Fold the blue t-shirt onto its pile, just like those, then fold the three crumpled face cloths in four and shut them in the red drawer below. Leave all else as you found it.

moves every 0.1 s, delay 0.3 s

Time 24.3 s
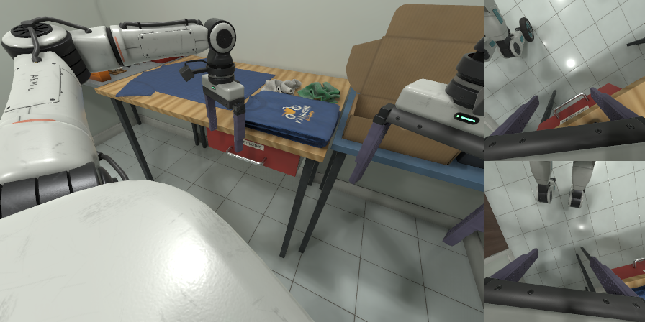C541 R561566298500600500440500580128e584513228 L487587376500600500440500580128e422522339 E553541

hold
R500498500 L500498500
R500494500e500494500 L500494500e500494500
R500489500e500489500 L500489500e500489500
R500484500e500484500 L500484500e500484500
R500480500e500481500 L500480500e500481500
R499475500e499477500 L500475500e500477500
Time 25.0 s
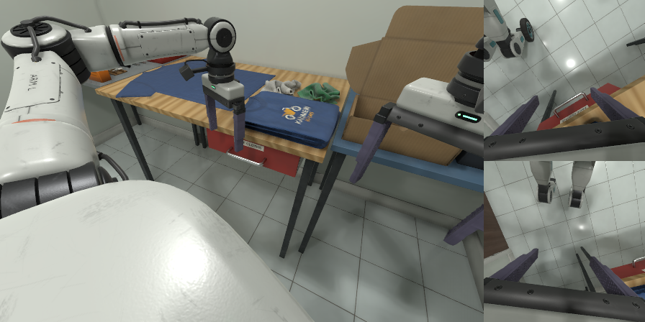C541 R561565298500600500440500580128e584514228 L487587376500600500440500580128e422523339 E553541

R500475500e499477500 L500475500e500477500
R500478500e500478500 L500478500e500478500
R500479500e500478500 L500479500e500478500
R500479500e500479500 L500479500e500478500
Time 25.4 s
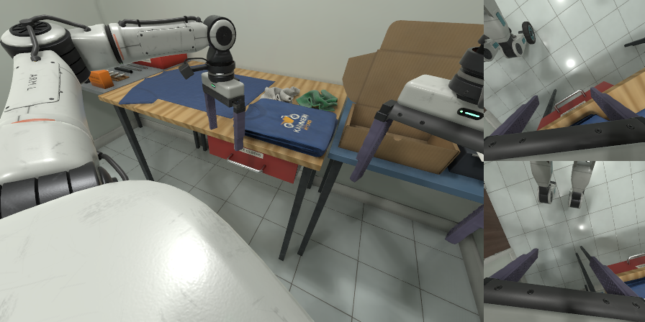C541 R561564298500600500440500580128e584514228 L487586376500600500440500580128e422523339 E553541

R500479500e500479500 L500479500e500479500
R500479500e500479500 L500479500e500480500
R500479500e500479500 L500479500e500479500
R500479500e500479500 L500479500e500479500
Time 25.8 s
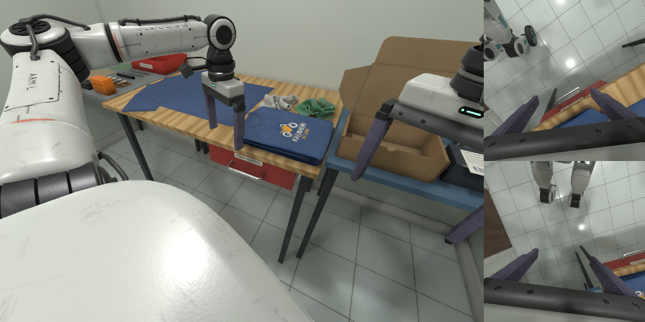C541 R561564298500600500440500580128e584514228 L487586376500600500440500580128e422523339 E553541

R500479500e500479500 L500479500e500479500
R500480500e500479500 L500480500e500480500
R500481500e500480500 L500481500e500480500
R500481500e500481500 L500482500e500481500
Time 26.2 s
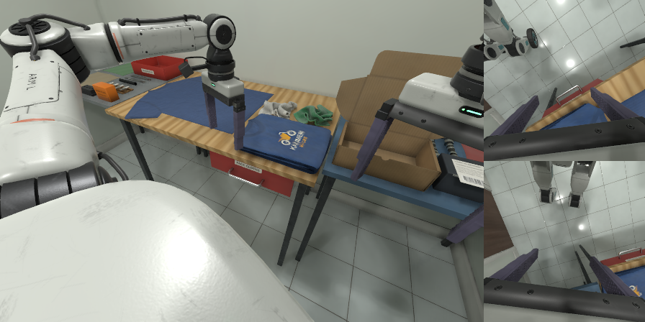C541 R561564298500600500440500580128e584514228 L487585376500600500440500580128e422523339 E553541

R500481500e500481500 L500481500e500481500
R500481500e500481500 L500481500e500481500
R500481500e500481500 L500480500e500481500
R500482500e500482500 L500481500e500481500
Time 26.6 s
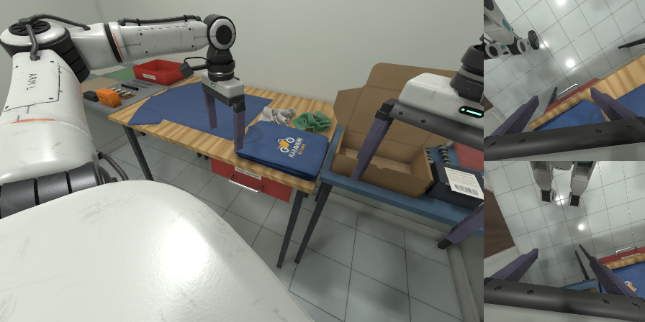C541 R561564298500600500440500580128e584514228 L487586376500600500440500580128e422522339 E553541

R500484500e501483500 L500484500e500483500
R500489500e502486500 L500490500e500485501
R500495500e502492499 L500496500
L500499500
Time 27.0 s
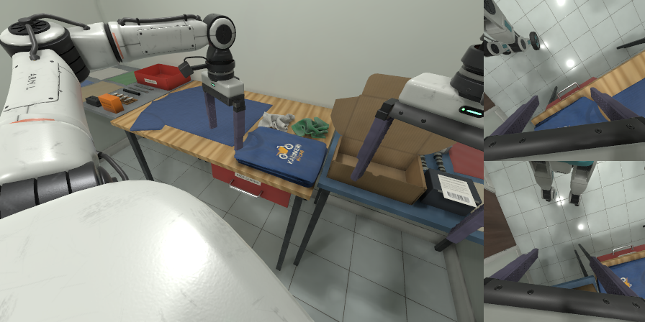C541 R561564298500600500440500580128e584513228 L487586376500600500440500580128e422522339 E553541

hold
hold
hold
R506502492501500499496 L505499494501500499496
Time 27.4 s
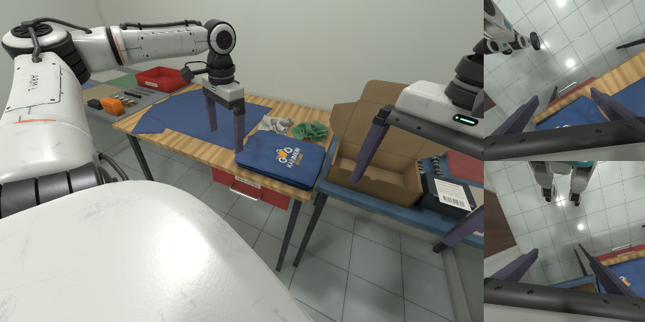C541 R561566298500600500440500580128e584513228 L487588376500600500440500580128e422522339 E553541

R513505484501500498491 L511499488501500499491
R519507478501500498500 L515499483501500498500
R521508475502500498487 L518499481502500497484
R523508472502500498500 L519500479502500497500
R525509469501500498493 L521499478502500497492
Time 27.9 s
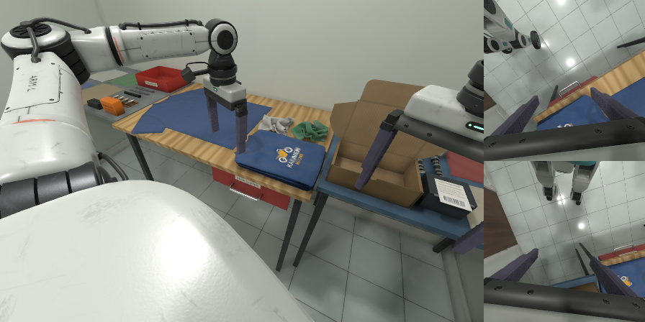C541 R564567294502600501440500580125e588514224 L489588373501600501440500580128e422522339 E553541

R527510467501500497500 L523499475502500497500
R528511466502500497491 L524500474502500497492
R529511464502500497500 L524499473502500496500
R530512462502500497492 L525499472502500496492
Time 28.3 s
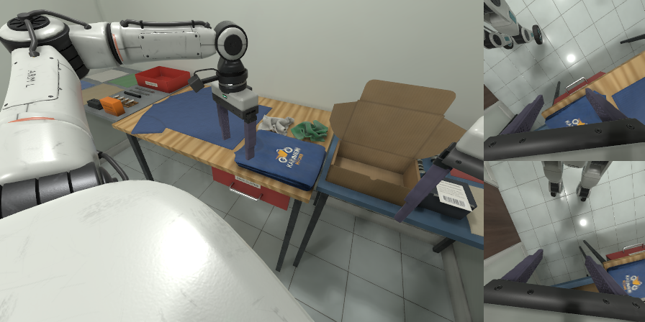C541 R574571282505600504440500580105e598516211 L498587364505600504440500580104e423519339 E553541

R531512463502500496500 L526499472502501496500
R531511463502500496493e507507453 L526499472502501496492
R530511463502500497500 L525499473502500496500
R529510464502500497493 L524500473502500496493
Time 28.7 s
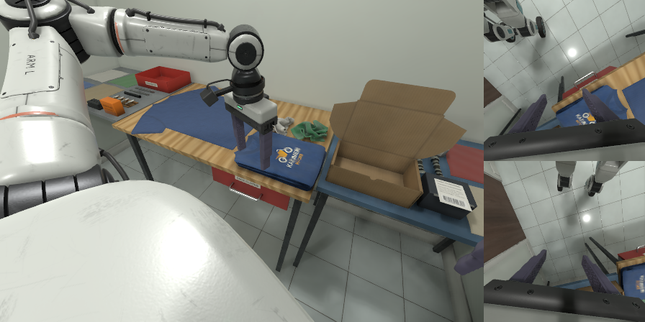C541 R587576266510599508440499580088e606520191 L509587352510599508440499580088e428511339 E553541

R527511466501500497500 L523500475501500497500
R525510469501500497494 L521499477501500497495
R523509472501500497500 L519499479502500497500
R521507475501501497496 L518499481502500497496
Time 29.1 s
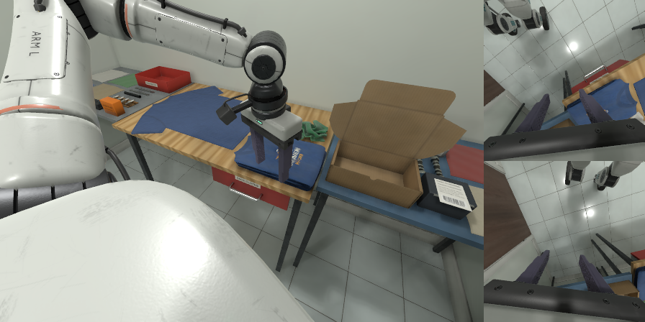C541 R600581250515598512440499580074e608525170 L520587340515598512440499580073e437502338 E553541

R518506478501501498500 L515499483501501497500
R515506482501500498500 L512500486e512496499
R509503490 L507500493500500499500
hold
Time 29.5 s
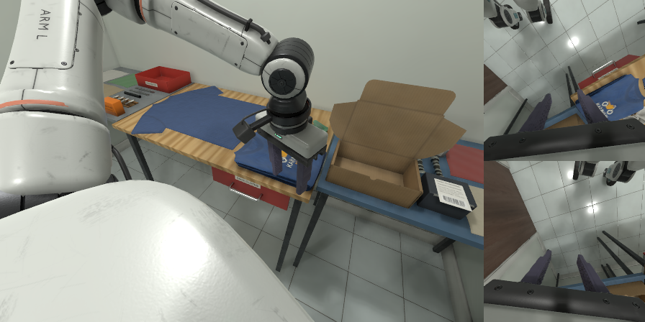C541 R610585237519597514440500580064e605530154 L529587331519597515440499580064e448494336 E553541

R500499500
L500500500
hold
hold
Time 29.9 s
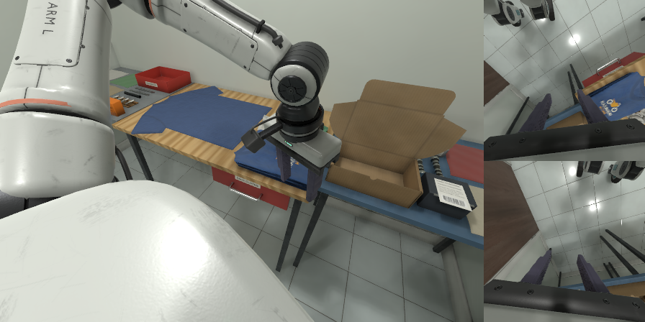C541 R615587232521597515440500580064e603531148 L532586327520597516440500580064e452493336 E553541

B500500501
B500500506
B500500513
B500500520
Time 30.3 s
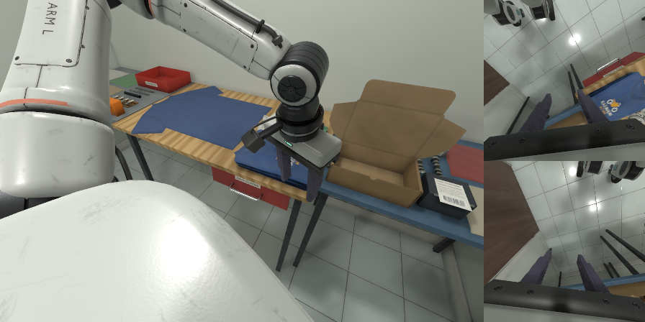C541 R615586232521597515440500580064e603531148 L532586327520597515440500580064e451493336 E553541

B500500526
R500500501 L499500501 B500500532
B500500538
B500500543
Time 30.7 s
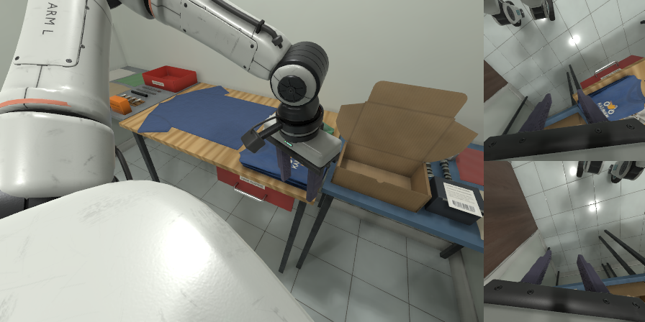C541 R615586232521597515440500580064e603531148 L532586327520597515440500580064e451493336 E553541

B500500549
B500500554
B500500559
R499500501 B500500564
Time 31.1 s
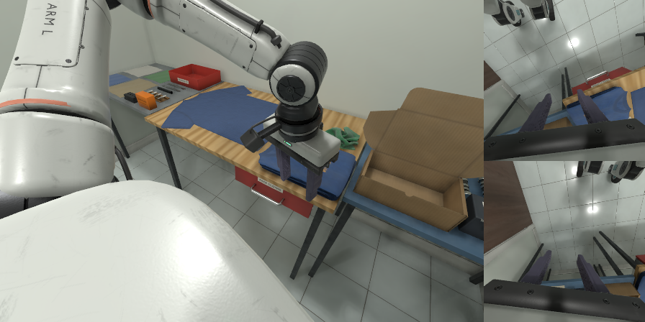C541 R615586233521597515440500580064e604531148 L532586327520597515440500580064e451493336 E553541

L499500500 B500500568
B500500571
R500500500 B500500575
B500500578
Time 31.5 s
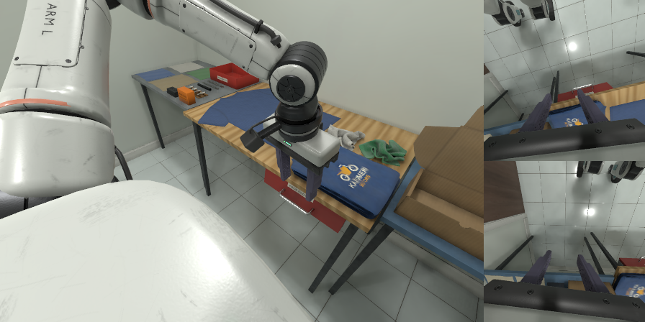C541 R614586233521597515440500580064e604531148 L532586327521597515440500580064e451493336 E553541

B500500579
B500500581
B500500582
B500500583
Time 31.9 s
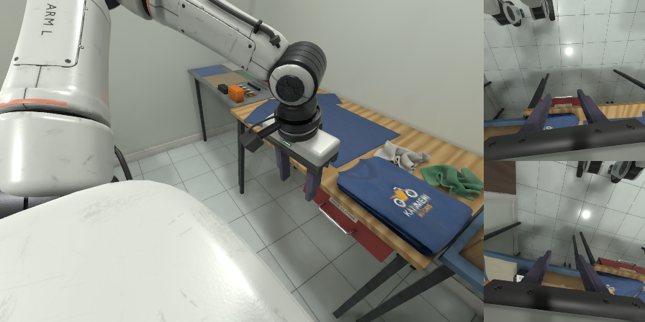C541 R614586233521597515440500580064e604531148 L532586327521597515440500580064e451493336 E553541

B500500583
B500500582
B500500581
B500500580
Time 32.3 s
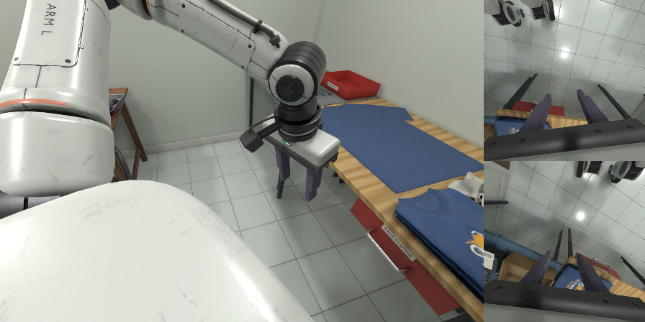C541 R614586233521597515440500580064e604531148 L532586327521597515440500580064e451493336 E553541

B500500578
B500500576
B500500573
B500500569
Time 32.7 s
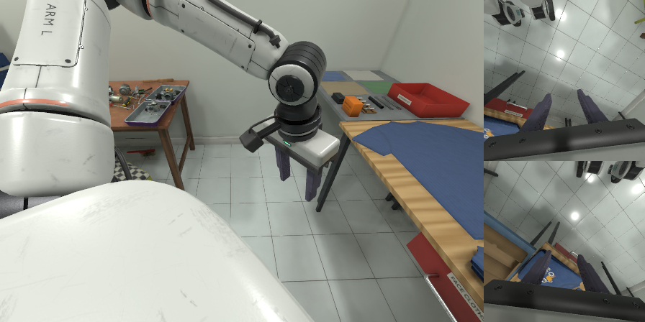C541 R614586233521597515440500580064e604531148 L532586327521597515440500580064e451493336 E553541

B500500565
B500500561
B500500556
B500500551
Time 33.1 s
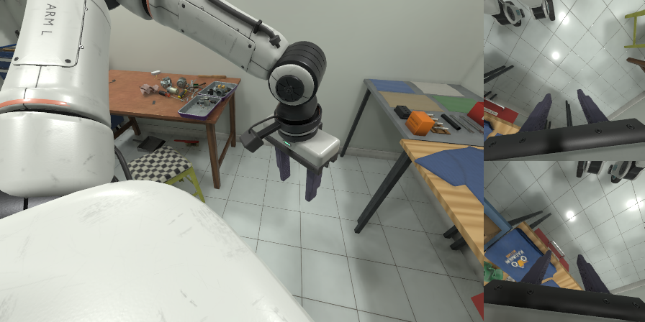C541 R614586233521597515440501580064e604531148 L532586327521597515440500580064e451493336 E553541

R500500499 B500500545
L501500500 B500500540
B500500534
B500500528
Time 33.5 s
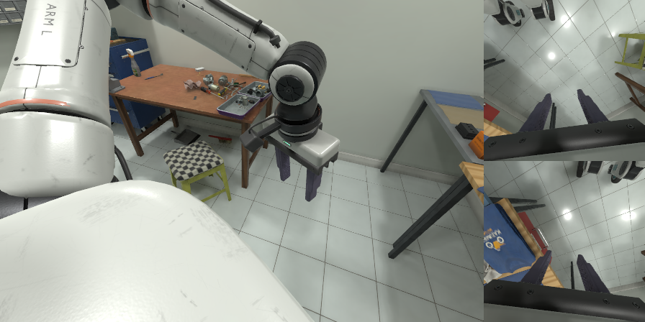C541 R614586233521597515440501580064e604531148 L532586327521597515440500580064e451493336 E553541

B500500521
B500500515
R500500499 L501500499 B500500508
hold
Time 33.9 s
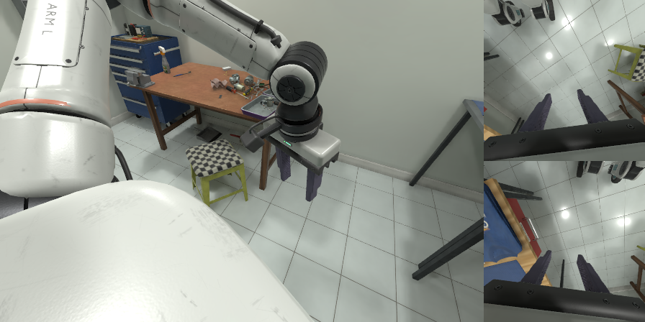C541 R614586233521597515440501580064e604531148 L532586327521597515440500580064e451493336 E553541

hold
hold
hold
hold
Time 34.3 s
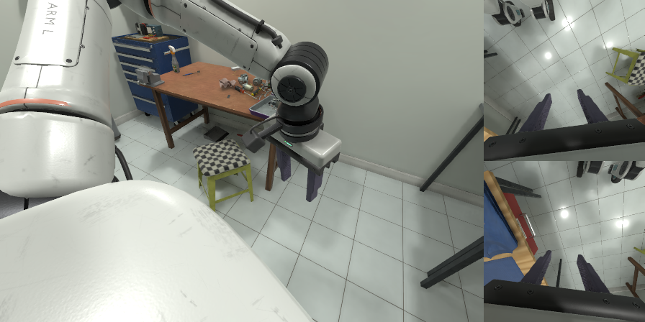C541 R614586232521597515440501580064e604531148 L532587327520597515440500580064e452493336 E553541

B502500500
B507500500
B514500500
B521500500
B526500500
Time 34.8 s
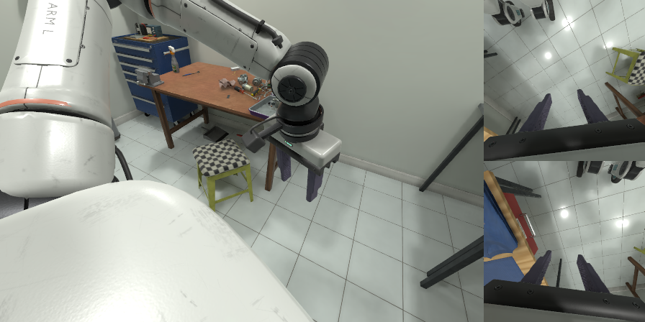C541 R614586232521597515440500580064e603531148 L532586327520597516440500580064e452493336 E553541

B532500500
B537500500
B542500500
B547500500
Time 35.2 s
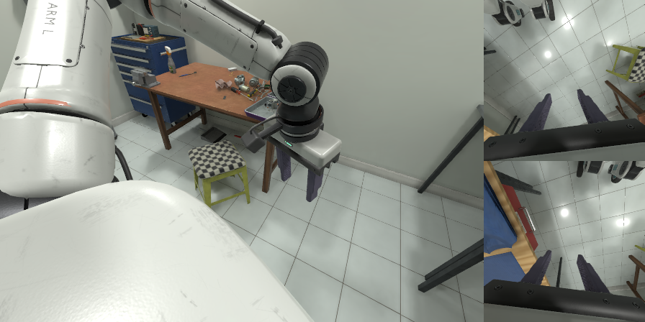C541 R614586232521597515440500580064e602531147 L532586327520597516440500580064e450493335 E553541

B552500500
B556500501
B559500501
B562500500
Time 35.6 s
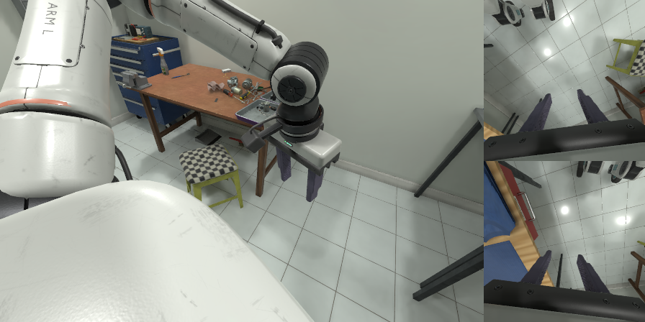C541 R614586232521597515440500580064e601531146 L532586327521597516440500580064e449493334 E553541

B566500500
B568500500
B570500500
B571500500
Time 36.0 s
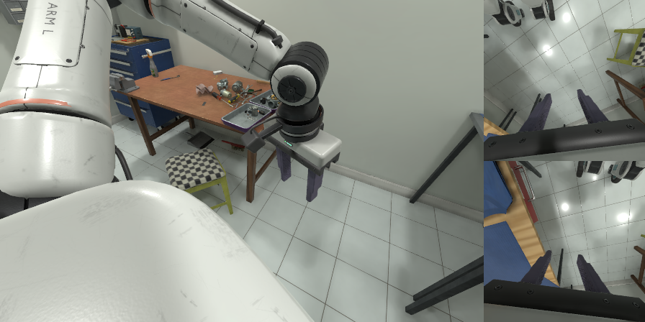C541 R614586232521597515440500580064e601531146 L532586327520597515440500580064e449493334 E553541

B572500500
B572500500
B571500501
B570500501
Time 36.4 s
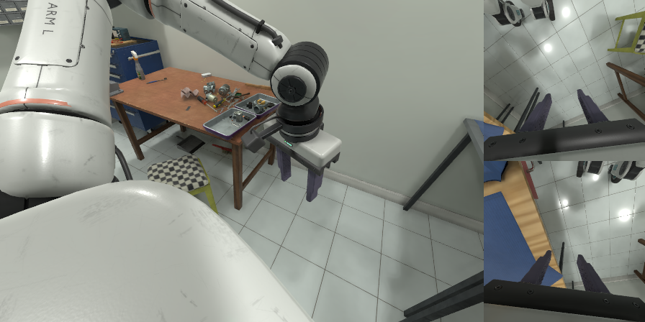C541 R614586232521597515440500580064e600531145 L532586327520597515440500580064e448493333 E553541

B569500500
B568500500
B565500500
B562500500
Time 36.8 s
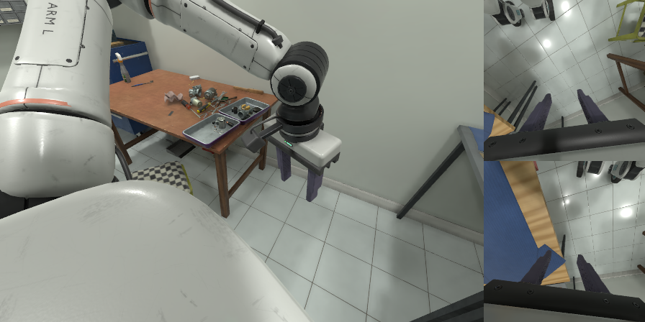C541 R614586232521597515440500580064e600531146 L532586327520597515440500580064e448493333 E553541

B559500500
B555500500
B551500500
B546500500
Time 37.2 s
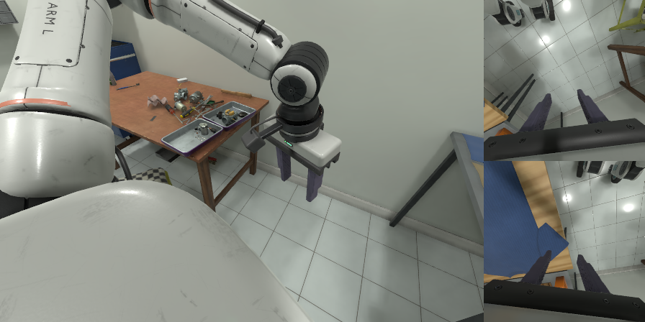C541 R614586232521597515440500580064e601531146 L532587327520597515440500580064e449493334 E553541

B541500500
B536500500
B531500501
B525500501
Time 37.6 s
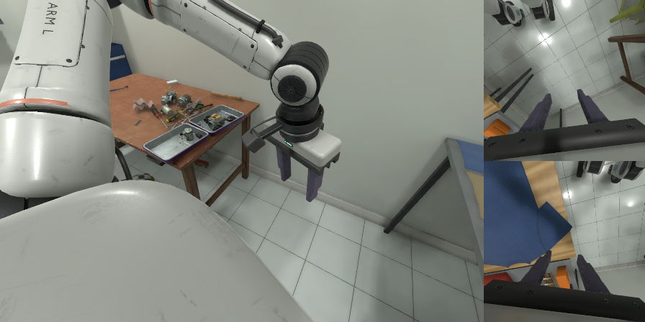C541 R614587232521597515440500580064e601531146 L532587327520597515440500580064e450493334 E553541

B519500500
B512500500
B506500500
B502500498
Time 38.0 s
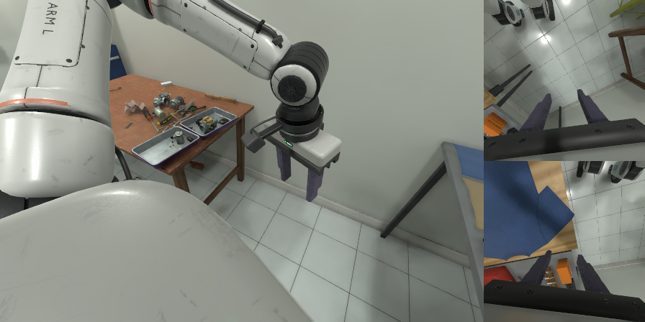C541 R614587232521597515440500580064e602531147 L532587327520597515440500580064e450493335 E553541

B500500492
B500500484
B500500475
L501500500 B500500466
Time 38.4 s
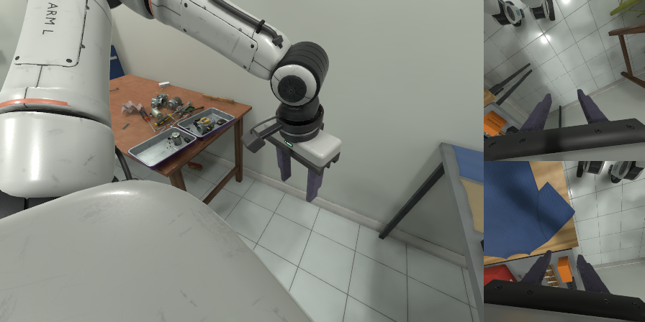C541 R614586232521597515440500580064e604531148 L532587327520597515440500580064e451493336 E553541

R500500499 B500500459
L501500499 B500500452
R500500499 B500500445
B500500439
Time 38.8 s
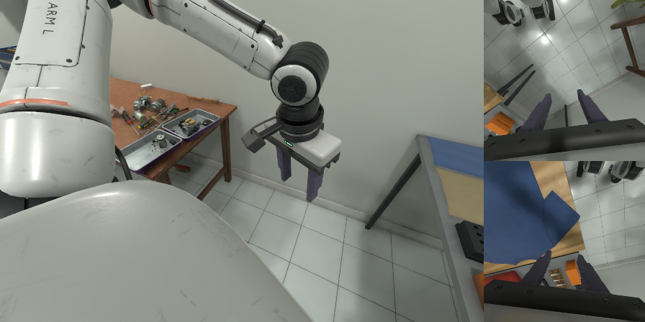C541 R614586232521597515440500580064e605531150 L532587327520597515440500580064e450493335 E553541

B500500434
B500500429
B500500425
R500500499 B500500423
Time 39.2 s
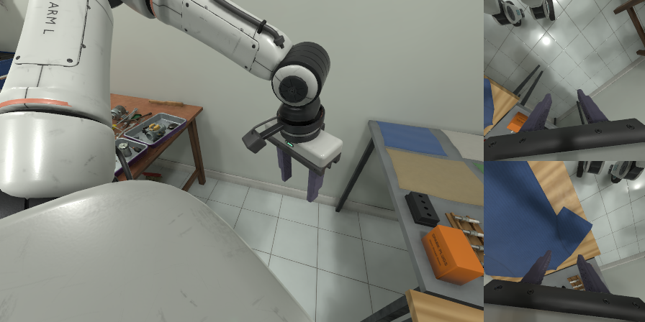C541 R614586232521597515440500580064e605531150 L532587326520597515440500580064e449493335 E553541

B500500421
B500500419
B500500419
B500500420
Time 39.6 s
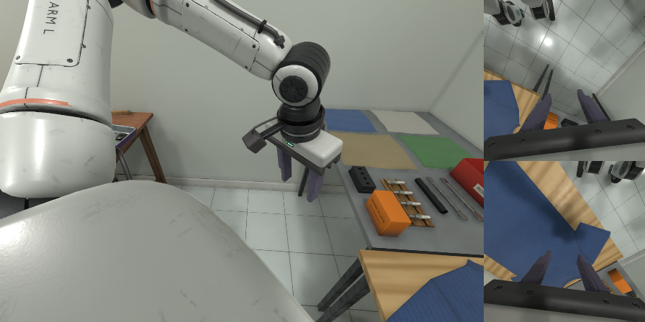C541 R614586232521597515440500580064e605531151 L532587326520597515440500580064e448493335 E553541

B500500422
B500500425
B500500429
B500500433
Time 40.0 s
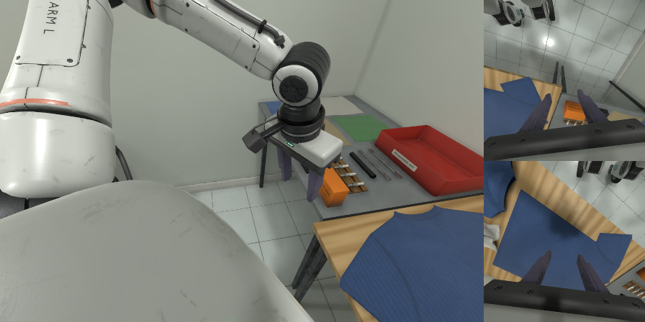C541 R614586232521597515440500580064e605531151 L532587326520597515440500580064e449493335 E553541

B500501438
B500501443
R500500501 B500500450
B500499457
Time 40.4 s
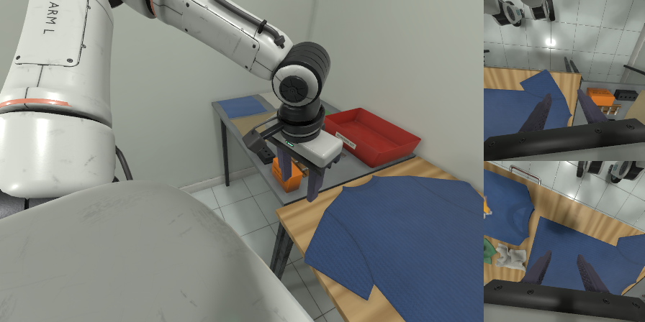C541 R614586232521597515440500580064e605531150 L532587326520597515440500580064e449493335 E553541

B500500465
B500500473
R499500501 L499500501 B500500482
R500500501 B500500490
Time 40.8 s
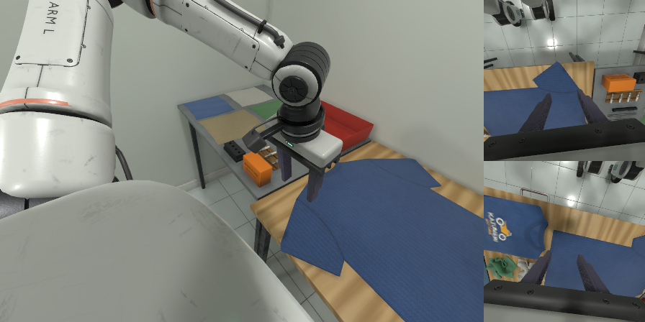C541 R614586232521597515440500580064e604531149 L532587326520597515440500580064e450493335 E553541

R500500501 L499500500
hold
hold
hold
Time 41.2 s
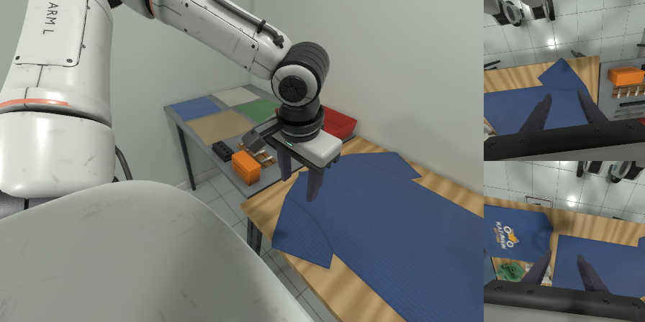C541 R614587232521597515440500580064e603531148 L532587327520597515440500580064e452493336 E553541

hold
E494501
E473504
E441509
E408514
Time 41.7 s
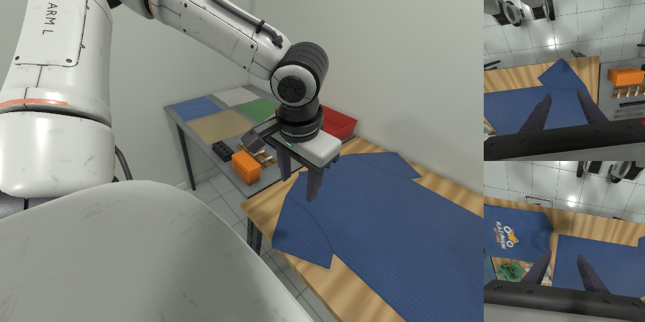C541 R614586232521597515440500580064e604531148 L532587327520597515440500580064e451493336 E553541

E382517
E369519
E370519
E387517
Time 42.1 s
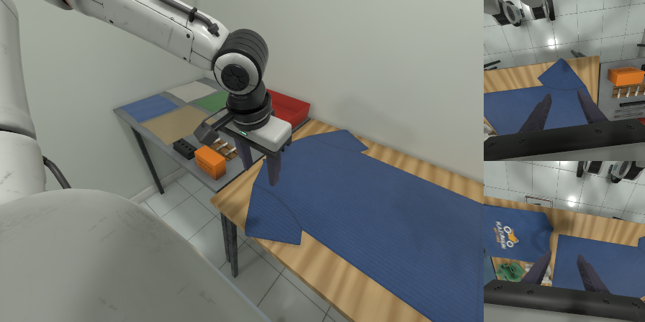C543 R609586263516597520421500561064e621530179 L504586332516597520421500561064e424492319 E538543

E416513
hold
hold
hold
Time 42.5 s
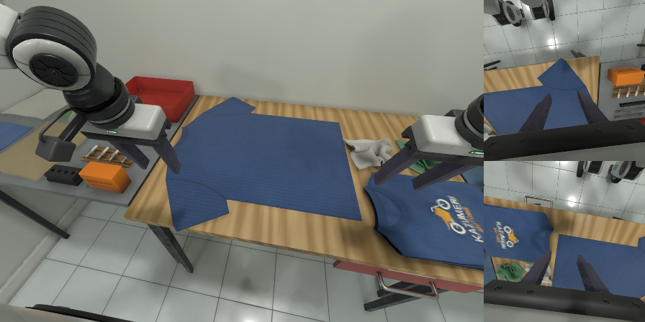C548 R575584316503597526401500512064e629529250 L450584320503597525401500512064e388490268 E507548

hold
hold
hold
hold
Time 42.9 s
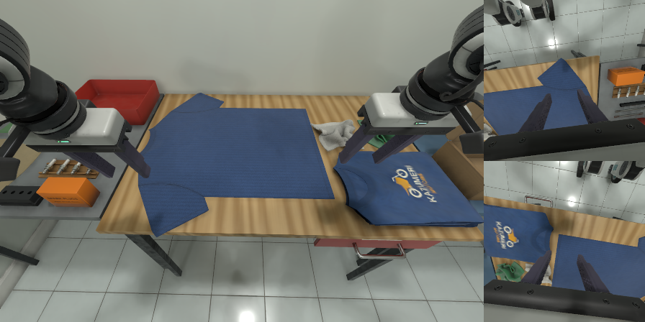C549 R565583324500597526400500500064e626528265 L440584314500597526400500500064e385490255 E500549

R500501500 L500501500
R500505500e500505500 L500505500e500505500
R500512500e500513500 L500512500e500513500
R500519500e500519500 L500519500e500519500
R500524500e500522500 L500524500e500521501
R500526500e500522500 L500526500e501521502
R500524500e500522500 L500524500e500521501
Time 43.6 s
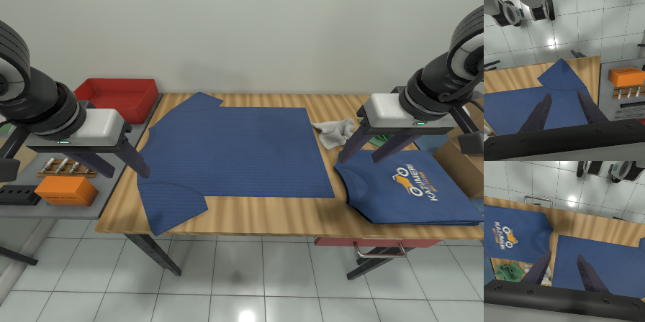C549 R565584324500597526400500500064e626528265 L440584314500597526400500500064e385490256 E500549

R500520500e500521500 L500521500e500521500
R500520500e500520500 L500520500e500521500
R500520500e500520500 L500519500e500520500
R500519500e500519500 L500518500e500520499
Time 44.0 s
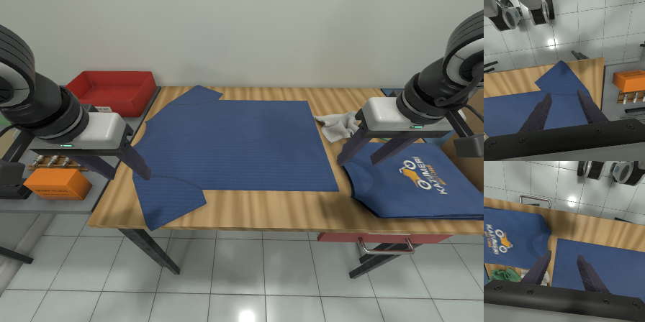C549 R565585324500597526400500500064e626529265 L440586314500597526400500500064e385490256 E500549

R500519500e500520500 L500519500e500521499
R500517500e500520500 L500517500e499521498
R500511500e500515500 L500511500e499516498
hold
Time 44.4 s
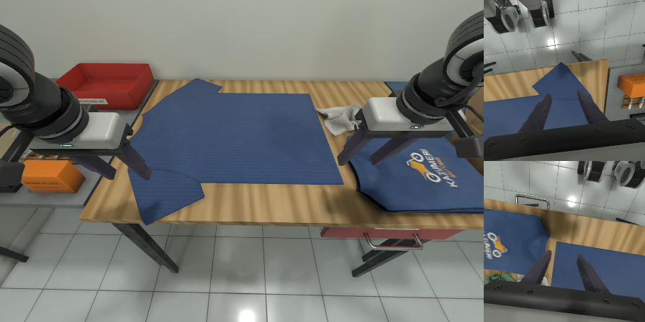C549 R565585324500597526400500500064e626529265 L440585314500597526400500500064e385490256 E500549

hold
hold
hold
hold
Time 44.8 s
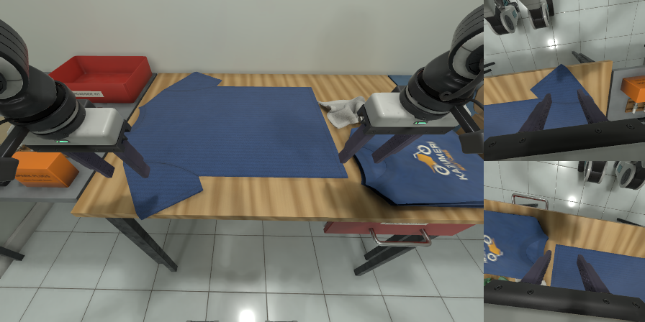C549 R565583324500597526400500500064e626528265 L440583314500597525400500500064e385490255 E500549

R499508504 L502508499
R498516509 L503516499
R498522512 L505522500
R497525514500501500497 L505525500500501500497e503509516
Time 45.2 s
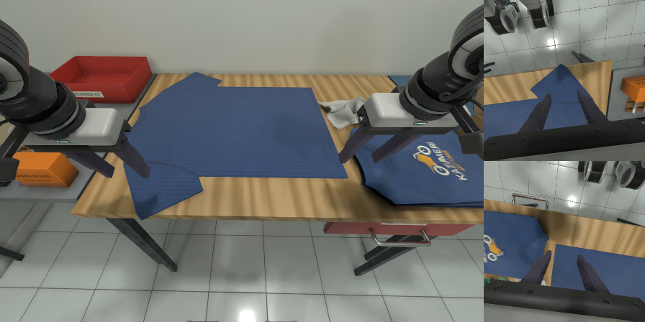C549 R565584324500597526400500500064e626528265 L440584314500597526400500500064e385490255 E500549

R497528515 L506528499e500516518
R496529516 L506529500500501499500e498520518
R497528516 L506527500e501517518
R497525515501501500500 L506525500e504512517
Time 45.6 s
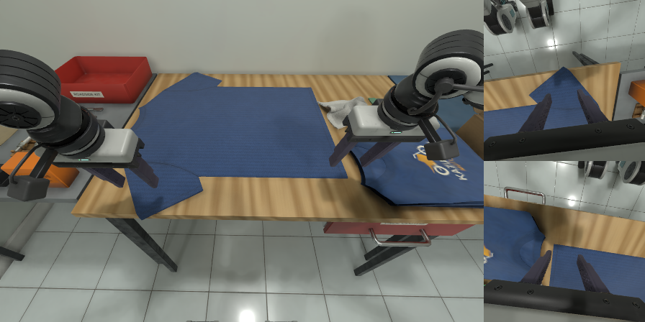C549 R564594330501597525400500501064e624531268 L442594314500597525400499501064e387492261 E500549

R498522512 L505522500501501500500
R498518510 L504518500
R499510505 L502510499
hold
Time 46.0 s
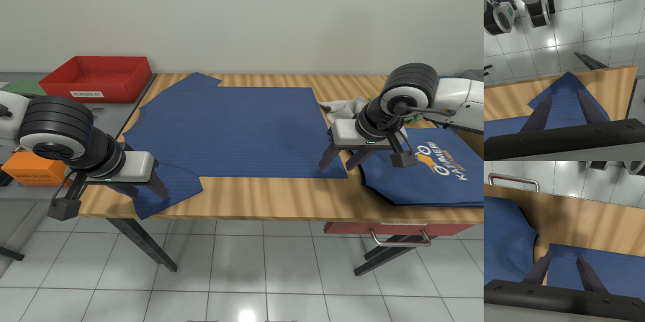C549 R562606336501597526400501502061e621536273 L445606314500597525400500502061e388499269 E500549

hold
hold
R500502501 L500502500
R500504501 L500504500
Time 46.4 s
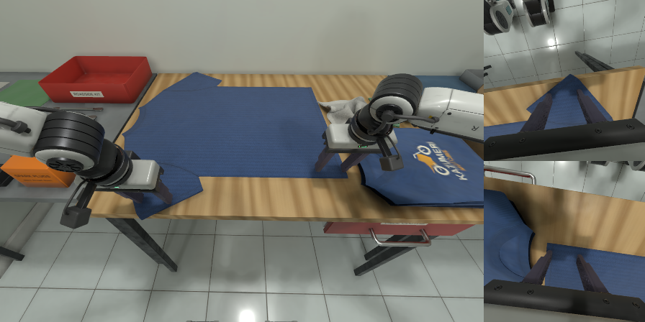C549 R562610338501597526400501502061e620538274 L446610314500597526400500502061e389501272 E500549

R500505500 L500505500
R500505500 L500505500
hold
hold
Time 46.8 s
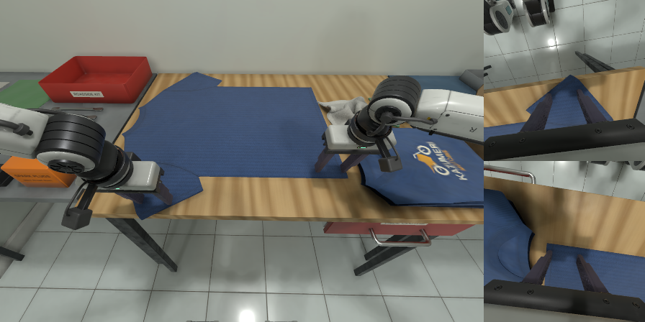C549 R562611339501597526400501502061e620538274 L446611314500597526400500502061e389501273 E500549

hold
R500502500 L500502501
R500504500 L500504501
hold
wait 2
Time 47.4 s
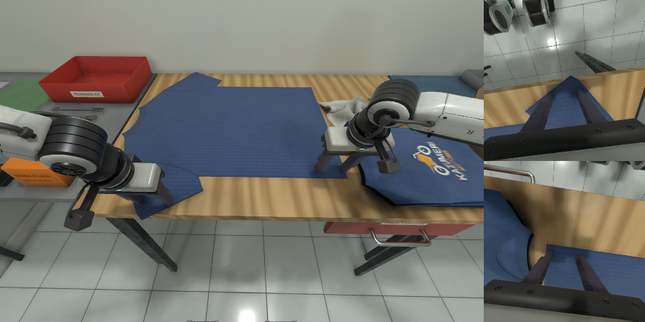C549 R562612339501597526400501502061e620539274 L446612314501597526400500502061e390502274 E500549

hold
R498503500499500500490 L500503500499500500490
R497503500499500500490 L501503500499500500490
R496502500500500500490 L502503500500500500490
R496502499 L503502500
R497503500500500500490 L502503500500500500490
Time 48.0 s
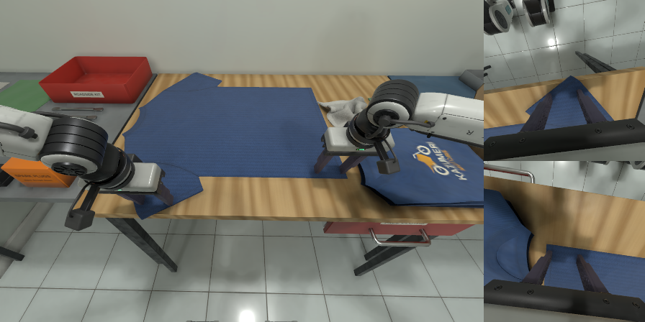C549 R562612339501597526400500502061e619539275 L446612314501597526400500502061e390502274 E500549

R496503500499500500490 L502503500500500500490
R497502500499500500492 L502503499500500500490
R496502500500500500490 L502503499
R496502499500500500493 L502503499499500500490
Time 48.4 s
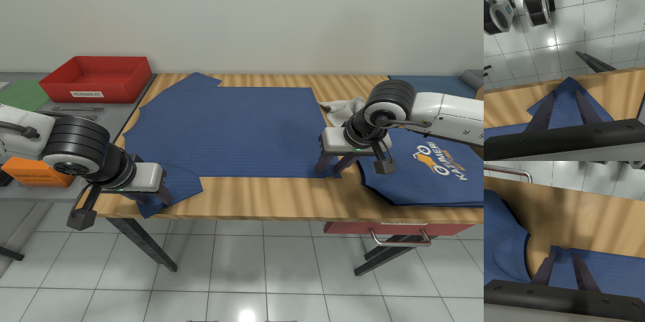C549 R560612339501596526400500502041e619539276 L446612314501596526400500502051e390502274 E500549

R496503499500500500490 L502503500499500500490
R496503500 L502503500499500500490
R496502500499500500492 L502503499500499500490
R497502499 L502503499500500500490
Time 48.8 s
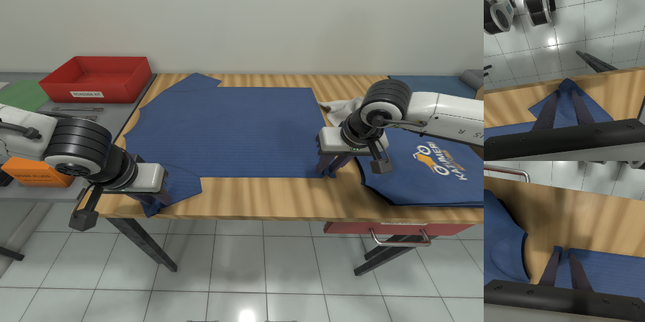C549 R559612339501596526400500502026e618539277 L447612314501596526400500503035e391502275 E500549

R497502499
L500503499499500500497
hold
hold
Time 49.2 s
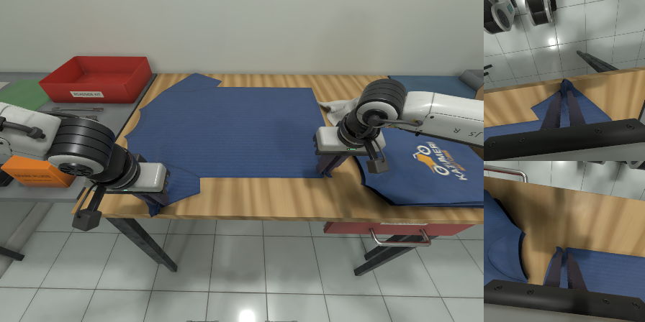C549 R557612339501597526400501503013e617539277 L448612314501596526400500502016e392501276 E500549

R499502500500500501494 L500503499500500501494
R499502500500500501494 L500503499500500501494
R500503500500500500494
hold
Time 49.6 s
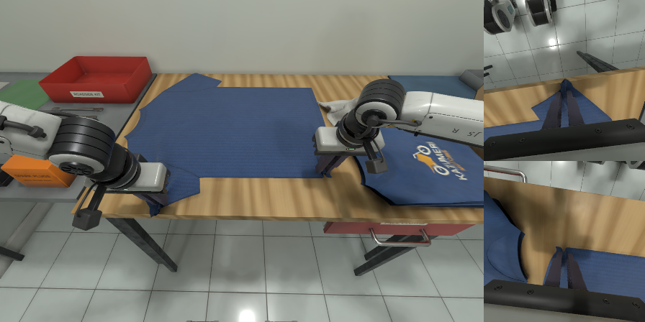C549 R557612339501597526400501503013e617539278 L448612314501597526400500502013e392501276 E500549

hold
hold
hold
hold
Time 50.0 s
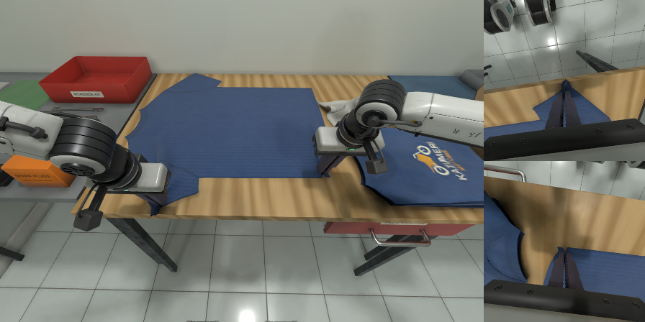C549 R557612339501596527400500503005e617539278 L449612314500596527400500502006e392501276 E500549

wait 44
R500498495 L500496495497500500500
R500494491 L499489491494500500500
R500491490 L499485490494500500500
R499490489 L500485490494500500500
R499492487 L500488488494500500500
R500496485 L500491486494500500500
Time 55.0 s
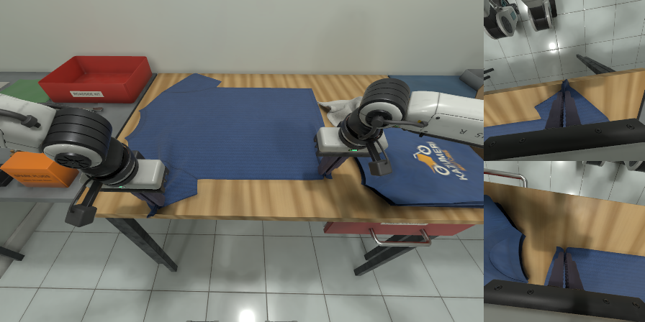C549 R557610336501597526400500503005e618538276 L448608312500598521400500502006e392500274 E500549

R500497483499500500500 L499492485494500501500
R500497483 L499493485494500501500
R500497483 L499493484494500500500
R500497483 L499492484495500500500
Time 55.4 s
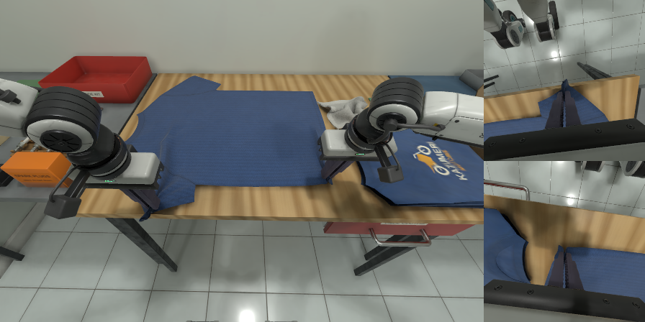C549 R556607330501597526400500503005e620537274 L448603306501599513400500502006e390497271 E500549

R499497483 L499492485495500500500
R499497483e505495494 L500492485494500500500e498500496
R500497483 L500492485494500501500e497500497
R500497483 L499492485494500501500
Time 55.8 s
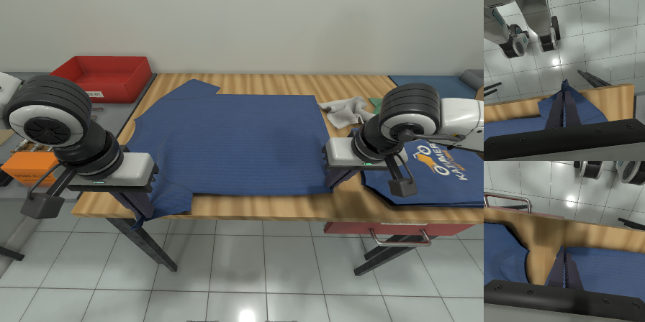C549 R556606323501597526400500502005e622537271 L448600299500600505400500502006e389496268 E500549

R500498483 L499493484494500500500
R499497483 L499492485494500500500
R499497483 L499492485494500500500
R500497483 L500492485494500500500
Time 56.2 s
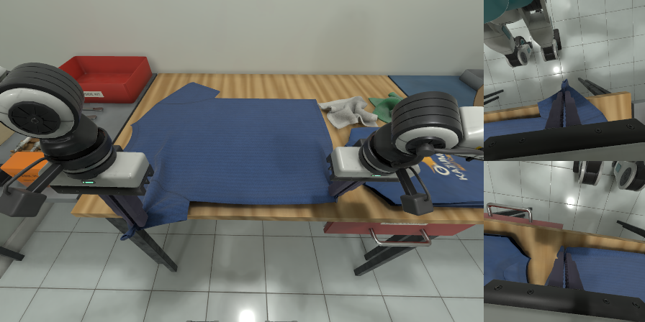C549 R556604315501597526400500502005e624535268 L448596293500600496400500502006e387496266 E500549

R500497483 L499492484494500501500
R500497483 L499492484494500501500
R500497484 L500492485494500500500
R499497485 L500492486495500500500
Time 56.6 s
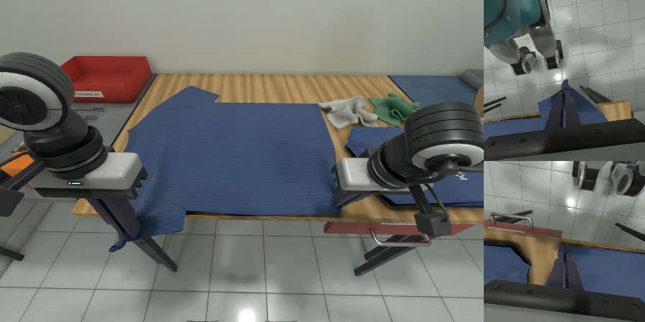C549 R556603307501597526400500502005e626535265 L448593286500599487400500502006e386495264 E500549

R499498490 L500495492497500500500
L499499497
hold
hold
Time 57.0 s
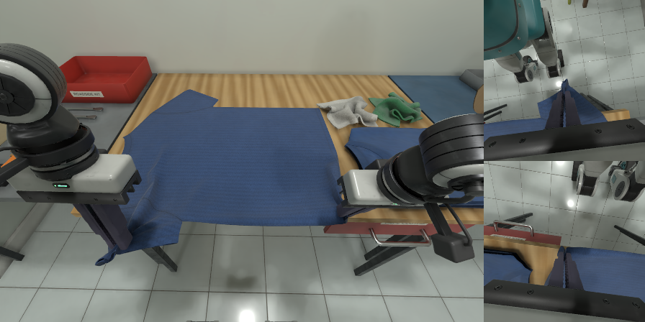C549 R556601301501597526400500502005e628535263 L447589280499598480400500503006e386495263 E500549

hold
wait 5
R501498502498500500500 L500494507
R501496505495500500500 L501489513499500500500
R500495506494500500500 L501488515
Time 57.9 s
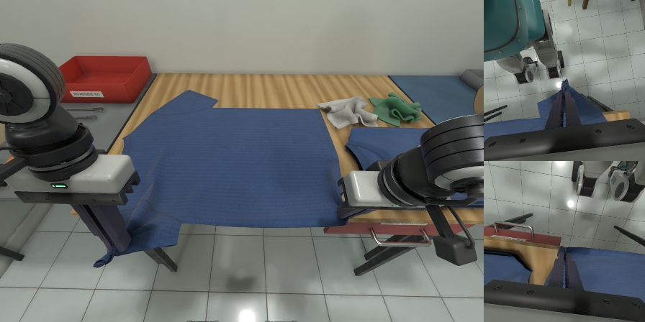C549 R556601300501597525400500502005e628535263 L447589279499598479400500503006e385495263 E500549

R500494506495500500500 L500488516499500500500
R500494505495500500500 L500488516499500500500
R500494505494500500500 L501488515
R500494506494500500500 L500488515499500500500
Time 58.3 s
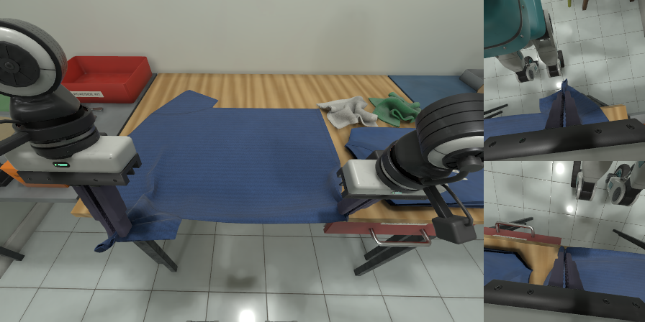C549 R556600302501598519400500502005e627534265 L447585285500598478400500502006e387494263 E500549

R500495506495500500500 L500488516
R500496507494500500500 L500490517499500501500e507501509
R500496508493500501500 L501491519498500501500e506506513
R500496509493500500500 L501493520498500500500e505509514
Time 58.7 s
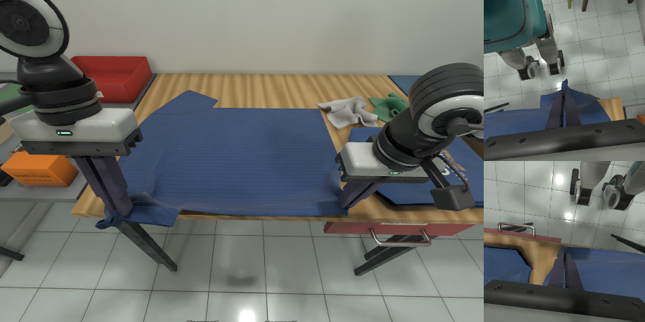C549 R556597305501599510400500502005e625533268 L448579292500597476400500502006e389493265 E500549

R500497509493500500500 L501493520e506506512
R500497509493500500500 L500492520499500500500
R501497508493500500500 L501492520498500500500
R501496509493500500500 L501493520498500500500
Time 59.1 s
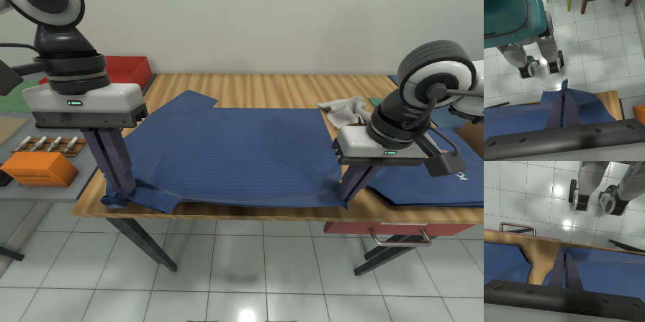C549 R556595308500600499400500502005e622532271 L448575300499596474400500502006e392495270 E500549

R501496509493500500500 L500493521499500500500
R500498509493500500500 L500496522499500500500
R500500510492500500500 L501499523498500500500e511510516
R500501511491500500500 L501500523498500501500e507524521
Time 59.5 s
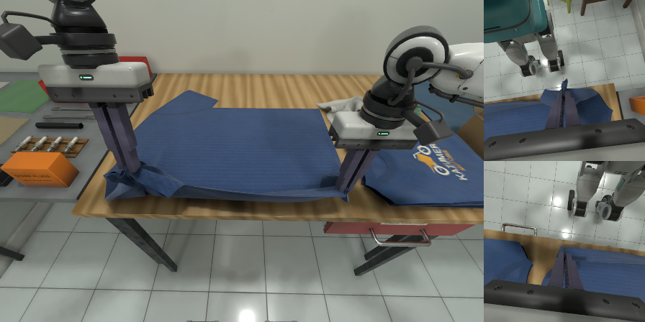C549 R556594312500599488400500502005e618532276 L448572309499596471400500502006e396495275 E500549

R500500510491500500500e485498513 L500500523498500501500e503534522
R500500510491500500500 L499501521499500500500e502535519
R500500509492500500500 L499501512e500522510
R500500505
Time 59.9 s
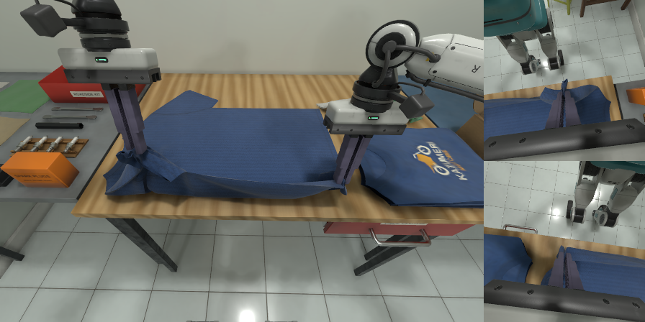C549 R556594316500597475400500502005e612532282 L448571319499595468400500503006e401500282 E500549

R501499502499500500500
R501500500
hold
hold
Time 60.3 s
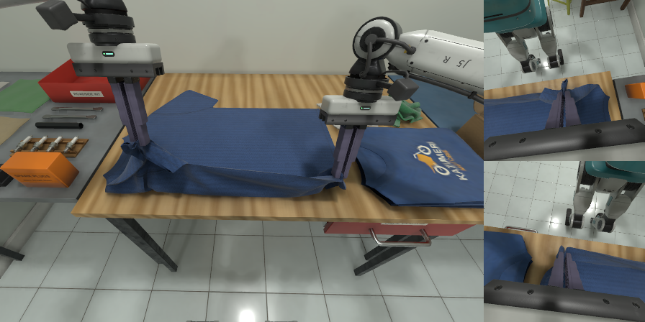C549 R556593320500594466400500502005e607532287 L448571323499594467400500502006e401510287 E500549

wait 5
R499500499 L500500498 B501500500
R499500497 L499500496 B503500500
R500500495 L499500495 B505500500
R500500493 L500500494 B507500499
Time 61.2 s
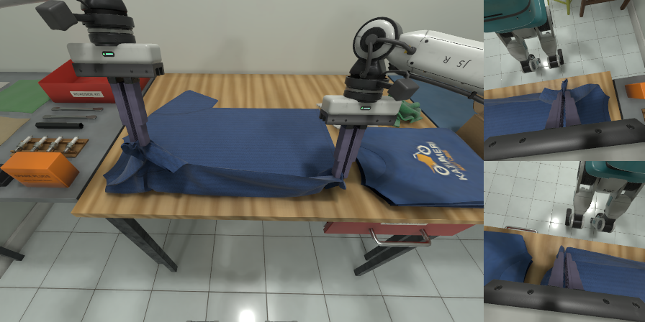C549 R556593320499594466400500502005e607532287 L448571323499595468400500502006e401510287 E500549

R500500492 L500500492 B508500499
R500500490 L500500490 B509500499
R499500489 L499500489499499500500 B511500499
R499500488 L499500488 B512500499
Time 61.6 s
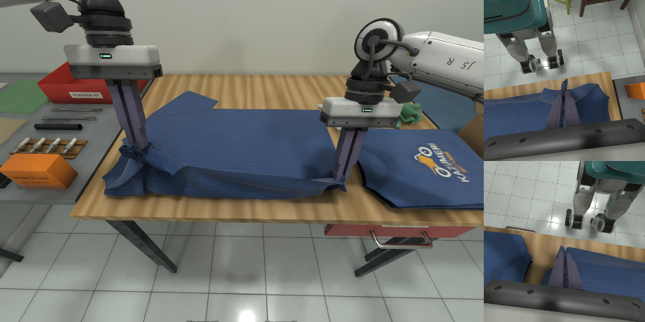C549 R556593318499594466400500502005e608532286 L448571321499595468400500503006e400510286 E500549

R499500487 L499500487 B513500499
R499500486 L499499485 B514500498
R500500486 L499499484 B515500498
R500500485 L500500484 B516500499
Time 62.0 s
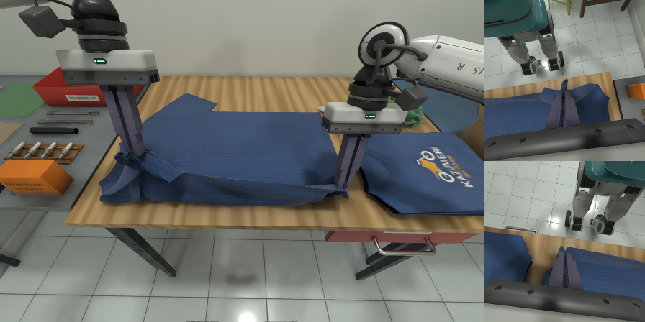C549 R556593313499594466400500502005e610532284 L448571316499594467400500502006e397509284 E500549

R499500485499499500500 L499500484 B516500499
R498500485 L499500483e490502492 B516500498
R499500484 L499500483e489504492 B516500498
R500499484 L499500484 B516500498
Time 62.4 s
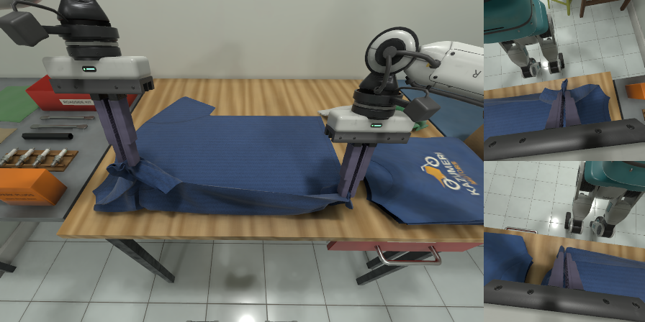C549 R556593306499594466400500502005e614532281 L447571309499594467400500502006e393509281 E500549

R499499485 L499500485500499500500 B515500499
R499500486 L499500485 B514500499
R499500487 L499500485 B514500499
R499500488 L499500486 B513500498
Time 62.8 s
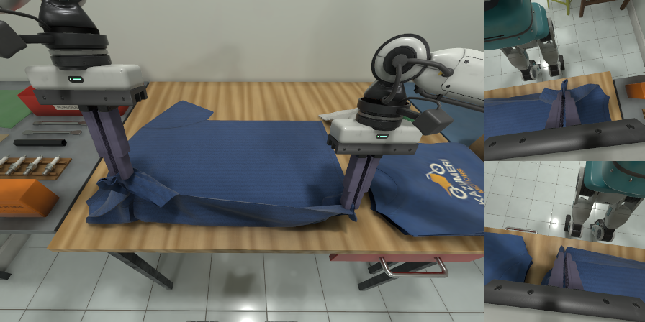C549 R555593299500594466400500501005e616533278 L447571302499594467400500502006e389509277 E500549

R499500489e505498495 L499500488 B512500498
R500500490e503496496 L499500489 B511500499
R500500491500499500500 L499500490 B509500500
R499500492 L499500492 B508500499
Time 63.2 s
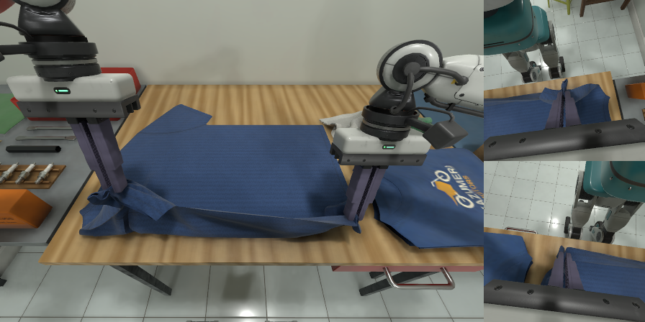C549 R555593293500594465400500501005e618533276 L447571296500595467400500501006e386509274 E500549

R499499494 L500499493 B506500499
R500500496 L500500495 B504500500
L499500497499499500500 B503500500
R499500499
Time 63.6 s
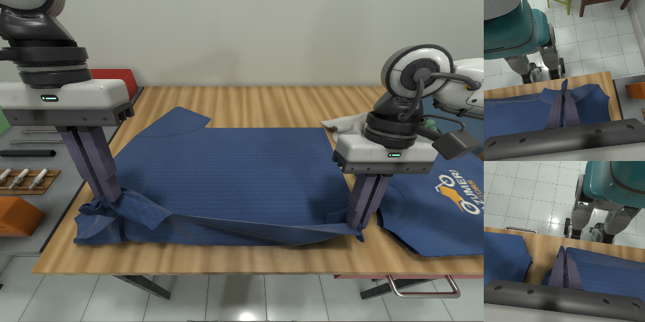C549 R554593289500594466400500500005e619532275 L446571291500595467400500501006e384509272 E500549

L500500500500500500500
hold
hold
hold
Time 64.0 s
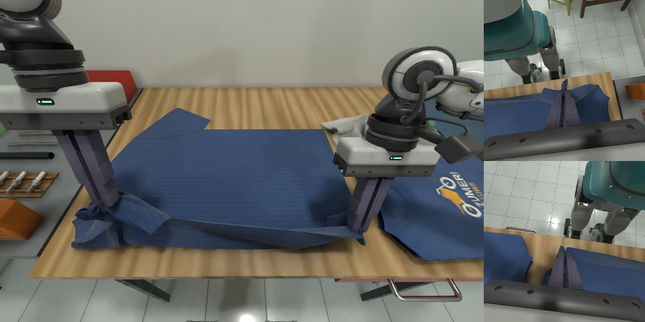C549 R554593288500594466400500500005e620532274 L446571290500594467400500500006e383509271 E500549

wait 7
R499500500 L499500498 B501500499
R498500498500499500500 L498500496500499500500 B502500495
R498500497 L498500494 B504500491
R497500496500499500500 L497500492500499500500 B506500488
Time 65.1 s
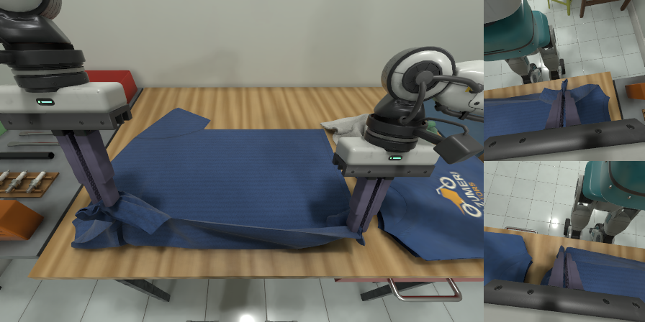C549 R554593288500594465400500500005e619532274 L446571290500594467400500500006e383509271 E500549

R496500496500499500500 L496500490500498500500 B508500485
R494500495500498500500 L494500488500498500500 B509500483
R493500495500497500500 L493500486500498500500 B509500481
R492500495500497500500 L492500484499497500500 B510500479
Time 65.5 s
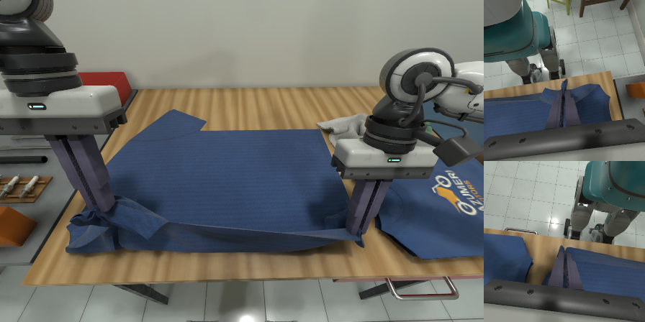C549 R553593287501594466400500499005e619532275 L445571287501594467400500499006e381509269 E500549

R491500496500497500500 L492500482499496500500 B511500479
R491500497500496500500 L491500482500496501500 B511499479
R491500496499496500500 L491500483500497500500 B510499480
R491500496500496500500 L492499483499497500500e489509485 B509500482
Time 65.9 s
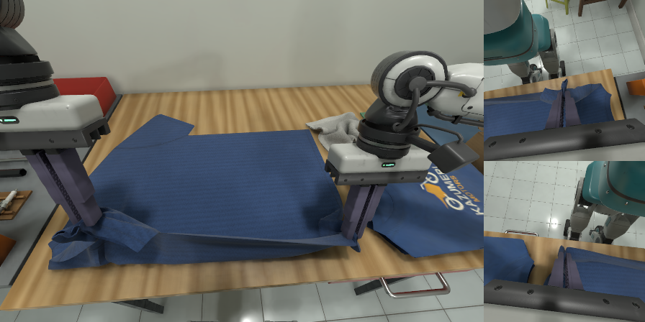C549 R550593285502594466400500495005e617532277 L442571281502594467400500495006e377510264 E500549

R490500498500496500500 L492500484499496500500e490511486 B507500484
R491500500500497500500 L492500486500496500500 B506500487
R493500500500498500500 L494499489500497500500 B505500490
R494500501500498500500 L495500492 B503500494
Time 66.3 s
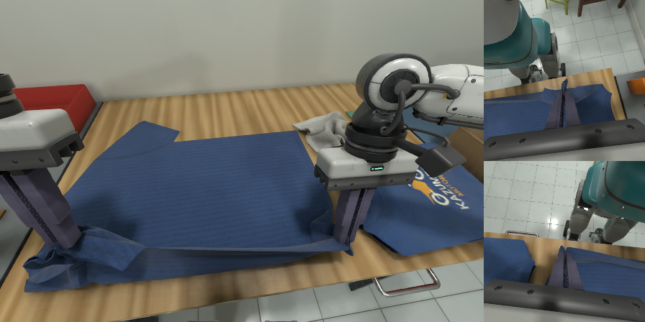C549 R546593283504594466401500489005e614532281 L438571273504594467401500489006e372513256 E500549

R495500502500498500500 L496501495500499500500
R496500502500498500500 L497500496500498501500
R497500501 L497499497
R498500501 L498500498
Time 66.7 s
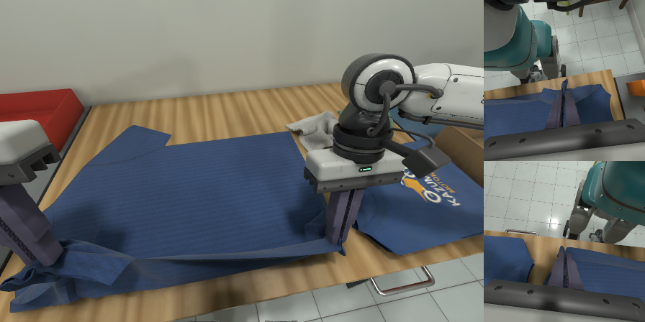C549 R542593283506594466401501485005e610531284 L435571268506594467401500485006e369517250 E500549

L500500499
hold
hold
hold
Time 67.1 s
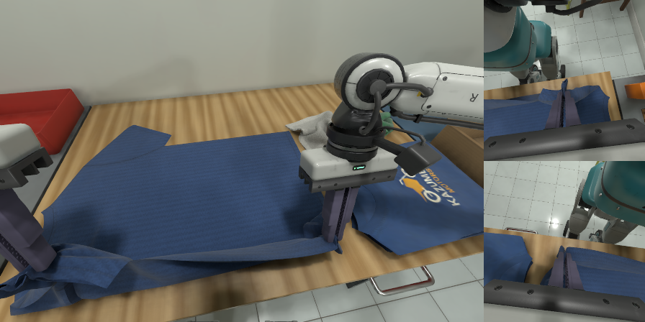C549 R541593284506594466401501483005e609531285 L434571267505594467401500483006e368518249 E500549

hold
hold
hold
hold
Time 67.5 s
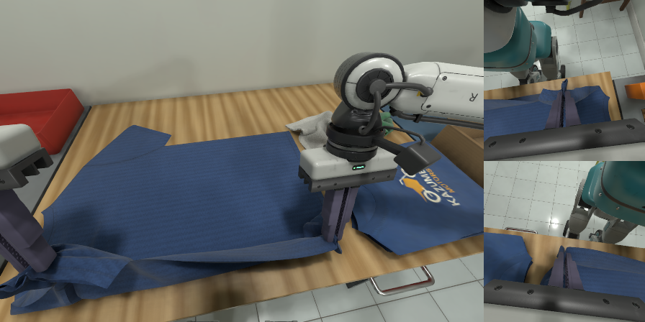C549 R541593284506594466401501483005e609531285 L434571267505594467401500483006e368517249 E500549

hold
R499501504498500500500 L498503509499500500500
R498503508495500499500 L497506519498500500500e504492507
R498504509494500499500 L496508523498500500500e506489508
R499503509495500499500 L496507523498500499500e507489509
R499503509495500499500 L496506522498500499500e507489509
R498503509495499500500 L496507522498500500500e509488511
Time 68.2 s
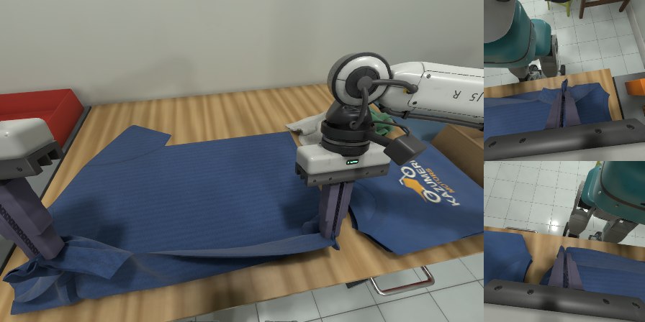C549 R541594286507592461401500483005e607532286 L434573272505594465401499483006e369516251 E500549

R498503509495499500500 L496508522498500500500e510488512
R498503509496500499500 L496507522498500500500e510489512
R498503509496500499500 L496507523e510492513
R498503509495500499500e489498507 L496507522498500500500e511493514
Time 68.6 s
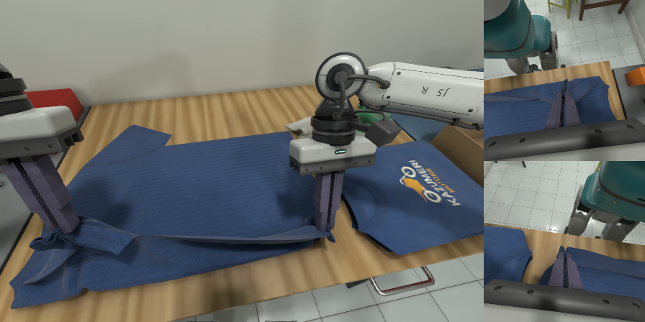C549 R540595290508588454402500483005e603534289 L432576282507592461401500483006e373511255 E500549

R499505508494500499500e488496507 L497510519498500499500e512492514
R499506507494500499500e487498507 L497514516498500499500
R499507507494500499500e487502507 L497516514498500500500
R499507507494500499500e486503507 L497516514498500500500
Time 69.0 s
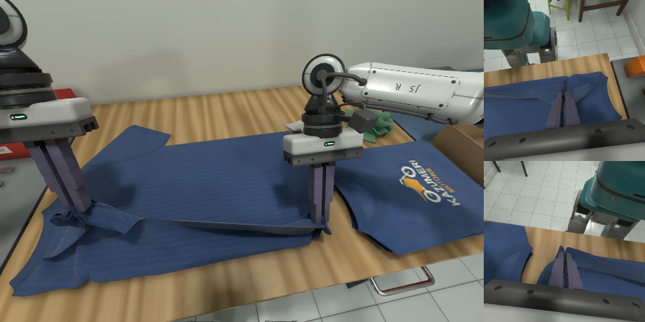C549 R539596294509584447402500483005e599535292 L430579292507591458401500483006e378507262 E500549

R499507507494500499500e486501506 L498516515498500500500
R499507507494500499500e485502507 L498516515498500500500
R499507507494500499500e483502508 L497516515498500499500
R499507506494500498500e482503507 L497516514498500499500
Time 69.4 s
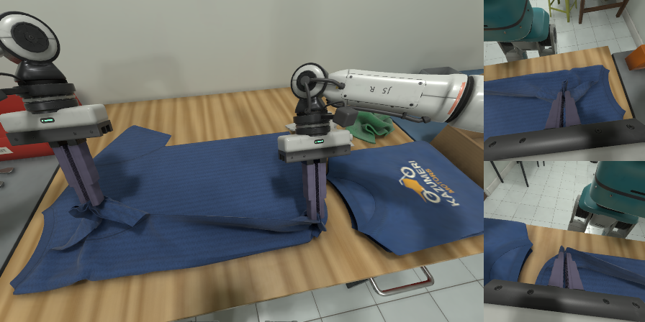C549 R539600297511578439402500483005e593535295 L429586298508589455401500483006e382507268 E500549

R499507504494500499500e484503506 L498518511498500500500
R499508503495500500500e486503505 L499521509
R499508502496500499500 L499522507499500500500
R500508502497500499500 L499523507498500500500
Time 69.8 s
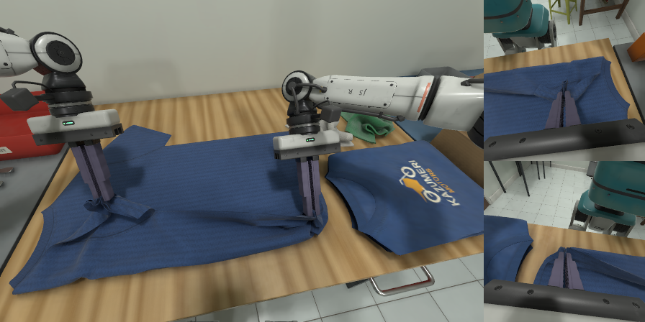C549 R538603300512572431402500483005e586536298 L428594304509587451401500483006e386511275 E500549

R500507502496500499500 L499523507498500500500
R500507503496500499500e487505503 L499521507e518496513
L499512505e513494508
Le505496502
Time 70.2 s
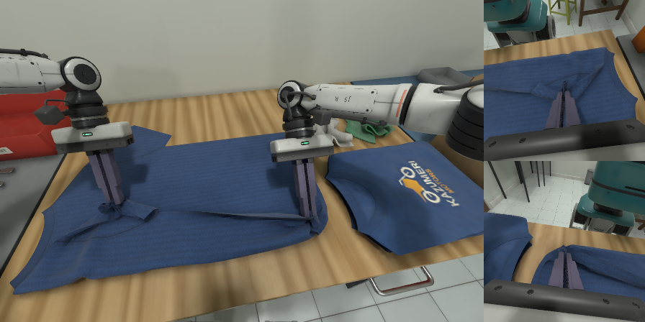C549 R538606301513567427401500483005e580539299 L427604308509585448401500483006e389516281 E500549

hold
R500501500 L500501500500500500500
hold
hold
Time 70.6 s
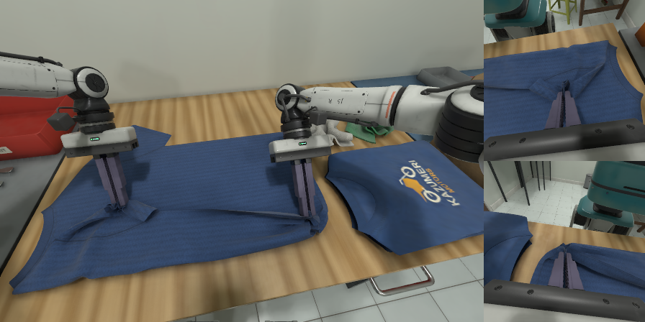C549 R538607302513565425402500483005e577540300 L427608309509585448401500483006e395514284 E500549

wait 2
R501496497 L501492492
R501493493 L502483485501500500500
R501491492 L503479483
R502490492e506489499 L503480483501500500500e494492492
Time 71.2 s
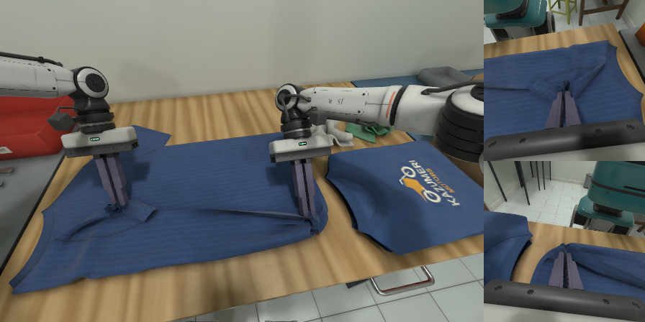C549 R538607302513565425401500483005e577540300 L427608309509585448401500483006e395514284 E500549

R501490493499500500500e504486499 L503480484e490488485
R501491492e504488499 L502480483e490487483
R502491492e506491498 L502480483501499500500
R502491492e508492497 L503480483
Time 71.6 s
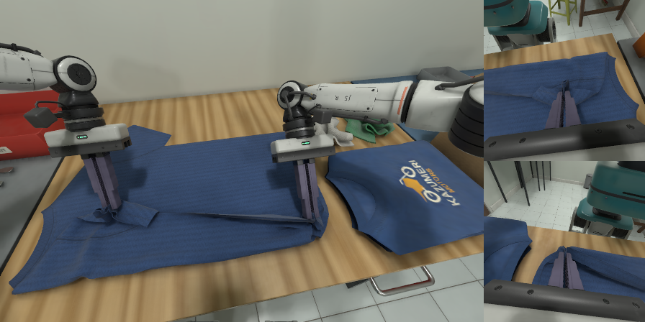C549 R538604299513565425402500483005e580536299 L428600303508586449401500483006e390508278 E500549

R501491492 L503480484500500500500
R501492492 L503481483
R502494491 L504485480501500501500
R502497489 L504490478503500501500
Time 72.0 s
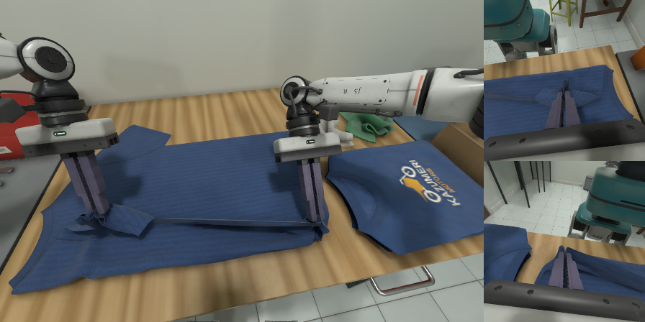C549 R539600295513564425402500483005e583532299 L429591295509587451402500482006e386503270 E500549

R502499487 L504492477503500500500
R502499487 L504492477502500500500
R502499488 L504491477502500500500
R502499488 L504491477502500501500
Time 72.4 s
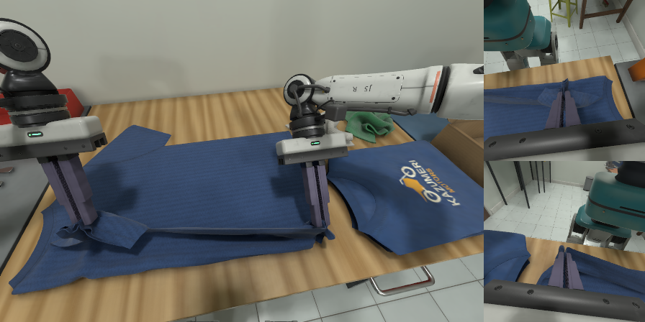C549 R540597291513564425402500483005e586530297 L431584286508588453402500482006e382500262 E500549

R502499488 L504492476502500501500
R503499488 L504493476502500500500
R503501487 L503497478
R502503487 L503502480
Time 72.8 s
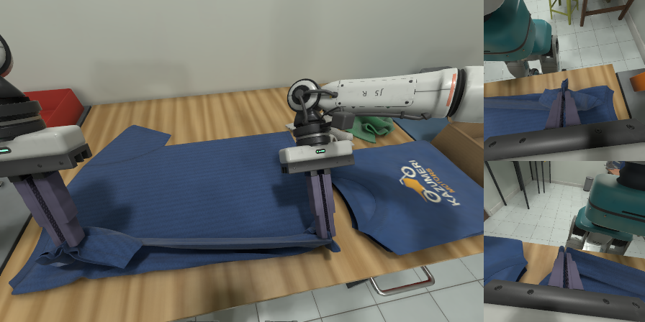C549 R541597285514564425402500483005e590529296 L433580276508590457402500482006e377499253 E500549

R502504487e506498497 L504505480
R503504486 L504506480e494508494
R503504486 L503506480e494510494
R502504487 L503505481e495508493
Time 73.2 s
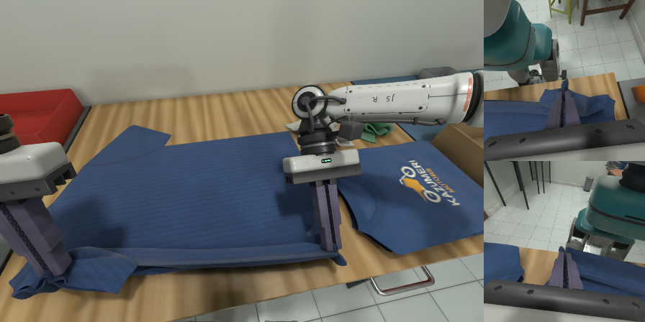C549 R542597280513564425402500483005e594529294 L434579266508591459402500482006e374501246 E500549

R501502492 L502503488e498505496
R501501497
hold
R500500500
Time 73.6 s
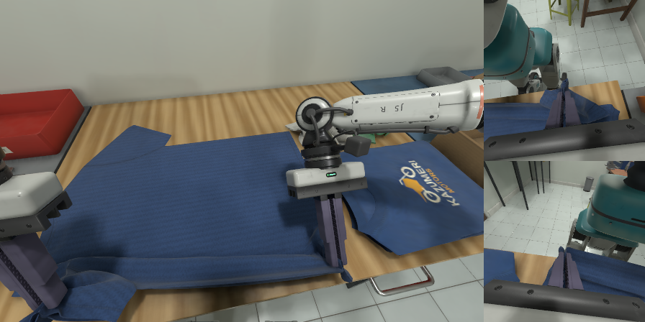C549 R543599274514564425402500483005e596529293 L436582257507591459402500482006e371505243 E500549

hold
hold
hold
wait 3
R501499497 L500495497
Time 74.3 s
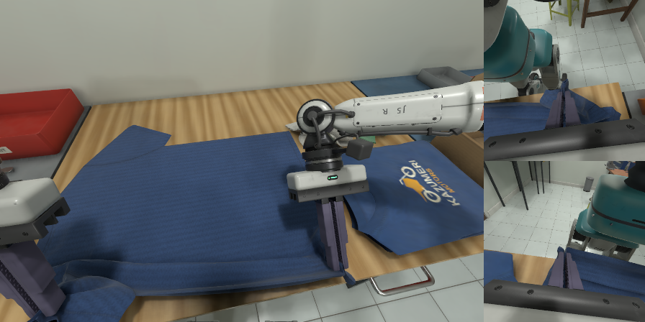C549 R543599273513564425402500483005e597529293 L436582256508591459402500482006e370505243 E500549

R502498494 L500489493
R502498491 L500485490
R502498490 L499484488
R503498490 L500483487
R503498490 L500482488
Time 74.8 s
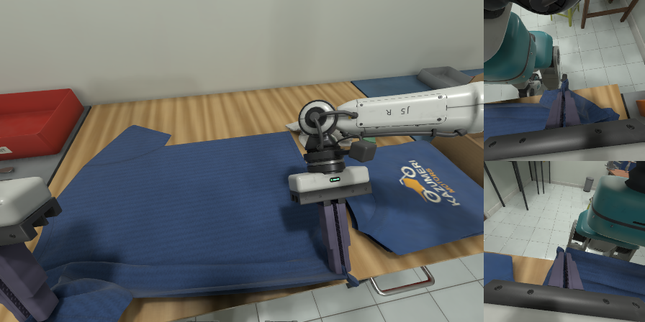C549 R544599271513564425402500483005e598529292 L436579255508591459402500482006e370505241 E500549

R503498491 L500484490
R502498493 L499488491
R501499496 L499494495
hold
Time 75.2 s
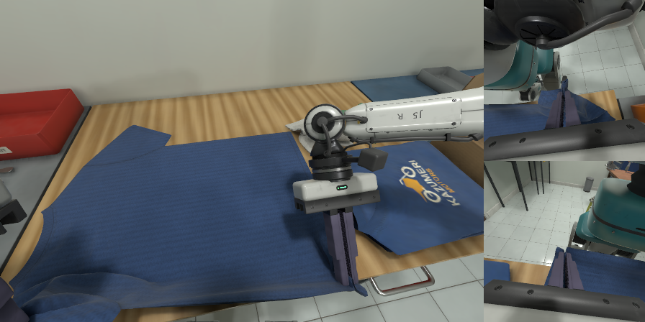C549 R545598267513564425402500483005e600529291 L436571249508591459402500482006e368507236 E500549

L500500500
hold
hold
hold
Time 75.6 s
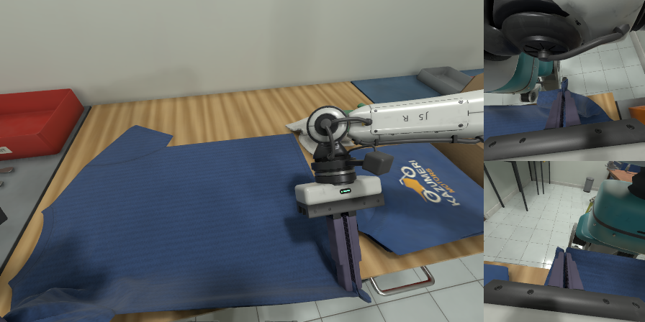C549 R545598265513564425402500483005e602528290 L436569248508591459402500482006e368507234 E500549

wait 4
R500503501 L500507503
R500506502499500500500 L500514505499500500500
R500507502 L499516506
R500507502499500500500 L499516507499500500500
R499508502499500500500 L500516507499500500500
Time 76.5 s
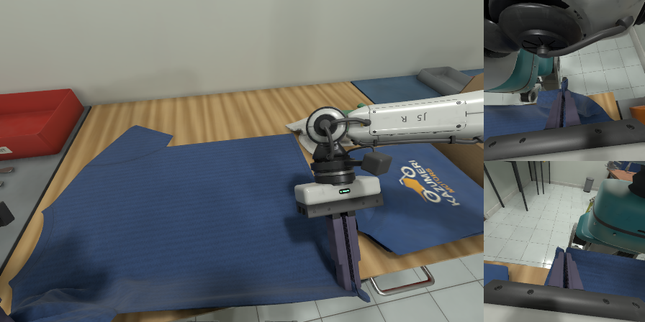C549 R545598265513564424402500483005e601529290 L436571248508591458402500482006e368507235 E500549

R500508503499500500500e495502503 L500516507499500500500e501501510
R500507502499500500500 L499516507
R499506503499500500500 L499515507499500500500
R499504505 L499511512
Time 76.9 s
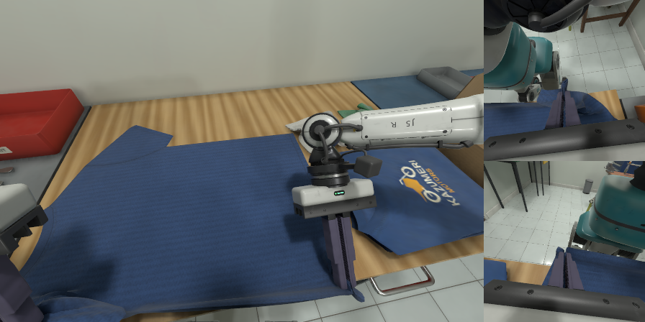C549 R545602266513563423401500483005e600531291 L436578251508590456402500482006e369507238 E500549

R499500508499500500500 L498508518499500500500
R498498509 L497507521
R498499509 L497506521499500499500
R498499509499500500500 L498505520
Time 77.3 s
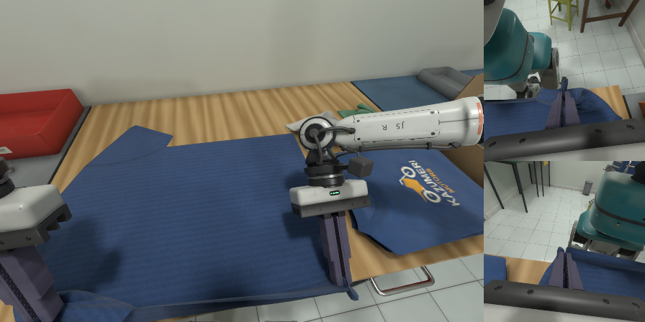C549 R545604268513561422401500483005e598532292 L435584256508589454402499483006e370506243 E500549

R498499510 L498506520499500500500
R499499509499500499500 L497506521
R498499509 L497506521499500500500
R498498509499500500500 L497506520
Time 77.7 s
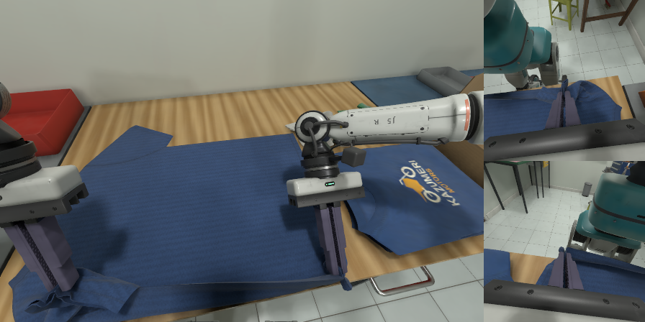C549 R544603272513560421401500483005e596533293 L434587265508588453402500483006e373504250 E500549

R498498509 L497507520499500500500
R498500509 L497507519
R499501510 L498508517
R499501510 L498508517500500500500
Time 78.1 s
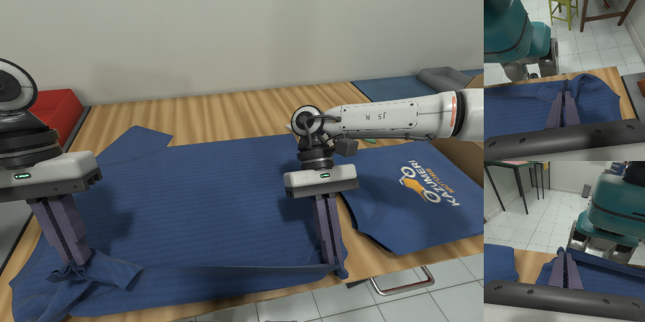C549 R543603276514559420401500483005e594534295 L432590274508587451402500483006e377502257 E500549

R498501510499500500500 L498508517499500499500
R498502510e490499504 L497508517
R498502510e491500504 L497509517500500500500
R498501510e493502503 L498508516
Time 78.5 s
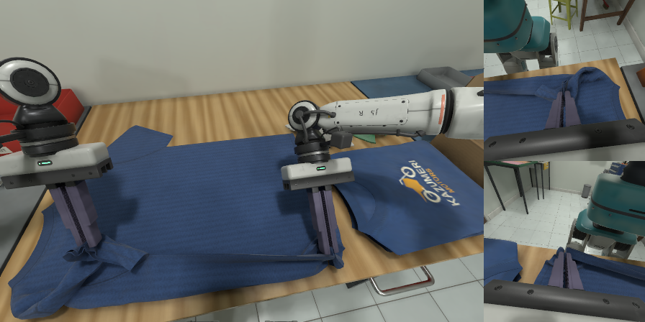C549 R542603281514559420401500483005e591534296 L431593282509586450402500483006e381503264 E500549

R499502510 L498508516499500500500
R499502510 L497509517
R498501509499499499500 L497508516
R499501505 L499504509
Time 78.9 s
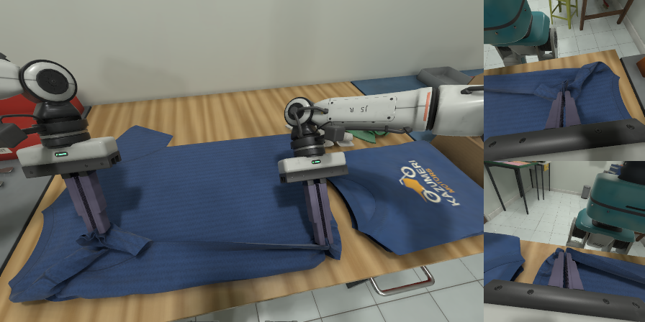C549 R541604285514558420401500483005e587535297 L430597289509585449402500483006e384504269 E500549

R500500501500500500500 L500501503
R500500500
hold
hold
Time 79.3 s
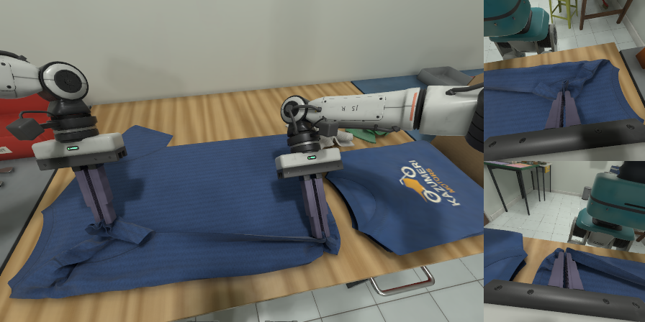C549 R541604288515557419402500482005e584536298 L429599294509585448402500483006e387506274 E500549

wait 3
R500501502 L498503503
R500503504 L497507507499500500500
R500505505499500500500 L496510510
R500505505 L496510512
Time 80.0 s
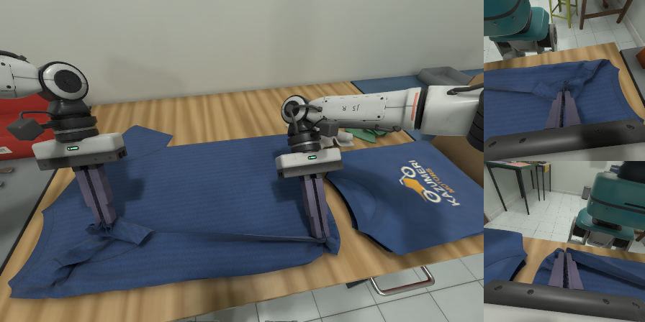C549 R541604288514557419402500482005e584536298 L429599295509585448402500483006e387506274 E500549

R500505505 L496511512
R500505505 L496511511500500500500
R500505505 L496510510
R500504504499500500500 L496508509500500500500
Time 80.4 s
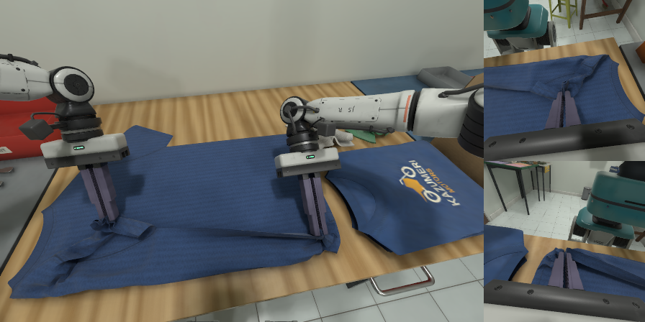C549 R541606290514557419402500483005e583538299 L428603298509584447402500483006e389509277 E500549

R500503503
hold
hold
hold
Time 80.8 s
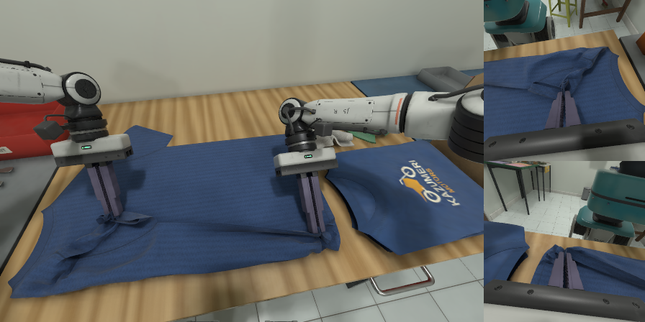C549 R541608292514556418402500483005e580540299 L426607303510584447402500483006e391512281 E500549

hold
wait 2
R501500500500500500507 L499501501499500500507
R502500501500500500520 L499501501499500500519
R503501502
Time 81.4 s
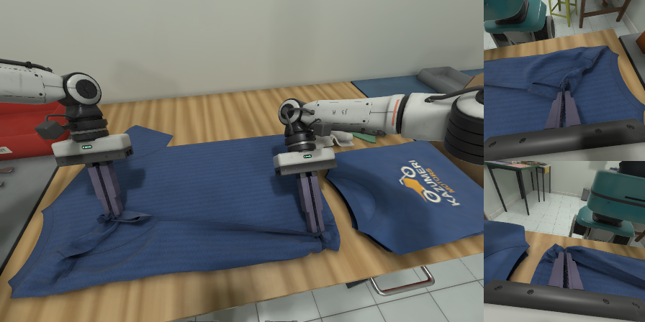C549 R541608293514556418402500483005e580540300 L426608303510584447402500483006e391512281 E500549

R503500501500500500520 L499500501501500500532
R503500500
R503500501500500500512 L499500500500500500513
R503500501
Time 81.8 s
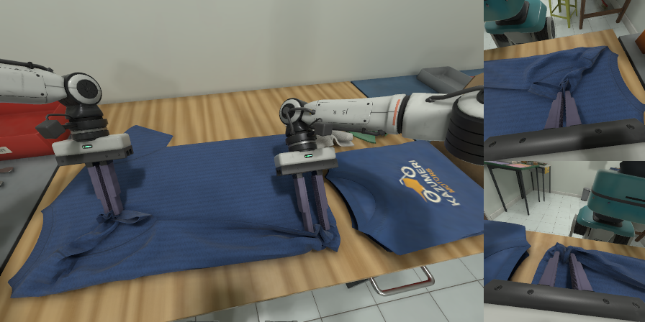C549 R541608293514556418402499483025e580540299 L426608303510584446402500483016e392513281 E500549

R502499503501500500505 L499500501500500500505
R499496512504500500500 L498496506502500501500
R497493521507500501505 L498492512505500501505
R496492525509500502500 L498490515506500501500
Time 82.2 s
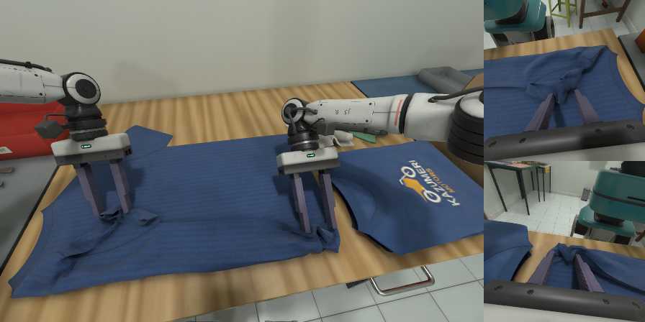C549 R543608293514556418402499483050e581540299 L425608304510584447402500482050e391513281 E500549

R495492525510500502500e494485502 L498489514506500501500e499496498
R496489520511500501500 L498488511506500501500e496493493
R497487514512500502500 L498487507507500501500
R498486511513500502500 L499486504507500501500
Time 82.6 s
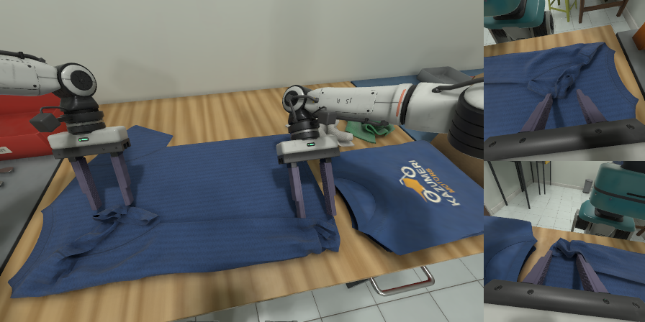C549 R542605301513563424401500483060e580537300 L424605308509587452402500482060e391511280 E500549

R498485511513500502500 L500486504507500502500
R498484512513500503500 L499487504507500502500
R499485512513500503500 L499486504507500501500
R498485512512500502500 L500486504507500501500
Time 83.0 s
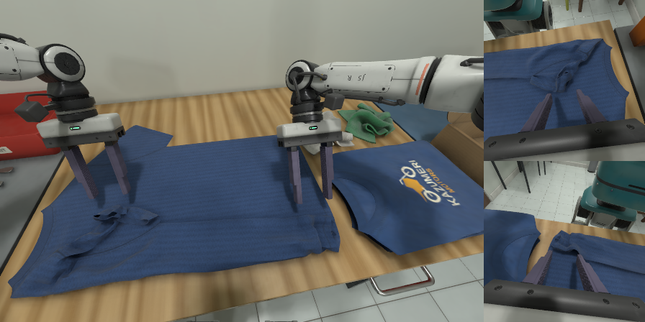C549 R540600308511576436402500483060e582528299 L424599312507592461402500483060e389507276 E500549

R498486511511500502500 L500487504507500501500
R499491507507500501500 L499492503
L500497501501500500500
hold
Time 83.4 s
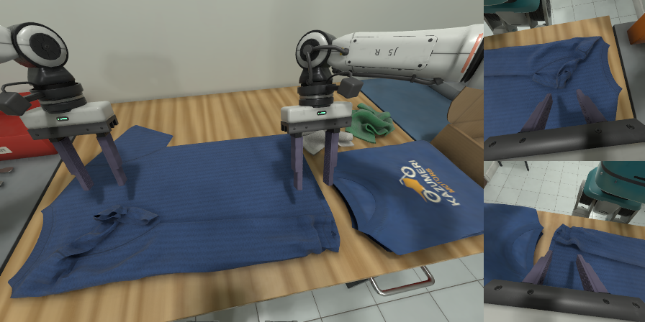C549 R540593314508588453402500483060e588520295 L424593313505596471402500483060e387502271 E500549

hold
L499502492500500500497
L499504484
L499504482
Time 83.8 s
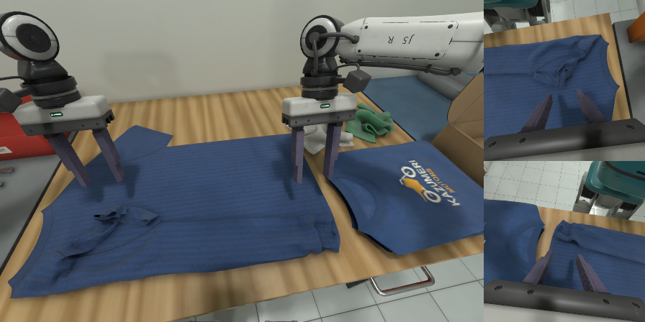C549 R539591315508591458402500483060e590518294 L424591314505597475402500482060e386501269 E500549

L500504482
L500504482500500500495
L499504482500500500493
L499504482
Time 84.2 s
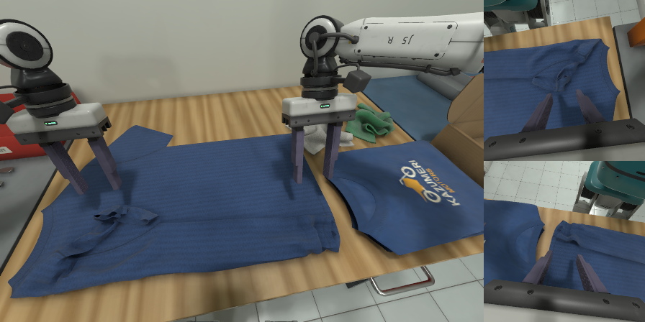C549 R539591315508591458402500483060e590518294 L423592309505597475402500483057e383501266 E500549

L500506483
L500511488
L500517494
L500520498
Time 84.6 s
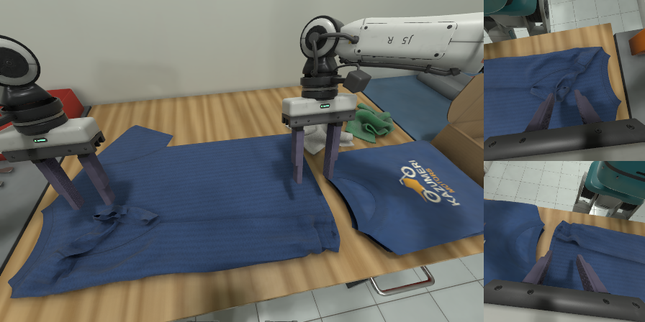C549 R539591315508590458402500483060e590518294 L423594301505597475402500482050e379502260 E500549

L500518498
L500511499
hold
hold
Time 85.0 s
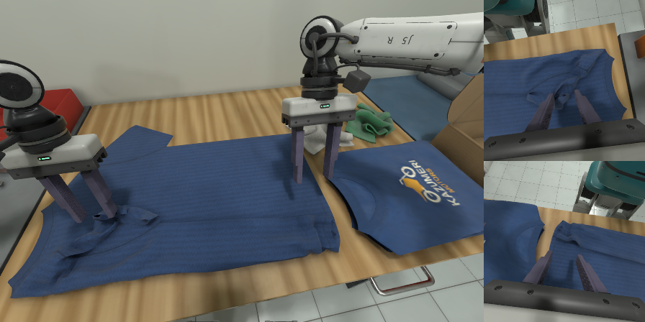C549 R539591315508591458402500483060e590518294 L423601297505597475402500482050e378504260 E500549

hold
hold
L500500500500500500460
L500500500500500500460
L500500500500500500460
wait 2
L500500500500500500469
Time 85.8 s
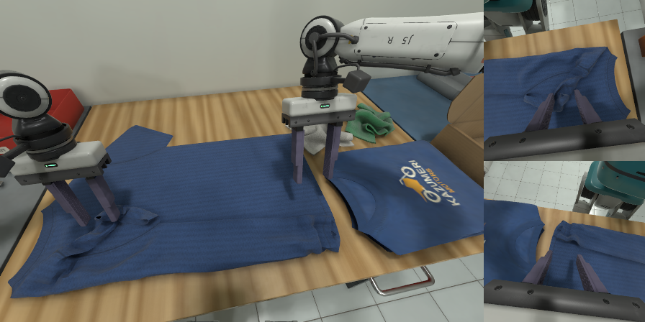C549 R539591315508591458402500483060e590518294 L423603297505597475402500483050e378505261 E500549

hold
hold
hold
hold
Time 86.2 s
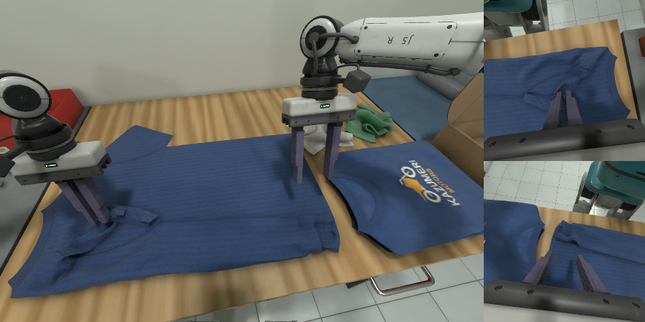C549 R539591315508591458402500483060e590518294 L423603297505597475402500483010e378505261 E500549

hold
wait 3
L499492501
L498483502501500500500
L498480503502500500500
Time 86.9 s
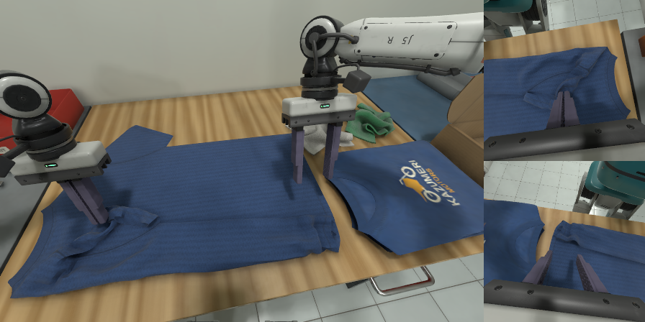C549 R539591315508591458402500483060e590518294 L423603297505597475402500482003e378505261 E500549

L498480503
L497480503501500501500
L497480503502500501500
L497481503
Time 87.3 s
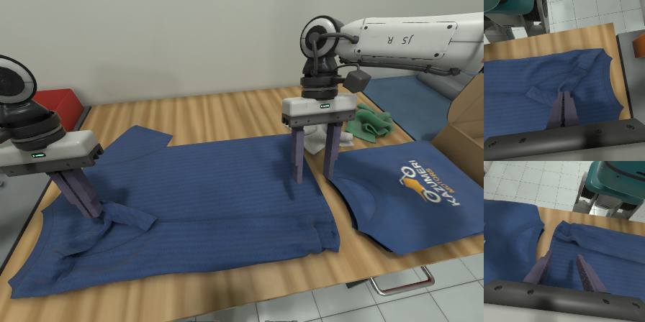C549 R539591315508591458402500483060e590518294 L422597298505597477402501483003e377503258 E500549

L497481504501500500500
L496483509502500500500
L495485514502500501500
L495486516502500501500
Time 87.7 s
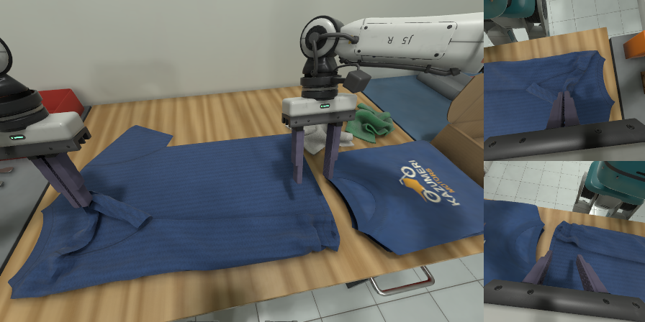C549 R539591315508591458402500483060e590518294 L421588300504598479402500483003e377501255 E500549

L495489516502500501500
L496500515
L497513514501500500500
L497518513
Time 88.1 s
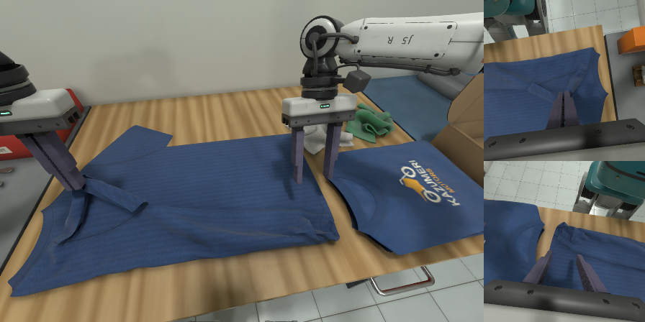C549 R539591315508591458402500483060e590518294 L419581305503598482402500482003e378499255 E500549

L497518512
L498518513
L498519513
L498518513
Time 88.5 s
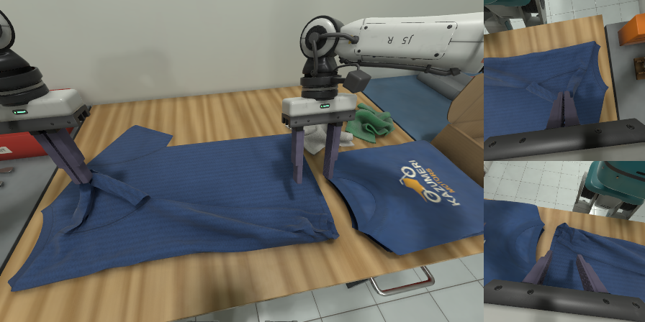C549 R539591315508591458402500482060e590518294 L417586311503598483402500483003e380499259 E500549

L498518512
L498518509500500500500
L499518507499500500500
L499518505
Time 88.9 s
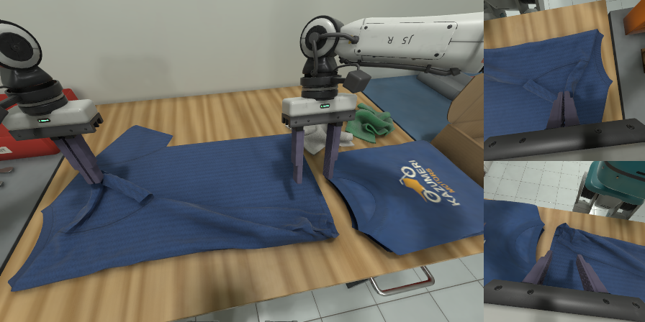C549 R539591315508591458402500482060e590518294 L417594317503598483402500483003e383502265 E500549

L499518505499500499500
L499517505
L499516505499500500500
L499510504499500500500
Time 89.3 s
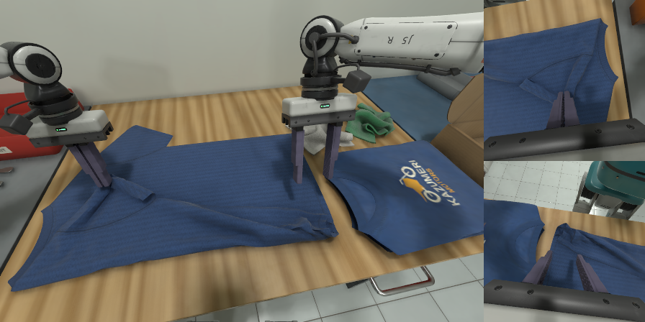C549 R539591315508591458402500482060e590518294 L416602320503598481402500483003e385505270 E500549

hold
L500500500
hold
hold
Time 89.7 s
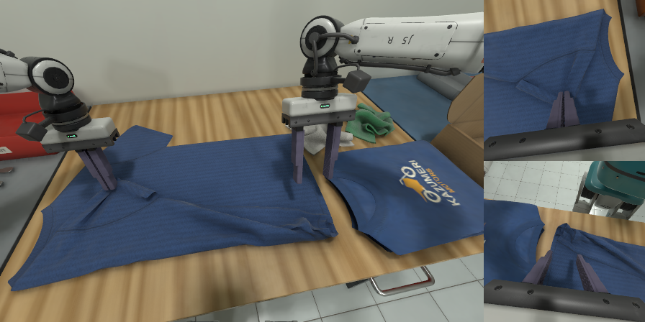C549 R539591315508591458402500483060e590518294 L416608322504598479402500483003e386508274 E500549

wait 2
L501492495
L502483489499500500500
L502479486
L502480486
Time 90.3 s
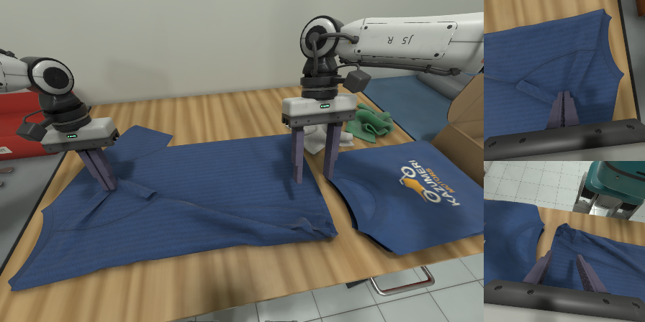C549 R539591315508591458402500483060e590518294 L416608322504598480402500483003e386508274 E500549

L502481486499500500500
L503480487498500500500
L503480487
L502480487e493497488
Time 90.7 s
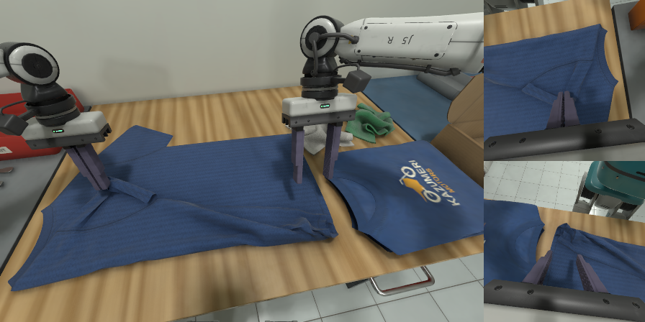C549 R539591315508590458402500483060e590518294 L417600316504598479402500483003e384504268 E500549

L502480486498500499500
L502481486
L503483483498500500500
L504485479498500500500
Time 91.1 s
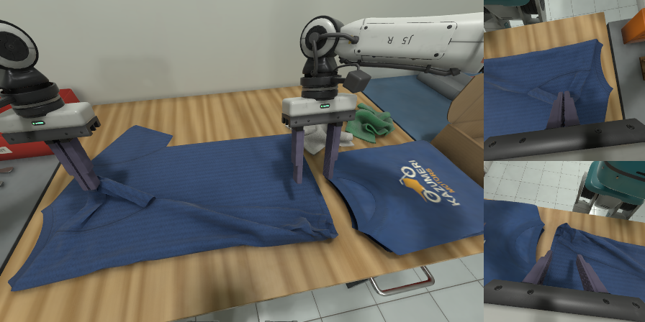C549 R539591315507590458402500483060e590518294 L418591310504597478402500483003e381502263 E500549

L504485478498500500500
L504486478498500500500
L505486478497500500500
L505485478497500499500
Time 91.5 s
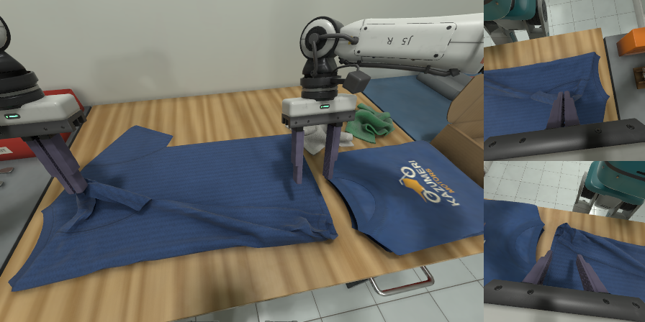C549 R539591315508590458402500483060e590518294 L419583303504597476401500483003e378500257 E500549

L504485478498500499500
L504486477498500500500
L504486477498500500500
L504486478497500499500
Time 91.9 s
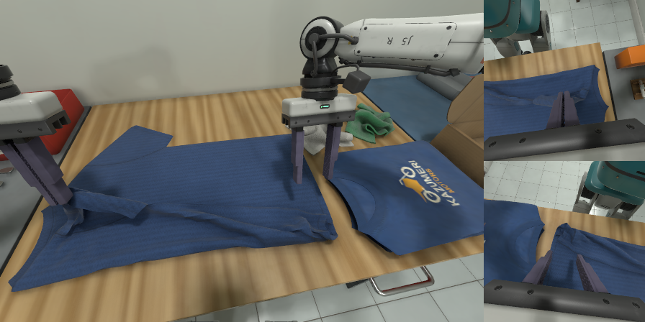C549 R539591315508590458402500483060e590518294 L421577293505596473401500483003e376499250 E500549

L505488477497500499500
L505491476497500500500
L505493475497500500500
L504494475497500499500
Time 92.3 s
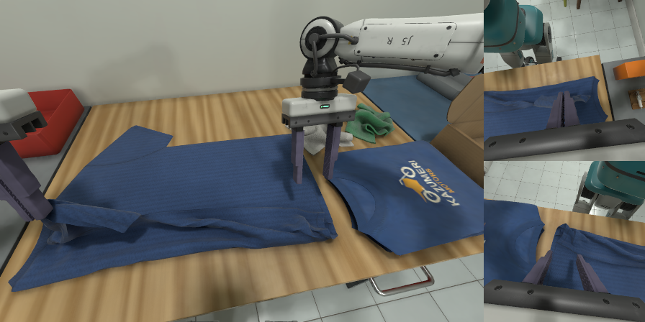C549 R539591315507590458402500483060e590518294 L423570283505595470402500483003e373500244 E500549

L505493475497500499500
L505493475
L505493475498500500500e494511491
L505493475497500499500
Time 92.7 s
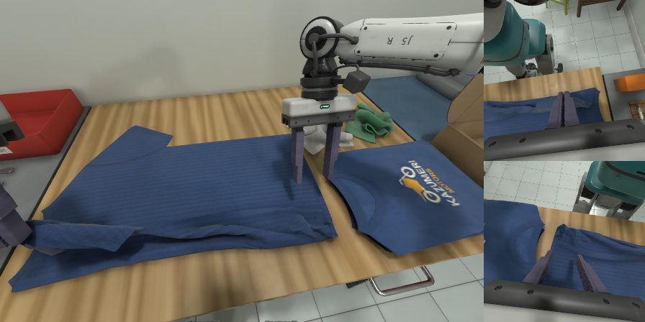C549 R539591315507590458402500483060e590518294 L425567272506594467401500483003e371502239 E500549

L504496477496500499500
L504499478495500499500
L505500478495500499500
L505500478496500500500
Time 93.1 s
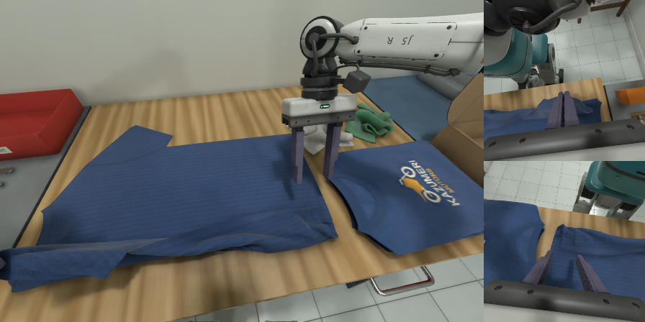C549 R539591315508590458402500483060e590518294 L427564261506593464401500483003e368506234 E500549

L505499477496500500500
L504499479496500499500
L502500488
hold
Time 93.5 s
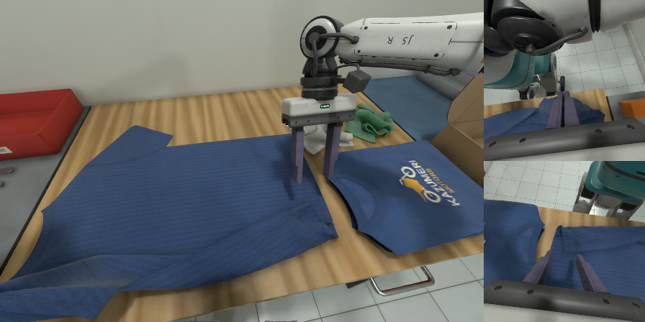C549 R539591315508590458402500483060e590518294 L429563251507591458401500483003e367509232 E500549

hold
L500500500
hold
hold
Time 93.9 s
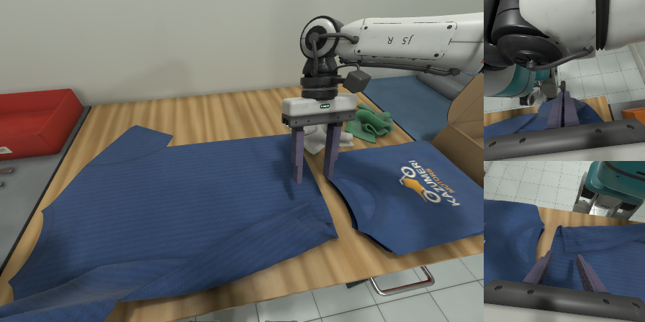C549 R539591315508591458402500483060e590518294 L430563245508589455401500483003e366512230 E500549

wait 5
R499505496499500500497
R498511492498500500500
R498513491497500500500
R499512491497500499493
R498512491497500499500
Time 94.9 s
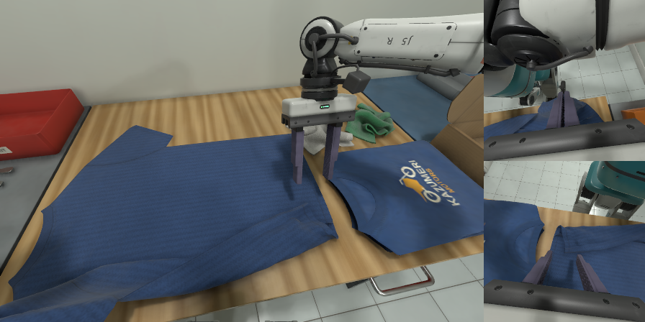C549 R539592315508590458402500482060e590519294 L430563245508589455401500483003e366512230 E500549

R498513491498500500496e499503501
R498513491498500500500
R498512491497500500500
R499514493
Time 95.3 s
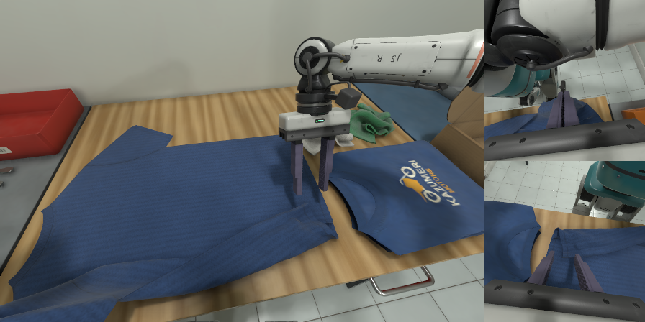C549 R538597311509588454402500482050e589522295 L430563245508589455401500483003e366512230 E500549

R501517495
R501518496
R501517497
R501510498
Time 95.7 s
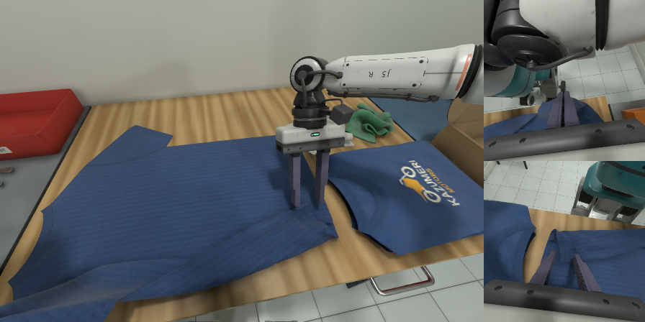C549 R538603307508587451402500482046e589525296 L430563245508589455401500483003e366512230 E500549

hold
hold
hold
R500500500500500500490
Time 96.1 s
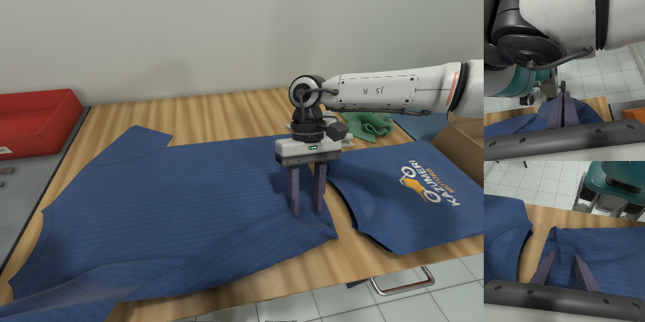C549 R538610306509587451402500482046e589528296 L430563245508589455401500483003e366512230 E500549

R501500500500500500490
R502500500500500500490
R502500501
R502500501
R502500500500500499490
R502500500500500499490
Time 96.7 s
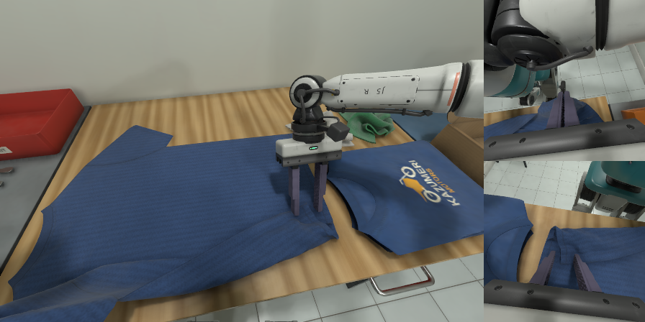C549 R538610306508587451402500482046e590528296 L430563245508589455401500483003e366512230 E500549

R501500500500500500490
R501500500500500500475
hold
hold
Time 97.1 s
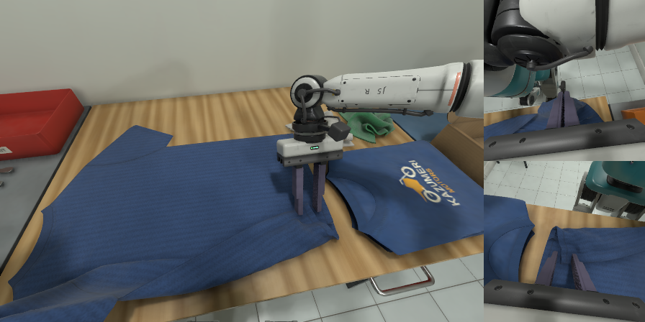C549 R539610306509587451402500482026e590528296 L430563245508589455401500483003e366512230 E500549

hold
hold
hold
hold
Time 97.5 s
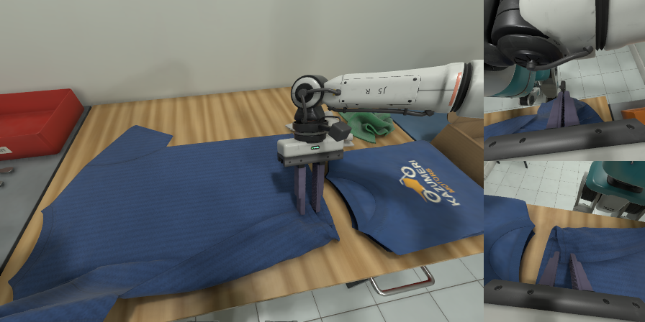C549 R539610306509587451402500482016e590528296 L430563245508589455401500483003e366512230 E500549

hold
hold
hold
hold
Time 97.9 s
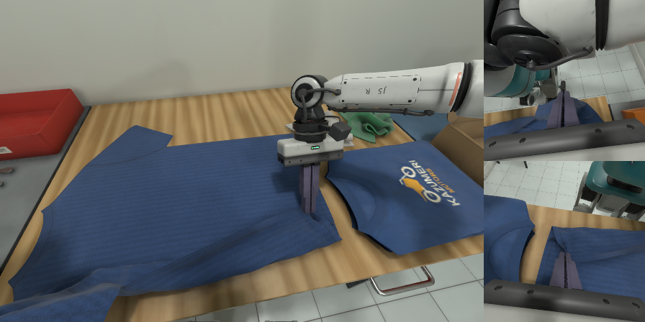C549 R539610306509587451402500482002e590528296 L430563245508589455401500483003e366512230 E500549

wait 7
R501499500
R503494496502500501500
R506488492503500501500
R507485491504500501500
R507484491504500500500
R507484491503500500500
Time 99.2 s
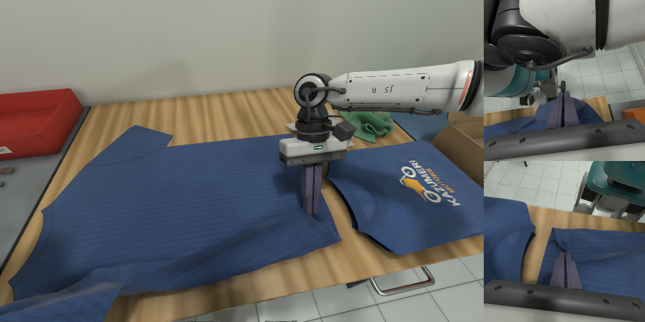C549 R540608304508588452402500482002e592527295 L430563245508589455401500483003e366512230 E500549

R507485490503500501500e512487490
R506489489503500501500
R505492488504500501500
R505493488504500500500
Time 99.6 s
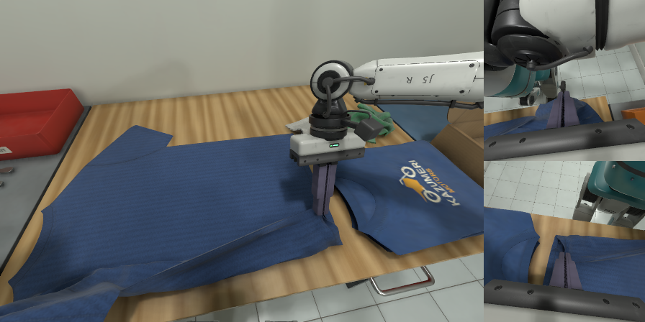C549 R543601301507590458402500482002e599522290 L430563245508589455401500483003e366512230 E500549

R506493487504500500500
R506494487504500501500
R505494488504500501500
R505493488504500501500
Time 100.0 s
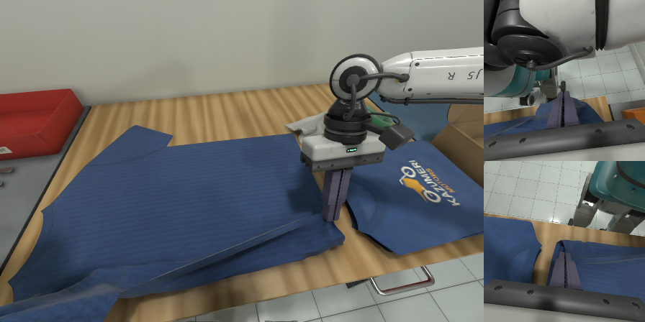C549 R546597295507593464402500482002e605518285 L430563245508589455401500483003e366512230 E500549

R505493487504500501500
R506493487504500501500
R506494488504500500500
R505497487503500500500
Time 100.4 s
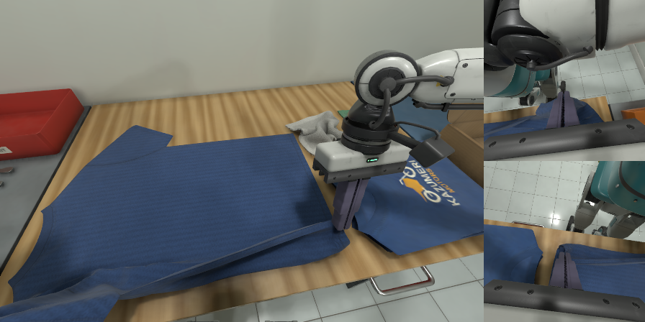C549 R548594290505595470402500483002e611516280 L430563245508589455401500483003e366512230 E500549

R504501484503500501500
R504502484504500501500e510498487
R505502484504500500500
R505502484503500500500
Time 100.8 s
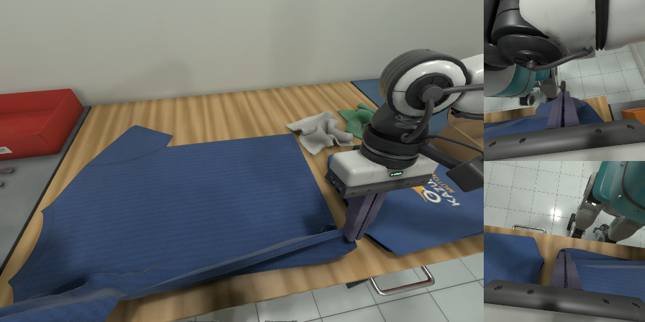C549 R551593284504597476402500483002e617515274 L430563245508589455401500483003e366512230 E500549

R505502484503500501500
R505502483503500501500
R504502485503500500500
R502501491502500500500
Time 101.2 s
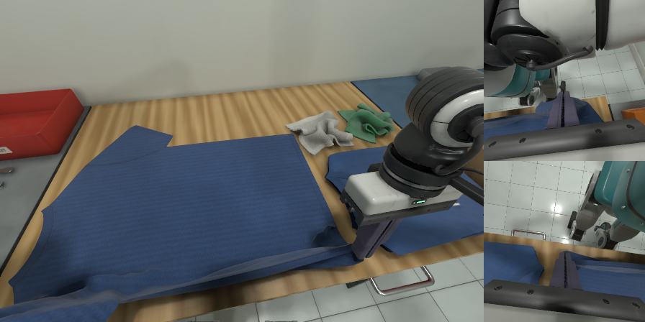C549 R553594276503598482402500483002e621515268 L430563245508589455401500483003e366512230 E500549

hold
hold
hold
hold
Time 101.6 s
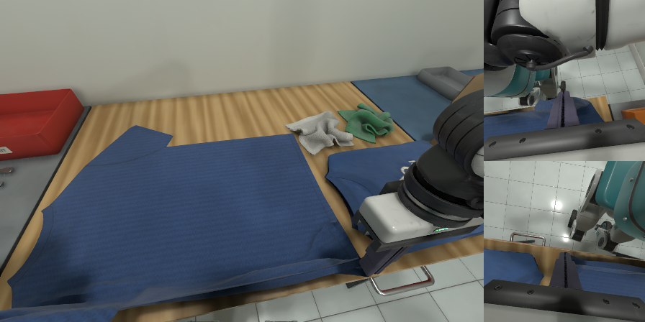C549 R554594271503599486402500483002e625517264 L430563245508589455401500483003e366512230 E500549

hold
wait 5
R500503502497500499500 L500508504498500500500
R500506505493500499500 L499516508497500499500
R499508506491500499500 L498519510497500499500
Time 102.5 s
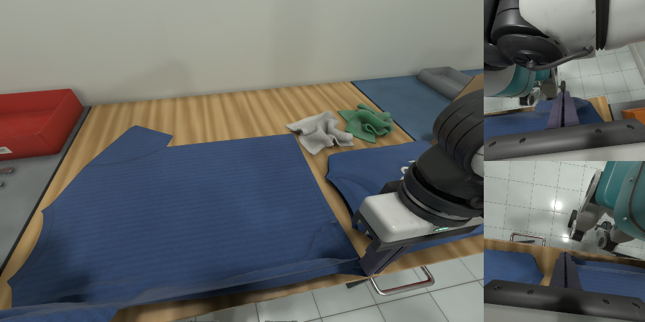C549 R554594271503599486402500483002e625517263 L430563245508589455401500483003e366512230 E500549

R499508506491500498500 L498519509497500499500
R499507506491500498500 L499518508497500500500
R499506506492500499500e489500513 L499518510497500500500
R499505506493500499500 L498515514497500499500
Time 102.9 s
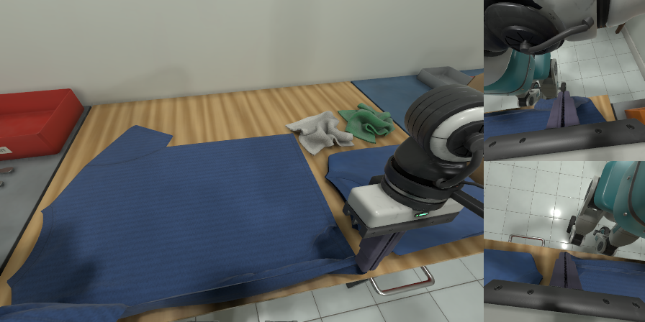C549 R554597273504597476402500483002e622518267 L430570249509587451401500483003e366511233 E500549

R499503507495500499500 L497511517498500499500
R499503507495500499500 L497510519498500500500
R499502507495500499500 L497510519498500500500
R499502507495500499500 L496510519498500499500
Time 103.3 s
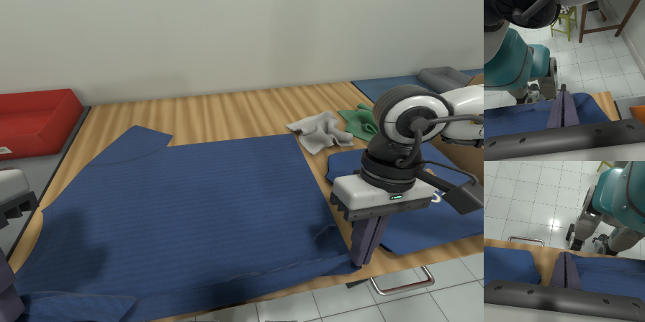C549 R553599276506593464402500483002e617518274 L429577254509584446401500483003e368508239 E500549

R498502507495500499500 L497510519498500499500
R499502507495500499500 L497509519498500500500
R499502507495500499500 L497509519498500500500
R499502507495500499500 L497510519498499499500
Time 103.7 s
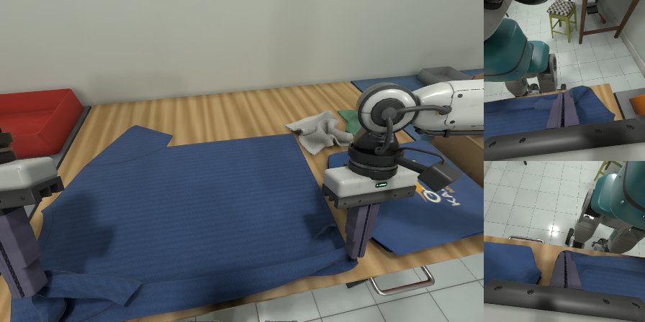C549 R553600279508590457402500483002e614519278 L427582262510582443401500483003e372505247 E500549

R499502507495500499500 L497510518498499499500
R499503507495500500500 L497511518499500500500
R499503508495500499500 L497511519
R499503508496500499500 L497511519499500500500
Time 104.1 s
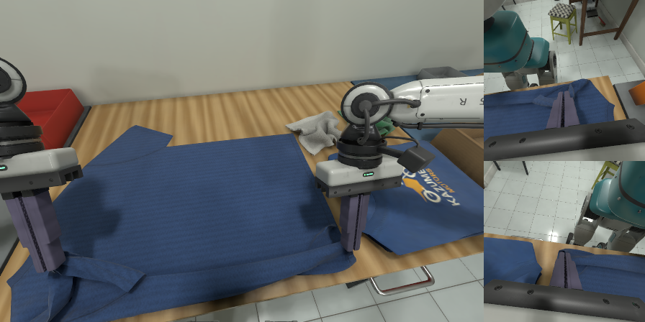C549 R552601283509586450402500483002e610521282 L426586271511579440402500482003e376503256 E500549

R499503508496500499500 L497511519
R499503508496500499500 L497511518
R499504508496500499500 L497511518500500500500
R499503508496499499500 L496511519
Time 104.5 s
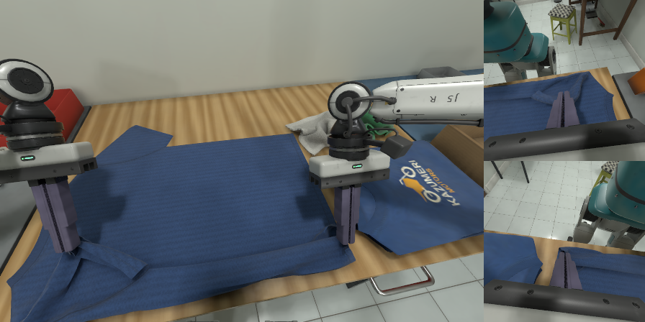C549 R552602286510582443401500483002e606523286 L425591279511578438402500483003e380504264 E500549

R499503508496500500500 L496511519500500500500
R499503508496500500500 L497511519499500500500
R499503507496500499500 L498511517
R499502504 L498507511
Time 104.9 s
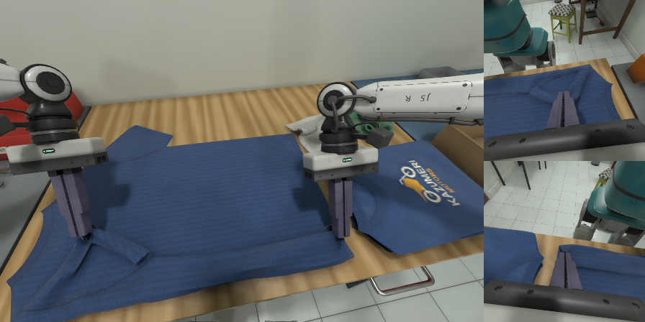C549 R551604289511578438402500482002e602526289 L423596287511577438402500483003e384506271 E500549

hold
hold
hold
hold
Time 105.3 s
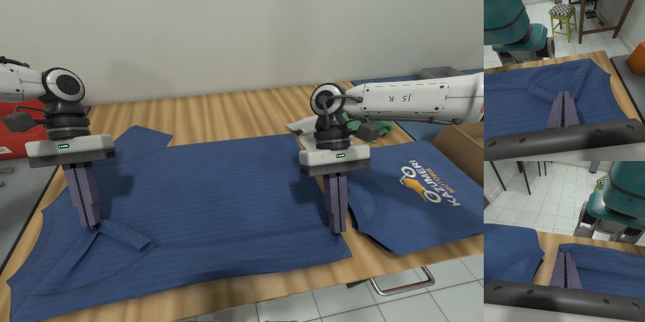C549 R551605292512575434402500483002e598528292 L422599293511577437402500482003e388510277 E500549

R500500501499500500500
Re497496501
hold
hold
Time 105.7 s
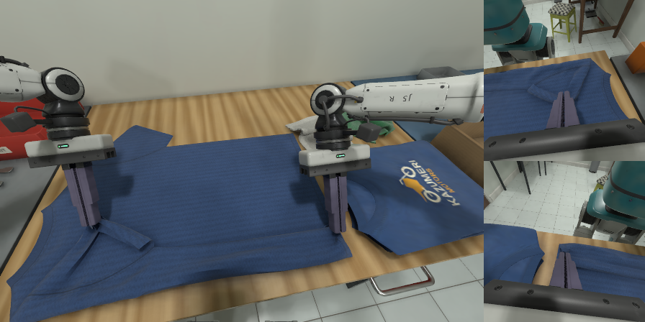C549 R551605292512575435402500483002e598528292 L422599293511577437402500482003e388509277 E500549

hold
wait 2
R500502501 L499503503501500500500
R500504503 L499507506
R499505505499500500500 L498509508502500500500
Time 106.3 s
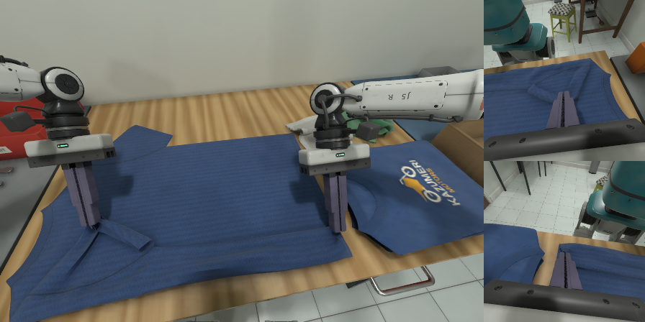C549 R551605292512574434402500483002e597527292 L422599293511577437402500482003e388509277 E500549

R499505506 L498511510503500500500
R499506506499500500500 L498512511503500500500
R499506506499499499500 L497511510503500501500
R499505505499500499500 L497509509503500501500
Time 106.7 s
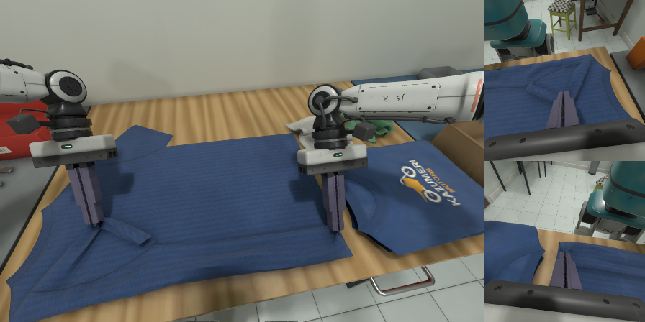C549 R551606294511573433401500483002e596528293 L421602296511578439402500482003e389510278 E500549

R499504504499500500500 L498508507503500500500
L499505505
hold
hold
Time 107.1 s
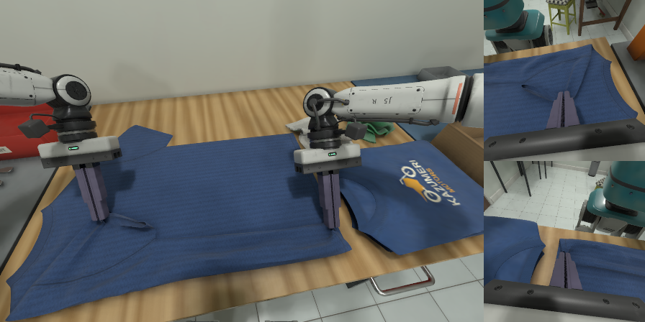C549 R550609296512572432401500483002e593530295 L420607300510581442402500482003e390512280 E500549

hold
L500500500
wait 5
R500501501500500500510 L500501501500500500510
R500501502500500500515 L500501501500500500514
hold
R500501501501500500524 L500500501501500501523
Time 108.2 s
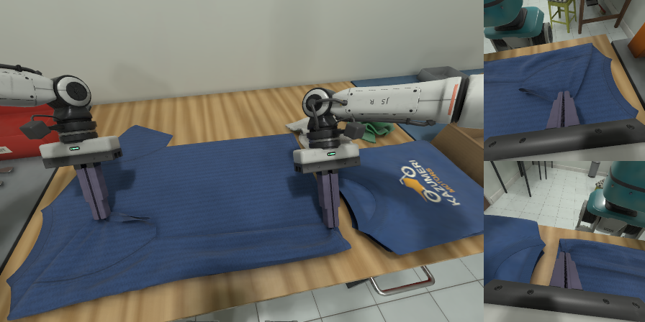C549 R550609296512572432402500482002e592531295 L420607301511581443402500482003e390513280 E500549

hold
R500500502500500500505 L500500502502500500500
R498499508502500500500 L498500510505500500500
R497497515504500501500 L497499518507500501504
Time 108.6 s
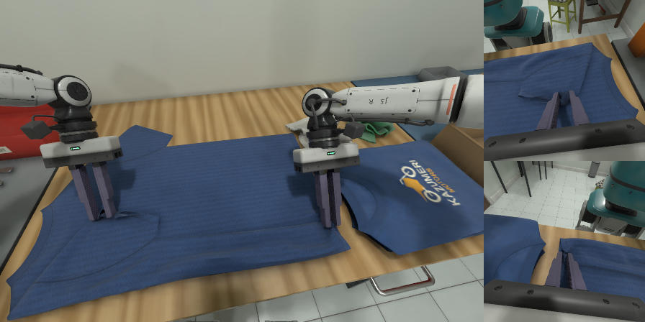C549 R550609297512572432402500482023e592531295 L420607301510581443402500482026e390513280 E500549

R497495519505500501500 L496499521508500502500
R497495518505500501504 L497498520509500502500
R496491516506500501500 L498493515509500502500
R496487515508500501500 L499488510509500501504
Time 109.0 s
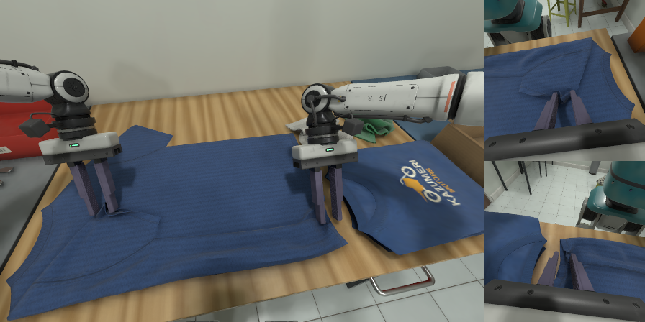C549 R550608300512574434402500482028e591531296 L420607305510585448402500482030e390512280 E500549

R497486515509500501500 L500486508509500501500
R497486515509500502504 L500486508509500502500
R497486515509500502500 L500485508508500502500
R497485514509500502500 L500485508508500501504
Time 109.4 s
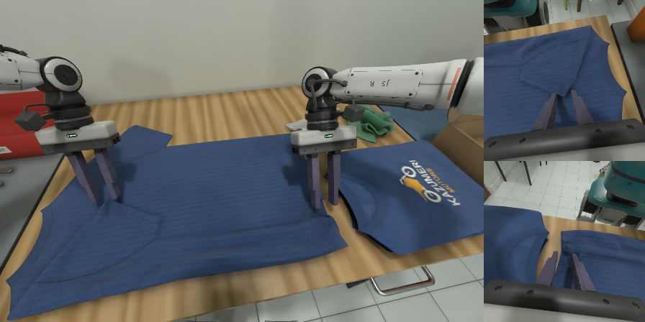C549 R548604308511580441402500482032e590527296 L419604312507592460402500482034e389508277 E500549

R496485514509500502500e503485496 L499485509508500501500
R496485515509500501504 L500485509508500501500
R497486515509500501500 L500486508508500502500
R497487513508500502500 L500487508508500502500
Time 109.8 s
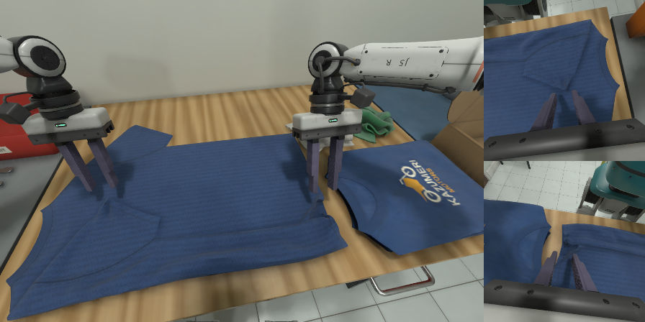C549 R546598314508588453402500482036e592522294 L419598316505596473402500482038e387503271 E500549

R498491508505500501500 L500491505505500501500
L500497501501500500503
hold
hold
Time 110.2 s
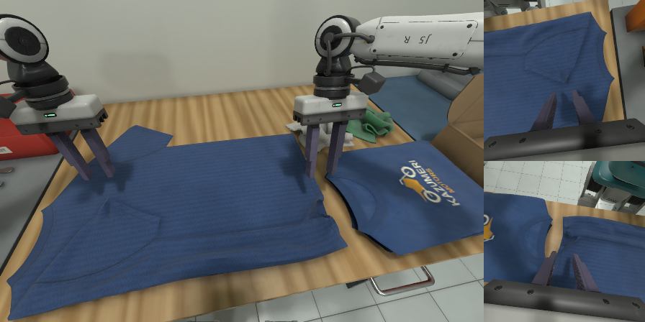C549 R545592321506593465402500482040e594517292 L418592320502599485402500482038e385499267 E500549

hold
hold
hold
L498499500501500500500
L495498501501499500500
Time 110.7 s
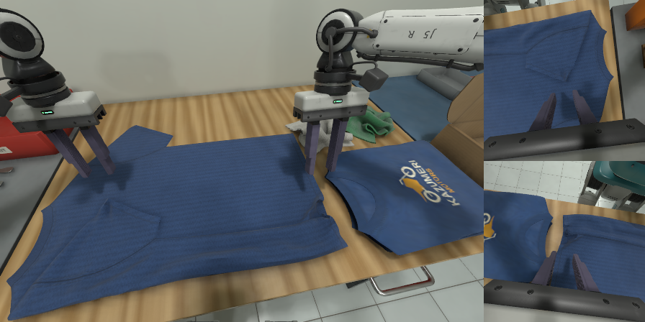C549 R545591321506594466402500482040e594516292 L418591320502599486402500482041e385499266 E500549

L492496501501498501500
L488495501501497501500
L485494501502496501500
L482493501503496501500
L480491500503495501500e494496486
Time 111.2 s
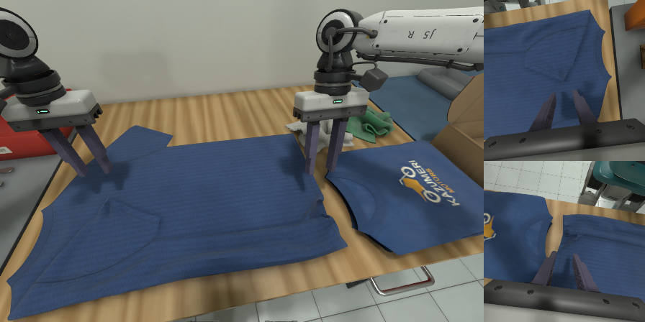C549 R545591321506594466402500482040e594516292 L416590320502599487402500481041e384499265 E500549

L477491499503494501500e494495484
L475490499503493502500e493497483
L473490498504493501500e492498481
L472490496504492501500e491499479
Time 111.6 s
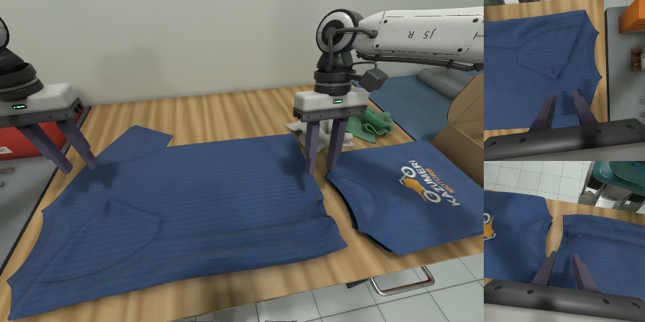C549 R545591321506594466402500482040e594516292 L409587320502600491403499474041e381498259 E500549

L471490494504491500500e490501478
L471491493504491500500e490503478
L471493492504492500500e490505478
L473495491503492499500e490507477
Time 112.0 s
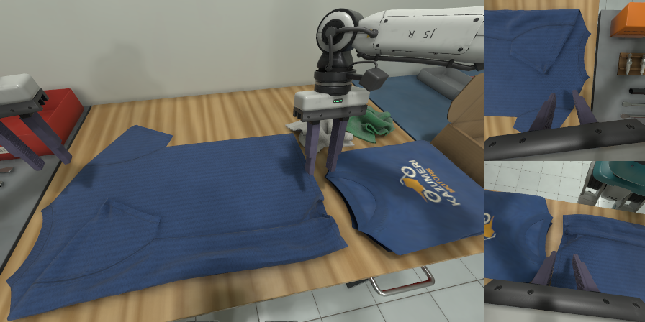C549 R545591321506594466402500482040e594516292 L397582319501600497407500463041e377498251 E500549

L475497491503491498500e490510477
L476500490504491497500e490512477
L479503490504492496500
L483505491503493496500
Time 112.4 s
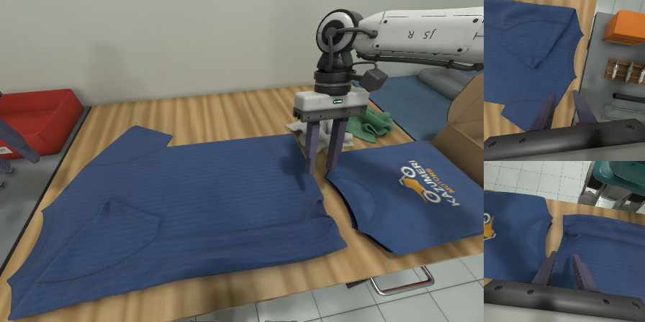C549 R545591321506594466402500482040e594516292 L384579316503600504413504452041e372500240 E500549

L487508492502493495500
L491510493502494494500e492521485
L496512496503495494500e492525487
L500513499503496494500e493526491
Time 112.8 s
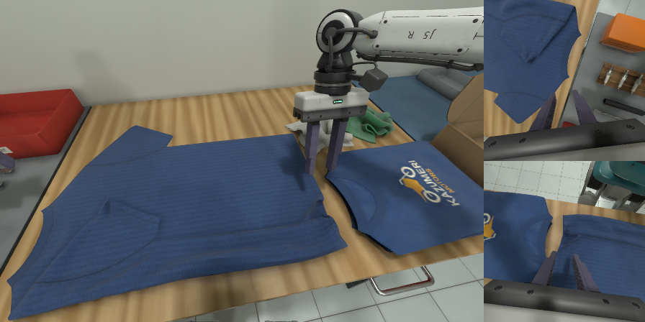C549 R545591321506594466402500482040e594516292 L375580312508599510420513442041e367508230 E500549

L505514502502498494500e494526496
L509514505502499494500e495527500
L514514508502501494500e496527504
L518513511502502494500e497525508
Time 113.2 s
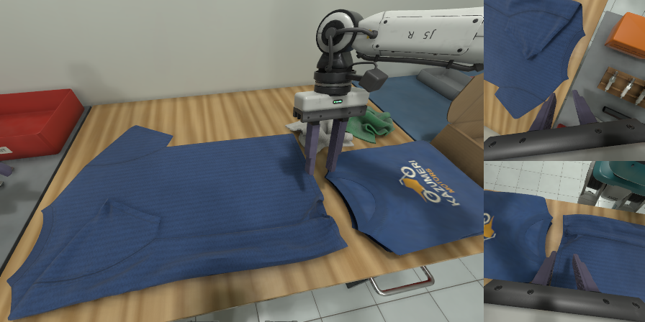C549 R545591321506594466402500482040e594516292 L373585310517597516427523436041e364518224 E500549

L521511514502503495500e497523512
L524508516502504496500
L526505518502505496500
Re499500500 L527503519502507497500e502515520
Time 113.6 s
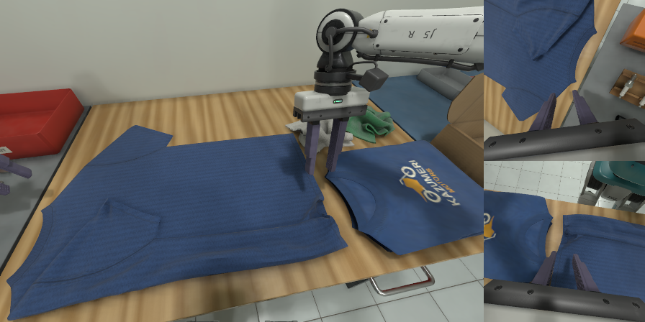C549 R545591321506594466402500482040e594516292 L379591313526595519429532438041e362529226 E500549

L528500520503507499500e502508522
L531496523503508500500e504507527
L530494522503509502500e505504528
L526492520503508503500e505499524
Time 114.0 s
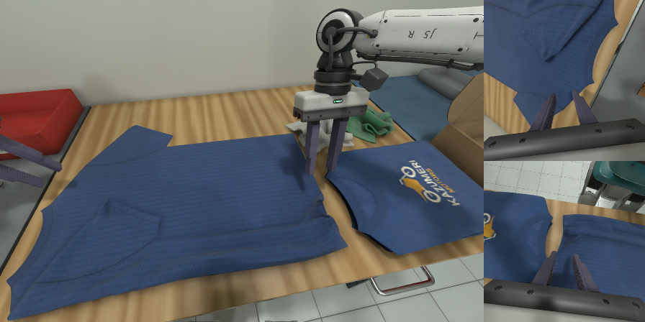C549 R545591321506594466402500482040e594516292 L390594320533593519426538444041e362538233 E500549

R500500500 L524489519503508504500e506496524
L523488518503508504500e506492523
L521487517504507505500e507490522
Re500500500 L518484516504506507500e508487520
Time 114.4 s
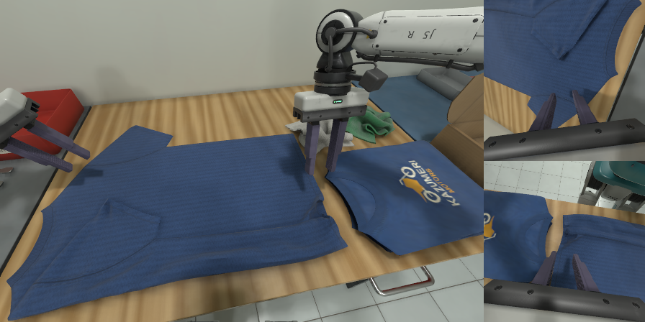C549 R545591321506594466402500482040e594516292 L403592330533593518419538456041e365540245 E500549

L515484515504506507500e509485520
L512483514504506508500e509483518
L510482513504505508500e508482514
L508482512504504508500e508482512
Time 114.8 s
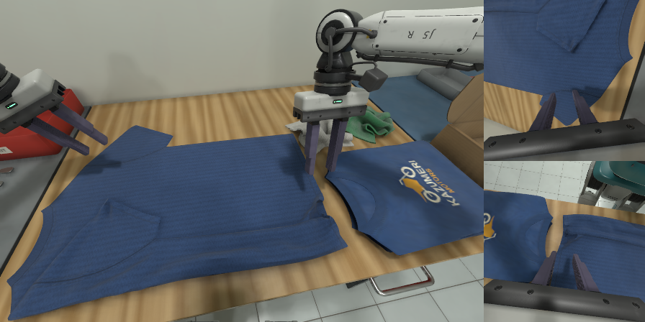C549 R545591321506594466402500482040e594516292 L412586338527594520411532467041e368535255 E500549

L505482511504504508500e508481510
L503482509504503508500e508481509
L502482508503502508500e507482506
L501483507503502508500e508482506
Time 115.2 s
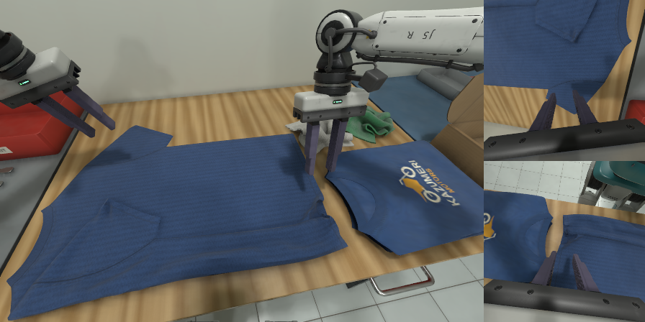C549 R545591321506594466402500482040e593516292 L416578344517596523406523476041e372528262 E500549

L500484507503502507500e507483504
L499486506503501506500e506485503
L498487505503501506500e505487502
L498488504503501505500e505489502
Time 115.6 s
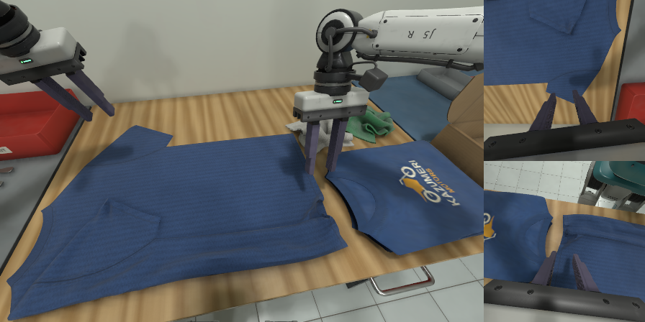C549 R545591321506594466402500482040e593516292 L417570347506596528403512481041e375519265 E500549

L498490503502500504500e504491501
L498492502501500503500e503492500
L499494502501500503500
L499496501
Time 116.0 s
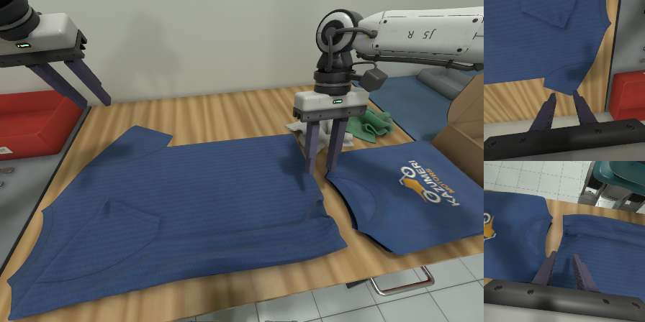C549 R545591321506594466402500482040e593516292 L417564350498595532402504483041e378513266 E500549

hold
hold
R500500501 L500502501
R498503508502500501500 L499508505
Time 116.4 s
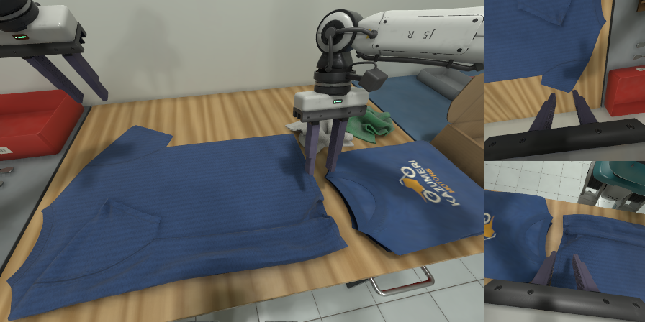C549 R545591321506594466402500482040e593516292 L416561350494594533402500482041e379511266 E500549

R496505516504500501500 L499514510
R495507522505500501500 L498519514
R495508525507500501500 L498523516
R494510528508500501500 L498526519
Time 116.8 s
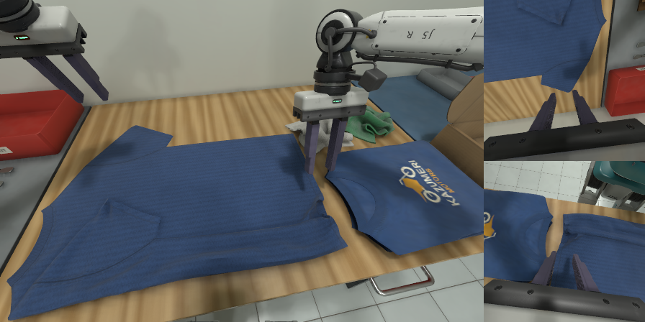C549 R544592323506594468402500482040e593517292 L416562351494594533402500482041e379511267 E500549

R494510532508500501500 L498528520500500500500
R493511534509500502500 L497530522499500500500e510507514
R493511535510500502500e488503505 L497531523499500500497e511508515
R493510536510500501500 L497531522e512511517
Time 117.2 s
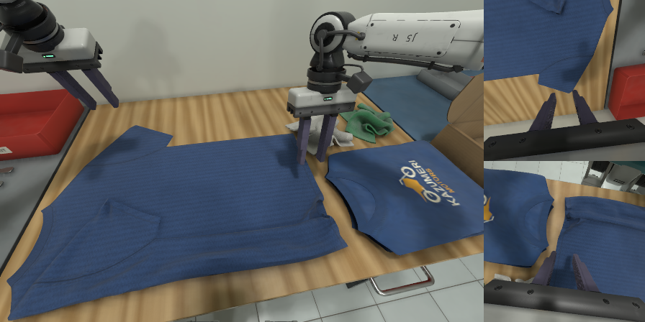C549 R542595334504597477402500482040e589519295 L415572358494594533402500482041e381515271 E500549

R492510536510500501500 L497531522
R493511534509500502500 L497530522
R494510533509500502500 L498528521500500500500
R494509530509500502500 L498526519
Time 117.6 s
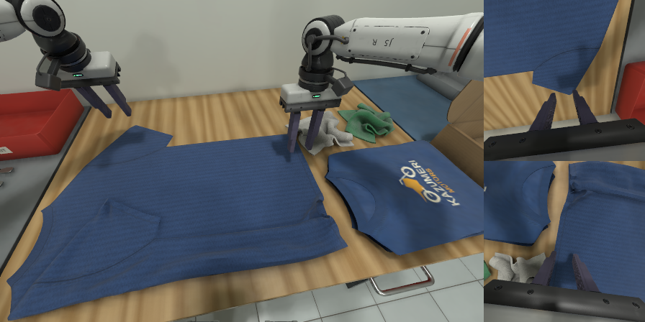C549 R539600349502599490402500482040e583521297 L413586368494595531402500482039e386519279 E500549

R494507527508500501500 L498524517
R495506523506500501500 L498520514500500500500
R495505518505500501500 L498516512
R498503511 L499509507
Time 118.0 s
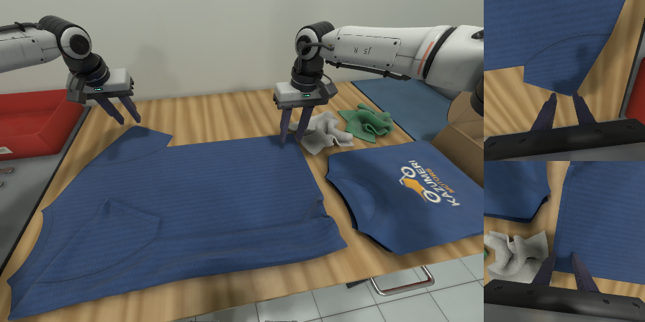C549 R536604363499600503402500482040e577525299 L412599377494595531402500482038e393526286 E500549

hold
hold
hold
R501503502 L497503504
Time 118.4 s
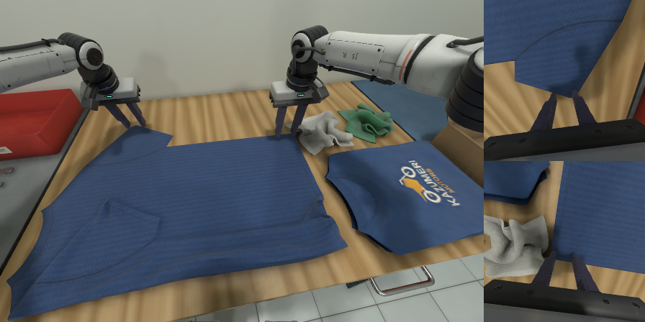C549 R534606371498600510402500482040e573528301 L412606382494595530402500482038e397530290 E500549

R501507504 L495507507
R500509505 L496509508
R500508504 L496508508
R501507502 L497506505
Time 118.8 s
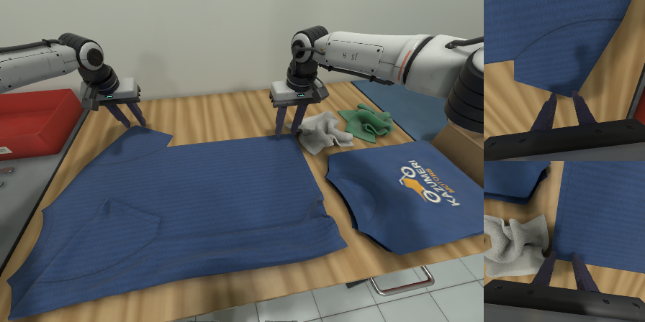C549 R535607372498599510402500482040e573528301 L411606383494595531402500482038e398531290 E500549

R501506501 L499505502
R500505501 L500505500
R499505500 L500505500
L500504500
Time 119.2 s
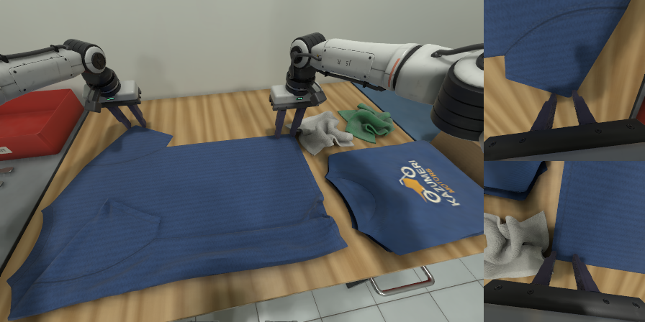C549 R535610373498600510402500482040e571531301 L409610386494595530402500482038e401534292 E500549

hold
R500502500500500500500
hold
R500502500500500500492 L500503500500500500493
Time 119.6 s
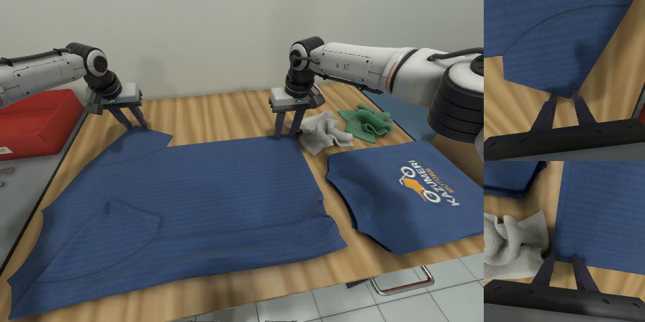C549 R535612374498599510402500482040e570532302 L409611386494595531402500482038e401535292 E500549

R499502500
R498502499500500500490 L500503500499500500490
R497502499 L500503500499500500492
R497502499500500500490 L499503499500500500490
R497502500500500500490 L499503499
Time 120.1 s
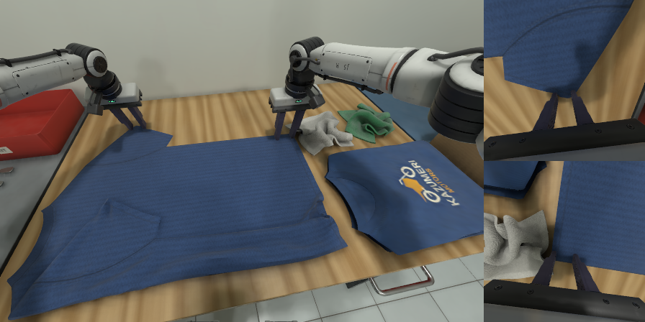C549 R535612374499599511402500482040e571532302 L410611386495595531402500483028e401535292 E500549

R497502500499500500490 L499503500499500500495
R497502500
R497502499500500500497
L500502499500500501500
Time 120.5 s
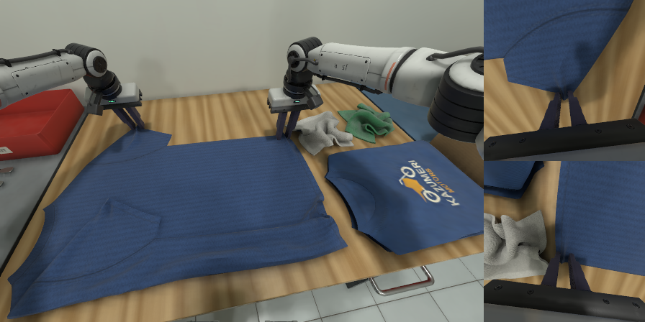C549 R533612374499599511402501482015e570532302 L410611386495595531402501483013e401535292 E500549

hold
L499503500
R500502500500500501494 L499503500500500500493
R500502500500500501494 L499503500500500500493
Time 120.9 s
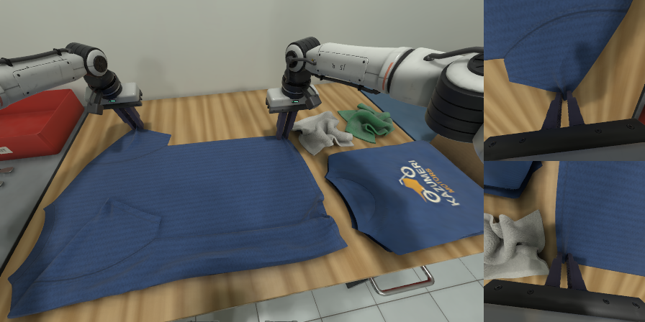C549 R533612373499599511402501482012e570532302 L410611386495595531402500483013e401535292 E500549

L499503500499500500493
hold
hold
R500502500499500500490
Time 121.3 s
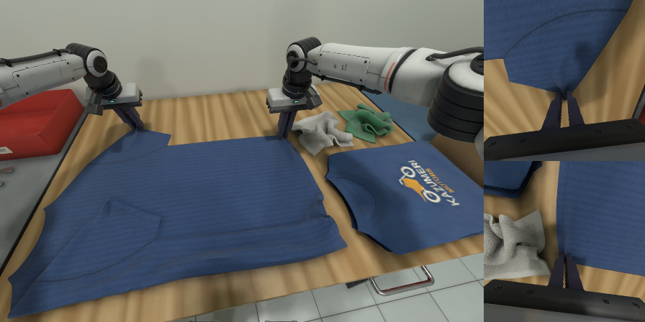C549 R533612373498599511402500482005e570532302 L410611386495595531401500483012e401535292 E500549

hold
hold
hold
hold
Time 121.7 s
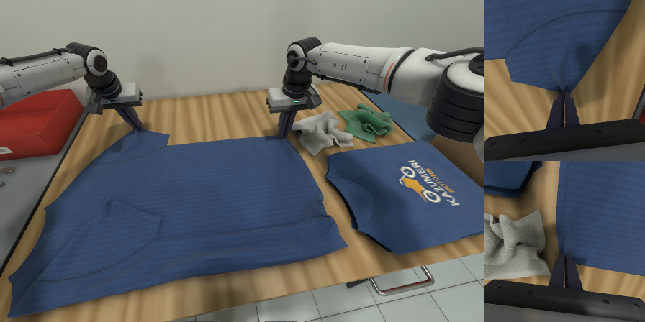C549 R533612374498599510402500482004e570532302 L410611386495595531401500483004e401535293 E500549

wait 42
R500499500503500500500 L499495498501500501500e495491496
R500495499505500500500 L499487497503500501500
R501492499506500501500 L499482496503500500500
R501491499506500502500 L499482496503500500500
R501491499506500501500 L500482497503500501500
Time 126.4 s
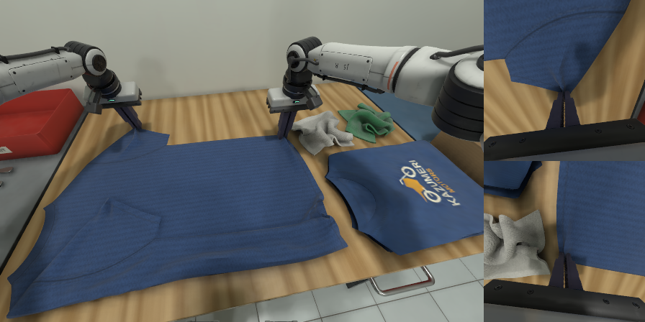C549 R533611373498599513402500482004e571531301 L410609386494595532401500483004e400533292 E500549

R501491499506500501500e514487495 L500482496503500501500
R502492498505500501500 L500482492503500500500
R502494496504500501500 L501482489503500500500
R502494496505500501500 L502482487503500501500
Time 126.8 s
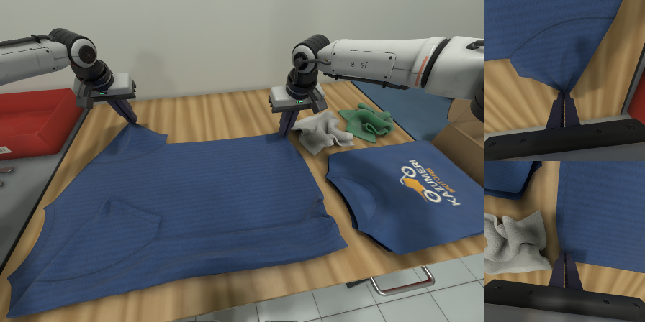C549 R533607373496597522402500482004e579527299 L410601384493593537401500483004e395528288 E500549

R502494497505500501500 L502482487503500501500
R501494497505500501500 L502482487503500500500
R501494496504500501500 L502482487503500500500
R501494496504500500500 L502482487503500501500
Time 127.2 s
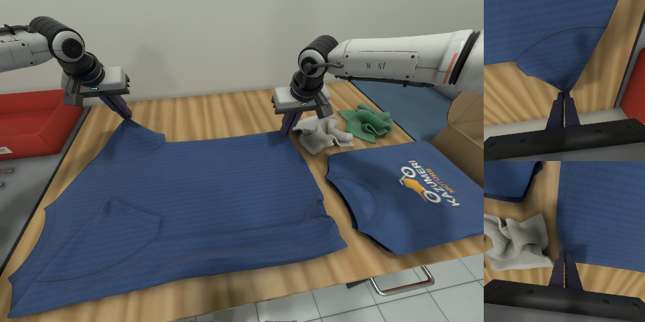C549 R534605371495595530402500482004e585523297 L410593379492591541401500483004e389524282 E500549

R502494497505500500500 L502482487504500501500e490491486
R502494496505500501500 L501482487504500500500e490492486
R502494496505500501500 L501483486503500500500e490494486
R501495496505500501500 L503486484503500501500
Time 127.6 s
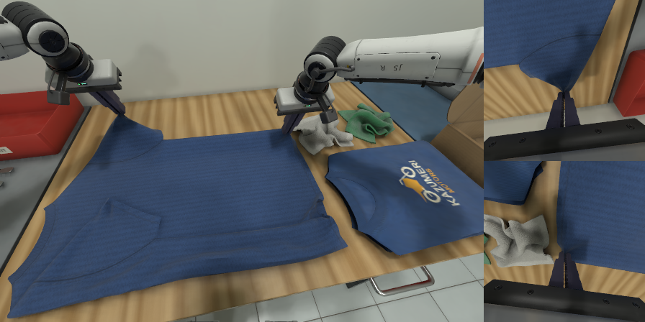C549 R534602370494593537402500483004e590520294 L411585373492588546402500483004e383521276 E500549

R502498495505500501500 L503491482504500501500
R502498495506500501500 L503492481504500501500
R502497495506500501500 L503491481504500501500
R501497495505500500500 L503491481504500500500
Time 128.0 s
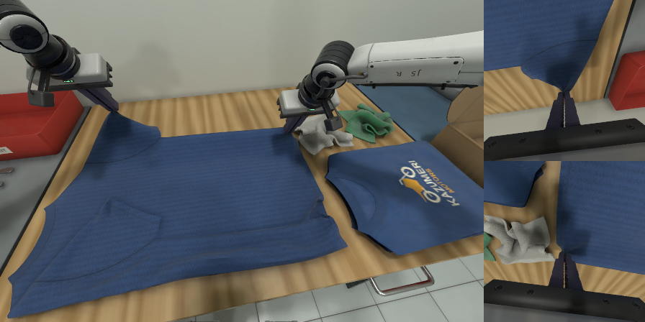C549 R535600368492590544402500483004e594518292 L412579367491585551402500483004e378518269 E500549

R501498495505500500500 L502492481504500500500
R502498495505500501500 L502492481504500501500
R502498494505500501500 L503493480504500501500
R501499494506500501500e508498494 L503497481503500501500
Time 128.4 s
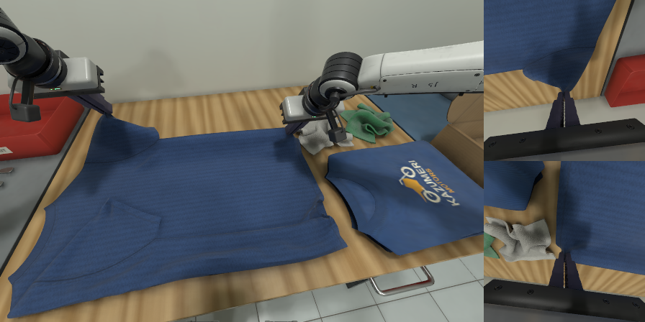C549 R536598366491585551402500483004e599516289 L413575358490581557402500482004e373519262 E500549

R501501495506500501500 L503503483503500501500
R501502495505500500500 L503506484503500500500
R501503494505500501500 L503507483502500500500
R502503494505500501500 L503506483502500501500
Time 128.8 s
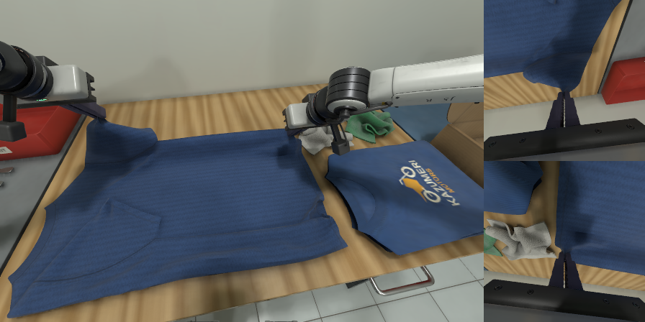C549 R536598363490580559401500483004e602516287 L414572350489578562402500482004e369521255 E500549

R501502495504500501500 L503505484502500501500
R500501497503500500500 L502503491
R500500499 Le499498497
L500501500500500500500
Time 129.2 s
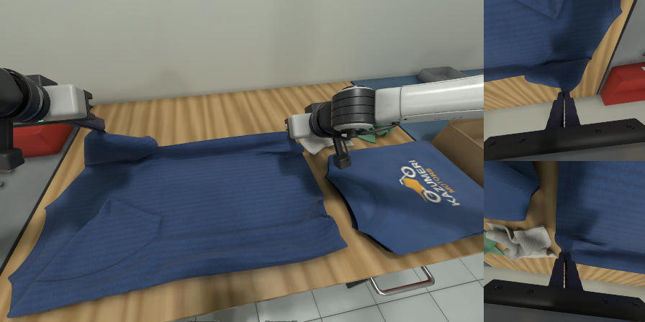C549 R537599361489575565402500483004e605518285 L416575342488575565402500483004e367524250 E500549

hold
hold
hold
hold
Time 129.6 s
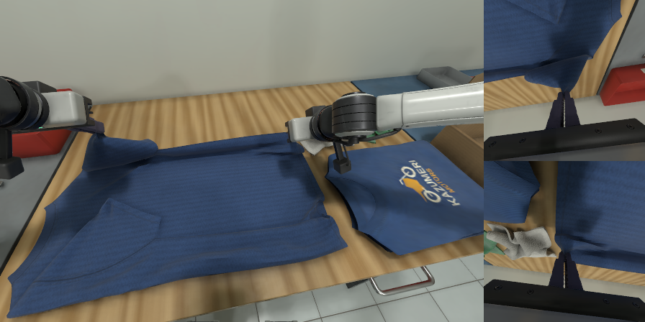C549 R537599360489574566401500483004e606519285 L416576341488574566402500482004e366525248 E500549

hold
hold
L500500501
R500500502 L500500502 B498500500
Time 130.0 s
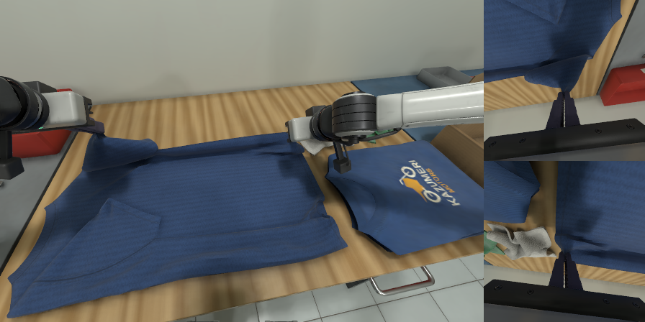C549 R537599360489574566401500483004e606519285 L416576341488574566402500482004e366525248 E500549

R500500504 L500500503 B497500500
R500500504 L500499504 B495500500
R500500506 L500500506 B494500500
R500500508 L500500508 B492500500
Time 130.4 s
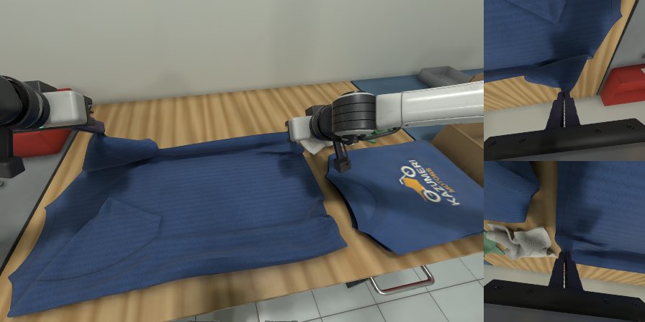C549 R537599361489574566401500483004e606519285 L416576341488574566402500482004e366525248 E500549

R500500509 L500500509 B491500500
R500500510 L500500510 B490500500
R500499511 L500500511e503494506 B489500499
R500499512 L500500512 B488500499
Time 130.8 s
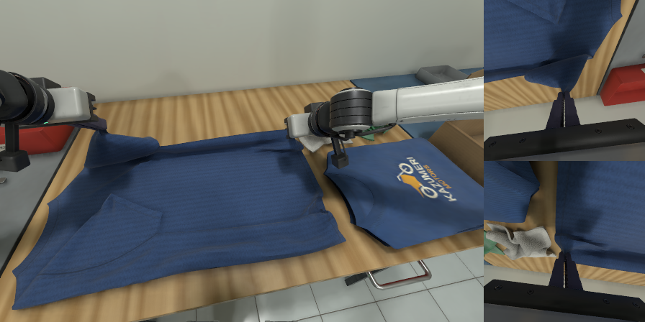C549 R537599364489574566402500483004e605519286 L416576344488574566402500482004e367524251 E500549

R500500513 L500499513 B487500500
R501500514 L500500514 B486500500
R500500514 L500500515 B486500500
R500500515e492498505 L500499515 B485500500
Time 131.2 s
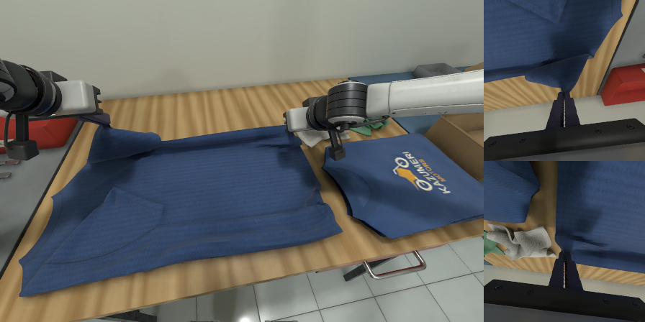C549 R537598369489574566401500483004e603519288 L416575349488574566402500482004e369522254 E500549

R500500516 L500500515 B484500500
R500499516 L500500515 B484500499
R501500516 L501500516 B484500499
R502500517 L501500517 B484500500
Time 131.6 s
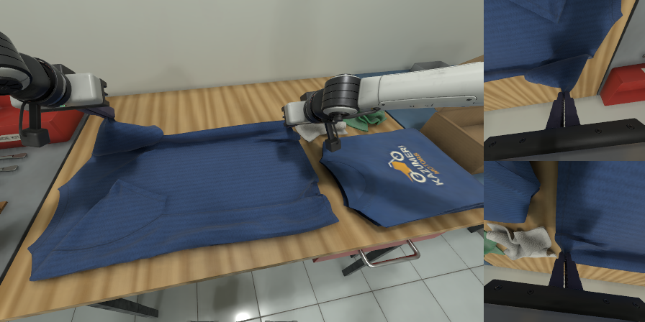C549 R537599375489574566401500483004e600520290 L416576356488574566402500482004e371521259 E500549

R500500516 L500500516 B484500500
R499499516 L499500516 B484500500
R500500516 L500500516 B484500499
R500500515 L500500515 B484500499
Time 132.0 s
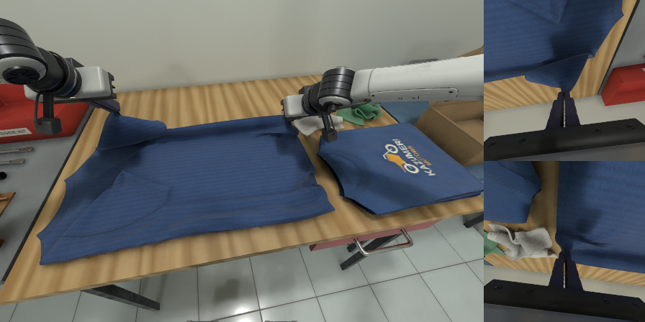C549 R537599383489574566402500483004e597520292 L416576363488574566402500482004e374520264 E500549

R500500514 L500499514 B485500500
R500500514 L500499514e506496507 B486500500
R500500513 L500500514e506496507 B487500500
R500500512 L500500512e506498507 B488500500
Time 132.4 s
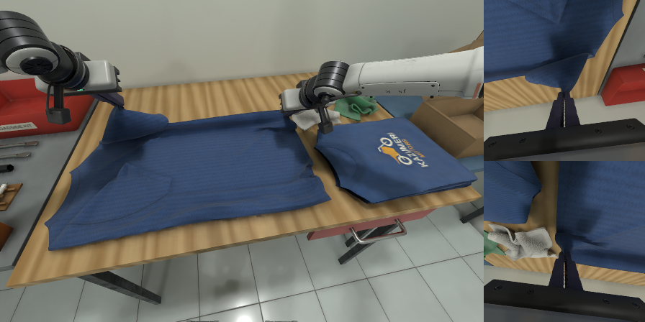C549 R537599390489574566402500483004e593522294 L416576370488574566402500482004e376520268 E500549

R501499511 L500500510 B489500500
R500500510 L500500510 B490500500
R500500509 L500500509 B491500500
R500500507 L500500507 B493500499
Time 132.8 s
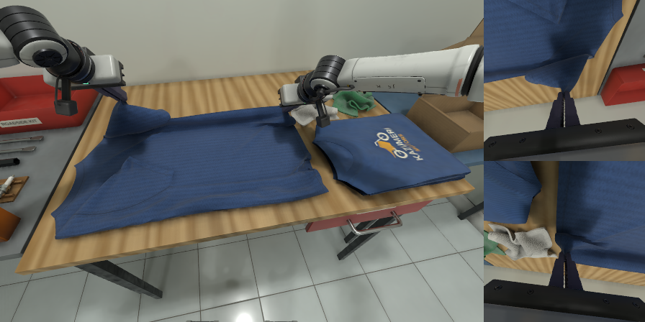C549 R537599395489574566402500483004e589523296 L416576376488574566402500482004e379518271 E500549

R500500506 L500500506 B494500499
R501500505 L500500505 B495500500
R500500503 L500500503
R500500502 B499500500
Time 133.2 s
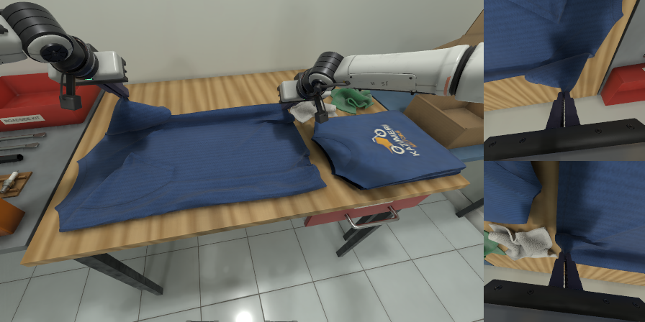C549 R537599399489574566402500483004e587525297 L416575380488574566402500482004e381518273 E500549

hold
hold
L500500500
hold
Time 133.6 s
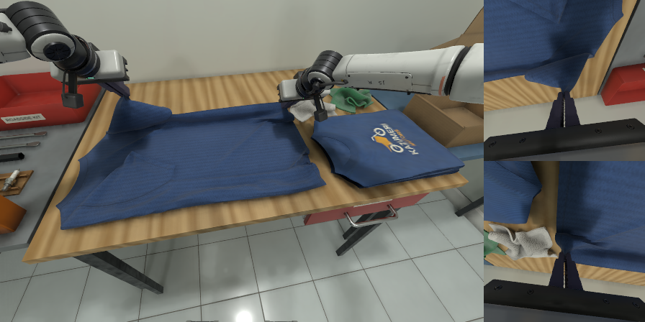C549 R537599400489574566401500483004e586526297 L416576381488574566402500482004e382518274 E500549

hold
hold
R500500500
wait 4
R500501498502500500500 L501504492
R501502495503500500500 L503508484501500500500
R501501494503500501500 L502509481
R500501494503499501500 L503510482
R501502494504499500500 L503510482501500500500
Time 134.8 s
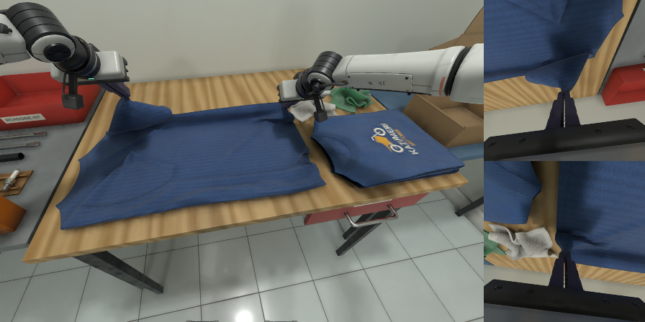C549 R537599400489574567401500483004e586525297 L416576379488574566402500483004e382519273 E500549

R501502494504500501500 L503510482
R501502494503500501500 L503509482
R501502494503500501500 L503509482
R500502494504500501500 L503510482501500500500e494501491
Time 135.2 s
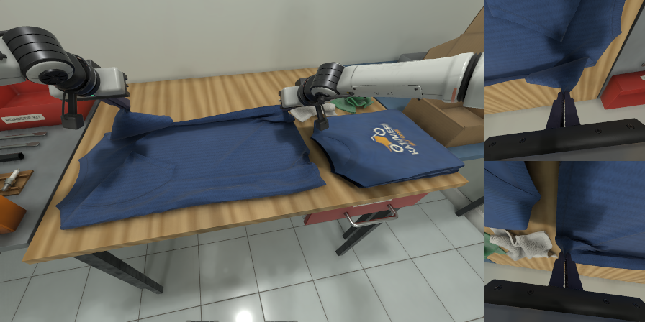C549 R537600397488570571402501482004e590525295 L417580371488573567402500482004e377521269 E500549

R501502494504500500500 L503510482e495502492
R501503494503499500500 L503509482
R501503494 L503511482500500500500
R501502493502500500500 L503511483
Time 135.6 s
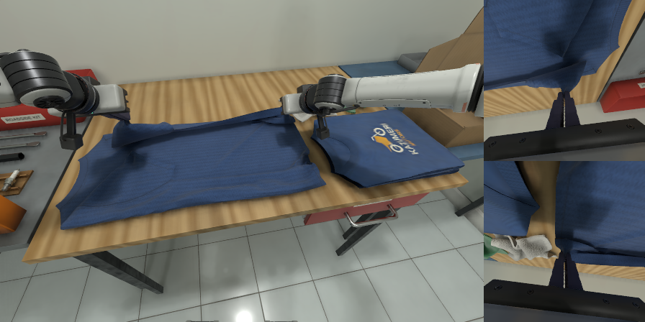C549 R538600394487566574402500482004e594527294 L419585363488572568402500482004e374523265 E500549

R501502493503500500500 L503511483501500500500
R502503493503500501500 L503511482
R502504493502500501500 L503511482
R501503493502500500500 L503511482501500501500
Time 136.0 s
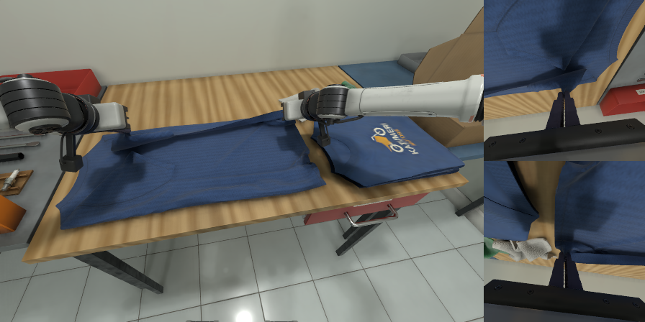C549 R538601391486563577402500482004e597529292 L420589355488572569402500482004e372525262 E500549

R501502493502500500500 L503511482
R501503493502500500500 L504511483
R502503494502500500500 L503509484501500500500
R501501496 L502506490
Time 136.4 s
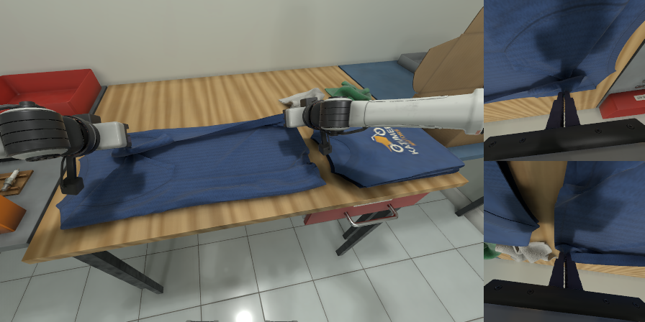C549 R539603388485560579402500482004e601532291 L422594347487570570402500482004e370528259 E500549

hold
R500500500 L500501500
hold
hold
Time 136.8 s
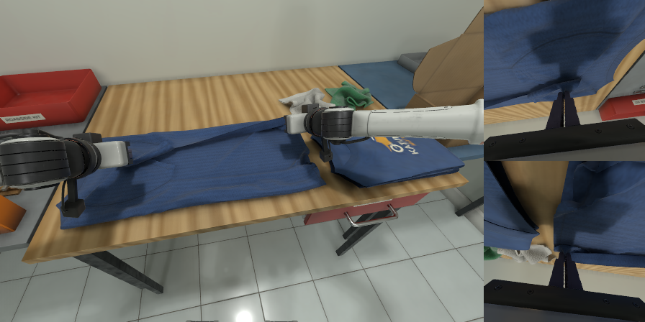C549 R539604386485558580402500482004e603534289 L423598341487569571402500482004e369531257 E500549

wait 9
R500501498 L500503497e500497500
R501503496 L501506494
R502504494 L501508492
R503504493 L501511490
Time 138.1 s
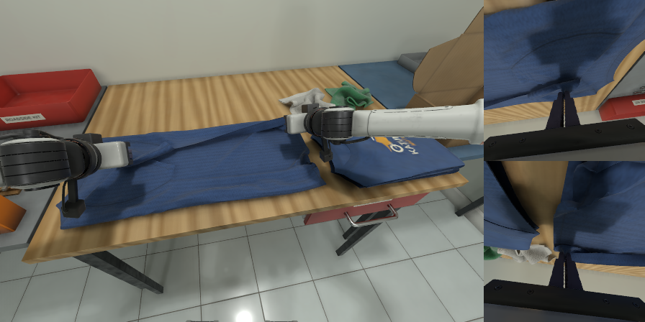C549 R539604386485558580402500482004e603534289 L423598341487569571402500482004e369531257 E500549

R502504493 L501512489
R502505493 L501511490
R502505494 L501510491
R502504495 L501508493
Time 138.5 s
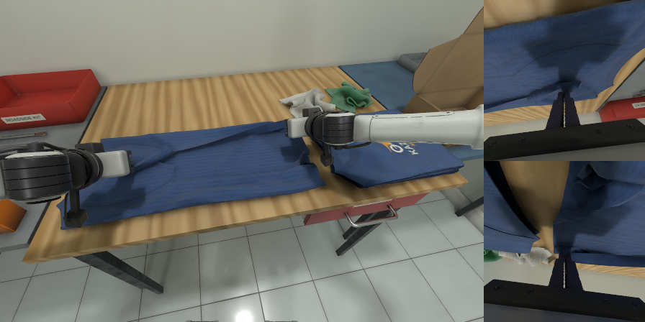C549 R540605383485558580402500482004e604535288 L423602338487569571402500483004e369531256 E500549

R501502497500500500500 L500504496
hold
L500500500
R500501500
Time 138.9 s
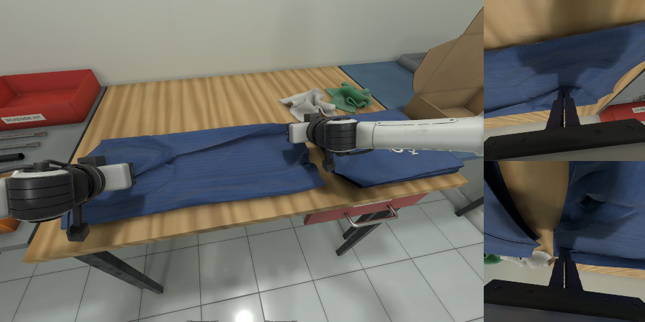C549 R541607381485557581402500482004e606536287 L424606334487569571402500483004e368534256 E500549

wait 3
R500501500500500500510 L500500500500500500505
R500501499500500500506
R501500499
R501500500
hold
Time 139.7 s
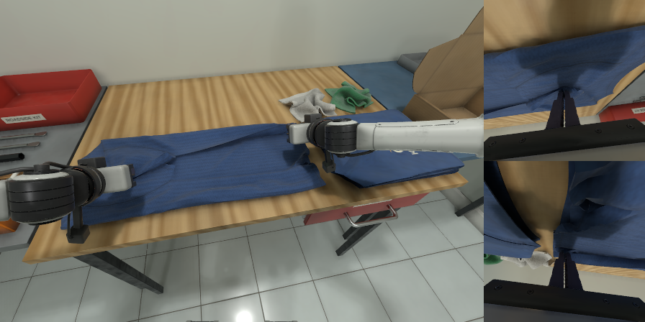C549 R541607381485557581402500482004e606537287 L424606333487569571402500482004e368534256 E500549

R500500500500500500497
hold
R500500500500500500503
R500500500500500500511 L500500500500500500509
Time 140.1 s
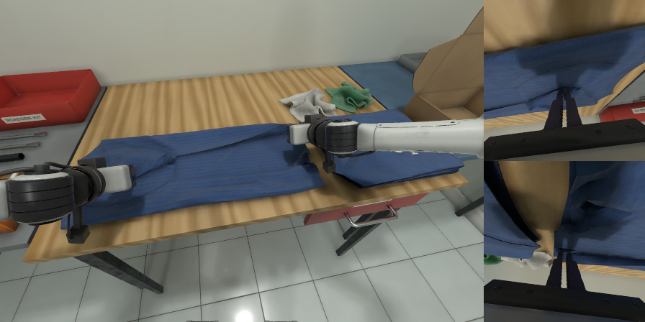C549 R541608380485557581402500482010e606537287 L424606333487569571402500482008e368534256 E500549

R501500500 L500500499
hold
hold
R500500500500500500509 L500500500500500500509
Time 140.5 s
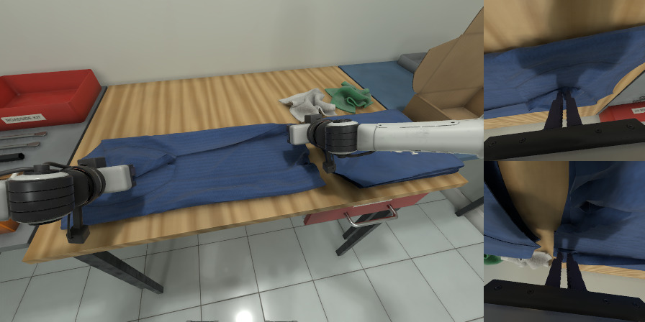C549 R541607380485557581402500482017e606537287 L424606333487569571402500482008e368534256 E500549

hold
R501500498 L501500498499500500500
R503500489497500499500 L502500490495500499500
R504500480495500499504 L504499482491500498504
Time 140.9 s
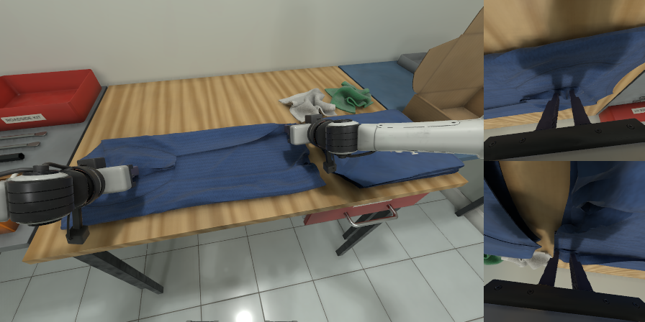C549 R541607380485557581402500482026e607537287 L424606333487569571402500482026e368534255 E500549

R504498476495500499500e507486493 L504499478489500498500
R504498477494500499503 L503498480489500498500
R504491483490500498500 L503492486490500499500
R502484488487500498500 L503485491490500499505
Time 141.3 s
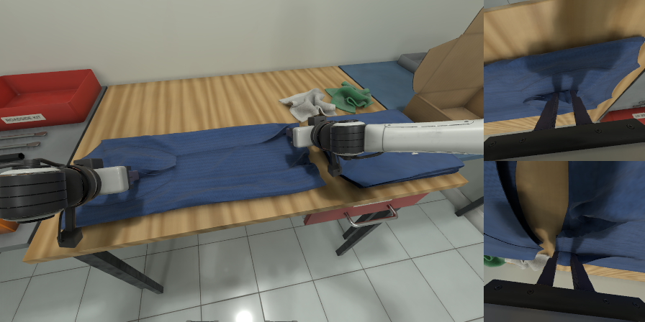C549 R542607374486561578402500482030e609535285 L425606328489576564402500482030e368533254 E500549

R500479490486500498500 L503481493491500498500
R501480490486500497505 L503480493491500498500
R501479490486500497500 L503481493491500499500
R501479489485500497500 L503481493491500499505e504486504
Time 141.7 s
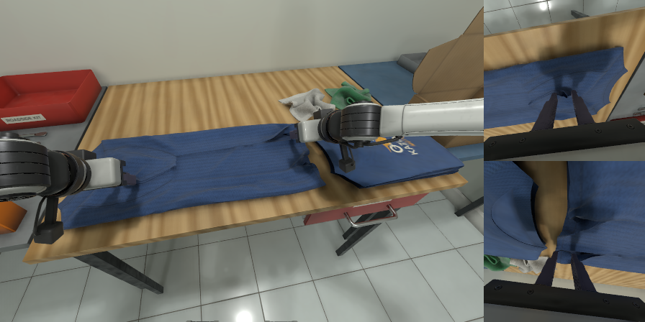C549 R544602367487573568402500482033e610525283 L426602322491585552402500482035e367530253 E500549

R501479489485500497500 L503480493491499498500
R501481489486500498500 L503481494491499498500
R500488493491500499500 L502489496
R500496498497500500503
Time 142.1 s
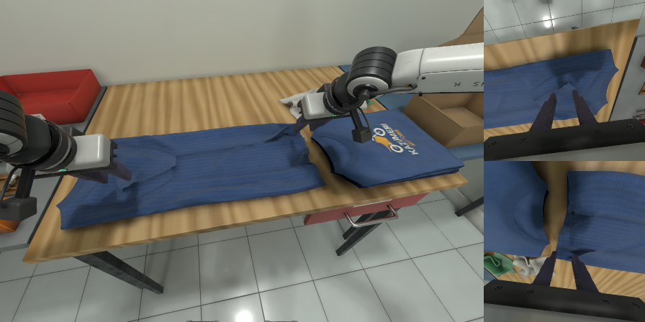C549 R544593362491586551402500482038e607514283 L427592319493591540402500482040e368525253 E500549

hold
hold
hold
hold
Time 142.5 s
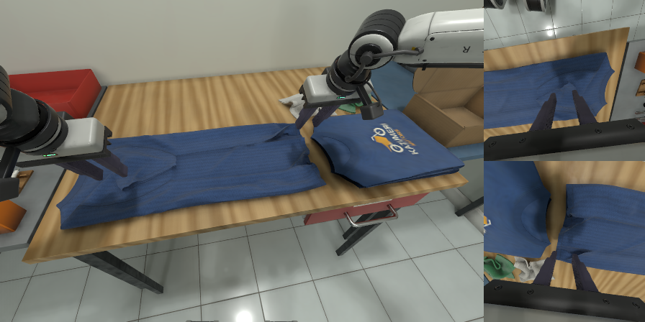C549 R544588360492591541402500481038e604510283 L428588317494594534402500482040e369522254 E500549

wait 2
R498500499499504500500 L505499498499498500500
R496499499498507501500 L510498497499496499500
R496497500498509502500 L514498497499494499500
R496497499498510502500 L515498496499493499500
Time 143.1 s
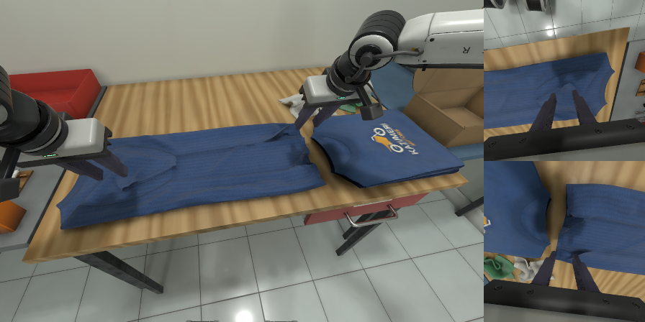C549 R544588360492591541402500482041e604510283 L428588317494594534402500482040e369522254 E500549

R495497499498510503500 L516497496499492499500
R494497499497511503500e490494504 L517497495499492498500
R494497499497513503500 L519497495498491498500
R494496499497513503500 L520497495498491498500
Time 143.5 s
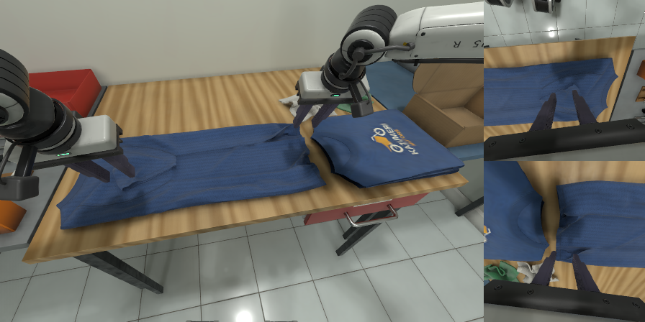C549 R543587360495592539400497494041e601509285 L434587316492594532404501473040e372519260 E500549

R494496499497513503500 L522496495498490499500
R493496499496514503500 L523496493498490498500e521484518
R492496498496515503500 L524496493499489498500e521487518
R492496498496516503500 L524495494499489498503e522489518
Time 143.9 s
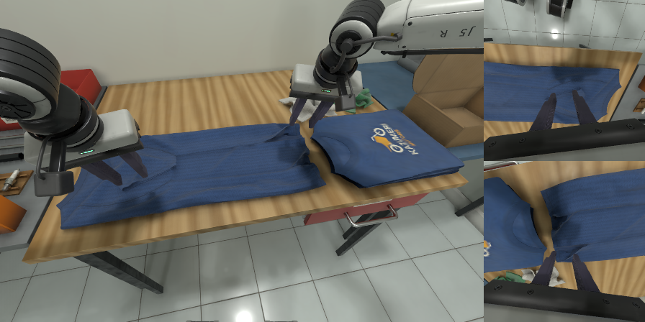C549 R540586359498593536401492513041e597507287 L442586314490595529408503460040e378515268 E500549

R492495498496516504500 L526496493498489498500
R492496498496517504500 L526496493498488497500
R492496498496517504500 L527496493498488497500
R491496498496517504503 L527495493498488498500
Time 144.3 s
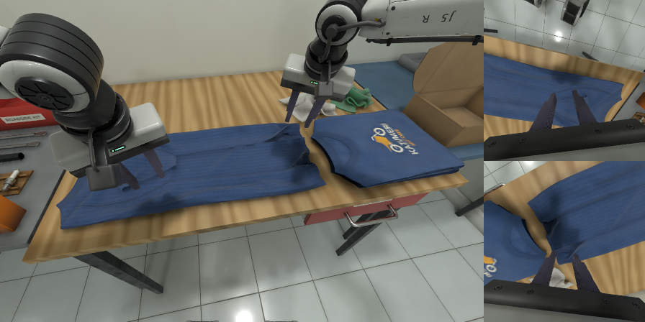C549 R537584359501595530407489536041e591506289 L453584311488596525416503446040e388509277 E500549

R491495498496517504500 L527495493498488498500
R491495498496517504500 L528495493498488497500
R491495498496517504500 L527496493498487497500e526491509
R491496498496517504500 L527496493498487498500
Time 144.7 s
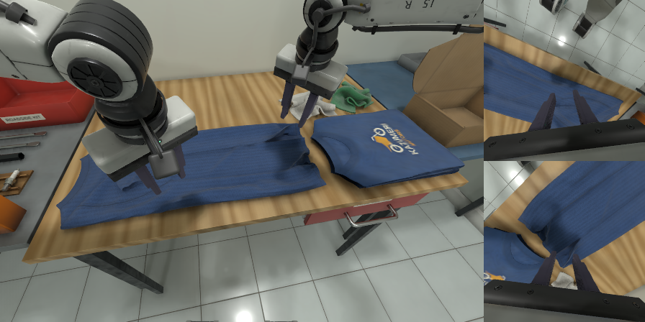C549 R533582358502597524421487560041e586505291 L464582307487597520428504431043e400505284 E500549

R491496498496517504500 L527495493498488498500
R491496498496517504500 L527495493498489497500
R491495498496516504500e488497502 L526496493499489497500
R491495498496516504500 L526496493499489498503
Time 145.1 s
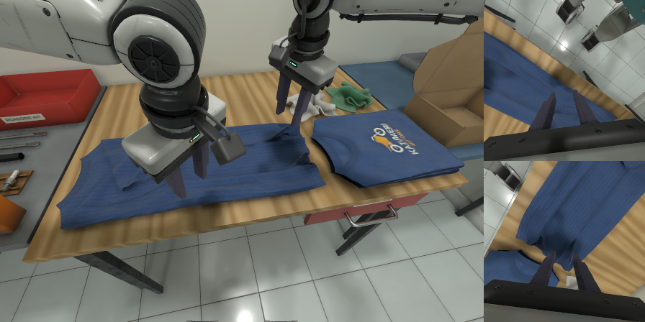C549 R529580357502599517440487579044e581505293 L477580304486598514443504418043e412501289 E500549

R491495499496515503500 L525495493498489498500
R492496499496514503500 L524496494498489498500
R492497498497514503500 L522497494498490498500
R493497498497513503500 L521497494499491498500
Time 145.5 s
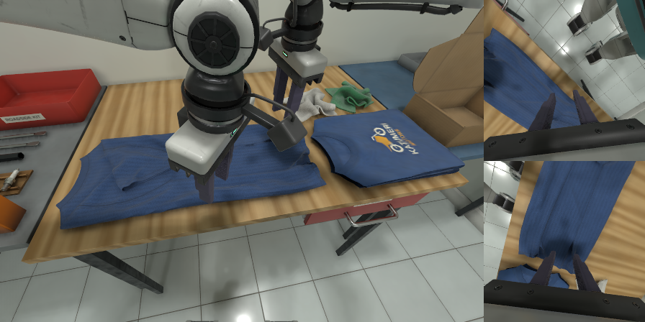C549 R525578356499599510463490593044e576504294 L488578301487599510459504409043e423499291 E500549

R493496499497512503500 L520496495499491498500
R493496500497512503500 L519496496499492498500
R493497499497511503500 L517497496499492498500e515494498
R495498499498510502500 L516498496499493499500e515487493
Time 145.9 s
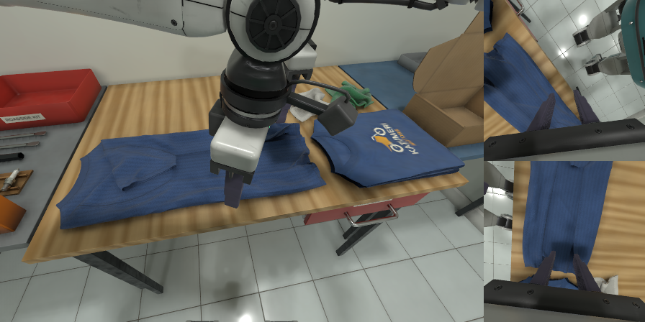C549 R521576355496600505484494599044e573505295 L498576298489599505474502404046e432498292 E500549

R495497499498509502500 L514498496499494499500e516482489
R496497499498507502500 L512498497499495499500e513482488
R497499499499504501500 L507498498500497499500e508488492
hold
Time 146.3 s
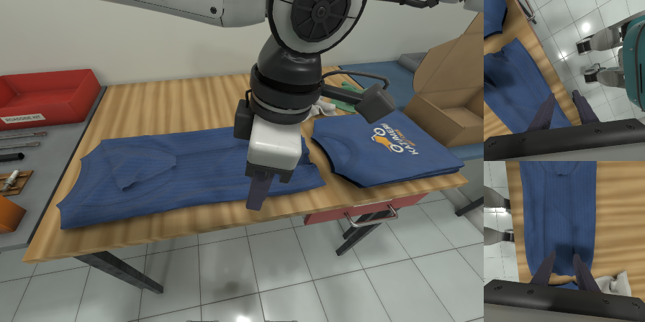C549 R519575355493600502502498600044e571505295 L506575297490600502486501401046e439495291 E500549

L500500500
hold
hold
B500500495
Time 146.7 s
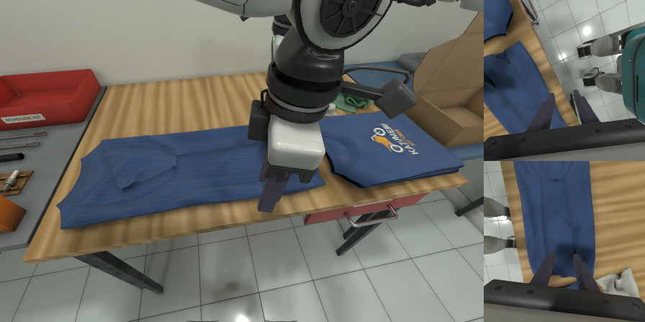C549 R517574354491600501509500600044e570505295 L510574296491600501491500400046e443490288 E500549

B500500487
B500500478
R501500500 B500500470
B500500462
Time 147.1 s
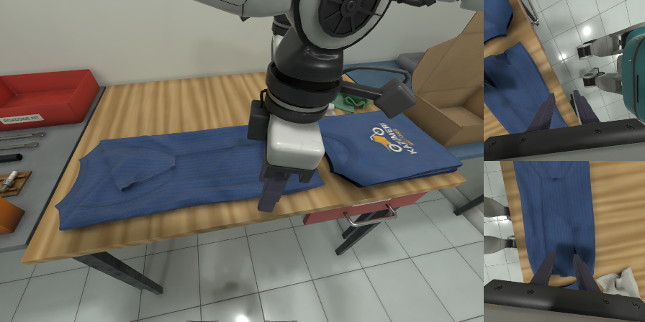C549 R517574354492600501509500600044e570505296 L510574296491600501491500400046e442490287 E500549

R501500500 L501500500 B500500454
B500500447
B500500440
B500500434
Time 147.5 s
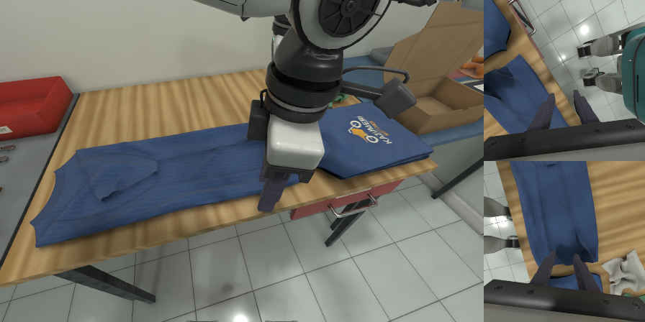C549 R518574354492600501509500600044e569505297 L510574296491600501491500400046e441490287 E500549

R501500500 B500500430
B500500426
B500500423
B500500421
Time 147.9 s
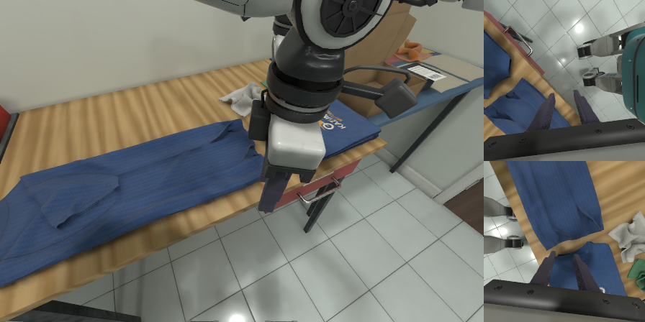C549 R518574354491600501509500600044e568505297 L510574296491600501491500400046e441490286 E500549

B500500420
B500500420
B500500421
B500500423
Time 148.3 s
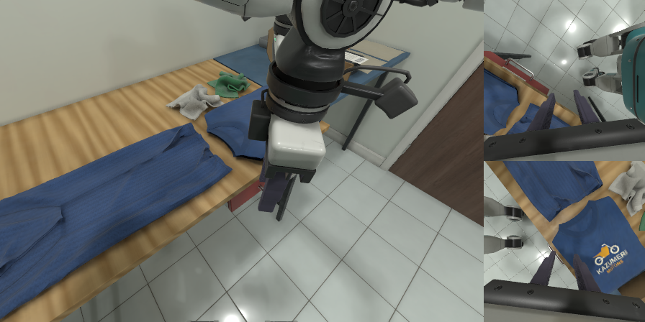C549 R518574355491600501509500600044e568505297 L510574296491600501491500400046e441490286 E500549

B500500426
B500500430
B500500435
B500500441
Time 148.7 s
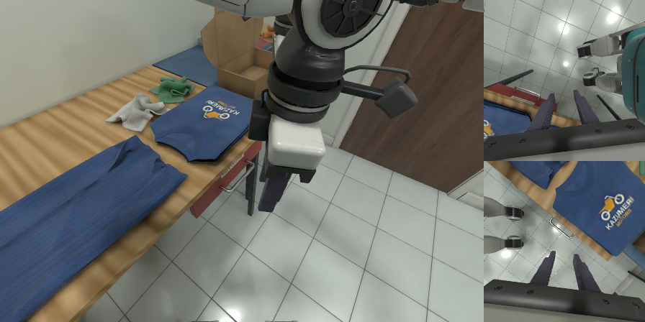C549 R518574355491600501509500600044e568505297 L510574296491600501491500400046e441490286 E500549

B500500447
B500500454
R499500500 B500500462
B500500471
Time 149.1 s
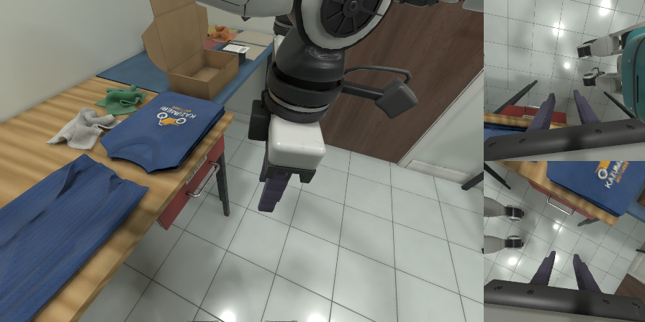C549 R518574355491600501509500600044e569505297 L510574296491600501491500400046e441490287 E500549

B500500479
R499500500 L499500500 B500500487
B501500495
R499500500 B508500500
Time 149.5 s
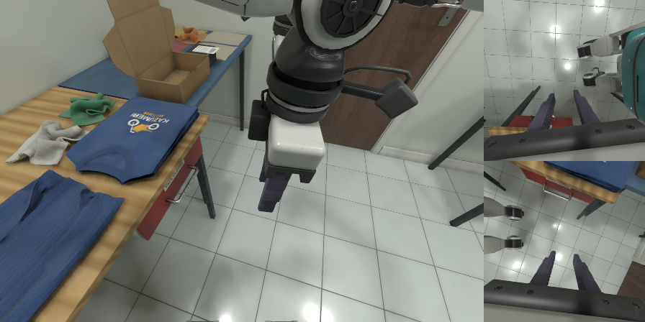C549 R518574355491600501509500600044e570505296 L510574296491600501491500400046e442490287 E500549

B520500501
B532500500
B543500499
B552500499
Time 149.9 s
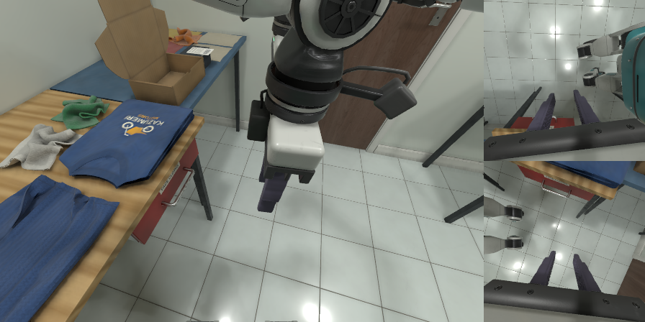C548 R517574355491600501509500600044e570505295 L510574296491600502491501400046e443490287 E500549

B558500499
B562500499
B563500499
B562500499
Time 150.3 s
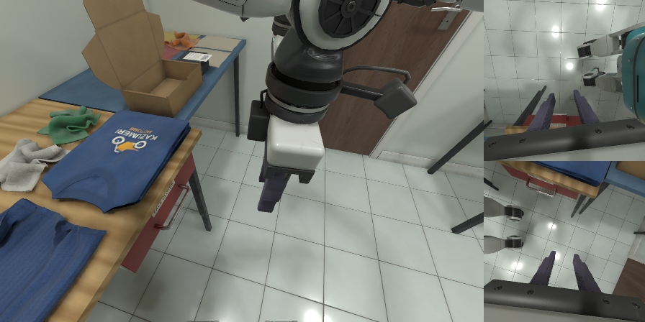C549 R517574355491600501509500600044e570505292 L510574296491600501491501400046e443490285 E500549

B558500499
B552500500
B544500500
B534500499
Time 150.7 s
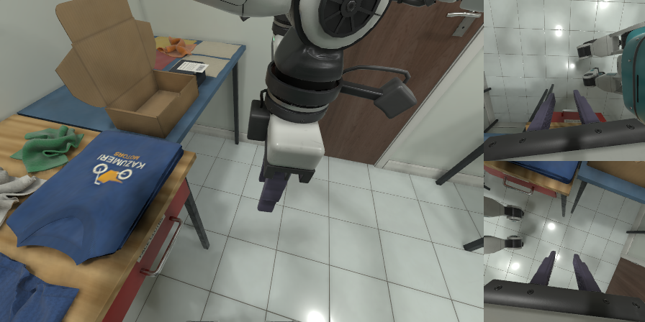C549 R518574355491600501509500600044e570505292 L510574296491600501491500400046e443490284 E500549

B523500499
B511500500
B502500503
B499500508
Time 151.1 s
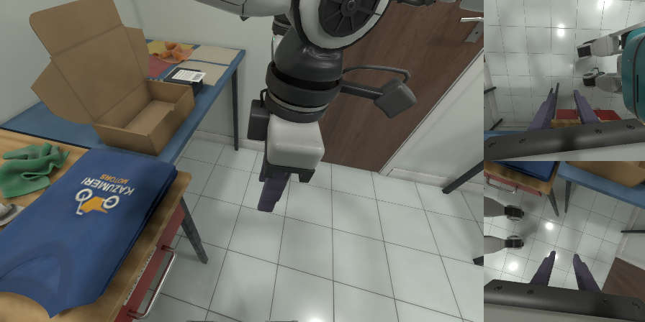C549 R517575354491600500509500600044e570505294 L510574296491600501491500400046e443490286 E500549

B499500516
B500500524
R499500500 B500500531
L499500500 B501500537
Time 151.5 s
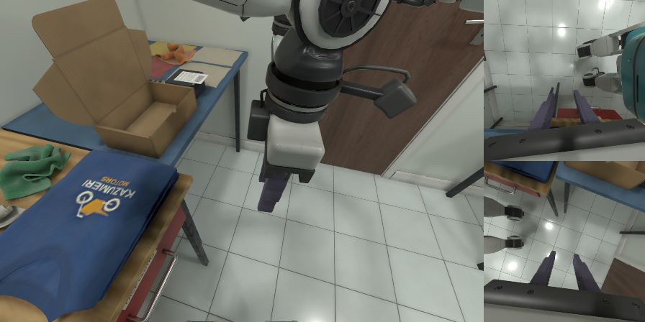C549 R517574355491600501509500600044e571505295 L510574296491600501491500400046e443490288 E500549

B501500544
R499500501 B500500551
B500500557
B500500561
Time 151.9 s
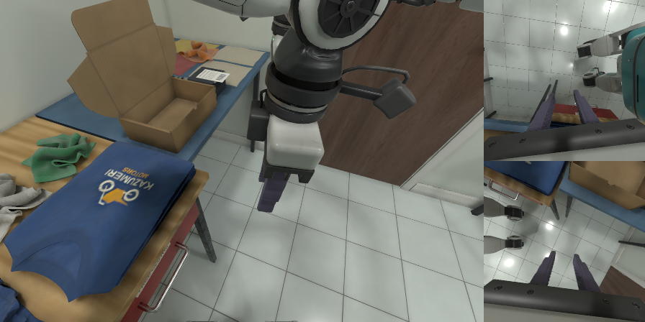C549 R517574354491600501509500600044e571505294 L510574296491600501491500400046e444490289 E500549

B500500566
L499500500500499500500 B500500570
R499500500 B500500574
B500500577
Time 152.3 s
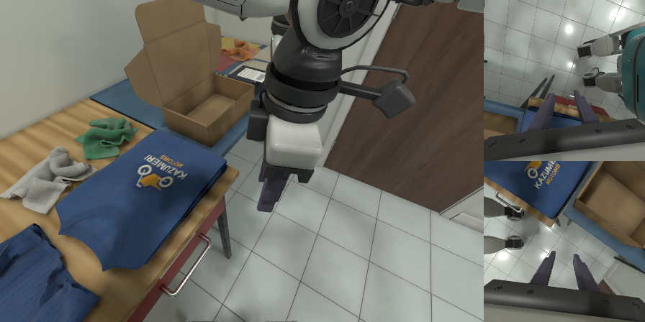C549 R517574355492600501509500600044e572505294 L510574296491600501491500400046e444490289 E500549

B500500580
B500500581
B500500582
B500500582
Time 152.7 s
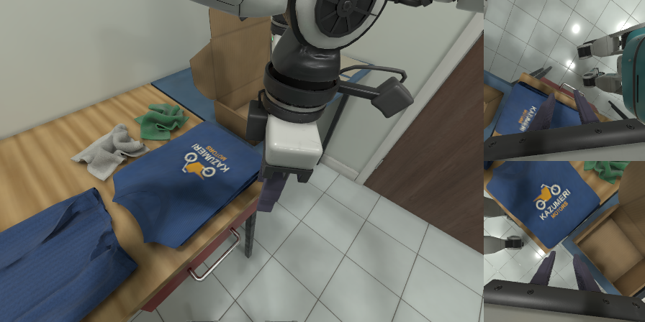C549 R517574355492600501509500600044e572505293 L509574296492600501492500400046e444490289 E500549

B500500581
B500500580
B500500578
B500500576
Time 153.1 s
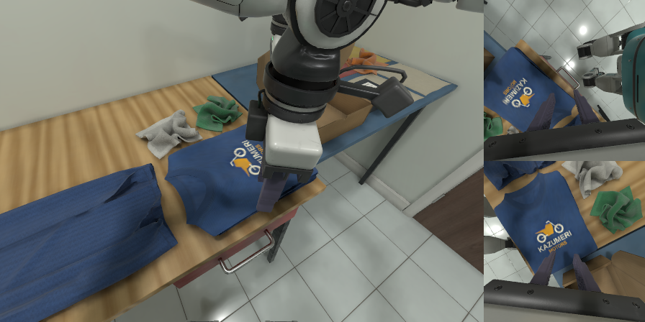C549 R517574355492600501509500600044e572506293 L509574296492600501492500400046e444490290 E500549

B500500573
B500500569
B500500564
B500500559
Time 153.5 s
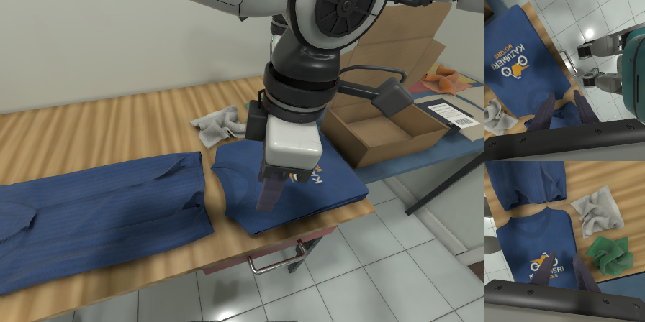C549 R517574355492600501509500600044e572506293 L509574296492600501492500400046e444490289 E500549

L501500500 B500500553
B500500547
R501500500 B500500541
B500500535
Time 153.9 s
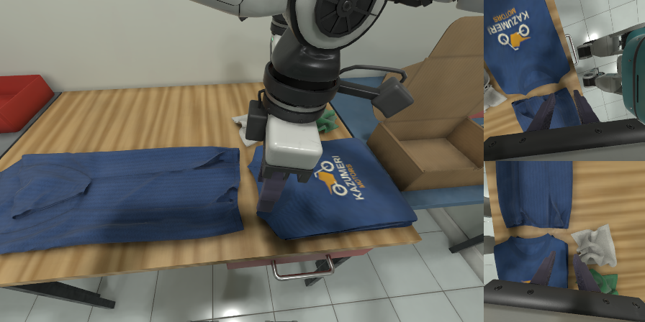C549 R517574355492600501509500600044e571505294 L509574296492600501492500400046e444490289 E500549

B500500528
B500500520
R501499500 B500500512
L501500500500501500500 B500500505
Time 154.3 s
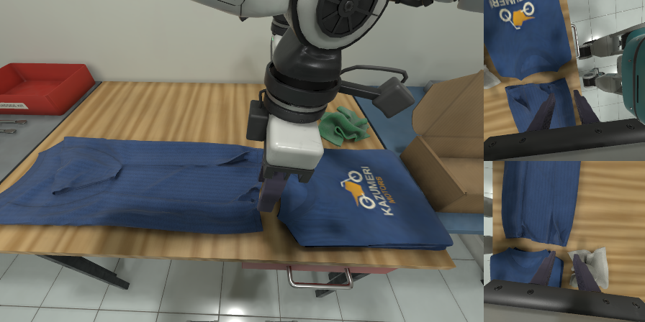C549 R517574355492600501509500600044e571505295 L510574296492600501492500400046e443490288 E500549

R501500500
hold
hold
hold
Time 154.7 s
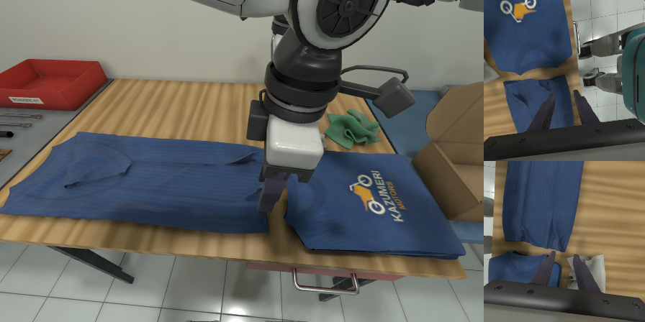C549 R517574355492600501509500600044e570505295 L510574296492600501491500400046e442490288 E500549

R500512499 L500512501
R500524499500500499500 L501524501500501499500e504506504
R500530499 L501529502e505506504
R500529499500500499500 L501528502500501499500e505506504
R500528499 L501528501500501499500e506507504
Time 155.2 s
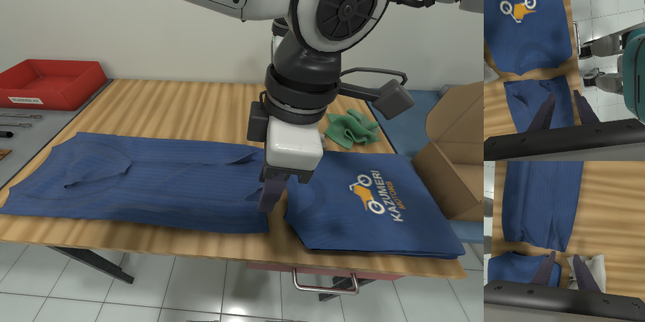C549 R517576355491600501509500600044e571506296 L510576296492600501491500400046e443491289 E500549

R500528499500499499500 L501528501500501499500e506507504
R501528499 L501528502500501499500e507508504
R500528498500500499500 L501528502500501499500e507508504
R500528498 L501528501500501499500e508508504
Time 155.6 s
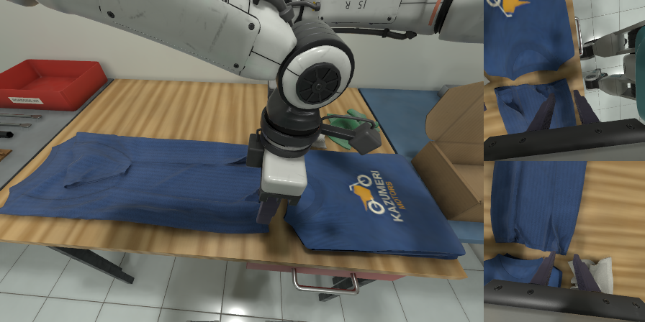C549 R517589354493600501509500600044e571511297 L510589297493600501489500401046e445494290 E500549

R500526499 L501526501500501499500e508508503
R500519500 L501519501500501499500e506506502
R499512500 L500511501e503503501
R499508500 L500508500e504501500
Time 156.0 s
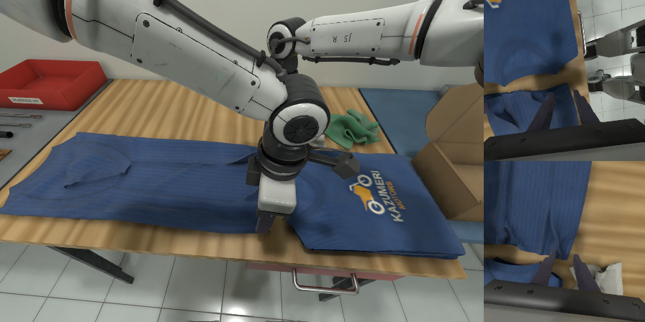C549 R517602353495600500508500600044e570516299 L511602297494600501488500401046e449498292 E500549

R500508500 L500508499e505501500
R501508500 L500508500e505501500
R501508500 L500507500e504501500
L500504500e502501500
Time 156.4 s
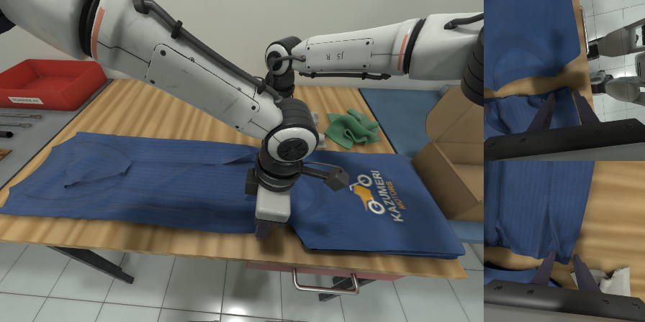C549 R517608353494600500508500600044e570520300 L511608298495600501487500401046e451500293 E500549

R500502500500500499503 Le500501500
hold
R500501500
hold
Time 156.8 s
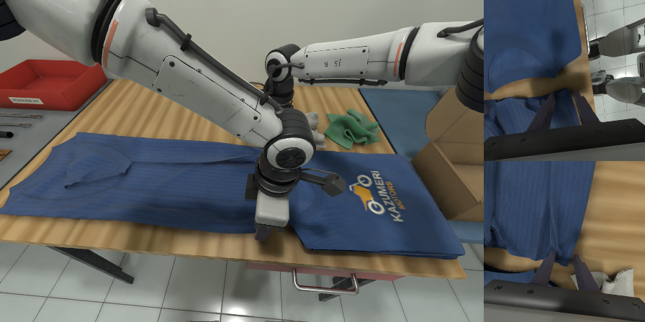C549 R517611353494600501508500600044e570521300 L511611298495600501487500401046e453500293 E500549

hold
hold
hold
R500502499500500500493 L500501501500500500494
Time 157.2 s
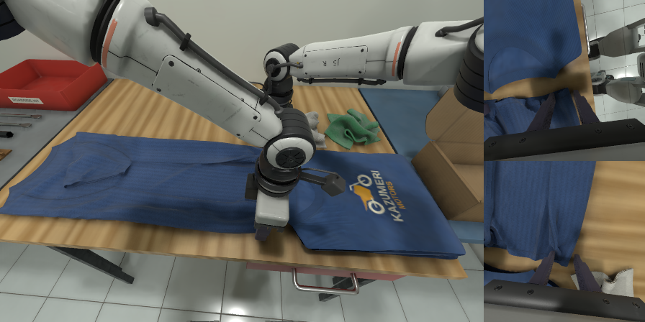C549 R517611353495600501508500600047e569521300 L511611298495600501487500401046e453500293 E500549

R500502498500500500487 L500502502500500500488
R500502497 L500502503
R500502497500500500480 L500501503499500500481
R500502497
R500502497500500500474 L500501502500500500492
hold
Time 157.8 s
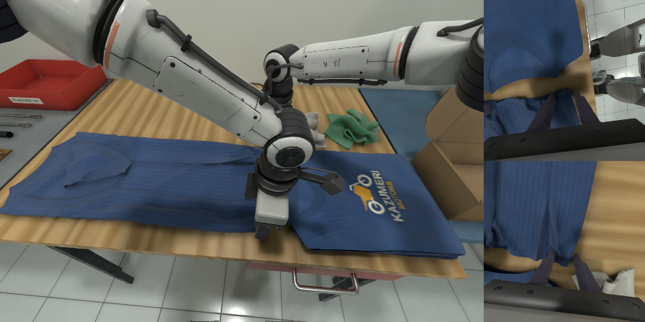C549 R517611353495600501508500600047e570521300 L511611299495600501487500401038e453501293 E500549

R500502499500500500492 L501501503500500500493
R500502498
R500502498 L500501502
R500502498 L500501502
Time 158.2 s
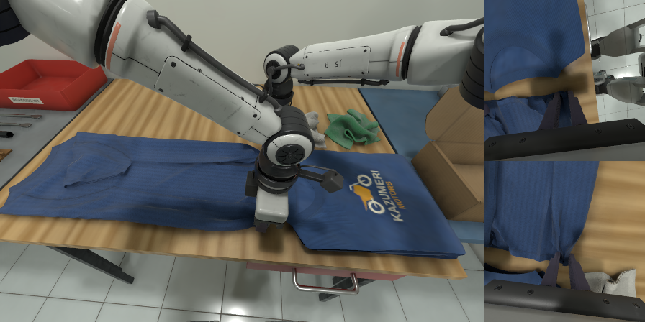C549 R517611352495600501508499600014e570520300 L511611299495600501487500401013e453501293 E500549

hold
hold
R500502499499499500493 L500501501500500500493
R500502499499499500493 L500501501500500500493
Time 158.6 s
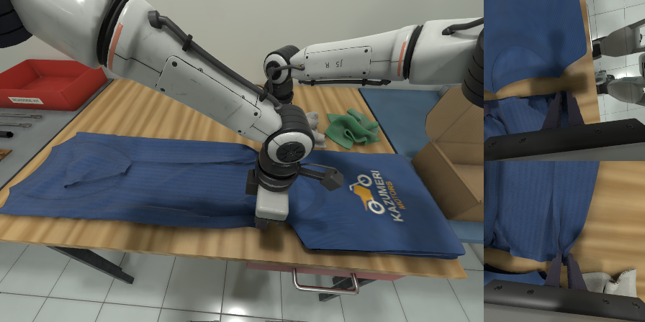C549 R517611351495600501508499600014e571520300 L511611300495600501487500401013e453502294 E500549

R500502499500500500493 L500501500500500500493
hold
hold
hold
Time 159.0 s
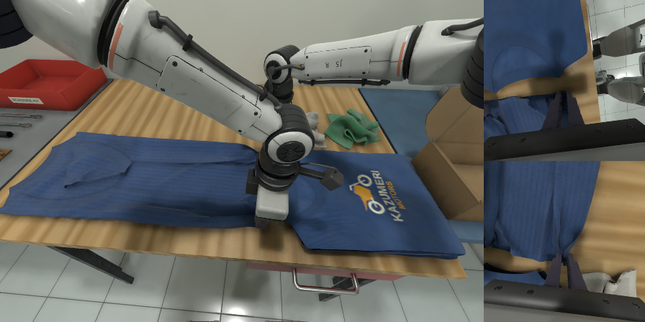C549 R517611351495600501508500600014e570520300 L511611300495600501487500401008e452502294 E500549

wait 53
R501495501499500498500 L500493499500500499500
R502487502499500497500 L502486498499501497500
R502483502500500496500 L503482498499501496500
R502482502500500496500 L503482498500501496500e489489496
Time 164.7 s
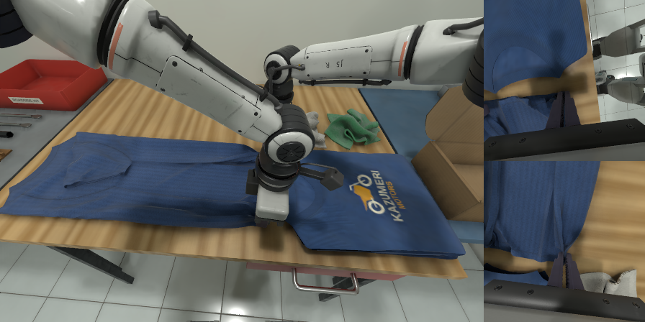C549 R517611351495600501508500600007e571520300 L511611300495600501487500401005e452502294 E500549

R502482502500500496500 L503482498500501496500e490489495
R502482502500500496500 L503482498499501496500
R504481501499500496500 L504481498499500497500
R506479500499500497500 L506480499499500497500
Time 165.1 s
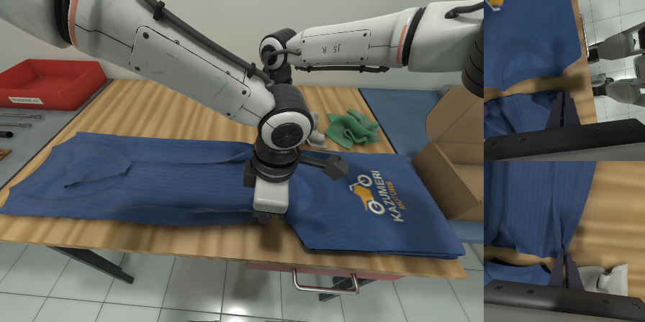C549 R518603352501600500508500600007e568517299 L512603299501600500485500401004e448498292 E500549

R507478499500500497500 L507479499499500497500
R507478500500500497500 L507478500499500497500
R506478500500500497500 L507478500500500497500
R507479499499500496500 L507479500500500497500
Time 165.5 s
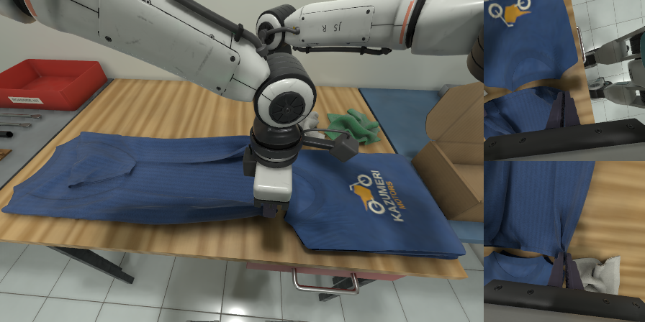C549 R520594352506600500508500600007e566513299 L514594298506600499485500401004e443495291 E500549

R507479499499500496500 L507479499499500497500
R507478499500500497500 L507479499499500497500
R507478499500500497500 L507478500500500497500e496492495
R507479499499500496500 L507478499500500497500e496492495
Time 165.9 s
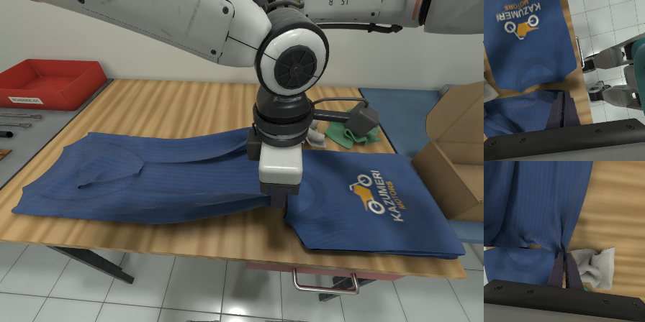C549 R523585352511599499508500600007e565508297 L517585298511599498485500401004e440492289 E500549

R507479500499500496500 L507479499499500496500e496495496
R507479500500500497500 L507479500499500496500
R507478499500500497500 L507478500499500497500
R508478499500500496500 L507478499499500497500
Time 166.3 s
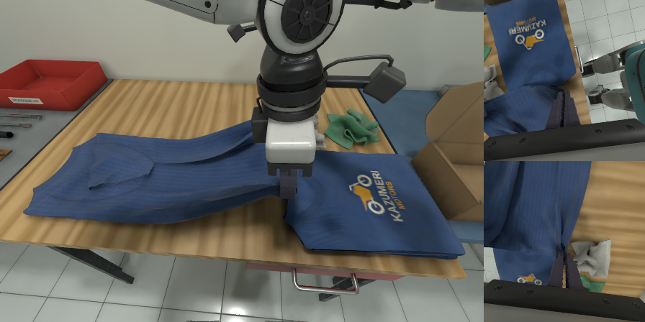C549 R526575352516599499508500600007e564504296 L521575298516599498485500401004e438490288 E500549

R507478500500500496500 L508478499500500497500
R508477500500500497500e494490495 L508478500500500497500
R509477499499500497500e495491494 L509477500500500497500
R509476499499500497500e494493496 L509477499499500497500
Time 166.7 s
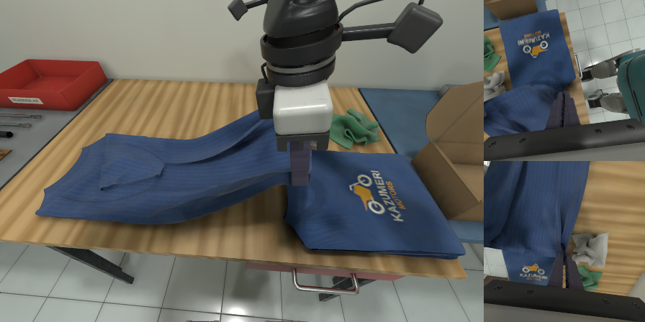C549 R529565352521598499508500600007e562501294 L524565297521598496485500401004e437488286 E500549

R508477499500500497500e494493496 L508477499499500497500
R508477499500500497500e494493496 L508477499500500497500
R508476499500500497500 L509476499500500497500
R509476500500500497500 L509477500499500497500
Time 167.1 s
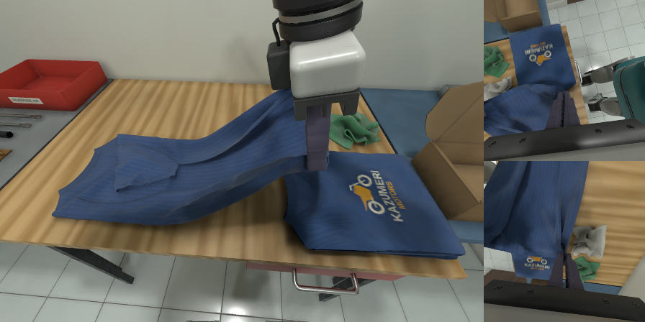C549 R533555351525597498508500600007e560497292 L527555297525597496485500401004e437486285 E500549

R509477500499500496500 L509477499499500497500
R509477499499500496500 L508477499500500497500
R508477499500500497500 L508476499500500497500
R508478499500500497500 L508478499499500497500
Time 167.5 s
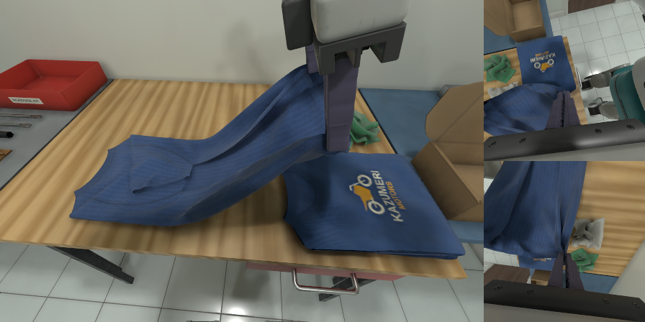C549 R537544351530595498508500600007e557494290 L531545297530595495485500401004e438485283 E500549

R505487499 L506487500
R502496500
hold
L500500500
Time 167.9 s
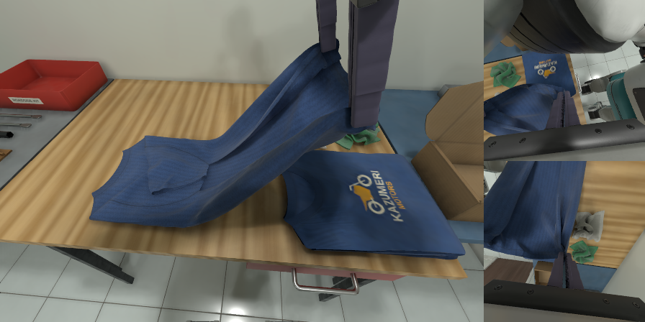C549 R540535351534594497508500600007e552493289 L535535297534594494485500401004e440483282 E500549

hold
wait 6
R502500500 L503500500500499495500e492500499
R505501500 L505501499499499491500
R506502500 L505501499498499489500
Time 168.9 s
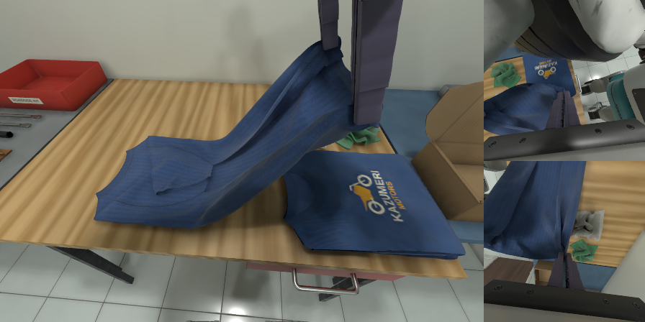C549 R540535351534594497508500600007e551493289 L535535297534594494485500401004e440483282 E500549

R507502500 L507501500498499489500
R511502499500500499500 L511502499499500491500
R515502498500500498500 L515502498499500494500
R517502499500500498500 L517502498499500496500
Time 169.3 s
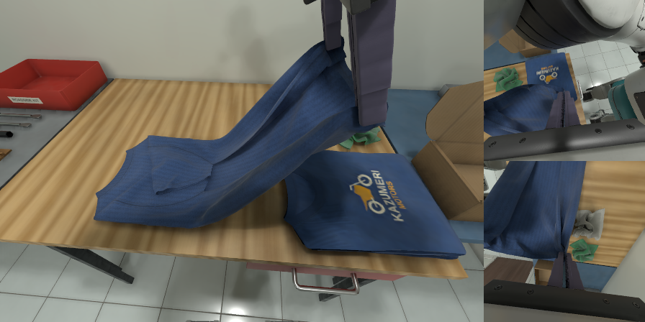C549 R542535351534594497508500600007e553493289 L537535296544589494486500401004e434484283 E500549

R515503499500500498500 L516503499500500496500
R505507499 L505507500500500498500
R494512500500500499500 L493513500500500501500
R488515501 L488515501500500502500
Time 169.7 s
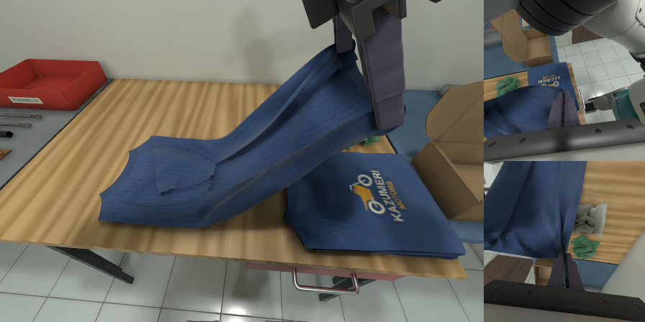C549 R548536350536593497508500600007e559491288 L543536296553584492487500401004e434487285 E500549

R488515501499500498500 L488515501500500502500e492500499
R489515501 L489515501500500502500
R489514501500500499500 L489514501501500502500
R488514501 L488515501501500503500
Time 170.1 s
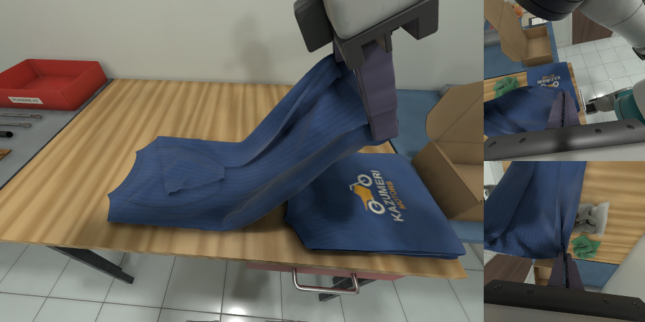C549 R547541350538592498508500600007e560492289 L542540296554584493487500401004e432489286 E500549

R488515501500500499500 L488515501500500503500
R487513501 L486513501
R484512501 L484511501
R483511501 L483511501
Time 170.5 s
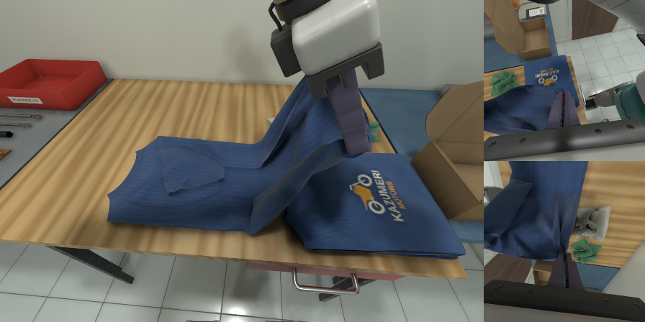C549 R542547351540592497508500600007e556495291 L537547296551586493487500401004e429489286 E500549

R483511501 L483512501
R483511502 L483511501
R483511502 L483511501
R483511501 L483511502
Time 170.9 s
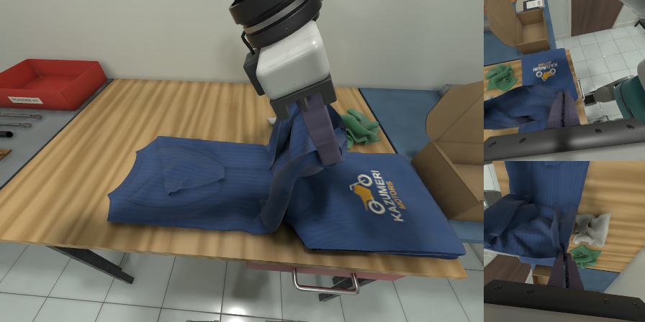C549 R536553351541591497508500600007e551499292 L530553297550586493487500401004e423492287 E500549

R484511501 L485510502
R490507501 L491506500
L497502500
hold
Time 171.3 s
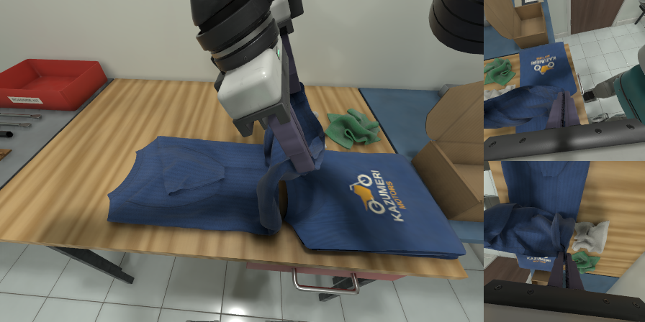C549 R528558352541591497508500600007e544503293 L523558298550586493487500401004e416495286 E500549

hold
hold
hold
hold
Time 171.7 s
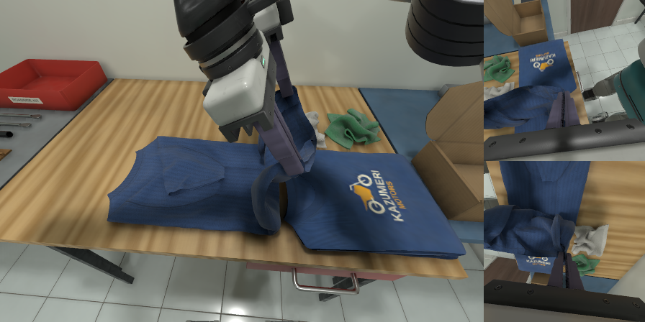C549 R525559352541591497508500600007e542505294 L520559298550586493487500401004e413496286 E500549

hold
R501500500
R502500500 L501500500 B500500502
R503500499500501500500 L502500499 B500500505
R503499499 L502500499500501500500 B500500507
R504499499 L502500499 B500500509
R506500499500501500500e506493499 L504500499500501500500e504497500 B500500511
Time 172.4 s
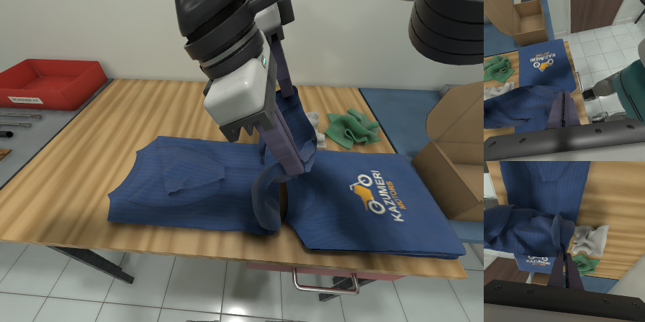C549 R526559352541591497508500600007e542505294 L520559298550587493487500401004e414496286 E500549

R508500499500502500500 L505500499500502500500 B500500513
R510500498500502500500 L506500499500502500500 B500500515
R512500497500502500500 L507500498500502500500 B500500517
R513500497500503500500 L508500498500503500500 B500500518
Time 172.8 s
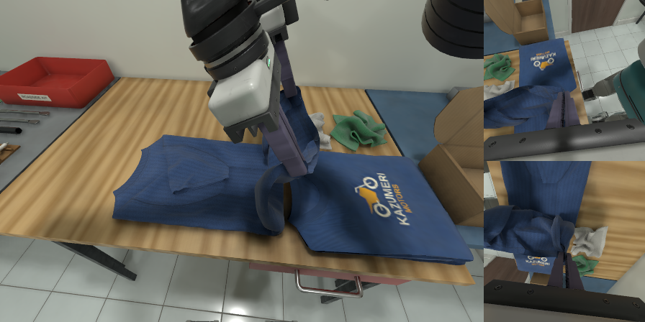C549 R528559351541591496509500600007e545503293 L522559297549587492485500401004e415495286 E500549

R515500496500504500500 L509500497500503500500 B500500519
R516500496500504500500 L510500497500503500500 B500500521
R518500495500503500500 L511499496500504500500 B500500522
R519500495500504500500 L511500496500504499500 B500500522
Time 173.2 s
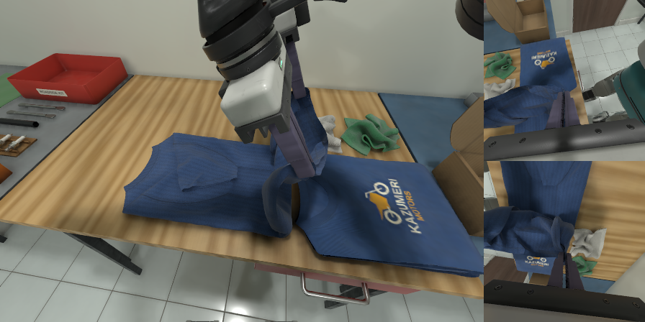C549 R533560350540591495513500599007e550501293 L525560297549587491481500402004e418496288 E500549

R520500494500504500500 L512500496500504499500 B500500523
R520500493500504500500 L512500495500504500500 B500500523
R520499493500504500500 L512500495500504500500 B500500523
R521499493499505500500 L513500495500505500500 B500500523
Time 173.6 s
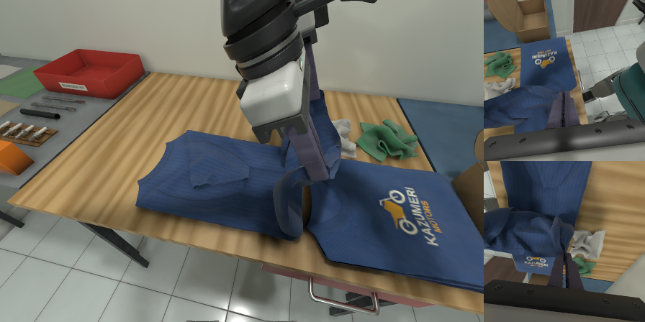C549 R541560348540591493519499598007e558498293 L529560295549586488476500403004e423497290 E500549

R520500493499505500500 L512500495500505500500 B500500523
R520501492500504500500 L512500494500504500500 B500500522
R520500491500504500500 L512500494500504500500 B500500522
R520499491500505500500 L512500494500504500500 B500500521
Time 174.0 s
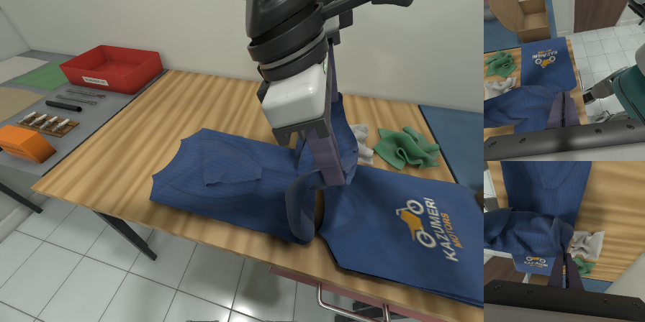C549 R550559345540591490525500597007e567496291 L535560293548586484469500405004e429498292 E500549

R518500492500504500500e515494492 L511500495500504500500 B500500520
R518500492500504500500 L511500494500504500500e512499500 B500500518
R517499491500504500500 L510499494500504500500 B500500516
R516500491499504500500 L510500495500504500500 B500500515
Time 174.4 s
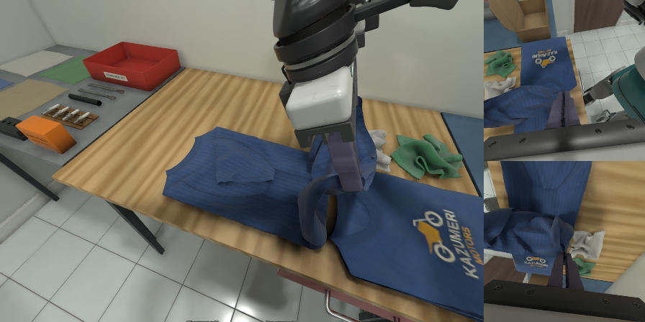C549 R559560342539591487532500595007e575494288 L540560290546587481463500407004e434499293 E500549

R514500493499503500500 L509500495500503500500 B500500514
R512500494500503500500 L507500495500503499500 B500500512
R511500493 L506499496500502499500 B500500509
R510500494500502500500 L506500496500502500500 B500500507
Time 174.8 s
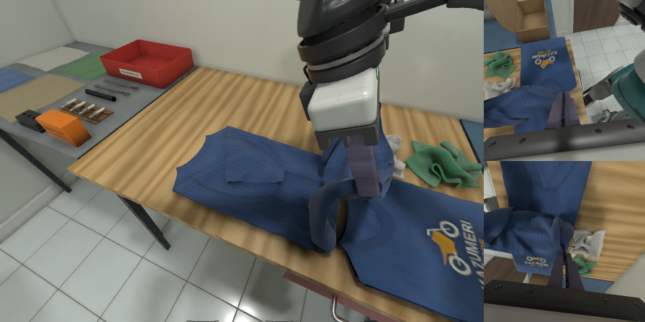C549 R566560338538591485538500593007e582492285 L545560288545587478458500409004e440499293 E500549

R508500495500502500500 L506500496 B500500505
R506500496500502500500 L504500498500501500500
R505500497 L503500499500501500500
R504500498 L502500499500501500500
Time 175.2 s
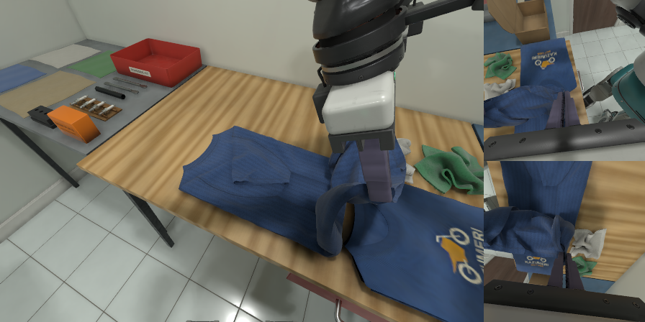C549 R571560335537591484541500591007e586492283 L548559286545586477454500411004e443500294 E500549

L501500499
R501500500500501500500 L500500499
hold
hold
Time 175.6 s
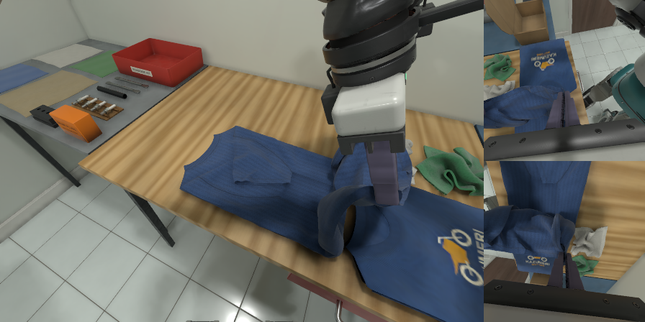C549 R573560334537591483542500591007e589492282 L549559285544586476453500412004e445500294 E500549

hold
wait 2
R493498503499500499500 L493498504499500498500
R485497507499500498500 L485497507498500496500
R481496508499500497500 L481496509497501494500
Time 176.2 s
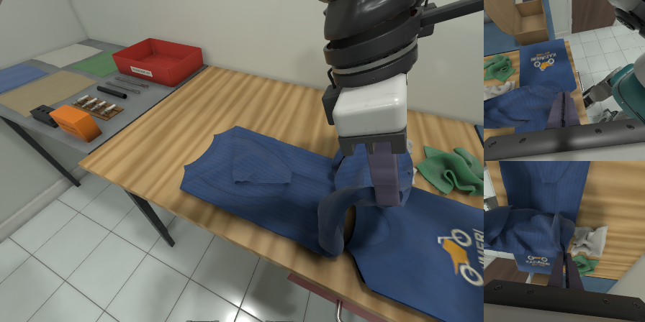C549 R574560334537591483543500590007e589492282 L549559285544586476453500412004e445500294 E500549

R483496507498500497500 L482496509497501494500
R484496507498500497500 L483496508497500495500
R483497508499500498500 L483497508497500495500
R482501508499500498500 L482501508497501496500
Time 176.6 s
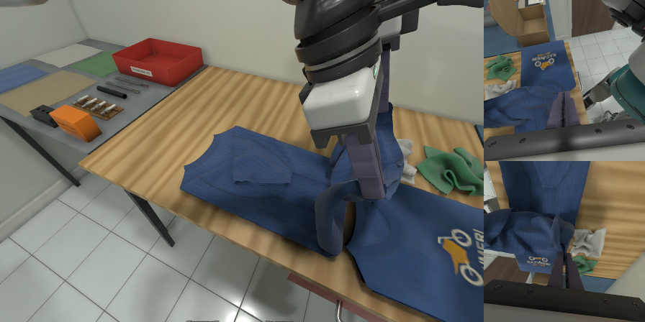C549 R569559336539590481543500590007e583492285 L544558287549583474452500412004e437503295 E500549

R482506509499500497500 L482506509497501496500
R482508509499500497500 L482507509497500496500
R482507509499500497500 L481507509498500495500
R482507509499500497500 L481507509498500495500e477514497
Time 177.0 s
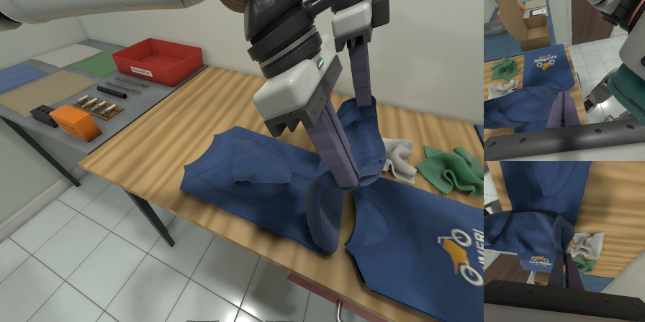C549 R561558339542588479544500590007e572495290 L536558291555578470452500412004e426509296 E500549

R483507509499500497500 L483507508497500496500
R490505506 L490504505
hold
L501500500
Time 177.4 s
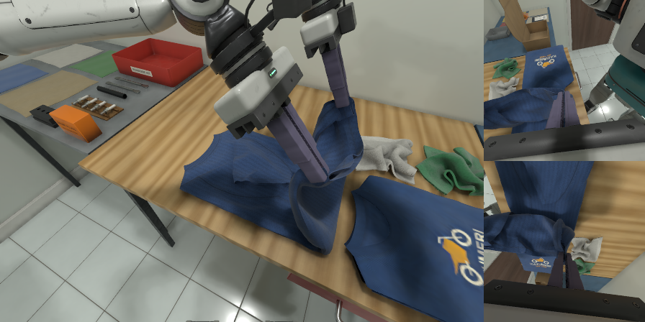C549 R553561343546586477544500590007e560501294 L528561295560572467452500413004e415516296 E500549

R500499500
hold
hold
hold
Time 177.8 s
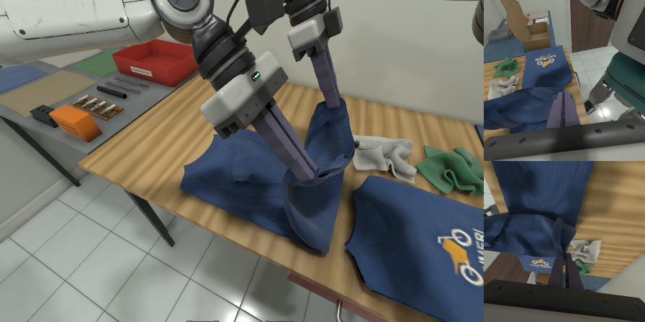C549 R551562345548585477544500590007e556504295 L525562296562571466452500413004e413518296 E500549

hold
R501500499
R502500498 L501500499 B500500502
R502500498500501500500 L502500498 B501500505
R503500498 L502500498500501499500 B501500508
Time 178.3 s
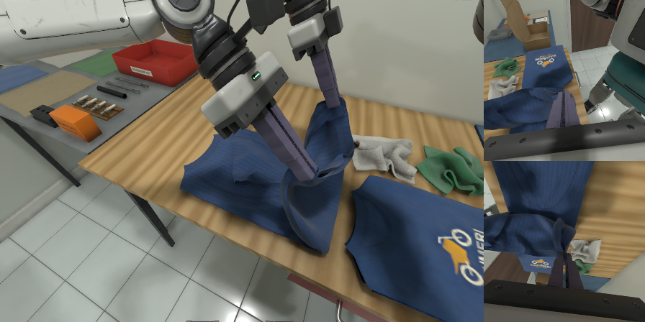C549 R550562345548585477544500590007e556504295 L526562296562571466452500413004e413518296 E500549

R505500497499501500500 L502500498 B501500510
R507500496 L504499497500502500500 B502500512
R508500495500502500500 L506499496 B502500513
R510500494500503500500 L507500496500502500500 B502500515
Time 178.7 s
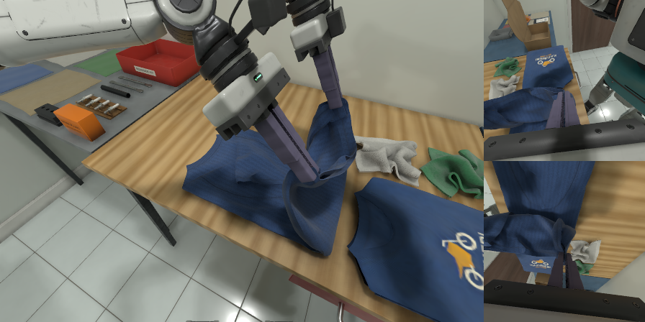C549 R552562344547585477545500590007e558503295 L526562296562570465451500413004e414518296 E500549

R512500492500503500500 L507500495500503500500 B503500517
R513500491500503500500 L508500494500503500500 B503500519
R515500491500503500500 L509501494500503500500 B503500520
R516499489500504500500e518491493 L510500493500504500500 B503500521
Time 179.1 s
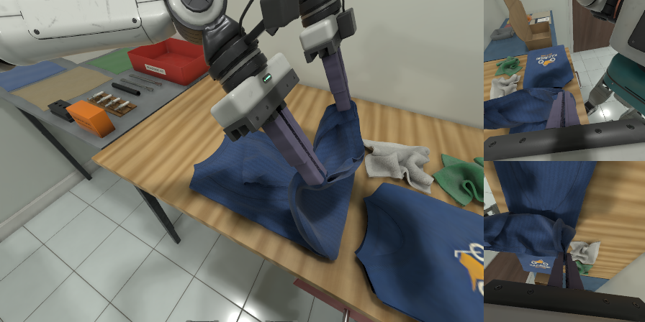C549 R556562341547585475548500588007e563501294 L529562294561571463448500415004e416518297 E500549

R517500488500504500500e518490492 L511500492500504500500 B503500521
R518500487500504500500 L512500491500504500500 B503500522
R519500487500505501500 L512500491500504500500 B503500523
R519500486500505500500 L512500491500504500500 B504500523
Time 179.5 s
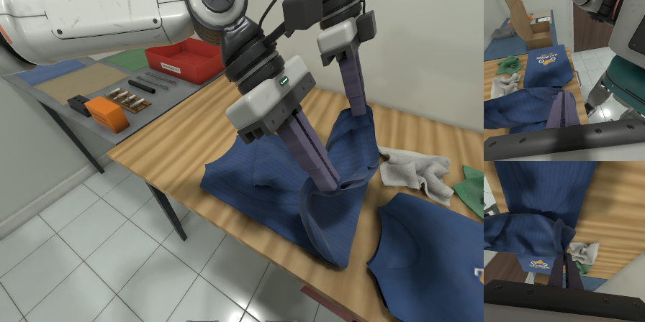C549 R562562337545585472552500585007e570498291 L533562291558571460443500418004e421519299 E500549

R519500486499504500500 L512500491500504500500 B504500523
R518500486499504500500 L512500491500505500500 B503500523
R518499485500505500500 L511500490500505500500 B503500523
R518499484500505500500 L511500490500504500500 B503500522
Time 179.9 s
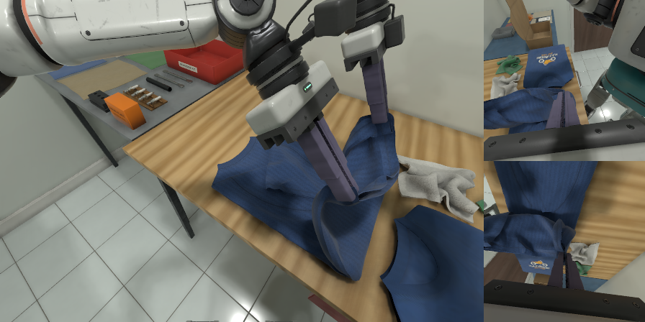C549 R571562331543585470558500582007e580495287 L538562287556571456438500421004e428519300 E500549

R518500485500504500500 L511500491500504499500 B503500521
R517501485500504500500 L511500490500505499500 B503500519
R516500485500504500500 L510500490500504500500 B503500518
R515500486499504500500 L509500491500504500500 B502500517
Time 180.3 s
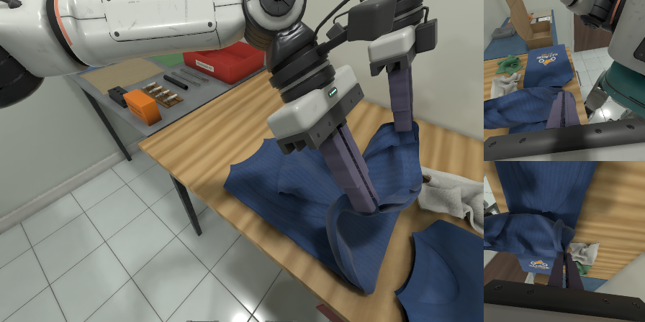C549 R579562324541585467563500577007e589493282 L544562283552571452433500426004e435520301 E500549

R513499487499504500500 L508499492500504500500 B502500515
R512499488500504500500e510497490 L508500493500503500500e512496499 B502501513
R511500489500503500500 L507500493500503500500e511497499 B502501512
R509500490500502500500 L506500494 B501500510
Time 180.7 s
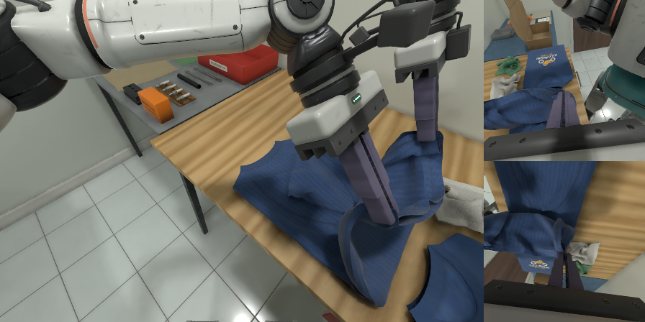C549 R586562318539585464568500573007e597493278 L548562279549571449428500431004e440520301 E500549

R508500492500502500500 L506500495500502500500 B501499507
R508500493500502500500 L505500496500502500500 B501500504
R506500495499502500500 L504500497500502500500 B501500502
R503499497 L502500498
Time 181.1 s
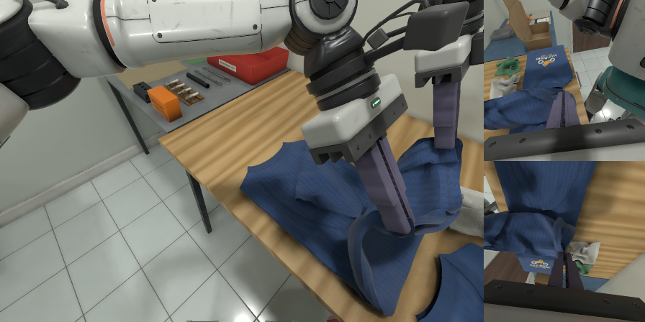C549 R591562313537585463571500570007e601492273 L551562276547571447425500433004e445519301 E500549

R502500498500501500500
R502500498 L501500499
R501500498
hold
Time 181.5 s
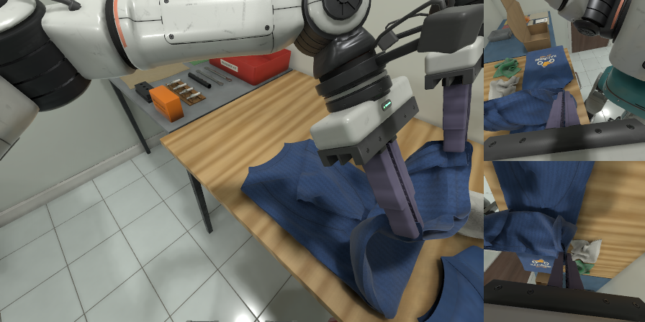C549 R593562311536585461573500569007e603492272 L552562275546571446424500435004e447520300 E500549

hold
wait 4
R495505506499500499500 L495505505499500499500
R489510511498500498500 L490510511498500498500
R486511514498500498500 L487512513498500498500
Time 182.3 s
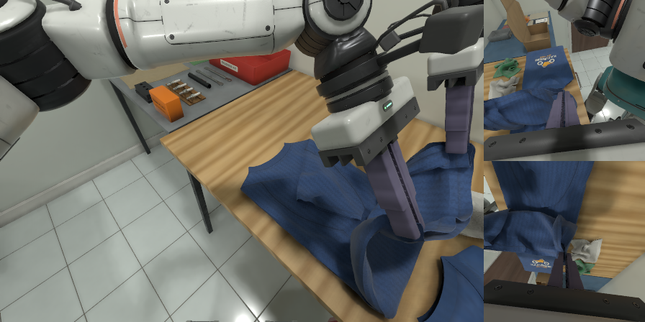C549 R593562310536585461573500568007e604492271 L553562274546571446424500435004e447520300 E500549

R487511513498499498500 L487511513498500498500
R488511512498499498500 L488511512498500499500
R488511513499500498500 L488511513498500499500
R488511514499500498500 L488511512498500498500
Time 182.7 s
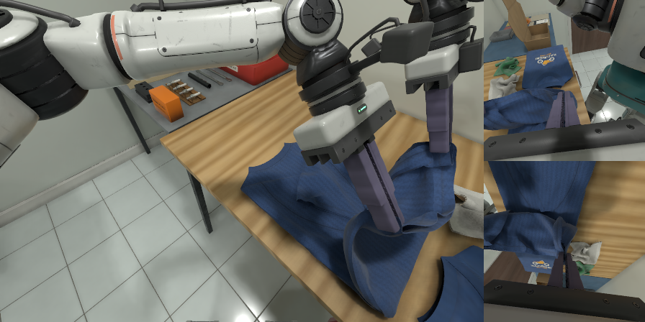C549 R589566314538583459573500568007e599494277 L549565278547568445424500435004e443524301 E500549

R488511513498500498500 L488511512498500498500
R487513513 L488513513498500499500
R487514513499499499500 L488514513
R488515513499499498500 L487515513499500499500
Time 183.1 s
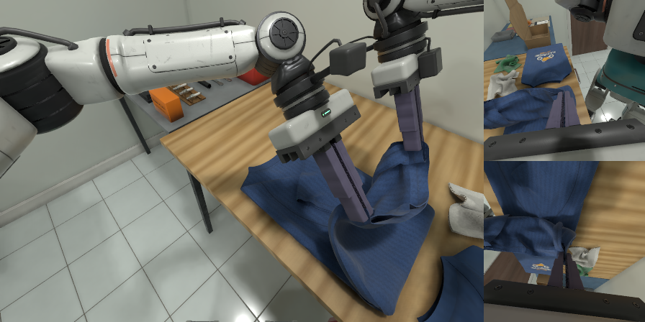C549 R584570320541581457573500569007e591497285 L544570283549565442424500435004e438530302 E500549

R487515514498500498500 L487515514499500499500
R487515514 L487515514499500499500
R488514512499500499500 L488514513e493507499
R493508507 L493508507e495502499
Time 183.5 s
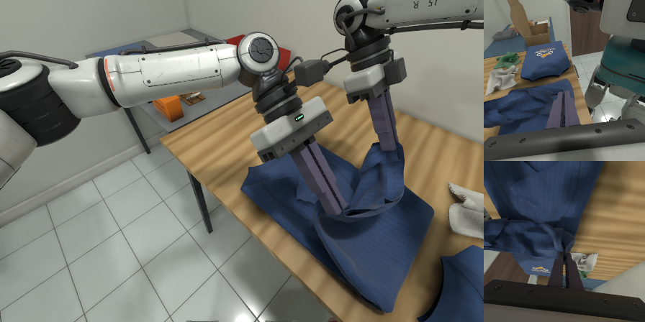C549 R578577326543578455572500569007e582503292 L538576289550563441424500435004e434535302 E500549

R498503503 L498502503500500500500e500501500
L500500500
hold
hold
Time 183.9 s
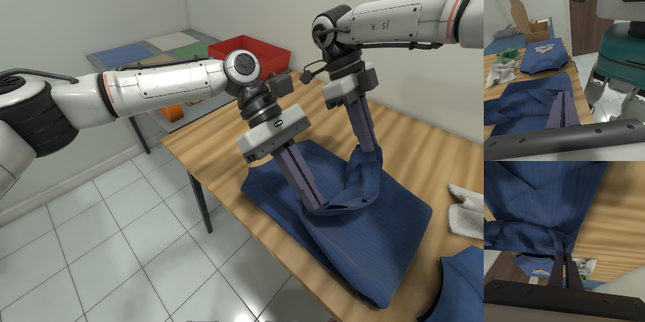C549 R574582331544576453573500569007e574510296 L533582294551562440424500435004e431539302 E500549

hold
hold
L500500500
hold
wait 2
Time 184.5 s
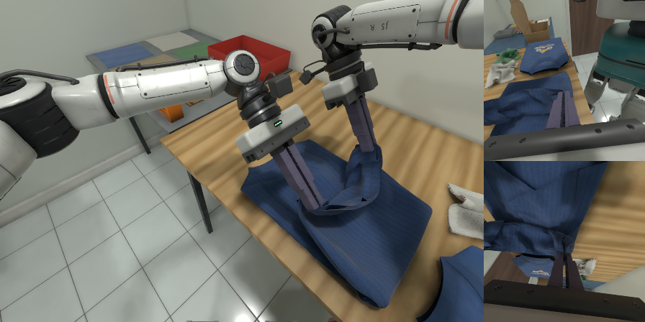C549 R574583331544577453573500569007e574511297 L533582294551562440424500435004e431540302 E500549

hold
R502499499 L501500500 B500500501
R503499498 L502500499 B500500504
R503500498500501500500 L503500499500501500500 B500500508
R504500498 L503500499 B500500512
R506500496500502500500 L504500498500502500500 B500500514
R508500494500502500500 L506500497500502500500 B500500516
R511500493500502500500 L508500497500502500500 B500500519
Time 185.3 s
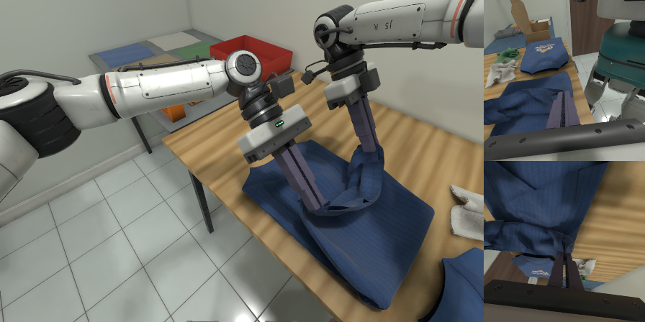C549 R575582330544577453573500568007e576510296 L534582294551562440424500436004e432540302 E500549

R512500492500503500500 L508500496500503500500 B500500521
R513500491500504500500 L509500496500504500500 B500500521
R515500489500504500500 L511500495500504500500 B500500521
R516500488499504500500 L512500494500504500500 B500500521
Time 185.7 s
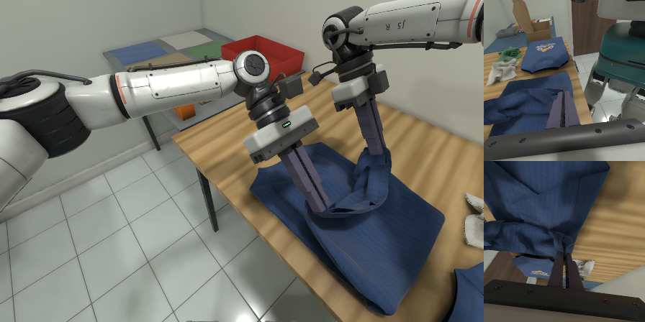C549 R578583328542577452575500566007e580509295 L537582293549562438422500438004e436540302 E500549

R516500488499504500500e513495492 L511500494500504500500 B500500520
R515500488500504500500 L510500495500504500500e516498499 B500500519
R514499488500504500500 L510499494500504500500e516495499 B500500517
R513499489500503500500 L510499494500503500500 B500500514
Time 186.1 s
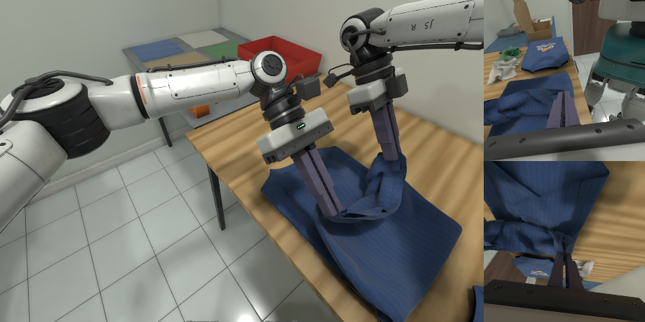C549 R585583323540577449579500562007e586507292 L541582291545562435418500443004e443540302 E500549

R512500490500503500500 L509500495500503500500 B500500511
R510500491500503500500 L507500496 B500500508
R508500493500502500500 L505501497500502500500 B500500505
R506500495500502500500 L504500497
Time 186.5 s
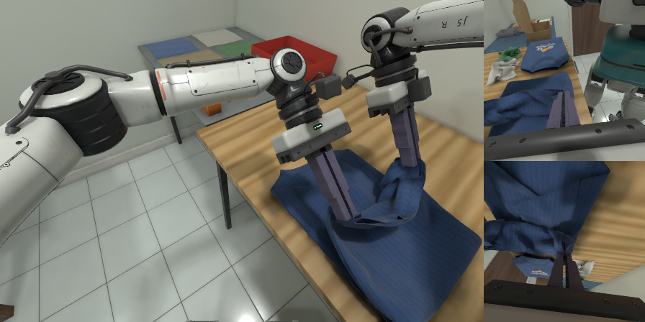C549 R591581318537577447582500557007e593504288 L546581288541562433415500448004e450538302 E500549

R505500495 L504500498500501500500
R504500497 L503500498500501500500
R502500498500501500500
hold
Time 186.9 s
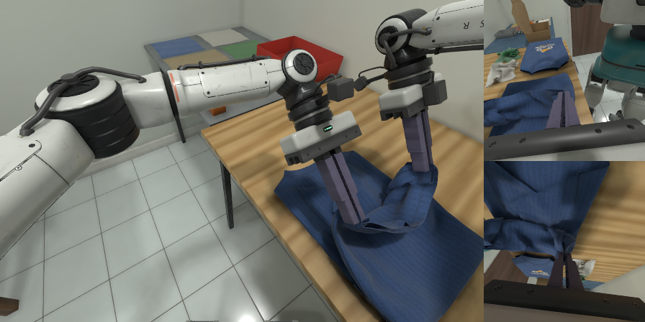C549 R595581315535577446584500554007e597504285 L548581287539561431413500450004e454538301 E500549

hold
L500500500
hold
hold
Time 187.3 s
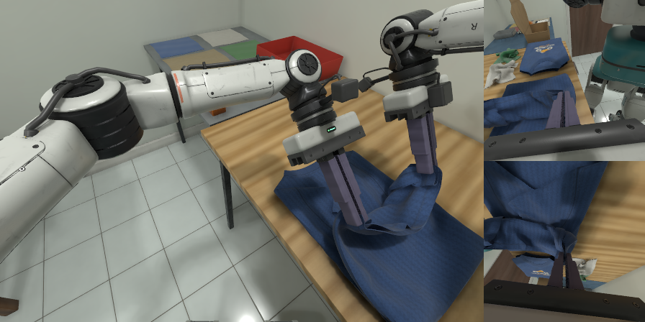C549 R596581314534577445585500553007e598504284 L549581286538561431413500451004e455538301 E500549

hold
R498504506e498508506 L496504505499501500500
R496508512499500499500e495517511 L491508509499501499500
R496510515 L489510511499501499500
R495509515 L489509511498501499500
R495509514499499500500 L490509510
R496510514 L490509510499501499500
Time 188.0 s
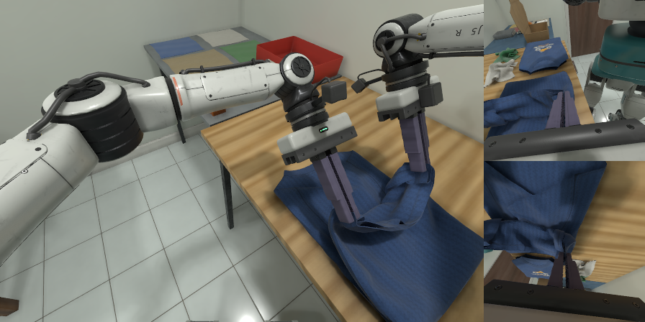C549 R595584317534576445585500553007e597507287 L546583289538560430412500452004e454540301 E500549

R496509515499500499500 L490510511499502499500
R495509514 L490509511
R494510513 L491510510499501500500
R494511512 L492511511
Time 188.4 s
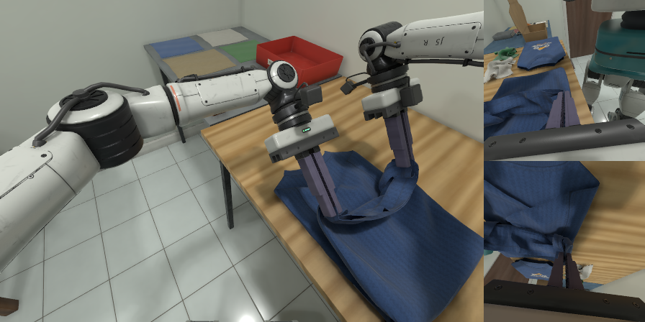C549 R593588323535575444585500553007e591513292 L542587293538558428412500453004e453543301 E500549

R493512511 L494511511
R493511511 L494511511
R493511512500499500500 L493512511
R493511512 L493512511
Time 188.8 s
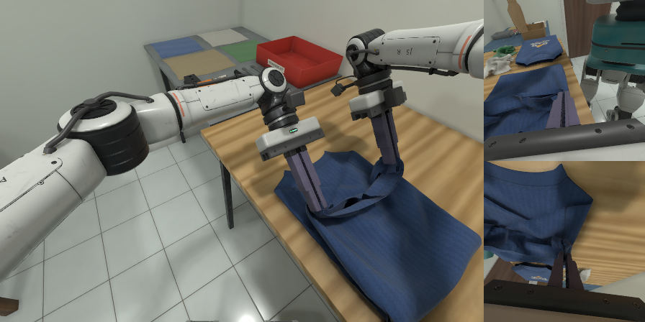C549 R590592329535574443585500553007e584520297 L538592298537557427411500455004e455546300 E500549

R493512511 L493511511
R493511510 L493510511
R496506507 L496506507
L499502502
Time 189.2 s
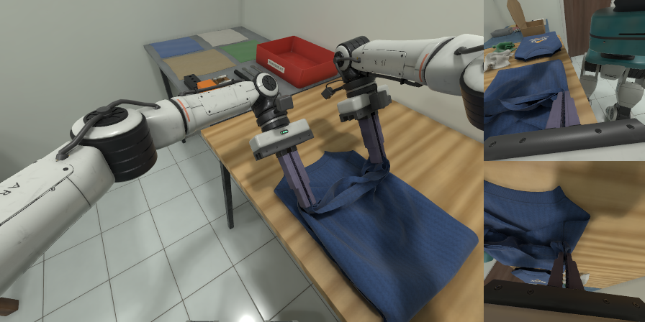C549 R587597334535574443585500553007e576528300 L535597303537557427411500455004e457548299 E500549

hold
hold
hold
hold
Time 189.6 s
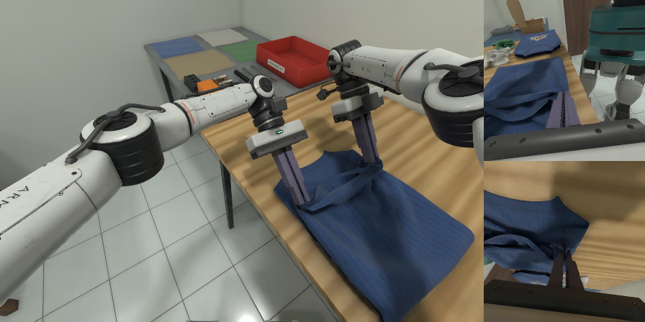C549 R586599336536574443585500553007e570534302 L534599305537557427411500455004e460549298 E500549

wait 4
R502503502 L499503500498499499500
R504506504 L497505500496498498500
R505507504 L496506501495497497500
R504505504 L497505501495498497500
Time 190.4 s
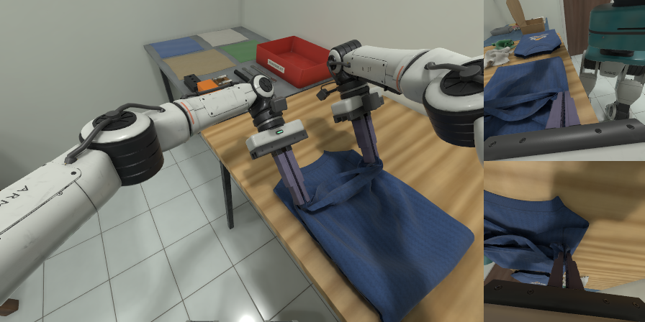C549 R586600337536574444585500553007e570533302 L534599305538557427411500454004e460549298 E500549

L498503500497499499500
hold
hold
hold
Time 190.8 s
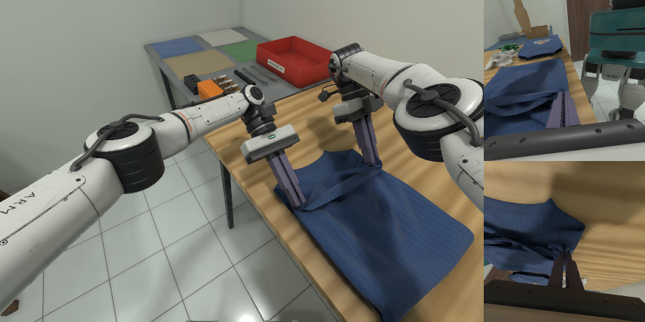C549 R587602338535575443585500553007e565541302 L532602306542550424413500451004e459553298 E500549

R500500501
hold
hold
hold
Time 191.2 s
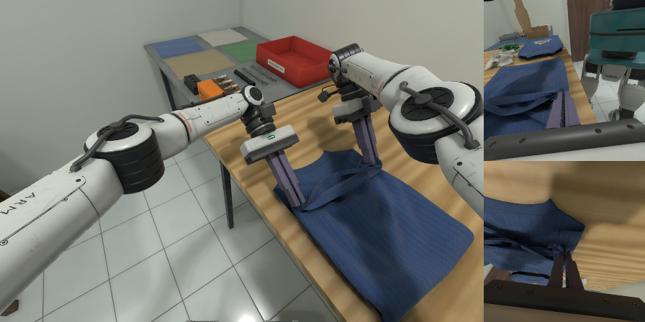C549 R588602338536574443585500553007e564542302 L532602306542550424413500451004e459553298 E500549

hold
R500500500500500500503 L500500500500500500505
hold
hold
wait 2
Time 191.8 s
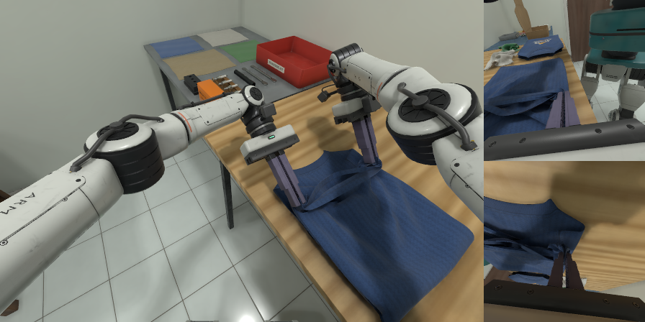C549 R588602338536574444585500553008e563542302 L532602306542550424413500451006e459553298 E500549

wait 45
R500500500500500500508 L500500500500500500509
hold
R500500501 L500500501
Re500498500
Re501496500
R500500500500500500500e502495500
Re502495500
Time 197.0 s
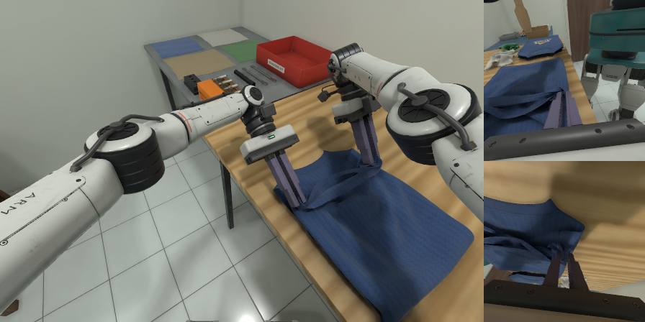C549 R588602338536575444584500553017e563543302 L532602306542550424413500451009e459553298 E500549

hold
hold
hold
hold
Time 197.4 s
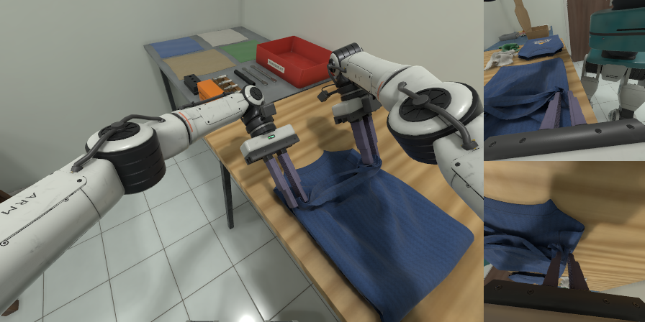C549 R588602338536575444584500554017e563542302 L532602306542550424413500451018e460553298 E500549

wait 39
R500500500500500500509 L500500500500500500508
hold
L499500500
hold
L500500501
R497501506503500502500e504489500 L497501505504500502500
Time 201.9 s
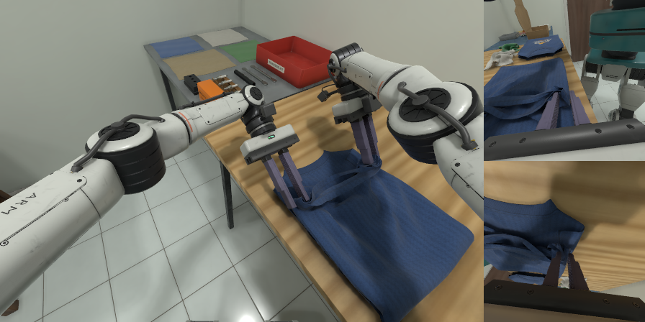C549 R588602338536575444584500554018e563542302 L532602306542550424413500451026e460553298 E500549

R493502512508500505500e513478500 L493501511509500505503
R491501515510501506500e518476499 L490501515512500506500
R490501516511500507504e521478498 L490501516512500507500
R490501516511500507500e521483498 L491501516512500507500
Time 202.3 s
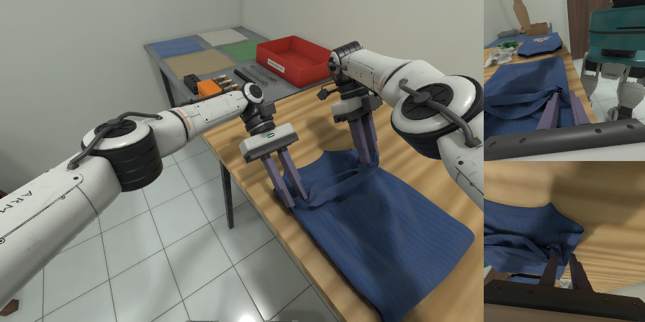C549 R587602340534577447584500554026e564540302 L531602307541554427413500451029e459552298 E500549

R490500516510500506509e518487495 L491501515512500506506
R492494512509500505500 L492495511511500506500
R495487508507500505513 L495488508509500505505
R497484505506500505500 L497484505508500504500
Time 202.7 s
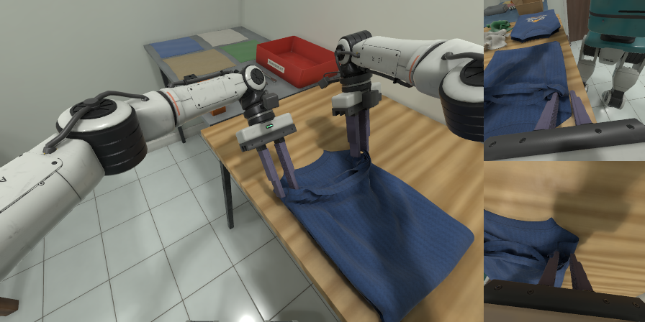C549 R582603347526588459585500553026e572531301 L527602314534571438413500451035e454546300 E500549

R497484505506500504505 L497484505508500505505
R497483505506500503500 L497483505508500505500
R497483505505500504505 L497483505508500505505
R497483505506500504500 L497483505509500504500
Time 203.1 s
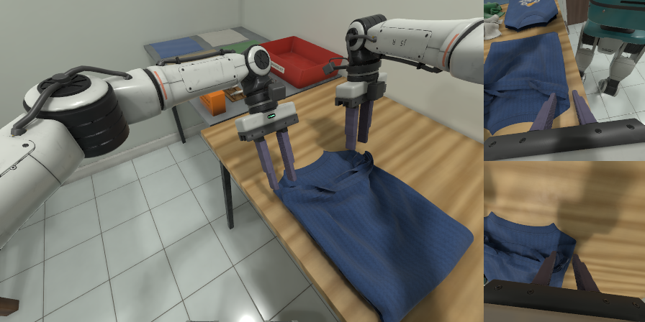C549 R580598351520593469585500553046e580524299 L524598318528581449413500451045e450539302 E500549

R497484505506500504500 L497484505508500504500
R498489503 L498489503505500503500
R499496501
R499500501500500500500
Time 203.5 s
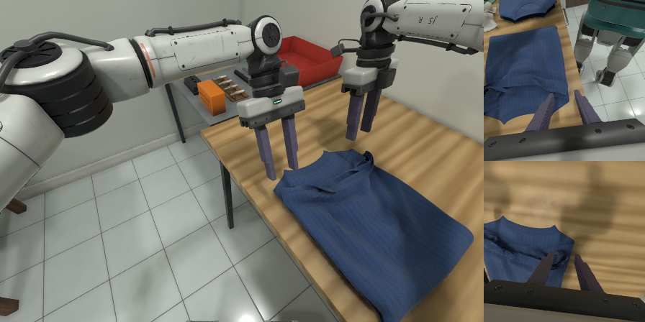C549 R579590353515597478584499554050e586517295 L523590320522589461413500451050e448530302 E500549

hold
R500500499500500500510
R501501490
R503502479500500500520
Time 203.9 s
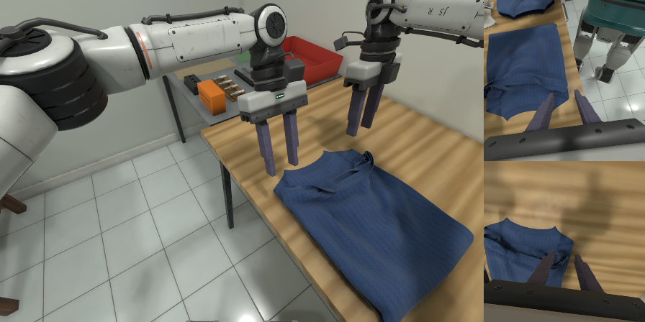C549 R578588353513597480585500553050e587515294 L523588321521591463413500451050e448527301 E500549

R504501473
R503501472499501500511
R502502471
R502502471499500500510e523500485
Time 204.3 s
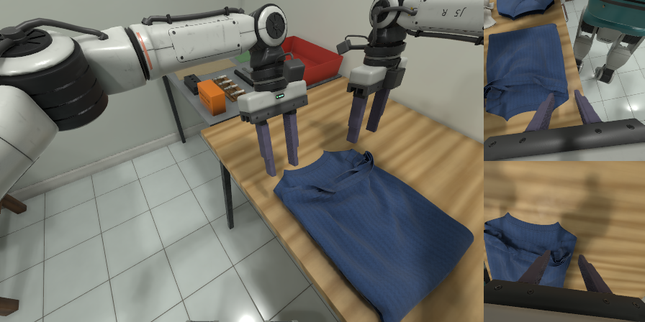C549 R579589347513597480584499554070e592513291 L523588320521591463413500451050e448527302 E500549

R503502472e522502485
R503502473499500500503e519500485
R504505475
R506511479499500500503
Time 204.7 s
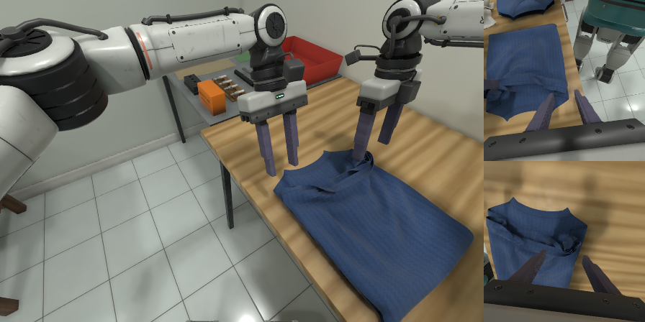C549 R580589335514597480585499553090e603510284 L523588320521590463413500451050e448527302 E500549

R507514481
R507514482
R505515488e511514494
R502516495e506515500
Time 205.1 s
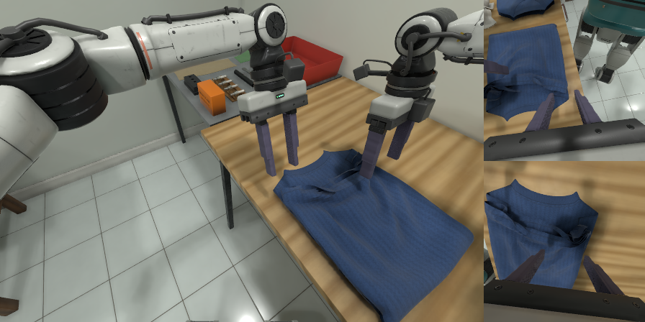C549 R582593324514597479585500553096e611511277 L523588320521591463413500451050e448527302 E500549

R500516499
R499515501
R496511506
R493505512
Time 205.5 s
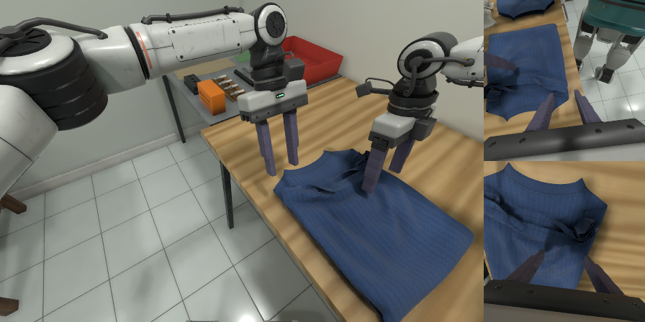C549 R584599320514597479585500553096e616515274 L523588320521591463413500451050e448527301 E500549

R490501515
R490500515
R491500516
R491501516
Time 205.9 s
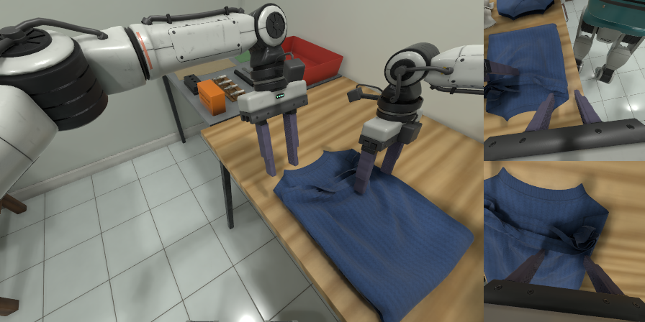C549 R582603324514597478585500553096e614517278 L523588320521591463413500451050e448527301 E500549

R490501515
R490500515
R490501516501500500500
R490503517502500501500
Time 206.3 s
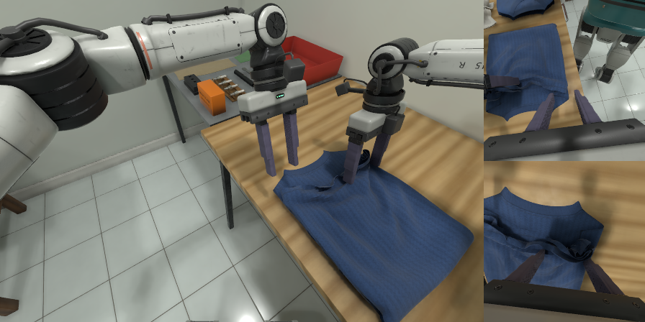C549 R577604331514597478585500553096e608518283 L523588320521591463413500451050e448527301 E500549

R490503517502500501500
R490503517502500501500
R490503517503500501500
R491503517503500501497
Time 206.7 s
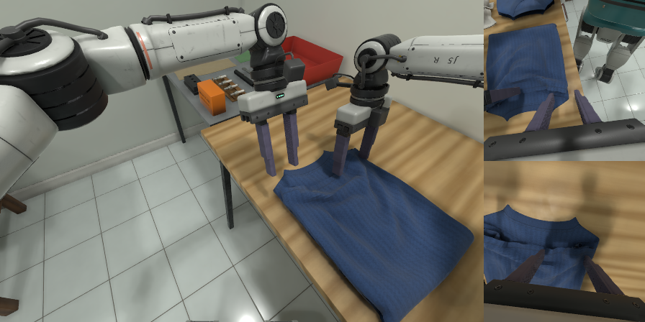C549 R573604338513597480585500553096e602520288 L523588320521591463413500451050e448527301 E500549

R494499515502500501500
R497493513502500502494
R499490512502500502500
R501489512502500501485
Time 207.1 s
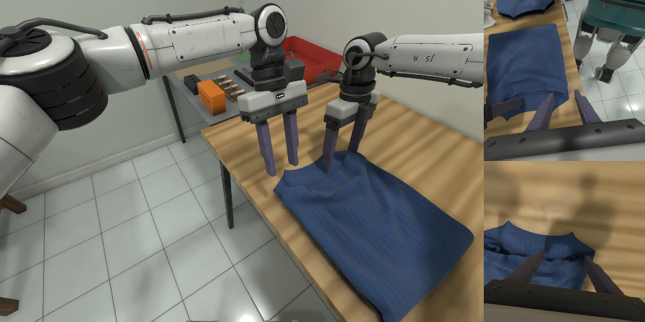C549 R569605345511598483585500553096e596522292 L523588320521591463413500451050e448527302 E500549

R507485509502500500500
R515480505501500500485
R521478504
R521479503
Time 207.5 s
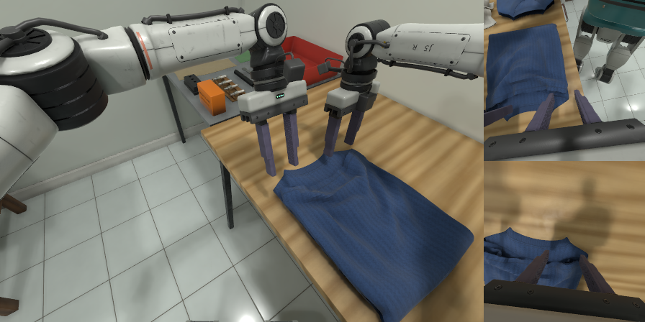C549 R569601350509598485585500553075e593521293 L523588320521591463413500451050e448527301 E500549

R514485502
hold
hold
R500500500
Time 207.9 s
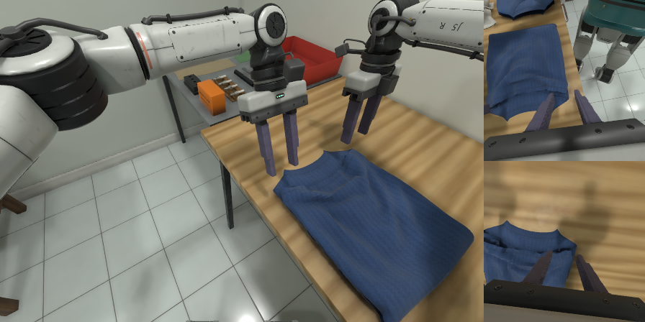C549 R577592352509599486585500553060e596518291 L523588320521591463413500451050e448527301 E500549

hold
R500501500500497500500 L500500500501503500500
R500501500500494501500 L500501500502506499500
R500502500499492502500 L501502500502507498500
R500502500499490502500 L501503499502509498503e504497499
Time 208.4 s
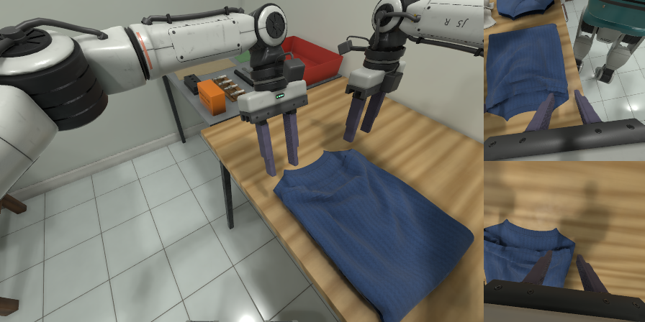C549 R578591352509599486585500553060e596518291 L523588320521591463413500451050e448527302 E500549

R500502500499489501500 L501503499503510498500
R501502500499489501500 L501502500504511498504
R501503500499488502500 L501503500503512498500
R501503500499487502500e500499500 L501504499503512497500
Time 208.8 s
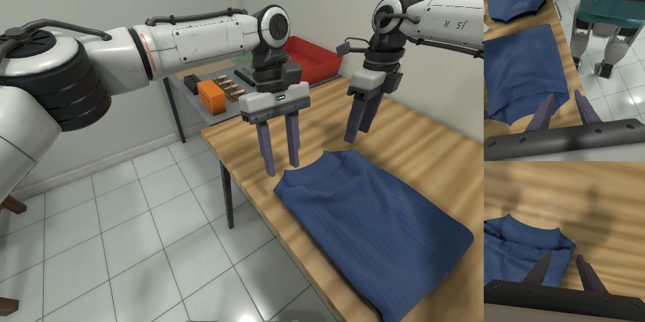C549 R577592352509599486578502563060e597518291 L523589320519591463408503461050e449527301 E500549

R501503499498486502500 L501504499504513497500
R500502499498485502500 L500504500504514497500
R500503500499485502500 L501504500504514497500
R500503500499484503503 L501504499505515497504
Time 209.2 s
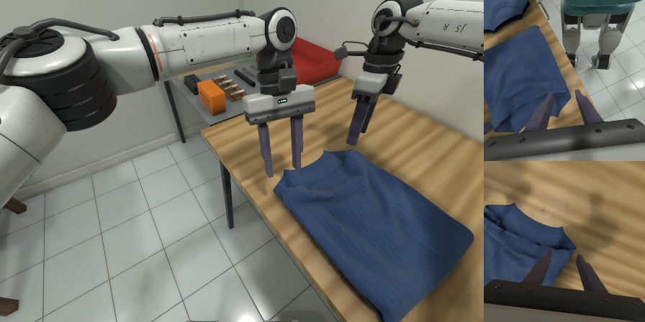C549 R578593352509599486565505576060e597519291 L523590320516592465403508479054e451527301 E500549

R501503500498483503500 L501504499505515497500
R501503500498483502500 L501504499504515497505
R500503500499484502500 L502504499504516497500
R500503499499484503500 L502505500505516497500
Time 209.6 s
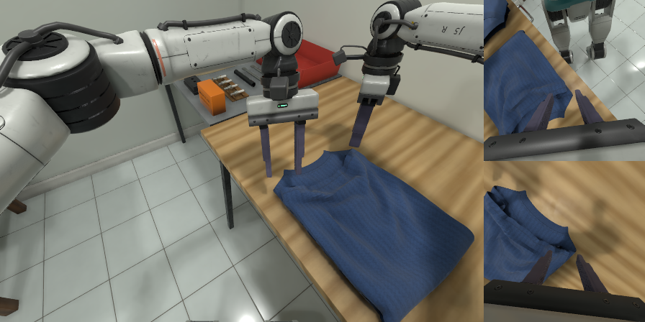C549 R578594352509599486544509589060e597519291 L524592320513594468401514501054e452528301 E500549

R501503499498483503500 L502505500505516496500
R500503500498483502500 L501504500505516496500e500498501
R500503500499483502500 L501504500504515497500
R500503500499484503500 L501504499504515497504
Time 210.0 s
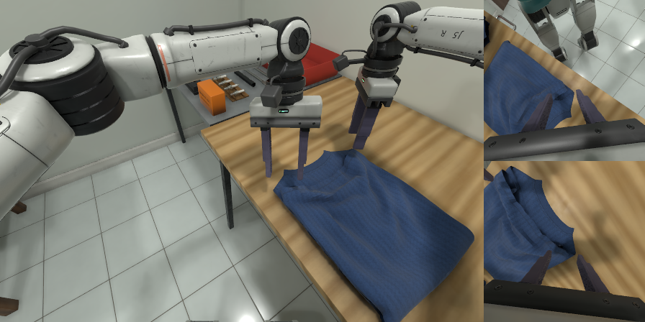C549 R578595352509599486520512597063e598521291 L524594320510596472405517526059e453529301 E500549

R501503500498485503500 L502504499504515497500
R500503500498485502500 L501503501504514497505
R500503499499485502500 L502504500504513497500
R500503499499486502503 L502504500504513497500
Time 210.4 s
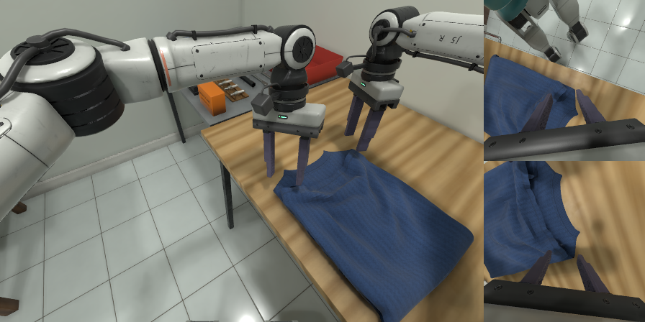C549 R578597352509599486494515599063e598522291 L525596319509597476415520550059e452529301 E500549

R501502500499487502500 L501503500504512498500
R501502500499488501500 L501503499503511498500
R501502500499489501500 L501503500503510498500
R500502500499490502500 L501503500503510498503e498498500
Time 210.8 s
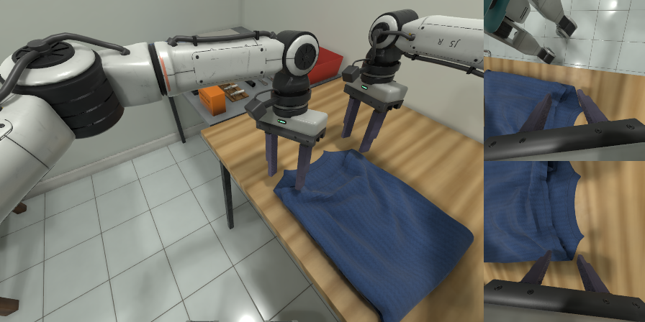C549 R578598351509599486471516594063e599523291 L526598320509598480429520567064e452530301 E500549

R500502500499491502500 L501502500502509498500
R500501500499492501500 L501501500502507498500
R500501500 L501501500502504499500
R500500500500498500500
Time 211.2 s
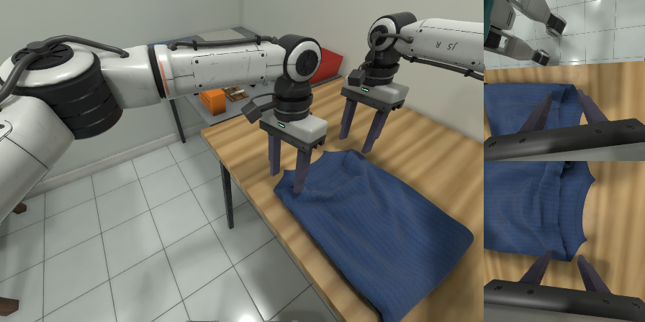C549 R579599351509599486454517587066e599524291 L526599319509598484442518579064e451530301 E500549

L500500500500500500500
R500500500
hold
hold
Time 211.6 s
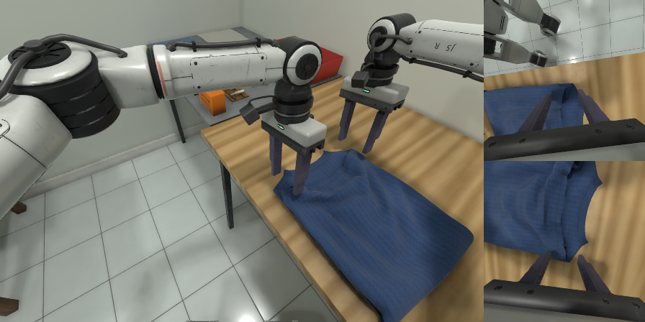C549 R579599351509599486447517583066e599524291 L526599319509599486448517583067e451530301 E500549

R501505500 L500505500
R502510501500501501497 L499511500501500500503
R503513502 L499513499502500501500
R502512502501500500500 L499512499501500501504
R501512502 L499512499501500501500
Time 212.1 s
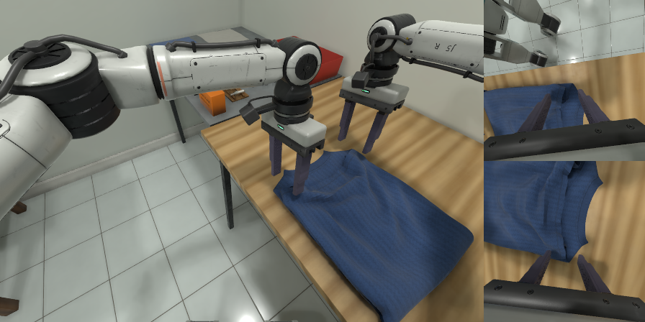C549 R579600351509599486447517583066e599525291 L526600319509599485447517583067e451530302 E500549

R502512502501500500500 L499512500
R501509502 L500509500
R501506501 L500506500
R500505500 L499505500
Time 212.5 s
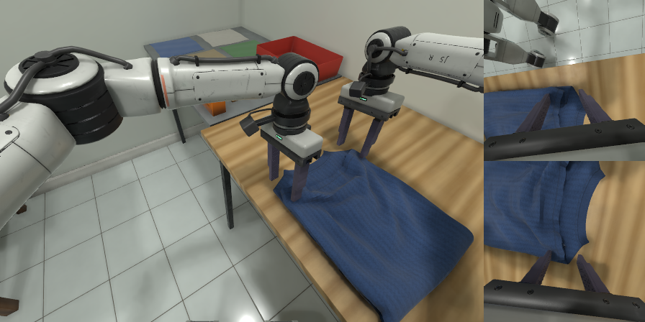C549 R580606352508599486448516584063e599527291 L526606319508599487447515584071e450533302 E500549

R500506500 L499505500
R500506500 L500505500
R500505500 L500505500
L500504500
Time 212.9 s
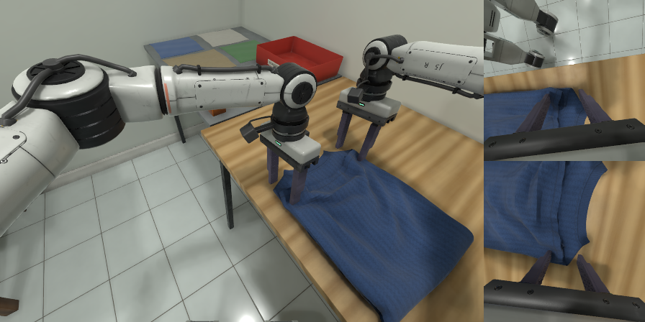C549 R580609353508599487448515584063e599529292 L526609319508599488447515584071e450535302 E500549

hold
hold
R500502499499500500494 L501502499500500500494
R501501498498500499490 L502502498499500499487
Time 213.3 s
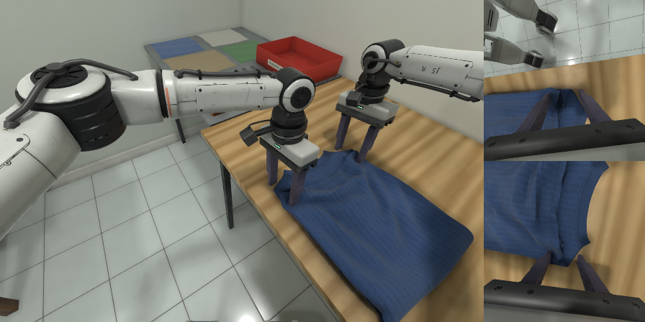C549 R580611353508599487448515584063e599530292 L526611319508599488447514584071e450536302 E500549

L502501497498500499500
R502502497498500499490 L503502496497500498481
R502501497498500499493 L502501497
R501501497498500499490 L502501498498500499493
R501501498498500499500 L502501496497501499500
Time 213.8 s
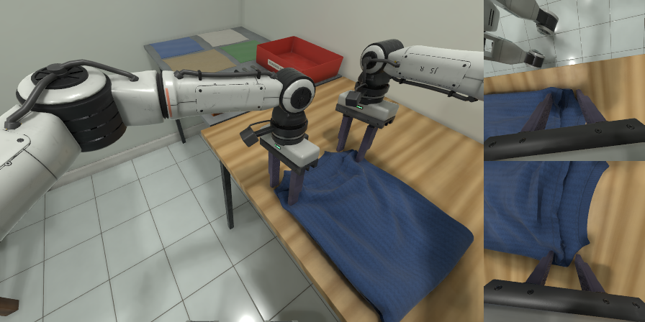C549 R581611352509599486448517584053e598530292 L526611318508599487447516583058e451536302 E500549

R501501498498500499496 L502501497498500498493
R502501498498500498500 L502501497497500498500
R502500498497500498493 L502500498497500498494e499500500
R502500498497500498500 L502501497497500498500
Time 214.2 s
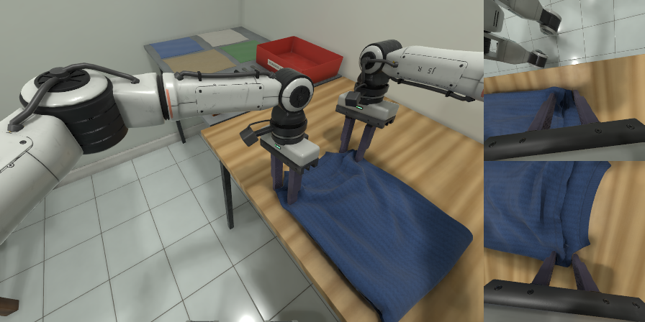C549 R581611351510598483448520583040e597530293 L527611317510598484448519583044e450537302 E500549

R501500498497500498495 L501500498497500498493
R502501498497500498500 L502500497496500498500
R501501498497500499494 L502501498497500498495
R501500498497500498500 L502501497497500498500
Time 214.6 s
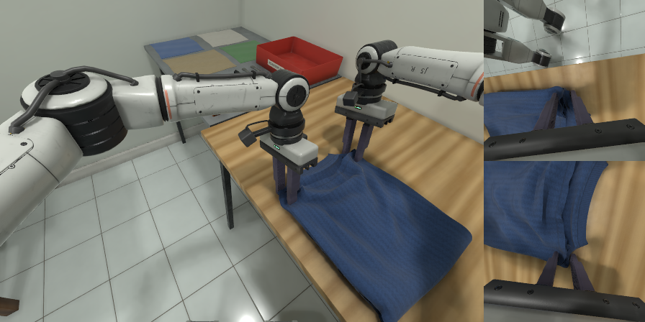C549 R582611350513597479449525582030e595531294 L528611316513597480448524582032e450538302 E500549

R501500498497500498495 L501500498497500498493
R502500498497500498500 L501500498497500498500
R502500498498500498500 L501501499498500499500
R501501499499500499500
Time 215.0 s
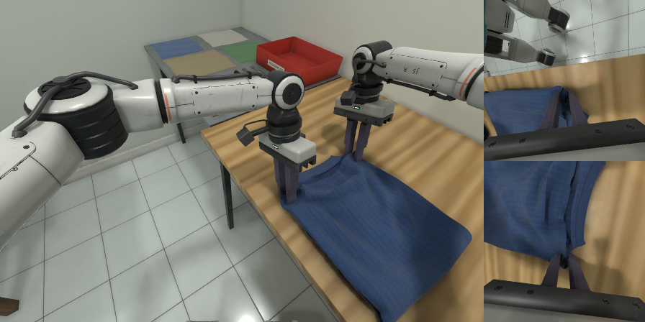C549 R582611349515595474449530581019e591532296 L528611315516595475449530581021e449540302 E500549

L500501499499500500500
hold
R500501500500500500492 L500502500500500500493
R500501500500500500492 L500501500500500500493
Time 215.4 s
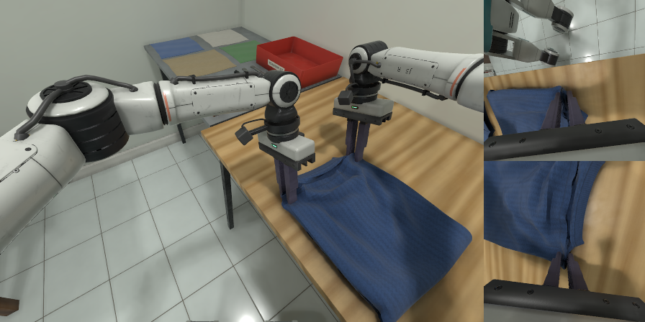C549 R583611348518594471450534580015e589532296 L529610315518594471450534580015e449541302 E500549

R500501500500500500492 L500501500500500501493
hold
R500501501500500500495
R500502501500500500495 L499502501501500500495
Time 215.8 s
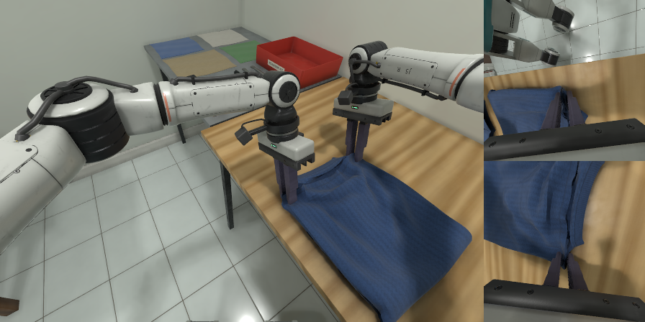C549 R583611348517594471450534580015e589532297 L529610314519594471450535579015e449541302 E500549

R500502501500499500495 L499502501501500500495
L499502501500500501495
L499502501500500501500
hold
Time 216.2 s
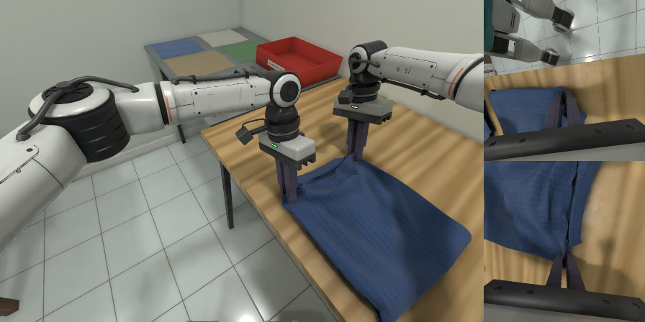C549 R583610348518594471450534580010e589532297 L529610314519594471450535580010e449541302 E500549

hold
hold
hold
hold
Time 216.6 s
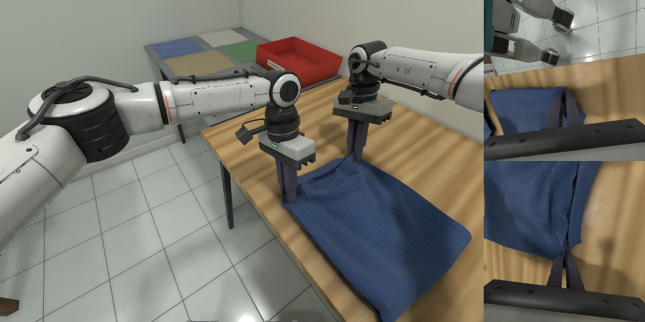C549 R583610348518594471450534579008e589532297 L529610314519594471450535580009e449541302 E500549

R501494500 L499495500
R501486499 L500487499
R502482498 L500482499
R502481497 L501481499
R502481497 L501481499
R501481497 L501481498
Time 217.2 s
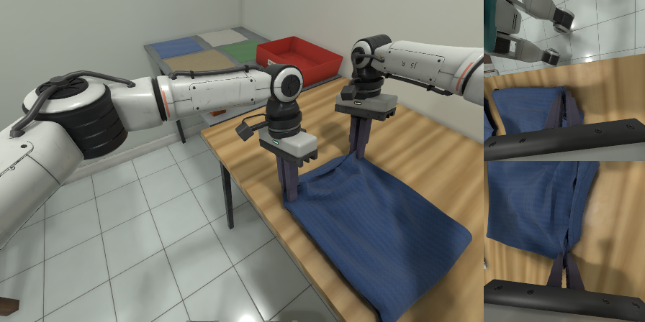C549 R583606348518594471450534579008e590530296 L529607314518594471450534580008e449540302 E500549

R502480496501500500500e506486495 L501480497501500500500e499485501
R503479495501500501500e508484493 L502478495501500501500
R503477495501500502500 L502477495501500502500
R502477495502500501500 L503477495502500501500
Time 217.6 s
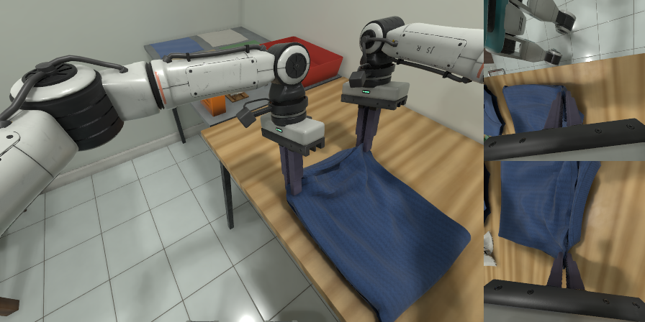C549 R584598347518594472450533580008e592526294 L530598313518594471450534580008e449535302 E500549

R502478495502500501500 L502479495502500501500
R503478495501500501500 L502478495
R503478495501500501500 L503478495501500501500
R503478496502500501500 L502478495502500502500
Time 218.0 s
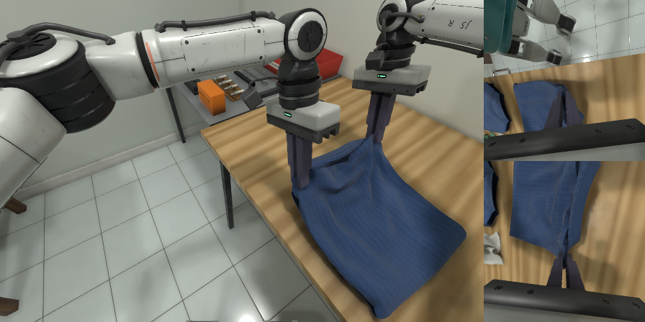C549 R585587344516595475449530581008e597519291 L531587311516595474450531581008e449528301 E500549

R502477495502500501500 L502477495502500502500
R502478495501500501500 L502478494502500501500
R503479494502500501500 L503479493502500501500e505484496
R504479492502500501500 L504479492502500501500e506483495
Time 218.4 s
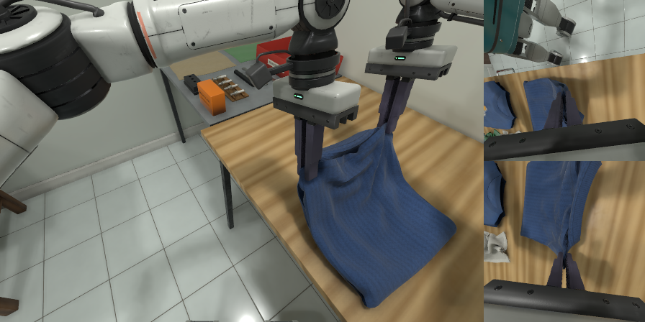C549 R586577342514596477449527581008e601514287 L532578309514596477449527582008e451522300 E500549

R505479491502500502500 L504479492502500502500
R504480492502500502500 L504480492502500502500
R504480492502500501500e506487489 L504480492502500501500
R504480492502500501500e504484488 L504479492502500501500
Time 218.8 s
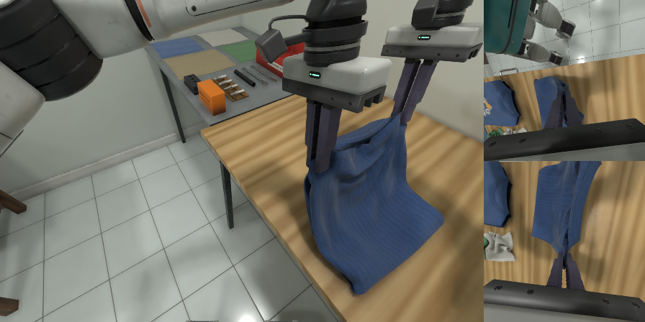C549 R588568339512597481448523582008e604510283 L533568306513597480448524582008e453515299 E500549

R504479492502500501500e505487488 L504479492502500501500
R504479491502500501500 L504480491502500502500
R504479492502500502500 L504480491502500502500
R504480492502500502500e504490489 L504479492502500501500
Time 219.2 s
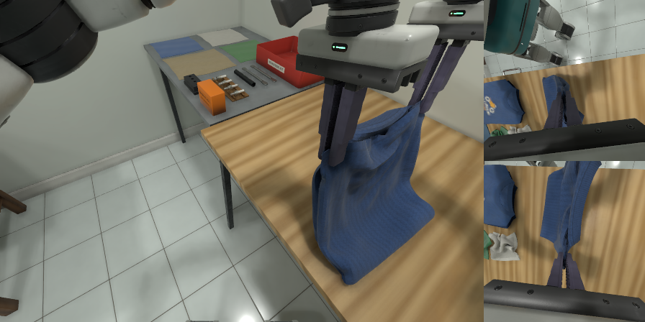C549 R589559336510598484448519583008e608505278 L535559302511598483448520583008e456510296 E500549

R504480492e501486488 L504480492502500501500
R504481492502500501500e502488489 L503481492502500502500
R502488495e503495493 L502488495
L501496498501500500500
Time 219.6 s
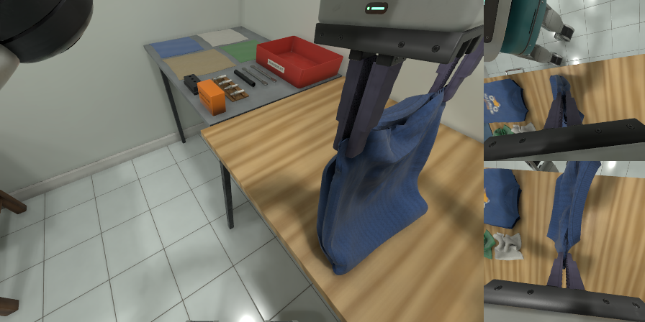C549 R591550332508599487447515584008e610501272 L537550298509599486448516584008e460504293 E500549

R500500501
hold
hold
hold
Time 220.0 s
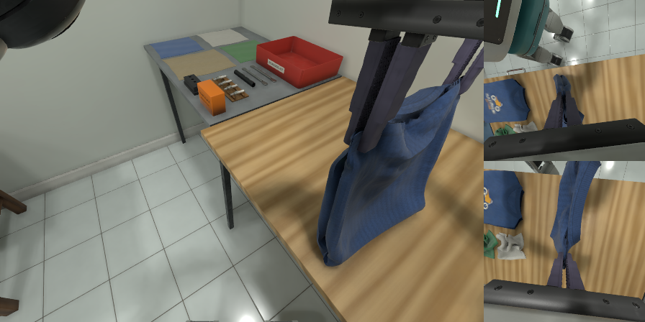C549 R592546330507599488447513584008e611498269 L538546297507599488448514584008e462501290 E500549

hold
hold
hold
hold
hold
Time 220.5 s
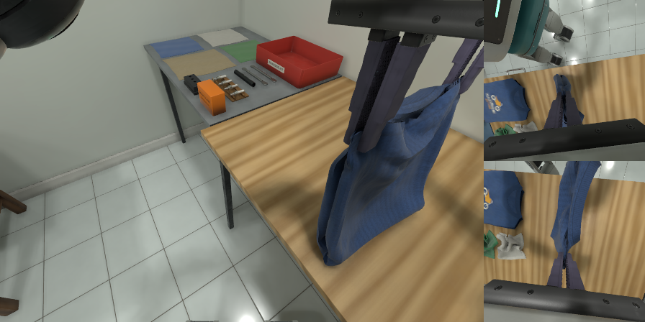C549 R592546330507599488447514584008e611498269 L538546297508599488448514584008e462501290 E500549

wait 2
R500496500e500496500 L500496500e500495499
R500489500e500489500 L500489500e500488499
R500482500e500482500 L500482500e500481499
R500476500e499478500 L499477500e501478499
R500475500e499478500 L500475500e501478499
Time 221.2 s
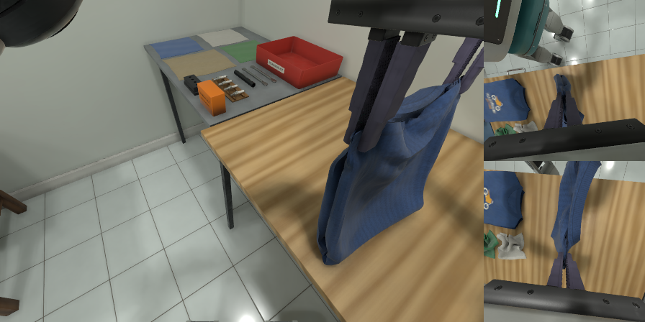C549 R592545330507599488447514584008e611499269 L538545297508599488448514584008e462501290 E500549

R500477500e499479500 L500476500e501478499
R500479500e499480500 L500478500e501479499
R500480500e500481500 L500481500e500481500
R500481500e501481500 L500482499e500481500
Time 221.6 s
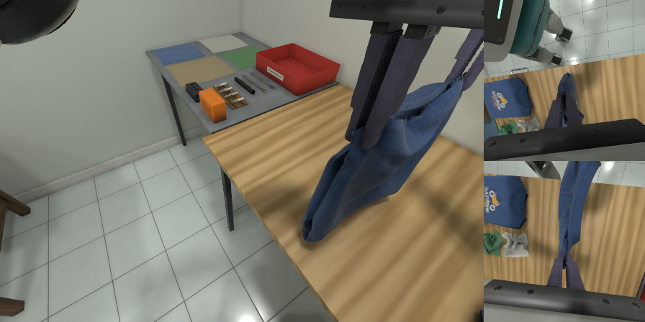C549 R592544330507599488447513584008e611499269 L538544297508599488448514584008e462501290 E500549

R500481500e500481500 L500481500e500480500
R500482500e500481500 L500482500e500481500
R500487500e502483500 L500487500e499483502
R500494500e502490499 L499494500e498491503
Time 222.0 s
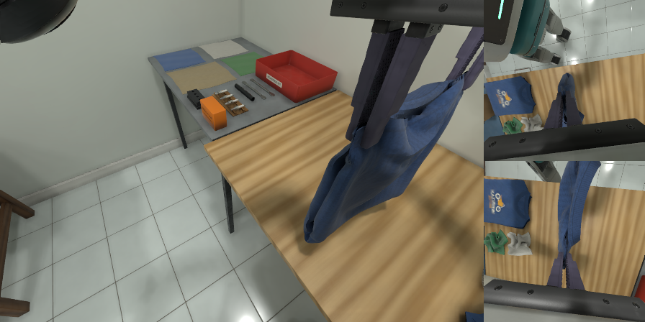C549 R592544330507599488447514584008e611498270 L538544297507599488448514584008e463501290 E500549

Le499498501
L500500500
hold
hold
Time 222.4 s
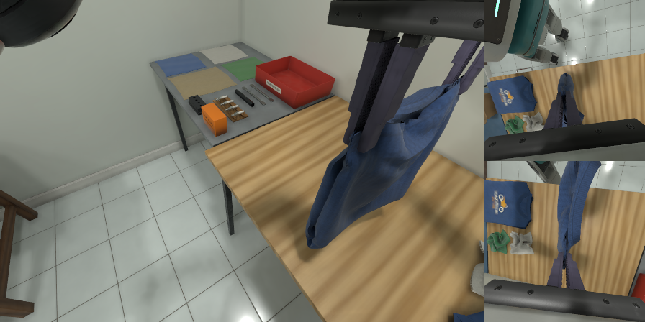C549 R592546330507599488447514584008e611498270 L538546297508599488448514584008e462500290 E500549

hold
hold
hold
hold
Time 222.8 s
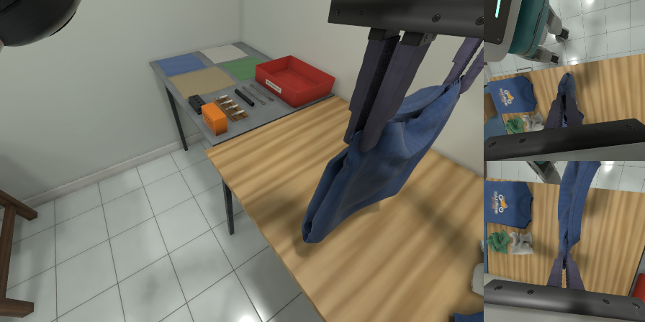C549 R592545330507599488447513584008e611498269 L538545297508599488448514584008e462500290 E500549

hold
hold
hold
R494499500501503500500 L490499506501502501500
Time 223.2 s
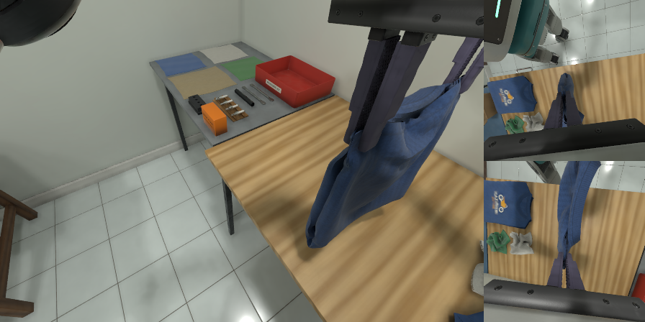C549 R592545330507599488447513584008e611498269 L538545297508599488448514584008e462500290 E500549

R487499500502506501500 L481499511502505502500
R483499500503507501500 L477499513503507501500
R484498500503507501500 L477499514503507501500
R485498500503507502500 L478499513503507502500
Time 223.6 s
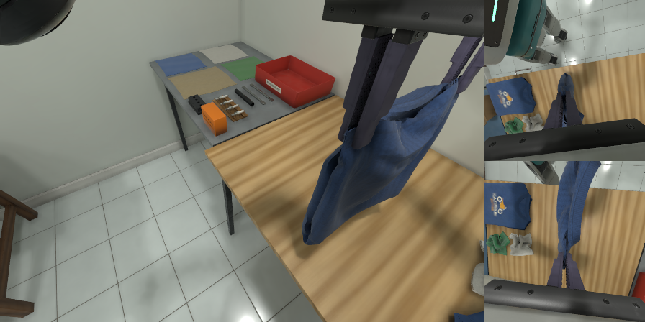C549 R590545330506599489450513586008e611498269 L535545298506599489449513585008e461500290 E500549

R484499500503507502500 L478498513503507502500
R484499500503507501500 L478498513503507502500e484496501
R484498500503507501500 L478499513503506502500e483491498
R485498500503507501500 L478499513503506502500e482490497
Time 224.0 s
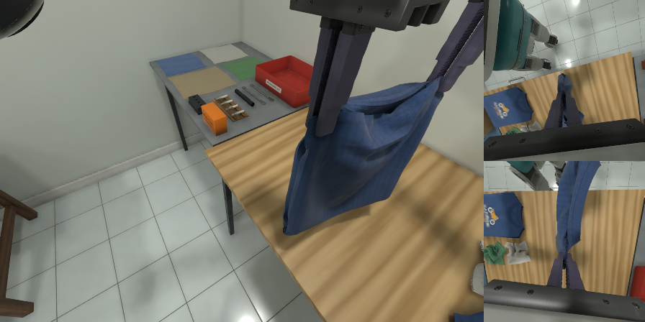C549 R583545330503600493459508591008e611497269 L525545304504600493459508591008e454501293 E500549

R485499500503507502500 L479498513503507502500e483494498
R484499500503507501500 L479498513503507501500e483498500
R483499499503507501500 L479499514503507501500
R482499499503507501500 L480499514503507501500
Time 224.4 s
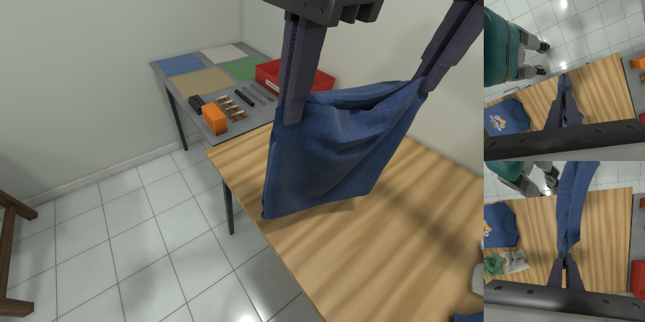C549 R576545330502600497469503595008e610496269 L515545310501600497468503595008e446498293 E500549

R483499499503507501500 L480499514504507501500
R483499499503507501500 L480499513504507501500
R483499498503507500500 L480499514503507501500e483496496
R482499499503507500500 L480499514503507501500e483492493
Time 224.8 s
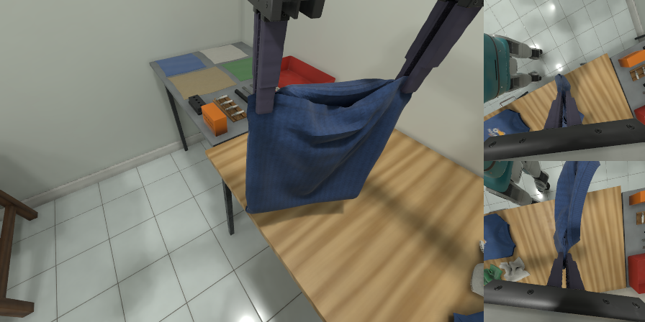C549 R568545330500600501479499598008e610495268 L506545316500600501478499598008e439498293 E500549

R483499499503507501500 L480498514503507500500e483495495
R483498499503507501500 L480499513503507501500
R482499499503507501500e493491499 L480499514503507501500
R480499499503507500500 L479499516504508500500
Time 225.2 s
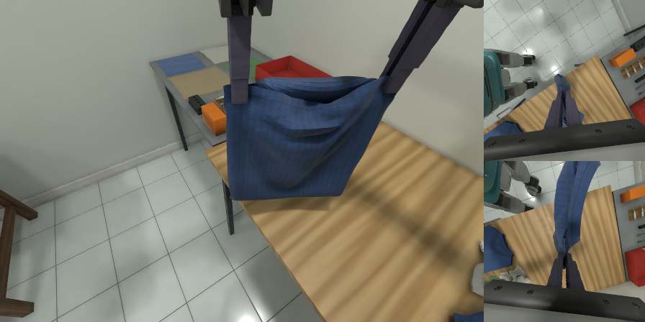C549 R561544329500600506489494599008e608493268 L497544322499600506489494599008e432497292 E500549

R478499498504508500500 L478499517504508500500
R476499498504509500500 L478499517504508500500
R476499499504509500500 L478498517504509500500
R476498499504508500500 L477498517504509500500
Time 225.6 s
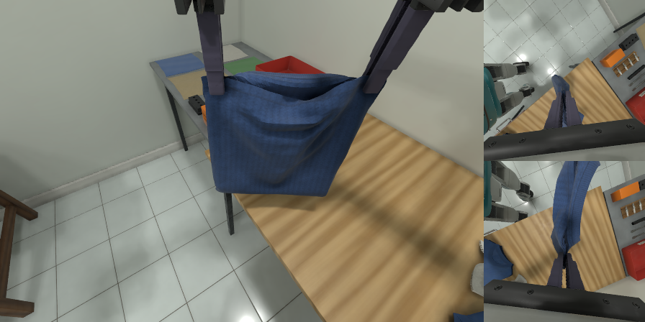C549 R552544329500599511500489599008e604489269 L488544329500599511500489599008e424498291 E500549

R476498499504508500500 L477499517504508500500
R476499498504509500500 L478499517505508500500
R477499498504508500500e481489500 L480499516504508500500e484503494
R486499499502505500500 L487499510502505500500
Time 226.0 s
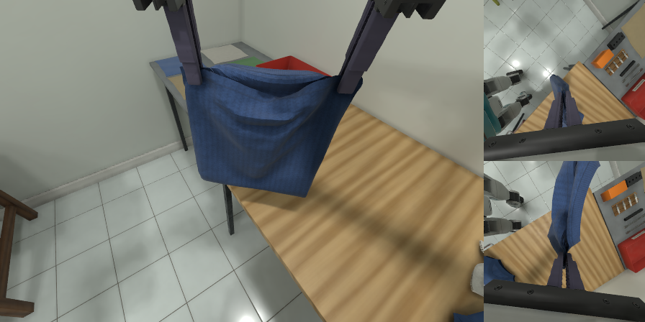C549 R541543328503599517513483598008e599486270 L478543337502599516513483598008e416501290 E500549

L495499503501502500500
hold
hold
L500500500
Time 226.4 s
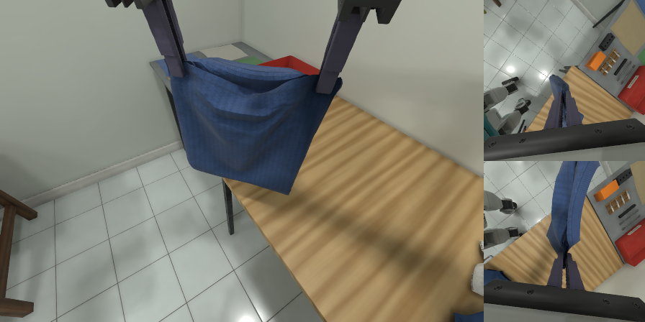C549 R534543328505598520522479595008e592481270 L471543342504598520521479595008e410502288 E500549

hold
hold
hold
B500500496
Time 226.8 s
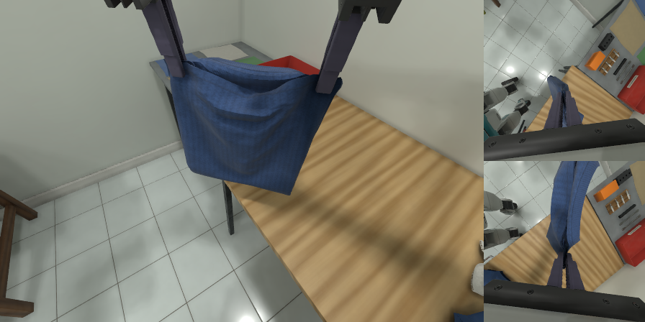C549 R534543328504598520522479595008e592481270 L471543342504598521522479595008e410502288 E500549

B500500489
B500500481
B500500474
L501499500 B500500466
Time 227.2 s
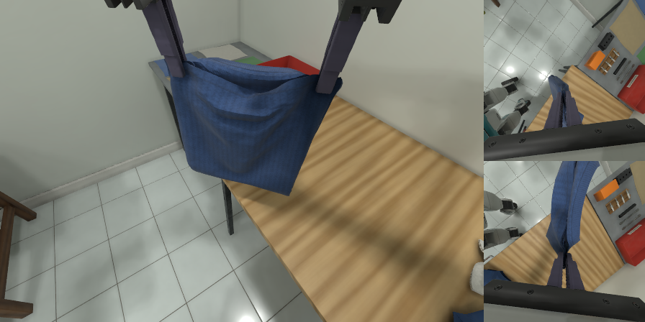C549 R534543328505598520522479595008e592482271 L471543342504598521522479595008e410502288 E500549

B500500458
R501500500 B500500451
R502500500500501500500 L501500500 B500500445
L501500500 B500500440
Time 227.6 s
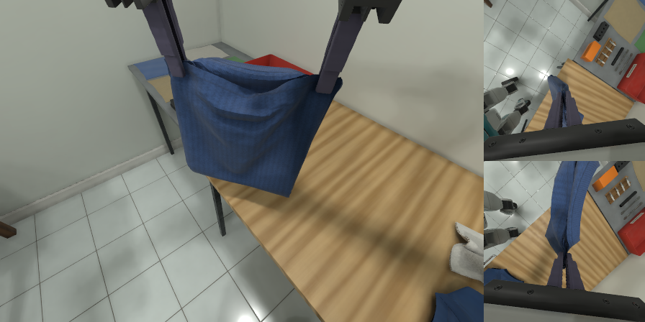C549 R534543328505598520522479595008e591482272 L471543342504598520522479595008e409502287 E500549

B500500435
R500499499 B500500430
B500500426
B500500423
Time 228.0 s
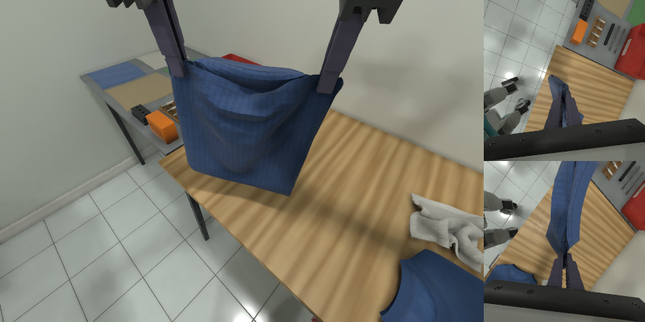C549 R534543328505598520522479595008e591482273 L472543342504598520522479595008e408502286 E500549

R501500500 B500500421
B500500420
L501499500 B500500419
B500500419
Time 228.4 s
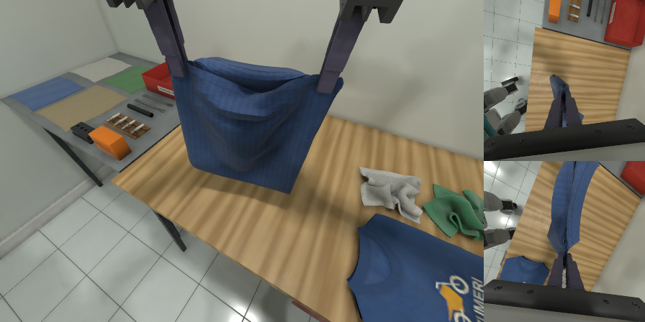C549 R534543328504598520522479595008e590482273 L472543342504598520522479595008e408502285 E500549

B500500420
B500500422
B500500424
B500500428
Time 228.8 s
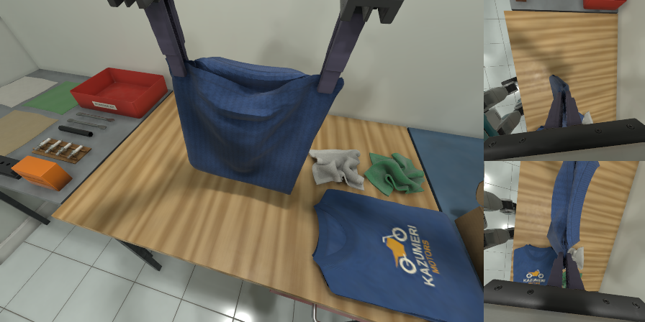C549 R534543328504598520522479595008e590482273 L472543342504598520522479595008e408502286 E500549

B500500432
L499500500 B500500437
B500500442
B500500448
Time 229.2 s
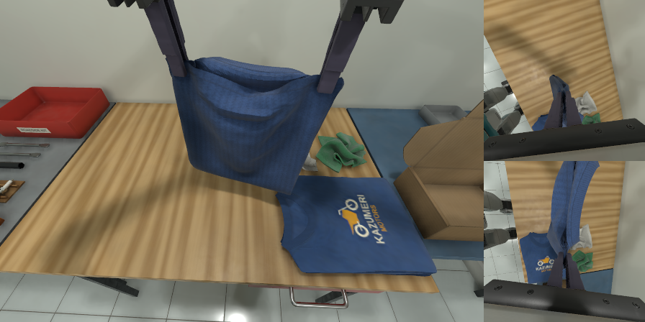C549 R534543328504598520522479595008e591482273 L472543342504598520522479595008e409502286 E500549

R499500500 L499500499 B500500455
B500500462
B500500469
B500500477
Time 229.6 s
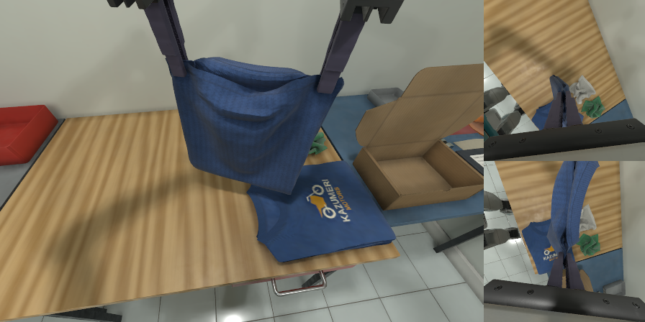C549 R534543328504598520522479595008e591482272 L472543342504598521522479595008e409502287 E500549

L499499500 B500500485
R499499500 L498500500 B500500493
hold
L499500500
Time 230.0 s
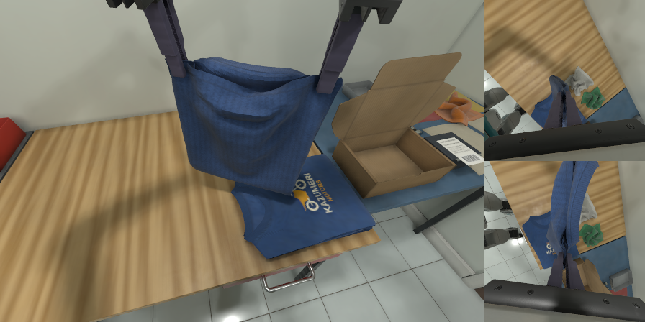C549 R534543328504598520522479595008e592482271 L472543342504598521522479595008e410502288 E500549

hold
hold
hold
hold
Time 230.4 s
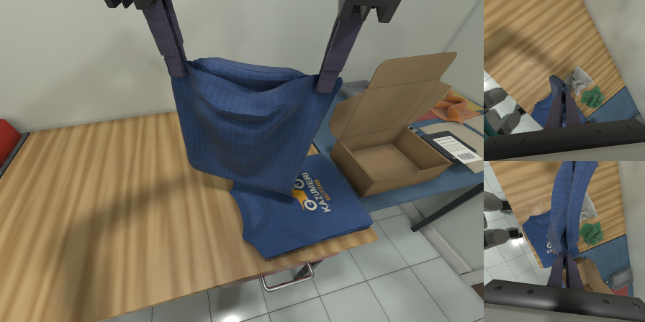C549 R534543328505598520522479595008e592481270 L471543342504598521522479595008e410502288 E500549

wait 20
R505500497502503499500 L508500503502503499500
R510501494504506499500 L516500507504506499500
R513500493505508499500 L519500508505508499500
R514500493504508498500 L519500507505508498500
R513501493504507498500 L518500508504508498500
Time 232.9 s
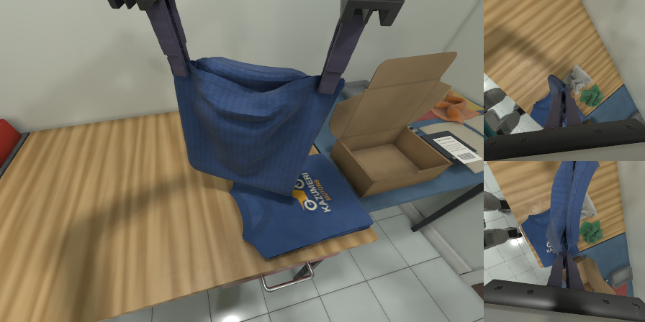C549 R535543327506597522525477594008e592481270 L474543343506597522524477594008e410502288 E500549

R512501493505507498500 L518500508504508498500
R513500493505507498500 L519500507505507498500
R513500493504508498500 L518500507505507498500
R512500493504508498500 L518500508505507498500
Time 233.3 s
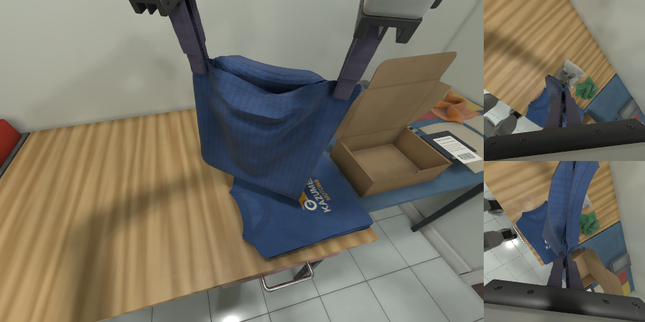C549 R541543324511595528534470589008e596480265 L482543347511595528534470589008e414503290 E500549

R512500493504507498500 L518501508505508498500e505501502
R512501493504507497500e507502496 L519501507505508497500e504501502
R512501494504508497500e505503499 L520501507504507497500
R511502494504508497500 L520502507504507497500
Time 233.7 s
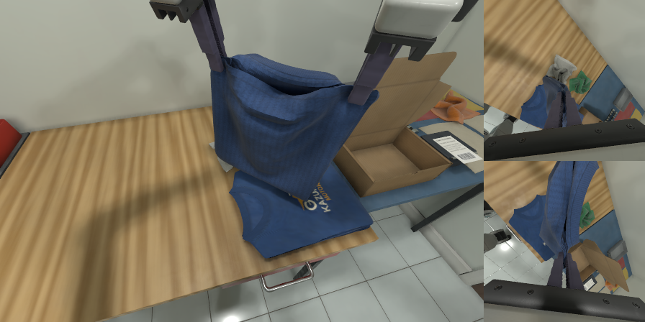C549 R546543321517593533543463582008e599479260 L490543350517593533543463583008e417505292 E500549

R511502494504507497500 L520502507504507497500
R511501494504507497500 L520501507504507497500
R511501494504507497500e502501500 L520501506505508497500
R511502494504508497500e503503502 L520501506505508497500
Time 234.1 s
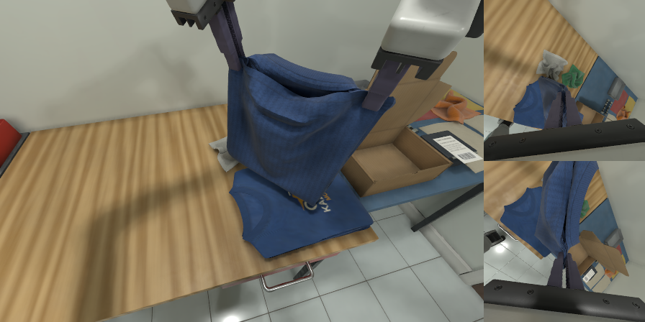C549 R552544318525590536550456575008e601479258 L499544353524590536550456575008e419506293 E500549

R510502494504508497500e502502501 L520501507504507497500
R510502493504507497500 L520501507504507496500
R511501494504507497500 L520502506504507496500
R510502495503508496500 L520502506504507496500
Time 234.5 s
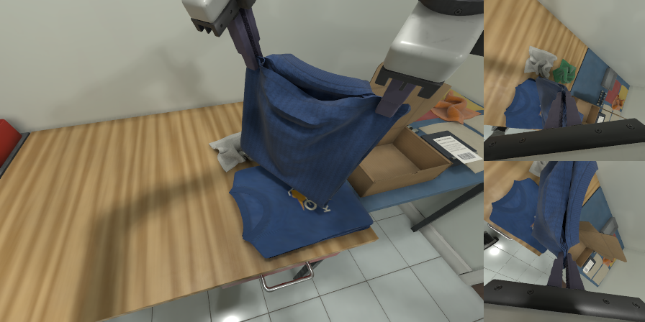C549 R556545315533586539555449566008e602479258 L508545356532586538556450566008e422508295 E500549

R510502495503508496500 L522502505504507496500
R509503495503507496500 L522502505504507496500
R509503495503507496500 L521502506504507496500e507506503
R509503495503507496500 L522503505503508496500e509506503
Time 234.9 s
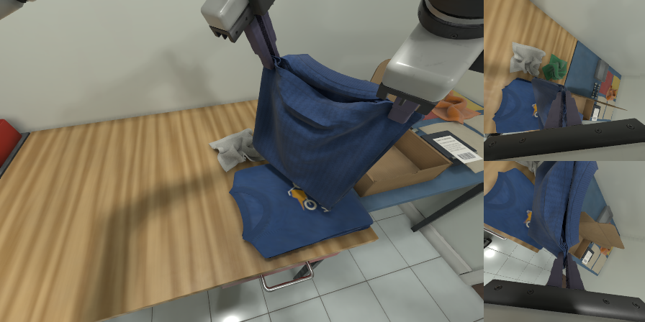C549 R561546313542582539559443557007e601479257 L517546359541582539559443557008e426512297 E500549

R509502495503507496500 L521503505503508496500
R510503496503508496500 L522503505503507496500
R509503495503508496500 L522503505504507496500
R509503495503507496500 L522502505504507496500
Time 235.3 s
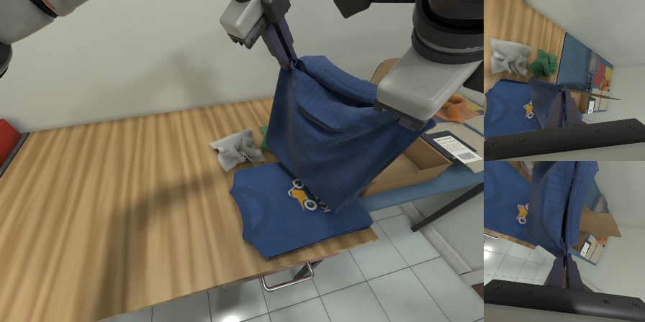C549 R565547311550578538561437548007e599477257 L527547361550578537562437548008e430515299 E500549

R509503495503507496500 L521502505503507495500
R509503496503507496500 L522503504503507495500
R508503497502507495500 L522504503503507495500
R508504497502508495500 L523503503502507495500
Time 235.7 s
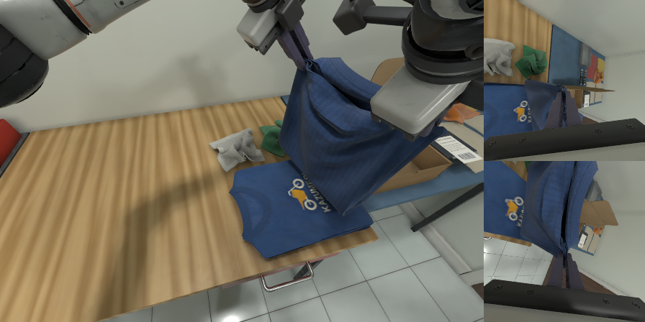C549 R569548309559573536562431538007e596475258 L536548363558573535563432538008e435519300 E500549

R508504497502508496500 L523504504502507495500
R508504497502507496500 L523504503503507495500
R509504497502507495500 L522504503503507495500
R508504497502507495500 L522503503502507495500
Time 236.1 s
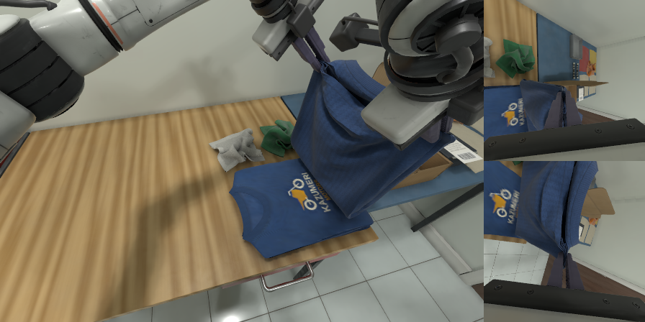C549 R573550307567567531561426529007e592474260 L546550365567568530561426529008e442524302 E500549

R507504497502507495500e487497506 L523503503502507496500
R508504497502507495500 L523504503502507496500
R508503497502507496500 L521503503502507495500
R504502498 L513502502502504497500
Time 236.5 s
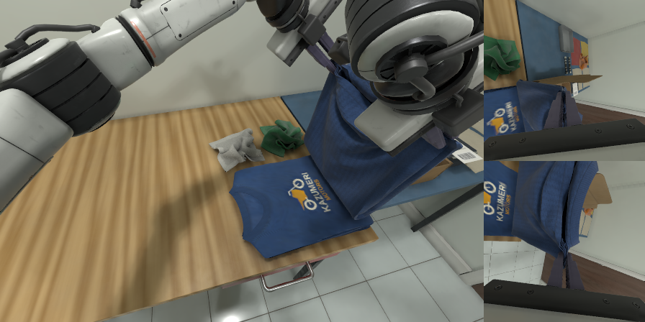C549 R577552306575561525558421520007e588474263 L556552366575562524558421520008e451529301 E500549

R501500499501502499500
hold
L499500501501499499500
hold
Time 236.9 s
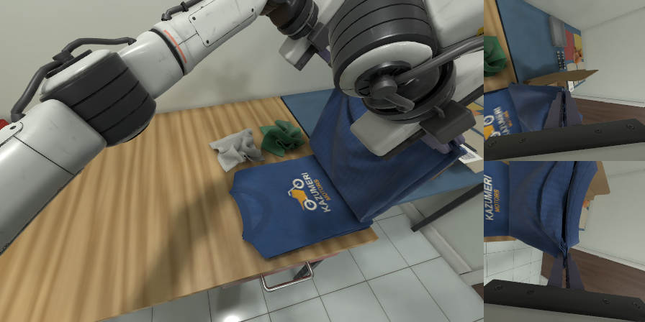C549 R579553305579558520556418514007e583474266 L564553367579558519556418514008e461531299 E500549

L500500500
R500500500
hold
hold
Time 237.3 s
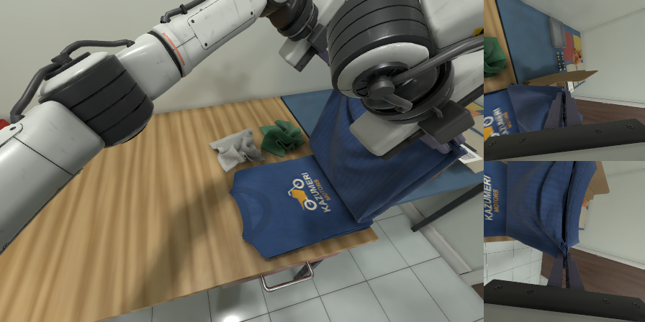C549 R579553305580557520555418514007e583474266 L564554367579557520556418514008e460532299 E500549

hold
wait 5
R505504500501500496500 L505503500501501496500
R510508499502500493500 L510507500502501492500
R513510500503500490500 L513511500503500490500e492520503
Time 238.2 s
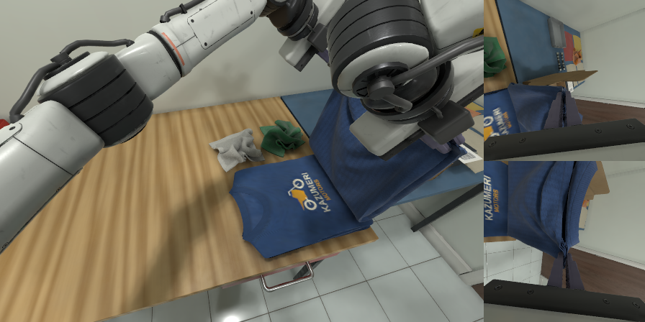C549 R579553305580557520555418514007e583474266 L564553367579557521555418514008e460532299 E500549

R515510500503500489500 L514511500503500489500
R514510499503500489500 L513510499503500489500
R511508499502500491500 L511508500502500491500
R506505499501500495500 L506504500501500495500
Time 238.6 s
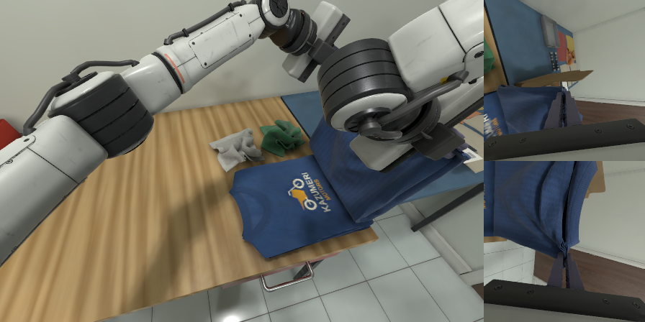C549 R584557305586547522545412511007e580475269 L568557367585547522546412511008e458537300 E500549

L502501500501500498500
hold
hold
hold
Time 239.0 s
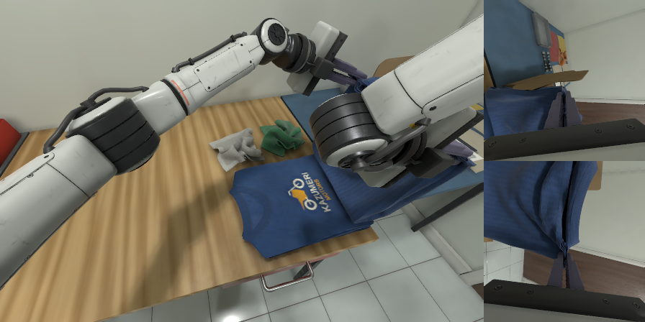C549 R588560305590537523536407509007e574478275 L572559367590538522536407509008e458545299 E500549

hold
hold
hold
hold
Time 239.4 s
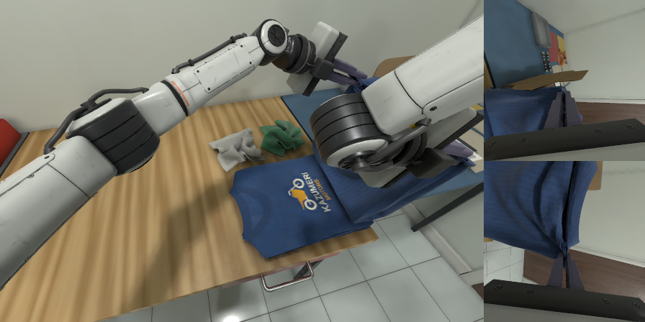C549 R588560305590537523536407509007e574478275 L572560367590537523536407509008e458545299 E500549

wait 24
R500496500 L500496499
R501491499 L501492499
R501488498 L501488499
R501488498 L502487499
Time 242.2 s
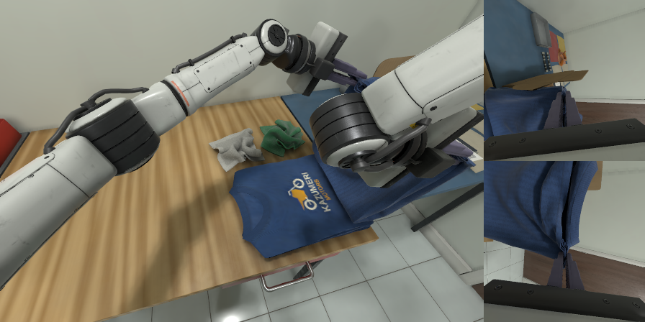C549 R588560305590537523536407509007e574478275 L572559367590537523536407509008e458545299 E500549

R501488499 L501488499
R501490500 L501490499
hold
R500498499 L500498500
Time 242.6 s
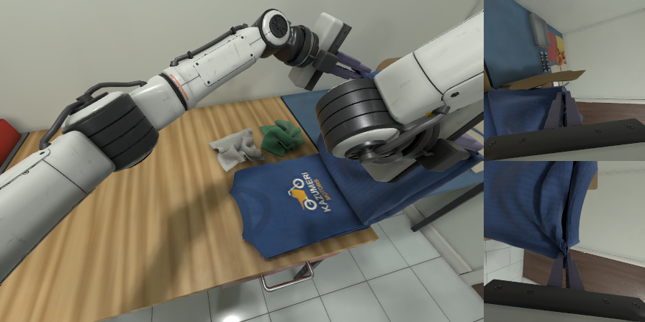C549 R588555304590538523536407509007e576476271 L572555367590537523536407509008e459543300 E500549

hold
R500500500
hold
hold
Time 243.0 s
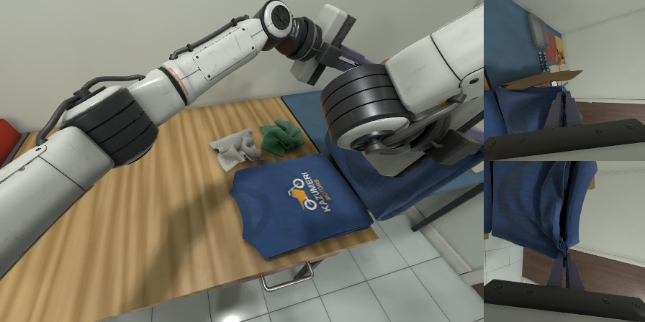C549 R588553304590538523536407510007e577475269 L573553366590537523536407509008e459541300 E500549

hold
hold
hold
hold
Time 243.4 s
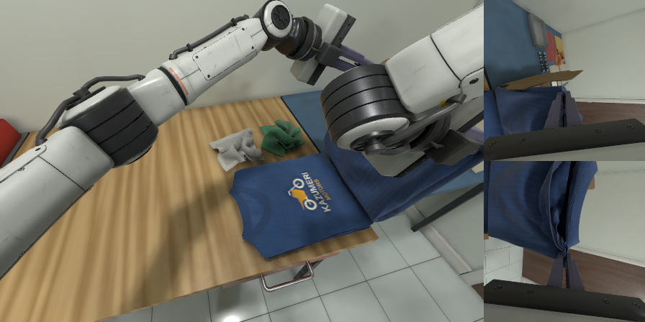C549 R588553304590537523536407509007e577475269 L573553366590537523536407509008e459541300 E500549

hold
hold
hold
hold
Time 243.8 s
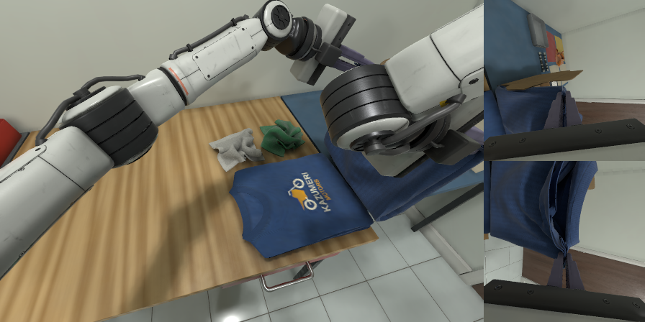C549 R588553304590537523536407509007e577475269 L573553366590537523536407509008e459541300 E500549

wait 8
Re504502504
Re511508508
Re515512510
R499501499 L499501499
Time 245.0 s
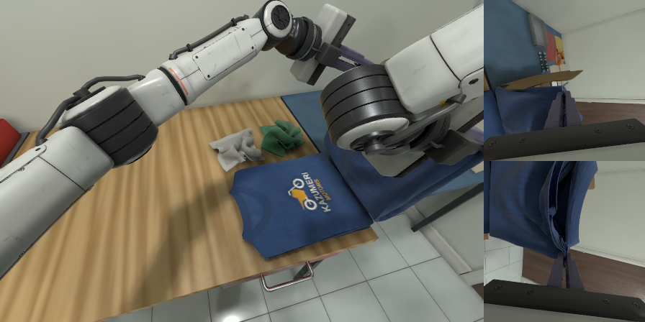C549 R588553304590537523536407509007e577475269 L573553366590537523536407509008e459541300 E500549

R497502498 L497502498
R496503498e489496500 L495503498
R496503498e486494498 L495504498
R496503497e489496500 L496504498
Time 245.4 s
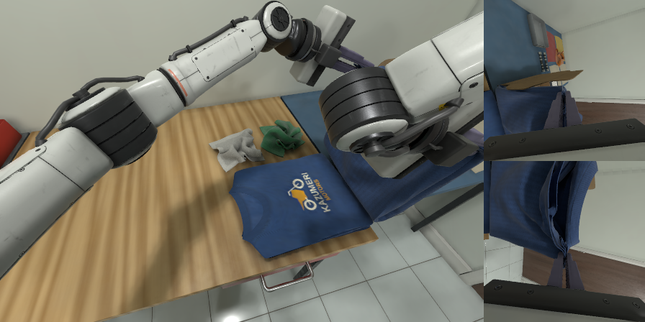C549 R588553304590538523536407509007e582479273 L572553366590537523536407509008e458542300 E500549

R496504497 L496503498
R496505498 L496504498
R496506499 L497506499
R497507500 L498507499
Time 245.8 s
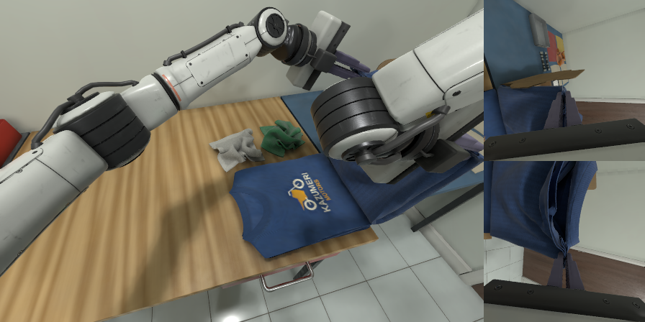C549 R586555303590537523536407509007e577477273 L570555365590537523536407509008e455544300 E500549

R498507499 L497508499
R497507499 L497508499
R496507499 L496507499
R492506498500501501500 L491506498500500500500
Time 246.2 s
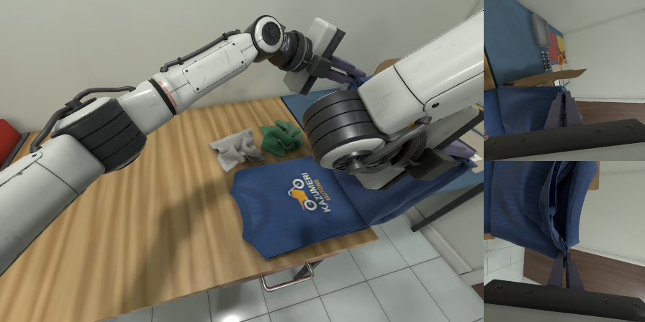C549 R585558303590537523536407509007e575478275 L569558365590537523536407509008e453546301 E500549

R485505496 L485504496499500501500
R480504495500500502500e481498501 L480503495499500502500
R479503494499500502500e476492495 L479503495500500502500
R479502494499500502500e477494495 L479503494500500502500
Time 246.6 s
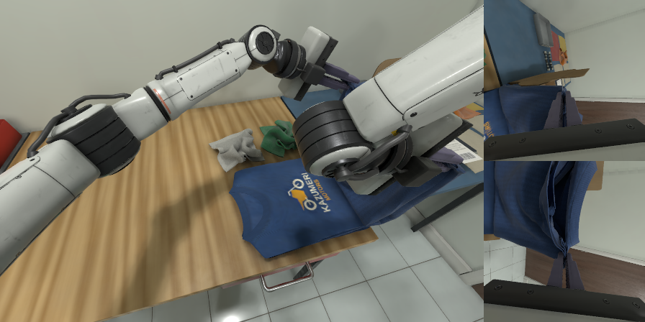C549 R582561302590538522537408509007e572480277 L566561364590538523537407509008e449548301 E500549

R479503495500500502500e482498500 L480503494499501502500
R479506495500500502500 L479505495500501502500
R478509494500500502500 L477508495500500502500e476499499
R476510494499500502500 L476510494499500502500e474500497
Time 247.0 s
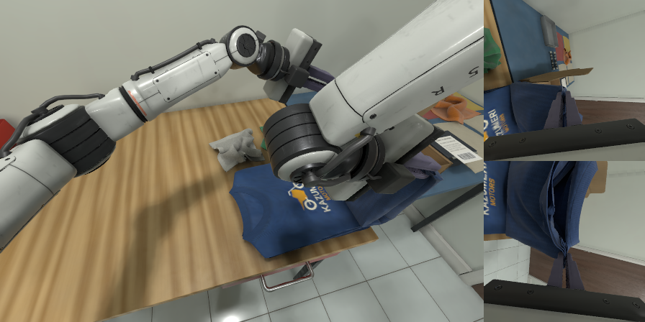C549 R572562300588541522540409510007e563478277 L557562361588541523540409510008e440549301 E500549

R476510494499501502500 L476509494499500502500e477504496
R477510494500501502500 L476511494e479506496
R476510494500500503500 L476510494500501502500
R477512494 L477512494500501502500
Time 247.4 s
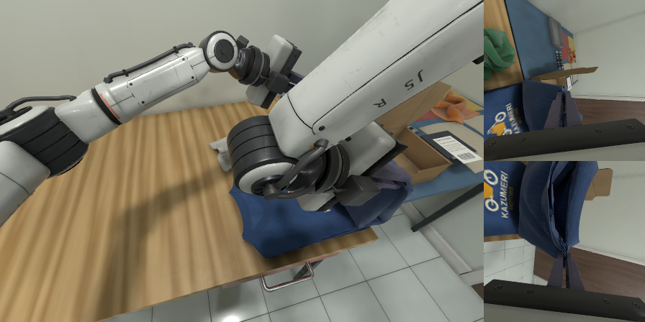C549 R562566297587544522543410511007e555480279 L547566359587544522543410511008e429549301 E500549

R479515494499500502500 L479514494499500502500
R480516495499500502500 L480516495499500502500
R480516495500500503500 L480517495500500503500
R479516495500500503500e486514507 L479516495500500503500
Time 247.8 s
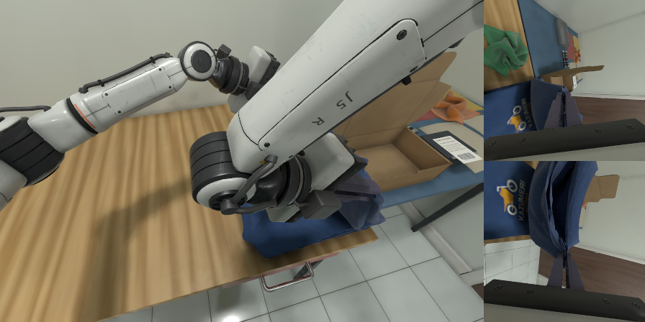C549 R552571294586547522546412512007e547484281 L536571356586547522546412512008e420551298 E500549

R479516495499500502500e490520512 L479516495
R486511496e495516510 L486512496499501501500
R495505498500500501500
R500501500 L500500500
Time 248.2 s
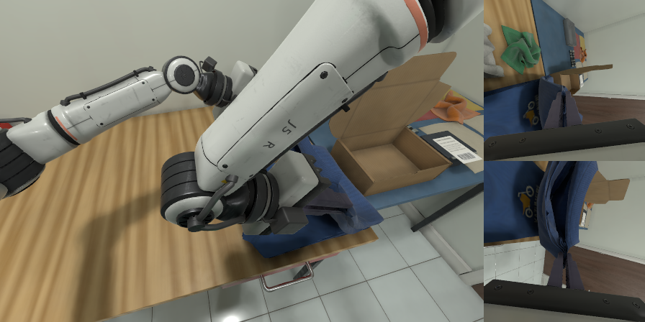C549 R543579292584550521549414513007e539490284 L527578354584550522549414512008e412554295 E500549

hold
hold
hold
hold
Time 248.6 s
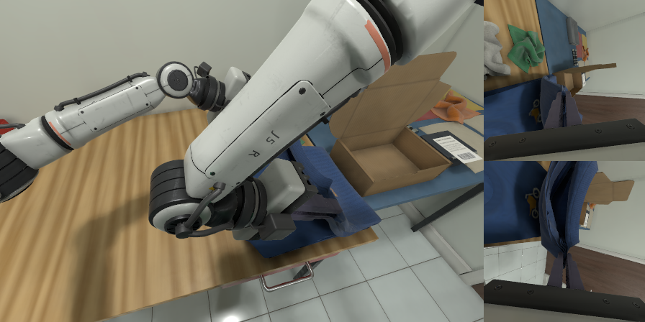C549 R540581292583551521550414513007e538494286 L525581353583551521550414513008e409555294 E500549

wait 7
R501499499 L501499500 B500500502
R502499499500501500500 L503499500 B500500504
R502500499 L503500500 B500500507
R502500499500501500500 L505500499500501500500 B500500510
R503500498500502500500 L507500498500502500500 B500500513
R505500497 L509499498501502500500 B500500515
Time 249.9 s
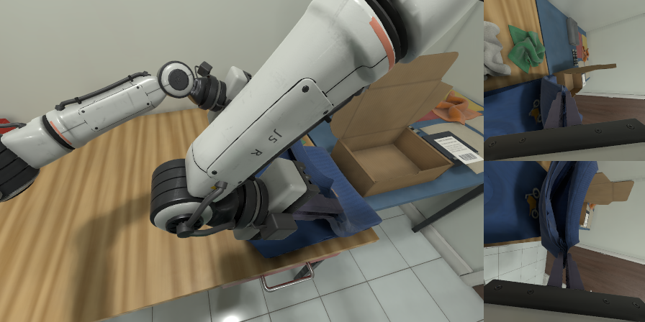C549 R541580291583552521550414513007e538494286 L525580353583551521550414513008e410555294 E500549

R507500496500502500500 L511500498501502500500 B500500516
R508500495501503500500 L514500497500503500500 B500500518
R508500495501504500500 L516500496500504500500 B500500520
R509500495500504500500 L516500496500503500500 B500500521
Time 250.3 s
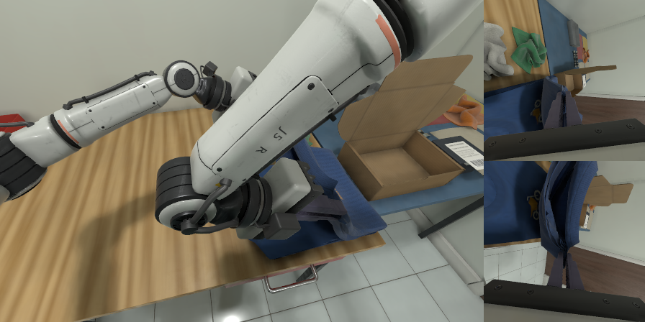C549 R542580290584552519550414512007e539494286 L528580353584551519550414511008e412556295 E500549

R510500494500504500500 L518499496500503500500e514497505 B500500522
R511500493500504500500 L520499495500504500500e516496505 B500500523
R511499492500505500500 L520500494501505500500 B500500523
R511499492500505500500 L520500494501504500500 B500500522
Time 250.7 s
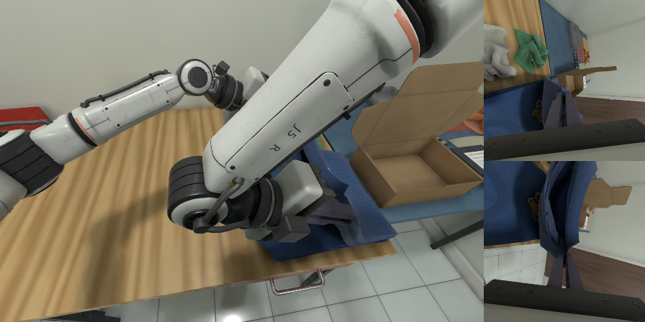C549 R546580288584552515551414509007e542493287 L535581351584551515551414509008e418556297 E500549

R511500492500505500500 L521500493500504500500 B500500521
R511500492500504500500 L521499493500504500500 B500500520
R510500492500504500500 L520500493500504500500 B500500519
R509500492500504499500 L518500493500504500500 B500500518
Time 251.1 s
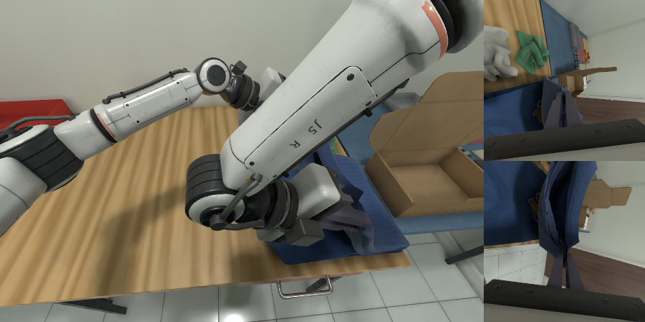C549 R551581285585552509551414505007e546492287 L544581349585552509551414505008e426555299 E500549

R509500493500504499500 L517500493500504500500 B500500516
R509500493500504500500 L515500494500503499500 B500500514
R508500494500504500500 L514500494501503500500 B500500511
R506500494500503500500 L513500494500503500500 B500500508
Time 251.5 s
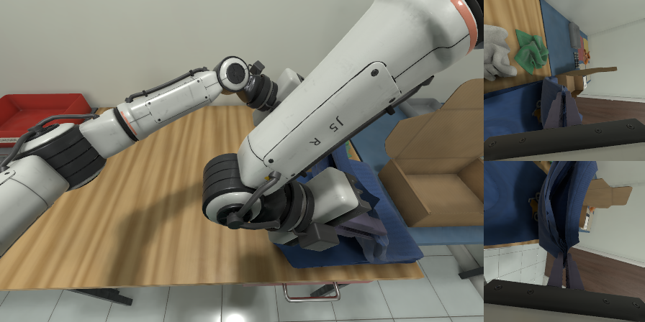C549 R555581282586551504551414502007e549492287 L553581345585552504552414502008e434555300 E500549

R505500495500502500500 L511499495500502500500 B500500506
R504499496500502500500 L508500496500501500500
R503499497 L505500498501501500500
R502500498500501500500 L504500498
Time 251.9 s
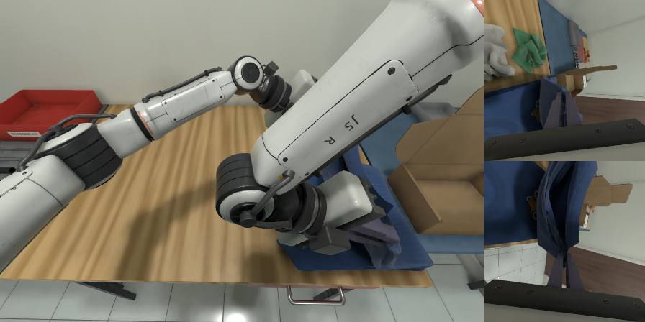C549 R559581279586551499551414500007e551491288 L559581343586552499552414500008e441556300 E500549

R501500499 L503499499500501500500
R501500499500501500500
L501500499
hold
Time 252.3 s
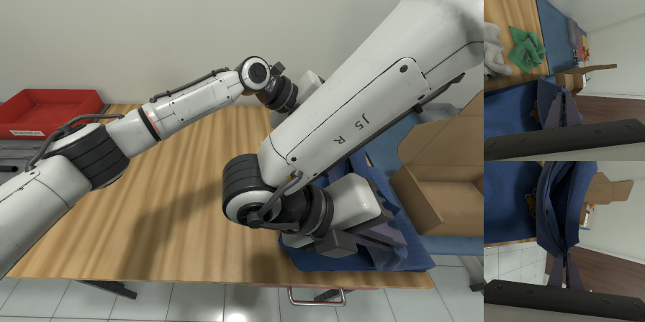C549 R560581278586551498551414499007e553491287 L562581341586552498552414499008e443555300 E500549

hold
hold
hold
hold
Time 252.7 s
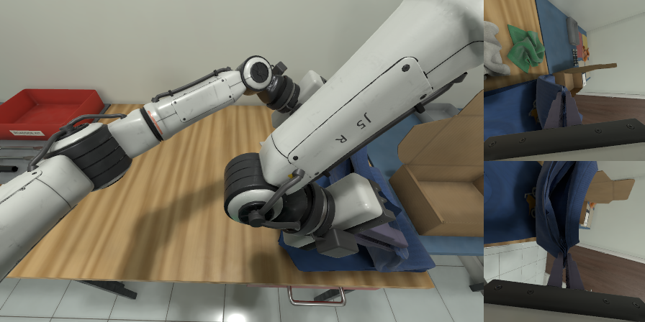C549 R561581277586552497551414499007e553491287 L563581341586552497552414498008e444555300 E500549

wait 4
R492509500 L492509501
R485518501500500501500 L484518501500500501500
R481521501500500502500 L480521502
R481520501501500502500 L481520502500500502500
R482520501501500502500 L482520501
R483521501 L483521501500500502500
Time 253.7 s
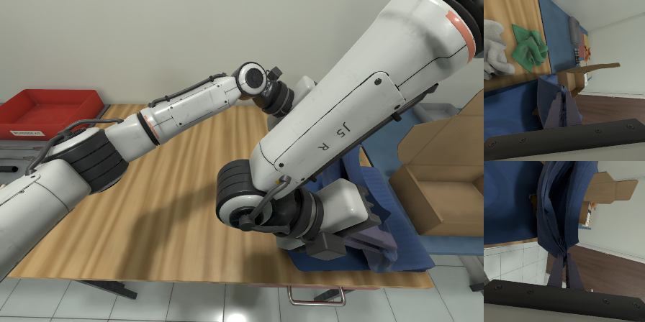C549 R557585278585552497552414499007e549494289 L559585341585552498552415499008e441558299 E500549

R486521501500500502500 L485521501500500502500
R489521500500500503500e496519508 L488521500500500502500
R490521500501500503500e500524510 L490521500501500502500
R490521500501500503500e498523508 L490522501500500503500e495504498
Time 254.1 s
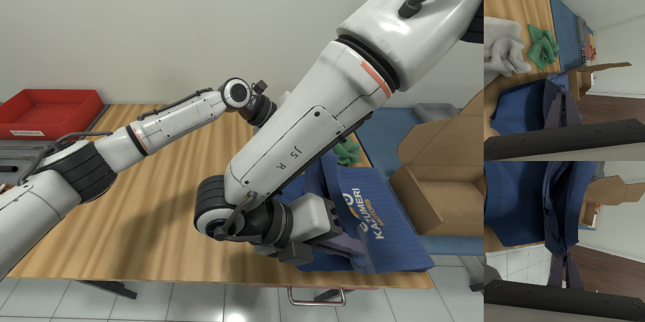C549 R549594278584554497554416498007e541501292 L551594342584554498554416499008e435562297 E500549

R489521500500500503500e499523507 L490521501500500503500e496503498
R490521500500500503500e501525508 L491520501e497505497
R493519500500500503500e500518505 L493519500500501502500
R495516501e500512503 L495516500500500503500
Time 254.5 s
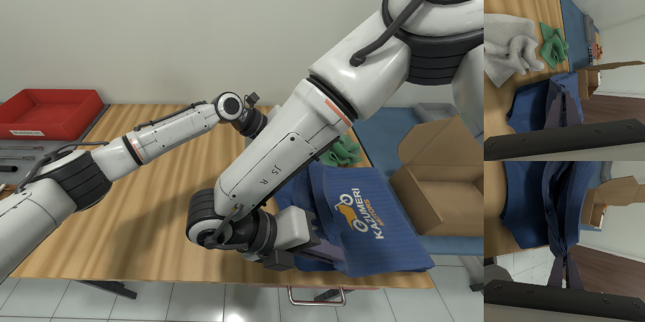C549 R544603278582557498557418498007e539511295 L546603342582557498557418499008e432566296 E500549

R496515500500500502500 L496515500501500503500
R497515500501500503500e504514504 L496515500501500503500
R497515500501500503500e507517505 L497515500500500502500
R496515500500500503500e506515504 L497515500500500502500
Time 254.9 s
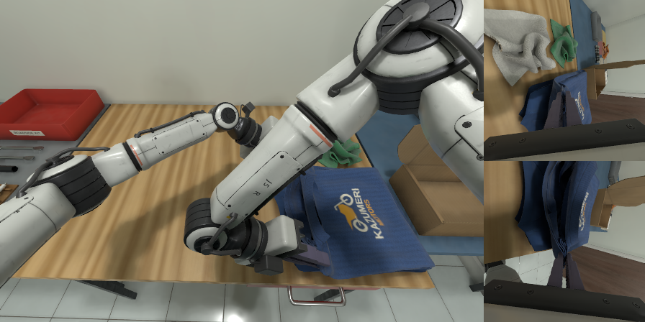C549 R541611278580559497559420498007e539520297 L543611342580560498560420499008e432568295 E500549

R496515500500500503500 L496515500500500503500
R496514500500500503500 L496514501
R498509500 L498509500500500502500
L500503500500500501500
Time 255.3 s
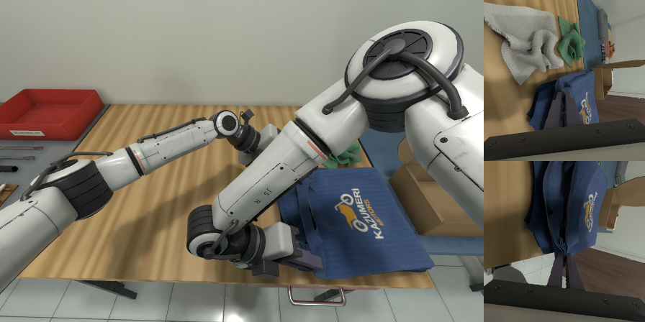C549 R539618278578562498562422498007e540526299 L541618342578562498562422498008e432569294 E500549

hold
hold
hold
hold
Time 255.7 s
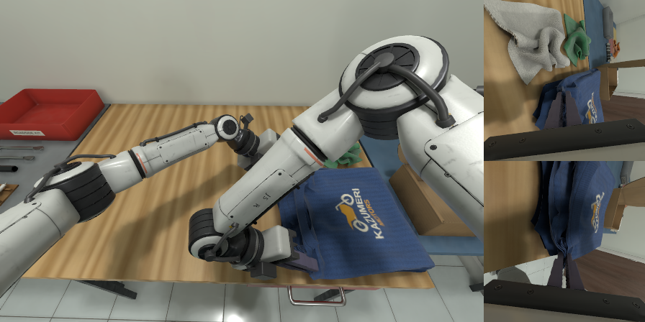C549 R539622278577564498564423498007e540529299 L540622342577564498564423498008e433570294 E500549

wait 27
R500503501 L500502502
R499504503 L500504503
R499505503 L499504503
R500504503 L499504503
R500503502
hold
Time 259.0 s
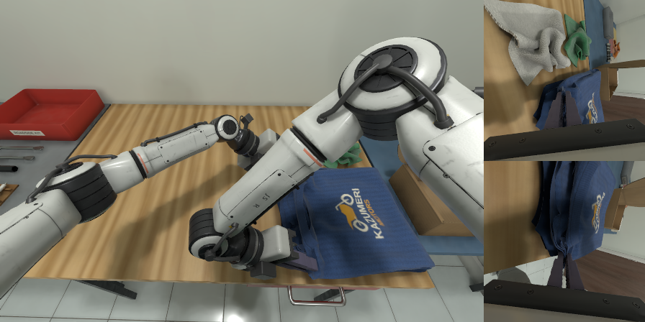C549 R538622279577564498564423498007e540529299 L540623343577564498564423498008e434571294 E500549

hold
hold
hold
R500502501500500501505 L500501501500500500504
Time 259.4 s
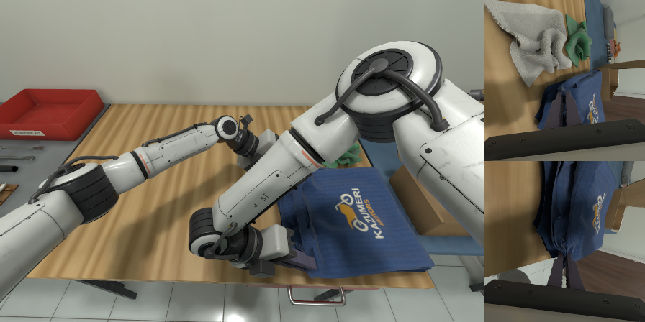C549 R538623280577564498564423498008e539530299 L540623343577564498564423498008e434571294 E500549

hold
R500501501500500501510 L500500500500500501509
hold
R501500500
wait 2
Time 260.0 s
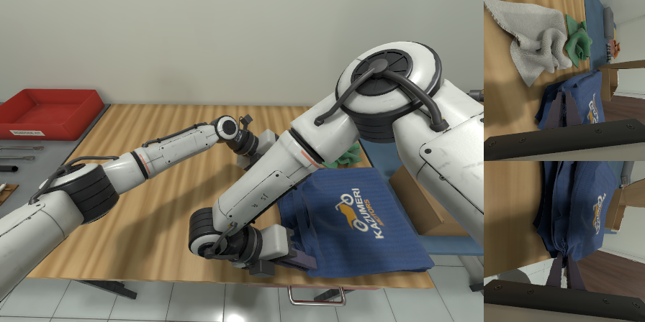C549 R538623280577564497564423498017e539530299 L540623343577564498564423499016e434571294 E500549

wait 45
R500500500500500500508 L500500501500500500509
hold
hold
L501500500
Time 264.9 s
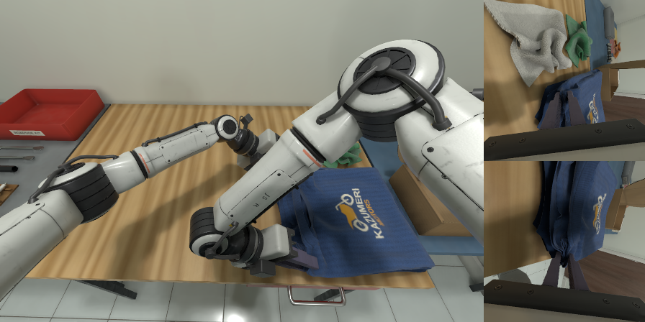C549 R538623280576564498564424498018e540530299 L540623343576564498564424498017e434571294 E500549

hold
hold
R499500501 L499501500
R496499501 L495501500
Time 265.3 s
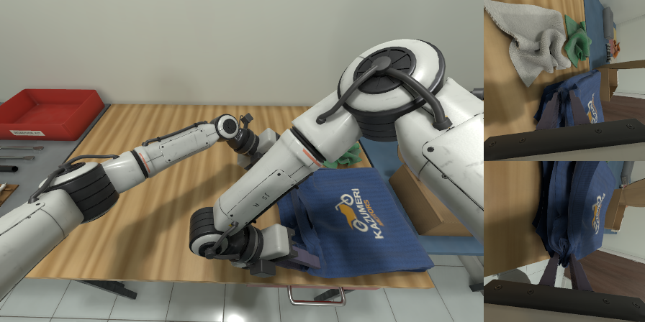C549 R538623280577564498564423498026e540530299 L540623344577564498564423499025e434571294 E500549

R493499501 L492500501500500500503
R491499500500499500503 L490500501500500500503
R491499500 L490499500
R491499500500500500500e496504499 L491499500
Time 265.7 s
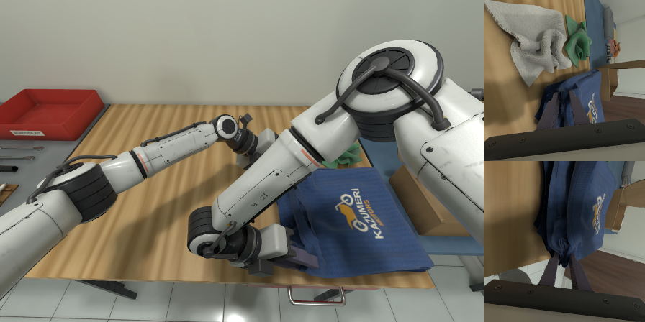C549 R537623280576564498564424498026e539530299 L539623344577564498564423498025e433571294 E500549

R490499500e498508500 L490499501
R485498501500500501500 L486498501500500501500
R480497500500500502500 L480497500500500502500
R478497500500500502500 L477496500500500502500
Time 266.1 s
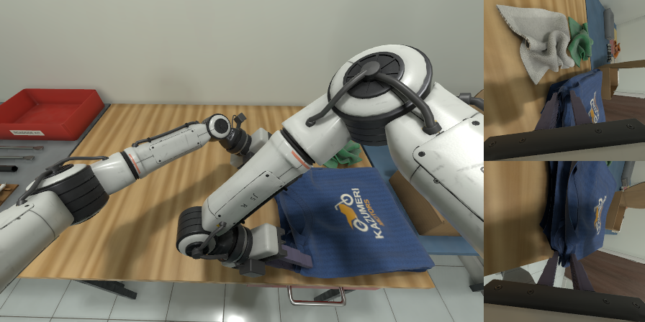C549 R533622280577564498564423498029e537530299 L535622344577564498564423499028e430571293 E500549

R478496501500500503500e494505498 L478495501500500503500
R483488501501500507500e507494502 L484488501500501507500
R489480500501500512500 L489480500500501512500e497471512
R491477500500500514500 L491477499501500514500e500466513
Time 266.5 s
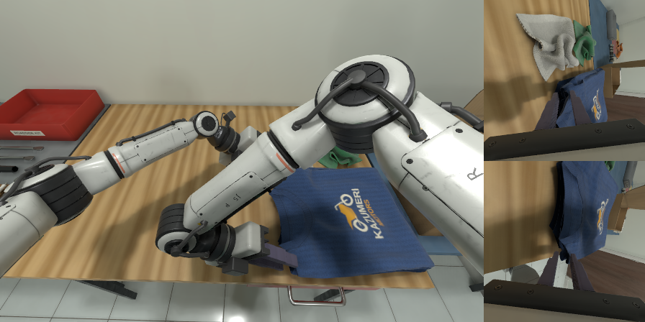C549 R524621280575566498566425499029e533532297 L526621344575566498566425499028e424570292 E500549

R490477501500500513500 L490477500501500514500
R490477501500500513500 L490477500500500514500
R491478500500500512500 L491478501500500513500
R495486500500501507500 L494486500500500508500
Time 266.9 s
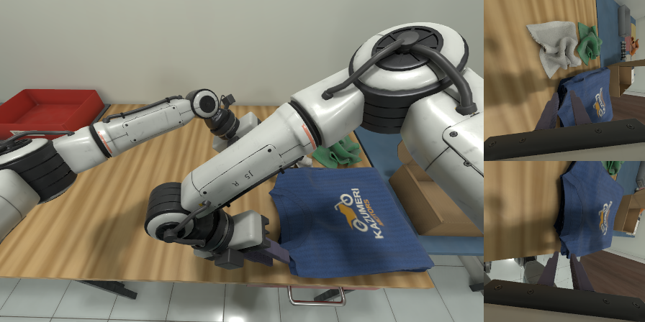C549 R519613280562579499579438498029e540526299 L520613344562578499578438498028e421560296 E500549

hold
R499500500500500500500
hold
L501500500
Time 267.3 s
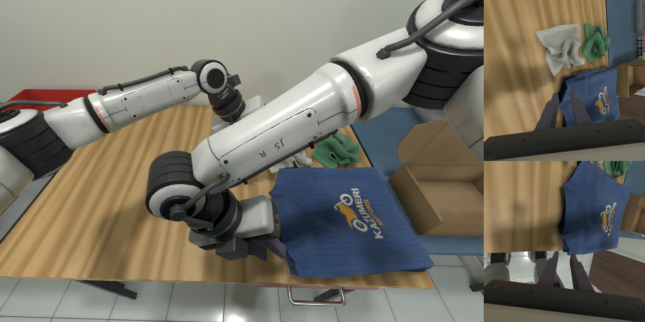C549 R516605280550587499587450497029e549518300 L517605344550587499587450498028e423549300 E500549

hold
hold
R505498508501499501503 L499498503502501501503
R511495516503498503500 L498496505503502502500
R514493521504498505500 L498494507504502503500
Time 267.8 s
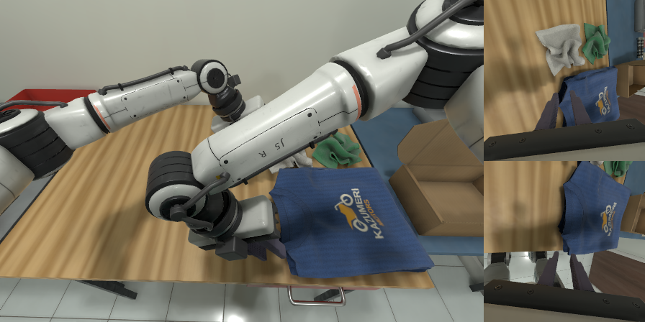C549 R516605280550587499587450498029e549518299 L517605344550587499587450498028e424549300 E500549

R515492524504498505500 L498494508505502503500
R516491527505497505500 L497493509506503504500
R518490529505496505500 L496492510507503504503
R520488531506496506500 L496491510507503504500
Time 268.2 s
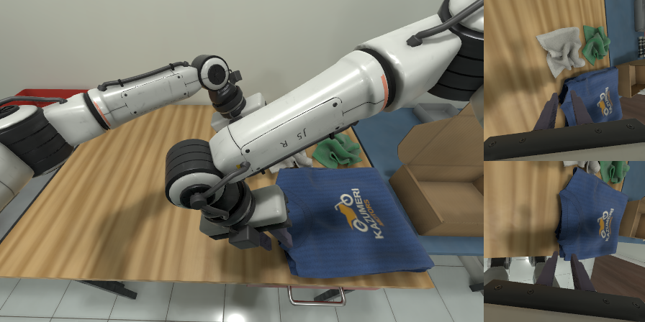C549 R519603286546589503589454498032e556515299 L517604346548588501588453494031e425548300 E500549

R521488533506497506504 L496490511508503504500
R522488535507496506500 L496490512508504505500
R523487536507496507506 L496490513508504505500
R523486537507496507500 L496489513508503505500
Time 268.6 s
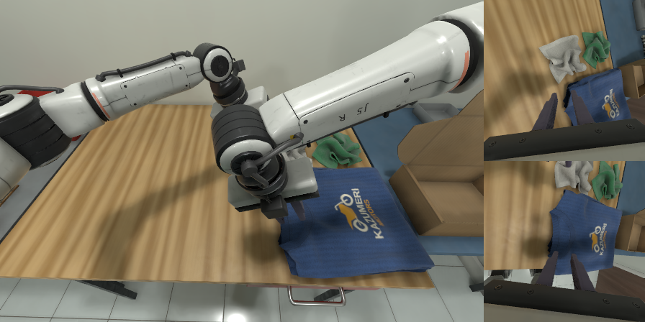C549 R527599299538592512592462499032e572511297 L515600350543590508590459486034e426544301 E500549

R524486538507496507506 L495489513509504505504e501485501
R524485539508496507500 L495489514509504505500e501485501
R524485539508496507500 L496488514508504505506e503489500
R523485538507496507500 L496488513508504505500e504493501
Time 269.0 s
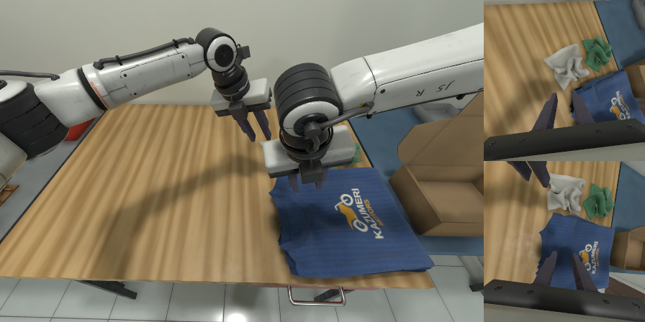C549 R537593315527593524596472501038e591509291 L513596356537591517592468476034e427540301 E500549

R523486536507496507500 L495489512508503505500e502493500
R522487535507496507500 L496490512508503505500e501490499
R521487534507496506504 L496490512508503505500e502493500
R519486532507496506500 L496489512507503504500e502492500
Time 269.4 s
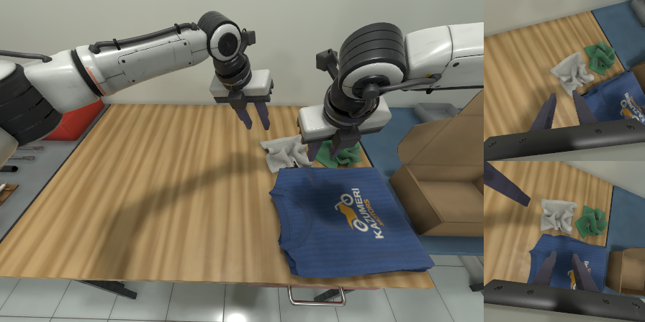C549 R548587332515593535598483505039e607511281 L511591362531591527592479466040e428535302 E500549

R518489529506497506500 L496491510507503504503e501494500
R517490527505497505500 L497492509506503504500e500494499
R515490524505497505500 L498493508505503503500e501496500
R513492521504498504500 L497494508505502503500e501498500
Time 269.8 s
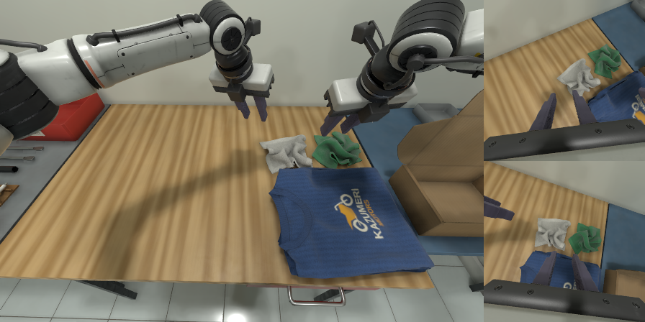C549 R557580347503589545599492510039e617515274 L509586367526589536591490460040e429530302 E500549

R511493518504498503500 L498494506504501502500e501496500
R506496510 L499497503502501501500
R502498503501500501500 L500499501
R500499500
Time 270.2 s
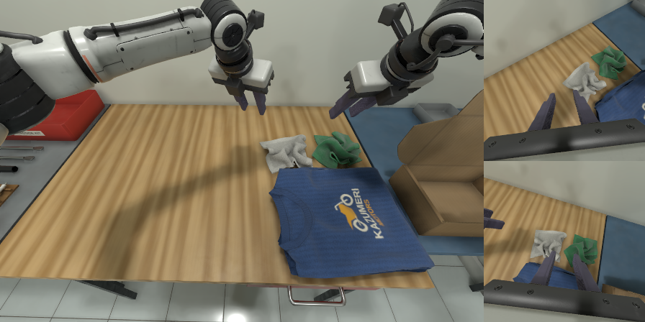C549 R564576358494586551599499514043e620517270 L508582371523587543590498456043e429529301 E500549

L500500500
hold
hold
B504500500
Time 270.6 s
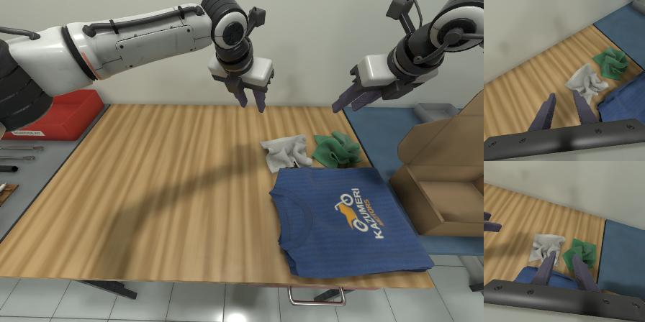C549 R566575361492585552599500515043e621518269 L508581372522587544589500455043e430528301 E500549

B516500500
B528500500
L500503503500500500500 B532500500
B523500500
hold
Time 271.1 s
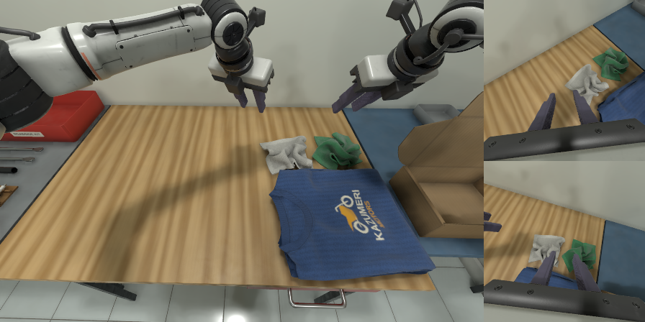C548 R566575361492585553599500515043e621518270 L508581372522587545589500455043e430528302 E500549

hold
hold
L500500501
hold
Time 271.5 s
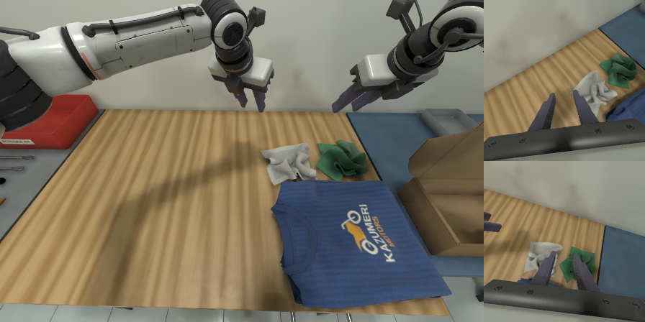C549 R566575360492585552599500515043e621518268 L508582372522587544589500455043e429528301 E500549

hold
hold
R500502500 L500502500
R500508500e500508500 L500508500e500508500
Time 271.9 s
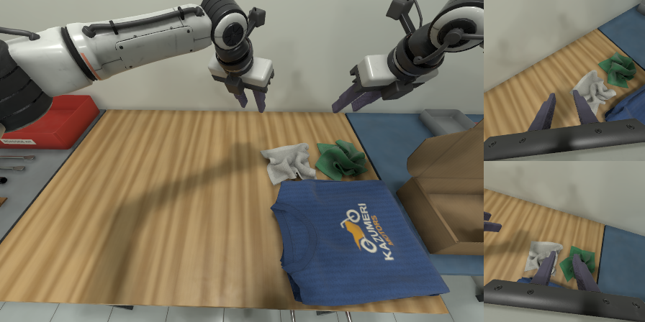C549 R566575360492585552599500515043e621518269 L508582372522587545589500455043e429528301 E500549

R500516500e500517500 L500517500e500517500
R500523500e500522500 L500523500e500522500
R500525501e500523500 L500525501e500523500
R500525500e500523500 L500525500e500524500
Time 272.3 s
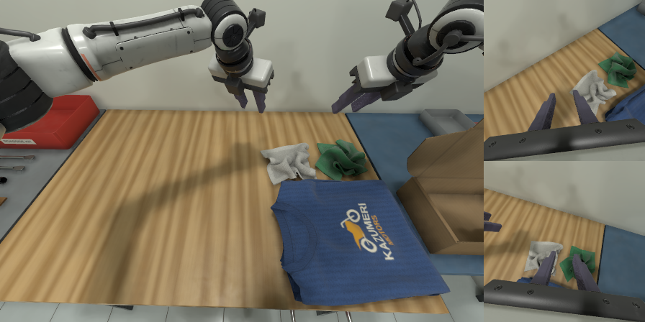C549 R566575360492585552599500515043e621518269 L508582372522587545589500455043e429528301 E500549

R500523500e500522500 L500523500e500523500
R500517500e500520500 L500518500e500520500
R500509500e500514500 L500509500e500513500
R500503500 L500502500
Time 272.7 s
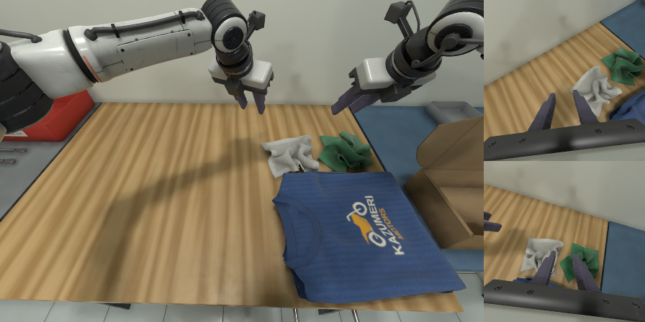C549 R566576360492585552599500515043e621518269 L508583372522587545589500455043e429529301 E500549

hold
hold
hold
hold
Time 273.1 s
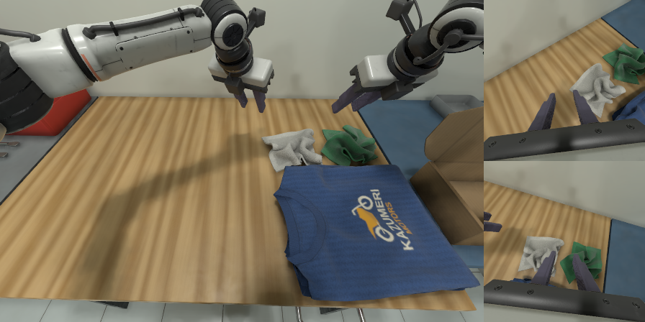C549 R566575360492585552599500515043e621518269 L508582372523587545589500455043e429529301 E500549

L506510502501500499500
L511520505502500499497
L514524507503500499500
L513523508504500498500
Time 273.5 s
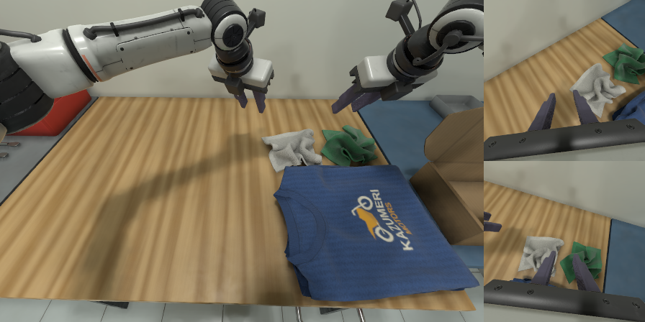C549 R566575360492585552599500515043e621519269 L508582372522587545589500455043e429529301 E500549

L513523507504500498500
L513523507503500498500
L513523506503500498500
L512523506503500499500
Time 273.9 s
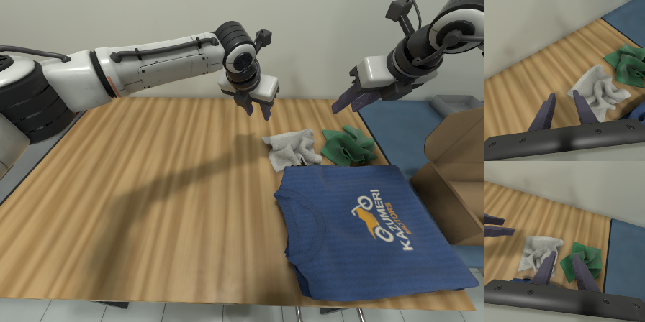C549 R566575360492585552599500515043e621519269 L513591375524584548589500455043e433534302 E500549

L508519505
L504515503
L502514502501500499497
L502514502
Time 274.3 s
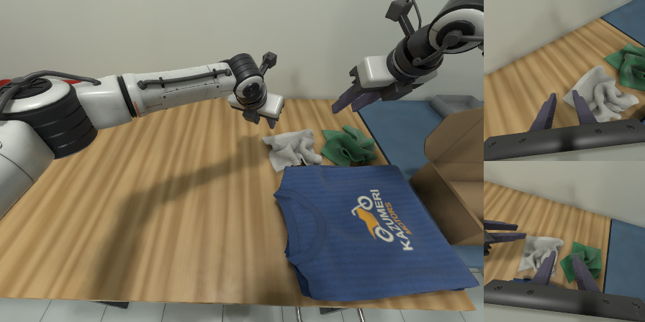C549 R566575360492585552599500515043e621519269 L519602378526581552589500455040e438541302 E500549

L502514502500500500500
L502514502
L501514502
L501513502
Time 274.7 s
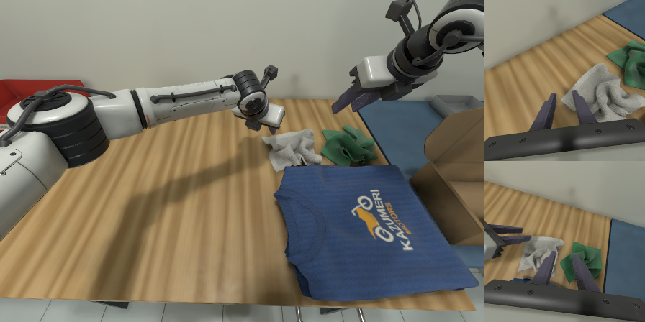C549 R566575360492585552599500515043e621519269 L520608379527581553589500455040e440545302 E500549

L501508501
hold
hold
L499502500
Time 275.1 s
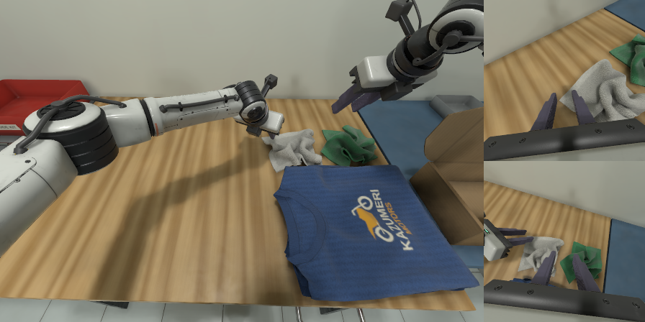C549 R566575360492585552599500515043e621519269 L521614380526581553589500455037e443548301 E500549

L499504501
L499506501e502499501
L500506500
L500505500
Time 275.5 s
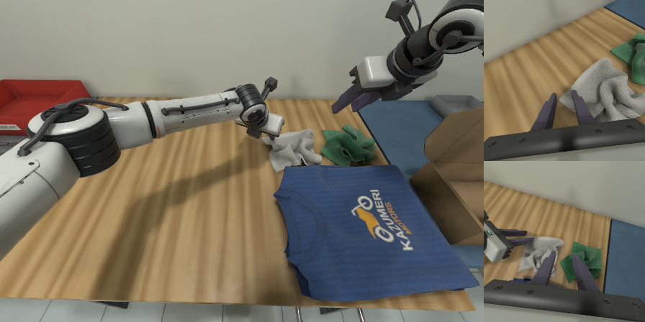C549 R566575360492585552599500515043e621519269 L521616380526581553589500455037e443548301 E500549

L500505500
hold
hold
L500503499500500501494
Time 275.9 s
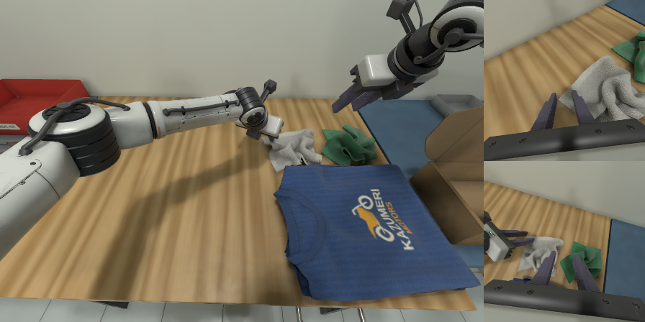C549 R566575360492585552599500515043e621518269 L521617380527581553589500455037e443548301 E500549

L501503499500500501490
L502503499
L502503498499500500490
L502503498
L501503499500500501490
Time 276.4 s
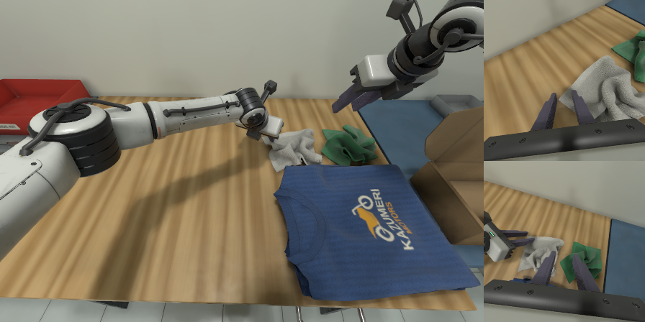C549 R566575360492585552599500515043e621518269 L521617380526581553589500455037e443548301 E500549

L501503499500500501490
L501503499499500500491
L501503499499500500500
L501503499
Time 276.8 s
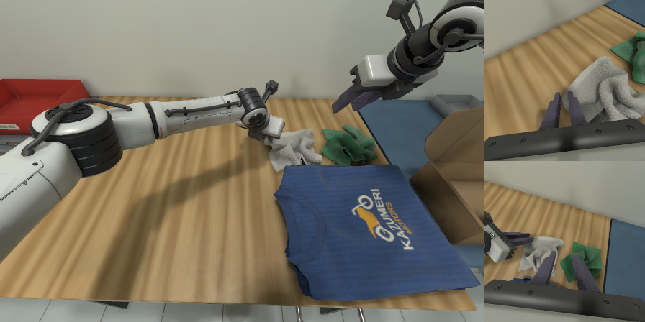C549 R566575360492585552599500515043e621518269 L522617380527581553589500455017e444548301 E500549

L502503498
L502502498500500500495
hold
L501503499
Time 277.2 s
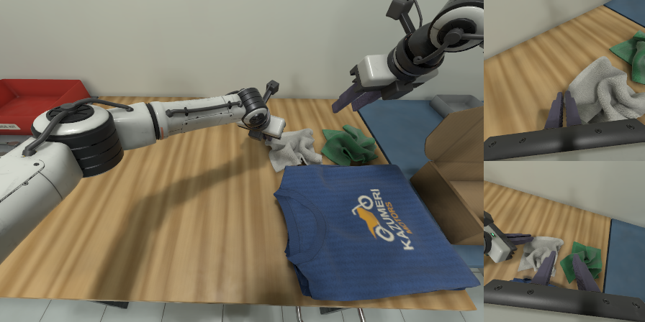C549 R566575360492585552599500515043e621518269 L522617380527581553589500455007e444548301 E500549

hold
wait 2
L498498499
L496494499
L493489500
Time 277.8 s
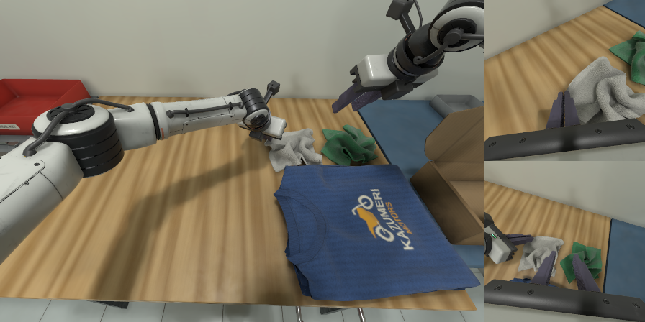C549 R566575360492585552599500515043e621518269 L523617379527580553590500455004e444548301 E500549

L492485500
L492484501
L492485501
L493487500
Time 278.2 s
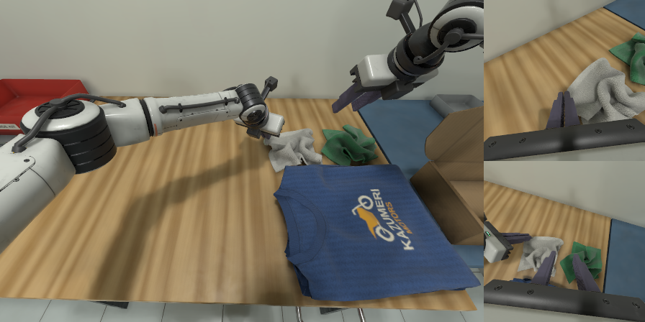C549 R566575360492585552599500515043e621518269 L521613379527581553589500455004e442547302 E500549

L494490500
L496494500
hold
hold
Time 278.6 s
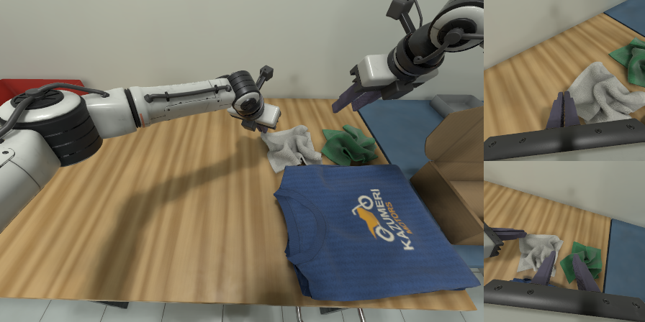C549 R566575360492585552599500515043e621518269 L517607379527581553589500455004e438544302 E500549

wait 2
R496500494499497500500 L486499500499497501500
R491500489499494499500 L472499500498494501500
R489500487498493499500 L466498500497493501500
R489500487498493500500 L467498499497493501500
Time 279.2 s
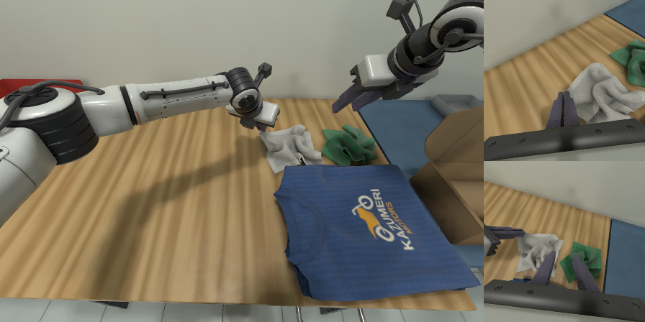C549 R566575360492585552599500515043e621518269 L517606379527581553589500455004e437543302 E500549

R490501487498493500500 L467498499497493501500
R490501487498493499497 L468498499497493501500e480493496
R489500487498494499500 L467498499497493501500e481492496
R489500487498494500500 L467498499497493501500
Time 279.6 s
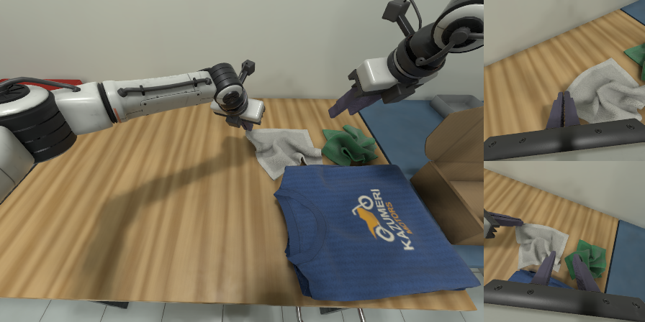C549 R562575355488586549597500524043e622519268 L503606379520583552593500464004e428541301 E500549

R490501487498493500500 L468499499497493501500
R490501487498493499500 L468498499497493501500
R485502487498491499500 L468499496497491501500
R480502489499489499500 L469499494496489501500
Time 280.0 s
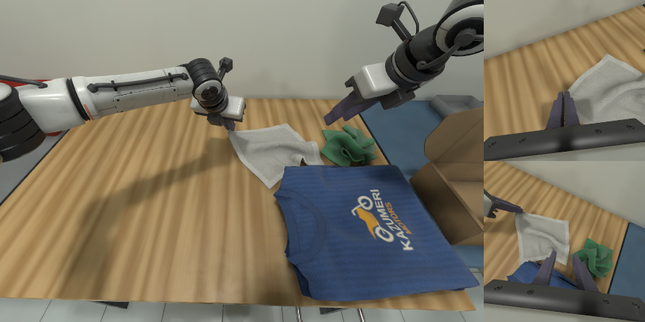C549 R557576349484588546594500534040e623519267 L489605378514585550597499474004e419539300 E500549

R479502490498489499500 L470500492496488501500
R479502489498489499500 L471500492496488500500
R479502489498488499500e494496506 L471501492496489500500
R479502489499488499500e494496506 L470501492496489500500e487495494
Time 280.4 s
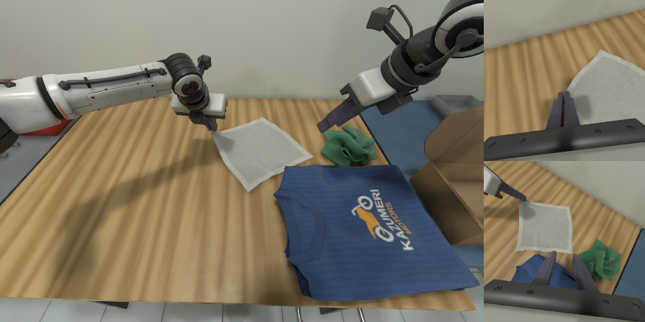C549 R550576344479589541589499547040e622519268 L475604377507588548599500487004e412538297 E500549

R480502489499489499500e493499508 L470501491496489500500
R479503489498489500500e493499508 L470499492496488500500
R479503489498489500500 L470500492496488500500
R480502490499489499500 L471500491496489500500
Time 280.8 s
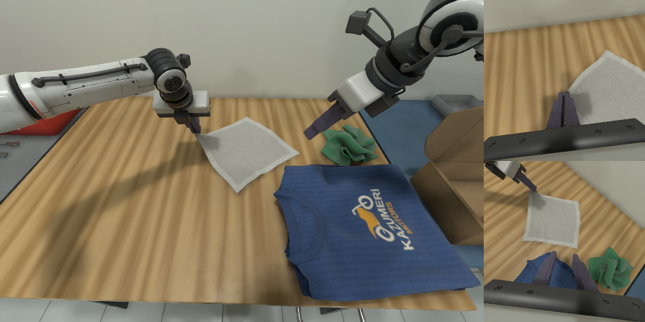C549 R541577339474590535579499561040e619517271 L462604373499590543600499505004e406537295 E500549

R480503490499490499500 L474501488496490500500
R480504491498491499500 L476500486497490500500
R479505491498491498500 L477500485497490499500
R479505491499491498500 L477500485497491499500
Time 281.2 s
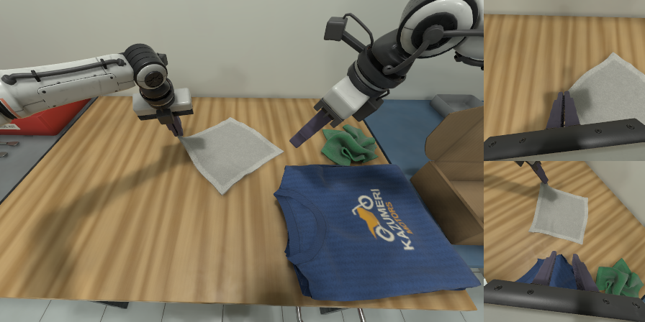C549 R532578334470591528567499574040e616516275 L448604369492593537598499522003e400536292 E500549

R479504492500491499500 L477501485496491499500
R480504492499491499500 L477501484496491499500
R480505491499491499500 L477500484497491499500
R480505491499491499500 L477500485497491499500
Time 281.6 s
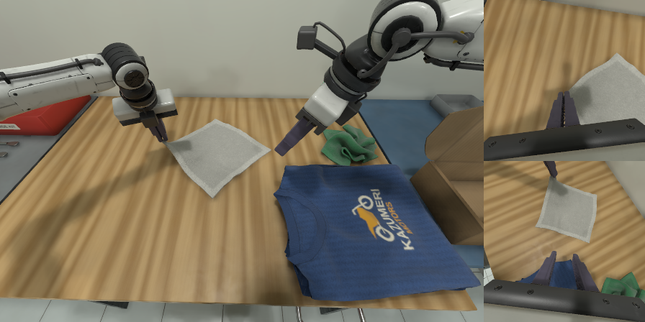C549 R523580330469593522556500583040e610516281 L438604363488594531593500536003e394535287 E500549

R480504491499491498500e484497511 L477500485497491499500e487496488
R481504492499491498500e484496510 L479500485497491499500
R488503496 L487500491498494499500
L496500498
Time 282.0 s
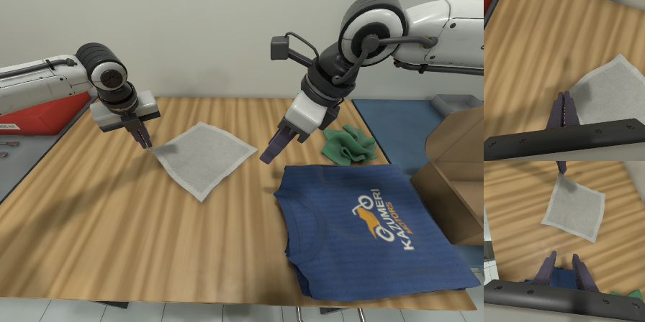C549 R514582326468593516544500590040e604516285 L428604356486596525588500548003e387535282 E500549

hold
hold
L500500500
hold
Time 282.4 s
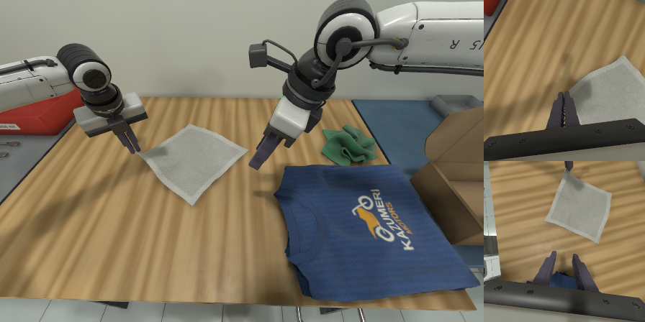C549 R508583324469594513537500593040e599515288 L422604352486597521583500556003e384535279 E500549

R500500499
R498501499500499500500
R488506498500495499500
R476513496500491498500
R471516495500490497500
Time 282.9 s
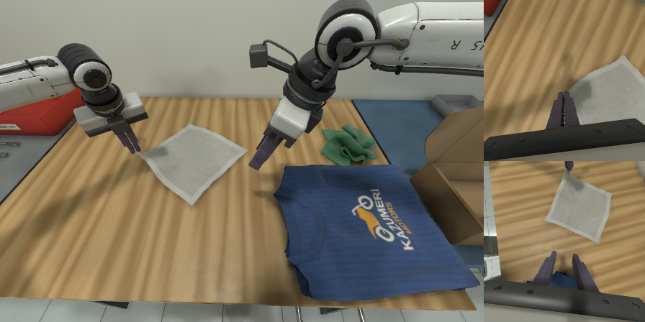C549 R508583324469594513537500593040e600515288 L422604352486597521583500555003e384535279 E500549

R471516494499490497500
R472516494499490497500
R472515494500490497500
R472515495500490497500
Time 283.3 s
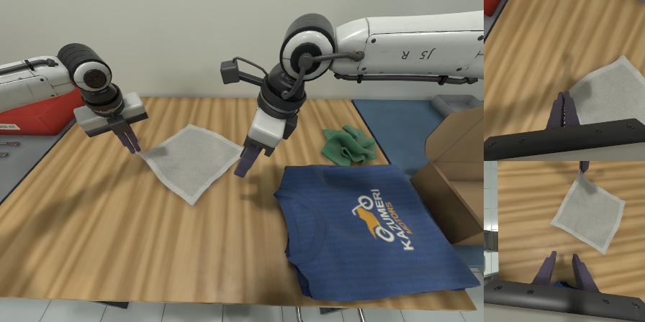C549 R498589322471595508524499597040e591517293 L422604352486597521583500555003e384535279 E500549

R472516495500490497500
R472516494500490498500
R472515495500490498500
R472516495500490497500
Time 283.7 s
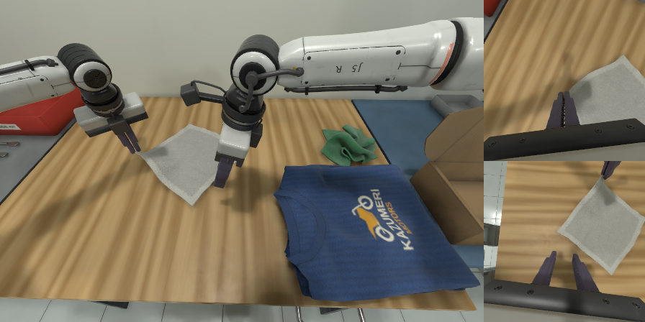C549 R486596320475597503509500600040e577520299 L422604352486597521583500555003e384535279 E500549

R473516495500491497500
R480516497500495499500
R487516500
R491517501
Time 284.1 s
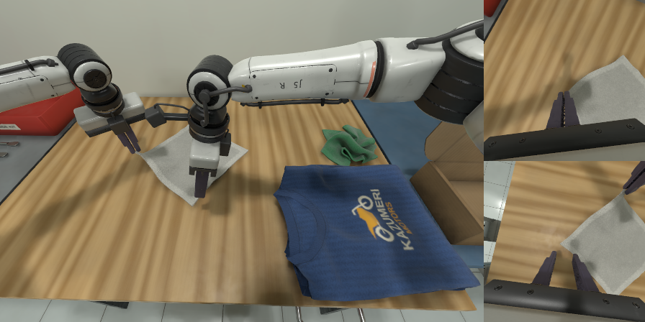C549 R473603317479598498493500600040e562525301 L422604352486597521583500555003e384535279 E500549

R491517500
R490517500
R491515500
R495511500e494502499
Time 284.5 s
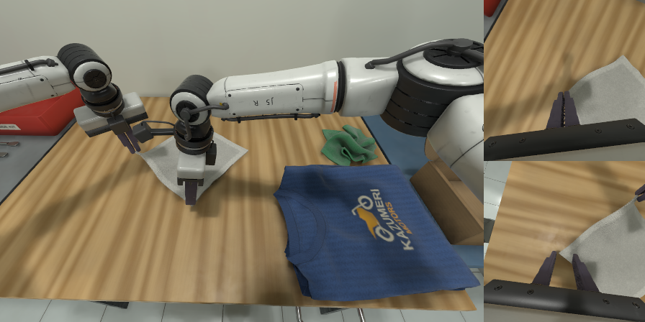C549 R467610317480598498491500600040e554530302 L422604352486597521583500555003e384535279 E500549

R499507500
R500505501
R500505500
R500505500
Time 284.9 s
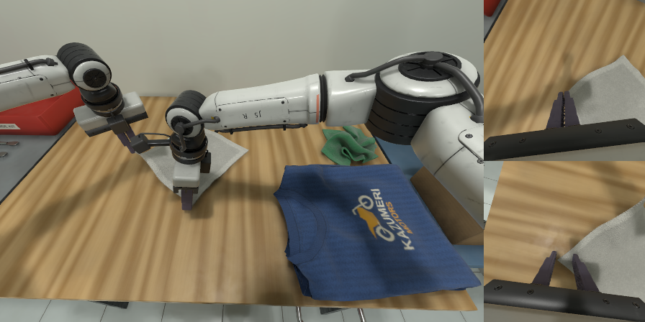C549 R464616317479598498491500600040e549532301 L422604352486597521583500555003e384534279 E500549

R500504500500500500497
R500503500500499500496
R500503500500499500508
hold
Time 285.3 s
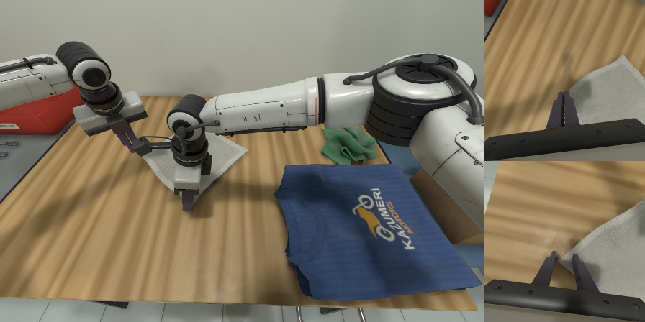C549 R464618317479598498491500600040e549533301 L422604352486597521583500555003e384534279 E500549

hold
hold
hold
hold
hold
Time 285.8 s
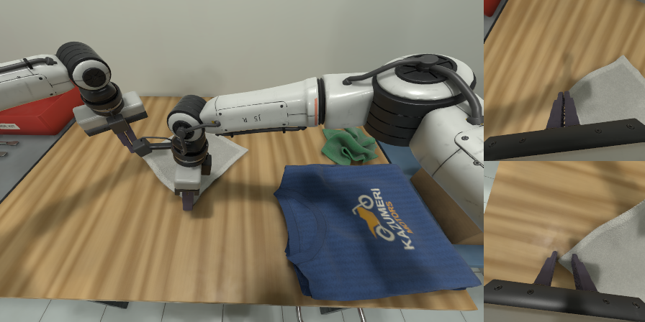C549 R464618317479598498490499599036e549533301 L422604352486597521583500555003e384535279 E500549

R500503501500500500494
R500502502500500500490
R500502502499500500490
R500503501499500500490
R500502502
R500502501499500500496
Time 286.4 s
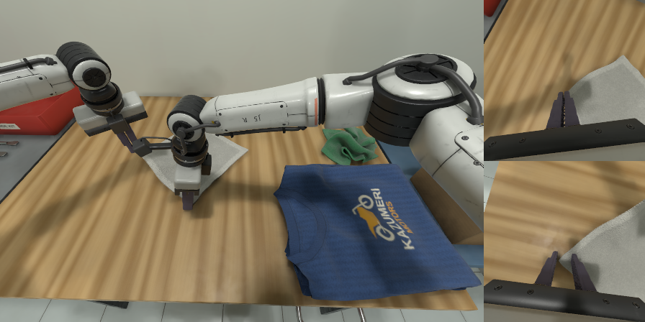C549 R464618318479598499490499599028e549533302 L422604352486597521583500555003e384535279 E500549

R500502502
R500502502500500500494
hold
R500502501500500499495
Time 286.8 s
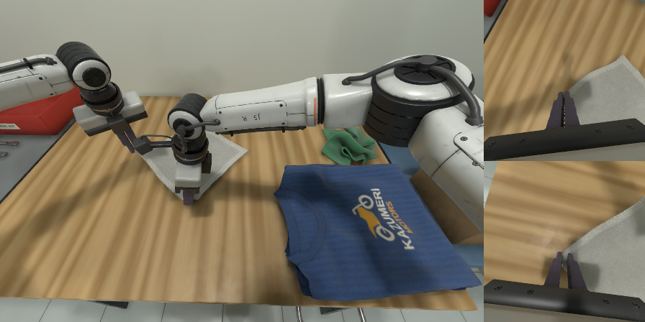C549 R464618318479598498490500600014e549533301 L422604352486597521583500555003e384535279 E500549

R500502502
R500502502
hold
hold
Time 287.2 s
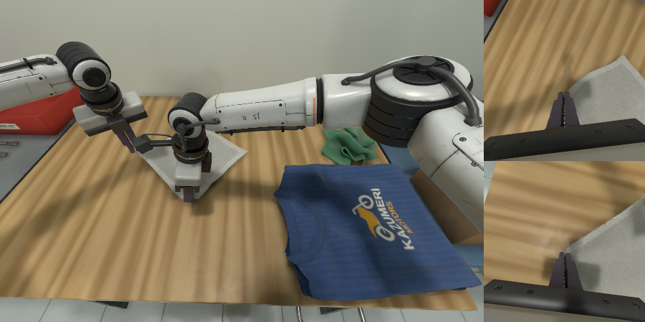C549 R464618319479598498490500600003e548533301 L422604352486597521583500555003e384535279 E500549

hold
R500501500
R500497500
R500492499
R500488498
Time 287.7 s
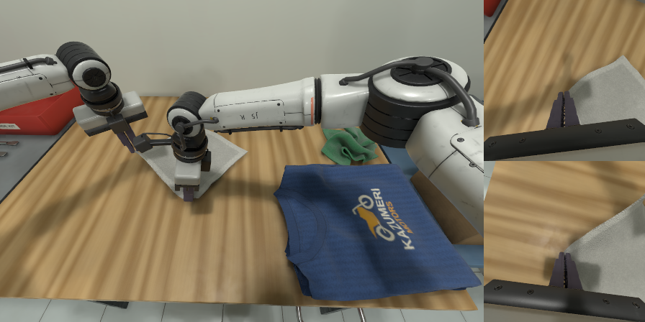C549 R464618320480598498490500599003e548534301 L422604352486597521583500555003e384535279 E500549

R500488498
R500493499
hold
hold
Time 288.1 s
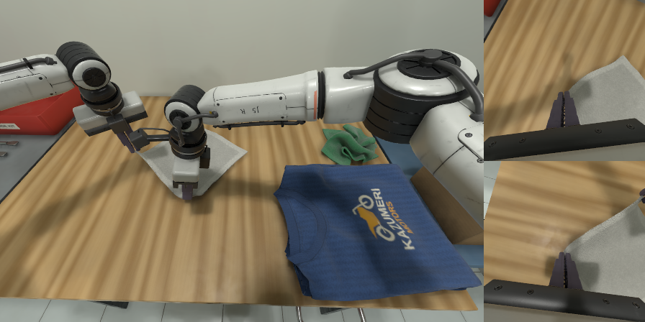C549 R464614319480598498490500600003e549532301 L422604352486597521583500555003e384535279 E500549

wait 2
R506499496500501500500 L502503492499497499500
R511498492500502499500 L503507484498495498500
R513497492500502499500 L504508481497494497500
R513497491500502499500 L504508481496493497500
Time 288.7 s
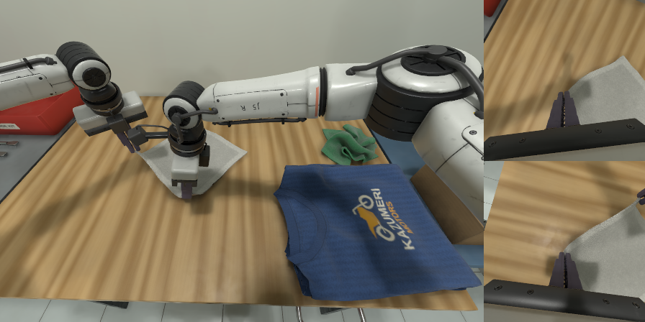C549 R464613319480598498490500600003e549531301 L422604352486597521583500555003e384534279 E500549

R514498491499502499500 L504508481496493498500
R513498492499502498500 L504508481496494498500
R513498492 L504508481497494497500e496498496
R513498491500501499500 L505507481497493497500e496499495
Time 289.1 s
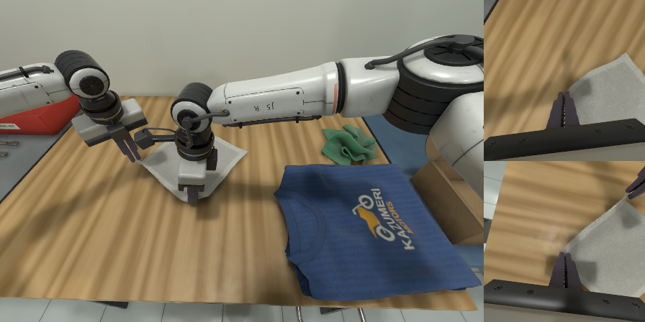C549 R469611315481598499493500600003e554528302 L424607344488598516578500562003e382536277 E500549

R515499491 L508504480497492497500
R516501492500499499500 L510503479497491498500
R516502492 L512502479498490498500
R517502492500499500500 L512502478498489498500
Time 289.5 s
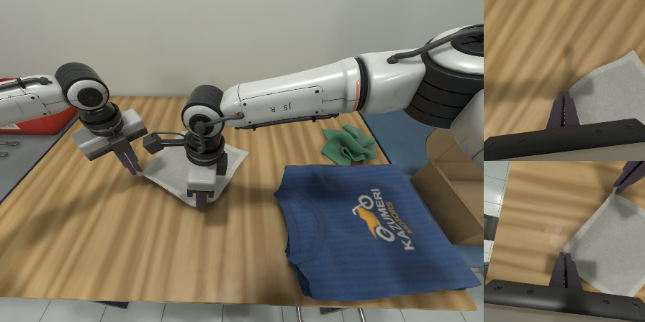C549 R475611311482598499495500600003e559526302 L426611336490599511572500570003e380537275 E500549

R517502491500498500500 L512502478498489497500
R517502491 L512501478498490497500
R516502492499499499500 L512501478498490498500
R516501492499498500500 L512502478498490498500
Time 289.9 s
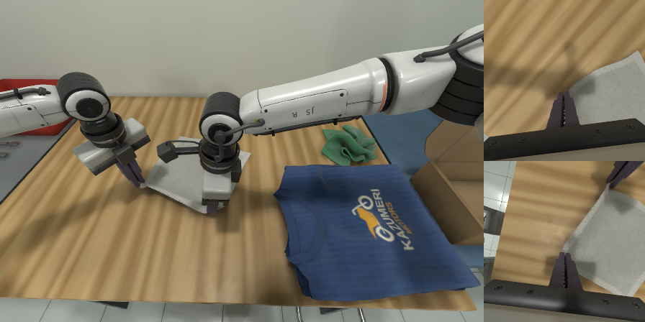C549 R482612308483598499493500600003e566525301 L431612326492599506560500580003e379538273 E500549

R516501492500498500500 L513502478498491498500
R516501492 L514501478498492498500
R516501492500499499500 L513501479499492498500
R516501493499498499500 L513501478499492497500
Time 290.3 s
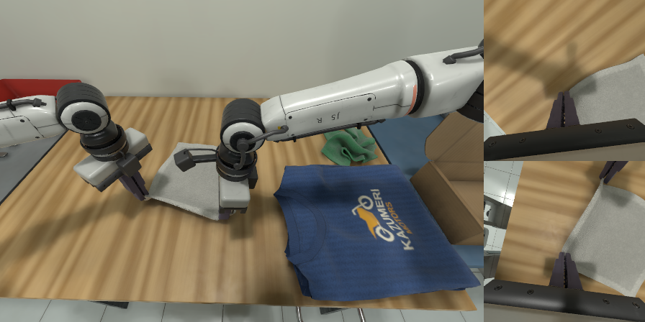C549 R490612304483598498491500600003e573525300 L436613316495600503547500588003e378539272 E500549

R516501493500498500500 L514501478499492497500e500498499
R515501492500498500500 L513501479498493498500
R510500490 L509500482499496499500
R505500488 L504500484
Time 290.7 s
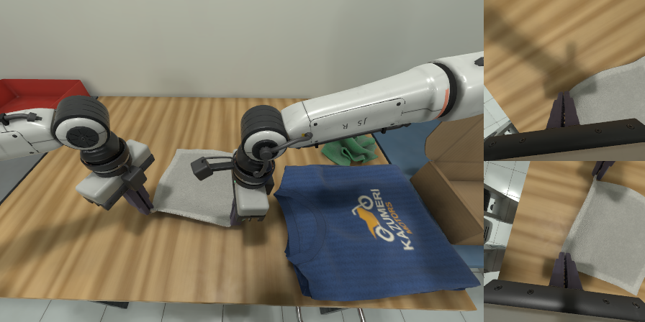C549 R497613301483599498488500599003e580524299 L442613307498600501536500593003e377540271 E500549

R503500488 L502500486500499500500
R502500488500499500500 L503500486
R502500488 L503500486499499500500
R502500488500499500500 L502500487
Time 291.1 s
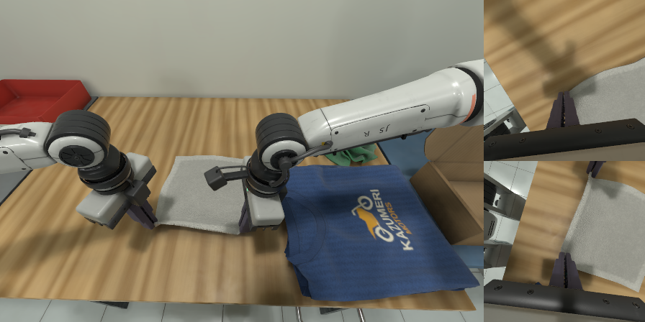C549 R501613296483599498487500599003e584524297 L446613299500600500530500595003e377540270 E500549

R502500493 L501500492
hold
R500500500
hold
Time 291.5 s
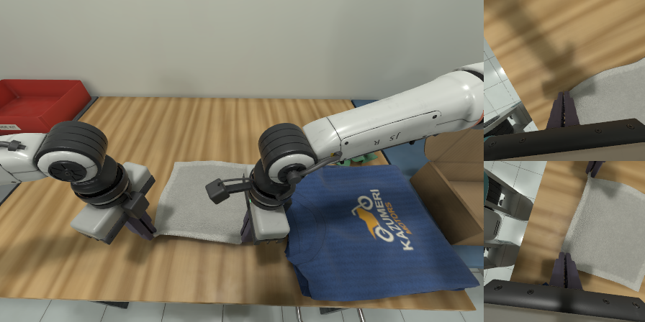C549 R502613291483599498485500599003e585523297 L447614293500600500529500596003e376540269 E500549

hold
R500489505501500500500 L500488505502499500500
R501477510503500500500 L501477510503499500500
R502472511504500500500e504481494 L501473511503500500500
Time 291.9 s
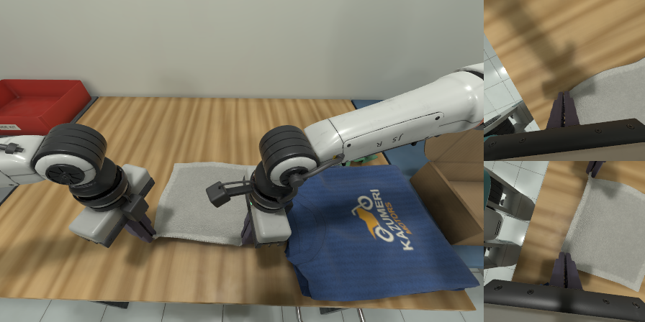C549 R502613291483599498485500599003e585523297 L447614292500600499529501596003e376540269 E500549

R501474511503500500500e503482494 L501474512503500500500
R501480513 L501479513501500500500
R501486515499500499500 L501485514499500500500
R501488515498500500500 L501488516498500500500
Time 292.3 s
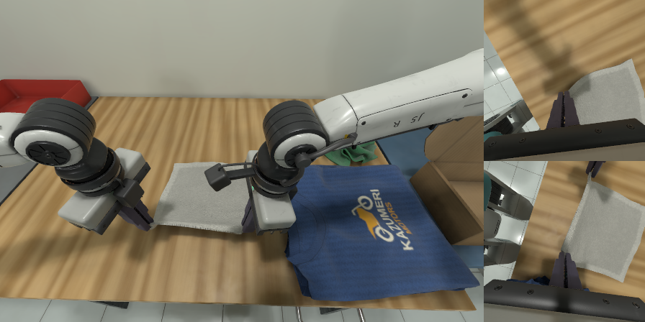C549 R503604294483598502485496599003e587518295 L448604296500600504528496596003e376537270 E500549

R501488515498499500500 L501489516498500500500
R501488515498500500500 L501488515498500500500
R501489516498500500500 L501489516498500501500e509492510
R502491521497500500500 L501492520498500500500e511492511
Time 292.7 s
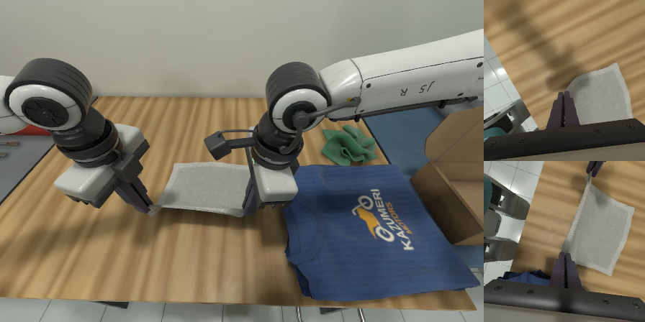C549 R503597301483599500485497599003e588515294 L448597302500600502528498596003e378534272 E500549

R502494525497500500500 L502494525497500500500
R502496527497500500500 L502496527497499500500
R502497527497500500500 L501497527497499500500
R502502526497500500500 L501501526497500500500
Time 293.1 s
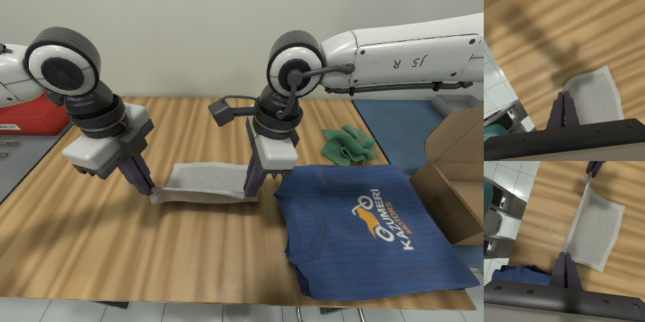C549 R504592309483598496485502599003e588515294 L449593311500600498529502596003e382531276 E500549

R501507525497500500500 L501507526497500500500
R501509526497500500500 L501510526498500501500
R501509525497500500500 L502510525498500501500
R501511520 L501510520498500500500
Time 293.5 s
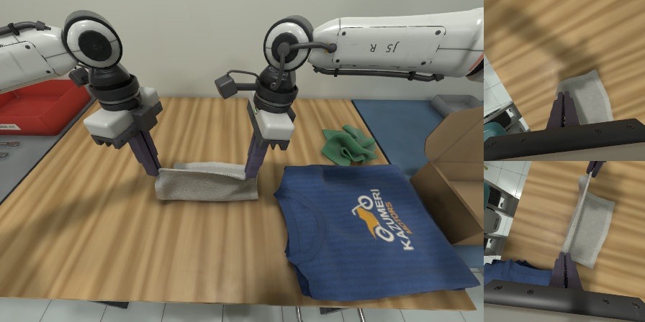C549 R505592321483598491485507599003e585519296 L449592322500600492528507596003e388531283 E500549

R501513516499500500500 L500512516
R501513514499500499500 L500514514499500500500
R501514513499500499500 L501514514
R501514514499500500500 L501514513499500500500
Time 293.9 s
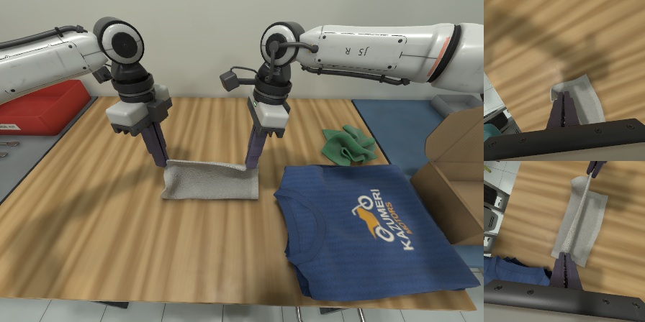C549 R505597331482598487485511598003e580524299 L450597332500599488528511595003e395533288 E500549

R501514514 L501513513499499500500
R501514511499502500500 L500514511499498501500
R501515508500504499500 L501515508500497501500
R501515507500504499500 L501514507501496500500e505504503
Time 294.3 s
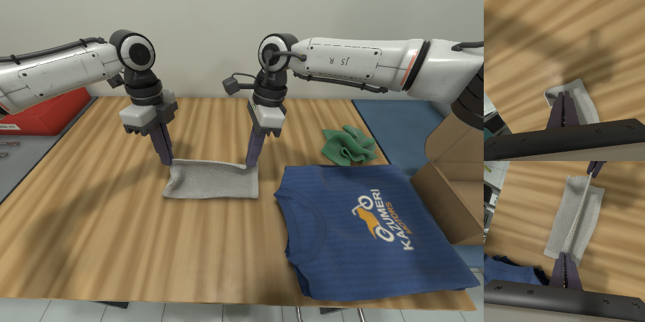C549 R505603337483597484485513598003e576528300 L450603338500599486528513595003e399536291 E500549

R500514507500504500500 L501514507501496500500e505502503
R500515507500504500500 L500515507500496501500
R501514507500503499500 L500514507500496501500
R501508505 L500508504
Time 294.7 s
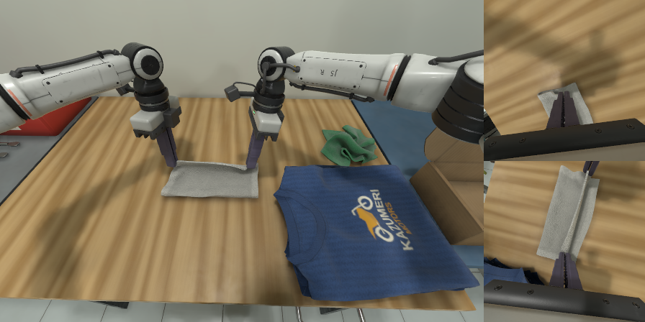C549 R506610341483597484490514598003e573532301 L451610342500599486524514596003e403539293 E500549

R500503501501501500500 L500503501
R500500500
hold
hold
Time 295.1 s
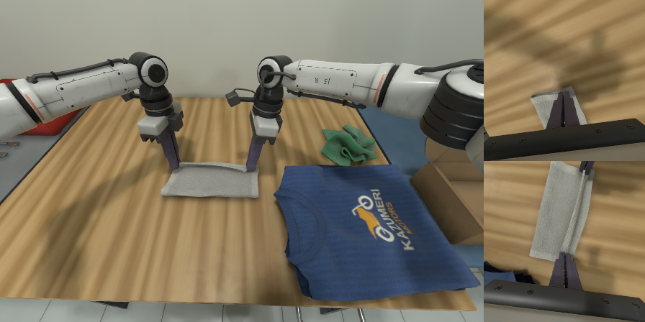C549 R506614343483597485493514599003e571535301 L451614344500599486520514597003e405541294 E500549

hold
R500502501 L500502501
R500504502 L500504503
R500505503 L500505503
R500505503499500500510 L500505503500500500510
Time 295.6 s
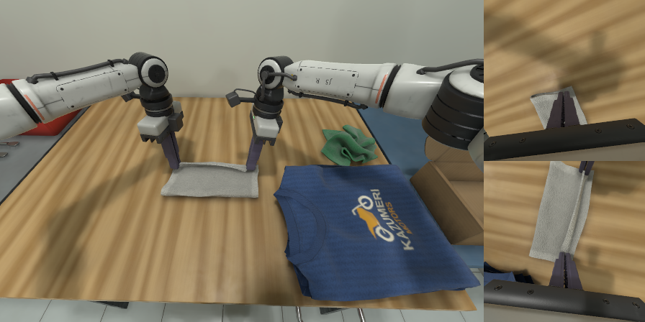C549 R506614343482597486494513599003e571535301 L451614344500599486520514597003e405541294 E500549

R500504503499500500506 L500503503500500500506
R500502504500500500514 L500502504500500500514
R500500504 L501501504
R500500504500500500513 L501500504500500500513
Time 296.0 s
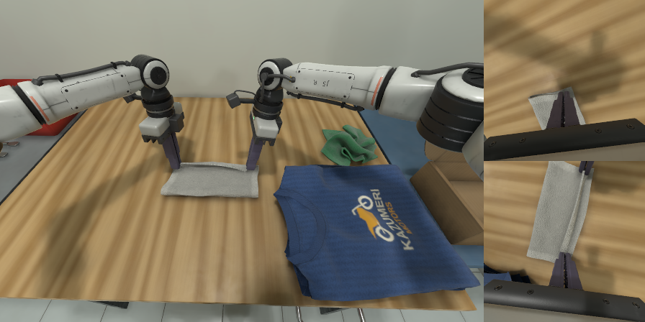C549 R506616344482597485494514599003e570536302 L451616346500599486520514597003e406542295 E500549

R500500504 L500500504
R500500505501500500500 L500500505
R500499507503500500500 L500499507502500500500
R500499510505500500500 L501499509505500500503
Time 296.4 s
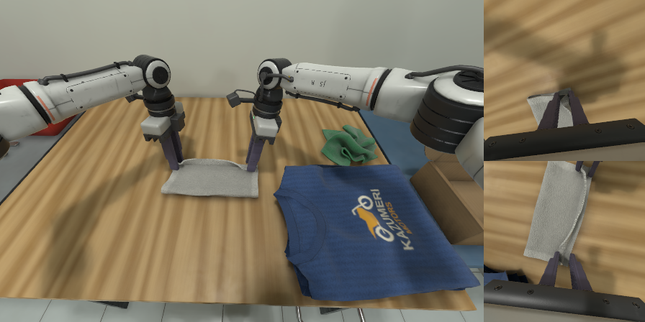C549 R506616346482597485493514599026e568537302 L451616347500599486520514597026e408542296 E500549

R500499511506500500500 L501499511507500500500
R500499511506500499504 L500499511506500500500
R501499511506500499500 L500499511506500499500
R500498510506501500506 L500498510506501499504
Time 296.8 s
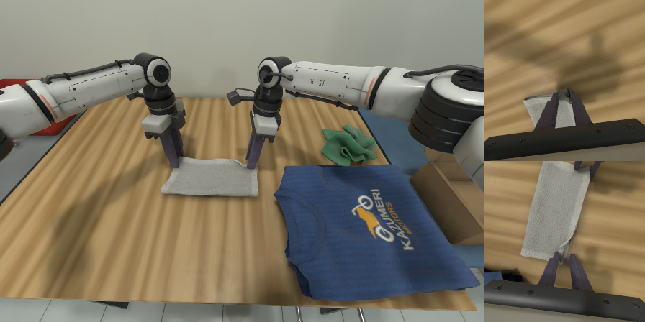C549 R506616349482598489493510599026e568537302 L451616350500599489520511597029e409542296 E500549

R500492507507504501500e510489499 L500491507506505500500
R500484504506506501503e512484498 L500484504506509501500
R501481502506507500500e510482498 L500481502507511501500
R500481502506508500503 L500481502506511500505
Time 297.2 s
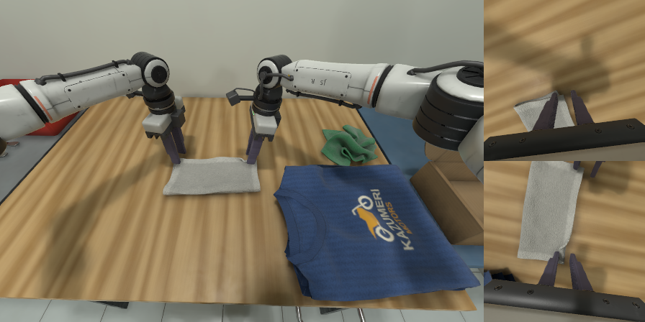C549 R506616354483599498494501600032e569535302 L451616355500600499520501598033e407542295 E500549

R500481502506508501500 L500481502506511500500
R500482502505507501500 L500481502506511501500
R500489501503504500500 L500489501
hold
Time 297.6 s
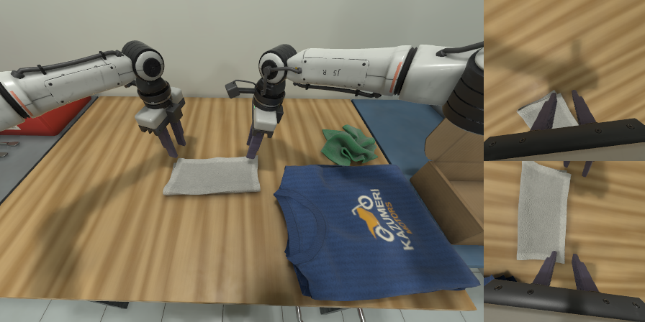C549 R506608355483598509505491600038e574528301 L451608356500600508535492593038e403538293 E500549

hold
R500500500 L501500500500501500500
hold
hold
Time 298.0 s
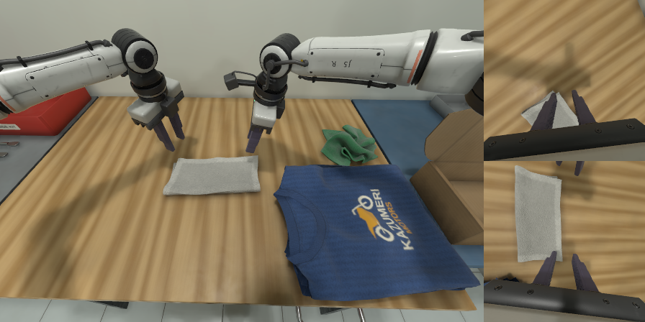C549 R506603356483597516511486598038e576524300 L451603357500599514544488589038e400536292 E500549

R506497503501506502500 L500501497500506500500
R512494506502513504500 L500501493499512499500e493499496
R515493507502516505500 L500501492499514499500e491498495
R515494507502515505500 L500500492500514499500
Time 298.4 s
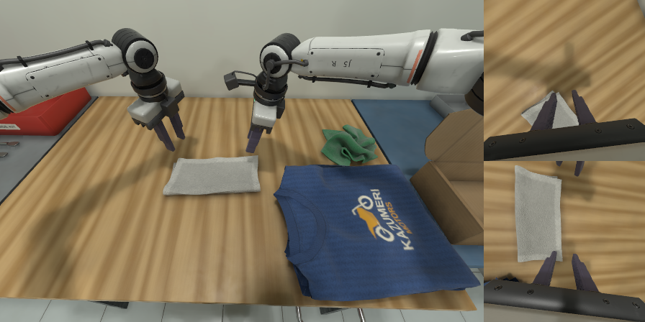C549 R506603356483597516511486598038e576524300 L451603357500599514545488588038e400536292 E500549

R515494508502515505500 L500501492499514500500
R515493507502515505500 L501501492499514500500
R515493507502515505500 L500501492499514499500
R514493507502515505500 L500500492499514499500
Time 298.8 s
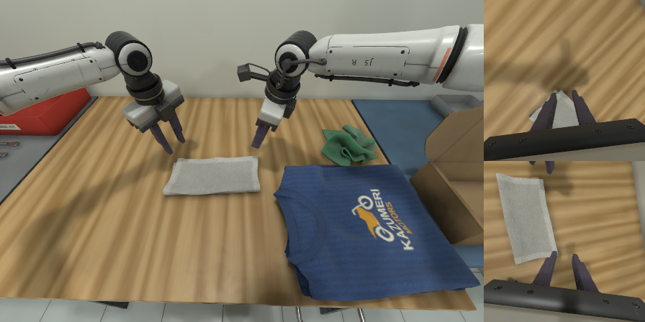C549 R512600358481596522533485593038e583522297 L451603354504599513561487578038e397536290 E500549

R515493508502515505500 L500501492500514499500
R515493508502515505500 L500501492500514499503
R515493507502515505500 L500501491499514500500
R515494507502516505500 L500501491499514500500
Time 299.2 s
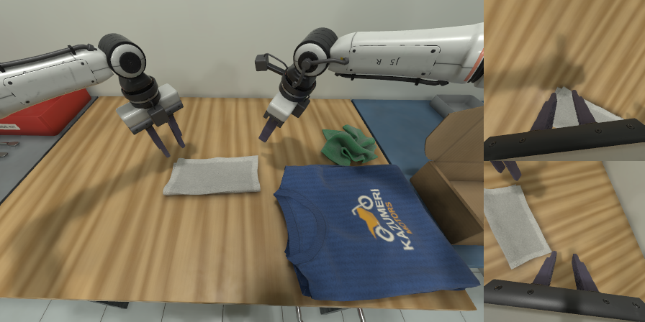C549 R519597362479593530555485582038e590520295 L451604350507599510577488563038e395536288 E500549

R516494507502515505500 L500501492499514499500
R516493507502515505500 L500500492499514499500
R515493507502515505500 L500500492499515500500e497496498
R515493507502515505500e507494494 L500501492500515500500e497497498
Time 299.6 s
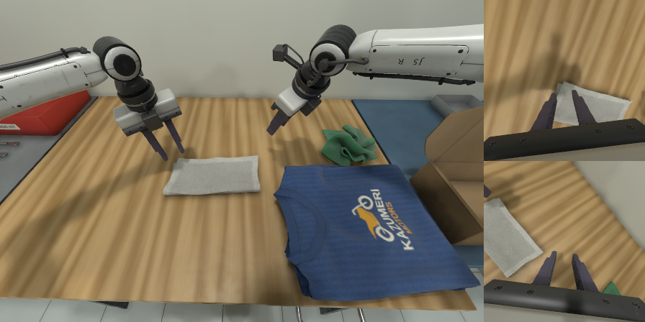C549 R525594365480590538574488566038e595519292 L451604346510599508589488545039e393537287 E500549

R516493507502515505500 L500501492500514499500
R516493507502515505500 L499501491499514499500
R516494507501515505500 L500501491499514500500
R516494507502515505500 L500501492499513500500
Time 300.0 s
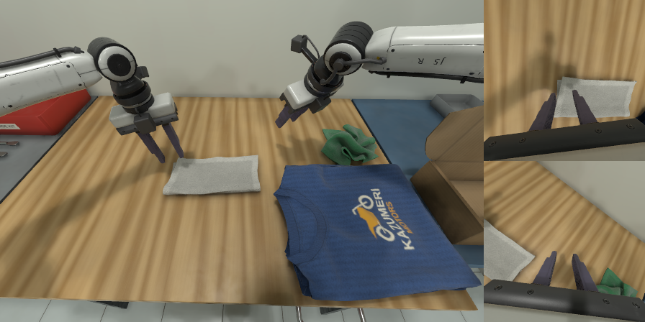C549 R532591368483588545588493547038e599517289 L451604343512599504596487524041e391537286 E500549

R515496507503514503500 L500504494499508500500
R514499507503512501500 L501507497
R514500507502511500500 L501509498
R514500507502511499500 L501509498
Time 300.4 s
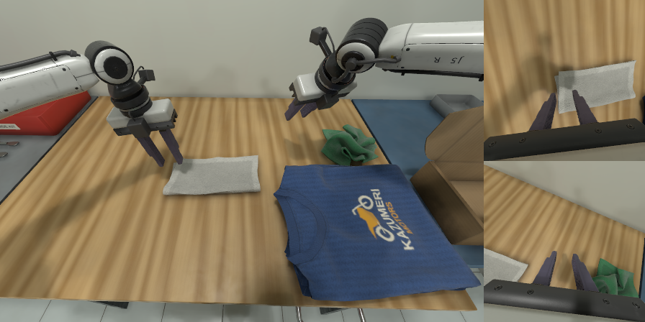C549 R539588371487585551597500525038e602516287 L451605339513599501599487503041e390538285 E500549

R514499507503511499500 L501509498
R514500506503511500500 L501509498
R514500506503511500500 L501509498
R514500506503512500500 L501509497
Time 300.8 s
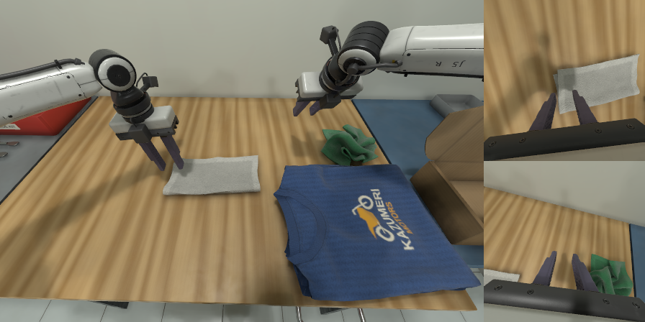C549 R546588374496583556600500508038e602516287 L452608338513599500599487501041e390539284 E500549

R513500506503512500500e494497503 L501509497
R513500506502510500500 L501508498
R508499504502506500500 L500505499
R503501501 L500502500
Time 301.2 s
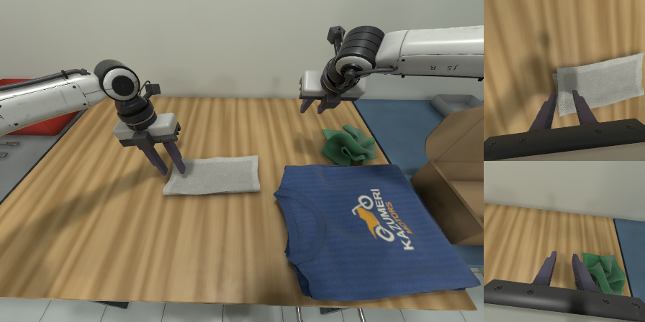C549 R552587377506580559599500490038e601516287 L452612337513599500599487501041e390541284 E500549

hold
hold
L500502500
L500505500
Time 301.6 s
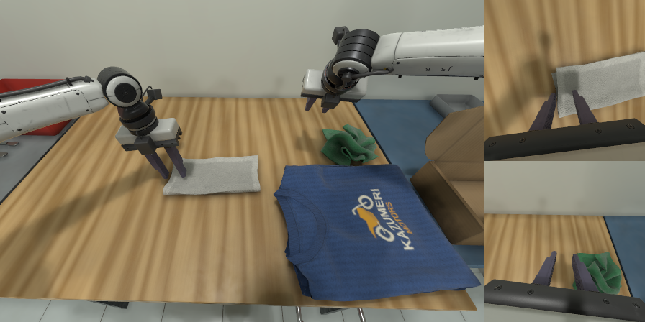C549 R556587379512579561598500480038e600515288 L452614336513599500599487501041e390542284 E500549

L500508500
L499508500
L499508500
L500506500
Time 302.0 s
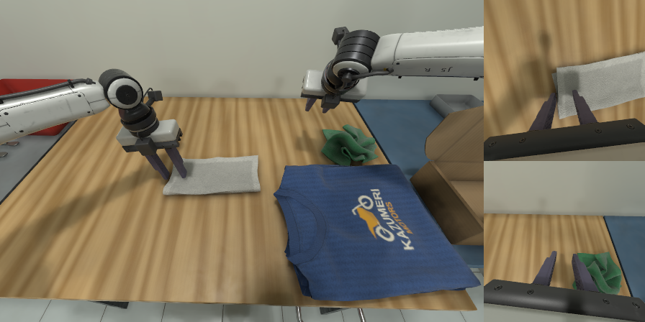C549 R556588379512579561598500480038e600515288 L452616336513599500599487501041e390542284 E500549

L500504500
L500503500
hold
hold
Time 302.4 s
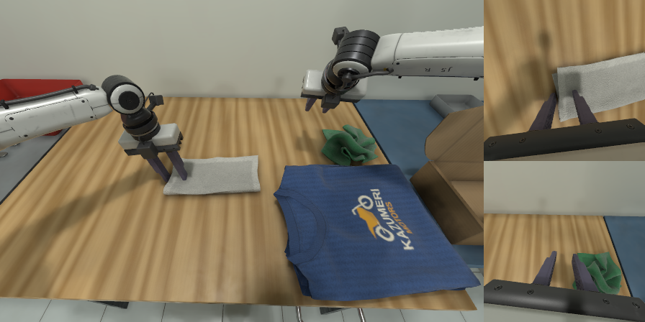C549 R556587379512579561598500480038e600515288 L452618336513599500599487501041e390544284 E500549

L501503500500500499493
L502503500500500499490
L503503500500500500490
L504503500500500500490
L504502500500500500490
L503502500500500499490
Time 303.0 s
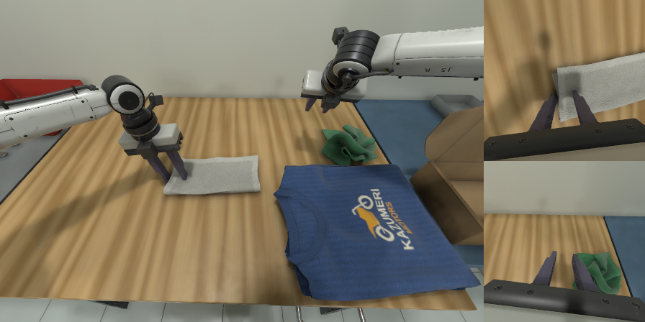C549 R556587379512579561598500480038e600515288 L452618336513599500599487501041e390544284 E500549

L503502499500500500490
L503502499500500500490
L502502499500500500490
L503502499499500500490
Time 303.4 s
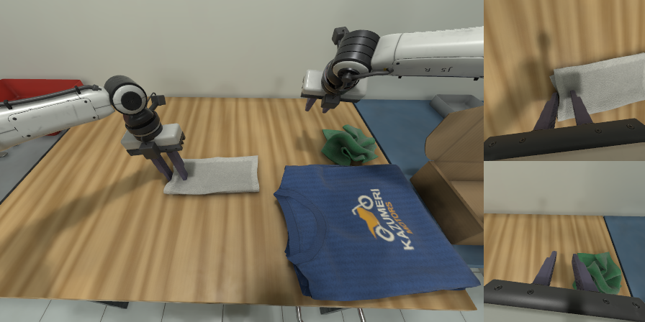C549 R556588379512579561598500480038e600515288 L454618337514599500599486501026e390544284 E500549

L503502499499500500490
L503501500
hold
hold
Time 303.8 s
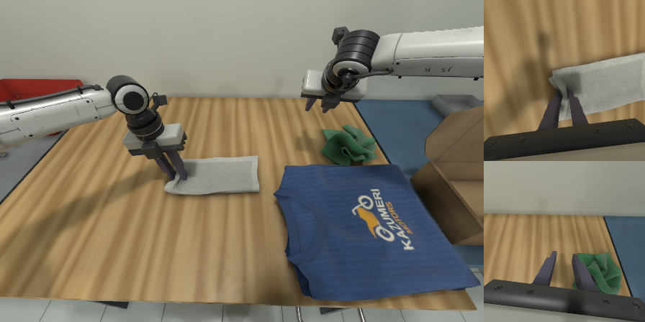C549 R556587379512579561598500480038e600515288 L455618336514599500599486501021e391544285 E500549

R500500500 L500501499500500500490
L499502499500500501493e500497500
L499502500500500501493e501497501
L499502500500500500493e500500500
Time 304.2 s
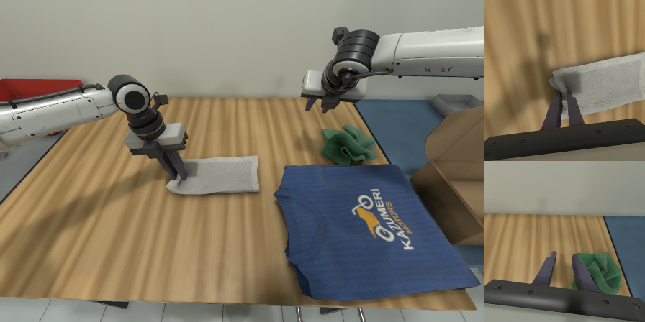C549 R556587379512579561598500480038e600515288 L455618337514599500599486501013e391544285 E500549

L499502499500500500494
L499503499500500501495
L500503499499500501495
L499503499499500500495
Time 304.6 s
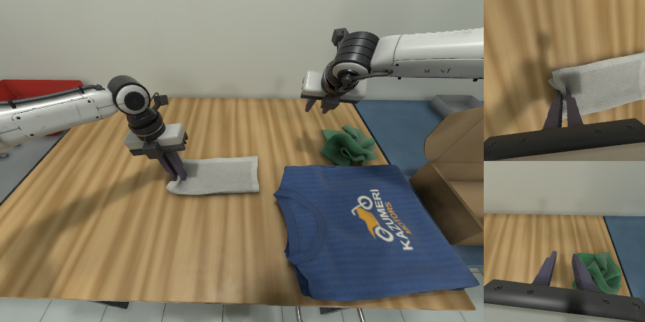C549 R556588379512579561598500480038e600515288 L455618337514599500599486501010e391544285 E500549

hold
hold
L498500498
L495496497
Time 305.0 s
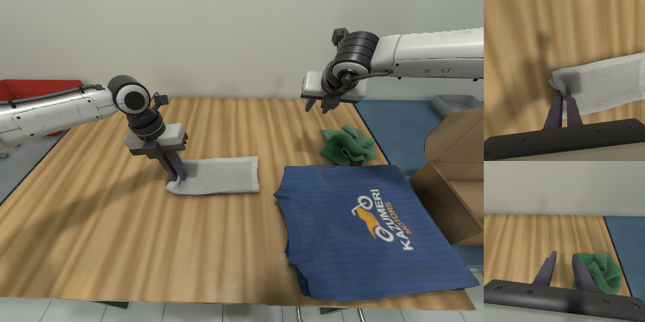C549 R556588379512579561598500480038e600515288 L455618337514599500599486501010e391544285 E500549

L493493496
L492491496
L494490497
L496491498
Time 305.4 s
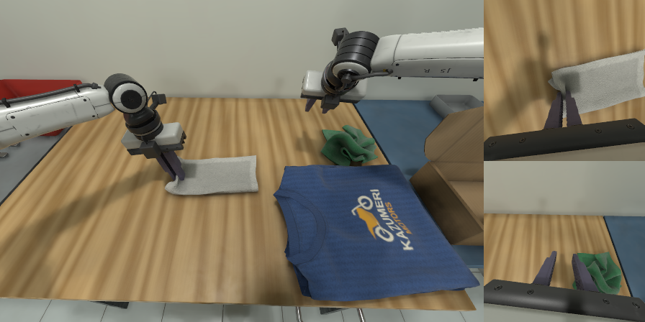C549 R556588379512579561598500480038e600515288 L454617336514599500599486501008e390543284 E500549

L498495499
hold
L500500500
hold
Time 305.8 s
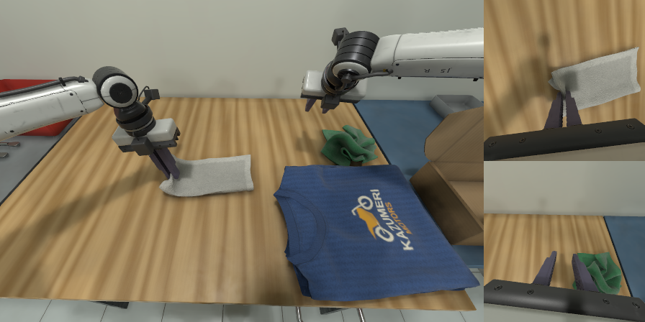C549 R556588379512579561598500480038e600515288 L452613334514599500599486501008e388542283 E500549

L499500499500499500500
L493501492500495500500
L487502484500491500500
L483502481500489500500
L483502481500489500500
L484502481499489500500
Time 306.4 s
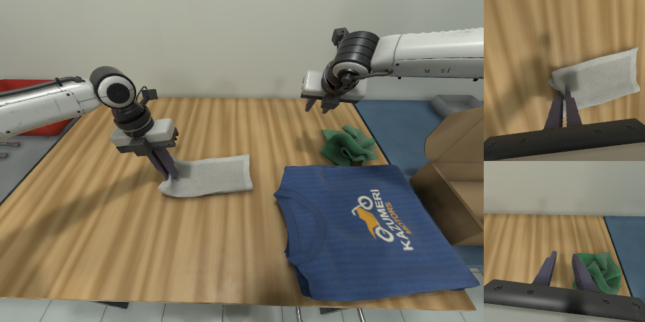C549 R556588379512579561598500480038e600515288 L451613333514599500599486504008e386542281 E500549

L484502481499489500500
L484501482500489500500
L484501482500489501500e486494480
L484502481499489501500
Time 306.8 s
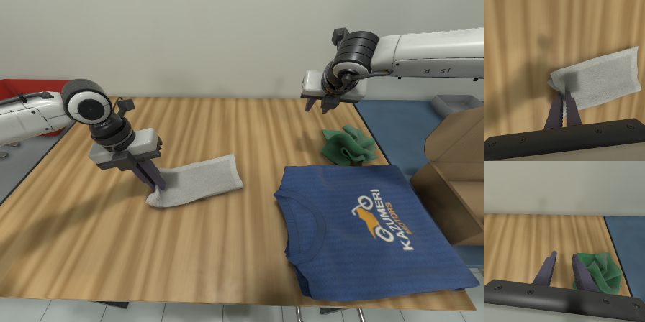C549 R556588379512579561598500480038e600515288 L443614324514599503597486520008e378542272 E500549

L484502481499490500500
L480502480499492500500
L475501480500494500500
L474500480500496500500
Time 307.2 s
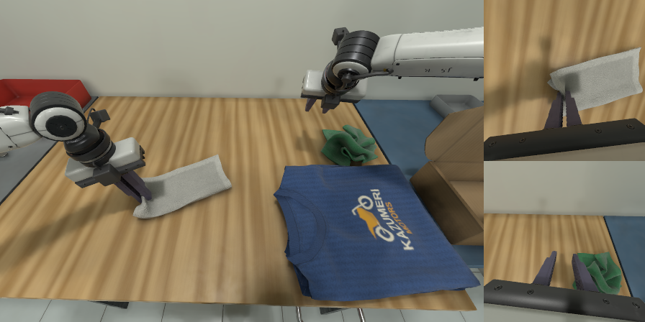C549 R556588379512579561598500480038e600515288 L436614316512599505592487537008e372540263 E500549

L474500479499497500500
L474500480499496500500
L474500480500496500500
L474500479500496501500
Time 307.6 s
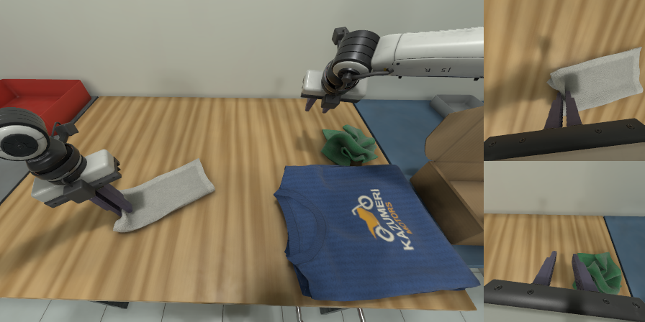C549 R556588379512579561598500480038e600515288 L426615307512599507588486545008e366539249 E500549

L474500480499496501500
L473500485499499500500
L472500489500503500500
L472500491500504500500
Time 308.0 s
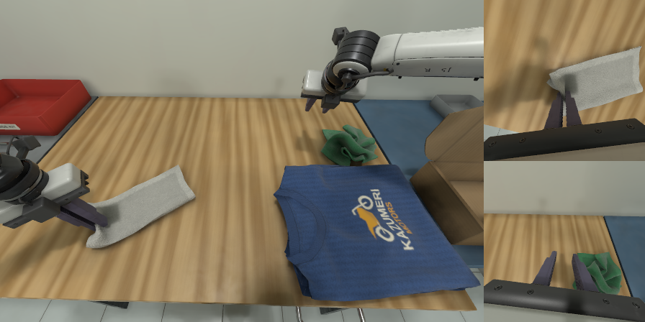C549 R556588379512579561598500480038e600515288 L415615298512599507585486551008e362537234 E500549

L472500492500503500500
L471500492500503501500
L471500491500504501500
L472500490500504500500e502500482
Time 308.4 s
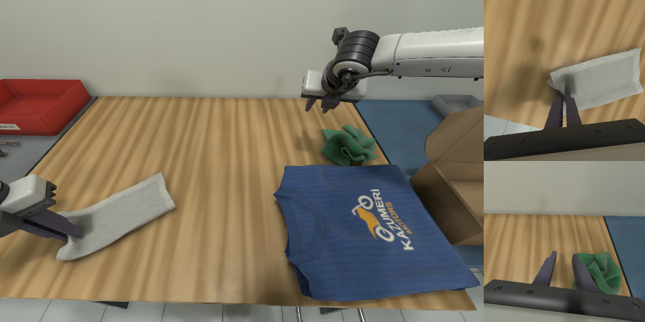C549 R556588379512579561598500480038e600515288 L402615293512599507586486549008e362535221 E500549

L472500491500504500500e502502484
L475500495500503501500
L477500498499503501500
L479501499499503500500
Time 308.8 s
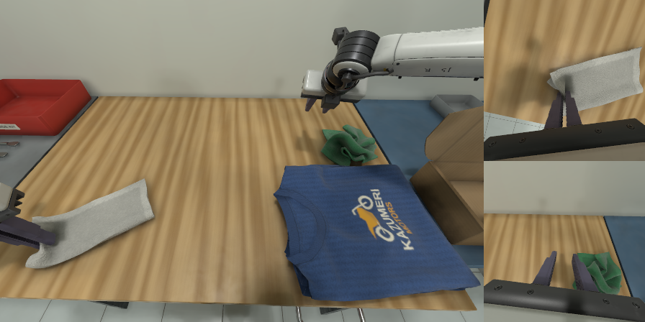C549 R556588379512579561598500480038e600515288 L390615289512599506589486544008e363534213 E500549

L479500500500502500500
L479500499500502501500
L479500499500503501500
L479500500500503500500
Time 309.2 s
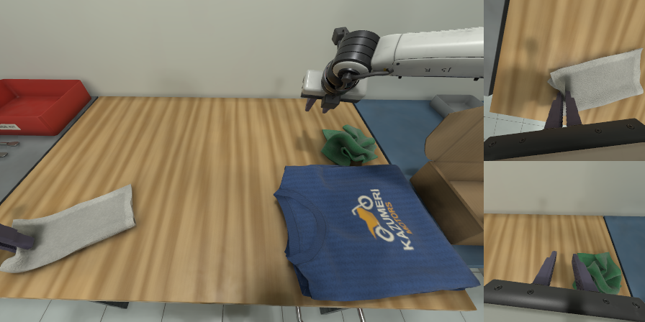C549 R556588379512579561598500480038e600515288 L379615287513599505591486539008e363534210 E500549

L480500499500502500500
L488500499
L496500500500501501500
hold
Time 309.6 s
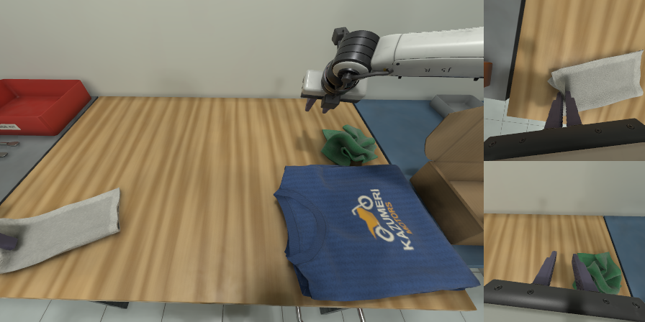C549 R556588379512579561598500480038e600515288 L370615287513599504592486536008e363534210 E500549

hold
hold
hold
L503493502500499501500
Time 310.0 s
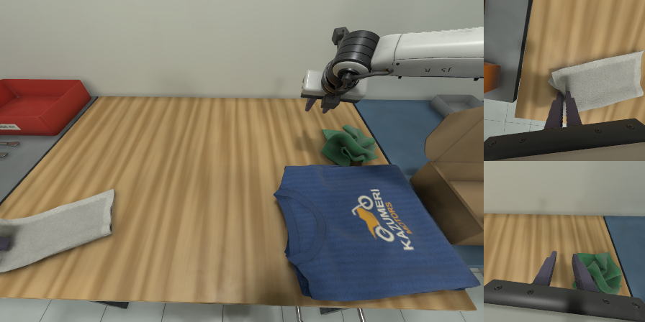C549 R556588379512579561598500480038e600515288 L367615287512599504593487535008e363534210 E500549

L506487504499498503500
L508484505498497504500
L509484505498497504500
L508484505498498505500
L508485505498498505500
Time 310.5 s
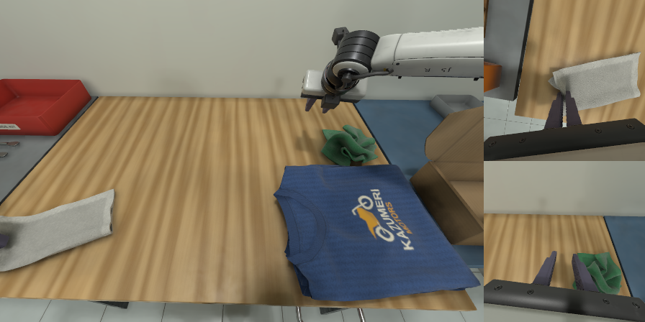C549 R556588379512579561598500480038e600515288 L368612287510599504593489536008e363534210 E500549

L510487506498499506500
L513489506497500507500
L515490507496500508500
L515491507496500508500
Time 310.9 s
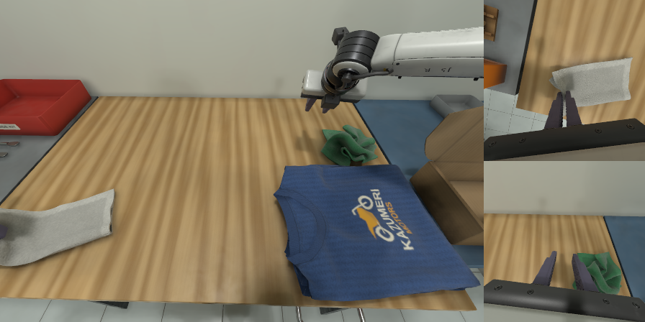C549 R556588379512579561598500480038e600515288 L372605290503600501591497540007e363534214 E500549

L515491507496500508500
L515491506496500508500
L515494507496500508500
L516498507496500508500
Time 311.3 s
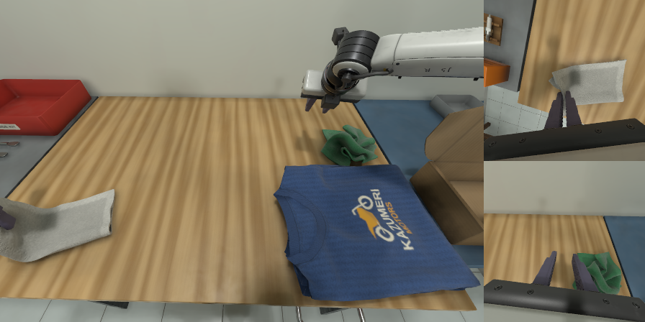C549 R556588379512579561598500480038e600515288 L378600293491600496591510540007e362535223 E500549

L517501507496500508500
L517501507496500509500
L517500507496500509500
L516500507497500508500e510502532
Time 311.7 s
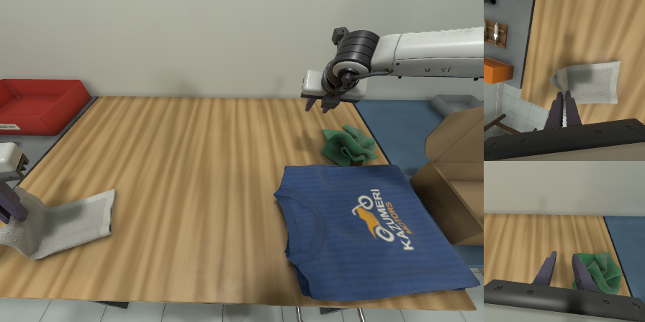C549 R556588379512579561598500480038e600515288 L385598296479597490589523539007e363536236 E500549

L515504507497500508500e512499532
L514508506496500509500e514499533
L513510506496500509500e515500531
L513510506496500508500e517500530
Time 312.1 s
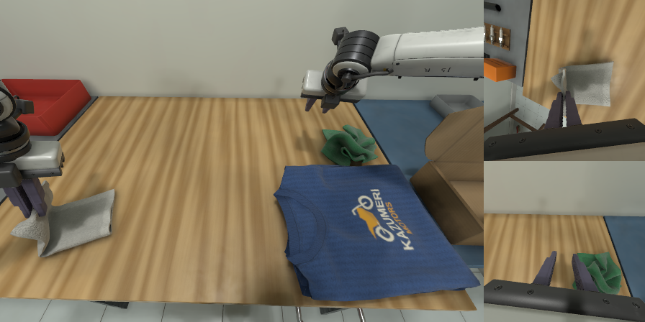C549 R556588379512579561598500480038e600515288 L392598299466593485585537538007e367538251 E500549

L514510505496500508500e519496531
L513510506496500509500e521493531
L511509505496500508500e520495527
L509510504497500507500e518496522
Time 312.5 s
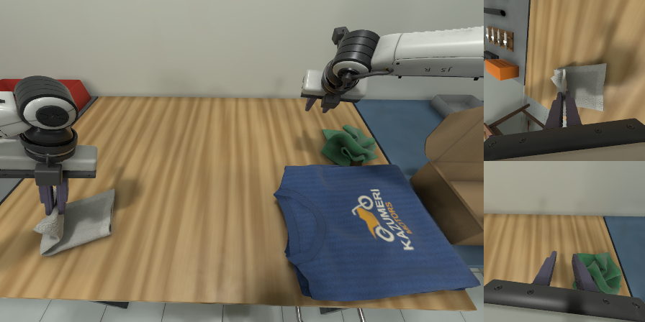C549 R556588379512579561598500480038e600515288 L398602302454586479579550535007e373538265 E500549

Re500500500 L507512503497500506500e518496520
L507511503497500506500e521496520
L508511503497500507500e522496520
L507509503498501507500e520497517
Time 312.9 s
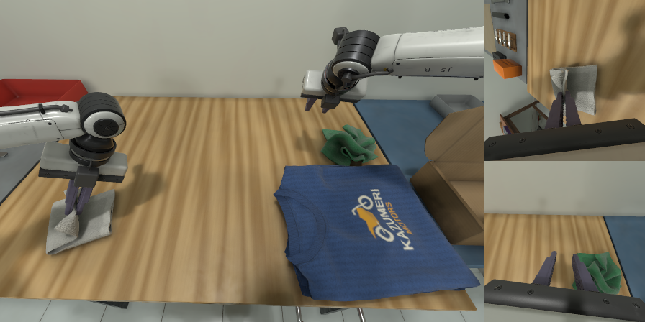C549 R556588379512579561598500480038e600515288 L403606304444579475572562532006e383536277 E500549

L504506502e514498511
L501502501499500501500
L500500500
hold
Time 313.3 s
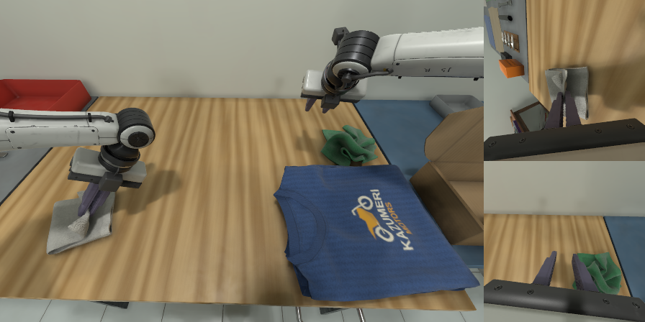C549 R556588379512579561598500480038e600515288 L406611305436571472565570529006e392534286 E500549

hold
hold
L501502501
L503504502500500500503e506497504
L504503502500500499500e506494504
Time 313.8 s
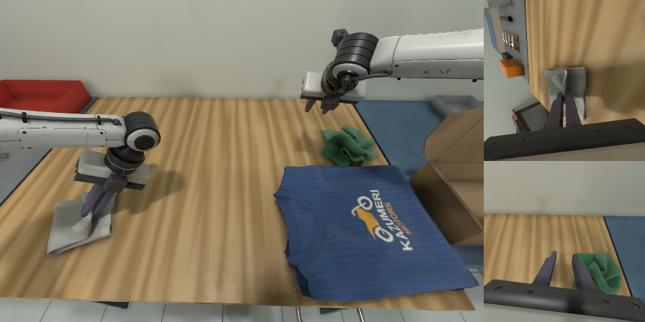C549 R556588379512579561598500480038e600516288 L407612305435571471564571529006e393534287 E500549

L503500501501500499511e502494501
L502499501501500498500e499495499
L503500501501500498511
L503500501501500498500
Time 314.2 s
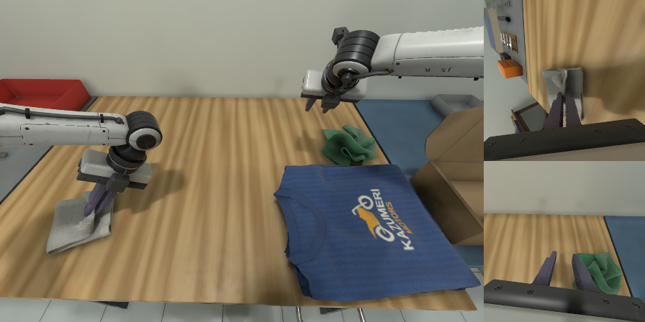C549 R556588379512579561598500480038e600515288 L408612306436571471565570529006e394532288 E500549

L504500501501500497500
L507500503502500494500
L510501505504500491500
L511501505505500489500
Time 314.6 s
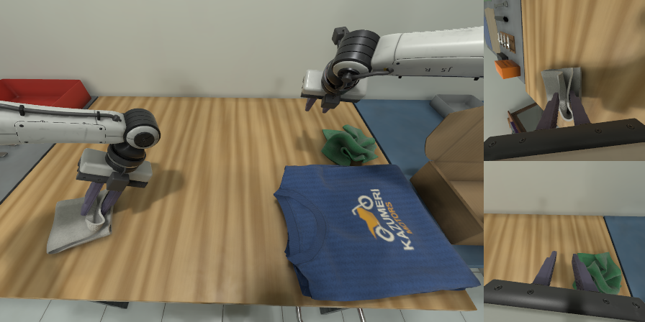C549 R556588379512579561598500480038e600515288 L409612306438574473567568530026e394531287 E500549

L511501505505500489500
L511501505505500489500
L512501505505500489500
L514500506505500488500
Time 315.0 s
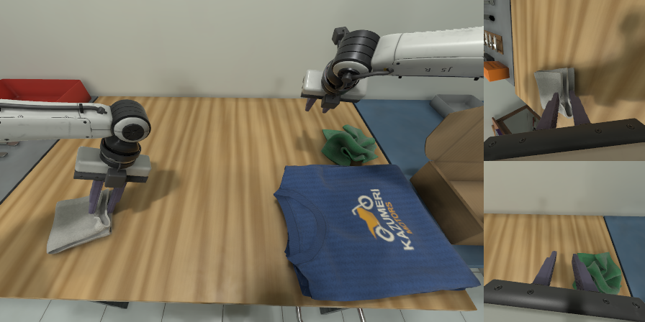C549 R556588379512579561598500480038e600515288 L413613308449583477576556534026e390530285 E500549

L515500506505500487503
L516499507505500488500
L516498507505500488505
L512491505505500490500
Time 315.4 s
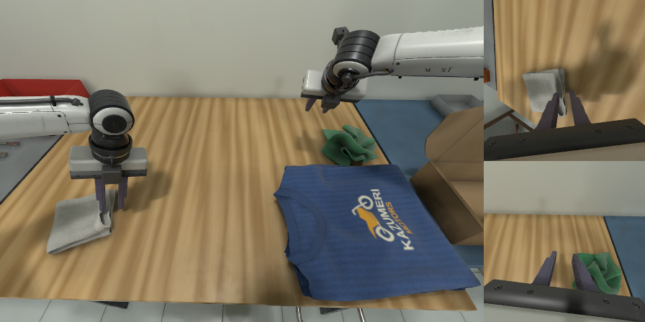C549 R556588379512579561598500480038e600515288 L419613311465592484584538537026e385530280 E500549

L507482503504500492504
L506478503503500494500e493490490
L506478503502500494503
L506479502502500494500
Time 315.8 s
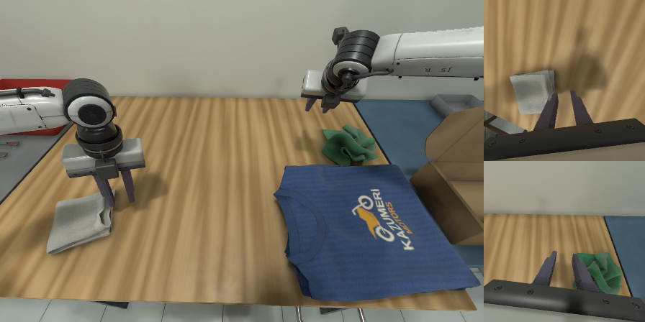C549 R556588379512579561598500480038e600515288 L425610313480598492589521539035e380530275 E500549

L505480502502500494500
L503488502
L501496501
hold
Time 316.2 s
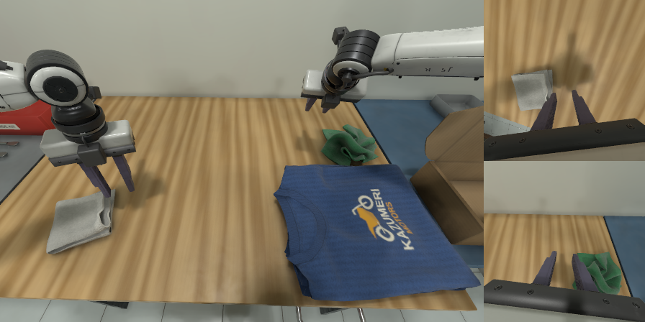C549 R556588379512579561598500480038e600515288 L428600315490599496591511540038e377526270 E500549

hold
R510508505500505499500
R519516510500509499500
R523520511501510500500
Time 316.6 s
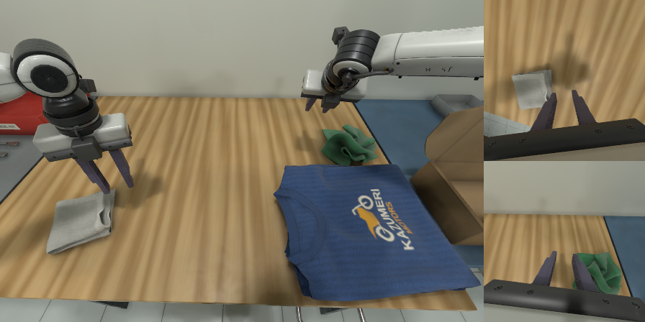C549 R556587379512579561598500480038e600515288 L428598315492600496591509540038e377526269 E500549

R523519511501510500500
R523518511501510499500
R523518511502510499500
R523518511502510500500
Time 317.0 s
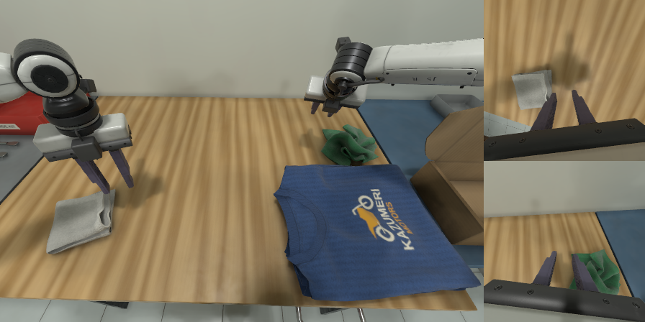C549 R564594383520578559595500468038e599518290 L428598315492600496591509540038e377526269 E500549

R521518510501510500500
R513517507
R505515504e495507504
R502514502e496505503
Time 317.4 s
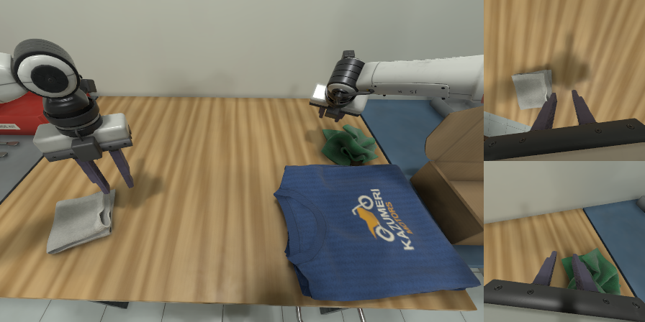C549 R574602388529577557589500454038e596524292 L428598315492600496591509540038e377526269 E500549

R501515502
R501515502
R501514502
R501510501
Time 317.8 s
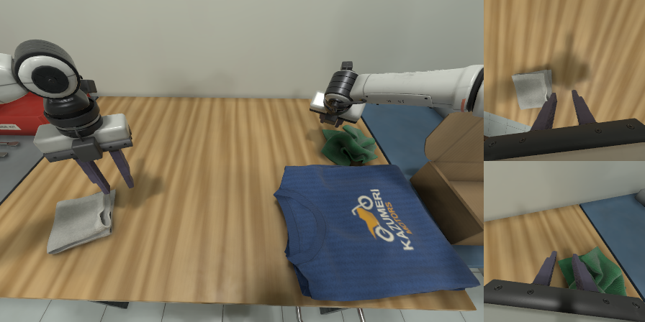C549 R576610389531577556587500451038e594528294 L428598315492600496591509540038e377526269 E500549

R500507500
R500505500
R500504500
R500504500
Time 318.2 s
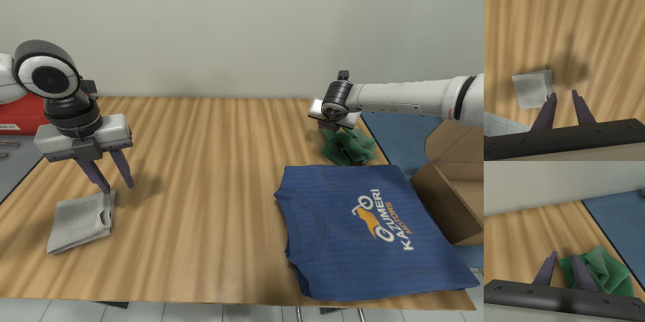C549 R577615390531577556587500451038e593532295 L428598315492600496591509540038e377526269 E500549

R500505500
hold
hold
R501502499500500500494
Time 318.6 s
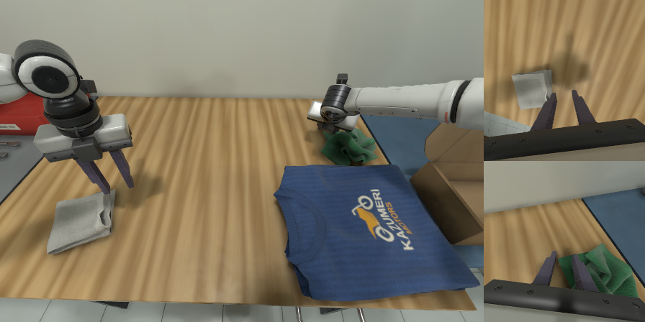C549 R577617390531577556587500451038e592533295 L428598315492600496591509540038e377526269 E500549

R502502499500501500488
R502502499
R502502499500500500482
R502502498
R502502498499500501492
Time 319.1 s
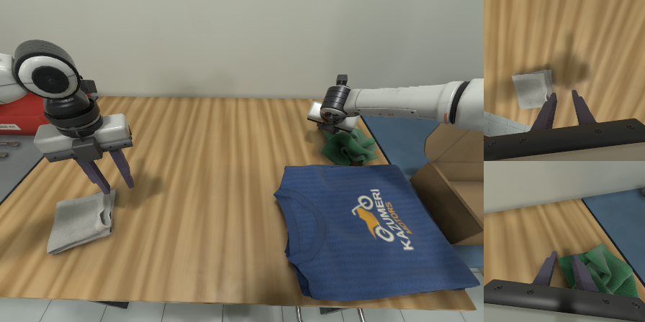C549 R577617390532576556587500451038e592533295 L428598315492600496591509540038e377526269 E500549

hold
R502502499500500500496
hold
R502502498500500500495
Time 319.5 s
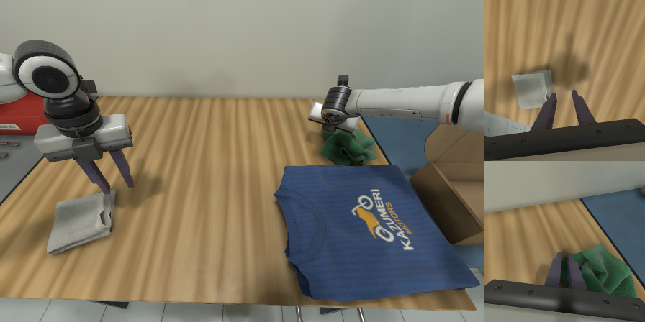C549 R578617390532577556587500451013e593533295 L428598315492600496591509540038e377526269 E500549

R503502498
hold
R502502499
hold
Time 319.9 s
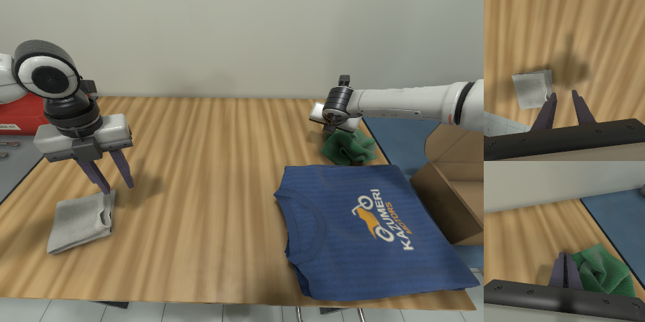C549 R578617389532576556587500451005e594533295 L428598315492600496591509540038e377526269 E500549

hold
R500501499
R497496500
R493491501
R490487502
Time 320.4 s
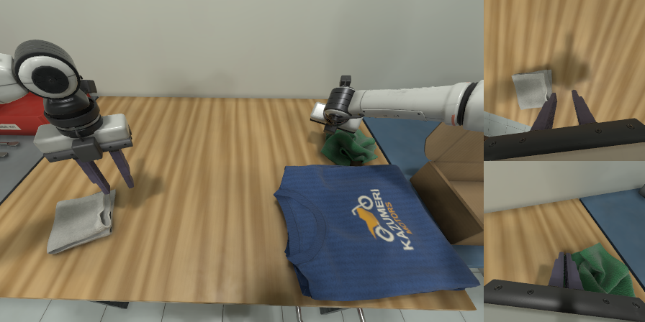C549 R579617389531576557587500451005e594533294 L428598315492600496591509540038e377526269 E500549

R490486502
R490486502
R492488502
R495492502
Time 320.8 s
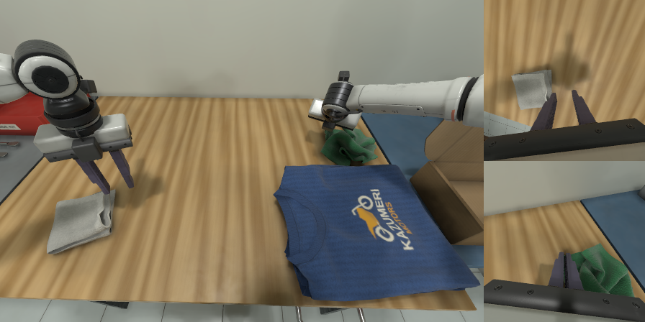C549 R576613389532576556587500451005e593531295 L428598315492600496591509540038e377526269 E500549

hold
hold
hold
R487498501500495500500 L496498504502502499500
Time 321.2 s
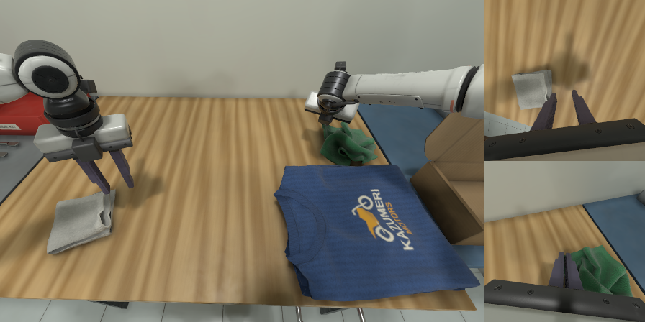C549 R573608390532576556587500451005e592529295 L428598315492600496591509540038e377526269 E500549

R474495502501490500500e495494502 L493496509503504499500
R468493503502487499500 L491496511503504499500
R468494503502487499500 L491496511503504498500
R469494503502487500500 L492495510503505498500
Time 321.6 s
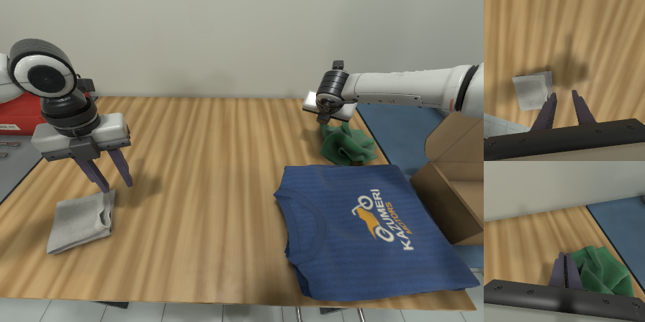C549 R569608391529576558590500456005e591529295 L427598316492600498592508538038e376526268 E500549

R469493502502487500500 L492495510503505499500
R468493502502487500500 L492496511503505499500
R468494503502487500500 L491496511503505499500
R469494503501487500500e494497502 L491496510503505499500
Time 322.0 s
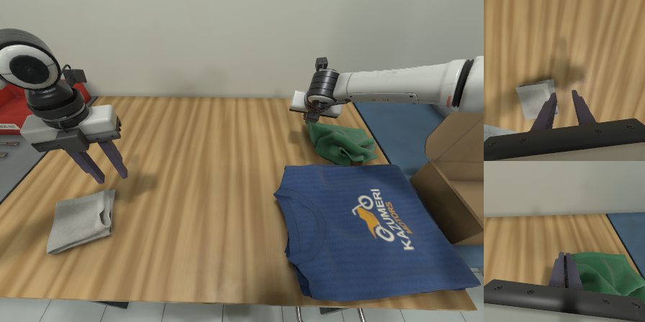C549 R555605392517574565596500474005e590527296 L423595321495600503595504532038e374526266 E500549

R469494502501487500500e493495502 L491495511503505499500
R469496501502489500500 L491496512503504499500
R468499499502491500500 L490498513502504500500
R468500498502492500500 L489499514502505500500
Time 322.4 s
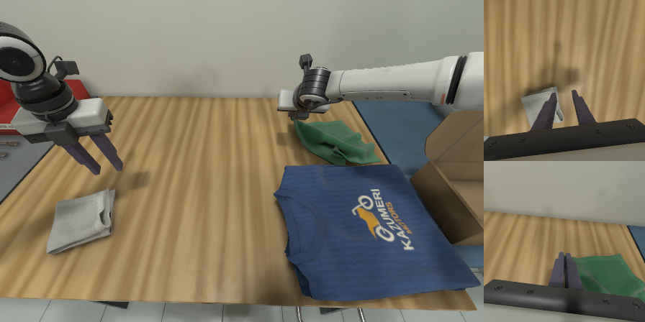C549 R541602393505573569600500493005e587526297 L420593325497600507597501525038e373527264 E500549

R468500499502492500500 L490498514502505500500
R468500499502492500500 L489497514503504501500
R468500499502492501500e487502504 L490497514503504501500
R469500499502492501500e486501504 L489498514502504500500
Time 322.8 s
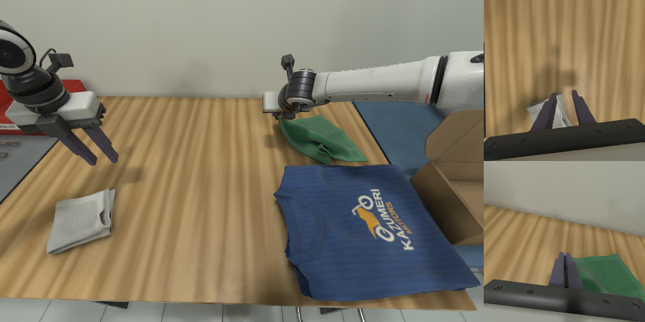C549 R527601393495571571600500507005e583526298 L415592331498599511598500518038e372527263 E500549

R469500498502492500500e487502503 L489498514502505500500
R468500498502492500500e486503503 L489498514503505501500
R470499499502492501500 L490498513503504501500
R482500499 L494499508
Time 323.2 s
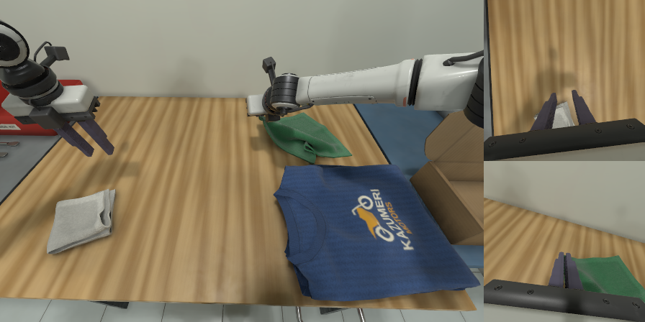C549 R513601392486569572598500518005e577527300 L410591338499599514599500511038e373527263 E500549

R494500499
L500500500500500500500
hold
hold
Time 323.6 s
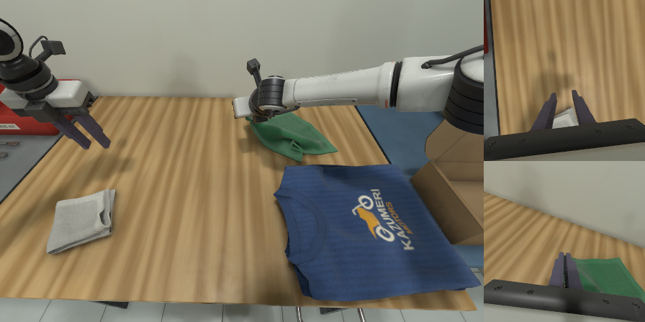C549 R503601391480567571596500527005e572528301 L407591342499599517600500507038e373527264 E500549

R487502497500497500500
R475503494501495500500
R470503493501494500500
R470503493501494500500
R470503493501494500500e483501501
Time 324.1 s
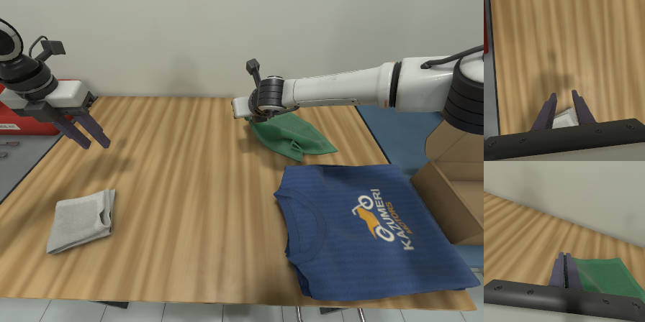C549 R501601391479567571596501528005e571529301 L407591342498599517600500506038e373527264 E500549

R470503493501493501500
R470503493501493501500
R470504492501494501500
R470503493501494500500
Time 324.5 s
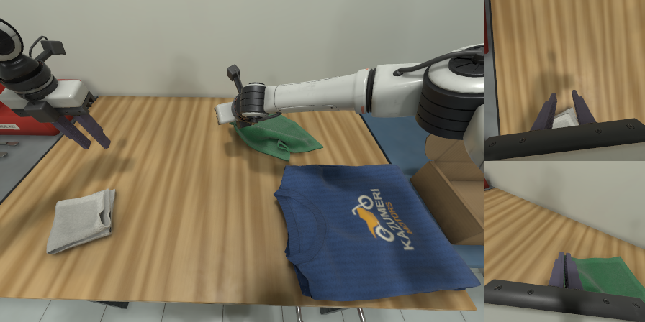C549 R487603388473566570593500536005e564530302 L407591342498599517600500506038e373527264 E500549

R470503492501494500500
R473504490501494500500
R476504489500495500500e485502499
R477504488499495500500e486500498 Le500498500
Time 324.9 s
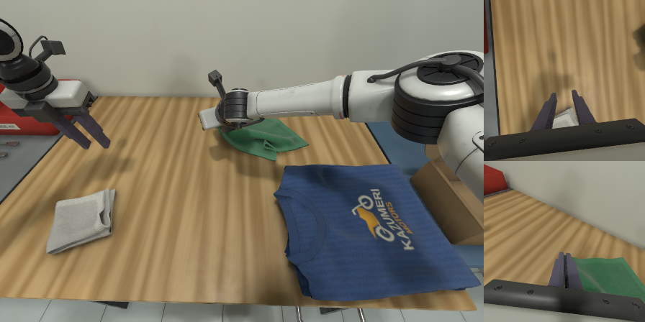C549 R474604385466565568589500545005e557533302 L407591342498599517600500507038e373527264 E500549

R477504488500495500500e488501498
R477504488500495500500
R477505487499495500500
R477504487499496500500
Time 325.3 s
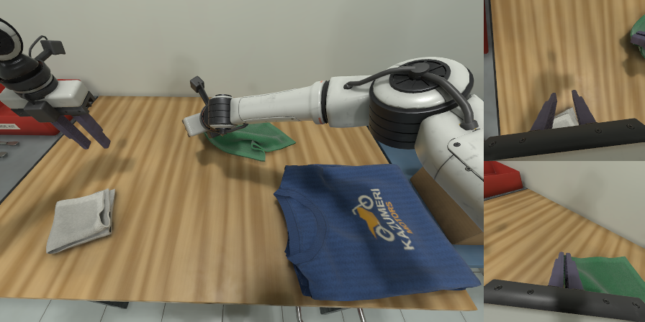C549 R463606380461565565585500552005e550535302 L407591342498599517600500507038e373527264 E500549

R478503488500496500500
R481503488500496499500
R484503488499496499500
R486503487499497500500
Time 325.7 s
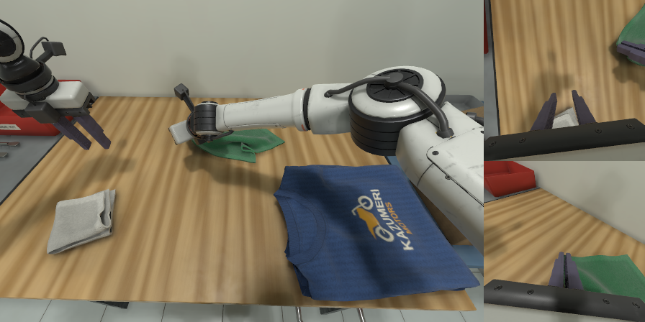C549 R453608374456566562582500558005e544537300 L407591342498599517600500506038e373527264 E500549

R486503487499497500500
R485503488499497499500
R485503488499497499500
R486503487499497499500
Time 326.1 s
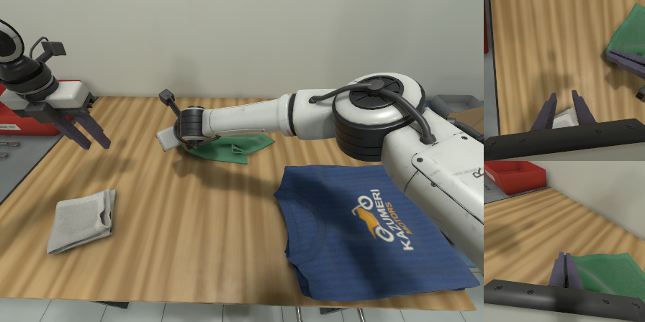C549 R445610369454566559579500562005e540538299 L407591342498599517600500506038e373527264 E500549

R487502488500497499500
R492501493500498500500
R497501498
hold
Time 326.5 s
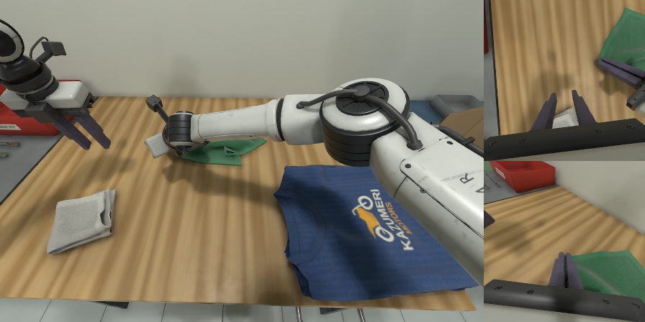C549 R439611363452568556576500565005e535539298 L407591342498599517600500507038e373527264 E500549

hold
R499503499500498500500
R499506498501497501500
R499508498501496501500
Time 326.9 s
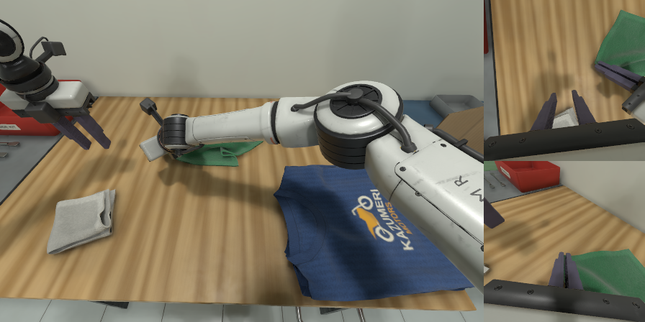C549 R436611362452568555575500566005e534539298 L407591342498599517600500506038e373527264 E500549

R499507498501497500510
R499504499500498500509
R498501498500499500522
hold
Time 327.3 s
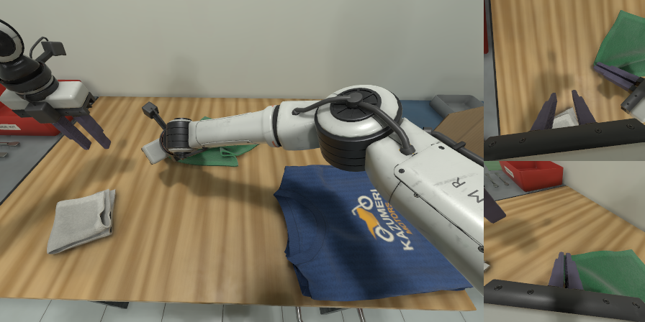C549 R436614361449567554572500569005e535541298 L407591342499599517600500506038e373527264 E500549

R498499498500500500529
R498499498
R498498498
R500492498e501492501
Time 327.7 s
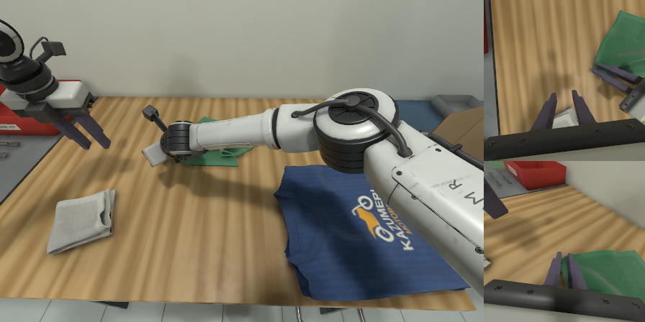C549 R435615360448567553571500570015e535542298 L407591342499599517600500507038e373527264 E500549

R502485497e504484502
R504481498e507484503
R504481498
R503481498
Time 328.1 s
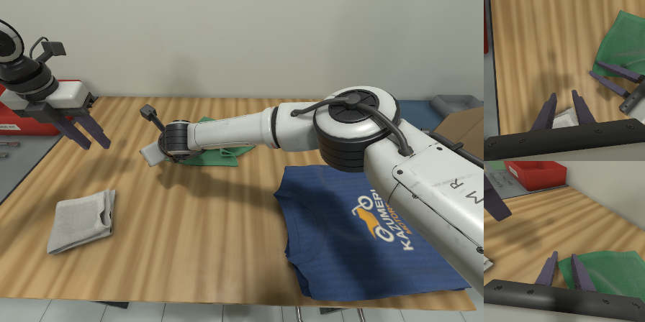C549 R435613359448567553571500570040e535540298 L407591342499599517600500507038e373527264 E500549

R503483498
R502489499
hold
L500500500
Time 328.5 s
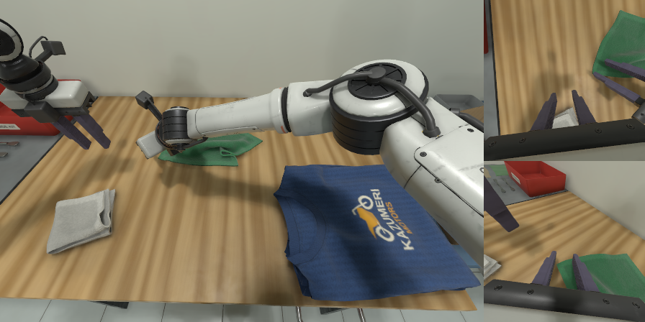C549 R436604358448567553571500570040e538533299 L407591342499599517600500507038e373527264 E500549

hold
R502500499
R514499495498499498500 L502500502
R527497491496498496500 L504501504
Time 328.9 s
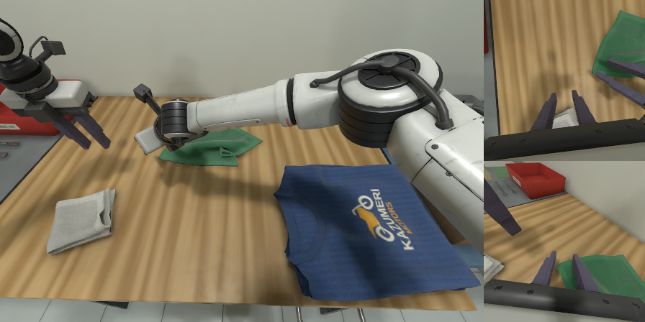C549 R437602358448567553571500570040e539531299 L407591342499599517600500507038e373527264 E500549

R533497489495498496500e527482504 L505502504
R533497488495498495500 L505502504
R533498488495497494500 L504501504
R533498489495497495497 L504501504
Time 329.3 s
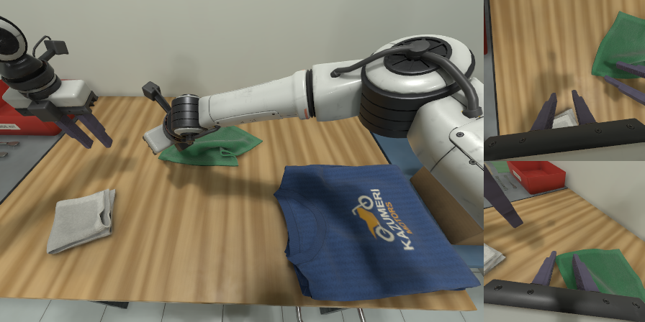C549 R445601355450571550570500571040e544529300 L408591343499599517600500506038e374527265 E500549

R533497489495498495500 L504502504
R533497489495498495500 L505502505
R532501491495498495497 L510505507501499500500
R530505494496498495500 L516508509
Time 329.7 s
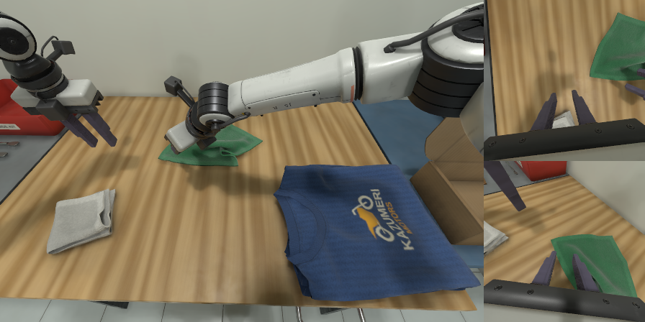C549 R459599350453578543567500574040e557522301 L410592345498599517600500507038e375527267 E500549

R529506496496498496500e519496497 L517510509501498500500e509498512
R529506496496497496500 L517510509501498500500
R529506496497497496500 L517510510501498500500
R529507496497498496500 L517510510501497500500
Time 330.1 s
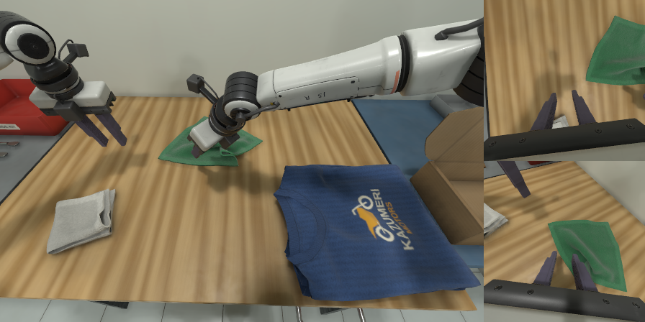C549 R473600347458583536565500576037e568519300 L415594348498598518600500508038e377527271 E500549

R530507496497498496500 L517510509501497500500
R529506495496498496500 L517510509501498500500
R529506496496498496500 L517510510501498500500
R527505496497498496500 L516509509501498500500
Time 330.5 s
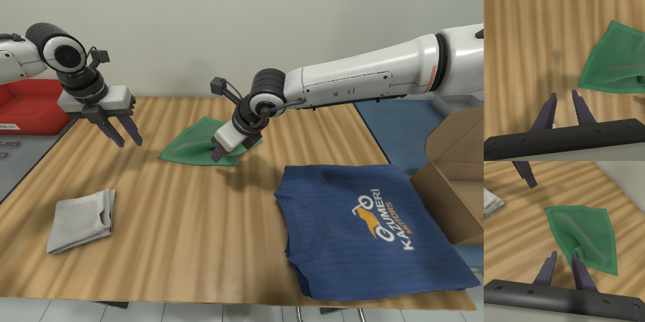C549 R486603345462587531562500578037e577518298 L423599352497598519599500512038e382527276 E500549

R517503497498499497500 L510505506501499500500
R505501499
hold
hold
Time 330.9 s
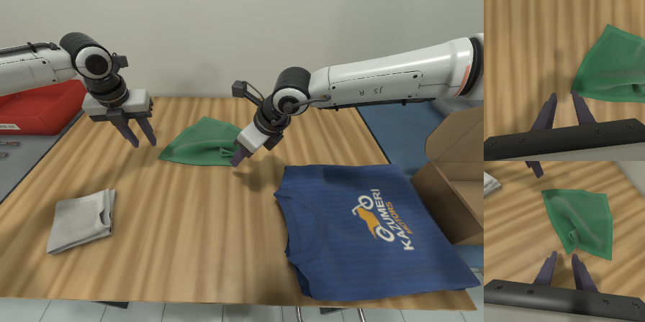C549 R498605343466590525560500580037e585519296 L430603356496598520599501515038e387529282 E500549

R499501501501493497500 L501501500500498500500
R499501501501486494500 L501502500499497499500
R498501500501484492500 L501503500498496499500
R498501501502484492500 L501502500498496500500
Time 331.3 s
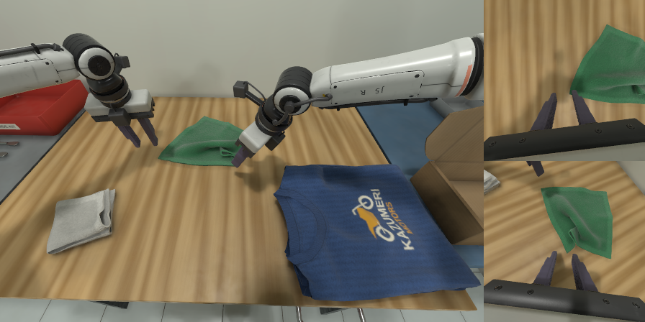C549 R499605343466591525559500581037e586519296 L430603356497598520599500515038e388529282 E500549

R499501501502484493500 L502501500499496500500
R499501501502484493500 L501501500499496499500
R499501501501484492500 L501502500498496499500
R498501501501484492500e485498503 L501502500498497500500
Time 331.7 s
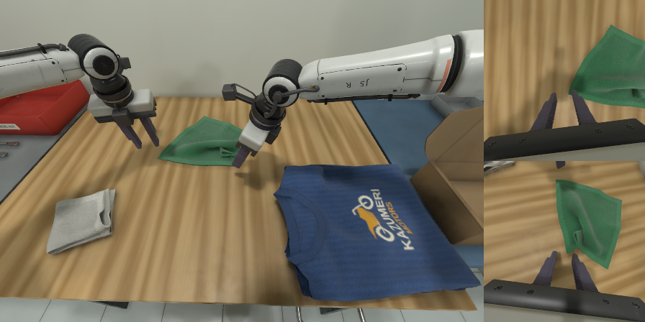C549 R498606344472594519536492593037e582520298 L430604356496598518598500521038e389530284 E500549

R499501501502484493500 L502502500499497500500
R500500501502484493500 L501502500499496499500
R499500502502484492500 L501502500498496499500
R499501502502484492500 L502502500498496500500
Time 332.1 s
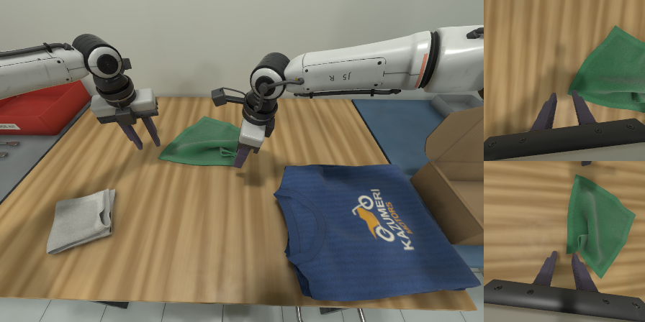C549 R497606344478596515511487599037e576520299 L431605356496599515596500526038e391530285 E500549

R499501502501484493500 L502502500499496500500
R499501502501484493500 L501502500499496499500
R498501501502484492500 L501502500498496499500
R499500502502484492500 L501502500498497500500
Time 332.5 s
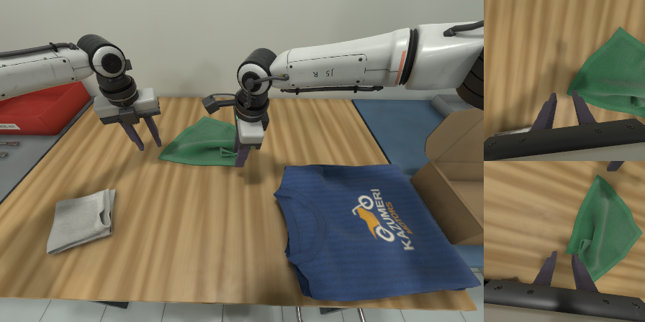C549 R497606345486598513485485598037e570521300 L432605356496599513595500533038e392530286 E500549

R500500503502484493500 L502502500499497500500
R499501502502484493500 L502502500499496499500
R499501502502484492500 L501502500499496499500
R499500502501484492500 L501501500498496500500
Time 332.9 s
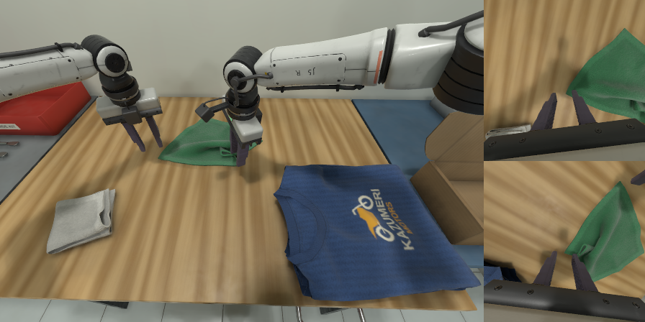C549 R497607346494599513459486590037e564521301 L432606357496599510593500538038e394531287 E500549

R499500502501484493500 L502501500498496500500
R499500503502484493500 L502502500499496499500e503496502
R499500503502484492500 L501502500499496499500
R499500503502484492500 L501501501499497500500
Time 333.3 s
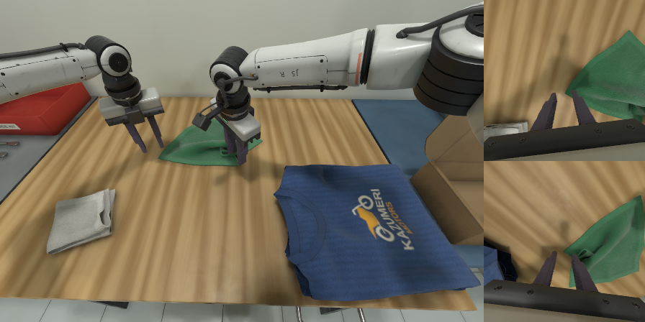C549 R496607347502599514437490577037e559521301 L433607356496600507590500543038e395531288 E500549

R499501503502484493500 L502502500498497500500
R499501503502486493500 L502503500498496499500
R498505502501491496500 L502506500
R498509503 L503510500
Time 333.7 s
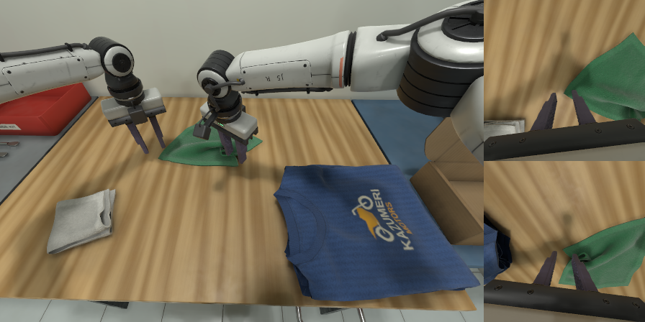C549 R496607348509598519419497558037e554521301 L434608357497600506588500548038e397531289 E500549

R499512504 L504511500
R498513503 L504511500
R498513502 L504511500
R498511503 L503511500
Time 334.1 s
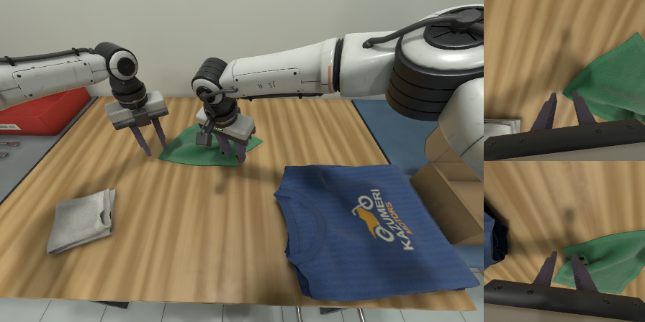C549 R495610349512597521413500549037e551523301 L435611357498600504586500551038e398532290 E500549

R499509502 L501509500
R499506501 L500506500
R500505500 L500505500
R500505500 L500505500
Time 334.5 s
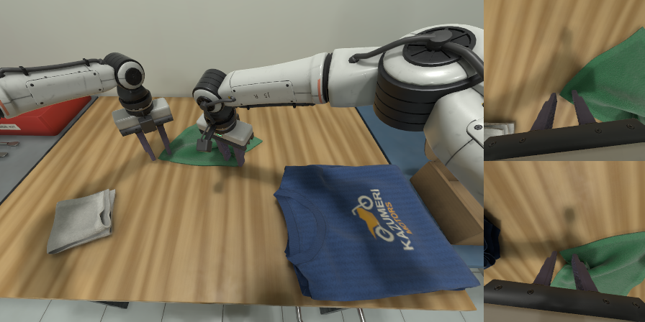C549 R494615350512597521413500549037e549527301 L436616356497600504586500551038e399535291 E500549

R500505500500500500497 L500505500
R500504500 L500504500
R500503500 L500503500
R500502500500500500496
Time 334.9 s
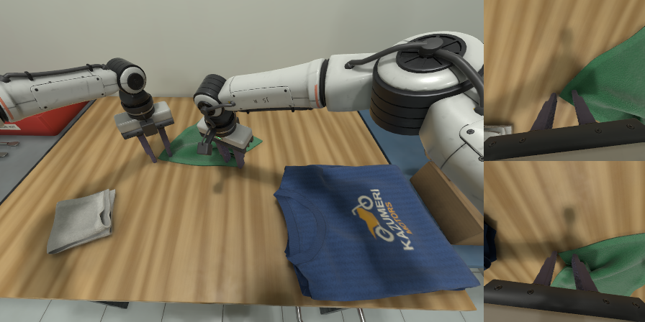C549 R494618350512597521413500549037e548528301 L436618357497600504586500551038e399536291 E500549

hold
R501502499499500499503
hold
hold
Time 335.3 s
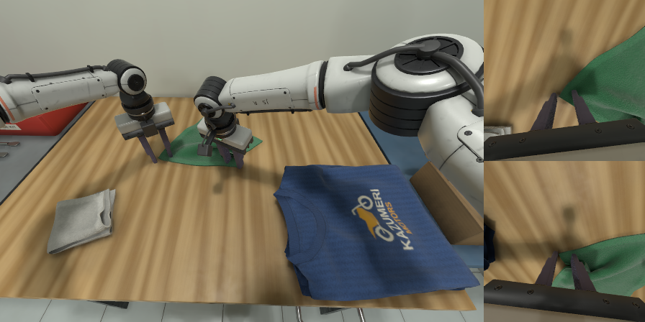C549 R494618351512597522413499549033e548529301 L436619357498600504586500551038e399536291 E500549

R499502500500500500494 L501503500500500501494
R499502501500500500490 L502503501500500501488
R499502501 L502503501
R499502501499500500492 L502503501499500500482
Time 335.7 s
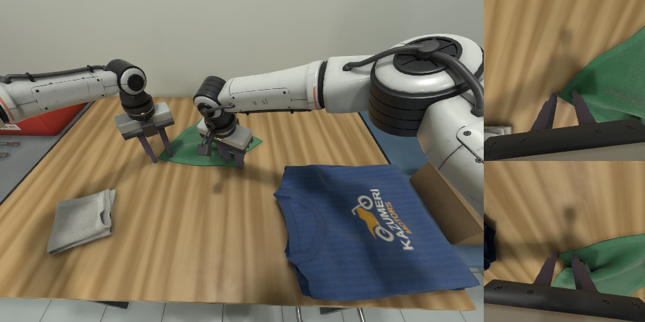C549 R494618351512597521413500549036e548529301 L436619357498600504586500551038e399536291 E500549

L501503500
R499502500500500499495 L501503500500500500493
R499502501 L502503501
R499502501500500500494 L501502500499500501495
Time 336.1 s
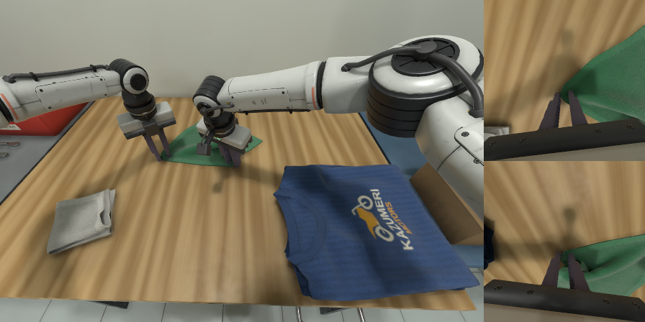C549 R493618351511597521413500549019e547529301 L437619357498600504586500551020e400536292 E500549

R499502501499500500500 L502503501
R500501501 L501503501500500501495
R499501501500500499495 L501502501500500500500
R499502501 L501502501
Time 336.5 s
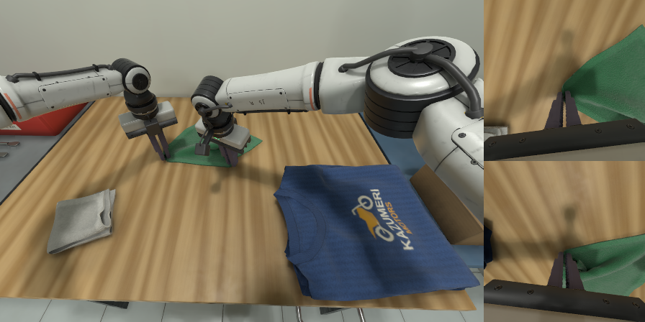C549 R493618351511597522413499549007e547529301 L438619358497600504586500551007e401537292 E500549

hold
hold
hold
R501500500 L500502499
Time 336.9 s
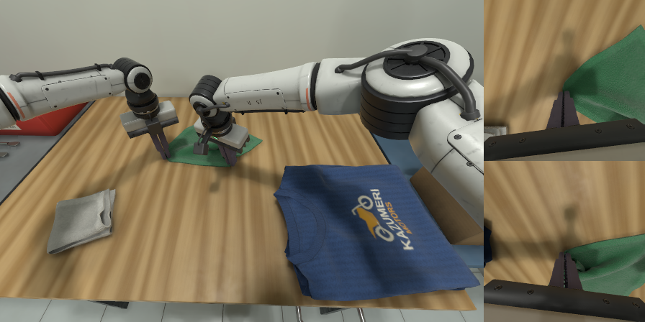C549 R492618351512597521413500549003e545530301 L439619358497600504586500551003e402537293 E500549

R501495498 L500496497
R501490495 L500490494
R500486494 L500486493
R499486493 L500487493
R499492496 L500492496
R500498499
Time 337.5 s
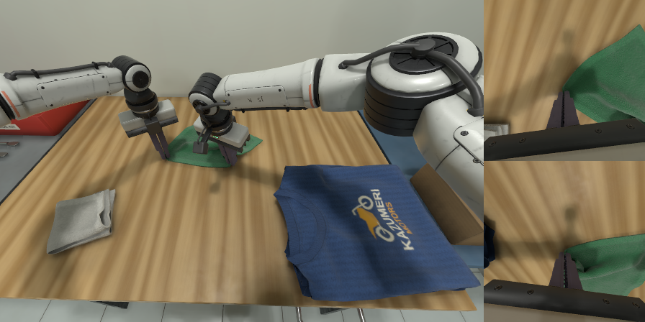C549 R492616350512597521413500549003e546528300 L439617357497600504586500551003e401535292 E500549

hold
hold
L500500500
R500500498499501500500
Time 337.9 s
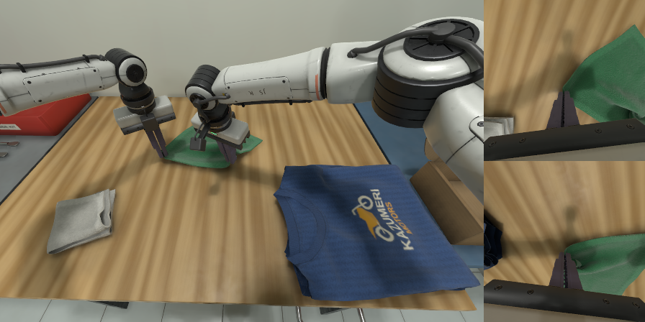C549 R492612349512597521413500549003e547525300 L439613355497600504586500551003e399534291 E500549

R500500490498505501500 L501499497499497500500
R501499481497508503500e507492500 L502499493498494499500
R501498478497509503500 L502498491498492499500
R501498477496510503500 L501498491498492499500
R501499477496510502500 L501498492498492498500e495496496
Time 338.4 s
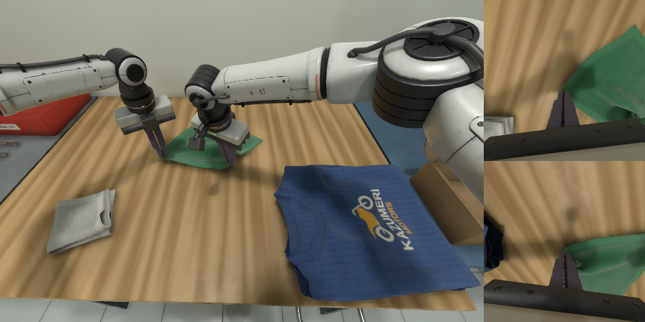C549 R492612346512597519415501552003e548525300 L439613354497600503585501552003e399534291 E500549

R501500477496510502500 L502498491498492498500
R503500479496509503500 L503499485499493499500
R506500482496508503500 L503500478500493500500
R507500482496507503500 L503500475500493500500
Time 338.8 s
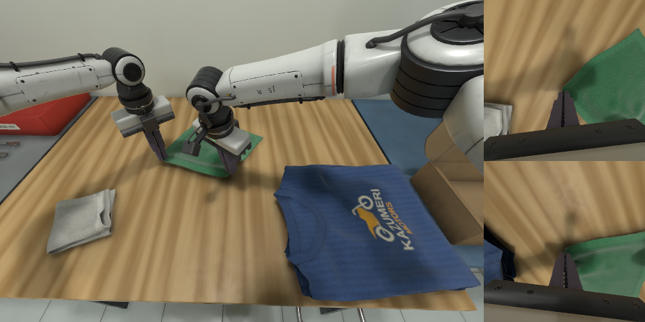C549 R493611336510599513423500564003e552521300 L440612351499600500578500562003e397533290 E500549

R506501482497507503500 L503501474499493500500
R507501483497507503500 L503501474499493500500
R507501483497507503500 L503501475499493501500e491496492
R507501483496507504500 L503501475500493501500e490496491
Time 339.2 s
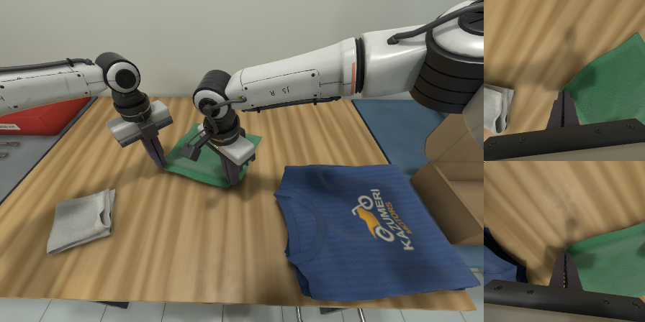C549 R494611328507600506431500573003e557520301 L441612342500600500571500570003e392532286 E500549

R507501483496507503500 L503500475500493500500e489498490
R506501482497506503500 L503501475499493500500e490500491
R505501482498506502500 L502502475499494500500e491499491
R504501483498506502500 L502501475499494500500
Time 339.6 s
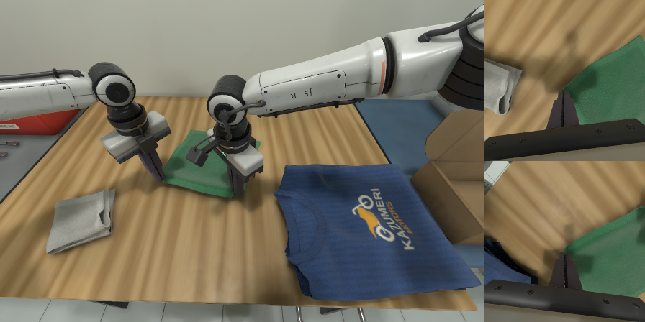C549 R497612320502600502439500579003e565520300 L443612331500600500564500577002e387531282 E500549

R504501482498506502500 L503501475499494500500
R504501482499506502500 L503501475500494501500
R505501483499506502500 L503501475500495501500
R505501483498506502500 L502501475500495500500
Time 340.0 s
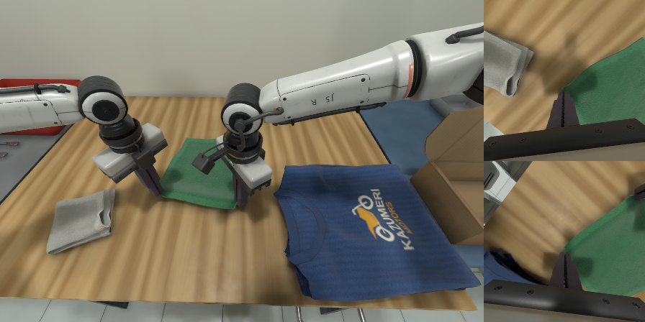C549 R499612312497600498447500585003e570519300 L444612319500600500556500583002e383531278 E500549

R504501483498506502500 L502501476499494500500
R503501484498504502500 L502501479499495500500
R502500485499503501500e504495498 L501501483499497500500
R500500485499503501500e501496499 L500500485500498500500
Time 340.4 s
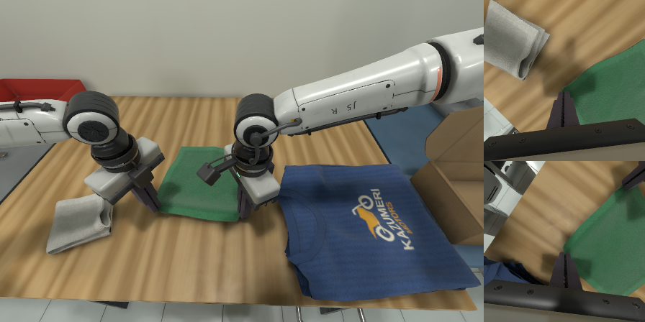C549 R501612305493600497455500589003e575518299 L446613308500600500549500587002e380531274 E500549

R500500486499503501500e502497499 L499500485500498500500
R501500486499503501500 L500500484500497500500
R501500485499503501500 L500500484499497501500
R501500485499503502500 L500500485499498501500
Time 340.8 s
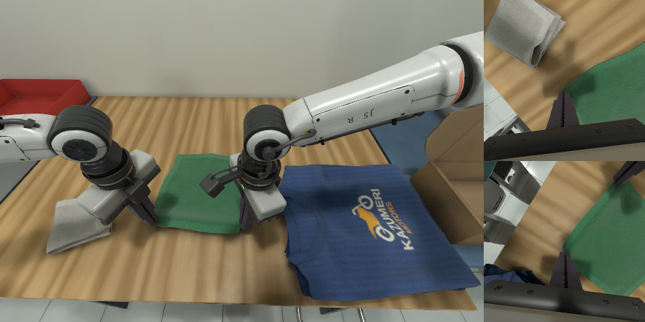C549 R502613298491599496460500591003e578517298 L446613300500600500544500590002e378532272 E500549

R501500487499503502500 L500500486500498500500
R501500492 L500500491
hold
hold
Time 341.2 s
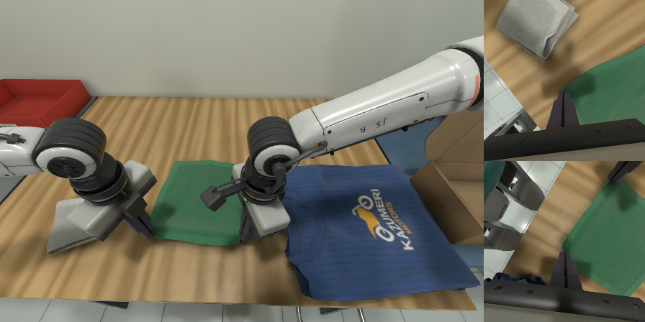C549 R502613291488599495463500593003e579516297 L447613293500600499541501591002e377532270 E500549

hold
hold
hold
R501489504501501499500 L500489504501499500500
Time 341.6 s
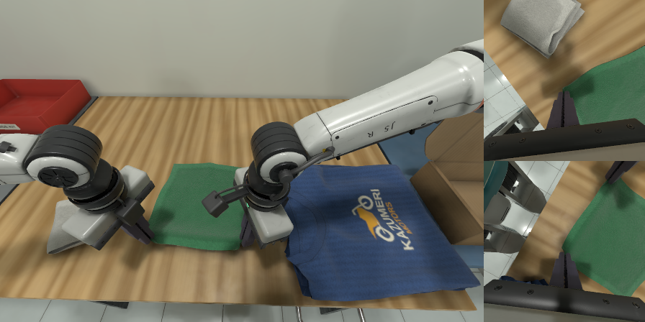C549 R502613289487599495465500594003e580516297 L447613291500600500540500592002e376533269 E500549

R501477508503502499500 L501477508503498500500e499487498
R502472509504503500500 L501472509503497500500
R502474509503503500500 L501474509503497501500
R502480512 L501480512501499501500
R502485513499501500500 L501485514499500500500
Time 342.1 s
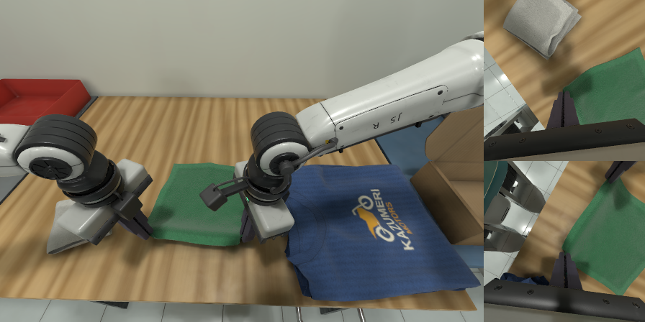C549 R502608291487599497466498594003e581513296 L447608293501600502539498592002e376530268 E500549

R501488514497501500500 L501488516498500500500
R502488514497501499500 L501489516498500500500
R502488514498501500500 L501488516498501500500
R502489515498501500500e501495498 L501488516498501501500
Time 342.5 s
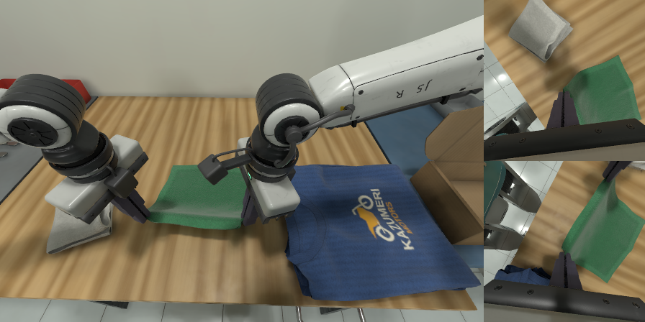C549 R503598296487599499468496595003e584509294 L448598298500600503537497593002e377526270 E500549

R503492518497501500500e499499500 L502491520497500501500
R503495523497501500500 L502495525497500501500
R502496525497502500500 L502497528497501500500
R503497525497502499500 L502497528497501500500
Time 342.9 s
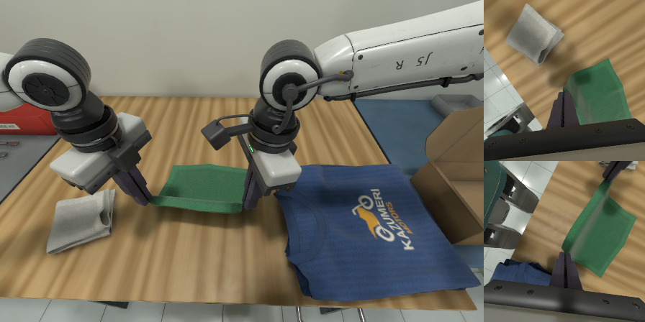C549 R504593302486599495470500595003e585509293 L448593305500600500539500592002e380524273 E500549

R503501524497501499500 L502501526497501501500e516498515
R502507524497501500500 L502507526497501501500e515500514
R503509524497502500500 L502509526498501500500e516502514
R503510523497502500500 L502510525498501500500
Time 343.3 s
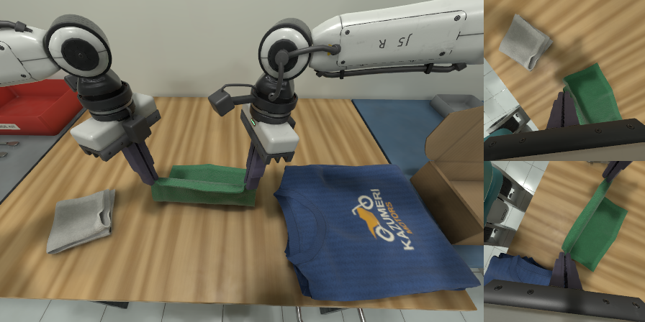C549 R505591313486599491471505596003e584512295 L449591316500600494540505592002e386523280 E500549

R502511519498501500500 L501511520498500501500
R501513515498500500500 L501513516498500501500
R501514513498500500500 L500514514498500501500
R502513513498500500500 L500514513498500500500
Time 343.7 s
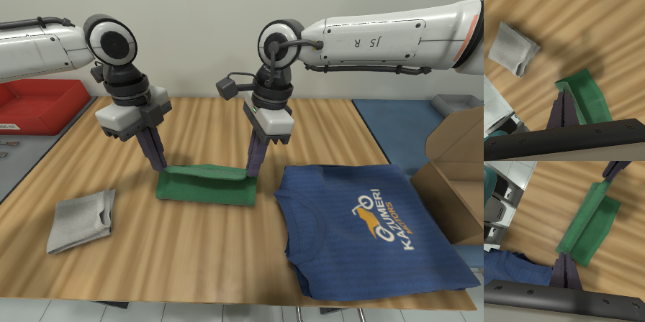C549 R506594323486598486473510596003e580517297 L451595328500599489541510590002e393524286 E500549

R502513513498500500500 L501514513498500500500
R501514513 L501513513
R501515511499501499500 L500514510499500501500
R501514508 L500515508
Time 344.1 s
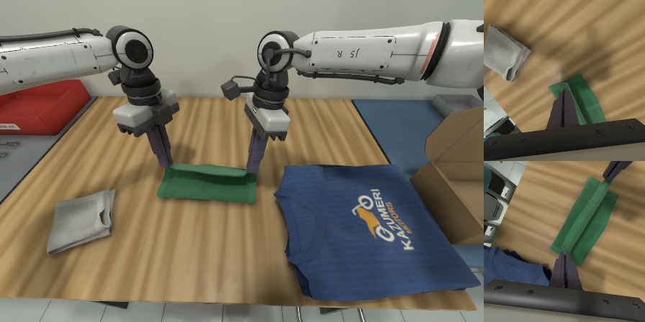C549 R506600330485597482473513595003e577522299 L451601334499599485541514590002e399528290 E500549

R501514506499500500500 L500515507
R501515506 L500515507499500500500
R501515507 L500515506
R501514507 L500514506
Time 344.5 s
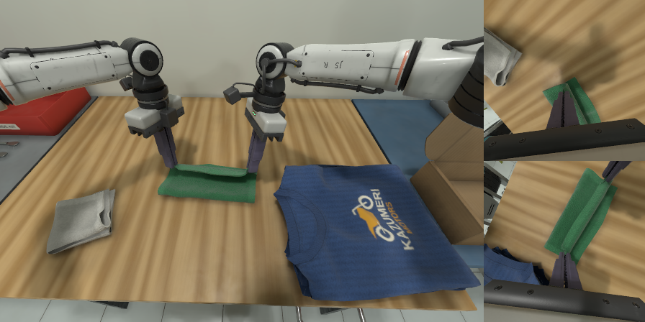C549 R506606334486597480473515595003e573527301 L451607339499599483542516590002e403531293 E500549

R500509504 L500508504500499501500
hold
R501500500499500499500 L500500500
hold
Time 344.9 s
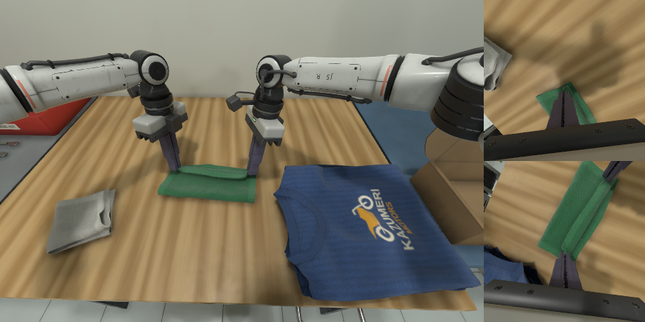C549 R507613337485597479473516595003e571532301 L451613342499598482542516589002e406535295 E500549

hold
R500493494498504503500 L498493494498497500500
R500486488495508505500 L497486488495494500500
R500483486494510506500 L498483486495493500500
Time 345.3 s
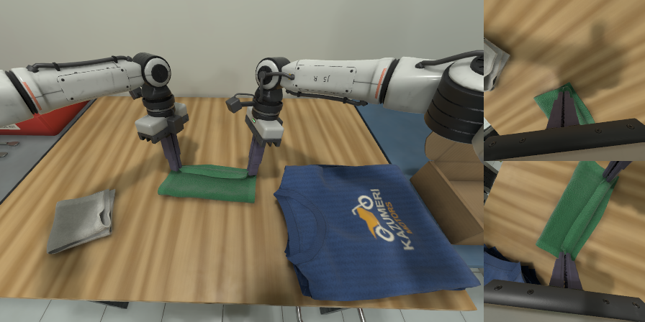C549 R507614338486597479473517595003e570532302 L452614342499598482541517590002e407535295 E500549

R501484486494510506500 L498484486495492500500e493491496
R501483487494509506500 L497484486494492499500e493491496
R501483487494509506500 L497484486494492499500e494494497
R500484487493510506500 L497485486494492500500e494493496
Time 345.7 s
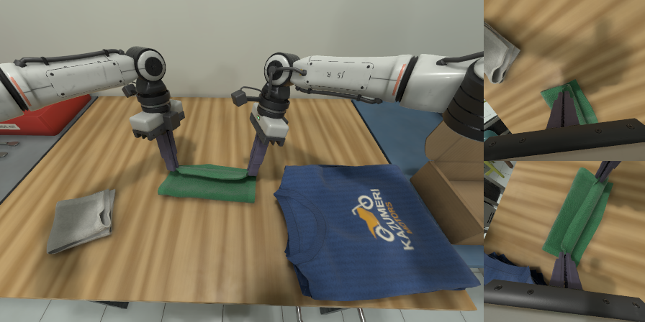C549 R506609334477594476481520596003e576531300 L451609338501597478535521592002e405534294 E500549

R500485488493509506500 L498486488494493500500e496494497
R502496496493505503500 L499496497493496501500e507501503
R502508506492502501500 L499508507492498501500
R501513512490501500500 L499515511491500501500
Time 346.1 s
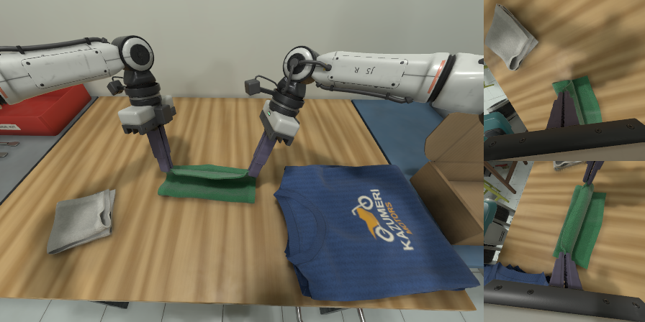C549 R506602328465589472492527596003e586530298 L450603332506595470524528593002e401530292 E500549

R501513511491500500500 L500514511492500501500
R501513508 L500513508495500502500
R502512506499500500500 L499513506
R502512506 L499512506
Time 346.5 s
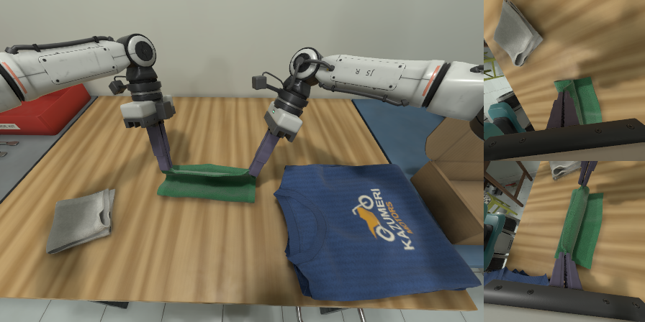C549 R507603329460584463496539592003e583534299 L450604333507591460520538590002e408533296 E500549

R501512506 L499512506
R501513506 L500512506
R501511506e492502501 L499511505
R501507503 L499507503
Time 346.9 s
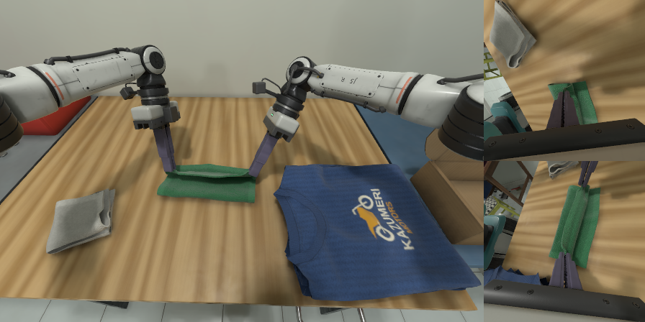C549 R507608332459582460495542591003e578539300 L450609336506589455520543588002e416537299 E500549

hold
hold
hold
R502498504502500498500 L499498504503500500500
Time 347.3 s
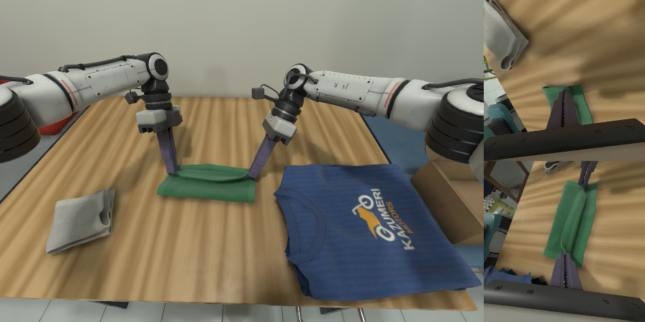C549 R507613334459582460495542591003e575541301 L450613338506589455520543588002e419540299 E500549

R503496508505499497500 L499496508505500500500
R503495509506499497500 L498494509506500500500
R503496509506499497500 L498495509506500500500
R502500509506500498500 L498500510506500500500
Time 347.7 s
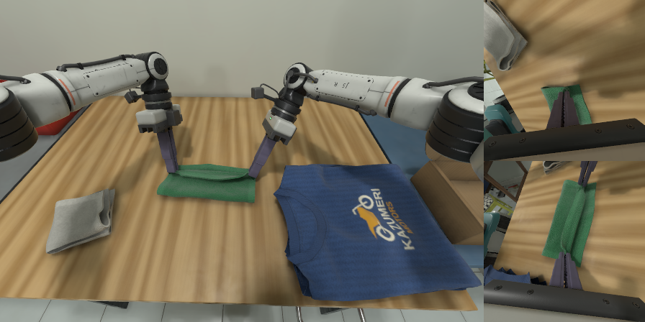C549 R507612335460583462496540592003e575540301 L450613339506591458520540589002e418539299 E500549

R502504510506500498500 L498504510506500500500
R503506510505500498500 L499506510506500500500
R503506509505500499500 L499506509506500500500
R502504506504500499500 L499504506
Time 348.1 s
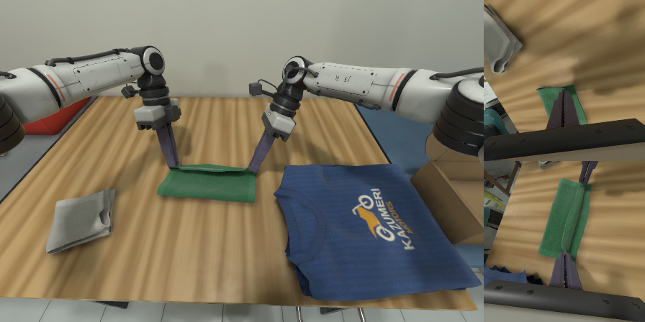C549 R507611339463588469496532595003e576537301 L450612343507594466521532592002e415537299 E500549

hold
hold
hold
R501501502501500498510 L499501502502500501510
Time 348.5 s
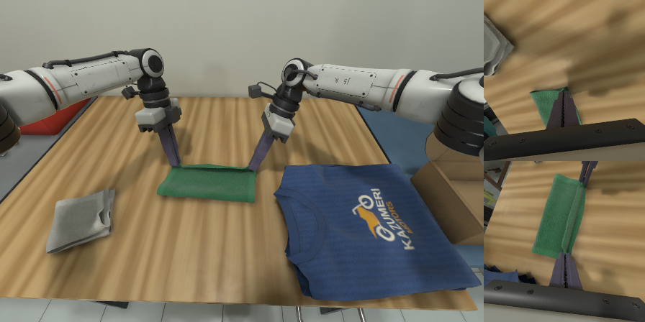C549 R507613342464590474496526596003e576537301 L450614346508596471521527594002e414538298 E500549

R501501504502499497514 L499501503503500502515
R501501505503499496500 L500501504503500502500
R500501504503500496517 L501501504503500502518
R498501503503500497500 L503501503503501501500
R499501505503499497500 L502501504504501501500e499493501
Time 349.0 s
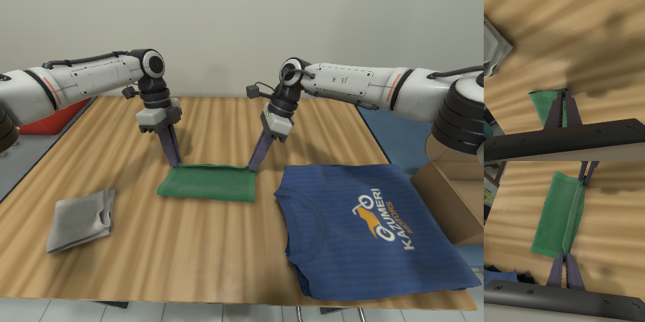C549 R508614343466591475496525597017e575537301 L450614347506596474520525595017e414538298 E500549

R500501509506499498500 L501500508506500501500e496492500
R500500513509500499500 L502500513509500500500
R501500515510500499500 L502500515510500499500
R501499514510500499505 L501499514510501499505
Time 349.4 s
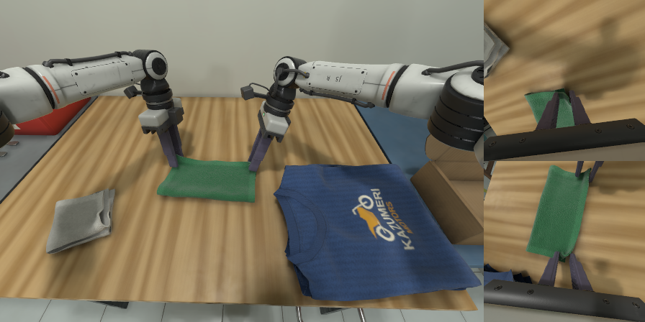C549 R507614345471594480496520598026e573535301 L451615349504598479521520596026e413536298 E500549

R500494510508503500500 L500494510508505500500
R500489505506506500508 L500488505507509501508
R500487502505506500500 L500486502506511501500
R500486502505506500505 L500487501506511501503
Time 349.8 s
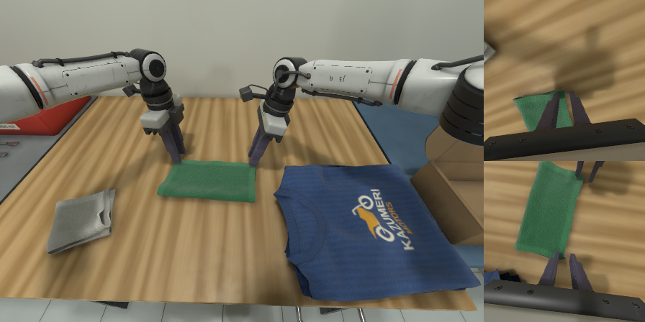C549 R508614351472596494497505600026e575533301 L451615355504600493522506597026e410535296 E500549

R500487502505506499500 L500487502506511501500
R500487501505506500503 L500487502505511502500
R500486502505506500500 L500486502505511502500
R501487502505506500500 L500487502505511501500
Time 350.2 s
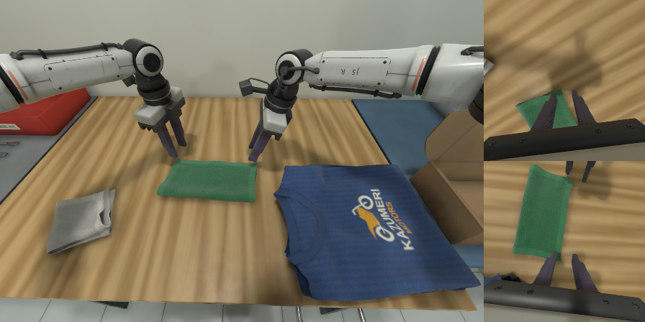C549 R508608352472596504507497600037e579527299 L451609356502600502538497593037e406531295 E500549

R500492501 L500492501503507501500
L500498500501502500503
hold
hold
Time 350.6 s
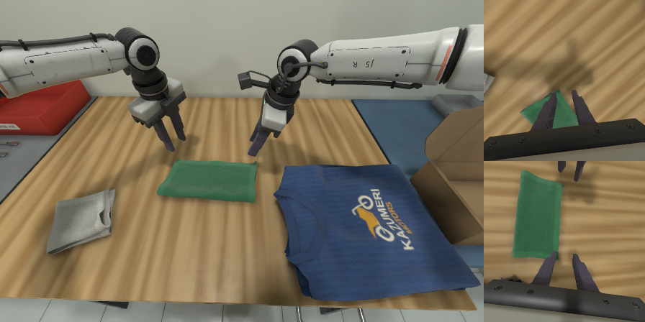C549 R508603353473595514515490598040e582521298 L451603357501600510552491585037e403528293 E500549

L500500500
hold
hold
hold
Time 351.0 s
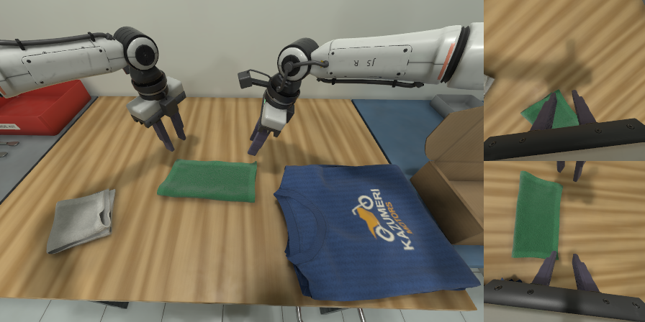C549 R508603353473595514515490598040e582521297 L451603357501599510553491584040e403528293 E500549

R506495493500506501500 L499500496500507500500
R512489487500512502500 L499500492500514500500
R514486485500513502500 L499500489500516499500e490498494
R514487485499513502500 L498501490500516499500
R514488486499513502500 L498501490499516499500
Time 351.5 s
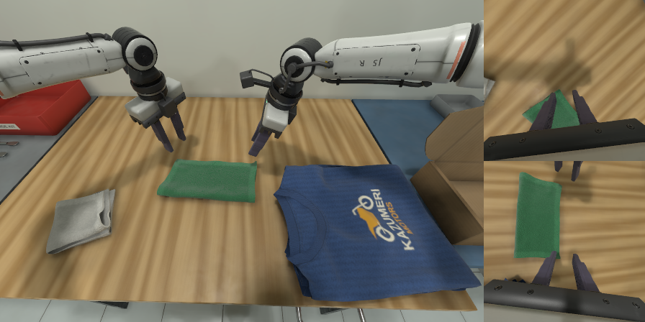C549 R509601351473595516521490597040e584520296 L451603355502600510559491580040e402528292 E500549

R514488486499513502500e515484487 L499501490499516499500
R514488485499513502500 L499500490500516499500
R514488485499513502500 L498500489500516499500
R515488485499513502500 L498501490499515499500
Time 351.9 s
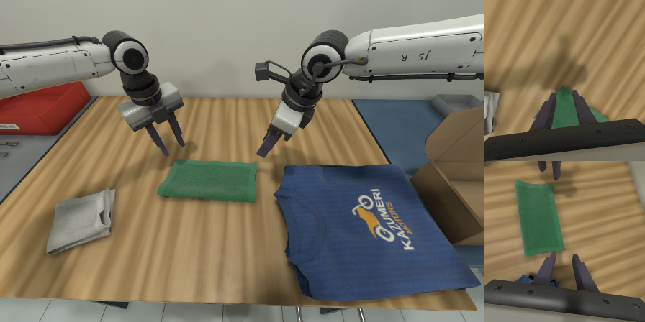C549 R515595344474594521541491591040e593513291 L450603351505600508577490563040e398528290 E500549

R514487486499513502500 L498501490499515499500
R514488486499513501500 L499501490499516499500
R515488485499513501500 L498501490500516499500
R514488485499513502500 L498501490500516499500e494498495
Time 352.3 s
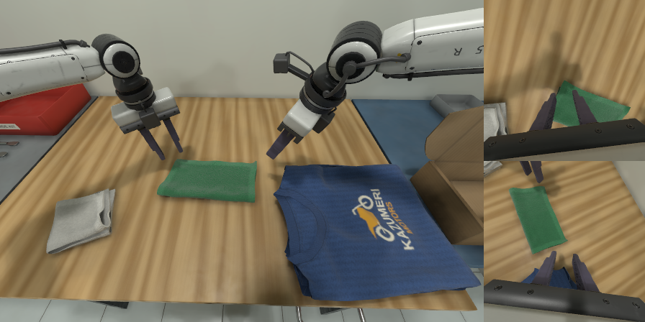C549 R522590338475593525559494581040e600507285 L450604347509599506589489543040e394529287 E500549

R514487486499513502500 L499501489499516499500
R515488486499513502500 L498500489499516499500
R514488485499513502497 L498500490500516499500
R514488485499513502497e511491483 L498500490500516499500
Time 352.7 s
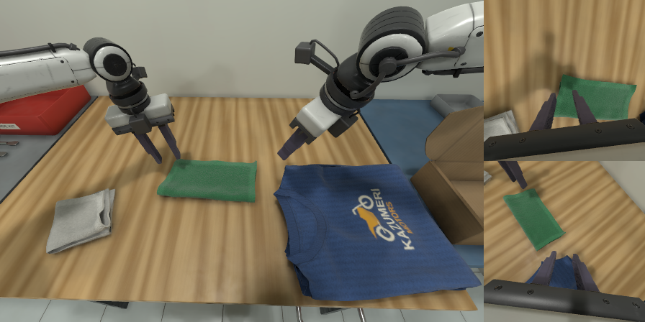C549 R528584331478593529574497567040e606503278 L449604342512599503597488520040e391529285 E500549

R515488485499512501497 L498501490499514499500
R515490483500512501500 L500506492499509500500
R516491481501512501500 L501510495500503500500
R517492480501511500500 L502511497
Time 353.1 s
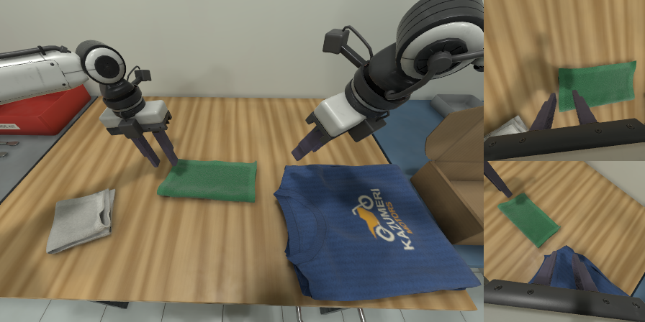C549 R535579325481593532586500551037e612500270 L448604337513599500599487496040e388530283 E500549

R517492480501511500500 L501511497
R516492480501511500500 L501512497
R516492480501511500500 L501511498
R516492480501511500500 L501511498
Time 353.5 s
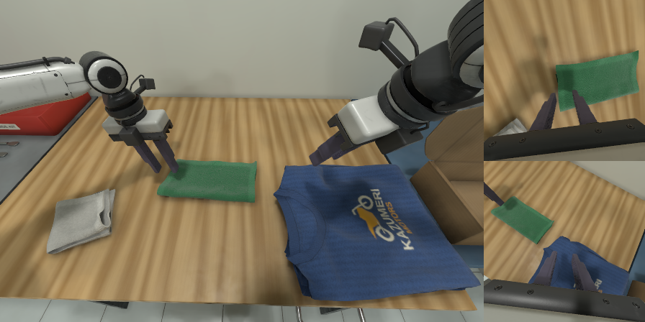C549 R542575316486592537594500535037e618499262 L449608335514599499599486490040e388532282 E500549

R515492482501510500500e512509486 L502511497
R510495489501506500500 L501510498
L500508500
L500507500
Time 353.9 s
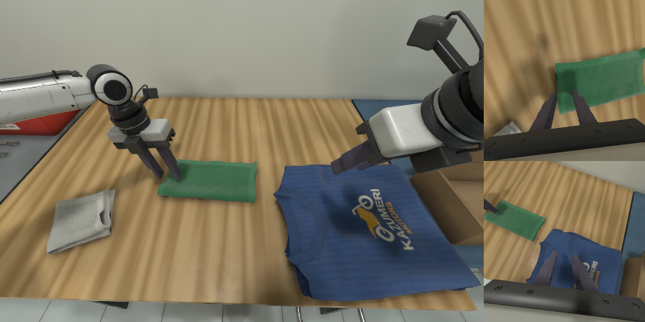C549 R549571307492591541598500519037e623500253 L449613334514599499599486491040e388534282 E500549

L500507500
L500507500
L500506500
L500504500
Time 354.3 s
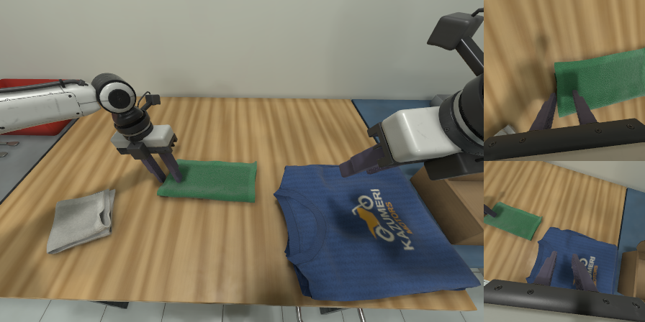C549 R551570306493590542599500515037e625503251 L449617334514599499599486491040e388536282 E500549

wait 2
L501503500500500500495
L502503500500500500490
L502503500
L503503500500500500490
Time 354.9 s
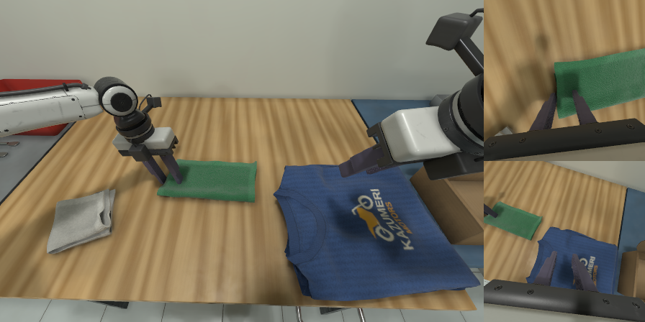C549 R551570306493591542599500515037e625502251 L449618334513599499599487491040e388537283 E500549

L504503499
R500500500500501500500 L503502499500500500490
L503502499500500499490
L503502499500500499490
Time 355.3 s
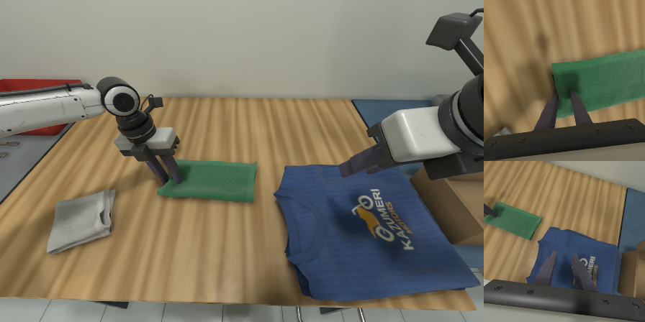C549 R551570306493591542599500515037e625502251 L450618334513599499599487491030e388537283 E500549

L503501499
L503501499
L503501500
L503500500
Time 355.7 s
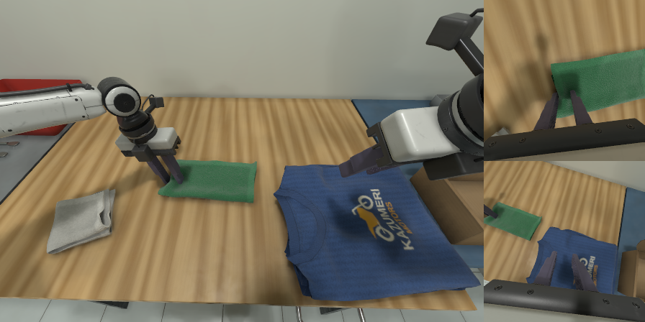C549 R551570306494591542599500515037e625502251 L451618334514599499599486491030e389537283 E500549

L502500500500500500490
L500501500500500500490
L500501500500500500490
L499500500500500500490
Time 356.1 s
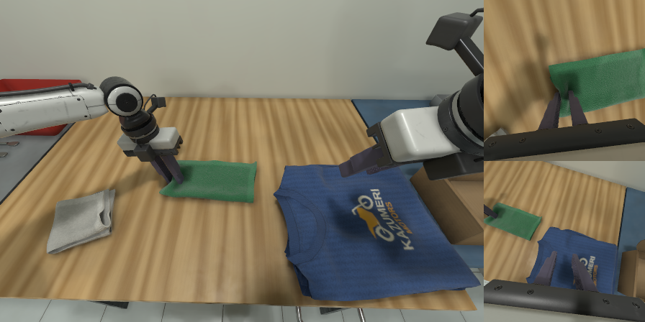C549 R551570306494591542599500515037e625502251 L452618334514599499599486491020e389537284 E500549

L496496501500500501494
L493491502500500501494e497493498
L492488503500500500494e497492497
L493488502e497493497
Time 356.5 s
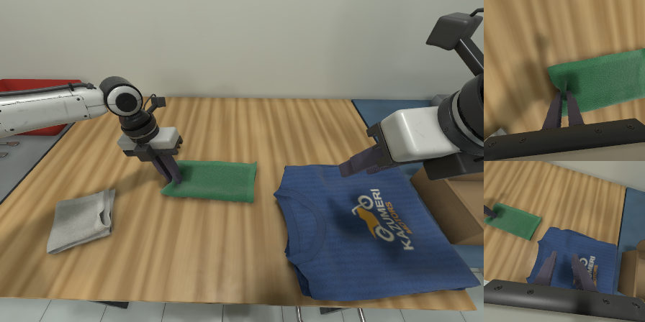C549 R551570306494591542599500515037e625502251 L452618334514599499599486491012e389537284 E500549

L496493501
hold
hold
hold
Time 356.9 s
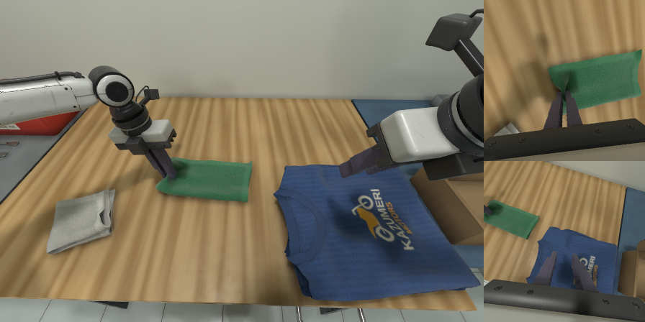C549 R551570306494591542599500515037e625502251 L449613335514599499599486491009e388534283 E500549

hold
L500500500
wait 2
L490501507501500502500
L480502514503500503500
L476502516503500504500
L476502516503500504500
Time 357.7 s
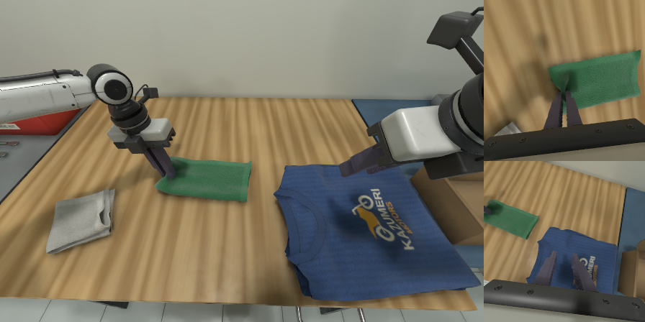C549 R551570306494591542599500515037e625502251 L449613335513599499599487491009e388534283 E500549

L477502516504501505500
L476502516504501505500
L476501516503500504500
L476502515503500504500
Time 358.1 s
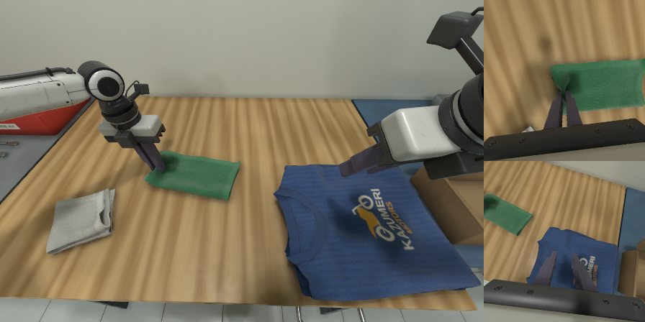C549 R551570306494591542599500515037e625502251 L438613342507600504599493490009e387534282 E500549

L476501512504499503500e495497495
L474500508504497501500
L473500506503497500500
L473501506503497500500
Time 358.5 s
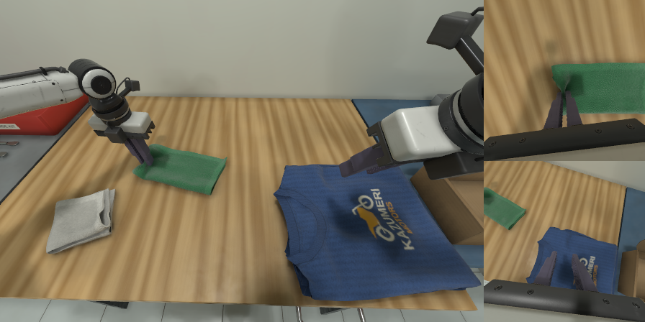C549 R551570306494591542599500515037e625502251 L428614348501600508599500489009e386534281 E500549

L474500506503497500500
L474500506503497500500
L473500506503497500500
L473500505503497500500
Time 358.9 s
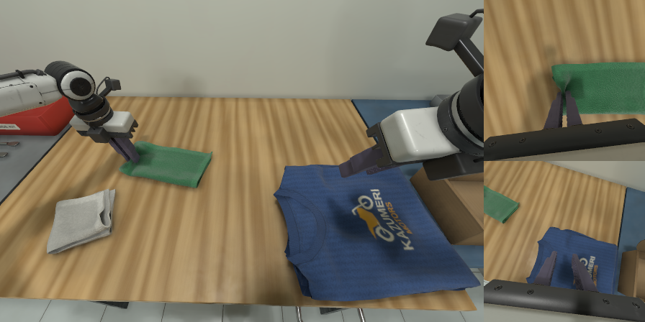C549 R551570306494591542599500515037e625502251 L416615351501599513600500494009e382534277 E500549

L475500501502497501500
L476500498501496501500e494497490
L477500496501496500500
L476499496501496500500
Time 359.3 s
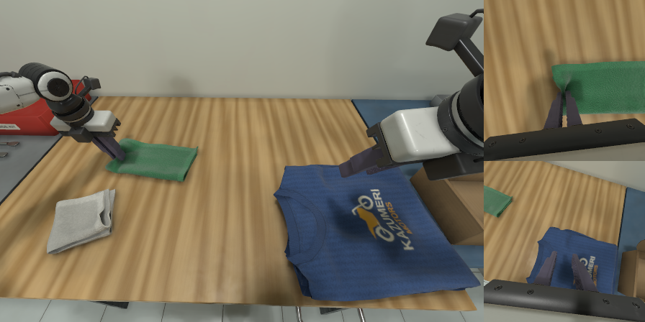C549 R551570306494591542599500515037e625502251 L404615353500598517600500498009e379535273 E500549

L476500495501496500500
L476500495501496500500
L476500496501496500500
L477500496501496500500
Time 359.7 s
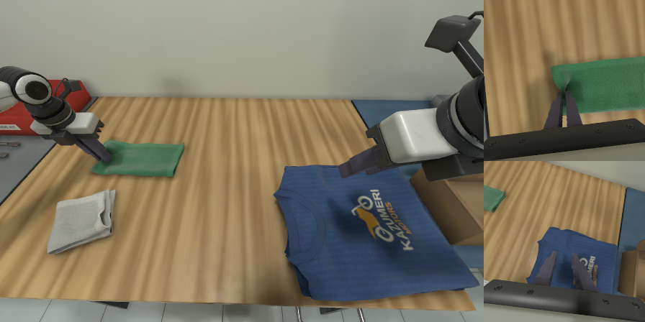C549 R551571306494591542599500515037e625502251 L393615352499598519600500504008e375535268 E500549

L477500495501496500500
L478500496501497500500
L486500498
L496500499500499501500
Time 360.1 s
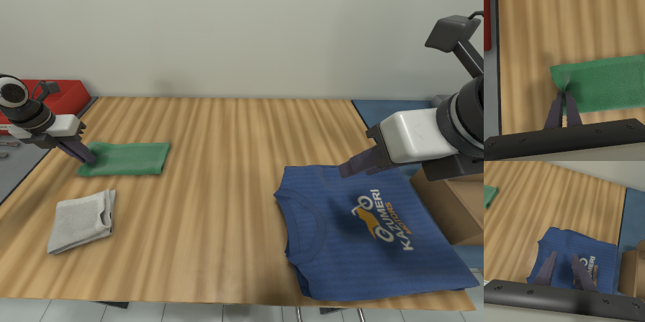C549 R551571306494591542599500515037e625502251 L383615350498598520600500509008e372536264 E500549

hold
L500500500
hold
hold
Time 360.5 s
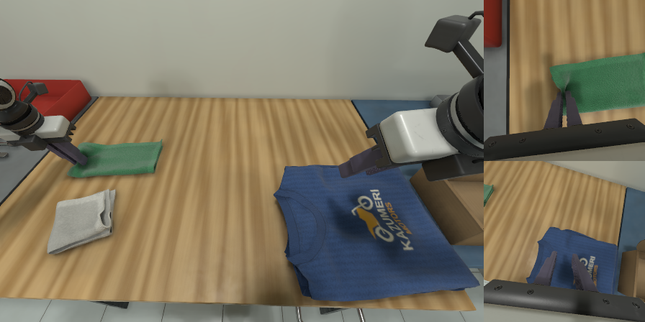C549 R551571306494591542599500515037e625502251 L378615349497598521599501512008e371536261 E500549

L504493500499500500500
L508486501498499501500
L509484501498499502500
L509484501498500502500
L509484501498500502500e504490505
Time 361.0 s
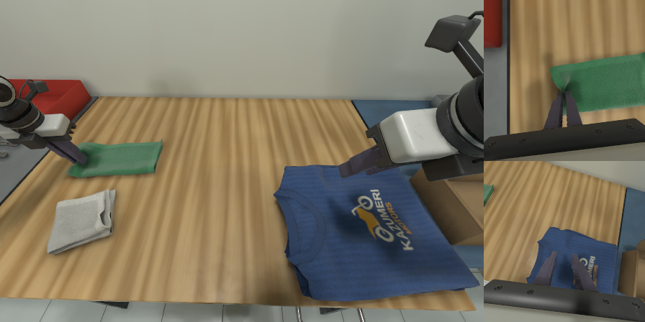C549 R551571306494591542599500515037e625502251 L379613349497598520599501512008e371536262 E500549

L510484501498499503500
R500500500 L512487501498499504500
L514490502498499506500
L516491502498499507500
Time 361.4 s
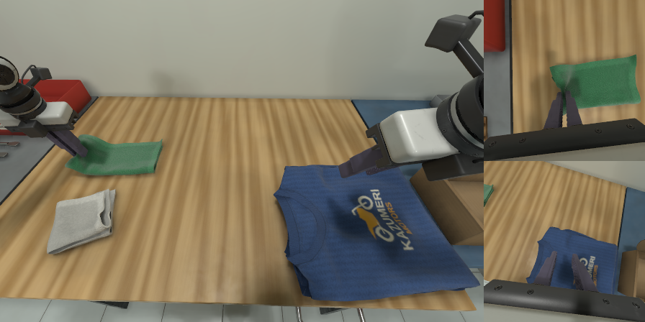C549 R551570306494591542599500515037e625502251 L383606349493598517599505512008e373533264 E500549

L516490502498499506500
L516490501497499506500
L516491501497499507500
L517495502498499508500
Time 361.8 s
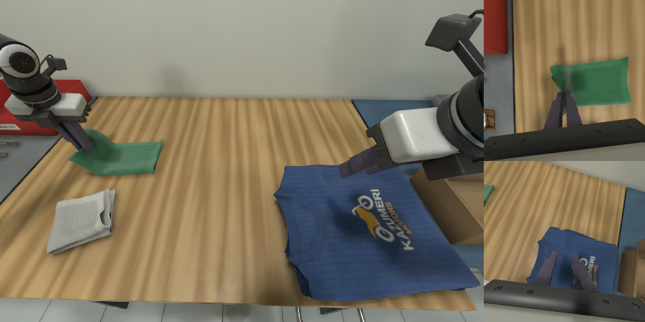C549 R551570306494591542599500515037e625502251 L390601350484598514598514513008e376530269 E500549

L518498502498499508500
L518500502497499509500
L518501502497498509500
L519500502498498509500
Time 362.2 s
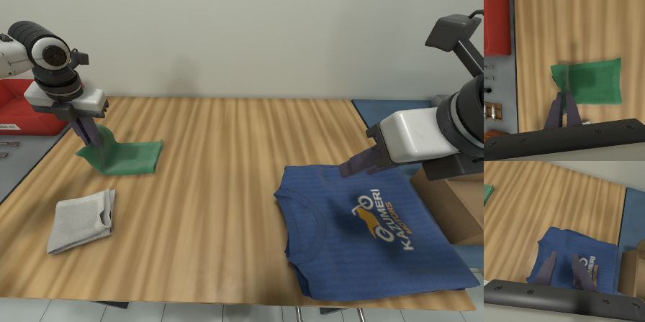C549 R551570306494591542599500515037e625502251 L397598351474596510596525514008e381527276 E500549

L518500502498499509500e523496518
L516504502497499509500e524498517
L516507502497499508500e525501517
L515509501497500509500
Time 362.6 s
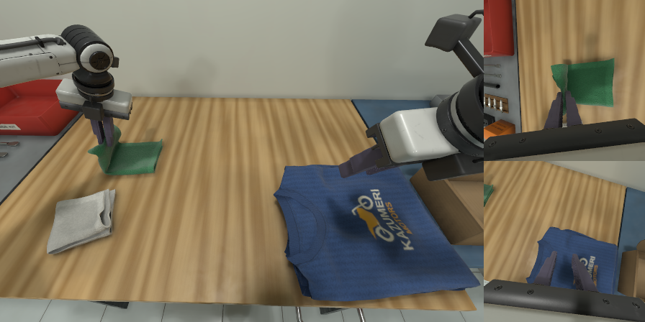C549 R551570306494591542599500515037e625502251 L406598352461592506591538515008e390526284 E500549

L515509501498500509500
L515509501498499509500
L515509502498499508500
L513510502498500508500
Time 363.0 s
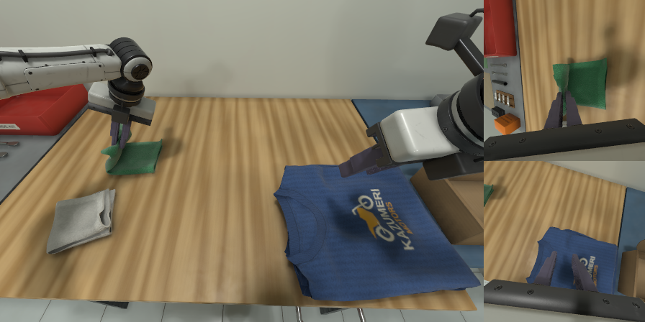C549 R551570306494591542599500515037e625502251 L412600352448586502585551514008e402526292 E500549

L510511501498500507500
L509511500498500507500
L509511501499500507500
L509511501499499507500
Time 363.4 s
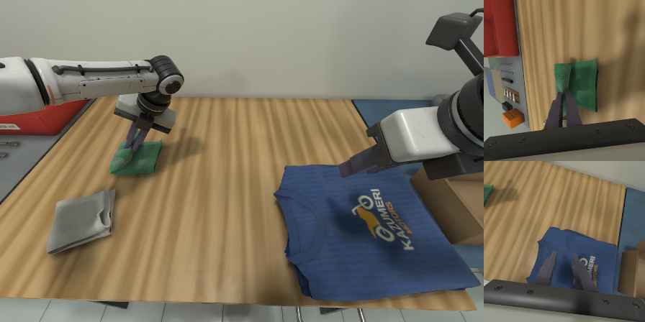C549 R551570306494591542599500515037e625502251 L418605353438579498578562513008e413530298 E500549

L508510501499499506500
L506506501
L502502500500501501500
hold
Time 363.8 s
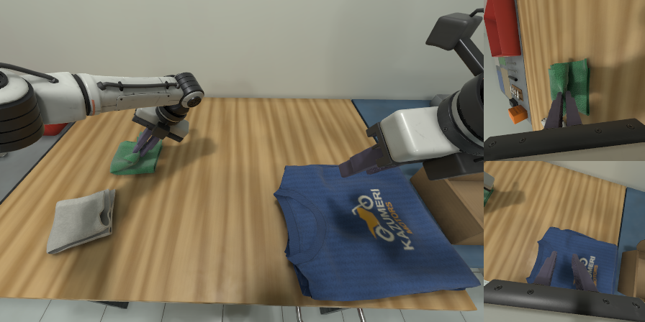C549 R551570306494591542599500515037e625502251 L422609353430572496571570512008e424535301 E500549

L500500500500500500500
hold
hold
L501502500
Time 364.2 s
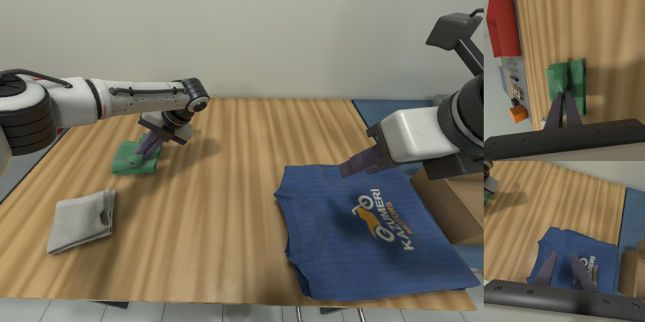C549 R551570306494591542599500515037e625502251 L423611353429570496570571512008e427537301 E500549

L502504500500500500504
L502503500500500499500
L503500501500500498509
L503499501500500498500
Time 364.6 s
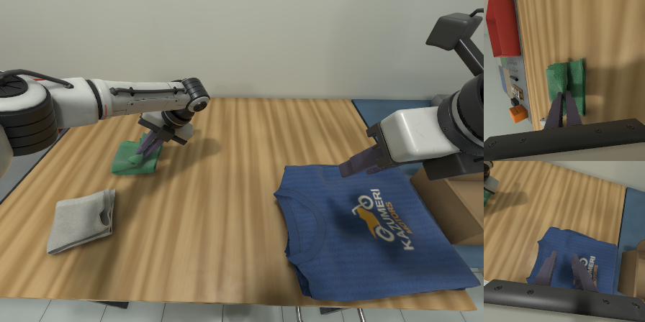C549 R551570306494591542599500515037e625502251 L424611354429570496570571512008e427537301 E500549

L503499500500500498509
L503500500500500498500
L503500501501500497500
L506500501501500493500
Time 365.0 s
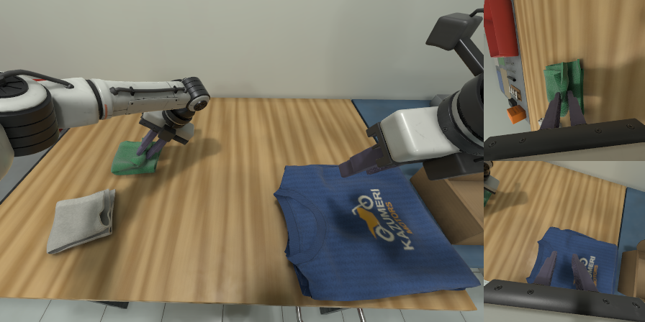C549 R551570306494591542599500515037e625502251 L425611354431572496571569512026e427538301 E500549

L510500501501501490500
L512501501501501488500
L513501501501500488500
L513501502501500488500
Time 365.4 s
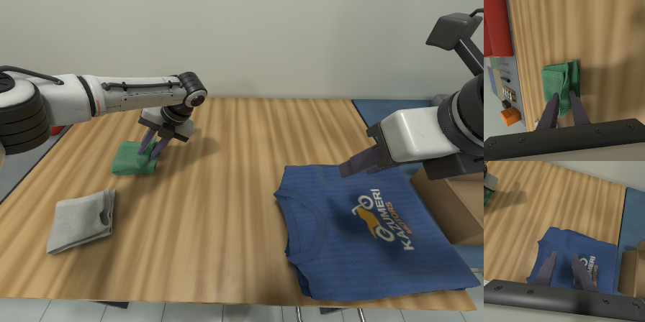C549 R551570306494591542599500515037e625502251 L427611354437578497577563513026e425537301 E500549

L513501502501501488500
L514500502502501487500e486495496
L516499502502501487503e487495496
L517499502502501487500
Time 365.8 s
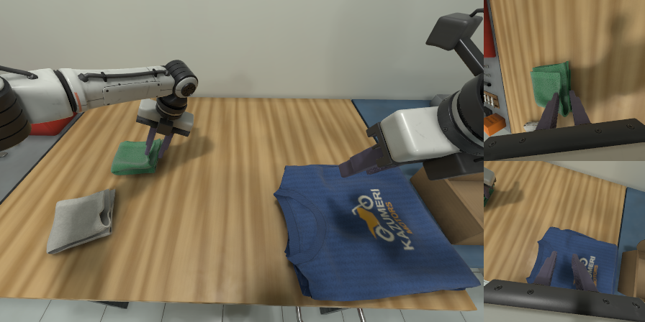C549 R551570306494591542599500515037e625502251 L433612355452588499587548513026e419535300 E500549

L517498501501500487505
L512490501502500489500
L509481501504501492504
L507476501505501493500
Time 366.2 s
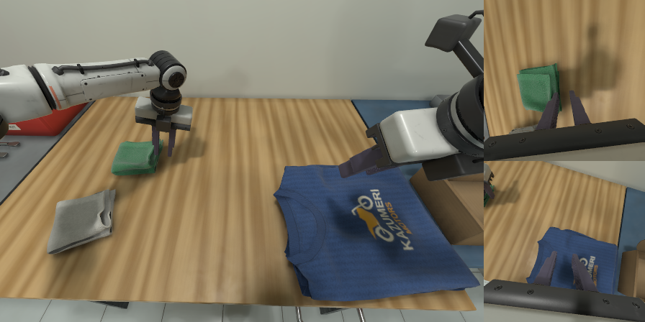C549 R551571306494591542599500515037e625502251 L440612356470595502595529513031e413534298 E500549

L507475501504501494503
L507475501504500494500
L507477501504500494500
L503486501
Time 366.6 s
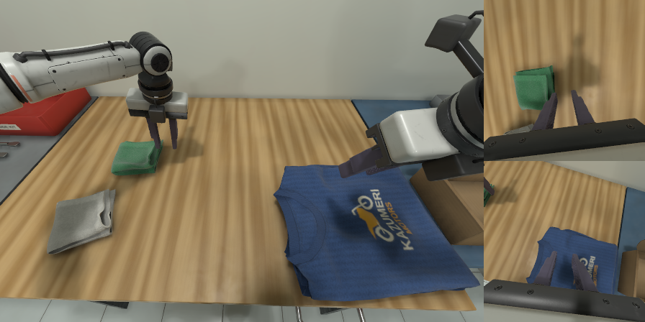C549 R551571306494591542599500515037e625502251 L444603356483598508598516513038e406532295 E500549

hold
L500501500500500500500
hold
L500500500
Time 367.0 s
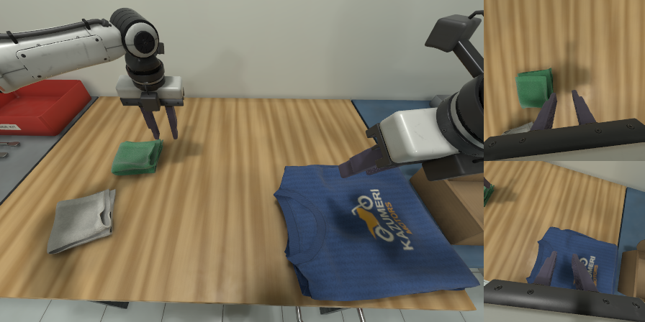C549 R551570306494591542599500515037e625502251 L446596356489599513599509513038e403529293 E500549

R499500501 L501499500
R497500509 L506495498503502499500e496494497
R494500518501500500500 L511489496506504498500
R491500525502500500500 L514484494507506498500
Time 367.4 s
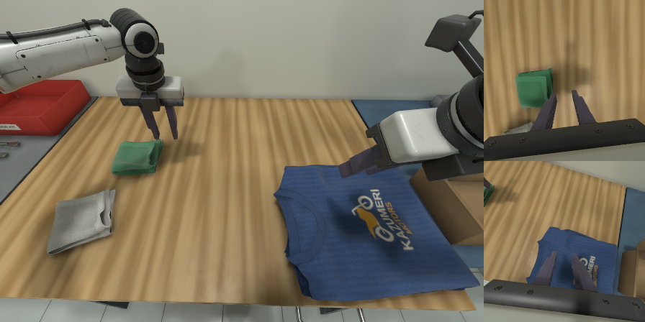C549 R551570306494591542599500515037e625502251 L446596356489599513599509513038e402529293 E500549

R489499530503501501500 L517481493508507498500
R488499533504501501500 L520479492510507498500
R488500535504501501500 L521478491511508498500
R487500537504501500500e481493520 L522476491511508497500
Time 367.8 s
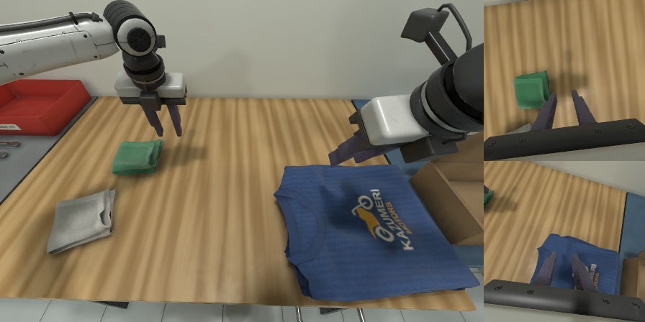C549 R547570314494590543599500514037e622500256 L451590354493597522600506507038e400526291 E500549

R487500537504501500500e480493519 L521477492511508497500
R488499534503501501500e483497518 L520478492510508497500
R489499531503500501500e485499516 L519479492509507498500
R491500527503500500500 L516483493508506498500
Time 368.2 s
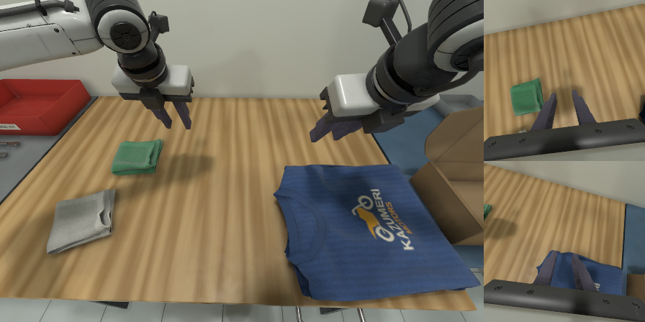C549 R542570330494587548599500512037e614497265 L461580350500592539600502496038e396522288 E500549

R493500521503501500500 L513487495506505498500
R495499511 L507492497503503499500
R499499503
hold
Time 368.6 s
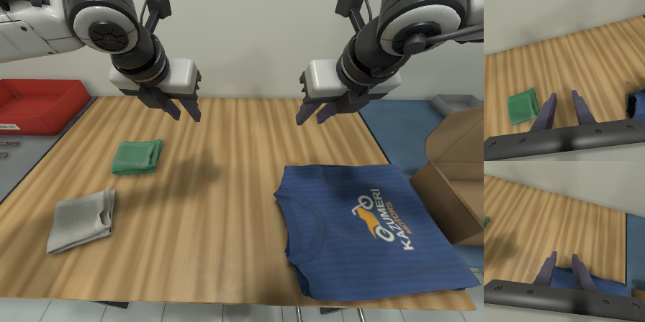C549 R537570343494586551599500512037e606496273 L468571347507586551599500485038e394520286 E500549

R500500500
hold
hold
R500498500 L500498500e500494499
R500492500e501492500 L500492500e500489499
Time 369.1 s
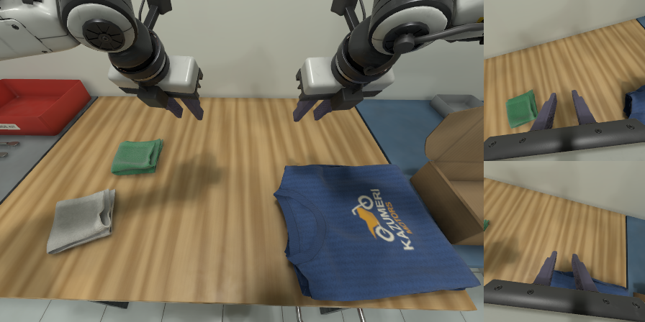C549 R537570345494585553599500511037e605496274 L470570347508585552599500484038e394520285 E500549

R500483500e501484499 L501483500e500483500
R500477500e501479499 L501477500e501479500
R500475500e501478499 L500475500e500478500
R500477500e501478499 L500477500e500479500
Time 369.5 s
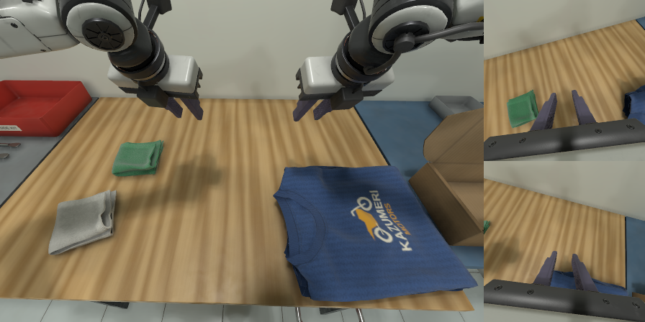C549 R537570345494585553599500511037e605497274 L470570347508585552599500484038e394520285 E500549

R500479500e500479499 L500480500e500479500
R500482500e500481500 L500482500e500481500
R500488500e500483502 L500488500e499484500
hold
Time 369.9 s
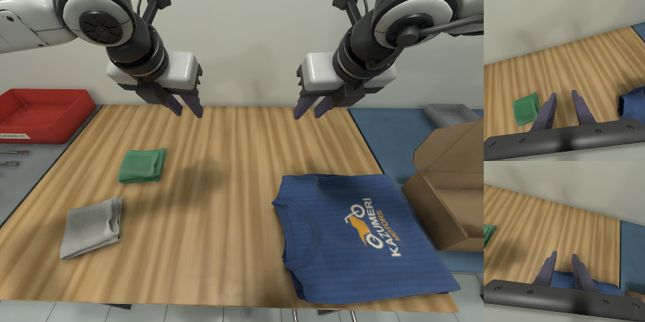C549 R537568345494585553599500511037e605497274 L470569347509585552599500484038e394519285 E500549

hold
hold
hold
hold
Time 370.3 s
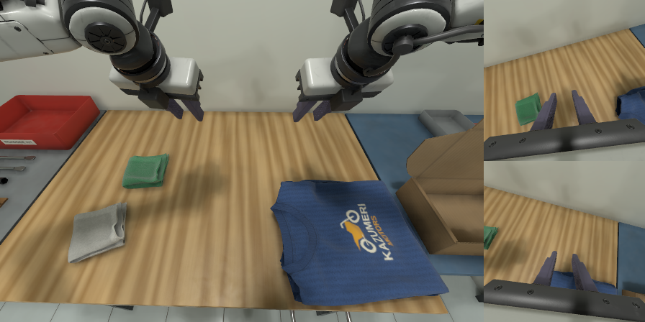C549 R537570345494585553599500511037e605496274 L470571347508585552599500484038e394519285 E500549

L500499500 B498500500
B491500500
B480500500
B468500500
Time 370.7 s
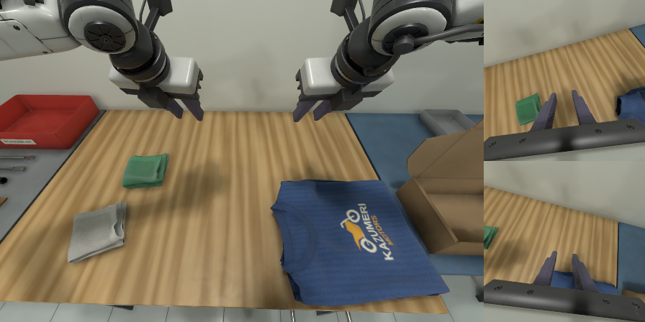C549 R537570345494585553599500511037e605496274 L470571347508585552599500484038e394519285 E500549

B458500500
B449500500
B443500501
B439500501
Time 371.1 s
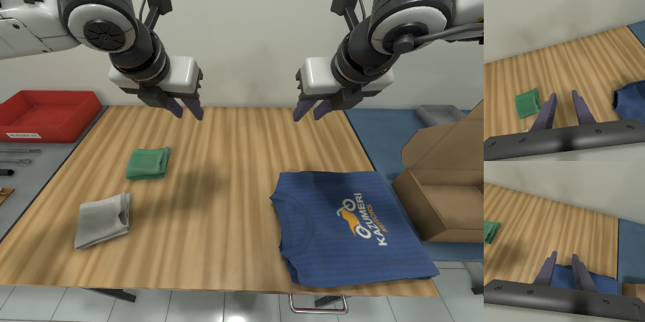C549 R537570345494585552599500511037e605496276 L470571347508585552599500484038e394519287 E500549

B437500500
B437500500
B439500500
B443500500
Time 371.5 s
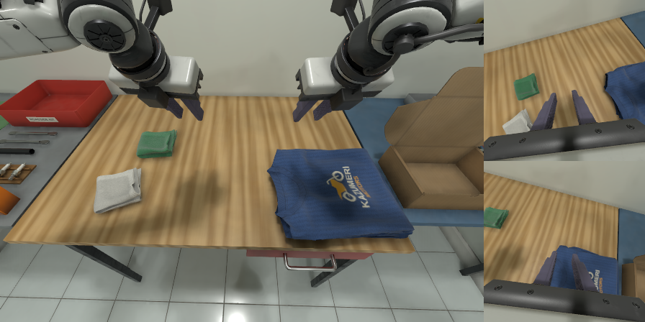C549 R537570345494585553599500511037e605496278 L470570347508585552599500484038e394519289 E500549

B450500500
B459500500
B469500500
B479500501
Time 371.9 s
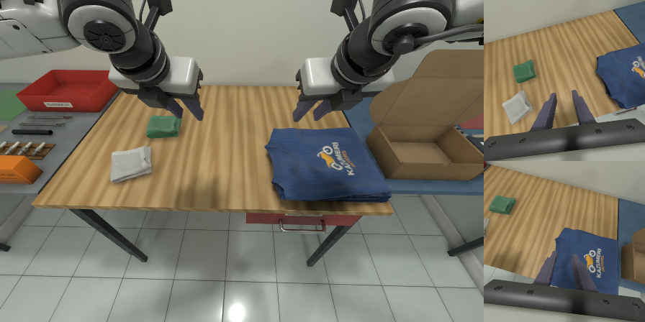C549 R537570345494585553599500511037e605496278 L470570347508585552599500484038e394519288 E500549

B490500500
B498500497
B502500491
B501500483
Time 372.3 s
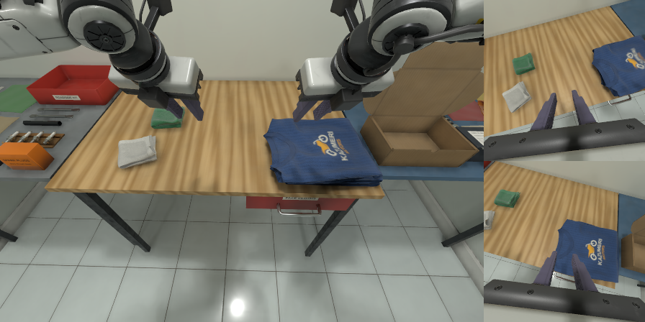C549 R537570345494585553599500511037e605497275 L470570347508585552599500484038e394519286 E500549

B500500475
R501500499 B499500467
L501500500 B499500460
R501500500 B500500454
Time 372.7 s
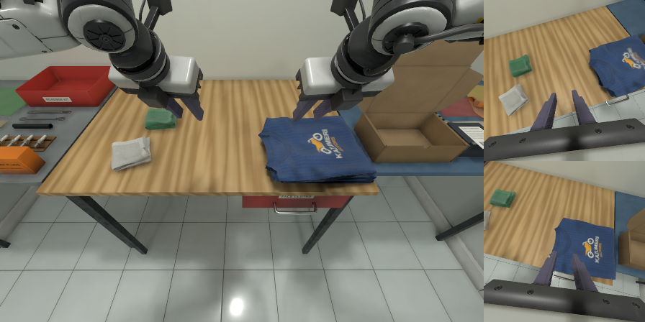C549 R537570345494585553599500511037e605496275 L470570347508585552599500484038e393519284 E500549

R501500500 L501500500 B500500448
R501500500 B500500442
B500500436
B500500431
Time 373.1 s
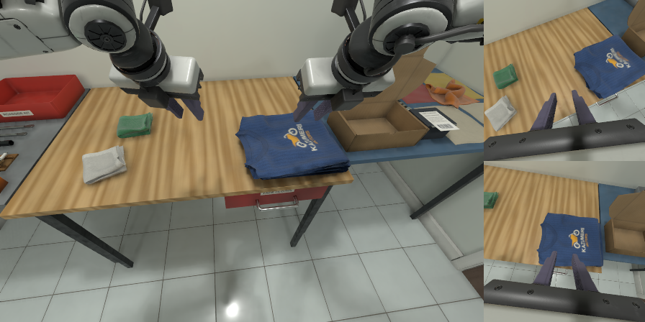C549 R537570345494585553599500511037e604497276 L470570347508585552599500484038e393519283 E500549

L501500500 B500500428
B500500425
B500500422
B500500420
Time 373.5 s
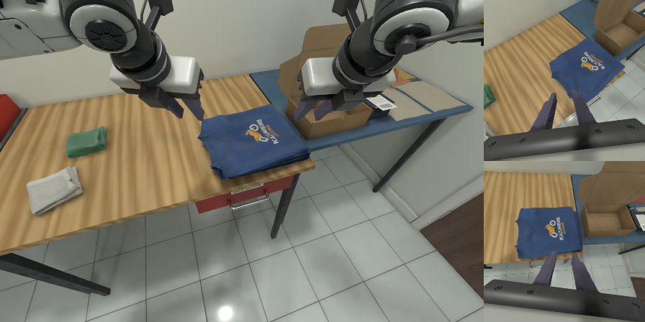C549 R537570345494585553599500511037e604497277 L470570347508585552599500484038e392519282 E500549

B500500419
B500500418
R501500499 B500500418
B500500420
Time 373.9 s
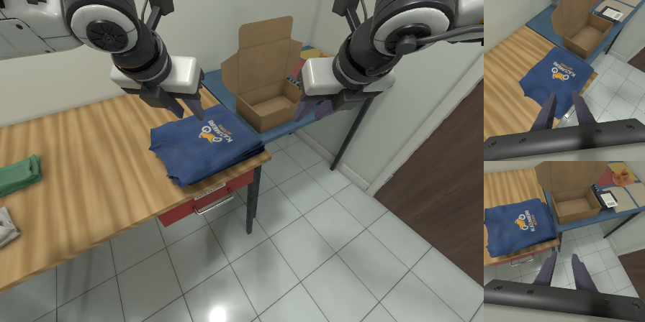C549 R537570345494585553599500511037e604497277 L470570347508585552599500484038e392519282 E500549

R500500500 B500500422
B500500425
B500500428
B500500431
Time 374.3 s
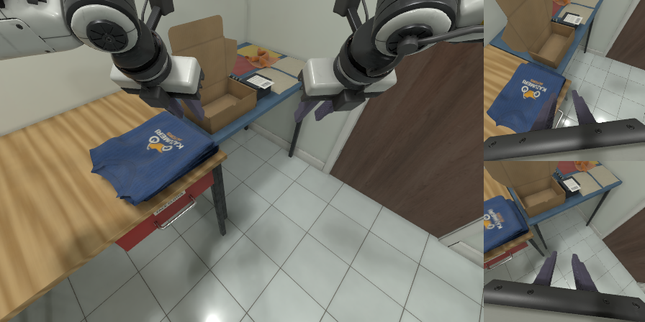C549 R537570345494585553599500511037e604497277 L470570347508585552599500484038e392519282 E500549

B500500436
B500500442
B500500447
R499500500 L499500500 B500500453
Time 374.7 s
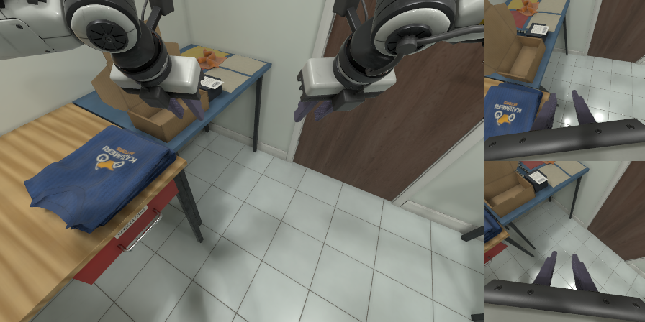C549 R537570345494585553599500511037e604497277 L470570347508585552599500484038e392519283 E500549

B500500460
B500500468
L499500500 B500500475
R499500500 B500500482
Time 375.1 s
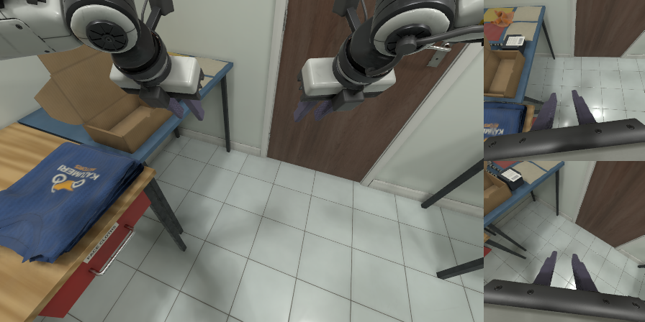C549 R537570345494585553599500511037e605497276 L470570347508585552599500484038e393519284 E500549

R498500501 L499500500 B500500490
B501500497
B505500500
R500500500 L500500500 B513500500
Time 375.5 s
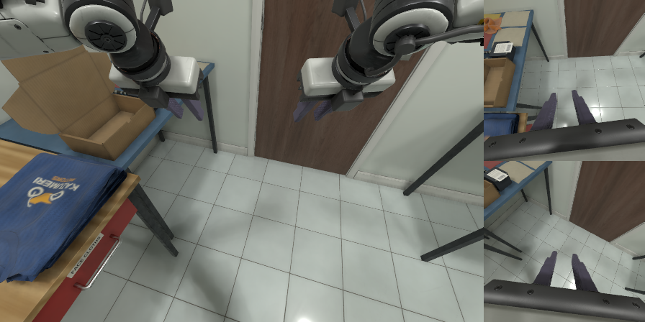C549 R537570345494585553599500511037e605497275 L470570347508585552599500484038e394519285 E500549

B521500500
B528500500
B534500500
B540500500
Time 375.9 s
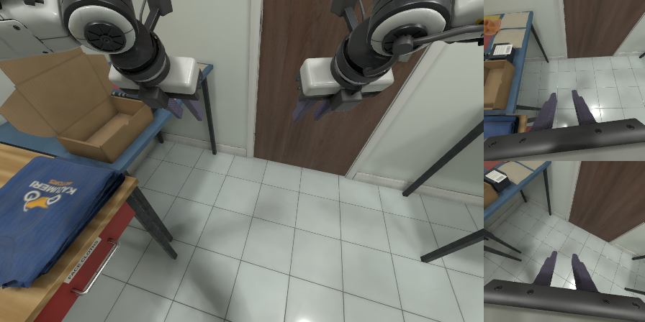C548 R536570345494585553599500511037e605497274 L470570347508585552599500484038e394519285 E500549

B547500500
B552500500
B557500500
B561500500
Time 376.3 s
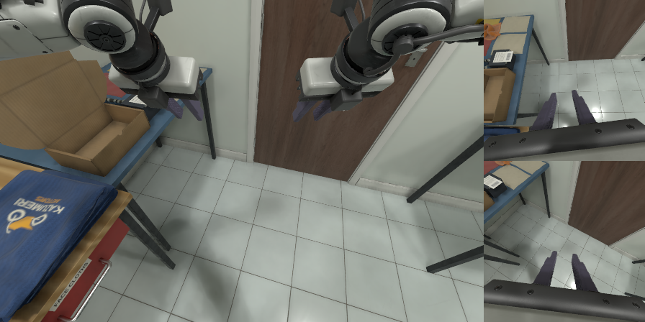C549 R537570345494585553599500511037e605497272 L470570347508585552599500484038e394519283 E500549

B564500499
B566500499
B568500500
B570500500
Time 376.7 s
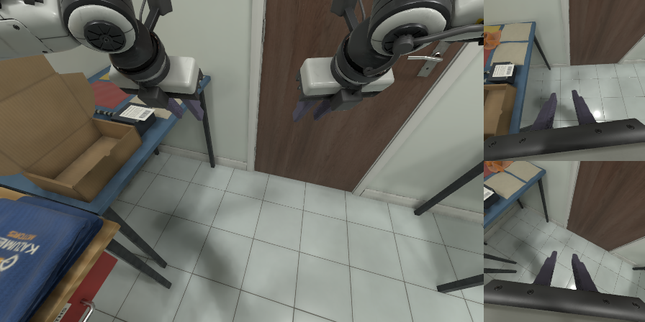C549 R537570345494585553599500511037e605497271 L470570347508585552599500484038e394519282 E500549

R500500500 B571500500
B570500500
B568500500
B566500500
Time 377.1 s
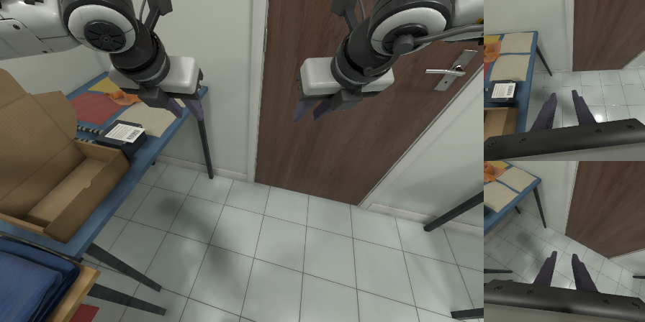C549 R537570345494585553599500511037e605497270 L470570347508585552599500484038e394519281 E500549

B564500500
B561500500
B556500500
B551499499
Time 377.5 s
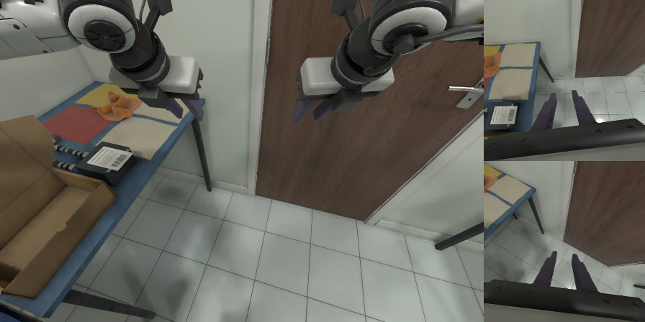C549 R537570345494585553599500511037e605497271 L470570347508585552599500484038e394519282 E500549

B546499499
B540500500
B533501500
B527500500
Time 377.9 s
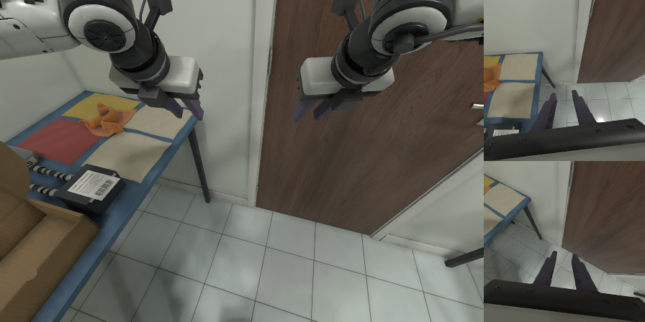C549 R537570345494585552599500511037e605497272 L470570347508585552599500484038e394519283 E500549

B520500500
B512500500
B505500500
B504500505
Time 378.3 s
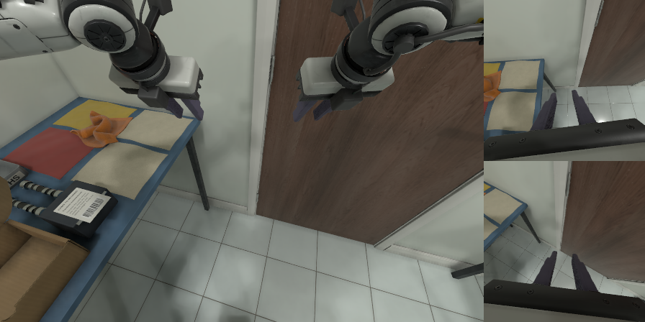C549 R537570345494585552599500511037e605497273 L470570347509585552599500484038e394519284 E500549

B508500515
B515500526
R499501502 L498501502 B521501537
B527501546
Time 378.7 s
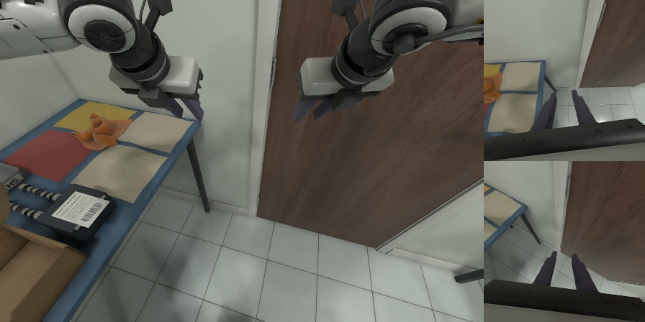C549 R537570345494585553599500511037e605497274 L470570347508585552599500484038e394519286 E500549

B532501555
R499501501 L499501500 B537502563
R499501501 B540503569
R498500501500499500500 B542503573
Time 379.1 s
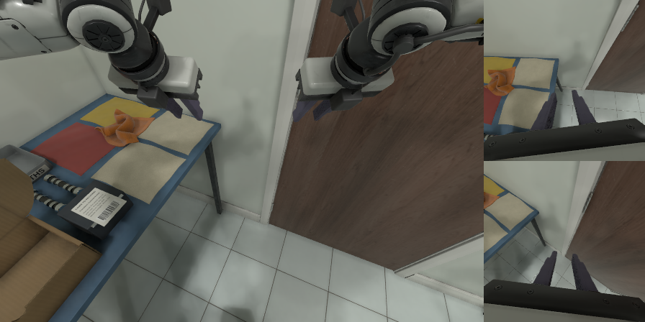C549 R537570345494585553599500511037e606497271 L469570347508585552599500484038e395519286 E500549

L499500500 B543503575
B544503576
B543503576
B542503575
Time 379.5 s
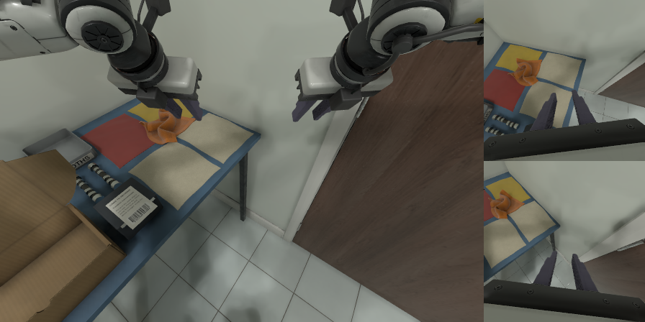C549 R536570345494585552599500512037e607497269 L469570347508585552599500484038e395519286 E500549

B540503571
B537502565
B533502558
B529502550
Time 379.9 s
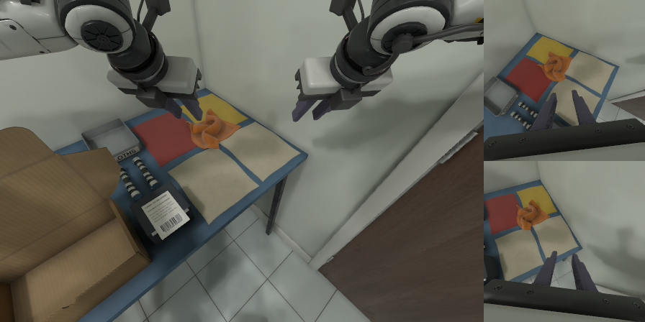C549 R536570345494585552599500512037e607497269 L469570347509585552599500484038e395519285 E500549

B524501541
R501500499 L501500500 B518500531
B511500520
L502499499 B505500509
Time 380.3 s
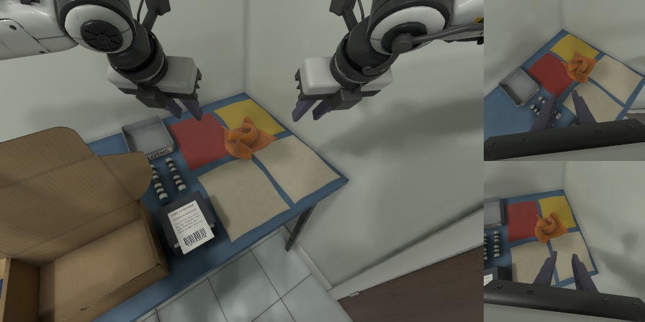C549 R536570345494585552599500512037e606497271 L469570347509585552599500484038e395519285 E500549

R501499498500501500500
R501499499
hold
hold
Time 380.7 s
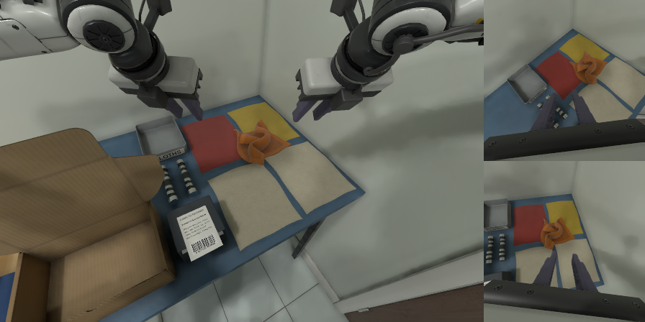C549 R537570345494585552599500512037e605497274 L470571347509585552599500484038e394519285 E500549

R501509509 L512509503500503500500
R502518517501501500500 L524517505500505500500
R503522521502502500500 L528521506500506500500
R502521520 L527521506500506500500
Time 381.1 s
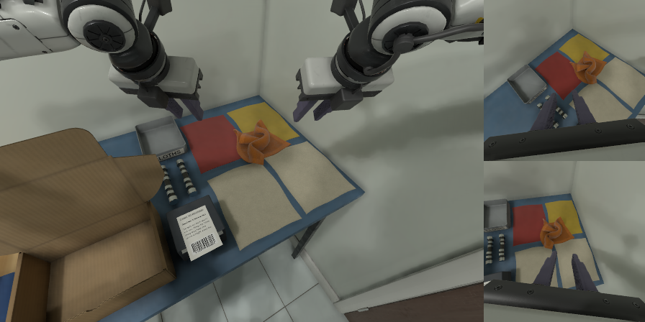C549 R537570345494585552599500511037e605497274 L470571347509585552599500483038e394519285 E500549

R502519519502501500500 L527520505500506500500
R502519520 L528519506500506499497
R502520520502501501500 L527520506501506499500
R502521520502502501500e493510510 L527521505501506500500
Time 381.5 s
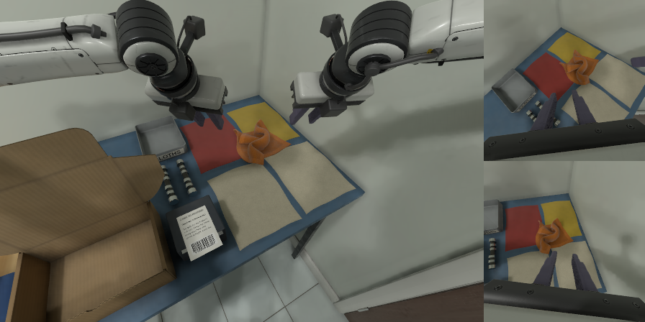C549 R538580354495584554600500509037e603501280 L482580350513585551597500474038e401523291 E500549

R502520520e490509511 L528520505500506500500
R502520520502501500500 L526520506500506499500
R503522520502501500500 L521521508500506499500
R503523519502502500500 L516523510500506500500
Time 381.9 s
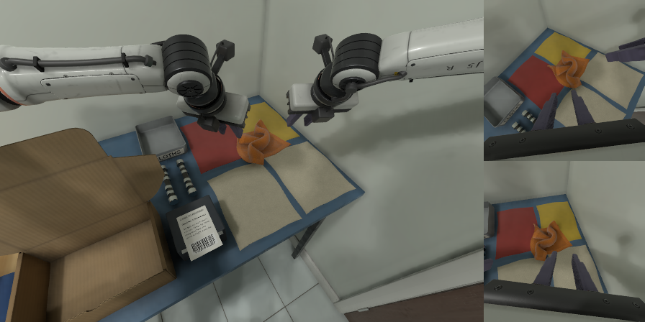C549 R538589363496583556600500507037e600506284 L495589352518585550594500466035e410527296 E500549

R504523519502502500500e496523510 L513524511501506500500
R504524519502501500500e498526509 L513523511501506500500
R504525519502502500500 L513523511500507500500
R504524519 L513524511500507499500
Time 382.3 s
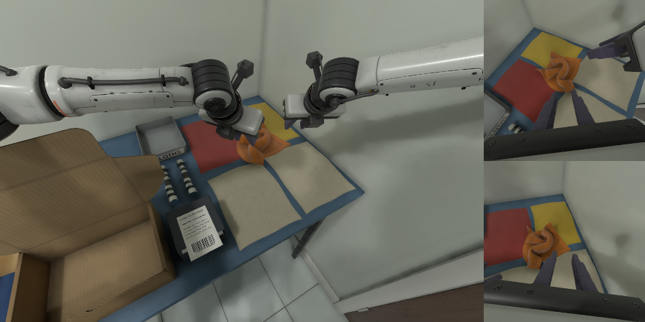C549 R540599372497581558600500505037e596512289 L503599356522585547590500457035e417533299 E500549

R503524519502502500500 L512524510500506499500
R504524520 L512523510500506500500
R504524520502502500500 L514524510500506500500
R504523518 L513523511501506500500
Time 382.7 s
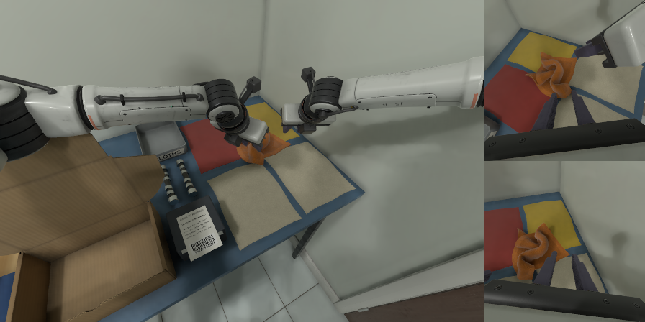C549 R542610380499580560600500502037e593522294 L509610361527585545586500448035e422539300 E500549

R502519512 L508518507e510509500
R500514506 L503513504e506504500
R500512503 L502510503
R500512503 L502511502
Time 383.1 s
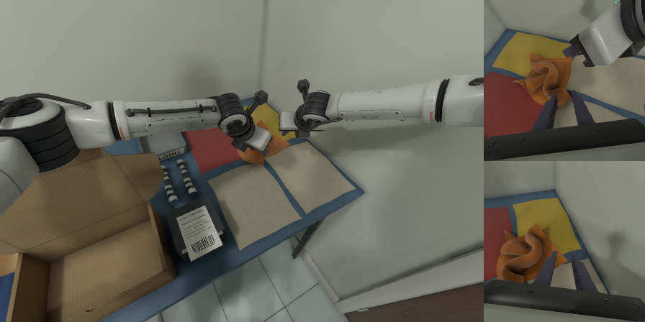C549 R543620388500579561600500500037e588531297 L515620365531585542581500441035e429546301 E500549

R501512504 L501511503
R500512503 L502511502
R500512503 L502511502
R499512503 L502510502
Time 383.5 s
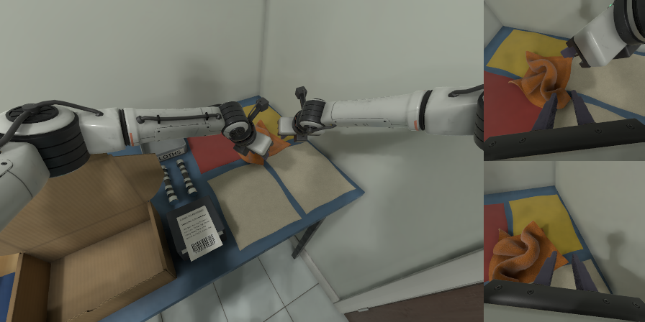C549 R543626390500579561600500500037e585536298 L515625366531585543581500441035e431548301 E500549

R500507502 L500507502
L500502501
hold
hold
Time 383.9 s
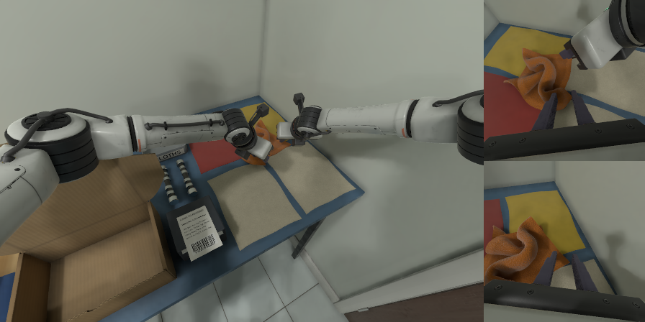C549 R543631392500579561600500500037e583540299 L516629367531585543581500441035e434551301 E500549

L500500500
Le502490502
Le505481504
Re498497501 Le507479504
L501500499e509478503
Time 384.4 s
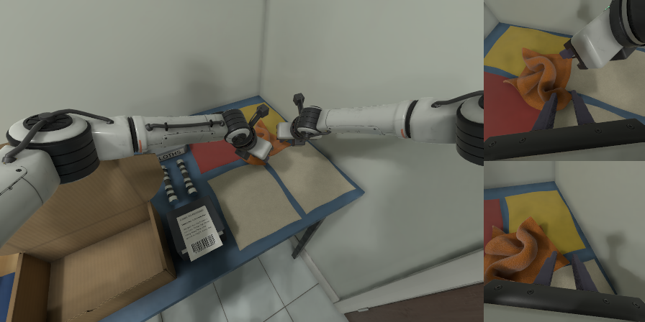C549 R543631392500579561600500500037e583540299 L516630368531585543581500441035e434552301 E500549

Le510477502
Le509481501
hold
R500500500
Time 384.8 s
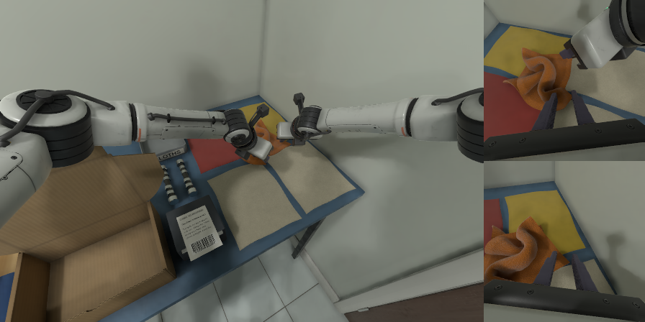C549 R543631392500579561600500500037e582539299 L516629368531585543581500441035e437542302 E500549

hold
hold
R500502500 L500503500
R500503500 L500505500
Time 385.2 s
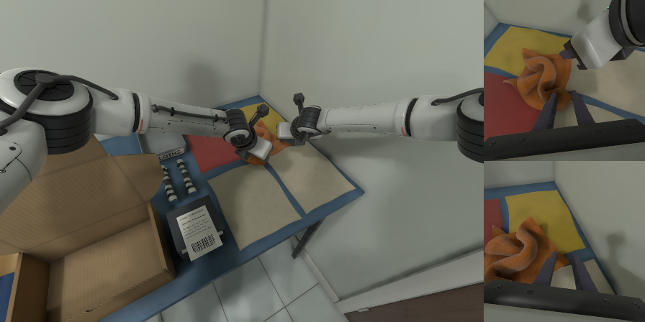C549 R543631392500579561600500500037e582539299 L516629368531585543581500441035e439538302 E500549

R499504500 L501507499
R499505500 L501507499e504501500
R499506500 L501507499
R500506500 L501507500
R500505500 L501507499
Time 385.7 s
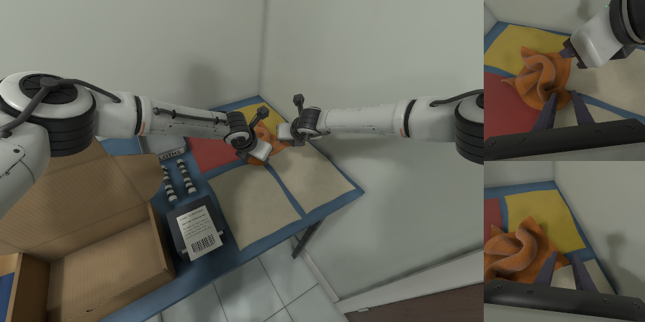C549 R543632392500579561600500500037e582540299 L517631367531585543581500441035e440539302 E500549

R500503500 L501506499
R500503499
hold
hold
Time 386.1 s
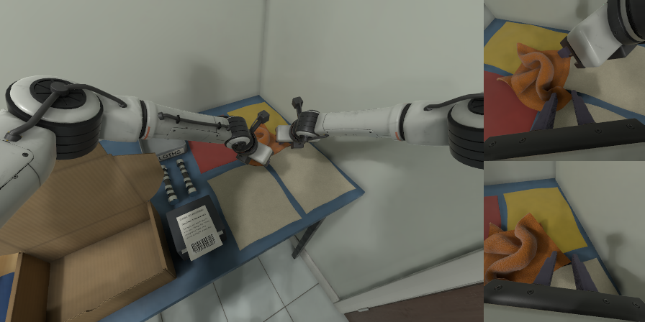C549 R543634392500579561600500500037e581542299 L517634367531585543581500441035e441540302 E500549

R499503500500500500494 L499503500499500500494
R498503500500500500490 L499503500499500500490
L498503501
R499503500499500500492 L498503501499500499490
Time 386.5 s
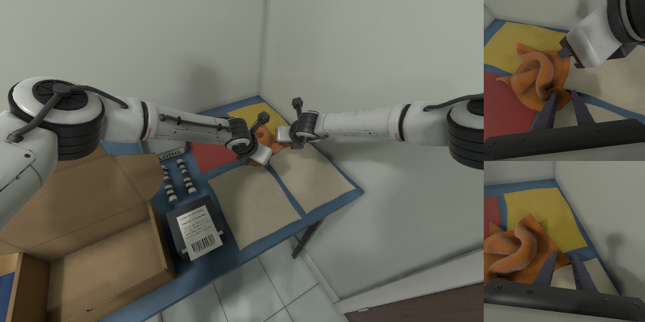C549 R543634392500579562600500500037e581542299 L517634367531585544581501441035e441540302 E500549

R498502499 L499503500499500499493
R498502500499500500494 L498502501499500500490
R498503500 L498502501
R498502500500500499495 L498502501500500500492
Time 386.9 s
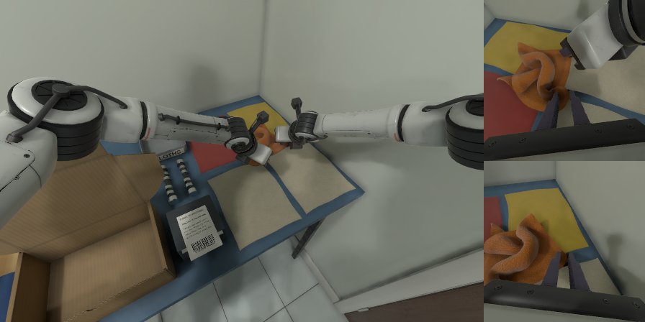C549 R542634392500579562600501500019e581542299 L517634368531585543581500441025e441541303 E500549

L497502501500500500500
R498502499500500500495 L498502501499500500495
R497502499 L498502501
L498502501
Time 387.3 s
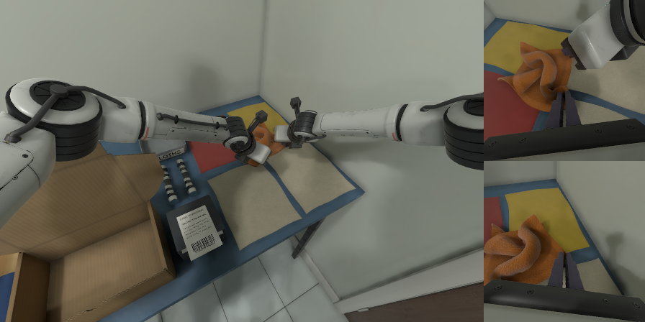C549 R541634392500579562600500499006e580542299 L516634368531585543581500441005e440541302 E500549

hold
L498502501
hold
R498502499 L498501500
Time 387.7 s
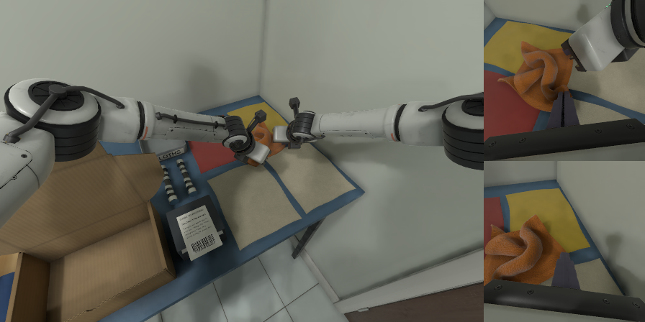C549 R541634392500578562600500499000e580542300 L515634368532585543581500441003e440541302 E500549

R499497498 L497496498
R500491497 L497491495
R501487498 L497487494
R501486497 L498486494
R502487497 L497487494
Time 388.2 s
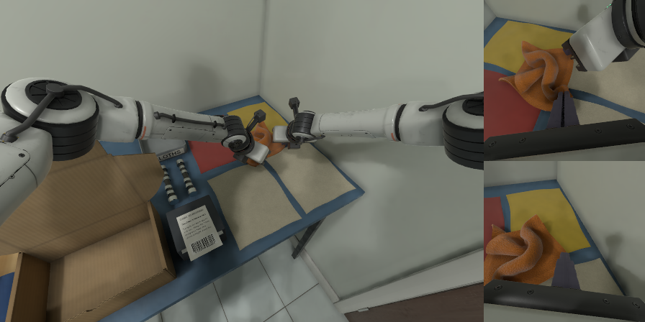C549 R541634391500579562600500499000e580541299 L515634368532585543581500441003e439540302 E500549

R501488498 L498488494
R501493499 L499492496
R501497500
hold
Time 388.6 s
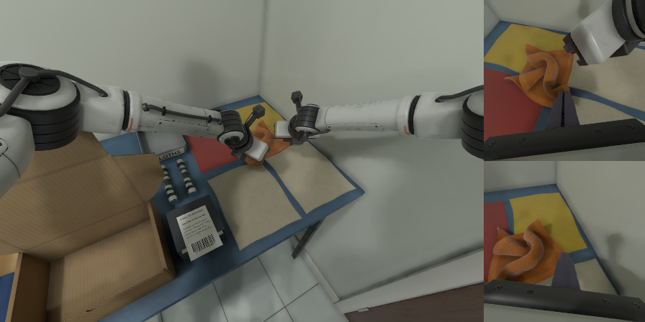C549 R541628390500579562600500499000e583537299 L514628365531585543581500441003e436535302 E500549

hold
hold
R501502502499499501510
R502505504499499501520
R503506504499499501500
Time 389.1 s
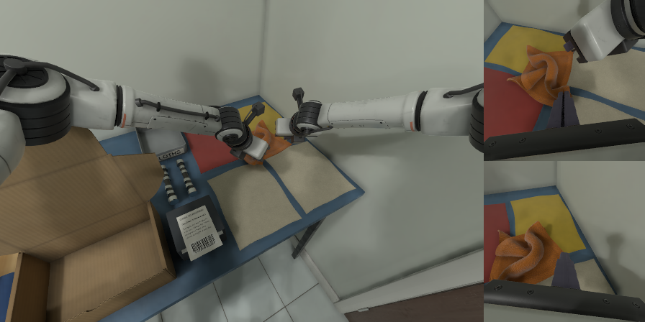C549 R541626390500579562600500499000e584536298 L513626364531585542581500441003e434534302 E500549

R501505503499499502526
R502505504499499502500
R503506504499499502510
R502506504499499502500
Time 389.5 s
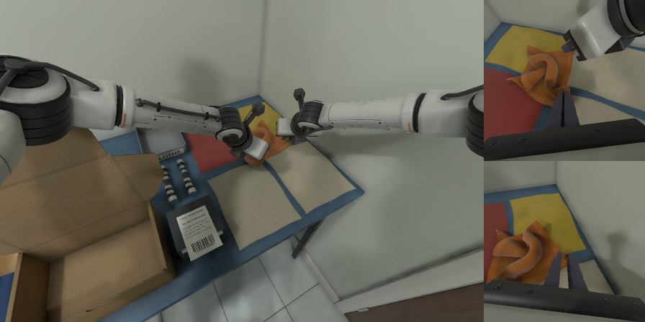C549 R542628391498579561600501501020e584538298 L513626364531585542581500441003e434534302 E500549

R502505503499499501500
R501506502
R500507500e496501501
R500507500
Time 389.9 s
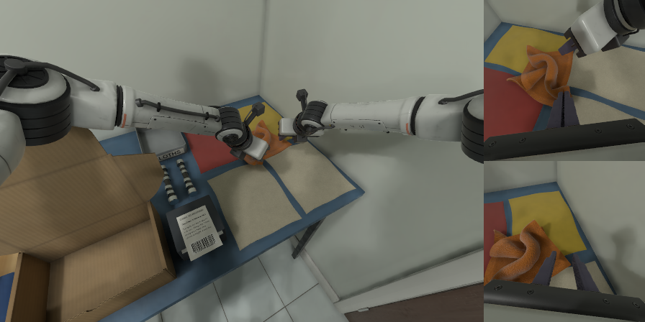C549 R543630393495580559600505502040e584540298 L513626364531585542581500441003e434534302 E500549

R500506500
R500507500
R500506500
R500504500
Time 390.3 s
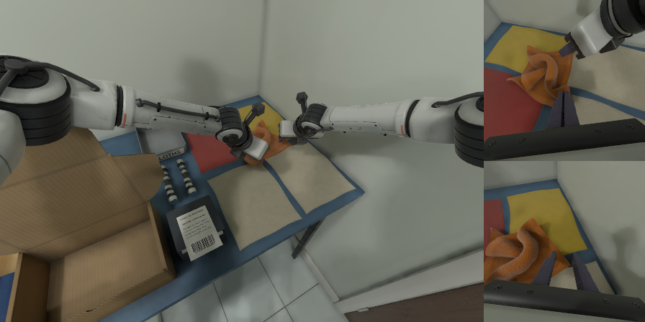C549 R543633393495581559600505503040e583541299 L513626364531585542581500441003e435534302 E500549

hold
hold
R499503499499499500493
R498503499499499500490
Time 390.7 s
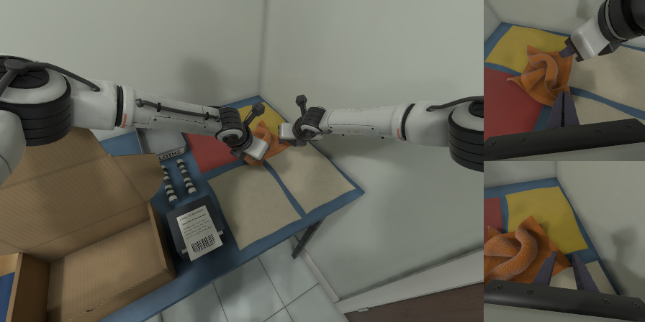C549 R543635393495580559600505503040e582543299 L513626364531585543581500441003e435534302 E500549

R498503500500500500490
R497502499500500500490
R499503499499500500490
R498503499499500500490 L500500500
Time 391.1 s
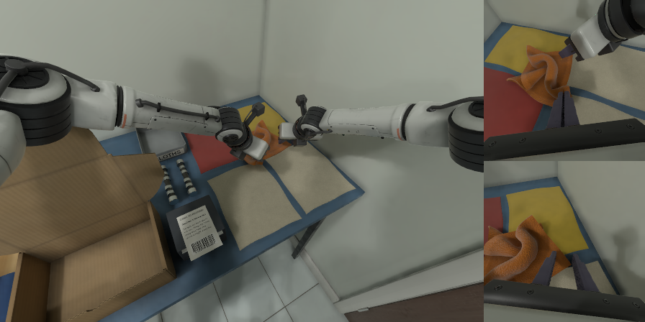C549 R543635393494581559600505503039e582543299 L513626364531585542581500441003e434534302 E500549

R499503499500500499493
R499503499500500499490
R499503499499500500495
R499503499499500500495
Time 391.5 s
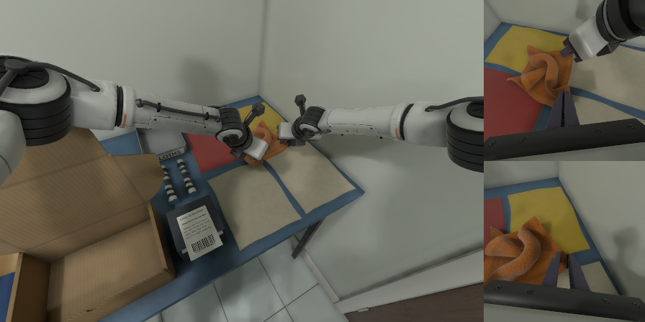C549 R542635393493581559600506503013e582543299 L513626364531585542581500441003e434534302 E500549

R499503499
R499503499
hold
R499503499
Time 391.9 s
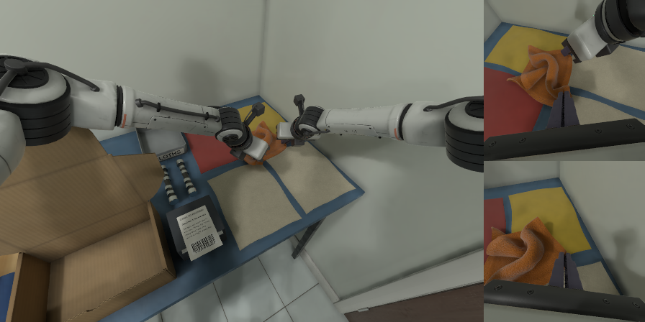C549 R541635393494581559600506503004e581543299 L513626364531585542581500441003e434534302 E500549

R499503499500500500490
R499502499
R501497498
R501491497
R502487497
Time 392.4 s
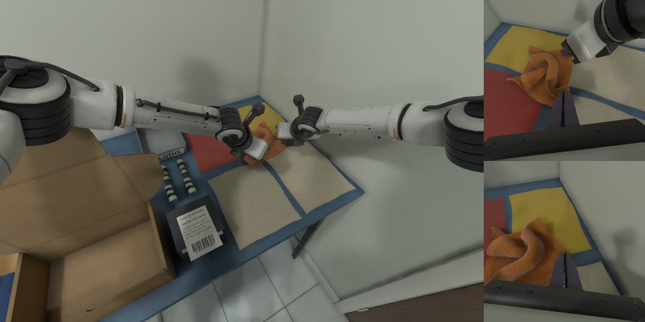C549 R541635393494580559600505503004e581543299 L513626364531585543581500441003e434534302 E500549

R501486498
R502487498
R502488498
R501492498
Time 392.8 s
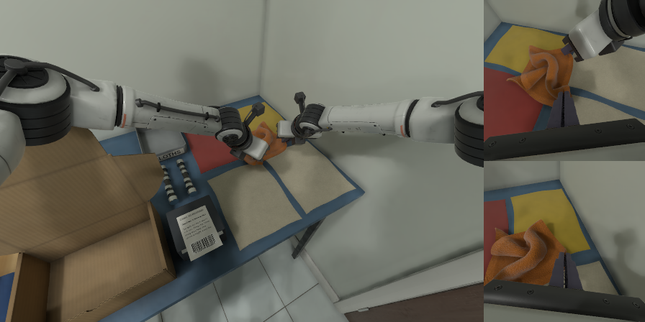C549 R541631392494580559600505503004e583540299 L513626364532585542581500441003e434534302 E500549

hold
hold
hold
R500492498500502499500 L498491498501500500500
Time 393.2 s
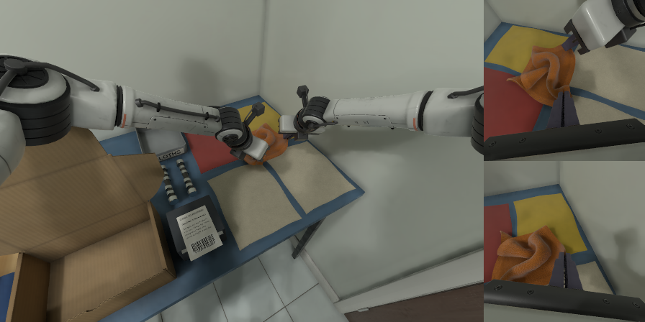C549 R542626391494581559600505503004e585537298 L513626364531585542581500441003e434534302 E500549

R501483495501503498500 L495483496502500499500e490483498
R501478494502504498500 L494480495
R501480494502504498500 L494480496501500499500
R501481494501504499500e502484498 L494480496501501499500
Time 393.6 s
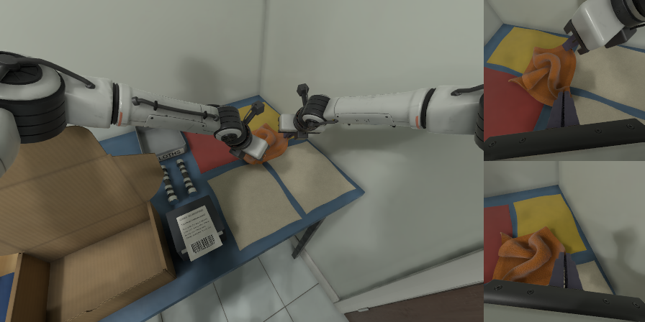C549 R542624391495580559600505502004e586536298 L513623364532584544581500441003e434532302 E500549

R501480494501504499500 L494480496501500499500
R501479494502504498500 L494480496501500499500
R501479494502504498500 L494480496502500499500
R501480494501504499500 L495481496
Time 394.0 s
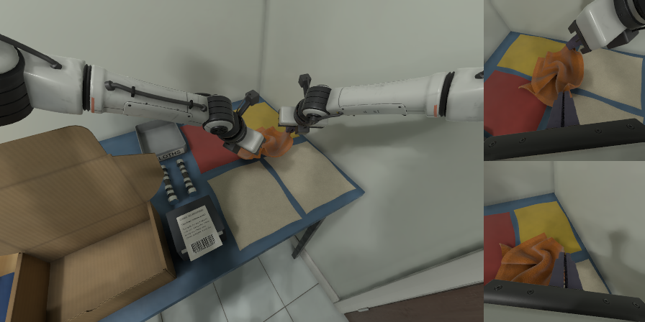C549 R542615388500579562600503496003e587529297 L510614362533583545580500441003e428525301 E500549

R501480493501504499500 L494481496501500499500
R501479489502504499500 L492480494502500499500
R500478486502504499500 L491478492503500498500
R499477484502504499500 L490477491503500498500
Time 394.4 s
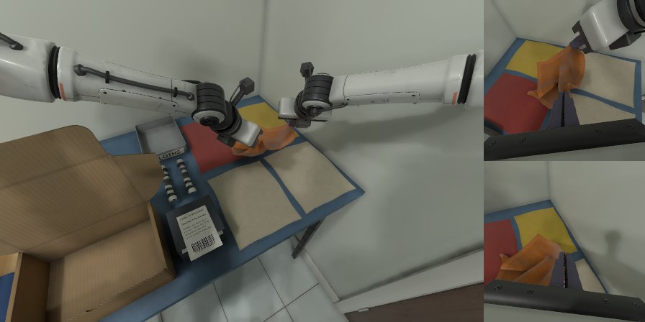C549 R543605385506577563600501490003e589523296 L507605360535581547581500441003e423520299 E500549

R499478484502504499500e502483494 L490478491502500498500e482484490
R499478484502504499500e502483494 L490478491502500498500
R500478484502505499500e502485494 L490478491502500498500
R500478484502505500500e502486494 L490477491503501498500
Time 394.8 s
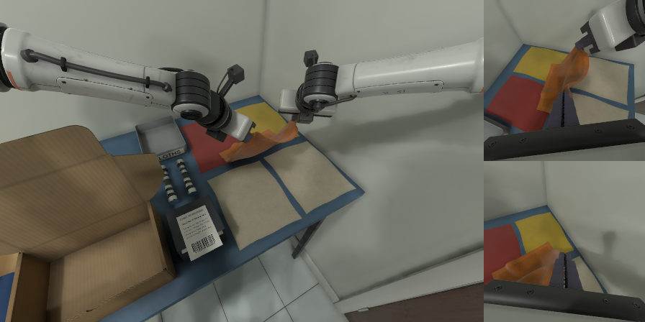C549 R542596379510575566599500485003e591517293 L503596356537578550581500441003e416515296 E500549

R499477484502504500500 L490477491503501498500
R499478484502504499500 L490478491502500498500
R500478484502504499500 L490478492502499499500
R500478484502504499500 L490478492503500499500
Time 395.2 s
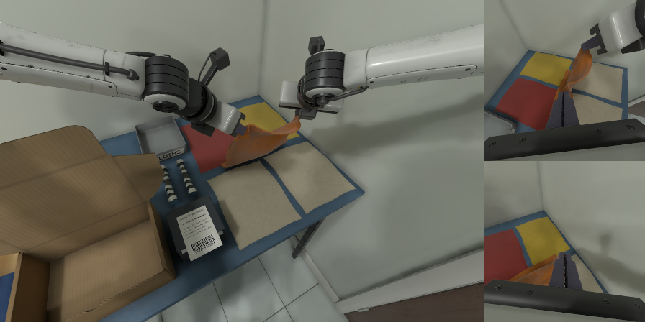C549 R542586372515572567598500479003e592510290 L499586352540575553580500440003e408509290 E500549

R499478483502504499500 L490478491503500498500
R494478482502504499500 L488478491502500498500
R491479481502504499500e490483496 L486479491502500498500
R489480480502504499500 L486480491502500499500
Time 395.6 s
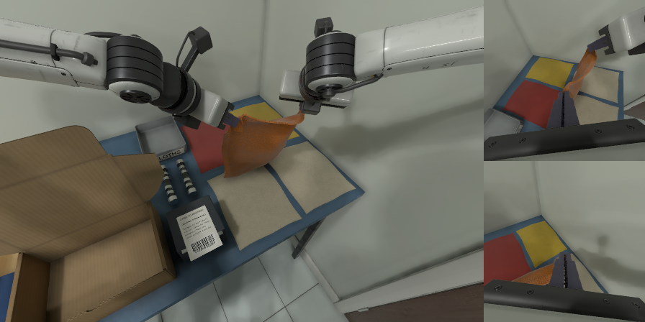C549 R542576364519570569596500474003e593505288 L494576349541571556580500441003e400505285 E500549

R489480480502504499500 L485480491502499499500
R490480480502504499500 L485480492502499499500
R489479480502504499500 L486480492502500498500
R489479480501504499500 L486479491502500498500
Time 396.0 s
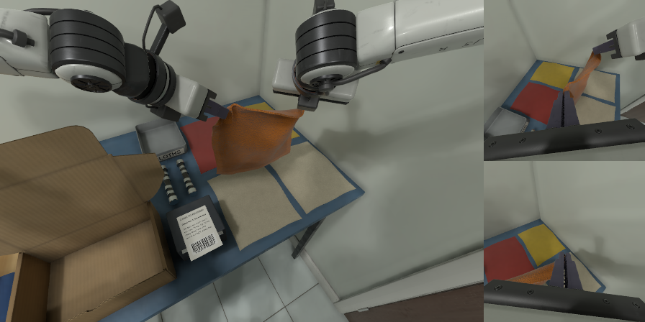C549 R538566356524567570595500468003e590498286 L488566344543568559581500441003e393503277 E500549

R489479480501503499500 L485479491502499499500e485497480
R490480480502503499500 L485480491502499499500e486498480
R490480480502504499500 L485480491502500499500e485501479
R490479480502504499500 L485480491502500499500
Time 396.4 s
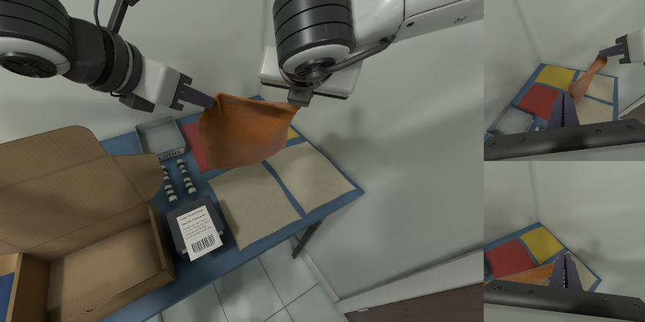C549 R533557347528565571593500463003e585493284 L482557341545565561581500442003e385503269 E500549

R490481481502504499500 L486481492502499499500
R495489489 L491488495
R499496497
L500500502500500500500
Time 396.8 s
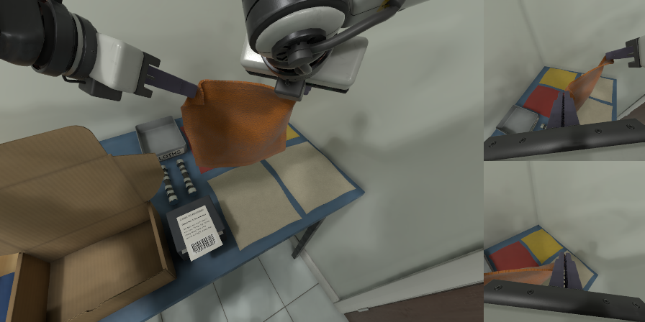C549 R528548338532562571591500459003e580486281 L475548336546562564581500442003e378503260 E500549

hold
hold
hold
L500500500
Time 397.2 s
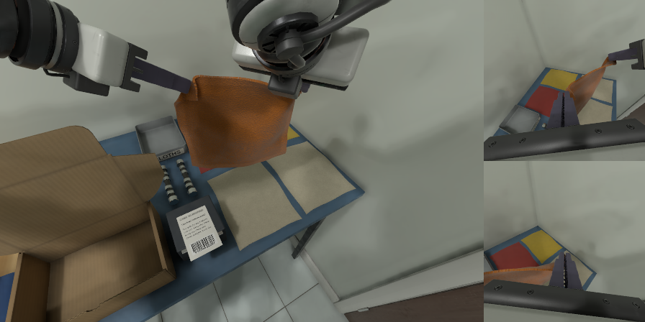C549 R527546336533562571591500458003e577485280 L474546336546562564582500442003e376504257 E500549

hold
hold
hold
hold
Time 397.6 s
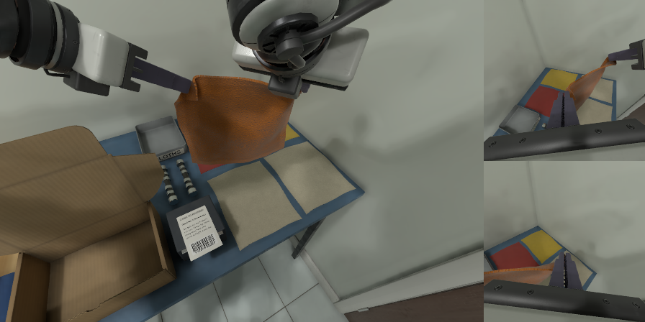C549 R527546336533562571591500458003e577485281 L474546336546562564582500442003e376504257 E500549

hold
hold
hold
hold
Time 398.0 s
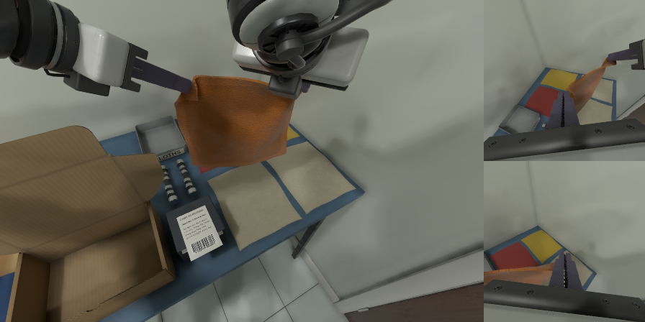C549 R527546336533562571591500458003e577485281 L474546336546562564582500442003e376504257 E500549

hold
hold
hold
hold
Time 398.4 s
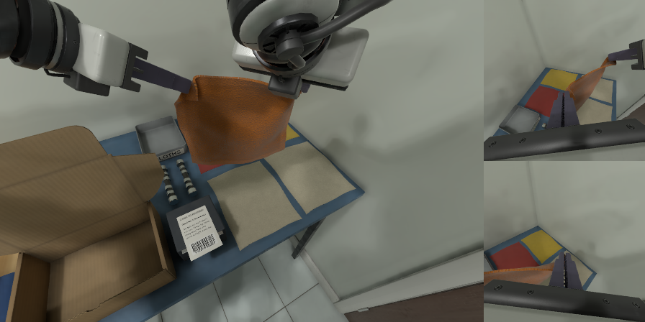C549 R527546336533562571591500458003e577485281 L474546336546562564582500442003e376504257 E500549

hold
B499500499
B496500494
B491500484
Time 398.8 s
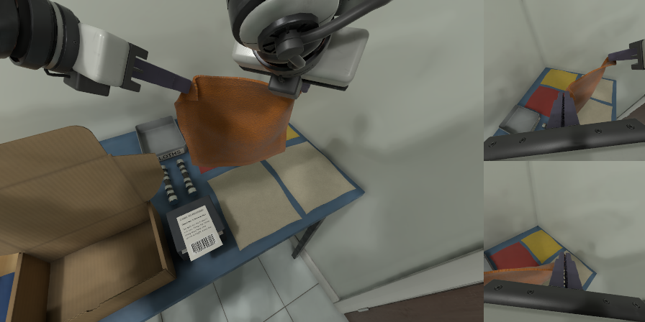C549 R527546336533562571591500458003e577485281 L474546336546562564582500442003e376504257 E500549

B486500473
R502500499 L501499499 B480501462
B475501453
B471501445
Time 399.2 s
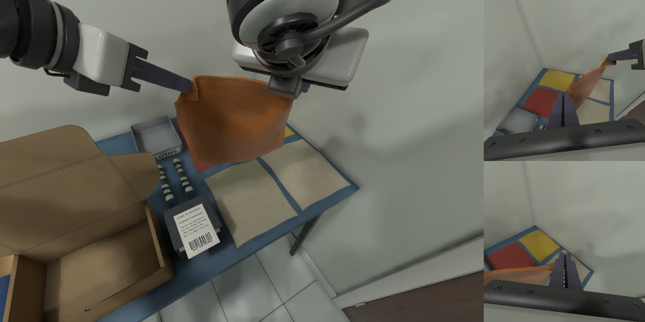C549 R527546336533562571591500458003e576485282 L474546336546562564582500442003e376504257 E500549

R501499499 B467502438
B463503432
R501499499501501500500 L500500499 B461503428
B460503425
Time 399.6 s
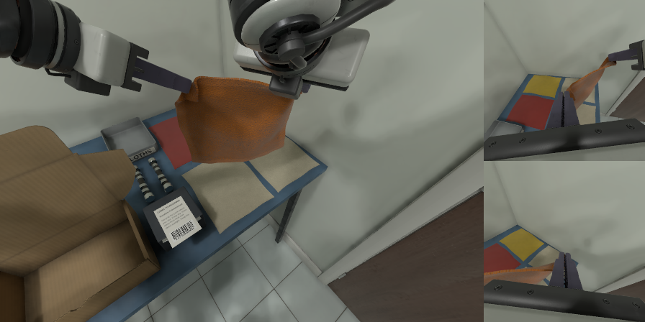C549 R528546336533562571591500458003e576485284 L474546336546562564582500442003e376504256 E500549

B459503423
B459503422
B460503424
B462502427
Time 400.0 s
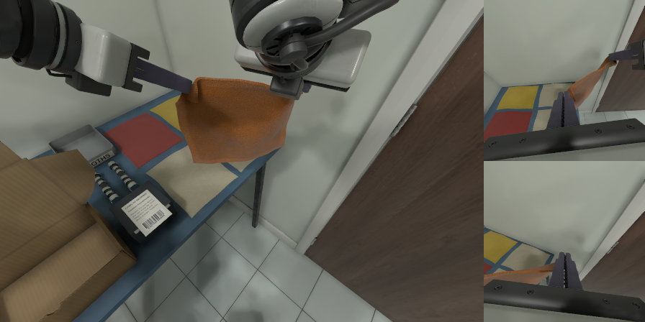C549 R528546336533561571591500458003e575485285 L474546336545562564582500442002e375504256 E500549

B464502432
B467502438
B471502445
B475501453
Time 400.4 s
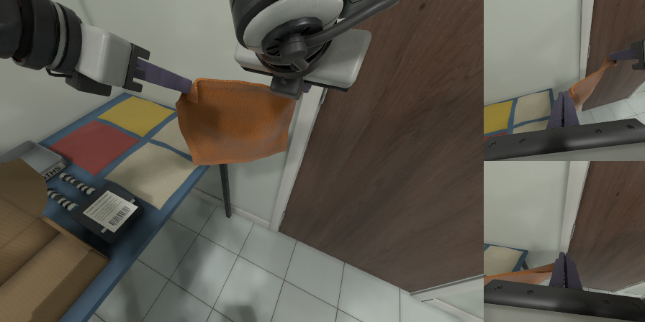C549 R528546336533561572591500458003e576485285 L474546336545562564582500443002e376504257 E500549

L499500501 B480501463
B485500473
R499500501 L498500500 B491500483
R498501501
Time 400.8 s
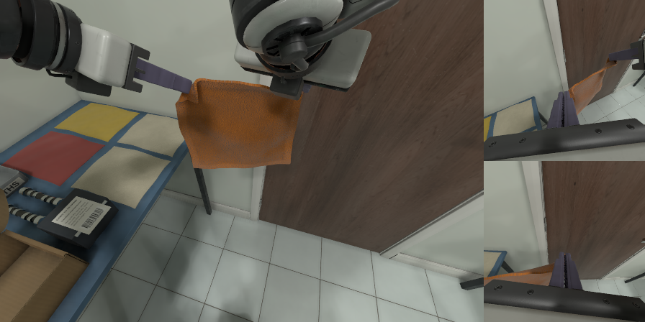C549 R528546336533561572591500458003e576485283 L474546336545562564582500443002e376504257 E500549

B496500499
B490500500
B482500500
B474500500
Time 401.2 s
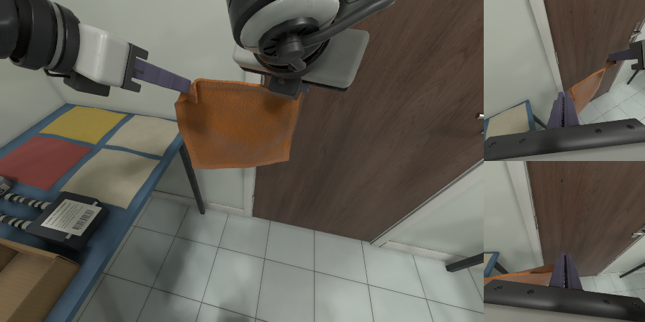C549 R527546336533561571591500457003e577485281 L474546336545562564582500443002e376504258 E500549

B467500500
B460500500
B454500500
B449500499
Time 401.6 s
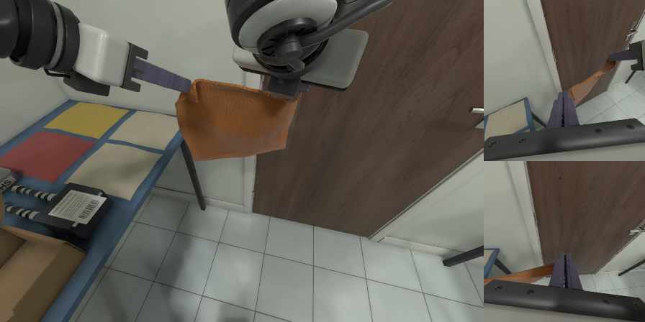C549 R527546336534562571590500457003e577485282 L474546336545562564582500442002e376504259 E500549

B444500499
R500499500500500500500 B440500500
B437500500
B434500500
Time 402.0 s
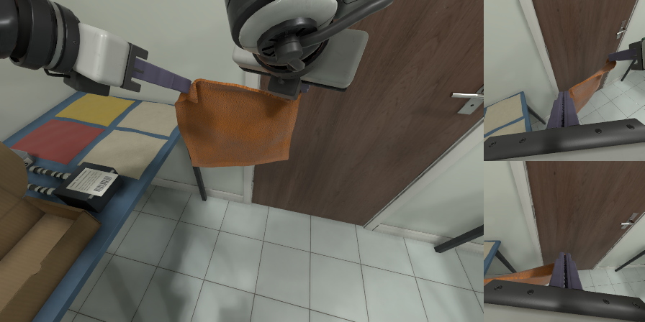C549 R527546336534561571590500457003e577485284 L474546336545562564582500442002e376504260 E500549

B431500500
B430500500
B430500499
B430500499
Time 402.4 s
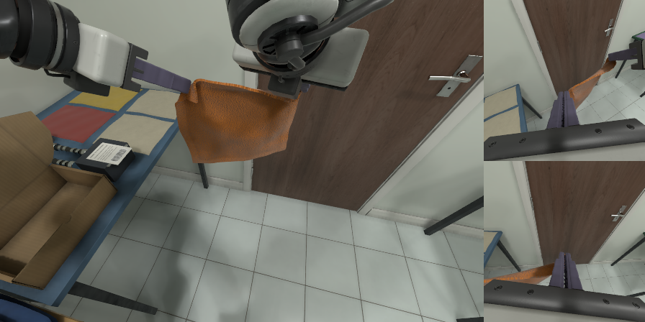C549 R527546336533562571591500458003e577485284 L474546336545562564582500442002e376504261 E500549

B431500500
B433500500
B436500500
B440500500
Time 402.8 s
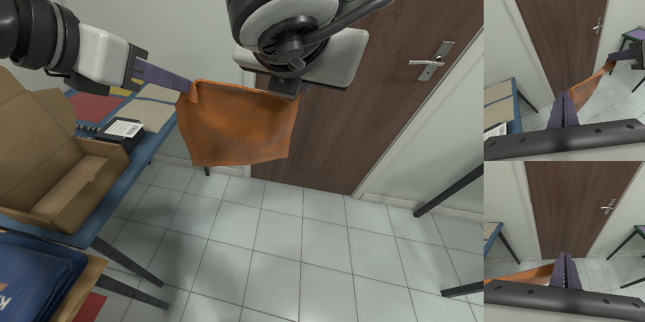C549 R527546336533561571591500458003e577485284 L474546336545562564582500442002e376504261 E500549

B444500500
B449500499
B454500499
B460500500
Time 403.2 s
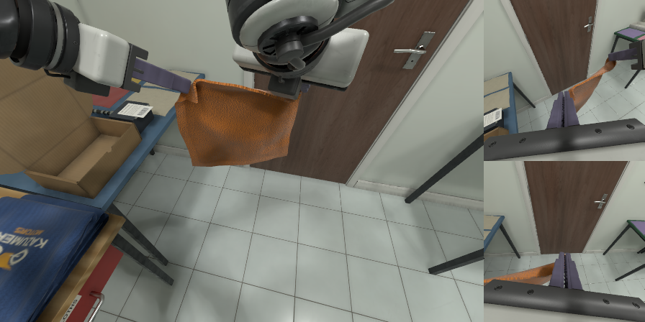C549 R527546336533561572591500458003e577485284 L474546336545562564582500442002e376504261 E500549

B467500500
B474500500
B481500500
R501501501 B488500500
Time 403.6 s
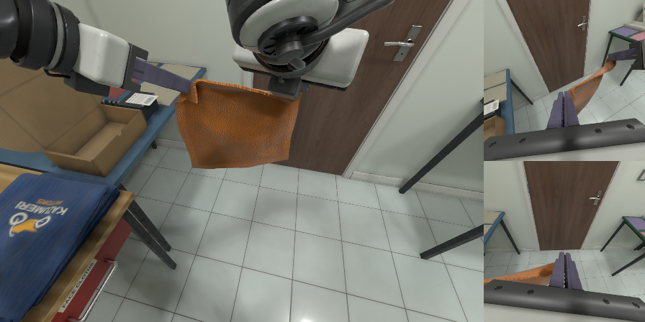C549 R527546336533561572591500458003e577485283 L474546336545562564582500443002e376504260 E500549

hold
B500500504
B501500511
B500500519
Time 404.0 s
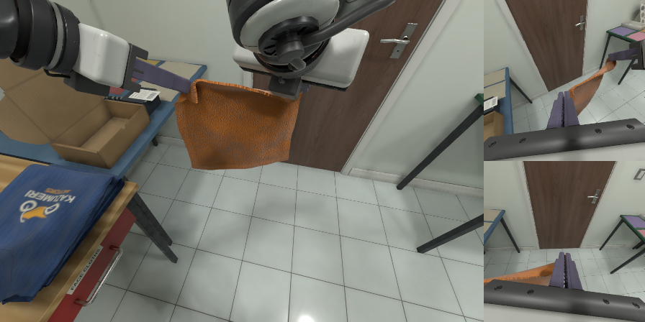C549 R527546336533561572591500458003e577485281 L474546336545562564582500442002e376504258 E500549

B499500527
R499500499 L498499499 B499500534
R499500500 B500500541
L499500500 B500500547
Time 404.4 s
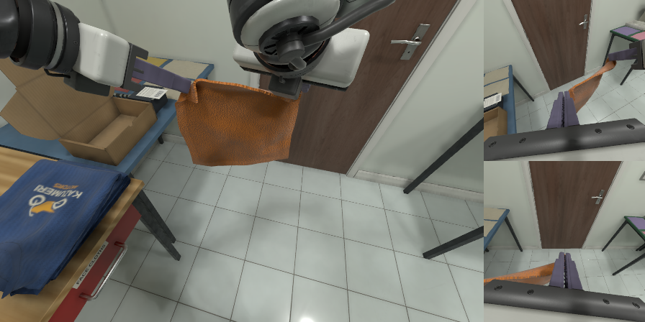C549 R528546336533562571591500458003e578485280 L474546336545562564582500442002e377504259 E500549

B500500553
B500500559
R499500500 L499500500 B500500565
B500500569
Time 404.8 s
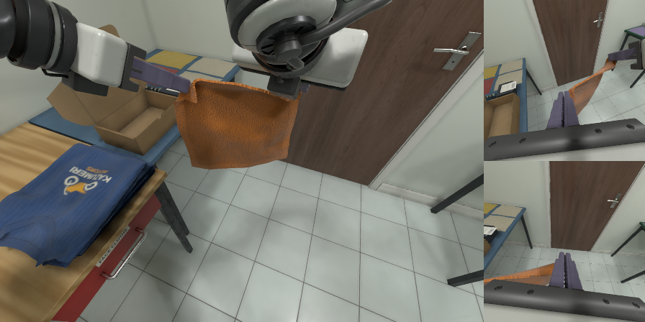C549 R527546336534562571590500457003e578485279 L473546336546562564582500442002e377504260 E500549

L499500500500499500500 B500500573
R500500500500499500500 B500500576
B500500578
B500500580
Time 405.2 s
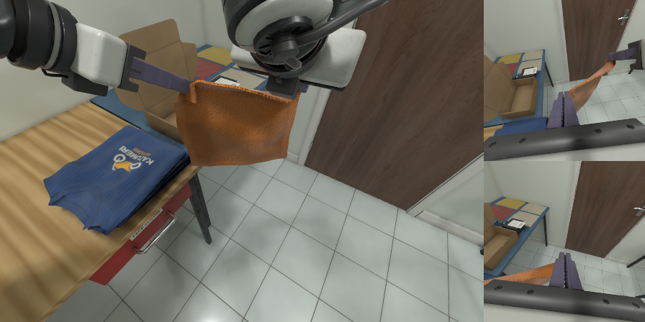C549 R527546336534562571590500457003e578485279 L473546336546562564582500442002e377505260 E500549

B500500581
B500500582
B500500581
B500500580
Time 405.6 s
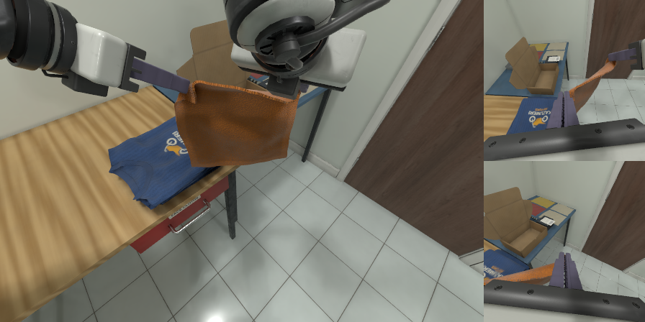C549 R527546336533562571591500458003e579485278 L473546336545561564582500443002e378505261 E500549

B500500578
B500500575
B500500571
B500500567
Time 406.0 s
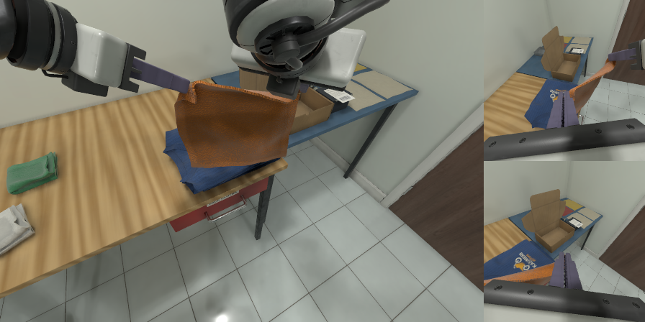C549 R527546336533562571591500458003e579485278 L473546336545561564582500443002e378505261 E500549

B500500563
B500500558
B500500552
B500500546
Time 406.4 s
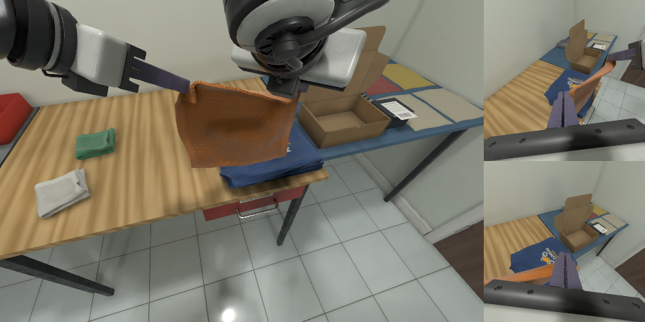C549 R527546336534562571591500458003e578485279 L473546336545561564582500443002e377505260 E500549

R501500500 L501500500 B500500539
B500500532
R501500500500500500500 B500500524
B500500517
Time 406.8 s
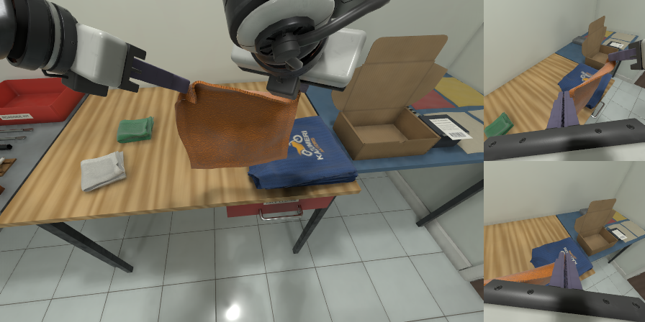C549 R527546336533562571591500458003e578485280 L473546336545561564582500443002e377505259 E500549

R501500499 L501500500 B500500509
B502500503
B510500500
B523500499
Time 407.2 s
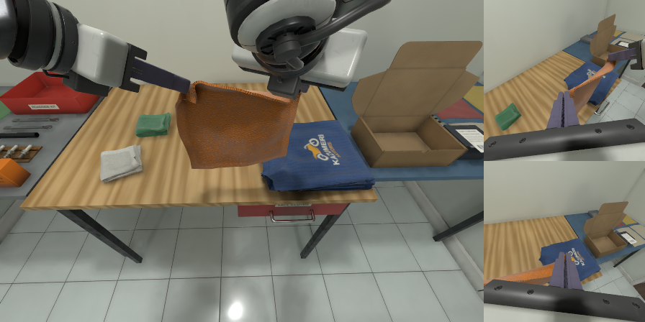C549 R527546336534562571590500457003e577485281 L473546336545562564582500443002e376504258 E500549

R500501503 B535500499
B545500500
B553500500
B559500499
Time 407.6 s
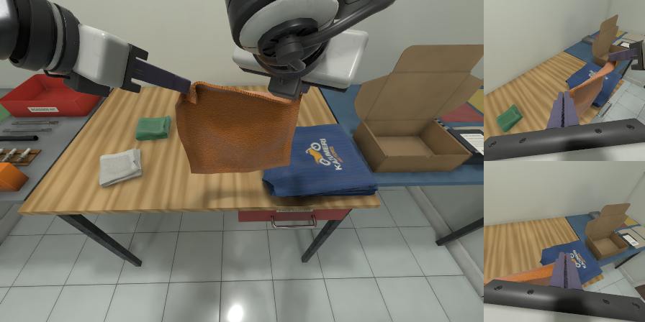C548 R527546336533561572591500458003e577485279 L474546336545561565582500443002e376504256 E500549

B562500499
B562500500
B560500500
B556500499
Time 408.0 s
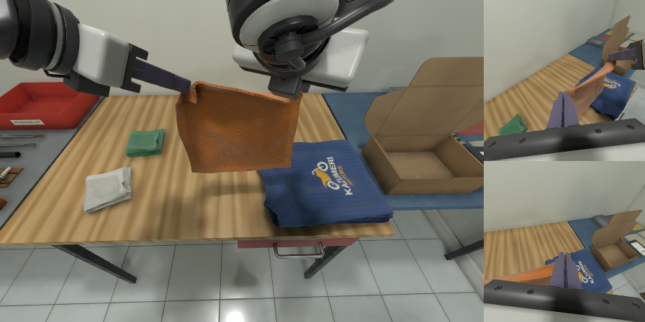C549 R527546336534562571590500457003e577485277 L474546336545562565582500443002e376504254 E500549

B549500499
B539500500
B529500500
B517500500
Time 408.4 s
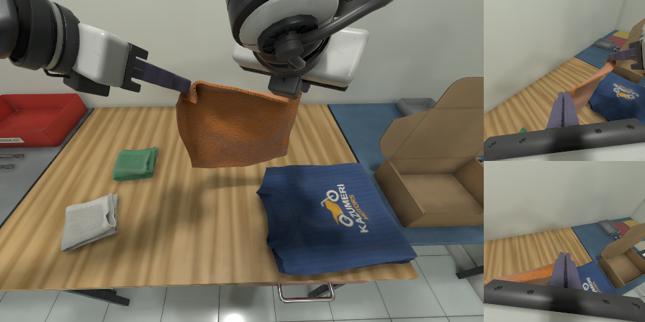C549 R528546336534562571590500457003e577485278 L474546336545562564582500443002e376504254 E500549

hold
hold
B500500500
L500500500
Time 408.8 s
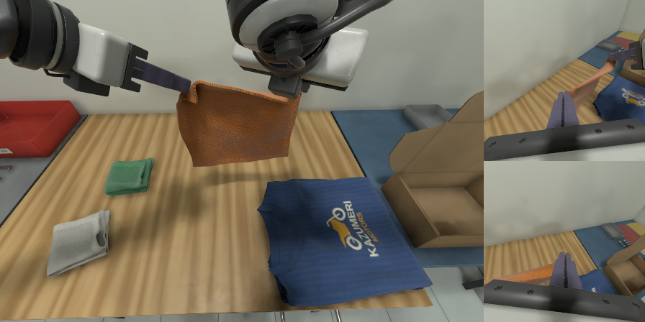C549 R527546336534562571590500457003e577485280 L474546336545562564582500443002e376504257 E500549

hold
hold
hold
hold
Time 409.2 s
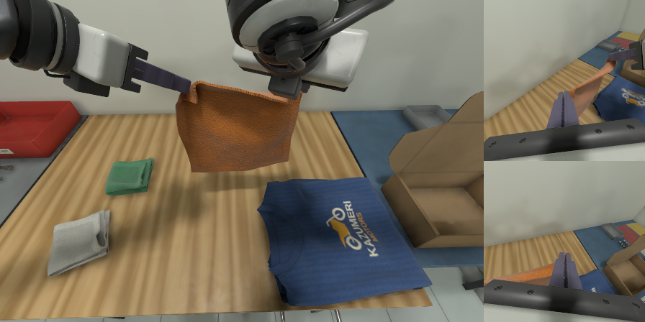C549 R527546336534562571591500457003e577485280 L474546336545562564582500443002e376504257 E500549

hold
hold
hold
hold
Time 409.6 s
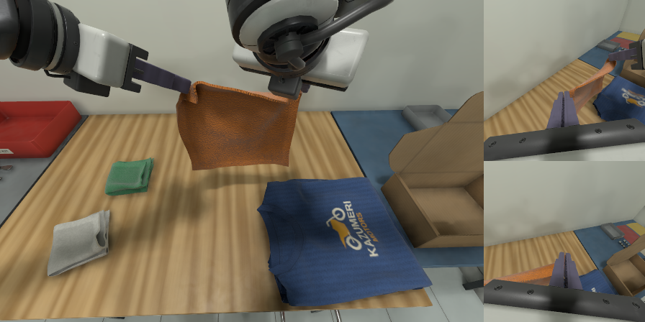C549 R527546336534562571590500457003e577485281 L474546336545562564582500443002e376504257 E500549

hold
hold
hold
hold
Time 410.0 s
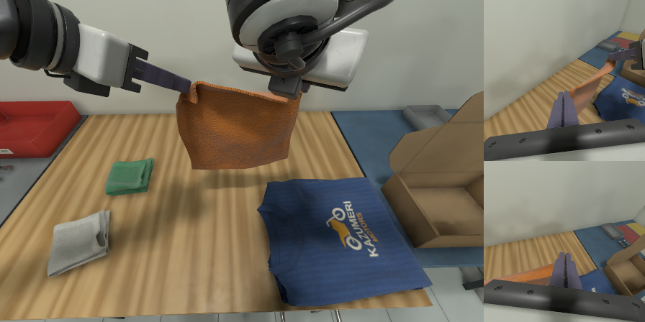C549 R527546336534562571590500457003e577485281 L474546336545562564582500443002e376504257 E500549

hold
hold
hold
hold
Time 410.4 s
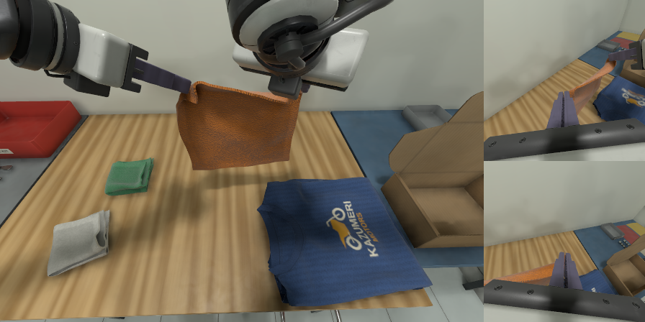C549 R527546336534562571590500457003e577485281 L474546336545562564582500443002e376504257 E500549

hold
hold
hold
hold
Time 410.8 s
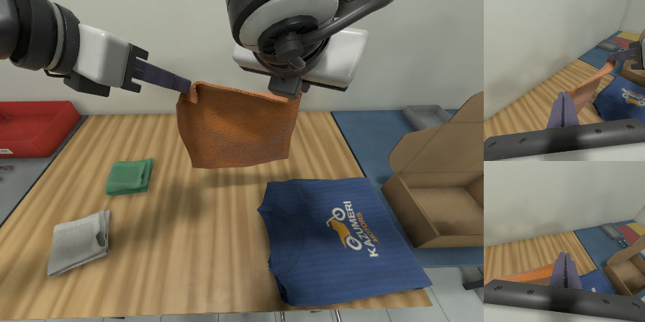C549 R527546336534562571590500457003e577485281 L474546336545562564582500443002e376504257 E500549

hold
hold
hold
hold
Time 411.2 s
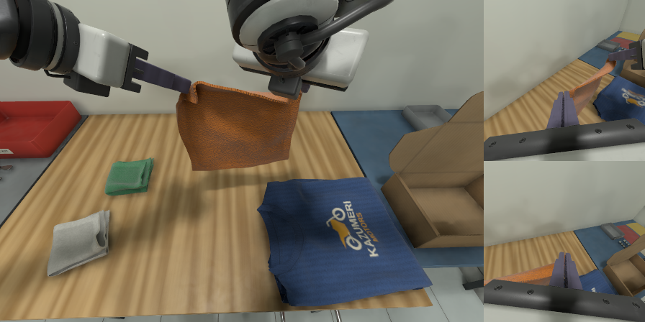C549 R527546336534562571590500457003e577485281 L474546336545562564582500443002e376504257 E500549

hold
hold
hold
hold
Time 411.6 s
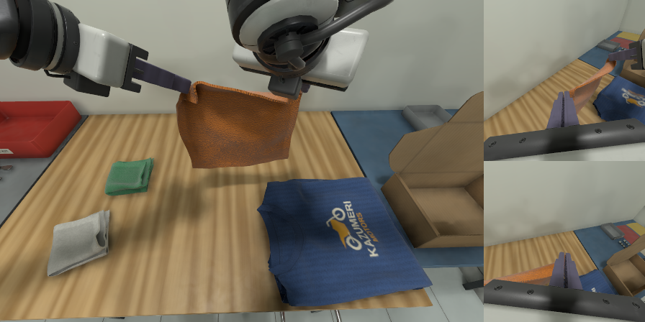C549 R527546336534562571590500457003e577485281 L474546336545562564582500443002e376504257 E500549

hold
R488504507498501503500 L487503506500499502500
R476507513496502507500 L475506512501497504500
R471508516496502508500 L469509515501497505500
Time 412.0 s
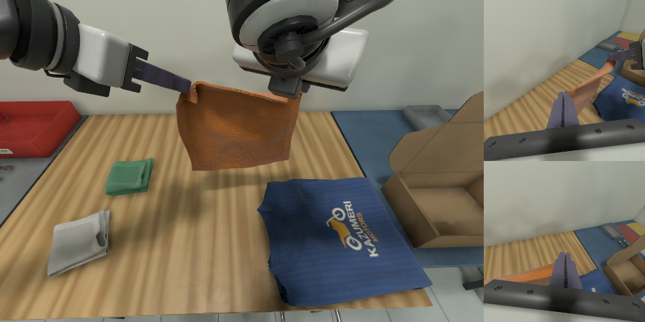C549 R527546336534562571590500457003e577485281 L474546336545562564582500443002e376504257 E500549

R472508515496502508500 L470508515501497506500
R472508515496501509500 L471507514501496506500
R472508515496501509500 L471507514501496506500
R472508515496502509500 L471508515500497505500e496504495
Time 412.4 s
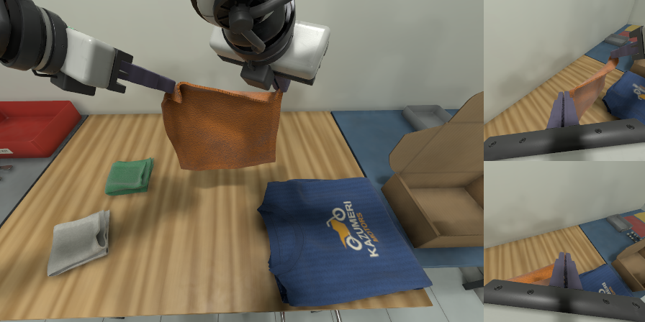C549 R518549341530569566589506454003e572488284 L464549341540563566583505445002e374507255 E500549

R472507515496502509500 L470508515500497505500e497503495
R472507515497502508500 L471507514501496506500e497503496
R474508514497502508500 L473508513501496506500
R483513510497502506500 L482512509499497504500
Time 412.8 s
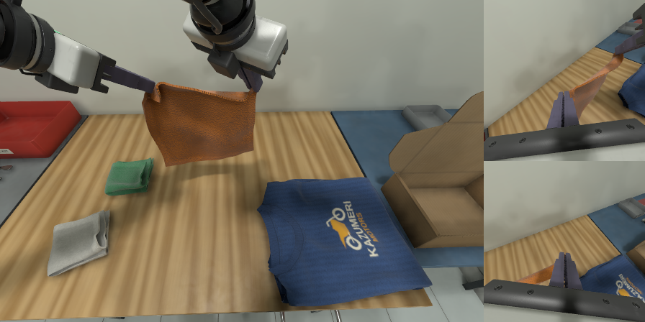C549 R505553348522577560586514450003e564493289 L451552347531566568585512449002e372511253 E500549

R494518506498502504500 L493518505497499503500
R499520503499502503500 L499520503497499503500
R500520503498502503500 L500520502497499503500
R499520503498502503500 L498520502496499502500
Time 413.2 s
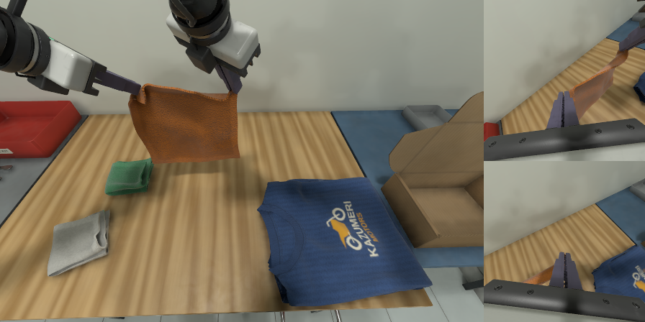C549 R496558353517582555582519447003e557498292 L441557352524568569586518452002e371512252 E500549

R498520503498502503500 L498520503496499502500
R499520503498502502500 L498520503496499502500
R499521501498502502500 L498521501496499502500e505497508
R499523494497503504500 L499523494495499503500
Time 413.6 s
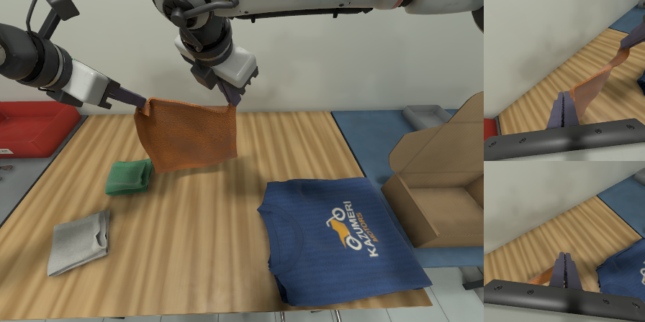C549 R495567354515584553580521444003e557503295 L441566353521573565586518452002e372512256 E500549

R500526486496505504500 L500525486495499503500e500506504
R501527483496505504500 L501527482494499503500e498512504
R500527482496505504500 L500527483494499502500
R501527483496506504500e504508503 L500528483494499502500
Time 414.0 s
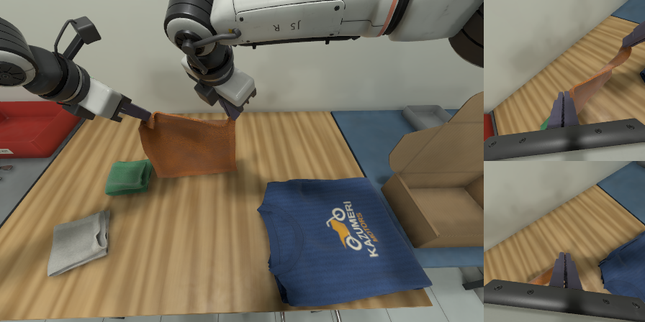C549 R495577353513587548576522439003e557507297 L440576352517578560586518452002e374512260 E500549

R501528482496505504500e503508503 L500527482494499503500
R501526480496503503500 L500526479494499503500
R501525477496501502500 L500525477494499502500e498510501
R500524476496500502500 L500525476494499502500e497514501
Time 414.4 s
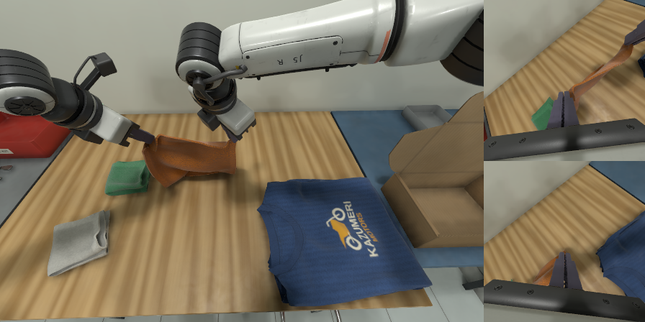C549 R495589345511590542570523432003e559512298 L440589344514584553586517452002e374516261 E500549

R500524476496499502500 L500524476494499502500
R501524476496499501500 L500524476494500502500
R501524476495500501500 L500525476494500502500
R500525476495500502500 L500525475494499502500e500512503
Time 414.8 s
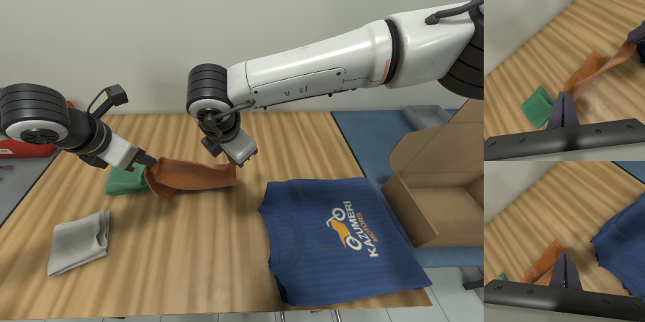C549 R495600335508593537568522430003e561516300 L440600334510588546586515451002e374520262 E500549

R501524476496500502500 L501524476494499502500e499514503
R501520476496500501500 L500520476494499502500e499509502
R500517476495500501500 L500517476494500502500
R500516475495500501500 L500516476494500501500
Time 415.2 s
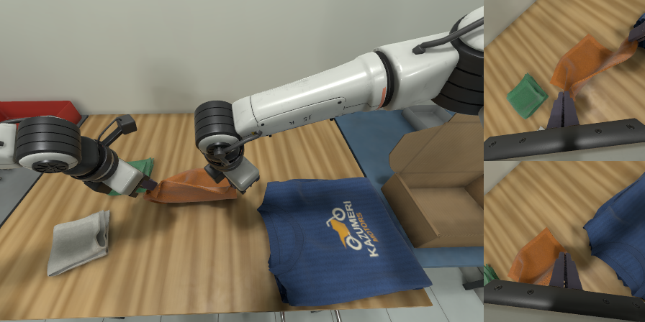C549 R496611324506595531569519430003e562521301 L441611323507592537586513451002e373524263 E500549

R501516476495500501500 L501516476494499501500
R501516476495500501500 L500516476494499502500
R501516476495500501500 L500516475494500502500e498512500
R501516476495500501500 L501515475494500501500
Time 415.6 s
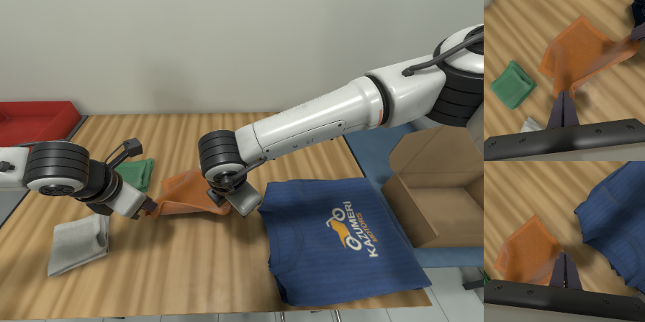C549 R496619313504597525569515429003e563526301 L441619312505595529586511450002e373528264 E500549

R500514476495500501500 L500514476494500501500
R501510479496500501500 L500510479495502502500
R501505482497500501500e500502500 L500505482496503502500
R501503483497500500500e498501500 L500503483496504501500
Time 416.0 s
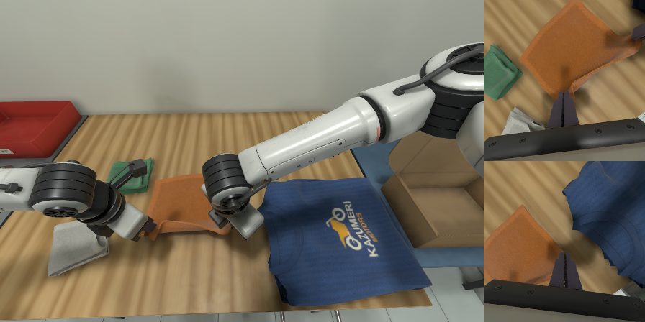C549 R496626303502598518569511428003e563531302 L441626301503598521586508449002e373532264 E500549

R500503483497500500500e497503500 L500503483496504501500
R500503483496500500500e498503500 L500503483496504502500
R501503483496500501500 L501503483496505502500
R501502482497500501500 L501503483496505501500
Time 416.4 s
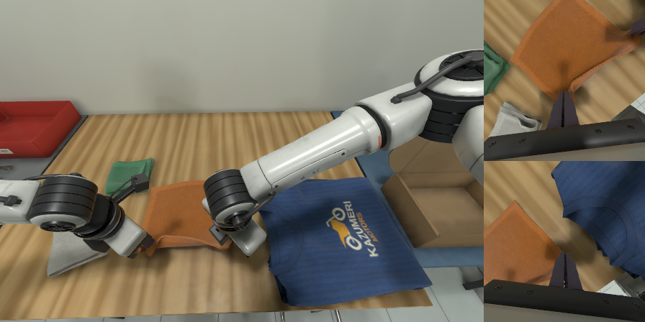C549 R496628295501599513569509428003e563532302 L441628293502599514583507445002e373533265 E500549

R500502484497500500500 L500503484496504501500
R500502490 L499502490497502501500
R500501497
hold
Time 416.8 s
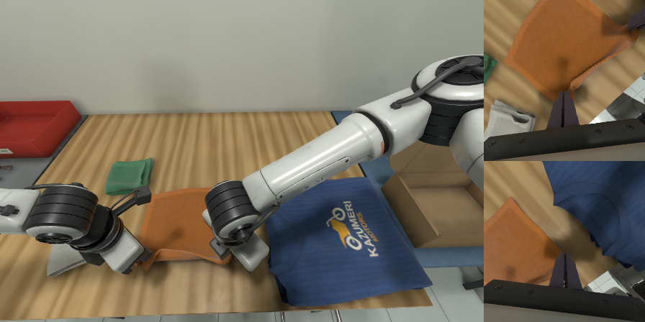C549 R496629287500600508569506428003e563534302 L441629286500600509579505439002e373533265 E500549

hold
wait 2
L498503497497498501500
L497506493493496502500
L496507492491494503500
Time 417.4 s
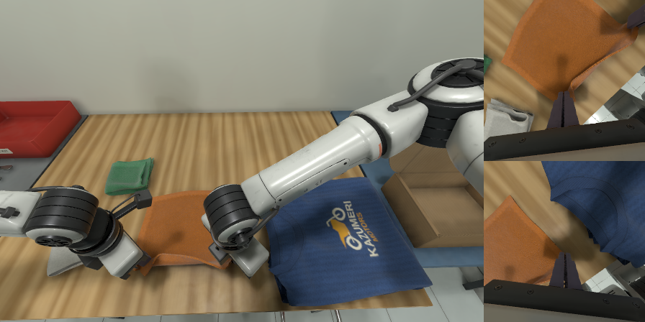C549 R496629285500600507569505428003e563534302 L441629284500600507578504438002e373533265 E500549

L496506492492494503510
L496503494495496502508
L496501496498498501518
L497500497499498501500
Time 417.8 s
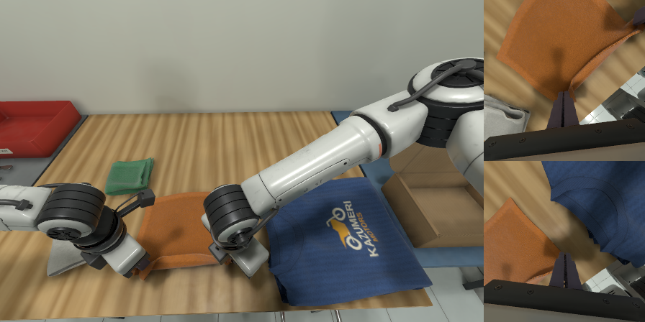C549 R496629285500600507569505428003e563534302 L440631282497600498582501442002e375534268 E500549

L498500497499498501520
L498500497498498501500
L498500497498497501500
L496500494498493501500
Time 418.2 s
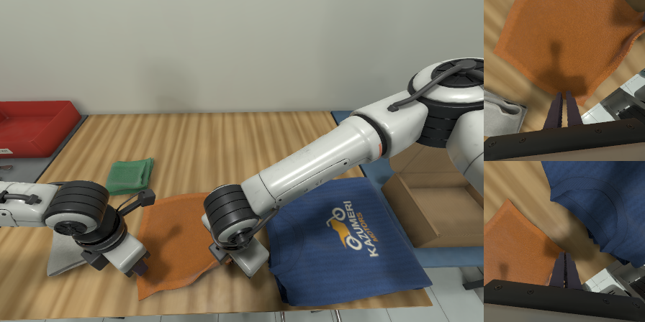C549 R496629285500600507569505428003e563534302 L439632280495600493584500446010e375534268 E500549

L495500490496489501500
L494500488496487502500
R500500500500501500500 L494500489496487502500
L494500488495487502500
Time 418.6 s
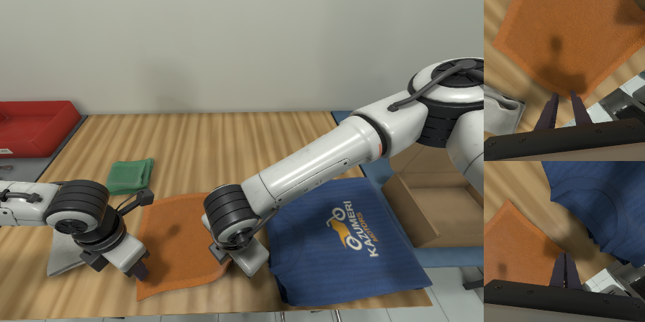C549 R496629285500600507569505428003e563534302 L438632278495599490588500452030e375534268 E500549

L494499489496487502503
L496496493497486501500
L497492497498484500505
L498490498498483500500
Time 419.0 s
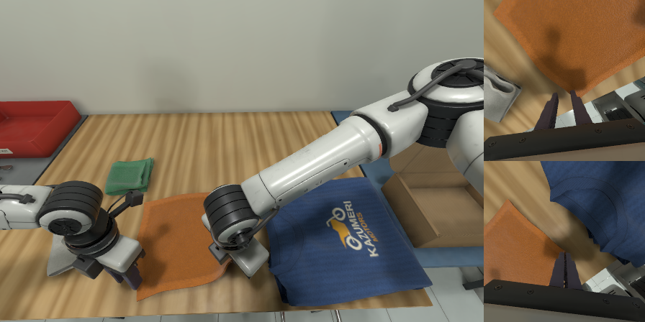C549 R496629285500600507568505427003e563534302 L435632273495598482595500470030e373535265 E500549

L498490498498484500500
L498490499498484500500
L498490499498483500503
L498491499498483500500
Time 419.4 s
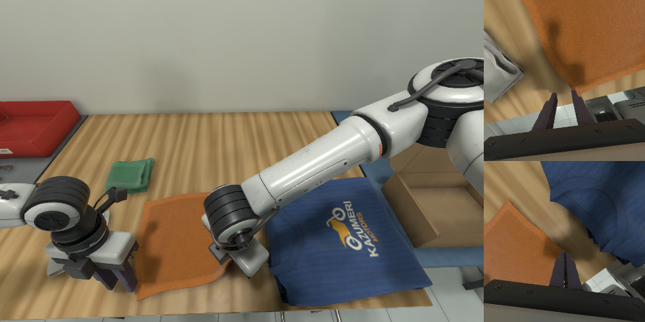C549 R496629285500600507568505427003e563534302 L434629270499598478600500494035e370535259 E500549

L499491498498483500500
L500494499499484500500
L501497500500485500500
L502499500500485500500
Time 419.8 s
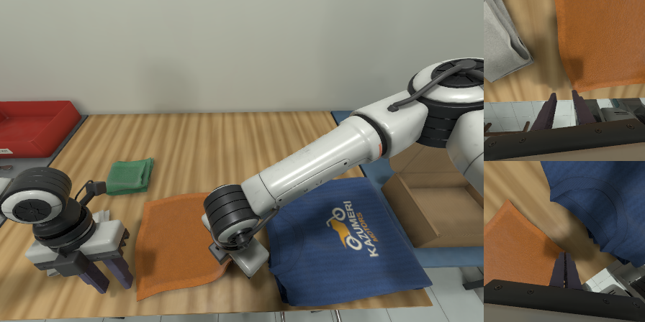C549 R496629285500600507568505427003e563534302 L433625270505597476598500520038e367535252 E500549

L502499500500486500500
L501498500500486500500
L501498500500485500500
L502499500500485500500
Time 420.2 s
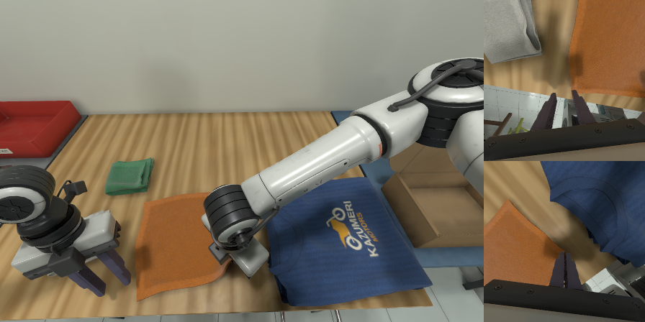C549 R496629285500600507568505427003e563534302 L433623270511597477590500543038e365535247 E500549

L502499500500485500500
L501498500500485500500
L501498501500487500500
L501499501500492500500
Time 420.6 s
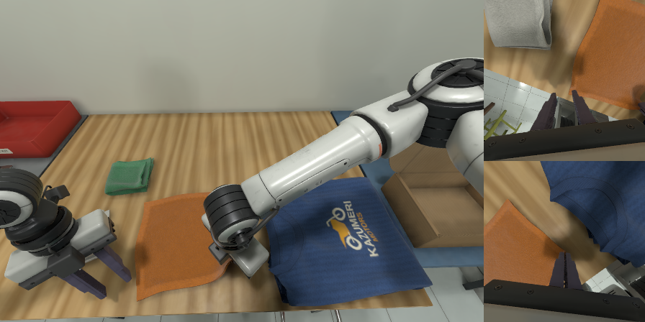C549 R496629285500600507568505427003e563534302 L434622270516597480578500562038e364536242 E500549

L500500500
hold
hold
L505505498500497500500
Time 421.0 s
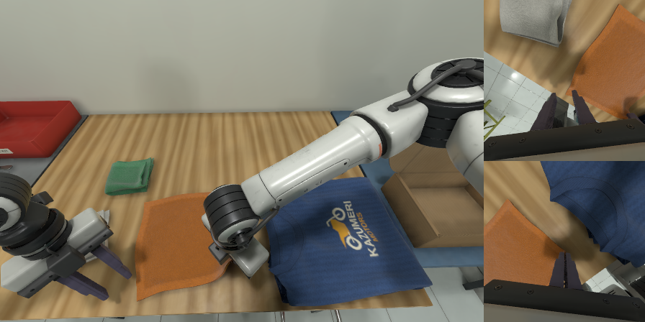C549 R496629285500600507568505427003e563534302 L434622270519597483566500576038e363536238 E500549

L511510497501493499500
L512512496502492499500
L511512495502492500500
L512511495501493500500
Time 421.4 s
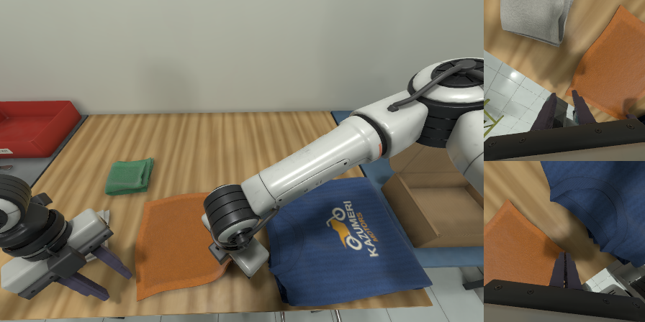C549 R496629285500600507568505427003e563534302 L435623270520597484564500577038e363537238 E500549

L512511496501493499500
L512512496502492499500
L511511496502492499500
L506508498
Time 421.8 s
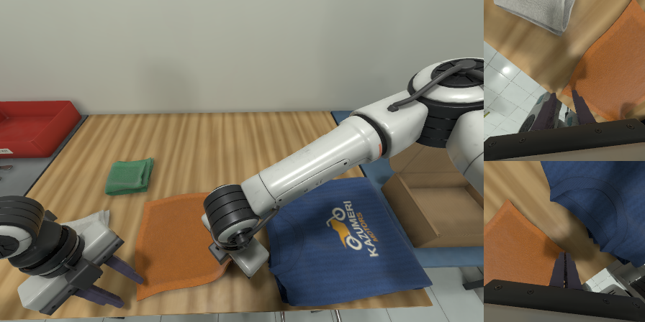C549 R496629285500600507568505427003e563534302 L440628268522597489554498584038e364538241 E500549

L502507500
L500506500
L500506500
L500506501
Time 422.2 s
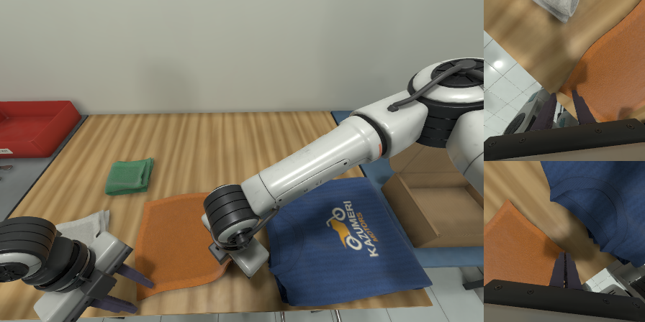C549 R496629285500600507568505427003e563534302 L445633266524597493545495589038e364539243 E500549

L500505500
L500503500
hold
hold
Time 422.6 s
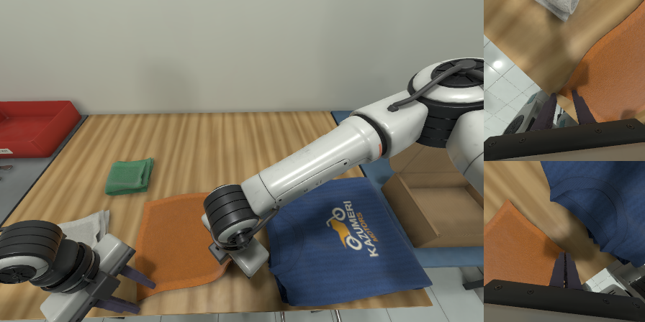C549 R496629285500600507568505427003e563534302 L445635266524597493546495589038e365540245 E500549

hold
L499502500500500500494
L500502500
L500502501499500500488
L501502502
L500502502500500501493
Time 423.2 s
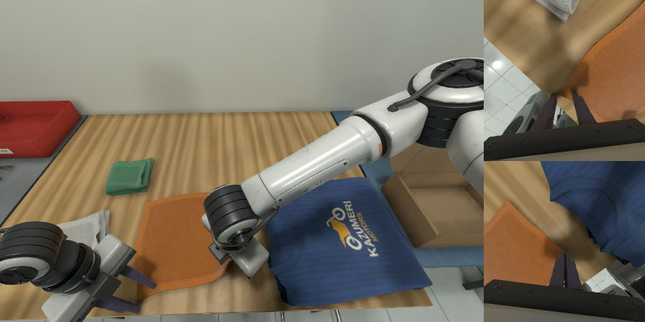C549 R496629285500600507568505427003e562535302 L445636266524597494546495589038e365540245 E500549

L500502502
L500502501499500500494
L500502502
L500502502499500500495
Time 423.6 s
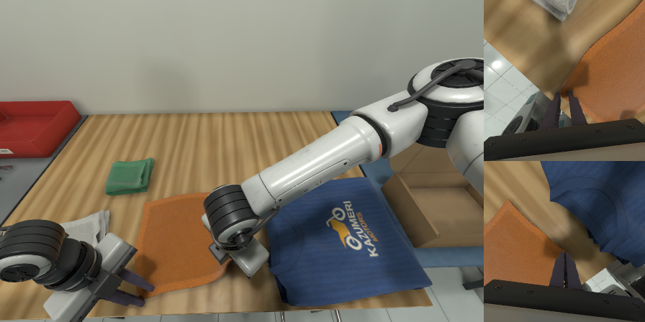C549 R496629285500600507568505427003e562535302 L445636267524597494546494589019e365540246 E500549

L501502503
L500502502500500501495
L500502502
L500502502
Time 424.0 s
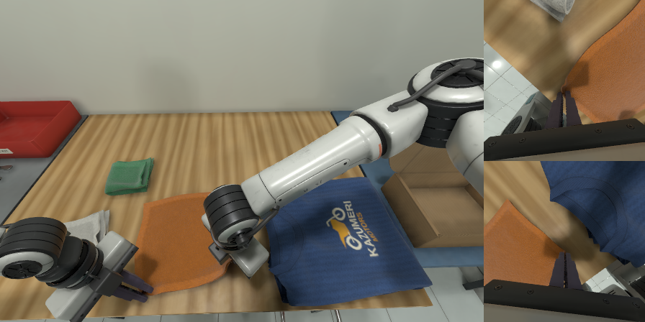C549 R496629285500600507568505427003e562535302 L445636268524597493546495589007e365540247 E500549

hold
hold
hold
hold
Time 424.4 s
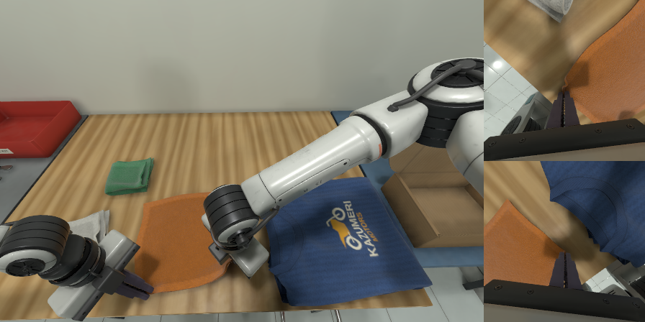C549 R496629285500600507568505427003e562535302 L446636269524597493546495589003e365540248 E500549

L498498502
L497493503
L497490502
L497489503
L497490503
L497491503
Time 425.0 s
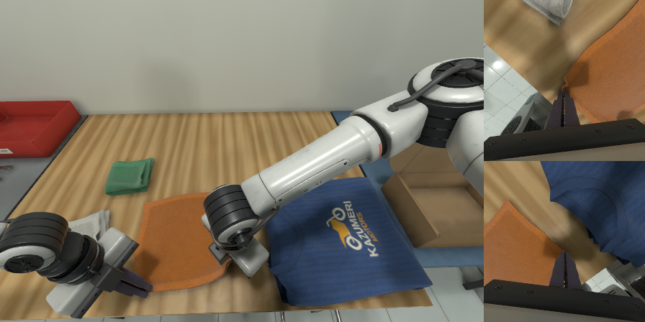C549 R496629285500600507568505427003e563534302 L445634269524597493546495589003e365540247 E500549

L498494502
hold
hold
hold
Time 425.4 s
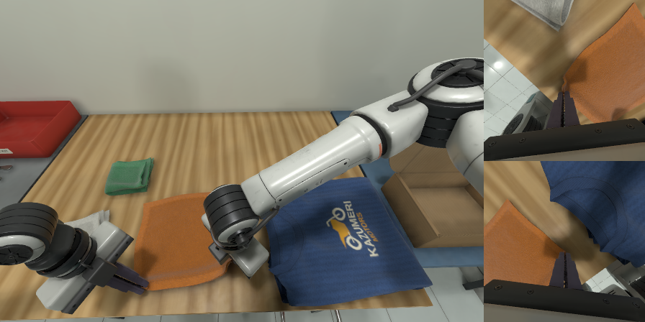C549 R496629285500600507568505427003e563534302 L444630271524597493546495589003e364539244 E500549

hold
R498489502495499502500 L497490504496498501500
R496478503491498504500 L494479508491496502500
R496473504490498505500 L493474510489496502500
R497474505490498505500 L494475510490496502500
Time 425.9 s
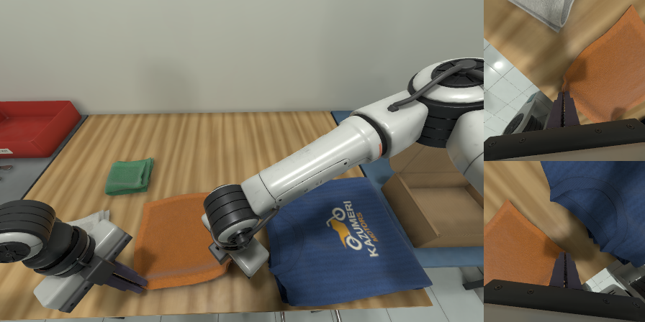C549 R496629285500600506569504427003e563534302 L444629271524597492545496589003e364538244 E500549

R497477509493499505500 L494478513493494502500
R498481514496500504500 L494481518496493502500e503491508
R498482517498501504500 L494482519497493502500
R498483517498501504500 L494483520497493502500
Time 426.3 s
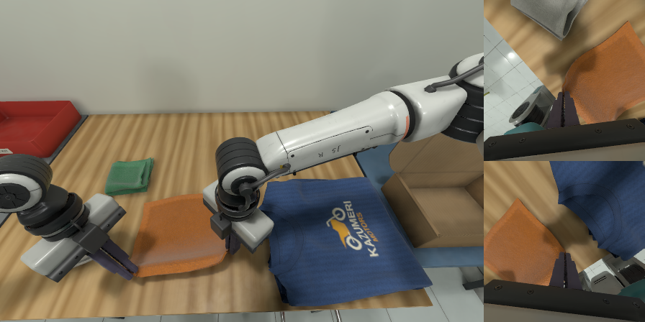C549 R494617288492599492571500429003e571532301 L441618275522596480539510592003e365536247 E500549

R498489519497500504500 L494488522497495501500
R498494522496500503500 L494494524497498500500
R498496523496501503500 L494497525496500500500
R498497523496501503500 L493497525496500500500
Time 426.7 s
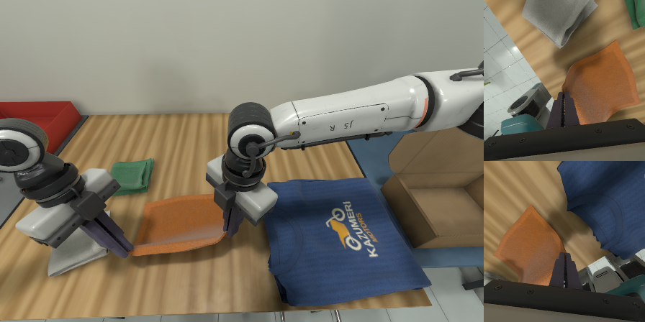C549 R493610295485598488570502429003e577531300 L438610284522595478529515594003e366533251 E500549

R497502523495501503500 L493502523497500500500
R497507522495501502500 L494507522496500500500e510499519
R498510522495500501500 L494510522496500500500e512499521
R498511522496500501500 L494511522496500500500e512501520
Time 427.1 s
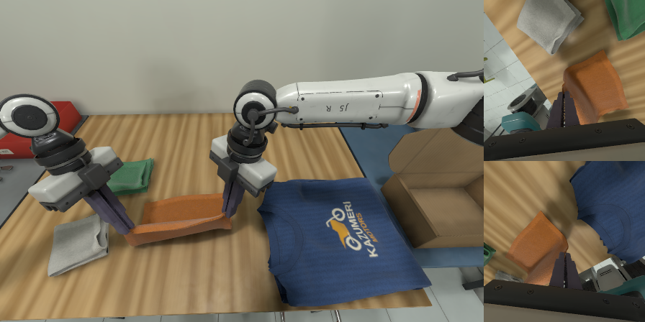C549 R492608305479596482570501428003e578533300 L436608295524593473529520594003e370532258 E500549

R497514519496501501500 L494515519496500500500
R498518516496501501500 L494519516497500500500
R499520516497501501500 L495520514497500501500
R498520515497501501500 L495520514497500501500
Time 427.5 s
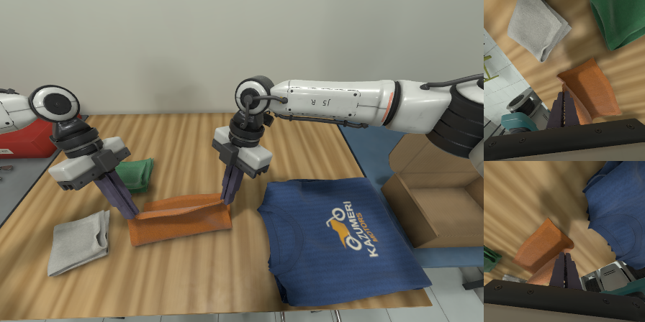C549 R490612315476594475569498428003e575538301 L434612305525591467529526592003e374532267 E500549

R499518511498500500500 L495519511
R500516507 L496517507499500501500
R501515505500500498500 L497515504
R501515505 L497515504
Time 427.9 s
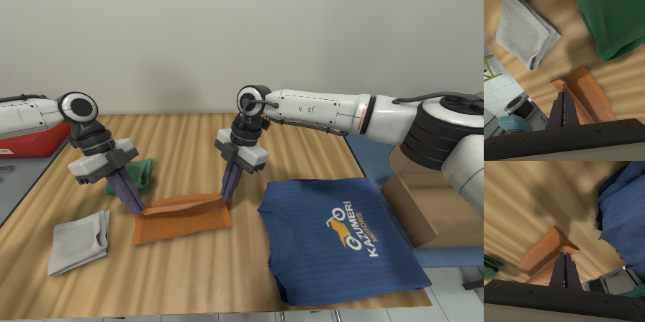C549 R488620321473591469568496427003e569545301 L433620311526589462529530591003e380536274 E500549

R500515505499500499500 L496515505
R500514505 L497515504499501501500
R501509503 L497510502
L498504500500500501500
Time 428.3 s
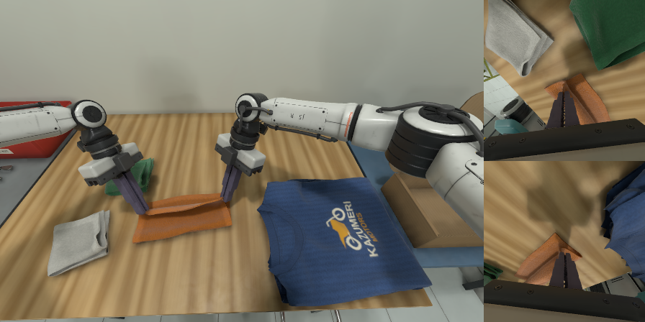C549 R488626323474591469569495427003e565549301 L432626314526589461529531591003e382539277 E500549

L498501499e499496499
hold
hold
R504494492501500499500 L499494491501500501500
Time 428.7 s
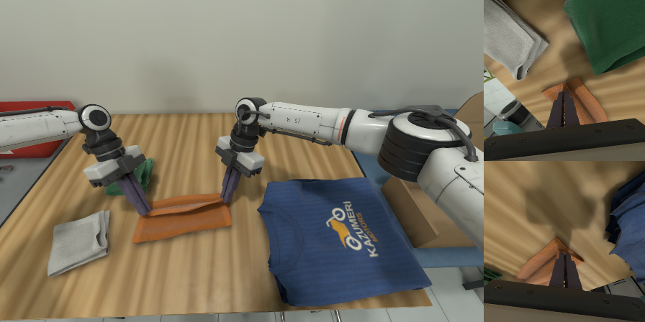C549 R488629325473591468569495427003e563551301 L432629315526588461530531590003e384541279 E500549

R506486483502500499500 L501487483502500501500
R506483479503500499500 L501483481503500501500
R506483478503500500500 L501483481503500502500
R507484478502500500500 L501483481502500502500
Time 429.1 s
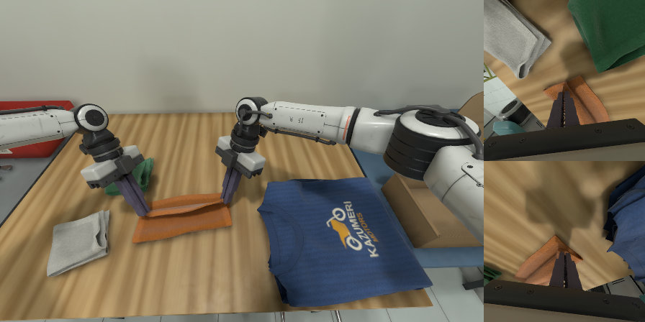C549 R488627322473591469568496427003e565550300 L433627312526589462529530591003e383539277 E500549

R507484479502500499500 L501484481502501501500
R506489479503500499500 L501489480502501501500
R506494479503500499500 L501494479503500501500
R507496479502500500500 L502496479503500502500e491494484
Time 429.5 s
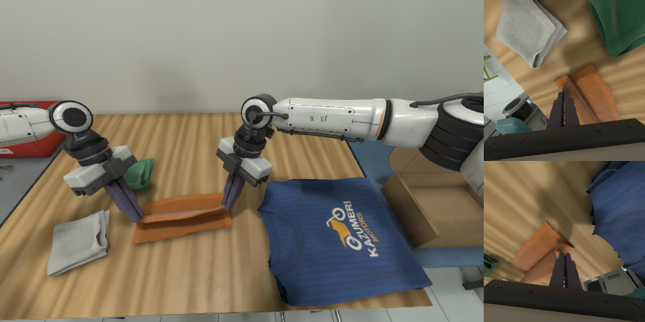C549 R490619313472592474568500427003e575545300 L434619304525591466529526592003e376535270 E500549

R506496479502499500500e512492497 L502496478503500502500
R506496479503499499500e511491497 L502497478
R506497480503500499500e507491498 L502498479502500501500
R506502481503500497500 L502502481503500501500
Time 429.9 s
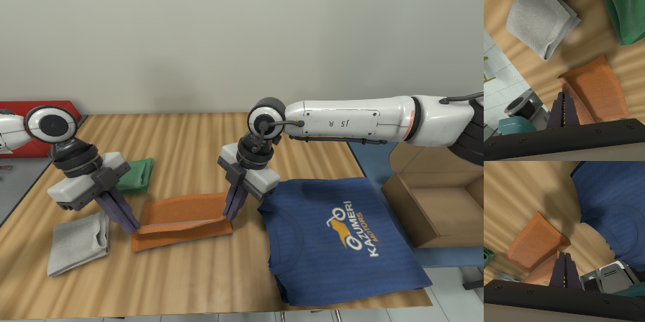C549 R492616304471593478568504427003e582541299 L436616296524592471529522593003e372533263 E500549

R506507482503499494500 L501506482503500501500
R506508483503499492500 L501508482502500501500
R506509485503499493500 L501509484502500502500
R503506497501500497500 L499506496500500501500
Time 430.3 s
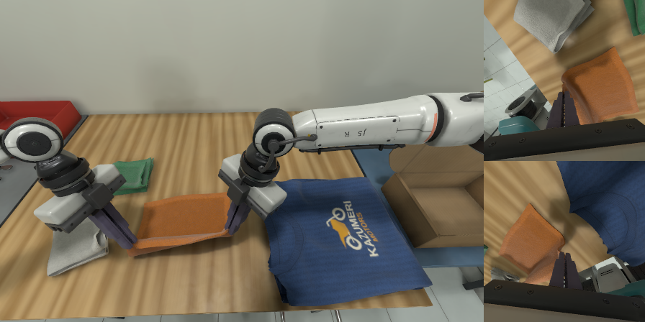C549 R494615296473595482569506427003e585537298 L437616287524594474529518594003e368533256 E500549

R501503509498500501500 L496503509
R499502516497500503500 L495502516498500501500
R499502516497501503500 L495502516498500501500
R499502516497501503500 L495502516498501501500
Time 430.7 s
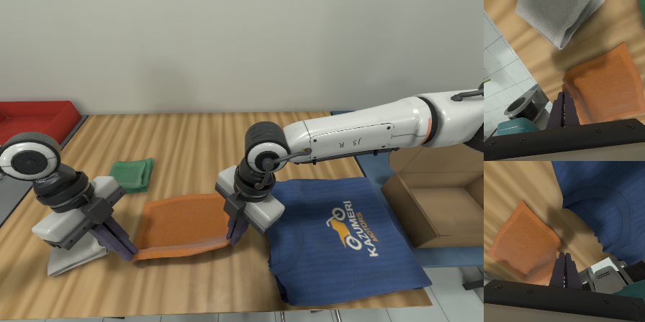C549 R494618293479596484569504428003e582536299 L438618284524594475529517594003e367534253 E500549

R499502517497500503500 L494502516498501501500
R499503516497500501500 L495503516498500500500
R499504515498500499500 L495504515498500500500
R499505514498500498500 L494505514497500501500
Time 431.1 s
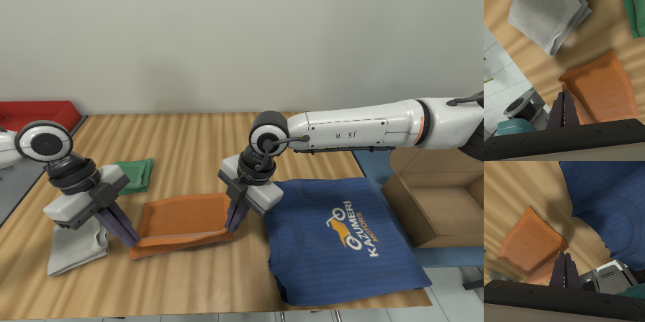C549 R493618300473594480569504427003e583540299 L437619291524593472529521593003e370534259 E500549

R499505514497500498500 L495505514497500501500
R499505515497500499500 L495505514497500501500
R499505515497500499500 L495505514497500501500e508500512
R500506513498500498500 L495506512498500500500e508498511
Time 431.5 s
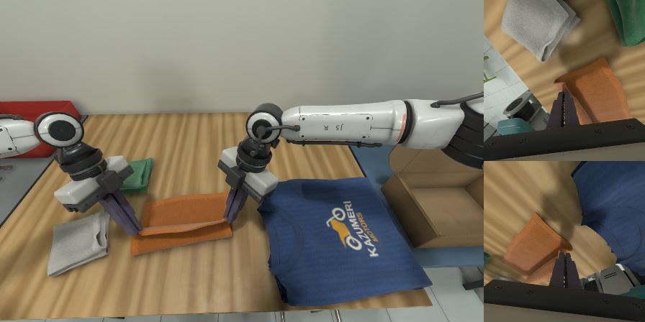C549 R492620306472593476569501427003e581542299 L435620298525591468529524592003e372535264 E500549

R500506510498500498500 L495507510498500500500e507501511
R500507509498500498500 L495507510498500501500
R500507510498500498500 L496507509498500501500
R500507510498500499500 L496507509498500501500
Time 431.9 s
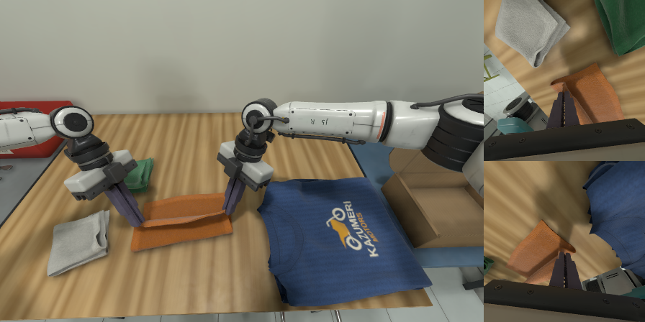C549 R490622312473592472569498427003e576545300 L434622304526590464529528591003e376535270 E500549

R500507510498500499500 L496507509498501501500
L497505505
R502502502
hold
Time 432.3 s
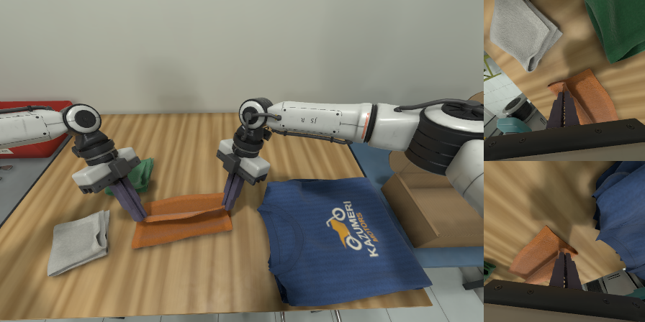C549 R490624317473591469568495427003e572547301 L433624308526588461529531591003e379537274 E500549

L497501499
hold
L497502500
R501503503 L496504502
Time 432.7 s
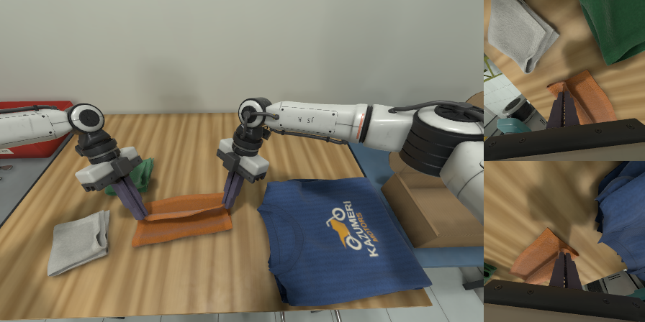C549 R489625318473591468568495427003e570548301 L433625309526588461530531590003e381538275 E500549

R501506507 L496506505
R501507508 L495507506
R501506508 L495507506
R501506508 L495507506
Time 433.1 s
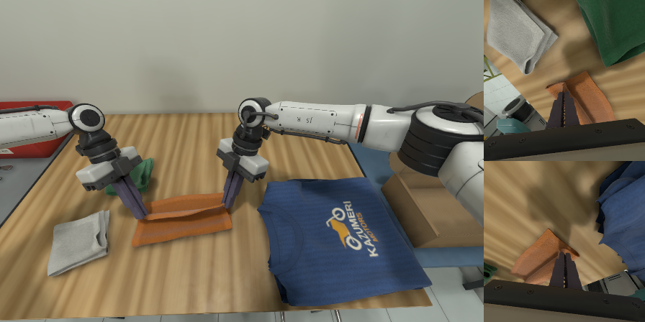C549 R489626319473591468568495427003e569548301 L433626310526588461530531590003e381538276 E500549

R501506509 L495507506
R501506508 L495507506
R501506507501500498500 L495506506
R501507507 L496506506501500502500
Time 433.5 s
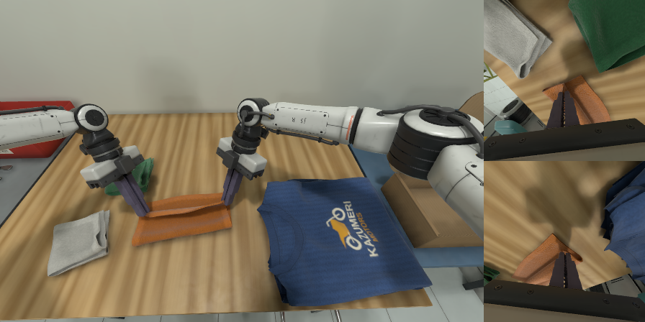C549 R489628322473591468568495427003e566550301 L432628313526588461530531590003e383539278 E500549

R501507507501500499500 L496507506
R501506507501500499500 L495507506
R501505507 L495506506501500501500
R502504504 L496504503
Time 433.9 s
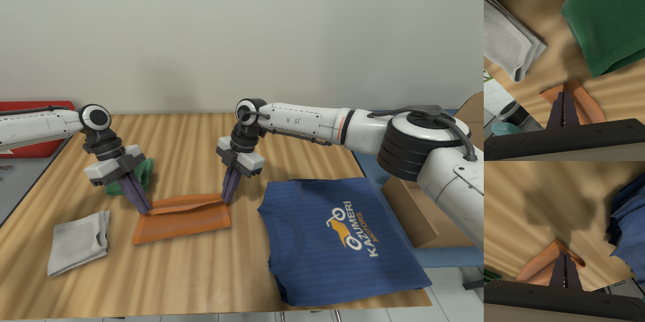C549 R488630326473591469568495427003e563551301 L432630316526588461530531590003e385541280 E500549

hold
hold
R502501501502500499510 L497502500501500502510
R502501502503500499513 L497502501502500502513
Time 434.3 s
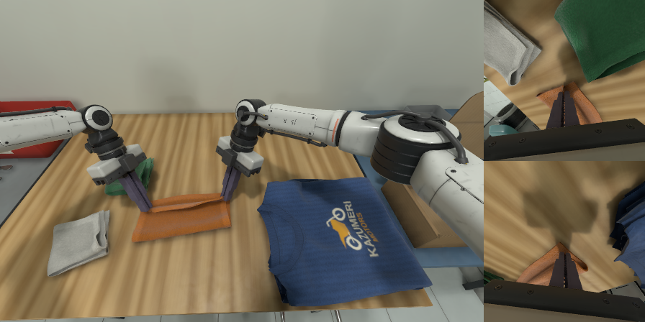C549 R488632328473591469568495427003e561552300 L431632319527589462530530591003e386542281 E500549

R502501503502500499500 L497501501502501502500
R501501503502500499521 L497501501502500502521
R500500503502499500500 L497502501502500501500
R499500503503499500500 L499501502503500501500
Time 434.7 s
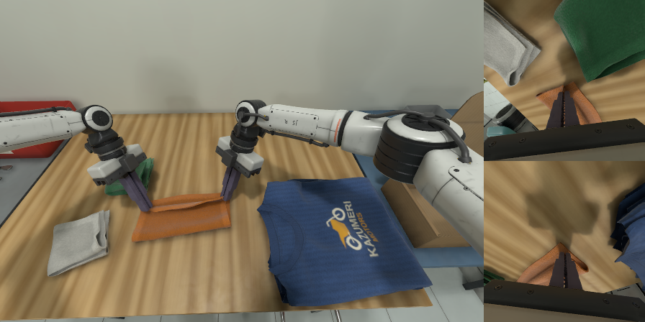C549 R487632328473592472568498427003e562551301 L431632319526590464529528591003e386542280 E500549

R498500506504500499500 L500500504504500501500
R497500508506500499500 L500500508505500501500
R497500510507500498500 L499500510506500501500
R497501511507500498500 L500500509506500501500e497494497
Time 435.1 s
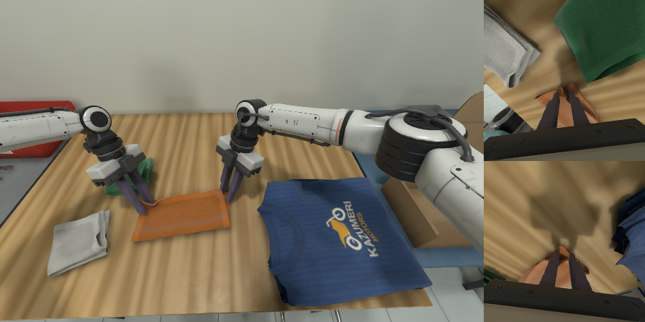C549 R488632330474593475569500427024e562551301 L430632320524591468529525592024e385541279 E500549

R496500511506499498500 L500500509506500501500e498493498
R497499510506499499504 L499499509506501501503
R498494507507497500500 L499494506508504501500
R500489503506495500507 L499489502509508501507
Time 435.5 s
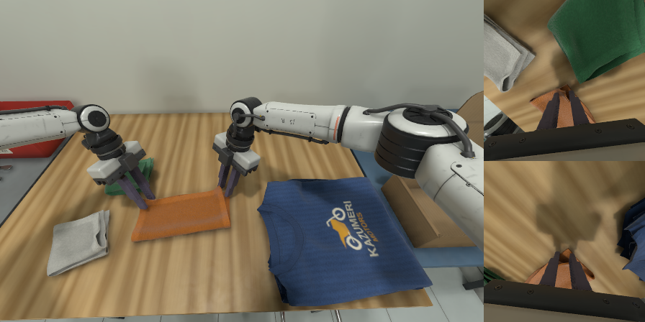C549 R486632334476596484569506428024e561549301 L430632324523594476529517594024e384539279 E500549

R500485501506494501500 L500485501510509501500
R500485501506494501511 L500485501510509501503
R500485501506494501500 L500486501509510501500
R500485501506494501503 L500486501509510500504
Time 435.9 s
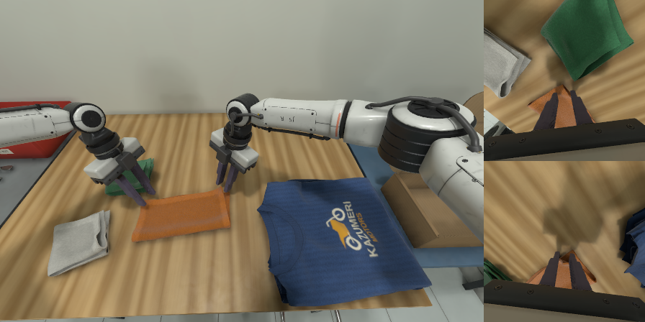C549 R485629337477597492573512433029e561546301 L430629326520597486536506593031e381537276 E500549

R500486501505494501500 L500485501509509500500
R499487501505495501500 L500486500509508501500
R500492501503497501500 L500492500505505501500
L500498500501502500500
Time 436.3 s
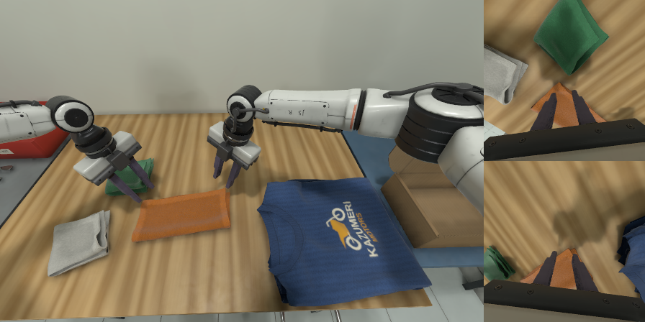C549 R486622337476597499579519441038e565542302 L430623326518598498549493587038e377534270 E500549

R500500500
L500500500
R501499499 L500500499500501500500
R511494498502499497500 L500500496501507500500
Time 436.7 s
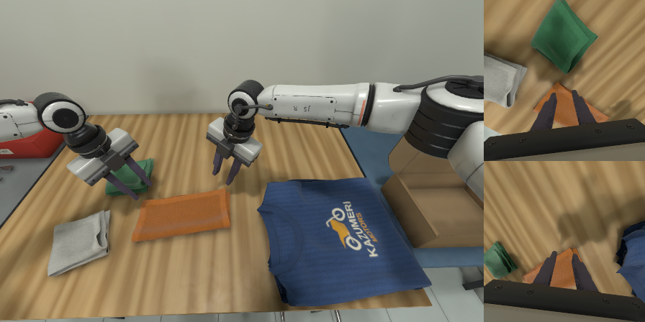C549 R485619338475597502581522445038e568539302 L430620326517599503555488583038e374533267 E500549

R521488496504498494503 L500501493502512501500
R525485494504497493500 L501501491502515501500
R525485493504497493500 L501501491502516501500
R525485494504498493500 L501501491502515501500e498496496
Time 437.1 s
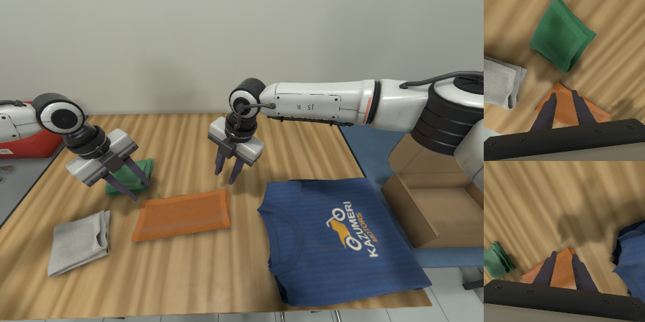C549 R489617337478597504582521446038e569538302 L430620325517599503561487579038e374533266 E500549

R525485494504497493500 L500501491502515501503e499497498
R525485494504497493500 L500500492502515501500
R525485494504498492500 L500501492502515501500
R525485494503498492500 L501502491502516501500
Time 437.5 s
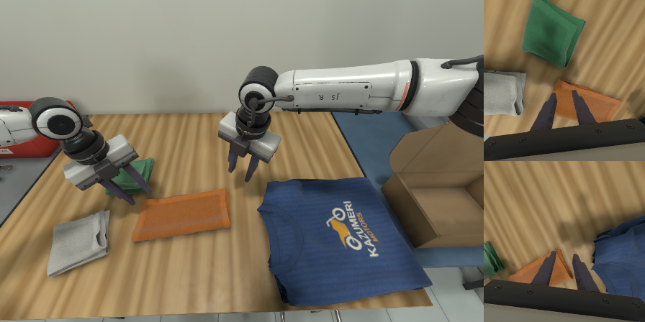C549 R500610334488599510586516451041e576530300 L430620321516599502577486562038e373532265 E500549

R525484494504497493503 L501501491502516501500
R526485494504497493500 L500501492502515501500
R525485494504498493504 L501501491502515501500
R524485494504498492500 L501501491502515501500
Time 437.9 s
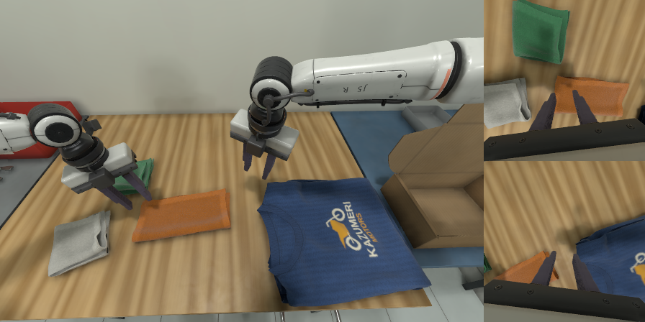C549 R511604331498599516589509455041e581523298 L431621318515599502590486541041e372533263 E500549

R525485494504497493500 L500501492502514501500
R528489491503497495500e519486487 L500504495501509500500
R532494489503497497505 L501507497e501500501
R532496488503496498500 L500508498
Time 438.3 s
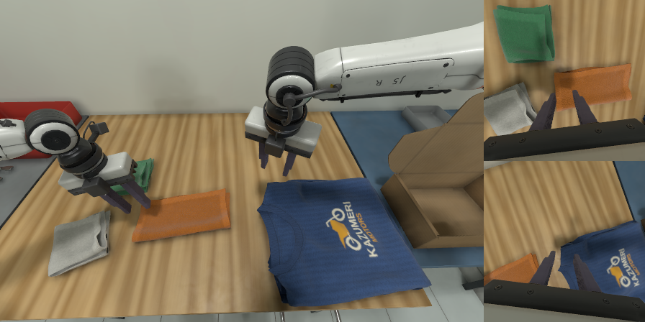C549 R522597329508597523591502459045e587517295 L431621314514599502597486518041e371534261 E500549

R532497488503496499500 L500508498
R532497488503497499500 L500509498
R532496487503497498505 L500509498
R532496488503496498500 L500509498
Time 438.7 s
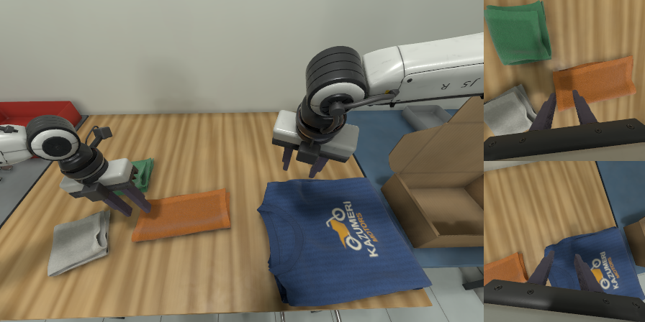C549 R536594324510595528594501465050e598512288 L431624313514599501598486513041e371534261 E500549

R532497488503496498500 L500508498
R532497488503497498500 L500508498
R532496488503497499505 L500508499
R533496487503496499500 L500508499
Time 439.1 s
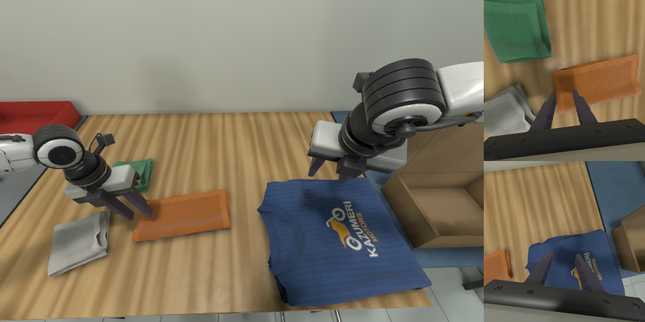C549 R550592318510594534595501470055e613514277 L431628312514599501598486513041e371535261 E500549

R530496488503496498500 L500508498
R518498493 L500508498
L500508500
L500507501
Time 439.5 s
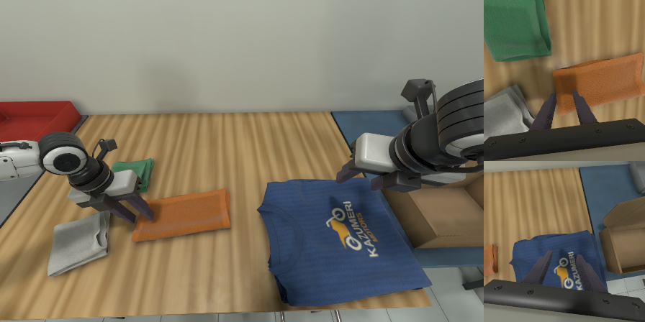C549 R564591313509591539597501476060e626519262 L431631311514599501598486513041e371536262 E500549

L500507500
L500507499
L500506500
R500500500 L500504500
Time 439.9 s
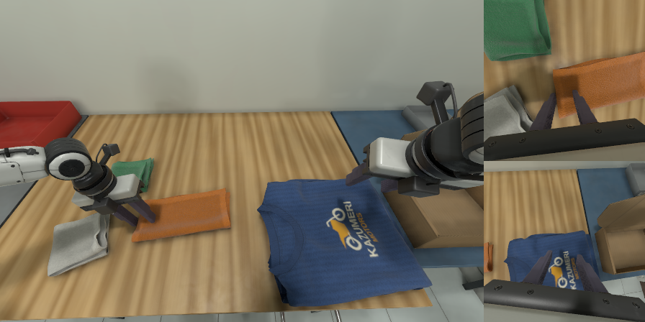C549 R567590312510591540597500477060e630521256 L431635311514599501598486513041e372537262 E500549

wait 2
L501504500500500500493
L502504500500500500490
L503503500500500500490
L503503500500500499490
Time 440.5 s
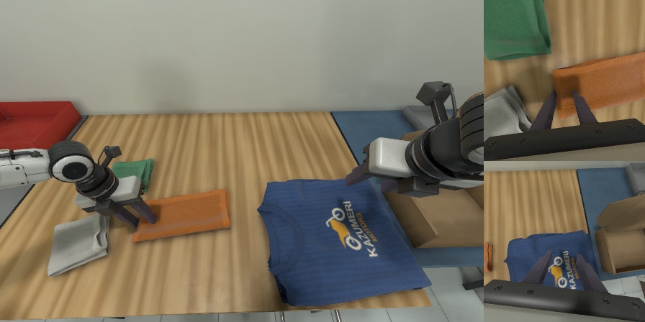C549 R567590312510591540597500477060e629521256 L431636311514599501598486513041e372538263 E500549

L503503500501500499490
L503503500501500500490
L504503500500500500490
L504502501500500499490
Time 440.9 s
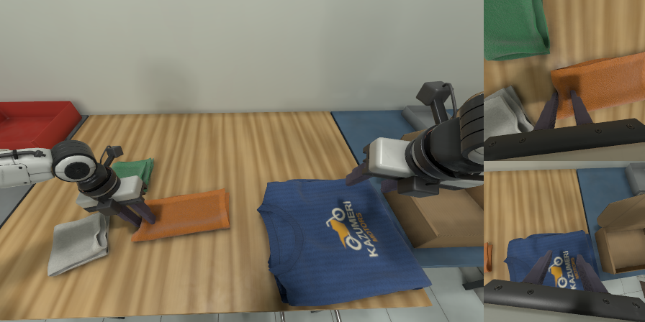C549 R567590312510591540597500477060e630521256 L432636311513599501598487513031e372538264 E500549

L503502500500500499490
L502501500500500500490
L503501500500500500490
L502501500500500500493
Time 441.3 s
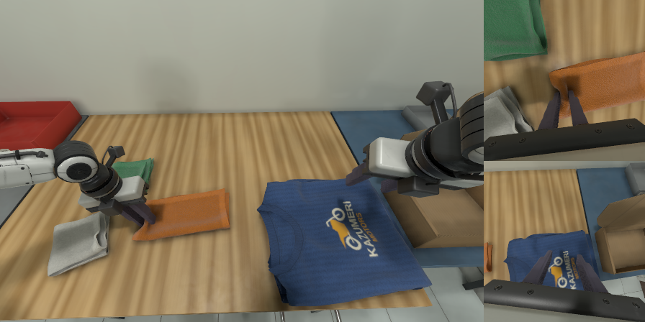C549 R567590312510591540597500477060e630521256 L433636311513599502598486513021e373538264 E500549

L502501500500500500493
L501501500500500500495
L500501500500500500495
L500500500500500500495
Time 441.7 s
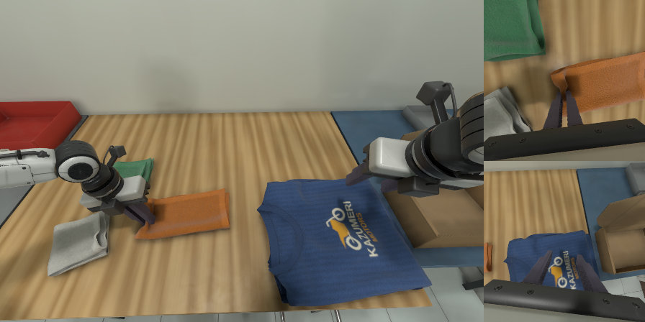C549 R567590312510591540597500477060e630521256 L434636311514599502598486513010e373538265 E500549

L501495500
L501490500
L501487500
L501487500
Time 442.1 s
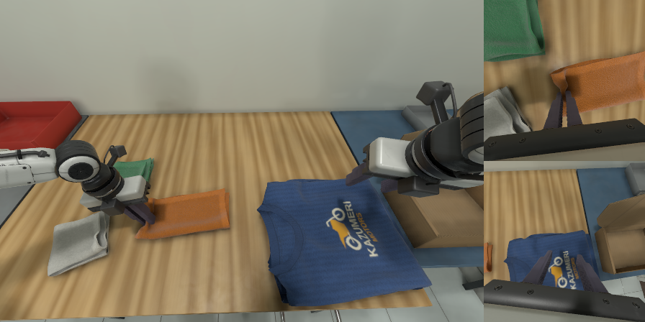C549 R567590312510591540597500477060e630521256 L434636311513599502598486513009e373538265 E500549

L501492500
hold
hold
Re500501500 L506492501499499503500e506493510
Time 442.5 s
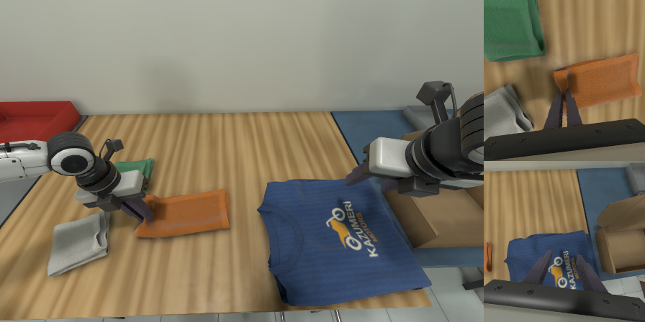C549 R567590312510591540597500477060e630521256 L435630311514599502598486513009e372537264 E500549

Re500497499 L513484503499498506500e512489519
L515481503499498507500e516490522
L515482503499499507500e517490522
L515486502499499507500
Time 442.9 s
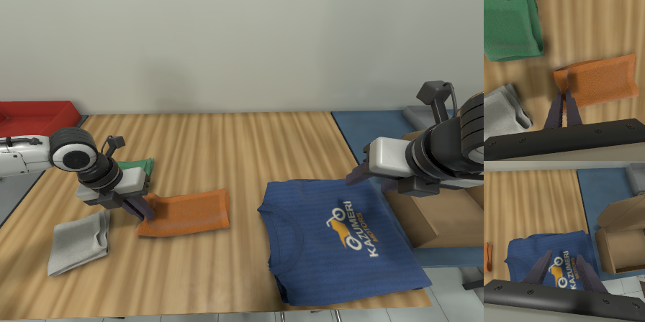C549 R567590312510591540597500477060e630521256 L437628311511599502598489514009e373535265 E500549

R500500500501500500500 L516489502498500507500
R500501500 L516491503498500507500
L516491503499500507500
L516492502499500508500
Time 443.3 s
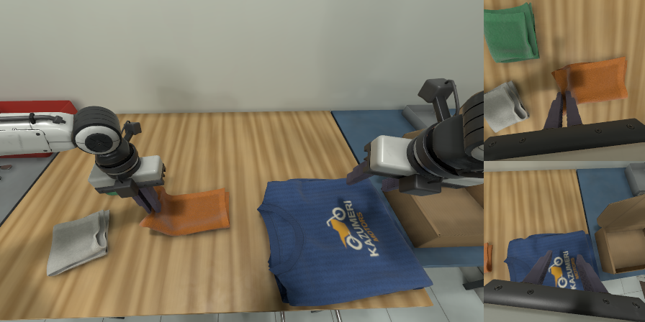C549 R567589312510591540597500477060e629520256 L443620312500600500599500516009e381530275 E500549

L516492502499500508500
L517495503499500507500
L517498503499500507500
L518500503499500508500
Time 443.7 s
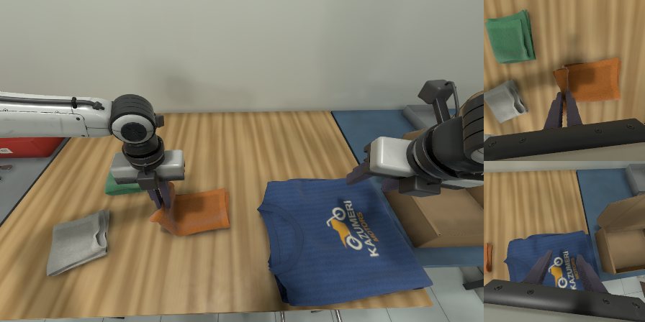C549 R567590312510591541597500477060e630520256 L450616314488599498598512516009e391527285 E500549

L518501503499500508500
L518501503499500507500e535498515
L518501503499500507500
L517503503499500507500
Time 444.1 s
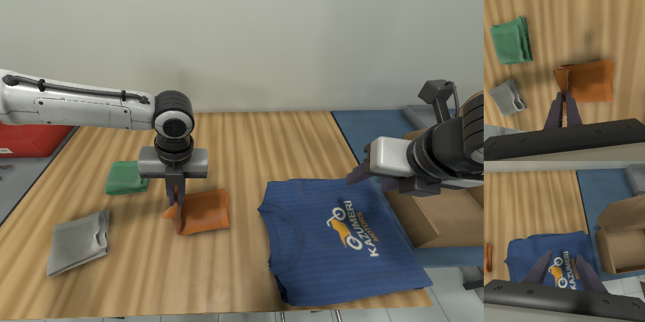C549 R567590312510591541597500477060e630520256 L458615315477597496596524516009e405526293 E500549

L515507502499500507500
L515508502499500506500
L515508502499500506500
L515508503499501506500
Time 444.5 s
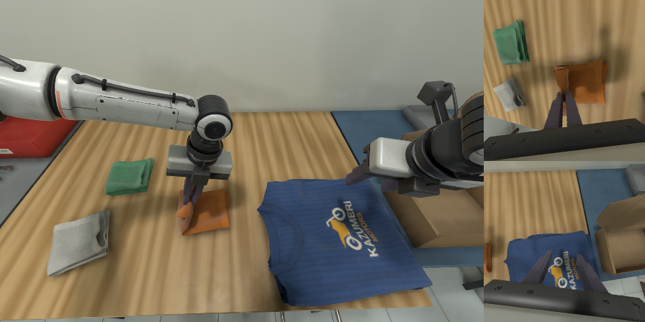C549 R567590312510591541597500477060e629520256 L466617316466594494593534515008e420527299 E500549

L515508503499501507500
L513509502500500506500
L510511502500500505500
L509512502500500505500
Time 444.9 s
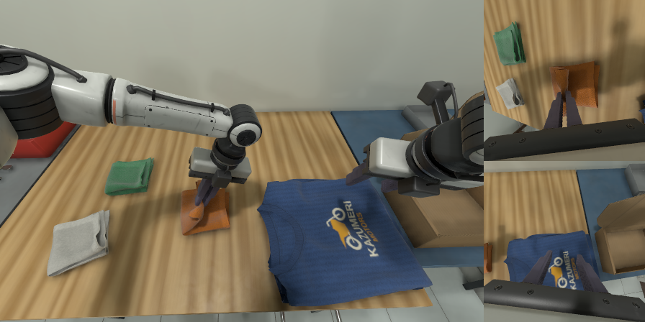C549 R567590312510591541597500477060e629520256 L473620317457590492589544514008e433531302 E500549

L509511501499500505500
L509511501499500505500
L509510501500500505500
L506506501
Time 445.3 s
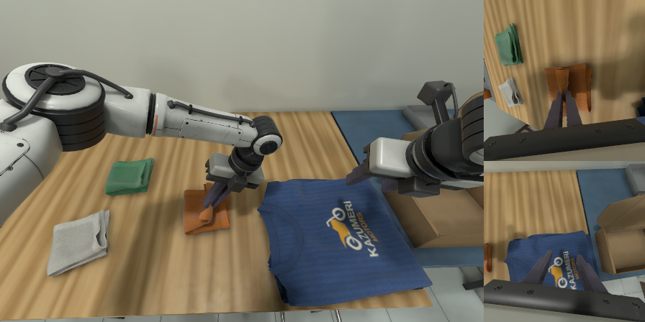C549 R567590312510591541597500477060e630520256 L477625318449586492585551514008e445536302 E500549

hold
L500500501500500500500
hold
L500500500
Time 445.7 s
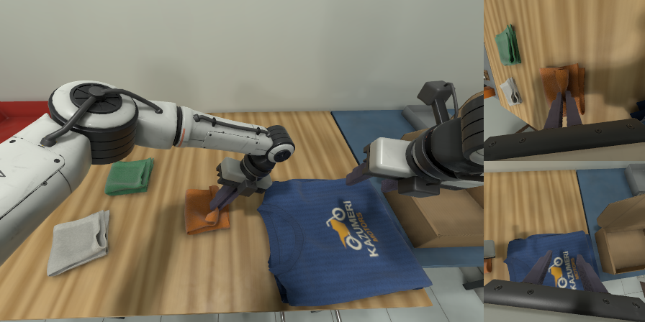C549 R567590312510591541597500477060e629520256 L480628319445583491582556514008e454541301 E500549

hold
L501502500
L502504500500500500510
L503503501
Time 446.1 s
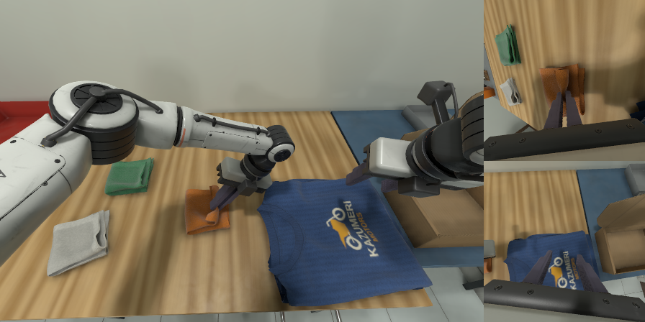C549 R567590312510591541597500477060e629520256 L480628319445583491582556514008e454541301 E500549

L503501501500500499509
L503500500500500498500
L502499500500500498508
L502499500
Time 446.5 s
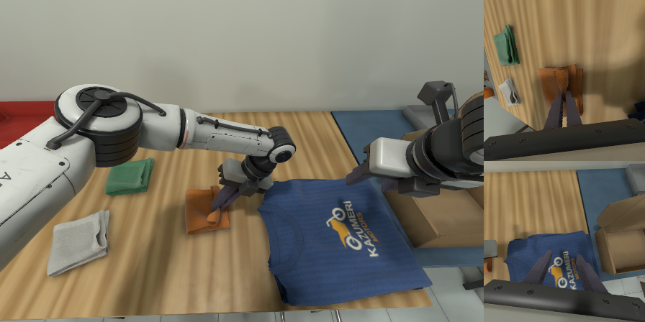C549 R567590312510591541597500477060e629520256 L481629319445583491582556514018e455542301 E500549

L504500501500500498500
L507501501501500495500e496494501
L510501501501500492500
L511501502502500491500
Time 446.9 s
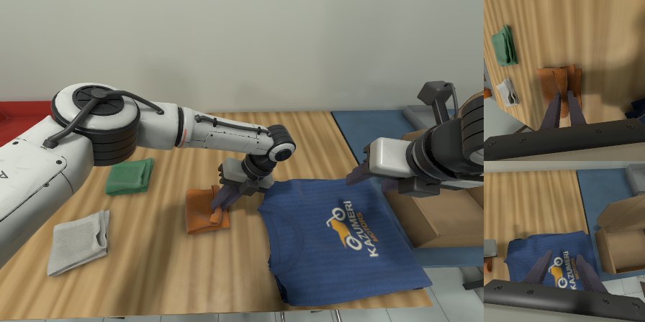C549 R567590312510591541597500477060e630520256 L482629319447584491583554514026e454541301 E500549

L511501502502500491500
L511501502501500491500
L512501502501500491500
L513500502502500490500
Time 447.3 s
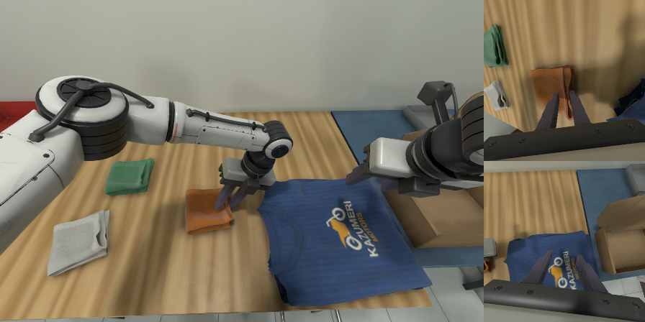C549 R567590312510591541597500477060e630520256 L487630320457590493589544515026e451540301 E500549

L513499502502500489500
L514499502501500489500
L513497503502500489504
L509488502504500491500
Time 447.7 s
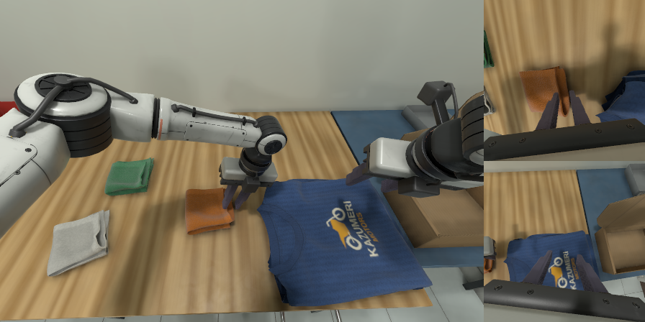C549 R567590312510591541597500477060e630520256 L492630321471596495594530515026e446539302 E500549

Re500499500 L504477501506500493509e481481500
L502472500507501493500e481477499
L501471500507501493505
L501471501507500494500
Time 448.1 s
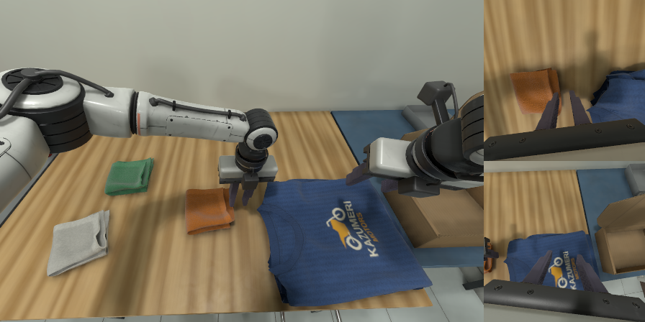C549 R567590312510591541597500477060e630520256 L497626321485599500598514516035e439537302 E500549

L502474501506500495500
L501484500503500497500
L500495500501500499500
hold
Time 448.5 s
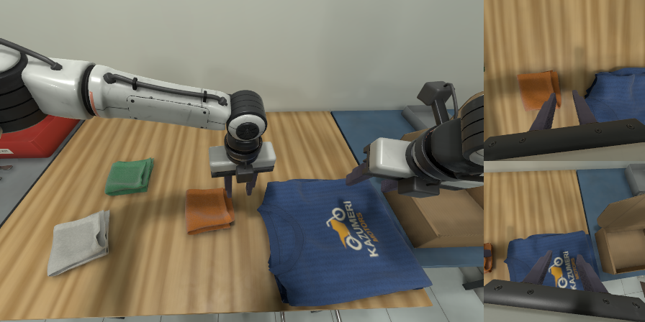C549 R567590312510591541597500477060e630520256 L498613322495599512599503516040e430528301 E500549

hold
L483499496499499499500
L465497492498498498503
L458497492498498497500e456497487
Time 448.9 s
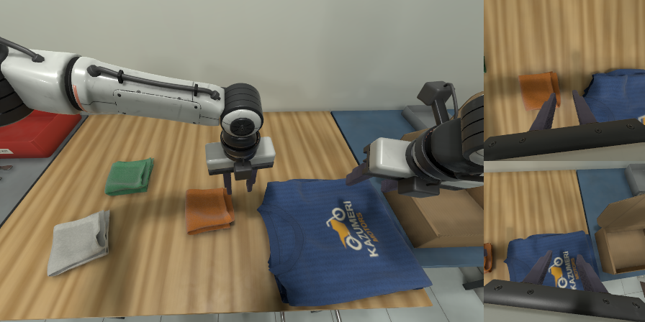C549 R567590312510591541597500477060e630520256 L498611322497599514599500516040e427526301 E500549

L459497492498498497504e458496484
L460497491497498498500
L460497491497498498500
L459497491497498498500
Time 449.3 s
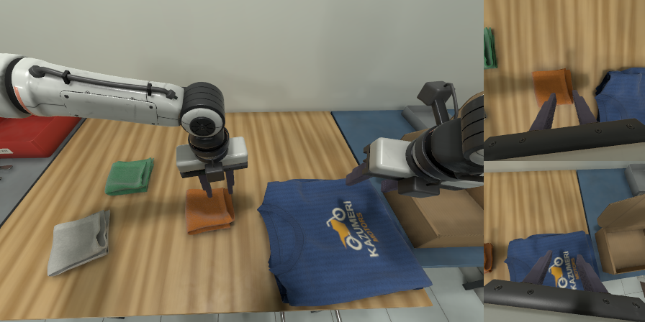C549 R567590312510591541597500477060e630520256 L484610319501599512598497519040e414525297 E500549

L459497491498498498503
L460497491498498498500
L460497491497498498500e468500469
L460497492497498499500
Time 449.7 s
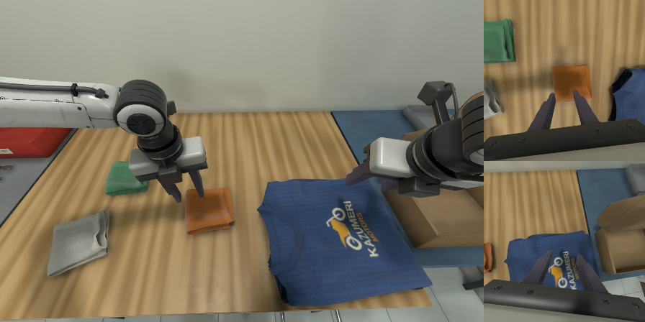C549 R567590312510591541597500477060e630520256 L465608315504600508597494522047e395525288 E500549

L460497492498498498503
L459497491498498498500
L459497491497497498500
L462501490497497498500
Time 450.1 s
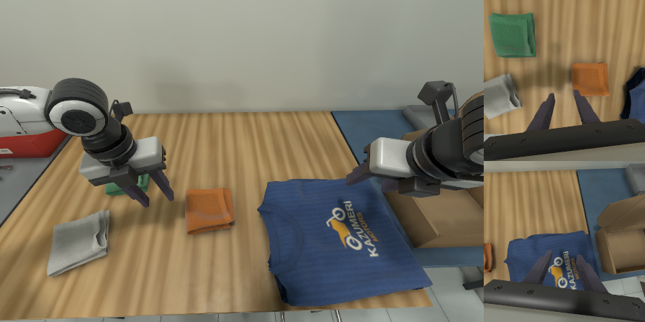C549 R567590312510591541597500477060e630520256 L448607311508600505596491525050e380526273 E500549

L463506489498496497500
L463508488498496497500
L463507488498496497500
L464507489498495497500
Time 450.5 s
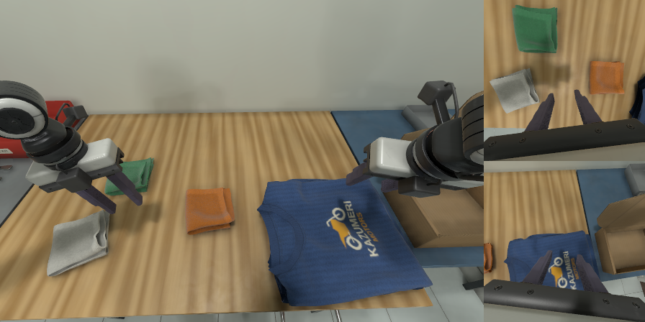C549 R567590312510591541597500477060e630520256 L430606307512599502595488530050e369530256 E500549

L464507489498495497500
L463507488498496496500
L463507488499496496500
L464507488499496497500
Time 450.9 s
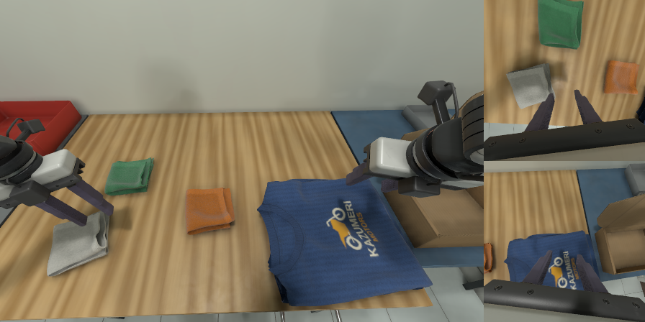C549 R567590312510591541597500477060e630520256 L414610301518598500592484537050e363534239 E500549

L464508489498496497500
L463508489498495497500
L465508489498496497500
L478509492499498498500
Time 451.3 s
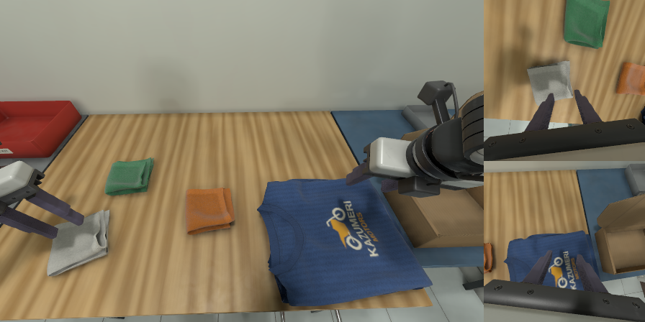C549 R567590312510591541597500477060e630520256 L398613296524597500588479543050e362537226 E500549

L491512496
L496513498e501503501
L496513499e501503501
L496513499e500502501
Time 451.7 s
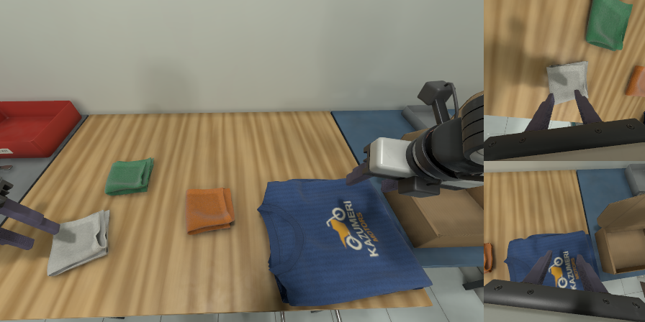C549 R567590312510591541597500477060e630520256 L386617292528596499585476547050e362538219 E500549

L497512498
L498508498
hold
hold
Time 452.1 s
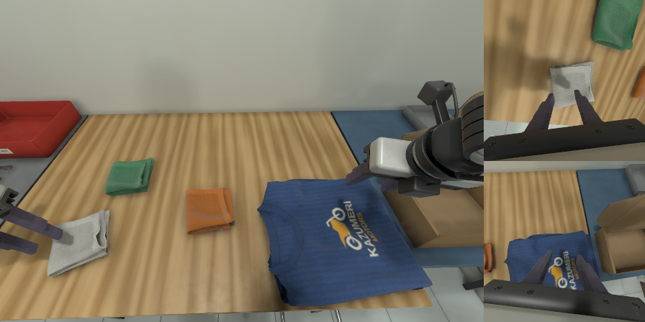C549 R567590312510591541597500477060e630520256 L384623291528596499585476547050e362539219 E500549

hold
hold
hold
L501499501
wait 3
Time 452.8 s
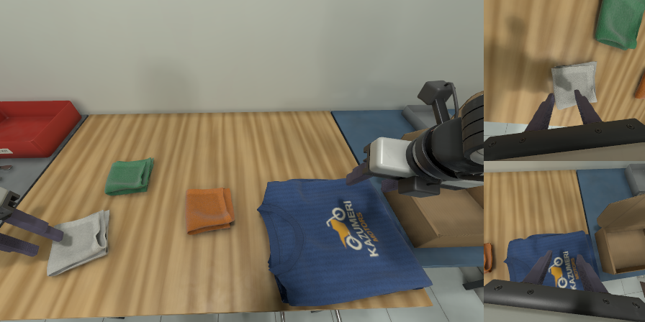C549 R567590312510591541597500477060e629520256 L384624291527596499585476547050e362539219 E500549

L499506500
L499511500
L499512500
L498512500
L499510500
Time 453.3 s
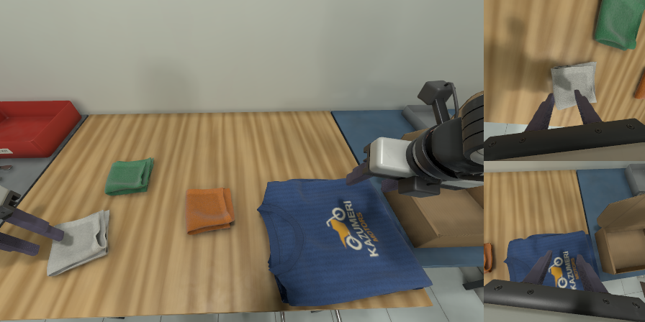C549 R567590312510591541597500477060e629520256 L384625291527596499585476547050e362538220 E500549

L500507500
L500506500
L500506500
L500506500
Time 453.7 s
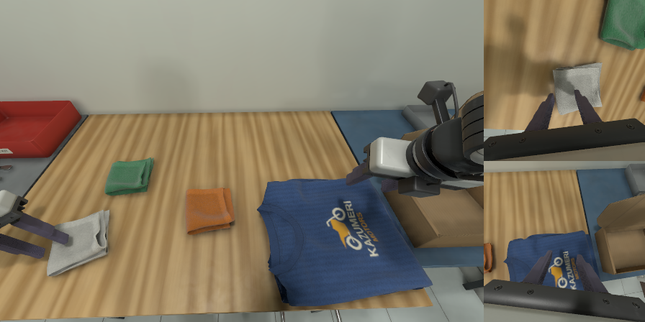C549 R567590312510591541597500477060e630520256 L383630291528596499585476547050e362538222 E500549

L500506500
L500506500
L500506500
hold
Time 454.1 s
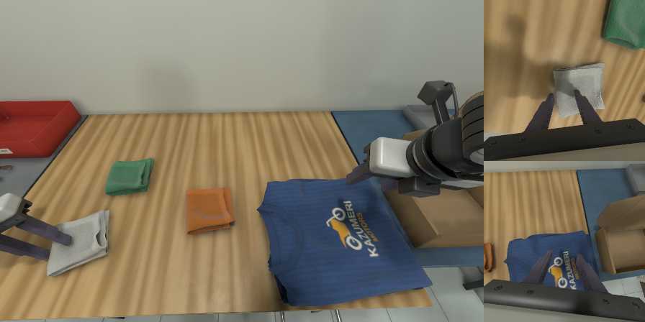C549 R567590312510591541597500477060e629520256 L383632291527596499585476547050e362538223 E500549

hold
L501502501500500500493
L502502501500500500486
L503501501
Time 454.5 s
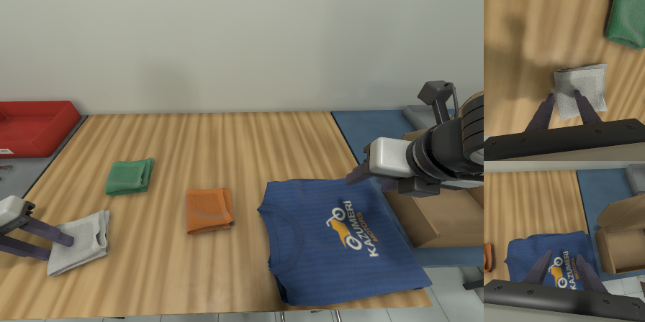C549 R567590312510591541597500477060e629520256 L383634291527596499585476547050e362538224 E500549

L504501502500500499482
L503501501
L503501501500500500490
L503501501500500500490
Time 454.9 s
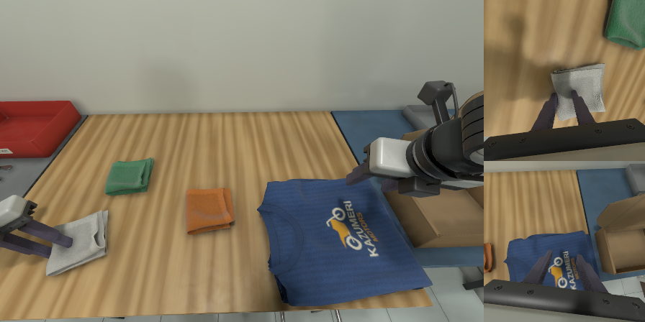C549 R567590312510591541597500477060e629520256 L384634292527596499585476547030e362538224 E500549

L502501501499500500490
L503501501
L503501501500500500493
L503500501500500500493
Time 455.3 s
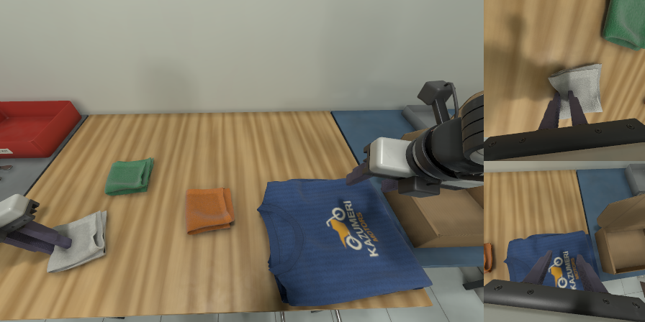C549 R567590312510591541597500477060e629520256 L385634292528596499585476547014e362538225 E500549

L503501501500500500494
L502501500500500500494
L501501500500500500494
hold
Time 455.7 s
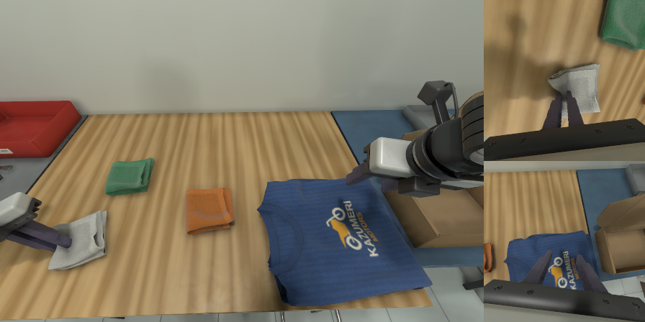C549 R567590312510591541597500477060e629520256 L386634293527596499585476547011e362538226 E500549

hold
hold
L504495501499500501500
L507488503499500502500
L509484504499500503500
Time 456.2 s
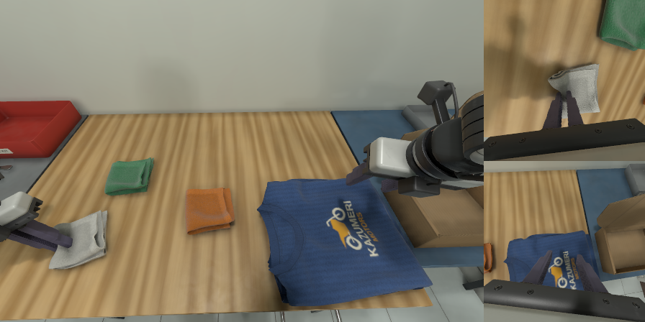C549 R567590312510591541597500477060e629520256 L386634293527596499585476547011e362538226 E500549

L509483504498500502500
L508482505498500502500
L508483505499501502500
L508482505500501504500
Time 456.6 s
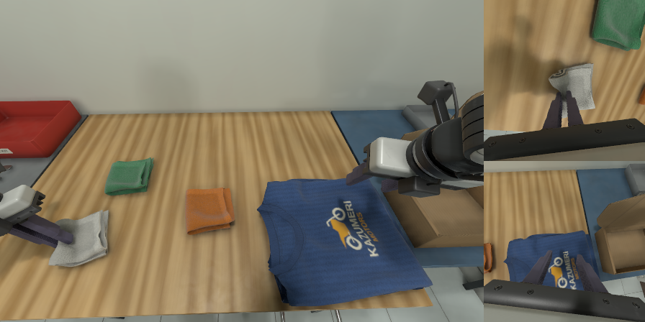C549 R567590312510591541597500477060e629520256 L389628294524597497586480547011e362538226 E500549

L508481504500500505500
L509480504500500505500
L508481505500500504500
L508481504500500504500
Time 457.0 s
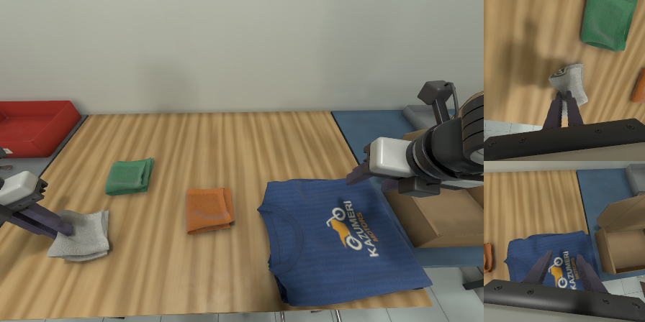C549 R567590312510591541597500477060e630520256 L393620296519598496587485547011e362537228 E500549

L509480504501501505500
L509480505501501505500
L509480504501500505500
L513479502502500505500
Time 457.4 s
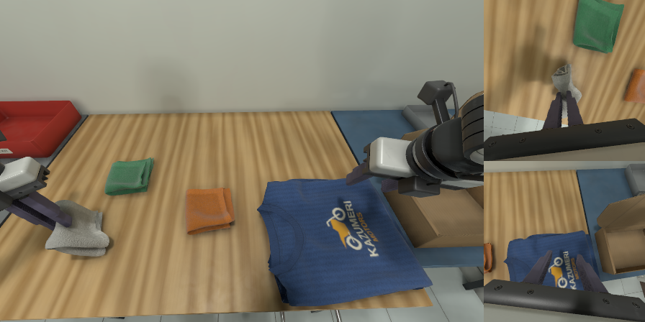C549 R567590312510591541597500477060e630520256 L397612298512599497588491547011e362536230 E500549

L518478500503500504500
L520476500504500504500
L520476500504500505500
L520477499504500505500e503490511
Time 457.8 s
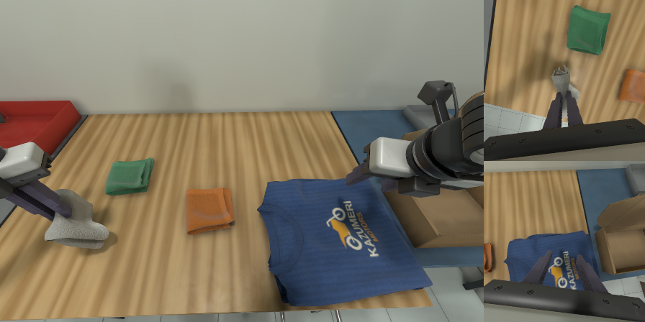C549 R567590312510591541597500477060e630520256 L402602300505600500589496546011e362535234 E500549

L520477499504500504500e502489512
L520476500504500504500e503488515
L519478499504500504500e504489516
L512487499e503493510
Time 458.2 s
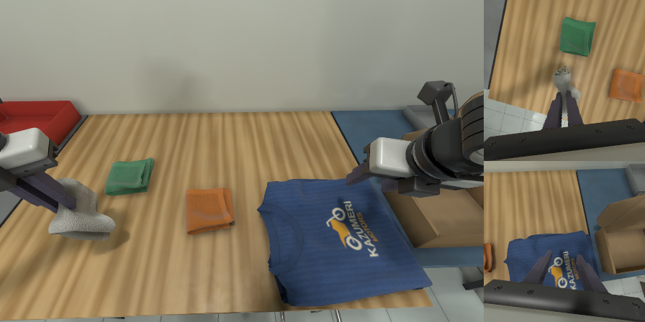C549 R567590312510591541597500477060e629520256 L411592299498600507589499546011e363532238 E500549

Le501497503
hold
L499500500
hold
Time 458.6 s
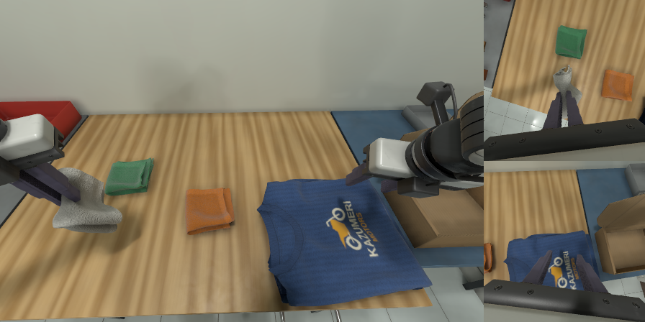C549 R567590312510591541597500477060e629520256 L417584299494599512589500546011e364528243 E500549

L500500500500500501500
hold
hold
hold
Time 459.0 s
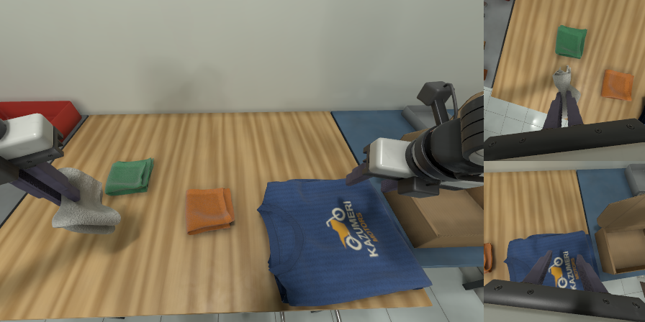C549 R567590312510591541597500477060e629520256 L417584299494599512589500546011e364528243 E500549

hold
hold
hold
hold
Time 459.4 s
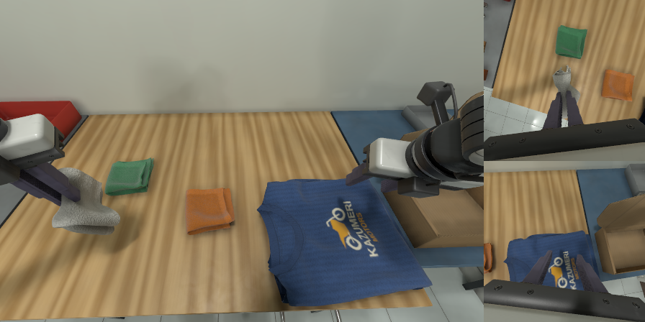C549 R567590312510591541597500477060e630520256 L417585299493599512589501546011e365528244 E500549

hold
hold
hold
hold
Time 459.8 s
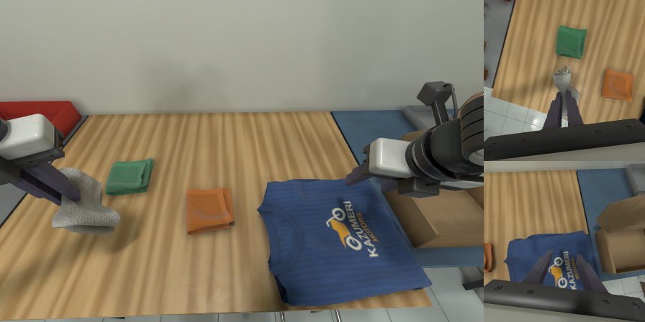C549 R567590312510591541597500477060e629520256 L417585299493599512589500546011e365528244 E500549

hold
hold
hold
hold
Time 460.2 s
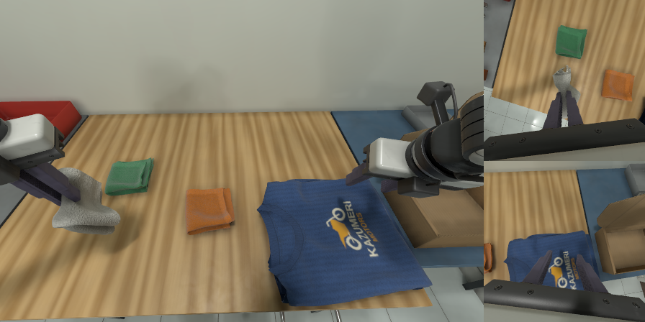C549 R567590312510591541597500477060e629520256 L417585299493599512589500546011e365528244 E500549

hold
hold
B496500500
B483500500
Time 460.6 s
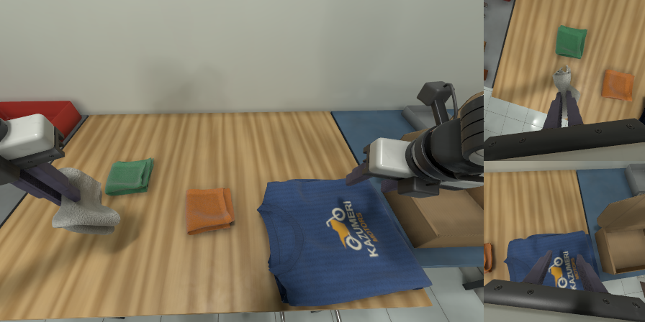C549 R567590312510591541597500477060e629520256 L417585299493599512589500546011e365528244 E500549

B468500500
B458500500
B458500500
B468500500
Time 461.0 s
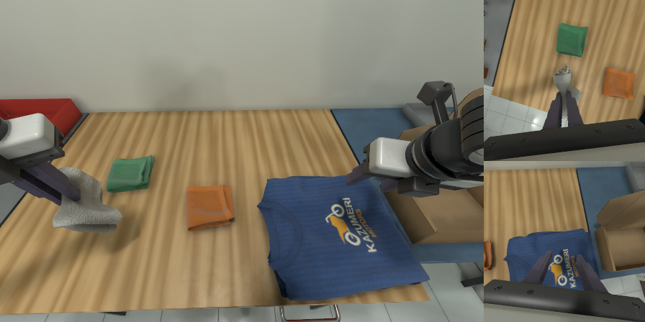C549 R567590311510591540597500477060e629520257 L417585299493599511589501546011e365527244 E500549

B486500500
B499500498
B503500492
L500500501 B502500485
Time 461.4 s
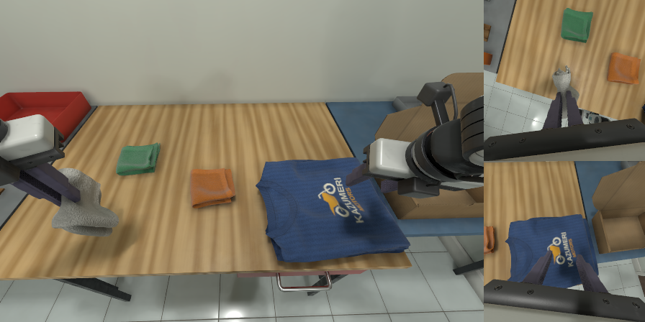C548 R567590312510591541597500477060e630520258 L417584299493599512589500546011e365528245 E500549

B500500478
B499500472
R501500500 B499500467
L501500501 B500500461
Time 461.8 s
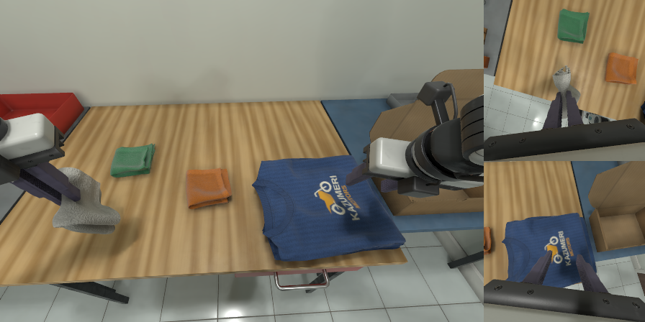C549 R567590312510591541597500477060e629520257 L417584299493599512589500546011e364528243 E500549

B500500455
B500500450
B500500445
B500500440
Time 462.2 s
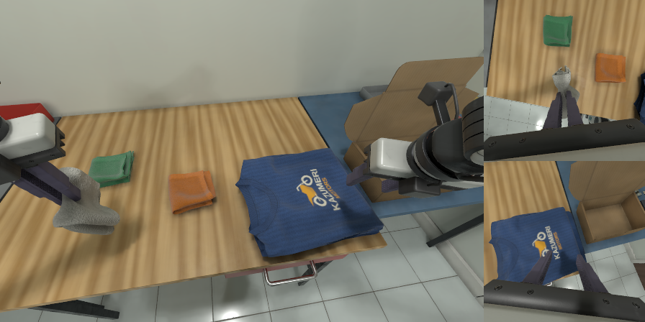C549 R567590312510591541597500477060e629520258 L418584300493599512589501546011e364528242 E500549

L500500500501501500500 B500500435
B500500432
R501500499 B500500429
B500500425
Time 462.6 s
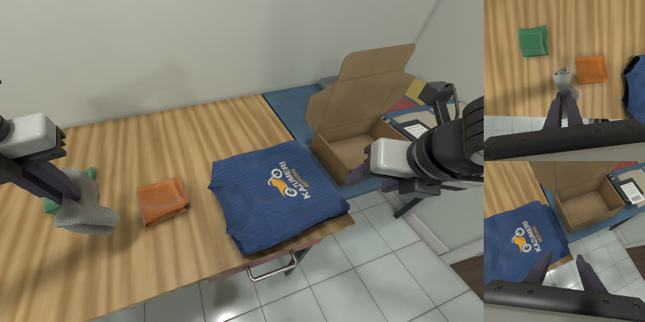C549 R567590312510591541597500477060e629520259 L418585300493599512589501546011e364527241 E500549

L501500500 B500500422
B500500420
B500500419
B500500418
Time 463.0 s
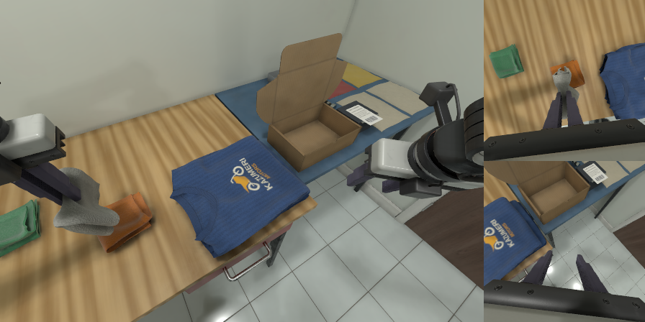C549 R568590311510591541597500477060e629521259 L418585300493599512589501546011e364528240 E500549

B500500417
B500500417
B500500417
B500500418
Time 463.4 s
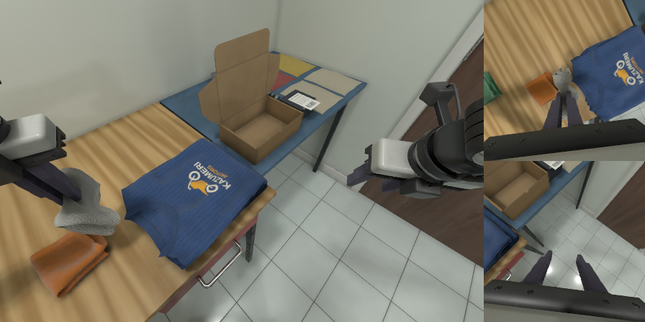C549 R568590311510591541597500477060e629521259 L418585300493599512589501546011e364528240 E500549

B500500419
B500500421
B500500423
B500500426
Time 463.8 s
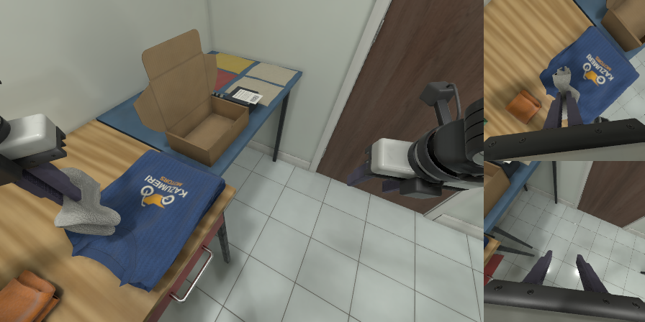C549 R568590311510591541597500477060e629521259 L418585300493599512589501546010e364528240 E500549

B500500429
B500500433
B500500437
B500500442
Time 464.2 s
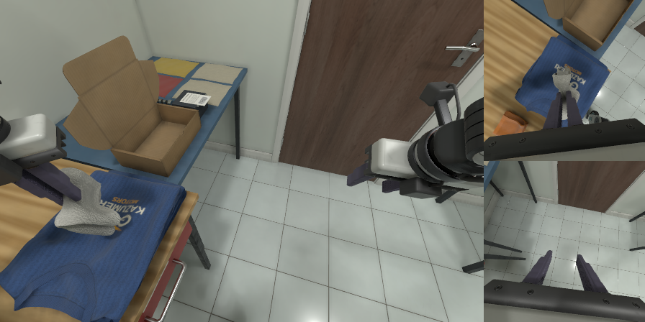C549 R568590311510591541597500477060e629521259 L418585300493599512589501546010e364528240 E500549

B500500446
B500500451
R499500500 L500499500500501499500 B500500456
B500500462
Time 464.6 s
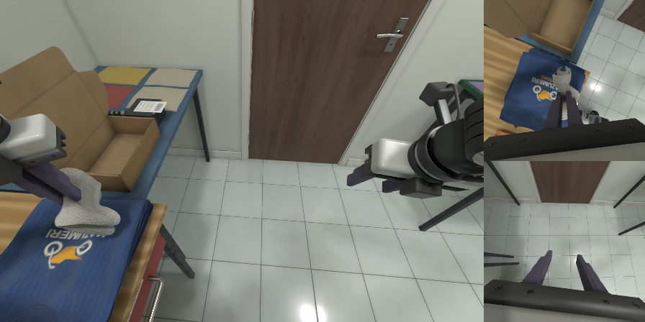C549 R568590312510591541597500477060e629521258 L418585300493599512589501546010e364528241 E500549

L499500500 B500500468
R500500501 B500500474
B500500481
L500500499 B500500487
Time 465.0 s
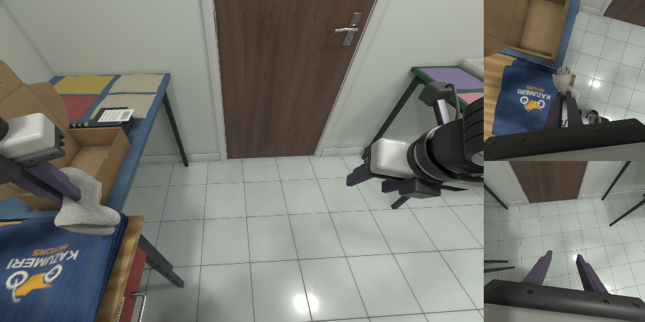C549 R567590312510591541597500477060e629520257 L418584300494599512589500546010e364528242 E500549

R499500500 B500500493
B497500501
B488500513
B476499527
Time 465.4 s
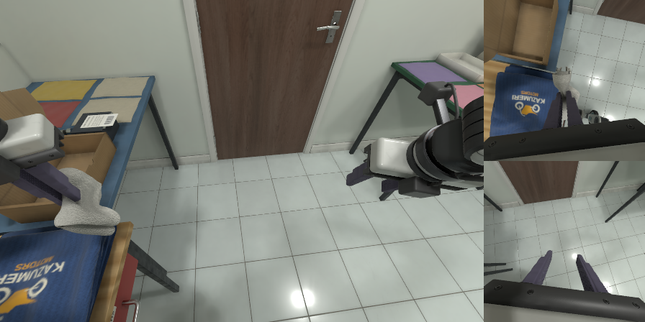C549 R567590312510591541597500477060e630520256 L417585299494599512589500546010e364528243 E500549

R499498498 L499499497 B463498540
B452498551
R499499499 L499499498 B445497560
B441497565
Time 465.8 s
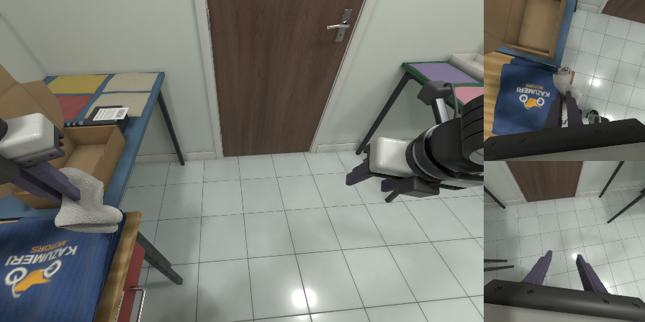C549 R567590312510591541597500477060e630520255 L417585299494599512589500546010e365528247 E500549

R500500500 L500500500500499500500 B438496567
L500500500 B439496567
B443496563
L501500500500499501500 B450497556
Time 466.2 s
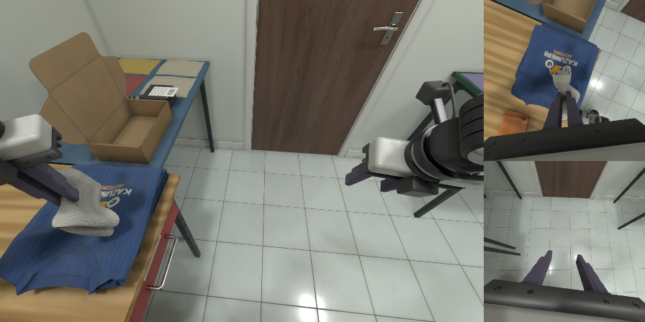C549 R567590312510591541597500477060e631520256 L417585299494599512589500545010e365528250 E500549

B458498546
L501500502 B469499534
R501501501 B481500521
R501501501
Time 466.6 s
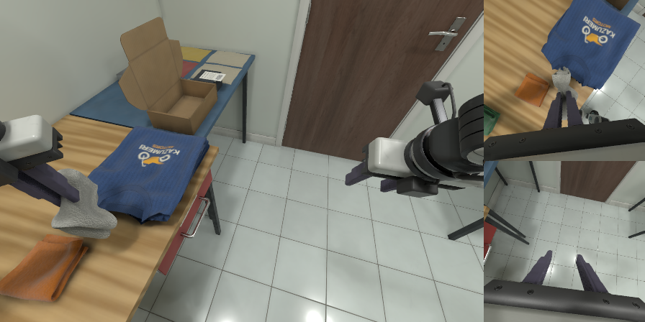C549 R567590312510591541597500477060e630520257 L417585299493599512589500546010e365528248 E500549

R501501501 L501501502
hold
hold
hold
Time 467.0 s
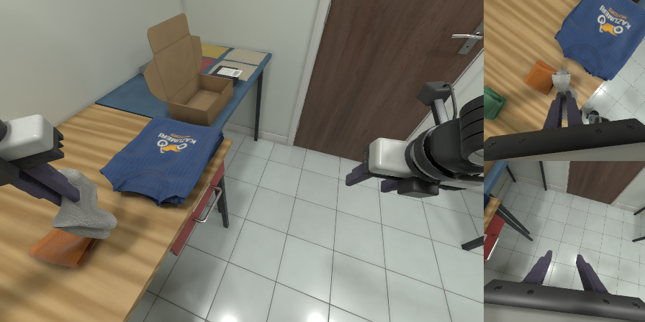C549 R567590312510591541597500477060e629520256 L417584299493599512589500546010e365528243 E500549

hold
hold
hold
hold
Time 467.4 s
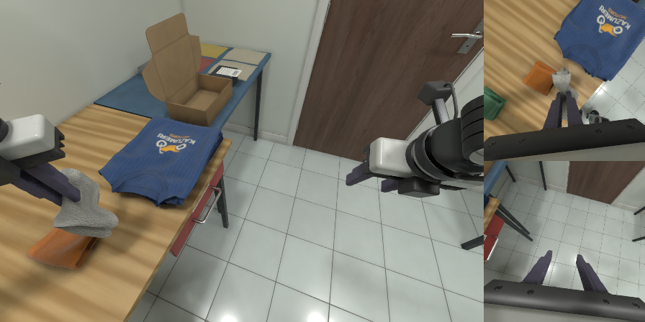C549 R567590312510591541597500477060e630520256 L417585299493599512589501546010e365528244 E500549

hold
hold
hold
hold
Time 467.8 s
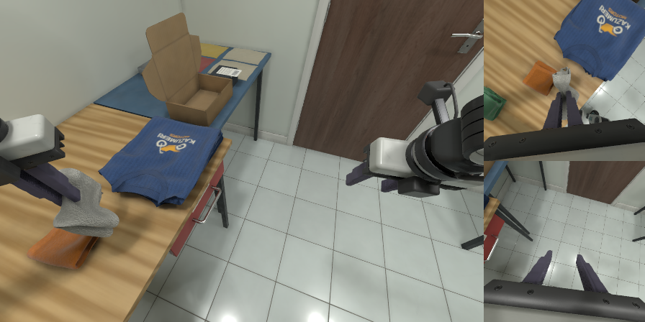C549 R567590312510591541597500477060e630520256 L417585299493599512589501546010e365528244 E500549

hold
hold
hold
hold
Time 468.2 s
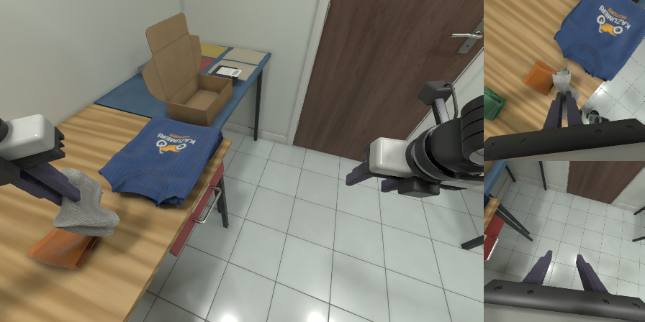C549 R567590312510591541597500477060e630520256 L417585299493599512589501546010e365528244 E500549

hold
hold
hold
hold
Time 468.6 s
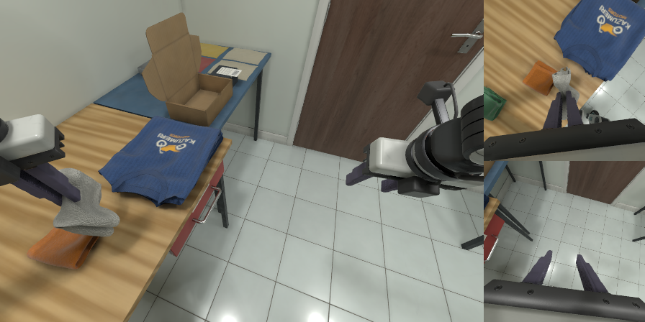C549 R567590312510591541597500477060e630520256 L417585299493599512589501546010e365528244 E500549

hold
hold
hold
hold
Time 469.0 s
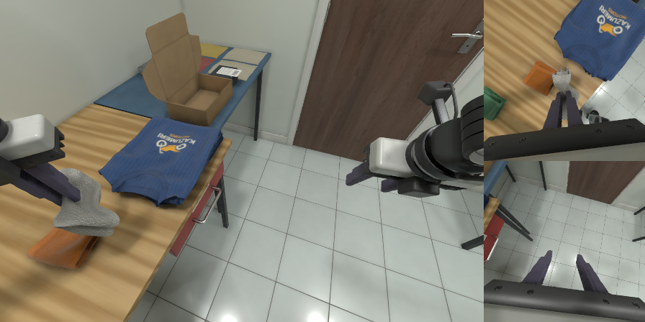C549 R567590312510591541597500477060e630520256 L417585299493599512589501546010e365528244 E500549

hold
hold
hold
hold
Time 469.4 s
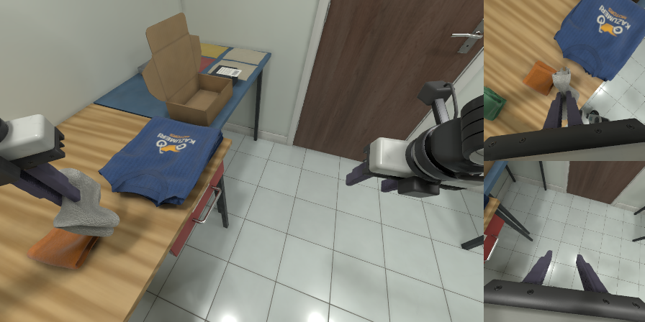C549 R567590312510591541597500477060e630520256 L417585299493599512589501546010e365528244 E500549

hold
R485510503499500506497
R469519506498499512500
R464522507497499513500
R464522508497499514500
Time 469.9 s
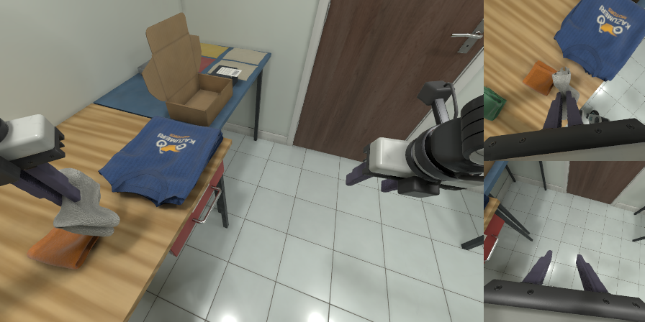C549 R566591312509591541597501477060e630520256 L417585299493599512589501546010e365528244 E500549

R464522507497499514500e494506514
R465521507498499514492
R464521507498499514500
R464521507497499514497
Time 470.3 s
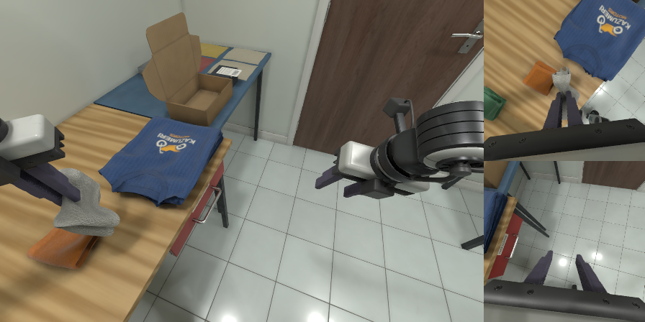C549 R551601315490593536595519477057e626523263 L417585299493599512589501546010e365528244 E500549

R465520507497499514500
R465520507498499514500
R465520507498499514500e489517514
R465520507497500514495e489516515
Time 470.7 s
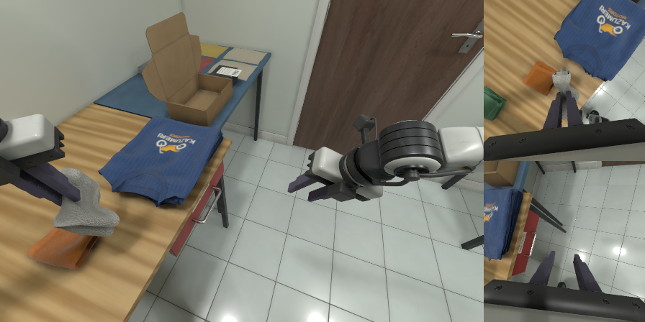C549 R535610318471590532590537477046e622528270 L417584299493599512589501546010e365528244 E500549

R465520508497500514500e487519514
R465520508498499514497e486523513
R466520507498499514500e485524512
R467519507498500513500e484521512
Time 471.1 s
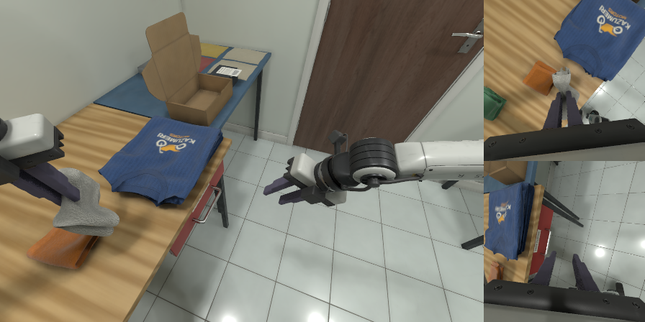C549 R519619321452584527580554475041e618535277 L417584299493599512589501546010e365528244 E500549

R472520508499500508500e482521512
R477521508e481519512
R479521508
R480520508
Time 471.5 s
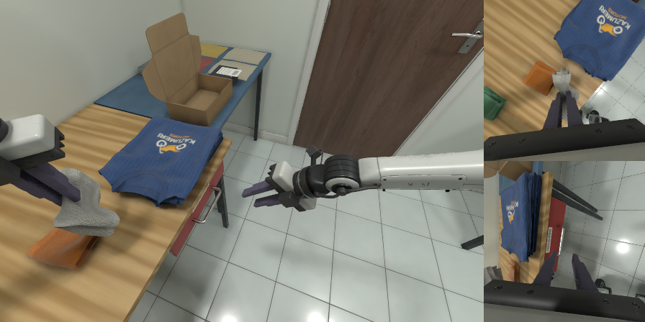C549 R504628325437574524569568474038e611545283 L417585299493599512589501546010e365528244 E500549

R480521508
R480522508
R480521508
R480521508
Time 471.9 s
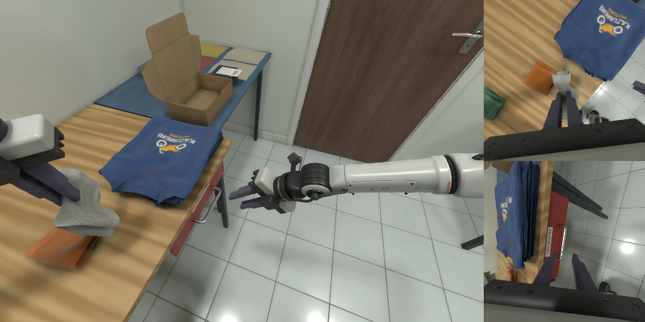C549 R495637328436573524568568474038e602553288 L417584299493599512589501546010e365528244 E500549

R480521508e474512507
R481519508
R489511505
R497504501
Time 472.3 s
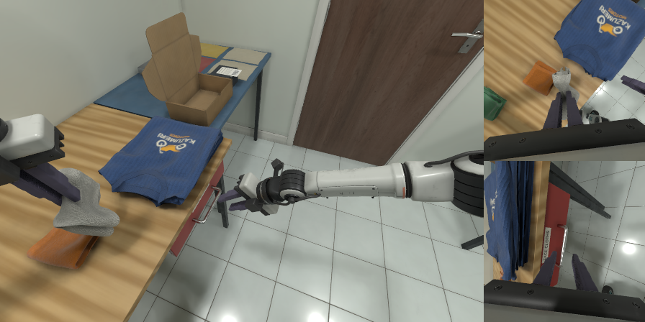C549 R485647331436573524568568474038e591561291 L417584299493599512589501546010e365528244 E500549

hold
hold
hold
hold
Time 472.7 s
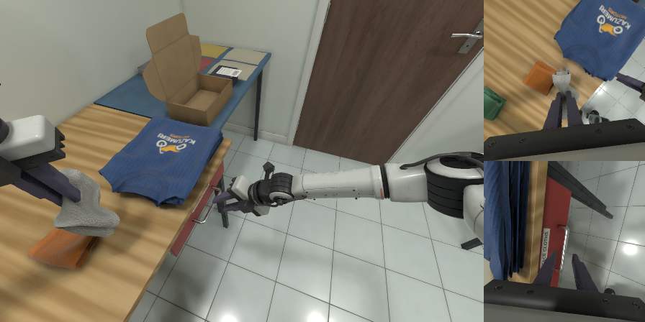C549 R481651333436573524568568474038e584563293 L417585299493599512589501546010e365528244 E500549

hold
hold
hold
hold
hold
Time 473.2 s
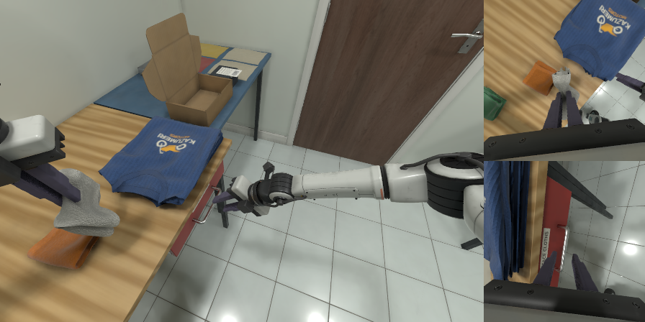C549 R481651333436573524568568474038e584564293 L417585299493599512589501546010e365528244 E500549

hold
hold
hold
hold
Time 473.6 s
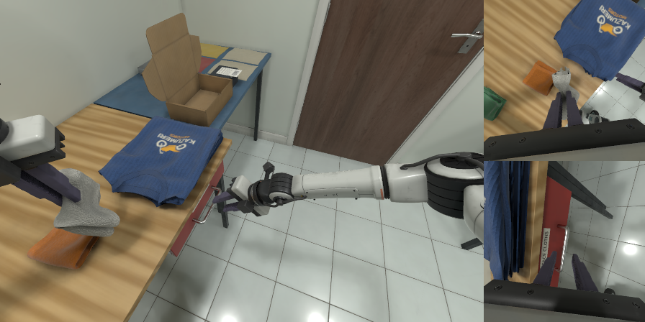C549 R481651333436573524568568474038e584564293 L417585299493599512589501546010e365528244 E500549

hold
hold
hold
hold
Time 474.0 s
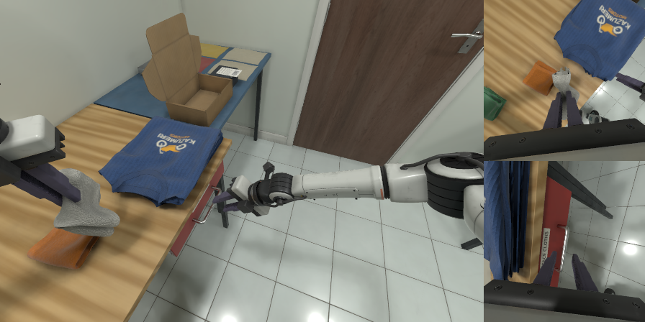C549 R481651333436573524568568474038e584564293 L417585299493599512589501546010e365528244 E500549

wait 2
R496505502
R493509503
R492510503
R491510503
R491510503
R492509504
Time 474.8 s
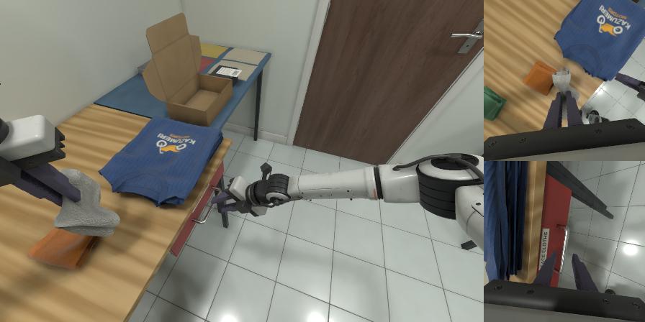C549 R479654334436573524568568474038e582565293 L417585299493599512589501546010e365528244 E500549

R492510504
R492510503
R492510503
R492509504e485500503
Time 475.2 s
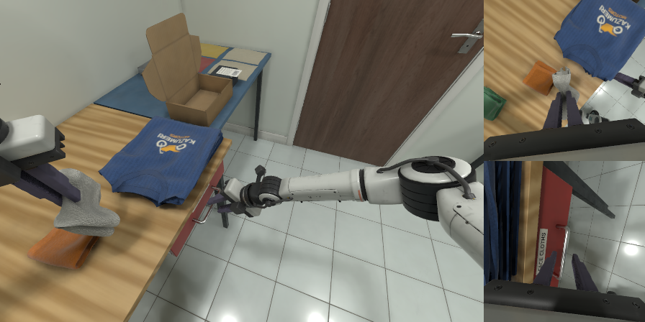C549 R475658336436573524568568474038e576567294 L417585299493599512589501546010e365528244 E500549

R495505502
R499502501
hold
R500500500500500500462
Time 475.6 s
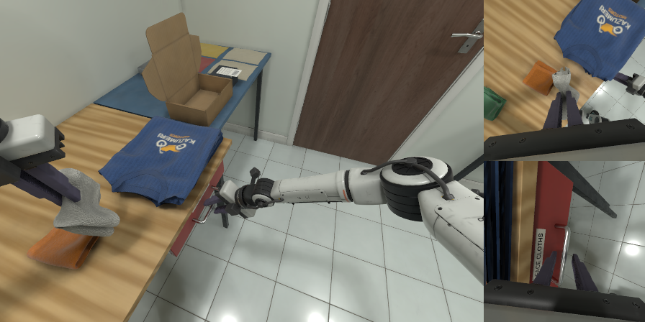C549 R472662337436573524568568474038e570568294 L417584299493599512589501546010e365528244 E500549

hold
hold
hold
hold
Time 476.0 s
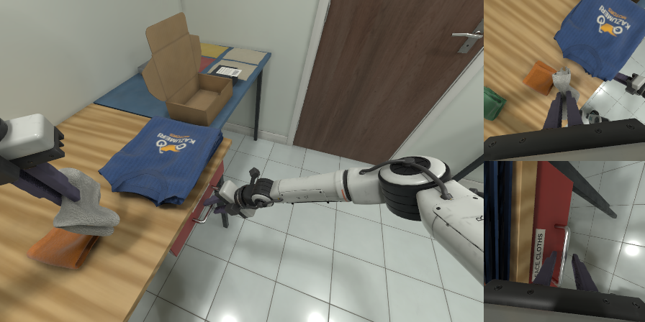C549 R472662337436573524568568474038e569568295 L417584299493599512589501546010e365528244 E500549

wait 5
R504501499
R508501498
R511501496
R513501496
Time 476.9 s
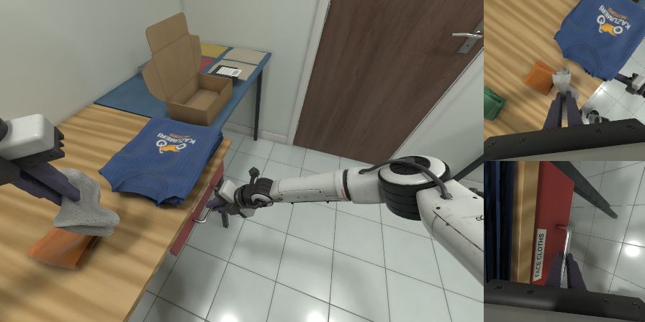C549 R471662337436573524568568475012e569568295 L417584299493599512589501546010e365528244 E500549

R512501496
R513501495
R519501493
R525501491
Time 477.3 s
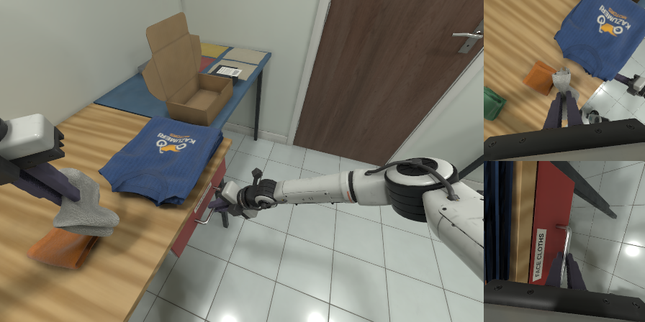C549 R474662336436573524568569475012e572568294 L417584299493599512589501546010e365528243 E500549

R527501490
R527501490
R527501490e523495494
R527501490
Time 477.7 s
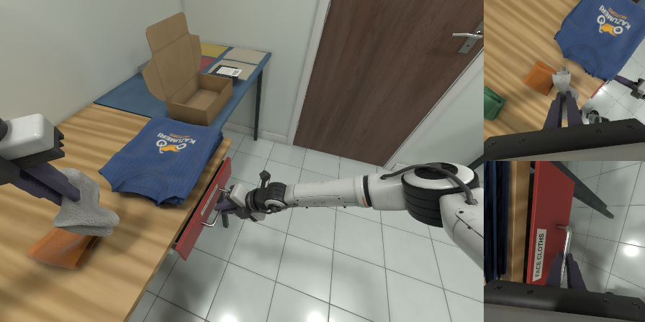C549 R481662333436573525568569475012e579569292 L417584299493599512589501546010e365528243 E500549

R527501490
R528501490
R528501490
R528501490
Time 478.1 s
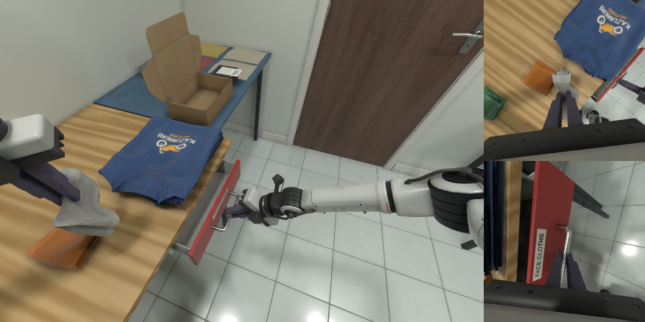C549 R490662330436572525568569475012e588568289 L417585299493599512589501546010e365528243 E500549

R527501490
R527501490
R528501490
R528501489e516487495
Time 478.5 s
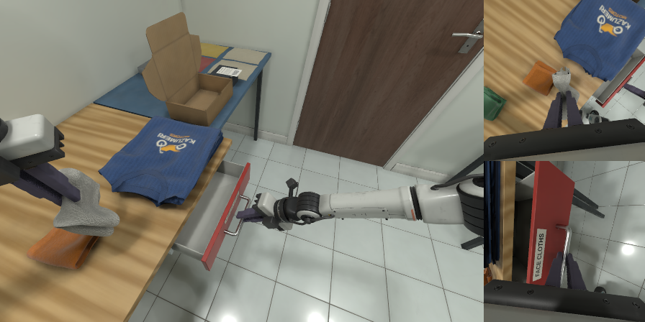C549 R500662326435572525568569475012e597567285 L417585299493599512589501546010e365528243 E500549

R528501490e515486495
R526501490e514489494
R522501492e511491495
R516501494e508494496
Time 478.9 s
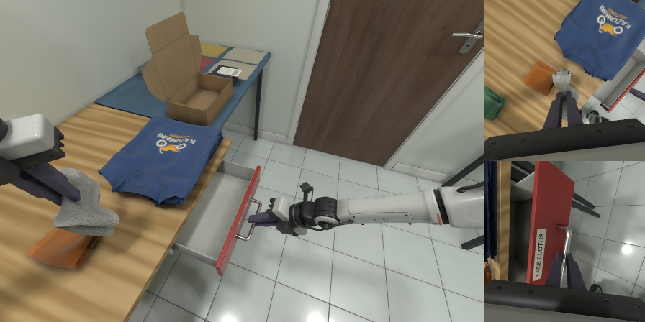C549 R509662323435572525568569475012e603564283 L417585299493599512589501546010e365528243 E500549

R513501495e507496496
R513501495e506495497
R511501496e505495498
R508501497e503497499
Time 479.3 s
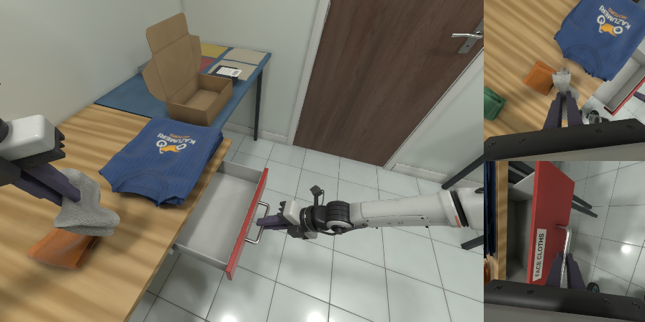C549 R515662320435572524568569475012e607560281 L417585299493599512589501546010e365528243 E500549

Re503499498
hold
hold
hold
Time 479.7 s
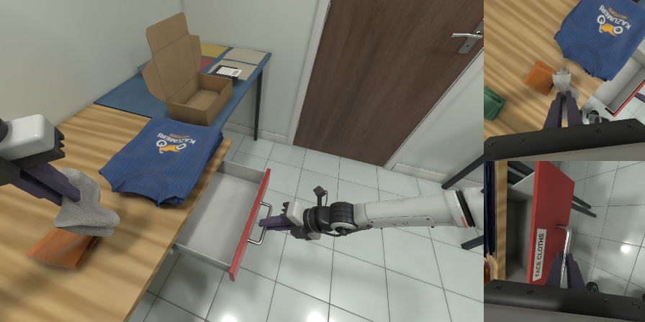C549 R517662320435572524568569475012e608559281 L417585299493599512589501546010e365528243 E500549

R510501496
R515501494
R517501493
R516501494
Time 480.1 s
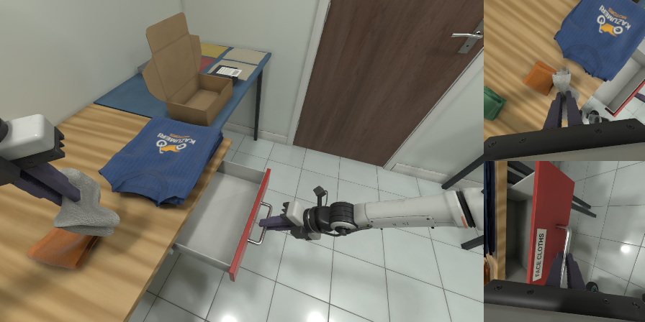C549 R517662320436572524568569475012e609559280 L417585299493599512589501546010e365528243 E500549

R516501494
R516501494
R517501493
R516501494
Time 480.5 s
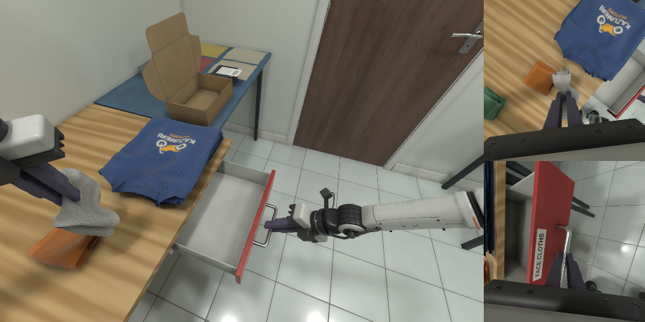C549 R522662318435572524568569475012e611557279 L417585299493599512589501546010e365528243 E500549

R512501495
hold
hold
hold
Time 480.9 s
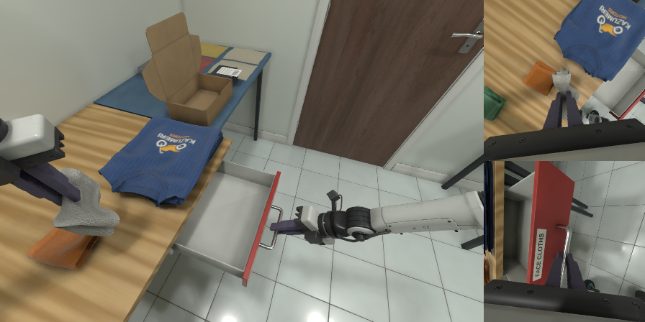C549 R526662316435572524568569475012e612555279 L417585299493599512589501546010e365528243 E500549

hold
hold
hold
hold
hold
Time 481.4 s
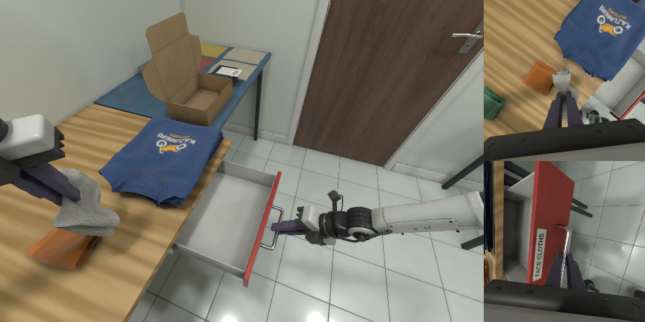C549 R527662316436573524568569475012e613554279 L417585299493599512589501546010e365528243 E500549

hold
R509501496
R513501495
R516501494
R515501494
R511501495
hold
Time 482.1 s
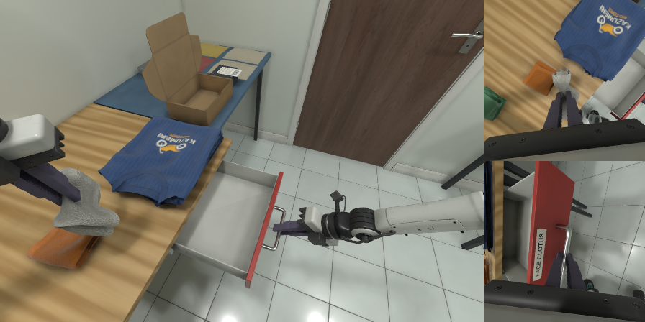C549 R529662315436572524568569475012e613554278 L417585299493599512589501546010e365528243 E500549

hold
R510501496
R514501495
R516501494
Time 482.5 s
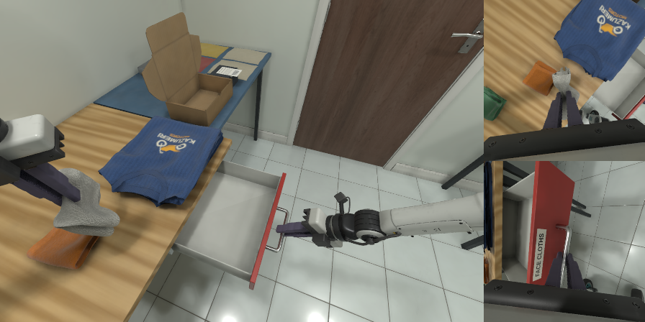C549 R531662314436572524568569475012e614552278 L417585299493599512589501546010e365528243 E500549

R514501494
R511501496
hold
hold
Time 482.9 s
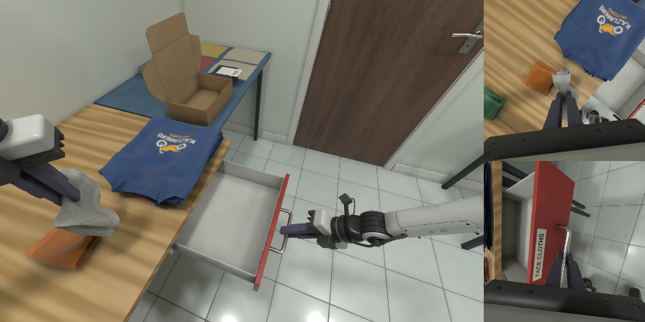C549 R534662313435572524568569475012e615551277 L417585299493599512589501546010e365528243 E500549

R510501496
R514501494
R516501494
R515501494
hold
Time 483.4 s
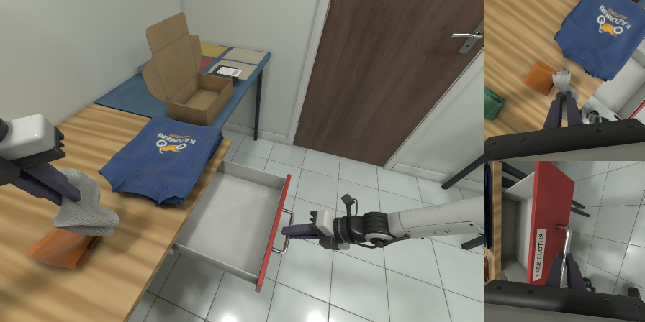C549 R536662313435572524568569475012e616550277 L417585299493599512589501546010e365528243 E500549

R507501497
hold
hold
R509501496
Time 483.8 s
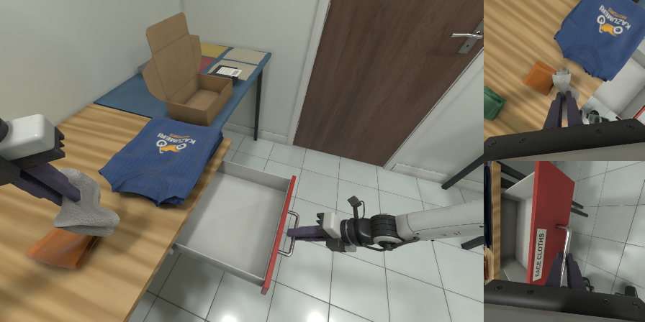C549 R539662311435572524568569475012e616548277 L417585299493599512589501546010e365528243 E500549

R513501495e505497495
R514501494e506497494
R513501495e506497494
R510501496e505498495
Re503498497
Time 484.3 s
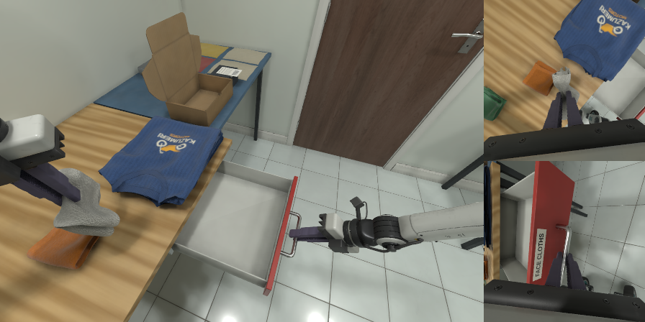C549 R541662311435572524568569475012e617548276 L417585299493599512589501546010e365528243 E500549

hold
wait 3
R509501496
R512501495
R514501494
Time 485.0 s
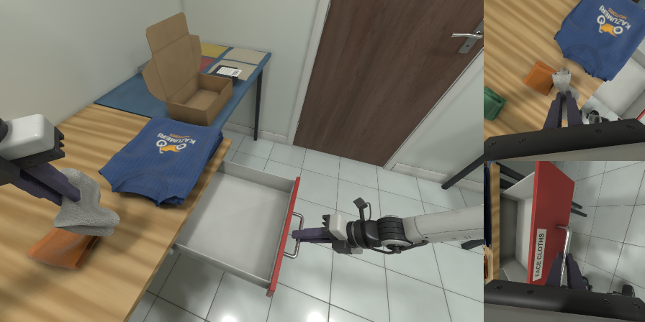C549 R543662310436572524568569475012e618547275 L417585299493599512589501546010e365528243 E500549

R514502494
hold
hold
hold
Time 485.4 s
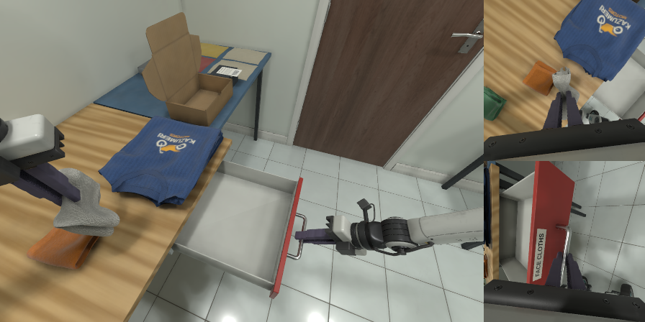C549 R545662309435572524568569475012e619547274 L417585299493599512589501546010e365528243 E500549

L517500499500496499500
L534501499499493498500
L540502500499492497500
L540501500500492496500
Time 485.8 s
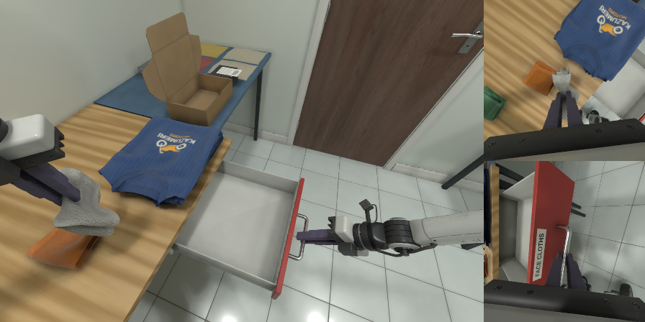C549 R546662309435572524568569475012e620547273 L418585299493599512588500547010e365528244 E500549

L539501499500492496500e516487529
L539501500499492496500e520486530
L539501500499492496500
L539501500499492496500
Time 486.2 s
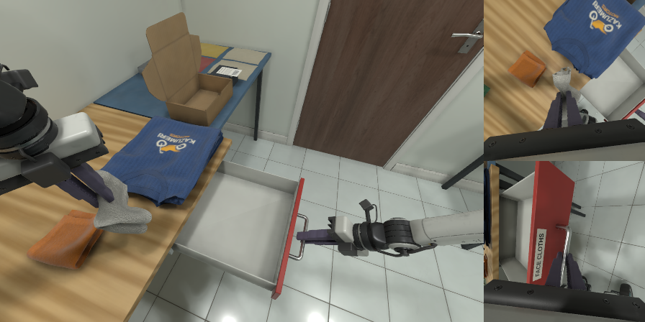C549 R546662309436572524568569475012e620547273 L435585299496599510583497556010e370523257 E500549

L539501500500492497500
L539502501500492497500
L535506506500492496500e522495522
L531509512500493496500
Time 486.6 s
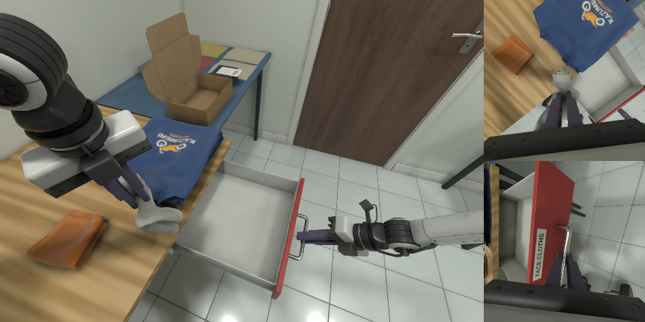C549 R546662309436572525568569475012e620547273 L453586299499600509576495565010e380518270 E500549

L529510515500494496500
L529510516500494495500
L529510516501494495500
L529511516501494496500
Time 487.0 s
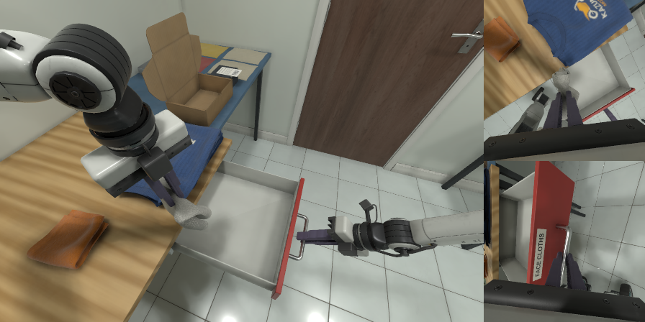C549 R546662309436572525568569475012e620547273 L468589303503600508568492573010e391516282 E500549

L529511515500493496500e522503514
L529510515500493496500
L529510515501494496500
L529510515501494496500
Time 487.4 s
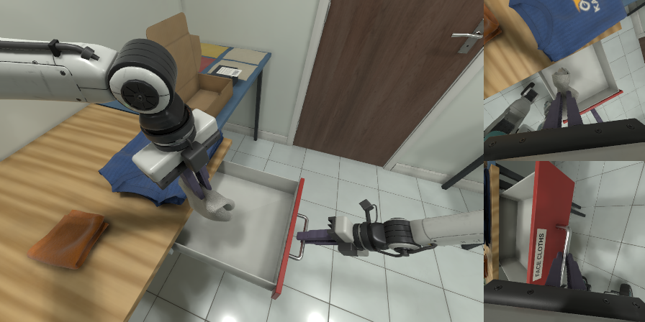C549 R546662309436572525568569475012e620547273 L480594310508599508561488578010e400518289 E500549

L529510516501494496500
L529510516501494496500
L528510515500494496500
L529510515500493496500
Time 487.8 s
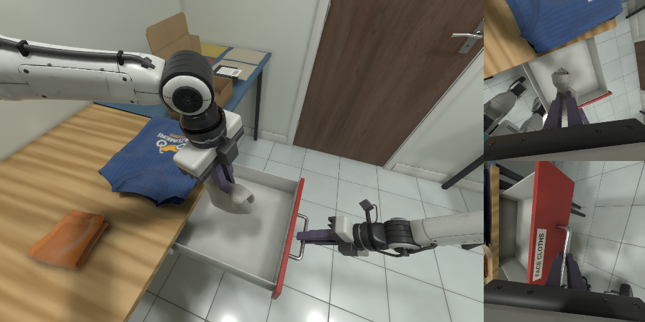C549 R546662309436572525568569475012e620547273 L493599317513599510553485583010e410521295 E500549

L529511516501493496500e524507507
L528511516501494496500
L521513514501496497500
L515516512502497498500
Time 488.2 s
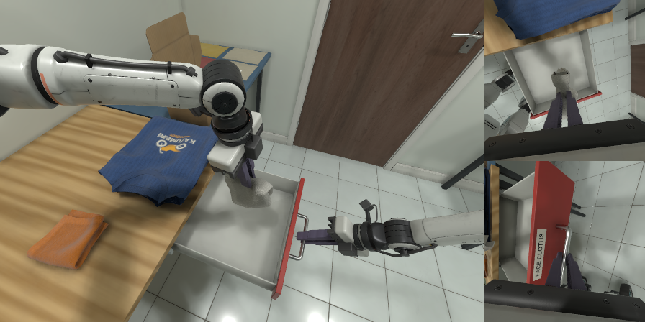C549 R546662309436572525568569475012e620547273 L506604323517598511544483588010e421525299 E500549

L511517511502497499500
L511517511502497499500
L512517511502497499500
L511518511
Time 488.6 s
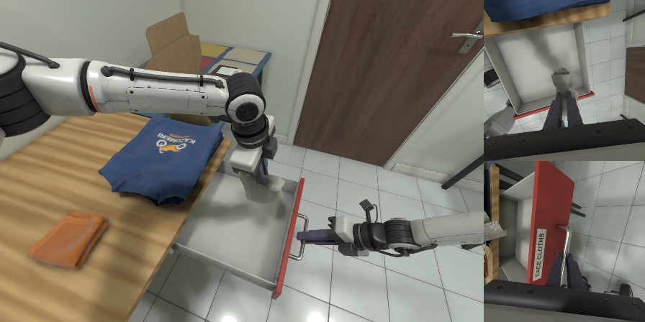C549 R546662309436572525568569475012e620547273 L514610329519597513539480590010e429530301 E500549

L511518511502498499500
L512517511502497499500
L512517511502497499500e515508500
L511517511502497499500
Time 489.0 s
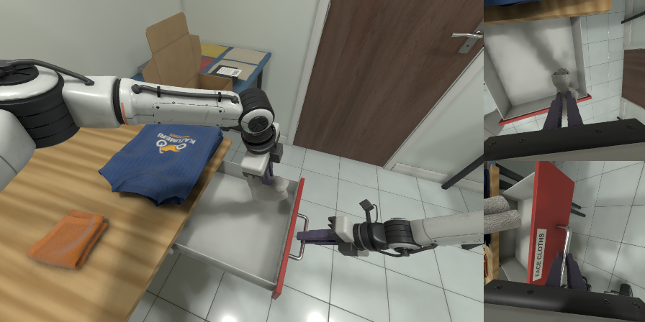C549 R546662309436572525568569475012e620547273 L519618334520597515536478591010e435535302 E500549

L511517511502497499500
L510516511
L507510507
L503503502501499500500
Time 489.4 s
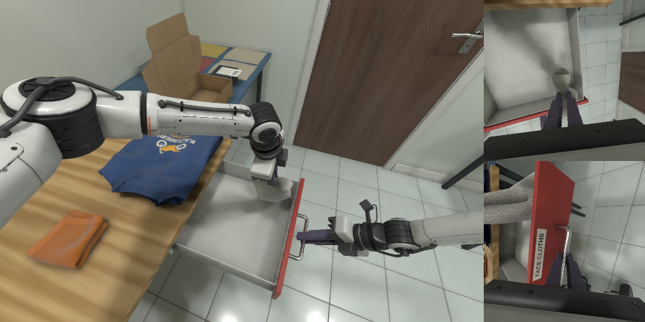C549 R546662309436572525568569475012e620547273 L524626339520596518533476591010e442540302 E500549

hold
hold
hold
hold
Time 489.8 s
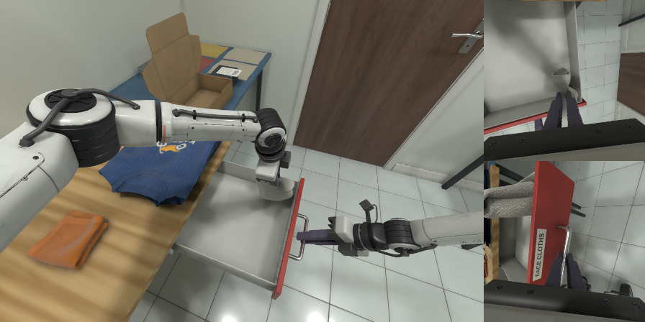C549 R546662309436572525568569475012e620547273 L526630342520596520532475591010e446543302 E500549

hold
hold
hold
hold
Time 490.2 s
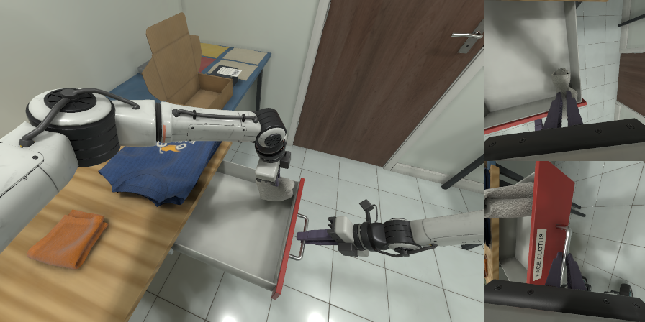C549 R546662309436572525568569475012e620547273 L526630342520596520532475591010e446543302 E500549

L500500500501499499500
hold
hold
hold
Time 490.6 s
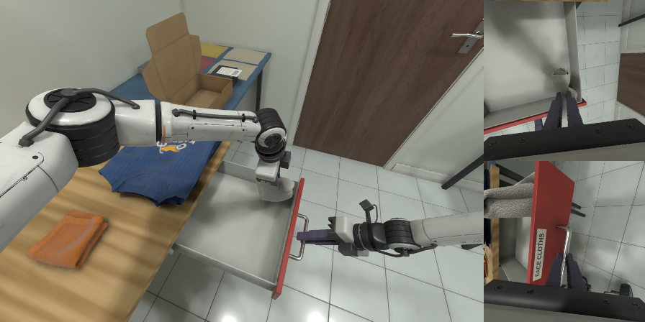C549 R546662309435572525568569475012e620547273 L526630342520596520532475591010e446543302 E500549

hold
hold
hold
hold
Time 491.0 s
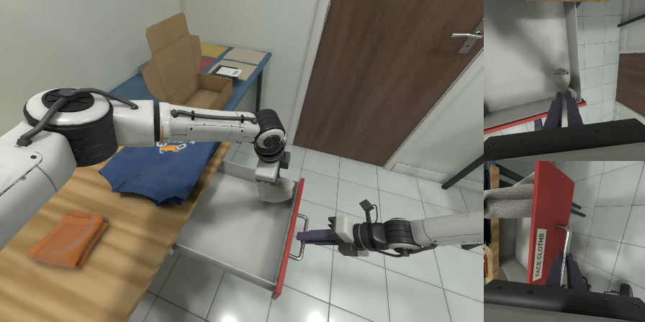C549 R546662309435572525568569475012e620547273 L526630342520596520531474591010e445543302 E500549

hold
L501504503
L502508505
L502510506
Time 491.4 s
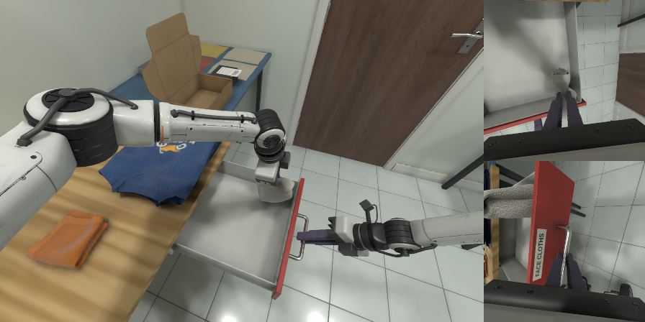C549 R546662309436572525568569475012e620547273 L526630342520596520531474591010e445543302 E500549

L501510506
L501510506
L501510505
L500510500
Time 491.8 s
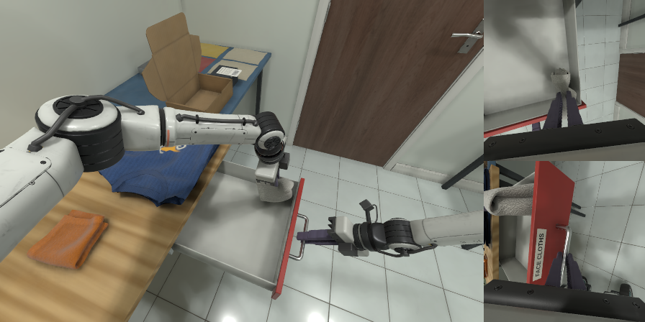C549 R546662309436572525568569475012e620547273 L526633344520596520531474591010e447545301 E500549

L498510494
L497510491502499499500
L497509491
L497510491
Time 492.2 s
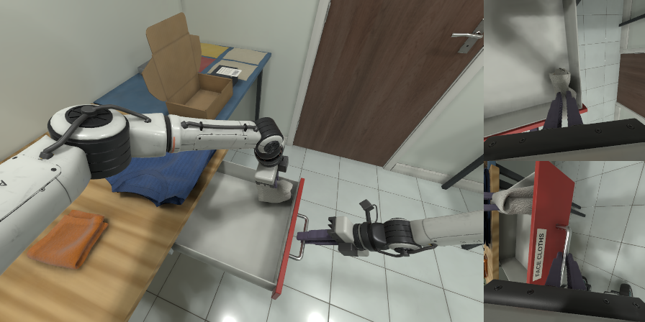C549 R546662309435572525568569475012e620547273 L526638345520596520531474591010e448549301 E500549

L497510491e496500500
L497510492501500500500
L497509492502500500500
L497510490502499499500
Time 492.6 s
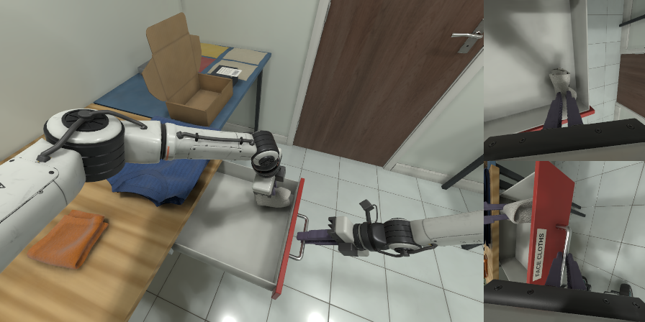C549 R546662309435572525568569475012e620547273 L525642340521595522531473591010e446550301 E500549

L496510490502499499500
L497510490502499499500
L497510490502499499500
L496510490503499499500
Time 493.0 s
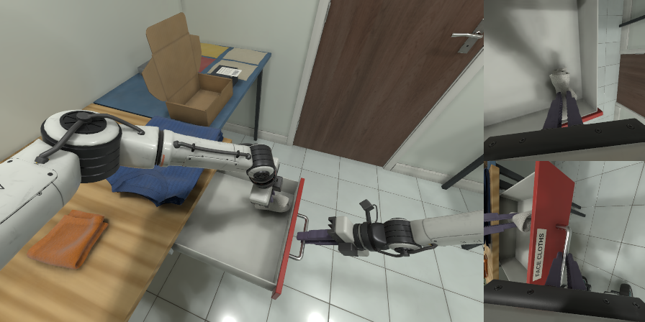C549 R546662309435572525568569475012e620547273 L523647337521595524530470590010e444551301 E500549

L496509490503500499500
L497509490502500499500
L497510491502499499500
L497510491503499499500
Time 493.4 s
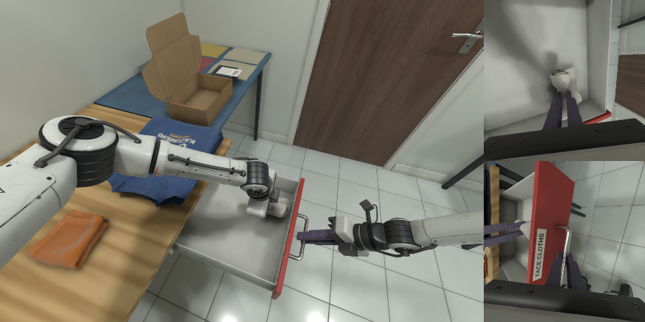C549 R546662309435572525568569475012e620547273 L522651332523593527529467590010e442553300 E500549

L496509490503500499500
L496509490502500499500
L497508491502499499500
L497508492503499499500
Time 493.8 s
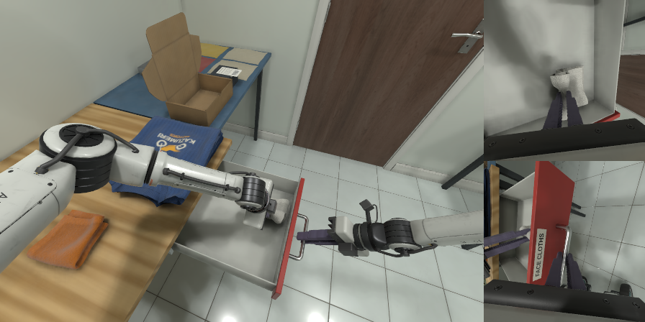C549 R546662309435572525568569475012e620547273 L520656328524592531529463588010e439556300 E500549

L497508491
L497508491502500499500
L497507491503500499500e498505498
Re503501496 L497507491503499499500
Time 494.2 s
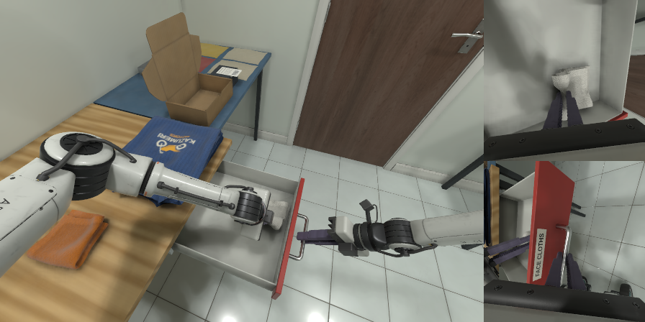C549 R546662309435572525568569475012e620547273 L518659324525591533528460587010e437559299 E500549

L497507491
L498505494501500500500
L499502499501500500500
hold
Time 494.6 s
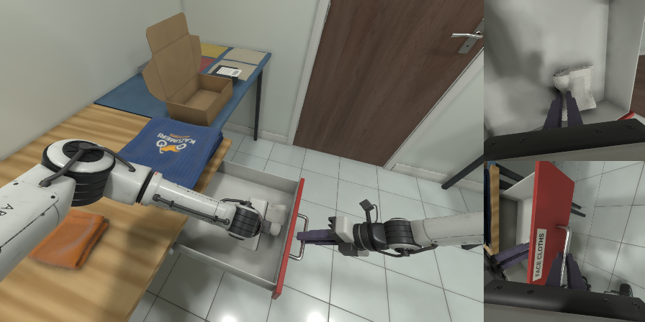C549 R546662309436572525568569475012e620547272 L517662320526589536527457586010e436562298 E500549

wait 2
L499501498499500500510
L499502496499500500515
L498502496
L498502495500500500528
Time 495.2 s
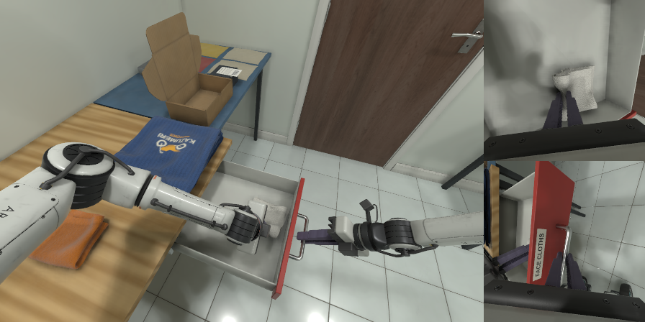C549 R546662309436572525568569475012e621547272 L517663319526589537527456586010e435563297 E500549

L498502495
L499501496500500500508
R505502498 L498498493
L497494490
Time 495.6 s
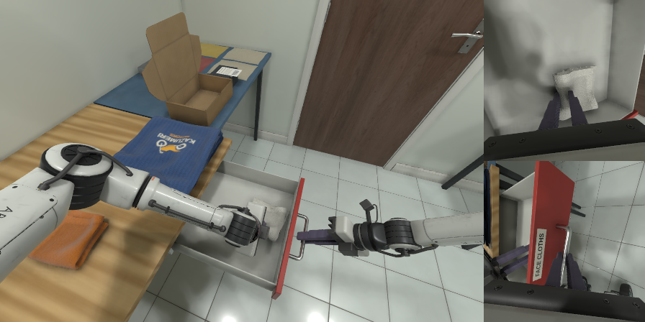C549 R546662309436572525568569475012e621547272 L516663317526589537527457586031e434564297 E500549

L497491492
L497491492500500501503
L497491492
L496489492
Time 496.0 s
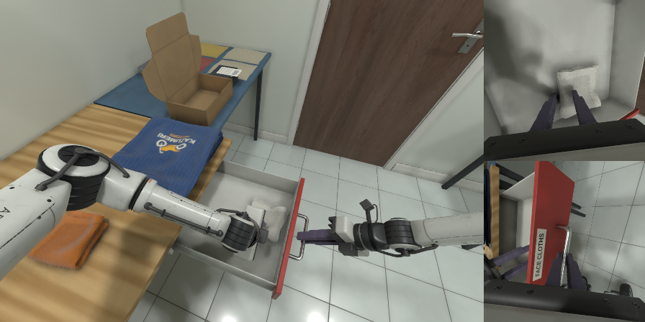C549 R546662309435572525568569475012e621547272 L515662314526589537527456586039e433564297 E500549

L494484493499500501500
L491479494497500503504
L489476495496500503500
L489475496496500503500e493476505
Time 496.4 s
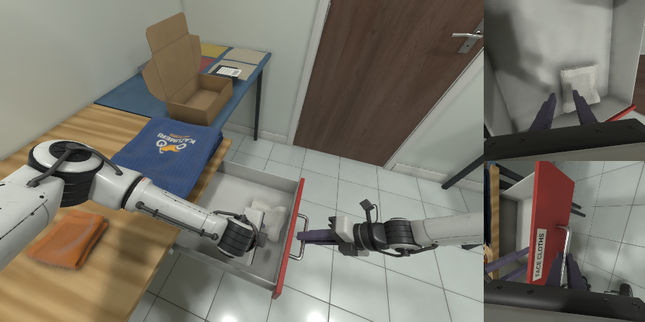C549 R546662309435572524568569475012e620547272 L513658311526589537527457586042e431562297 E500549

L489476495496501504500e494474505
L489476495496501504504e494477503
L489476495496500503500e492478502
L490477495497500503500
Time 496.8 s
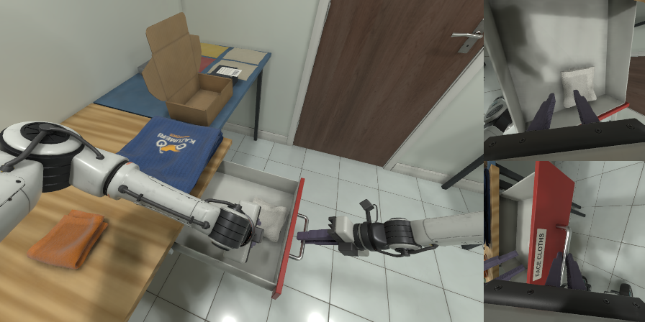C549 R546662309435572525568569475012e620547272 L509648308522592533529462588046e427553299 E500549

L494486497498501502500
L499496499499500501500
hold
hold
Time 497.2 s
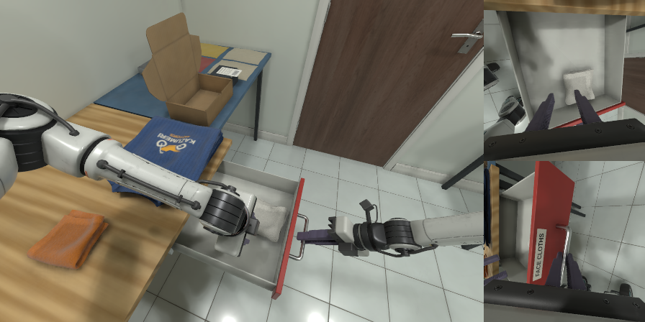C549 R546662309435572524568569475012e620547272 L504637306518594527531468589050e424543300 E500549

L500500500
hold
L492495501
L479486502499500502500
L469479502498500503500
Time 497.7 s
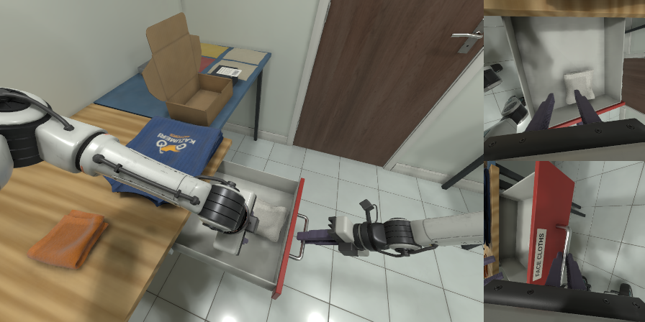C549 R546662309436572524568569475012e620547272 L503636306517595527532469590050e424542300 E500549

L467477501497500503500
L467478501497500502500
L467478502498500503500
L467478502498500503500
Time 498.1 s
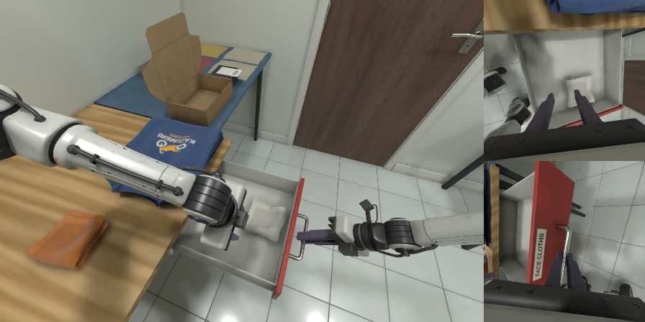C549 R546662309435572524568569475012e620547272 L495631306515596525532471590050e416537299 E500549

L467478502497500503500e472479482
L466478502497501503500
L467478502498500503500
L467478501498500503500
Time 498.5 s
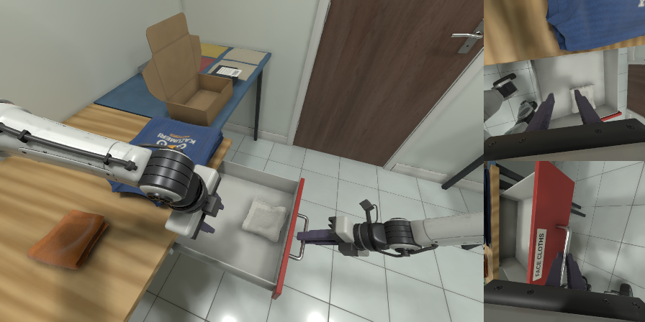C549 R546662309435572525568569475012e620547272 L480621307512597522533476591050e402529292 E500549

L467478502497500503500
L464482500498500503500
L459491496499499503500
L456497493e471503463
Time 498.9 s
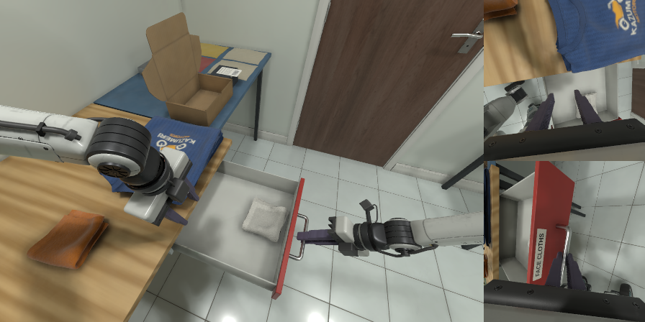C549 R546662309435572525568569475012e620547272 L465611308509598518535480592050e389522282 E500549

L455498494500499502500
L456498493500499503500
L456499493500498503500
L455498493500498502500
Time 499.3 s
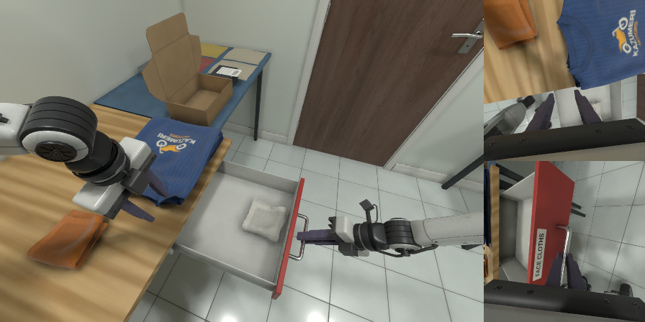C549 R546662309435572524568569475012e620547272 L448605306506599516535483592050e376521268 E500549

L455498493499499502500
L455498493499499503500
L456498494500498503500
L455498494500498503500
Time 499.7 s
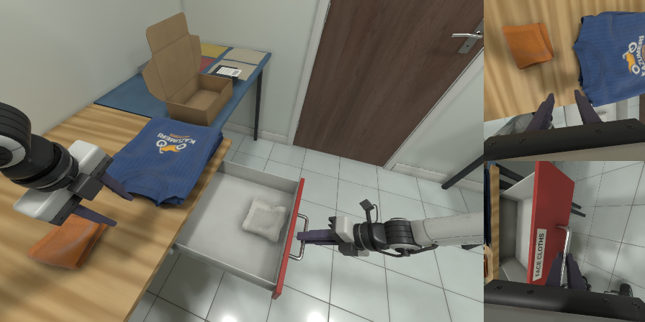C549 R546662309435572524568569475012e620547272 L428605303503599516533484593050e366528248 E500549

L455498493
L458499488500499502500
L462502479501499503500e504523459
L465504473502499503500e508526453
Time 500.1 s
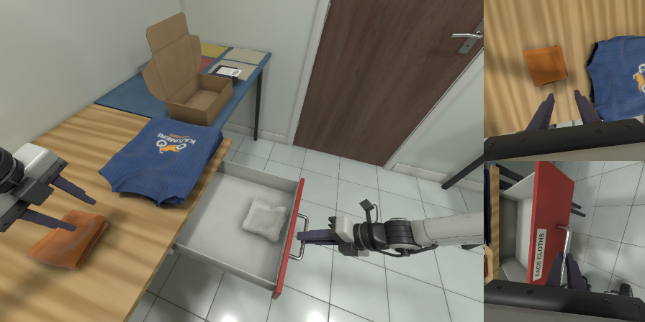C549 R546662309435572524568569475012e620547272 L408604300500599516532485594050e362536230 E500549

L467504472502499502500e512525454
L467504472501499502500e514521457
L466503472501499502500e517519460
L466503471501499502500e519516462
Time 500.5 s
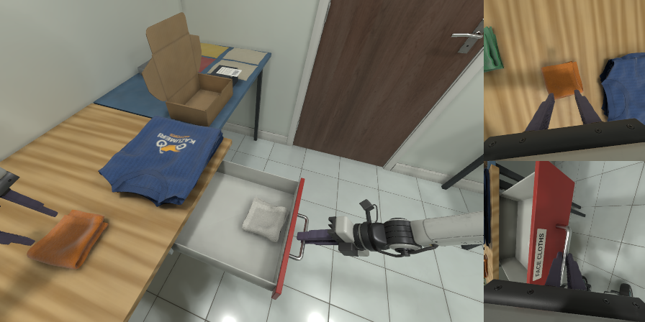C549 R546662309435572524568569475012e620547272 L390605292497598517531485594050e364546211 E500549

L466504472502499502500e520511466
L466504472502499503500e521510468
L466503472e520509472
L467504472501499502500e519506476
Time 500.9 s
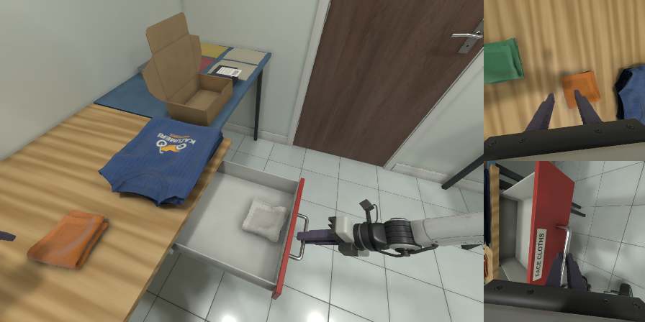C549 R546662309435572524568569475012e620547272 L375606279495598520530483594050e372554192 E500549

L467504472501499502500e518505479
L466504472501499502500e516503482
L466504472502499502500e515503485
L470505473502499502500e515504486
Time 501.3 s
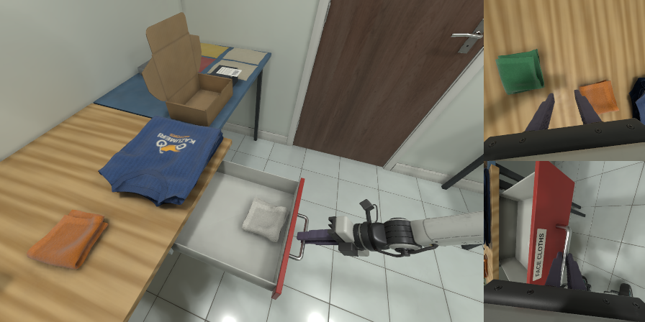C549 R546662309436572524568569475012e620547272 L360608267492597522529481594050e381558180 E500549

L477508474501499502500e515504487
L482511476501499502500e515504488
L484513477501499502500e513497487
L484513477501500502500e507473483
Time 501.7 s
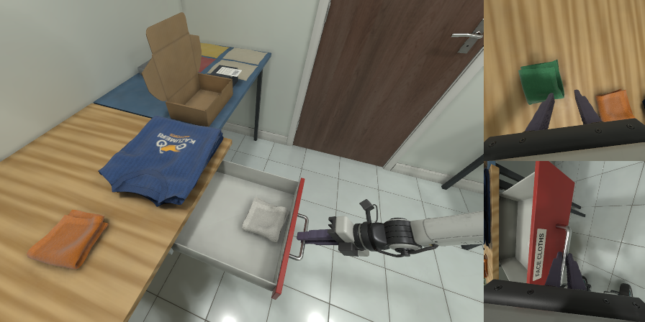C549 R546662309436572524568569475012e620547272 L346610254490596525529479593050e388560172 E500549

L483512476501500502500e503452482
L483511476502499502500e501451488
L483511477e501461493
L487509482501500501500e500475497
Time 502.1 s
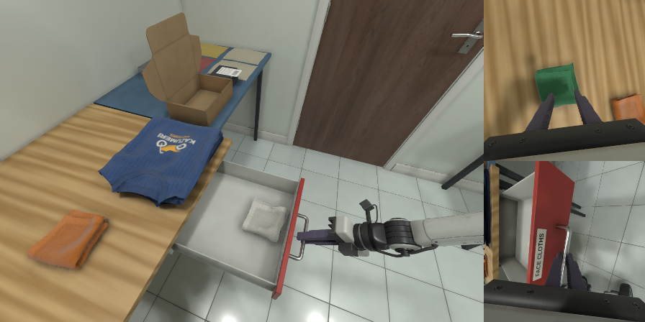C549 R547662309436572524568569475012e621547272 L338616244487596527529478593050e393556166 E500549

L494504492
hold
hold
hold
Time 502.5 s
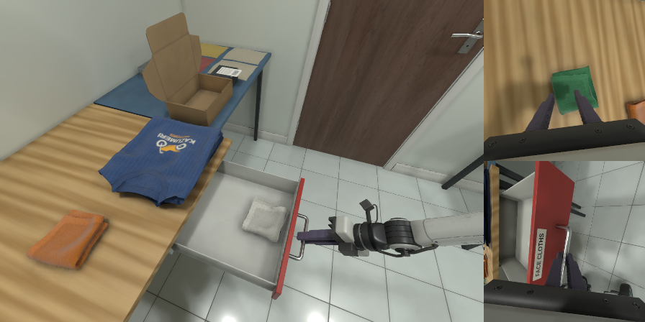C549 R547661309436572524568569475012e621547272 L331620234485595528528477593050e393538163 E500549

L501504500
L501508500e499497501
L500510501e496494503
L501513501e494492504
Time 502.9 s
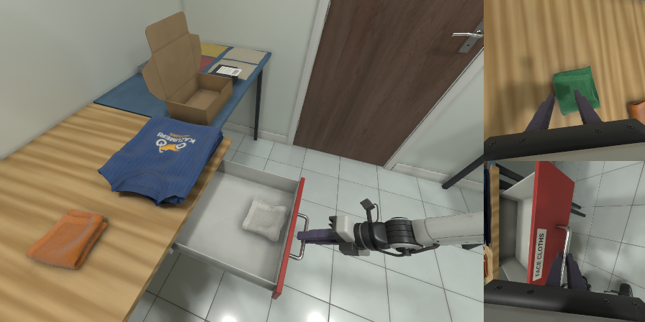C549 R546661309435572524568569475012e621546272 L331620233485595528529477593050e393538163 E500549

L501515500e494493504
L500514500e494492505
L501514500e493493506
L501514501e494497505
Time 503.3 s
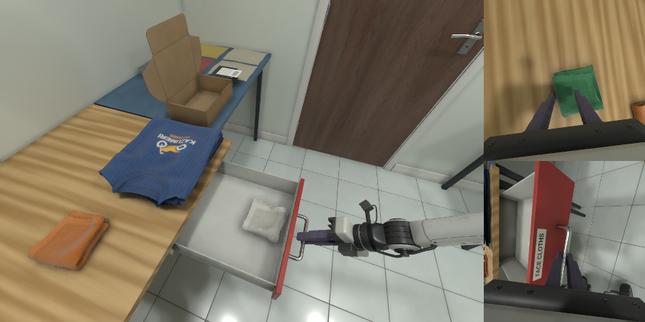C549 R547662309436572524568569475012e620547272 L331626234485595528529477593050e391537164 E500549

L500511500e495498504
L500509500e496496504
Le497496503
hold
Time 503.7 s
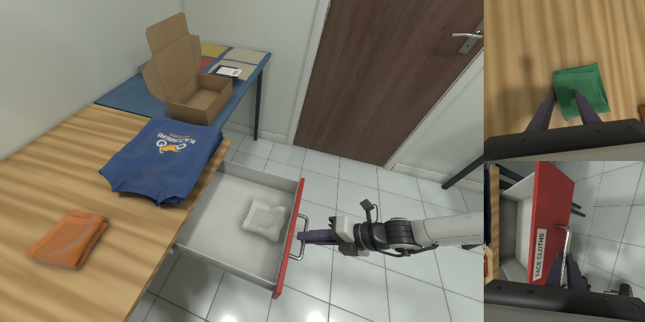C549 R546662309436572524568569475012e620547272 L331632234485595528529477593050e388534167 E500549

hold
L501500502500500500493e498497502
L501500503500500500486e497494503
L501500503e497496503
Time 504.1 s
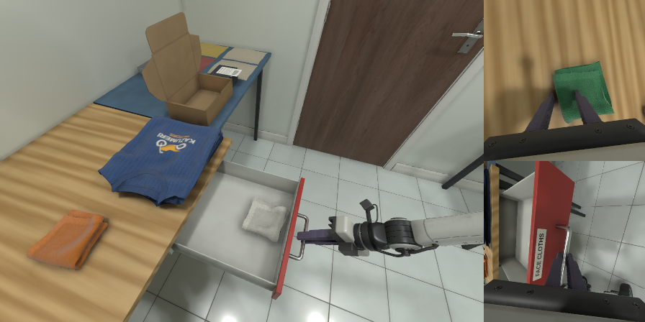C549 R546661309436572524568569475012e621547272 L331634234485595528529477593050e387533168 E500549

L501500502500500500479e499499501
L501500502e500499500
L501500502500500500492e500498500
L501500503
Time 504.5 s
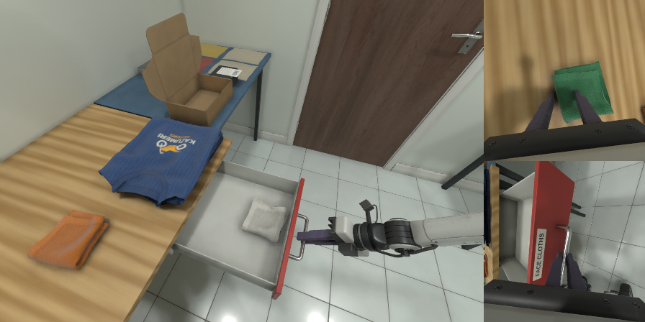C549 R546662309436572525568569475012e620547272 L331635235485595529529476593042e386532169 E500549

L501501503500500500490
L501500503
L501500503500500500493
L501500504500500500493
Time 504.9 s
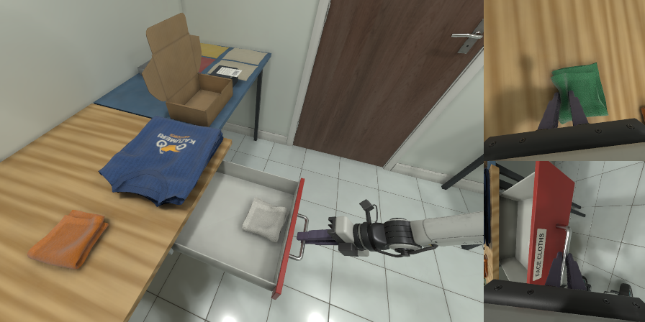C549 R546662309435572524568569475012e620547272 L331634236485595529528476593022e385531169 E500549

L500500504500500500494
L500500503500500500494
L500500501500500500495
L500501501500500500495
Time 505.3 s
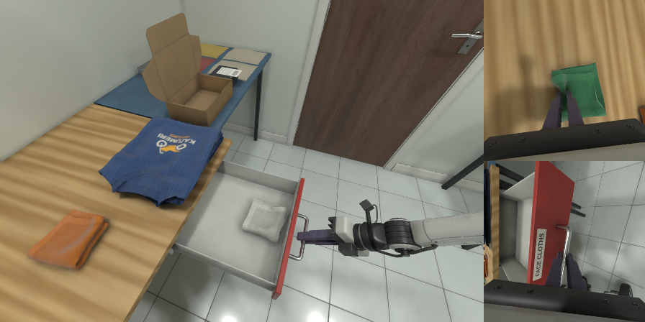C549 R546662309435572524568569475012e620547272 L332634237485595529528476593012e385531170 E500549

L500501501500500500495
hold
hold
L501494504499500501500
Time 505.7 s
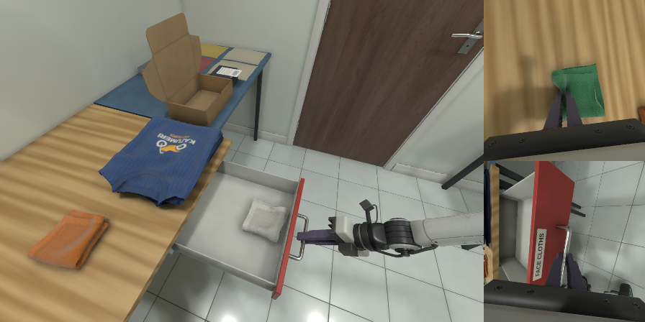C549 R546662309435572524568569475012e620547272 L332634237485595528528477593009e385531170 E500549

L502487508498500501500
L503484510497500501500
L503483509497499501500
L503483509497499501500
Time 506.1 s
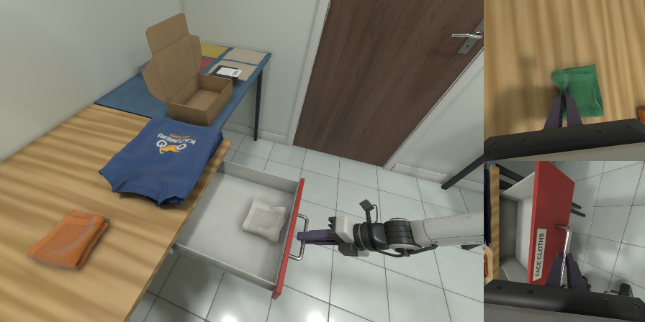C549 R547662309436572524568569475012e620547272 L332632239484595527528478593009e384530170 E500549

L502483509497500500500
L502481510497500500500
L503480511498499501500
L503479511497499501500
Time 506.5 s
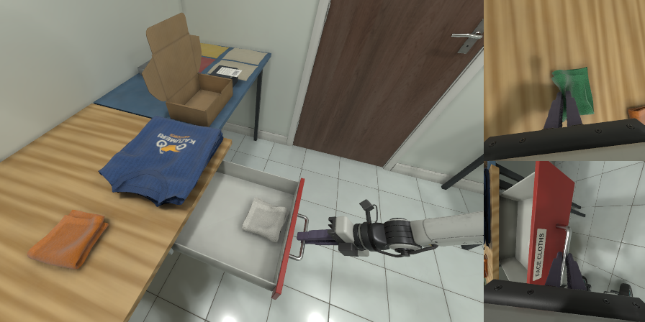C549 R546662309436572525568569475012e620547272 L333625243483596523527482595009e383524173 E500549

L503479510497500501500
L503479510497500501500e498496504
L503479510497499501500
L503479511497499500500
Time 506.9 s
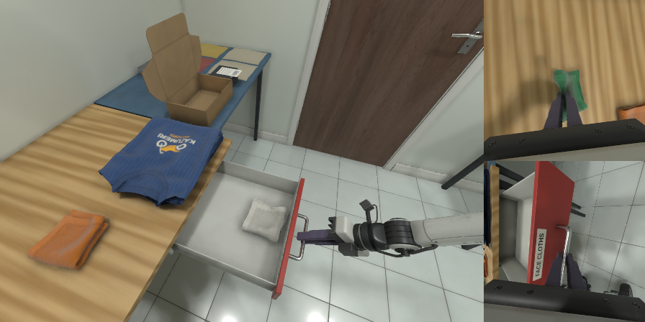C549 R546662309436572525568569475012e620547272 L334616247482597519527487595009e382520175 E500549

L505479512497500500500
L513483517
L523488523
L528489525499501500500
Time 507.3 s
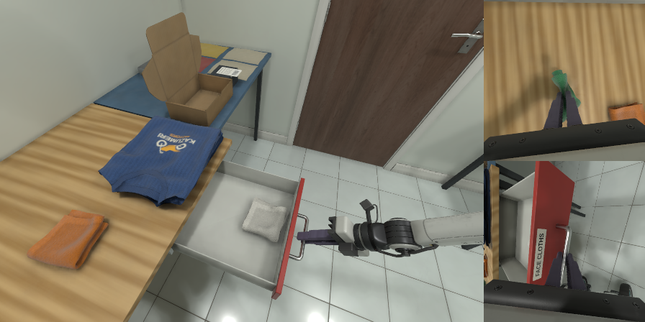C549 R547662309436572525568569475012e620547272 L335606252481597515526491596009e381518178 E500549

L529489525
L529489525
L528489525499501500500e488505517
L528489525
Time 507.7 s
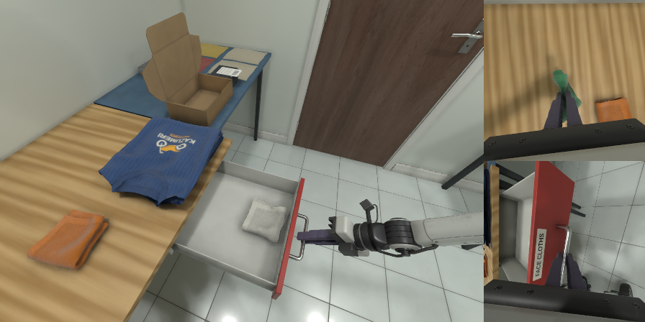C549 R547662309436572525568569475012e621547272 L345600262481597513527492596009e378516182 E500549

L528489526
L528490525499501500500
L529490525
L528489526499501499500
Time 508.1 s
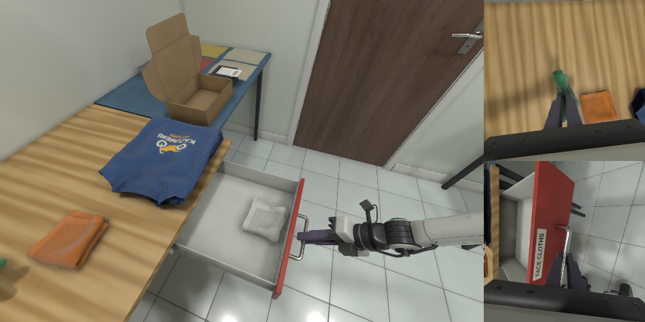C549 R547662309436572525568569475012e620547272 L358596273481597513527493596009e373517189 E500549

L528489526
L528489525499501500500
L528489525
L528489525
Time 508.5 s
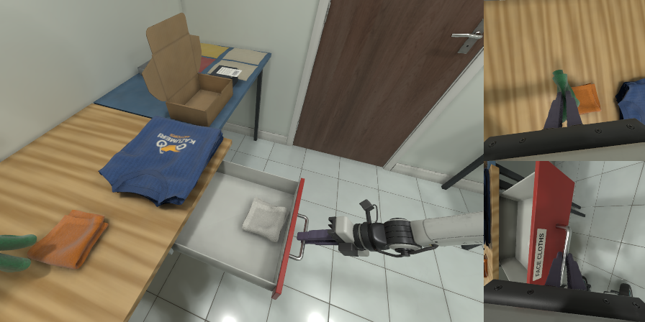C549 R547662309436572525568569475012e620547272 L370591285481598512528494596009e367521202 E500549

L529490524499501500500
L532494521500501500500
L534497517
L536499515501501500500
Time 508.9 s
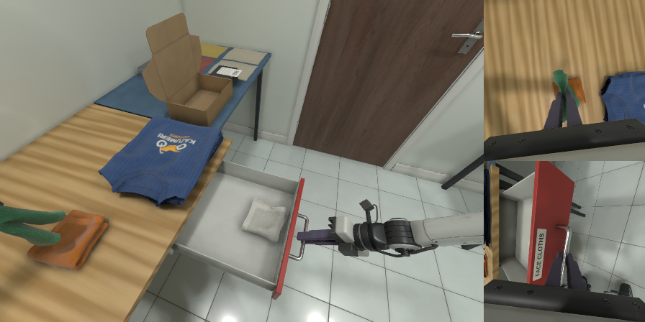C549 R547662309436572524568569475012e620547272 L383586296481598511529495595009e363529219 E500549

L536500515
L536499515500501500500
L536499515500502499500e512509538
L536500515501502500500e513500535
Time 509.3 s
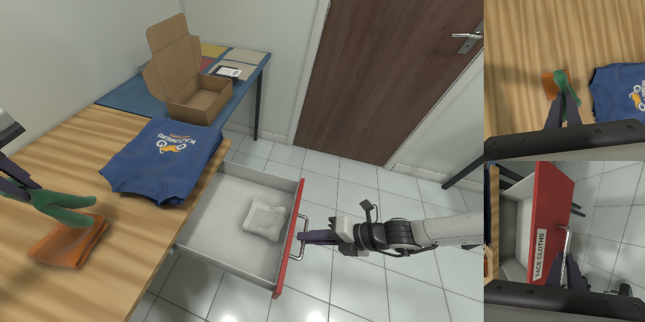C549 R547662309436572524568569475012e620547272 L398585304481597512530494595009e363539238 E500549

L537499515e514497535
L537499514501501499500e516493533
L536499514e516490530
L536499515501501500500e518487530
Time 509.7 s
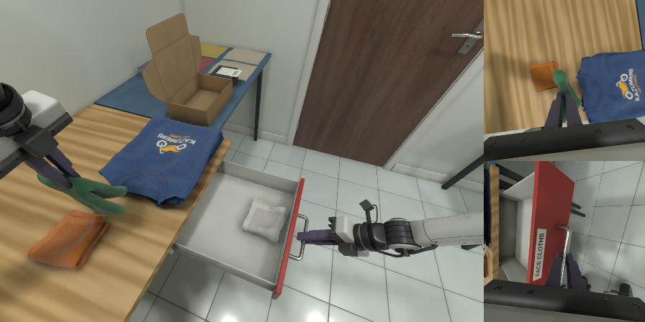C549 R547662309436572524568569475012e620547272 L414585310481597514532493594009e369543256 E500549

L537499515e522485531
Re500498500 L537499515501501500500e522483527
L536499515501502499500e524481525
L536499515e525479523
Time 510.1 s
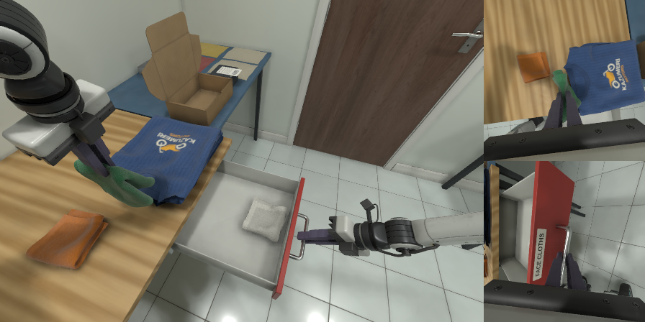C549 R547661309436572524568569475012e621547272 L430584317482597515533492594009e377538270 E500549

L536500514501501499500e526480521
L535501513502501500500e527487520
L535502512502502500500
L535503511502502499500
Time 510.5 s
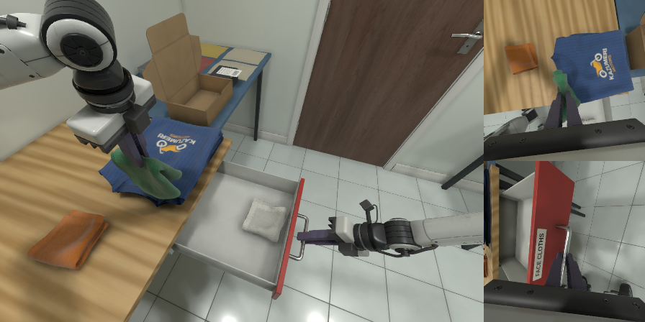C549 R547662309436572525568569475012e620547272 L446584324482597516534491594009e388530282 E500549

L535503511502501499500
L535503511502501499500
L534503511502502500500
L534503511503502500500
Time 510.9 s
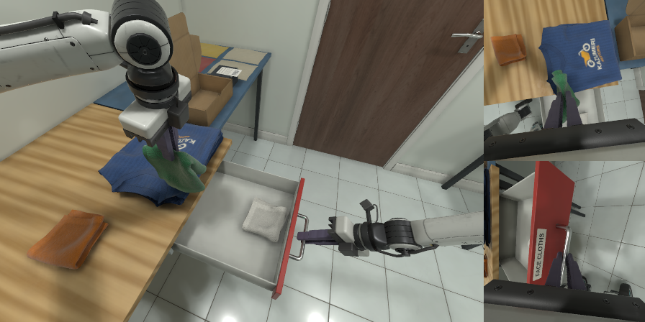C549 R547662309436572525568569475012e620547272 L461585329482597519535488593009e400527291 E500549

L535503511
L535503512502501499500
L533505512503502499500
L523512511e519502504
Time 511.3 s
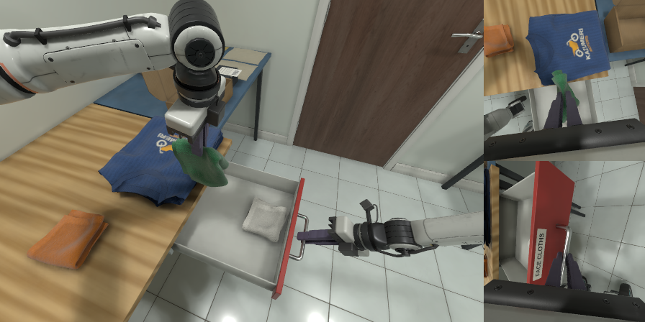C549 R547662309436572525568569475012e620547272 L476586334483596522536486592009e414527298 E500549

L513520512502501499500
L509523513502501499500
L508522512
L505513507
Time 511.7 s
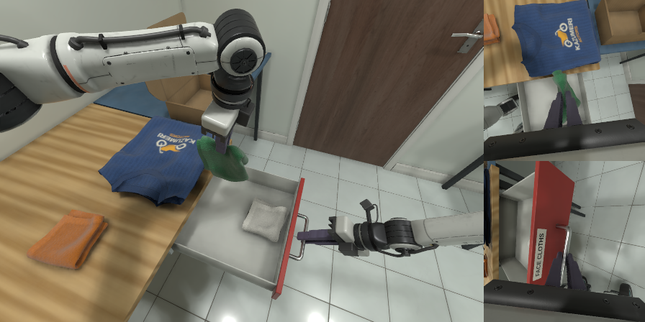C549 R546661309436572525568569475012e620547272 L488590339483596524537483591009e427528301 E500549

hold
L501500500
L501500500501500500500
hold
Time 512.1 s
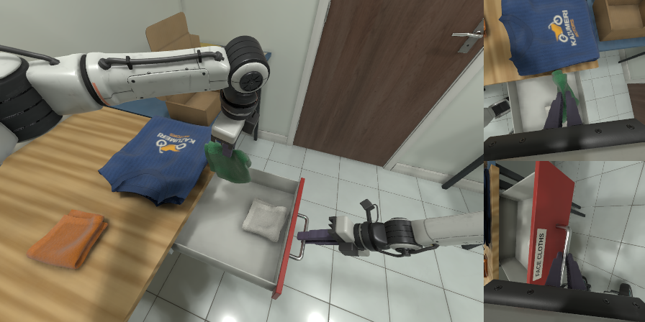C549 R547661309436572525568569475012e621547272 L490598343484595525538482591009e430532302 E500549

hold
hold
hold
hold
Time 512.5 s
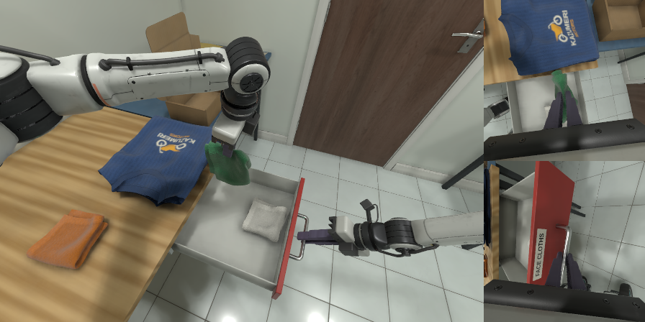C549 R547661309436572524568569475012e620547272 L491598343484595526538482591009e430532302 E500549

L504510505501501500500
L507520511
L509524513502501499500
L509523513
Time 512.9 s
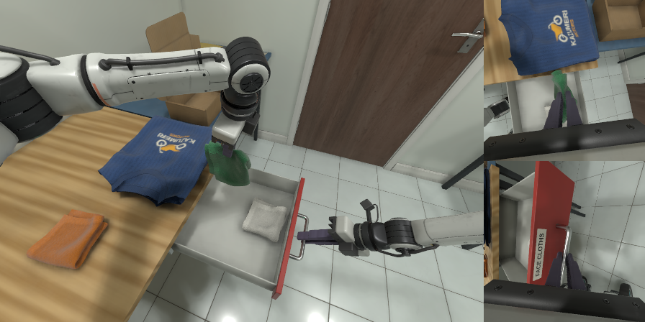C549 R547661309436572524568569475012e621547272 L491598343484595526538481591009e430532302 E500549

L508523513502501499500
L508523512
L506521510502500500500
L503518508502500500500
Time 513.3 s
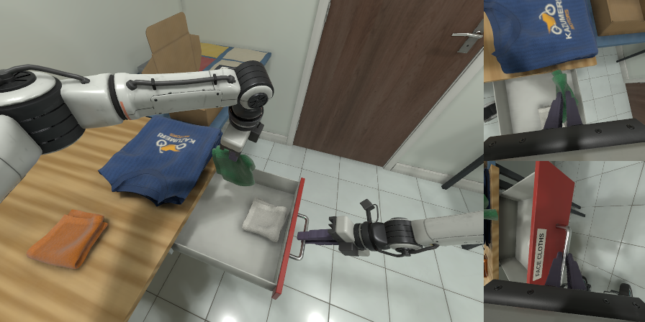C549 R547661309436572524568569475012e621547272 L494608349485595528538480590009e434538302 E500549

L502516508
L501516507501501499500
L501516507
L501517507e505506499
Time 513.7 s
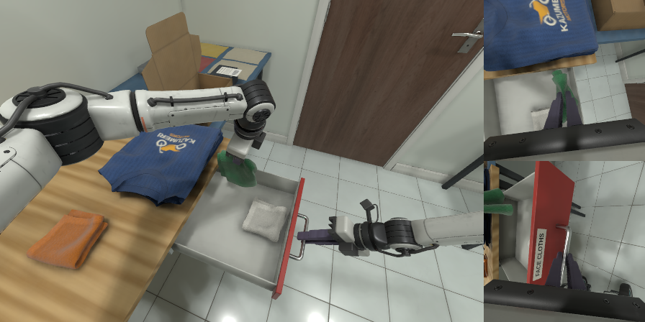C549 R547661309436572524568569475012e620547272 L496618353485595529538478590009e439543302 E500549

L502517507501500500500e507505499
L502515507502500500500
L501509504
hold
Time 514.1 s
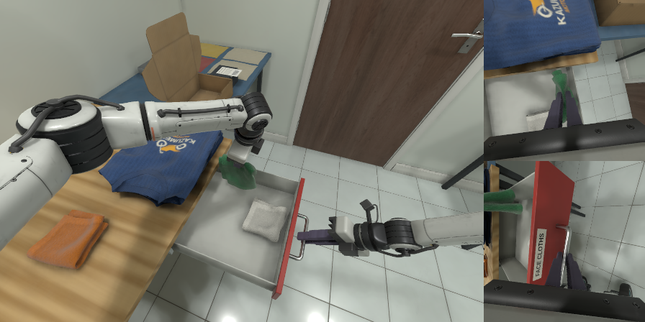C549 R547662309436572525568569475012e620547272 L497625356486595529538478590009e441547302 E500549

hold
hold
hold
hold
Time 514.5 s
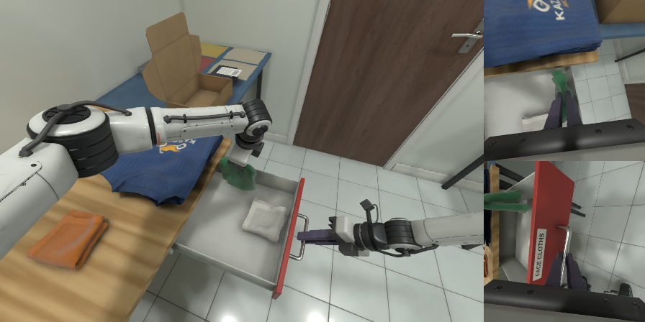C549 R547661309436572525568569475012e620547272 L497629358486594531538477589009e442549301 E500549

hold
hold
hold
hold
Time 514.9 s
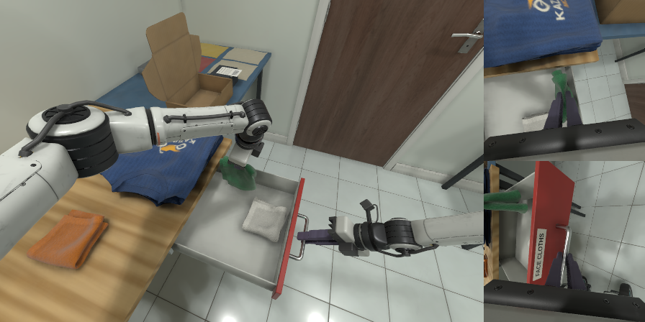C549 R547661309436572524568569475012e620547272 L497628357486594531538477589009e442549301 E500549

hold
hold
L500501501
L500506501
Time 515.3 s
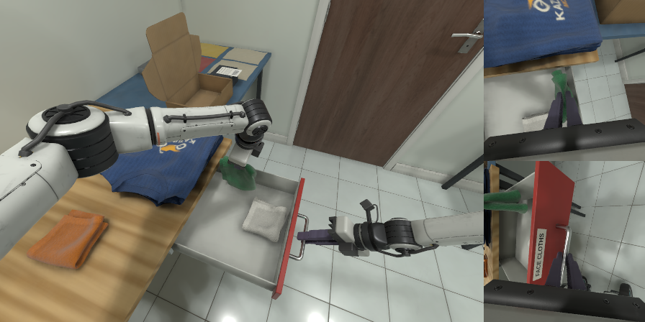C549 R547661309436572524568569475012e620547272 L497628357486594531538477589009e442549301 E500549

L500511501501501500500
L500512501
L500513501501501499500
L500513501
L499512501
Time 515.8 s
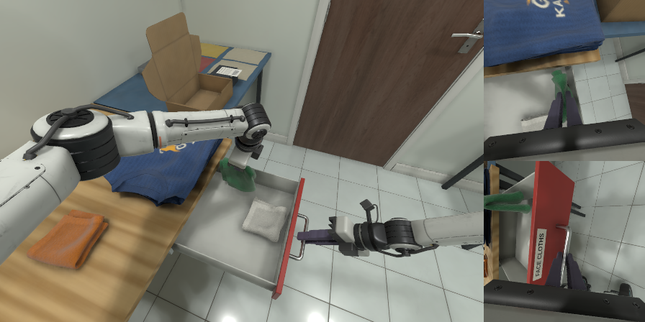C549 R547661309436572524568569475012e620547272 L497632358486594531539476589009e443550301 E500549

L498511497502500500500
L497510493
L496509492502501500500
L496509492
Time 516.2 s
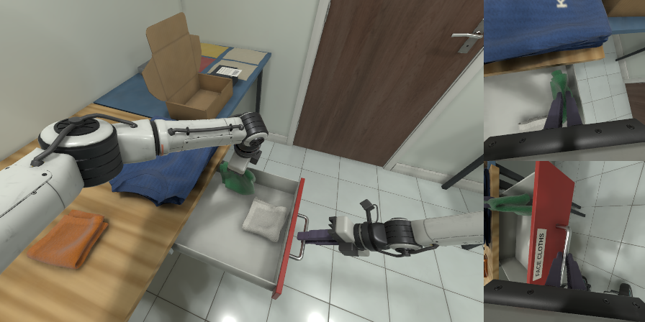C549 R547661309436572524568569475012e620547272 L496637358487594532539475589009e443553300 E500549

L495510492501500500500
L496510491501500500500
L496509491502501500500
L495509492
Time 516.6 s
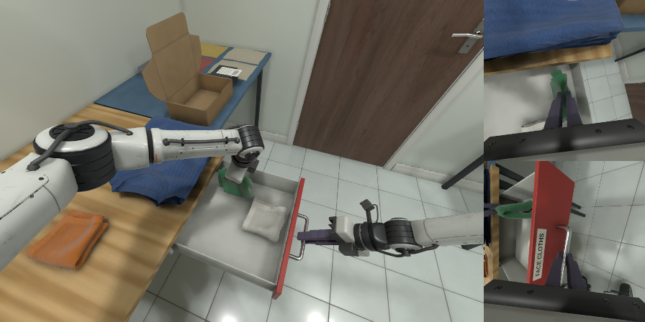C549 R547661309436572524568569475012e620547272 L494641354487593534539473588009e440555300 E500549

L495510491502501500500
L495511490503501500500
L495512490503501500500
L495512490503501500500e493503498
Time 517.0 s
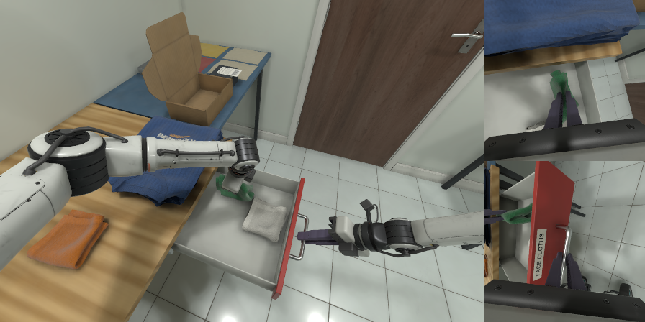C549 R547661309436572524568569475012e620547272 L492646351487592536540472587009e436558299 E500549

L494512490503501499500
L494511489503501499500
L495512489503501500500
L495511490503501500500
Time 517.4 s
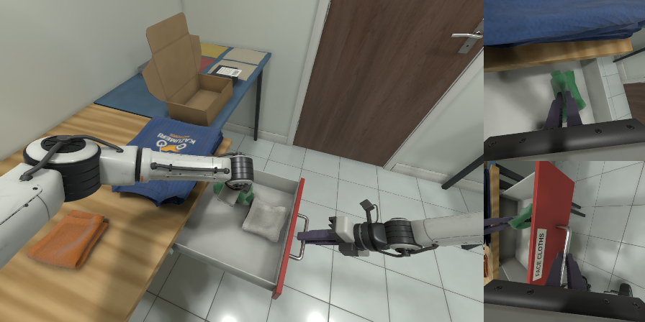C549 R547662309436572524568569475012e620547272 L490651346488591540541468585009e433560298 E500549

L496510491
L496509492502500499500
L497508493503501499500
L497508493503501499500
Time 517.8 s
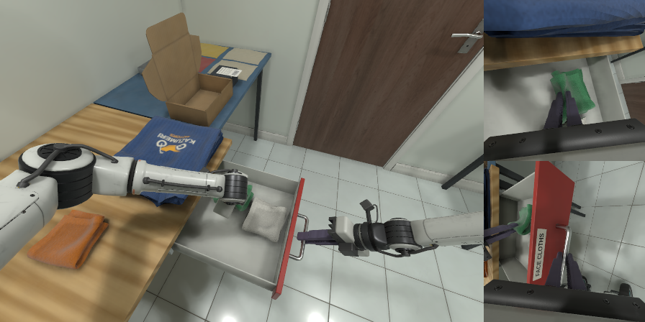C549 R547662309436572524568569475012e620547272 L487656341489589544542464584009e429563297 E500549

L497509493
L497509493502501500500
L497508494503501499500
L497507494503501499500
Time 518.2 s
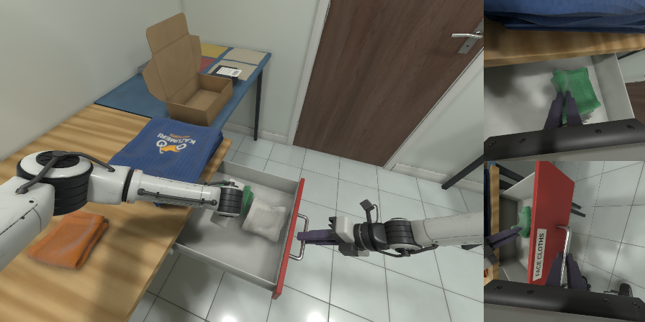C549 R547662309436572524568569475012e620547272 L486660338491588547542461582009e427565295 E500549

L498505495
hold
hold
hold
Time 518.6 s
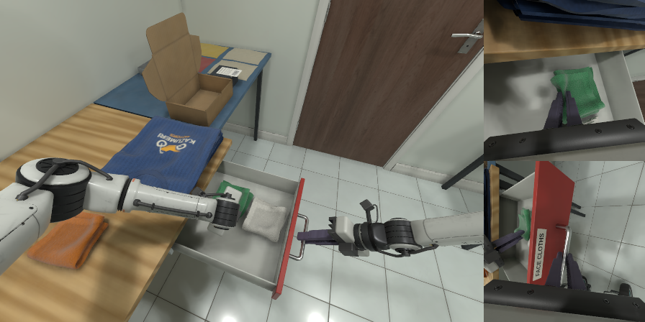C549 R547662309436572524568569475012e620547272 L485663335492586550542458580009e425568294 E500549

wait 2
L499501498499500500510
L499502497499500500517
L499502496
L498502495500500500529
L498502495
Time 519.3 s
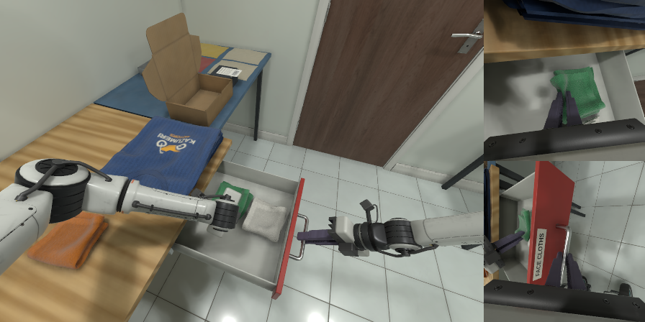C549 R547662309436572525568569475012e620547272 L484663335492587549542458580009e425568294 E500549

L497502494499500501505
L496500491
L495496489
L496492491e495494502
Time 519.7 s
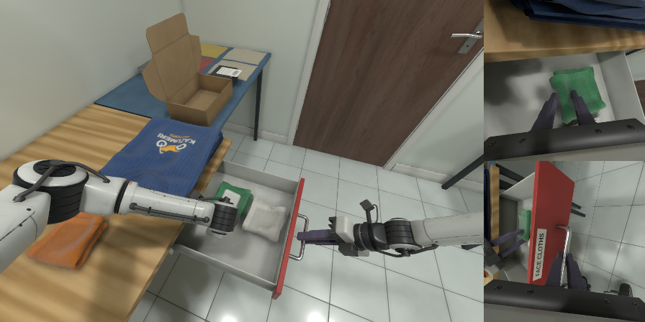C549 R547662309436572524568569475012e620547272 L484663334492586550542457580038e424568293 E500549

L498490493500499500503e496493502
L498491492e496495501
L496490492
L496486492498500500500
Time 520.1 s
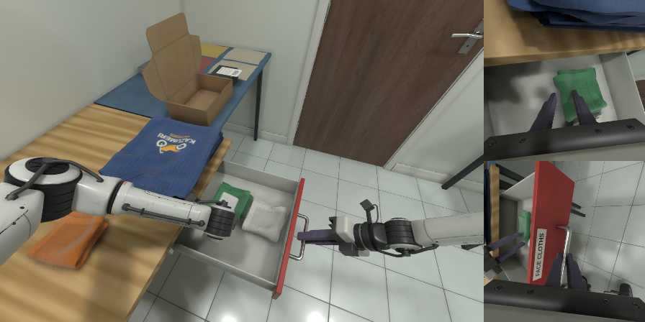C549 R547661309436572524568569475012e620547272 L482661329492586550542458580042e422567293 E500549

L497481492496499500503
L496478491495498501500
L496478491495498501500
L496479492495499500500
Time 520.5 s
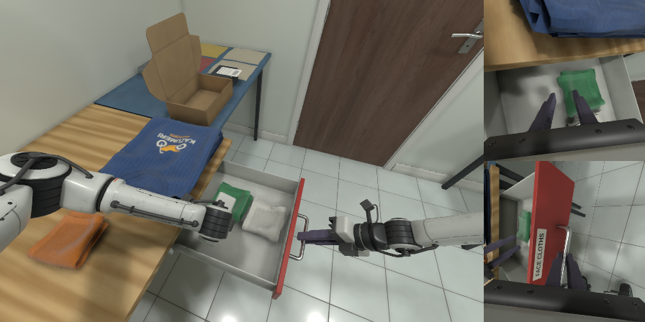C549 R547662309436572524568569475012e620547272 L481655326492587548541459581045e419564294 E500549

L496479492495499500503
L497478491495498501500
L496478492496498501500
L496478492496498500500
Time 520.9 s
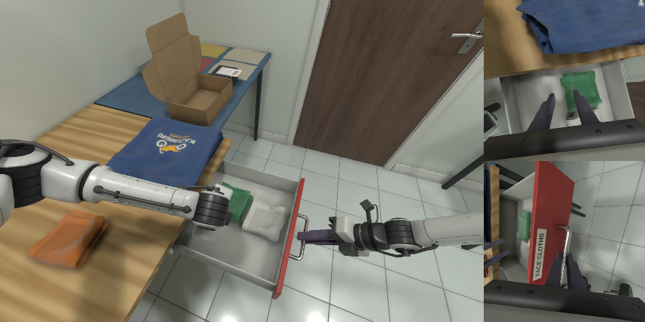C549 R547662309436572525568569475012e620547272 L479646322491591541540466585048e415559295 E500549

L496480492495499500500e495487501
L498488495497499501500e499490502
hold
hold
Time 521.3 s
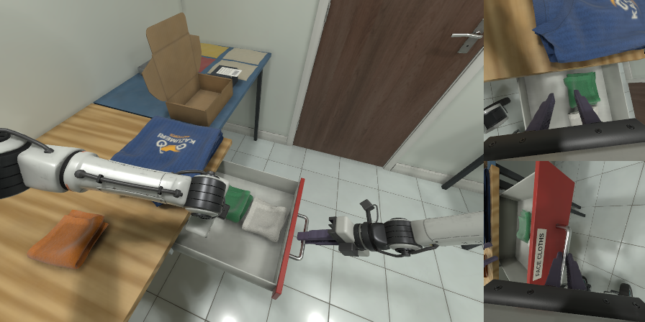C549 R547662309435572525568569475012e620547272 L477636318489593535537472588048e412554295 E500549

hold
hold
L489487497497499498500
L478475494495498496500
L475470493494498496500
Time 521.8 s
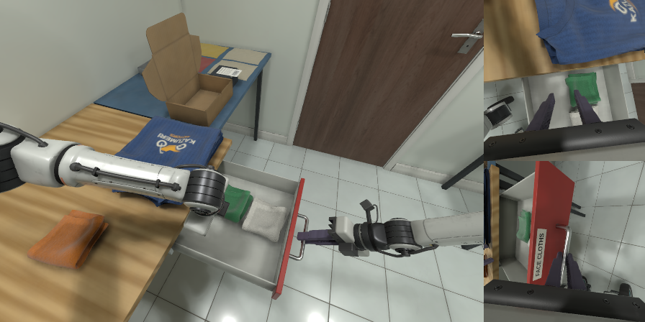C549 R547662309436572525568569475012e620547272 L477634317488594533537473589048e412551296 E500549

L476471493494498496500
L475471493494498496500
L475471493494498497500
L475471493494497497500
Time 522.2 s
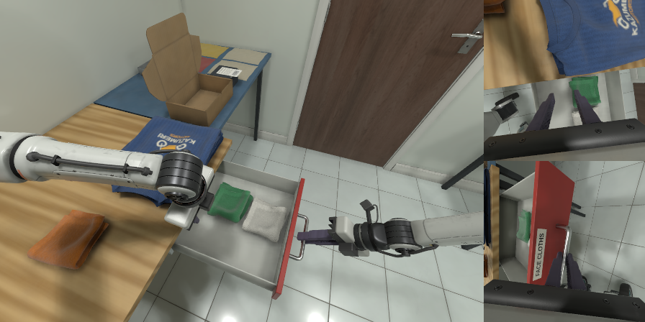C549 R547662309435572525568569475012e621547272 L469625315492596527534477591048e401546291 E500549

L474473493494497497500
L467484493496498497500
L460496492
L456502491500499499500
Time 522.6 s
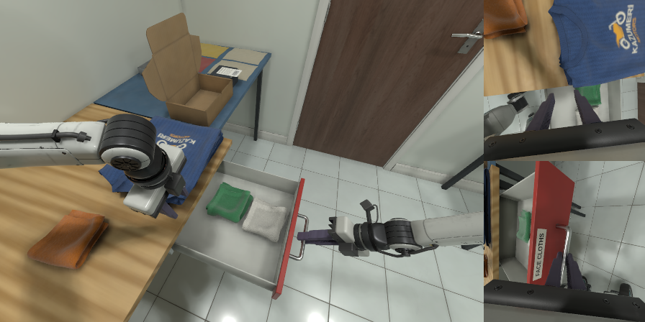C549 R547662309435572525568569475012e620547272 L458612312497598518529483594048e387539282 E500549

L456502492500499499500
L456502492
L456502492500499499500
L456501492
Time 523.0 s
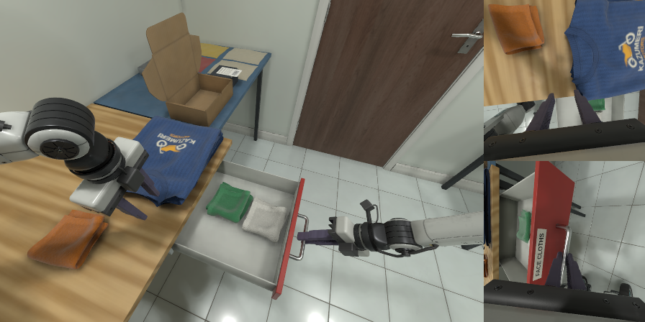C549 R547662309435572524568569475012e620547272 L441608308501599515527485595048e373537265 E500549

L456501491500499499500
L457502491500499499500
L458502491
L467505490501499500500
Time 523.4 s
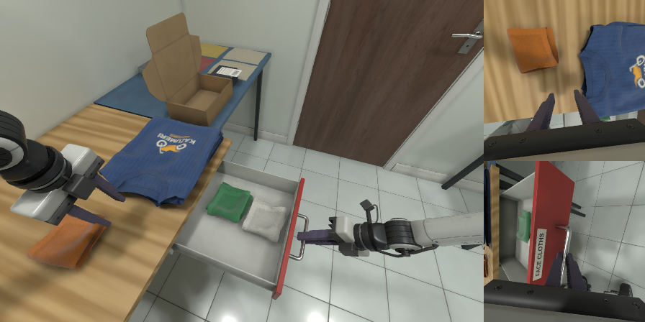C549 R547662309435572525568569475012e620547272 L422609305503599515525485596048e364537244 E500549

L476509488502499501500
L481511487502499501500e500500473
Re501499499 L481511487502499501500e502502473
L481511487502500501500
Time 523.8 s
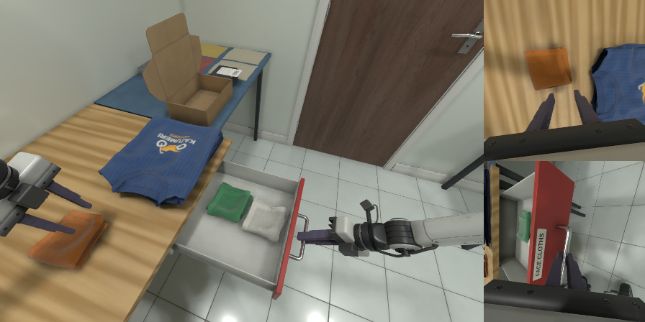C549 R547662309436572525568569475012e620547272 L404610300504599516524484596048e362536226 E500549

L481511488503500500500
L481511487502499500500
L481510487502499501500
L481511487502500501500
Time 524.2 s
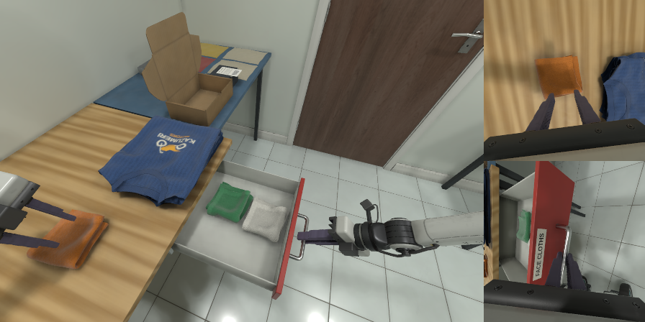C549 R547661309436572525568569475012e621547272 L395615294503598519523480595048e363536214 E500549

L482510488503500501500
L489506493
hold
L500500500
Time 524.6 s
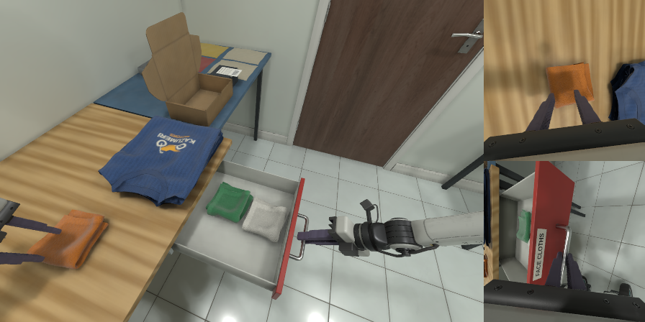C549 R547661309436572524568569475012e620547272 L387620289502597523523477595048e365534204 E500549

hold
hold
L501503501
L501508501
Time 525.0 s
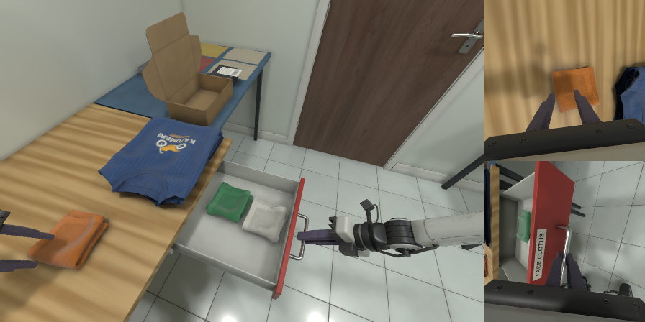C549 R547661309436572525568569475012e621547272 L384622287502597524523476594048e366533200 E500549

L501512500
L501513499e498503503
L501514500e499504506
L501515501
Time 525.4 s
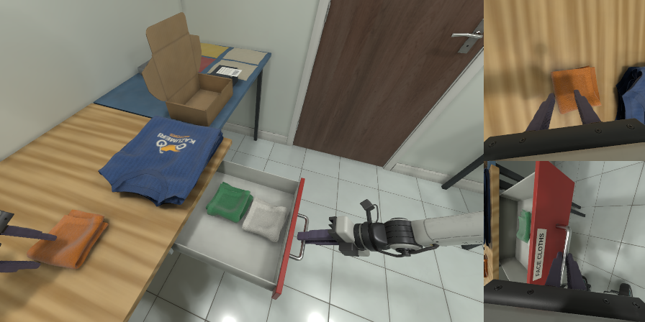C549 R547661309436572524568569475012e620547272 L384624287502597524523476594048e366533201 E500549

L502515499
L501513500
L501511500
L501509500
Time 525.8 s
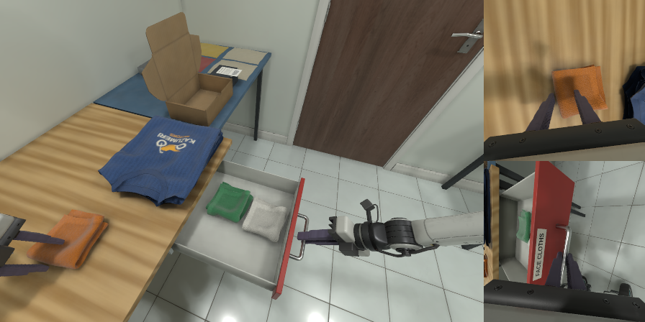C549 R547661309436572524568569475012e621547272 L384630287502597524523476594048e365534204 E500549

L500505500
hold
L500502500500500499503
L500502500500500499503
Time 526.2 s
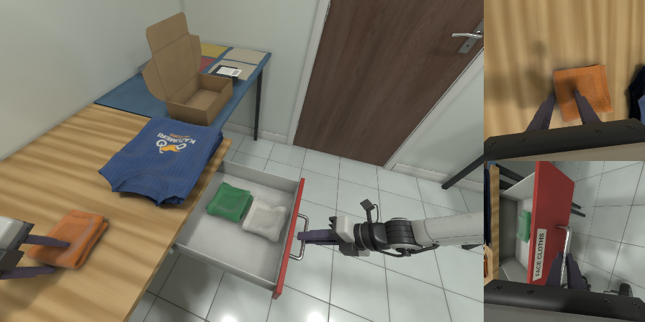C549 R547661309436572525568569475012e620547272 L385635287502597524523476594048e364534207 E500549

L500502500500500500503
hold
hold
hold
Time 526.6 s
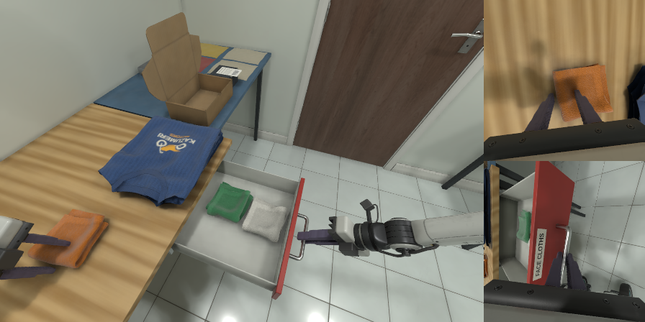C549 R547661309436572525568569475012e620547272 L385635287503597525523475594051e364534207 E500549

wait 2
L500502500500500500492
L501502501500500500485
L501502502
L501501503500500500486
L500500503
L500501503499500500490
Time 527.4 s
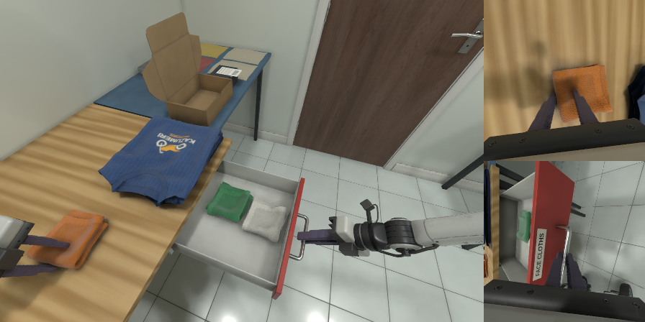C549 R547661309435572525568569475012e620547272 L385635288503597525523475594036e364534207 E500549

L501501503
L501501502500500501490
L501501503
L501502502499500500492
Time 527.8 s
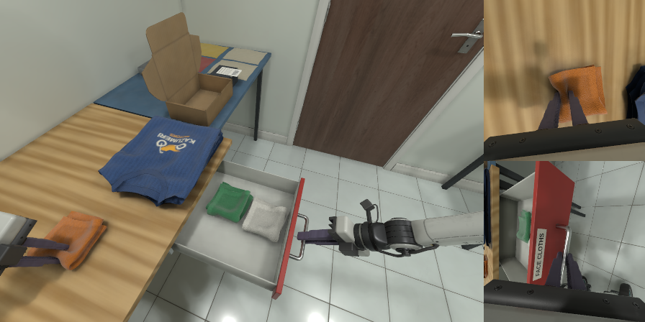C549 R547661309436572525568569475012e620547272 L385635289503597524523476594021e364535209 E500549

L501501502499500500492
L501501502499500500494
L501502502500500500494
L500502501500500500494
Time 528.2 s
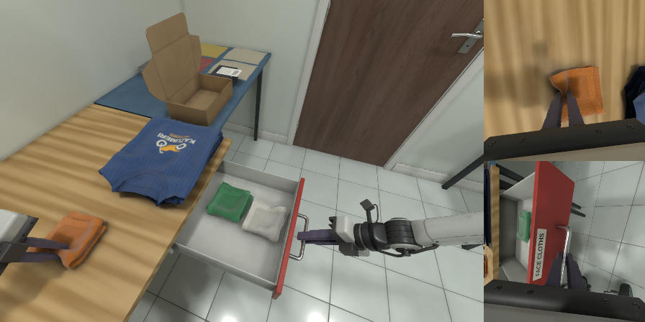C549 R547661309436572525568569475012e620547272 L385634290502597525523476594013e363535210 E500549

hold
hold
hold
L501495504498500500500
L502487508497500500500
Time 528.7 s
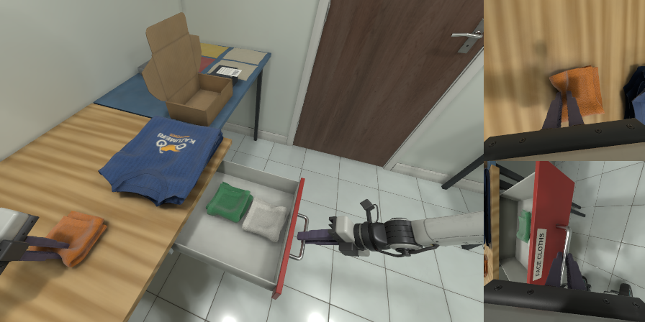C549 R547661309436572525568569475012e620547272 L385634290502597525523476594012e363535210 E500549

L503483510497500501500
L503482509497500501500
L503482509497500501500
L502481509497500501500
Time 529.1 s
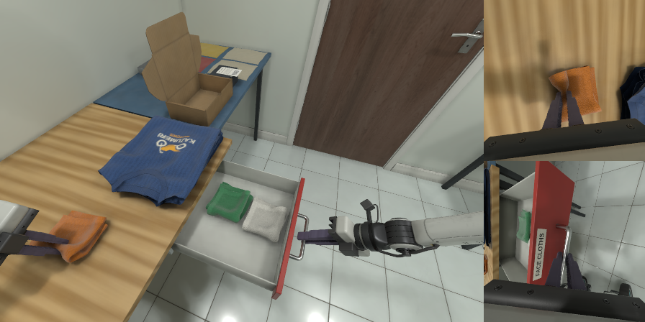C549 R547661309436572525568569475012e621547272 L386630292502598522522478595012e363535211 E500549

L502480509497499501500
L502479508497499501500
L502478508497499500500
L502478508497499500500
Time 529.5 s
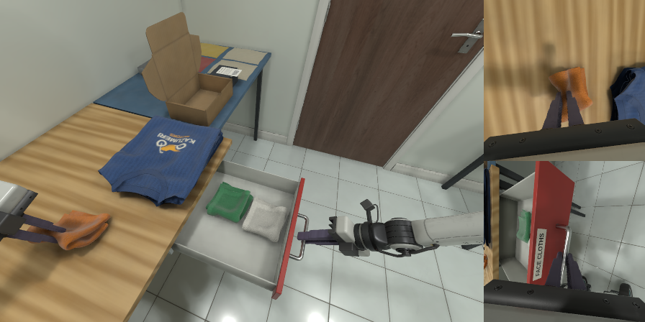C549 R547661309436572525568569475012e621547272 L387622297500598518523483596012e363535216 E500549

L502479508497499501500
L502478508497499501500
L502478508496498501500
L503478508496498501500
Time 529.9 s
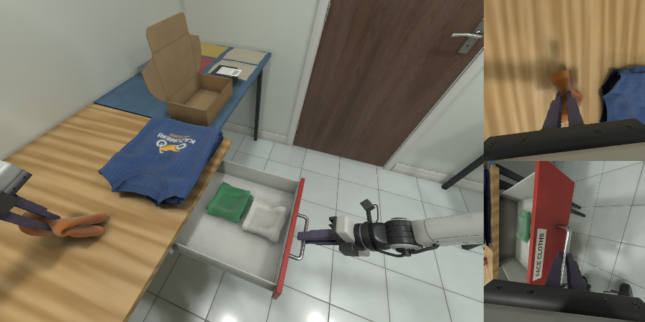C549 R547661309436572525568569475012e621547272 L388612300500599514521487597012e362536220 E500549

L511479505498494501500
L520479501499489500500
L525479499499488500500
L525479500499488500500
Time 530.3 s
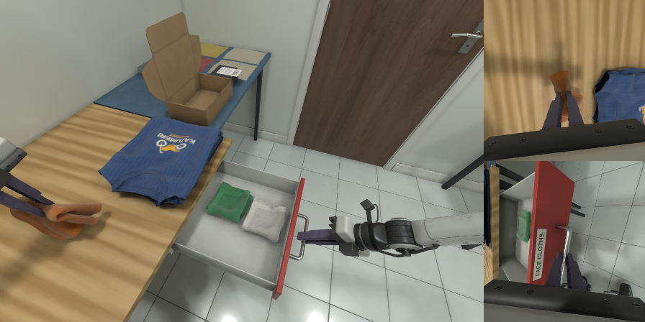C549 R547661309436572525568569475012e621547272 L389602304498600509518491598012e362536227 E500549

L525479500499487500500
L525479499499487500500e504493520
L525479499499487499500e505492521
L525480500499487499500e506492523
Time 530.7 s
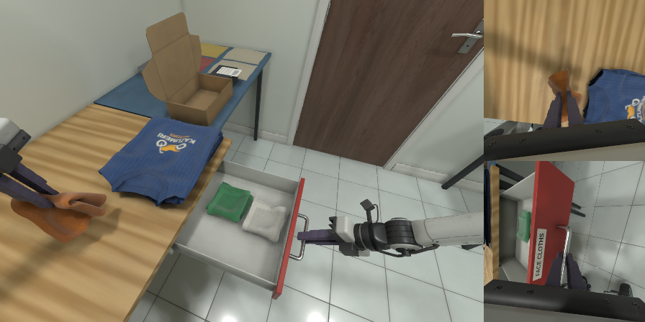C549 R547661309436572525568569475012e621547272 L400593303496600508500492600012e363535234 E500549

L528488502499486500500e507491526
L531496505500486500500e509493529
L532499505500486500500e510494529
L533499505501486500500
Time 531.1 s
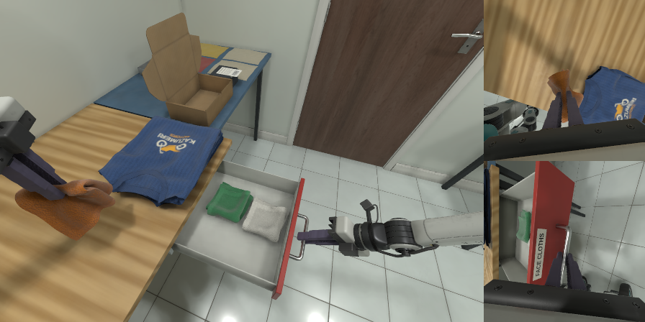C549 R547662309436572525568569475012e621547272 L411584303495600507481493598012e364532243 E500549

L533499505501486500500
L532500505501486500500
L532499506501486500500
L532499506501486500500
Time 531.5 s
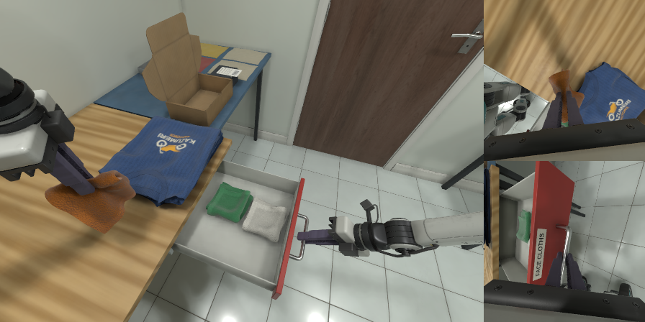C549 R547662309436572525568569475012e621547272 L425584306493600506461492592012e369529256 E500549

L532499505501485499500
L532499505501485499500
L533499505500486500500e525491526
L533500505500486500500
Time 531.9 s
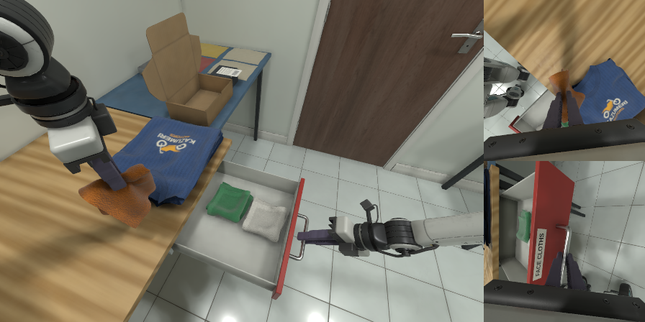C549 R547662309436573525568569475012e620547272 L439584308491599506443490582012e377526270 E500549

L531502503501486501500
L528504500502487501500
L528504499502488501500
L528504499501487502500
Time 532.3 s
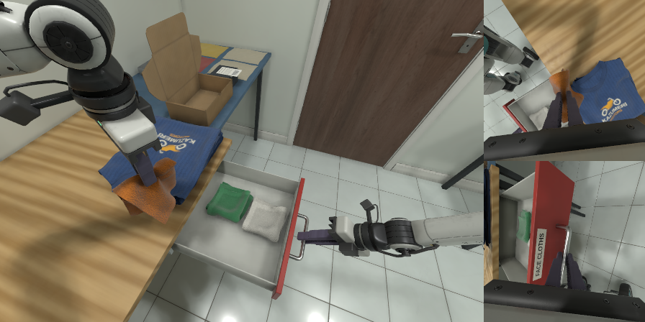C549 R547661309436573525568569475012e620547272 L453583310490599504427490568011e388523282 E500549

L528505499501487502500
L528505498502487502500
L528505498502487501500e530496513
L526506499501488501500e528497511
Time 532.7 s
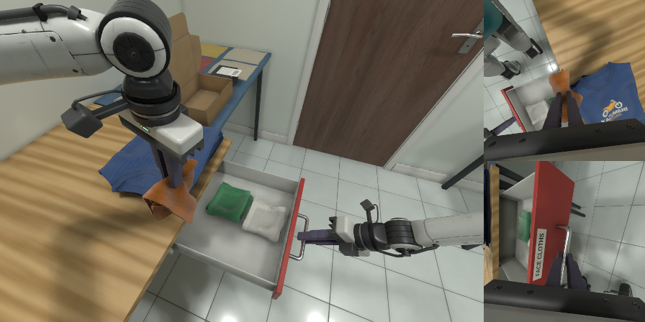C549 R547661309436572525568569475012e621547272 L466585310486599504416486553011e400522290 E500549

L517512500501492501500e520503508
L507520500501497501500e510509505
L502523500501500501500e504510503
L502523500501500501500e505510503
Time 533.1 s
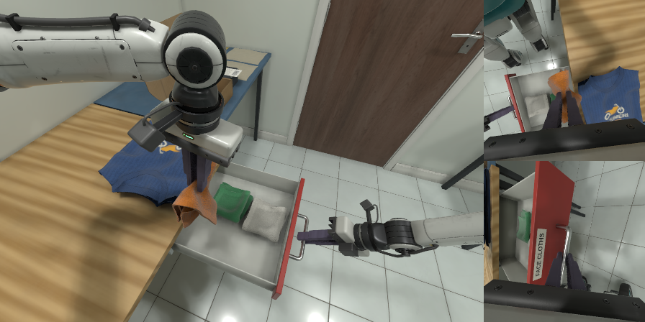C549 R547662309436572525568569475012e620547272 L477588309483598503409483537011e413521296 E500549

L502524501e506511503
L502524501501499501500
L502523501501500502500
L503523501
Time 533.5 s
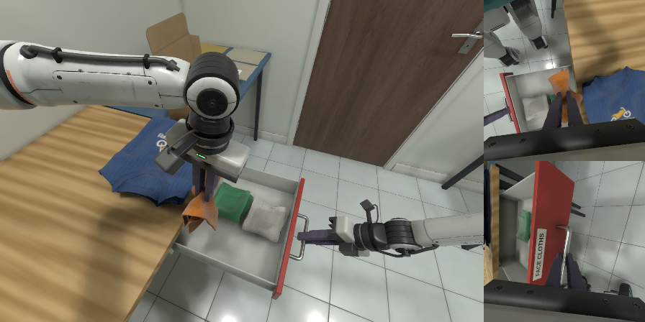C549 R547662309436572525568569475012e620547272 L479599309481598504409481536011e417525298 E500549

L503523501
L501523501501499501500
L500520501501499502500
L498516501
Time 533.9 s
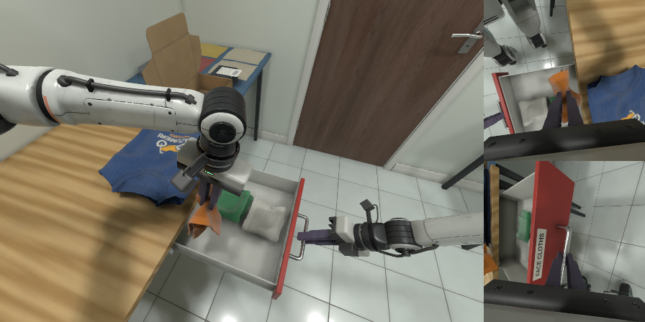C549 R547662309436572524568569475012e620547272 L480609309479598504409479536011e420530300 E500549

L497515501
L496515501501499501500
L497515502501499502500
L497515501501500502500
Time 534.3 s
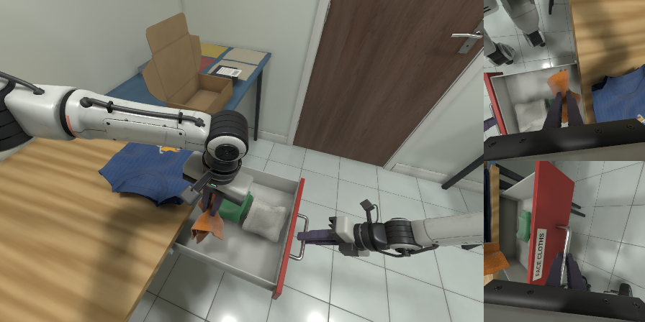C549 R547662309436572524568569475012e620547272 L479618310477597505409477536011e421535300 E500549

L497515501501500502500
L497514501
L498508501e501502500
Le500499500
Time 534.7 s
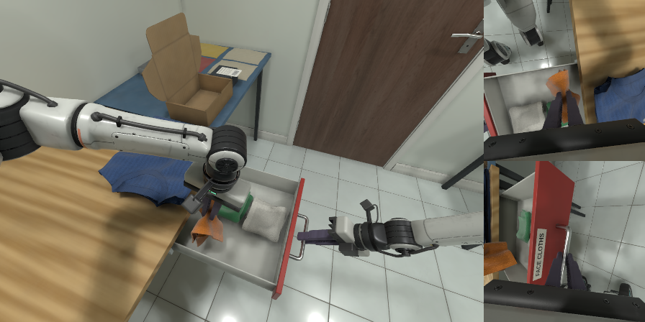C549 R547662309436572524568569475012e620547272 L477624310475597506410475536011e422539300 E500549

L500500500
hold
hold
hold
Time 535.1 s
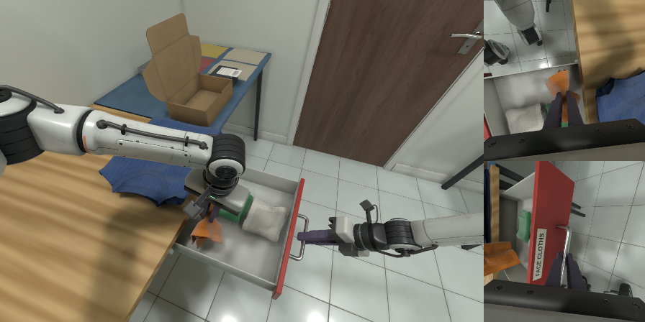C549 R547662309436572525568569475012e620547272 L477628311475597506410475535011e422541300 E500549

hold
hold
hold
hold
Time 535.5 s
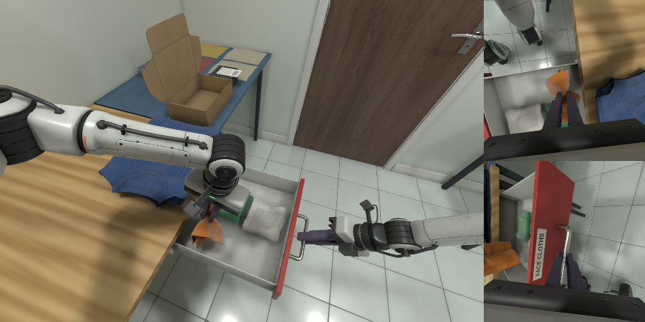C549 R547662309436572525568569475012e620547272 L477628311475597506410475535011e422541300 E500549

hold
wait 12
L496505502
L492510503
L491513503
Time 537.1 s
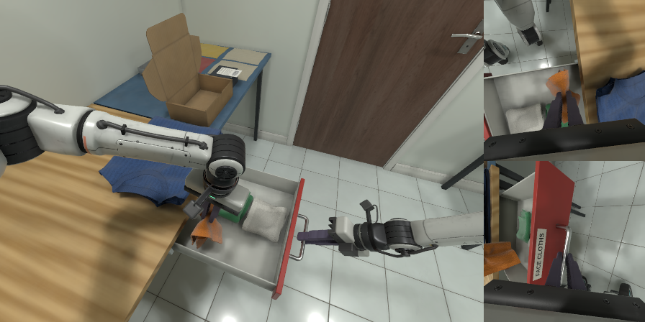C549 R547662309436572524568569475012e620547272 L477628311475597506410475535011e422541300 E500549

L491513503
L491512502
L492511502
L496510501
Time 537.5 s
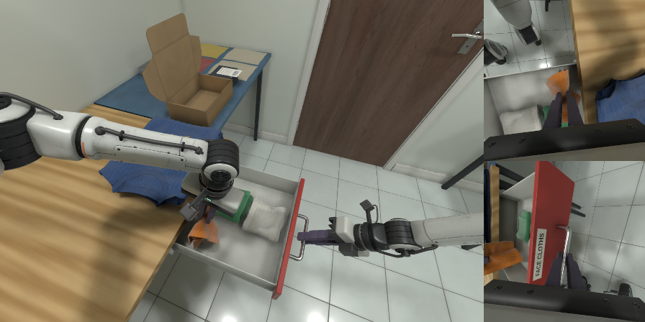C549 R547662309436572524568569475012e620547272 L474632312475597506410475535011e420543300 E500549

L500508499
L502507498
L503507498e507501502
L507506497
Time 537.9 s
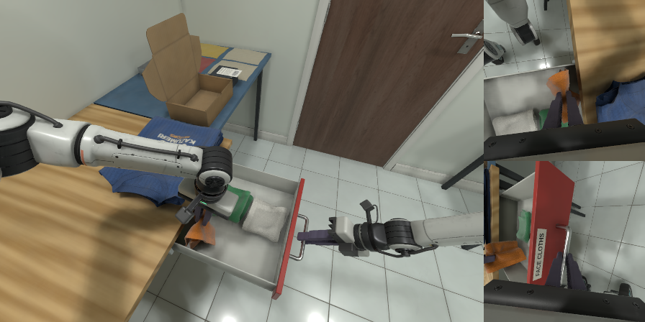C549 R547662309436572524568569475012e620547272 L471637312475597506410475535011e418545299 E500549

L511504495500500501500
L513504494500500502500
L513505494
L514505494
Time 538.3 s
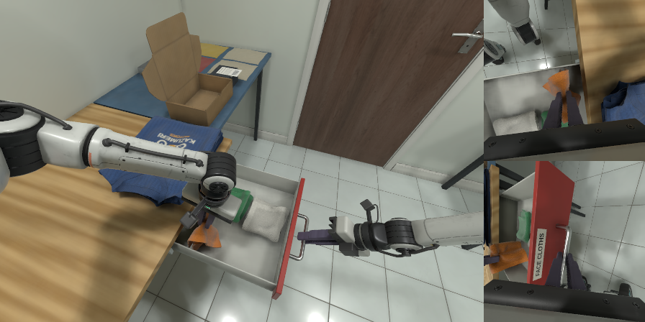C549 R547661309436572524568569475012e621547272 L473639311475597506410474536011e420546299 E500549

L514505495500499501500
L513505495
L513505494500500501500
L513506495
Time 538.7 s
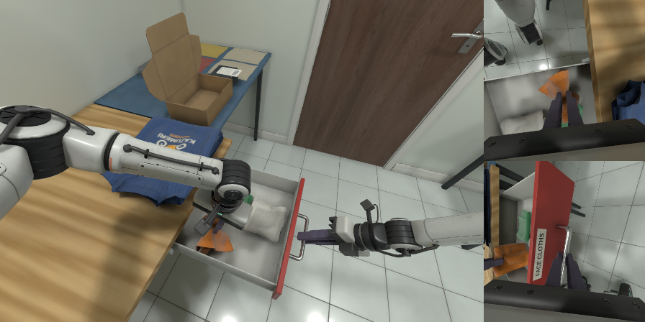C549 R547661309436572525568569475012e621547272 L479642308473596506410473536011e427548300 E500549

L512508495500500502500
L511510495
L511510495500500502500
L511509495
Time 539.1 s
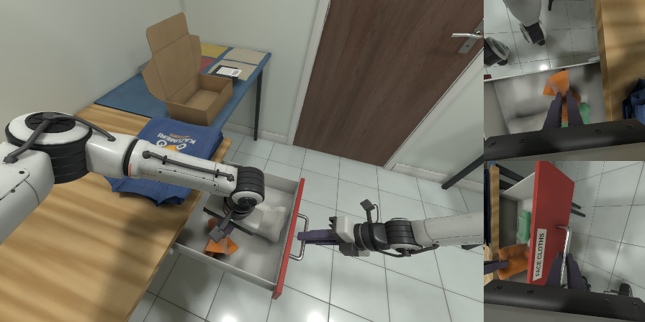C549 R547661309436572525568569475012e621547272 L485644306472596505411472536011e433551301 E500549

L512509495
L512509495500500502500
L511510495
L511511496
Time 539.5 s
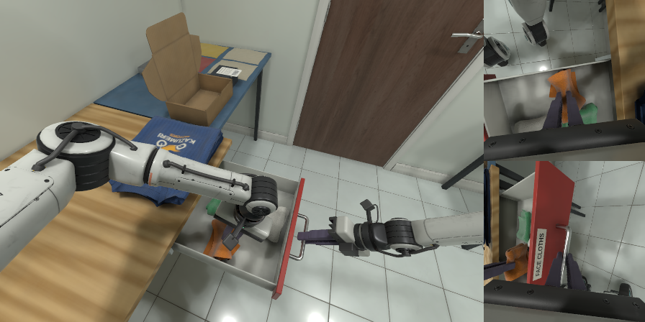C549 R547661309436572525568569475012e621547272 L490649304470595505411471536011e440555300 E500549

L510511497
L510511496500500501500e513504497
L510512496
L510512497499500501500
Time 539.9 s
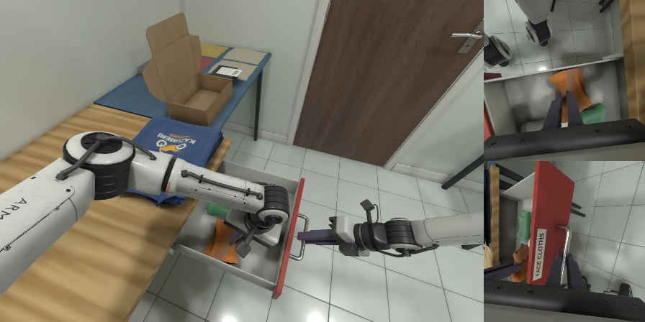C549 R547661309436572525568569475012e621547272 L495653302469595505412469536011e446559299 E500549

L510511496
L508509497
L506507498
L506506498
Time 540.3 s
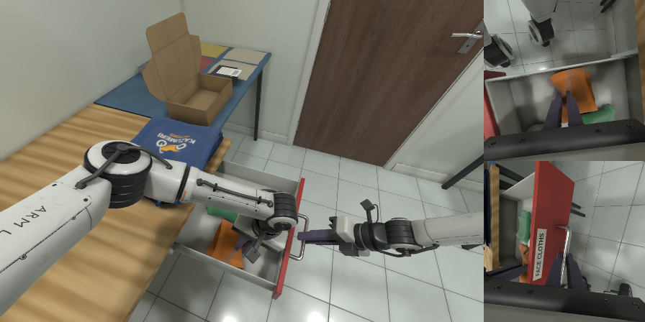C549 R547661309436572524568569475012e621547272 L499658300468595503412469537011e452562297 E500549

L506506498
L506506498
L505506498
L503504498
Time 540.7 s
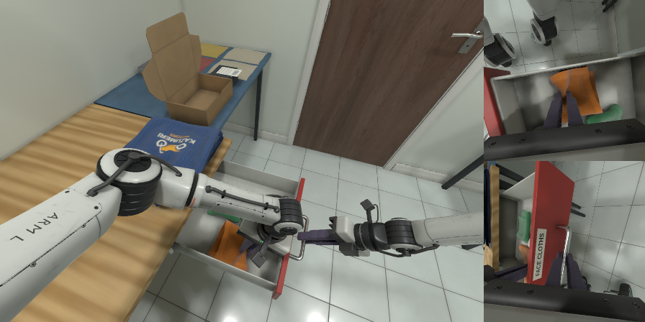C549 R547661309436572525568569475012e621547272 L502662299468595503412469537011e456564295 E500549

hold
hold
hold
hold
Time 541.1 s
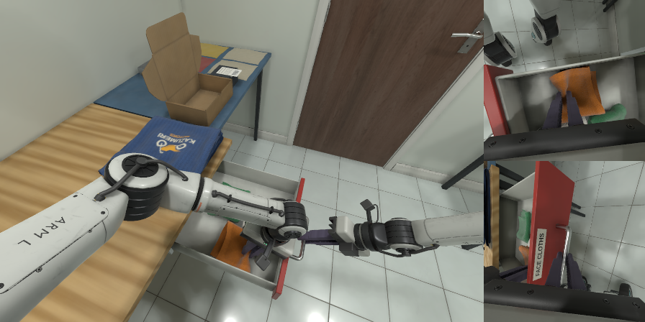C549 R547661309436572525568569475012e621547272 L504663298468595504412468537011e458566294 E500549

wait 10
L502502499499500499510
L503503498499500499514
L504503498
L505503498500500500526
L505503498
L503501498500500500507
L504497498
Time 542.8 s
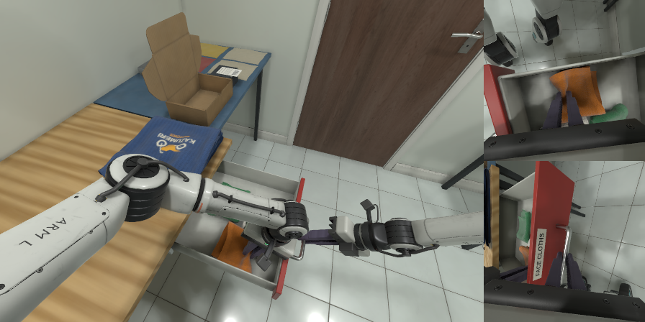C549 R547661309436572525568569475012e621547272 L505663298468595504412469537012e459566294 E500549

L505493498
L506491498
L506491498499500500503
L506491498
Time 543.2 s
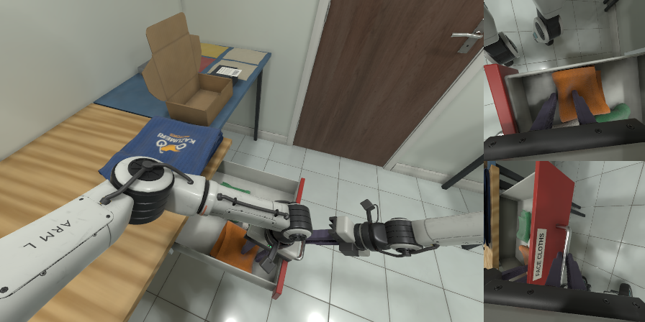C549 R547661309436572525568569475012e621547272 L507663297468595504412469537039e461567293 E500549

L505490499
L501484500500499497500
L498477501499499495505e482484511
L497475502498500495500
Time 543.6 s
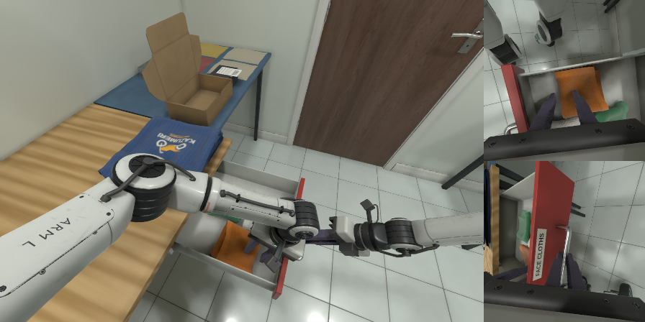C549 R547661309436572525568569475012e621547272 L509659296468595503412469537042e462565293 E500549

L497475501497500495503
L497475501497499495500
L496475502497499495500
L491476505497501496500
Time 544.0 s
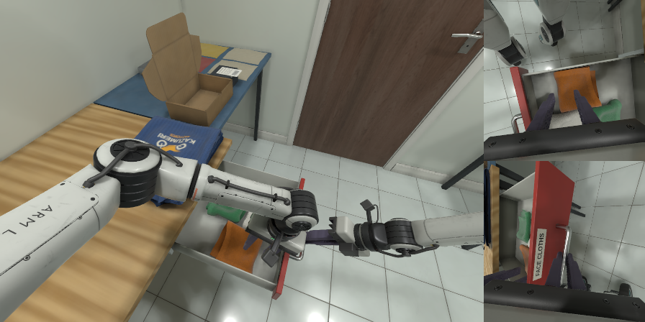C549 R547662309436572525568569475012e621547272 L509651296474597502410475537047e456560297 E500549

L486476507497503497504
L484476508497504497500
L484476508497504498500e478482504
L484476509497504498500e480481503
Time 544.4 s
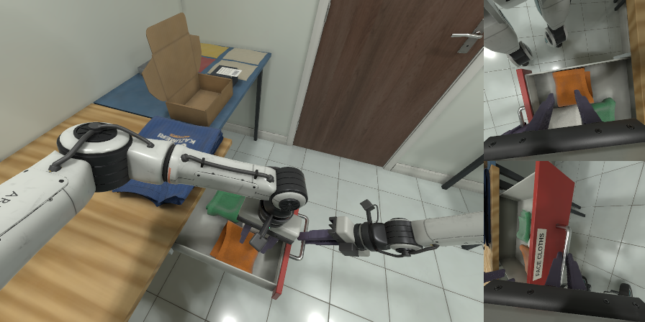C549 R547662309436572525568569475012e620547272 L506639297482598498409484538050e446554300 E500549

L485475509497504498504e479485501
L484475509497504498500
L484476509497504498500
L484476508497504498500
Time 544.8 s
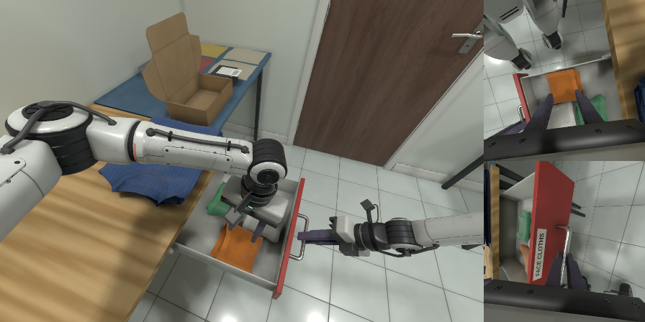C549 R547661309436572525568569475012e621547272 L499628301486599494411490544054e435547302 E500549

L485478508498504498500
L492486505499503499500
L498496501499501500503
L500500500
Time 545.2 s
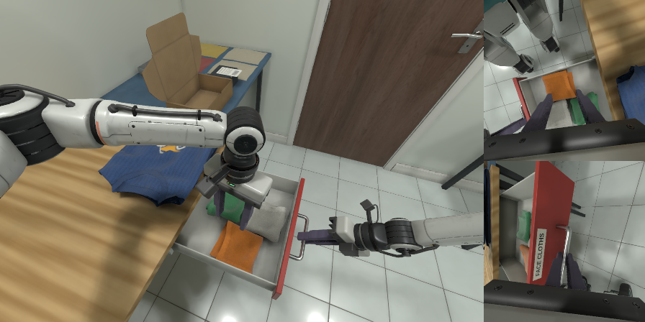C549 R547662309436572525568569475012e621547272 L492617305489599491413495550058e426542301 E500549

hold
hold
hold
hold
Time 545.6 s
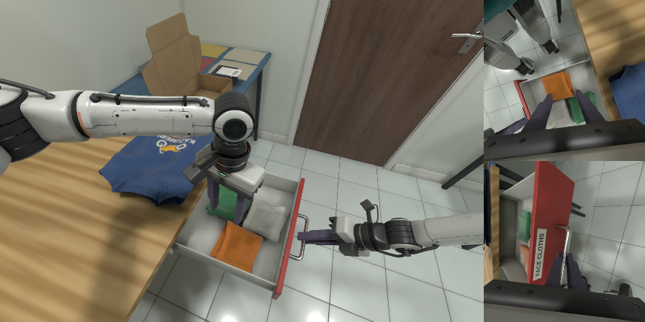C549 R547662309436572525568569475012e620547272 L490614306490599490415497552058e423540300 E500549

hold
R500503500 L491491502500503499503
R496502501 L481482503501507498506
R492502503 L476479503501509498500
R488502504 L476480503500509499504
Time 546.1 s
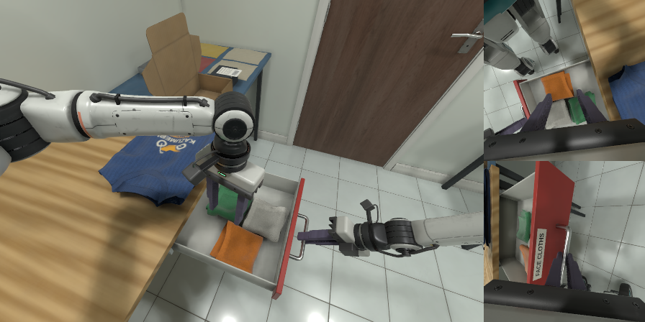C549 R547662309436572525568569475012e620547272 L489613306490599490415497552064e423540300 E500549

R485502505 L477480503500508499500
R485502505 L477479504500508498504
R486502505 L477479503500508498500
R485502506 L476480503501508499503
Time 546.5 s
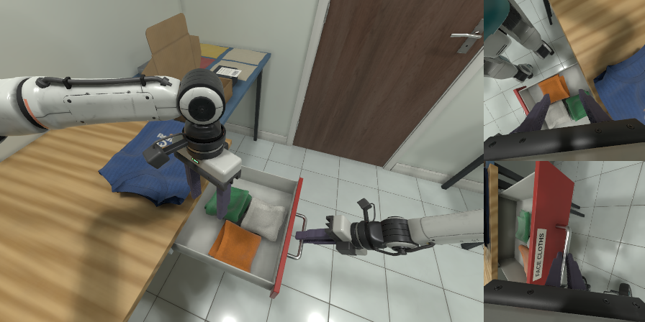C549 R545662310437573524569568475012e620547273 L479604307492599492422498563071e412536298 E500549

R480502508 L474485501500509499500
R475502509 L471490499500509499504e476492484
R473502510 L471492499500509500500
R473502510 L471493498500509500503
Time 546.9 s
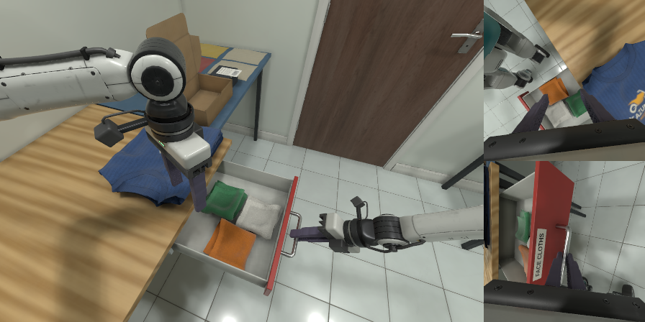C549 R540662311437573525569568475012e618549274 L469595308494600495431500572078e402532293 E500549

R474502510 L471493498500509500500
R473502510 L470492498500510500503
R473502511 L470492498500510500500
R473502511 L471492498500509500504
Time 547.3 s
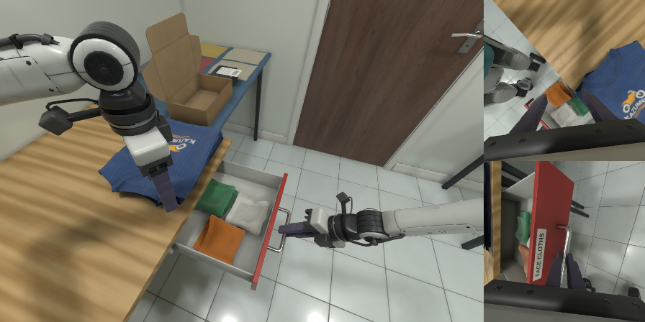C549 R531661315437574525569568474012e615552277 L456591307494600496442500581085e391530285 E500549

R474502510 L471492498500509500500
R474502511 L470492498500509500503
R473502511 L470493498500509499500
R473502511e480506513 L471493497500509499500
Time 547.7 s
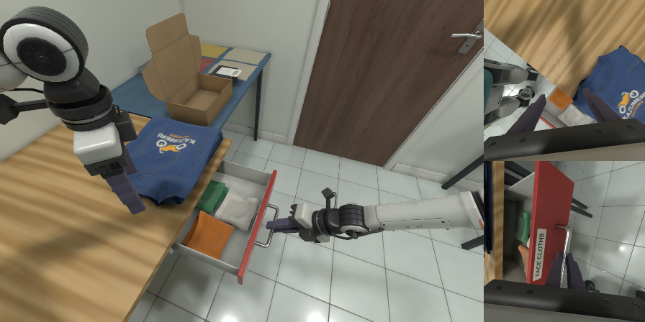C549 R522661318437574525569568474012e611557279 L443587306495600497455500589092e381530276 E500549

R474502511e479505514 L471496492500509500500
R474502511e480507512 L471499487500509501505
R474502511e480507511 L471501484500510501500
R474502511e478507511 L471501484500510500500
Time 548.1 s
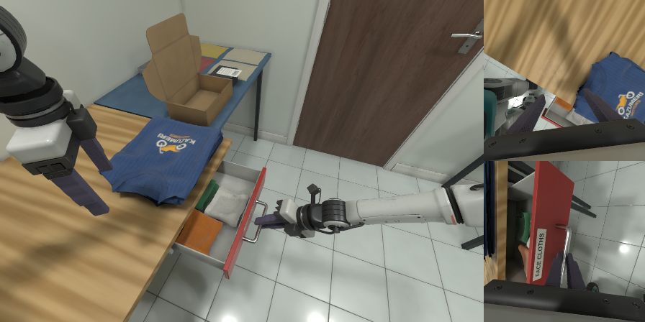C549 R512662322437574524569568474012e606560283 L430584304496600498468500595095e373530265 E500549

R474502511e479506510 L471501484500509500500
R474502511e478505510 L471500484499509500505
R474502511e477505510 L471500484499509501500
R474502511e476504510 L471501484500509501500
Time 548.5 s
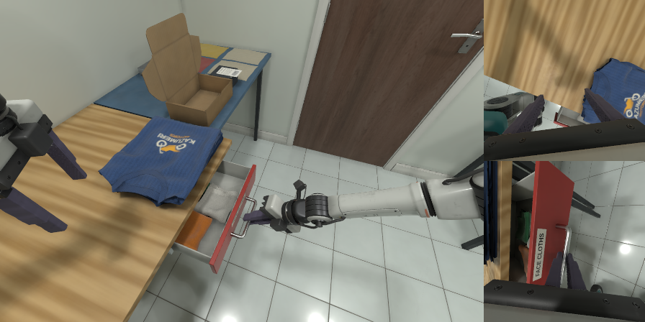C549 R503662325437573524569568474012e599562287 L417584297495600500482499598100e366532250 E500549

R474502511e476503510 L471501484500509500500
R474502511e475503509 L471501484499509500505
R474502511e474502509 L471501484499510501500
R475502511e473501509 L473501485500509501500
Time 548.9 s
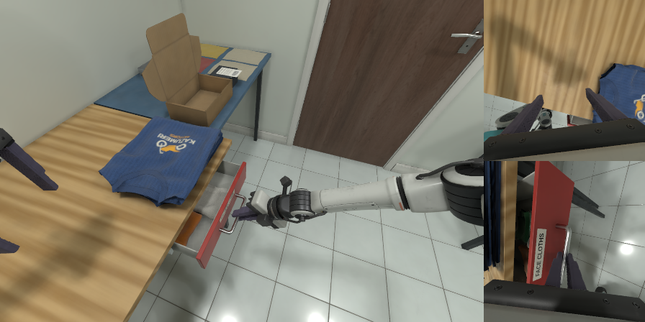C549 R493662329437573524569568474012e591564290 L404584289495600500497499600105e362534234 E500549

R478502510e477500507 L480500489500506500500
R481502509e480500505 L489500493500504500500
R483502508e481500505 L493501495
R484502508e480498505 L494501496499502500500
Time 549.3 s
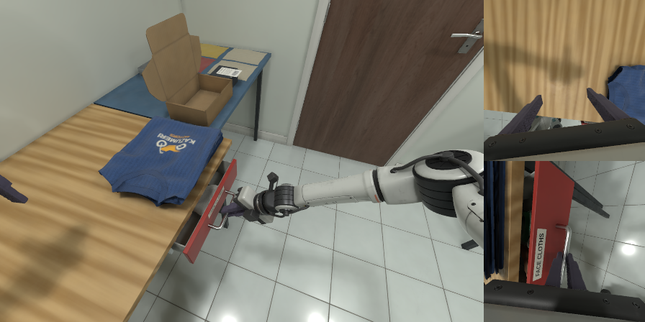C549 R484662332436573524569568474012e581564294 L393584282495600501510499599110e362536219 E500549

R483502508e478498505 L493501495499502500500
R483502508e479498504 L494501496500502500500
R486502507e482499503 L496501498
R489502506e485499502
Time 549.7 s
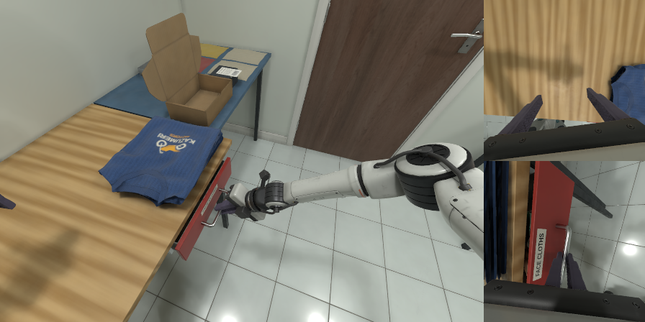C549 R479662334436573524569568475012e574563296 L389584279495600501514500599110e363537213 E500549

R490502506e486499502
R490502506e486499502
R490502506e486499502
R490502506e484498502 L500500501
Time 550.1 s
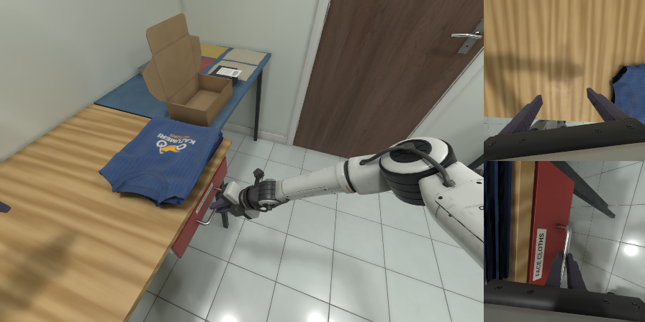C549 R475662336436573524569568475012e568561298 L388584278495600501515499599110e363537211 E500549

R491502506e484497502
R491502505
R493502505
hold
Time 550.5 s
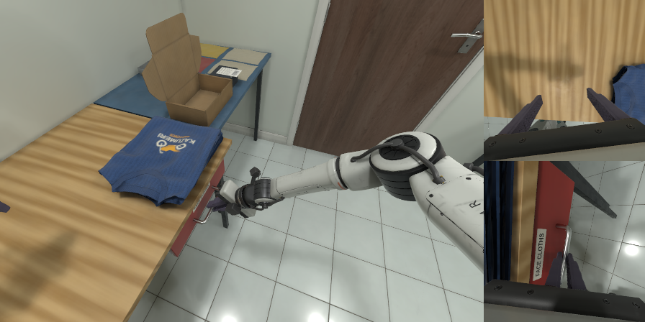C549 R472662337436573524569568475012e564559299 L388584278495600501515500599110e363537211 E500549

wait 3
L499502502
L498502503
L498502502
hold
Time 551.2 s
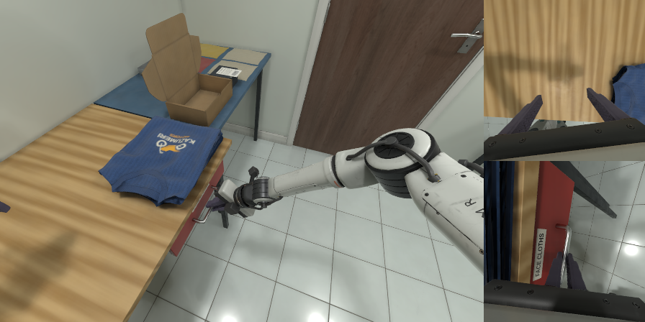C549 R471662337437574524569568474012e561558299 L388584278495600501515500599110e363537211 E500549

L499501501
hold
R494502504500501501510
R496502504500501501507
R497501503500501501526
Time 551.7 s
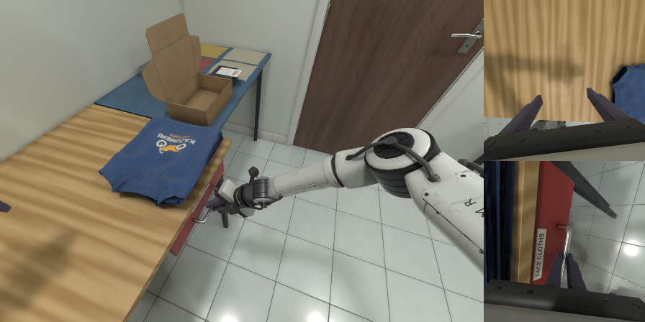C549 R471662337437574524569568474012e561558299 L388584278495600501515500599110e363537211 E500549

R500502500
R502499499
hold
hold
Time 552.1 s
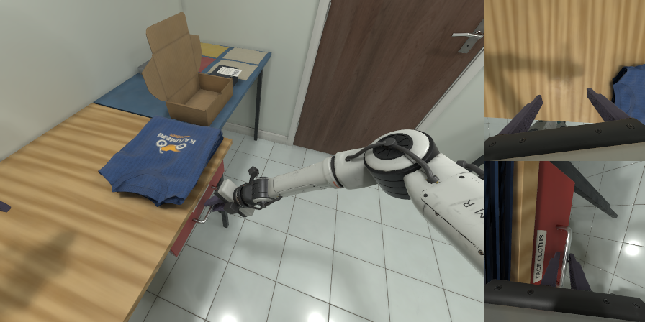C549 R471662337436573524568568474021e562558298 L388584278495600501515500599110e363537211 E500549

hold
R503498499
R507493497e517503498
R510489496e524503497
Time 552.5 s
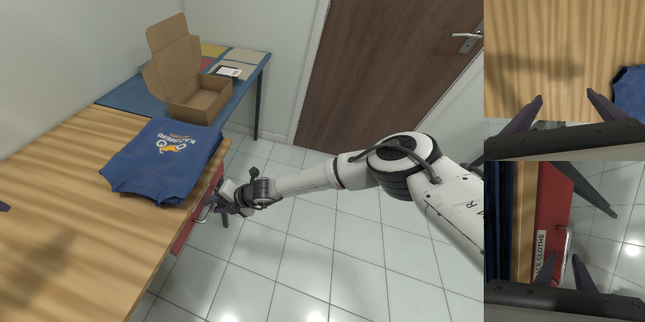C549 R471662337436573524568568474038e563559298 L388584278495600501515500599110e363537211 E500549

R511488496e523501497
R510487496e521498497
R510487496
R511488496500500500503
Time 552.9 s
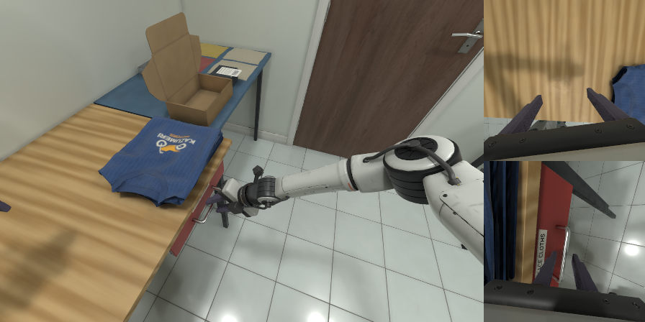C549 R475658336436573524568568474038e569560298 L388584278495600501515500599110e363537211 E500549

R511488496
R513486495500499500511
R518482493
R522479491500500500518
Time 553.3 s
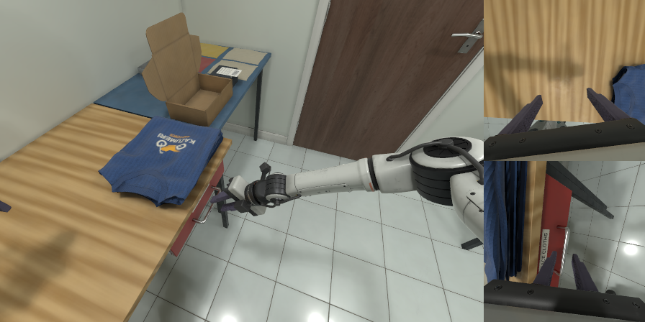C549 R480653334436573524568568474038e578559296 L388584278495600501515500599110e363537211 E500549

R523477490e528483493
R523477490500500500509
R523478491
R523477491499500500508
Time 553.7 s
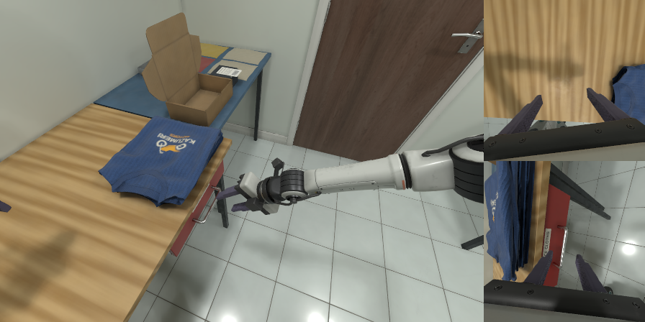C549 R488644331436573525568568474057e589555294 L388584278495600501515500599110e363537211 E500549

R523477491
R523478490500499500509e520472490
R523478491e520473488
R523477491499500500509e522480484
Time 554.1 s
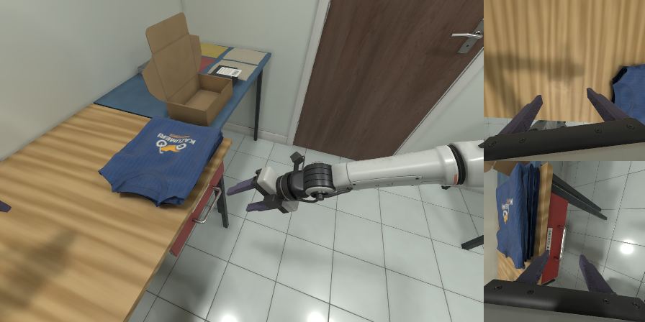C549 R499634327437573525568568474074e601546290 L388584278495600501515500599110e363537211 E500549

R523478491499500500500e525487480
R523478491500500500508e525490477 Le500502502
R523478491e526493473
R518482492
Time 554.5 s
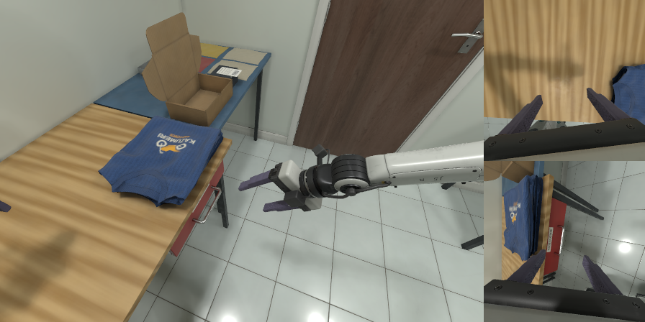C549 R509624323436573524568568474092e611537284 L388584278495600501515500599110e363537211 E500549

R508490496
hold
hold
hold
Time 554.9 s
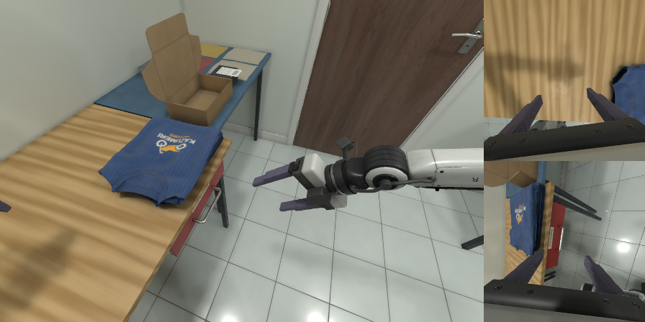C549 R518615320436573525568568474100e621533273 L388584278495600501515500599110e363537211 E500549

hold
hold
R501501501
hold
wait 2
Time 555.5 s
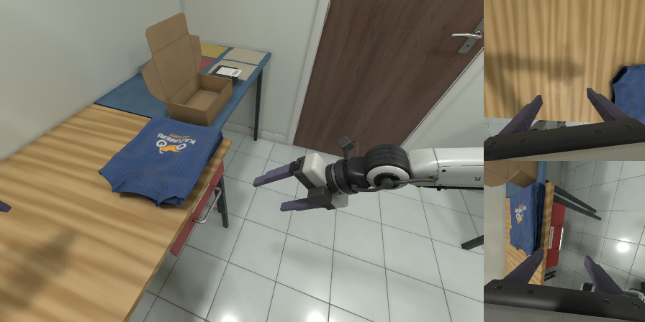C549 R518615320436573524568568474100e621533273 L388584278495600501515500599110e363537211 E500549

hold
hold
hold
hold
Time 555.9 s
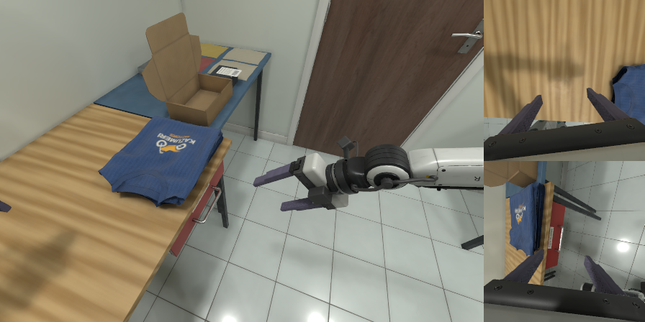C549 R518615320436573524568568474100e621533273 L388584278495600501515500599110e363537211 E500549

hold
hold
hold
hold
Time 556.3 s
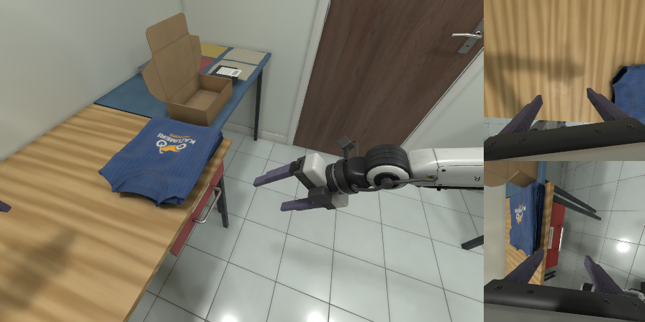C549 R518615320436573524568568474100e621533273 L388584278495600501515500599110e363537211 E500549

hold
hold
hold
hold
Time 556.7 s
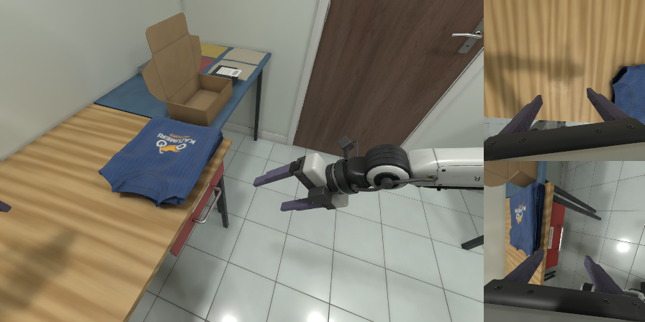C549 R518615320436573524568568474100e621533273 L388584278495600501515500599110e363537211 E500549

done
